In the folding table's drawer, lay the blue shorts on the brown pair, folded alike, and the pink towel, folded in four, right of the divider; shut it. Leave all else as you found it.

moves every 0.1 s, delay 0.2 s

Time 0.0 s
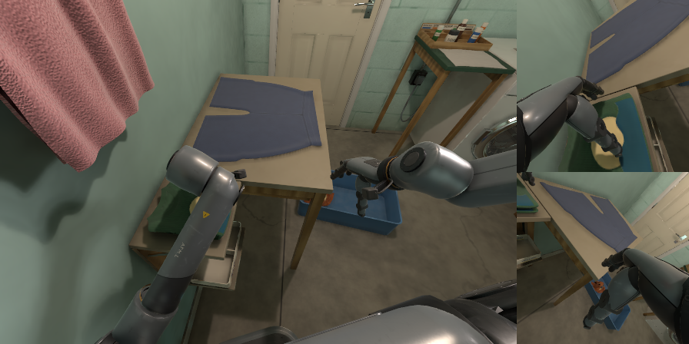C548 R557612335499600500473500596096t517487622i529606624m506607625r482607621e598496266 L468620343500600500526501404096t517513622i529394623m506393625r482393621e443620249 E486549

hold
E491497
E467488
E433476
E401465
E379457
E372455
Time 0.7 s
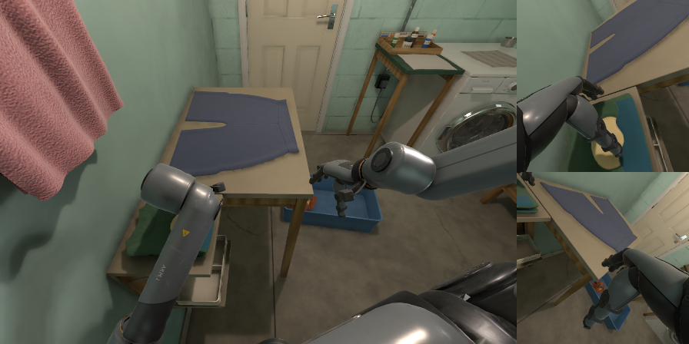C546 R545613340499600500462500593096t517487622i529606624m506607625r482607621e594497277 L456621338499600500537501407096t517513622i529394623m506393625r482393621e441621242 E479546

E380457
E404466
E440479
hold
hold
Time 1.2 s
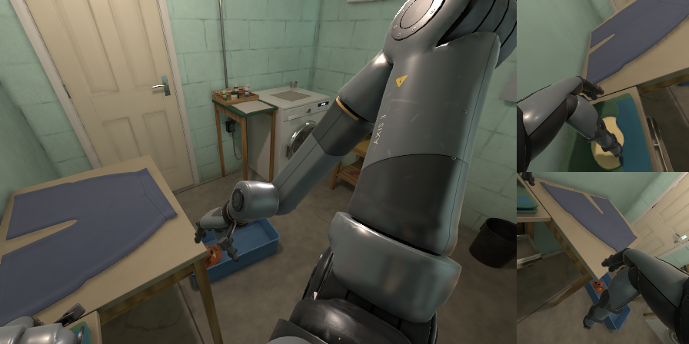C532 R469618341499600500413500549096t517487622i529606624m506607625r482607621e546502321 L400626284499600500587501450096t517513622i529394623m506393625r482393621e448625199 E441533

hold
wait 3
E498499
E483498
E457494
E430491
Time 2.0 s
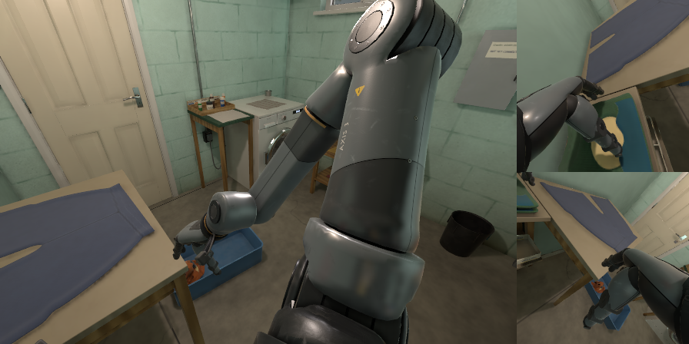C531 R461618338500600500410500543096t517487622i529606624m506607625r482607621e540502324 L396626277499600500590501456096t517513622i529394623m506393625r482393621e450626196 E437532

E417489
E427491
E453494
hold
hold
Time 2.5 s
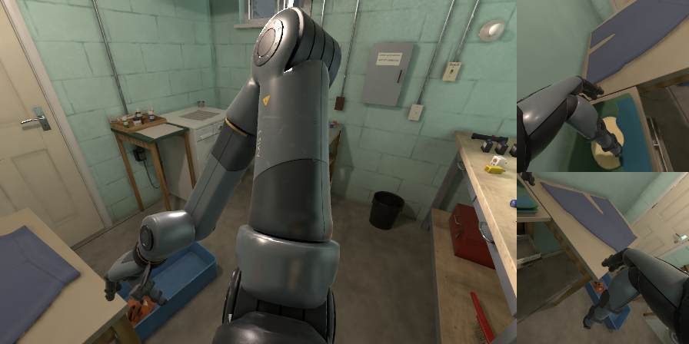C529 R432619322500600500401500517096t517487622i529606624m506607625r482607621e512503330 L387627245499600500598501483096t517513622i529394623m506393625r482393621e462627182 E421529

hold
hold
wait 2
E503500
E514499
E535497
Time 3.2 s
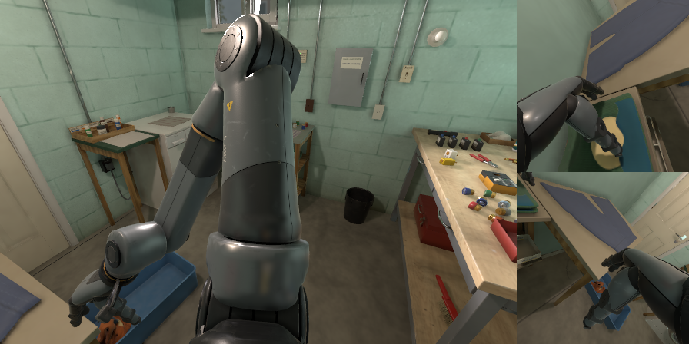C528 R422619313500600500400500505096t517487622i529606624m506607625r482607621e500503331 L386627231499600500600501494096t517513622i529394623m506393625r482393621e467627178 E414529

E561495
E588492
E612490
E634488
E652487
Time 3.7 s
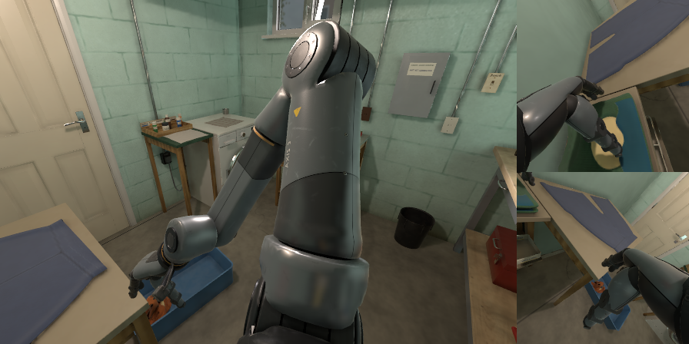C527 R448620332500600500405500532096t517487622i529606624m506607625r482607621e528504327 L391628263499600500594501467096t517513622i529394623m506393625r482393621e455627189 E430527

E665485
E673485
E676484
E674485
E666485
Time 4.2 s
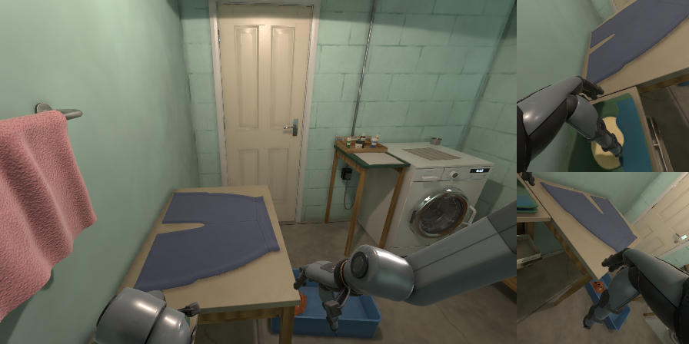C522 R544621337499600500461500592096t517487622i529606624m506607625r482607621e593505274 L455629334499600500538501407096t517513622i529394623m506393625r482393621e441629238 E479523

E654486
E636488
E615490
E590492
E562495
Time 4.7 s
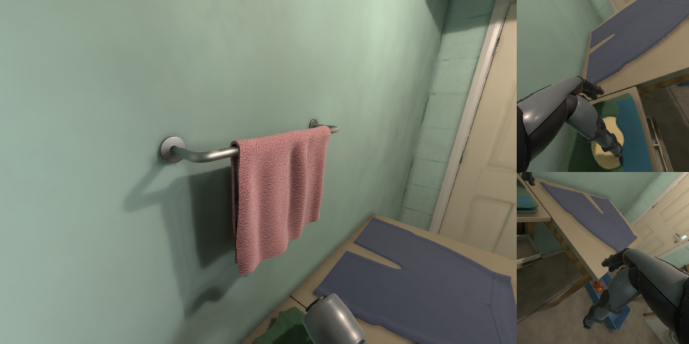C518 R611623268500600500544500590096t517487622i529606624m506607625r482607621e597507190 L550631333500600501456501410096t517513622i529394623m506393625r482393621e469631280 E527519

hold
hold
hold
hold
hold
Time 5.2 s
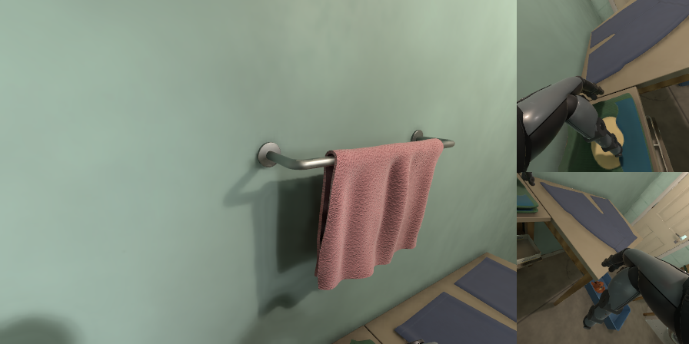C517 R618624237500600501566500575096t517487622i529606624m506607625r482607621e583508165 L577632316500600501433501426096t517513622i529394623m506393625r482393621e484631286 E543517

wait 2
E496502
E477513
E446532
E412553
E388568
E379573
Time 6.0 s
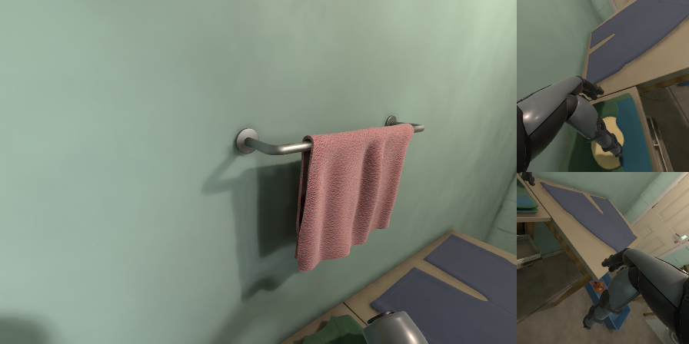C521 R616622252500600501556500583096t517487622i529606624m506607625r482607621e590506176 L565630325500600501443501418096t517513622i529394623m506393625r482393621e477630284 E536522

E387568
E413552
hold
hold
hold
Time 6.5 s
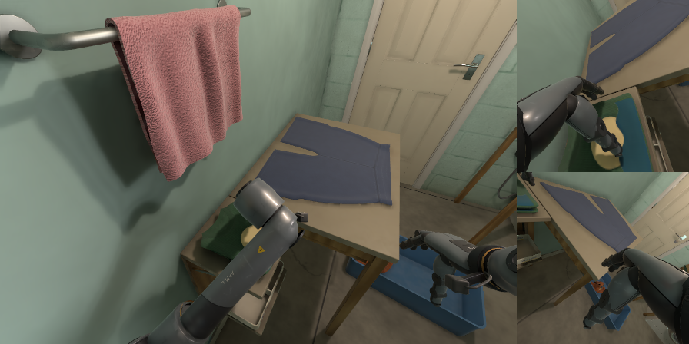C541 R585615312500600500503500600096t517487622i529606624m506607625r482607621e604499235 L502623346500600501497501400096t517513622i529394623m506393625r482393621e451622264 E503541

hold
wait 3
R500499500 L500499500
R500494500e500495500 L500494500e500495500
R500487500e500487500 L500487500e500487500
R500480500e499480499 L500479500e500481500
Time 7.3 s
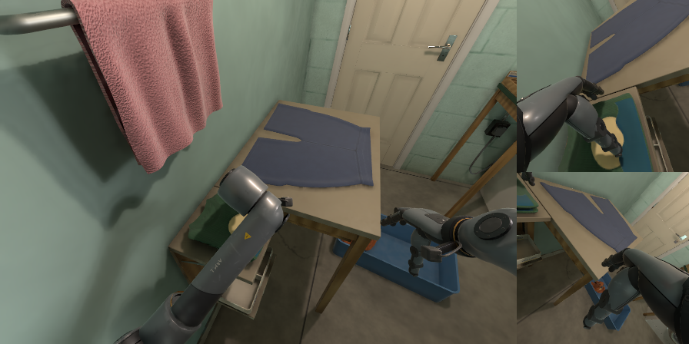C542 R581614316500600500498500600096t517487622i529606624m506607625r482607621e604498240 L497622346500600501501501400096t517513622i529394623m506393625r482393621e449622262 E500543

R500474499e497476496 L500474500e501478502
R500474499e497476497 L500475500e501478501
R499477500e499478499 L500477499e500479500
R499480500e501480501 L500480500e500479500
R500480500e501479500 L500479500e500479500
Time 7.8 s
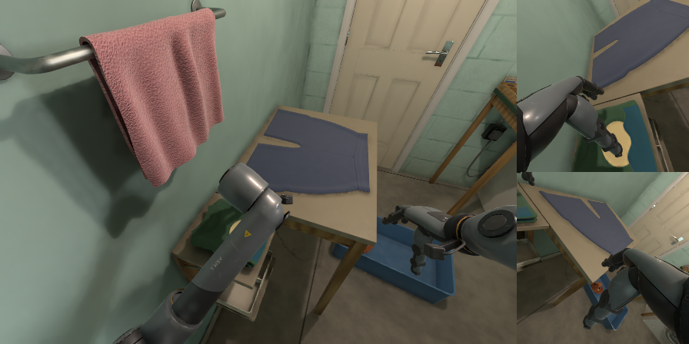C542 R581612316500600500498500600096t517487622i529606624m506607625r482607621e603497239 L497620347500600501501501400096t517513622i529394623m506393625r482393621e450621263 E500543

R500479500e500479500 L500479500e500479500
R500480500e501480501 L500480500e500479499
R499483500e503482504 L500484500e498480498
R500490500e504487505 L499490500e498485497
Re503495503 Le499493498
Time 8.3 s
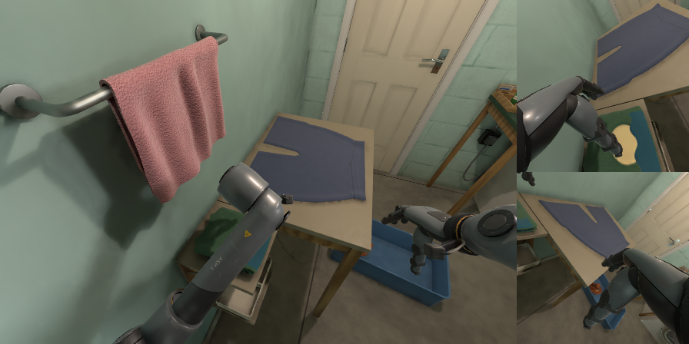C542 R581612316500600500498500600096t517487622i529606624m506607625r482607621e603497239 L497620347500600501501501400096t517513622i529394623m506393625r482393621e450621263 E500543

L500500500
hold
hold
hold
B500500499
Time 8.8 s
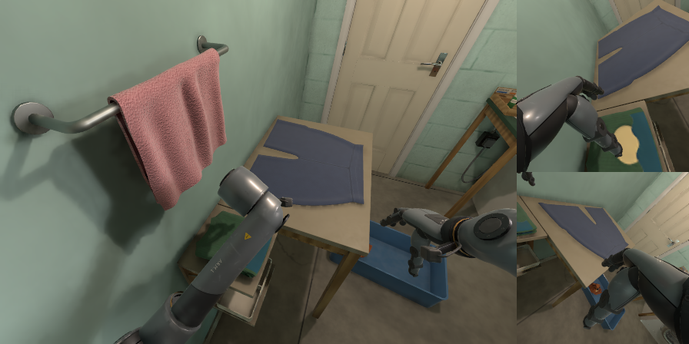C542 R581614316499600500498500600096t517487622i529606623m506607625r482607621e604498240 L497622346500600500501500400096t517513622i529394623m506393625r482393621e449622262 E500543

B500500495
B500500487
B500500479
B500500472
L501499499 B500500466
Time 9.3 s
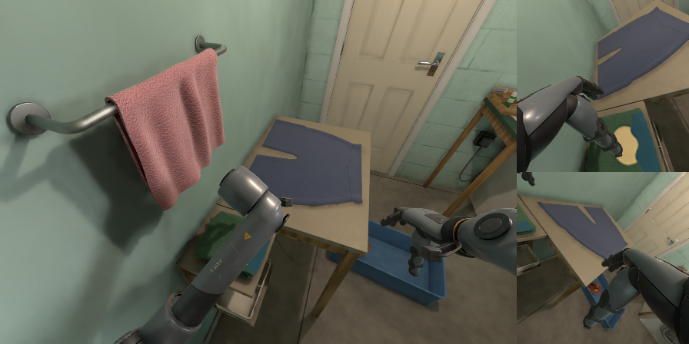C542 R581614316500600500498500600096t517487622i529606623m506607625r482607621e604498240 L497622346500600501501501400096t517513622i529394623m506393625r482393621e449622262 E500543

R501499499 B500500460
L501500500 B500500454
B500500449
B500500444
B500500438
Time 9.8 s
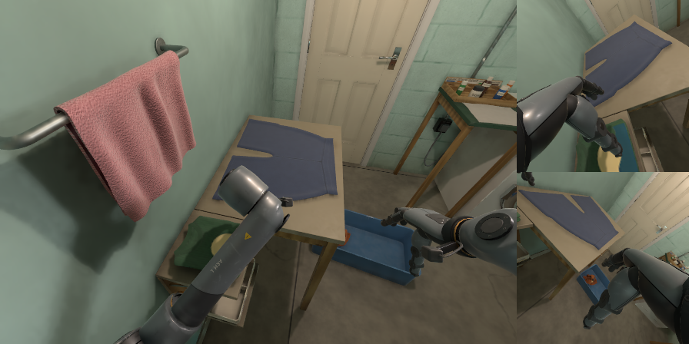C542 R581614316500600500498500600096t517487622i529606623m506607625r482607621e604498239 L497622346500600500501500400096t517513622i529394623m506393625r482393621e449622262 E500543

R500500499 B500500434
L501499500 B500500429
B500500426
B500500422
B500500420
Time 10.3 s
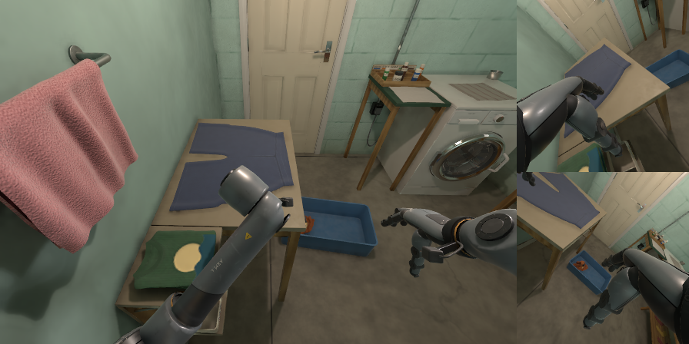C542 R581614316500600500498500600096t517487622i529606623m506607625r482607621e604498239 L497622346500600500501500400096t517513622i529394623m506393625r482393621e450622262 E500543

B500500417
B500500415
B500500414
R501500499 B500500414
B500500414
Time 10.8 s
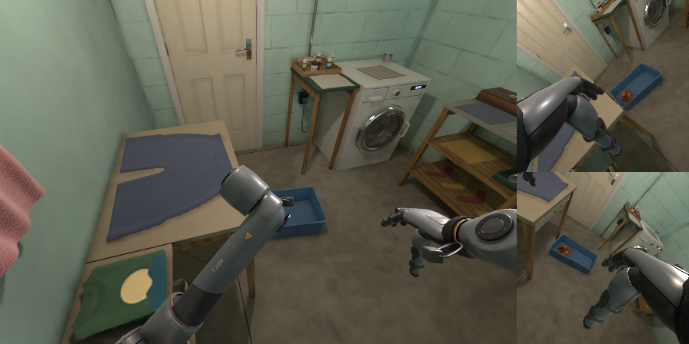C542 R581614316499600500498500600096t517487622i529606623m506607625r482607621e604498239 L497622346500600500501500400096t517513622i529394623m506393625r482393621e450622262 E500543

B500500415
B500500416
B500500418
B500500420
B500500423
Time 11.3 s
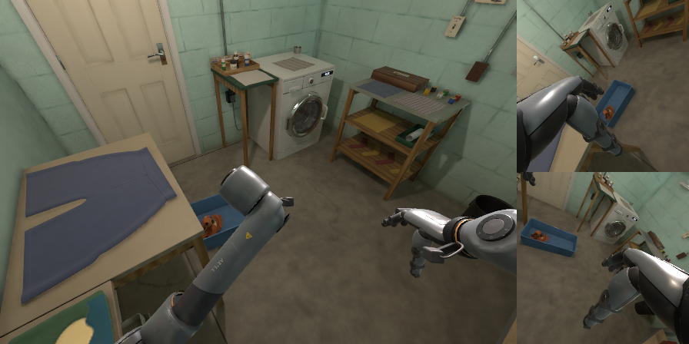C542 R581614316499600500498500600096t517487622i529606623m506607625r482607621e604498239 L497622347500600500501500400096t517513622i529394623m506393625r482393621e450622262 E500543

R499499500 B500500426
B500500430
B500500436
B500500441
R499500501 L499500500 B500500446
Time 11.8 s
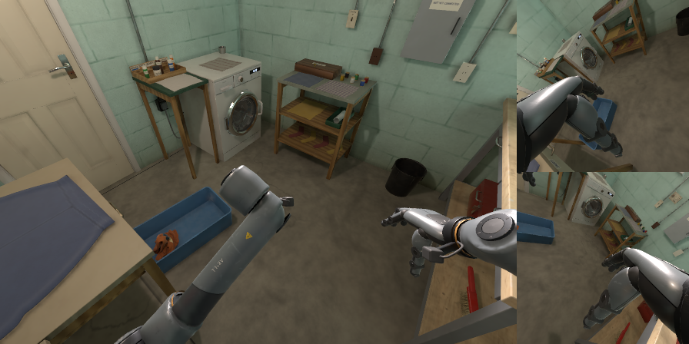C542 R581614316499600500498500600096t517487622i529606623m506607625r482607621e604498239 L497622347500600500501500400096t517513622i529394623m506393625r482393621e449622262 E500543

B500500451
L499500500 B500500457
B500500463
B500500470
L499500500 B500500477
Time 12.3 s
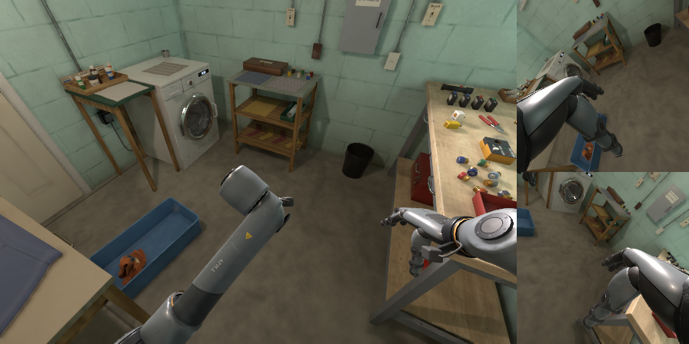C542 R581614316499600500498500600096t517487622i529606623m506607625r482607621e604498238 L497622347500600501501501400096t517513622i529394623m506393625r482393621e450622263 E500543

B500500483
R499500501 L498500500 B500500490
hold
R499500500 B503500500
B508500501
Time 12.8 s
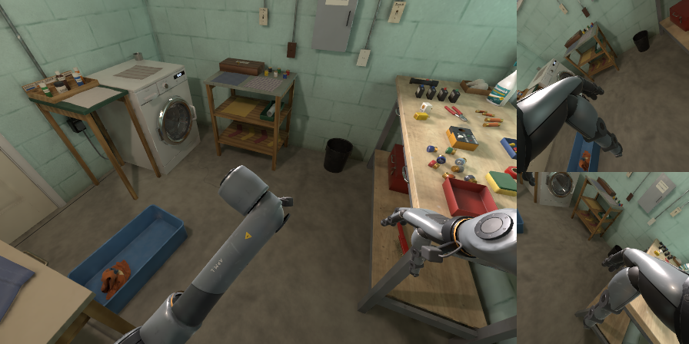C542 R581614316499600500498500600096t517487622i529606623m506607625r482607621e604498240 L497622347500600501501501400096t517513622i529394623m506393625r482393621e449622262 E500543

B514500501
B519500501
B524500501
B529500500
B534500500
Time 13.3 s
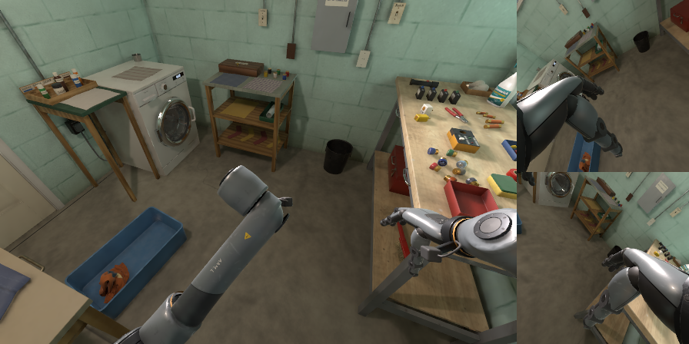C542 R581614317500600501498499600096t517487622i529606623m506607625r482607621e604498240 L497622347500600501501501400096t517513622i529394623m506393625r482393621e449622262 E500543

B539500500
B543500500
B547500500
B551500500
B555500500
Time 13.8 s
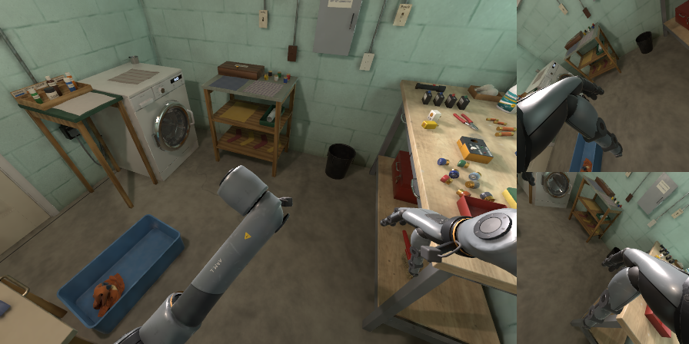C542 R581614317500600500498499600096t517487622i529606623m506607625r482607621e604498240 L497622347500600501501501400096t517513622i529394623m506393625r482393621e449622262 E500543

B558500500
B561500500
B565500500
B567500500
B570500501
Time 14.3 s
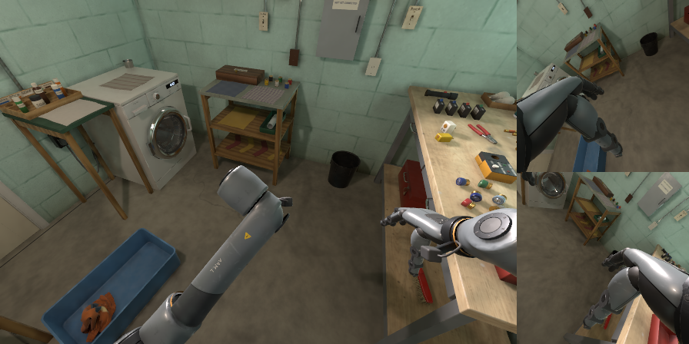C542 R581614317500600500498500600096t517487622i529606623m506607625r482607621e604498244 L497622347500600501501501400096t517513622i529394623m506393625r482393621e449622266 E500543

B571500501
B573500500
B574500500
B575500500
B575500500
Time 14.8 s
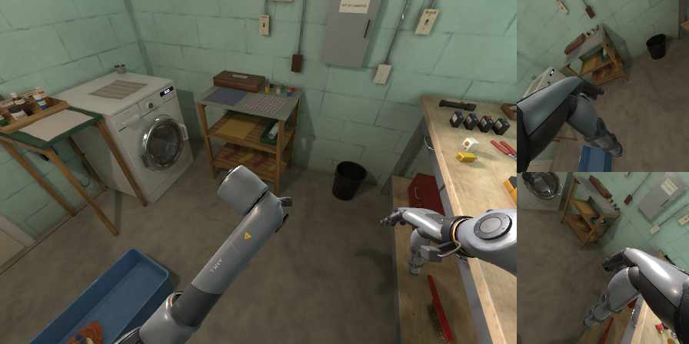C542 R581614316500600500498500600096t517487622i529606623m506607625r482607621e604498240 L497622346500600501501501400096t517513622i529394623m506393625r482393621e449622262 E500543

B575500500
B575500500
B574500501
B573500501
B571500500
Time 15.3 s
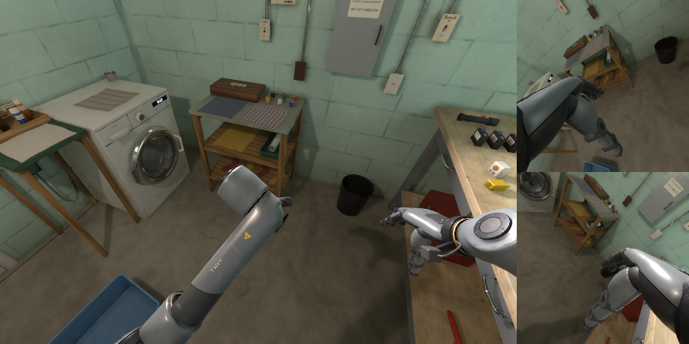C542 R581614316500600500498500600096t517487622i529606623m506607625r482607621e604498240 L497622346500600501501501400096t517513622i529394623m506393625r482393621e449622262 E500543

B570500500
B568500500
B565500500
B563500500
B559500500
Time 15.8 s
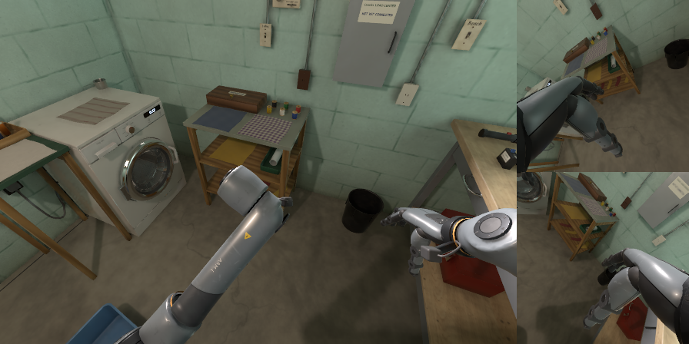C542 R581614316500600500498500600096t517487622i529606623m506607625r482607621e604498240 L497622346500600500501500400096t517513622i529394623m506393625r482393621e449622262 E500543

B556500500
B553500500
B549500500
B545500501
B540500501
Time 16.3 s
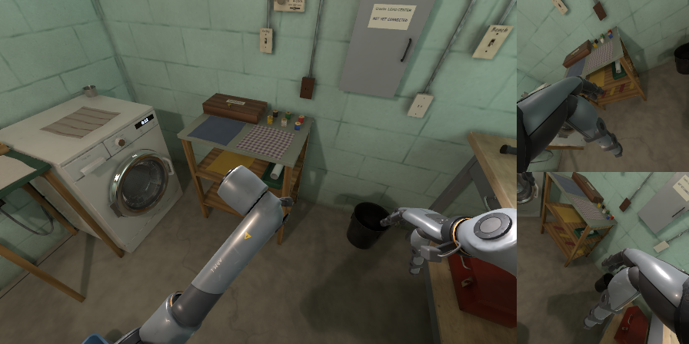C542 R581614316500600500498500600096t517487622i529606623m506607625r482607621e604498240 L497622346500600500501500400096t517513622i529394623m506393625r482393621e449622262 E500543

B535500500
B530500500
B526500500
B521500500
B516500500
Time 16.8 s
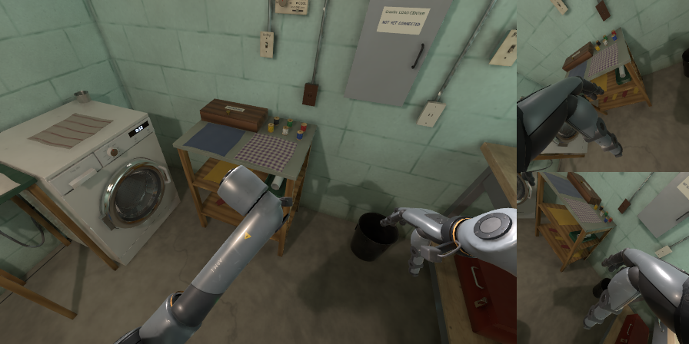C543 R581614316500600500498500600096t517487622i529606623m506607625r482607621e604498239 L497622346500600500501500400096t517513622i529394623m506393625r482393621e449622261 E500543

B510500500
B505500500
B502500501
B501500504
B501500509
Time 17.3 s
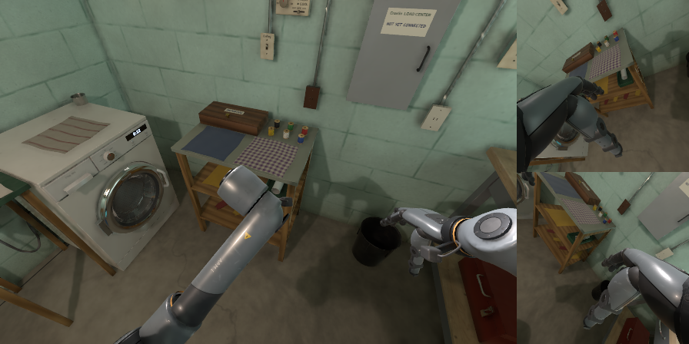C543 R581614316500600500498500600096t517487622i529606623m506607625r482607621e604498239 L497622346500600500501500400096t517513622i529394623m506393625r482393621e449622261 E500543

B502500515
B503500520
B504500524
L499500500 B505500528
B506500532
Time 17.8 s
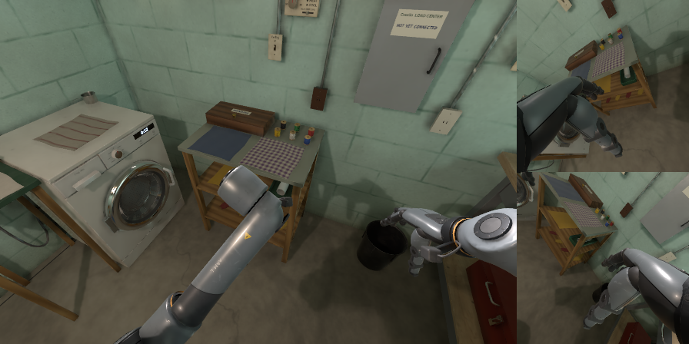C542 R581614316499600500498500600096t517487622i529606623m506607625r482607621e604498240 L497622347500600501501501400096t517513622i529394623m506393625r482393621e449622262 E500543

R499500501 B507500536
R499500501 B507500540
B508500544
L499500500 B508501548
B509501552
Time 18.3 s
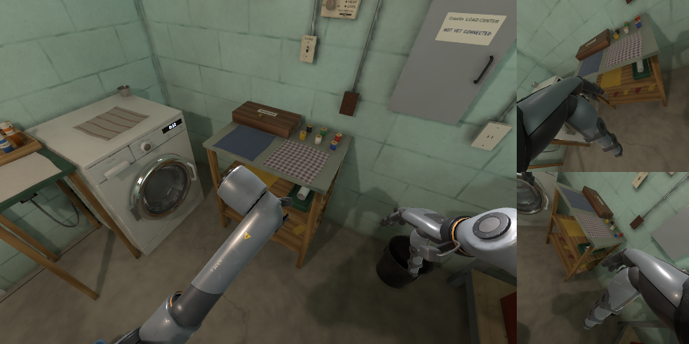C542 R581614317499600500498500600096t517487622i529606623m506607625r482607621e603498242 L497622347500600501501501400096t517513622i529394623m506393625r482393621e448622262 E500543

B510501555
B511501558
R499500501 L499500500 B511501562
B511501565
B512501568
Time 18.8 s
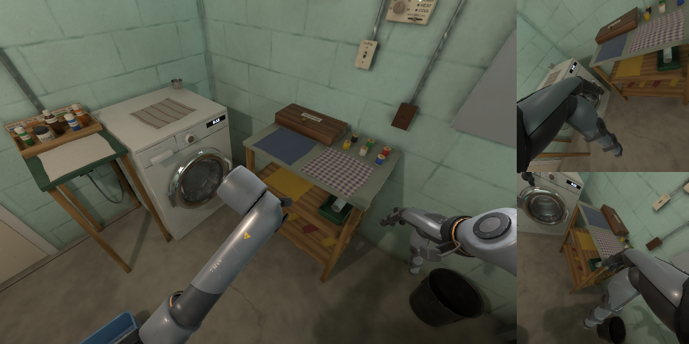C542 R581614317499600500498500600096t517487622i529606623m506607625r482607621e604498240 L497622347500600501501501400096t517513622i529394623m506393625r482393621e449622262 E500543

B513501571
B513501573
B513501576
B514501578
B514501581
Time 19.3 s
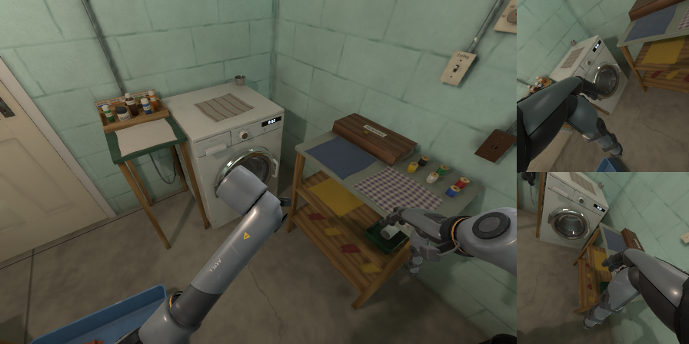C542 R581614317499600500498500600096t517487622i529606623m506607625r482607621e603498244 L496622346500600501501501400096t517513622i529394623m506393625r482393621e448622261 E500543

B514502583
L499500500 B515502583
B515502583
B515502584
B515502586
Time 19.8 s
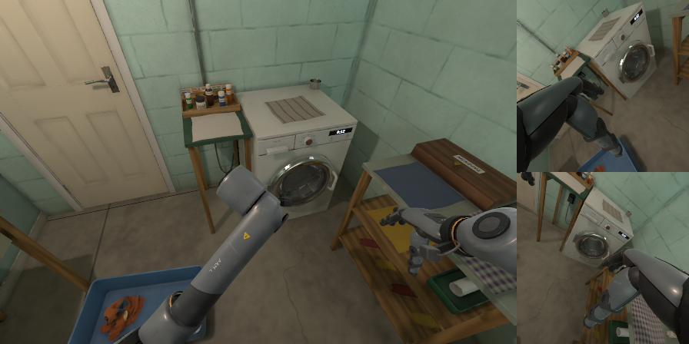C542 R581614317499600500498500600096t517487622i529606623m506607625r482607621e604498240 L496622346500600501501501400096t517513622i529394623m506393625r482393621e449622262 E500543

B515502586
B515502587
B516502588
B516502587
B515502585
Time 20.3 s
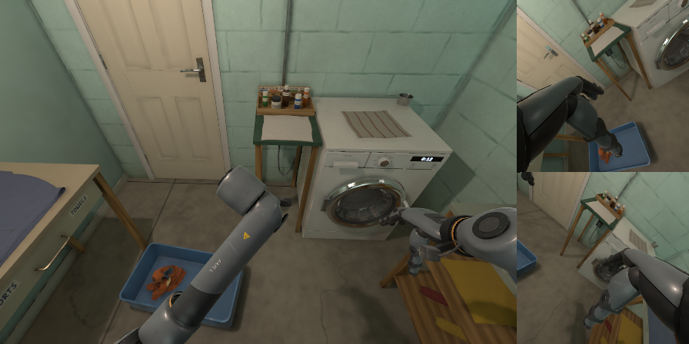C542 R581614317499600500498500600096t517487622i529606623m506607625r482607621e604498240 L496622346500600500501500400096t517513622i529394623m506393625r482393621e449622262 E500543

B514502584
B515502585
B515502584
B514502583
B514502581
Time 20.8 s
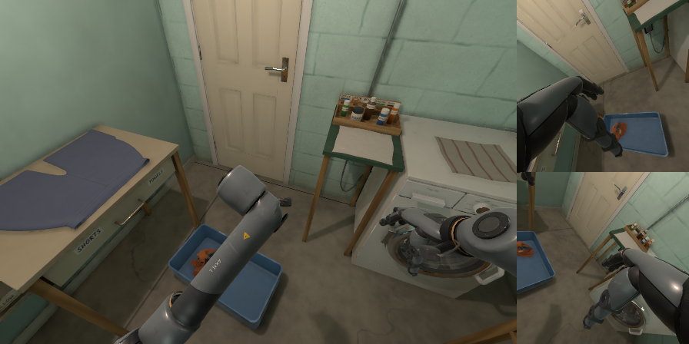C542 R581614317499600500498500600096t517487622i529606623m506607625r482607621e604498240 L496622346500600501501501400096t517513622i529394623m506393625r482393621e449622262 E500543

B514502580
B513502577
B512502575
B512502572
B512502571
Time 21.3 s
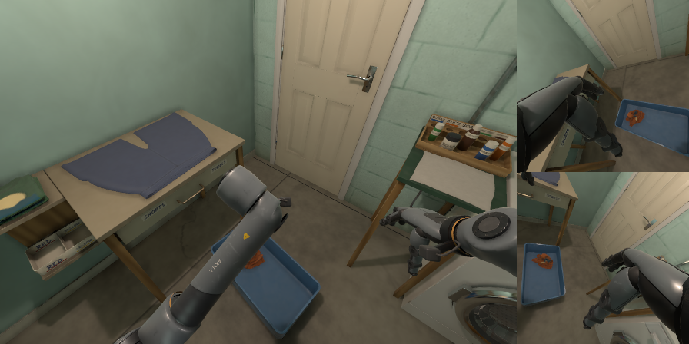C542 R581614317499600500498500600096t517487622i529606623m506607625r482607621e604498240 L496622346500600500501500400096t517513622i529394623m506393625r482393621e449622261 E500543

B512502568
B511502564
B510502561
B510502558
B509502555
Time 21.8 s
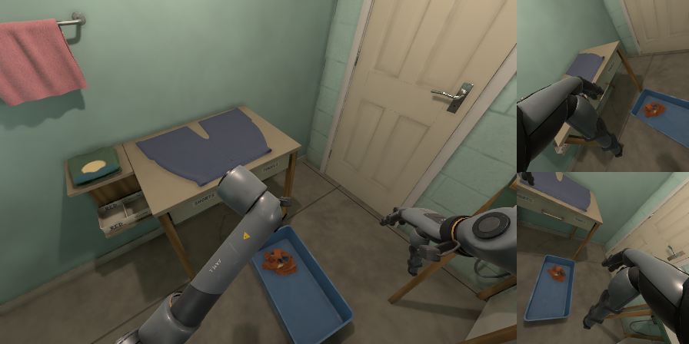C542 R581614317500600500498500600096t517487622i529606623m506607625r482607621e604498240 L496622346500600500501500400096t517513622i529394623m506393625r482393621e449622261 E500543

B508502551
L501500500 B508502547
B508502544
B506502539
B505502535
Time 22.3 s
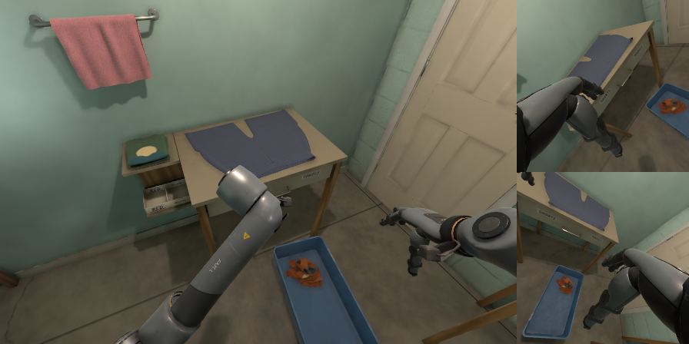C542 R581614317500600500498500600096t517487622i529606623m506607625r482607621e603498243 L496622346500600500501500400096t517513622i529394623m506393625r482393621e448622261 E500543

B505502533
R501499499 B504502529
B503502523
B502502519
B502502516
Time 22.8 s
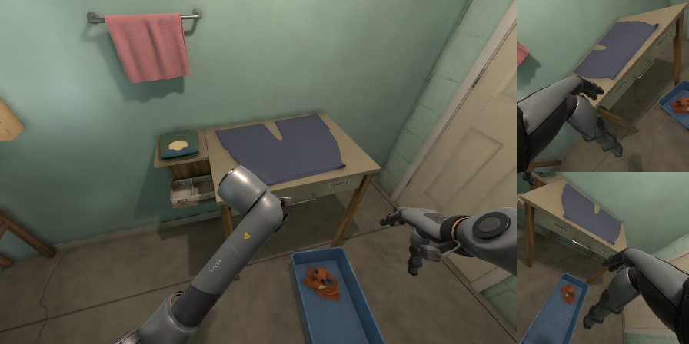C542 R581614317500600500498500600096t517487622i529606623m506607625r482607621e604498240 L497622346500600501501501400096t517513622i529394623m506393625r482393621e449622262 E500543

R501500498 L501500499 B501502511
L501500500
hold
hold
R500500500
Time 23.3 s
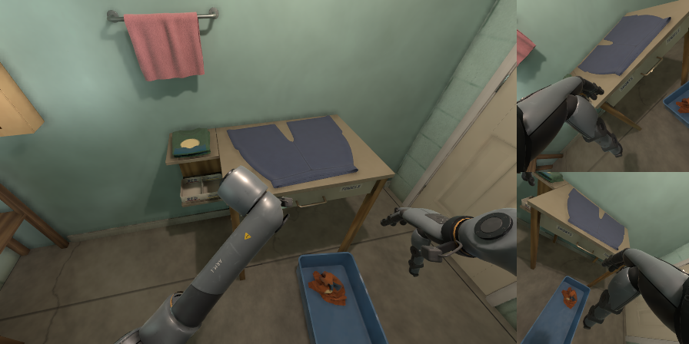C542 R581614316500600500498500600096t517487622i529606623m506607625r482607621e604498239 L497622346500600500501500400096t517513622i529394623m506393625r482393621e449622262 E500543

hold
hold
hold
hold
L497498498 B500500500
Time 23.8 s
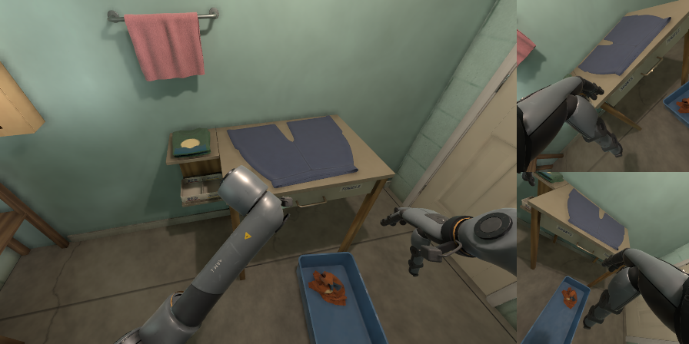C542 R581614316500600500498500600096t517487622i529606623m506607625r482607621e604498240 L497622347500600501501501400096t517513622i529394623m506393625r482393621e449622262 E500543

L484489492500499500500e488501499
L469480484500498500500e482502495
L462476480500497500500e484503492
L460475480500497500500e488502492
L461475480499497500500e489501493
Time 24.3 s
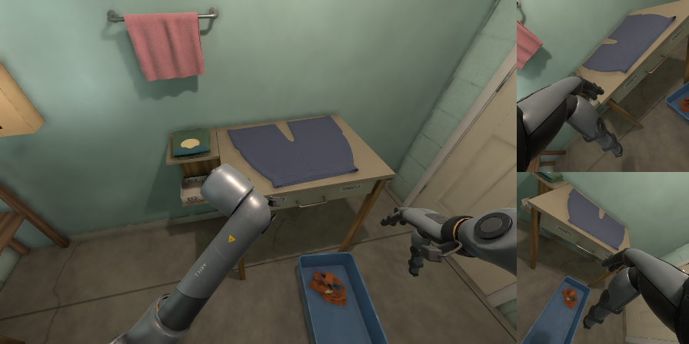C542 R581614316499600500498500600096t517487622i529606623m506607625r482607621e604498240 L488617342500600501503501400096t517513622i529394623m506393625r482393621e445622260 E500543

L463475481499497500500e491500495
L469480484499497501500e493500498
L474484487500498501500
L477484489e516503496
L477484488500498500500e557503489
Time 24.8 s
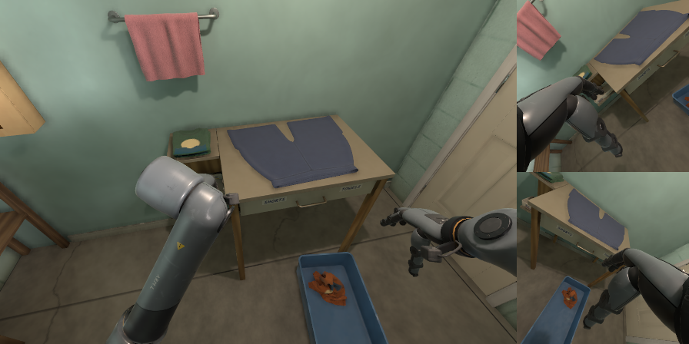C542 R581614317499600500498500600096t517487622i529606623m506607625r482607621e604498240 L471605332500600500508500400096t517513622i529394623m506393625r482393621e440623257 E500543

L481488489e564500489
L491495493499499501500e536497495
Le509498500
hold
L498500501
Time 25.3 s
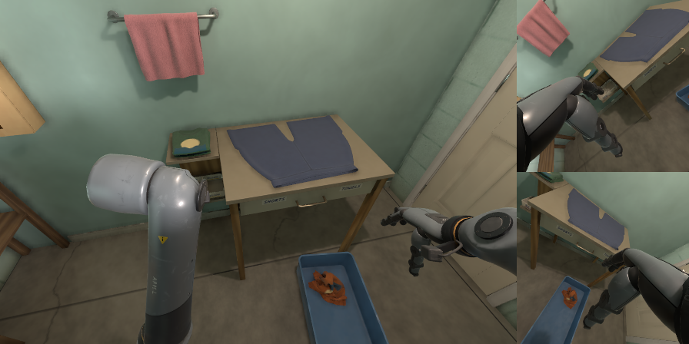C542 R581614317499600500498500600096t517487622i529606623m506607625r482607621e603498240 L461599327500600500511500401096t517513622i529394623m506393625r482393621e458623253 E500543

hold
L501500500
R501504500 L501503500
R500509500e501509501 L500509500e500508500
R499515500e499515499 L500515500e501516502
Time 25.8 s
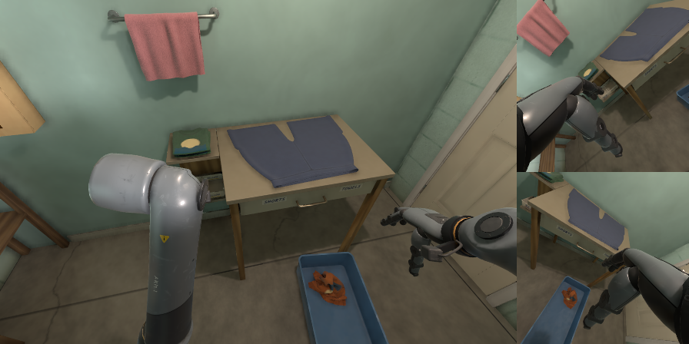C542 R581614317500600500498500600096t517487622i529606623m506607625r482607621e604498240 L461599327500600500511500401096t517513622i529394623m506393625r482393621e458623253 E500543

R499519500e499520499 L500520500e501521502
R500524500e502523502 L500524500e500522497
R500526500e504524503 L500526500e499522495
R500524500e503523503 L500524500e499522497
R500521500e501521501 L500522500e500521499
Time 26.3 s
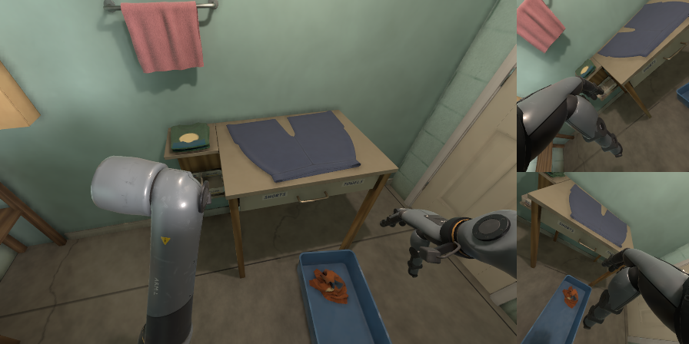C542 R581615316500600500498500600096t517487622i529606623m506607625r482607621e605499240 L461600327500600500511500401096t517513622i529394623m506393625r482393621e459624252 E500543

R500519500e499520499 L500519500e500520501
R500519500e500520500 L500519500e500520501
R500519500e499520500 L500519500e500520501
R500520500e500520500 L500520499e500520501
R500521500e500521500 L500520500e500521500
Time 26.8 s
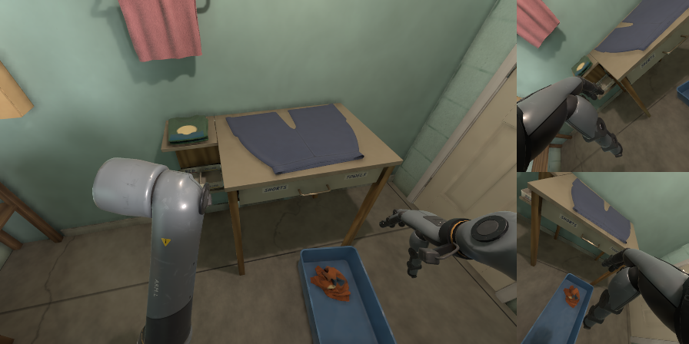C542 R581616316500600500498500600096t517487622i529606623m506607625r482607621e605499241 L461601327500600500511500401096t517513622i529394623m506393625r482393621e458624251 E500543

R500521500e500521500 L500521500e500520500
R500520500e499520499 L500520500e501521501
R500520500e499520499 L500520500e501521501
R500521500e500521500 L499521500e500521500
R500521500e500521500 L500521500e500521500
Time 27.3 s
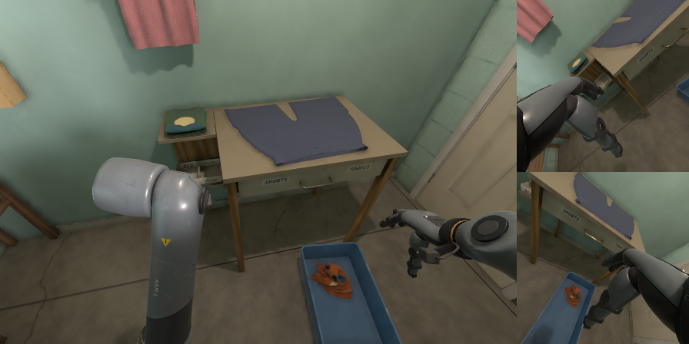C542 R581616317500600500498500600096t517487622i529606623m506607625r482607621e605499241 L461601327500600500511500401096t517513622i529394623m506393625r482393621e458624251 E500543

R500520500e500521500 L500521500e500521500
R500518500e498519498 L500518500e500520503
R499513500e495516495 L500513500e501518507
R499507500e496509496 L500507500e501511506
Re499502499
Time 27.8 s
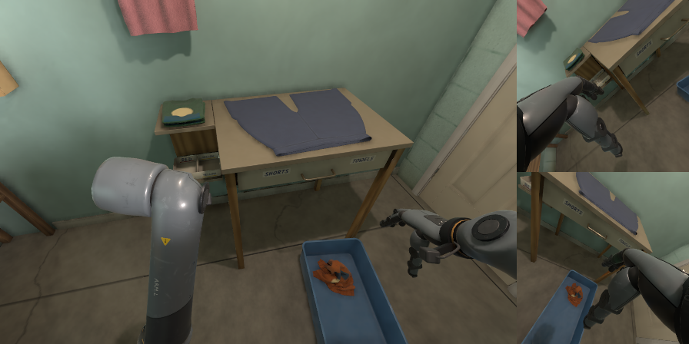C542 R581615317500600500498500600096t517487622i529606623m506607625r482607621e605498241 L461600327500600500511500401096t517513622i529394623m506393625r482393621e458623252 E500543

hold
hold
hold
hold
hold
R499500501500499500500
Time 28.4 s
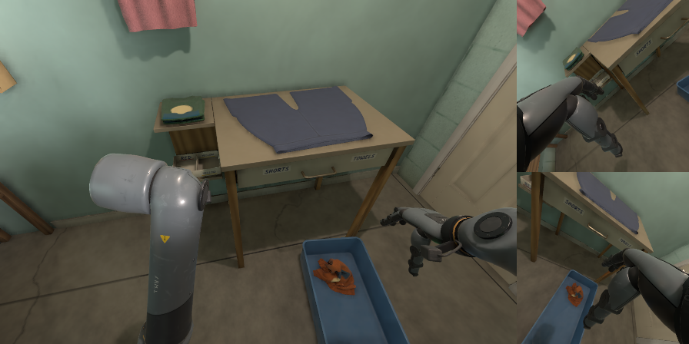C542 R581614317500600500498500600096t517487622i529606623m506607625r482607621e604498240 L461599327500600500511500401096t517513622i529394623m506393625r482393621e459623253 E500543

R497501502500498501500
R495502504501496501500
R494503507501495502500
R492504509501494502500
R489504510502492503500e518518502
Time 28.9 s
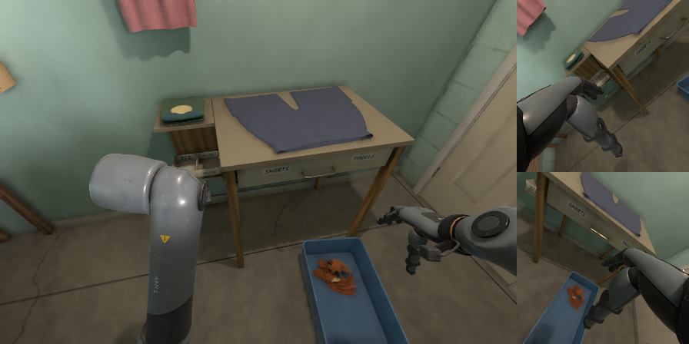C542 R579614318498600501494499600096t517487622i529606623m506607625r482607621e606499240 L461599327500600500511500401096t517513622i529394623m506393625r482393621e459623253 E500543

R487503512503491503500e522523500
R486503514503490504500e522526501
R485503517504489505500e522530503
R483503518506489505500e522534503
R482502520507489505500e522538503
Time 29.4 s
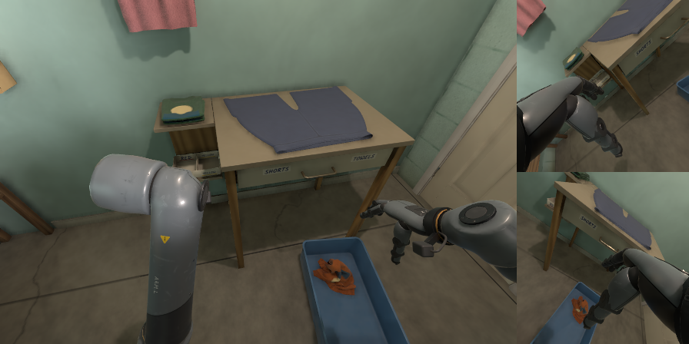C542 R573616325492600504478494597096t517487622i529606623m506607625r482607621e615510242 L461599327500600500511500401096t517513622i529394623m506393625r482393621e459623253 E500543

R482501521508488505500
R483500522509489506500
R483498524511489507500
R484497526512490507500
R486496527513492506500
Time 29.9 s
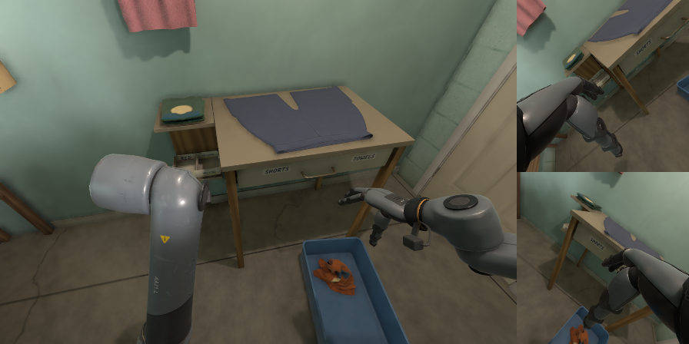C542 R563616336479597515459477588096t517487622i529606623m506607625r482607621e626530244 L461599327500600500511500401096t517513622i529394623m506393625r482393621e459623253 E500543

R487496527514493507500
R490496526515494507500
R494496526516496507500e495559496
R497496525516499507500e490556496
R499498524516501506500e485556495
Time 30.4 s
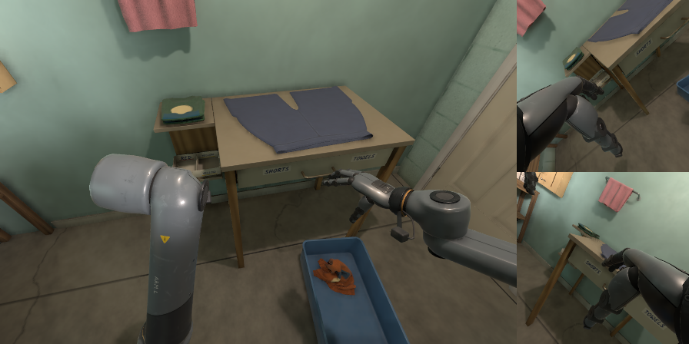C542 R556614349465588533452453574096t517487622i529606623m506607625r482607621e630560244 L461599327500600500511500401096t517513622i529394623m506393625r482393621e459623253 E500543

R502500523516502506500e480556495
R505503521515504505500e476552495
R507506520514506505500e473550495
R508507518513507505500e470545495
R509510515512508504500
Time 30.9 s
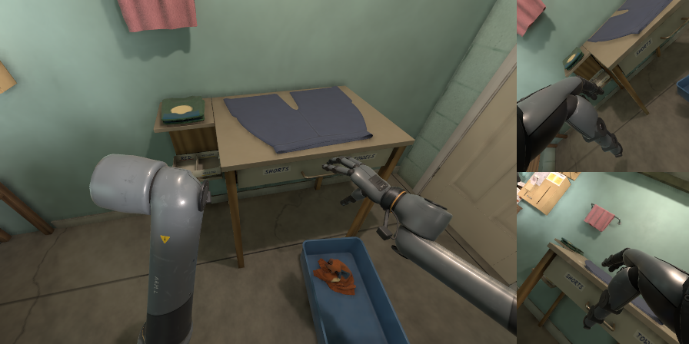C542 R556613363457570557460429558096t517487622i529606623m506607625r482607621e621589242 L461599327500600500511500401096t517513622i529394623m506393625r482393621e458623253 E500543

R509512513511509504500
R509515510509509503500e466533495
R508516509507509503500e468526496
R507517507506510503500e468523496
R506518505505510502500
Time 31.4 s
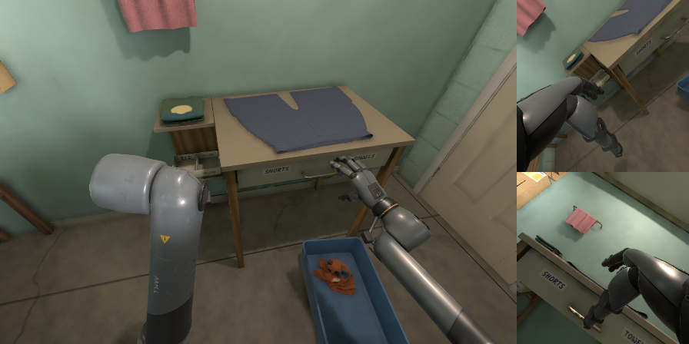C542 R562618372462551577475414545096t517487622i529606623m506607625r482607621e604610239 L461599327500600500511500401096t517513622i529394623m506393625r482393621e459623253 E500543

R505517503504509501500
R504517502503508502500
R503516501502507502500
R501513500501506501500
R501510500501505500500e488505498
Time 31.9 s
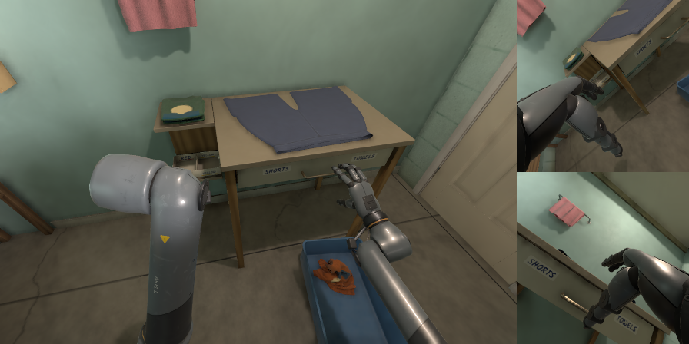C542 R565627375473543586487410541096t517487622i529606623m506607625r482607621e587620237 L461599327500600500511500401096t517513622i529394623m506393625r482393621e459623253 E500543

R500508500501503500500e492503499
R500505500500502500500e494502500
hold
hold
R500500501
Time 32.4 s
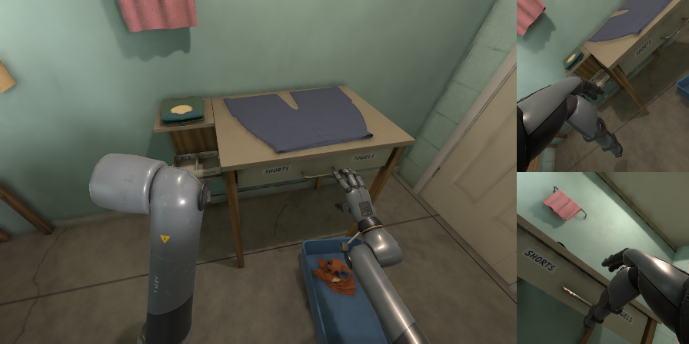C542 R566632375479542588490409541096t517487622i529606623m506607625r482607621e580623236 L461599327500600500511500401096t517513622i529394623m506393625r482393621e459623253 E500543

R499502504t500506502i499494501m500494500r501494500
R498504507501500501500t500511502i499489501m500488500r501488500
R497505509t500512501i499488501m500488500r501488500
R497504509t500512500i499488500m500488500r501489500
R497504509t500510500i499488500m500488500r501488500
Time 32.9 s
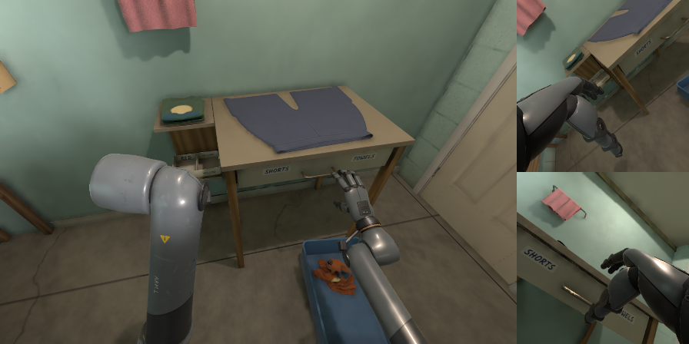C542 R565633377479541589491409540085t517495624i528597625m506598625r483598621e580623238 L461599327500600500511500401096t517513622i529394623m506393625r482393621e459623253 E500543

R497505509501500500500t500511500i499489500m500488500r501488500
R497504509t500512500i499489500m500488500r501488500
R497505509t500511500i499488500m500488500r501488500
R497505509t500510500i499490500m500489500r501490500
R498505509501500500500t500508500m500495500r500495500
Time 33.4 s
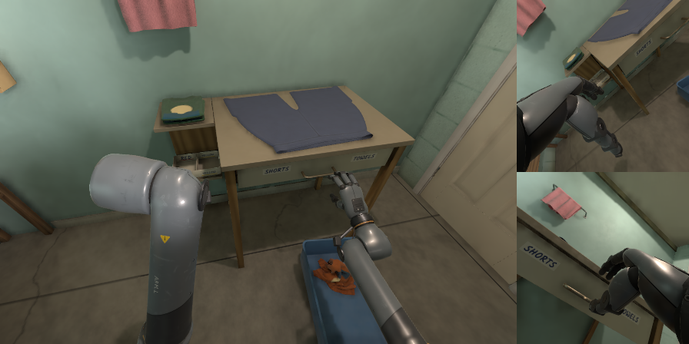C542 R564635382479540589491409539050t517513624i526579625m506580625r485579621e578623243 L461599327500600500511500401096t517513622i529394623m506393625r482393621e459623253 E500543

R498504509t500503500m500497500r500497500
R498504509t500503500
R497504509t500504499i500497499m500497499
R497505509501500500500t500502500i500500499m500499500
R497505509i500501500
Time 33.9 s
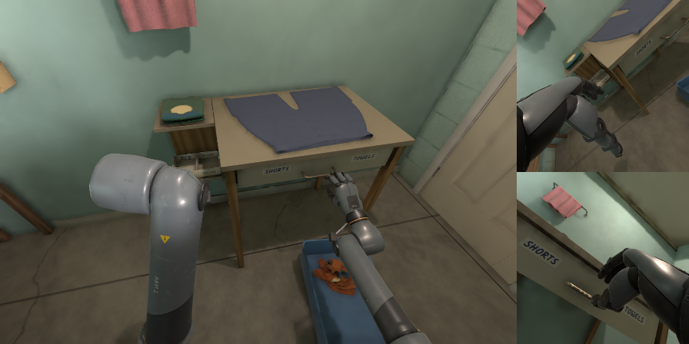C542 R562638387479540589491408539033t517521624i526571625m506571625r485571621e576623249 L461599327500600500511500401096t517513622i529394623m506393625r482393621e459623253 E500543

R498505509
R498504509500500501500
R497504509501500501500
R497504510i500499500
R498505509
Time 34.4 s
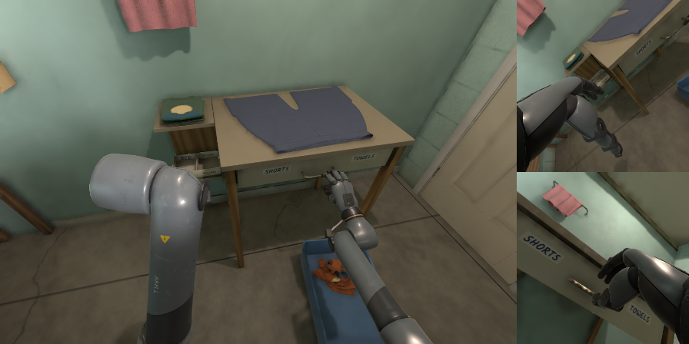C542 R561640392479539590491408538031t517523624i526571625m506571625r485571621e575622255 L461599327500600500511500401096t517513622i529394623m506393625r482393621e459623253 E500543

R498502505
hold
hold
hold
hold
R500501502
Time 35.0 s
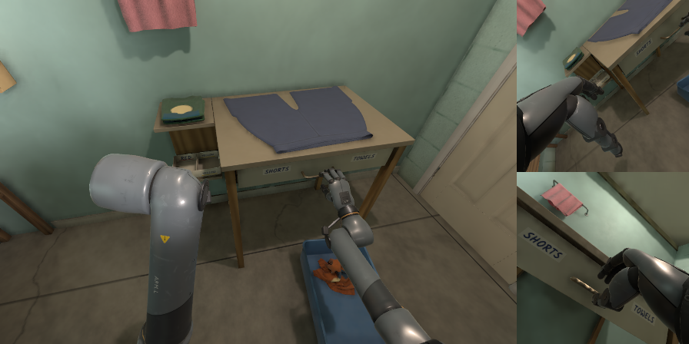C542 R560642395478538590492407537031t517523624i526570625m506571625r485571621e573621260 L461599327500600500511500401096t517513622i529394623m506393625r482393621e459623253 E500543

R499502504
R499502506
R499502506
R499502505
R499502505
R499503505
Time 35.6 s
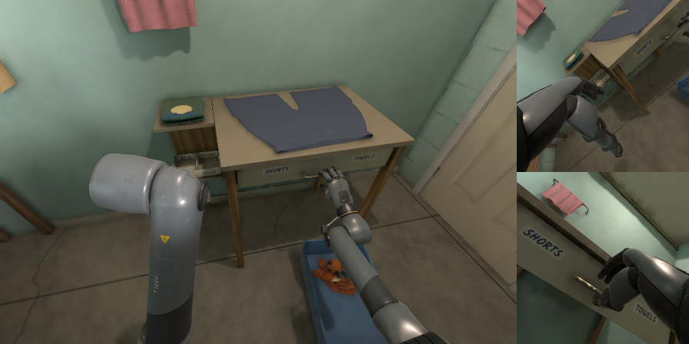C542 R559643397478538590492407537031t517523624i526570625m506571625r485571621e573620262 L461599327500600500511500401096t517513622i529394623m506393625r482393621e459623253 E500543

R499502505
R499502505
R499502505
R498502505
R498502505
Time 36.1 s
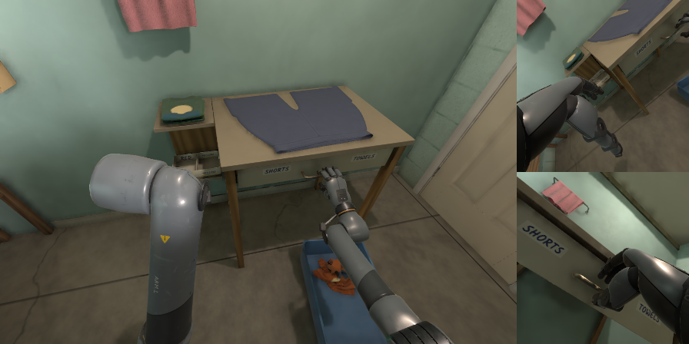C542 R559644400478538590492407537031t517523624i526570625m506571625r485571621e572619266 L461599327500600500511500401096t517513622i529394623m506393625r482393621e459623253 E500543

R499502505
R499502505501500499500
R499502505
R499503505
R499501506
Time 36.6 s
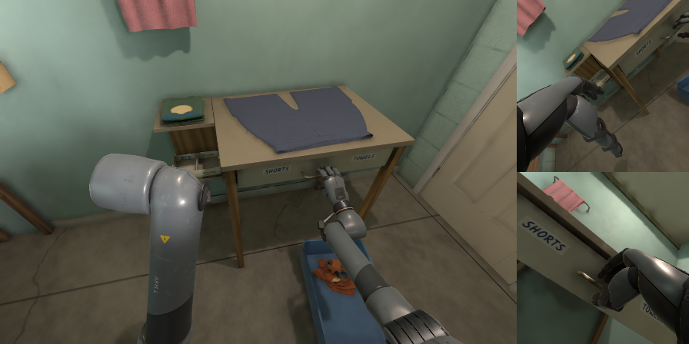C542 R558645403478537590491407536031t517523624i526570625m506571625r485571621e570618270 L461599327500600500511500401096t517513622i529394623m506393625r482393621e459623253 E500543

R500502505
R500501503
hold
hold
hold
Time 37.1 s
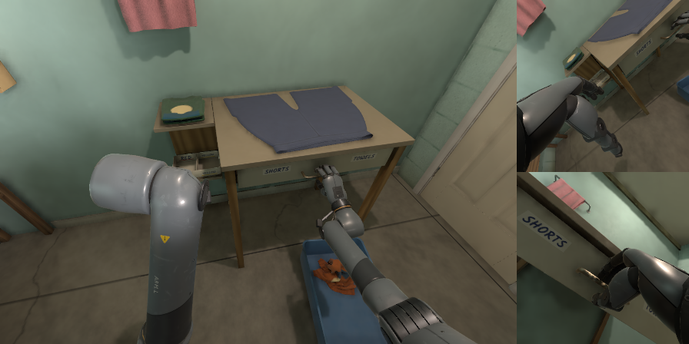C542 R558646406479537590491407536031t517523624i526570625m506571625r485571621e569616274 L461599327500600500511500401096t517513622i529394623m506393625r482393621e459623253 E500543

Rt500504500i500497500m500497500r500497500
Rt500506500i500495500m500495500r500495500
Rt500506500m500495500r500495500
Rt500505500i500495500m500495500r500494500
Rt500505500i500495500m500495500r500494500
Rt500505500i500495500m500495500r501494500
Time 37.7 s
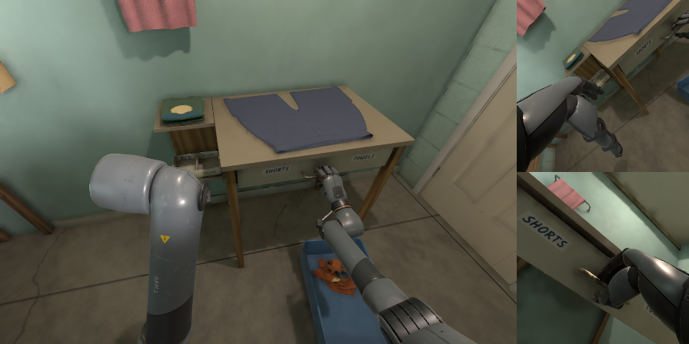C542 R557646406479537590491407536020t517529624i525566625m506566625r486566621e569616274 L461599327500600500511500401096t517513622i529394623m506393625r482393621e459623253 E500543

Rt500505500i500495500m500495500r501494500
Rt500505500i500495500m500495500r501494500
Rt500505500i500495500m500495500r500500499
Rt500506500i499494500m500494500
Rt500506500i500499500m500500499r500501499
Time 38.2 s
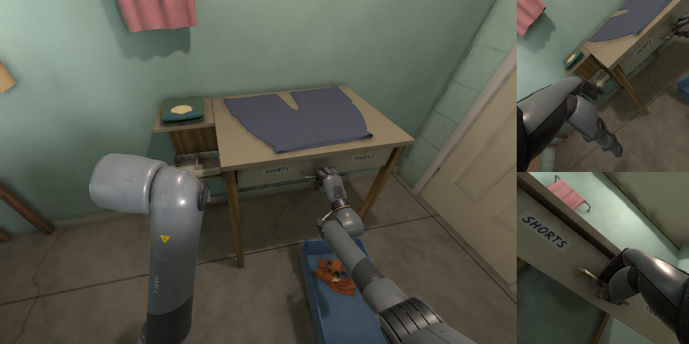C542 R557646406479537590491407536005t517536624i525558625m506558625r486559622e569616274 L461599327500600500511500401096t517513622i529394623m506393625r482393621e459623253 E500543

Rt501513495i499492496m500496497r500497499
Rt503525487i499484492m500492495
Rt505533481i498478489m500487494r500495498
Rr500495498 L500499499
Ri498480491m500491495
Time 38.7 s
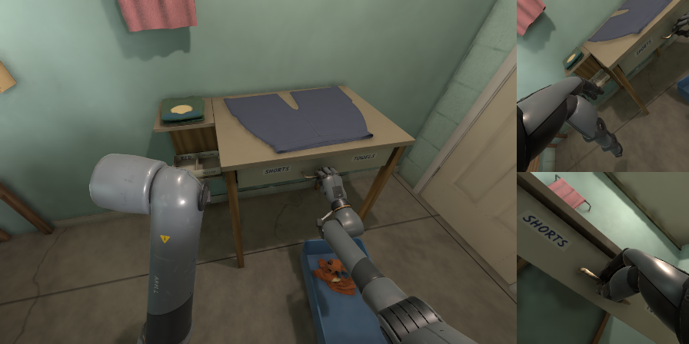C543 R557647406479537590491407536000t517543622i524556624m506556624r486560621e569616274 L461599327500600500511500401096t517513622i529394623m506393625r482393621e459623253 E500543

R501496494m500492496r500496499
R502496491
R503496490
R502496489
R503496484
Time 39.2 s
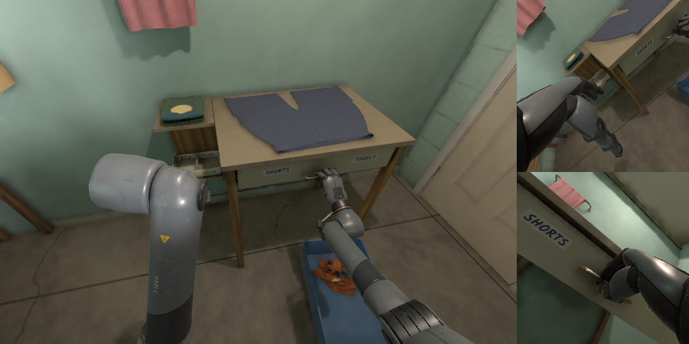C543 R558647405479538590491407537000t516545621i524555624m506554624r486559621e569616273 L461599327500600500511500401096t517513622i529394623m506393625r482393621e459623253 E500543

R505496478
R506496475
R506496475
R505496475
R506496475
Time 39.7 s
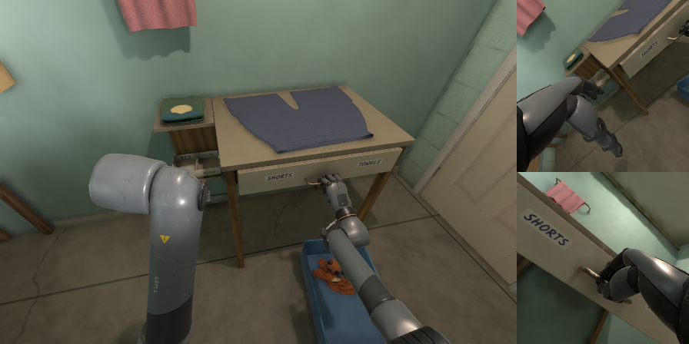C543 R560647396479538590491407537000t516545621i524555624m506554624r486559621e572620264 L461599327500600500511500401096t517513622i529394623m506393625r482393621e459623253 E500543

R506496475
R506496475
R506496475
R506496475
R506496475
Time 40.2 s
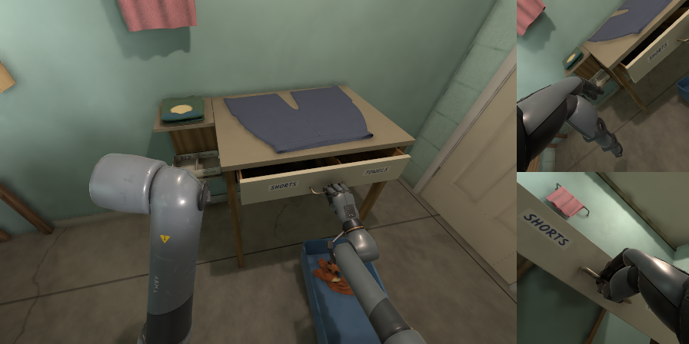C543 R562647385479538590491407537000t516545621i524555624m506554624r486559621e575623251 L461599327500600500511500401096t517513622i529394623m506393625r482393621e459623253 E500543

R506496475
R506496475
R506496475
R506496475
R506496475
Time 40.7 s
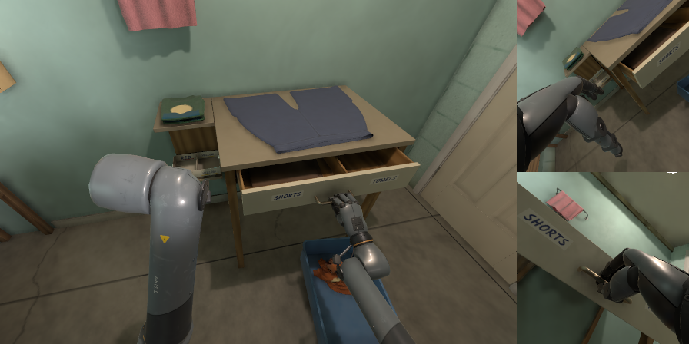C543 R565647373479538590491407537000t516545621i524555624m506554624r486559621e577624239 L461599327500600500511500401096t517513622i529394623m506393625r482393621e459623253 E500543

R506495475
R506495475
R506495475
R505495476
R504495483
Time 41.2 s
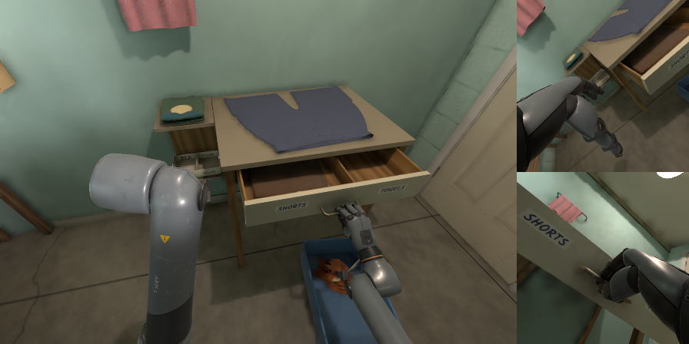C543 R568647362479538590491407537000t516545621i524555624m506554624r486559621e579623228 L461599327500600500511500401096t517513622i529394623m506393625r482393621e459623253 E500543

hold
hold
hold
R501495496
R502495494
R502495492
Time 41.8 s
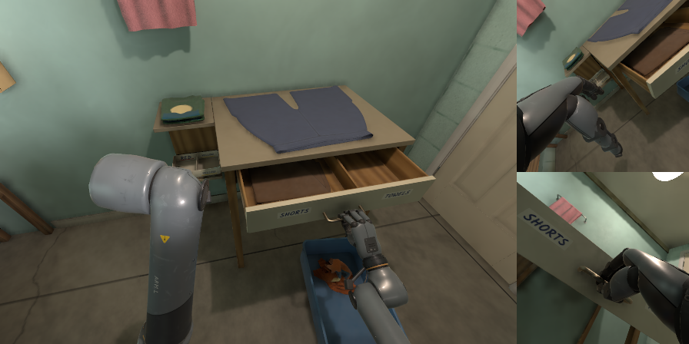C543 R569647357479538590491407537000t516545621i524555624m506553623r486558621e580622223 L461599327500600500511500401096t517513622i529394623m506393625r482393621e459623253 E500543

R502495491
R502495490
R502495490
R502495491
R502495491
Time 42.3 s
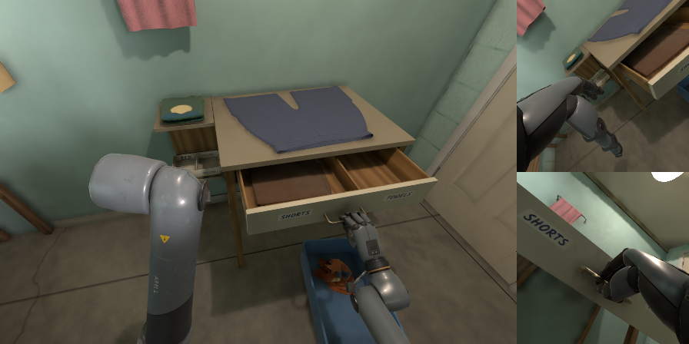C543 R569647355479538590491407537000t516545621i524555624m506553623r486558621e580622221 L461599327500600500511500401096t517513622i529394623m506393625r482393621e459623253 E500543

R502495491
R502495491
R502495491
R502495491
R502495491
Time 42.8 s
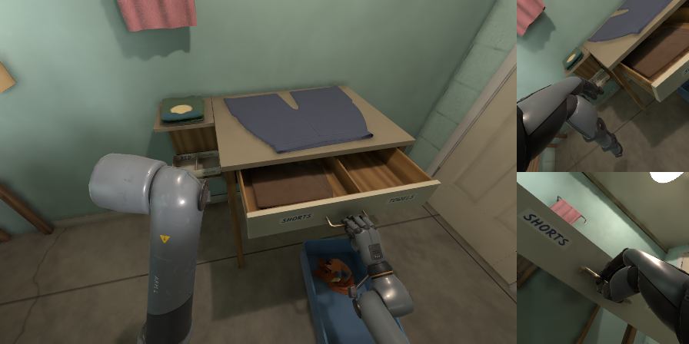C543 R570647352479538590491407537000t516545621i524555624m506553623r486558621e580621218 L461599327500600500511500401096t517513622i529394623m506393625r482393621e459623253 E500543

R502495490
R502495490
R502495491
R502495491
R502495491
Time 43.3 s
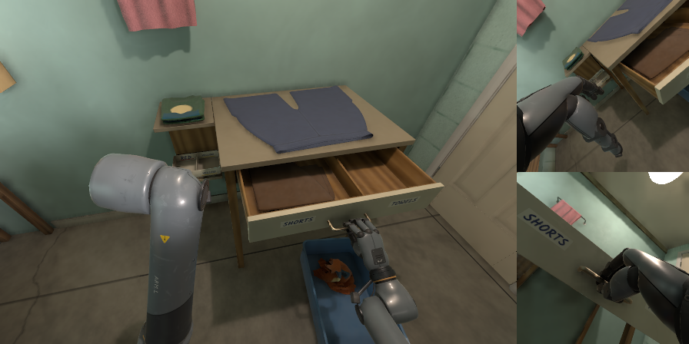C543 R571647349479538590491407537000t516545621i524555624m506553623r486558621e581620215 L461599327500600500511500401096t517513622i529394623m506393625r482393621e459623253 E500543

R502495491
R502495491
R502495490
R502495490
R502495491
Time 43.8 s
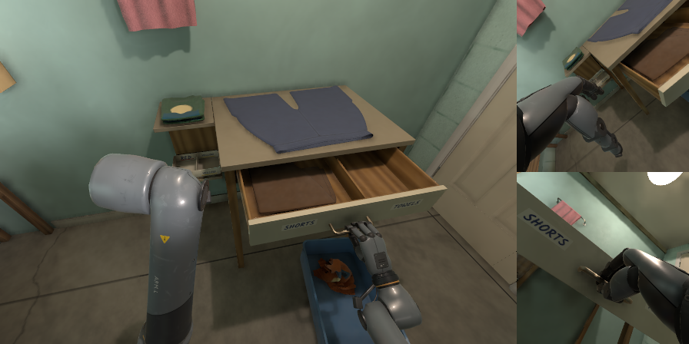C543 R571647346479538590491407537000t516545621i524555624m506553623r486558621e581619213 L461599327500600500511500401096t517513622i529394623m506393625r482393621e459623253 E500543

R502495491
R502495491
R502495491
R502495491
R502495490
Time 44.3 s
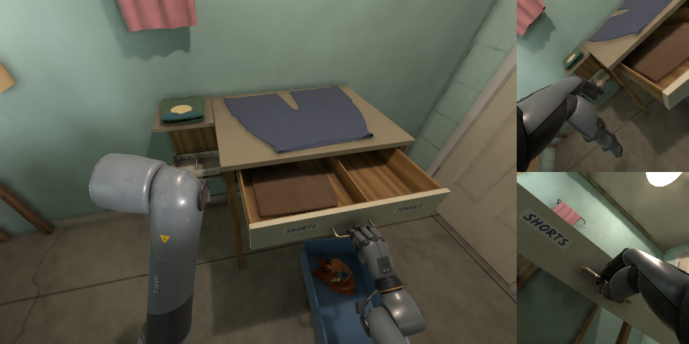C543 R572647343479538590491407537000t516545621i524555624m506553623r486558621e581618210 L461599327500600500511500401096t517513622i529394623m506393625r482393621e459623253 E500543

R502495490
R502495491
R502495491
R502495491
R502495491
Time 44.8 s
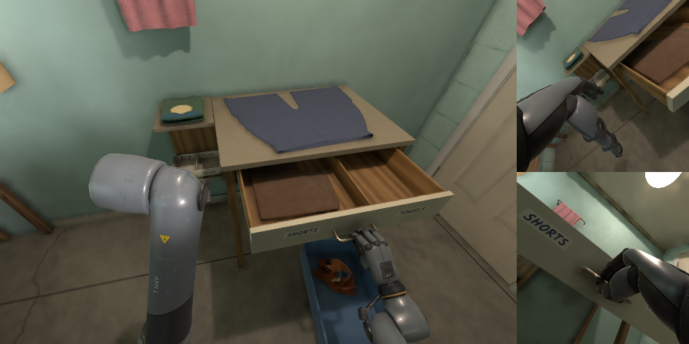C543 R573647340479538590491407537000t516545621i524555624m506553623r486558621e581617208 L461599327500600500511500401096t517513622i529394623m506393625r482393621e459623253 E500543

R502495491
R502495490
R502495490
R502495491
R502495491
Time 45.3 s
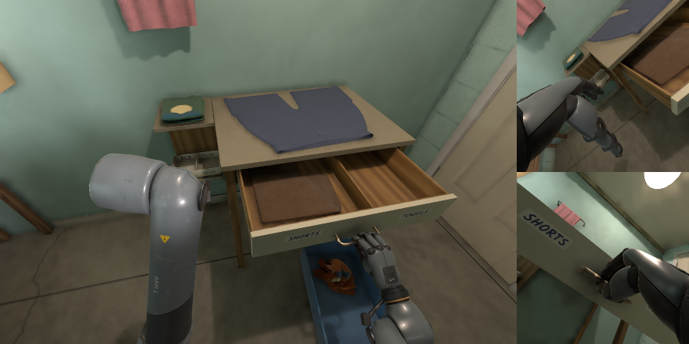C543 R573647336479538590491407537000t516545621i524555624m506553623r486558621e582616205 L461599327500600500511500401096t517513622i529394623m506393625r482393621e459623253 E500543

R502495491
R502495491
R502495491
R502495490
R502495490
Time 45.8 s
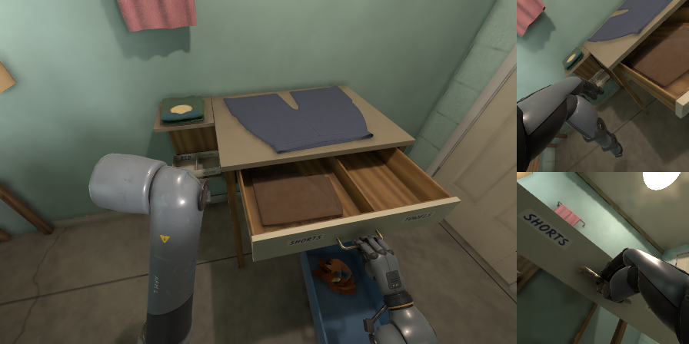C543 R574647334479538590491407537000t516545621i524555624m506553623r486558621e582615203 L461599327500600500511500401096t517513622i529394623m506393625r482393621e459623253 E500543

R502495491
R502495491
R502495491
R502495491
R502495491
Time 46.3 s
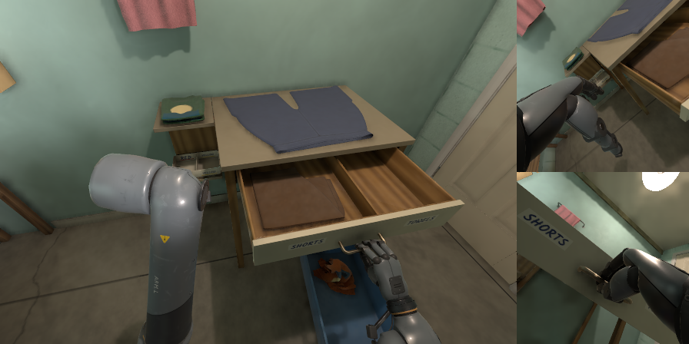C543 R575647331479538590491407537000t516545621i524555624m506553623r486558621e582613201 L461599327500600500511500401096t517513622i529394623m506393625r482393621e458623253 E500543

R502495490
R502495490
R502495491
R502495491
R502495492
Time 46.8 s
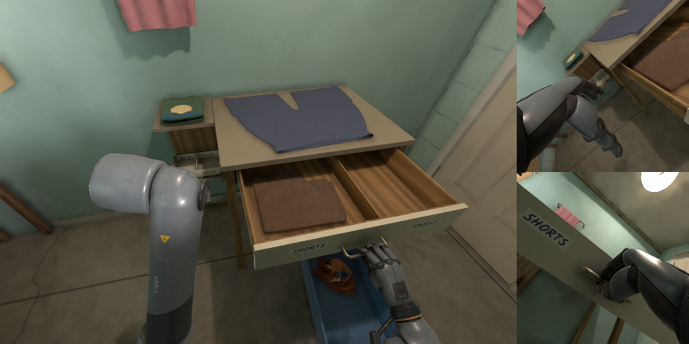C543 R576647327479538590491407537000t516545621i524555624m506553623r486558621e582612198 L461599327500600500511500401096t517513622i529394623m506393625r482393621e459623253 E500543

hold
hold
hold
R501495495
R502495493
R502495491
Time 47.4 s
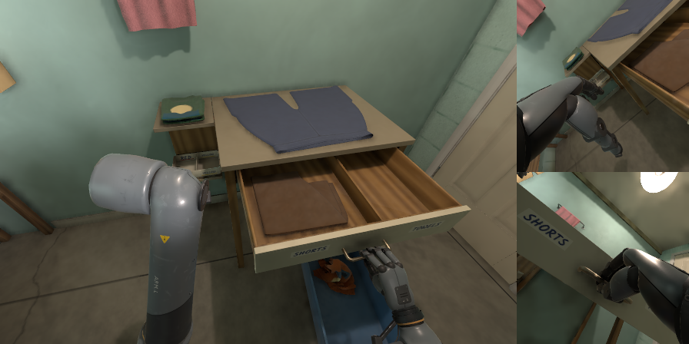C543 R576647325479538590491407537000t516545621i524555624m506553623r486558621e582611197 L461599327500600500511500401096t517513622i529394623m506393625r482393621e459623253 E500543

R502495491
R502495491
R502495491
R502495491
R503495490
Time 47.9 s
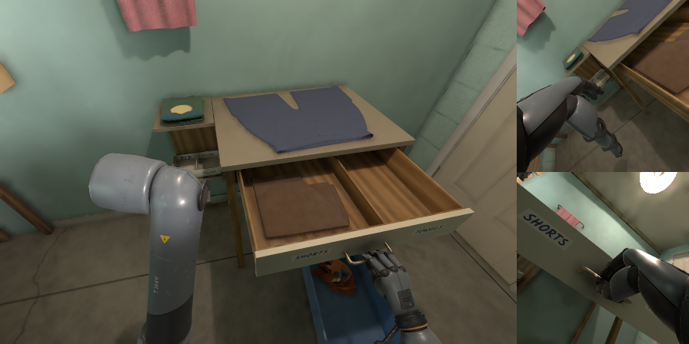C543 R577647323479538590491407537000t516545621i524555624m506553623r486558621e582610195 L461599327500600500511500401096t517513622i529394623m506393625r482393621e458623253 E500543

R503495490
R502495491
R502495491
R503495491
R503495491
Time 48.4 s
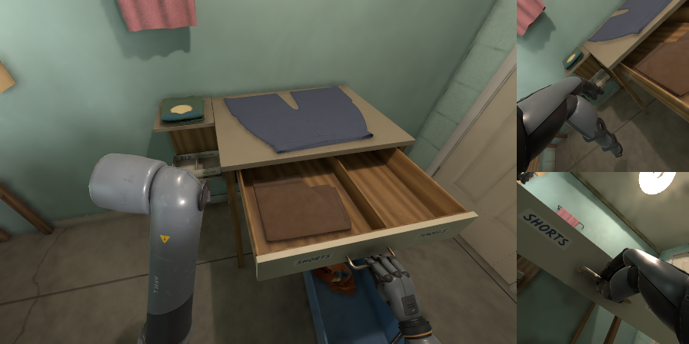C543 R577647320479538590491407537000t516545621i524555624m506553623r486558621e582609193 L461599327500600500511500401096t517513622i529394623m506393625r482393621e459623253 E500543

R502494491
R503494491
R503495491501500501500
R503495491
R503495490
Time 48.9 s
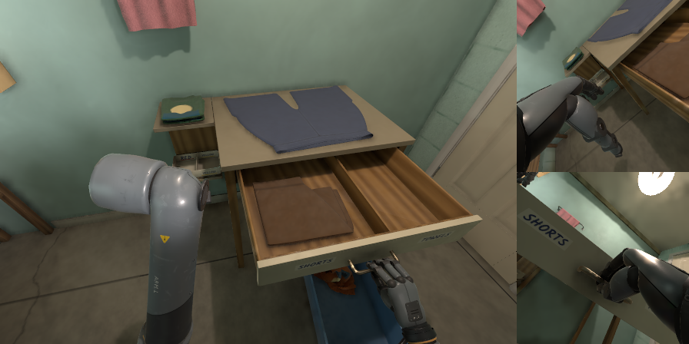C543 R578647317479538590491407537000t516544622i524555624m506553623r486558621e582607191 L461599327500600500511500401096t517513622i529394623m506393625r482393621e458623253 E500543

R503495490
R503495491
R503495491
R503495491
R503494491
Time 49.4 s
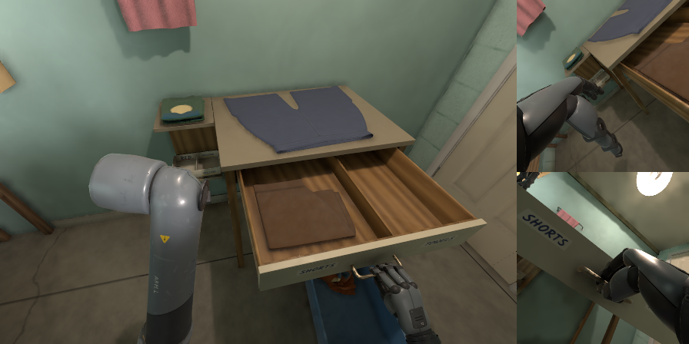C543 R579647314478538590491407537000t516544622i524555624m506553623r486558621e582606189 L461599327500600500511500401096t517513622i529394623m506393625r482393621e459623253 E500543

R503494491
R503495491
R503495491
R503495492
R502495494
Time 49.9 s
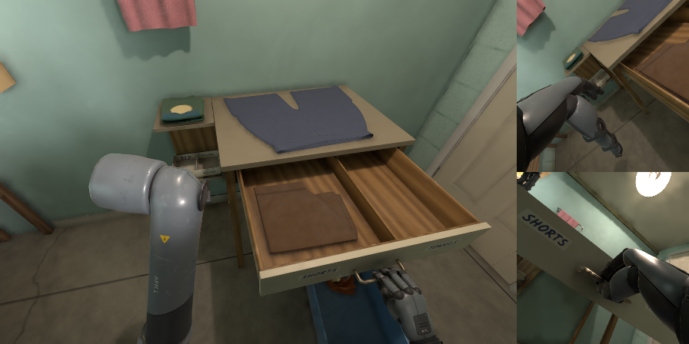C543 R580647311478538590491407537000t516544622i524555624m506553623r486558621e582604188 L461599327500600500511500401096t517513622i529394623m506393625r482393621e459623253 E500543

hold
hold
E499502
E493519
E484548
E474576
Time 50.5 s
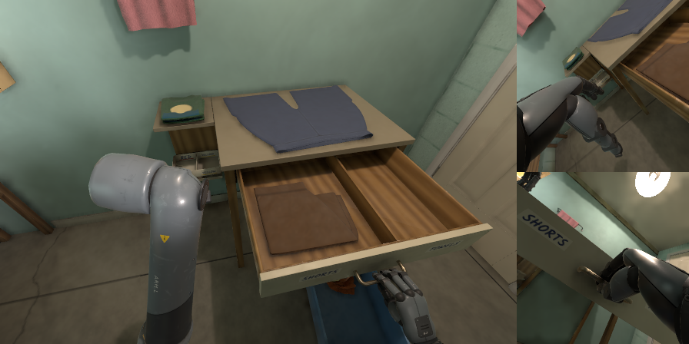C543 R580647310478538590491407537000t516544622i524555624m506553623r486558621e582603187 L461599327500600500511500401096t517513622i529394623m506393625r482393621e458623253 E500543

E470590
E473582
E482554
hold
hold
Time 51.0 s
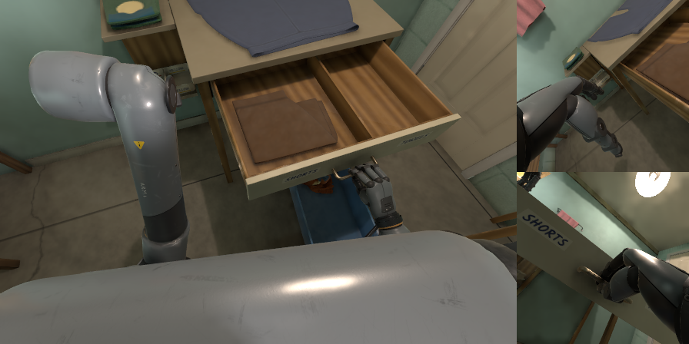C565 R569641325467538586487407535000t516544622i524555624m506553623r486558621e587597203 L449592326500600500523500403096t517513622i529394623m506393625r482393621e456617253 E493565

hold
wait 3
E502498
E519483
Rt505528483i499482491 E547458
Rt505527483i499483491 E576433
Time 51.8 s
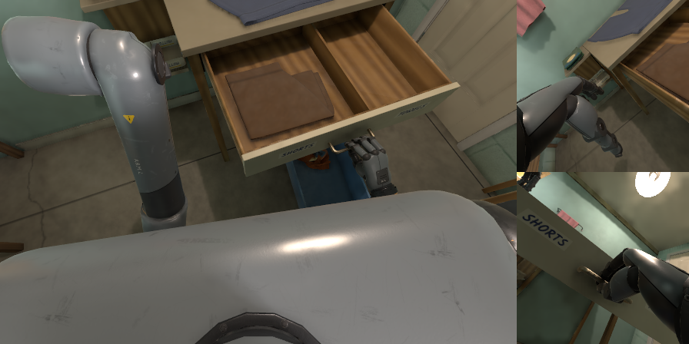C568 R567640327465538586486407535000t516544622i524555624m506553623r486558621e588596206 L447592326500600500525500403096t517513622i529394623m506393625r482393621e456616253 E491569

Rt505528484i499482492r500496499 E590420
Rt505527484i499483493 E582427
Rt505528484i499483492r500496499 E555451
Rt505527484i499484492
Rt505528484i499483491r500496498
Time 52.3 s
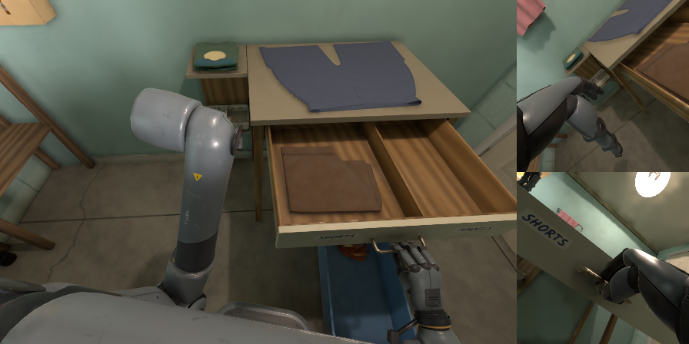C550 R594645294497538593499407538000t516544621i524554624m506553623r486558621e572601174 L481596335500600500491500400096t517513622i529394623m506393625r482393621e464621263 E512551

Rt504527484i499485492
Rt505528484i499484492
Rt505527484
hold
R500499499500500500500
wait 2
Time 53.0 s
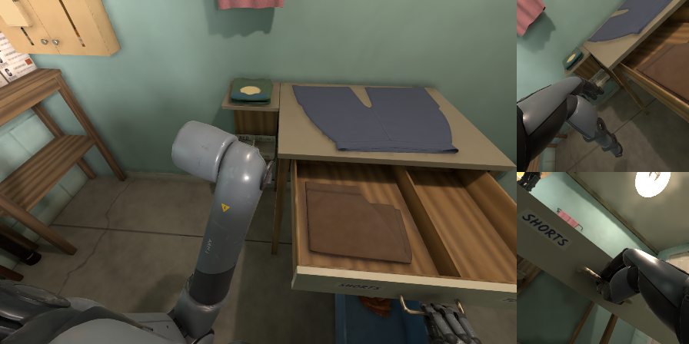C545 R600646284506538592503407538000t516544621i524554623m506552623r487557620e566603166 L491598335500600500481500402096t517513622i529394623m506393625r482393621e467622265 E517546

Rt504525485i499485493
R500500499t504524485r500497499
hold
R500499499m500495497
Rt504522486i499486493
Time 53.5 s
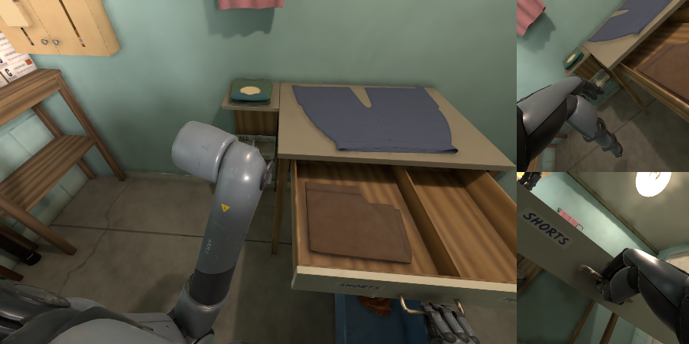C545 R600647285506538592503407538000t516546619i524554623m506552623r487556620e566603167 L491598335500600500481500402096t517513622i529394623m506393625r482393621e467622265 E517546

R500500500
hold
R500499499t504521487i499487494m500495498
hold
Rt503520487m500496498
Rt501509493i500495498m500499499r500499500
Rt498496498i500505502m500502501r500499500
Rt498494499i501506502m500503502r500501500
Rt498494499i501506501m500504501r500502500
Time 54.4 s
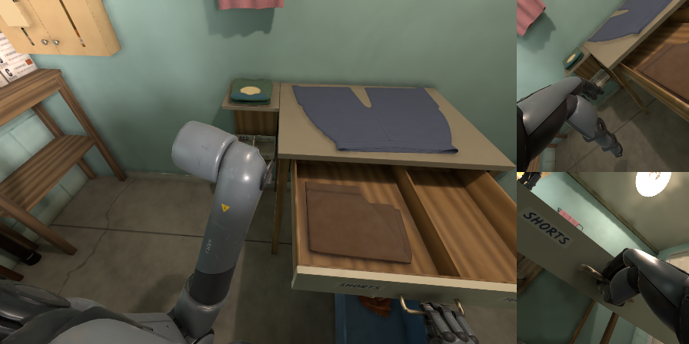C545 R600647285506538592503407538000t515546618i524554623m506553623r487556620e566603167 L491598335500600500481500402096t517513622i529394623m506393625r482393621e467622265 E517546

Rt499496500m500503500r500503500
Rt500498501i500502500m500503500r500503500
Rt501491504i501508501m500510501r499506500
Rt502483505i501514501m500515501r499514501
Rt502482505i501513501m500515501r499514501
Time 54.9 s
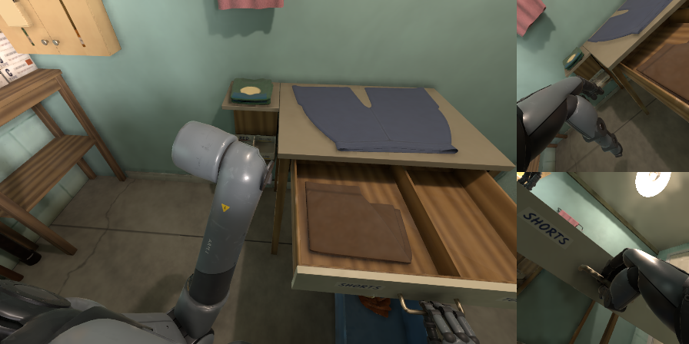C545 R600647285506538592503407538004t514539617i525561624m506558624r486559620e566603167 L491598335500600500481500402096t517513622i529394623m506393625r482393621e467622266 E517546

Rt501487503
Ri500503500r500504500
Rt501497501r500502500
hold
hold
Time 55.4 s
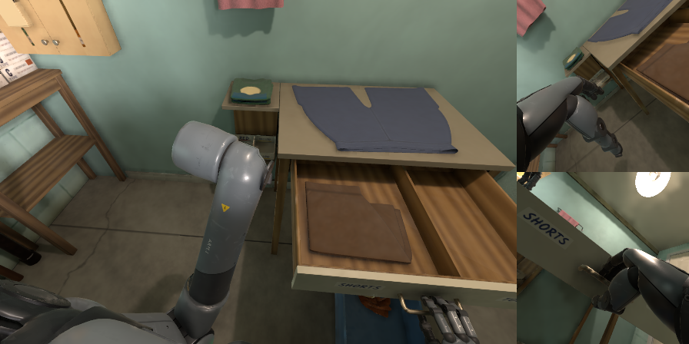C545 R600647285506538592503407538038t516520623i526575625m506574625r485574621e566603167 L491598335500600500481500402096t517513622i529394623m506393625r482393621e467622266 E517546

Ri500499499m500500499
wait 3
R499490486
R499480473
R498477472499501500500
R498477478498502500500
R498474484495502500500
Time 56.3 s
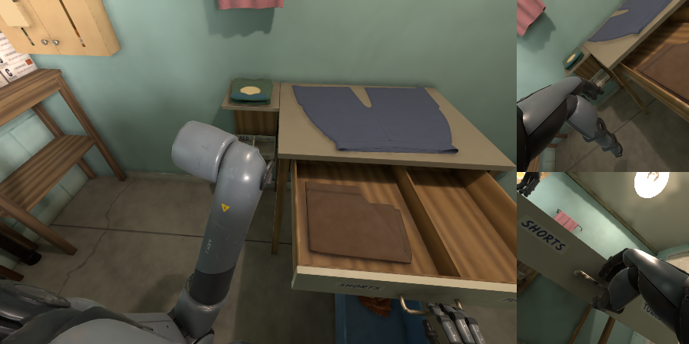C545 R599643279506538592503408538040t516518624i526575624m506575624r485575621e565598162 L491598335500600500481500402096t517513622i529394623m506393625r482393621e467622265 E517546

R498473489492503500500
R498483495
hold
R500500500500500500500
hold
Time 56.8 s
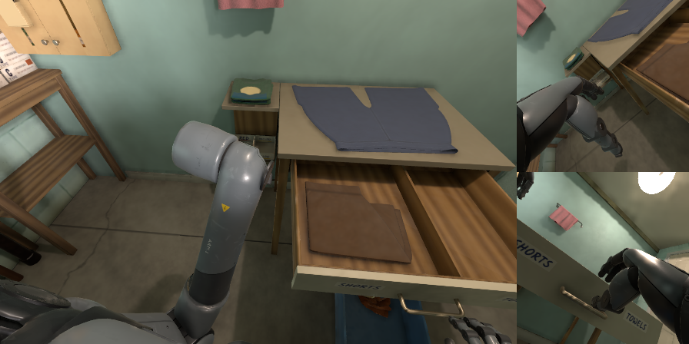C545 R599632271509546588504411546040t516518624i526575624m506575624r485575621e559586153 L491598335500600500481500402096t517513622i529394623m506393625r482393621e467622266 E517546

R500499500
R500496500e501496500 L499496500e500496500
R500490500e501490500 L500490500e500490500
R500484500e500483500 L500483500e500483500
R500478500e500479500 L500477500e501479502
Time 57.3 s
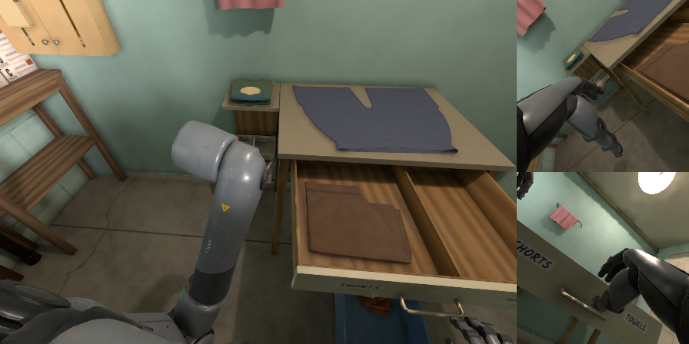C545 R599631271509546588504411546040t516518624i526575624m506575624r485575621e559585153 L491598335500600500481500402096t517513622i529394623m506393625r482393621e467622266 E517546

R500474500e499476499 L500474500e503477505
R500476500e500478499 L500476500e502478503
R500478500e500479500 L500478500e502479501
R500479500e500479500 L500479500e501479500
R500479500e500480500 L500480500e499479500
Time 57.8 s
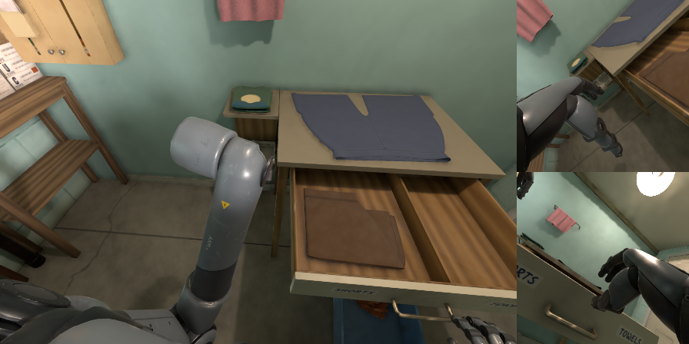C545 R599630271509546588504411546040t516518624i526575624m506575624r485575621e559583152 L491596335500600500481500402096t517513622i529394623m506393625r482393621e468621267 E517546

R500480500e500480500 L499481500e498480500
R500481500e500481501 L499481500e499480499
R500480500e500480500 L500480500e500479500
R500480500e500480500 L501480500e500480500
R500480500e500480500 L500480500e500480500
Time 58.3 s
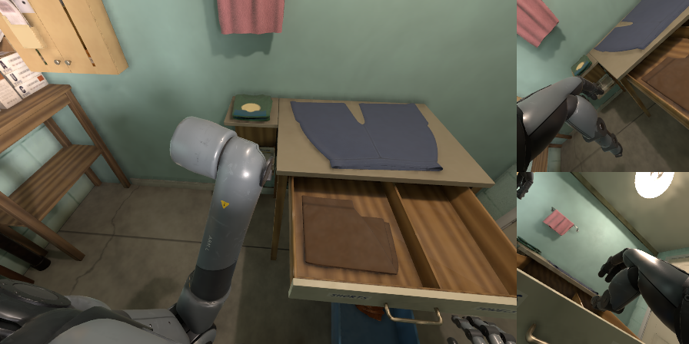C545 R599629271509546588504411546040t516518624i526575624m506575624r485575621e559585152 L491596335500600500481500402096t517513622i529394623m506393625r482393621e468622267 E517546

R500484500e501482501 L500484500e498481496
R500491500e501487502 L500490500e496486493
hold
hold
L500500500
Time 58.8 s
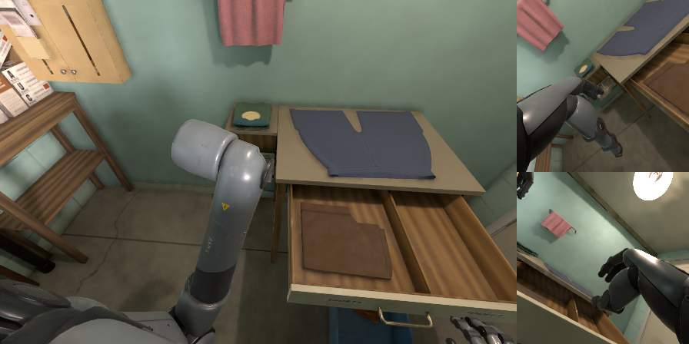C545 R599631271509546588504411546040t516518624i526575624m506575624r485575621e559585153 L491598335500600500481500402096t517513622i529394623m506393625r482393621e467622266 E517546

hold
hold
R497490516493500501500t500495500i501505500m500506500r500505500
R494482532487500502500t500494500i501506500r499506500
R492478538484500502500m500505500
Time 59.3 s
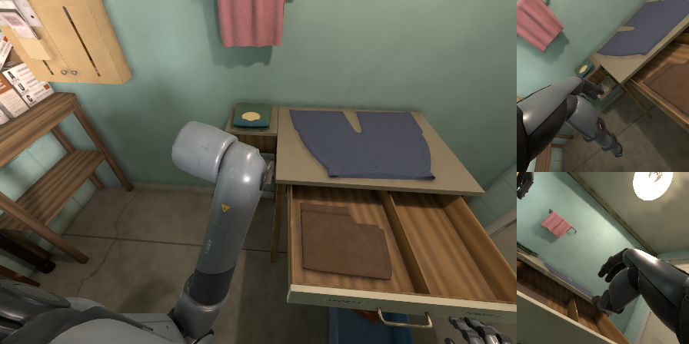C545 R599632271509546588504411546040t516518624i526575624m506575624r485575621e559586153 L491598335500600500481500402096t517513622i529394623m506393625r482393621e467622265 E517546

R492479537484500502500
R492480535484500502500
R490481534484499502500
R488483530484499502500e546509517
R488486527484499502500e572491521
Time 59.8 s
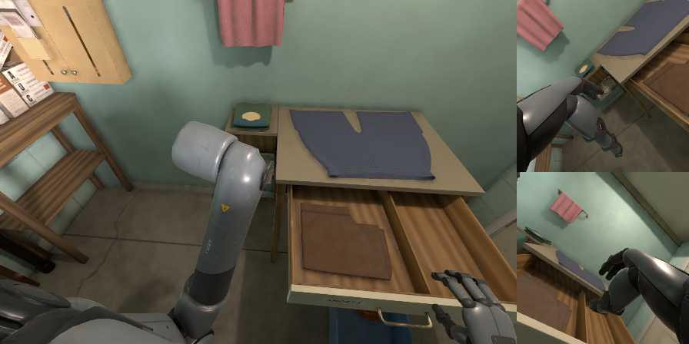C545 R595622289507569572507428569051t516513624i527580624m506581624r484581621e566589155 L491598335500600500481500402096t517513622i529394623m506393625r482393621e467622265 E517546

R491489521487500501500e583471525
R492492516490500501500e580456530
R492493513491500501500e574442539
R492493513491500501500e567428549
R492493513492500501500e553421557
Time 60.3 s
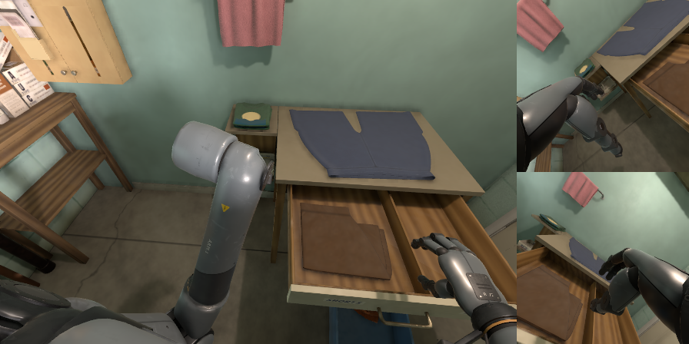C545 R588616301505586552507448585051t516512624i527581624m506581624r484581621e601580168 L491598335500600500481500402096t517513622i529394623m506393625r482393621e467622266 E517546

R493494514492500501500e536420560
R492493514492500501500e519426559
R489492517490499501500e505430562
R486491521486499501500e492433564
R484490524484499502500e481437561 L499500500
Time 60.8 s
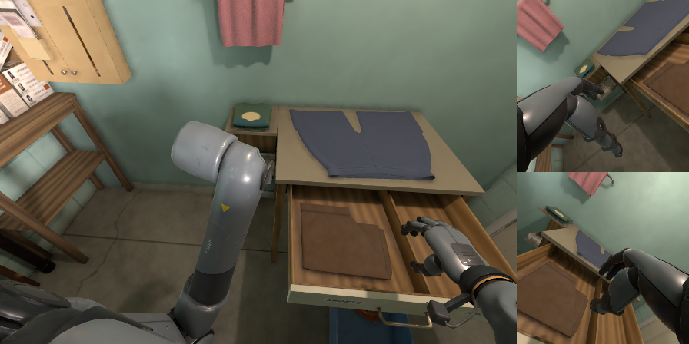C545 R584613308503593538508462592051t516512624i527581624m506581624r484581621e625541198 L491598335500600500481500402096t517513622i529394623m506393625r482393621e467622265 E517546

R484490524484499501500e470442555
R484489524484500501500e462448549
R485489523484500501500e458457543
R488492516489499501500e469473528
hold
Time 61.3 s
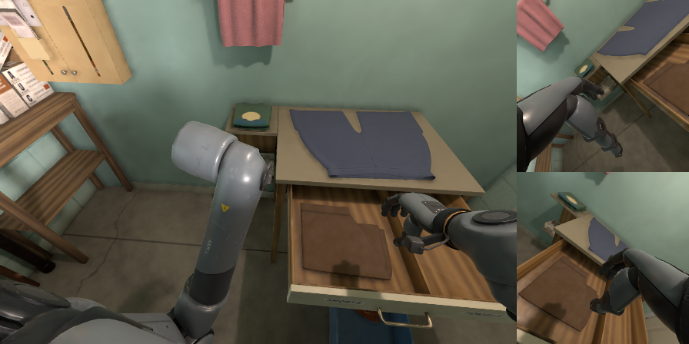C545 R576608319501599510507490599051t516512624i527581624m506581624r484581621e612508229 L491598335500600500481500402096t517513622i529394623m506393625r482393621e467622265 E517546

hold
R502500499
hold
B500500504
B500500513
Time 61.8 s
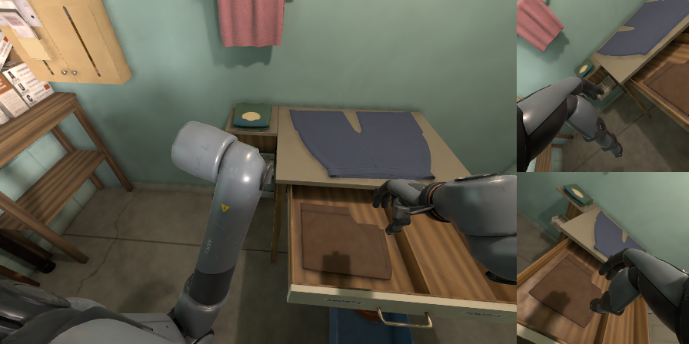C545 R573606322500600500506500600051t516512624i527581624m506581624r484581621e604501236 L491598335500600500481500402096t517513622i529394623m506393625r482393621e467622266 E517546

B500500526
L499500500 B500500539
B500500550
R498500501 B500500558
L498500500 B500500565
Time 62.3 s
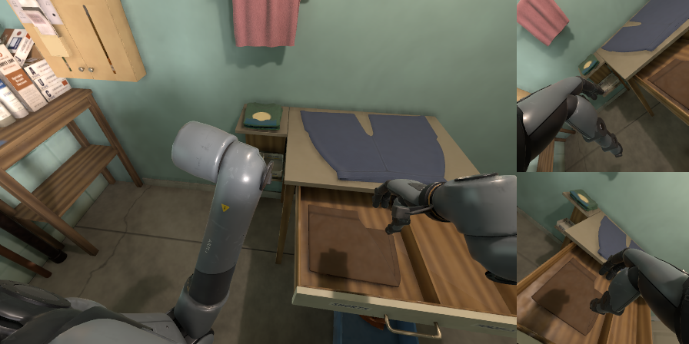C545 R573606323500600500506500600051t516512624i527581624m506581624r484581621e604501236 L491598335500600500481500402096t517513622i529394623m506393625r482393621e467622266 E517546

B500500571
L499500500500499500500 B500500576
R499500500 B500500578
L500500500 B500500579
B500500578
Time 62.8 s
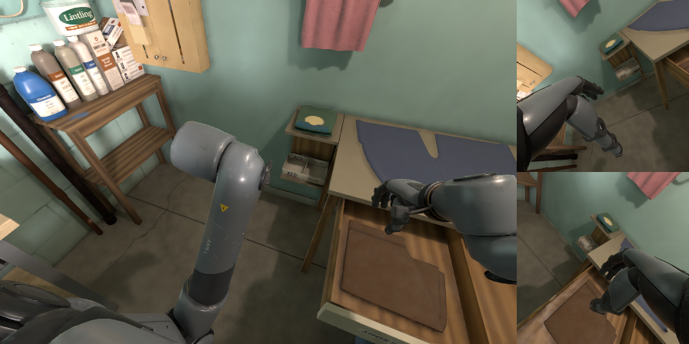C545 R572607323500600500506500600051t516512624i527581624m506581624r484581621e604501236 L490598335500600500482500402096t517513622i529394623m506393625r482393621e467622265 E517546

B500500574
B500500568
B500500561
B500500552
R501500499 B500500541
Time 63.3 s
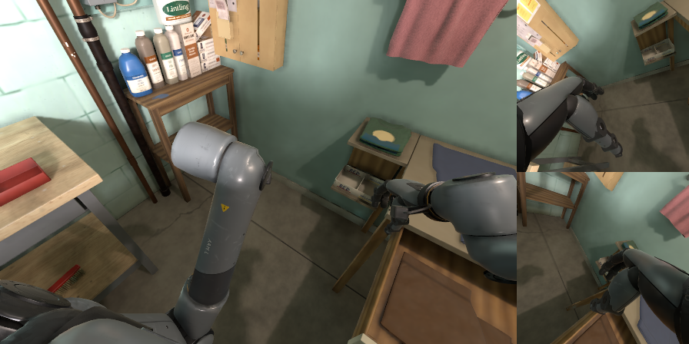C545 R572607323500600500506500600051t516512624i527581624m506581624r484581621e604501237 L490598335500600500482500402096t517513622i529394623m506393625r482393621e467622265 E517546

B500500529
L501499499 B500500518
R501499499 L502499499
L502500500500501500500 B505500501
R501500499 B513500499
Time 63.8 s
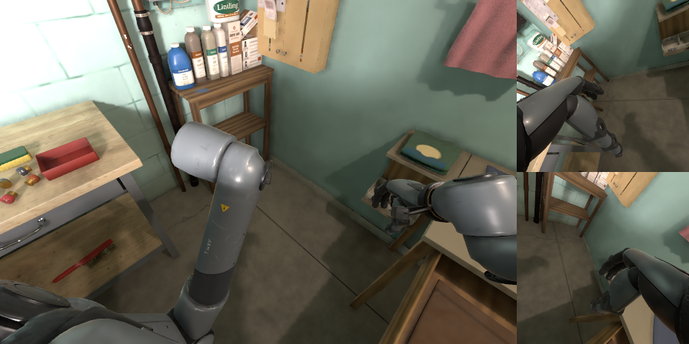C545 R573607323500600500506500600051t516512624i527581624m506581624r484581621e605501237 L491598335500600500482500402096t517513622i529394623m506393625r482393621e467622265 E517546

B522500499
B530500499
B538500500
B545500500
B551500500
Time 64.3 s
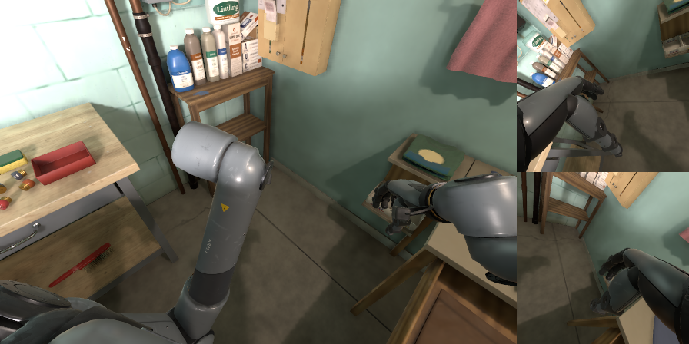C545 R573606323500600501506499600051t516512624i527581624m506581624r484581621e605502237 L491598336500600500481500402096t517513622i529394623m506393625r482393621e467622266 E517546

B556500500
B561500500
B566500500
B568500500
B570500500
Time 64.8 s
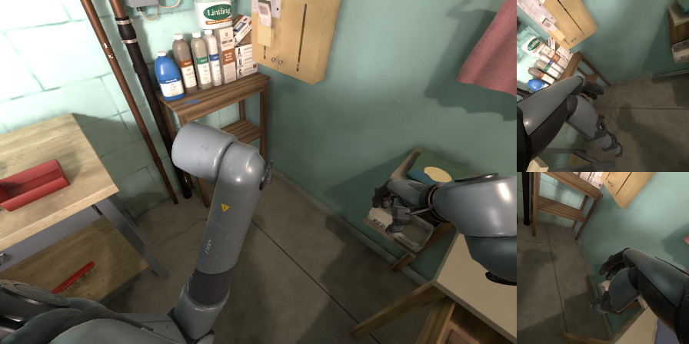C545 R573606323500600501506499600051t516512624i527581624m506581624r484581621e606502240 L491598336500600500481500402096t517513622i529394623m506393625r482393621e468622269 E517546

B571500500
L500500500 B570500500
B570500500
B567500500
B564500500
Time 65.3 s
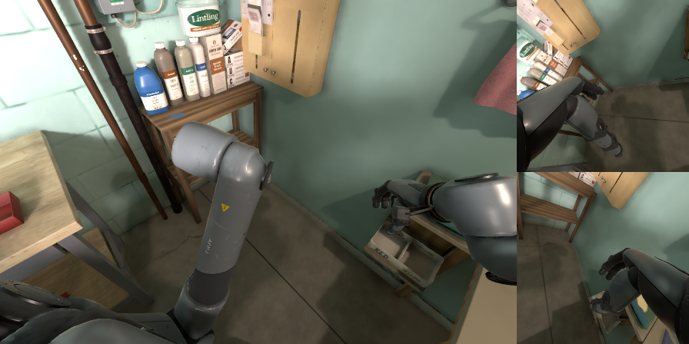C545 R573606322500600500506500600051t516512624i527581624m506581624r484581621e605501236 L491598335500600500481500402096t517513622i529394623m506393625r482393621e467622265 E517546

B559500499
B553500499
B547500500
B541500500
B533500500
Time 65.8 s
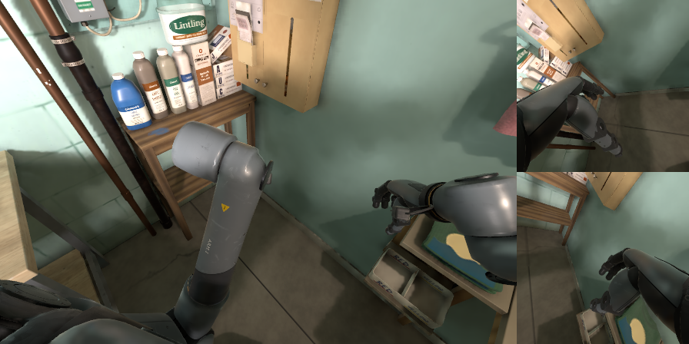C545 R573607322500600500506500600051t516512624i527581624m506581624r484581621e604501235 L491598335500600500481500402096t517513622i529394623m506393625r482393621e467622265 E517546

B525500500
B516500500
B508500500
B502500497
B502500490
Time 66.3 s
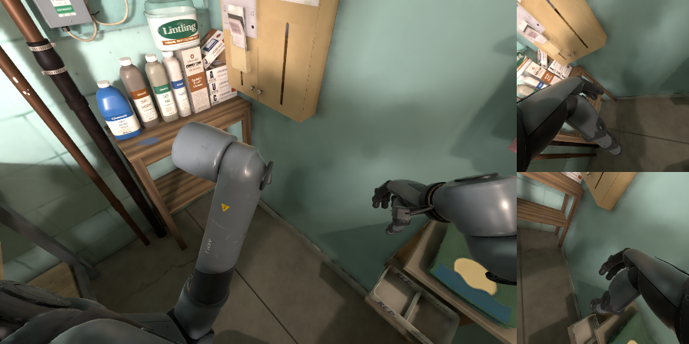C545 R573607322500600500506500600051t516512624i527581624m506581624r484581621e604501235 L491598335500600500481500402096t517513622i529394623m506393625r482393621e467622265 E517546

B504500480
B506500469
R502501501 B507500460
L502500500 B509499452
R501500499500501500500 B511499445
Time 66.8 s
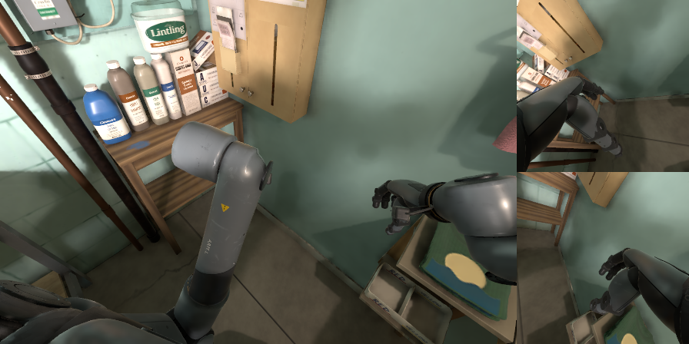C545 R573606322500600500506500600051t516512624i527581624m506581624r484581621e605501236 L491598335500600500481500402096t517513622i529394623m506393625r482393621e467622265 E517546

B512499439
R501500500 B513499434
B515499428
L501500500 B516499424
B516499420
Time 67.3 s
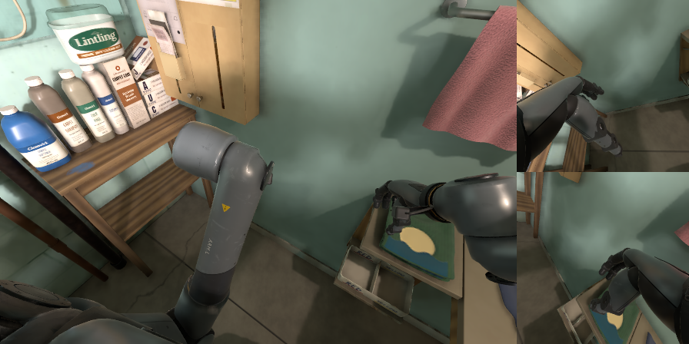C545 R573607322500600500507500600051t516512624i527581624m506581624r484581621e605501236 L491598335500600500481500402096t517513622i529394623m506393625r482393621e467622265 E517546

B516499418
B516499418
B516498419
B516498420
B515499423
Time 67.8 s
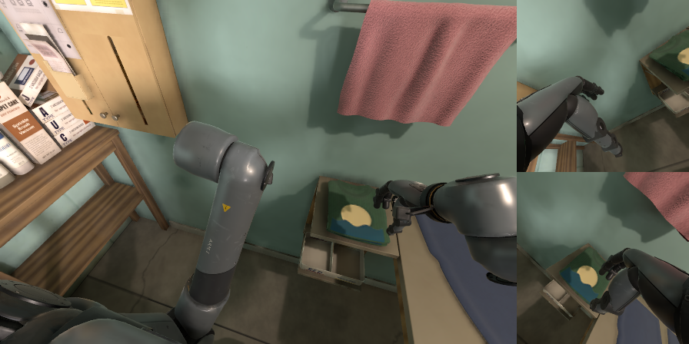C545 R573607322500600500507500600051t516512624i527581624m506581624r484581621e605501236 L491598335500600500481500402096t517513622i529394623m506393625r482393621e467622265 E517546

B514499428
B513499432
B513499437
B511499444
B510499451
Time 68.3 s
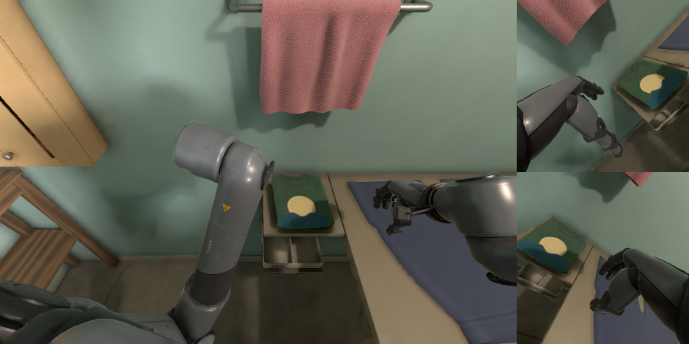C545 R573607322500600500507500600051t516512624i527581624m506581624r484581621e605501236 L491598335500600500481500402096t517513622i529394623m506393625r482393621e467622265 E517546

R499500500 B508499459
B506499469
R499499500 B504499478
L498499499 B503499487
R498500501 B501499494
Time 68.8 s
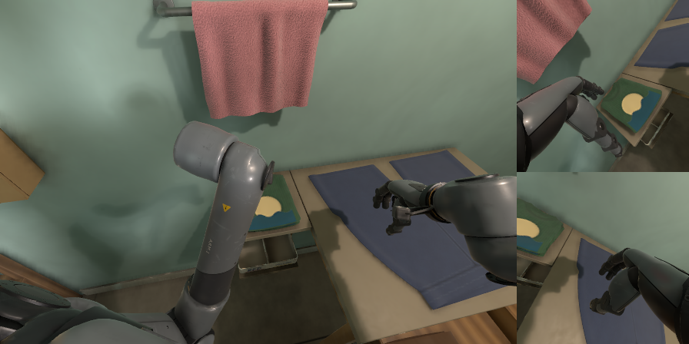C545 R573607322500600500507500600051t516512624i527581624m506581624r484581621e604501236 L491598335500600500481500402096t517513622i529394623m506393625r482393621e467622265 E517546

L498500500 B501499492
B501499481
R501500499 L501500500 B502499467
B503499456
R502500498 B504499447
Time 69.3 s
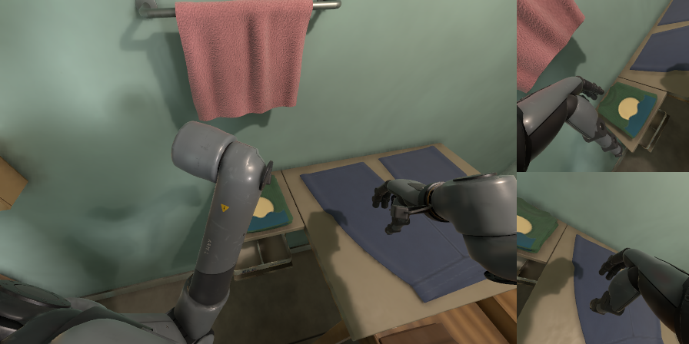C545 R573607323500600500507500600051t516512624i527581624m506581624r484581621e605501236 L491598335500600500481500402096t517513622i529394623m506393625r482393621e468622265 E517546

B504499439
L500500500 B504499433
R500499500 B505499428
B505499424
R501500500 L501500500 B505499422
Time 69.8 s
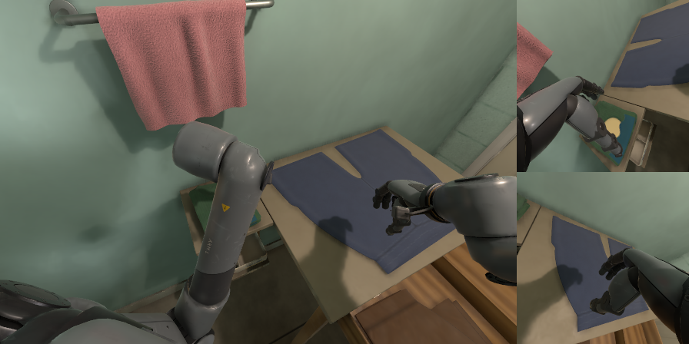C545 R573607322500600500507500600051t516512624i527581624m506581624r484581621e605501236 L491598335500600500481500402096t517513622i529394623m506393625r482393621e467622265 E517546

B505499423
R500500499 B505499425
B504499430
B504499435
B503499444
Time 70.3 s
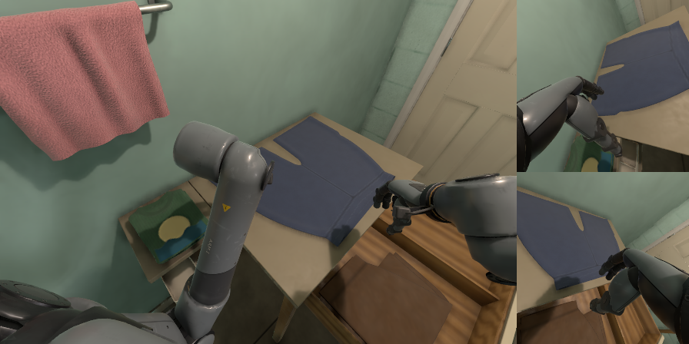C545 R573607322500600500507500600051t516512624i527581624m506581624r484581621e604501236 L491598335500600500481500402096t517513622i529394623m506393625r482393621e467622265 E517546

B503499453
B502499463
R498499501 B501499473
L498500500 B500499485
hold
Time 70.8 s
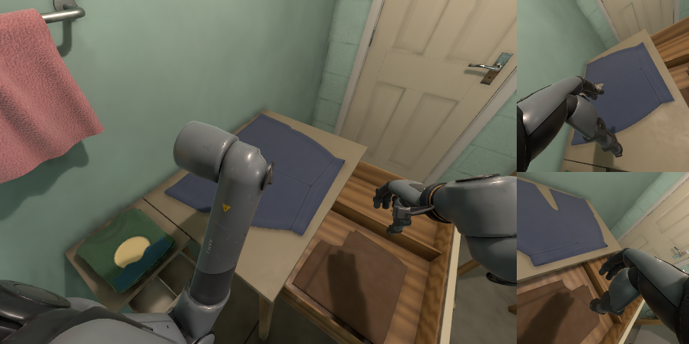C545 R573607322500600500507500600051t516512624i527581624m506581624r484581621e604502236 L491598335500600500481500402096t517513622i529394623m506393625r482393621e467622266 E517546

R499500500 L498500500
hold
hold
hold
B500500500
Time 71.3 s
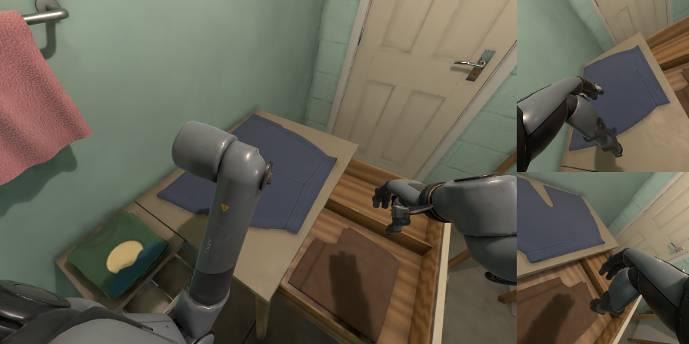C545 R573606322500600500507500600051t516512624i527581624m506581624r484581621e605501236 L491598335500600500481500402096t517513622i529394623m506393625r482393621e467622265 E517546

hold
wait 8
L483506509500501500500t500498501i500502501m500502500r500502500e478503506
L466512518t500493502i499507501m500508500r501508500e456505510
L457514523500502500500t500489501i499511501m500512500r501512500e446504509
L457513523t500490501i499512500m500512500r501512500e446500505
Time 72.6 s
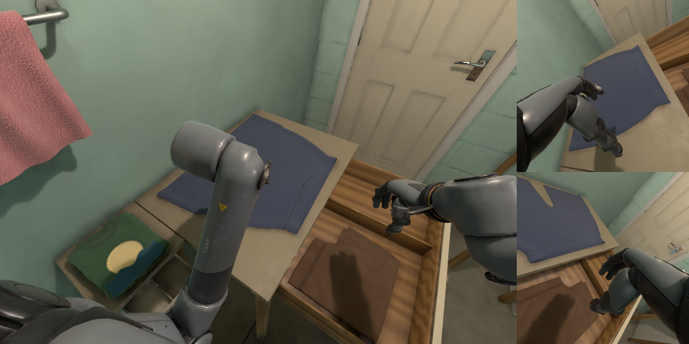C545 R573607322500600500507500600051t516512624i527581624m506581624r484581621e604501236 L488599337500600500481500402096t517512622i529394624m506393625r482394621e463623267 E517546

L459513521500502500500t500488500i499511500m500512500r501512500e448497501
L460513521t500489500i499512500m500512500r501512500e462496497
L460513522501502500500t500489500i500505500m500511500r501510500e478497495
L460514522t500496500i500505500m500505500r500505500
L460515521500501500500t500497500i500504500m500503500r500503500
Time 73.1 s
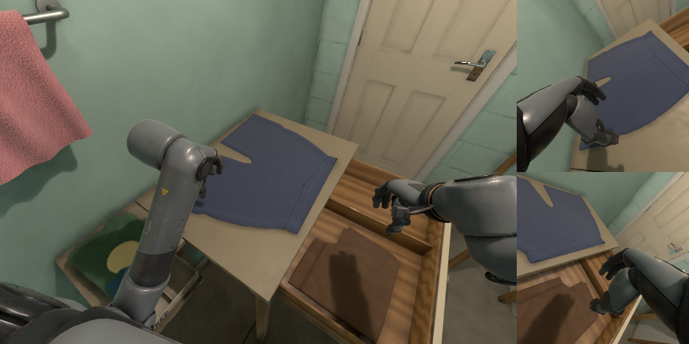C545 R573606322500600500507500600051t516512624i527581624m506581624r484581621e605501236 L468606347500600499477499403070t517497624i527411625m506410625r484410621e438623268 E517546

L461517521500502500500i500502500m500501500
L464521520501502500500t500487499i500506499m500504499
L467525518501502500500t500498500i500501500m500501500
L469529516501502501500t500492499i500505500m500503500
L471533515500502501500t500504500i500498500m500499500
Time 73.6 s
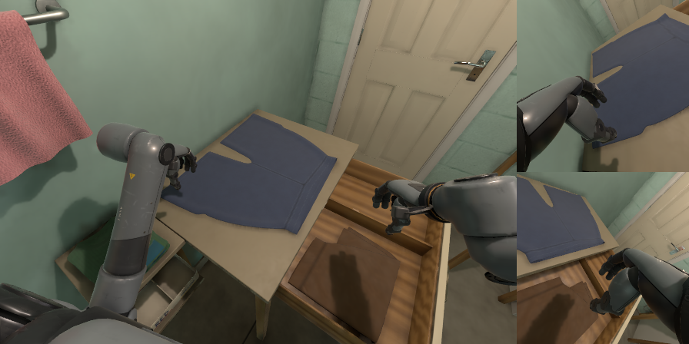C545 R573607322500600500507500600051t516512624i527581624m506581624r484581621e605501236 L445616360500600500473500404051t517487624i527419625m506419624r484419621e431621267 E517546

L473537515500502500500i500498500m500499500
L476535513501502500500
L485522508
hold
hold
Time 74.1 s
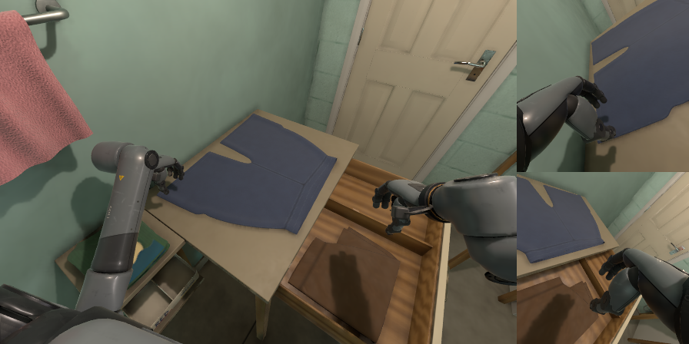C545 R573607322500600500507500600051t516512624i527581624m506581624r484581621e605501236 L430634368500600500469500405050t517486623i527419625m506419624r484419621e427621265 E517546

L501499499500500500500
hold
hold
R501499500
R504497500501500499500
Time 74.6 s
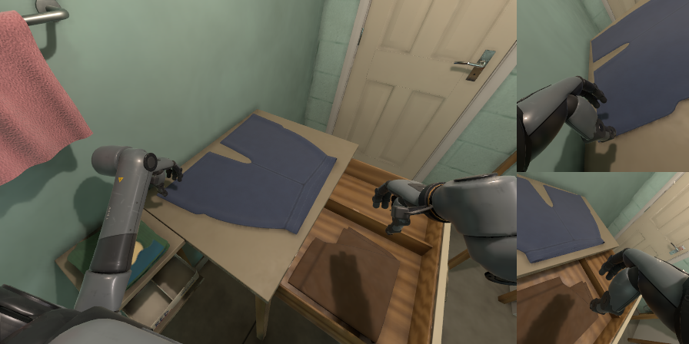C545 R573607322500600500507500600051t516512624i527581624m506581624r484581621e604501236 L428635369500600500469500405051t517487623i527419625m506419624r484419621e426621264 E517546

R508494501503500499500
R512492502504499498500
R515490502505499497500
R518488501506499497500
R520487501507499497500
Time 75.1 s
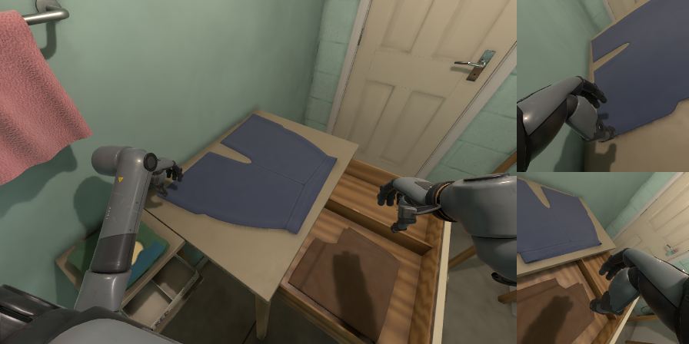C545 R576604323502600504506496600051t516512624i527581624m506581624r484581621e607502233 L428635369500600500469500405051t517487623i527419625m506419624r484419621e426621264 E517546

R521487500508499497500
R520487500508498496500
R518488499509498496500
R515489499509497496500
R510492500510496496500
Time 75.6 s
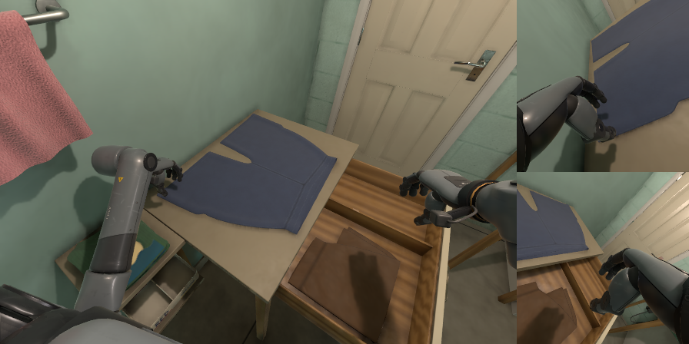C545 R587597324507598517503482598051t516512624i527581624m506581624r484581621e615509221 L428635369500600500469500405051t517487623i527419625m506419624r484419621e426621264 E517546

R505494502510496496500
R499496503511495497500e516544483
R493499504510495498500e515551487
R493508505507501503500e513556495
R502529502499514512500e510557503
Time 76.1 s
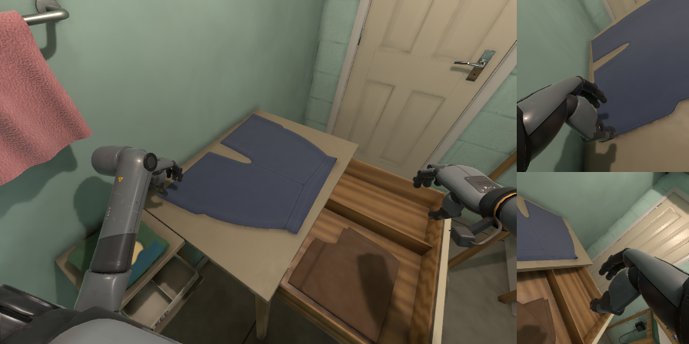C545 R591593326512592537495464593051t516512624i527581624m506581624r484581621e624528208 L428635369500600500469500405051t517487623i527419625m506419624r484419621e426621264 E517546

R510557494487527522500e507557510
R507575487478533525500e503556518
R496569492478528520500e499555527
R484547506486518512500e495551532
R475528520493509507500
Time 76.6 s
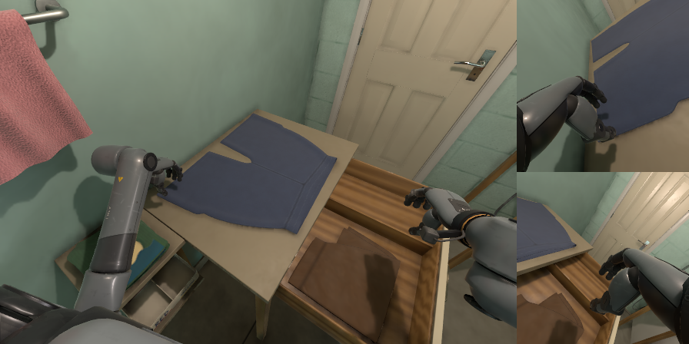C545 R592614324497597524533478592051t516512624i527581624m506581624r484581621e629559211 L428635369500600500469500405051t517487623i527419625m506419624r484419621e426621265 E517546

R468517527496504503500
R462513528497502501500
R457510527497500501500
R453507524497498500500
R450505521497497499500
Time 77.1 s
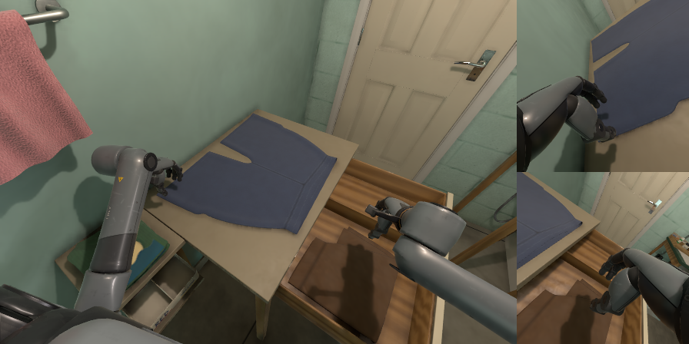C545 R579630332487599510550498586051t516512624i527581624m506581624r484581621e623584231 L428635369500600500469500405051t517487623i527419625m506419624r484419621e426621264 E517546

R449502518497496498500
R450499514497496497500
R452497511498496496500
R455496508499495496500
R460495505499495496500
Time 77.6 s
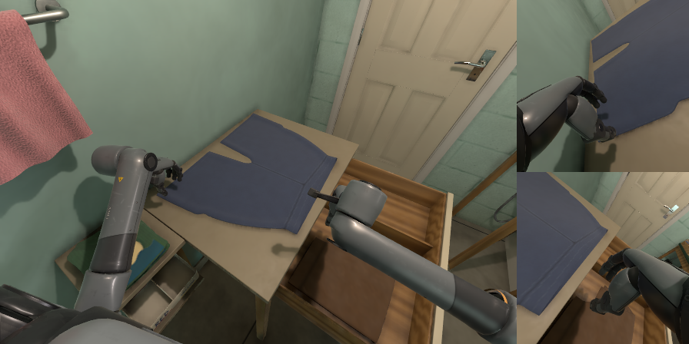C545 R553633343489599503546502589051t516512624i527581624m506581624r484581621e608595254 L428635369500600500469500405051t517487623i527419625m506419624r484419621e426621264 E517546

R464494503499496497500
R469494502500496497500
R475495501500497497500
R481496500500498497500
R487497500500498498500
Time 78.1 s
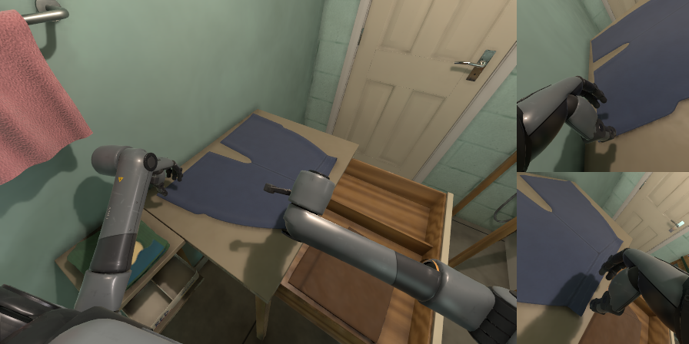C545 R530630345497600500539501592051t516512624i527581624m506581624r484581621e594596268 L428635369500600500469500405051t517487623i527419625m506419624r484419621e426621264 E517546

R492499499
hold
hold
hold
R501509501 L501506502
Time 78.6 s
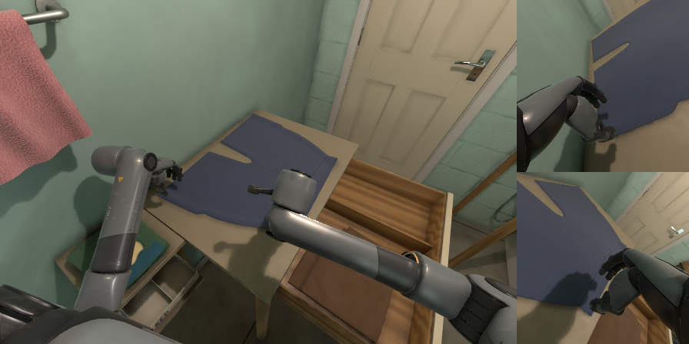C545 R523629345500600500536500593051t516512624i527581624m506581624r484581621e589596272 L428635369500600500469500405051t517487623i527419625m506419624r484419621e426621264 E517546

R502519502 L501512503
R502524502 L502515503
R502525501 L502515503
R502525501 L502514503500501500500
R502522501 L501513503
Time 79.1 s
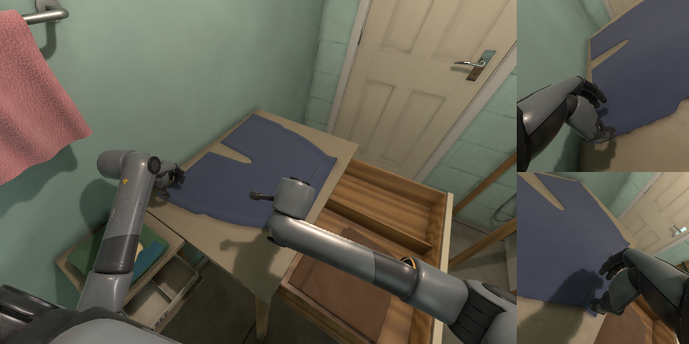C545 R524637346500600500536500593051t516512624i527581624m506581624r484581621e589598270 L429640370500600500469500405051t517487623i527419625m506419624r484419621e427621264 E517546

R501513501 L501508502
hold
R500500500
hold
L500500500
R500501500 L500502500
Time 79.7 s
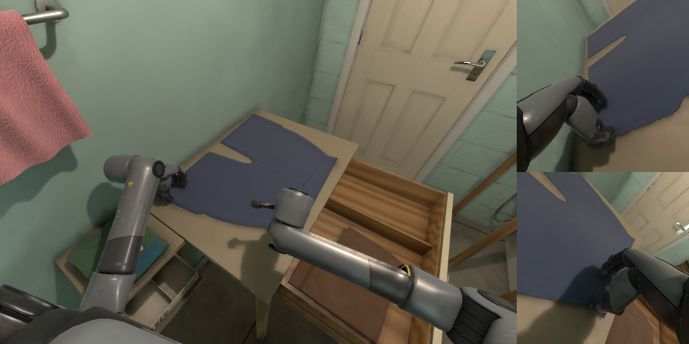C545 R525644347500600500536500593051t516512624i527581624m506581624r484581621e589600268 L429644371500600500468500405051t517487623i527419625m506419624r484419621e428621264 E517546

R500503500 L500503500
R500503500 L500503500
R501503500 L500503500
R500504500 L500503500
R500504499 L500503499
R500503499 L500503500
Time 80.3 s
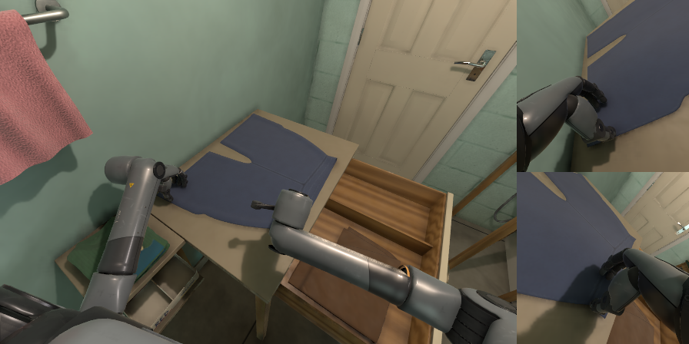C545 R525646347500600500536500593051t516512624i527581624m506581624r484581621e589601268 L429646371500600500468500405051t517487623i527419625m506419624r484419621e428621264 E517546

R500503500 L500503500
R500504500 L500503500
Rm500500501 L500504500
R500504500 L500505500
R500504500i500501501
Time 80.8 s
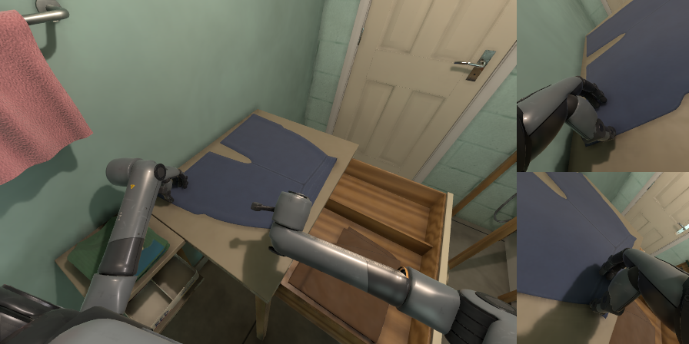C545 R525647347500600500536500593051t516512624i527580624m506581624r484581621e588601268 L429647371500600500468500405051t517487623i527419625m506419624r484419621e428621263 E517546

hold
Rm500501501 L500505500t500501500
Lm500499500
Ri500501500 Lm500499501
Rt500503500i500497500m500497500r500497500 Lt500497500i500503500m500502500r500503500
Rt500505500i500495500m500495500r500495500 Lt500495500i500505500m500504500r500505500
L500504500m500505500r500505500
Rt500505500i499494500m500495500r500495500 Lt500495500i500505500r500505500
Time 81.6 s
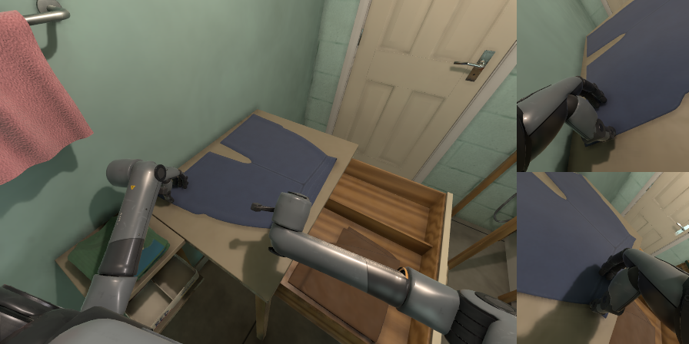C545 R525647347500600501536499593052t516512624i527580625m506581625r484581621e588601268 L429648372500600501468501405051t517487623i527419624m506419624r484419621e428621264 E517546

R500504499t500504500i499494499m500495500r500495500 Lt500496500i500505500m500504500r500505500
Rt500504500i499494499m500495500r500495500 Lt500496500m500504500r500505500
Rt500504500i499494500m500495500r500495500 Lt500496500i500505500m500504500r500505500
Rt500504500m500495500r500495500 Lt500496500m500504500r500505500
Rt500505500i500495500m500495500r500495500 Lt500496500i500505500m500504500r500505500
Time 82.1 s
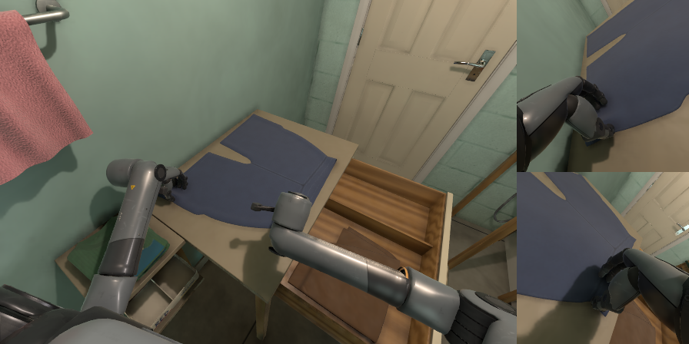C545 R525647347500600501536499593039t516518624i526574625m506575624r485572621e588601268 L430648372500600501468501405040t517482624i526424625m506425624r485428621e428621263 E517546

Rt500505500i499493500m500495500r500495500 Lt500496500i500505500m500504500r500505500
Rt500505500i499493500m500495500r500495500 Lt500496500i500505500m500504500r500505500
Rt500505499i499493499m500495500r500495500 Lt500495500i500505500m500504500r500505500
Rt500505500i499492499m500495500r500495500 Lt500495500i500505500m500504500r500505500
Rt500505500i499492499m500495500r500495500 Lt500495500i499505500m500505500r500505500
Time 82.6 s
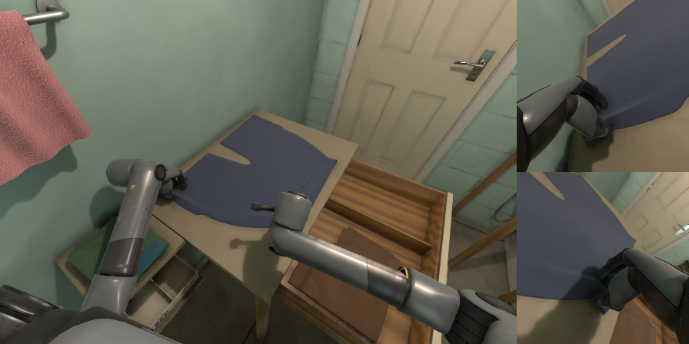C545 R525647347500600501536499593028t517524624i525568625m506569624r486565621e588601268 L430648372500600501468501405031t517477624i526429625m506430624r486435621e428621264 E517546

Rt500504500m500495500r500494500 Lt500495500i499506500m500505500r500505500
Rt500505500i499494500m500495501r500494500 Lt499495500i499506500m500505500r500505500
Rt500506500i499494500m500495501r501494500 Lt499495500i499507500m500505500r500506500
Rt500506500i499493500m500495500r501494500 L499504499t500494500i499507499m500505500r500506500
Rt500506499i499492499m500494499r501494500 Lt500494500i500503499m500505500r501506500
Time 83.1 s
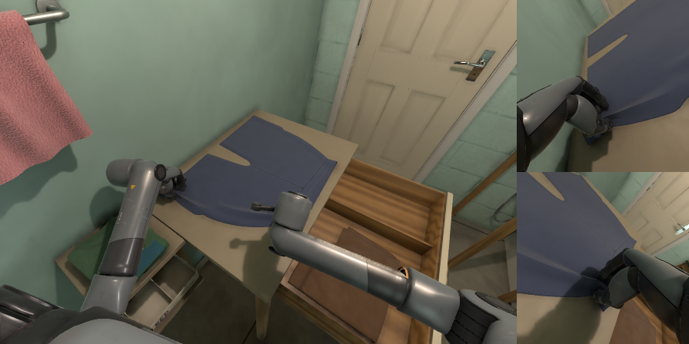C545 R525647347500600501536499593016t517529624i525562625m506563624r487557621e588601268 L430647372500600501468501405021t517472624i525434625m506435625r486442621e428621264 E517546

Rt500507500i499492499m500494500r500495499 Lt500493499m500505500r501506500
Ri500495499m500494500 Lt500492499i500501499m500505500
Rt500502500i500497499m500497500 Lt500492499m500506500
Rt501518494i499487496m500494497r500499500 Lm500506500
Rt503532487i498479492m500490495 Lt501498499m500506499
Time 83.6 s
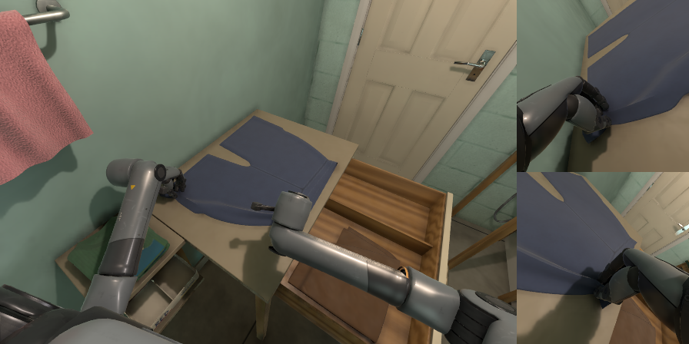C545 R525647347500600501536499593005t517534625i524555626m506556626r487548621e588601268 L430647371500600501468501405010t516466624i525435625m506443625r487452622e428621264 E517546

R500504499t505541479i498473488m500487494 Lt501496499m500502499r500495500
Lt502482494i499509497m500505497
R501504499i498475488m500488494 Lt504469487i499516495m500508496
Ri498475488 L499504500t506462480i498519492m500511494
Rm500488494 Li499515494m500512494
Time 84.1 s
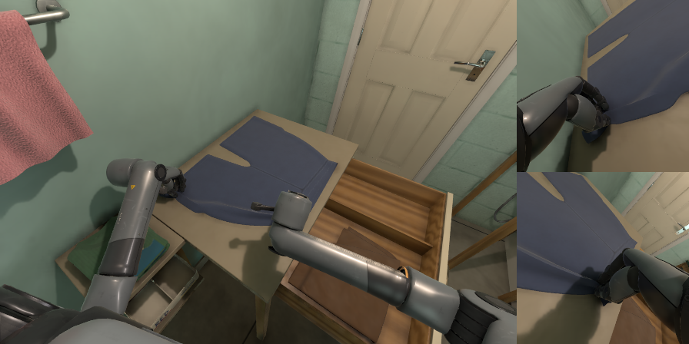C545 R524647347500600501536499593001t517536625i524553626m506554625r487548621e588601268 L430647371500600501468501405004t516463624i525438624m506446625r487449621e428621263 E517546

hold
hold
R501505499
Lm500513494
hold
L499505501
hold
L499504500
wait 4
R501504500
hold
hold
R501505499
hold
hold
hold
R501504500
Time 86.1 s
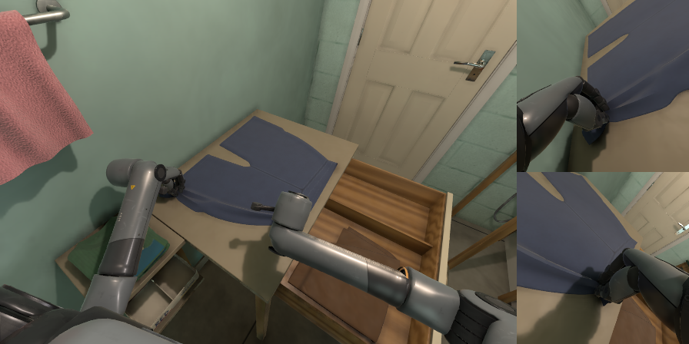C545 R524647347500600501536500593001t517536625i524553626m506554625r487548621e588601268 L429647371500600501468501405000t516459623i524443623m506445625r487448621e428621264 E517546

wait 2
R500499497501501499500 L499496499501500500500
R500493495502501498500 L499488498502500499500
R499489493503501498500 L499481497503500499500m500514493
R499487492503501499500 L499479496503501499500
R498488490503501499500 L500480494503501499500
R497489488503501498500 L500481493503501498500
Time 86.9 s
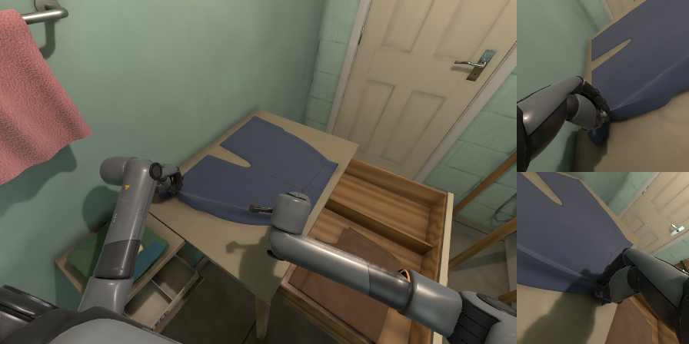C545 R524643345502600504537496593001t517536625i524552626m506554625r487548621e589601267 L429642370501600504468504405000t516458623i524444623m506445626r487448621e428621261 E517546

R497491486503501498500 L500483491503501498500
R497491484503501498500 L499483489503500499500
R497491482503500499500e504500496 L500483487503500499500i499514494
R496492481503500499500 L500483487503501499500
R496493481503501498500 L500484487503501499500
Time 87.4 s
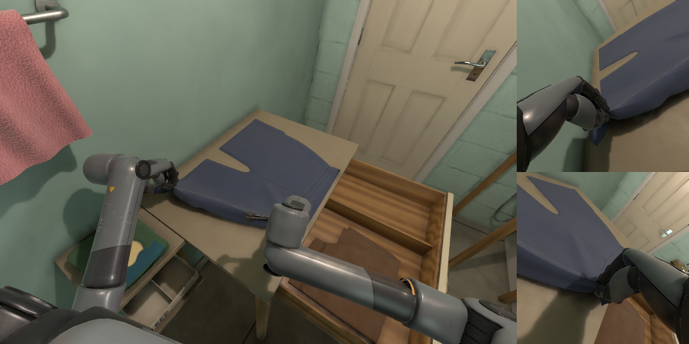C545 R523638338505599510539489592001t517536625i524552626m506554625r487548621e590603265 L429632365503599510467510406000t516458623i524444623m506445626r487448621e427622258 E517546

R496493480502501498500 L500484487503501499500
R496492481502501499500 L500484488503501498500
R497492481503501499500 L500484487503501498500
R496492481503500498500 L500484487503500499500
R496492481503500498500e501501499 L500484487503500499500
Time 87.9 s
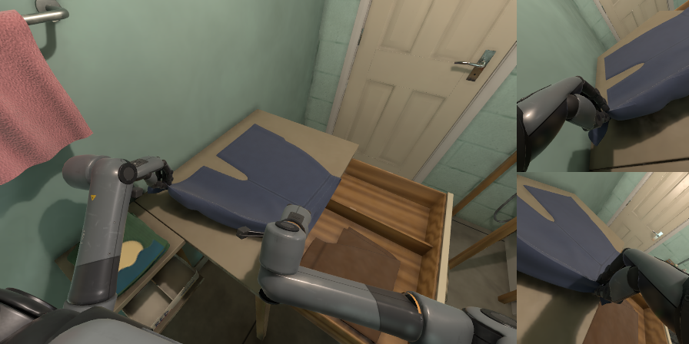C545 R521634328507599515540483590001t516536624i524552626m506554625r487548621e591604262 L429624359506599516466517408000t516458623i524444623m506445626r487448621e426622252 E517546

R496492481503501499500e500501499 L500484487503501499500
R497493481503501499500 L500484488503501499500
R496493480503500498500 L500484488503501499500
R496493482502500498500 L500485488503501498500e504501494
R498495489501501499500 L500490492
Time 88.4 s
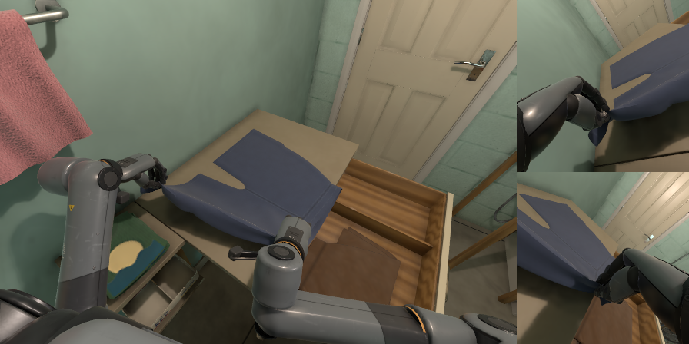C545 R520630317509597521540477589001t516536624i524552626m506554625r487548621e591605260 L430615352508597522465523409000t516458623i524444623m506445626r487448621e426622247 E517546

hold
R500500500500500500500
hold
hold
hold
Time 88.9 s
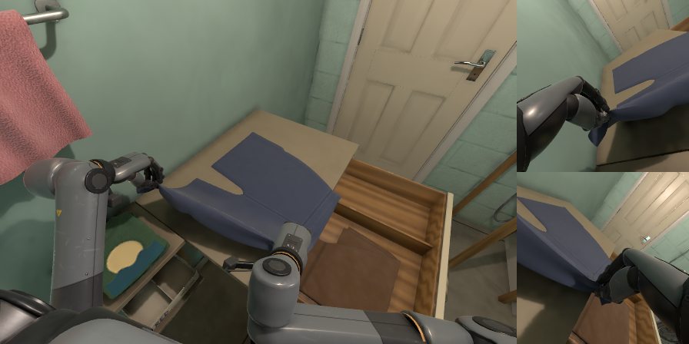C545 R519628314511597523540475588001t516536624i524552625m506554625r487548621e590606259 L430612350509597524465525410000t516458623i524444623m506445626r487448621e427622246 E517546

hold
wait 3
R497496496498499501500 L499491496498496501500
R495492493496498502500 L497483494497493501500
R494490492496497502500 L497481494497493501500e504501514
R495492493496497501500 L494481497498493502500e539510534
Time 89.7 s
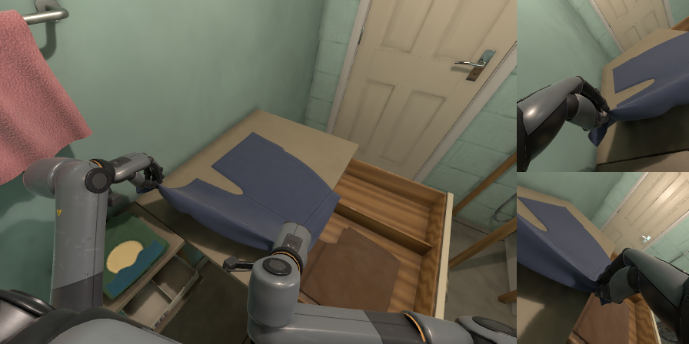C545 R518628313510597522540476589001t516536624i524552625m506554625r487548621e590606260 L429610349508597523467524409000t516458623i524444623m506445626r487448621e427622246 E517546

R496493494496498501500 L497484497498494502500e575511554
R497493496496498502500e493508495 L503487498496495500500e560503549
R499492498496499502500e489514488 L506486500495495501500e522496532
R499491501496500502500e485516485 L504485505e493496519
R501492504497500501500e485515485 L505487509498500501500e480496513
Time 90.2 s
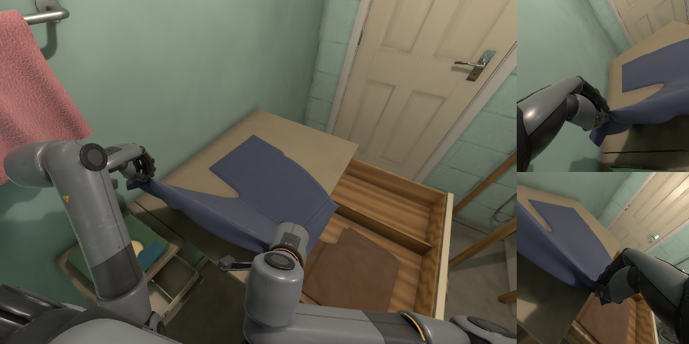C545 R516623309506599515536484592001t516536624i524552625m506554625r487548621e587608259 L428601347505598519478519404000t516458623i524444623m506445626r487448621e447624264 E517546

R504494507498501501500e489510490 L508489514e476495512
R507495509498502501500e494505496 L512490517499502500500e477494511
R508495510498501501500e494503498 L513491518499502500500e480493512
R507495510498501501500e493503498 L512492517499501500500e488493515
R506496509497502501500e493503499 L511494516499501500500
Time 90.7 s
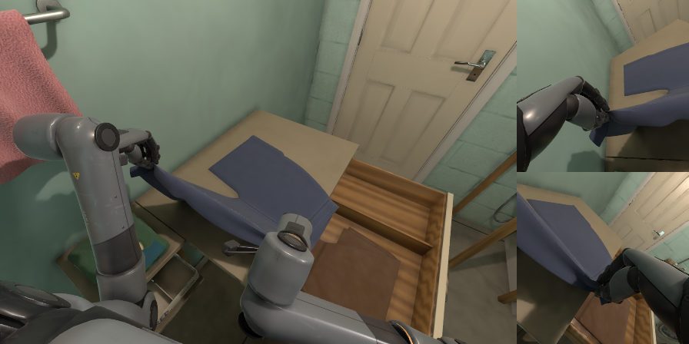C545 R517620312504600509538490592001t516536624i524552625m506554625r487548621e581614253 L432595353503599515479515403000t516458623i524444623m506445626r487448621e439622273 E517546

R507497510497502501500e495502500 L512495517500502500500
R508498511497502501500e496501501 L512497518500502500500
R508498510497502502500e496501501 L513498518500502500500
R507499510497502502500e496501501 L513499518500502499500
R507499510497502501500e495501502 L512500518501502499500
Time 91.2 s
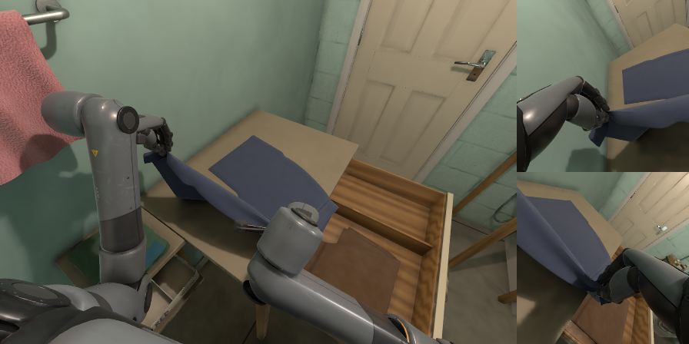C545 R521618318502600504541496591001t516536625i524552625m506554625r487548621e578615253 L438592362503599513476513404000t516458623i524444623m506445626r487448621e436618281 E517546

R507499511497502501500e493502502 L512500518501502500500
R507499511497502501500e491502501 L512499518500502500500
R507499510497502501500e490503500 L513500518500502500500
R506499509498502501500i498475488e490503500 L511500517501502500500
R504499505499501501500 L507500510
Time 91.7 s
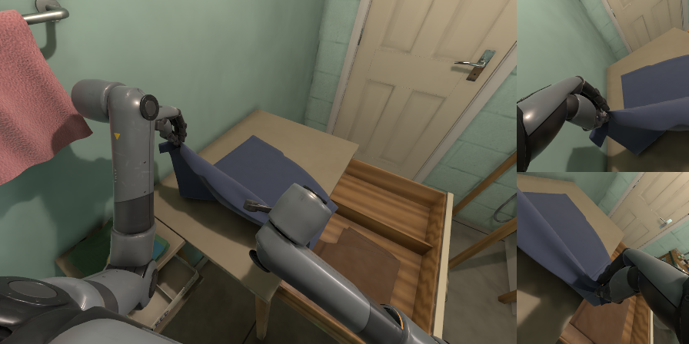C545 R525617323499600497544503590001t516536625i524552625m506554625r487548621e574616254 L445592372504599512472513405000t516458623i524444623m506445626r487448621e437615287 E517546

hold
L500499499
hold
R500500500
hold
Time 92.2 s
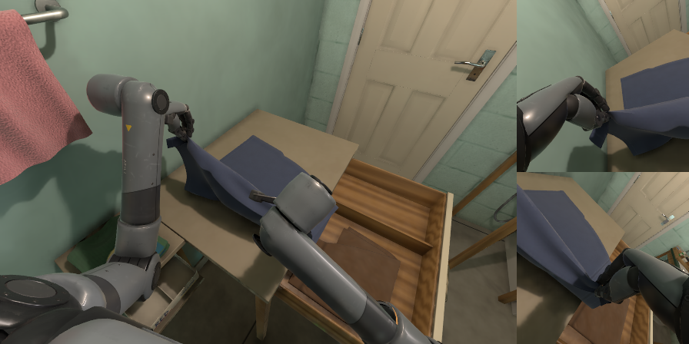C545 R526617326498600495545505589001t516536625i524552625m506554625r487548621e572617253 L448592377504599513471514405000t516458623i524444623m506445626r487448621e438614290 E517546

hold
hold
hold
hold
hold
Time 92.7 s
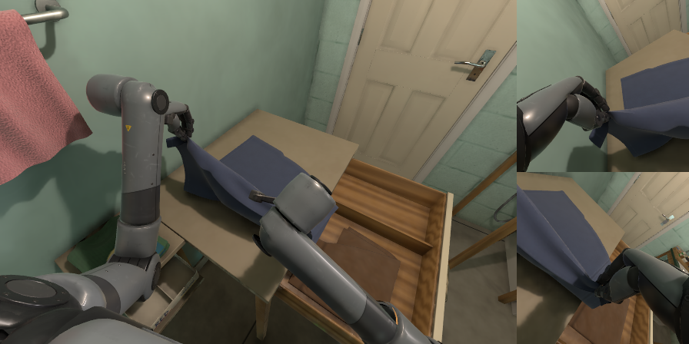C545 R526617326498600495545505589001t516536625i524552625m506554625r487548621e572617254 L448592377504599513471514405000t516458623i524444623m506445626r487448621e438614290 E517546

hold
hold
hold
hold
hold
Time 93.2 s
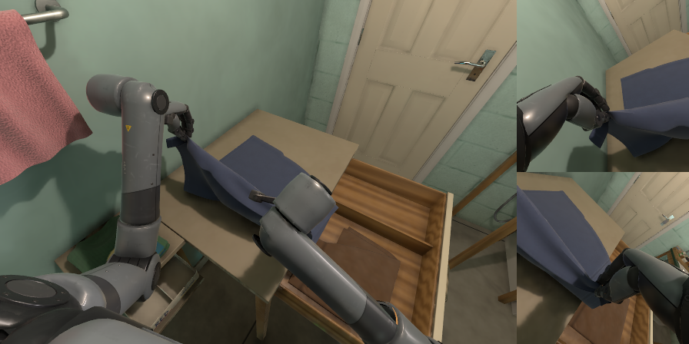C545 R526617326498600495545505589001t516536625i524552625m506554625r487548621e572617254 L448592377504599513471514405000t516458623i524444623m506445626r487448621e438614290 E517546

R505502506499501501500e506496504 L508504510500501500500
R509504511497502501500e511493508 L516509521
R512505514497503502500e509494508 L520512526501502500500
R512505515497503502500 L520512526
R511505513497503502500 L520512525501502499500
R510504512498503502500 L519511524502502499500
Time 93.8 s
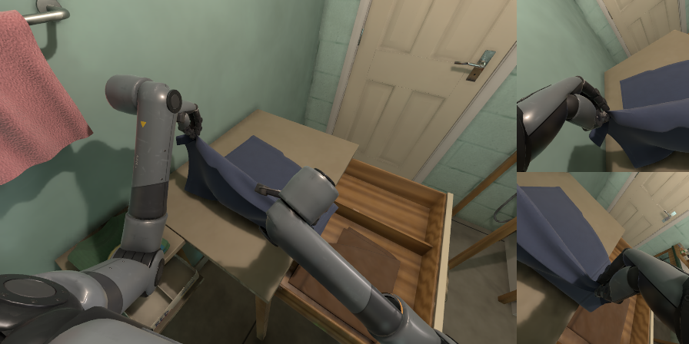C545 R529619330496600493548508588001t516536625i524552625m506554625r487548621e575615256 L453595384504599513469514406000t516458623i524444623m506445626r487448621e440613292 E517546

R511504513498503501500 L518511524502502499500
R512505514497503501500 L519511525501502500500
R512506514497503502500 L519512525501502500500
R511506513498503502500 L519513523502502499500
R510507512497502502500e508493506 L518515522
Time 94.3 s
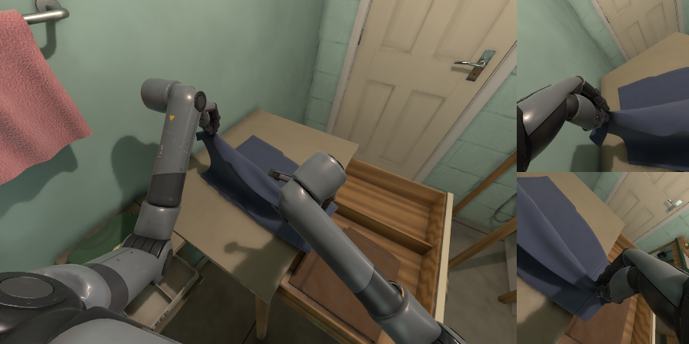C545 R535621337493599488552515584001t516536625i524552625m506554625r487548621e574613259 L464601398506599515466516407000t516458623i524444623m506445626r487448621e444610298 E517546

R510508511497502502500e513490508 L517518521502501499500
R511510511497503502500e509493506 L517520520503502499500
R510510511497503502500e503496504 L516521519503502499500
R509510511497503503500 L515521519502502499500
R509510511497503503500 L515522519502502499500
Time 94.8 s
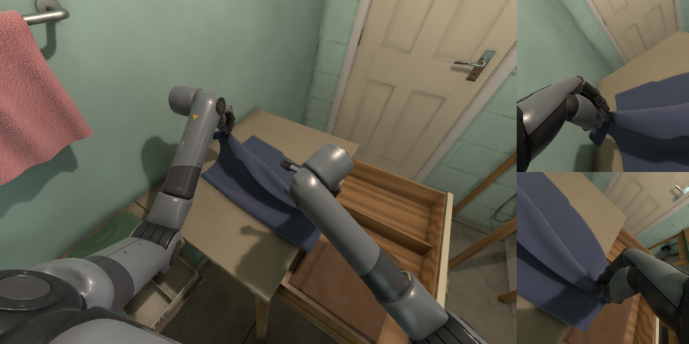C545 R540626344488598482555521580001t516536625i524552625m506554625r487548621e578610262 L473610410507598517463519409000t516458623i524444623m506445626r487448621e448607302 E517546

R509511511497503502500 L515522519503502499500
R510511511497502502500t507541479 L515522519503502499500
R509512511497502503500 L515523518503502499500
R508513510497503503500 L514524517503502499500
R508513509497503502500 L513525516503502499500
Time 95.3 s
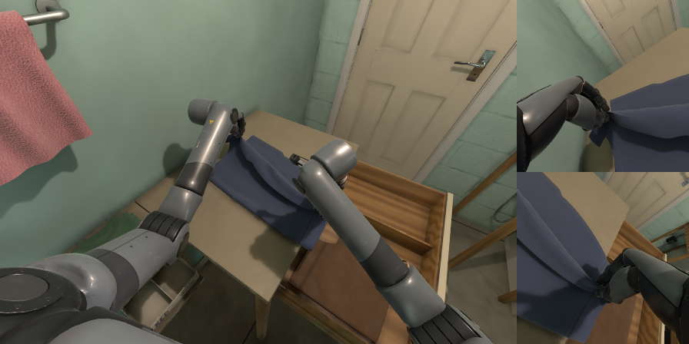C545 R545632350483596477558529576001t515536625i524552625m506554625r487548621e577609265 L482622421510597521460523411000t516458623i524444623m506445626r487448621e452604306 E517546

R508513509498503502500 L512526516503502499500
R507514509498503502500 L512527515503501499500
R506513509498503502500 L511525514503501498500
R504508505 L507515509
L501504503
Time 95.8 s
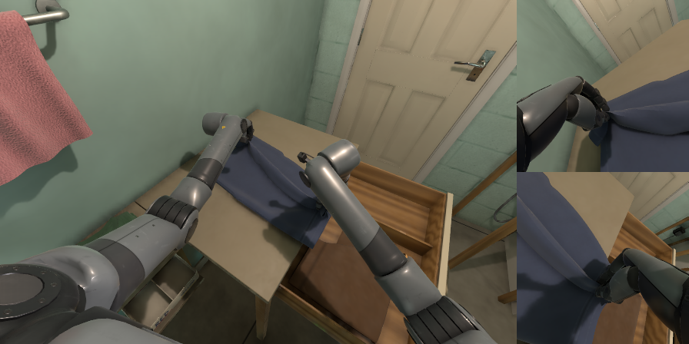C545 R549639355477593473561536571001t515536624i524552625m506554625r487548621e576607267 L489636431512596525457527414000t516458623i524444623m506444626r487448621e457597311 E517546

R500499499500500500500
R500499499
L500500500
hold
R501500501t506536482i498479490m500491495r500502500 Lt505471485i499511495m500511494r500499500
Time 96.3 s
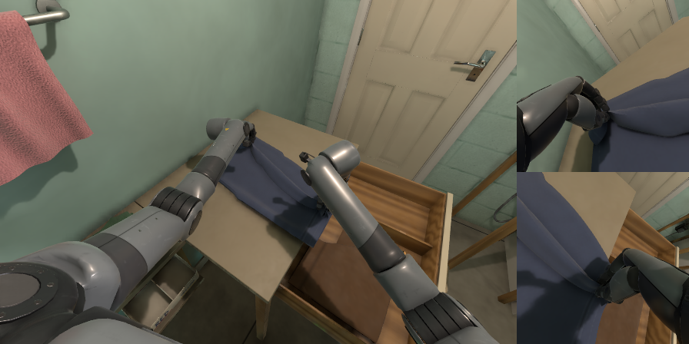C545 R550641357475593472561537570001t515536624i524552625m506554625r487548621e575607268 L490640433514596526457529415000t516458623i524444623m506444626r487448621e458594313 E517546

R501499502t504517493i500495497m500502498r499512501 L501499501501500500500t503490495i500501499m500500497r499491500
R502499503t502493499i501515500m500512500r498521501 L502499502502500499500t501514500i501488501m500488499r498483501
R502500503t502484499i502519500m500517500r498522500 L503500503502499499500t501523501i501484502m500485499r498481500
R502500503t502481500i502519499m500517500 L502500503502499499500t500526502i501484502m500484500r499488499
R502499503t500487500m500509500e506496503 L502500502502500499500t500514501i501493501m500492500r499494499
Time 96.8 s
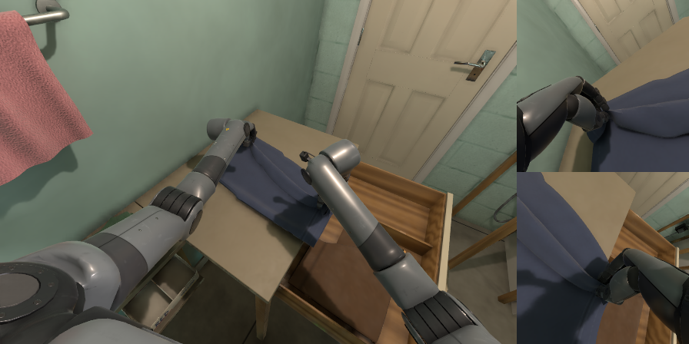C545 R550641358475593472561537570004t516537623i524556625m506559624r486559622e575606269 L491640434514595527457531415001t517458622i525440623m506441624r486439622e459594314 E517546

R501499503t500496500i500504499e509494504 L502500502502500499500t500504500
R502499503m500499500e508494504 L502500502502499499500t500499500
R502499503i500499500e505495503 L503499502503499499500
R502500503 L502500502
R501500503 L502500502502499499500
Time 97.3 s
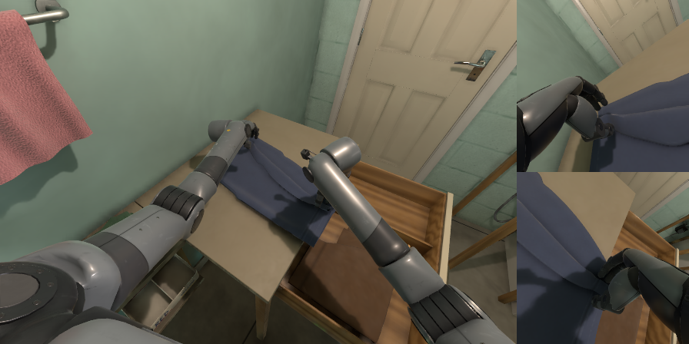C545 R551641359476593472561537570038t517519623i526574624m506574624r485573621e578604271 L492640435515594531458535416038t517481623i526426625m506426624r485426621e460594314 E517546

R501499503 L502499503502499499500
R502499503 L503500502502500499500
R502499503 L503499502502500499500
R501500502 L502500501502499499500
hold
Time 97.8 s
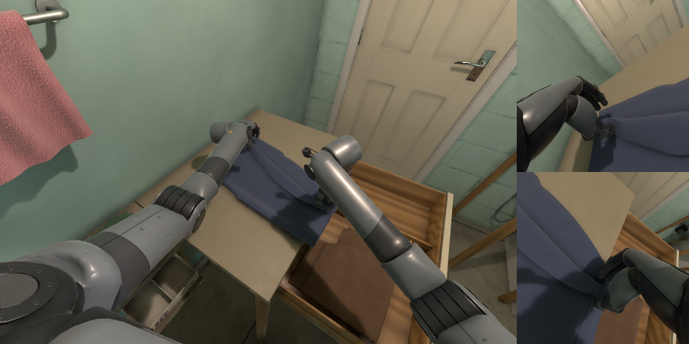C545 R552640361476593472561537570037t517520623i526573624m506573624r485573621e578602272 L493640437517592535460539417037t517480624i526426625m506426624r485426621e460593314 E517546

L500500500
hold
hold
R497488503505500496500t500494500i501506500m500506500r499507500 L498488497499499501500
R494477507510500492500t500488500i501512500m500512500r499512500 L494476492497498501500
R490475509511499490500t500484500i502516500m500516500r499515500 L490474487497498501500
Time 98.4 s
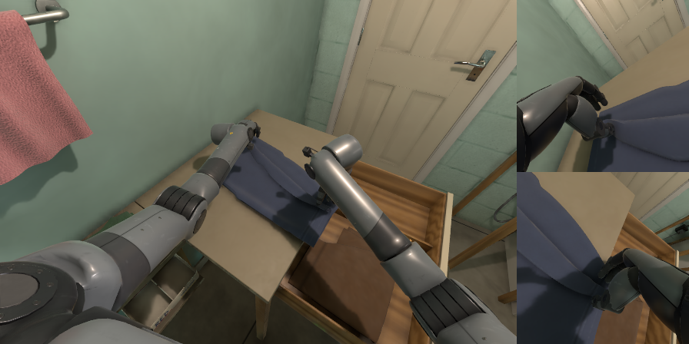C545 R552640362475593472561537570037t517520623i526573624m506573624r485573621e578602272 L494640437517591537461541417037t517480624i526426625m506426624r485426621e461594313 E517546

R486481509510499490500t500485500i501515500m500515500r499515500 L486478484497498501500
R482489510509499491500i501509500 L483482481497498501500
R480495510509499493500 L480485479497498501500
R478497510509499493500e496494508 L478488477497498501500
R477498509509499493500e498490511 L477488476497499501500
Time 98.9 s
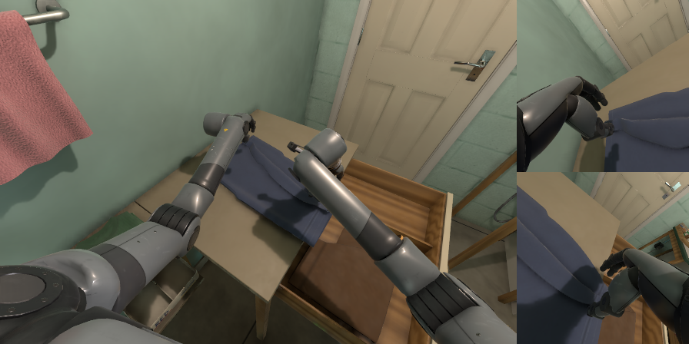C545 R547631367491599489565514575075t517501624i528593625m506593625r483593621e577601274 L488628430514593533464536414037t517480624i526426625m506426624r485426621e456602307 E517546

R478499509509499493500e493492510 L476488475497499502500
R477499510509499493500e487495508 L476488475497499502500
R477499510509499493500e484496508 L477489475497499501500
R477500509509499493500e484496508 L477489476496499501500
R478499509509499492500 L477489476496499501500
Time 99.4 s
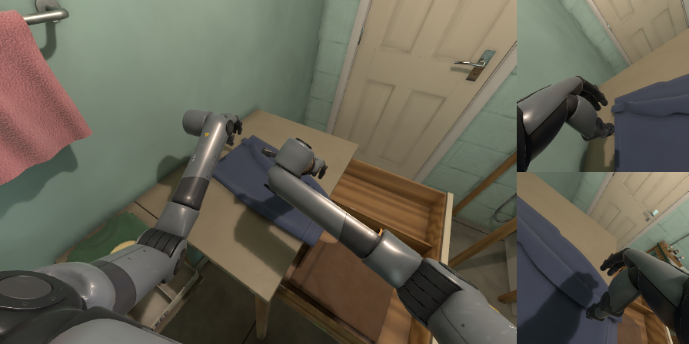C545 R535630372504600506564493577077t517499623i528594625m506594625r483594621e572597279 L476622416511595529466530411037t517480624i526426625m506426624r485426621e449610298 E517546

R478499510509499492500 L477488475497499501500
R477499510508499493500 L477488475497499501500e492507488
R477500510508499493500 L477488475497498501500
R477500510509499493500 L477489475496498501500
R479500509509499494500e480490507 L478490477496499502500
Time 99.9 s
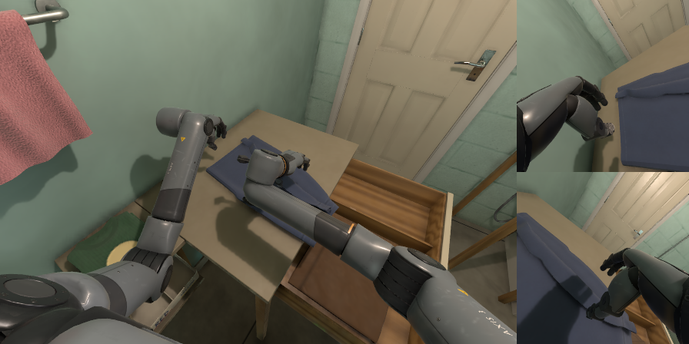C545 R523629378518596522560472575077t517499623i528594625m506594625r483594621e562594283 L463615402509597524468525409037t517480624i526426625m506426624r485426621e444615290 E517546

R487499505505499496500 L486493486
R496499502
hold
hold
hold
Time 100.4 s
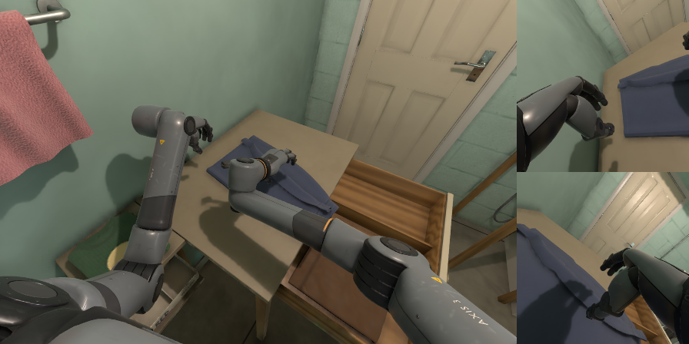C545 R515629382526591533556458572077t517499623i528594625m506594625r483594621e554591285 L455612393506598520469521407037t517480624i526426625m506426624r485426621e440617286 E517546

hold
R501506502e500497502
R503512504501501500500e500494504
R504514506e499493505
R503514506e497493504
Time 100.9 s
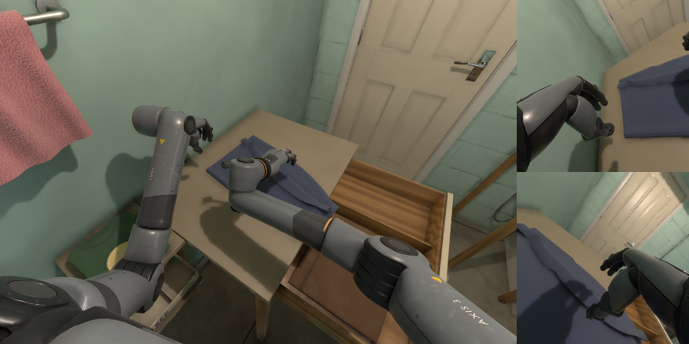C545 R515630382526591532556459572077t517499623i528594625m506594625r483594621e554590286 L455612393506598519469520407037t517480624i526426625m506426624r485426621e440616287 E517546

R502514506e496493504
R502513505e495493503
R504510506501500500500e496495503
R507507508e498495503
R510504509e500493504
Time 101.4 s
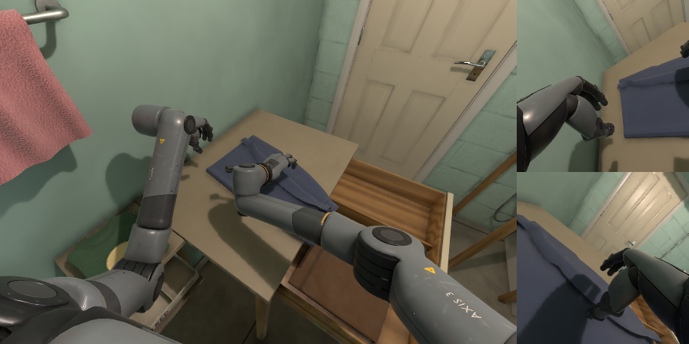C545 R516638386526591533556458571077t517499623i528594625m506594625r483594621e552587288 L455611393506598519469520407037t517480624i526426625m506426624r485426621e440616287 E517546

R511501510e502491505
R512499510e503490505
R512500509e502490505
R512499510e501490505
R513499510e501491505
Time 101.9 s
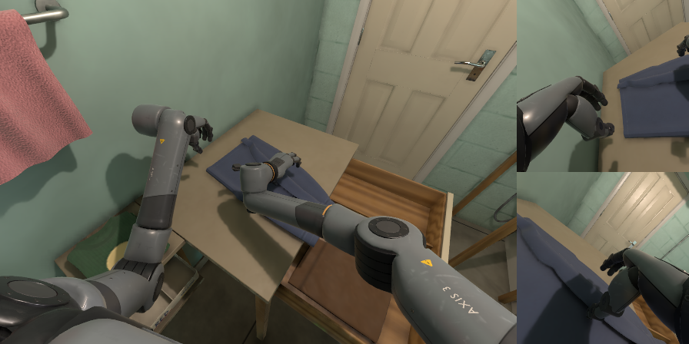C545 R521640390526590534556457571077t517499623i528594625m506594625r483594621e552583290 L455612393506598519469520407037t517480624i526426625m506426624r485426621e440616287 E517546

R512500510e500492504
R512499511e498492503
R512499510e497494503
R512499510e496496501
R512500510e495500500
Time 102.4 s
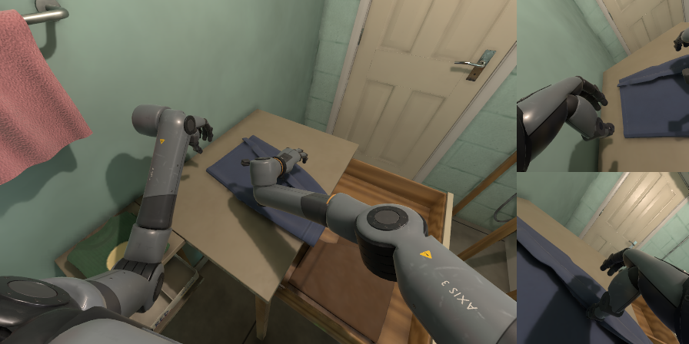C545 R528640396526590534556457571077t517499623i528594625m506594625r483594621e552578292 L455612393506598519469520407037t517480624i526426625m506426624r485426621e440616287 E517546

R511500510e494500500
R511500510e493499500
R512499510e490499499
R513500510e485504496
R511500509e477510492
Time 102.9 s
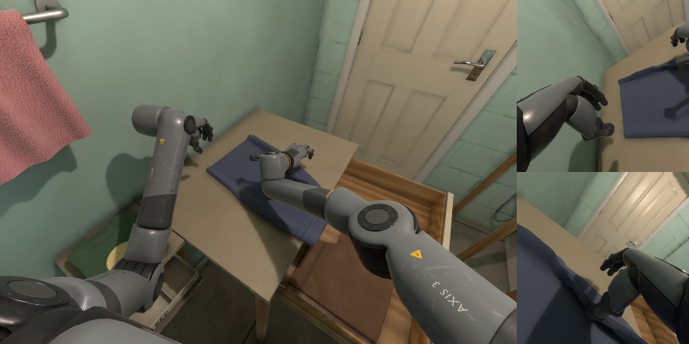C545 R534640402526591533556457571077t517499623i528594625m506594625r483594621e549577292 L455611393506598519469520407037t517480624i526426625m506426624r485426621e440616287 E517546

R506499505e482509493
Re492504497
R500500500
R500500500
hold
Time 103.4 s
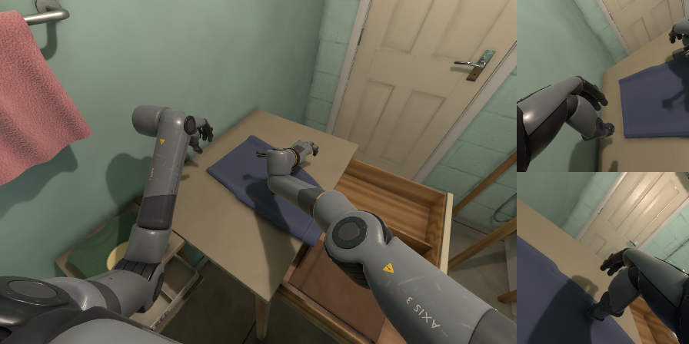C545 R538640406526591533556458571077t517499623i528594625m506594625r483594621e541580289 L455612393506598519469520407037t517480624i526426625m506426624r485426621e440616287 E517546

hold
R503510491496499499500t500504500i500497500m500497500r500498500e521500505
R502500491498498500500t500509500i499491500m500492500r501493500e540498508
R501482496502498501500t500512500i499488500m500488500r501489500e543496506
R501480496502498501500t499506500i500497500m500499500r501493500e535496503
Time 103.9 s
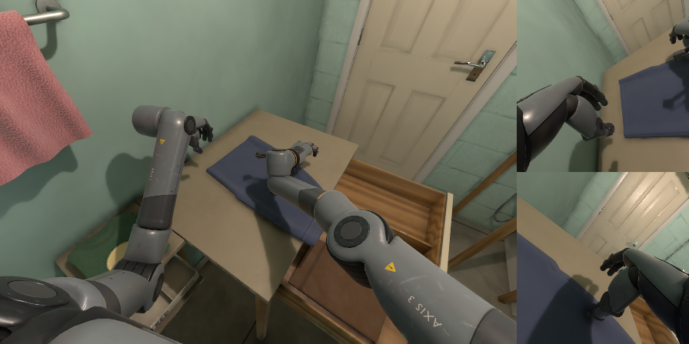C545 R539642404527591531556459572076t517500623i528593625m506593625r483594621e544580290 L455612393506598519469520407037t517480624i526426625m506426624r485426621e440616287 E517546

R500486494500497501500t500517499i499492500m500496500r501493500e528497501
R500488493t500503500i500497500m500496500r500498500e524495500
R503487489499497500500t501509499i499492499r501494500
R507483480498495501500t500495500i500501500r500499500
R513480473497495501500
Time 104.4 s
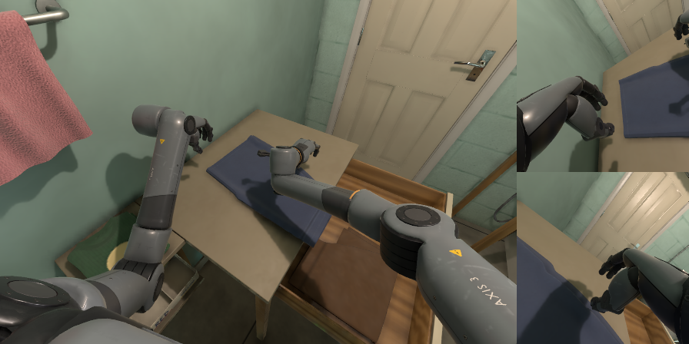C545 R539634401524591534553458574047t517518623i527580625m506583625r484582621e562577292 L455612393506598519469520407037t517480624i526426625m506426624r485426621e440616287 E517546

R517481468497495502500
R519484466497496502500i500501500
R521487465496496502500e545489481
R522489465496496502500
R523490465496496502500
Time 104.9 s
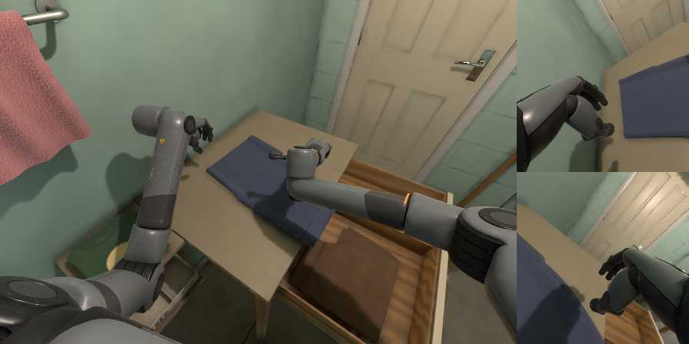C545 R545624387519593532547462580051t517513623i527581625m506581625r484581621e587573287 L455612393506598519469520407037t517480624i526426625m506426624r485426621e440616287 E517546

R523490465495496502500
R522490465495496502500e533488472
R522490465496496502500e531484471
R523490466496496502500
R524492465496496502500
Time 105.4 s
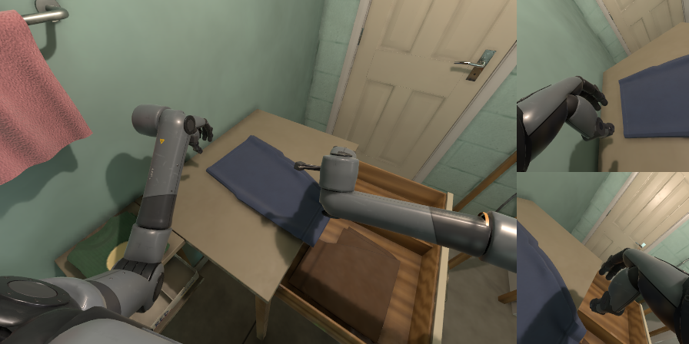C545 R557618368514595528542469585051t517513623i527581625m506581625r484581621e609567274 L455612393506598519469520407037t517480624i526426625m506426624r485426621e440616287 E517546

R524493465496496501500
R525494465497496501500
R525495466497495501500
R525495466497495501500
R526495466497495501500e513474456 Le499500500
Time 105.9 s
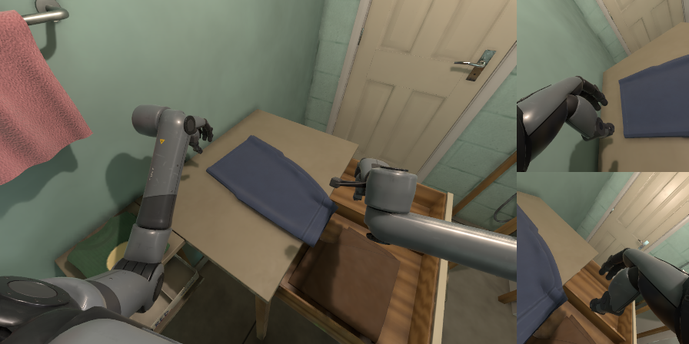C545 R570613350509597523536475590051t517513623i527581625m506581625r484581621e623559254 L455612393506598519469520407037t517480624i526426625m506426624r485426621e440616287 E517546

R525495467497496501500e508473456
R525495466497496501500e504472454
R525495466497495501500e500469452
R526495467498495501500
R520497473498497501500
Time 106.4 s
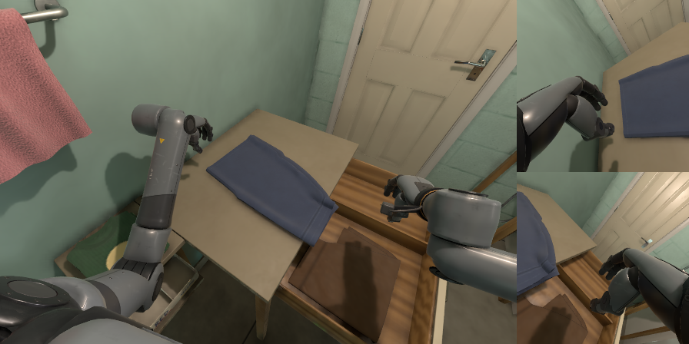C545 R584610331506598519528480594051t517513623i527581625m506581625r484581621e630545229 L455611393506598519469520407037t517480624i526426625m506426624r485426621e440616287 E517546

R510498486
hold
hold
hold
hold
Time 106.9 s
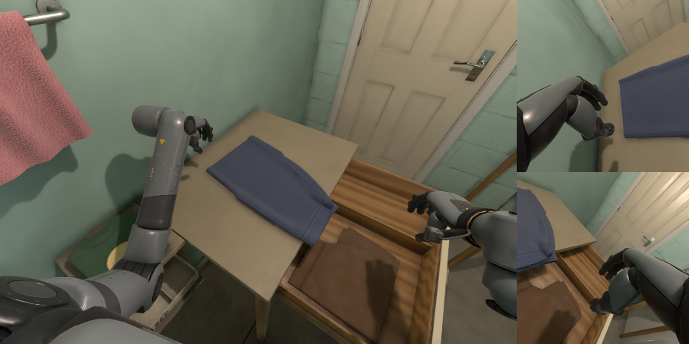C545 R592609321504598517523482596051t517513623i527581625m506581625r484581621e628536215 L455612393506598520469521407037t517480624i526426625m506426624r485426621e440616287 E517546

R496499501503497500500t500498500i500502500m500502500r500502500 L513498487503500499500t500502500i500498500m500498500r500498500
R491499503507494499500t500494500i500505500m500505500r500505500 L526497475506500498500t500508500i501492500m500492500r499492500e504513474
R490499502508494499500m500505500 L532498470507500497500t500512500i501488500m500488500r499488500e499514468
R490499502508494500500 L532498471507500497500m500490500r499490500e493510469
R489499503508493500500 L532498471506500497500t500506500e492508470
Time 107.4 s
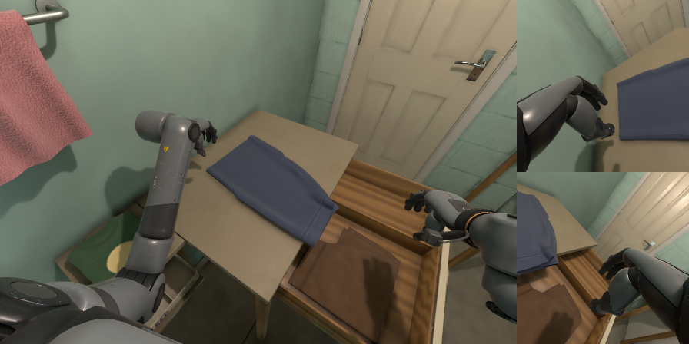C545 R591609321504598520520480596053t517512623i527582625m506582625r484582621e628536214 L459611390507597522469524408039t517481624i526425625m506425624r485425621e441619281 E517546

R488499504508493500500 L531498471506500498500e490506472
R488499504508494500500 L531499471506500498500e491505473
R489499503508494500500 L532498472507500497500e497505473
R489499503507493500500 L532498472507500497500e496503475
R490499503507493500500 L532498471506501497500e497502476
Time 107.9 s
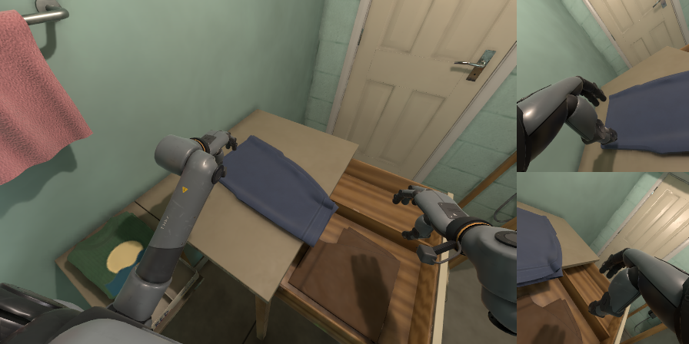C545 R584608324501593536508464593062t517507623i527586625m506586625r484586621e628538214 L478610373511593536471538412062t517492624i527414625m506414624r484414621e437623265 E517546

R489499504508494500500 L531499471506501498500e499501477
R489500504508494500500 L531499472507500498500e496500480
R489499504508493500500 L531499472507500497500e500500480
R489500503507493500500 L531498471506500497500e500500482
R489499503507494500500 L532498471506500497500e499499486
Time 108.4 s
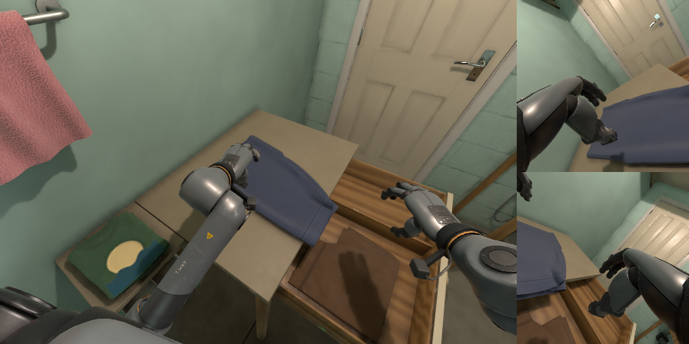C545 R578607326496587549497451587062t517507623i527586625m506586625r484586621e629541215 L495608358515586548473551418062t517493624i527414625m506414624r484414621e436624252 E517546

R489499503508494500500 L532499472507501498500e496499491
R489499504508493500500 L531499472507501498500e496499494
R490500504507494500500 L528499474506500498500e502500492
R494500502504496500500 L518499484503500498500
R498500500 L507500494501501499500
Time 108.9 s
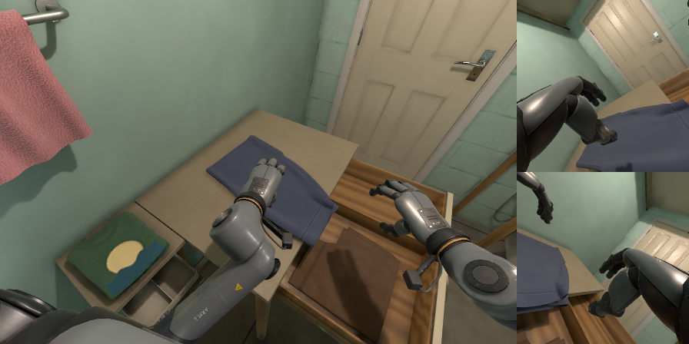C545 R572607328489579560486439578062t517507623i527586625m506586625r484586621e630546217 L512607343519579559476562425062t517493624i527414625m506414624r484414621e436624245 E517546

hold
L498500501
hold
hold
B500500503
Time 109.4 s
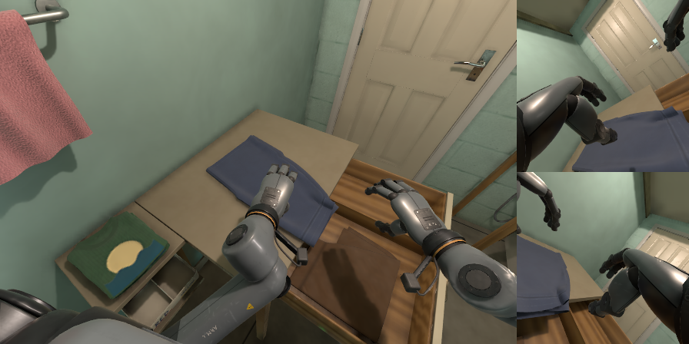C545 R571607328487577563484436575062t517507623i527586625m506586625r484586621e630547217 L517607339520576561476565428062t517493624i527414625m506414624r484414621e437624243 E517546

B499500511
B498500523
B498500536
R498499501 L498500500 B497500548
B496500557
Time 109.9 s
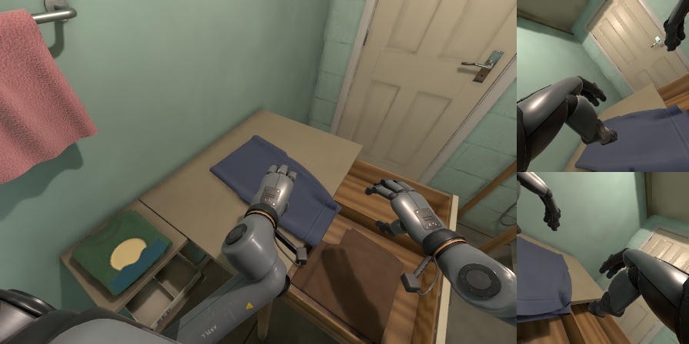C545 R570607329487577563484436575062t517507623i527586625m506586625r484586621e629547217 L517607339520576561476565428062t517493624i527414625m506414624r484414621e436624243 E517546

B495500565
R499500500 L499500500500499500500 B495500570
B495500575
B495500578
B495500580
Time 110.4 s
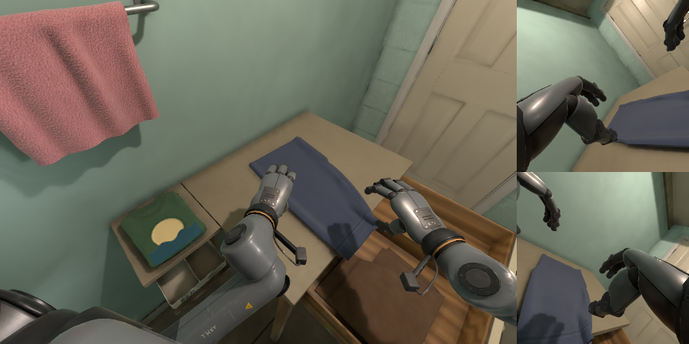C545 R570607329487577563484436575062t517507623i527586625m506586625r484586621e630548218 L517607339520576561477565427062t517493624i527414625m506414624r484414621e437624243 E517546

B495500578
B495500576
B495500571
B495500563
B496500554
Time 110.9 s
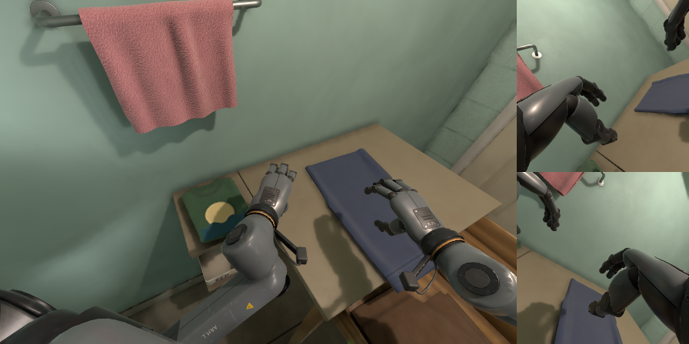C545 R570607329487577563484436575062t517507623i527586625m506586625r484586621e630548218 L517607339520576561477565427062t517493624i527414625m506414624r484414621e437624243 E517546

B497500545
R501500499 B497500534
L501500500 B498500522
B499500510
R501500499 L502499499500501500500 B499500505
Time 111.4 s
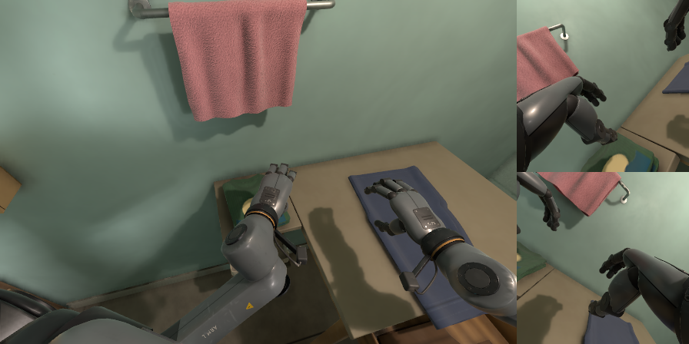C545 R570607329487577563484436575062t517507623i527586625m506586625r484586621e630548219 L517607339520576561477565427062t517493624i527414625m506414624r484414621e437624242 E517546

B498500509
B496500520
L498500500 B494500531
R498499500 B493500540
B491500548
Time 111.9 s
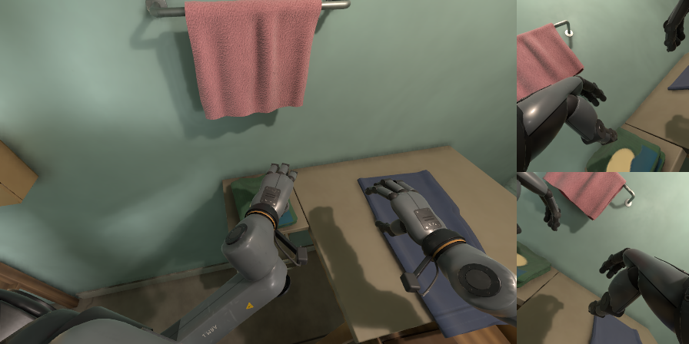C545 R570607329487577563484436575062t517507623i527586625m506586625r484586621e629547217 L517607339520576561476565427062t517493624i527414625m506414624r484414621e436624243 E517546

R499500501 B490499556
L499500500500499500500 B488499562
B487499568
B486499572
B485499577
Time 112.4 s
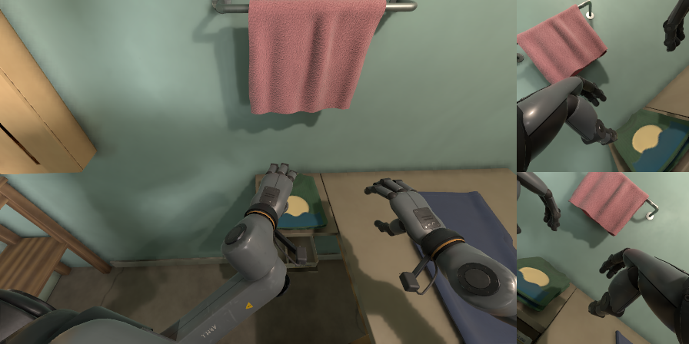C545 R570607329487577563484436575062t517507623i527586625m506586625r484586621e630548218 L517607339520576561477564427062t517493624i527414625m506414624r484414621e436624243 E517546

B485499580
B484499583
B484498584
R499500500 B484498584
B485498583
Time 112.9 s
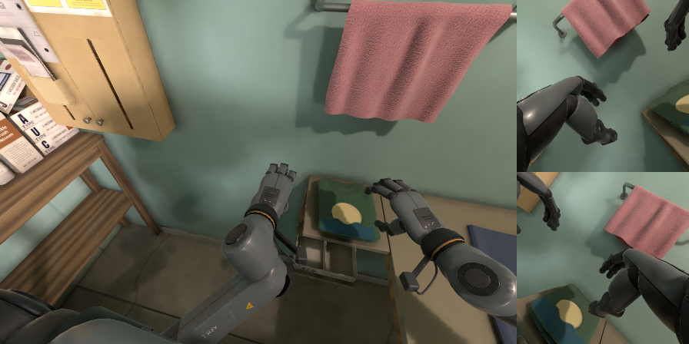C545 R570607329487577563484436575062t517507623i527586625m506586625r484586621e630548218 L517607339520576561477564427062t517493624i527414625m506414624r484414621e437624243 E517546

B485498579
B486498574
B486499570
R501499499 B487499564
B488499558
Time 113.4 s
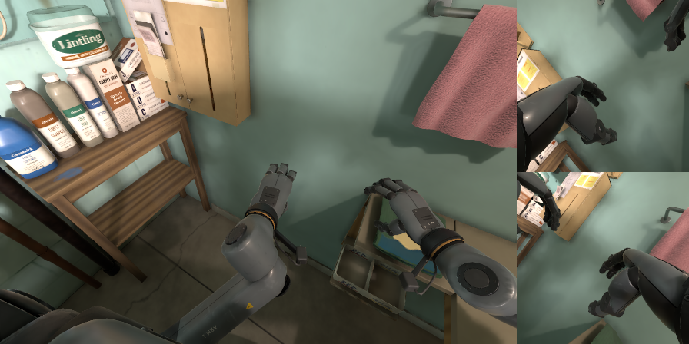C545 R570607329487577563484436575062t517507623i527586625m506586625r484586621e630548218 L517607339520576561477564427062t517493624i527414625m506414624r484414621e437624243 E517546

B490499551
L501500500 B492499543
B494499536
B495499527
R501500500 B496499518
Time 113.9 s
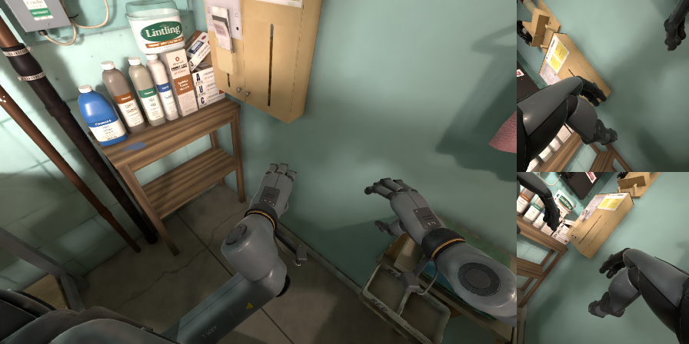C545 R570606329487577563484436575062t517507623i527586625m506586625r484586621e630548218 L517607340520576561477565427062t517493624i527414625m506414624r484414621e437624243 E517546

R501500499 L501500499500501500500 B498499508
B497499502
B492499500
B484499499
B475499498
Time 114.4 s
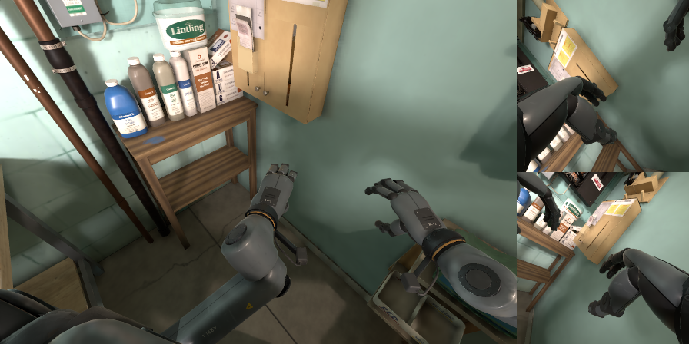C545 R571607329487577563484436575062t517507623i527586625m506586625r484586621e630547217 L517607339520576561476565427062t517493624i527414625m506414624r484414621e437624243 E517546

B466500496
L499498497 B459500495
B453500495
B448500496
B443500496
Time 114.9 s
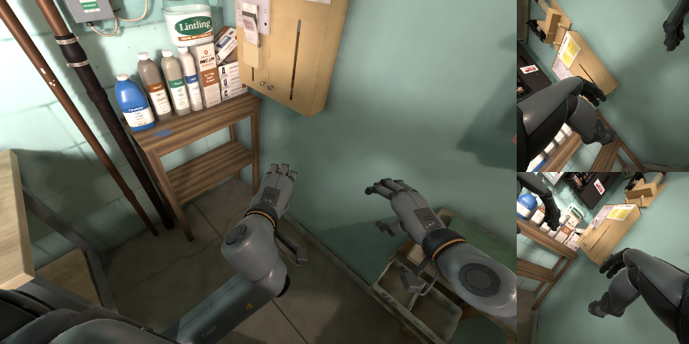C545 R570607329487577563484436575062t517507623i527586625m506586625r484586621e630547217 L517607339520576561476564427062t517493624i527414625m506414624r484414621e437624243 E517546

B438500496
B433501496
B431501496
B430501497
B428501499
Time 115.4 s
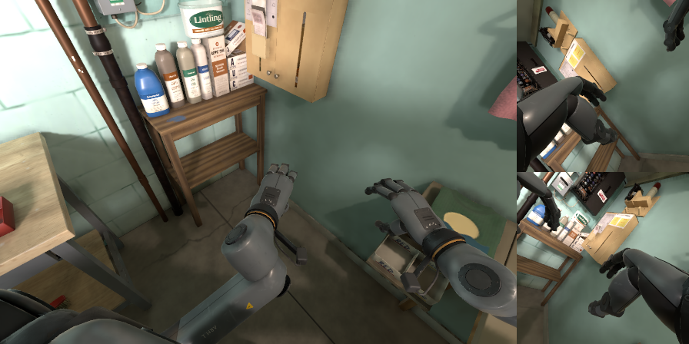C545 R570607328487577562484436575062t517507623i527586625m506586625r484586621e630547217 L517607339520577561476564427062t517493624i527414625m506414624r484414621e437624243 E517546

B429501499
B430501500
B432501501
B435500501
B438500501
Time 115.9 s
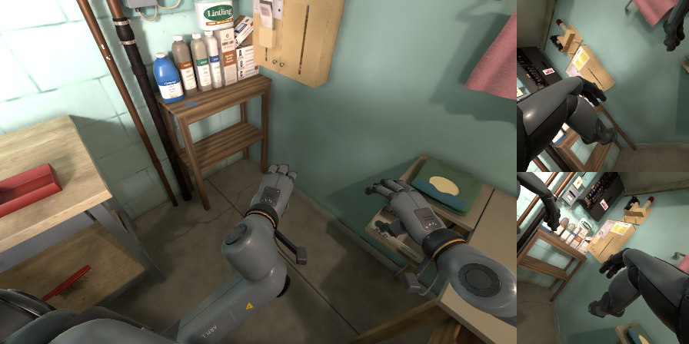C545 R570607329487577563484436575062t517507623i527586625m506586625r484586621e629547214 L517607339520576561476565427062t517493624i527414625m506414624r484414621e436624240 E517546

B444500501
B450500500
B456500500
B462500500
B469500500
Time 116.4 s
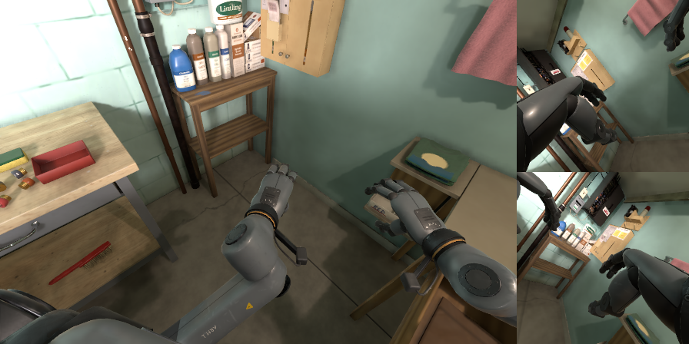C545 R571606329487577563484436575062t517507623i527586625m506586625r484586621e630547218 L517606339520576561476565428062t517493624i527414625m506414624r484414621e437624244 E517546

B477500500
B485500500
B493500500
B499500497
B502500488
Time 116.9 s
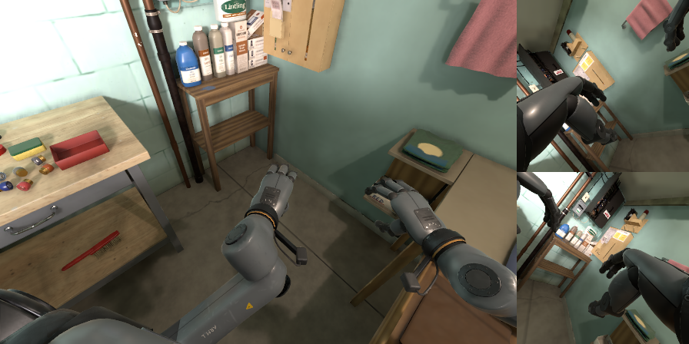C545 R571606329487577563484436575062t517507623i527586625m506586625r484586621e630547218 L517606340520576561476565428062t517493624i527414625m506414624r484414621e437624244 E517546

B502500476
R501500499 B503500464
L501499499 B503500455
B504500446
R501500500 L501500500 B505500439
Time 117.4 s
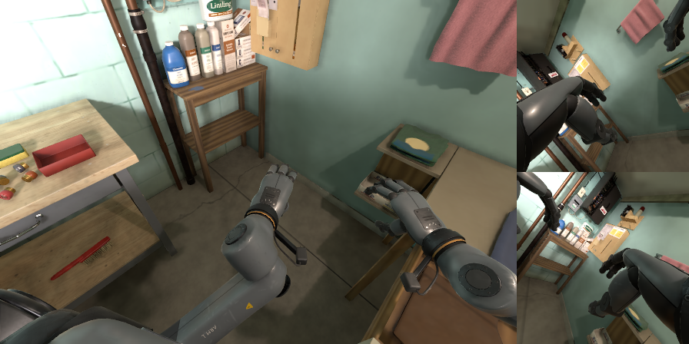C545 R571607329487577563484436575062t517507623i527586625m506586625r484586621e630547217 L517607339521576561476564427062t517493624i527414625m506414624r484414621e437624243 E517546

B506500432
B506500427
B506500422
L501500499 B506500420
R500500499 B506500419
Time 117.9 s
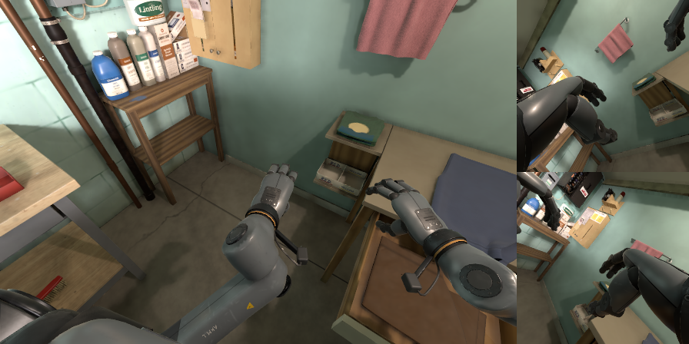C545 R571607328487577563484436575062t517507623i527586625m506586625r484586621e630547217 L518607339520576561476564427062t517493624i527414625m506414624r484414621e437624243 E517546

B506500420
B506500422
B506500425
B505500431
B505500438
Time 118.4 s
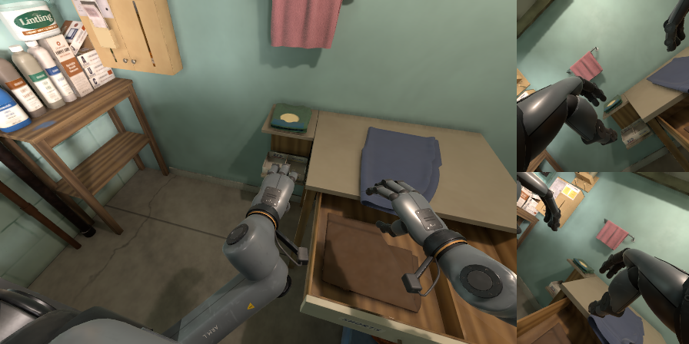C545 R571607328487577563484436575062t517507623i527586625m506586625r484586621e630547217 L518607339520576561476564427062t517493624i527414625m506414624r484414621e437624243 E517546

B504500446
B504500455
L499500501 B503500465
R499499501 L498500501 B502500475
B501500486
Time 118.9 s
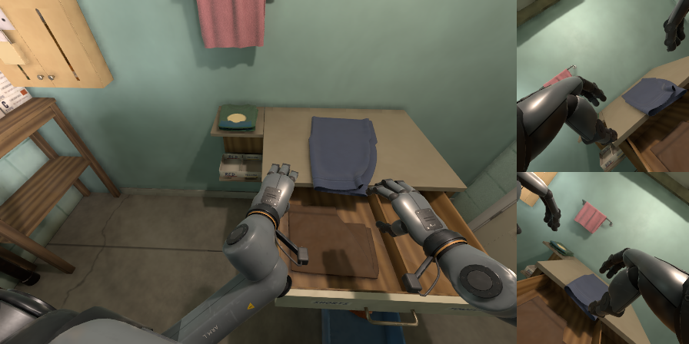C545 R571607328487577563484436575062t517507623i527586625m506586625r484586621e630547217 L518607339520576561476564427062t517493624i527414625m506414624r484414621e437624244 E517546

R498500500
R498500500
L499500500
hold
hold
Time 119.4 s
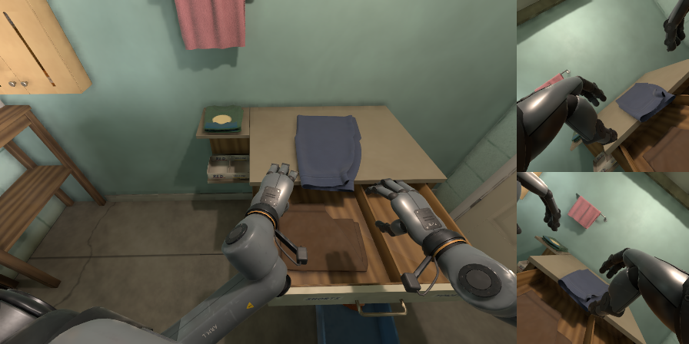C545 R570607329487577563484436575062t517507623i527586625m506586625r484586621e630547217 L517607339520576561476564427062t517493624i527414625m506414624r484414621e437624243 E517546

hold
E495500
E474500
E443500
E417500
E410500
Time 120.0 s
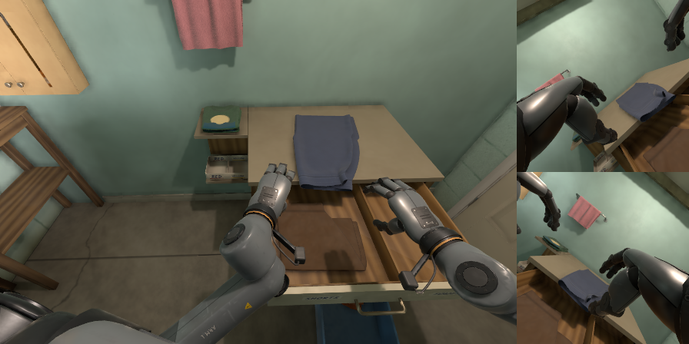C545 R568607330486577562481436575062t517507623i527586625m506586625r484586621e630547221 L514607340519576562478564427062t517493624i527414625m506414624r484414621e436624242 E516546

E425500
hold
hold
hold
hold
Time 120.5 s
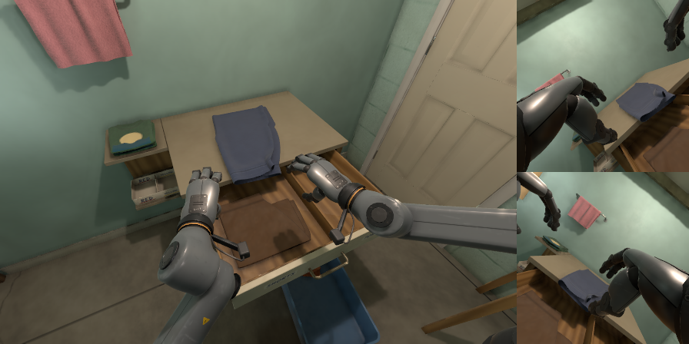C545 R524607348463577552454436562062t517507623i527586625m506586625r484586621e624547271 L471607336493576564508564424062t517493624i527414625m506414624r484414621e437624215 E493546

hold
hold
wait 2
Re502507496
Re502514493
Re504516491
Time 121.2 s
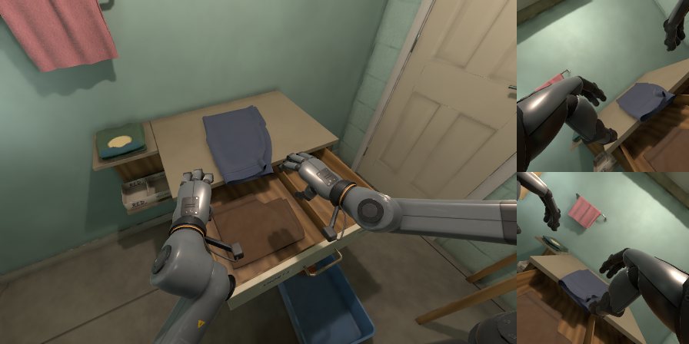C545 R521607349461577551453436560062t517507623i527586625m506586625r484586621e623547274 L469607335492576564510564424062t517493624i527414625m506414624r484414621e438624214 E491546

Re503516491 Le500501499
Re503517490
Re502521489
Re501522489
Re501523487
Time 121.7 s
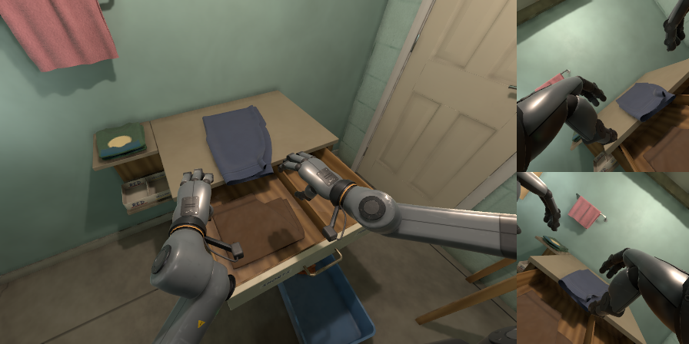C545 R522606349461577551453436561062t517507623i527586625m506586625r484586621e625555270 L469606335492576564510564424062t517493624i527414625m506414624r484414621e438624214 E491546

Re500524487
Re499524487
Re498524487
R499500500e496524488
Re496523488
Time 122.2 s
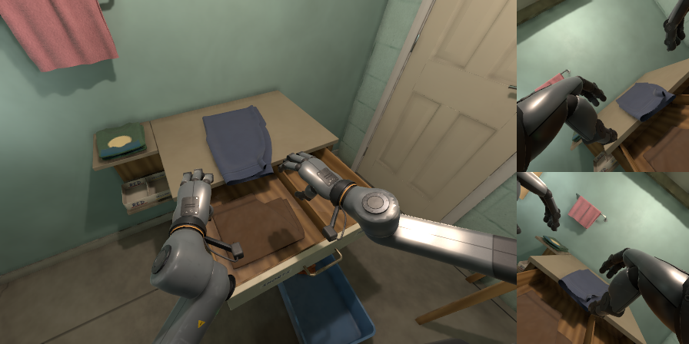C545 R522606349461577551453436561062t517507623i527586625m506586625r484586621e625568263 L469607335492576564510564424062t517493624i527414625m506414624r484414621e438624214 E491546

Re495521489
Re495520489
R500501499e493520489
Re493519489
Re492519490
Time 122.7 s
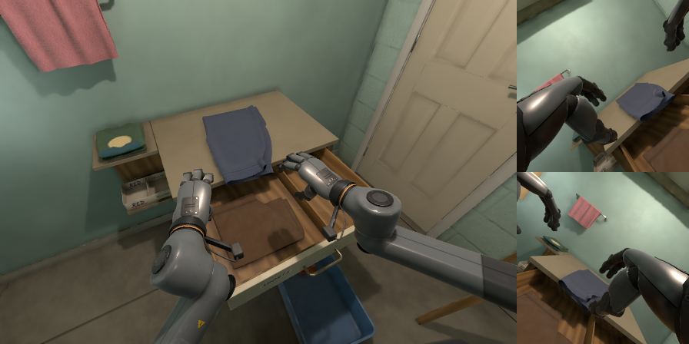C545 R521606349461577551453436560062t517507623i527586625m506586625r484586621e623579257 L469607335492576564510564424062t517493624i527414625m506414624r484414621e438624214 E491546

R498503503e490521492 L500504502501500500500t500503500i500497500m500497500r500497500
R494514510501498502500e484528497 L502513509503499500500t500504500i500496500m500496500r500496500
R491525517503496504500e478534500 L503523516505497500500t500504500e497501505
R489530521504495505500 L504528520505497500500i500498500r500498500e490501512
R489530521504495506500 L503528521506497500500e492501513
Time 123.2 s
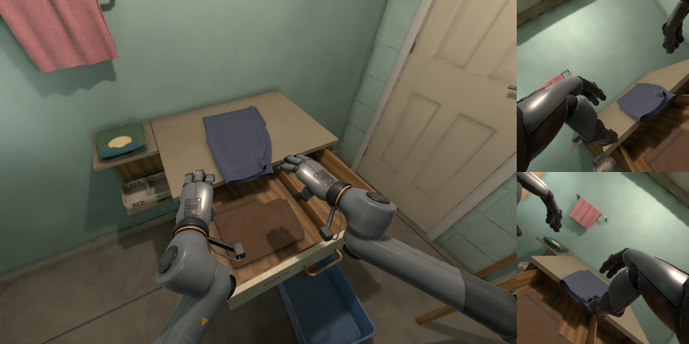C545 R520611352459575551453434559062t517507623i527586625m506586625r484586621e618591253 L469610338491575566511567426068t517495624i527411625m506411624r484411621e438624214 E491546

R488530520503495506500 L503527519506497500500e499501511
R489529520503495505500 L503527518506498500500
R489528520504495505500 L504526519506498500500
R489529521504496505500 L503527519505497500500
R489528521503496505500 L502526520505497500500
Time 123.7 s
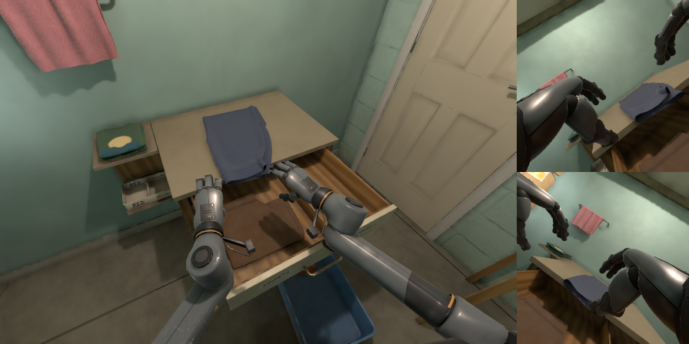C545 R514625362447568551455427550062t517507623i527586625m506586625r484586621e603608255 L471623348487567573514574434070t517497624i527410625m506410624r484410621e436625220 E491546

R488526522504496505500 L501525520506498500500
R486524523505498503500 L501524520506499501500
R485523525505500503500 L500524521505500502500
R485522525505500502500 L499522521505500502500
R484522526505500502500 L499522521505500502500
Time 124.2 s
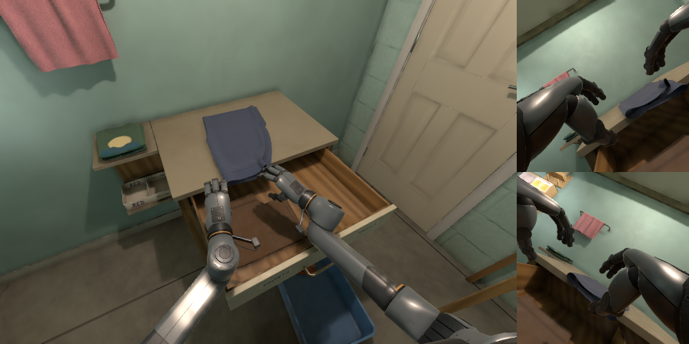C545 R506640375438558553459418540062t517507623i527586625m506586625r484586621e585618262 L472638360482558580515581444070t517497624i528410625m506410624r484410621e435625232 E491546

R484521526505501502500 L499522521505501503500
R503498497499500500500 L501500500500500500500
hold
hold
hold
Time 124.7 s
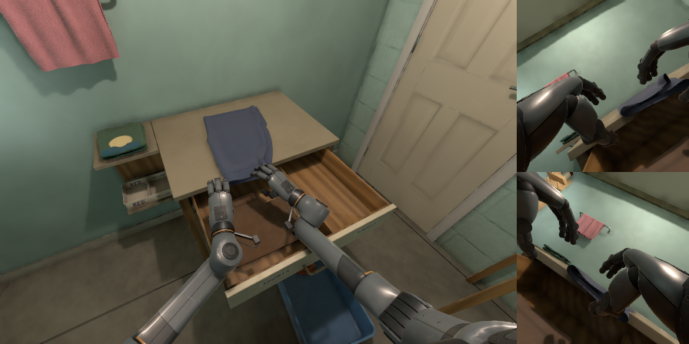C545 R502645382436553555461415536062t517507623i527586625m506586625r484586621e572619271 L472642366482553583514585448070t517497624i528410625m506410624r484410621e435624240 E491546

R499501501500500499500 L498501501
R499500500t500499500i500501500m500501500r500502500 Lt500502500i500497500m500497500r500498500
R500498501499501498500t500493500i501507500m500507500r499507500 L499498502497499500500t500508500i501492500m500492500r499492500
R500495502497501495500t500488500i501512500m500512500r499512500 L500496503494498500500t500513499i501488500m500487500r499490500e506501500
R499493502496501494500t500484499i501513500m500516500r499512499 L501493504494497499500t500513498i501489499m500486500r499489500e507500502
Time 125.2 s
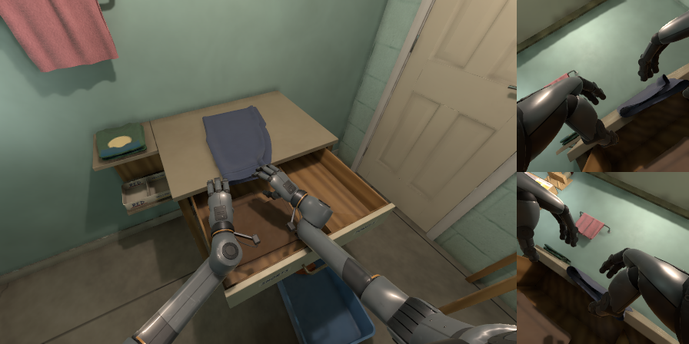C545 R502645381437554555460416537063t517507623i527586625m506587625r484587621e575619269 L471642366481554582514584448073t517498624i528408625m506408624r483408621e434624240 E491546

R499493503496501494500t500486499i501511500m500514500r499511500 L502493504494497499500i501493498m500491500e508500503
R500494503497502494500r499508500 L503493504493497499500r499494500e509500504
R501494503497502494500i500504499r499506500 L503494505493497500500e509500506
R500495505496501494500i500503499 L503495507494497500500e508499508
R500496507497501495500 L503497508494498499500e507498511
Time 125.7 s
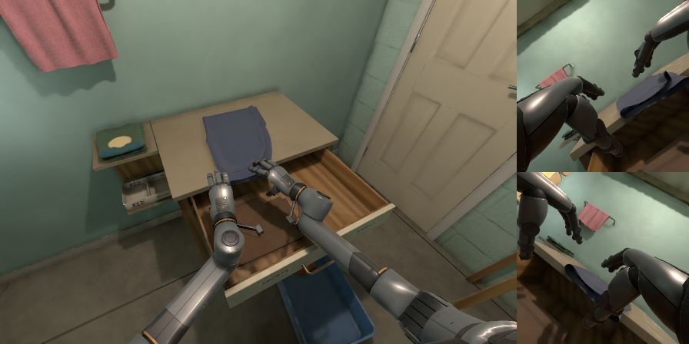C545 R502643382444563553453423542096t517488622i529603624m506606625r482604621e580617271 L472640367479563575518578440096t517512622i529397625m506393625r482395621e438624241 E491546

R500497510497501497500r500501500 L504498511495499499500e503497515
R501499513497501498500 L504500514496499499500e498495520
R501500515497500498500 L504502517497500498500e496493524
R501500517497500498500 L505503518497500498500e497491524
R500501516497500499500 L505503518497500498500e498491524
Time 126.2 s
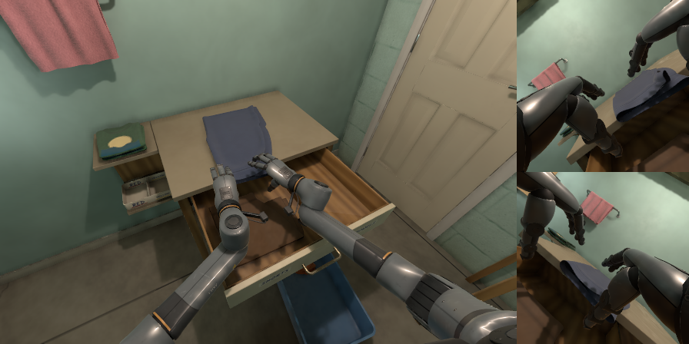C545 R502641388450571550448430548096t517487622i529606623m506607625r482607621e584612278 L474639373477571567521571432096t517513622i529398625m506393625r482393621e440622249 E491546

R500503515497500499500 L505504516497500498500e498491522
R501506513 L502508514e500492518
R500508510499500499500 L501511513
R499511508 L500513511
R498512507 L499514509
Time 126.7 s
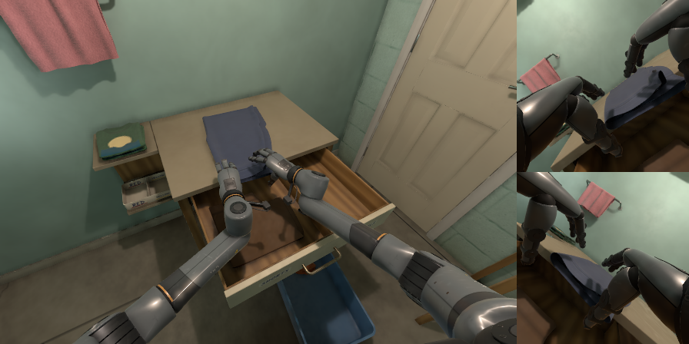C545 R502644395452574547446433551096t517487622i529606623m506607625r482607621e582608287 L476642382479574564523567429096t517513622i529398625m506393625r482393621e439618260 E491546

R499515506 L499516509
R499514506 L498516509
R500508504 L499510506
R500503501
hold
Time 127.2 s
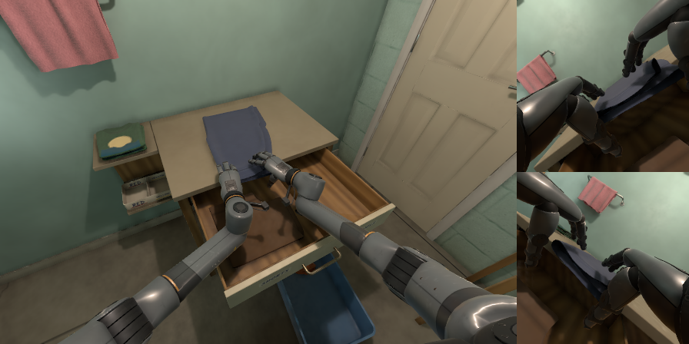C545 R502650399452575546446433552096t517487622i529606623m506607625r482607621e575609289 L475650387479574564523567430096t517513622i529398625m506393625r482393621e441615266 E491546

hold
hold
hold
hold
Lt503483502i501493497m500487497r499486494
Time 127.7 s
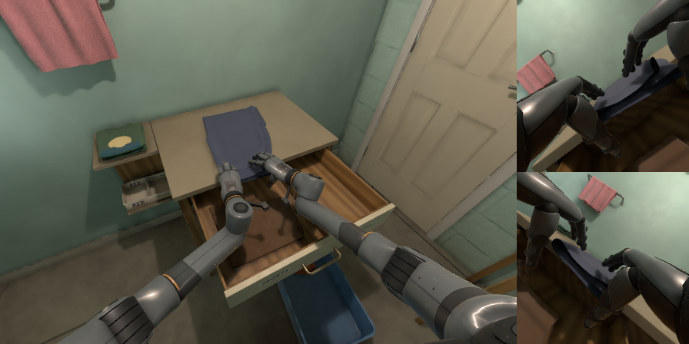C545 R502651399452575546446433552096t517487622i529606623m506607625r482607621e575609289 L475650388480574564523567429096t517513622i529398625m506393625r482393621e441615266 E491546

Lt503479503
Lt503479501m500489497
Lt502486499i501493497m500493498
Lt501492499
Li501493497
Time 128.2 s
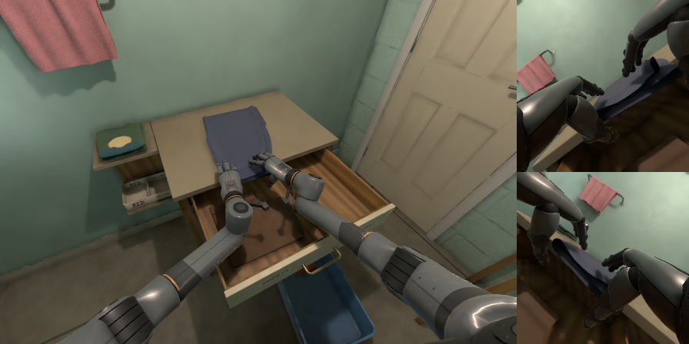C545 R502651399452575546446433552096t517487622i529606623m506607625r482607621e575609289 L475650388480574564523567429087t520491624i529396624m506380622r481380616e441615266 E491546

Li501493497
Li501493497
Li501493497
Li501493496
Li501492496
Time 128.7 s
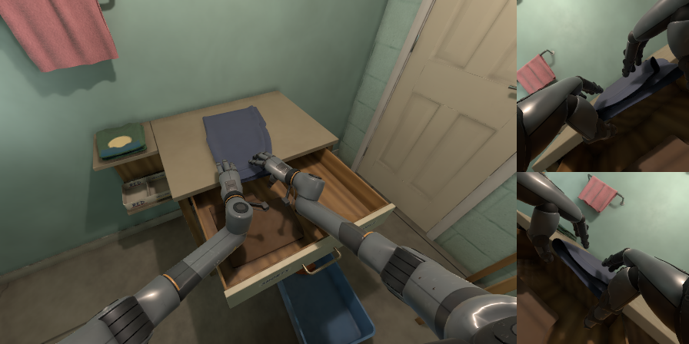C545 R502651399452575546446433552096t517487622i529606623m506607625r482607621e575609289 L475650387480574564523567429086t520486623i530389621m506376621r481379615e441615266 E491546

hold
Rt501506502i501509496m500510498r499510496
Rt502515502i501508496m500513496r499514494
Rt502516502i501508496m500512497
Rt502516501i501507496m500508498
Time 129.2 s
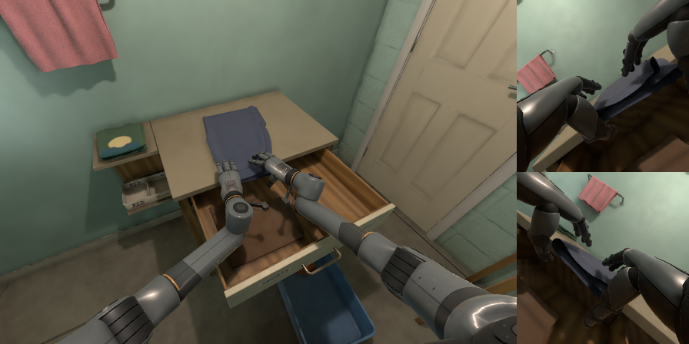C545 R502651399452575546446433552096t517490623i530611621m506612624r481613619e575609289 L475650387480574564523567429090t520486623i531381617m506376621r481379615e441615266 E491546

Rt502514499m500505499
Ri501507496
hold
hold
hold
hold
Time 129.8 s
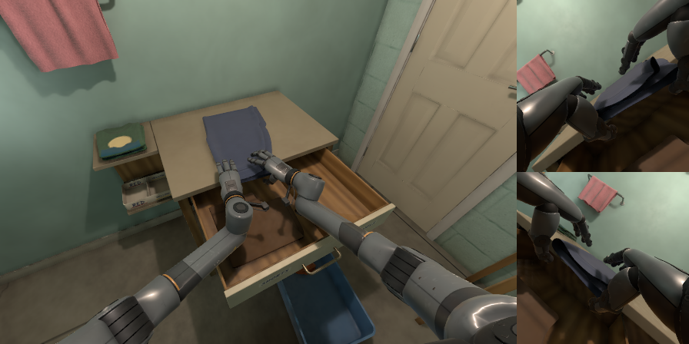C545 R502651399452575546446433552089t520514623i530616619m506623621r481621615e575609289 L475650387480574564523567429091t520486623i531380617m506376621r481379615e441615266 E491546

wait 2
R500502500 L499502500
R499505501 L499504501
R499506501 L499504502
R499505501 L500504502
R500505501 L500504502
R499505501 L499504502
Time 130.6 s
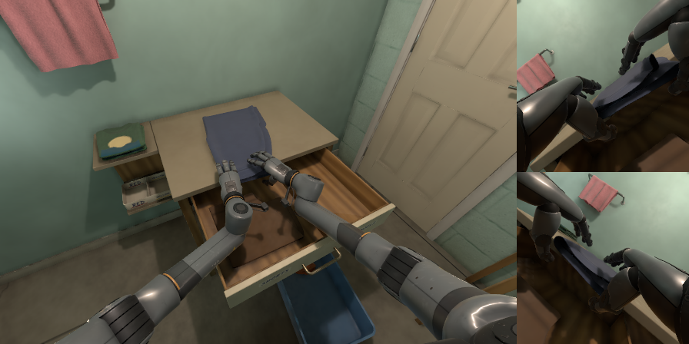C545 R501653399452575546446433552089t520514623i530617619m506623621r481621615e573609289 L475652388479574564523567429091t520486623i531380617m506376621r481379615e442615267 E491546

R498504503 L499502502499500500500
R498501504 L498502503
R498499505 L498500504
R498500505 L498500504
R497500505 L498499504
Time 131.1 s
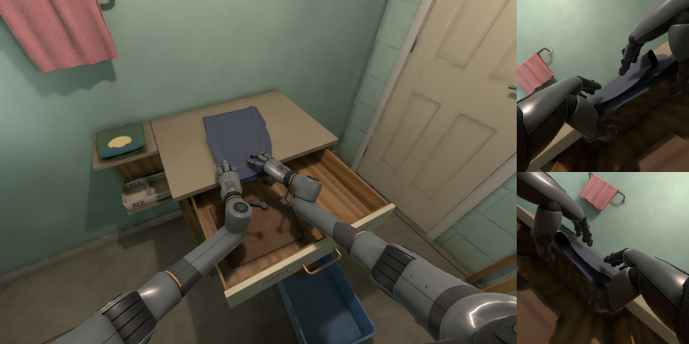C545 R501654401452575546446433552089t520514623i530617619m506623621r481621615e570609291 L475654389479575563523566429091t520486623i531380617m506376621r481379615e443614268 E491546

R497500505 L498500503
R497499505 L498500503
R498500505 L498500504
R497500505 L498499504
R497500505 L498500503
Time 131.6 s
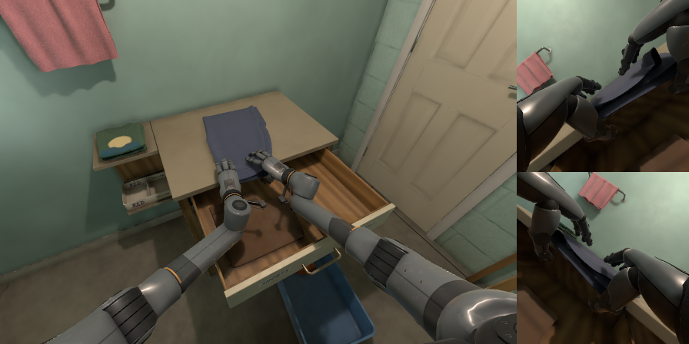C545 R499654404452575546446433552089t520514623i530617619m506623621r481621615e567608293 L474653392479575563523566429091t520486623i531380617m506376621r481379615e443613269 E491546

R497500505 L498500503
R498499505 L498500504
R498498505 L498498504
R498497504 L499497502
R499496503 L499496501
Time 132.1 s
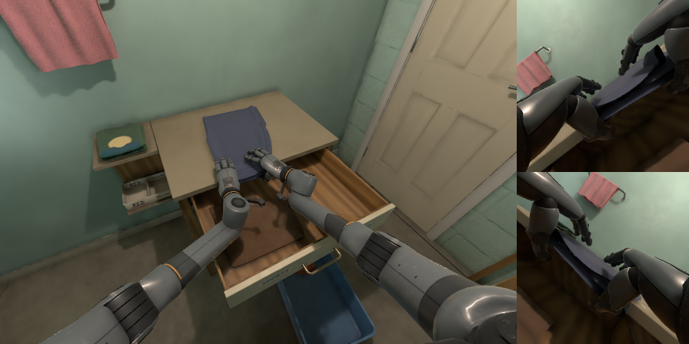C545 R498654407452575546446433552089t520514623i530617618m506623621r481621615e564606296 L472653394479575563523566429091t520486623i531380617m506376621r481379615e443612271 E491546

R499494501 L499495501
R500494500 L499494500
R500494500 L500494500
R500494500 L500495500
R500494500 L500494500
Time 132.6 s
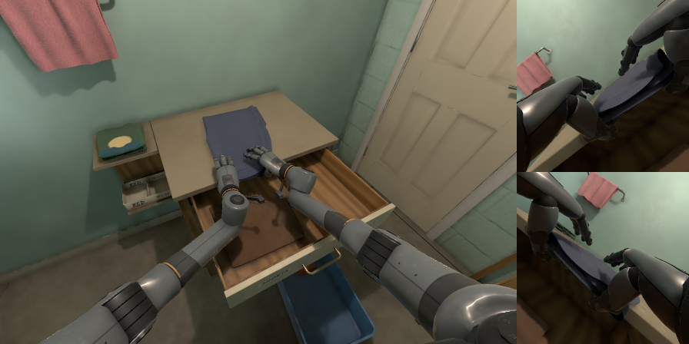C545 R497652408452575546446433552089t520514623i530617618m506623621r481621615e564605297 L472651394480575563523566429091t520486623i531380617m506376621r481379615e443612271 E491546

R500494500 L500494500
R500494500 L500495500
R500494500 L500495500
R500494499 L500494500
R500494500 L500494500
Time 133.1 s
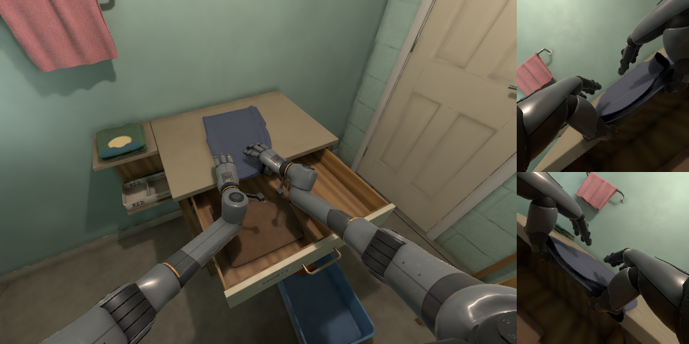C545 R497649408452575546446434552089t520514623i530617618m506623621r481621615e566605297 L472648394479575563523566429091t520486623i531380617m506376621r481379615e442612271 E491546

R500494500 L500495500
R500494500 L500494500
R500494500 L500494500
R500494500 L500495499
R500494500 L500495499
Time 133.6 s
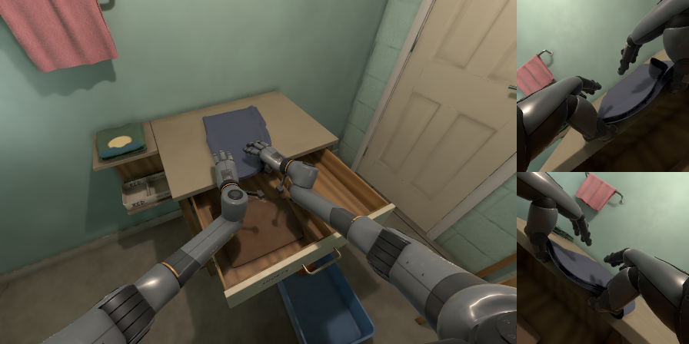C545 R497646408452575546446434552089t520514623i530617618m506623621r481621615e569604297 L472645394480575563523566429091t520486623i531380617m506376621r481379615e441612270 E491546

R500496500 L500496500
L500498500
hold
hold
hold
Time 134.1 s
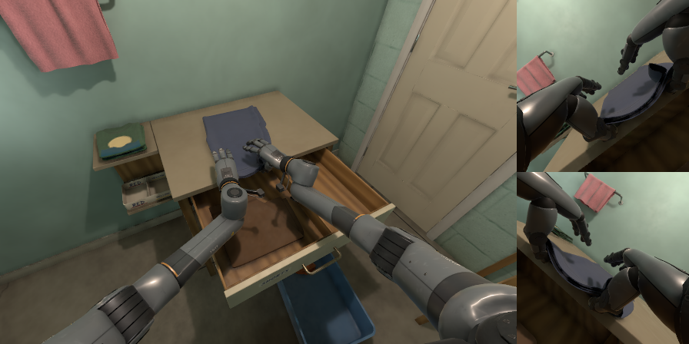C545 R497644408452575546446434552089t520514623i530617618m506623621r481621615e570604297 L472643394479575563523566429091t520486623i531380617m506376621r481379615e441613270 E491546

R500500499t496499500i499488505m500481503r502483506 Lt496503500i498514507m500519504r502517506
R500500498t496501500i498484507m500479504r502481506 L501500499t496501500i498518508m500522504r502519506
R500500498t497501500 L501501498
R500501498t499501500i499495501m500493501r501493501 Lr501507501
R500501498i500496500m500495500r500495500 L500500499i500504500m500505500r500505500
R499501498t500501500i500496500m500495500r500496500 L501500499i500504500m500505500r500504500
R499500498t500502500i500496500m500495500r500495500 L501501498i500503499m500505500r500504500
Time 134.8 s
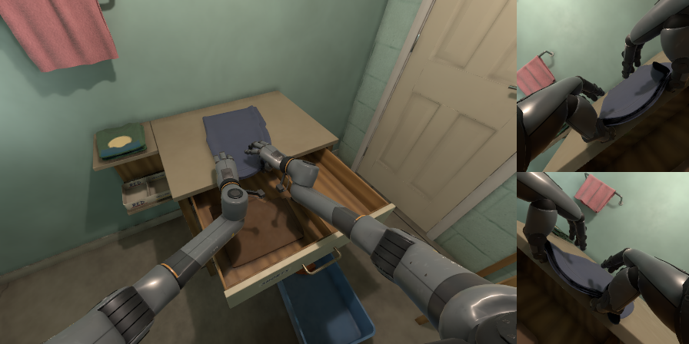C545 R497644407452575546446433552070t517514623i529601625m506603625r482602621e571604297 L472644394479575563523566429072t517487623i529398625m506398625r482398621e441613270 E491546

R499500498t500503500i500496500m500495500r500495500 L501501498t500499500m500505500r500505500
R500500498t500503500i500497500m500495500r500495500 Lt500498500m500505500r500505500
R500500498i500497500m500495500r500495500 L501500499t500497500i500502499m500505500r500505500
R500501498i500497500m500495500r500495500 L501500498i499505500m500505500r500505500
R499501498t500501500i500497500m500495500r500495500 L501500498i499506500m500505500r500505500
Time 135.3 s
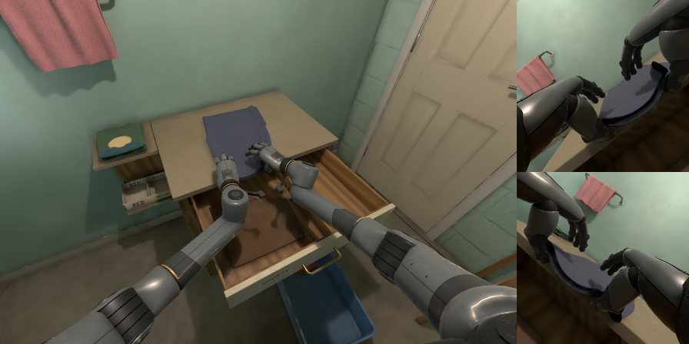C545 R497644406452575546446433552060t517517623i528594625m506595625r483594621e571605296 L473644393479575563523566429065t517486623i528403625m506406625r483406621e441613269 E491546

R499500498i500497500m500495500r500495500 L500500499t500498500i499506500m500505500r500505500
R499500498t500496500i500497500m500495500r500495500 L500501499i499506500m500505500r500505500
R500501498t500496500i500497500m500495500r500495500 L501501498i499506500m500505500r500505500
Ri500497500m500495500r500495500 Lt500498500i499506500m500505500r500505500
R500500499t500498500i500497500m500495500r500495500 Li499506500m500505500r500505500
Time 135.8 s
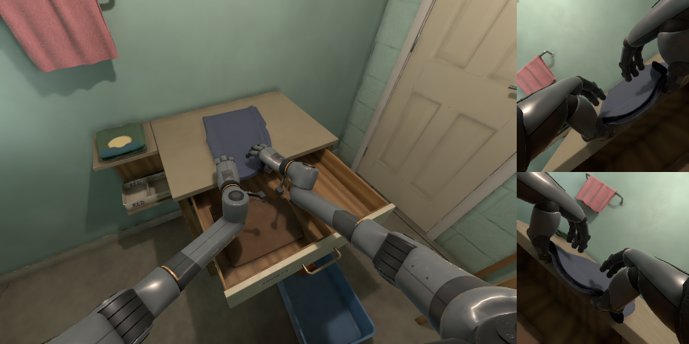C545 R497644405452575546446434552054t517517623i527590625m506587625r484586621e572605295 L473644392479575563523566429054t517483623i527412625m506413625r484413621e441613269 E491546

Ri500497500m500495500r500495500 Lt500498500i499505500m500505500r500505500
Rt500499500i500496500m500495500r500495500 Lt500498500i500505500m500505500r500505500
Rm500495500r500495500 Lt500498500i500505500m500505500r500505500
Ri500496500m500495500r500495500 Lt500497500i500505500m500505500r500505500
Ri500496500m500495500r500495500 Lt500497500i500505500m500505500r500505500
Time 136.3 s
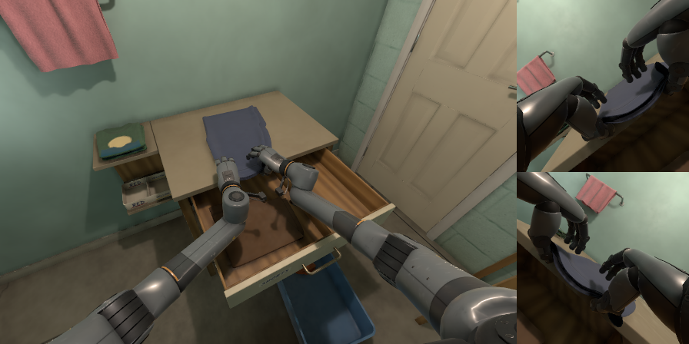C545 R497645404452575546446433552052t517513623i527585625m506579625r485579621e572606295 L473644392479575563523566429044t517481624i527420625m506421625r485421621e441614268 E491546

Ri500496500m500495500r500495500 Lt500497500i500505500m500505500r500505500
Ri500495500m500495500r500495500 Lt500497500i500505500m500505500r500505500
Ri500495500m500495500r500495500 Lt500496500i500505500m500505500r500505500
Ri499494500m500495500r500495500 Lt500496500i500504500m500505500r500505500
Ri499494500m500495500r500495500 Lt500496500i500505500m500505500r500505500
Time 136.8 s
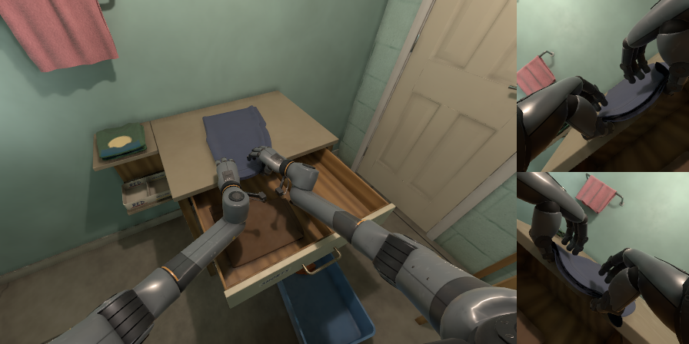C545 R497645404452575546446433552045t516513623i526579625m506571625r485571621e572606295 L473644392479575563523566429032t517477624i526428625m506429625r485429621e441614268 E491546

R501500501i499494500m500495500r500495500 Lt500496500i500505500m500505500r500505500
R502500501i499494500m500495500r500495500 Lt500496500i500505500m500505500r500505500
R502500501i499493500m500495500r500495500 Lt500496500i500505500m500505500r500505500
R503500501i499493500m500495500r500495500 Lt500495500i500505500m500506500r500505500
Ri499493500m500495500r500495500 Lt500495500i500505500m500506500r500505500
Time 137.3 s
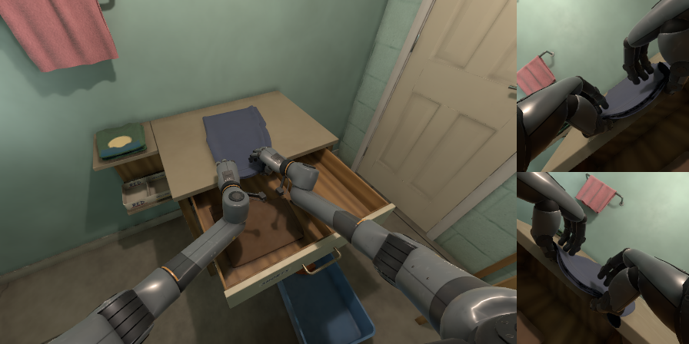C545 R497645405452575546446433552036t517513623i526569625m506563625r486563621e572605295 L473644392479575563523566429019t517472624i525436625m506437625r486437621e441614268 E491546

R502499501i499493499m500495500r500494500 Lt500495500i500505500m500506500r500505500
R502499501i499493499m500494500r501494500 Lt500495500i500505500m500506500r500506500
R503500501i499494500m500494500r501494500 Lt500494500i500505500m500506499r500506500
R502500501i500495500m500494500r501494500 Lt500494500i499506500m500507499r501506500
R502500501i500495500m500494500r500494499 Lt500492499i499507499m500507498r501506500
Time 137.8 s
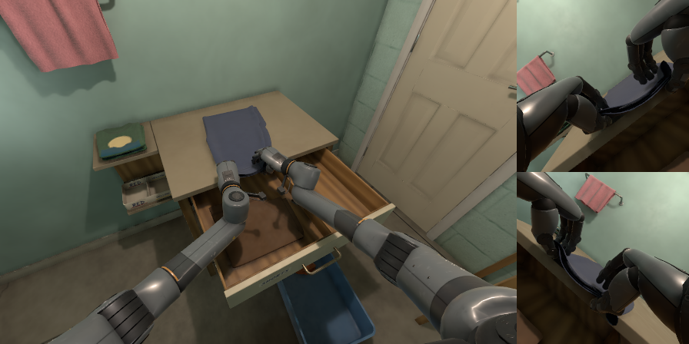C545 R498645405452575546446433552027t517513623i525558625m506555625r487555621e572605295 L473644392479575563523566429006t517466624i524443625m506445626r487445621e441614268 E491546

R502500501i499494499 Lt500497499i499508499m500507499
R502500501i500495499 Lt501486496i499508497m500506497
R502499501t501513500m500497499 Lt503471490i499515494m500510495
Rt502528495i499491496m500494496 Lt506458481i498521490m500513492
Rt503540488i499483492m500491494 Lt507455478i498522489m500515492
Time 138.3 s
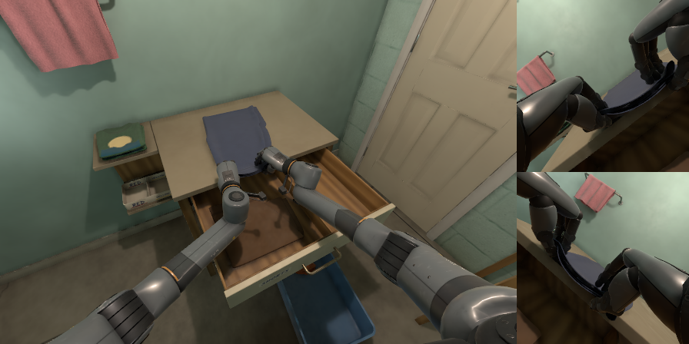C545 R499645406452575546446433552019t517513623i524550624m506548625r487548621e572605295 L473644392479575563523566429002t516467625i524448625m506448627r487452621e441614268 E491546

R500500500t504536486i498481491m500491494 Li498523489
Li498525488m500516491
Rt504533486i498481489
Rt504535485
hold
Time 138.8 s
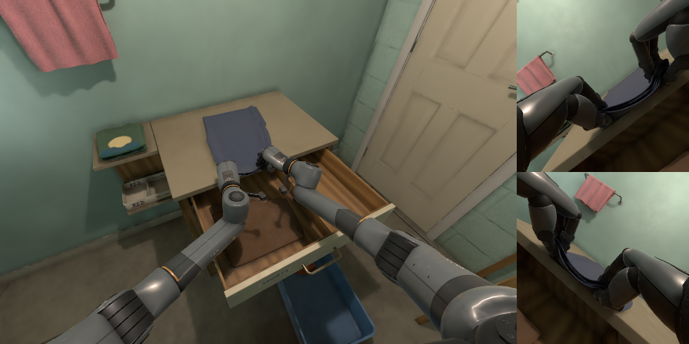C545 R500645406452575546446433552001t517529623i523546623m506546624r487547621e572605296 L473644392479575563523566429000t516464625i524447626m506447627r487453621e441614268 E491546

hold
R502489497 L501489496
R504477494498500500500 L501478492499500499500e491502496
R506472492497500499500 L502473490498500499500e486500499
R505472492 L502473491498500499500e486497502
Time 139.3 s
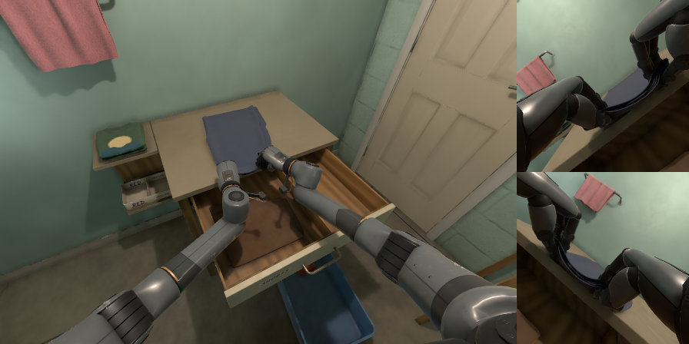C545 R500643406452575546446433552000t517530622i523547624m506547624r487547621e574604295 L474643391480575563523566429000t516464625i524447626m506447627r487453621e441614268 E491546

R504473493497500499500 L501473492497500499500e487496503
R503472493496500498500 L501473492496500499500e487495505
R504473493496500498500 L501473491496500499500e488494506
R504472493497500498500 L501472491497499498500e492495505
R504472493497500498500 L501473491497499498500
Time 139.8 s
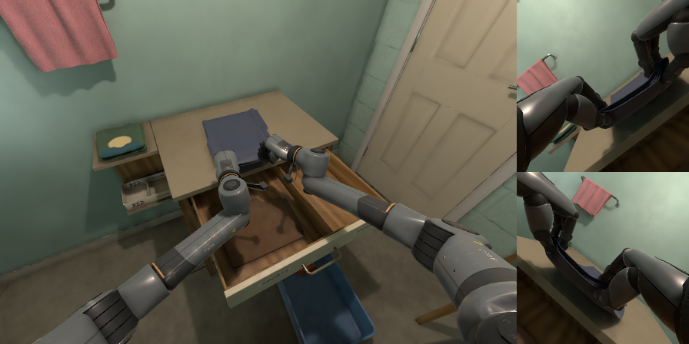C545 R502628401454578542445438555000t517530622i523547624m506547624r487547621e589594298 L475628386482578559525562426000t516464625i524447626m506447627r487453621e434613268 E491546

R503472492497500498500 L500473492496500499500
R503472493497500498500 L500472492496500499500
R503472494496500498500 L500471493497499499500
R502472494496500498500 L499472493497499499500
R502471495497500498500 L499472494497500499500
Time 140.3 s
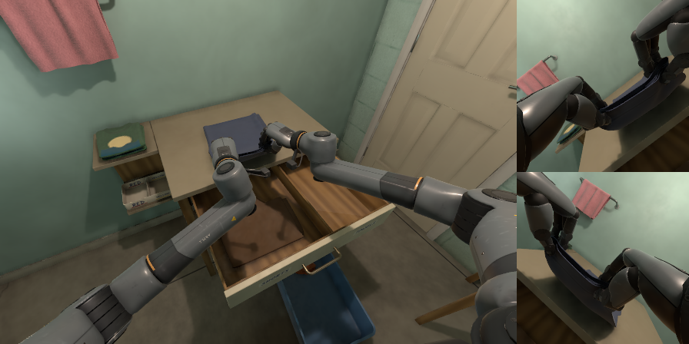C545 R503616397456581538443442558000t517530622i523547623m506547624r487547621e598576302 L476616382484582555526557422000t516464625i524447626m506447627r487453621e432611270 E491546

R501471496498500498500 L498472495498500499500
R500470497498500498500 L497471496498499499500e501493509
R499470498498500499500 L496471497498499499500e501492511
R499470498498500499500 L496471497498500499500e501492511
R499471498498500498500 L496471497498500499500e498489513
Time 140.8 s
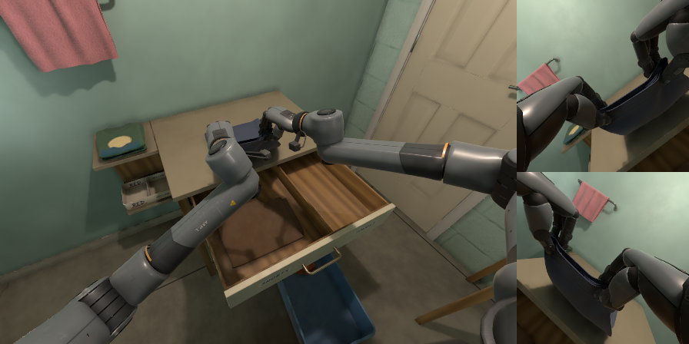C545 R503601394458585533441447561000t517530622i523547623m506547624r487547621e602556305 L476601379486585551528552419000t516464625i524447626m506448627r487453621e433609273 E491546

R499470498498500498500 L496470497498499499500e497487514
R499470498 L496470497498499499500e496485515
R499470498498500499500 L496471497e498486514
R499470498498500499500 L496471497498500499500e501487512
R499470499498500498500 L496471497498500499500
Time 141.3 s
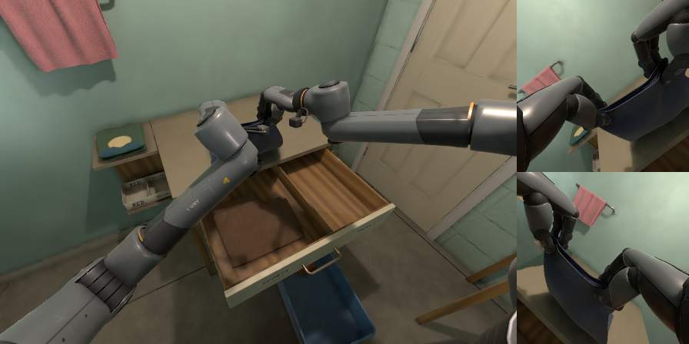C545 R501585391460587529440451563000t517530622i523547623m506547624r487547621e601537305 L474584377488588547529548417000t516464625i524447626m506448627r487453621e432603280 E491546

R498470499 L496470497498499499500
R498469499499501498500 L495470497498499499500
R498470498 L495471498
R498469499499500499500 L495471498499500499500
R498470499498500499500 L495471498
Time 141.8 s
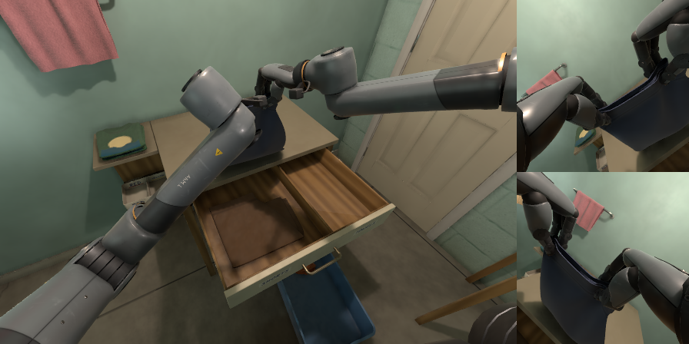C545 R500570390462589526439455565000t517530622i523547624m506547624r487547621e596519302 L473570375490590543530544415000t516464625i524447626m506448627r487453621e434596287 E491546

R497469499i498480489 L494470498498499499500e498479514
R497469499499500498500e484474490 L494471498e497477514
R496470499e483475490 L494470499499499499500e500479512
R497470500499500499500e482476490 L495471499499500499500e499478512
R497469499498500499500e483478489 L494471498498500499500e499477511
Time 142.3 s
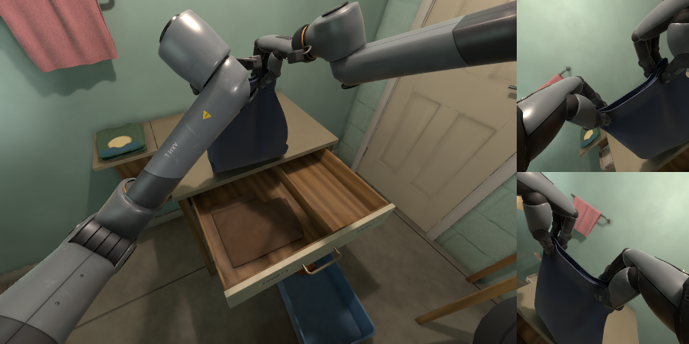C545 R498556389463590524439457567000t517530622i523547624m506547624r487547621e589504297 L471556374491591541531542414000t516464625i524447626m506448627r487453621e435587293 E491546

R497469499e484481490 L494471498
R497471499499500498500e487485492 L495472498499499499500
R499481500 L496482499
L498493500
hold
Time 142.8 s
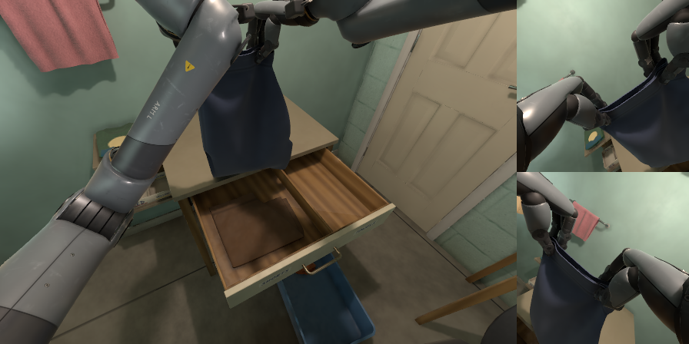C545 R496540388465591521438461568000t517531622i524548624m506547624r487547621e581493292 L469540373493592538531539413000t516464625i524447626m506448627r487453621e435576299 E491546

hold
hold
hold
R501497500
hold
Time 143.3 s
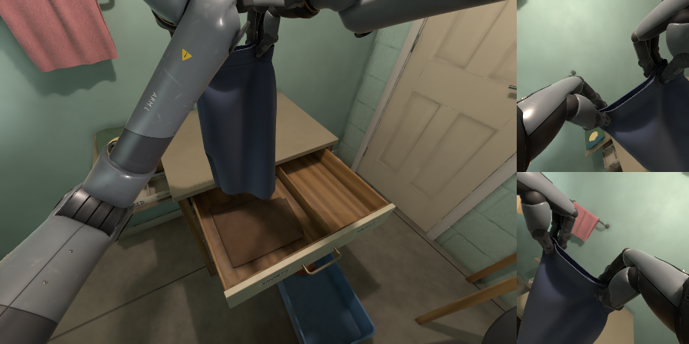C545 R496539387465592520438461568000t517531622i524548624m506547624r487547621e580493291 L469538373493592538531538413000t516464625i524447626m506448627r487453621e435575299 E491546

hold
hold
hold
hold
hold
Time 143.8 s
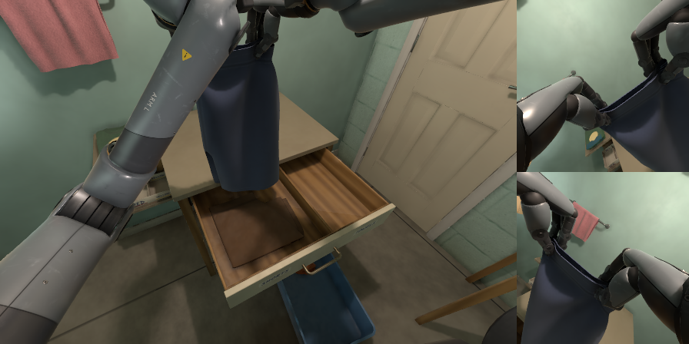C545 R496539387465592520438461568000t517531622i524548624m506547624r487547621e580493291 L469538373493592538531538413000t516464625i524447626m506448627r487453621e435575299 E491546

hold
hold
hold
hold
hold
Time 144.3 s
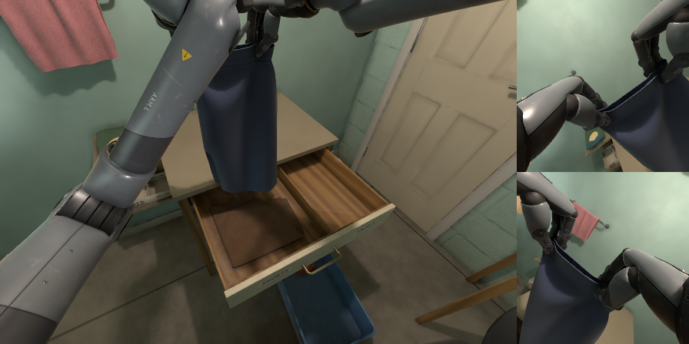C545 R496539387465592520438461568000t518531622i524548624m506547624r487547621e580493291 L469538373493592538531538413000t516464625i524447626m506448627r487453621e435575299 E491546

hold
hold
hold
hold
hold
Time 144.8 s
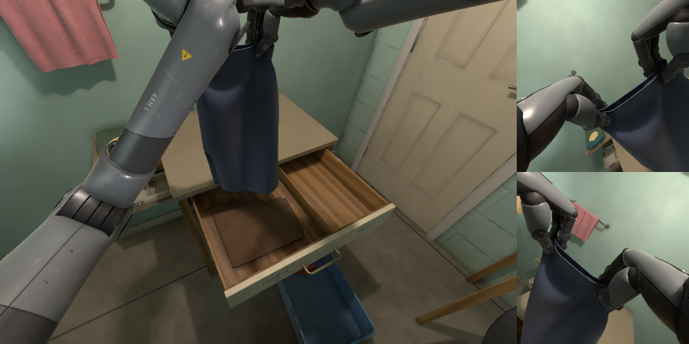C545 R496539387465592520438461568000t518531622i524548624m506547624r487547621e580493291 L469538373493592538531538413000t516464625i524447626m506448627r487453621e435575299 E491546

hold
hold
hold
hold
hold
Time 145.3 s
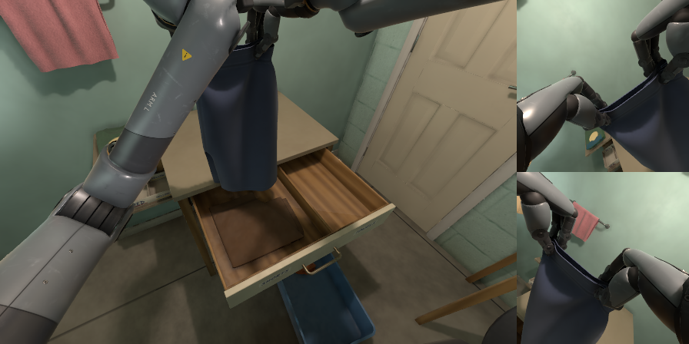C545 R496539387465592520438461568000t518531622i524548624m506547624r487547621e580493291 L469538373493592538531538413000t516464625i524447626m506448627r487453621e435575299 E491546

hold
hold
hold
hold
hold
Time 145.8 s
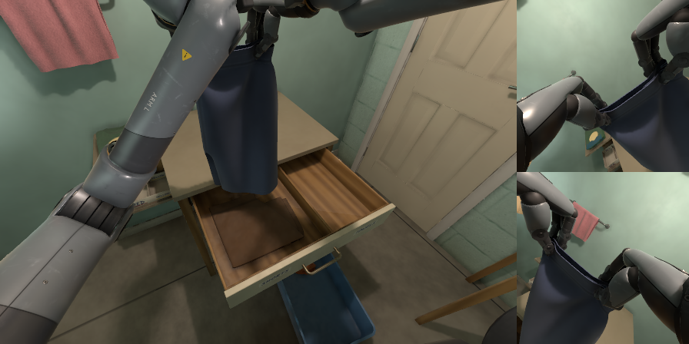C545 R496539387465592520438461568000t518531622i524548624m506547624r487547621e580493291 L469538373493592538531538413000t516464625i524447626m506448627r487453621e435575299 E491546

hold
hold
hold
hold
hold
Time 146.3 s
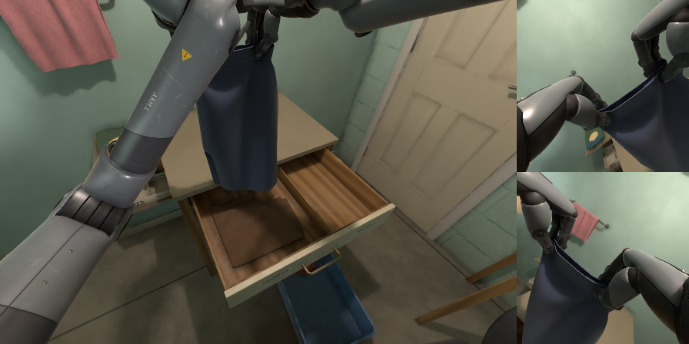C545 R496539387465592520438461568000t518531622i524548624m506547624r487547621e580493291 L469538373493592538531538413000t516464625i524447626m506448627r487453621e435575299 E491546

hold
hold
hold
hold
hold
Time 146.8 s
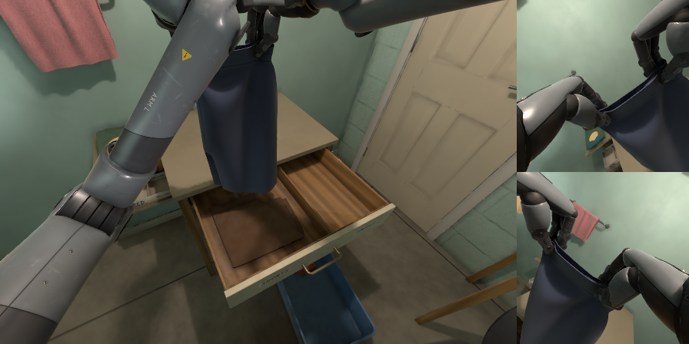C545 R496539387465592520438461568000t518531622i524548624m506547624r487547621e580493291 L469538373493592538531538413000t516464625i524447626m506448627r487453621e435575299 E491546

hold
hold
hold
hold
hold
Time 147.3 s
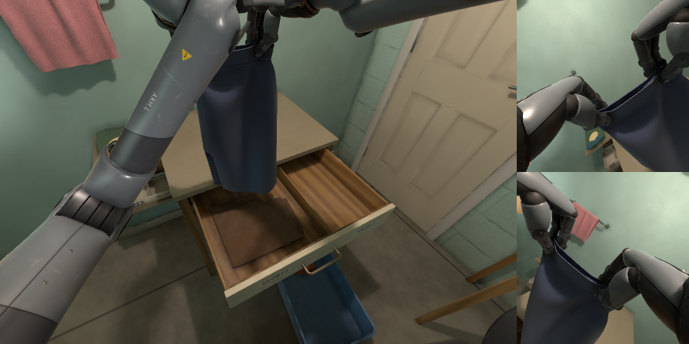C545 R496539387465592520438461568000t518531622i524548624m506547624r487547621e580493291 L469538373493592538531538413000t516464625i524447626m506448627r487453621e435575299 E491546

hold
hold
hold
hold
hold
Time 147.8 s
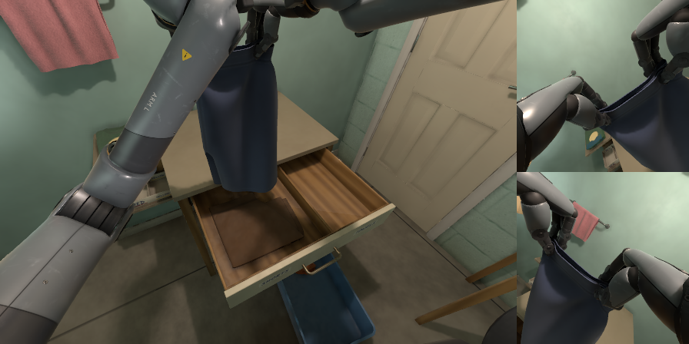C545 R496539387465592520438461568000t518531622i524548624m506547624r487547621e580493291 L469538373493592538531538413000t516464625i524447626m506448627r487453621e435575299 E491546

hold
hold
hold
hold
hold
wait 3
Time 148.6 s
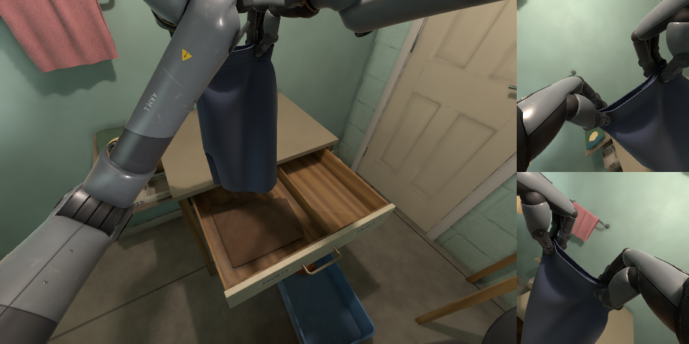C545 R496539387465592520438461568000t518531622i524549624m506547624r487547621e580493291 L469538373493592538531538413000t516464625i524447626m506448627r487453621e435575299 E491546

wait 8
R501502494 L499503494
R501506488e511504496 L499507489
R501507485e514505496 L500509486
R501507485e512504496 L500509485
R501507487 L500510487499499500500
R500509489 L499511489
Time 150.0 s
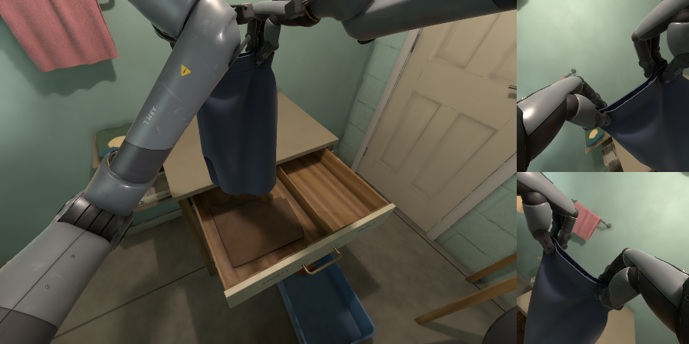C545 R496542383466592521438461568000t518531622i524548624m506547624r487547621e584494290 L469541368493592538532539413000t516464625i524447626m506448627r487453621e435578298 E491546

R499511492 L498513492
R498513494 L498514494
R498514497 L497515496
R497515498 L496516498
R497516499 L496516498
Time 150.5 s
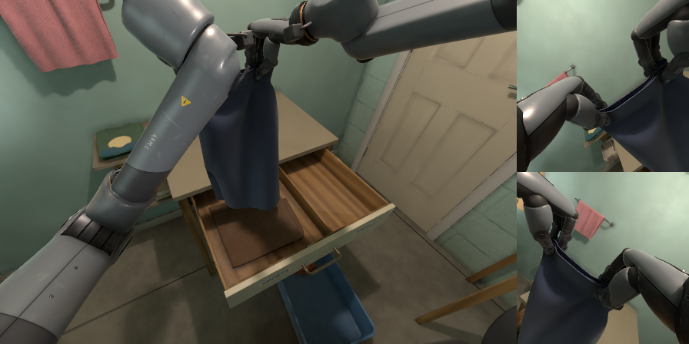C545 R496548378466592521438461568000t518531622i524548624m506547624r487547621e588495289 L469548363493592538532538413000t516464625i524447626m506448627r487453621e434584295 E491546

R496515499 L496516499
R496514501 L496515501
R496512504 L495513503
R495510508 L494511506
R494508510501500500500 L493508510500500501500
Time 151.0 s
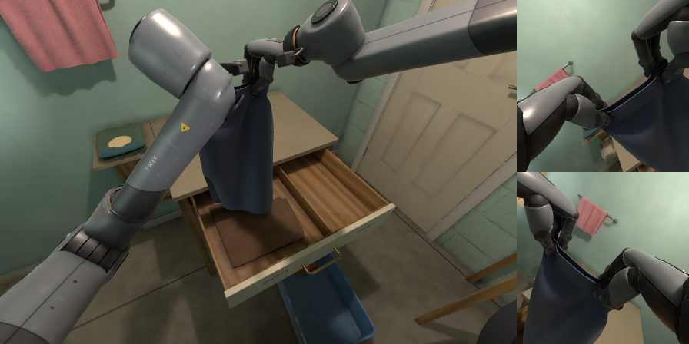C545 R494557378466592521438461568000t518531622i524548624m506547624r487547621e589500293 L466557364493592538532538413000t516464625i524447626m506448627r487453621e431591290 E491546

R493506512 L492507512
R493506514 L492507513501500500500
R493506514 L492506513
R493505514501500500500 L492506514
R494505514 L492506514e493498499
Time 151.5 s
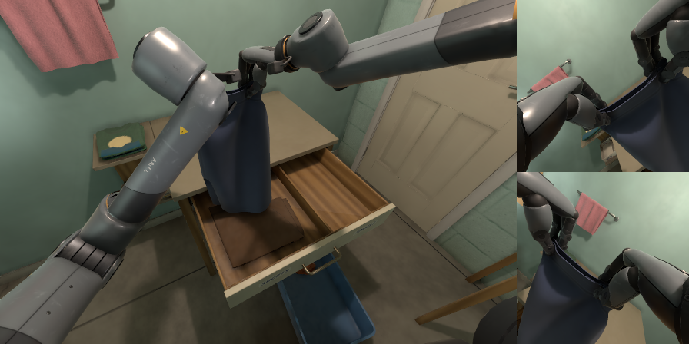C545 R490561384466591521438461568000t518531622i524548624m506547624r487547621e586504299 L463561369492592538532539414000t516464625i524447626m506448627r487453621e429593288 E491546

R494505514501500501500 L492506514501500501500
R493505514501500501500 L492506513
R493505514 L492506513501500501500
R493505514502500500500 L492505514
R494505514 L492505514501500500500
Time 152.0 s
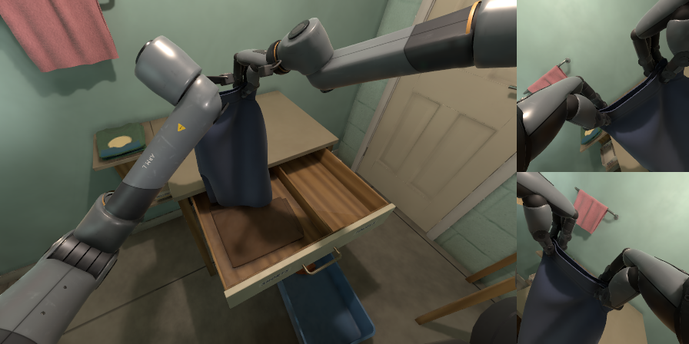C545 R486565392465591522438460568000t518531622i524548624m506547624r487547621e581509305 L459565377492592539532540414000t516464625i524447626m506448627r487453621e426592287 E491546

R494505514502500501500 L492505514502500500500
R493505514 L492506514
R493505514 L492506514501500501500
R493504513502500500500 L492505513501500501500
R496503508 L494503508
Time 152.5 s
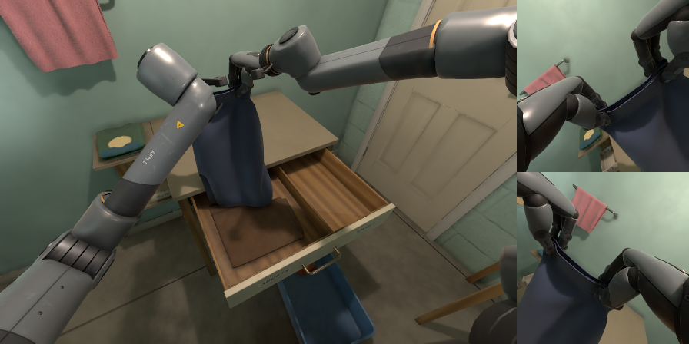C545 R482568399464590524439458567000t518531622i524548624m506547624r487547621e577515311 L455568385491591541531542415000t516464625i524447626m506448627r487453621e425592287 E491546

hold
R501498500500500501500
hold
hold
hold
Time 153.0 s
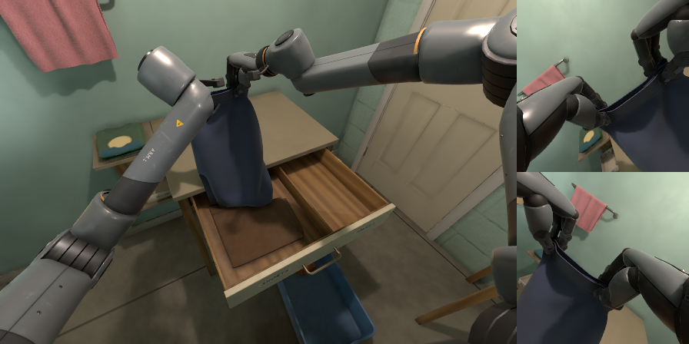C545 R480569402463590525439457566000t518531622i524548624m506547624r487547621e575518313 L453569388491590542531542415000t516464625i524447626m506448627r487453621e424592287 E491546

hold
hold
hold
hold
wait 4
R503504496 L502504496
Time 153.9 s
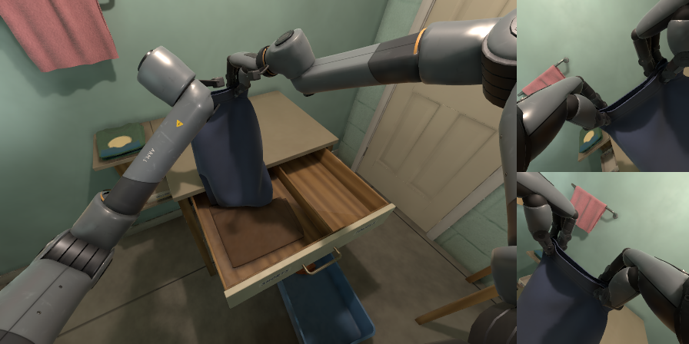C545 R480569402463590525439456566000t518531622i524549624m506547624r487547621e575519313 L453569388491590542531542415000t516464625i524447626m506448627r487453621e424592287 E491546

R504509493 L503509493
R505511491 L504511491
R505510490500500499500 L505509490500501500500
R506509489 L506508489
R506506488 L506506488
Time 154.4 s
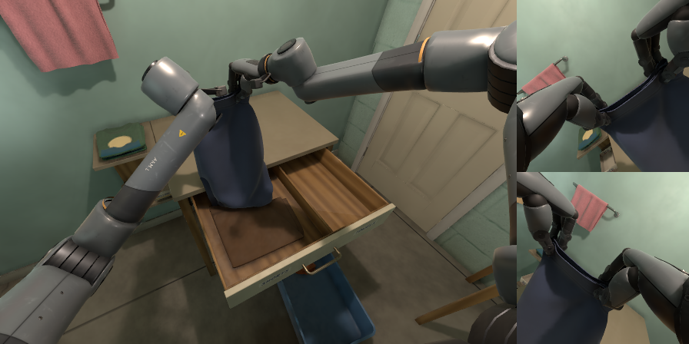C545 R482573399463590525439457566000t518531622i524548624m506547624r487547621e577520313 L455573385491590542531543415000t516464625i524447626m506448627r487453621e424594285 E491546

R507504487499499500500 L506505487
R507503486 L507503486499500500500
R507503486499500499500 L507503486
R507503486 L506503486499500500500e499503497
R507502486 L506502486e499503497
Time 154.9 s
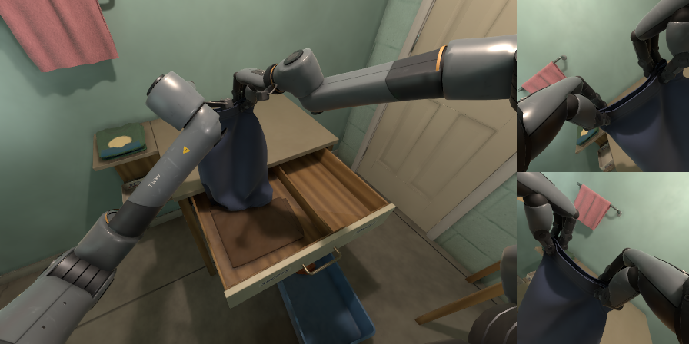C545 R485576393464590524438458566000t518531622i524548624m506547624r487547621e583521311 L458576379491591541531542415000t516464625i524447626m506448627r487453621e424598282 E491546

R507503486499500499500 L507503486499500499500e501504497
R507503487 L507503486498500499500
R507502487499499500500 L507503486
R507502486499499500500 L507503487499500500500
R507503486499500499500 L507503487499500500500
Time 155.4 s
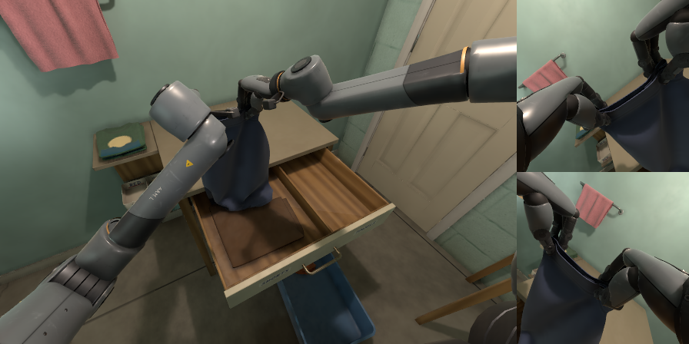C545 R489578386465591523438459567000t518531622i524548624m506547624r487547621e588518307 L462578371492591540531540414000t516464625i524447626m506448627r487453621e425601279 E491546

R507503486499500499500 L507503486
R507503486498500499500 L506503486499500499500
R507502487 L506503486498500499500
R507502487 L507503486
R507503487499500499500 L507503487498500500500
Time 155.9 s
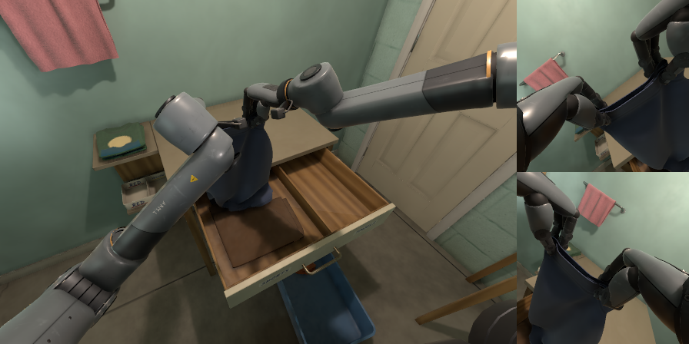C545 R493580378466592521437461568000t518531622i524548624m506547624r487547621e593517303 L466580364493592538532539413000t516464625i524447626m506448627r487453621e426604277 E491546

R507503486498500499500 L507503487
R507503486 L506503486499500499500
R507504486 L506504486499500499500
R507504487499500499500 L507504487498500500500
R506505488498500499500 L507505487498500500500
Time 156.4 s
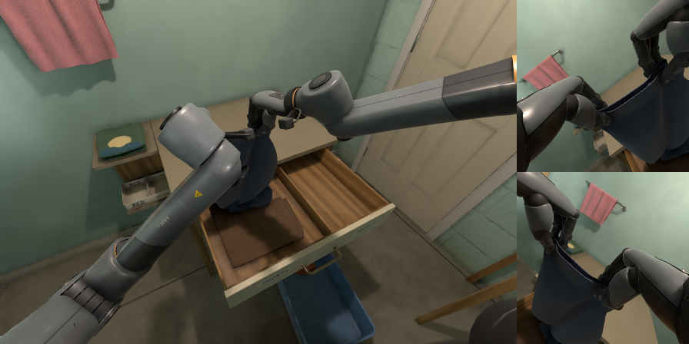C545 R496582372467592519437463569000t518531622i524548624m506547624r487547621e597516299 L469582358494593536532537413000t516464625i524447626m506448627r487453621e428606275 E491546

R506506488 L506506488
R506507488 L505508488499500499500e498503494
R506508488499499499500 L505508488
R506509489498500499500 L506508489499500500500
R505509489 L506509489498500500500
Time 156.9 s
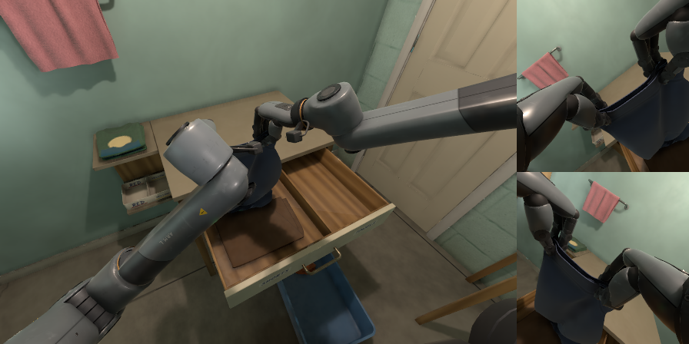C545 R500585365468593518437465569000t518531622i524548624m506547624r487547621e601516296 L473586350495594534532534412000t516464625i524447626m506448627r487453621e428609272 E491546

R505509489499500499500 L506510489
R506509489 L505509489499500499500
R505508489499499499500e504501496 L505508489499500499500
R503505493e501499498 L503505493
Re500499499 L501502498499500500500
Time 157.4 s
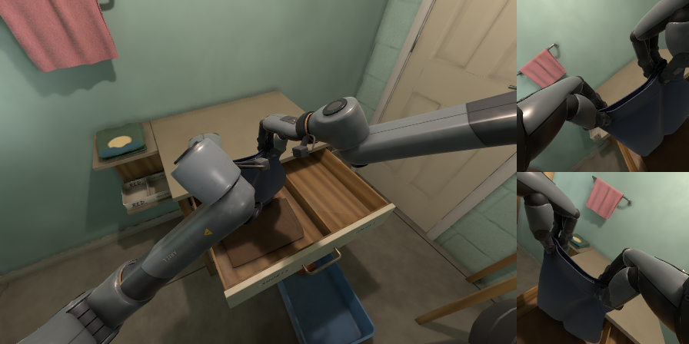C545 R503591359469594516436467570000t518531622i524548624m506547624r487547621e604518293 L476591345496594533533532411000t516464625i524447626m506448627r487453621e429611268 E491546

hold
hold
hold
L500499499
hold
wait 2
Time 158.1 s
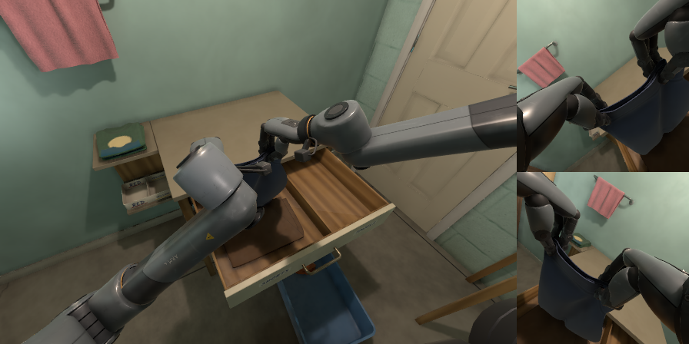C545 R504591358469594515436468570000t518531622i524548624m506547624r487547621e604518293 L477592344496595532533531411000t516464625i524447626m506448627r487453621e429612267 E491546

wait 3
R503504495 L502504495
R505509490499500500500 L505509490
R506511487 L506511487
R507510487 L506511487499500499500
R506511488499501500500 L506511488
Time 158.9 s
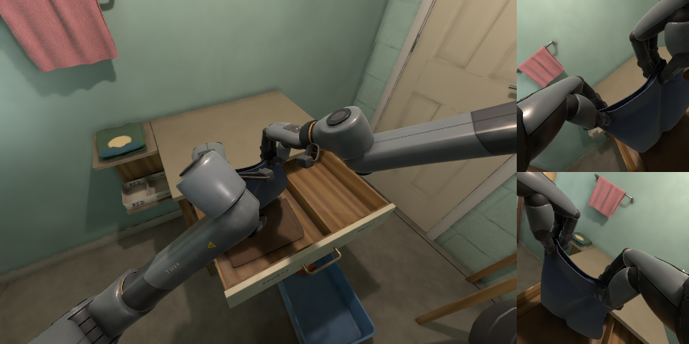C545 R505594355469594514436468570000t518531622i524548624m506547624r487547621e606519292 L478594341496595532533531411000t516464625i524447626m506448627r487453621e429613266 E491546

R506511488 L506511488
R506511488 L506511488499500500500
R506511488499500499500 L506511488
R506511488 L506511488499500500500
R505511488 L506511488
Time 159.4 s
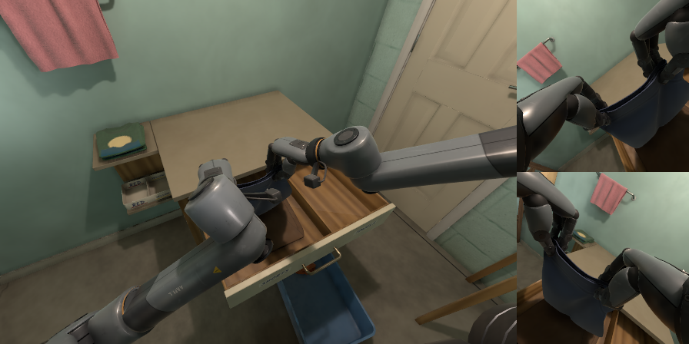C545 R508600350469594514437469571000t518531622i524548624m506547624r487547621e610524289 L481600335497595531533530410000t516464625i524448626m506448626r487453621e429616260 E491546

R505511488499500500500e504505496 L506511489499500499500
R506511489e504504496 L506511489
R506511489 L506511488
R506512488 L505511488499500500500e497502493
R506512488 L505512489e496502494
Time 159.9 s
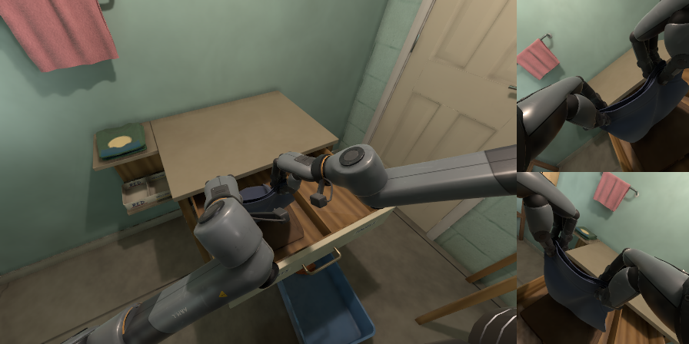C545 R512607343470595512437470571000t518531622i524548624m506547624r487547621e613527287 L485607328498595530533529410000t516464625i524448626m506448626r487453621e429618255 E491546

R505512489 L505512489
R505512489 L506512489
R505512489 L506512489
R506512489499500500500 L505513489
R506512490 L505513489
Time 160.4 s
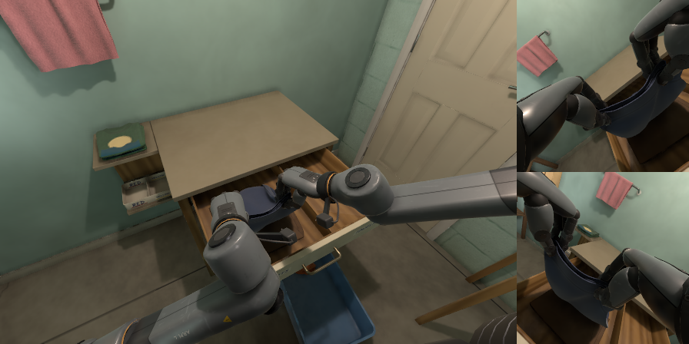C545 R515613337470595512436470571000t518531622i524548624m506547624r487547621e616532284 L488613323498596529533528410000t516464625i524448626m506448626r487453621e428619251 E491546

R505512489 L505512490
R505512489 L505512490
R506512489 L505513489
R506512489 L506513489
R505513489 L506512489
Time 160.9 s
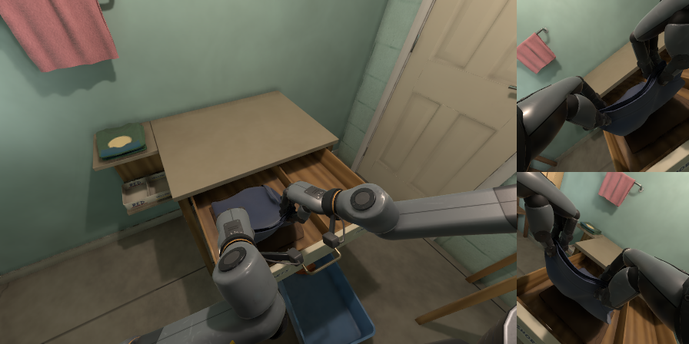C545 R518620331470595512437471572000t518531622i524548624m506547624r487547621e618535282 L491620317498596529533528410000t516464625i524448626m506448626r487453621e427621246 E491546

R505512490 L505511490
R503507494 L503508494
hold
hold
hold
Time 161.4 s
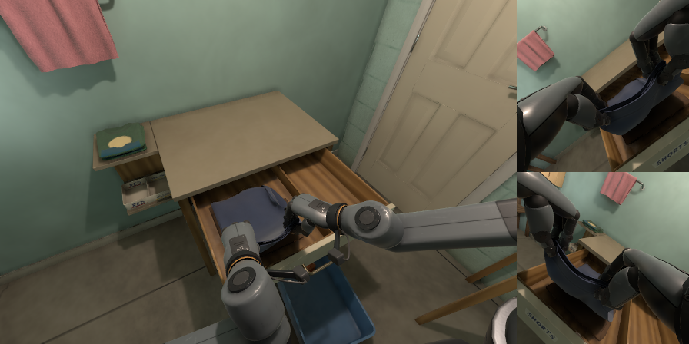C545 R520626327470595512437471572000t518531622i524548624m506547624r487547621e619538280 L493626313498596529533528410000t516464625i524448626m506448626r487453621e427622242 E491546

hold
L500499499
hold
Le495497508
Le486490523
Le481484534
Le481480539
Le483477539
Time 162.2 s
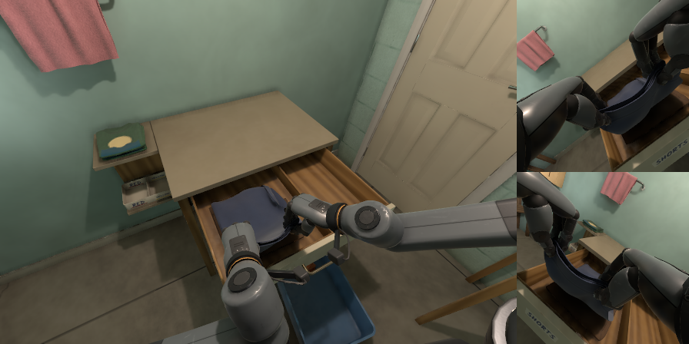C545 R520625327470595512436471572000t518531622i524548624m506547624r487547621e619538280 L493625313498596529533528410000t516464625i524448626m506448626r487453621e424620246 E491546

Le485474537
Le488473535
Le490471535
Le493469534
Le495467532
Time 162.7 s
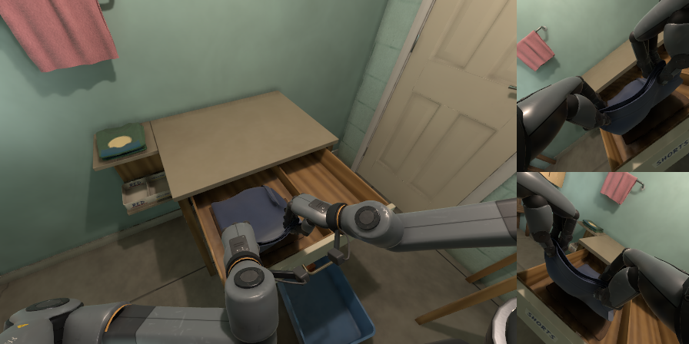C545 R520626327470595512437471572000t518531622i524548624m506547624r487547621e620538280 L493626313498595530533529410000t516464625i524448626m506448626r487453621e415607266 E491546

Le498466530
R502499498 L501498498499500500500e500474523
R504497495499500499500 L503496496498500499500e503489511
R506495493498500499500 L508495494497501498500e506485514
R506494493498499499500 L508495493497500498500e511460530
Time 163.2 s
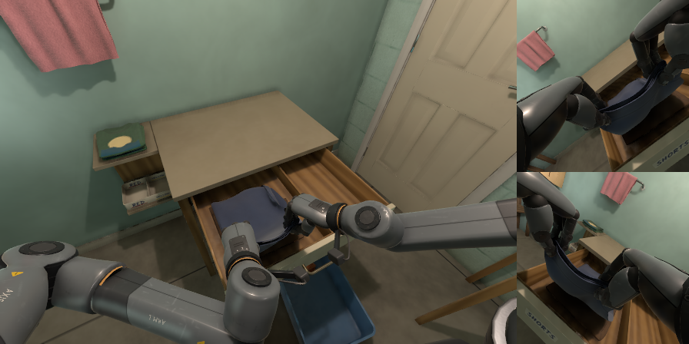C545 R520625327470595512436471572000t518531622i524548624m506547624r487547621e620538279 L493625312498596529533529410000t516464625i524448626m506448626r487453621e413590282 E491546

R506495494498499498500 L505495493e512455530
R506496494498500498500 L504495494498499500500e508476516
R506495493498500499500 L505495493497500499500e506492506
R506495493498500499500 L505495493497500499500e506492506
R506495493498500499500 L505495493497500499500e508487508
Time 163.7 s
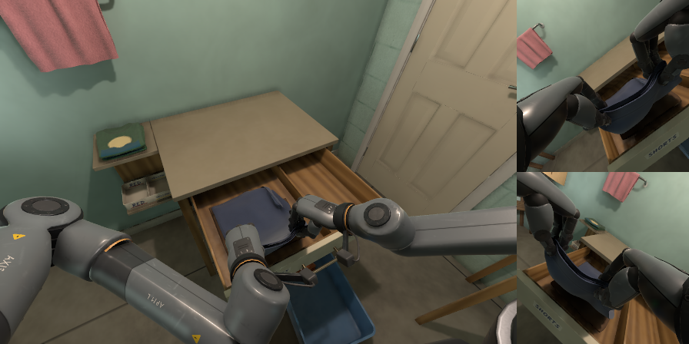C545 R524623323472596508435475572000t518531622i524548624m506547624r487547621e621535274 L496623309500597526534524409000t516464625i524448626m506448626r487453621e417576293 E491546

R506495493498500499500 L506495493497500499500e508487508
R506496494498500499500 L506495494e507489507
R506496494498500498500 L506495494498500499500e507492505
R504496494 L504496494498500499500e505494504
R502498497499500500500
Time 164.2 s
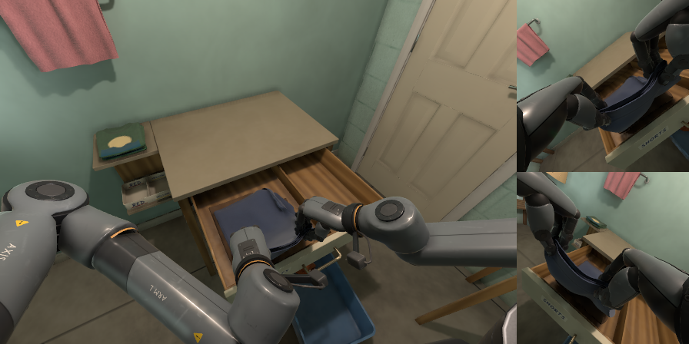C545 R527621320474596505435479573000t518531622i524548624m506547624r487547621e623533267 L500621305502598522534520408000t516464625i524448626m506448626r487453621e421571297 E491546

hold
hold
R500500500
L500500500
hold
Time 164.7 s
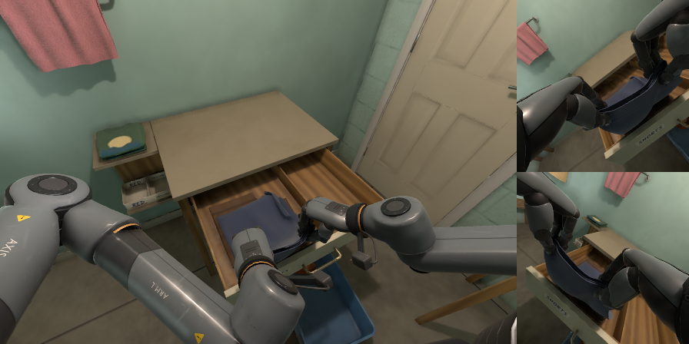C545 R528620319475597503435481573000t518531622i524548624m506547624r487547621e623532264 L501620304503598520535518408000t516464625i524448626m506448626r487453621e422569298 E491546

hold
hold
R496502508e495498515 L496502508
R491505516e492499529 L491505516
R489506520e491501531 L489506520
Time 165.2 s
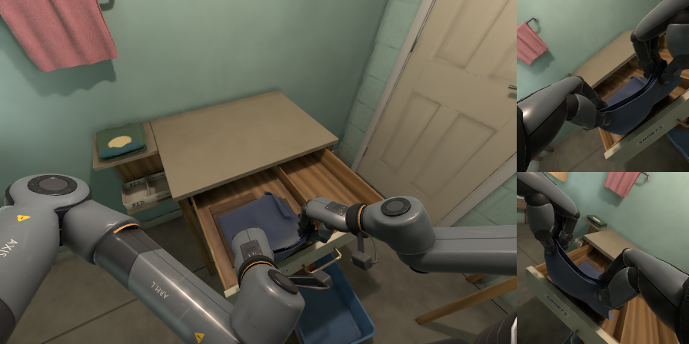C545 R528620319475597503435481573000t518531622i524548624m506547624r487547621e623532264 L501620304503598520534518408000t516464625i524448626m506448626r487453621e422569298 E491546

R488507519500500499500e492505527 L489506520
R489505519e490506526 L489506519
R489505518500500500500 L490506519
R489505519 L490506519
R490507519499500499500 L489507519499500499500
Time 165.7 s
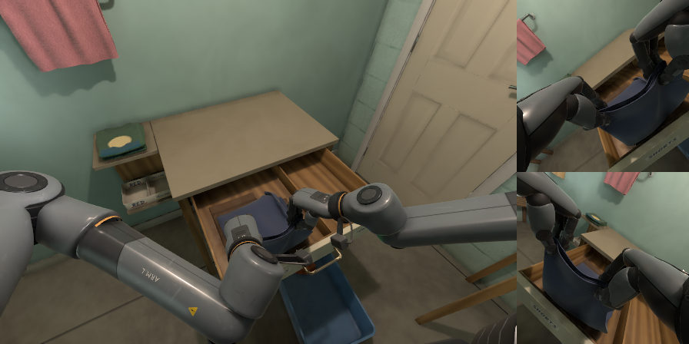C545 R523623328476597503434481573000t518531622i524548624m506547624r487547621e619533279 L496623314502598520535518408000t516464625i524448626m506448626r487453621e415565295 E491546

R490507519499500499500 L489507519
R489507519 L490507519499500499500e488494495
R490507519499500499500 L490507518499500499500e490492496
R491506519 L490507518499500499500
R490507519499500500500 L489507519
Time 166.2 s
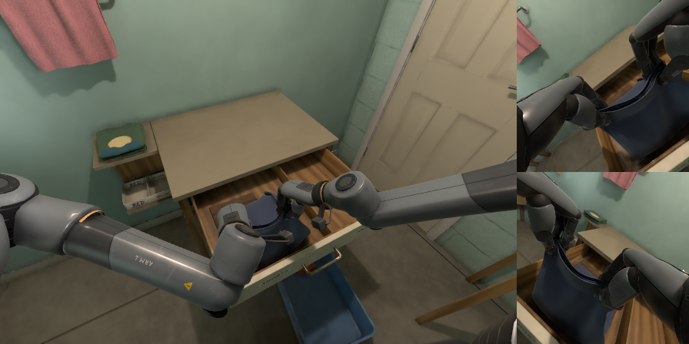C545 R516627339476597501434483573000t518531622i524548624m506547624r487547621e613536291 L489627325503598518535516408000t516464625i524448626m506448626r487453621e409563292 E491546

R490508518499500500500 L489507519499500499500
R490508518499501499500 L490508518498500499500
R490509518 L490509517
R490510517499500499500 L490510517499500499500e495498497
R491511516498500499500 L491511517498500499500e497499498
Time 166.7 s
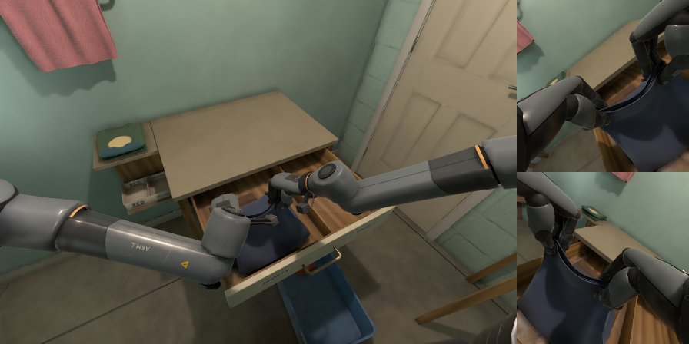C545 R510631349478597499434486574000t518531622i524548624m506547624r487547621e605538301 L484632335505599516535513407000t516464625i524448626m506448626r487453621e404561290 E491546

R491512516498500499500 L491512516498500499500e497500498
R492514516 L491514515e498503498
R492514515499500499500 L491514515499500499500e498503498
R492514514498500499500 L491514515498500499500e498503498
R491514515498500499500 L490514515498500499500e498503498
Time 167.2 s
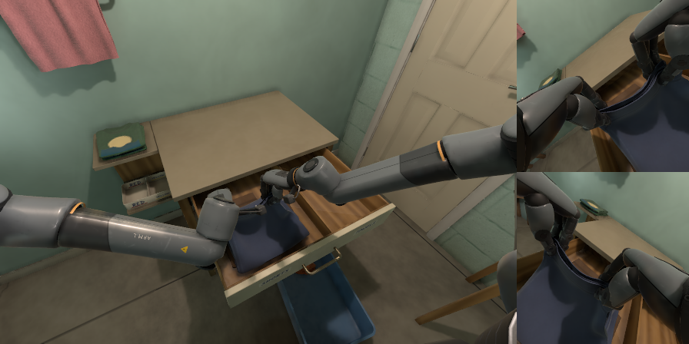C545 R506637357479598496434489574000t518531622i524548624m506547624r487547621e597542308 L479637343506599513535510407000t516464625i524448626m506448626r487453621e403562289 E491546

R491514515 L491514515498500499500e499502499
R491514515499500499500 L491514515498500499500
R492514515498500499500 L492515514498500499500
R492515514498500499500 L492515514499500499500
R492516513499500499500 L492515514499500499500
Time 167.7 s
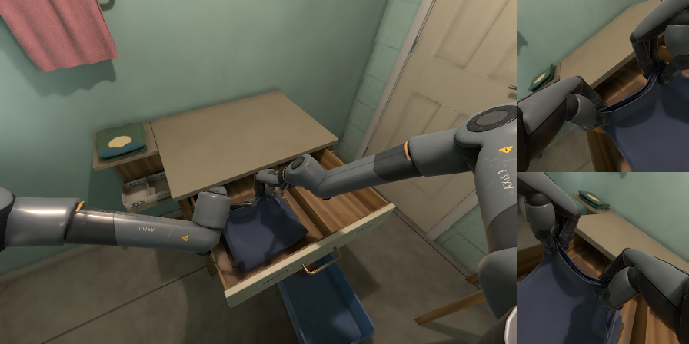C545 R500646366481598492434493574000t518531622i524548624m506546624r487547621e588548314 L474646352508599509535506407000t516464625i524448625m506448626r487453621e403563288 E491546

R492516513499500499500 L492516513498500499500
R493516513498500499500 L492517512498500499500
R494518512 L493518511499500499500e505506502
R493518511499501499500 L493518511499500499500
R493518511499500499500 L493517512498500499500
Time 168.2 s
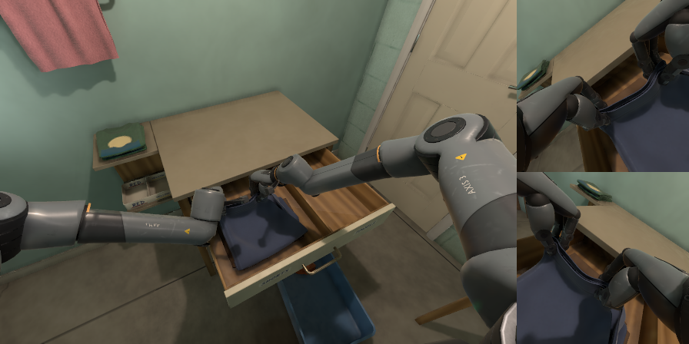C545 R496655373483598489433497575000t518531622i524548624m506547624r487547621e579555318 L470655359510599506535502406000t516464625i524448625m506448626r487453621e404567288 E491546

R494516511499500499500 L493516511498500499500
R496510507499500499500 L496510507
hold
hold
hold
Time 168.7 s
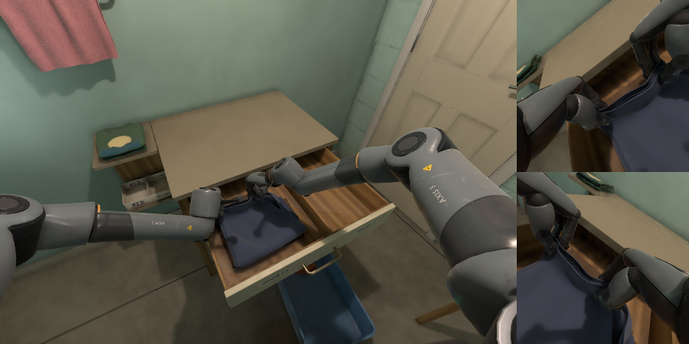C545 R493663378484598486434500575000t518531622i524548624m506546624r487547621e570563319 L467663364511599503535499406000t516464625i524448625m506448626r487453621e407571289 E491546

hold
hold
R500501500
hold
hold
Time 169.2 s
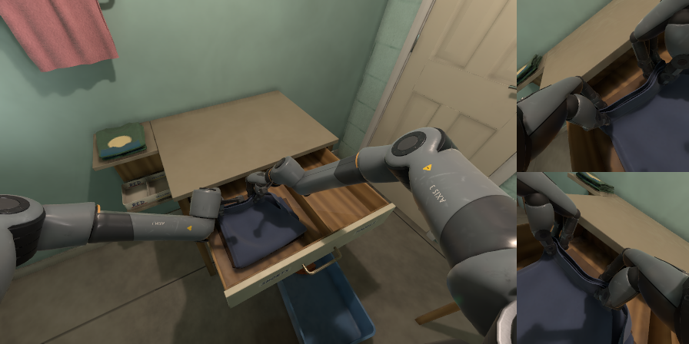C545 R493663378484598487434499575000t518531622i524548624m506546624r487547621e570562320 L467663364511599503535499406000t516464625i524448625m506448626r487453621e407571289 E491546

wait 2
R499501500 L499501500
R499503501 L499503501
R499504502 L499505502
R499505503 L499505502
R499505503501500500500 L498504502
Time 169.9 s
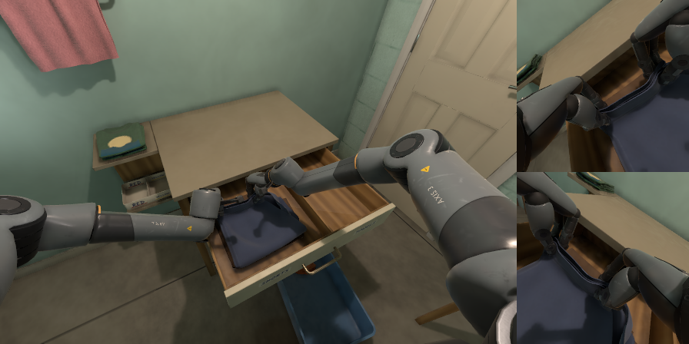C545 R493664378484598487434500575000t518531622i524548624m506546624r487547621e569563320 L466664364511599503535499406000t516464625i524448625m506448626r487453621e407571289 E491546

R498505502 L498504502501500500500
R498504502 L498505502
R499505502 L498505502
R499505502501501501500 L498505503
R499505503 L498505503
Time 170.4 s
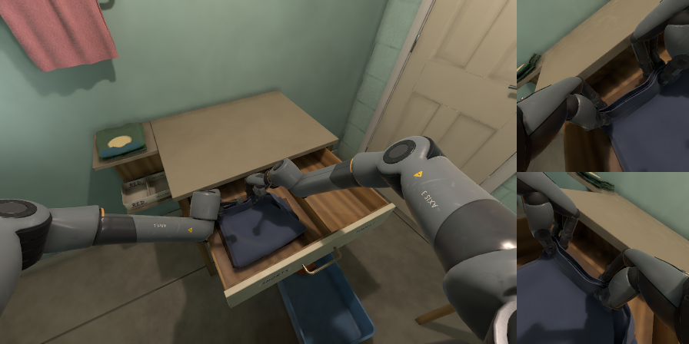C545 R492666380484598487434499575000t518531622i524548624m506547624r487547621e568567319 L466666365511599504535500406000t516464625i524448625m506448626r487453621e408573289 E491546

R499505502 L499505502
R498505502 L498505502
R498505502 L498505502e503502501
R499505502 L498504502e503500502
L499502502
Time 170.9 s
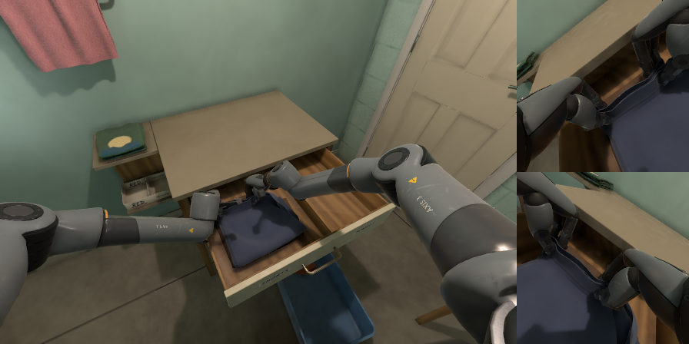C545 R492669381483598488434498575000t518531622i524548624m506547624r487547621e566570319 L465669367511599504535500406000t516464625i524448626m506448626r487453621e409575289 E491546

hold
hold
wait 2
R500501500t503531487i498480490m500491495r500501501 Lt506459479i498523489m500514492r500499500
Rt501519493i500494496m500502498r499509501 Lt504476490i499507497m500503496r499492500
Rt500501500i501512501m500515501r498518501 Lt501500498i501491500m500488500r499484501
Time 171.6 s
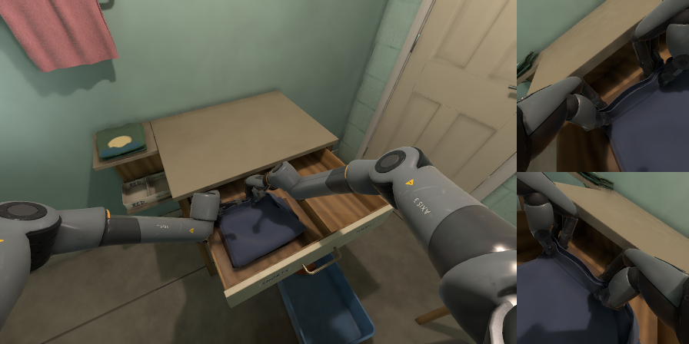C545 R491670382483598488434498575000t518531622i524548624m506547624r487547621e566572318 L465670367511599504535500406000t516464625i524448626m506448626r487453621e410575290 E491546

Rt499491501i502519501m500519500r498520500 Lt501513499i501484500m500485499r498476502
Rt499488502i502520500m500515500 Lt501516499i502482499m500486498r499484500
Rt499488502i502517499m500512500r499508499 L500500500501500500500t500515500i501486498m500490499
Rt500495500i501506499m500506500 Lt500506500i500496499m500495500
Rt500499500i500499500 Lt500501500i500501500m500499500
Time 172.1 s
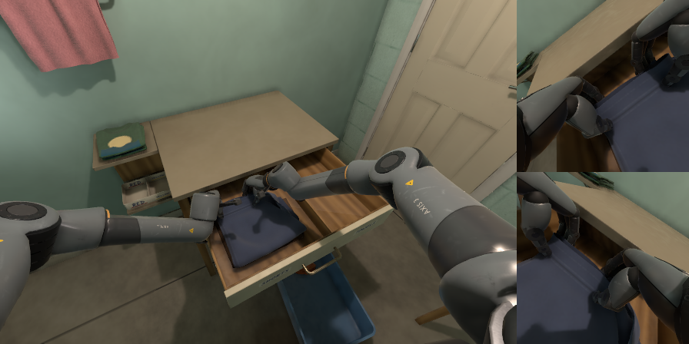C545 R491670381483598488434498575027t517524623i526569625m506566624r485569621e566572318 L464670367511599504535500406028t517475624i526430625m506432624r485430622e410575289 E491546

Rt500501500 Lt500498500
hold
Rt500501500 Li500501500
hold
hold
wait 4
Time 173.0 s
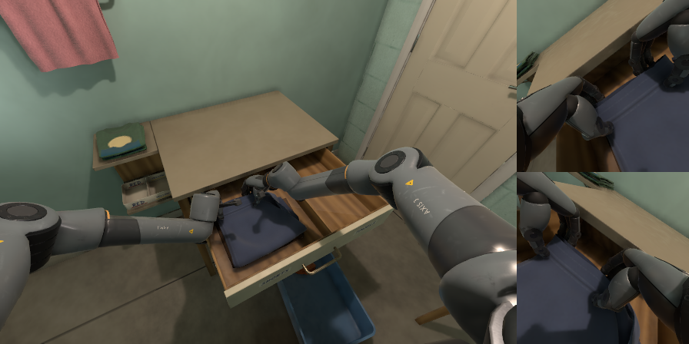C545 R491670382483598488434498575032t517522624i526571625m506571624r485571621e566572318 L464670367511599505535501406031t517477624i526429625m506429624r485429622e410576289 E491546

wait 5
R499499500
hold
hold
hold
R500491500 L500491499
R501482500 L500482500
R501478500 L500478500500499501500
R501479499 L501479499
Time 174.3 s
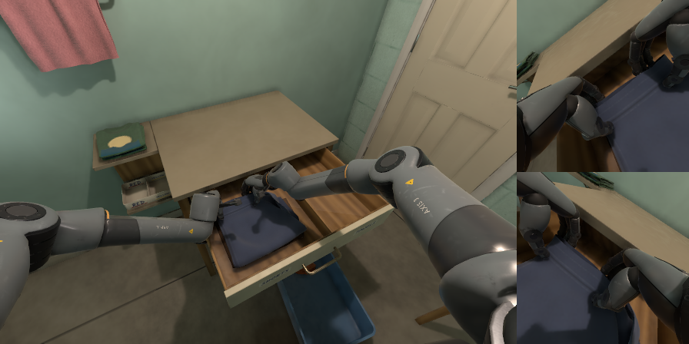C545 R491670381483598488434498575032t517522624i526570625m506571624r485571621e566570319 L464670367511599505535501406031t517477624i526429625m506429624r485429622e409575289 E491546

R501479500500499501500e508485501 L500478499e494483502
R502479500e508485501 L499479499
R504480499e508484501 L498479497
R505479499501500500500 L499479495
R506480498 L497480494501500501500
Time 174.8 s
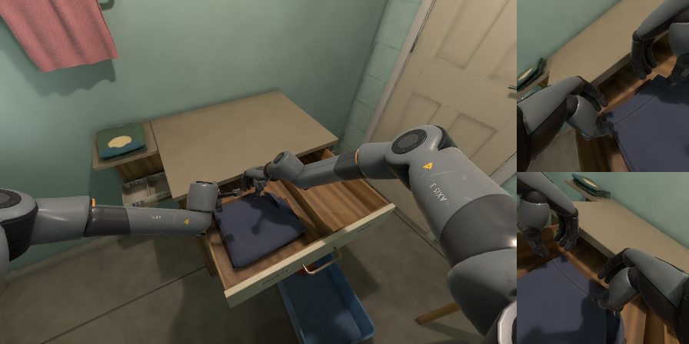C545 R492659382482598489434497575032t517522624i526570625m506571624r485571621e570561320 L464658367510599505536501407031t517477624i526429625m506429624r485429622e406567290 E491546

R506480498501500501500 L497480493
R507480498 L497480493
R507480499 L497480493501500500500
R507480499501500500500 L497481493
R506481498 L497482494501500501500e493486496
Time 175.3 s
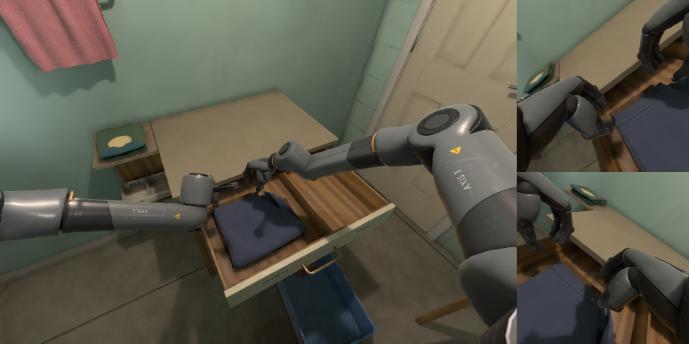C545 R495646381481598490434495575032t517522624i526570625m506571624r485571621e575551320 L463646364509599506536502407031t517477624i526429625m506429624r485429622e401561287 E491546

R504489498 L499488496
R502496500
hold
hold
Rt500501500i500501500
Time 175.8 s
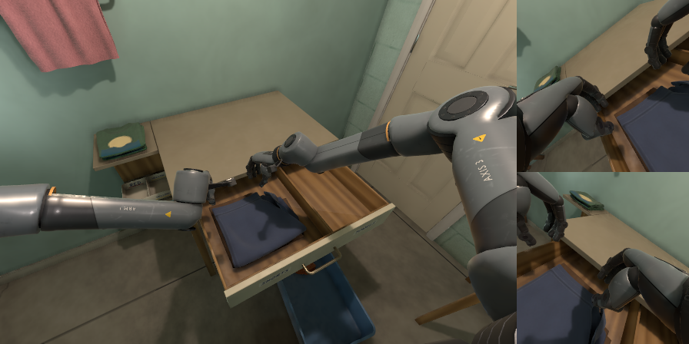C545 R498639380481598491434494575032t517522624i526570625m506571624r485571621e578545319 L462639361509599508536504407031t517477624i526429625m506429624r485429622e398556286 E491546

Rt515506500i501511501m500505502r500501501
Rt540526492i503535497m500522504r499513502
Rt550545477i505553486m500555496r497536500
Rt535559462i506556473m500567482r495553489
Rt500558458i504535478m500553476r494556474
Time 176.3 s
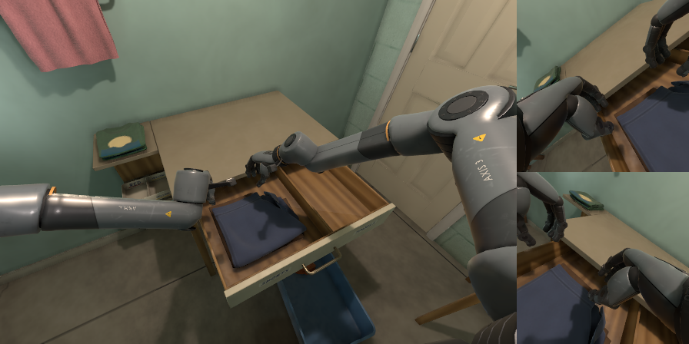C545 R498639380481598491434494575033t526526624i526578625m506574626r485572621e578545319 L462639361508599508536504407031t517477624i526429625m506429624r485429622e398556286 E491546

Rt487538471i502515488m500523485
Rt491514490i501506494m500509491r499510492
Rt496501501i500499501m500495504r500499501
Rt495492510i499488510m500450520r503472518
Rt487486515i498481516m500403500r507423511
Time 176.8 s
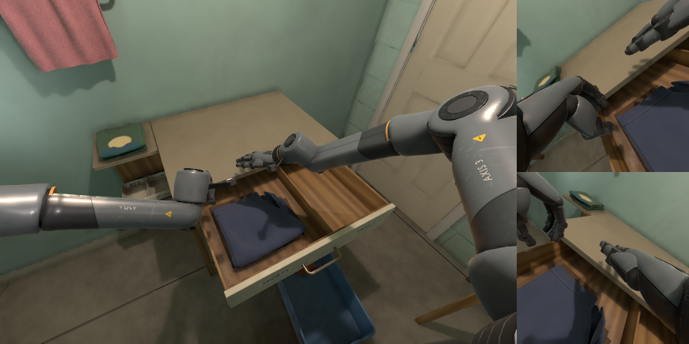C545 R498639380481598491434494575027t562601575i533640600m506648607r479641600e578545319 L462639361508599508536504407031t517477624i526429625m506429624r485429622e398556286 E491546

Rt477482514i498479515m500406458r508404471
Rt478488509m500446443r505431444
Rt486491503m500486463
Rt494492500i500496502r500498480
Rt498490498i500496502m500500493r500500493
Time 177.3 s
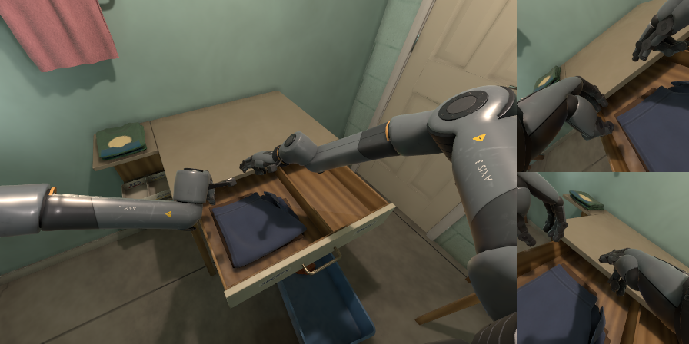C545 R498639380482598491434494575000t546588594i531620616m506544591r487546597e578545318 L462639361509599508536504407031t517477624i526429625m506429624r485429622e398556286 E491546

Rt497490495i499494503m500501495r500501495
hold
Rt499496500r500501498e500498500
Re499495500
Re499495500
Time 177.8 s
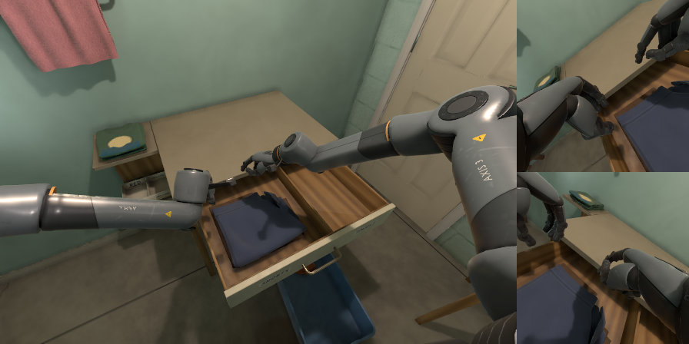C545 R498639380481598491434494575000t536579595i530611621m506540565r487537560e578545318 L462639361509599508536504407031t517477624i526429625m506429624r485429622e398556286 E491546

Re499496500
hold
hold
hold
hold
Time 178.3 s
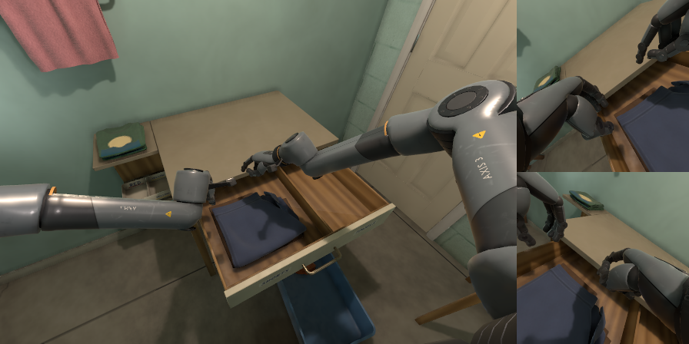C545 R498639380481598491434494575000t536577595i529610621m506540565r487538559e577543319 L462639361509599508536504407031t517477624i526429625m506429624r485429622e398556286 E491546

hold
R500500500e507504498
Re500499500
R503501499499502498500e498493500 L497496498500501501500
R509502497498506493500e491483501 L490486492501503503500
R513502497498509488500e521518493 L484478487503504505500
R515502495498510486500e524524493 L482475486503504506500
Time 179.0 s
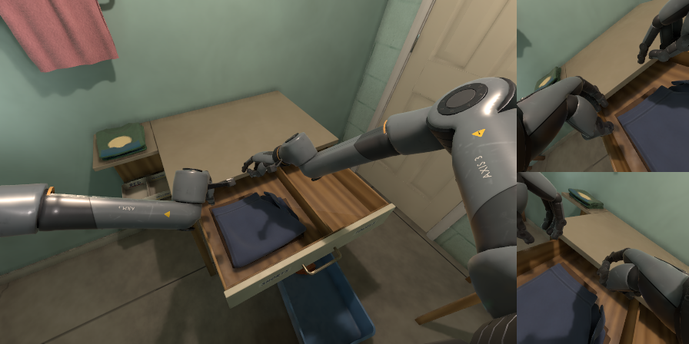C545 R499640380483598491436496577000t536577595i529610621m506540565r487538559e577542319 L461638360507599508535505406031t517477624i526429625m506429624r485429622e397556285 E491546

R522506490495511483500e513514496 L483476486503503507500
R517507493496512485500e498503501 L483476486503503506500
R510510494498513487500e491503504 L480478486503503504500
R506514492500513488500e491505504 L477480486504503503500
R504517491501514490500e487507505 L476482485504502502500
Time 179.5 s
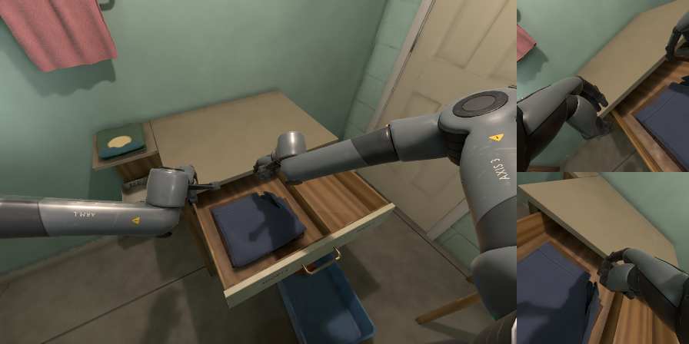C545 R507642378505599488454513588000t536577595i529610621m506540565r487538559e580545318 L451625353497599514528514405031t517477624i526429625m506429624r485429622e389547277 E491546

R504519490501515490500e485511505 L477483484504502501500
R503519490501514490500e484513505 L477482485505502501500
R502520489501514490500e481513505 L476483485505502501500
R502516491501512492500 L480485488504502501500
R501509495501506496500 L489492493
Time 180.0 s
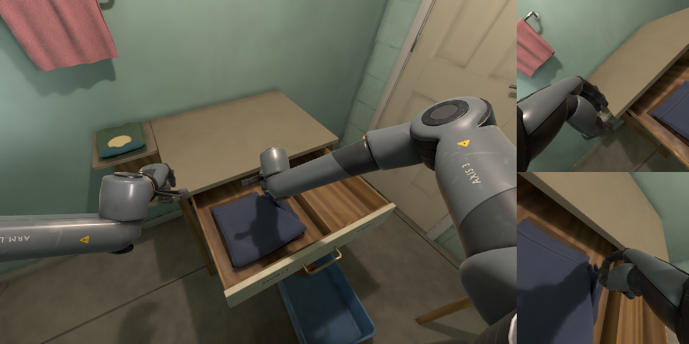C545 R510651373520597485482518597000t536577595i529610621m506540565r487538559e574549320 L438614345495597523523523405031t517477624i526429625m506429624r485429622e380540260 E491546

hold
R501500501500500500500
hold
hold
hold
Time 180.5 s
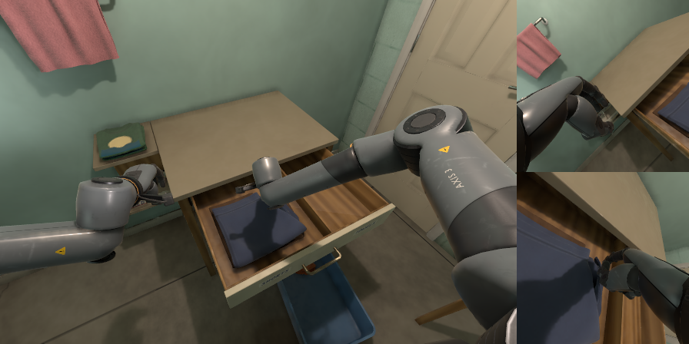C545 R511656371524596484491518598000t536577595i529610621m506540565r487538559e569553321 L434612342495597525521526406031t517477624i526429625m506429624r485429622e377538252 E491546

L499500499
hold
hold
L500500500
hold
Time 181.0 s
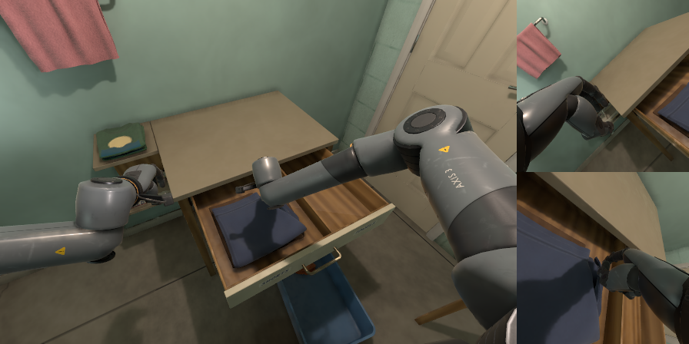C545 R510656371524596484491518598000t536577595i529610621m506540565r487538559e569553321 L434612342495597525522526406031t517477624i526429625m506429624r485429622e377538252 E491546

R500500500
R502506501
R503513501
R504517501
R504518501499501499500
R504517501
R505517500
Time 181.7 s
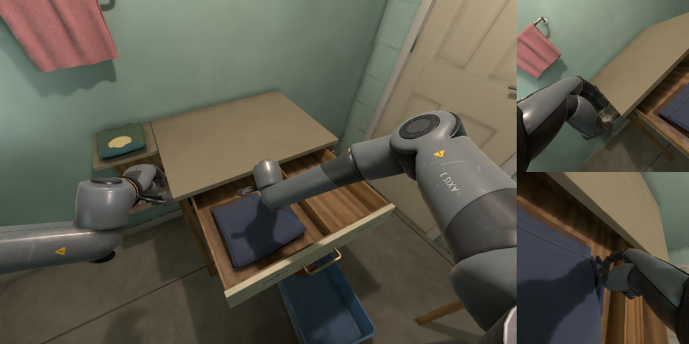C545 R512660372524596484491518598000t536577595i529610621m506540565r487538559e569556321 L434612342495597525522525406031t517477624i526429625m506429624r485429622e377538252 E491546

R503511500
R501504500
hold
hold
R500500500
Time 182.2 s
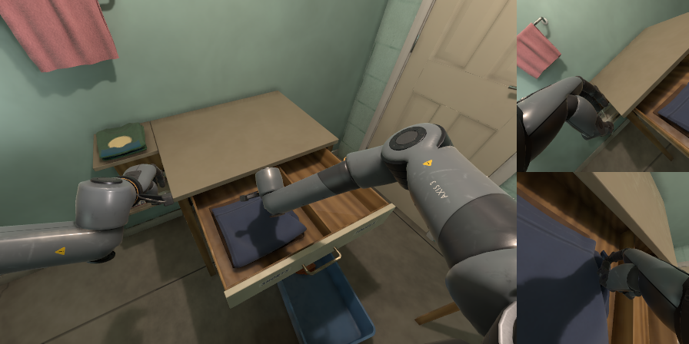C545 R513667372525595483492519598000t536577595i529610621m506540565r487538559e568561320 L434612342495597525522526406031t517477624i526429625m506429624r485429622e377538252 E491546

R500502500
R500504500
R500505500e496502501
R500505500e498502500
R500505500501499500500e498501500
R501505499e499502500
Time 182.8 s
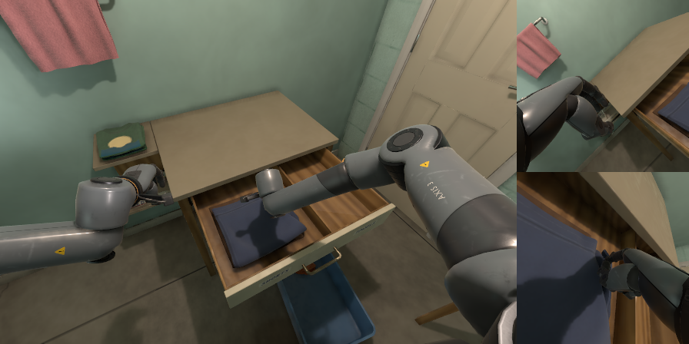C545 R513668372525595483492519598000t536577595i529610621m506540565r487538559e567562320 L434612342495597525522525406031t517477624i526429625m506429624r485429622e377538252 E491546

R500505500
R500505500
R500504500i500500499
R501505500
R500506499i500501499
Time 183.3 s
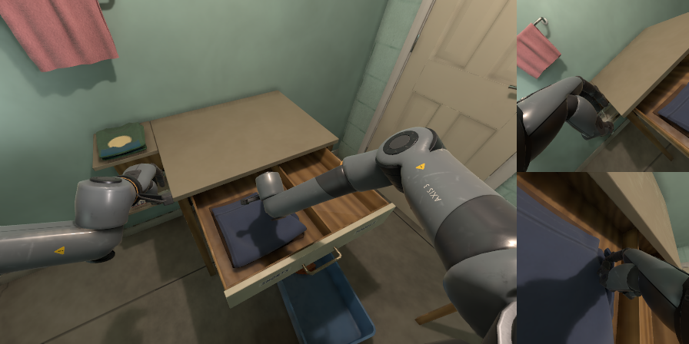C545 R513671372525596484491518598000t536577595i529610621m506540565r487538559e566563320 L434612342495597525522526406031t517477624i526429625m506429624r485429622e377538252 E491546

R500506499500500501500
R501505500
R501504500i500500501
R500499500
hold
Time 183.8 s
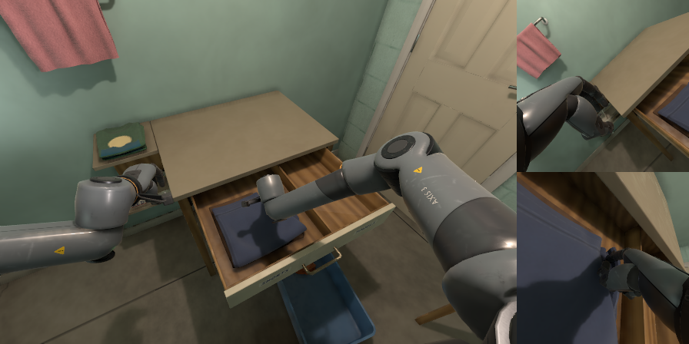C545 R514673372524596485491518598000t536577595i530611620m506540565r487538559e566565320 L434612342495597525522526406031t517477624i526429625m506429624r485429622e378538252 E491546

R500500500i500499500
hold
Ri500499500
hold
R501500500
R503500501i500499501
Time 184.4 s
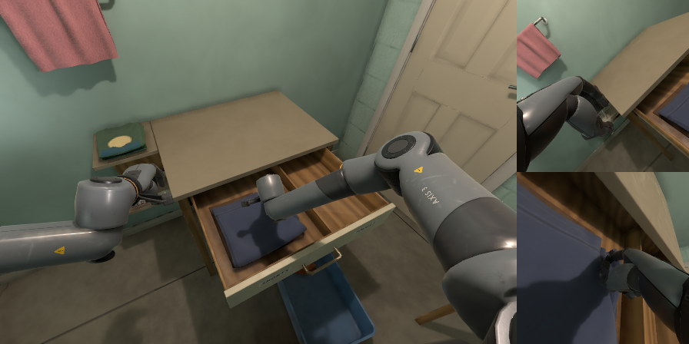C545 R513673372524596485491518598000t536577595i530611620m506540565r487538559e566565320 L434612342495597525522525406031t517477624i526429625m506429624r485429622e378538252 E491546

R505500501
R507500501i500499501
R507500501
R506500501i500498500
R505500501499500499500
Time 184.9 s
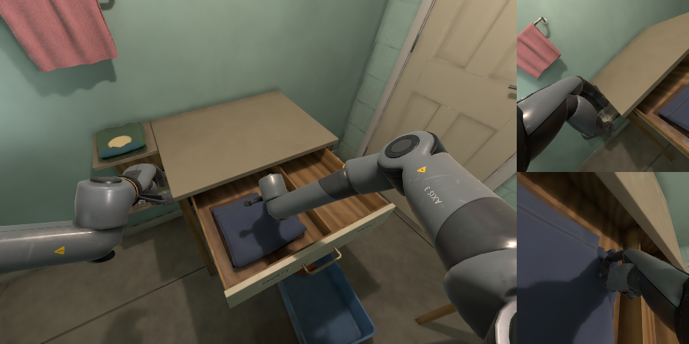C545 R516673373524596485491518598000t536577595i530610621m506540565r487538559e567565320 L434612342495597525522525406031t517477624i526429625m506429624r485429622e378538252 E491546

R506500501
R506500501
R506500501
R506500501
R506500501
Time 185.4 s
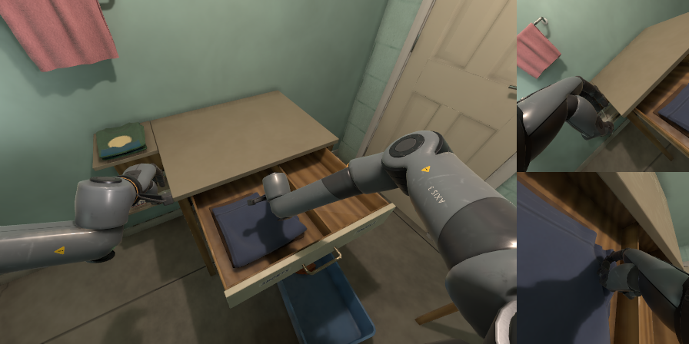C545 R518673373525595484491519598000t536577595i529609621m506540565r487538559e569564320 L434612342495597525522525406031t517477624i526429625m506429624r485429622e378538252 E491546

R506501501i500501500
R506501501
R506501501
R506500500i500499500
R506500501
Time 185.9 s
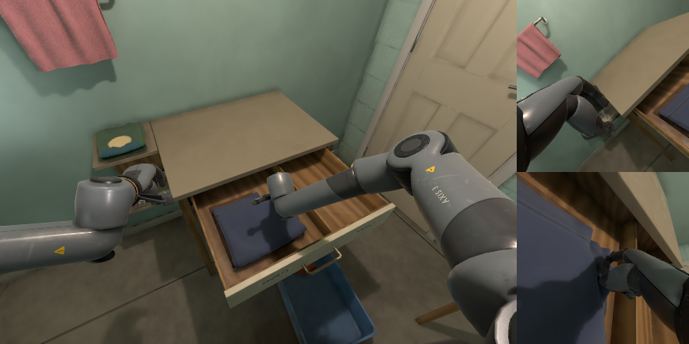C545 R522673374525595484491519598000t536577595i530611620m506540565r487538559e571564319 L434612342495597525522525406031t517477624i526429625m506429624r485429622e378538252 E491546

R505501501
R505501501
R506501501
R506501501
R506501501
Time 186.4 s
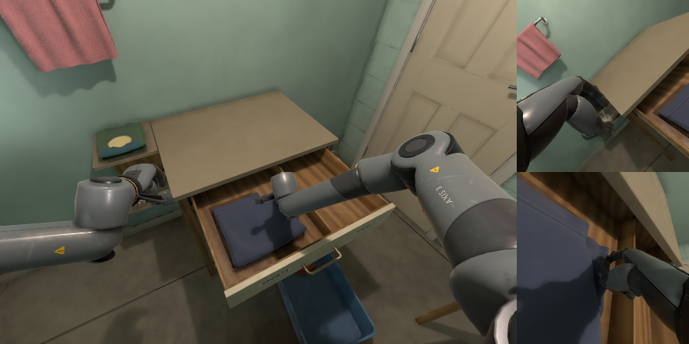C545 R525673375525595484491519598000t536577595i530610620m506540565r487538559e573564319 L434612342495597525522525406031t517477624i526429625m506429624r485429622e378538252 E491546

R506501501
R505501501e499496501
R505500501e500497501
R505500501
R506501501
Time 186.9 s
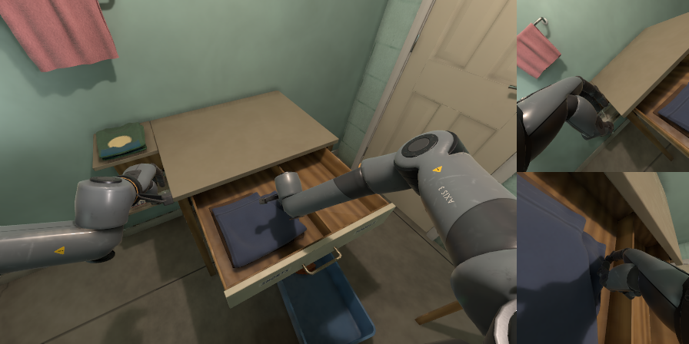C545 R527674375525596484491519598000t536577595i530610620m506540565r487538559e574563319 L434612342495597525522526406031t517477624i526429625m506429624r485429622e377538252 E491546

R505501501
hold
hold
hold
R500482500500501500500
R500463500
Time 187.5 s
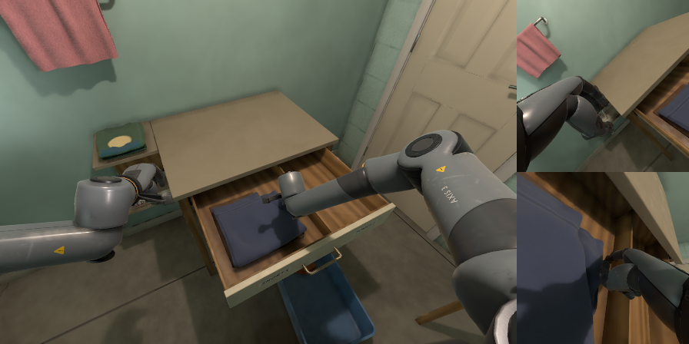C545 R530674376525596484491519598000t536577595i530610620m506540565r487538559e575563318 L434611342495597525522526406031t517477624i526429625m506429624r485429622e377538252 E491546

R499454500e512466499
R498455498
R498457496502497503500
R499458494505495507500
R500458493508493510500
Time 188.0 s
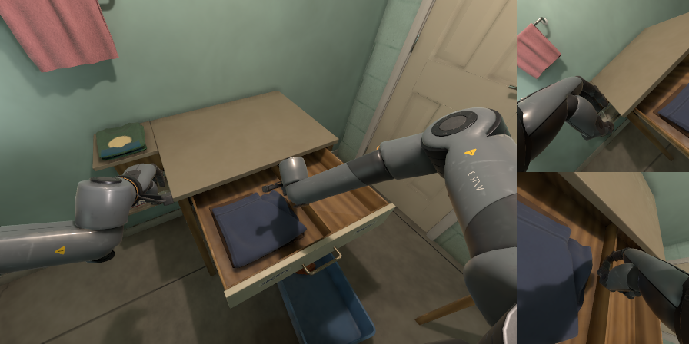C545 R529657375525596484492518598000t536577595i530610620m506540565r487538559e580551318 L434612342495597525522526406031t517477624i526429625m506429624r485429622e377538252 E491546

R500459491509492511500e533480478
R499459490509491512500
R497459491509491512500
R495461492509492510500
R493461493510493508500
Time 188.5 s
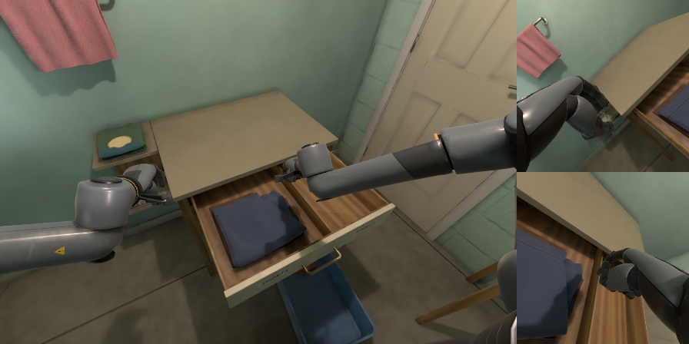C545 R528634372508600501477501597000t536577595i530610620m506540565r487538559e598540307 L434612342495597525522526406031t517477624i526429625m506429624r485429622e377538252 E491546

R491460495511494507500
R489460496512495506500
R487460496513495505500e509493486
R487463496512496504500
R492476498507497503500
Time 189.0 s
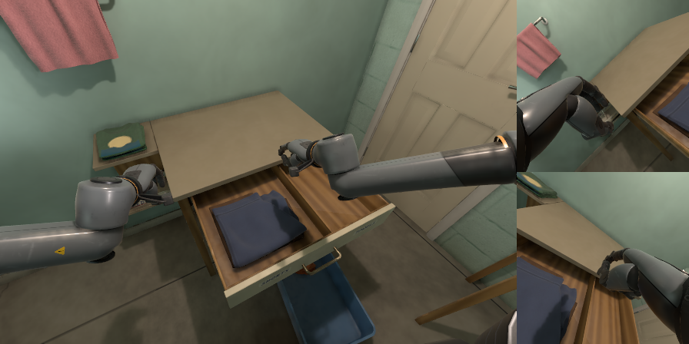C545 R524615369493598518467480592000t536577595i530610620m506540565r487538559e609536296 L434612342495597525522525406031t517477624i526429625m506429624r485429622e377538252 E491546

hold
R500500500500500500500
hold
hold
hold
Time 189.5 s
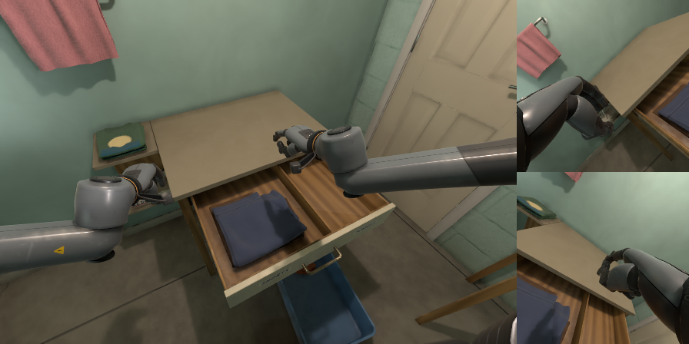C545 R520601368487594531463466587000t536577595i530610620m506540565r487538559e611534292 L434611342495597525522526406031t517477624i526429625m506429624r485429622e377538252 E491546

Rt499494507i500500501m500499504r500500501
Rt496473522i500499502m500501523r501497514
Rt491439530i500497502m500527551r500510545
Rt485428521i500496502m500559553r497547559
Rt485441506m500557533r495564545
Rt490463496m500537508r495558516
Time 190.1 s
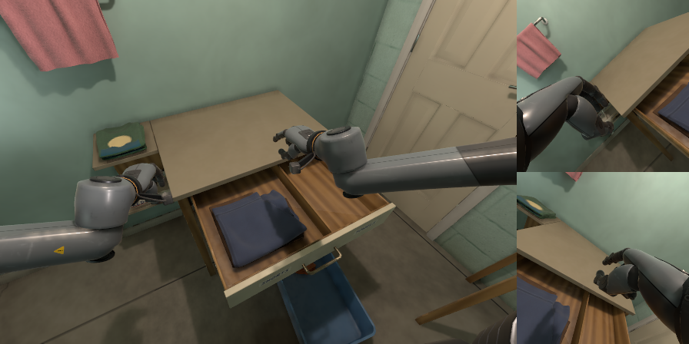C545 R520601368487594531464466587008t532551617i529609622m506542592r488534578e611534292 L434611342495597525522525406031t517477624i526429625m506429624r485429622e377538252 E491546

Rt495482496m500519499
Rr499513497
hold
hold
B500500503
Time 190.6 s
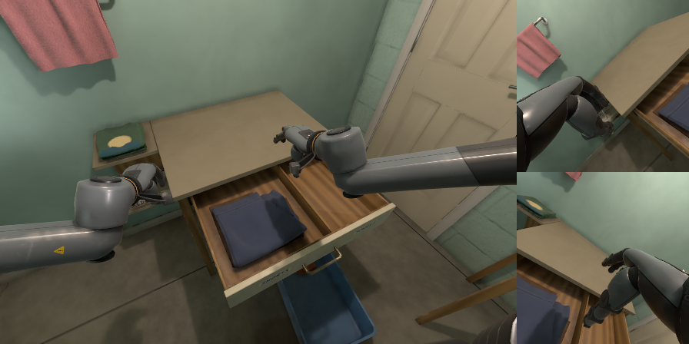C545 R520601368487594531464466587096t517488622i529606623m506604625r482604622e611534293 L434611342495597525522525406031t517477624i526429625m506429624r485429622e378538252 E491546

B500500510
B500500521
R499500500 B500500532
R498500500 L498500499 B500500541
B500500549
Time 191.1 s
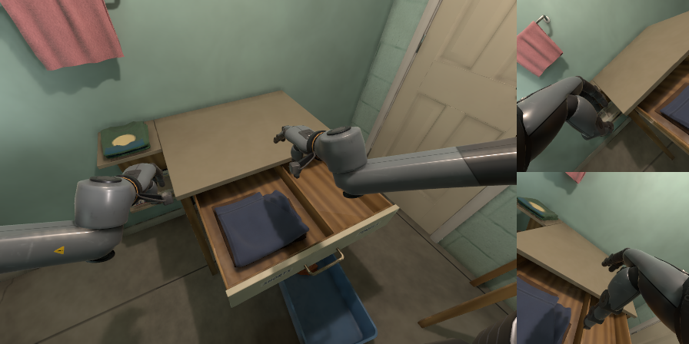C545 R520601368487594531464466587096t517487622i529606623m506607624r482607621e611534292 L434611342494597525522525406031t517477624i526429625m506429624r485429622e377538252 E491546

R499499500 B500500557
R499499500 B500500563
L499500499 B500500568
B500500574
R499500499 B500500578
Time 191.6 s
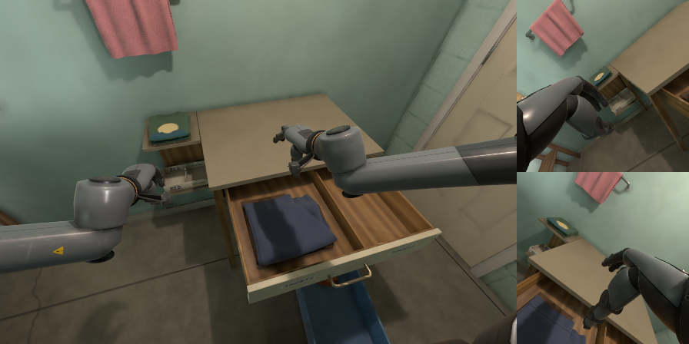C545 R520601368487594531464466587096t517487622i529606623m506607624r482607621e609534295 L434611342494597525522525406031t517477624i526429625m506429624r485429622e377538248 E491546

B500500580
B500500582
B500500583
B500500582
B500500579
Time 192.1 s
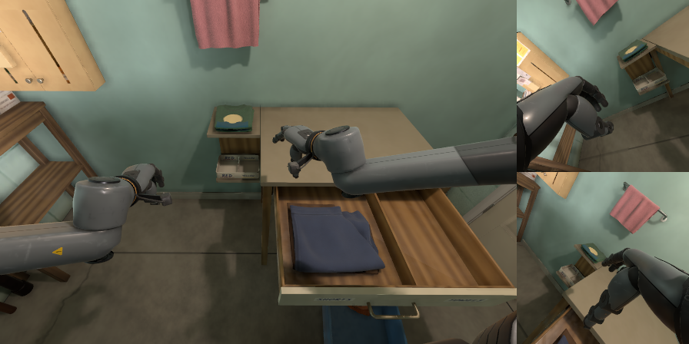C545 R519601368487594531463466587096t517487622i529606623m506607624r482607621e611534293 L434611342495597525522525406031t517477624i526429625m506429624r485429622e377538251 E491546

B500500576
B500500572
B500500566
B500500559
B500500552
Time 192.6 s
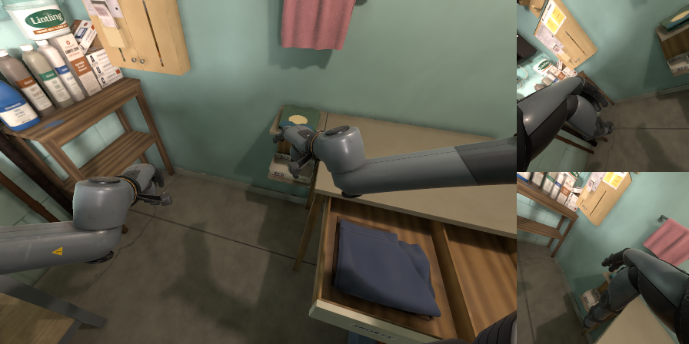C545 R519601368487594531464467587096t517487622i529606623m506607624r482607621e611534293 L434611342495597525522525406031t517477624i526429625m506429624r485429622e377538251 E491546

R501500500 B500500544
L501500501 B500500535
R502500500 B500500524
B500500515
R502500500 L502499500
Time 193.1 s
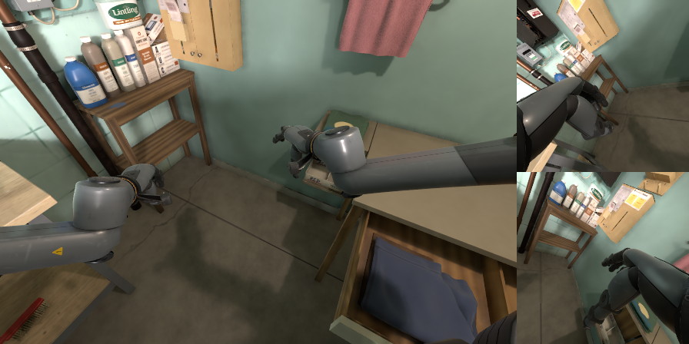C545 R520601368487594531463466587096t517487622i529606623m506607624r482607621e611534293 L434612342495597525522525406031t517477624i526429625m506429624r485429622e378538251 E491546

B500500502
B500500501
B500500504
B500500506
B500500509
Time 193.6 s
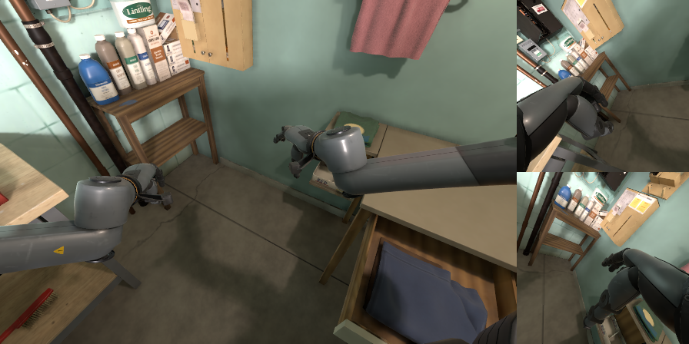C545 R520601368487594531464466587096t517487622i529606623m506607624r482607621e611534293 L434611342495597525522526406031t517477624i526429625m506429624r485429622e377538252 E491546

L500500500 B500500510
B500500511
B500500512
B500500513
B500500514
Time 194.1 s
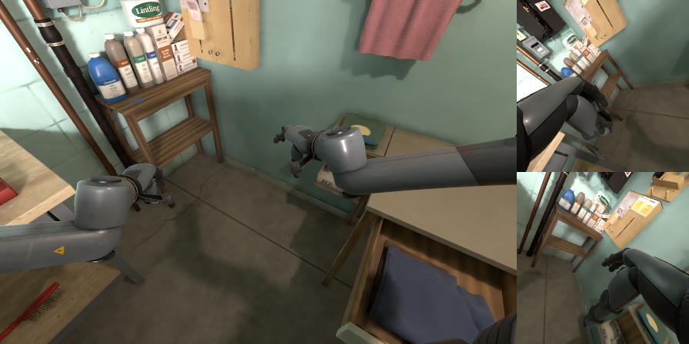C545 R520601368487594531464466587096t517487622i529606623m506607624r482607621e611534293 L434611342495597525522525406031t517477624i526429625m506429624r485429622e378538252 E491546

B500500515
B500500517
B500500517
B500500517
B500500517
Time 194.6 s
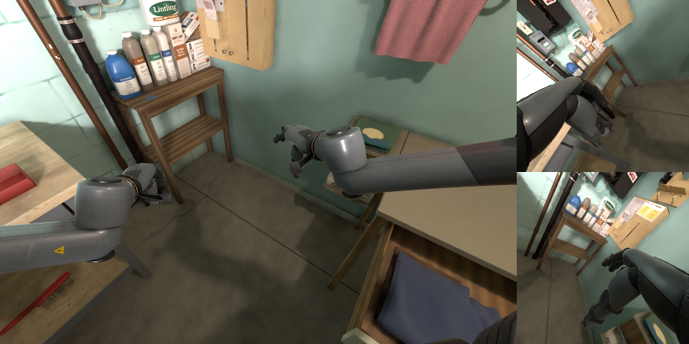C545 R520601368487594531464466587096t517487622i529606623m506607624r482607621e611534293 L434611342495597525522525406031t517477624i526429625m506429624r485429622e377538252 E491546

B500500518
B500500518
B500500518
B500500517
B500500516
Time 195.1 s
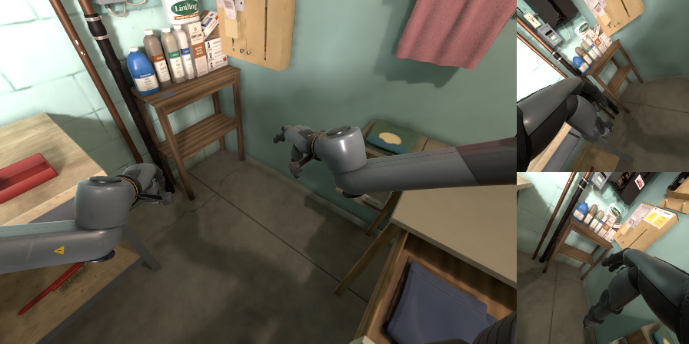C545 R520601368487594531464466587096t517487622i529606623m506607624r482607621e611534293 L434611342495597525522525406031t517477624i526429625m506429624r485429622e377538251 E491546

B500500516
B500500515
B500500514
B500500513
B500500512
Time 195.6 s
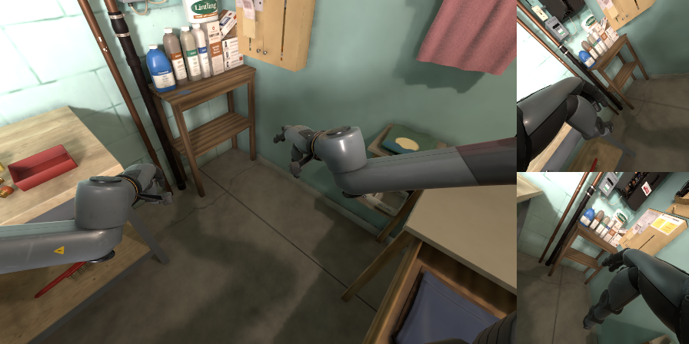C545 R520601368487594531464466587096t517487622i529606623m506607624r482607621e611534293 L434611342495597525522525406031t517477624i526429625m506429624r485429622e377538252 E491546

B500500511
B500500509
B500500507
B500500506
B500500504
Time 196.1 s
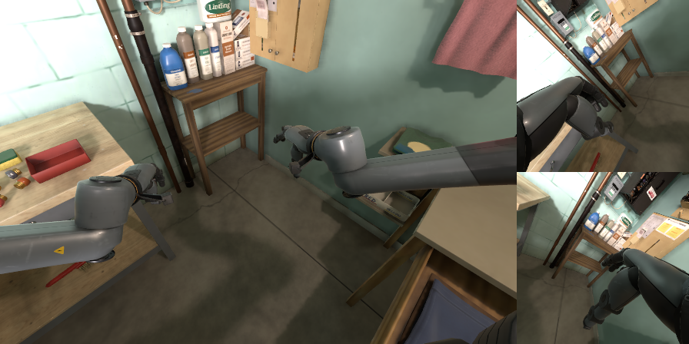C545 R520601368487594531464466587096t517487622i529606623m506607624r482607621e611534293 L434611342495597525522525406031t517477624i526429625m506429624r485429622e378538252 E491546

B500500503
hold
hold
B500500501
hold
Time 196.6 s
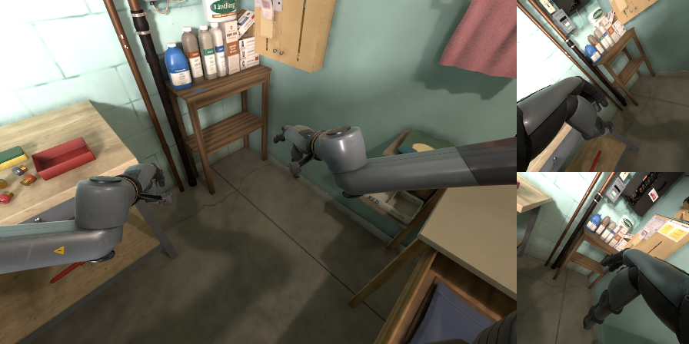C545 R520601368487594531464466587096t517487622i529606623m506607624r482607621e611534293 L434611342495597525522525406031t517477624i526429625m506429624r485429622e378538252 E491546

B500500503
B500500504
B500500505
B500500505
B500500506
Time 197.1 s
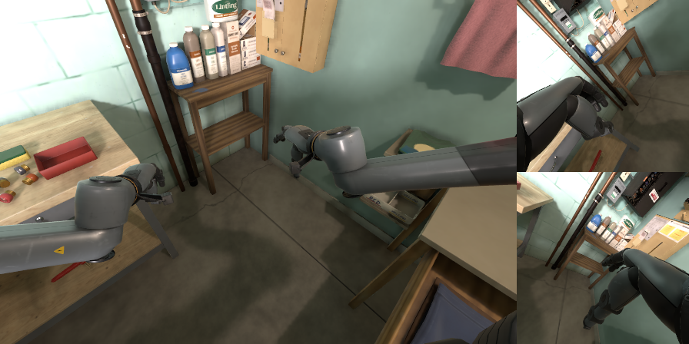C545 R520601368487594531464466587096t517487622i529606623m506607624r482607621e611534293 L434611342494597525522525406031t517477624i526429625m506429624r485429622e377538252 E491546

B500500506
B500500507
B500500507
B500500508
B500500508
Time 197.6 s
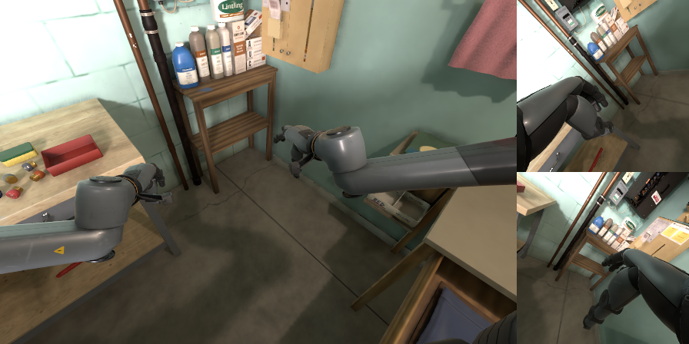C545 R520601368487594531464466587096t517487622i529606623m506607624r482607621e611534293 L434611342495597525522525406031t517477624i526429625m506429624r485429622e377538252 E491546

B500500509
B500500509
B500500509
B500500508
B500500509
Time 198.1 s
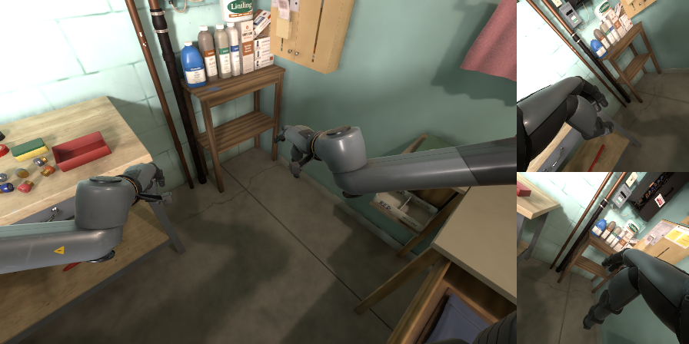C545 R520601368487594531464466587096t517487622i529606623m506607624r482607621e611534293 L434611342495597525522525406031t517477624i526429625m506429624r485429622e377538251 E491546

B500500499
hold
hold
hold
hold
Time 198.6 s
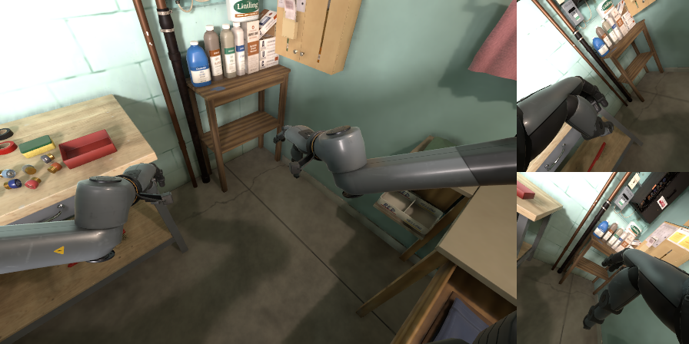C545 R520601368487594531463466587096t517487622i529606623m506607624r482607621e611534293 L434611342495597525522526406031t517477624i526429625m506429624r485429622e378538252 E491546

hold
hold
hold
hold
hold
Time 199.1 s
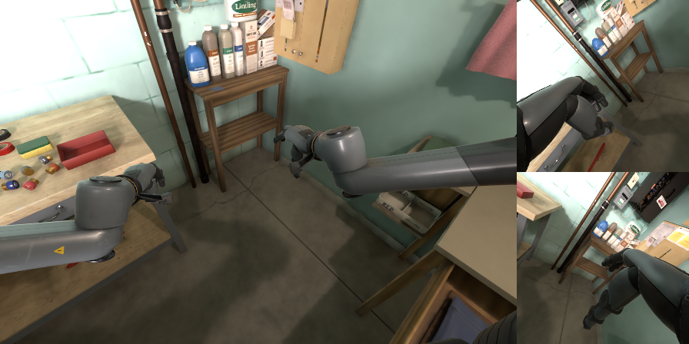C545 R520601368487594531464466587096t517487622i529606623m506607624r482607621e611534293 L434611342495597525522525406031t517477624i526429625m506429624r485429622e378538252 E491546

hold
hold
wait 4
B500500497
B500500493
B500500490
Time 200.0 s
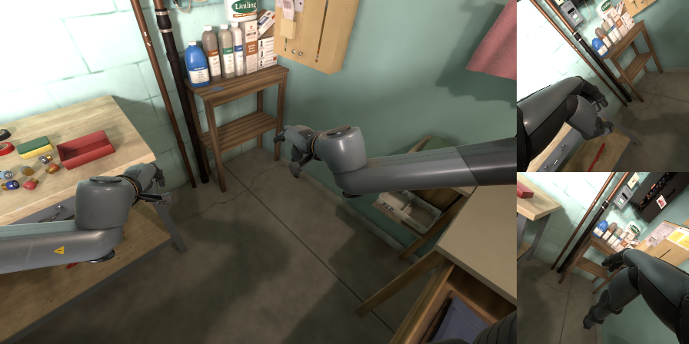C545 R520601368487594531464466587096t517487622i529606623m506607624r482607621e611534293 L434611342495597525522525406031t517477624i526429625m506429624r485429622e377538252 E491546

B500500491
B501500502
B510500506
B524500506
B538500501
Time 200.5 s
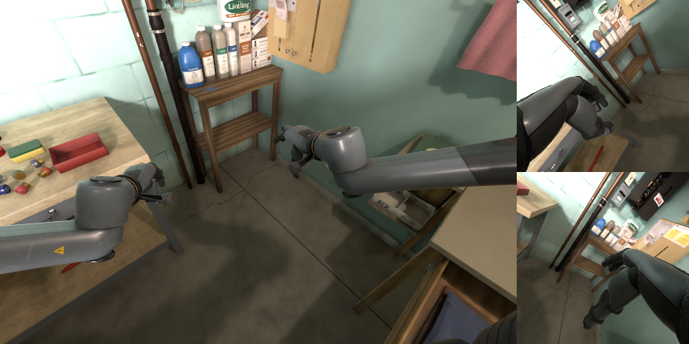C545 R520601368487594531464466587096t517487622i529606623m506607624r482607621e611534293 L434611342494597525522526406031t517477624i526429625m506429624r485429622e377538252 E491546

B542500500
B538500500
B524500500
B509500498
B503500492
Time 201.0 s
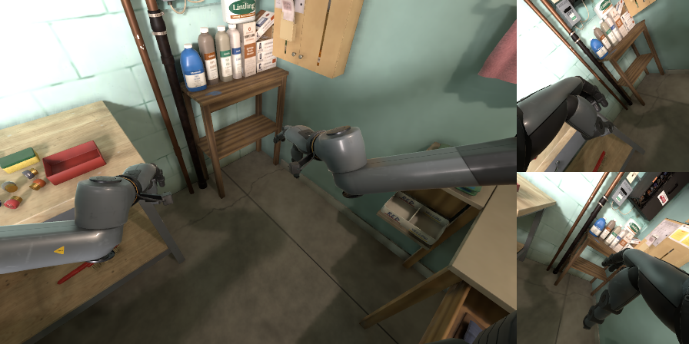C545 R520602367487594531464467587096t517487622i529606623m506607624r482607621e611534293 L434612342495597525522525406031t517477624i526429625m506429624r485429622e377538252 E491546

B507500483
B514500471
R501505508 L501504508 B520499462
B525499453
R502501502 B529499447
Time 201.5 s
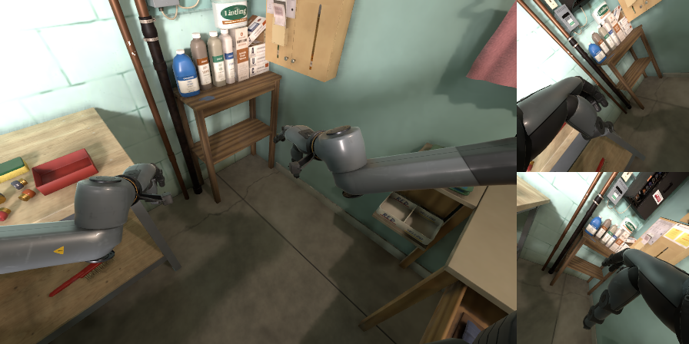C545 R520600369487594532464466587096t517487622i529606623m506607624r482607621e611534296 L434610343495596526522526406031t517477624i526429625m506429624r485429622e377538254 E491546

B532498440
L502498497 B534498433
B537497428
B540497426
L501501502 B542497422
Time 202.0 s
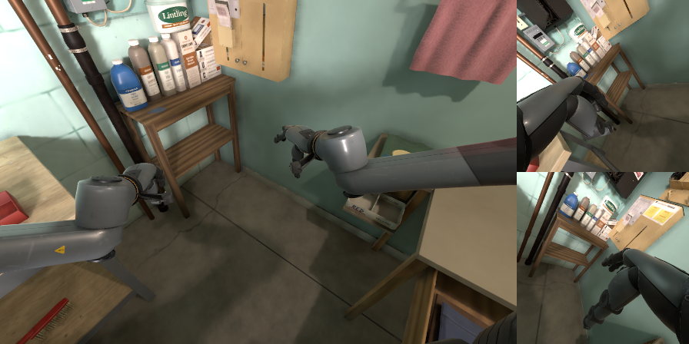C545 R520601368487594531464466587096t517487622i529606623m506607624r482607621e612534293 L434611343495597525522526406031t517477624i526429625m506429624r485429622e378538253 E491546

B543497420
R502500499 B543497419
B543497420
B542497421
B541497423
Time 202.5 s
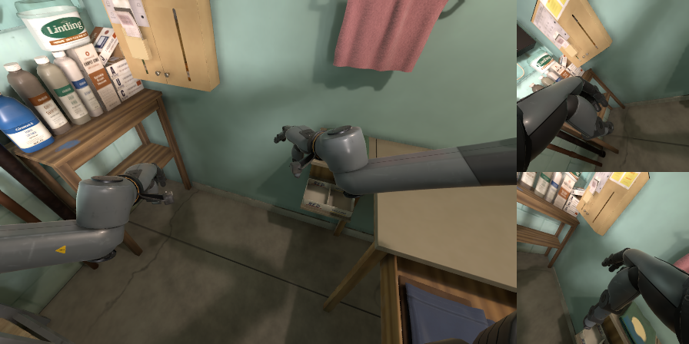C545 R521601368487594531463466587096t517487622i529606623m506607624r482607621e612534292 L435612342495597525522525406031t517477624i526429625m506429624r485429622e378538252 E491546

B539497428
B536497433
R500499499 B532498440
B529498448
L499499498 B525498455
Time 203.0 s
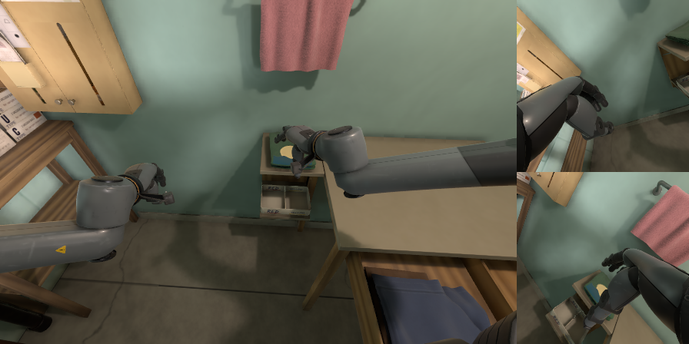C545 R521602368487594531464467587096t517487622i529606623m506607624r482607621e612534292 L435612342495597525522525406031t517477624i526429625m506429624r485429622e378538252 E491546

B520499463
R499500499 B515499473
R499499498 L499499498 B510499482
B505499489
R499499498 L499499498 B506499496
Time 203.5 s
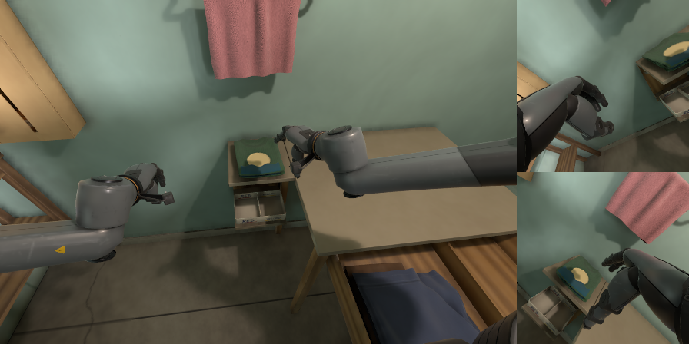C545 R520602368487594531464467587096t517487622i529606623m506607624r482607621e611534292 L434612342494597525522525406031t517477624i526429625m506429624r485429622e377538251 E491546

B518499499
R499500501 B534499500
B545499502
B548500504
B544500504
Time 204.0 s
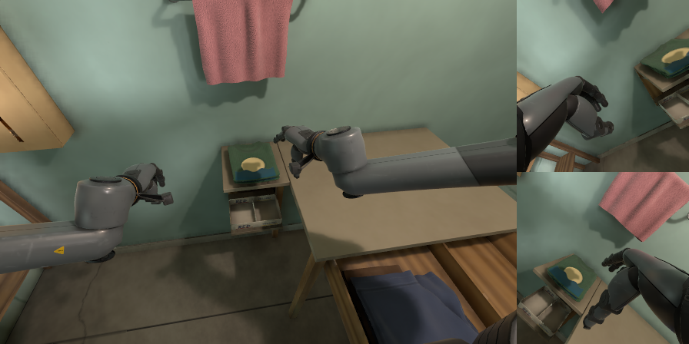C545 R520600369487594532464466587096t517487622i529606623m506607624r482607621e611535295 L434610343494596526522526406031t517477624i526429625m506429624r485429622e377538254 E491546

B532500504
B516500503
hold
hold
hold
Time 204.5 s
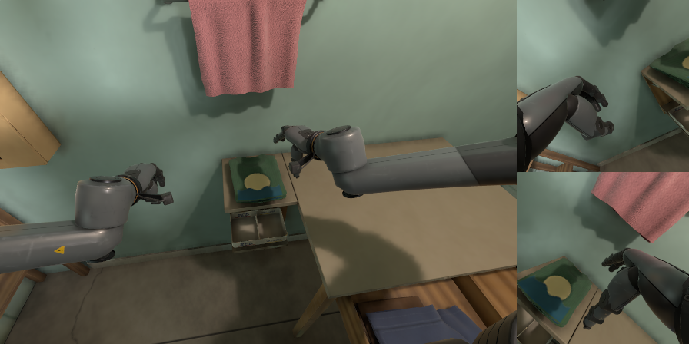C546 R520602367487594530463467587096t517487622i529606623m506607624r482607621e611534291 L434612342495597524522525406031t517477624i526429625m506429624r485429622e378538250 E491546

hold
hold
hold
hold
hold
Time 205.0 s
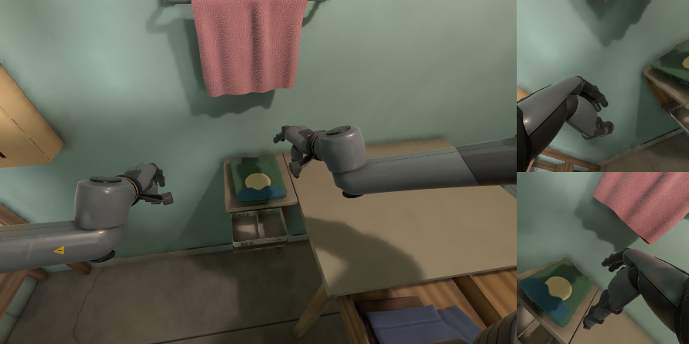C545 R520602368487594531464467587096t517487622i529606623m506607624r482607621e611534292 L434611342495597525522525406031t517477624i526429625m506429624r485429622e378538251 E491546

hold
hold
R500498501 L500498501
R500492500e500492500 L500492500e500492500
R500485499e500485500 L500485499e500485500
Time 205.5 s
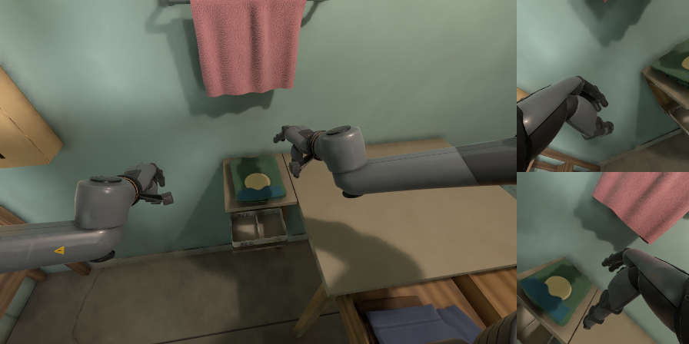C545 R520601368487594531464466587096t517487622i529606623m506607624r482607621e611534293 L434611342495597525522526406031t517477624i526429625m506429624r485429622e377538252 E491546

R500479499e500480500 L500480499e500480500
R500476499e500478499 L500476499e500478499
R500474500e501477499 L500474500e500477498
R500477500e500478500 L500476500e500478499
R500479500e500479500 L500479500e500479500
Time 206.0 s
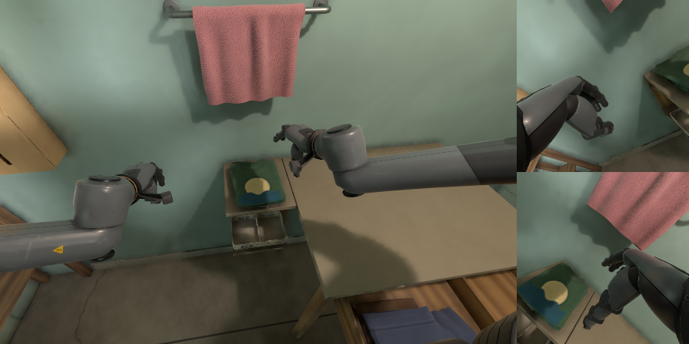C545 R520600368487594531464466587096t517487622i529606623m506607624r482607621e611533292 L434611342495597525522525406031t517477624i526429625m506429624r485429622e377536251 E491546

R500480500e500480500 L500480500e500480500
R500479500e500480500 L500479500e500480500
R500479500e500479500 L500479500e500479500
R500481500e500480500 L500481500e500480501
R500481500e500481500 L500481500e500481500
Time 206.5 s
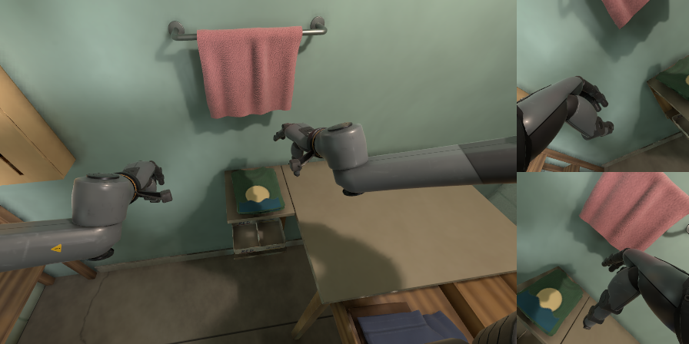C545 R520599368487594531463466587096t517487622i529606623m506607624r482607621e611534292 L434609342495597525522525406031t517477624i526429625m506429624r485429622e377537251 E491546

R500481500e500481500 L500481500e500481500
R500481500e500481500 L500481500e500481500
R500481500e500481500 L500482500e500481500
R500483500e500482500 L500483500e500483500
R500483500e500483500 L500483500e500483500
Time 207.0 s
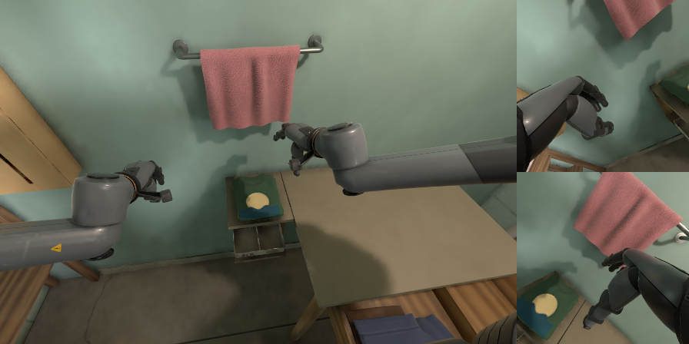C545 R520599368487594531464466587096t517487622i529606623m506607624r482607621e611533292 L434609342495597525522526406031t517477624i526429625m506429624r485429622e377537251 E491546

R500484500e500484501 L500484500e500484500
R500488500e500485502 L500488500e500485502
Re500491502 L500494500e499490502
R500499500
hold
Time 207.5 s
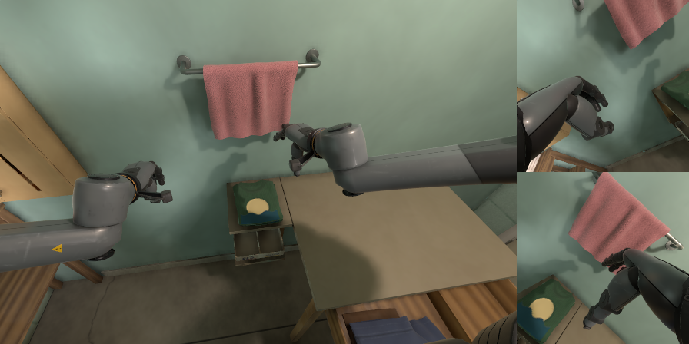C545 R520600368487594531464466587096t517487622i529606623m506607624r482607621e611534292 L434611342494597525522525406031t517477624i526429625m506429624r485429622e377538251 E491546

hold
hold
R502485500500501501500t500502500i499495501m500497500r500497500 L507482505502502499500t500502500i500498500m500498500r500498499
R504471502499503501500t500507502i499488502m500492501r501492500 L514464512503504499500t500508500i501493500m500493500r499493499
R505465503499503501500t500511501i498484501m500487500r501487500 L517456515504505499500i501493500m500493500r499493500
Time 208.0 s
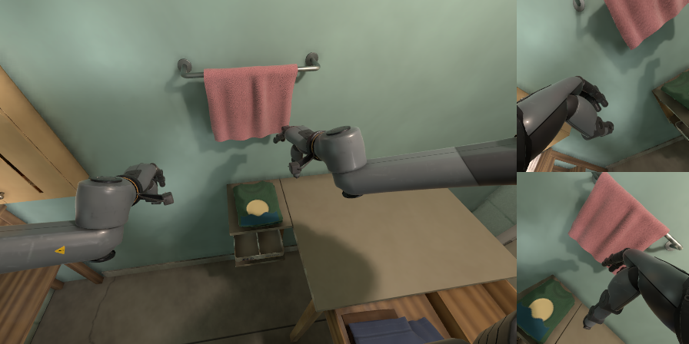C545 R520602368487594531464466587096t517487622i529606623m506607624r482607621e611534293 L434612342495597525522525406031t517477624i526429625m506429624r485429622e377538252 E491546

R505465503499503502500t500515501i499487500m500488500r501487500 L517456515504504499500m500495500
R504466504499503502500t500513500i499489500m500488500r501487500 L517457515504504499500i500498500r500498500e505485505
R504466504499503501500t500512500i499489500m500488500r501487500 L517458515503505499500
R504466503499503501500t500512500i500495500m500488500r501488500 L516458515504505499500
R504466503499503502500t500505500i500495500m500495500r500495500 L516457515504504499500
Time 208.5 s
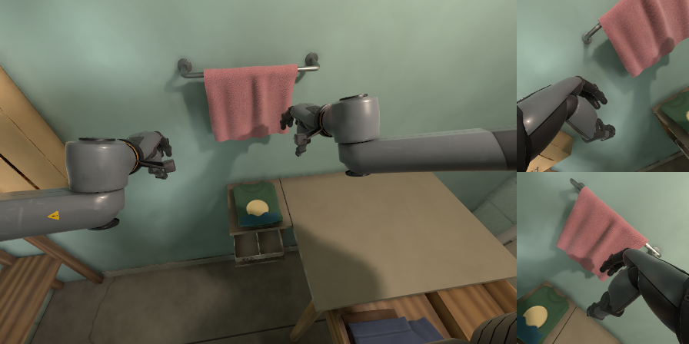C545 R522585370486594530469467589069t517503624i527587625m506591625r484590621e613528288 L442590350498595531515531406046t517484624i526422625m506422625r485422621e379532253 E491546

R503466505499503502500t500504500m500495500r500497500e498487494 L517458516504504499500
R503466509499503501500t500499500i500499500m500499500 L517459518503504498500
R501467514497502500500t500508499i500496499m500497499 L517462521502503498500e512485515
R499467520496501500500t500501500i500499500m500499500r500499500 L516463525500502499500
R498467525495501500500t500506500i500496500m500498500 L516466529498501500500
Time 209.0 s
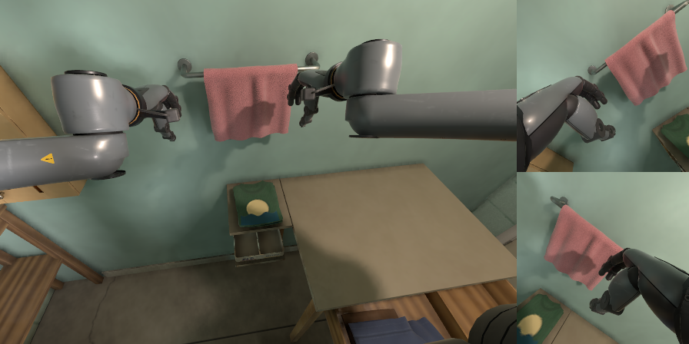C545 R524566372485595529475468591050t517513624i526579625m506580625r484580621e613522284 L452567359503593537508537407046t517485623i526422625m506422625r485422621e383525258 E491546

R497469528494501499500t500499500i500501500m500500501 L517467532498500500500
R495470530494500499500i500501500 L518469533498500499500
R494474531495500499500 L517474533498500499500
R493482533496500499500 L516482535498500500500e528492526
R492491535 L516491537e530495527
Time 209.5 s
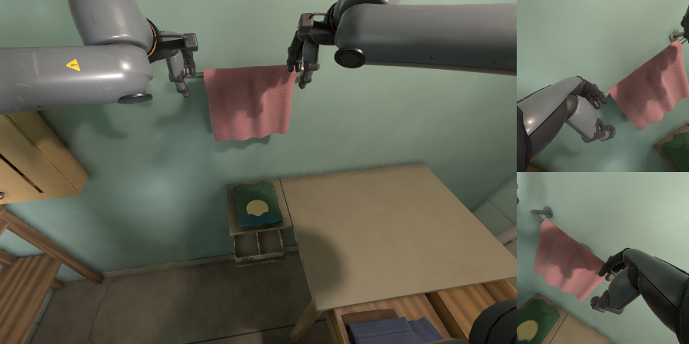C545 R522549385486597519476478594045t517516623i526577624m506579625r485579621e604515292 L461549374505594534507534406046t517485623i526422625m506422625r485422621e393518271 E491546

R491500539 L517500539e530502528
R491506538500500500500 L516507538e528507526
R495507524 L509507525e518506516
R498503509
L499500498
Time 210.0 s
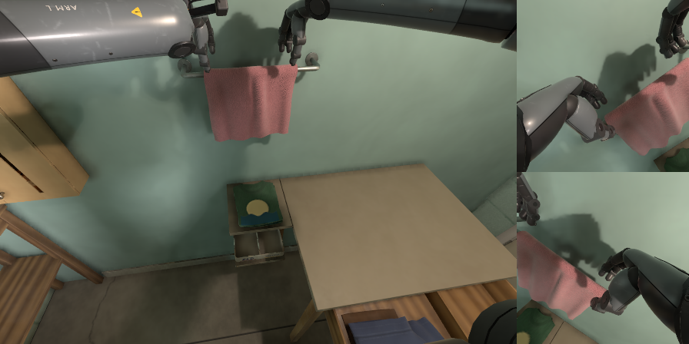C545 R517545404487598515475483595046t517515623i526578625m506579625r485579621e588514304 L470545394505595532506531405046t517485624i526422625m506422625r485422621e409517286 E491546

hold
hold
R501500500
L500502504
hold
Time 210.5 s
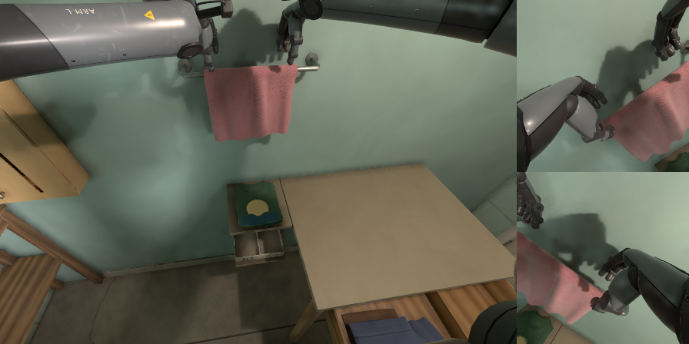C545 R517546406487598515475482595046t517515623i526578625m506579625r485579621e587514306 L470546397505594532507532406046t517485624i526422625m506422625r485422621e411517288 E491546

hold
hold
hold
hold
R500502501 L500501501
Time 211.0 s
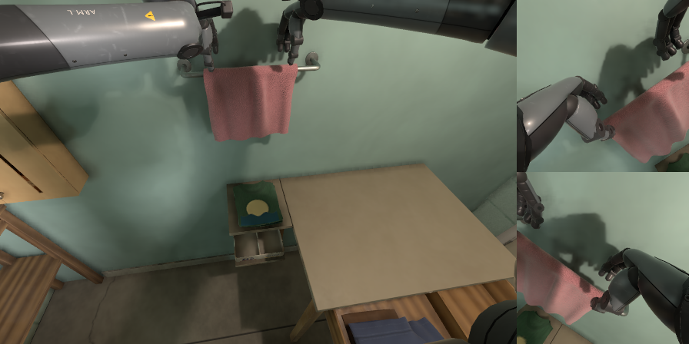C545 R517546406487598515475482595046t517515623i526578625m506579625r485579621e587514305 L470546397505595532507532405046t517485623i526422625m506422625r485422621e411518287 E491546

R501504502 L500504502
R501505502 L499505502
R501505501 L499505502
R501505501 L499505501
R501505501 L499505501
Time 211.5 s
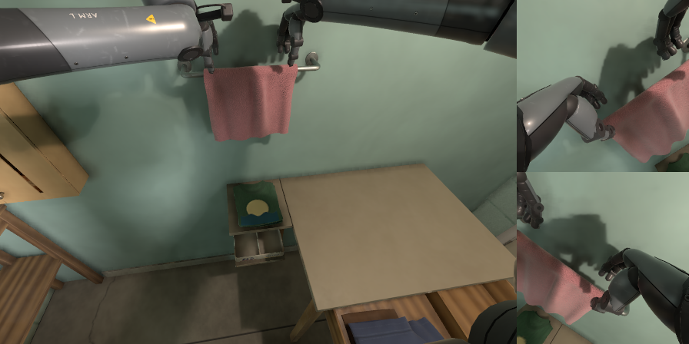C545 R517547407487598515475482595046t517515623i526578625m506579625r485579621e587515306 L470548397505595532507532405046t517485624i526422625m506422625r485422621e410518288 E491546

R501506501 L499505502
R501506501 L500506502
R501505502 L500506502
R500505501 L500505502
R500505501e500498499 L500505502
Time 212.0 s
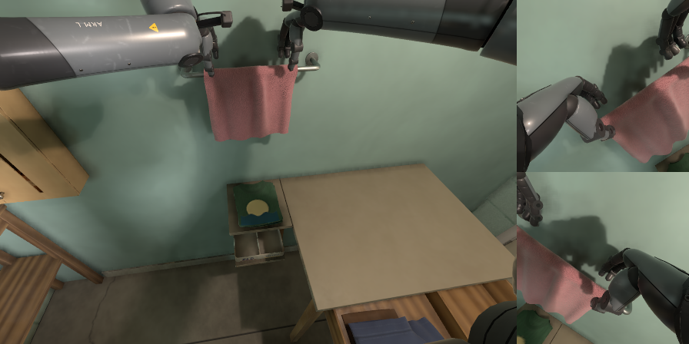C545 R518550408487598515475482595046t517515623i526578625m506579625r485579621e587516306 L470550399505595532507532405046t517485624i526422625m506422625r485422621e411520289 E491546

R500505500 L500505501
R499505500 L500505501
R499506501 L500505501
R499505501 L500505502
R500505501 L500505502
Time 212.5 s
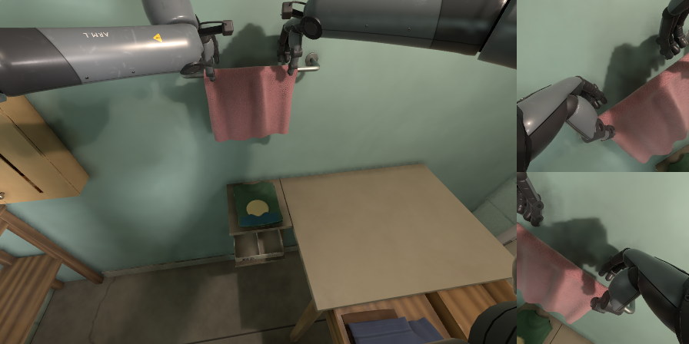C545 R518553408487598515475482595046t517515623i526578625m506579625r485579621e587516306 L470553399505595532507532405046t517485624i526422625m506422625r485422621e411521289 E491546

R500506501 L500505502
R499506501 L500505501
R499505500 L501505501
R500503500 L501504501
R500501500
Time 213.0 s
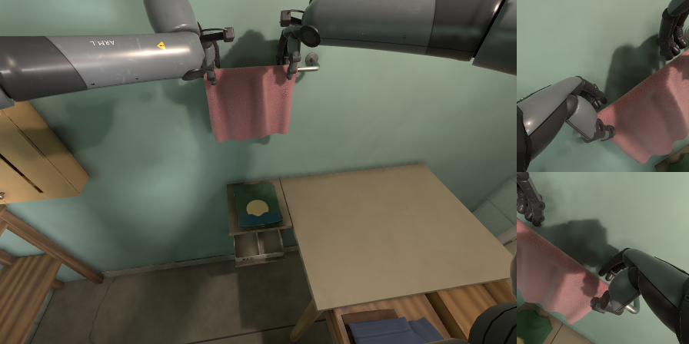C545 R518556409487598515475482595046t517515623i526578625m506579625r485579621e587517307 L470556401505595532507532405046t517485624i526422625m506422625r485422621e411523290 E491546

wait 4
L500499499
hold
L500499499
L500499499
hold
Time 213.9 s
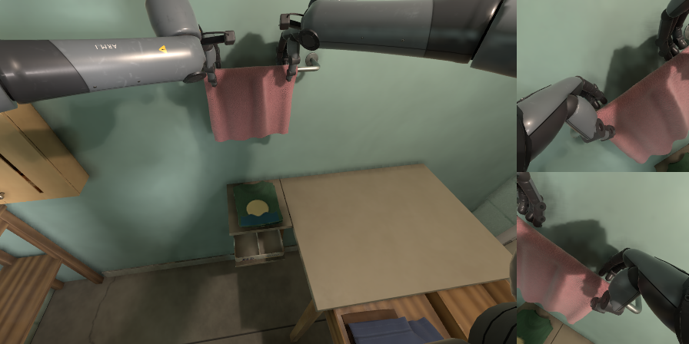C545 R517558409487598515475482595046t517515623i526578625m506579625r485579621e587518307 L470557401505595532507532405046t517485624i526422625m506422625r485422621e411523290 E491546

Rm500499499 Lt500499500i500501500
Rt500505500i500495500m500494499r500495500 Lt500494500i500505500m500505500r500505500
hold
Ri500495500r500495500 Li499505500m500505500r500505500
Rt500503500i500495500m500496500r500495500 Lt500496500i499505500m500505500r500505500
Rt500503500i500495500m500496500r500495500 Lt500496500i499506500m500505500r500505500
Rt500503500i500495500m500496500r500495500 Li499506500m500505500r500505500
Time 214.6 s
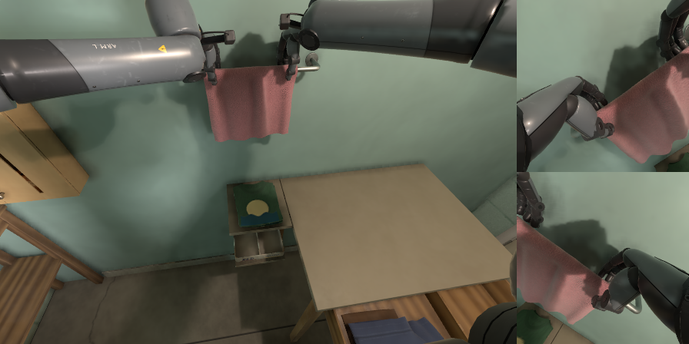C545 R517558409487598515475482595037t517519623i526574625m506574624r485575621e587518307 L470557401505594532507532405037t517480624i526426625m506426625r485426621e411523290 E491546

Rt500503500i500495500m500496500r500495500 Lt500496500i499506500m500505500r500505500
Rt500503500i500495500m500496500r500495500 Lt500496500i499507500m500505500r500505500
Rt500504500i499495500m500496500r500495500 Lt500496500i499507499m500505500r500505500
Rt500504500i499494499m500496500r500495500 Lt500496500i500504499m500505500r500505500
Rt500504500i499493499m500496500r500495500 Lt500496500m500506500r500505500
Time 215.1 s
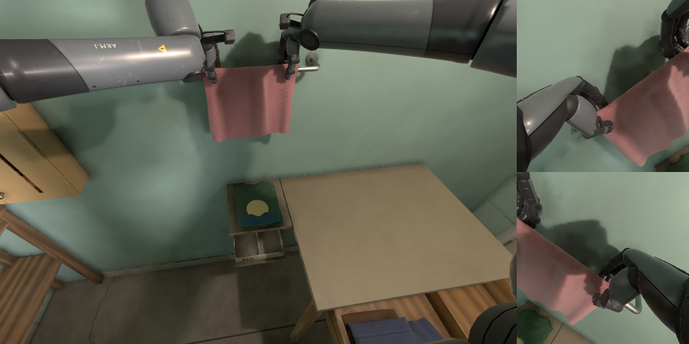C545 R517558409487598515475482595027t517524623i525567625m506567624r486566621e587518307 L470557401505594532507532406024t517474624i525433626m506434625r486434621e411523290 E491546

Rt500504500m500496500r500495500 Lt500495500m500506499r500505500
Rt500504500i500498499m500496500r500495500 Lt500495500m500502499r500505500
Rt500504500m500495500r501494500 Lt500494500r500506500
Rt500505500m500495500r501493499 Lt500496499i500504499m500504499r500504499
Rt500506500i500499500m500499500r500498499 Lt501491497i499506498m500506498
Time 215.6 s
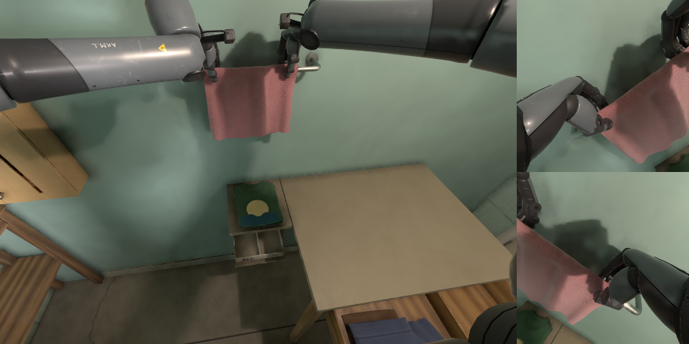C545 R517558409487598515475482595019t517528624i525564625m506563625r486561621e587518307 L470557401505594532507532406019t517471624i525435625m506437626r486440621e411523290 E491546

Rt500502500m500497499r500496498 Lt501487496i499509498m500507498r500505498
Rt500507498i500497499m500495498 Lm500507498r500504499
Rt501511497i499494499m500493498
Rt501514496i499492498
hold
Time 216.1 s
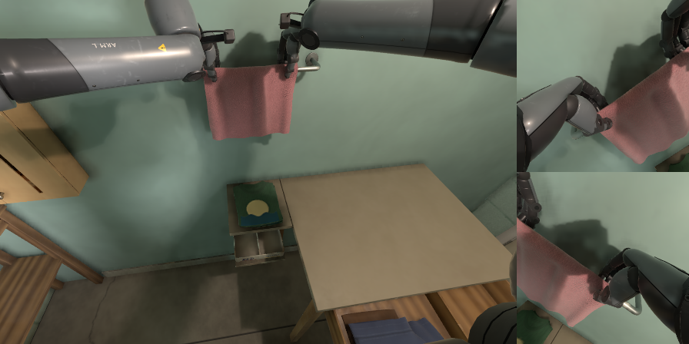C545 R517558409487598515475482595018t517529624i525565625m506563626r486561622e587518307 L470557401505594532506532406017t517470624i525435625m506437625r486441622e411523290 E491546

hold
hold
hold
hold
hold
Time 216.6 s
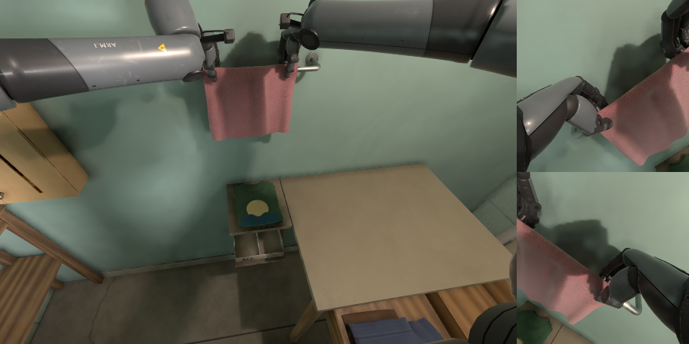C545 R517558409487598515475482595016t517530624i525564625m506562626r486561622e587518307 L470557401505594533506532406017t517470624i525436625m506437626r486441622e411523290 E491546

hold
hold
hold
hold
hold
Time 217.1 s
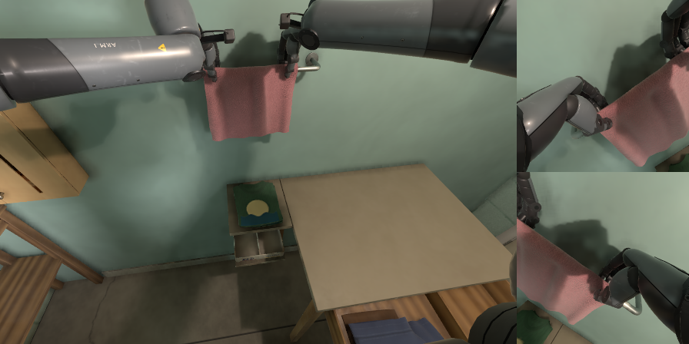C545 R517558409487598515475482595016t517530624i525564625m506562626r486561622e587518307 L470557401505594533506532406017t517470624i525436625m506437626r486441622e411523290 E491546

hold
hold
hold
hold
hold
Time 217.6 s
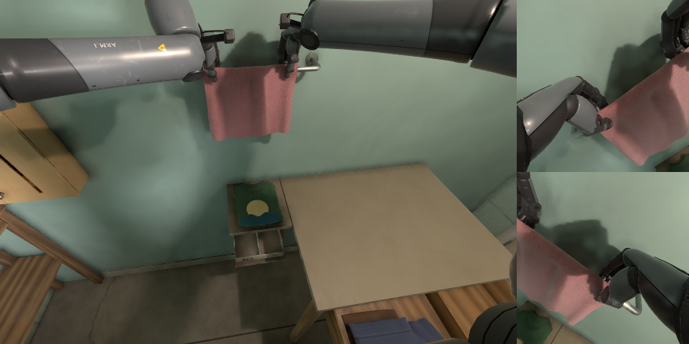C545 R517558409487598515475482595016t517530624i525564625m506562626r486561622e587518307 L470557401505594533506532406017t517470624i525436625m506437626r486441622e411523290 E491546

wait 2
L500500497
R500498498
L500499498
R500497498501501500500 L500498498
Lr500504498
R501496498 L500497497
R501495498
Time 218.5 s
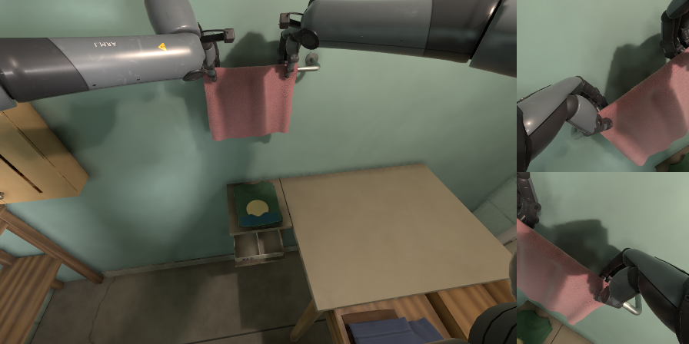C545 R517558409487598515475482595016t517530624i525564625m506562626r486561622e587518307 L470557401505595532506532405017t517470624i525436625m506438626r486441622e411523290 E491546

L500498497r500503499
R501495498 Lr500502499
R500494498m500493497 L500499498t501487497
L500499498
R500496498 L500500498
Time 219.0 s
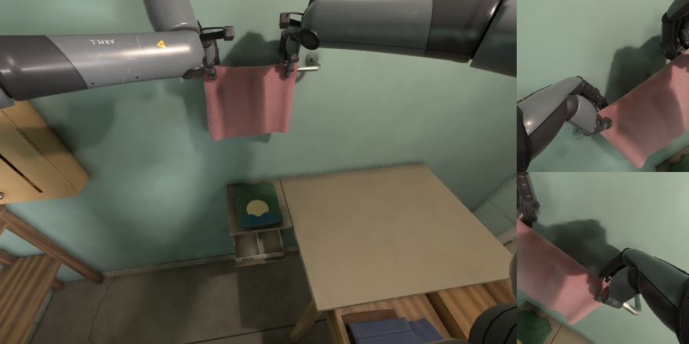C545 R517557409487598516476482595017t517529624i525564625m506562626r486561622e587518307 L470556401505594532506532405014t517469624i525438625m506438625r486442621e411522290 E491546

L500501499i500505498m500506498
R500503501499500500500
R501504501 L500501501
R501504501
R501504501 L500501500
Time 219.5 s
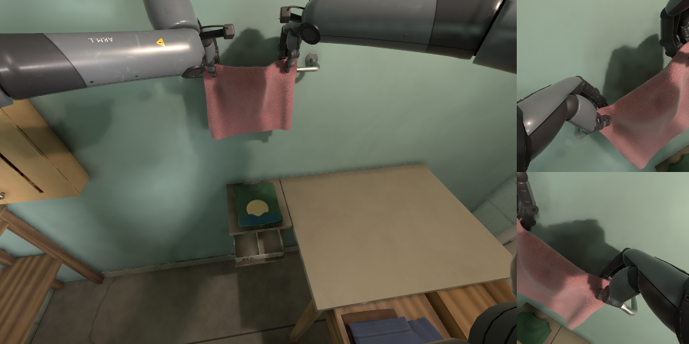C545 R517554409486598516476481595008t517534623i525559623m506560625r486558621e587517307 L470555400505594533507532406008t517464623i525439624m506439625r487444620e411522290 E491546

L499500500t501492497i500506499
R501503500
L500500500
R500503500 L500500500
R500502500
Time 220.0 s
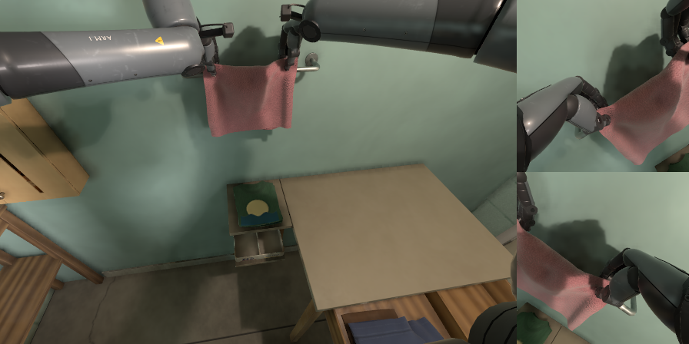C545 R517554409486598516476481595005t517537622i525558623m506560625r487557621e587517307 L470554400505594533507532406006t518463622i525439625m506440625r487444620e411522290 E491546

L500499500
R500501500 L500499499
R501500500 L500499499
L499499499
R500500499 L500498499
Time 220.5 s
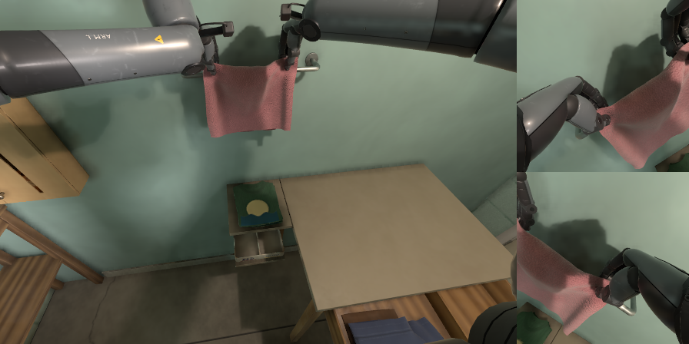C545 R517554409487598516476481595005t517537622i525558623m506560625r487557621e587517307 L470554400505594532507532405006t518463622i525440625m506440625r487444620e411522290 E491546

R500499499 L500498499
hold
R500498499 L500499499
L500498499
R500498499r500499500 L500498498
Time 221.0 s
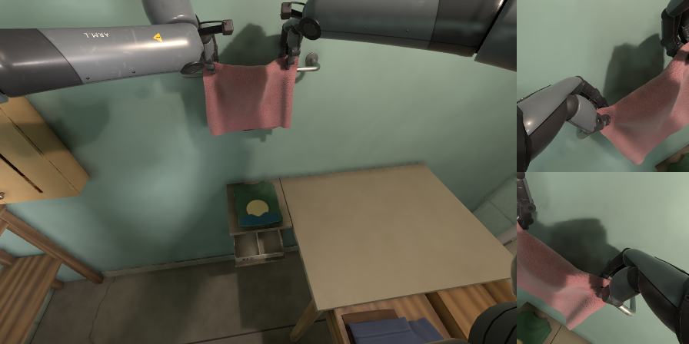C545 R518553409487598516476481595004t517538622i525559623m506559625r487557621e587517307 L469553400505594532507532405005t517462622i525440625m506441625r487444620e411522289 E491546

R500498499 L500498498
R500497498
Rr500499500 L500498499
R501498499 L500498499e501497499
R500498499 L500498499e501496498
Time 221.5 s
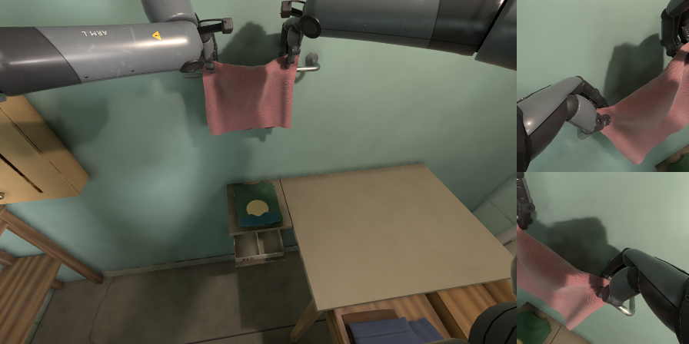C545 R518553409487598516476481595004t517538622i525559623m506559625r487556621e587517307 L469553399505594532507532405005t517462622i525440625m506442625r487444620e410521289 E491546

R500498499r500499499 L500498498
R500498499
R500498499 L500498499
R500498499 L500498499
R501498499r500501500
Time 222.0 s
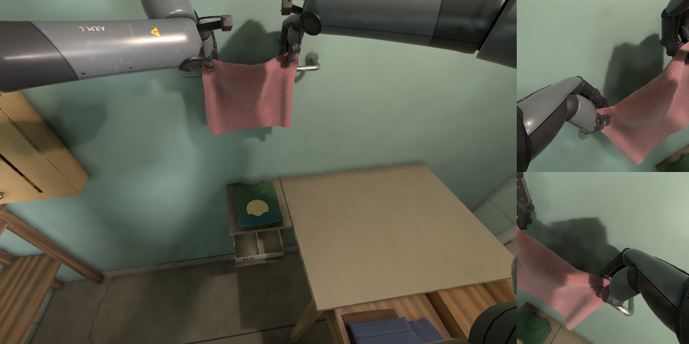C545 R518551409487598516476481595004t517538622i525559623m506559624r487555620e587516307 L469551399505595532507532405004t517462622i525441625m506442625r487444620e411520289 E491546

R501498499 L500499499
L500498499
hold
R500499500
hold
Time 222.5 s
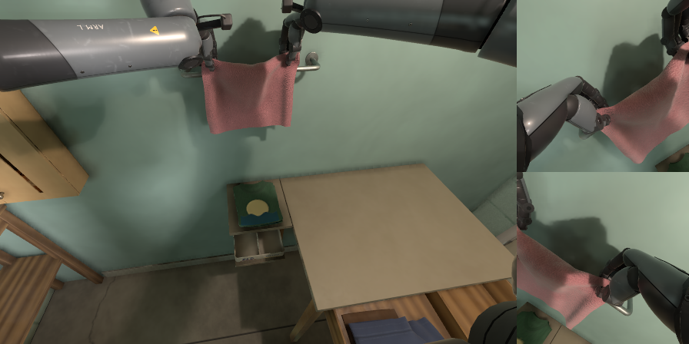C545 R518551408487598516476481595003t517538622i525559623m506558624r487556620e587516306 L469551399505595532507532405004t517462622i525441625m506442625r487444620e411520289 E491546

hold
hold
hold
hold
hold
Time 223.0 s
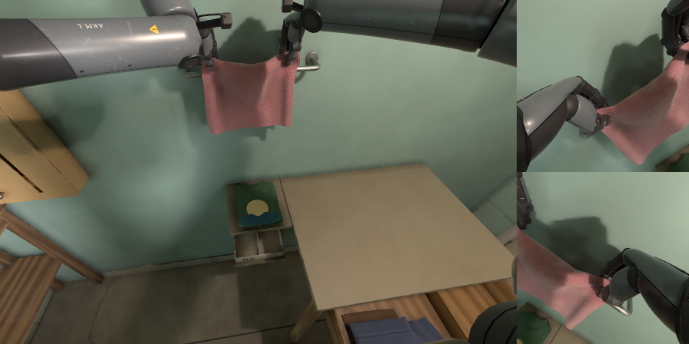C545 R518551408487598516476481595003t517538622i525559623m506557624r487556620e587516306 L469551399505594532507532405004t517462622i525441625m506442625r487444620e411519288 E491546

hold
hold
hold
hold
hold
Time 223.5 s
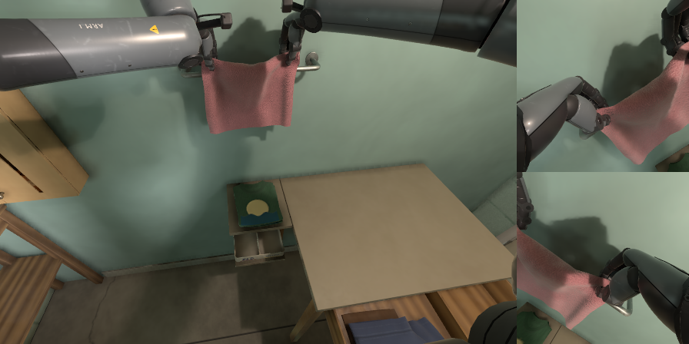C545 R518551409487598516476481595003t517538622i525559623m506557624r487556620e587516307 L469551399505595532507532405004t517462622i525441625m506442625r487444620e411519289 E491546

hold
hold
hold
hold
hold
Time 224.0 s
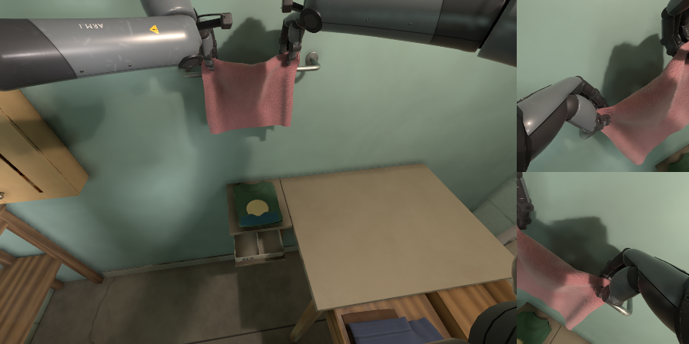C545 R518551409487598516476481595003t517538622i525559623m506557624r487556620e587516307 L469551399505595532507532405004t517462622i525441625m506442625r487444620e411519289 E491546

hold
hold
hold
hold
hold
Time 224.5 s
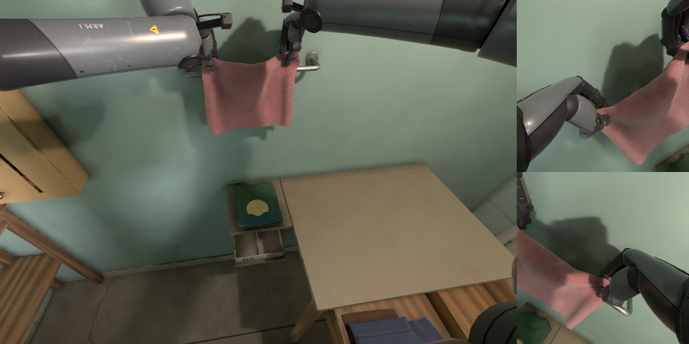C545 R518551409487598516476481595003t517538622i525559623m506557624r487556620e587516306 L469551399505595532507532405004t517462622i525441625m506442625r487444620e411519289 E491546

hold
hold
hold
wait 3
R500488497502500500500 L500489498
R501477495504500500500t501511497i500495499m500496499e504491493 L500477497t501488496i499508497m500505498
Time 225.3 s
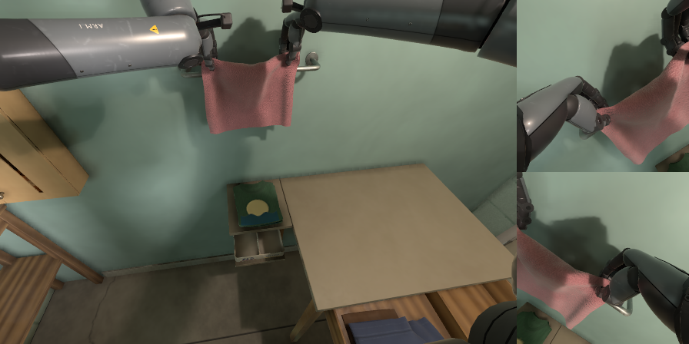C545 R518551409487598516476481595003t517538622i525559623m506557624r487556620e587516306 L469551399505595532507532405004t517462622i525441625m506442625r487444620e411519289 E491546

R502472494505500501500t502515494i499493497m500494498r500499500e505490491 L500471496499500499500t502484494i499510496m500506497r500501500
R502473493505500501500t502515494i499492497 L500471495t502483494
R502472493505500501500t502515494i499492497m500493497 L501473496500500500500
R502473494504500501500r500499500 L500473497r500501500
R502474495504500501500 L500474496i499511496m500507497
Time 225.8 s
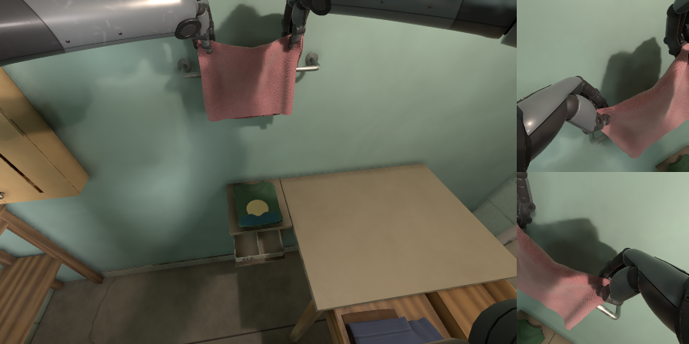C545 R519539406486596523476474594001t517540622i525558623m506557624r487555620e589513304 L469539397506595531507531405003t517461622i525441624m506442624r487445620e412516288 E491546

R502474493504500500500 L500474495501500500500r500501500e503488495
R501474491504500500500r500499500 L501474492503500500500r500501500
R502474489504500501500 L501473490504500501500
R502475488504500501500 L501474488504500501500r500501500
R502474489504500500500r500499500e504493490 L501474488504500501500r500501500
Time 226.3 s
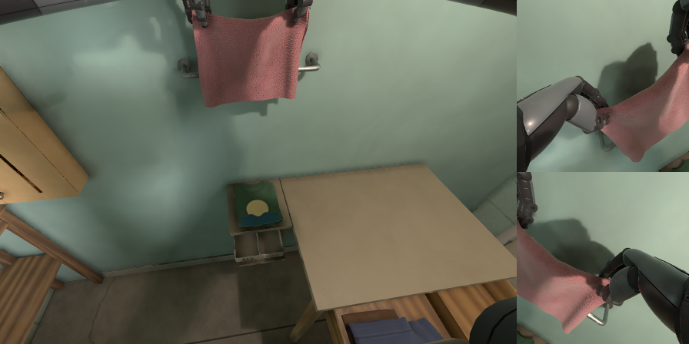C545 R520525403484594530476467591001t517540622i525559624m506557624r487554620e592510300 L470525394506594534507534406003t517461622i525441624m506442625r487446620e413511285 E491546

R502475489504500500500e504492490 L501476488503500501500
R501476487504500501500 L501476488503500500500r500501500
R502478486504500501500r500499500 L502477486504500500500
R503479484504500500500 L503480484504500501500r500501499
R503480481504500500500 L503481481505500501500r500502499
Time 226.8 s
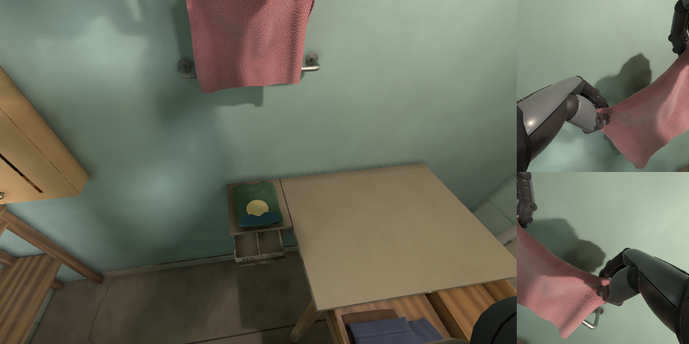C545 R521513397483591537477460589001t517540622i525559624m506557624r487553620e595507295 L470513389505592540506539408003t517461622i525441624m506442625r487447620e412506281 E491546

R503483479504500501500r500499500 L503483479505500501500r500501500e493492487
R503485478505500501500 L503485477505500501500
R503487476505499501500 L503487476505500501500
R503490475505499501500r500499500 L503490476505500500500r500501500
R503494476505500501500 L504494476504500500500
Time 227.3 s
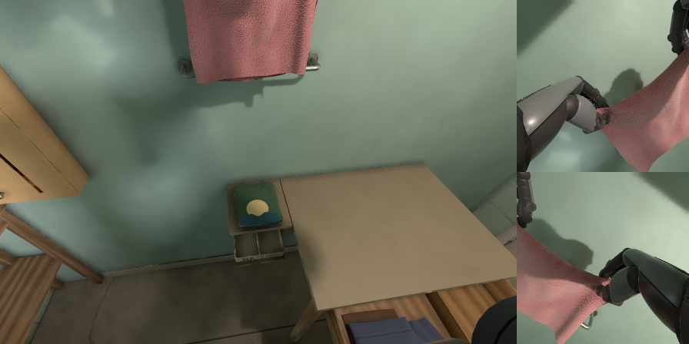C545 R523502386482587545478451584001t517540622i525559624m506557624r487552620e600507289 L472502378503587549506549413003t518461622i525440624m506442625r487448620e408503275 E491546

R503498476504500500500i499491497 L504498475504500501500
R504502476503500500500r500501500 L504502476503500501500r500501500
R504507476 L503506476502500500500e491499487
R503510477502500500500e512506483 L503510477502500500500e491499488
R502513480r500499500 L503514480
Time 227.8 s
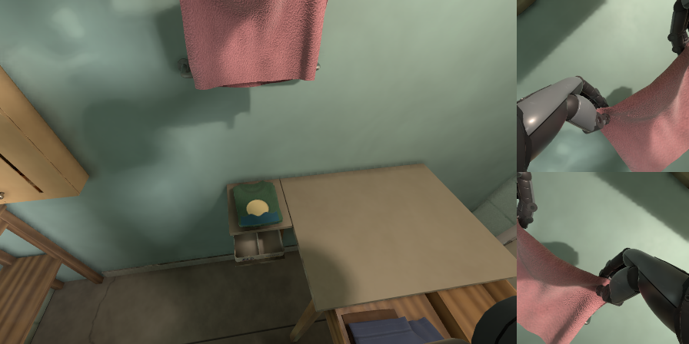C545 R525500373481583552478444580001t517540622i525559624m506557624r487551620e608510281 L474501365502583555505555417003t518460622i525440625m506442625r487449620e402503269 E491546

R502516483501500501500 L503517483
R502520488499500500500 L502520488
R501522492498500499500 L501522492498500500500
R501525495497500500500r500501500 L500524495497500500500
R501526496497500500500 L500526496497500500500
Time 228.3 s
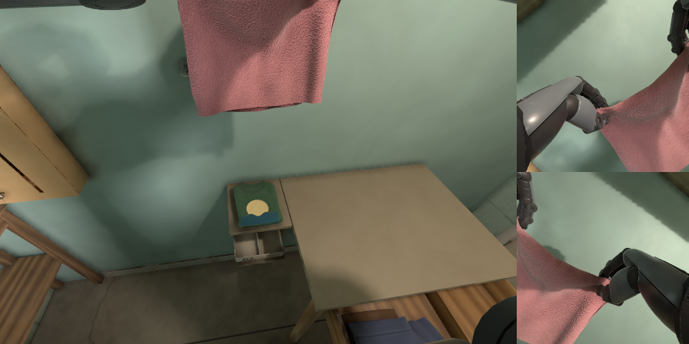C545 R526509364481582554478443579001t517540622i525559624m506557624r487551620e614514274 L476509356502582557505557418003t518460622i525440625m506442625r487449620e398504264 E491546

R500526496496500499500 L501527497497500500500e497504500
R500526497r500499500 L501526497497500500500
R501526497497500500500 L500526497497500500500
R500525497497500500500 L500525497497500499500
R500516499r500501500 L500515498
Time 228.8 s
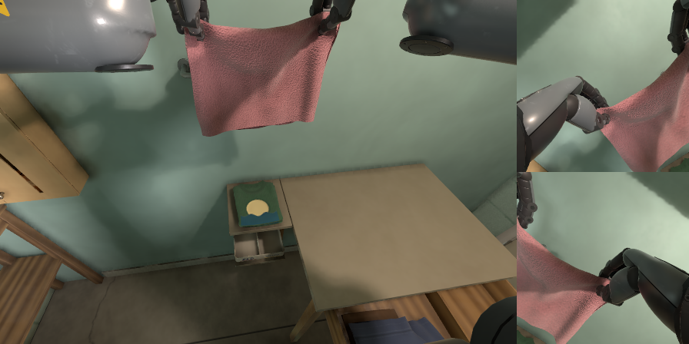C545 R527522362482585550478447582001t517540622i525559624m506557624r487551620e617518272 L476522354502585553505553415003t518460622i525440625m506442625r487449620e396507264 E491546

hold
R500500499 L500500500
Rr500499500
hold
hold
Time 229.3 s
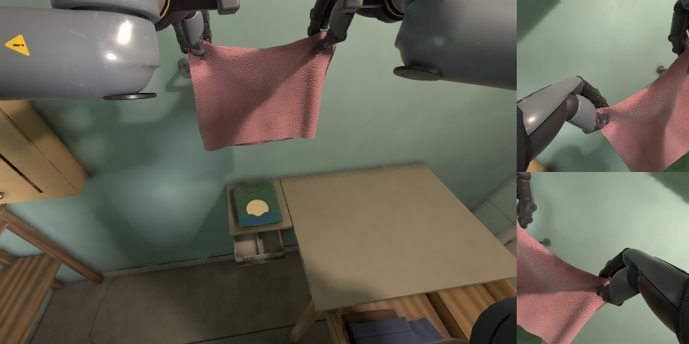C545 R527529361482586547478450583001t517540622i525559624m506557624r487552620e617519271 L476529353503586550506550414003t518461622i525440625m506442625r487449620e395509265 E491546

Rr500501500
hold
hold
Rr500499500
hold
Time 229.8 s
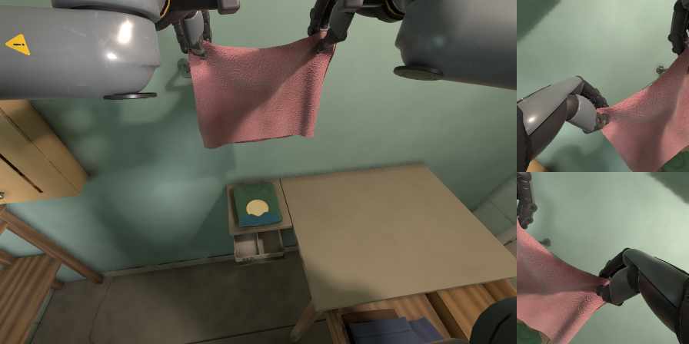C545 R527529361482586547478450583001t517540622i525559624m506557624r487552620e617519271 L476529353503586550506550414003t518461622i525440625m506442625r487449620e395509265 E491546

hold
Rr500501500
hold
hold
Rr500499500
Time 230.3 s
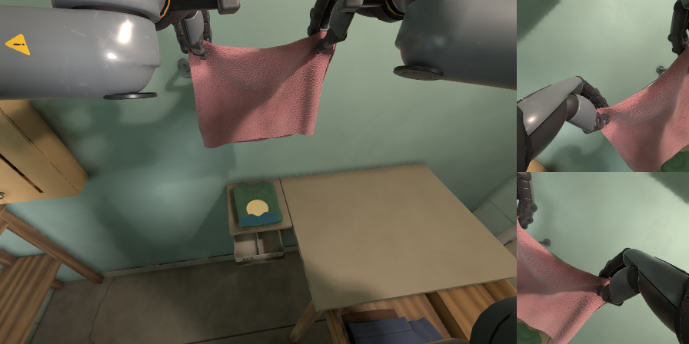C545 R527529361482586547478450583001t517540622i525559624m506557624r487551620e617519271 L476529353503586550506550414003t518461622i525440625m506442625r487449620e395509265 E491546

hold
hold
Rr500501500
hold
hold
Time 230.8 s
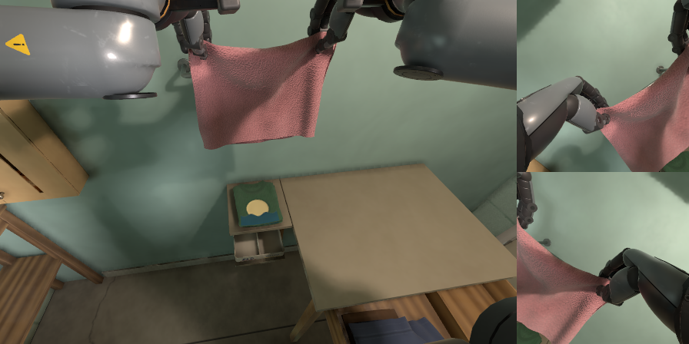C545 R527529361482586547478450583001t517540622i525559624m506557624r487551620e617519271 L476529353503586550506550414003t518461622i525440625m506442625r487449620e395509265 E491546

Rr500499500
hold
hold
Rr500501500
hold
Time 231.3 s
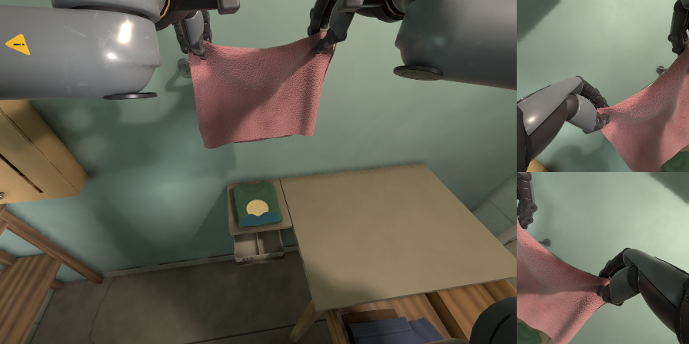C545 R527529361482586547478450583001t517540622i525559624m506557624r487551620e617519271 L476529353503586550506550414003t518461622i525440625m506442625r487449620e395509265 E491546

hold
Rr500499500
hold
hold
Rr500501500
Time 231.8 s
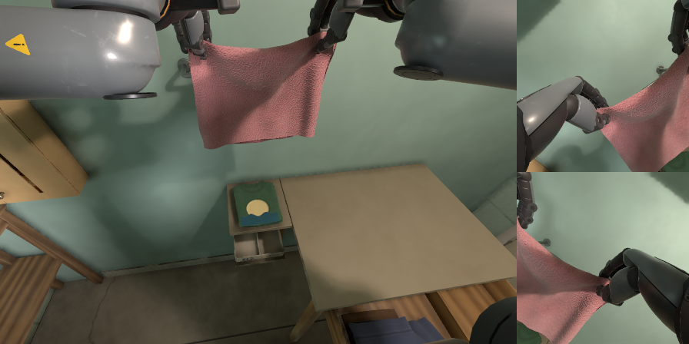C545 R527529361482586547478450583001t517540622i525559624m506557624r487551620e617519271 L476529353503586550506550414003t518461622i525440625m506442625r487449620e395509265 E491546

hold
hold
Rr500499500
hold
hold
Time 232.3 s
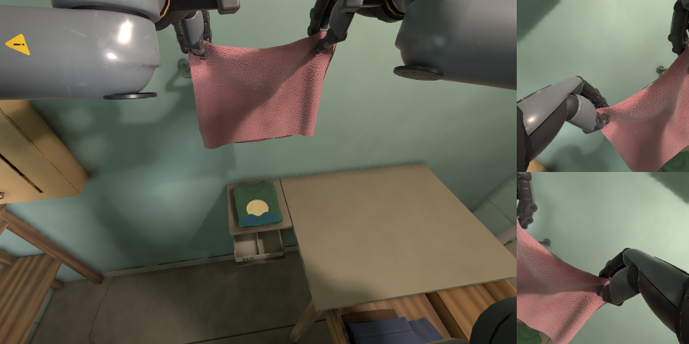C545 R527529361482586547478450583001t517540622i525559624m506557624r487552620e617519271 L476529353503586550506550414003t518461622i525440625m506442625r487449620e395509265 E491546

Rr500501500
hold
hold
Rr500499500
hold
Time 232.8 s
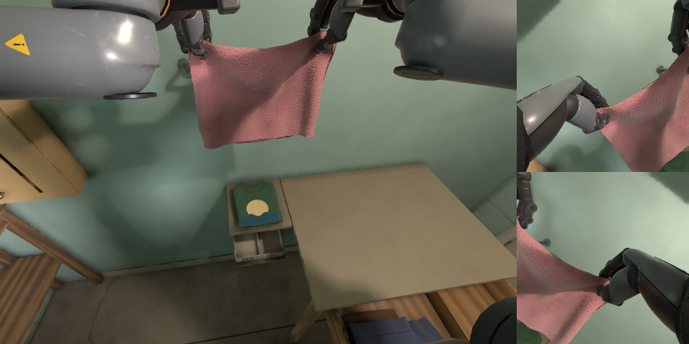C545 R527529361482586547478450583001t517540622i525559624m506557624r487551620e617519271 L476529353503586550506550414003t518461622i525440625m506442625r487449620e395509265 E491546

hold
Rr500501500
hold
hold
Rr500499500 B500500499
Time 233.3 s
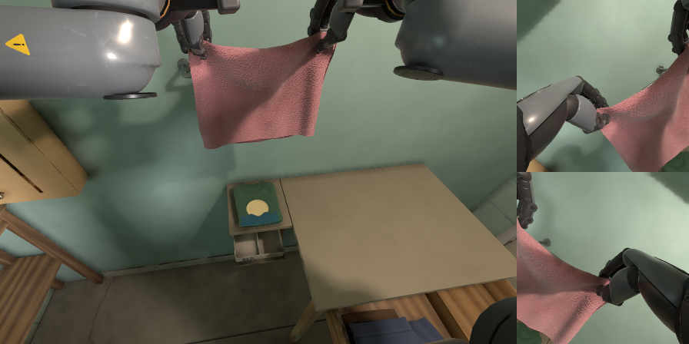C545 R527529361482586547478450583001t517540622i525559624m506557624r487551620e617519271 L476529353503586550506550414003t518461622i525440625m506442625r487449620e395509265 E491546

B500500492
B500500479
R501500500r500501500 B500500462
R503500500 L503500500 B500500449
B500500439
R504500499r500499500 B500500432
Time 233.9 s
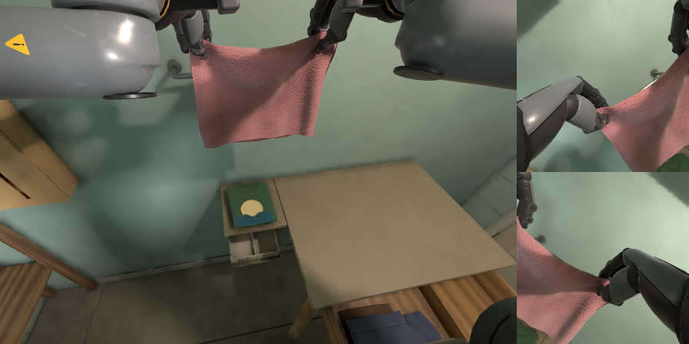C545 R527529361482586547478450583001t517540622i525559624m506557624r487551620e618519271 L476529353503586550506550414003t518461622i525440625m506442625r487449620e395509265 E491546

L502499499t501484494 B500500427
B500500425
R499499499t502515494r500501500 B500500425
B500500430
B500500436
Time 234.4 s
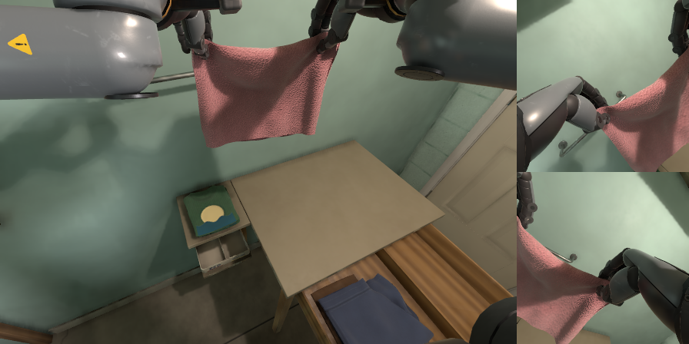C545 R527529361482586547478450584001t517540622i525559624m506557624r487551620e619520267 L477529353503586550506550414003t518460622i525440625m506442625r487449620e396509268 E491546

Rr500499500 B500500446
L499500500 B500500458
R497499499 B500500472
L496500499 B500500486
R496500500r500501500
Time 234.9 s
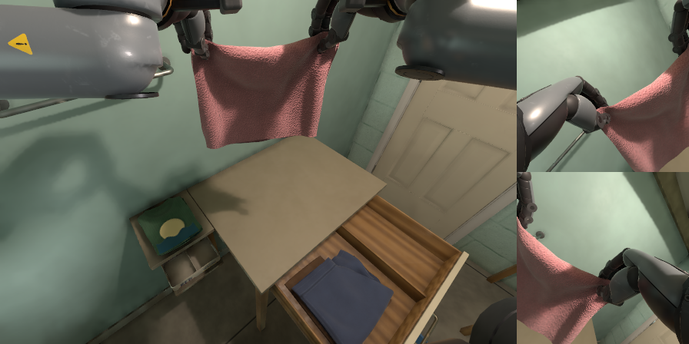C545 R527529361481586547478450583001t516540622i525558624m506557624r487551620e617520270 L477529353503586550506550414003t519460622i525440625m506442625r487449620e394509265 E491546

R497500500
hold
Rr500499500 L500500500
hold
hold
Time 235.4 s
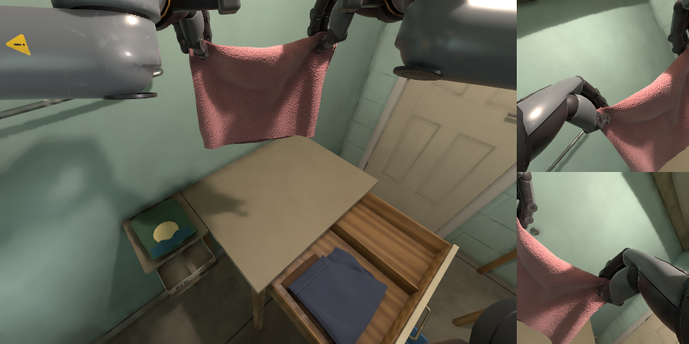C545 R527529361482586547478450583001t516540622i525558624m506557624r487552620e618519271 L476529353503586550506550414003t519460622i525440625m506442625r487449620e395509265 E491546

Rr500501500
hold
hold
Rr500499500
hold
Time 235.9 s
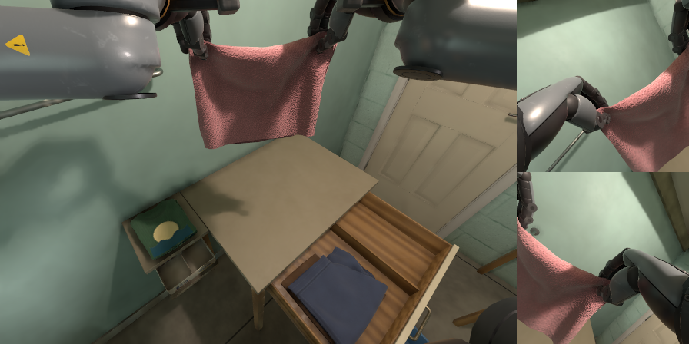C545 R527529361482586547478450583001t516540622i525558624m506557624r487551620e617519271 L476529353503586550506550414003t519460622i525440625m506442625r487449620e395509265 E491546

R501503500e500503500 L501503500e500503500
R500509500r500501500e500509500 L500509500e500509500
R499515500e500515500 L500515500e500516500
R499520500e500520500 L499520500e500520500
R500525500r500499500e501523500 L499525500e499523500
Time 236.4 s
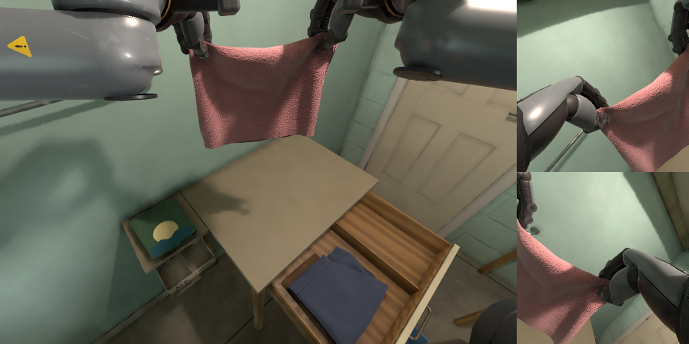C545 R527529362482586547478450583001t516540622i525558624m506557624r487551620e617520271 L476529353503586551506550414003t519460622i525440625m506442625r487449620e395510265 E491546

R501526500e501523499 L500526500e499523501
R500522499e500521499 L501523500e500521501
R500521499e500521500 L501521499e500521500
R500520499r500501500e500521500 L500520499e500521500
R500520500e500521500 L499520499e500521500
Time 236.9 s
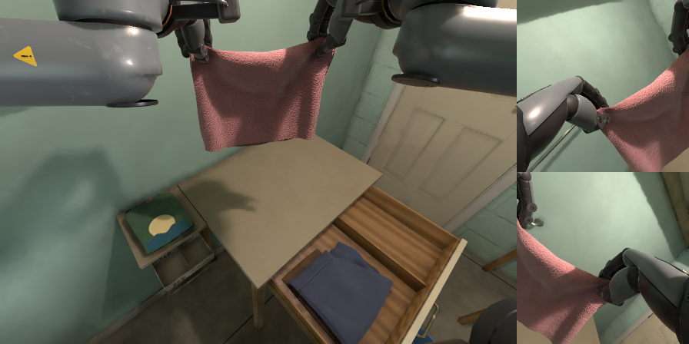C545 R527531361482586547478450583001t516540622i525558624m506557624r487551620e618520271 L476531353503586550506550414003t519460622i525440625m506442625r487449620e394510265 E491546

R500520500e500520500 L499521500e500521500
R500521500r500499500e500520500 L500521500e500521500
R500520500e500520500 L500520500e500520500
R500519500e500520500 L500519500e500520500
R500520500r500501500e500520500 L500519499e500520500
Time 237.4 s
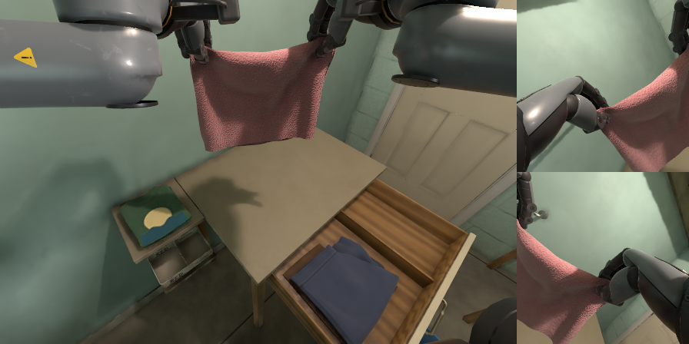C545 R527531361482586547478450583001t516540622i525558624m506557624r487551620e618520271 L476531353503586550506550414003t519460622i525440625m506442625r487449620e394510265 E491546

R500520499e500520500 L500519499e500520500
R500519499e500520500 L500519500e500519500
R500517500r500499500e500519500 L500518500e500519499
R500515500e499519501 L500516500e501518499
R500511500e499516501 L500511500e501515499
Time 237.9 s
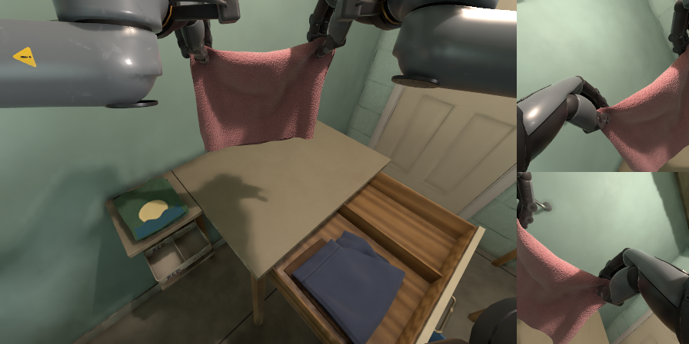C545 R527531361482586547478450583001t516540622i525558624m506557624r487552620e618520271 L476531353503586550506550414003t519460622i525440625m506442625r487449620e394510265 E491546

R500505500r500501500
L500500499
hold
Rr500499500
hold
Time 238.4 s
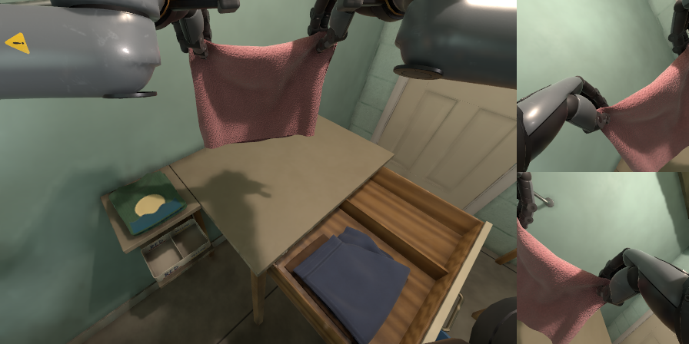C545 R527529362482586547478450583001t516540622i525558624m506557624r487551620e617519271 L476529353503586550506550414003t519460622i525440625m506442625r487449620e395509265 E491546

hold
Rr500501500
hold
hold
Rr500499500
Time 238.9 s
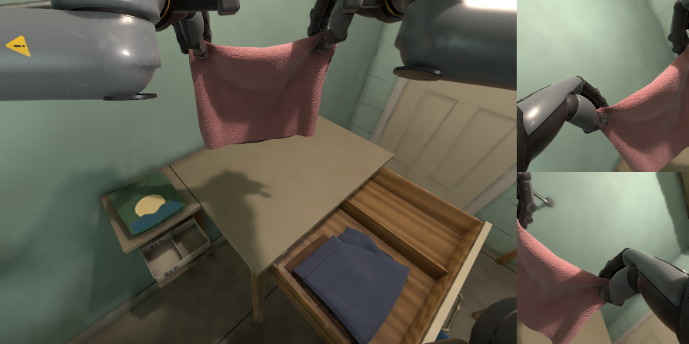C545 R527529362482586547478450583001t516540622i525558624m506557624r487551620e617519271 L476529353503586550506550414003t519460622i525440625m506442625r487449620e395509265 E491546

hold
hold
Rr500501500
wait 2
Rr500499500
hold
R499503503 L499503503
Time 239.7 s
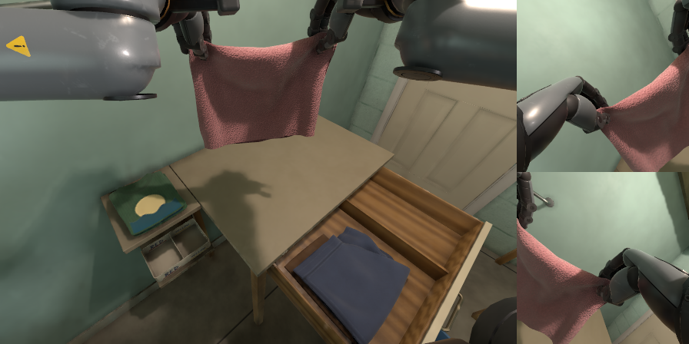C545 R527529362482586547478450583001t516540622i525558624m506557624r487552620e617519271 L476529353503586550506550414003t519460622i525440625m506442625r487449620e395509265 E491546

R494513519501497500500r500501500 L496513515500497500500
R490523535501495500500 L492523527501495500500
R488529544500494500500 L490529534501495501500
R488530546501494500500r500499500 L490529536501495501500
R488528543502495501500 L491527533501494500500e509510518
R489527540502495501500 L491527530501494500500e510510517
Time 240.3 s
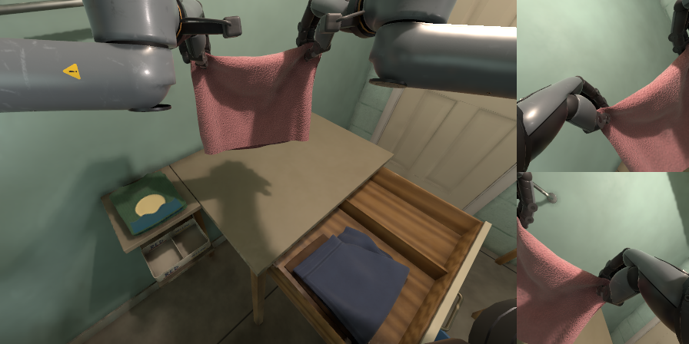C545 R523535372480586547474449582001t516540622i525558624m506557624r487552620e614519280 L474535361500586551510551415003t518460622i525440625m506442625r487449620e396513271 E491546

R489527540502494501500r500501500e482507529 L491526530502495501500e510512518
R488527542501494501500 L490527532502495501500
R488527543501494500500 L490528533501494500500
R488528544502494500500r500499500 L490528533501494500500
R488528543502494501500 L491527532501494500500e514515518
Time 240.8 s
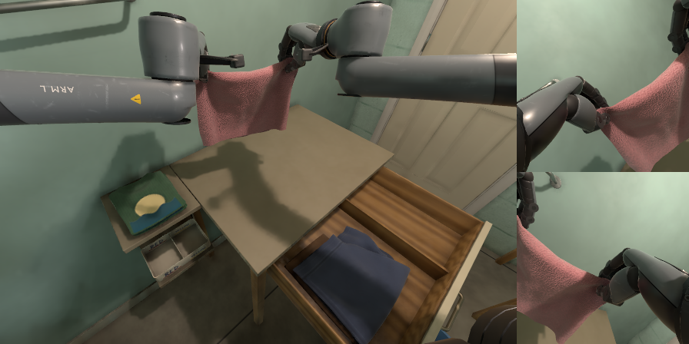C545 R516551397473585546465447577001t517540622i525558624m506557624r487552620e604522296 L467551381493585553518553417003t518460622i525440625m506442625r487449620e401519281 E491546

R489527541501495501500 L491527531502495500500e515514517
R490527537502495501500r500501500 L492527528502495501500
R490528533502495501500 L492528524501495501500
R492531526501497500500 L493531520
R494531518r500499500 L494532514501499500500
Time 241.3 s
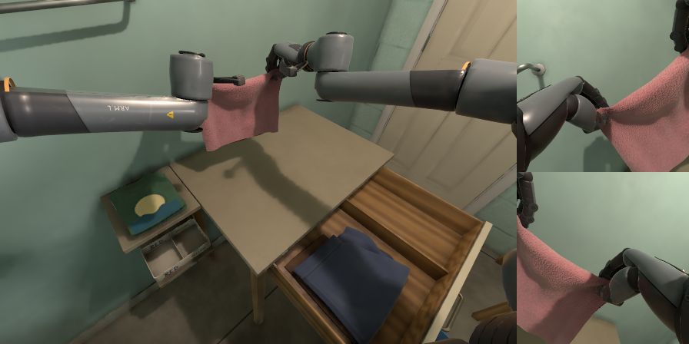C545 R509567419468584544457446572001t517540622i525558624m506557624r487551620e591532310 L462567398487584553527554420003t518460622i525440625m506442625r487449620e408528290 E491546

R497531509 L497531507e505514506
R500530501 L500530500
R504528493r500501500 L504528492
R506526487 L506526487
R508523483 L508524483
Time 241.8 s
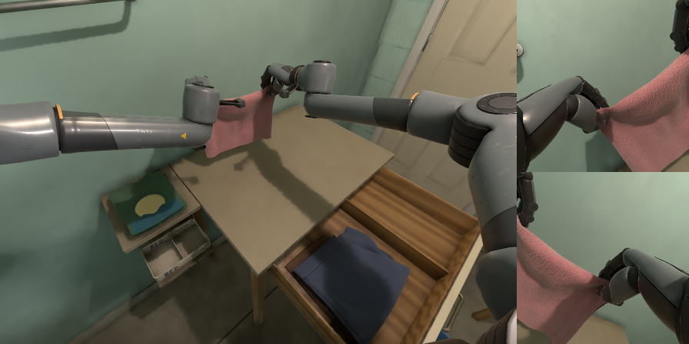C545 R506582427467584543455446571001t517540622i525558624m506557624r487551620e584547316 L460582404485583553529555422003t518460622i525440625m506442625r487449620e412537295 E491546

R509522480r500499500 L509523480
R509521479 L509521479e499506500
R509521479 L509521479e501506501
R509521480r500501500 L510519480e501507501
R508520481 L510520481m500508497e500508501
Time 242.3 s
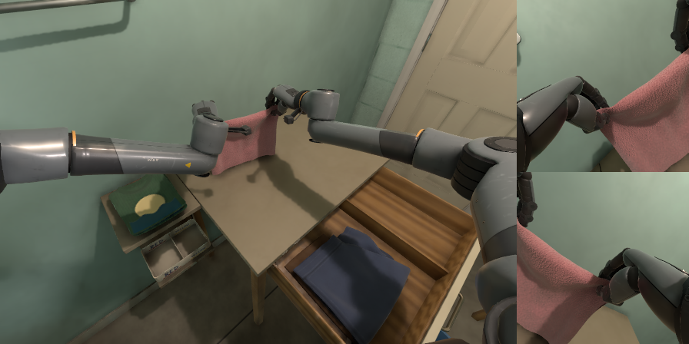C545 R510595419467583544456445571001t517540622i525558624m506557624r487551621e593561311 L463596397485583553529555422003t518460622i525440625m506442625r487449620e411543295 E491546

R508521481501500501500 L509521481
R509520481r500499500 L508520481i499512496
R509521480 L509520480
R509519481 L509519481500500501500r500501500
R509520480500499500500r500501500 L509520481e506510504
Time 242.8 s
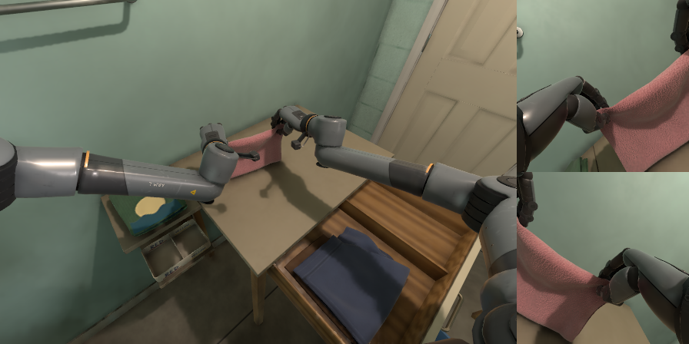C545 R515608408467583545456444570001t517540622i525559624m506557624r487552621e600573302 L469608385486583554529555422003t518460622i525440625m506442625r487449620e411548296 E491546

R509521480 L509520481e506511503
R509520480 L510519480501500500500e507512503
R508520480r500499500 L510520479
R509521478 L509521478
R510520477501500501500 L510520478
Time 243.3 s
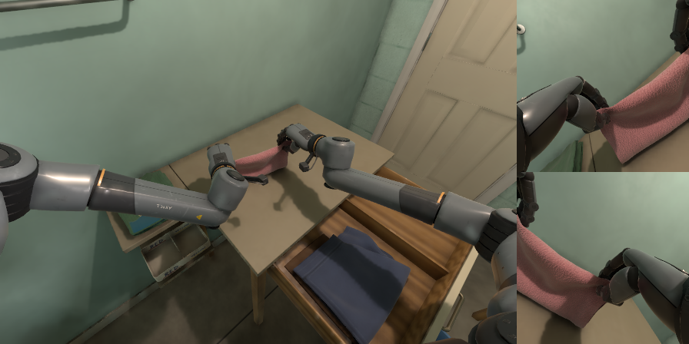C545 R521618398466583545456444570001t517540622i525559624m506557624r487552621e605582292 L474618375485583554528556422003t518461622i525440625m506442625r487450620e414553297 E491546

R511520477r500501500 L511520477e509514502
R511521476 L512520476501500501500e510514502
R511520476 L511520476e510516501
R510520476r500499500 L511520477e509517500
R510518478501500500500 L510518478e510516500
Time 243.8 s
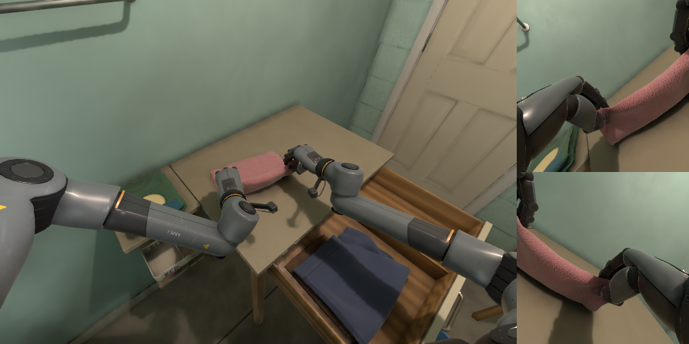C545 R526628387466582546456443569001t517540622i525559624m506557624r487551620e608593278 L480628364485582555528557423003t518461622i525440625m506442625r487450620e418562298 E491546

R509516479 L509516479e510515500
R509513480r500501500 L509513480e510512500
R508510481 L509510481500500500500
R508507483 L508507483
R507506484r500499499 L508506484
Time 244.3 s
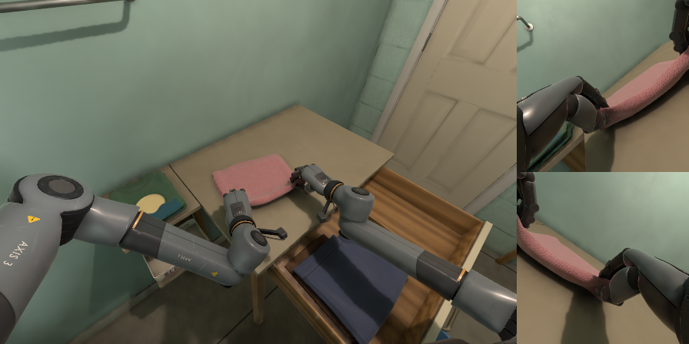C545 R532639374466582547456442569001t517540622i525559624m506557624r487551621e609600263 L486639351484582555528557423003t518461622i525440625m506442625r487450620e423569298 E491546

R507506485 L507506485
R506505486 L507505486
R504503491 L504502492
hold
hold
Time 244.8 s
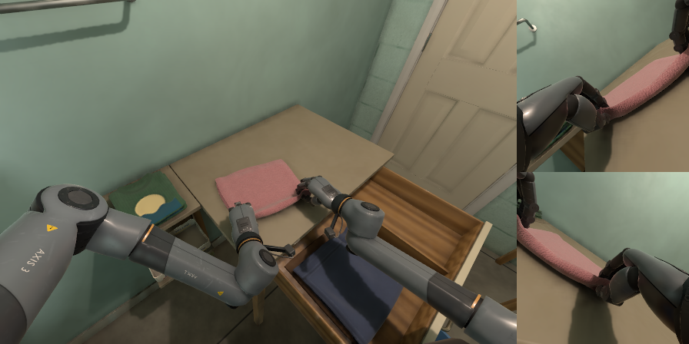C545 R536642366466581547456442569001t517540622i525559624m506557624r487551620e609602253 L490642343484582555528557423003t518461622i525440625m506442625r487450620e426575297 E491546

L500501500
hold
hold
hold
hold
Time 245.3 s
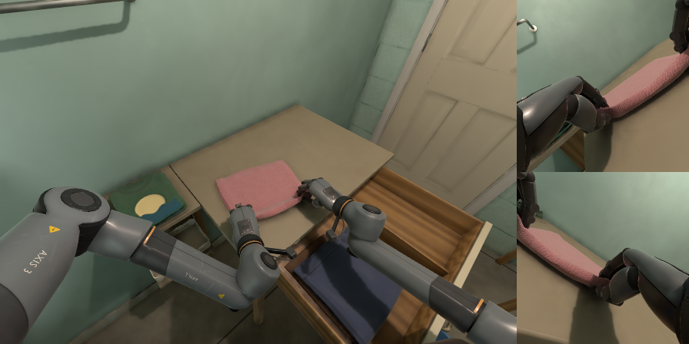C545 R537643365466582547456442569001t517540622i525559624m506557624r487551620e609602252 L491643342484582555528557423003t518461622i525440625m506442625r487450620e426575297 E491546

Rt502514495 Lr500499500
Rt501505498i500497499m500499499r499506501 Lt500493497i500505498m500502498r499493501
R500499500t500491501i501507500m500509500r499516502 Lt499508500i501494499m500492499r499486501
Rt500481502i501513501m500514500r498519501 L500500499501500500500t499518501i501488500m500487499r498483501
Rt500480502i501514501m500514500 Lt499520502i501487500m500486500r499488500
Rt500487501i501508500m500508500r499508500 Lt500513501i501492500m500492500r499490500
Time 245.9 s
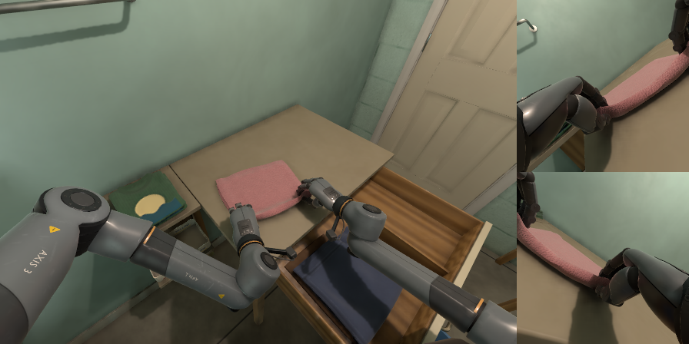C545 R537642365466581547456442569009t517536622i525562624m506562624r486562621e609602252 L490643342484582556528558423009t517464622i525437624m506437624r486440621e426575297 E491546

R500499499500499500500t500495500i500503500 L501499499t500504500
R501499498 L501498498t500503500
R502497496t500497500 L502497496
R503495494499500500500 L503495494t500501500
R503494493 L504494492499500500500e502497502
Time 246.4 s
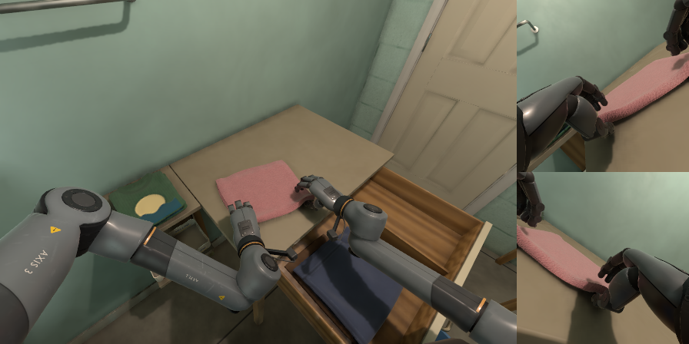C545 R537642364465582546456442569035t517521623i526573625m506573624r485573621e610601252 L491642341484581556528558424036t517479623i526427624m506427624r485427621e426576297 E491546

R504493492t500501500 L503493492e502496502
R504492492 L503491493e500497501
R503490494499500500500 L503490494499500499500e499497501
R502487495497500499500 L502487494497500498500e496494501
R502484497495500498500 L501484496495500498500
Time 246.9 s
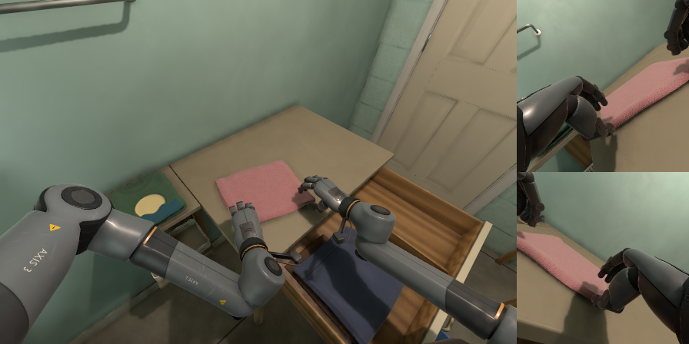C545 R539638360465582545456443569036t517521623i526573625m506573624r485573621e613598249 L493638338485582555528557423036t517480623i526427624m506427624r485427621e426575297 E491546

R502481499494500497500 L501481498495500498500
R502480500494500497500 L500481499495500497500
R501479501495500497500 L499479500494500497500
R500479501495500497500 L498479501494500497500e489486500
R499477504493500497500 L497478502494500497500e489483500
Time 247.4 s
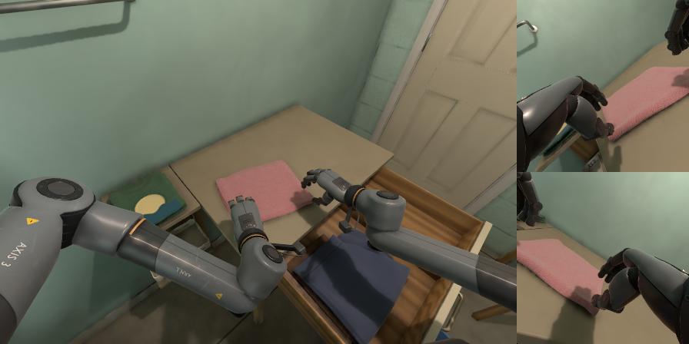C545 R540629359469587538454452574035t517521623i526573625m506573624r485573621e622581256 L493629336489587548531549418036t517480623i526427624m506427624r485427621e422570297 E491546

R499477506492500497500 L496477504493500497500e486484498
R498476508493500496500 L495477506492500497500
R498476509493500496500 L494477507492500496500
R499475510492500496500 L494476507493500496500
R499477509493500496500 L495477507493500497500
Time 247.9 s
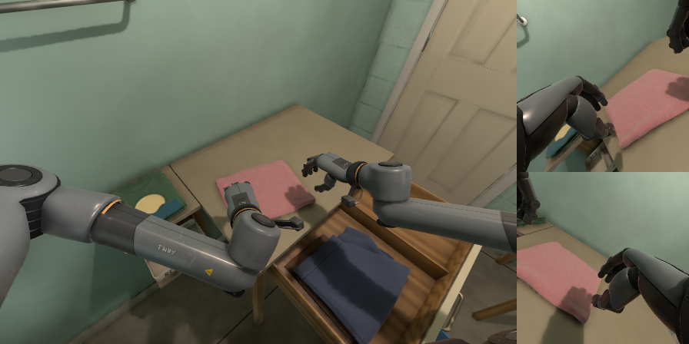C545 R539617361475593526451464579035t517521623i526573625m506573624r485573621e625557269 L492617337494593536533535413036t517480623i526427624m506427624r485427621e415562296 E491546

R499485505496500498500 L497485504496500498500
hold
hold
hold
hold
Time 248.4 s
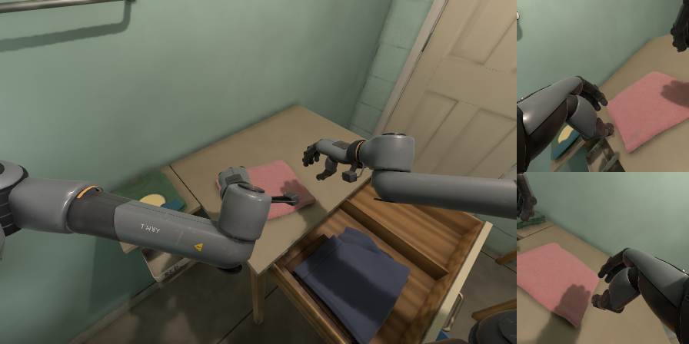C545 R539610364479596519449473582035t517521623i526573625m506573624r485573621e623544274 L490610339498596528535527410036t517480623i526427624m506427624r485427621e410558294 E491546

B500500492
B500500477
R501500499 L501500500 B500500458
R503500499 L503500500 B500500443
B500500434
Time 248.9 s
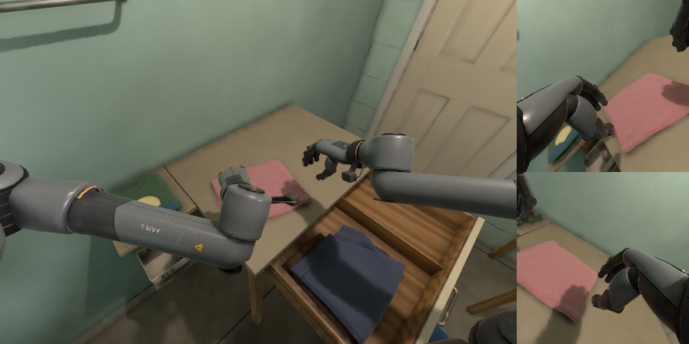C545 R540610364479596519449473582035t517521623i526573625m506573624r485573621e623544276 L490610339498596528535527410036t517480623i526427624m506427624r485427621e409558292 E491546

B500500430
R500499499499501500500 B500500431
B500500435
R499499500500500500500 B500500444
B500500457
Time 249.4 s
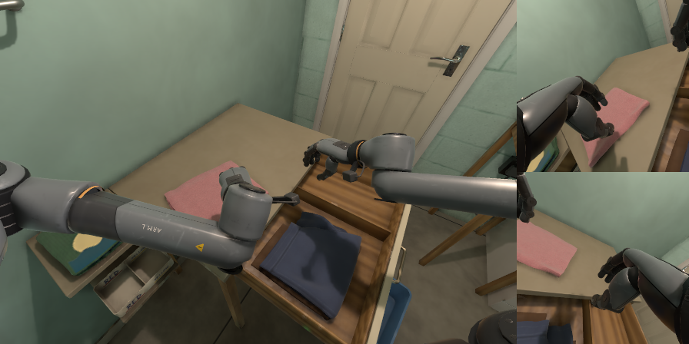C545 R540610364479596518450473582035t517521623i526573625m506573624r485573621e623543274 L490610339498596528535527410036t517480623i526427624m506427624r485427621e410558294 E491546

B500500472
R498500500 B500500489
R497500500 L497500500
hold
hold
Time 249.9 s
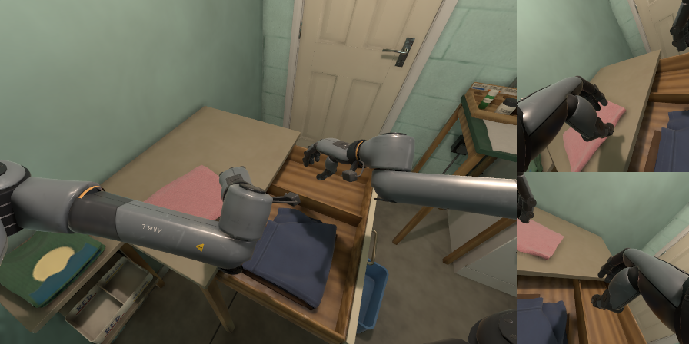C545 R539610364479596518450473582035t517521623i526573625m506573624r485573621e622544274 L490610339498596528535527410036t517480623i526427624m506427624r485427621e410558294 E491546

hold
hold
hold
hold
R479499493499507500500t500496500i500503500m500503500r500503500 L479499507499507500500t500504500i500496500m500496500r500496500
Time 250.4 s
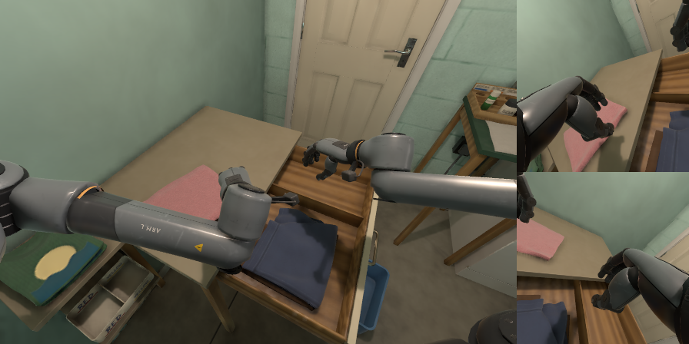C545 R539610364479596518450473582035t517521623i526573625m506573624r485573621e623544274 L490610339498596528535527410036t517480623i526427624m506427624r485427621e409558294 E491546

R459499486499515499500t500491500i501508500m500509500r499509500 L459498514499515500500t500509500i501491500m500491500r499490500
R448497483499518499500t500490500i501509500m500509500r499510500 L449497516499518499500t500509500i501491500m500491500e444476454
R447495484499518499500 L448497515499518499500e451475450
R450496484499518499500 L450497516498518499500e461477449
R453498484499518500500m500501500 L453497517498518500500e470481452
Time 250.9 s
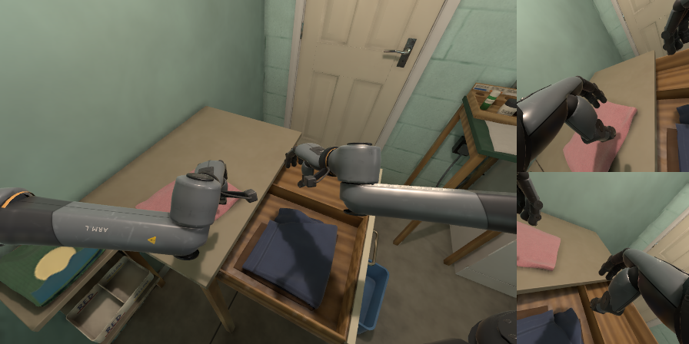C545 R523609358483597520468475591052t517513623i527581625m506582625r484582621e620555281 L474609345504596527516526405053t517488623i527418624m506418624r484418621e394552282 E491546

R453499485499518500500e449538544 L454497518499518500500e479481458
R453500486499517499500e441531542 L455499517499518499500e485482468
R454501488499517498500e436525536 L458501518498517499500
R455504490498518499500 L462504519498517499500
R459507494498518500500 L470507520498517500500
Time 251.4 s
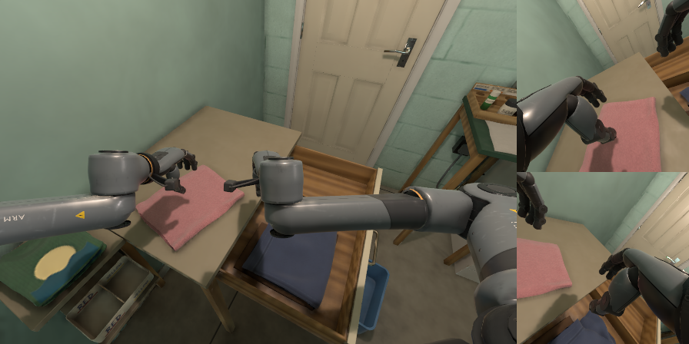C545 R498608350490597522500478597055t517510623i527583625m506583624r484583621e596577303 L449609353511597520483522404055t517489623i527417624m506417624r484417621e379541258 E491546

R464510496498516501500 L477509520498515500500
R475508498498511501500 L486507516498510501500
R485505500499507501500 L492504510499506501500
R491504500499505501500 L500505505499505500500
R492504499499504500500 L501506504498505500500
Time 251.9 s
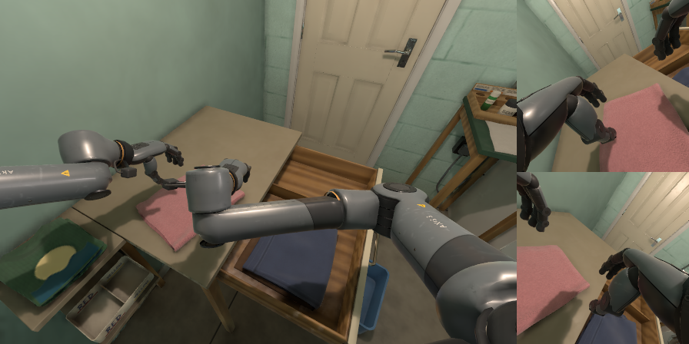C545 R480612347496598520527481595055t517510623i527583625m506583624r484583621e566586312 L436613362516598513459518411055t517489623i527417624m506417624r484417621e383531261 E491546

R491504500499505500500e487500502 L493502508500503501500e529466523
R491505501499505501500 L489496514502502501500e515487513
R489504501499504501500 L492502508499503501500e502506507
R482508501499508501500 L490513505497508501500e505510513
R473514501498513501500e463496501 L487519512496512501500e514513525
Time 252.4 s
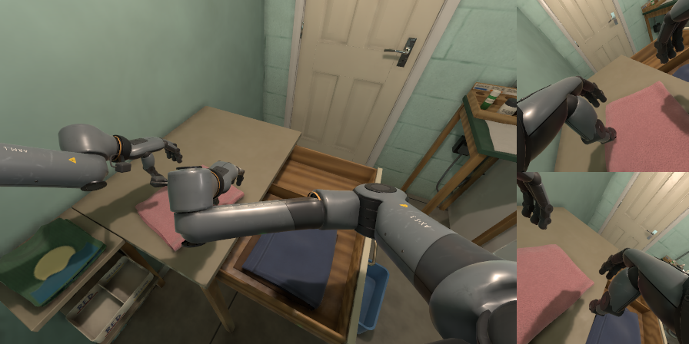C545 R475614347497598519535483592055t517510623i527583625m506583624r484583621e557587312 L433613366516598512453518414055t517489623i527417624m506417624r484417621e392519271 E491546

R472521502497516501500e459488503 L488522518496515501500e517521529
R475525504497517502500e461489500 L489526518496515502500e514530528
R480530504496513504500e473493498 L493532514495511503500e513534524
R485534502494505506500e488493500 L496534510494504505500e515533520
R492526501494501505500e497495502 L498525506495501505500e510522513
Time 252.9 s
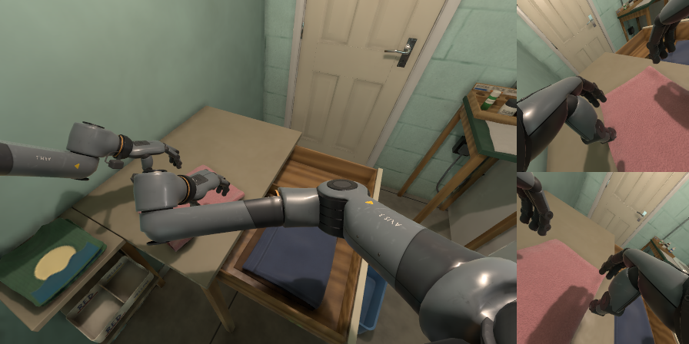C545 R462625348498599514558489581055t517510623i527583625m506583624r484583621e540585312 L427625373514599501433510426055t517489623i527417624m506417624r484417621e399529283 E491546

L500510503
hold
R500499499
L499499499
hold
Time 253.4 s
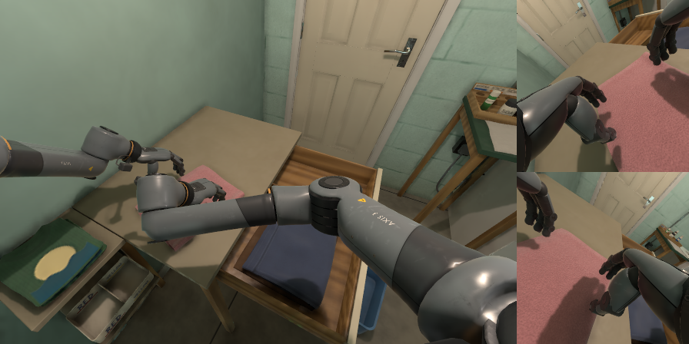C545 R458633348494599508561497579055t517510623i527583625m506583624r484583621e536583312 L426634376509599494431502427055t517489623i527417624m506417624r484417621e403538289 E491546

hold
L500499500
hold
hold
hold
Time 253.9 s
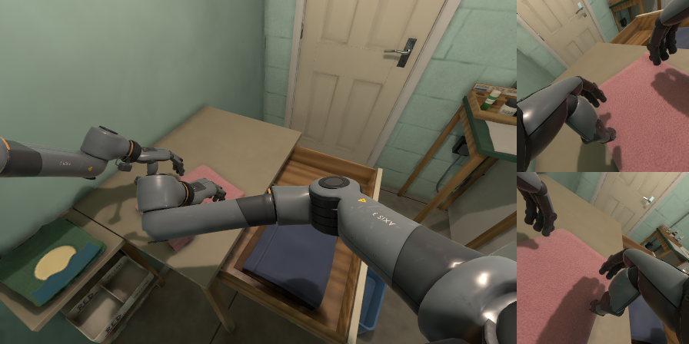C545 R458633348494599508561497580055t517510623i527583625m506583624r484583621e536583312 L426633375509599495431502427055t517489623i527417624m506417624r484417621e403538289 E491546

R501506500500499501500 L501506500
R502512500 L502512499499500500500
R502514500499499501500 L503514499e500514503
R501514500 L504513499e499513502
R502514500 L503514499500501501500e500513502
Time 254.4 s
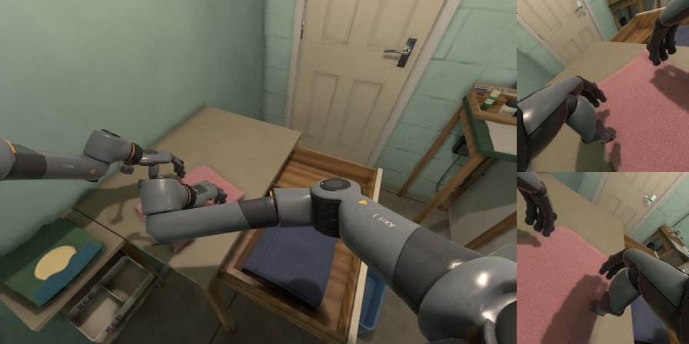C545 R458637348493599508560498580055t517510623i527583625m506583624r484583621e537584312 L426637375509599494431502427055t517489623i527417624m506417624r484417621e403540290 E491546

R502513500500499501500 L503513499e500512501
R501507500 L502508499e500508501
Le499504500
R500499500
hold
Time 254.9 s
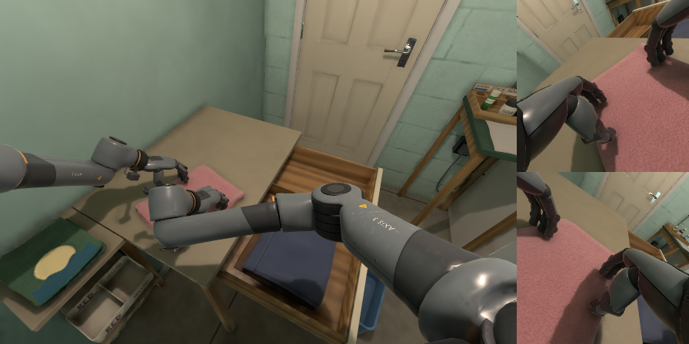C545 R459642348491599507559499581055t517510623i527583625m506583624r484583621e538586311 L428642375508599493430501428055t517489623i527417624m506417624r484417621e403545290 E491546

R500500500 L500500500
R500502500 L500502500499500500500
R500503500 L500503500
R500503500 L500504499
R500503500 L501503499
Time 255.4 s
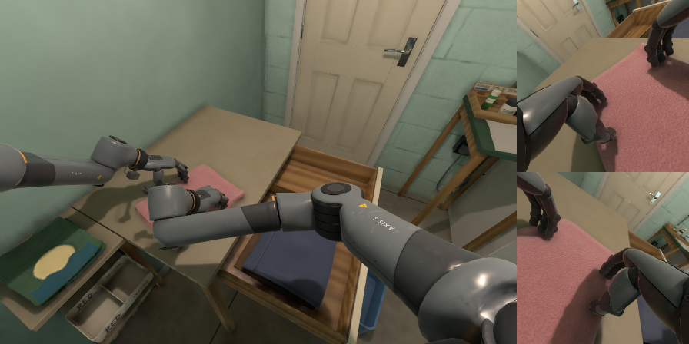C545 R459642348491599507559499581055t517510623i527583625m506583624r484583621e538586311 L428642375508599493431501428055t517489623i527417624m506417624r484417621e403545290 E491546

R500503500 L501503499
R500503500 L500503500
R500503500 L500504500
R500503500 L500504500
L500504500m500499501
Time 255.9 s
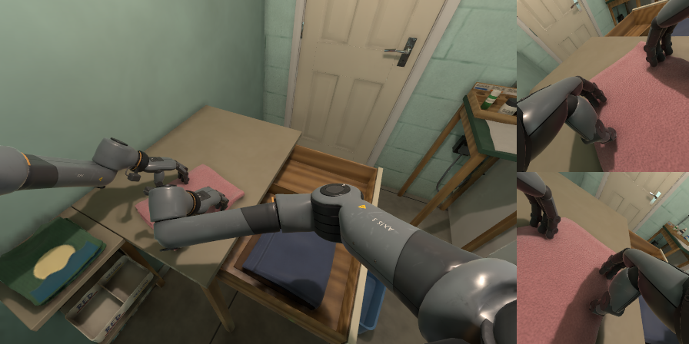C545 R459643349491599507559499581055t517510623i527583625m506583624r484583621e538586311 L428643375508599493431501428055t517489623i527417624m506417624r484417621e403547291 E491546

R500503500t500500501 Li500500501
Lt500500501
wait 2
Ri500501500m500500501 Li500499500
Rt500501500i500497500m500498501r500497500 Lt500498500i500502500m500502501r500503500
R500504501t500503499i500495500m500495500r500495500 Lt500496499i500504499m500505500r500505500
Li500505500
Rt500504500i500495500m500495500r500495500 Lt500496500i500505500m500505500r500505500
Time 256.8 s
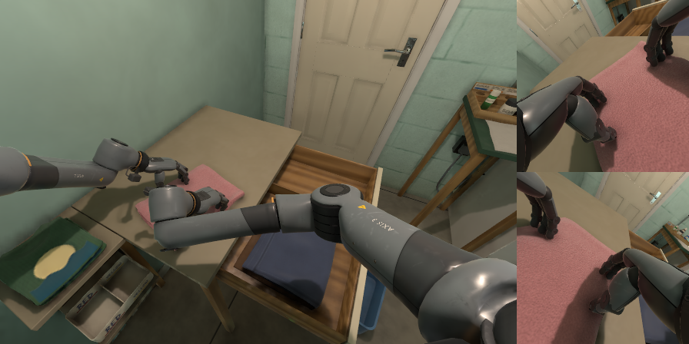C545 R459643349491599507559499581055t517511624i527583625m506583625r484583621e537586311 L428644375508599493431501428055t517489624i527418625m506418624r484417621e403547291 E491546

Rt500505500i500495500m500495500r500495500 L499505499t500495500i500505500m500505500r500505500
Ri500495500r500495500 Li500505500m500505500r501506500
R499504499t500505500i500495500m500495500r500494500 Lt500495500i499505500m500505500r501506499
R499504500t500505500i500495500m500496500r501494500 Lt500495500i500505500m500505500r501506499
Rt500505500i499495500m500496500r501494500 Lt500495500i499506500m500504500r500506500
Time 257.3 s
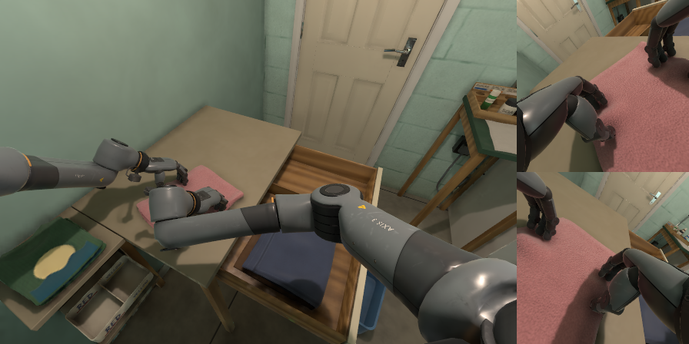C545 R459643349491599507559499581046t517514624i526576625m506577624r485576621e537586311 L428644375508599493431501428045t517486624i526424625m506424624r485425621e403547291 E491546

Rt500505500i499494500m500496501r501494500 Lt500495500i499506500m500504501
Rt500505500i499494500m500496501r501494499 Lt500495500i499506500m500504501r500504500
Rt500506500i499494500m500496501r501494499 Lt500494500i499506500m500505501r500505500
Rt500506500i499493500m500495500r501494500 Lt500494500i499507500m500505500r500505500
Rt500506500i499493500m500495500 L499505500t500494500i499507500m500506500r500505500
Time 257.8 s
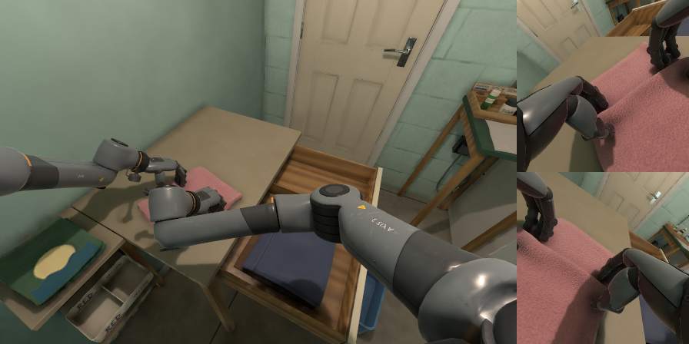C545 R459643349491599507559499581036t517518624i526569625m506572624r486567621e537587311 L428644375508599493431501428034t517482624i525431625m506430625r486434621e403547291 E491546

Rt500507500i499493500m500495500r500495500 Lt500494500i499508500m500505500r500505500
Rt500507499i499492499m500495500r500494500 Lt500493500i499508499m500505500r500505500
Rt500508499i499491499m500495500r500495500 Lt500493500i499509499m500505500r500505500
Rt500507499i499492499m500495500r500495500 Lt500492499i499508499m500505500r500505500
Rt500506500i499492499m500495500r501494500 Lt500496499i499508499m500505500r500505500
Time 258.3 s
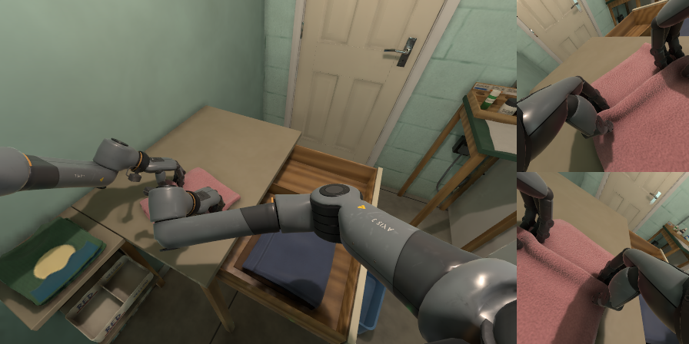C545 R459643349491599507559499581021t517524624i525560626m506565624r486558621e537586311 L428643375508599493431501428019t517475624i525441626m506438625r486442621e403547291 E491546

Rt500501500i499492499m500495500r501494500 Li499508498m500505500r500506500
Rm500495500r500494500 Li500504498m500506499r501506500
Rt500502499i500497498m500494499 Lm500506500
Rt501516496i499492497m500497498r500499499 L497505499t501491498i500505498m500502499
Rt502527492i499487495m500495497 Lt502480495i499512496m500504498
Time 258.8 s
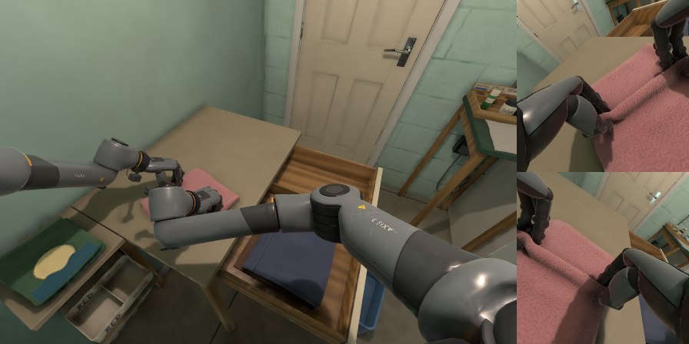C545 R459643349491599508559499581014t517525624i524552625m506559625r487550622e537586311 L428643375508599493431501428013t516475624i524447625m506444625r487450621e403547291 E491546

Rt504536487i499483492m500493496 Lt503470490i499517493m500506496
Rt504533488 Lt504468488i498519492m500508496
Rr500499500
Rt503531488 Lt503469488m500508497
Ri498481491m500493498r500498500 L499504500i498519491
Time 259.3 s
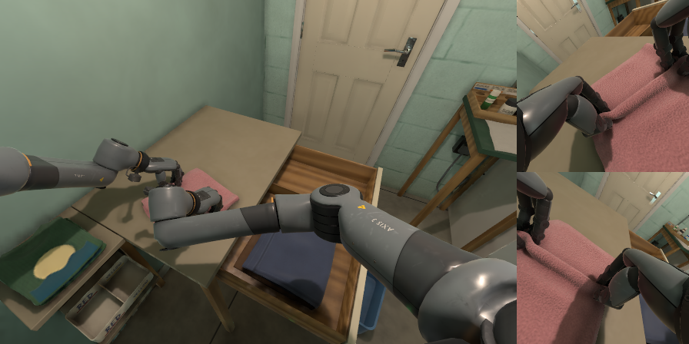C545 R459643349491599507559499581007t517530624i524550625m506557623r487549621e537586311 L428644375508599493430501428007t517470624i524449625m506445624r487452621e403547291 E491546

L499505500m500508497
Lt503469488i498520491
R501505500t503531488m500493497 Lm500508497
hold
Ri498480491 Lt503468487m500509496
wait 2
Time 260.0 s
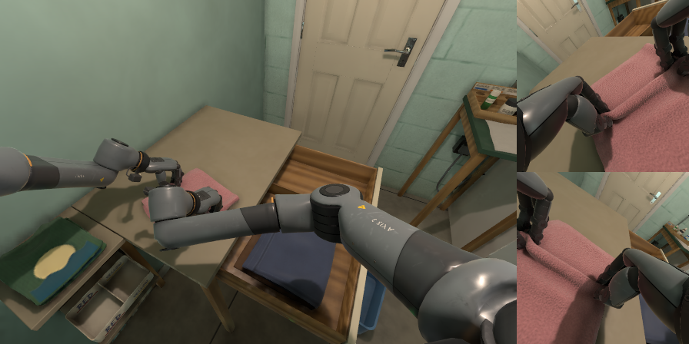C545 R459643349491599508559499581006t517531624i524551625m506556624r487548622e537586311 L428644375508599493431501428005t517470624i524450625m506447624r487452621e403547291 E491546

R500504500t503532487m500492497
hold
hold
hold
hold
hold
hold
R501505500
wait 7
R500500499 L498500500
R501496499499500499500 L498496500
R501493500 L498492500e495496496
R501491500 L499489500501500500500e493495494
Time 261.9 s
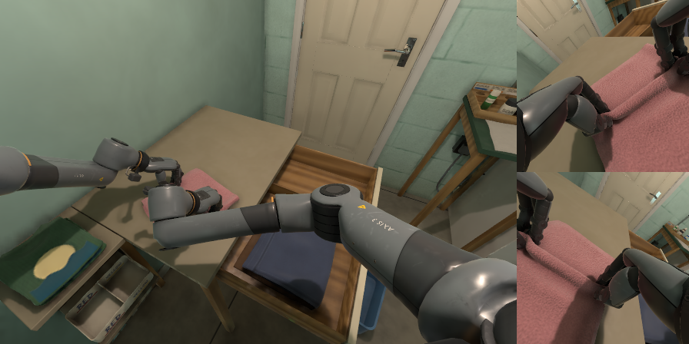C545 R459643349491599507559499581005t517531624i524551625m506555624r487548622e537586311 L428643375508599493430501428004t517470624i524450625m506448624r487452621e403547291 E491546

R500489499 L499488500e493496494
R500489499 L499488501
R501490500500500499500e500493504 L499489501
R501490500e500490505 L498489501
R501489499e501489506 L498489501e495496496
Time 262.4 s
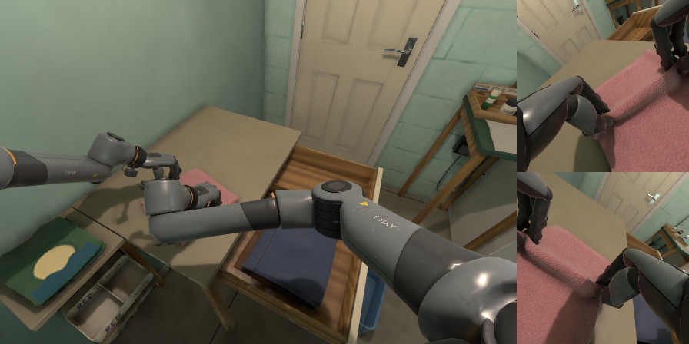C545 R459637348492599507559499581004t517531624i524550625m506554623r487548621e538585311 L428638375508599493430501428004t518470624i524450625m506449623r487452621e401544288 E491546

R500489499e501489506 L498488501e494498495
R500490499e500490505 L498488501501500500500
R501490499500500499500e500489505 L498488501
R501490499e500489505 L499488501e496496496
R501490500e501489505 L499489501e496498496
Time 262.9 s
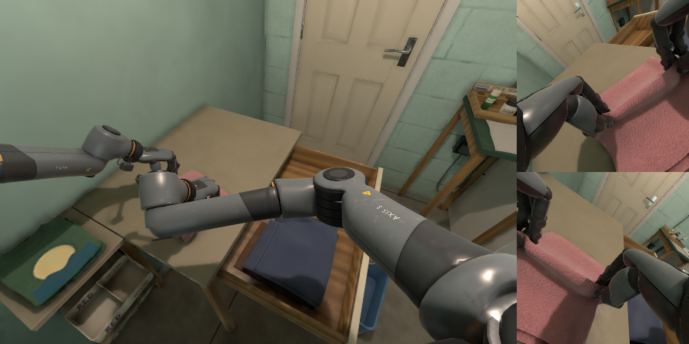C545 R459632348493600507559499581004t517531624i524551625m506554623r487548621e538579314 L428632375509599494431502428004t518470624i524450625m506449623r487452621e399542287 E491546

R501494499 L498493501
L498496501
hold
hold
R500494500501500499500 L498493501501500500500
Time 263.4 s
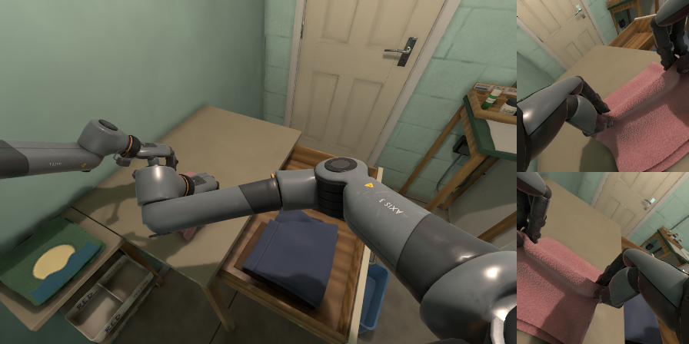C545 R459628348493600507559498581004t517531624i524551625m506554623r487548621e538575316 L428629375509599494430502428004t518470624i524450625m506449623r487452621e398540285 E491546

R500488500 L498486501e494498494
R500485499 L499483501501500499500e494496493
R500485499501499500500 L498484500501500499500
R500486500 L499484501501500499500
R500486500501500499500 L500484501
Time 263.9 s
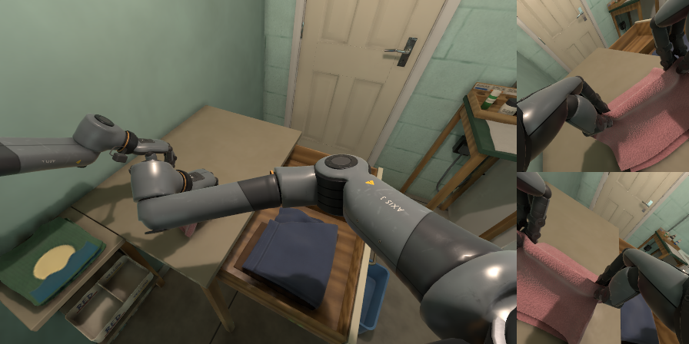C545 R459624348494599508559497581004t517531624i524551625m506554623r487548621e538574316 L428624375510599495431503428003t518470624i524450625m506449624r487452621e396539284 E491546

R500485500501500499500e499487504 L500483501501500499500
R500485500e500480506 L499484500502500499500
R501485502501500499500e501477506 L499484501
R502486504501499499500e501475506 L500484502501499500500
R505488509502496499500e506475506 L501487504501496499500
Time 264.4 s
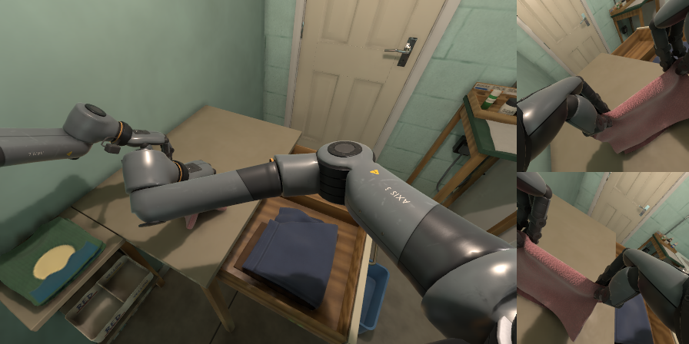C545 R459616349495599510559495581004t517531624i524551625m506554624r487548621e537568318 L428616375511599497431506428003t518469624i524450625m506449624r487452621e395535281 E491546

R508489513502493499500e511476506 L502488506502493498500
R510489515502491498500e514480505 L503489507503491498500
R511490517502490498500 L503490507503491499500
R511491518503490499500 L503490508503491499500
R511493520503491499500 L504493508502491498500
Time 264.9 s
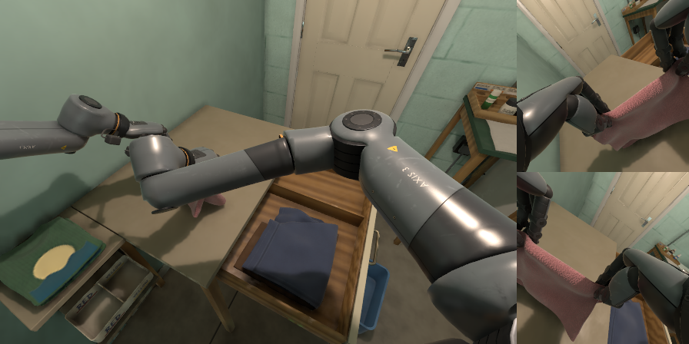C545 R462609355497599513550490586004t517531624i524551625m506554624r487548621e541555321 L429609378514599502439510421003t517469624i524450625m506449624r487452621e394532279 E491546

R511495521502490499500 L505495508502490498500
R510498522502490499500 L505497509502490499500
R510499522502490499500 L506499509503490500500
R511500523502489500500 L508500509503490500500
R511501523502489500500 L508501508502489500500
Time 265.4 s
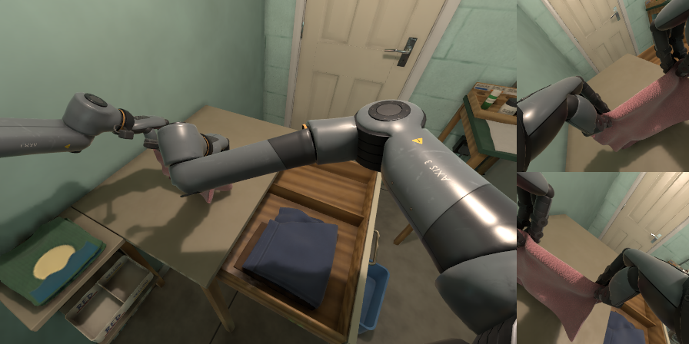C545 R467607366496598517533485593004t517532624i524551625m506554624r487548621e550552323 L431606382515599509454515412003t517469624i524450625m506448624r487452621e394529278 E491546

R511501523502489500500 L508501508502489500500
R511501523503490500500 L507500509502490500500
R510501523503490500500 L507500509502490500500
R510501523502489500500 L507500509502490500500
R510500523502489500500 L507501508502490500500
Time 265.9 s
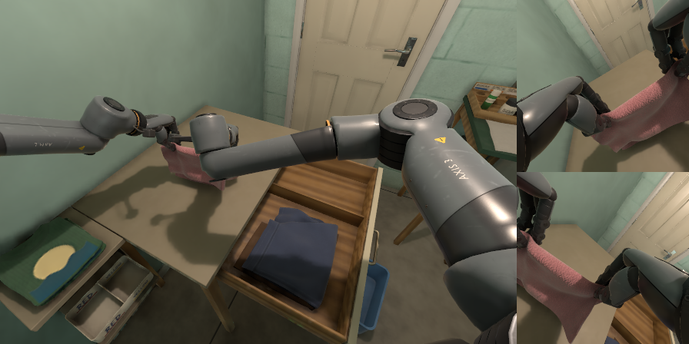C545 R473607379493598520514481597004t517532624i524551625m506554623r487548621e560551322 L435606388513598515472518406003t516469624i524450625m506448624r487452621e398526281 E491546

R511500522502490500500 L507501508502490500500
R511501522502490500500 L508500509503489500500
R511501523502490500500 L508501509503489500500
R511501523502490500500 L507501509502490500500
R510501523502489500500 L507501508502490500500
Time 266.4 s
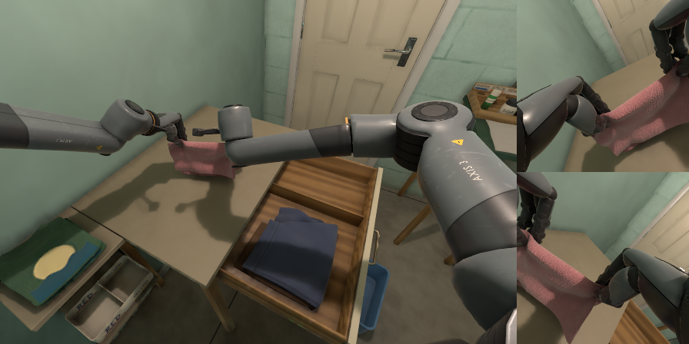C545 R478607392490597522495478597003t517532624i524551625m506554623r487548621e567551322 L438607393510597522491523403003t515469624i524450625m506448624r487452621e404522285 E491546

R510500522502490500500e506498499 L506500508502490500500e512498507
R507500514502494500500 L503500505501494500500e505502504
L500500501e501501501
R501500500
L497500499
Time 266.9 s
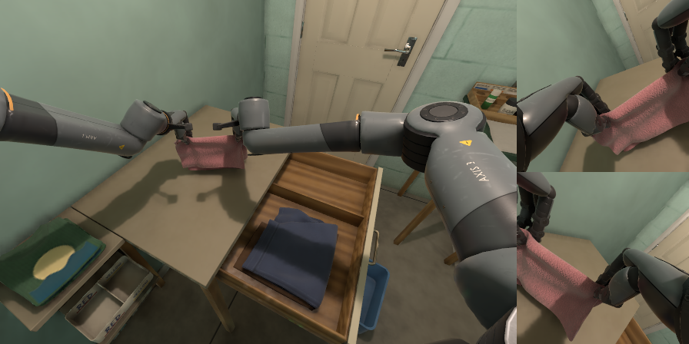C545 R481608401486596523480475595003t518532624i524551625m506553623r487547621e570551321 L441607397507597525506525403003t515469623i524450625m506448624r487452621e411520289 E491546

hold
hold
L499499500
hold
hold
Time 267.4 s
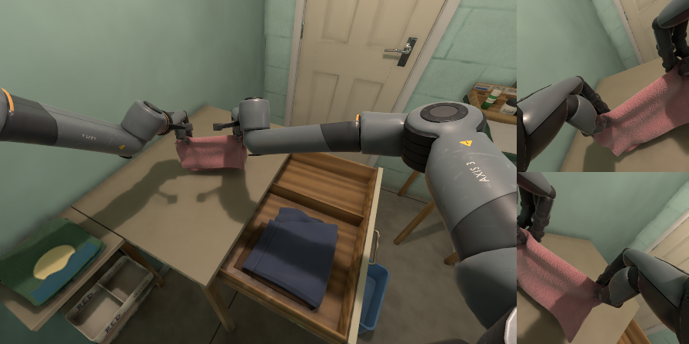C545 R481608401486596523480474595003t518532624i524551625m506553623r487547621e570551321 L442607397507596526506525403003t515469623i524450625m506448624r487452621e412521290 E491546

hold
hold
hold
hold
hold
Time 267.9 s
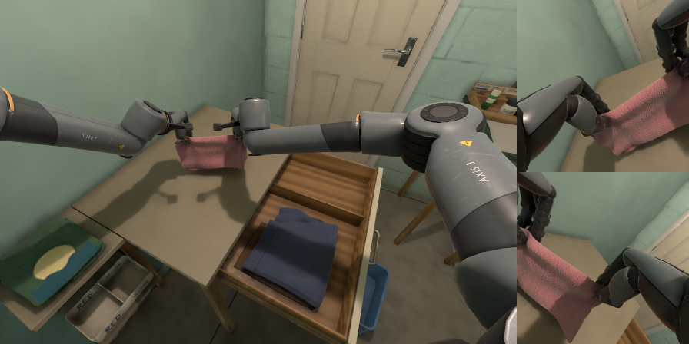C545 R481608401486596523480474595003t518532624i524551625m506553623r487547621e570551321 L442607397507596526506525403003t515469623i524450625m506448624r487452621e412520290 E491546

B500500497
B500500487
B500500471
R504500500 L501500500 B500500456
R506500501 B500500444
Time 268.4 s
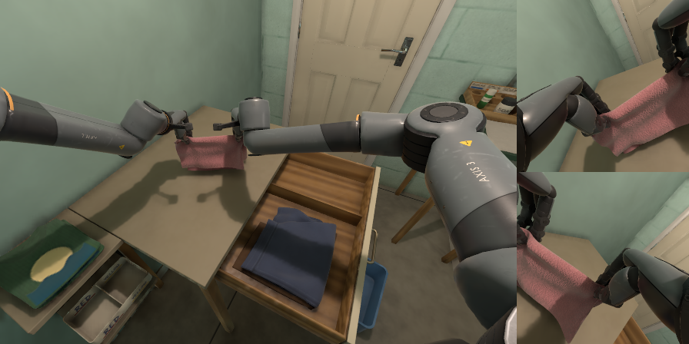C545 R481608401486596523480474595003t518532624i524551625m506553623r487547621e570551322 L442607397507596526506525403003t515469623i524450625m506448624r487452621e412520289 E491546

B500500436
R504500500 L500499500 B500500430
R502499499500501500500 B500500426
R502499500 L499500499 B500500424
B500500426
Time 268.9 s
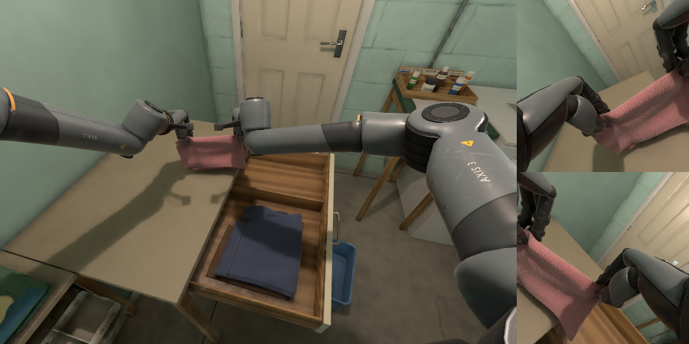C545 R482608401486596523480474595003t517532624i524551625m506554623r487548621e568551322 L442607397507596526506525403003t516469624i524450625m506448624r487452621e410520287 E491546

B500500430
B500500438
L497499499 B500500447
R500500499 B500500459
B500500472
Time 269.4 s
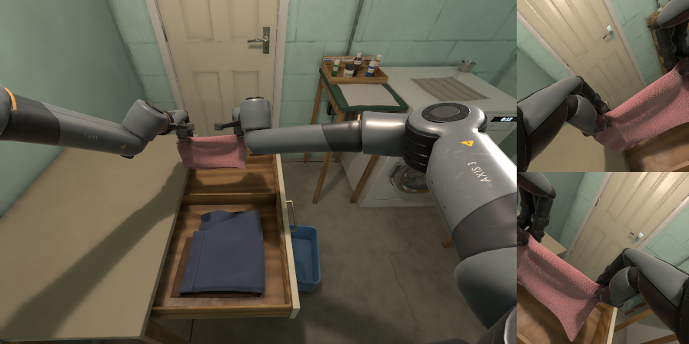C545 R482608402486596523480474595003t516532624i524551625m506554624r487548621e568551322 L442607397507596526506525403003t517469624i524450625m506448624r487452621e410520288 E491546

R499500499 L496500499 B500500486
R498500500 L495500498 B505500497
B517500501
R500500501 B531500501
B540500500
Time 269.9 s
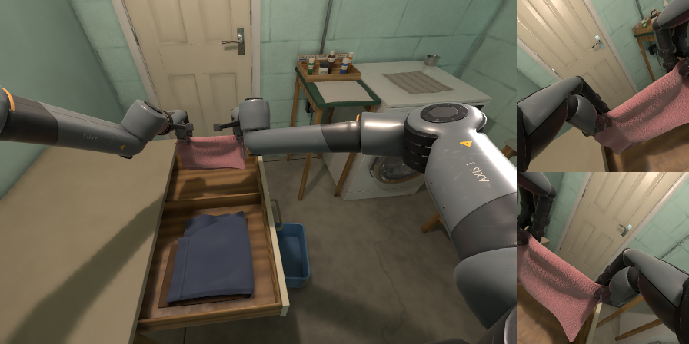C545 R481607402486596523480474595003t516532624i524551625m506554624r487548621e570552321 L442607397506596526506526404003t517469624i524450625m506448624r487452621e412520290 E491546

B542500500
B535500500
R501498498500500500500 B522500500
hold
R503493490
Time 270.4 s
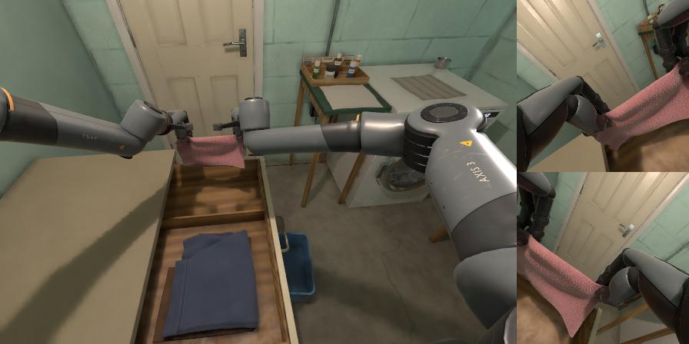C546 R481609400486597522480475595003t516532624i524551625m506554624r487548621e571551317 L442609396507597525506524403003t517469624i524450625m506448624r487452621e412520285 E491546

hold
hold
hold
hold
hold
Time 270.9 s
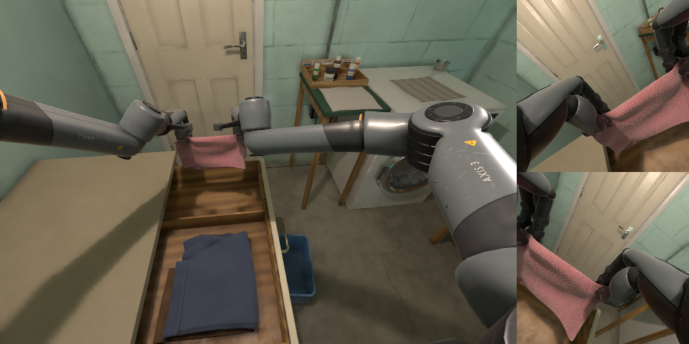C545 R481606401486596524480473594003t516532624i524551625m506554624r487548621e571551323 L442605396507596527506526404003t517469624i524450625m506448624r487452621e410520291 E491546

hold
hold
hold
R500498498500500500500 L500498498
L500502502500500500500e495505499
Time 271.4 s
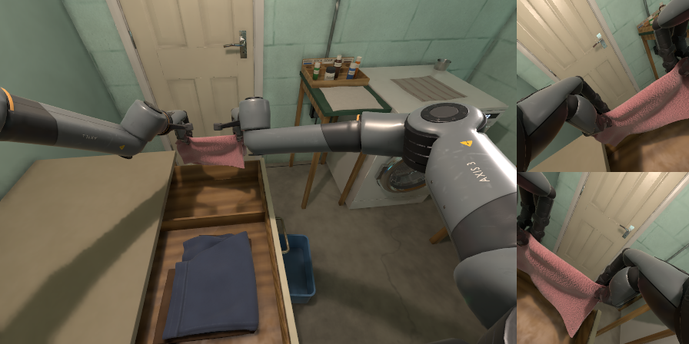C545 R481608401486596523480475595003t516532624i524551625m506554624r487548621e570551320 L442608396507596525506525403003t517469624i524450625m506448624r487452621e412520289 E491546

Le488511497
Le483515495
Le482518495
Le482521495
Le483521494
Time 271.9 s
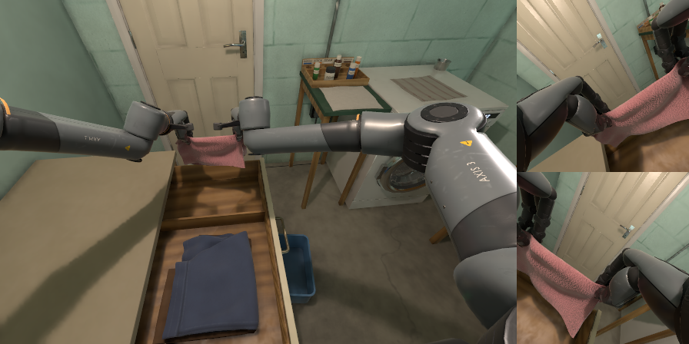C545 R481608401486596523480475595003t516532624i524550625m506554624r487548621e570551321 L442608397507596525506525403003t517469624i524450625m506448624r487452621e408524288 E491546

R501501501 Le484524494
Le485526494
Le486529494
Le488529494
L499499499e490531494
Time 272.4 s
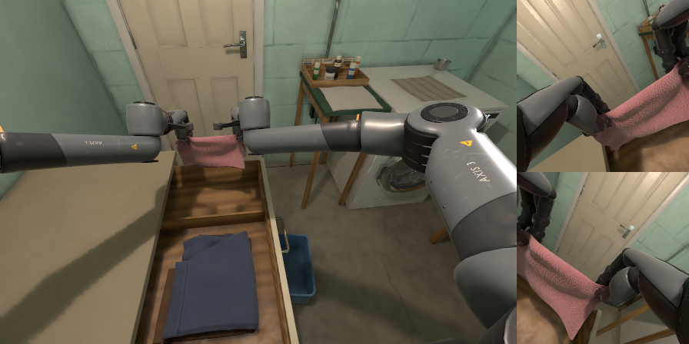C545 R481608401486596523480475595003t516532624i524550625m506554624r487548621e570551321 L442607396507597525506525403003t517469624i524450625m506448624r487452621e399536286 E491546

Re500500500 Le492532494
Le495535495
Le497534494
L499500500e500534495
Le503536495
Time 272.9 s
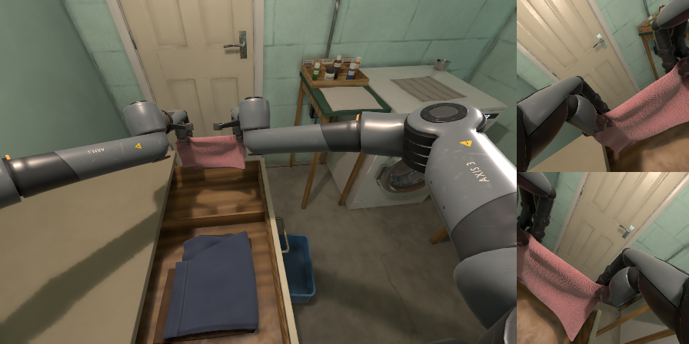C545 R481608401486596523480475595003t516532624i524550625m506554624r487548621e570551321 L442607396507597525506525403003t517469624i524450625m506448624r487452621e395553283 E491546

Le507538496
Le510539495
Le514538496
Le512528497
hold
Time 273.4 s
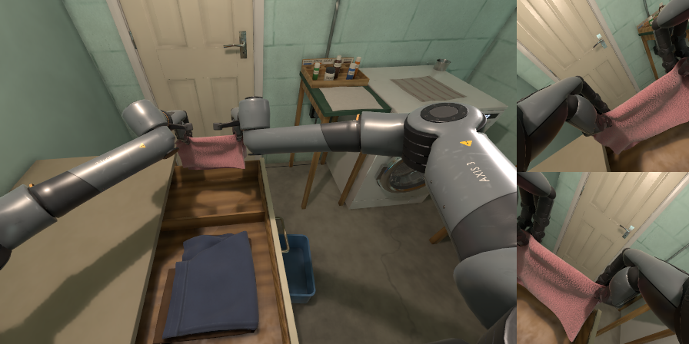C545 R481608401486596523480475595003t516532624i524550625m506554624r487548621e570551321 L442607396507597525506525403003t517469624i524450625m506448624r487452621e397573280 E491546

L500499500
hold
L500499500
hold
hold
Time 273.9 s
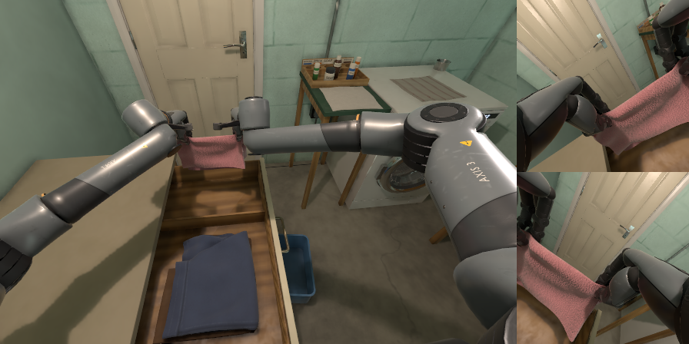C545 R481607401486596523480475595003t516532624i524550625m506554624r487548621e570551321 L442607396507597525506525403003t517469624i524450625m506448624r487452621e400580279 E491546

hold
hold
hold
hold
hold
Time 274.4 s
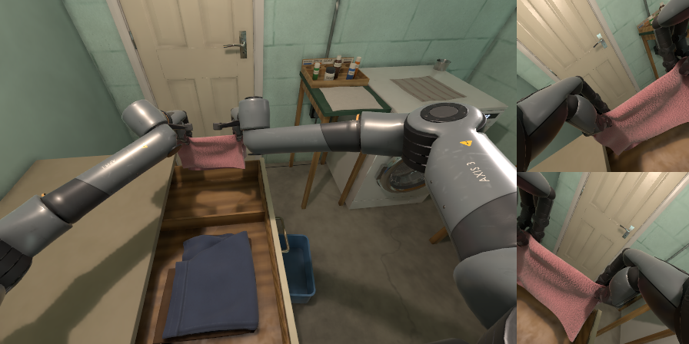C545 R481607401486596523480475595003t516532624i524550625m506554624r487548621e570551321 L442608396507597525506525403003t517469624i524450625m506448624r487452621e400580279 E491546

hold
hold
hold
hold
hold
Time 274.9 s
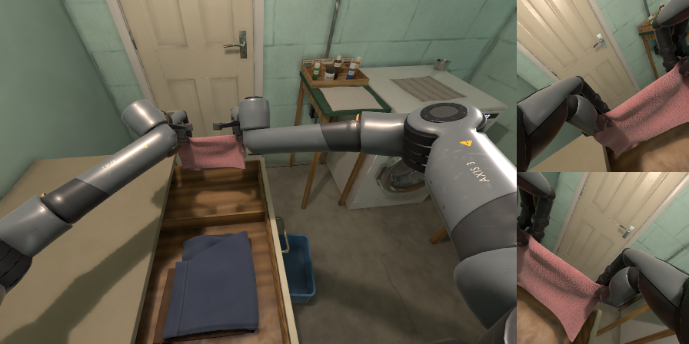C545 R481607401486596523480475595003t516532624i524550625m506554624r487548621e570551321 L442608396507597525506525403003t517469624i524450625m506448624r487452621e400580279 E491546

R499500509505500500500 L498499509505500501500
R497500518510501501500 L497499518509501502500
R496501522512501501500 L496501522510501501500
R496501523513501501500 L495500523511501501500
R497501522513501501500 L496499522511501501500
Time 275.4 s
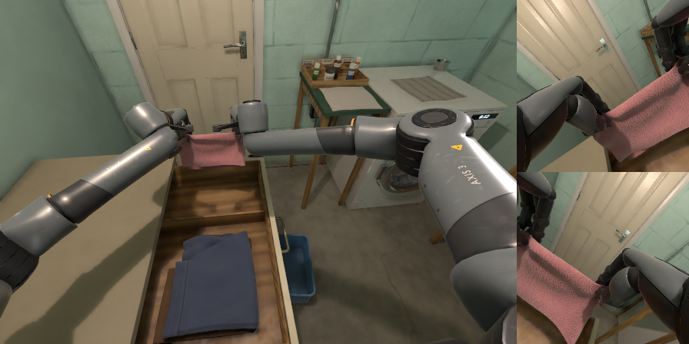C545 R480607407485594531481466592003t516532624i524551625m506554624r487548621e568554321 L441607402505594533505532406003t517469624i524449625m506448624r487452621e402581280 E491546

R496500521512500502500 L496499522511500501500
R496500521512500502500e487515499 L496499522511500501500
R496501522513501501500e483515499 L496500522511501502500
R496501522513501501500e481517498 L496499522511501502500
R496501522513501501500e478518497 L496499522511501501500
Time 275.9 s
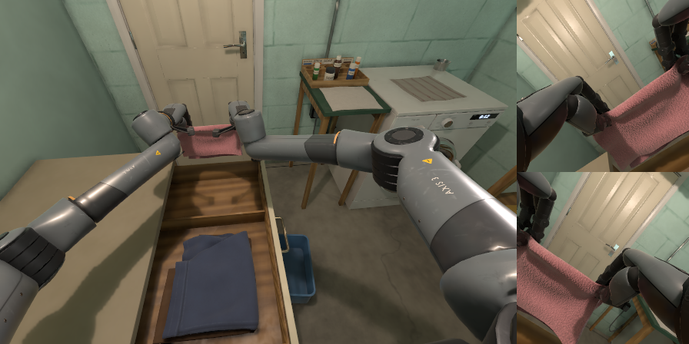C545 R477607419483584551483446583003t516533623i524551625m506555624r487548621e562562321 L438608414503587549504549413003t517468623i524449625m506448624r487452621e408585283 E491546

R497501522513501501500e475517496 L496498522511501501500
R497501520512500501500 L497499520511501501500t503470488
R498500513507500501500 L499499513
L501500504
hold
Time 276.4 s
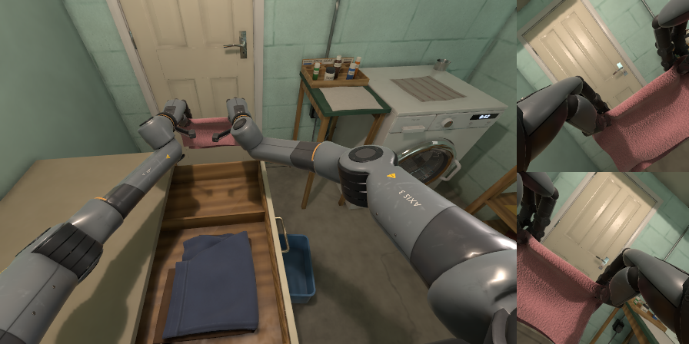C545 R474608430483572567485431571003t516533623i524551625m506555624r487548621e549571319 L435607425502577563501563423003t517467623i524448625m506447625r487452621e420589287 E491546

R501499499501500500500
hold
R501500500
L501497501
hold
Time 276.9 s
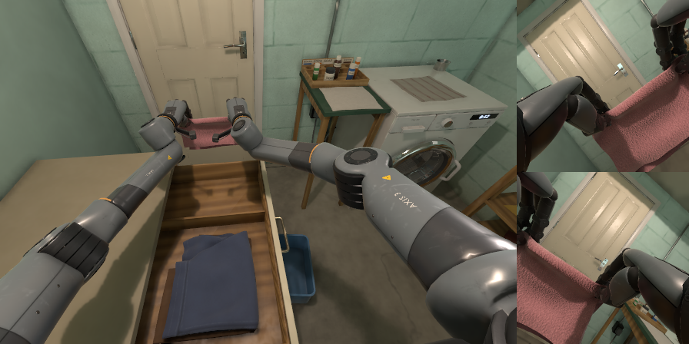C545 R474608431483570569486429569003t516533623i524551625m506555624r487548621e547572319 L435608426502576564501564424003t517467623i524448625m506447625r487452621e422589288 E491546

hold
hold
hold
hold
hold
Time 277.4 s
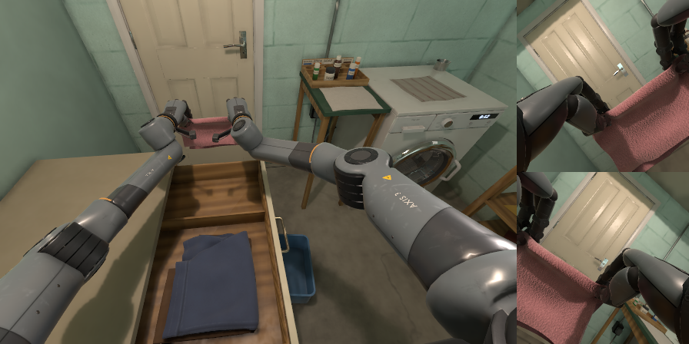C545 R474608431483570569486429569003t516533623i524551625m506555624r487548621e548572319 L435608426502576564501564424003t517467623i524448625m506447625r487452621e422589288 E491546

hold
hold
hold
hold
hold
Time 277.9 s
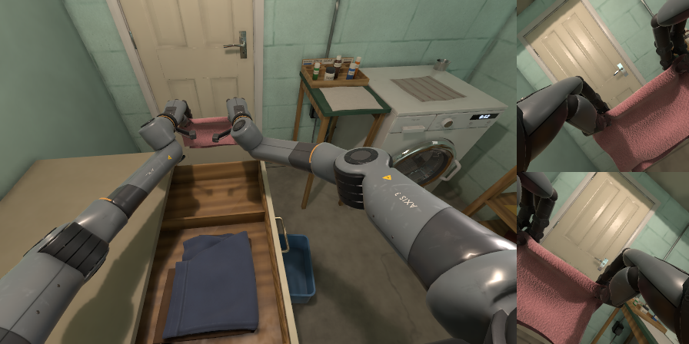C545 R474608431483570569486429569003t516533623i524551625m506555624r487548621e548572319 L435608426502576564501564424003t517467623i524448625m506447625r487452621e422589288 E491546

hold
hold
hold
hold
hold
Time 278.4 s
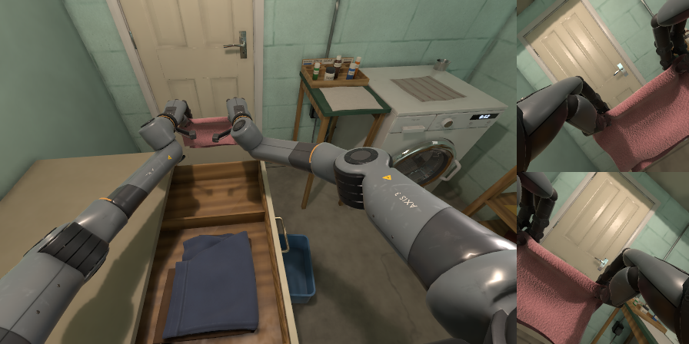C545 R474608431483570569486429569003t516533623i524551625m506555624r487548621e548572319 L435608426502576564501564424003t517467623i524448625m506447625r487452621e422589288 E491546

hold
hold
hold
hold
hold
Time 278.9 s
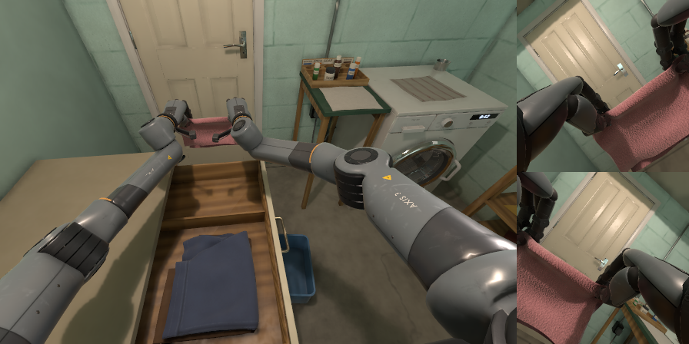C545 R474608431483570569486429569003t516533623i524551625m506555624r487548621e548572319 L435608426502576564501564424003t517467623i524448625m506447625r487452621e422589288 E491546

hold
hold
hold
hold
hold
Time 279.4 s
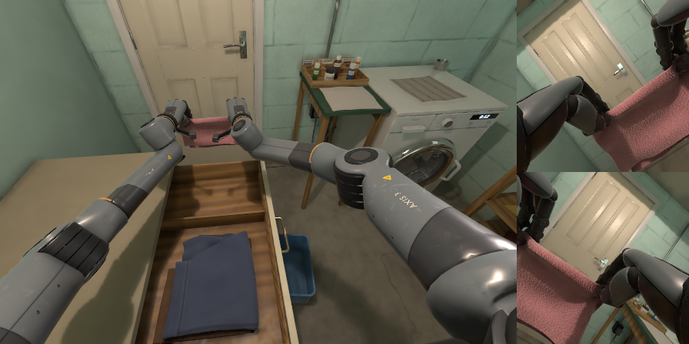C545 R474608431483570569486429569003t516533623i524551625m506555624r487548621e548572319 L435608426502576564501564424003t517467623i524448625m506447625r487452621e422589288 E491546

hold
hold
hold
hold
hold
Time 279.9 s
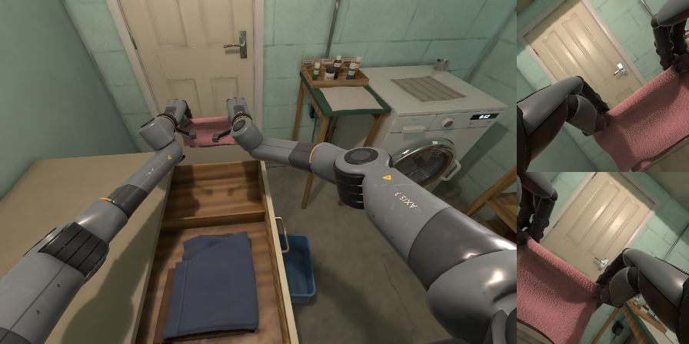C545 R474608431483570569486429569003t516533623i524551625m506555624r487548621e548572319 L435608426502576564501564424003t517467623i524448625m506447625r487452621e422589288 E491546

hold
hold
hold
hold
hold
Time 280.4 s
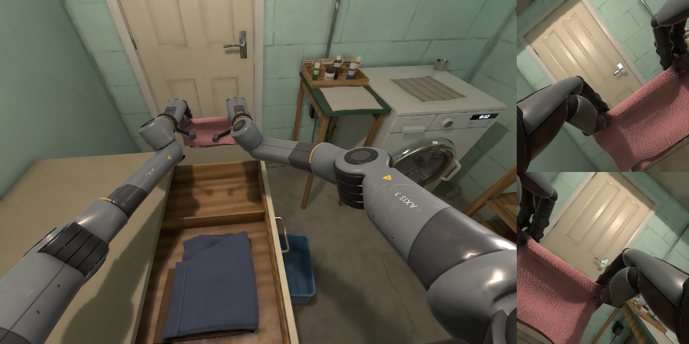C545 R474608431483570569486429569003t516533623i524551625m506555624r487548621e548572319 L435608426502576564501564424003t517467623i524448625m506447625r487452621e422589288 E491546

hold
hold
hold
hold
hold
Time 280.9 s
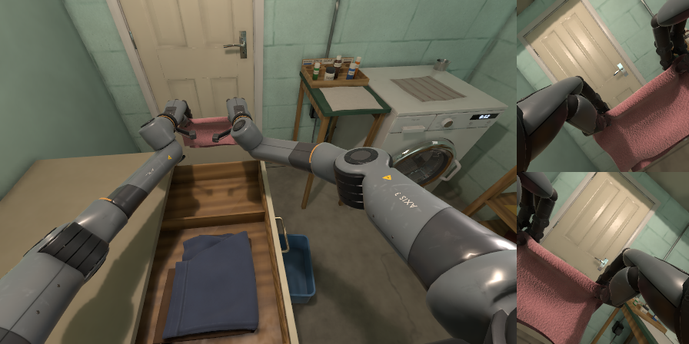C545 R474608431483570569486429569003t516533623i524551625m506555624r487548621e548572319 L435608426502576564501564424003t517467623i524448625m506447625r487452621e422589288 E491546

R501500500
R501504500e501504500 L501501500e499503500
R501511500e501511500 L501508500e499510500
R501518500e500518500 L501516501e500517500
R501524501e499523499 L501522501e502521501
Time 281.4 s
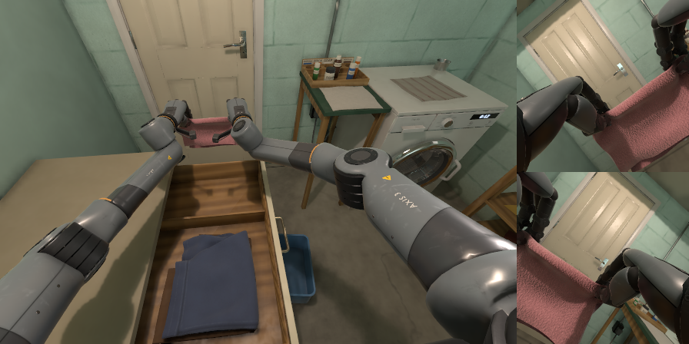C545 R474608431483570569486429569003t516533623i524551625m506555624r487548621e547571319 L435608426502576564501564424003t517467623i524448625m506447625r487452621e422589288 E491546

R501526501e498524499 L501523501e503522500
R501522500e500522500 L501520500e501521500
R501519500e501520500 L501518500e500520500
R501519500e501520500 L501517500e499520500
R501520500e501521500 L502518500e499520501
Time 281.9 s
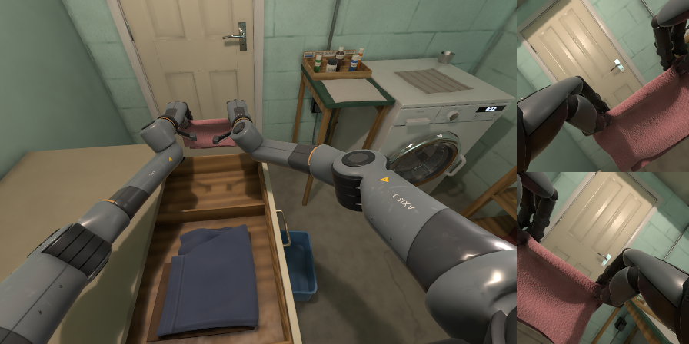C545 R474610431483571569486429569003t516533623i524551625m506555624r487548621e547572318 L435610426502576564501564424003t517467623i524448625m506447625r487452621e423589288 E491546

R501519500e501520500 L502517501e499520501
R501520500e501520500 L501518501e500520501
R501519500e501520500 L501517500e499520500
R501515500e503518501 L502513500e496518500
R501508501e504512501 L502506500e495512501
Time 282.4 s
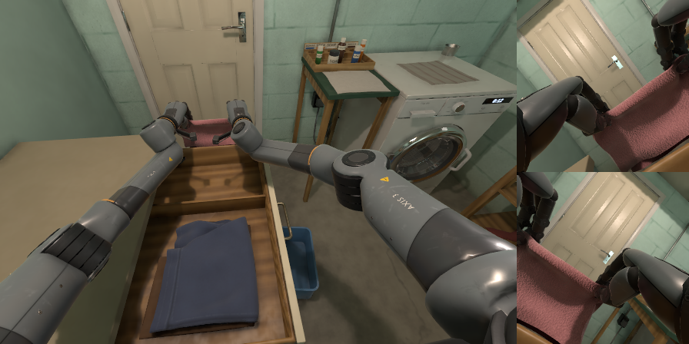C545 R474610431483570569486429569003t516533623i524551625m506555624r487548621e547571318 L435610426502576564501564424003t517467623i524448625m506447625r487452621e423589288 E491546

hold
R501498500 L501495500
hold
hold
hold
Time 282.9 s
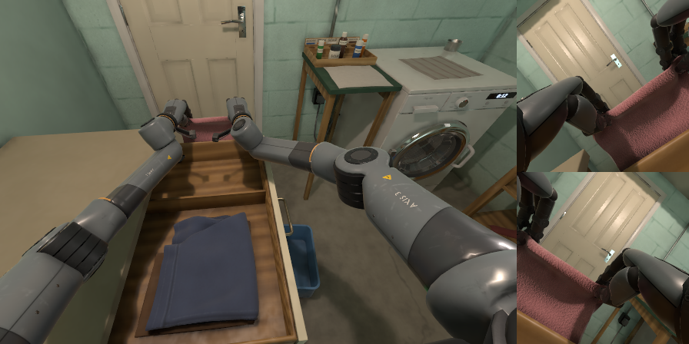C545 R474607431483570569486429569003t516533623i524551625m506555624r487548621e547571319 L435608426502576564501564424003t517467623i524448625m506447625r487452621e422589288 E491546

hold
hold
hold
hold
R501500499 L501497500
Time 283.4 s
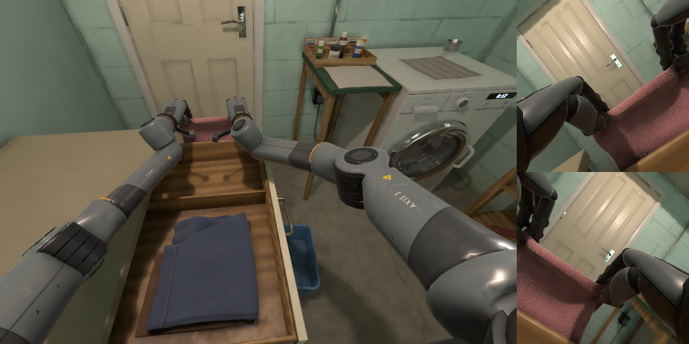C545 R474607431483570569486429569003t516533623i524551625m506555624r487548621e547572319 L435608426502576564501564424003t517467623i524448625m506447625r487452621e422589288 E491546

R502502493497500500500 L502498495499501500500
R503504488494500500500 L503500488496501500500
R503504485493500499500 L503502485495500499500
R502504484493500499500 L503502485495500499500
R502504485493500499500 L504503485494501499500
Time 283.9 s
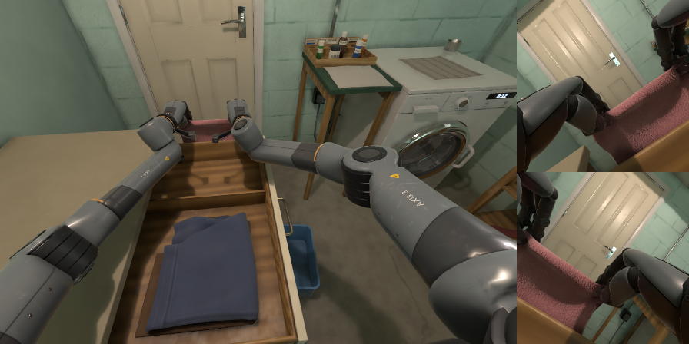C545 R475609428482573566486432572003t516533623i524551625m506554624r487548621e551571319 L436608423502578562501562422003t517467623i524448625m506447625r487452621e418589286 E491546

R503505485493500499500 L504502485494501499500
R502504485493500499500 L504503484494501499500
R502505485493500500500e511491501 L503504484494501499500
R502505485493500499500t505531488 L503505485494501499500
R502506485493500499500 L503505485494500499500
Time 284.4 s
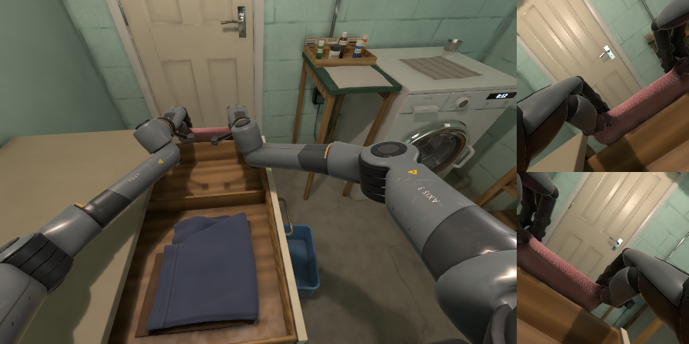C545 R476611420484581556484442580003t516533623i524550625m506554624r487548621e558569320 L437611415503584554502554416003t517467623i524448625m506447625r487452621e410588282 E491546

R503507485494500499500 L503505485494500499500
R502507485494500499500m500493497 L503506485494501500500
R502507485493500499500t505531487 L503506485494501500500
R501507484493500499500 L502507485494500499500
R502508485493500499500 L502507485494500499500e491496495
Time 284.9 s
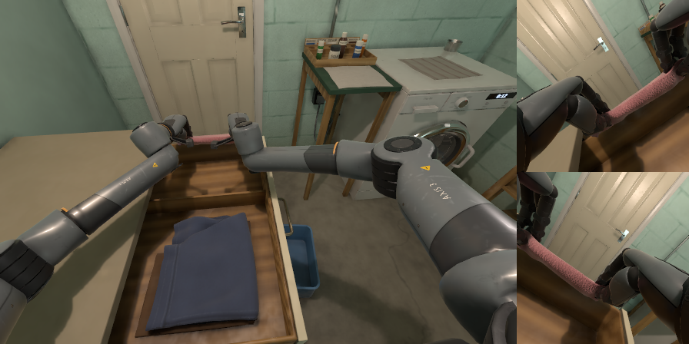C545 R477616411485588545484453587003t515533624i524550625m506554624r487548621e563566320 L438615406505590543502543410003t517468624i524449625m506448624r487452621e405587279 E491546

R502509486493500499500 L502508485494500499500e491495495
R502509487494500499500 L502508487495500499500
R502509488495500500500 L502510488495500499500
R501511488495500500500 L501511489495500500500
R501511489495500499500 L501511489495501500500
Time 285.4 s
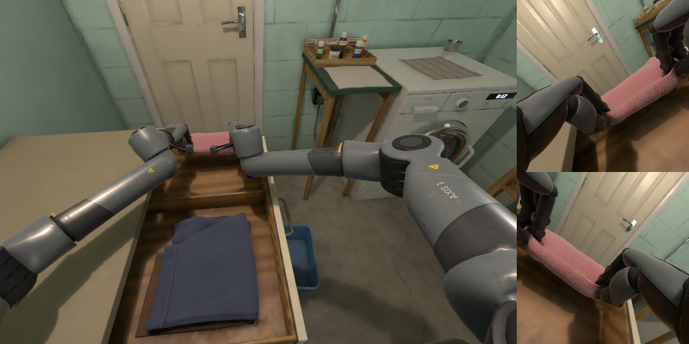C545 R478620403487593534483464592003t515532624i524550625m506554624r487548621e566565320 L440620398507594534504534406003t517468624i524449625m506448624r487452621e401586276 E491546

R501510489495500499500e501496501 L501511489495501499500
R502510490494500499500e501497501 L501510489495500499500
R501510490494500499500e501499500 L501510489495500500500
R501511489495500500500 L501510490496500500500
R502510490496500500500 L501510490496500500500
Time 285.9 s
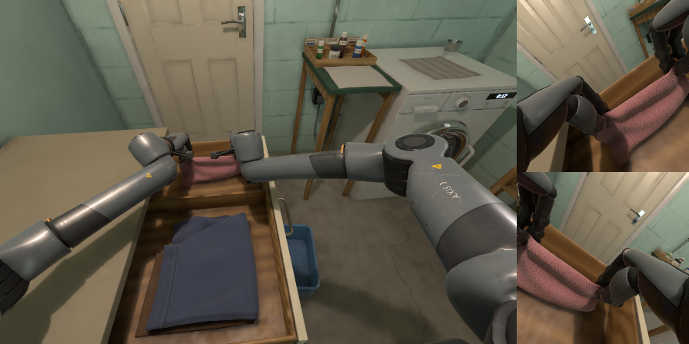C545 R479626397488596525483473595003t515532624i524550625m506554623r487548621e567565320 L440626392508596526504525403003t517468624i524449625m506448624r487452621e399586273 E491546

R502510491497500499500t505532487m500493497 L501509490497500500500
R501508491498500499500 L501508491498500499500
R501508491498500500500 L501508492498500499500
R501508492497500500500 L501508492497500500500
R502509492497500500500 L501509492497500500500
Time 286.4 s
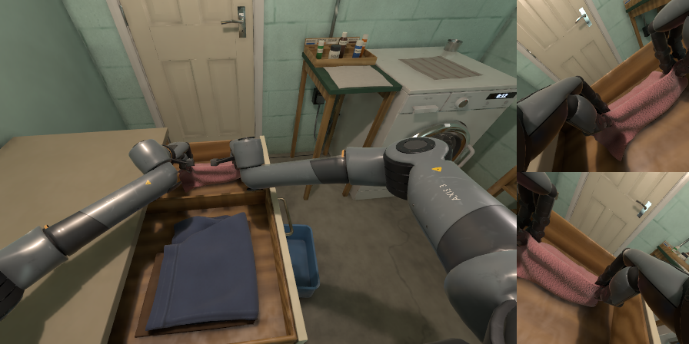C545 R479632391489597519483479596003t515532624i524550625m506553623r487548621e568566319 L441631386508598520504520402003t517469624i524449625m506448624r487452621e398587271 E491546

R501508492498500500500 L501508492497500500500
R501508492498500499500 L501508492
R501507493498499499500 L501507493498500500500
R501507494498499500500 L501507493
R501507494498500500500 L501507493
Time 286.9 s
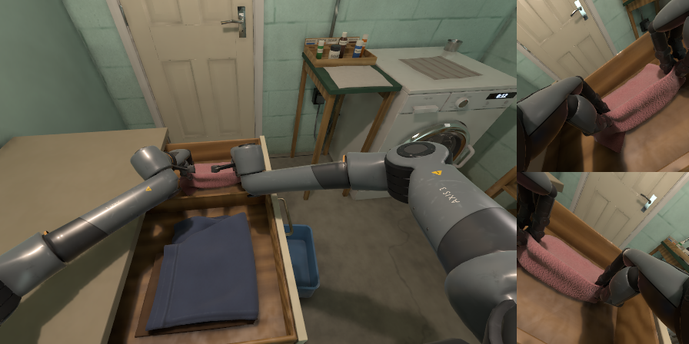C545 R480636387489598515483483597003t515532624i524550625m506553623r487548621e569568319 L442635382508598516504516401003t517469624i524450625m506448624r487452621e397589269 E491546

R501507494498500500500 L500507494499500500500
R501506493498500500500e501498500 L500506495498500500500
R501506494498500500500 L500506494
R501506495498500500500 L501506494499500499500t504468487
R501507494498500499500 L501506494499500499500
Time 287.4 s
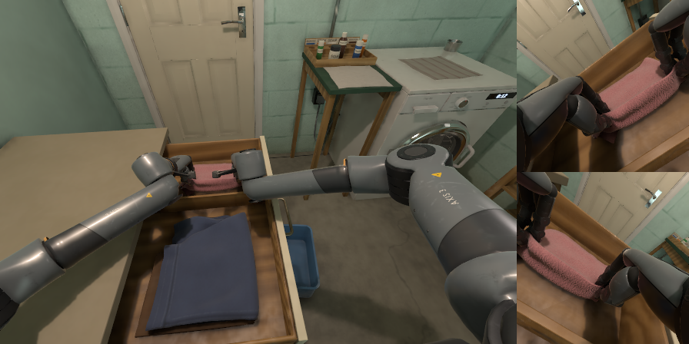C545 R480640384489599512482486597003t515532624i524550625m506553623r487548621e570569318 L442639379509599514504514401003t517469624i524450625m506448624r487452621e397590267 E491546

L500504496
R500502499499500500500
L500500500
hold
hold
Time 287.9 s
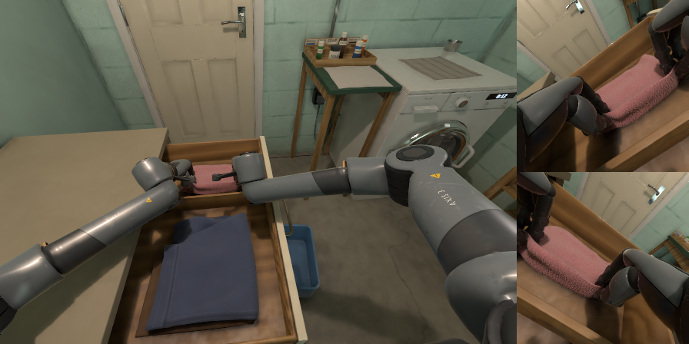C545 R481642382490599510482489598003t515532624i524550625m506553623r487548621e570569318 L442641377509599513504512401003t517469624i524450625m506448624r487452621e396591266 E491546

hold
hold
L501500501
hold
L500500500
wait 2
R499493503503500500500 L498493503
R498486506505500501500 L497487506501501500500
R497483507506500501500 L496483508503501501500
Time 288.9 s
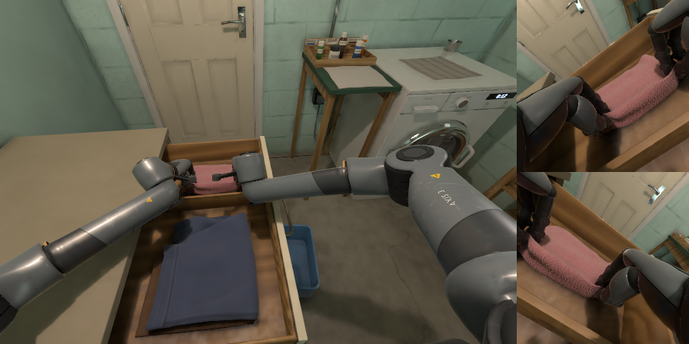C545 R481642382490599509482489598003t515532624i524549625m506553623r487548621e570569318 L442641377509599513504512401003t517469624i524450625m506448624r487452621e396591266 E491546

R497483508506500500500 L496484508503500501500
R496482508507500500500 L496483508e497491504
R496483508507500501500 L495483508502500500500e496490504
R497484508506500501500 L496484508503500500500
R498484508506500500500 L497485508503500501500
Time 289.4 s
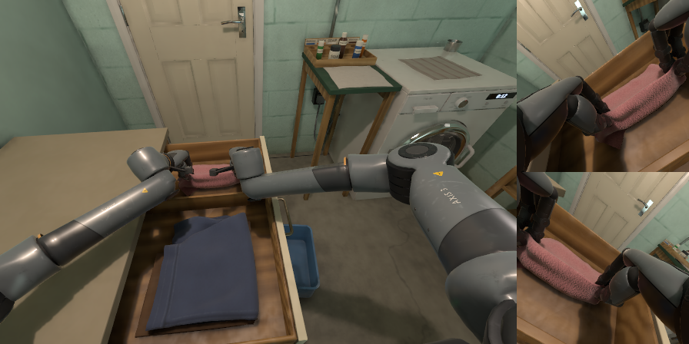C545 R479634386489597520483478596003t515532624i524550625m506553623r487548621e570568318 L440633381509598516504516401003t517469624i524450625m506448624r487452621e395588268 E491546

R498485509507501500500 L497485510503500501500
R498486510508502500500e496496502 L497486511503500500500
R498487511508502499500 L498487511503500500500
R498487511508503499500 L498487511503500501500
R499488511508503499500 L498487512503500501500
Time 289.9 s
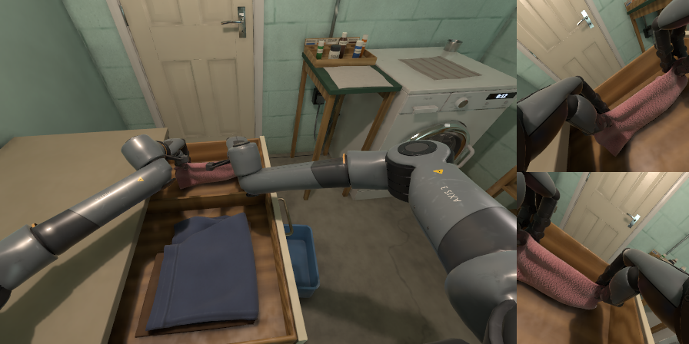C545 R477625391488594533484466593003t515532624i524550625m506554624r487548621e569567319 L439625386508597521504521402003t517468624i524449625m506448624r487452621e395585270 E491546

R499488511508503499500 L498487512
R499488511508503499500 L499487512503500500500
R498487512509503499500 L499487512503500500500
R498488511509502499500 L498488512503500500500
R499489511508502499500 L498488512503500500500
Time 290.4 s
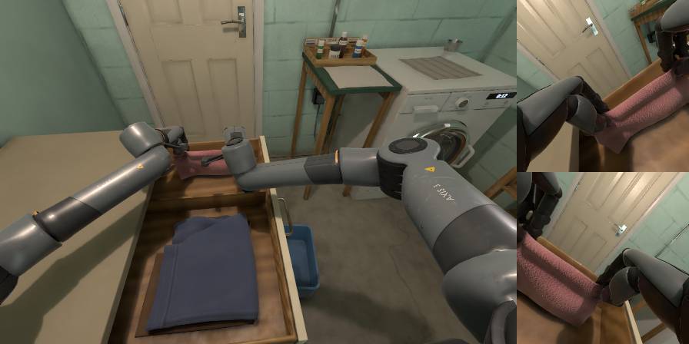C545 R476618398492588546489453588003t515533624i524550625m506554624r487548621e565567320 L438618393507596526503526403003t517468624i524449625m506448624r487452621e397583274 E491546

R499492511507501500500 L498491511503500501500m500509496
R499493511507501501500 L498492512503500501500
R499494512507500501500 L499493512503500500500
R499494512506500500500e493499501 L499494511504500500500
R499495511506500501500e493499501 L498494511504500500500
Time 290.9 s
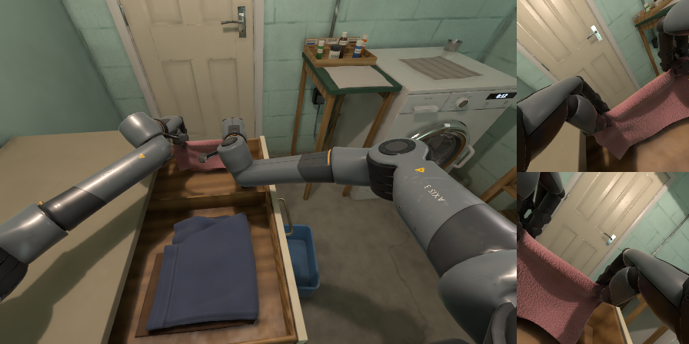C545 R476613404494581558491442581003t515533624i524550625m506554624r487548621e561568320 L437613399506595531503530405003t517468624i524449625m506448624r487452621e399581278 E491546

R499495510506500501500 L498494510503500500500
R500497506 L499496506
L500499502501500501500
R500499499501500500500
R500500499
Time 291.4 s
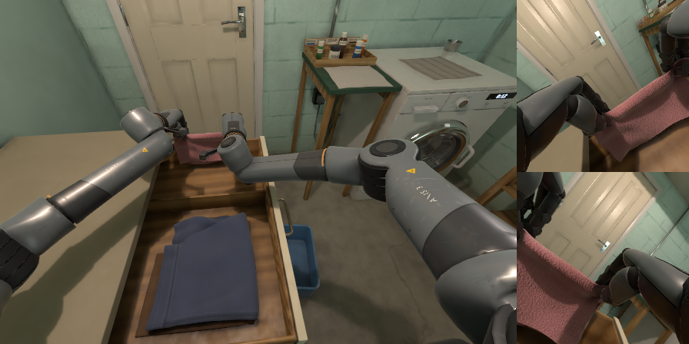C545 R475610410493575566492434574003t515533624i524550625m506554624r487548621e558568320 L436610405506593536503536407003t517468624i524449625m506448625r487452621e402581280 E491546

hold
hold
hold
hold
hold
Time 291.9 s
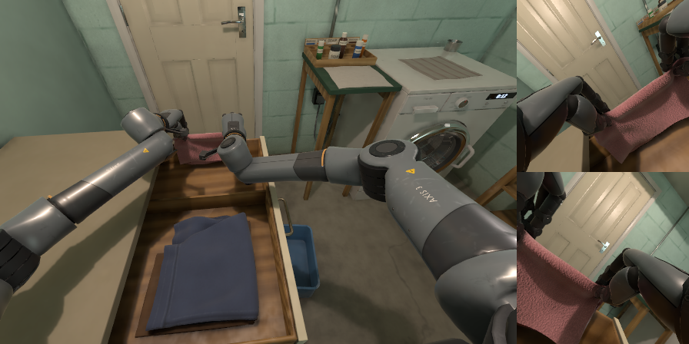C545 R475610410493574567492433574002t515533624i524550625m506554624r487548621e558568320 L436610405506593536503536407003t517468624i524449625m506448625r487452621e402581280 E491546

hold
hold
hold
hold
hold
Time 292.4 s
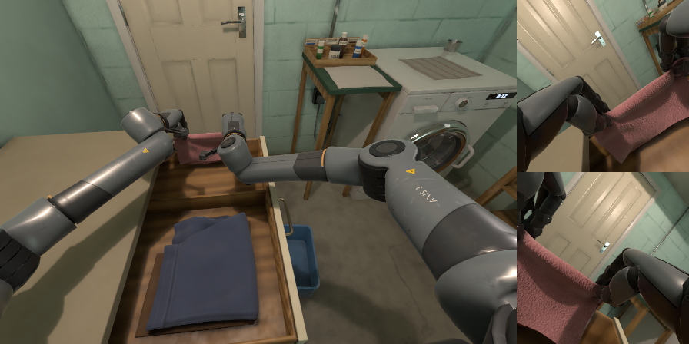C545 R475610410493574567492433574002t515533624i524550625m506554624r487548621e558568320 L436610405506593536503536407003t517468624i524449625m506448625r487452621e402581280 E491546

hold
hold
hold
hold
hold
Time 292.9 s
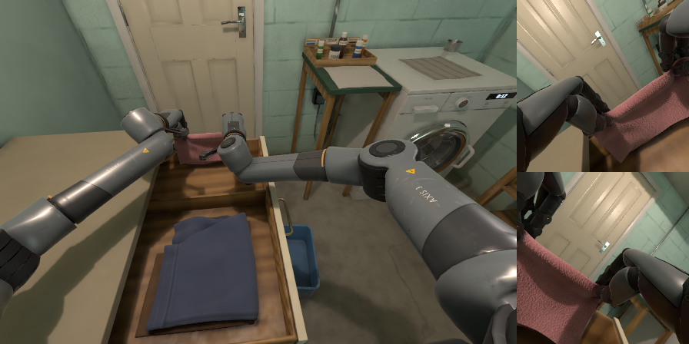C545 R475610410493574567492433574002t515533624i524550625m506554624r487548621e558568320 L436610405506593536503536407003t517468624i524449625m506448625r487452621e402581280 E491546

hold
hold
hold
R502489502500498500500 L501489501504500500500
R503478504501496501500 L502478502507500500500
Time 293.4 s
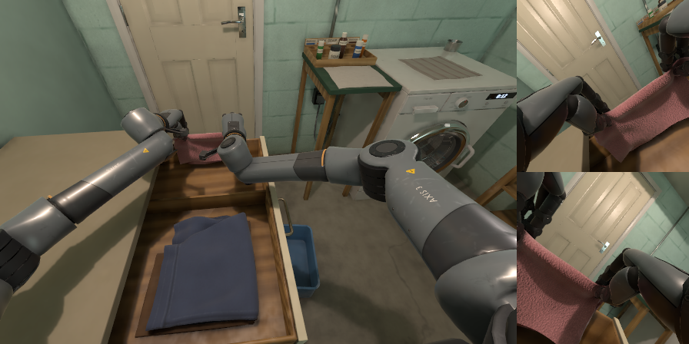C545 R475610410493574567492433574002t515533624i524550625m506554624r487548621e558568320 L436610405506593536503536407003t517468624i524449625m506448625r487452621e402581280 E491546

R504473504501496501500 L502474502509500501500
R504475504501496501500e511485502 L502475502509500501500e497499498
R503476506501496501500 L502477505509500501500
R502479509501496501500 L501479508509500501500
R501482514501497501500 L500484513508500500500
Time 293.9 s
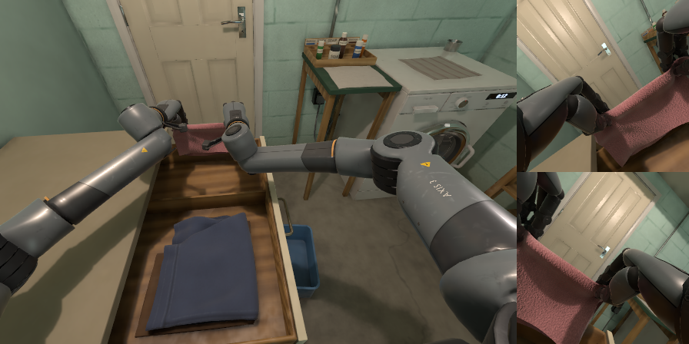C545 R476600412489573567489432573002t515533624i524550625m506554624r487548621e563563321 L437600407505588547502547412003t517467624i524449625m506448625r487452621e401581279 E491546

R501487518502498501500 L498487517507500500500
R499491521502498501500 L498491520507500501500
R498494522502497501500 L497495521507500501500
R499497520502498501500 L497498519506500501500
R499501517e486502501 L498501516
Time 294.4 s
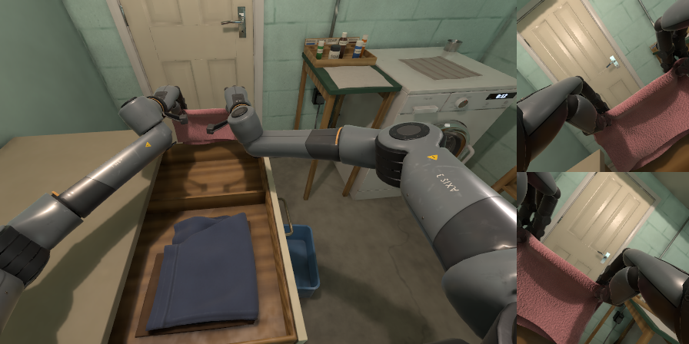C545 R476592420484572568486430571002t515533624i524550625m506554624r487548621e562560321 L437592414504581559502559419003t517467624i524448625m506447625r487452621e405582283 E491546

R499504515e485502501 L498504514503499500500
R499505513 L497505513503499500500
R499507511 L497507511503500500500
R500508510 L498507510
R500511506 L499511506
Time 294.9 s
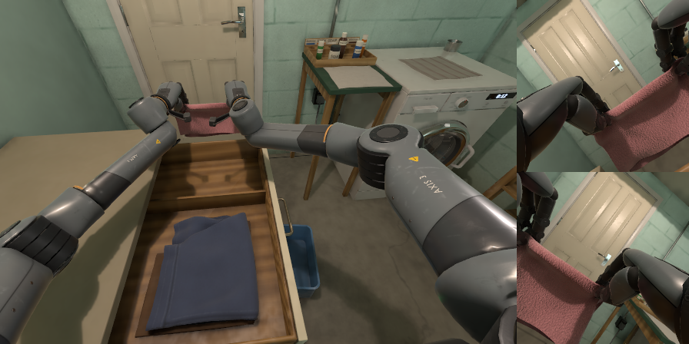C545 R474592429482571568486429569002t515533624i524551625m506554624r487548621e555562322 L436592424503577564501564423003t517467623i524448625m506447625r487452621e413583288 E491546

R500513503 L499512503501500500500
R501514502 L499514501
R500515501 L500515500
R500516499 L499516499
R501516499 L500515500
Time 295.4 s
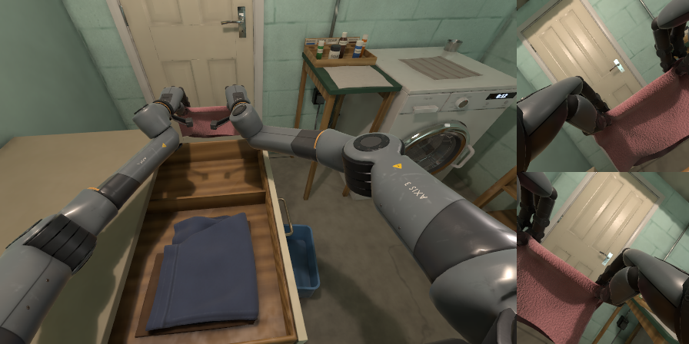C545 R474598432482571568486429569002t515533624i524551625m506554624r487548621e550566321 L435598427503575566501566425003t517467623i524448625m506447625r487452621e419585289 E491546

R501515500 L500515500
R501514500 L500514499
R500509499 L499508499
hold
hold
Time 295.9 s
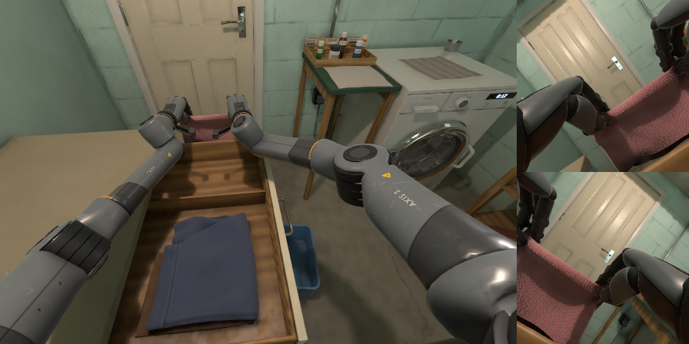C545 R474606432482571568486429569002t515533624i524551625m506554624r487548621e547571319 L435606427503575566501566425003t517467623i524448625m506447625r487452621e424589289 E491546

L500499499
hold
hold
hold
hold
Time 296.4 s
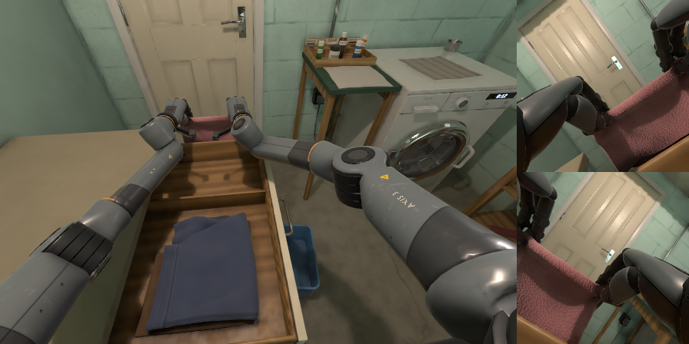C545 R474607432482571568486429569002t515533624i524551625m506554624r487548621e546571319 L435607427503575566501566425003t517467623i524448625m506447625r487452621e424590289 E491546

hold
hold
hold
hold
hold
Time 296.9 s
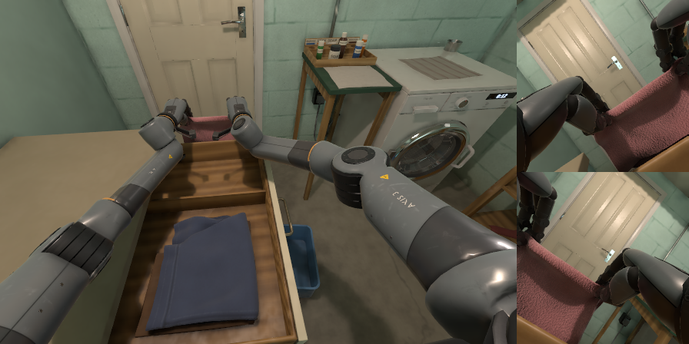C545 R474607432482571568486429569002t515533624i524551625m506554624r487548621e546571319 L435607427503575566501566425003t517467623i524448625m506447625r487452621e424590289 E491546

hold
hold
hold
hold
hold
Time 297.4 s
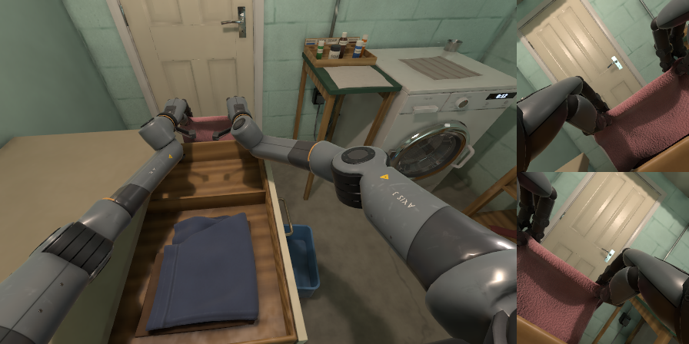C545 R474607432482571568486429569002t515533624i524551625m506554624r487548621e546571319 L435607427503575566501566425003t517467623i524448625m506447625r487452621e424590289 E491546

hold
hold
hold
hold
hold
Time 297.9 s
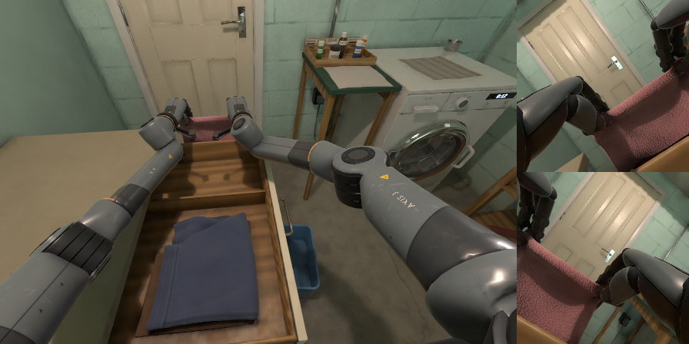C545 R474607432482571568486429569002t515533624i524551625m506554624r487548621e546571319 L435607427503575566501566425003t517467623i524448625m506447625r487452621e424590289 E491546

hold
hold
hold
hold
hold
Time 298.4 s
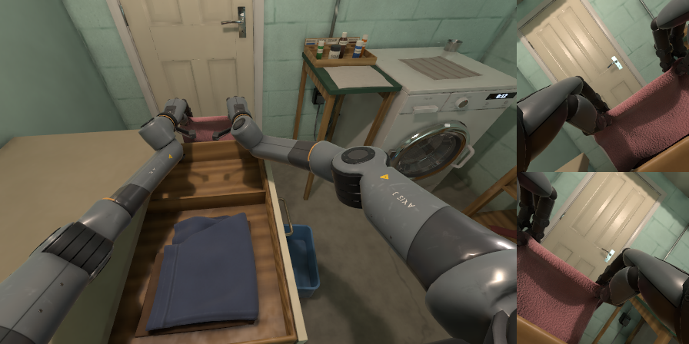C545 R474607432482571568486429569002t515533624i524551625m506554624r487548621e546571319 L435607427503575566501566425003t517467623i524448625m506447625r487452621e424590289 E491546

hold
hold
R501504494497500499500 L500503494497500500500
R502508488493500499500e514493503 L501507488494500500500e478495494
R502509485491500499500 L501509485492500499500
R503508485491500498500 L501510484492500499500
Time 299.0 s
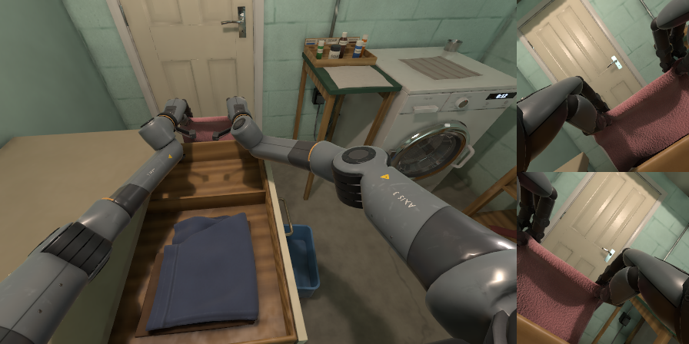C545 R474608431482572567486431571002t515533624i524551625m506554624r487548621e547571319 L435608426503576565501565424003t517467623i524448625m506447625r487452621e422589288 E491546

R502509485491500498500 L501510485492500499500
R502510485490500499500 L502511485491500500500
R502510486490500499500 L501510485491500500500
R502509486491500499500 L501510485491500499500
R502510487492500499500 L501511486492500499500
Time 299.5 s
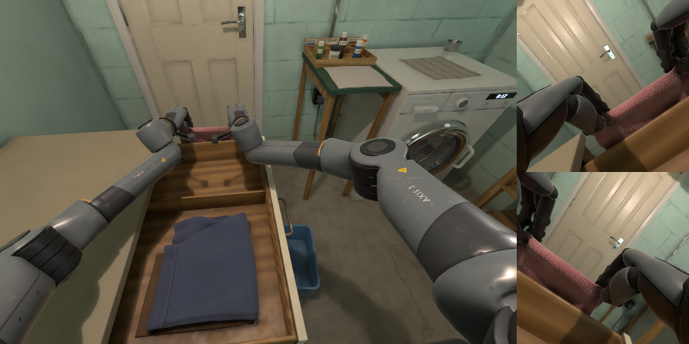C545 R475614423484583554484444581002t515533624i524550625m506554624r487548621e554567320 L437613418504585553502553415003t517467624i524448625m506447625r487452621e412587285 E491546

R502511488493500498500 L501511487493500500500
R502511489493500499500 L501512488493500499500
R502511489493500499500 L501512489493500499500
R502512489492500499500e502494501 L501512489493500500500
R502512489492500499500 L501512489493500500500
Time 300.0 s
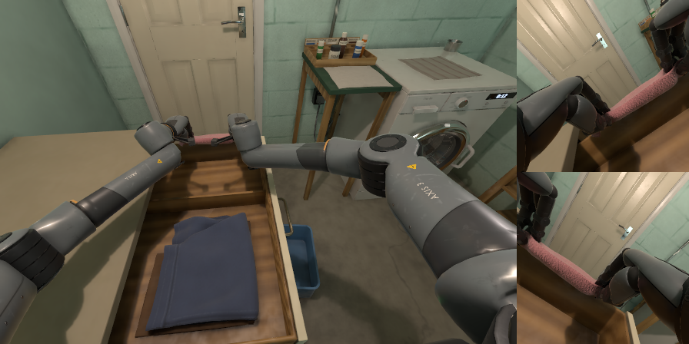C545 R476619416486590542483456588003t515533624i524550625m506554624r487548621e558566321 L437619411505591541503541409003t517468624i524448625m506448625r487452621e408585282 E491546

R501513491493500499500 L500513490493500499500
R502515492493500499500 L500513491493500499500
R501514492493500499500 L501513492494500499500
R502513493495500499500 L501512492496500500500
R501512494496500500500 L500512493496500500500
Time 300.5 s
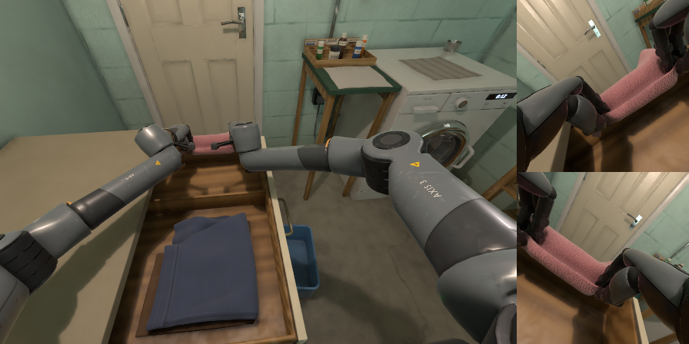C545 R477626410488595530482468593003t515532624i524550625m506553623r487548621e559564321 L438626405506595530504530405003t517468624i524449625m506448625r487452621e406585282 E491546

R501511495496500500500 L500512494496501500500
R501511495496500499500 L501512494496501499500
R501512494496500499500 L501512494496500499500
R501512494496500500500e499499500 L500512493497500500500
R501511493496500500500 L500512493497500500500
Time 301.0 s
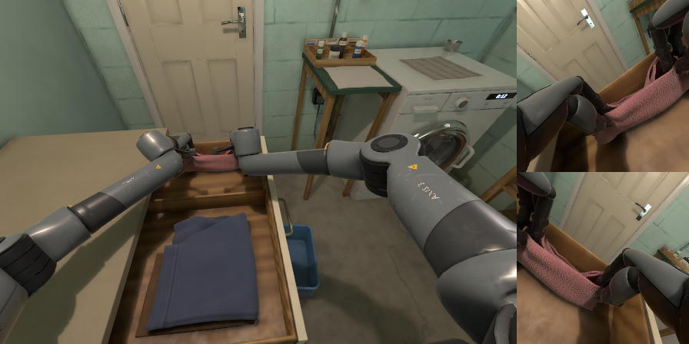C545 R477633406489597522482477596003t515532624i524550625m506553623r487548621e558566321 L439632401507597523504523403003t517468624i524449625m506448625r487452621e406586280 E491546

R501509492496500499500 L501510492497500500500
R501509491497500499500 L501509491497500500500
R502508491498500500500 L501508490497500500500
R502507491498500500500 L501507491
R501504494 L500505494498500499500
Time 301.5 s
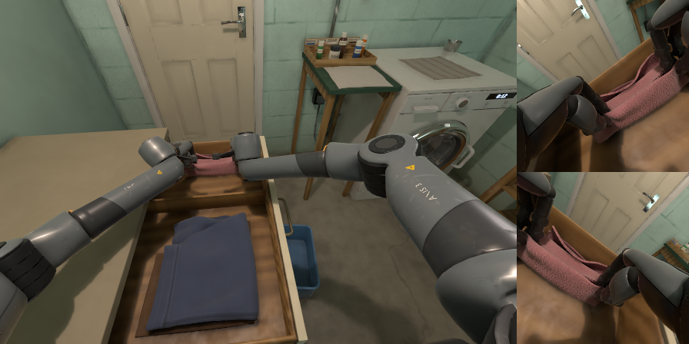C545 R478638402490598515482483597002t515532624i524549625m506553623r487548621e558566321 L439638397508598518504518402003t517468624i524449625m506448625r487452621e405587279 E491546

hold
L499499500500500500500
Le498497501
hold
hold
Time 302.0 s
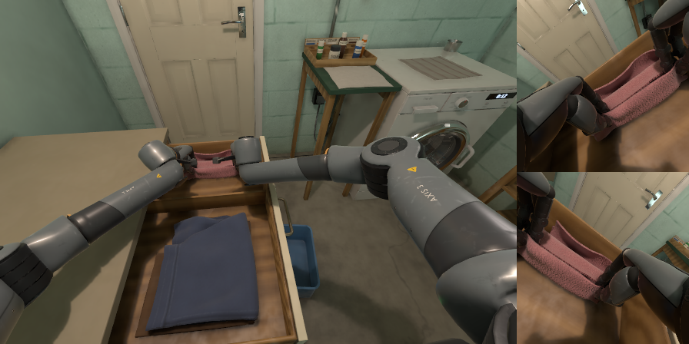C545 R478640399490599513482485597002t515532624i524549625m506553623r487548621e559567320 L440640394508598515504515401003t517468624i524449625m506448625r487452621e404588278 E491546

hold
L500500500
L500499500
R501495500501499500500 L500495500501500500500
R501490500502499500500 L500490500502500500500
R500487500503500500500 L500488500502500500500
R500487500503500501500 L499488500502500501500
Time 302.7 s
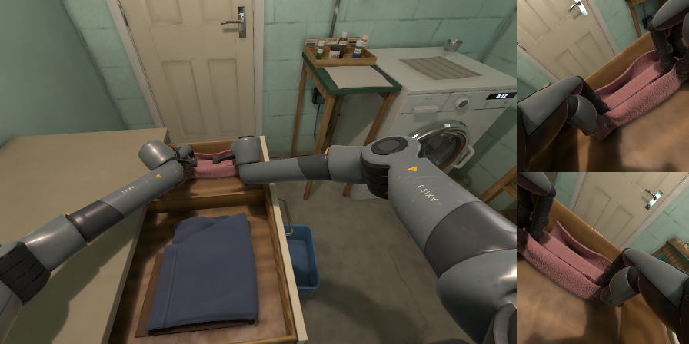C545 R478640399490599514482485597002t515532624i524549625m506553623r487548621e560566320 L440639394508598516504516401003t517468624i524449625m506448625r487452621e404587278 E491546

R500488500503500501500 L499488500503500501500
R501488501503500500500 L500488500503500500500
R500488500503500500500 L500488500502500500500
R500488500503500500500 L500488501502500500500
R501488501503500500500 L500487501503501500500
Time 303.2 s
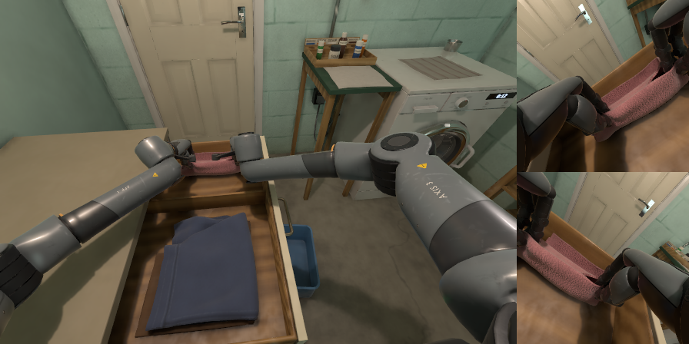C545 R478633399489598519482479596002t515532624i524550625m506553623r487548621e562565321 L440633394507598521504521402003t517468624i524449625m506448625r487452621e402586276 E491546

R501488501503500501500e504493501 L500488500503500500500
R500493500 L500493500
L500497500
hold
hold
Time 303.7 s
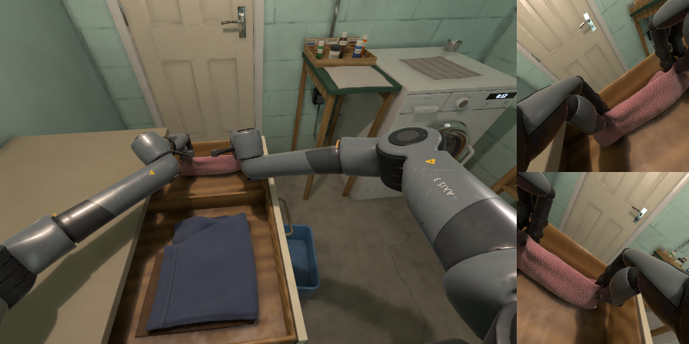C545 R478627400488596524482474595002t515532624i524550625m506553623r487548621e564562321 L440627395507597525504525403003t517468624i524449625m506448625r487452621e400586276 E491546

hold
R501500495 L500501495
R501502491499500499500 L500503491499501500500
R501503489498500499500 L501503489
R501503489 L501503488499500500500
R502503489498500500500 L501503488499500500500
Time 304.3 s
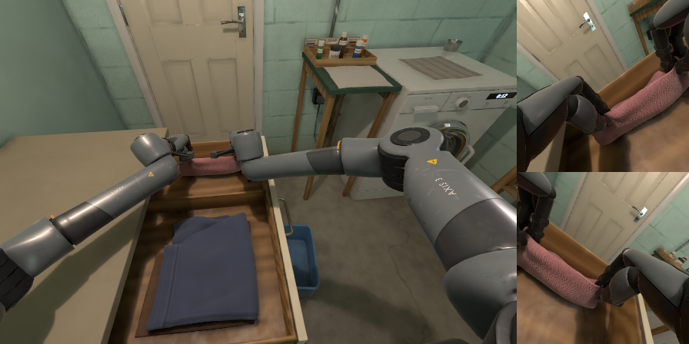C545 R478628398488596524482474595002t515532624i524550625m506553623r487548621e565562321 L440628394507597525504524403003t517468624i524449625m506448625r487452621e399586274 E491546

R501503489 L501503489
R502503489498500500500 L501504490499500500500
R502504489 L501504490498500500500e495498495
R501505491498500500500 L501504490e495497496
R501506491 L500505491498500500500
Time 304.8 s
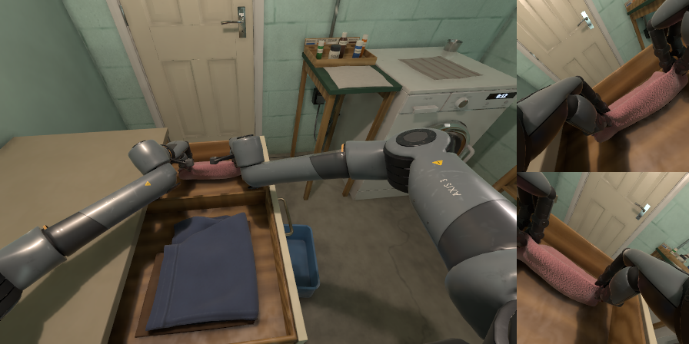C545 R479630392489597520482478596002t515532624i524550625m506553623r487548621e568562320 L440630387507597523504523403003t517468624i524449625m506448625r487452621e397587271 E491546

R501506491498499500500 L501507491
R501507491498499499500 L501507491498501499500
R501506492498500499500 L501506492498501499500
R501506492498500500500 L501506492498500500500
R501507492498500500500 L500507492498500500500
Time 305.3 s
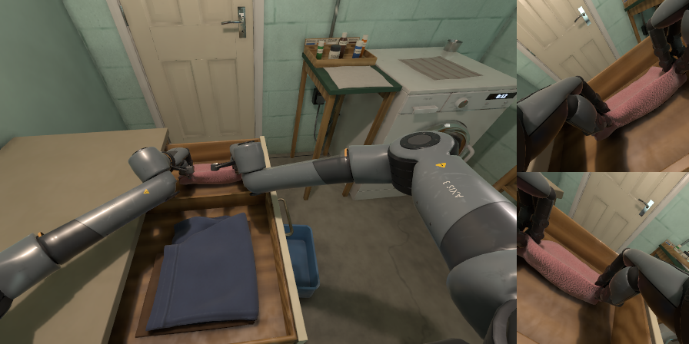C545 R480633387489598517482481596002t515532624i524549625m506553623r487547621e569564320 L441633382508598520503519402003t517468624i524449625m506448625r487452621e395587268 E491546

R501508492498500500500 L500507492498500500500
R501508493498500500500e501498500 L501507493498500500500
R501508494498500500500e501498500 L501508494498500500500
R501508495498500500500 L500509494497500500500
R501509494497500499500 L500509494497500499500
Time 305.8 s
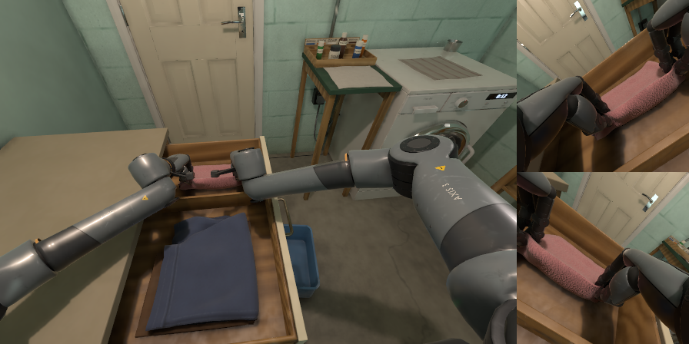C545 R480637383489598514482484597002t515532624i524549625m506553623r487547621e570565319 L442637378508598516503516401003t517468624i524449625m506448625r487452621e394588266 E491546

R501509495497500499500 L501509495498500499500
R501508495 L501508495498500500500
R501505497499500500500 L500505497
hold
hold
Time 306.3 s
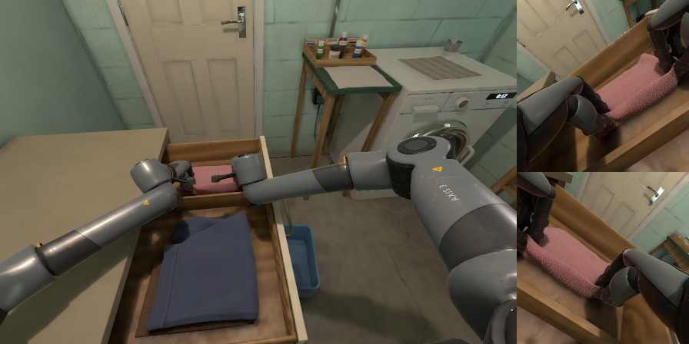C545 R481642380490599510482488598002t515532624i524549625m506553623r487548621e570566319 L442642375509599512504512401003t517468624i524449625m506448624r487452621e395590265 E491546

hold
R500500500499500500500 L500500500499500500500
R500501500t505528489i499487494m500497498r500503500 Lt503473490i499514494m500505497r500497500
Rt503512496i500502500m500506501r499511501 Lt501489496i500499499m500494499r499490500
Rt502496499i502516500m500514502r498522502 Lt500504499i501485500m500488500r498478502
R501500500499500500500t502491499i502518500m500515501r499515500 L500500500499500500500t500508500i502483500m500487500r499485500
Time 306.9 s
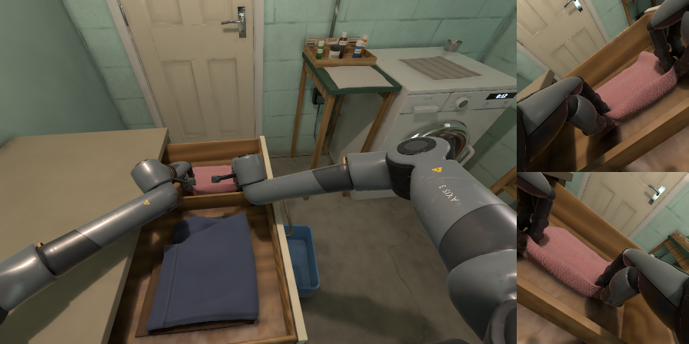C545 R481642380490599509482489598003t515532624i524550625m506553623r487548621e570566319 L442642375509599511504511401003t517468624i524449625m506448624r487452621e395589265 E491546

Rt502489500i502519499m500512500 L500499501t500511500i502484498m500486500r499492499
R500500501499499500500t500493500i501509499m500505500r500504498 Lt500507500i501492499m500492500r500495499
Rt500498500i500502499 L500500500499500499500t500502500i500498500m500497500
R499498500499500500500i500498500m500499500 L500499500r500497500
R499496499t500501500m500499500 L500497500
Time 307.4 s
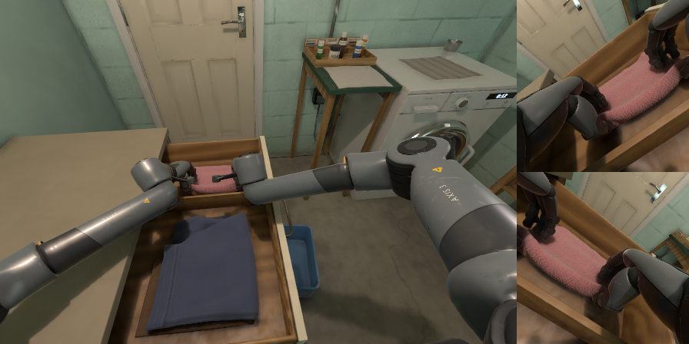C545 R481642380490599508482491598031t517523623i526572624m506571624r486567621e570566319 L442642375509599510504510401031t517477623i526429624m506430624r486433621e395589266 E491546

R500494499t500505500i500501500r500497500 L501494499
R501491500t500510499i500498500m500499500 L501491499
R500489500t500501500i500499500r500498500 L500488500
R500488499t500496500r500503500 L500487500
R500487499 L500487499
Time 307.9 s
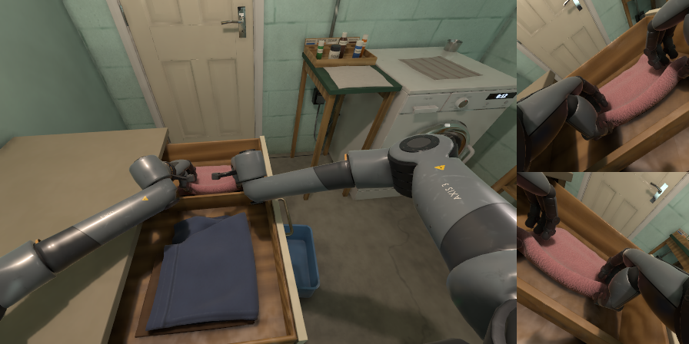C545 R481641380490599507482492598028t517526623i526571624m506570624r486568621e570564319 L442640375510599510504509401030t517477623i526430625m506430624r485430621e394588266 E491546

R500487500m500501500 L500487499
R500486499 L500486499
R501484499e503488501 L500484499
R501482498e503487501 L499482498
R501479497499500500500e505487500 L499479497499500500500
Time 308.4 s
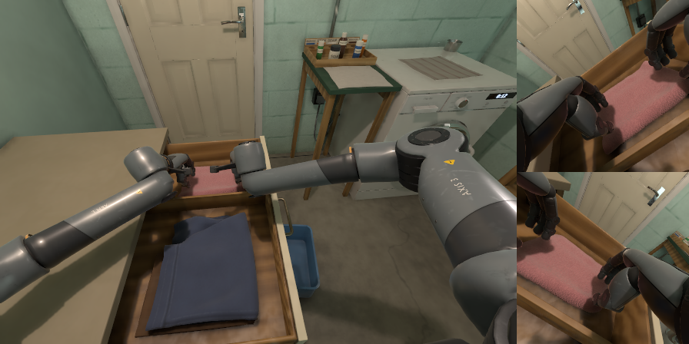C545 R481634379490599507482491598029t517524623i526569624m506569624r485570621e572561320 L442634374510599510504509401030t517477623i526430625m506430624r485430621e392586266 E491546

R502477496e506485500 L499476497
R503475497 L499475496499500500500
R502473497499500500500 L499474496
R502472497 L499472497499500500500e494484502
R503471497499500500500 L497470497
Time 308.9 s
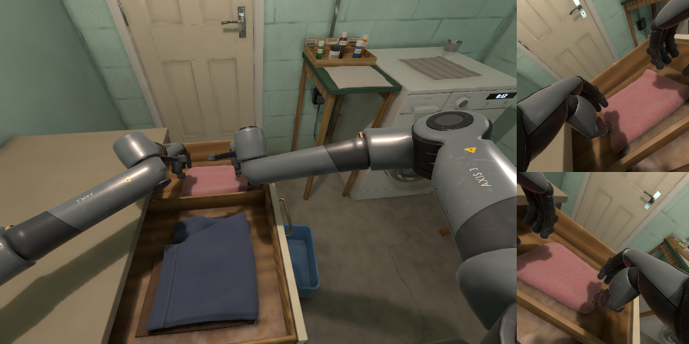C545 R482622378490599506482492598029t517524623i526569624m506570624r485570621e575553320 L441621373510599509504508400030t517477623i526430625m506430624r485430621e390580266 E491546

R504469498499500500500 L496469496499500500500
R505467498498500499500 L497467496498500500500
R504468498 L497468497
R503480498e502485498 L498479499
R501493499e501493499
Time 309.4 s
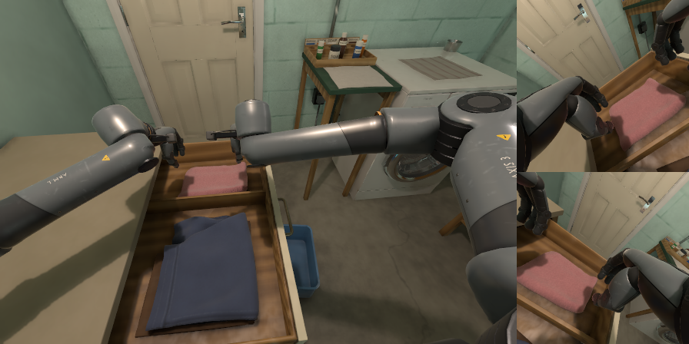C545 R484605376490599504482494598029t517524623i526569624m506570624r485570621e578545319 L440605371510599507504506400030t517477623i526430625m506430624r485430621e387573267 E491546

hold
hold
L500500500
hold
R507499498502497501500t500498500i500502500m500502500r500502500 L495497498t500506500i501494500m500494500r499494500
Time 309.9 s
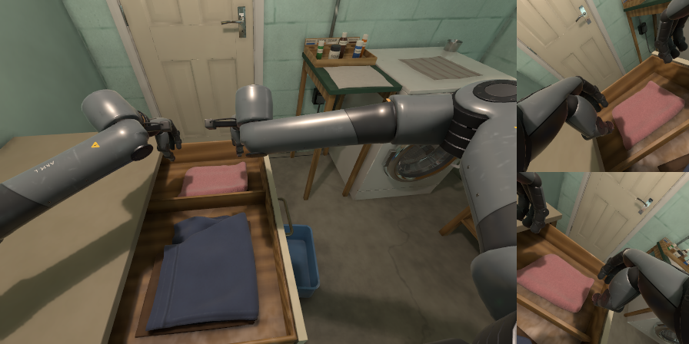C545 R484600376491600503482495598029t517524623i526569624m506570624r485570621e579542318 L440600370510599506504506400030t517477623i526430625m506430624r485430621e386570267 E491546

R521500493506490502500 L487492495500500501500t500511500i501489500m500489500r499488500
R531500489508486502500 L482488493501500503500t500516500i501484500m500484500r499484500
R535500487509485502500 L481486492501500503500t500516500i501484500m500484500r499485500
R533500487509485502500 L480487492501500503500r499490500
R532501488509485502500 L479489492501500503500t500506500
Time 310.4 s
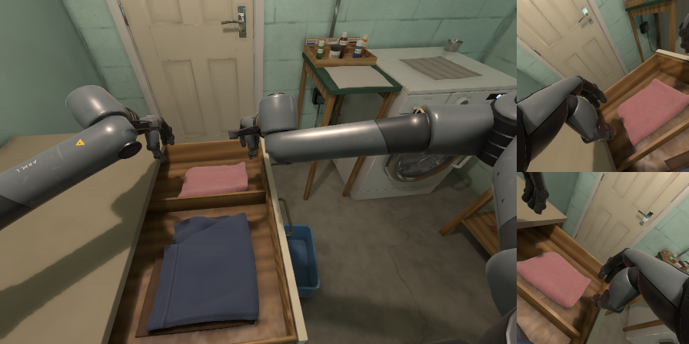C545 R492600374488599510470487595032t517522623i526571624m506572624r485572621e590542313 L435597368508599507504506400051t517487624i527419625m506419624r484419621e384568264 E491546

R532501489509485502500 L480489493501500503500
R532501489509485502500 L481488493
R532503488509485503500 L481488492500500502500e492487486
R529505488508485504500 L482490492500500503500e493487487
R524507490507487504500 L485491493501500502500e495489490
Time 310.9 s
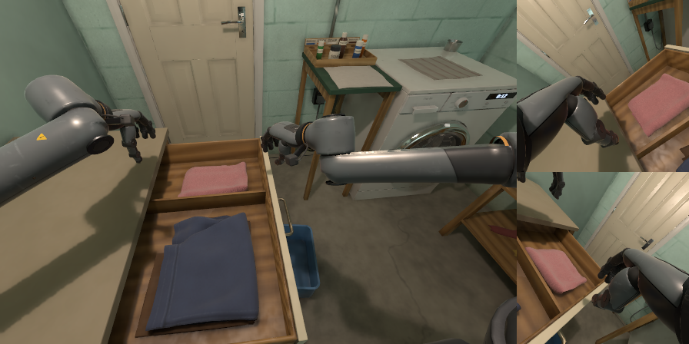C545 R511600368479595524444468577033t517522623i526571624m506572624r485572621e610542296 L423590364503600508504508400073t517498624i528409625m506409624r483409621e379563257 E491546

R519508492505489505500 L489494495501501501500
R515510492503490507500 L490496496
R514511492503490507500 L491496495501501500500
R515513491503490507500 L491495494501501500500
R516514491503490507500 L492496494501502500500
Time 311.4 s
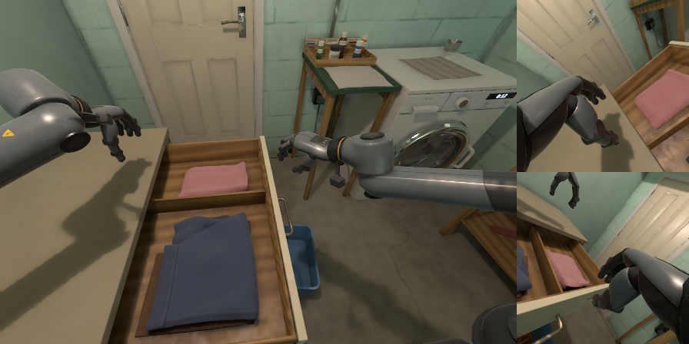C545 R522604363464589528433455558033t517522623i526571624m506572624r485572621e620547281 L416586361500600510503510401073t517498624i528409625m506409624r483409621e377558251 E491546

R517516490504489508500 L491496494
R518518490505488509500e502537479 L489496494501502500500
R519519489505487510500e499535483 L489495493501502500500
R519520488505486510500e497527489 L489495492501502500500
R516520488505486510500 L489495492501502500500
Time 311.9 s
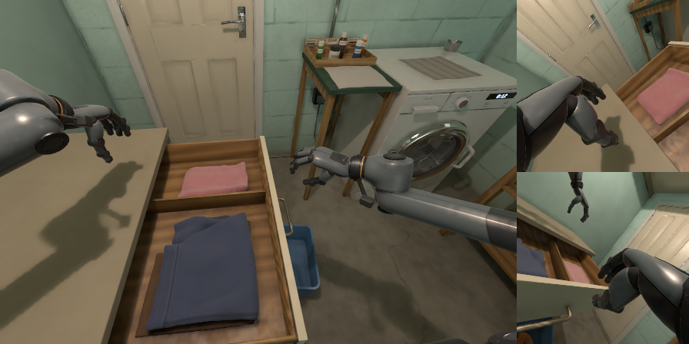C545 R529611358448582526430442542033t517522623i526571624m506572624r485572621e624565270 L411584358501599512500512401073t517498624i528409625m506409624r483409621e375554245 E491546

R514521489505486510500 L489495492501502500500
R511523489505486510500 L488496491501502500500
R507524489504486511500 L488495489501502500500
R501527489503486511500 L488496487502502500500
R496530490502487512500 L487496486
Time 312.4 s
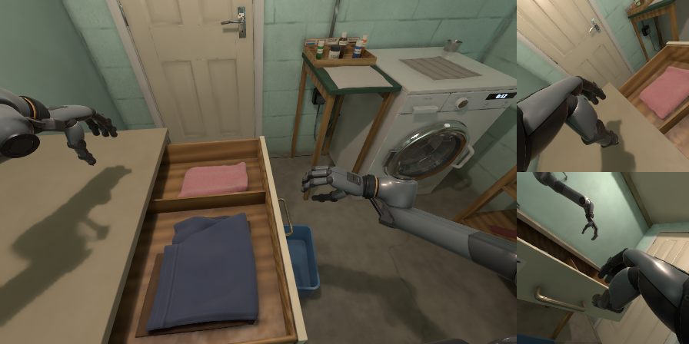C545 R538623351427566516436425515033t517522623i526571624m506572624r485572621e621579267 L404582353501599514495514401073t517498624i528409625m506409624r483409621e374548237 E491546

R492532490501487512500 L487497485502502500500
R489534490500487511500 L487497485502502499500
R491524493500490508500 L491498489
R496510497 L496499495500500500500
hold
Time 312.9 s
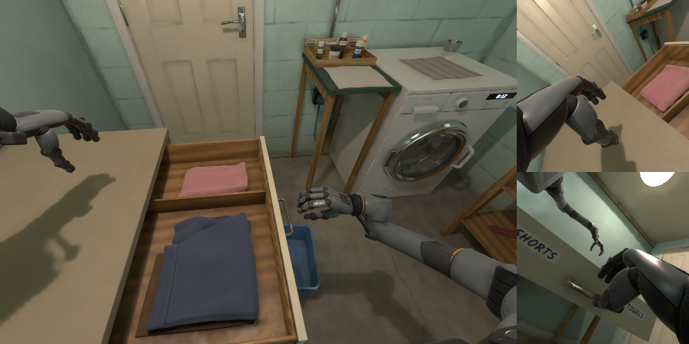C545 R534639345412548497452412499033t517522623i526571624m506572624r485572621e607595276 L398580345502598517492518402073t517498624i528409625m506409624r483409621e376532225 E491546

hold
hold
hold
hold
R501500501
hold
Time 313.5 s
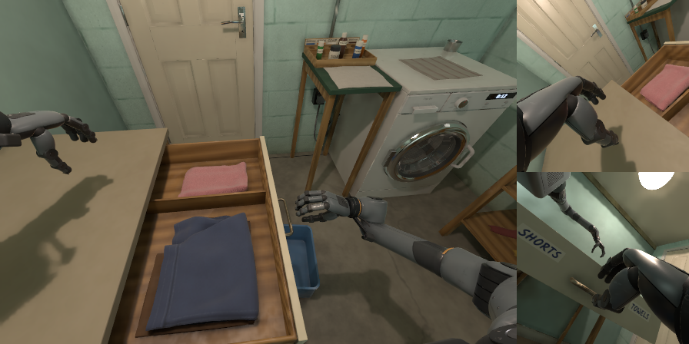C545 R534640345412547496453412498033t517522623i526571624m506572624r485572621e604597278 L397580344502598517492517402073t517498624i528409625m506409624r483409621e378529224 E491546

hold
R497500498500503499500
R494501497500506497500
R493502496500507496500
R493501496501506497500
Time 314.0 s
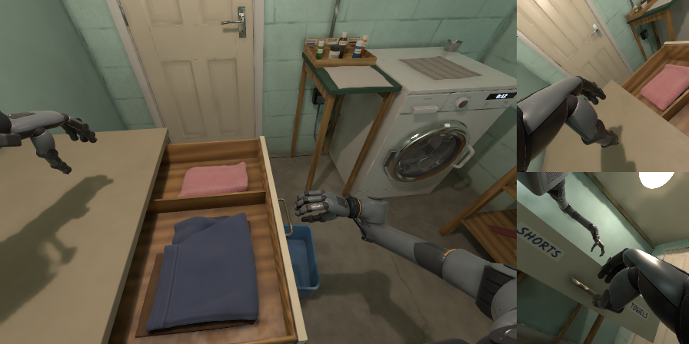C545 R534640345412547497453412499033t517522623i526571624m506572624r485572621e605597277 L397580344502598517492517402073t517498624i528409625m506409624r483409621e378529224 E491546

R493502497500506497500
R492503498500506497500
R491504499500505498500
R491506500500504498500
R490506501500503498500
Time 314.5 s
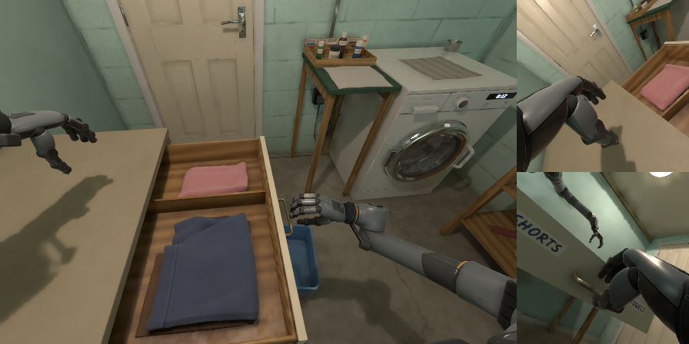C545 R529642344416553509447415505033t517522623i526571624m506572624r485572621e609596271 L397580344502598517492517402073t517498624i528409625m506409624r483409621e378529224 E491546

R489507501500503498500
R489507501500503499500
R490506501500503499500
R494503501
hold
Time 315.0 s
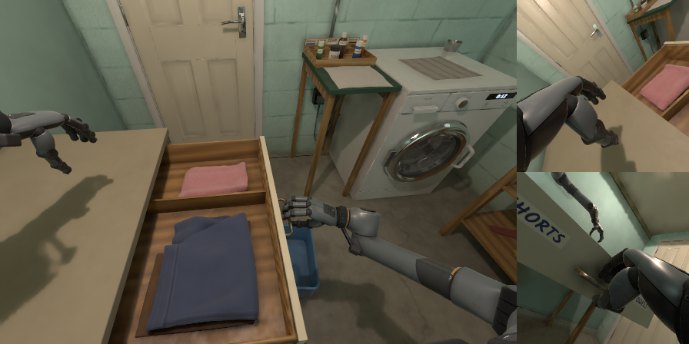C545 R524645344418556513445417509033t517522623i526571624m506572624r485572621e608599269 L397580344502598517492517402073t517498624i528409625m506409624r483409621e378529224 E491546

hold
Rt500502500i500498500m500498500r500498500
Rt500504500i500496500m500495500r500496500
Rr500496500
Rt500504500i500496500m500495500r500496500
Ri500496500m500495500r500496500
Rt500503500i500496500m500495500r500496500
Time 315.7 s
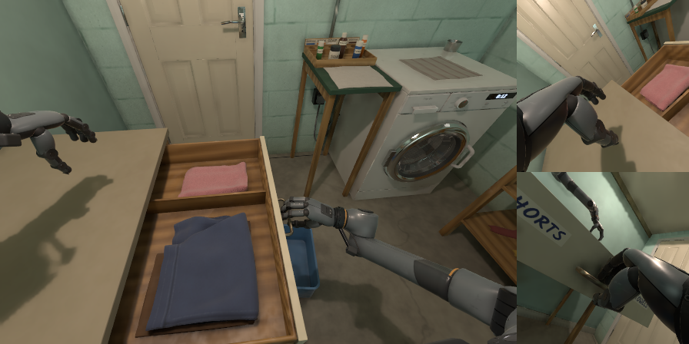C545 R523646345418556514445417509027t517524623i525569624m506569624r485569621e607599269 L397580344502598517492517402073t517498624i528409625m506409624r483409621e378529224 E491546

Ri500496500m500495500r500496500
Rt500503500i500496500m500495500r500496500
Rt500503500i500496500m500495500r500496500
Rt500503500i500496500m500495500r500498500
R500501500t500503500i500496500m500495500r500501500
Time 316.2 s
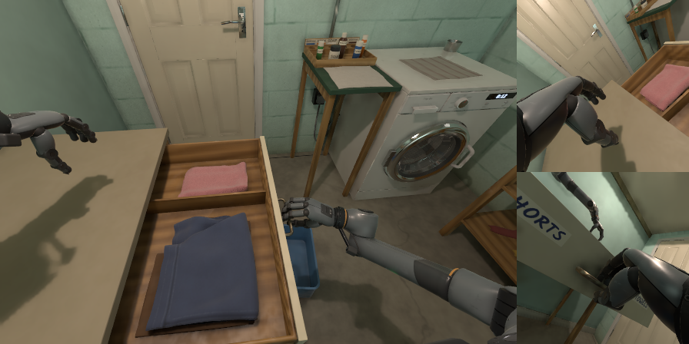C545 R523646345418556514445417509016t517529623i525562624m506560624r486563621e607599269 L397580344502598517492517402073t517498624i528409625m506409624r483409621e378529224 E491546

Rt500503500i500496500m500499500
Rt500503500i500495500m500501499
Rt500503500i500495500
Rt500504501i500495500
hold
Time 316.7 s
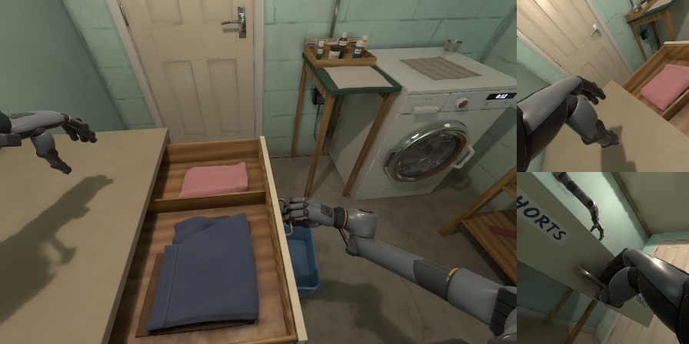C545 R523646345418556514445417509007t517533623i524556625m506558625r486563621e607600269 L397580344502598517492517402073t517498624i528409625m506409624r483409621e378529224 E491546

Rt500504500
Rt500505498i500497499m500499500r500499500
Rt501515494i499491496m500496498r500498499
Rt503524489i499485493m500493496r500496499
Rt504527488i499484493m500492496r500495499
Ri499486493m500493497
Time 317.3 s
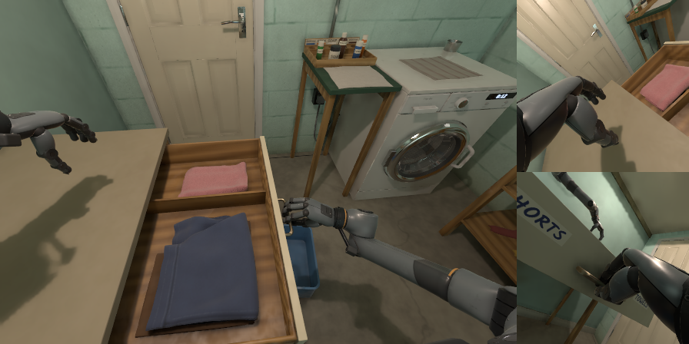C545 R523646345418556514445417509000t517538623i524551624m506558624r486563621e607600269 L397580344502598517492517402073t517498624i528409625m506409624r483409621e378529224 E491546

Rt504524489
Rr500495498
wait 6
R499498500
R496498500
R491498499
R486497499t506524489m500496498
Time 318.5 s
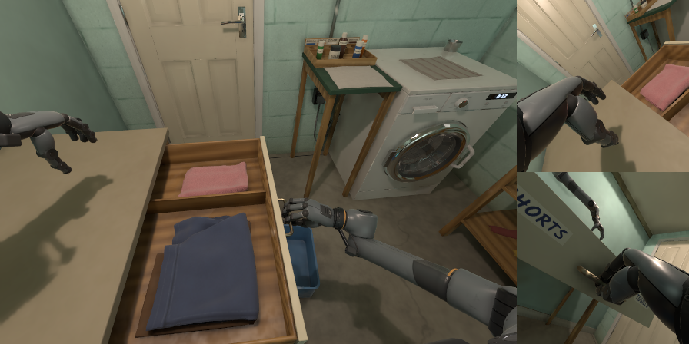C545 R522647344418556514445417509000t516540622i524549623m506556623r486563621e607600269 L397580344502598517492517402073t517498624i528409625m506409624r483409621e378529224 E491546

R480496498t505524489m500498499r500498500
R474495497r500499500
R468495496 L498500498
R464495496
R464495496r500499500
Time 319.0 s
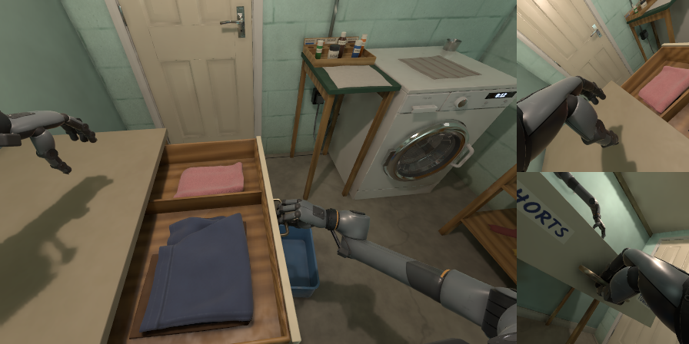C545 R517647344419556514445417509000t515541622i524548623m506552622r486559620e604602269 L397580344502599517492517402073t517498624i528409625m506409624r483409621e377529223 E491546

R464495496
R464495496
R464495495r500499500
R466495496 L500500500
R466495496
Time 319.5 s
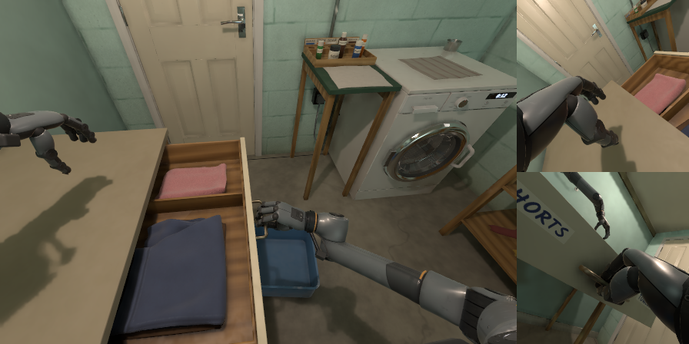C545 R499647342418556514445417509000t514541622i524548623m506552622r486558620e598606270 L397580344502599517492517402073t517498624i528409625m506409624r483409621e377528223 E491546

R465495495r500498500
R464495495
R464495496
R465495496r500498499
R465495495
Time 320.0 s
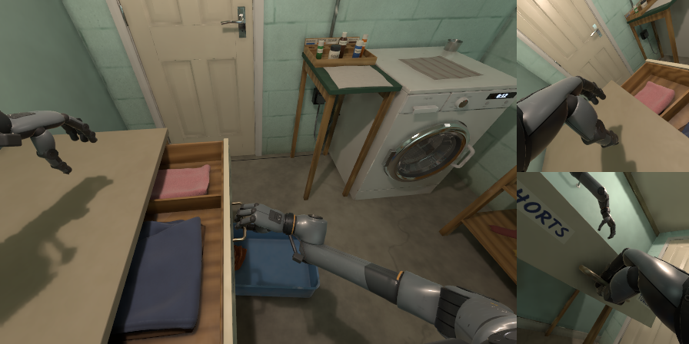C545 R484647339418556514445417510000t514541622i524548623m506552622r486557620e591611272 L398580344502599517492517402073t517498624i528409625m506409624r483409621e377529223 E491546

R464494495
R464494495
R465495495
R465495495
R465494495
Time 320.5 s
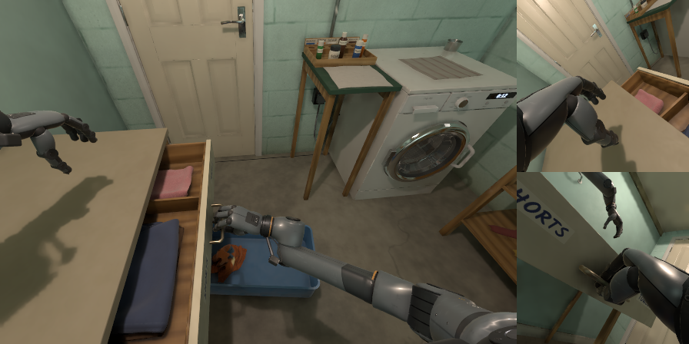C545 R469647338418556514445417510000t514541622i524548623m506552622r487557620e581615275 L398580344502599517492517402073t517498624i528409625m506409624r483409621e377529223 E491546

R464494495
R465495495
R467495495
R471494496
R476494496r500499500
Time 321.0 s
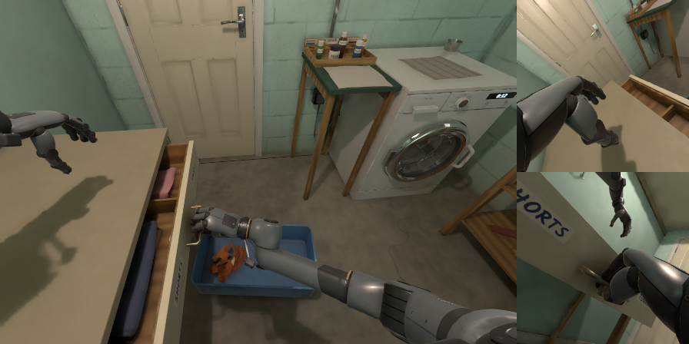C545 R452647335418556514445417510000t514542622i524548623m506552622r487557620e570617277 L398580344502599517492517402073t517498624i528409625m506409624r483409621e377529223 E491546

R480494496
R484494497
R487494497r500498500
R491494498
Rr500498499
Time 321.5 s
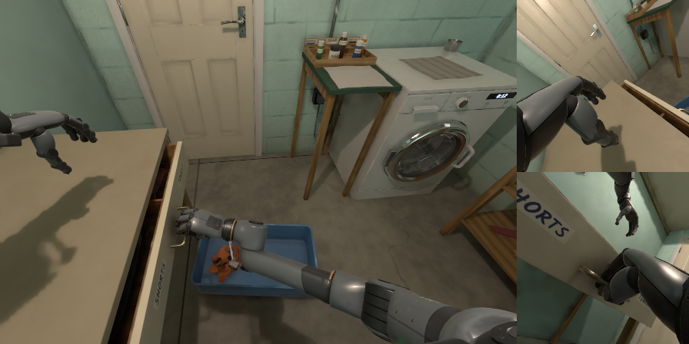C545 R442647334419556514445417510000t514542622i524548623m506552622r487557620e562618277 L398580344502599517492517402073t517498624i528409625m506409624r483409621e377529223 E491546

Rr500497499
hold
R495494498
R493494498
R491494498
R489494498
R489494497
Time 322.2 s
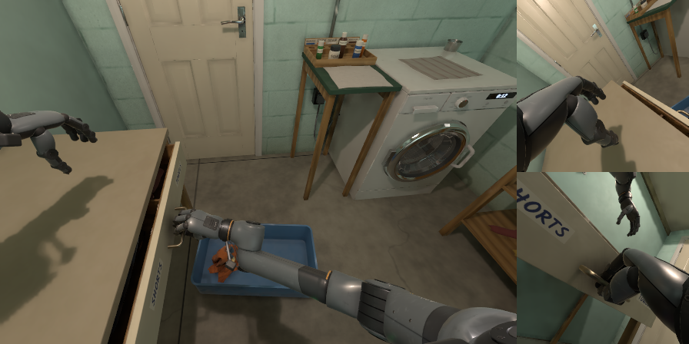C545 R440647334419556514445417510000t514542622i524548623m506552622r487555620e561618277 L398580344502599517492517402073t517498624i528409625m506409624r483409621e377529223 E491546

R489494497
R490494498
R490494498
R489494497
R489494497
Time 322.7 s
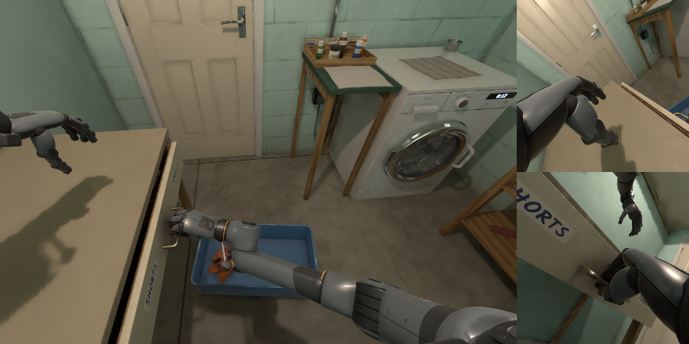C545 R437647333419556514445417510000t514542622i524548623m506552622r487555620e559618278 L398580344502599517492517402073t517498624i528409625m506409624r483409621e377529224 E491546

R489494498
R490494498
R490494497
R489494497
R489494497
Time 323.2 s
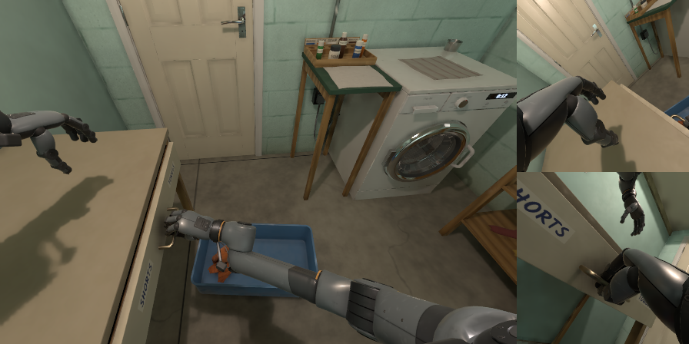C545 R434647333419556514445417510000t514542622i524548623m506552622r487555620e556618278 L398580344502598517492517402073t517498624i528409625m506409624r483409621e377529224 E491546

R489494497
R489494498
R489494497
R489494497
R490494498
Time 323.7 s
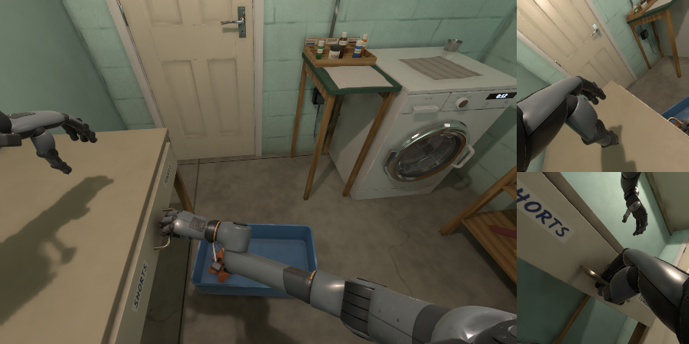C545 R431647333419556514445417510000t514542622i524548623m506552622r487555620e553618278 L398580344502598517492517402073t517498624i528409625m506409624r483409621e377529224 E491546

R490494497
R490494497
R489494497
R489494497
R489494497
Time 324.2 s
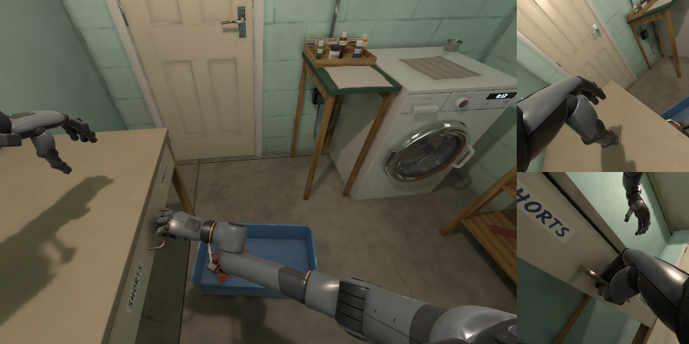C545 R428647332419556514445417510000t514542622i524548623m506552622r487555620e550618278 L398580344502599517492517402073t517498624i528409625m506409624r483409621e377529223 E491546

R489494497
R489494497
R489494497
R490494497
R490494497
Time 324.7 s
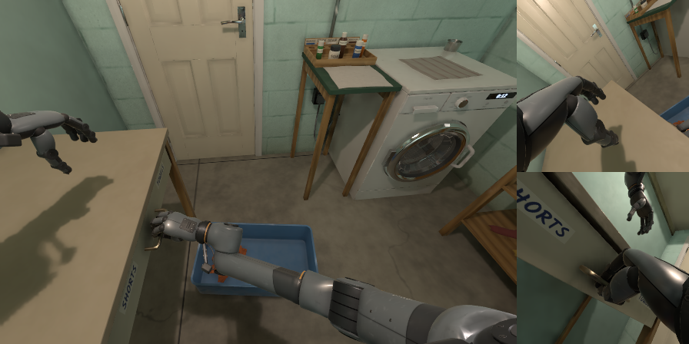C545 R424647332419556514445417510000t514542622i524548623m506552622r487555620e547618278 L398580344502599517492517402073t517498624i528409625m506409624r483409621e377529223 E491546

R489494497
R489494497
R489494497
Rr500499500
R494492497
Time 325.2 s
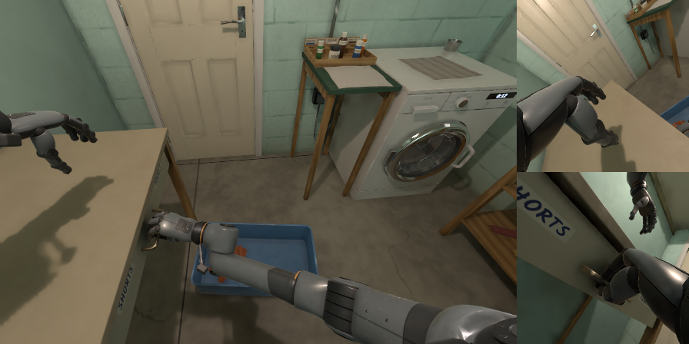C545 R422648331419556514445417510000t514542621i524548623m506552622r487553620e544617278 L398580344502599517492517402073t517498624i528409625m506409624r483409621e378529223 E491546

hold
Rr500499500
R500499499500500500500
hold
Rr500499500
hold
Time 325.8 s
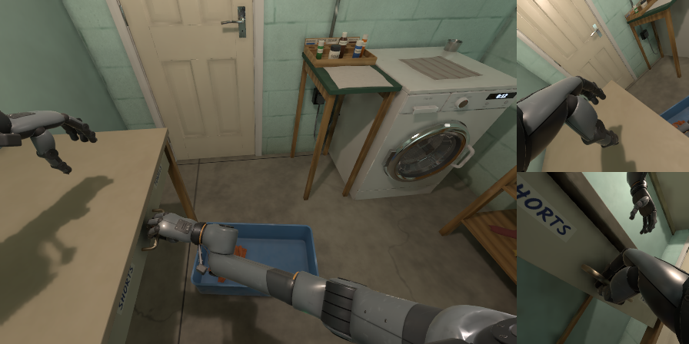C545 R421648331418556514445417510000t514542621i524547623m506553622r487552620e544617278 L398580344502599517492517402073t517498624i528409625m506409624r483409621e378529223 E491546

hold
R500500500r500499500
hold
Rt506521490
Rt505520490r500499500
Rt505519490i499490495
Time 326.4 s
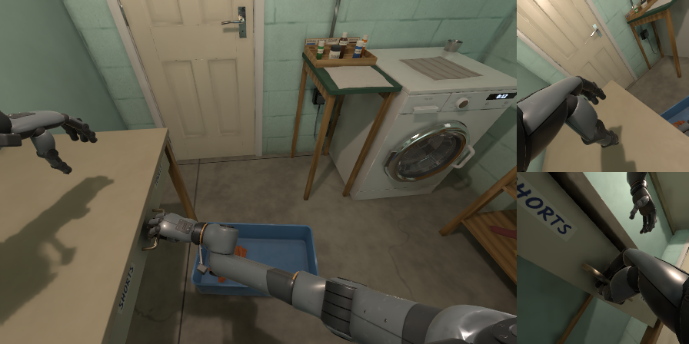C545 R422649332418556514445417510000t514543621i524548623m506553622r487551620e544617278 L398580344502598517492517402073t517498624i528409625m506409624r483409621e378529224 E491546

Rt504508495i500499499m500504501r499506501
Rt501486501i502519503m500514502r499516502
Rt499471502i503528503m500519502r498525501
Rt499471502m500523502
Rt501481501i502524502m500520502r499513500
R494497497t502493501i503528501m500517501 L498500499
Rt502499501i503529500m500515501r500503500 L497500499
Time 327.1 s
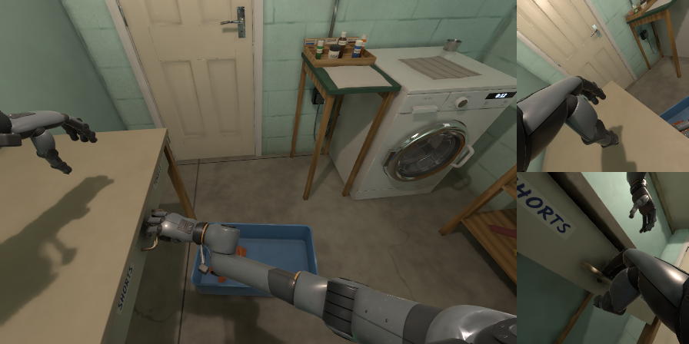C545 R422649332419557515444417510027t513520623i525560623m506568623r485573621e544618278 L397580344502598517492517402073t517498624i528409625m506409624r483409621e377529224 E491546

Ri503529500m500514501
R490494497t501501500i503529500 L498500498
Ri503529500m500510502
R489494496i503530500m500510502
R488493496t501501500i503531500
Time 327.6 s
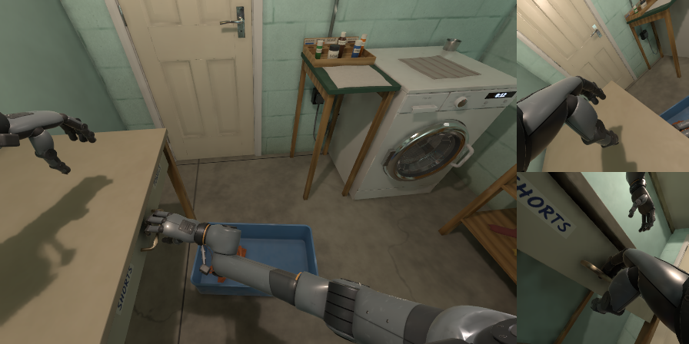C545 R423650332419557515444418511044t516514623i526570622m506579623r485579621e544618277 L397580344501599517492517402073t517498624i528409625m506409624r483409621e377528223 E491546

R486488495i503532499m500509502
R485483494501498501500i503533499
R486484493i503535499
R487488493i503536499m500509502 L497501499
R488489493i504537498m500508502
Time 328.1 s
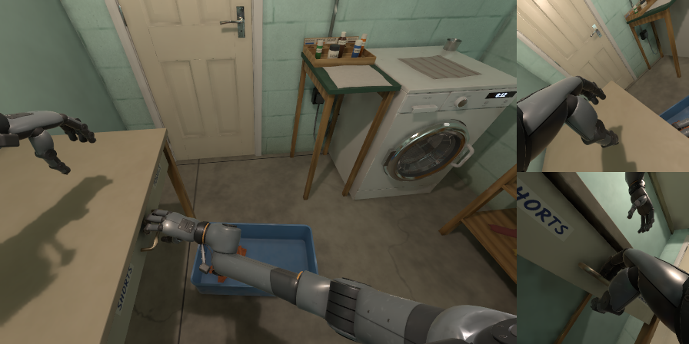C545 R423648332419557515444418511043t517515623i526571622m506579624r485579621e545618278 L397580344501599517492517402073t517498624i528409625m506409624r483409621e377527223 E491546

R488489493i504538498m500508502
R490490492m500507502
R491489492
R492489493m500504501
R493490493m500501500
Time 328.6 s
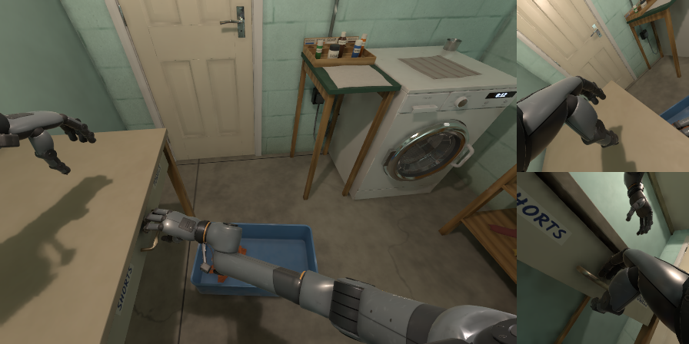C545 R424646331419556515445417510047t517515623i526575624m506583626r485579621e547618278 L397580344502599517492517402073t517498624i528409625m506409624r483409621e377528223 E491546

R496489493i503535496m500499500
R500488493m500495499 L499500499
R506486492m500494498
R511484492i503525495
R517482493i502516496 L500500500
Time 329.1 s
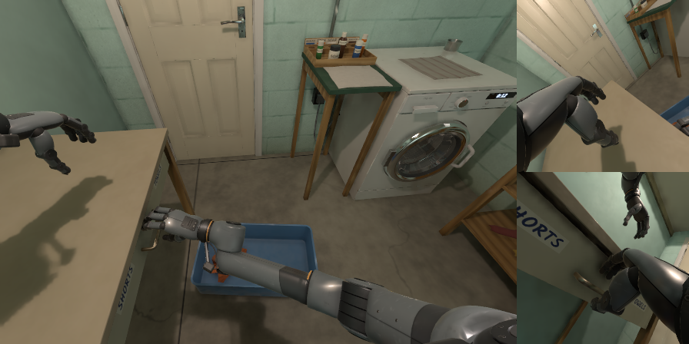C545 R427642330418556514445417510053t517515623i527588625m506582626r485579621e551618278 L397580344502599517492517402073t517498624i528409625m506409624r483409621e378528223 E491546

R522479494i501506498m500499500
R517482495i500503499
R507492498500500500500i500499500 L502498500
Ri499487502
Ri498481502
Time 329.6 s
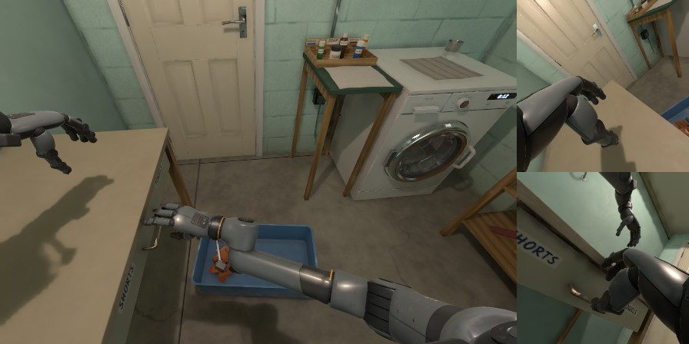C545 R436634328418556514445417509058t517515623i529601623m506579625r485579621e564618278 L397580344502598517492517402073t517498624i528409625m506409624r483409621e377528224 E491546

Ri498484501
Ri499490500
R502499499t500495500i500500499m500504500r500504500 L500499499t500502500i500498500m500498500r500497500
R513495501499502498500t500490500i501508500m500510500r499510500 Lt500508500i501492500m500492500r499492500
R528490503499505496500t500485500i501514500m500515500r499515500 Lt500513499i501490500m500487500r499489500
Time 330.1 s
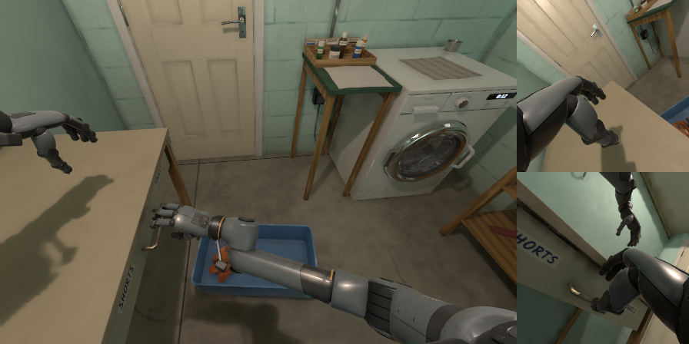C545 R436635328419556514444417509047t517515623i527579625m506579625r485579621e564618278 L398580345502598517492517402073t517498624i528409625m506409624r483409621e377529224 E491546

R536487504499507496500t500483500i502516500m500517500r498517500 Lt500512498i501491499m500487500r499488500
R537486504498507496500t500483499i501514500m500517500r498517500 Li501493498
R536486504498506496500t500487498i501510499m500513499r499510500
R535487504499506495500i501507499m500508500r499507499 L499500499
R536487504499507495500
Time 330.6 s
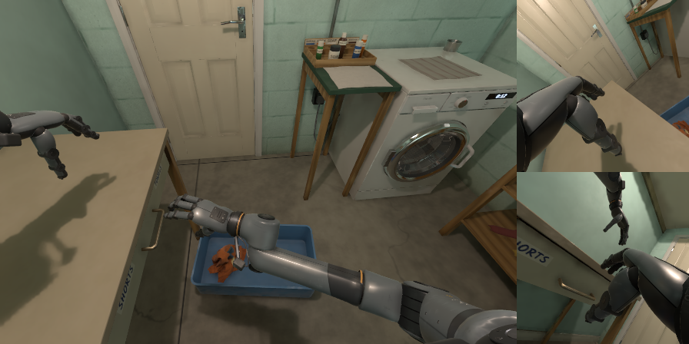C545 R452629330424562521440422517093t516492623i529601625m506602625r482603622e578615276 L397580344502598517492517402096t517512622i529398625m506393624r482394622e377529224 E491546

R536487505498507495500m500501500
R536487505498506495500r500501500
R534488504499506496500
R522492503499504497500
R508497501 L500500500
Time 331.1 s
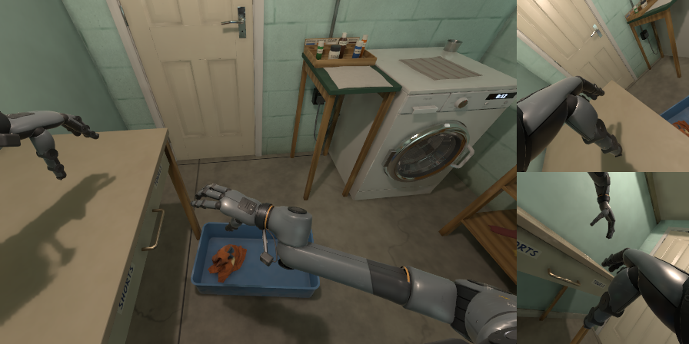C545 R472622333434570527436428527096t516487622i529606623m506607625r482607621e596607274 L397580344502598517492517402096t517513622i529397625m506393624r482394622e378528224 E491546

R501499500500500500500
hold
R499500500
R500500500 L501499500
hold
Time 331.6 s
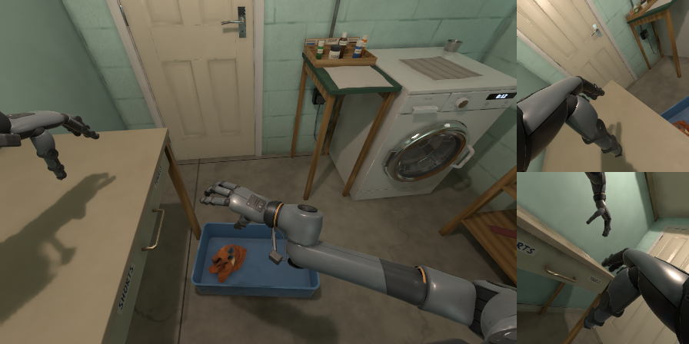C545 R476621334435571529435429529096t516487622i529606623m506607624r482607621e601603273 L397580344502598517492517402096t517513622i529397625m506393624r482394622e378528224 E491546

hold
L500500500
hold
hold
hold
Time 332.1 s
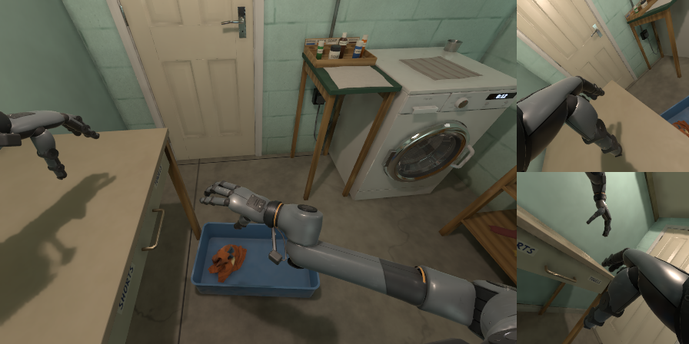C545 R476621334435571529435429529096t516487622i529606623m506607624r482607621e601603273 L398580344502598517492517402096t517513622i529397625m506393624r482394622e378529224 E491546

hold
hold
hold
hold
hold
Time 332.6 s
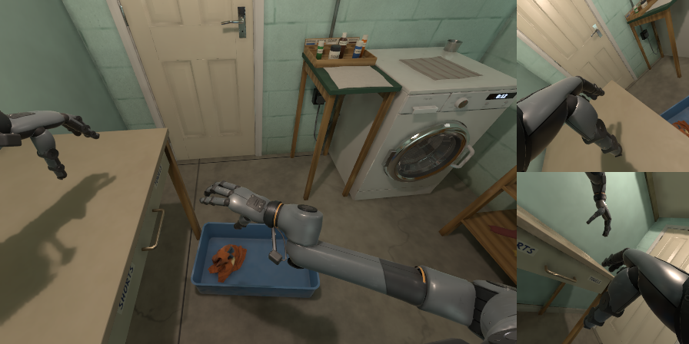C545 R476621334435571529435429529096t516487622i529606623m506607624r482607621e601603273 L398580344502598517492517402096t517513622i529397625m506393624r482394622e378529224 E491546

done
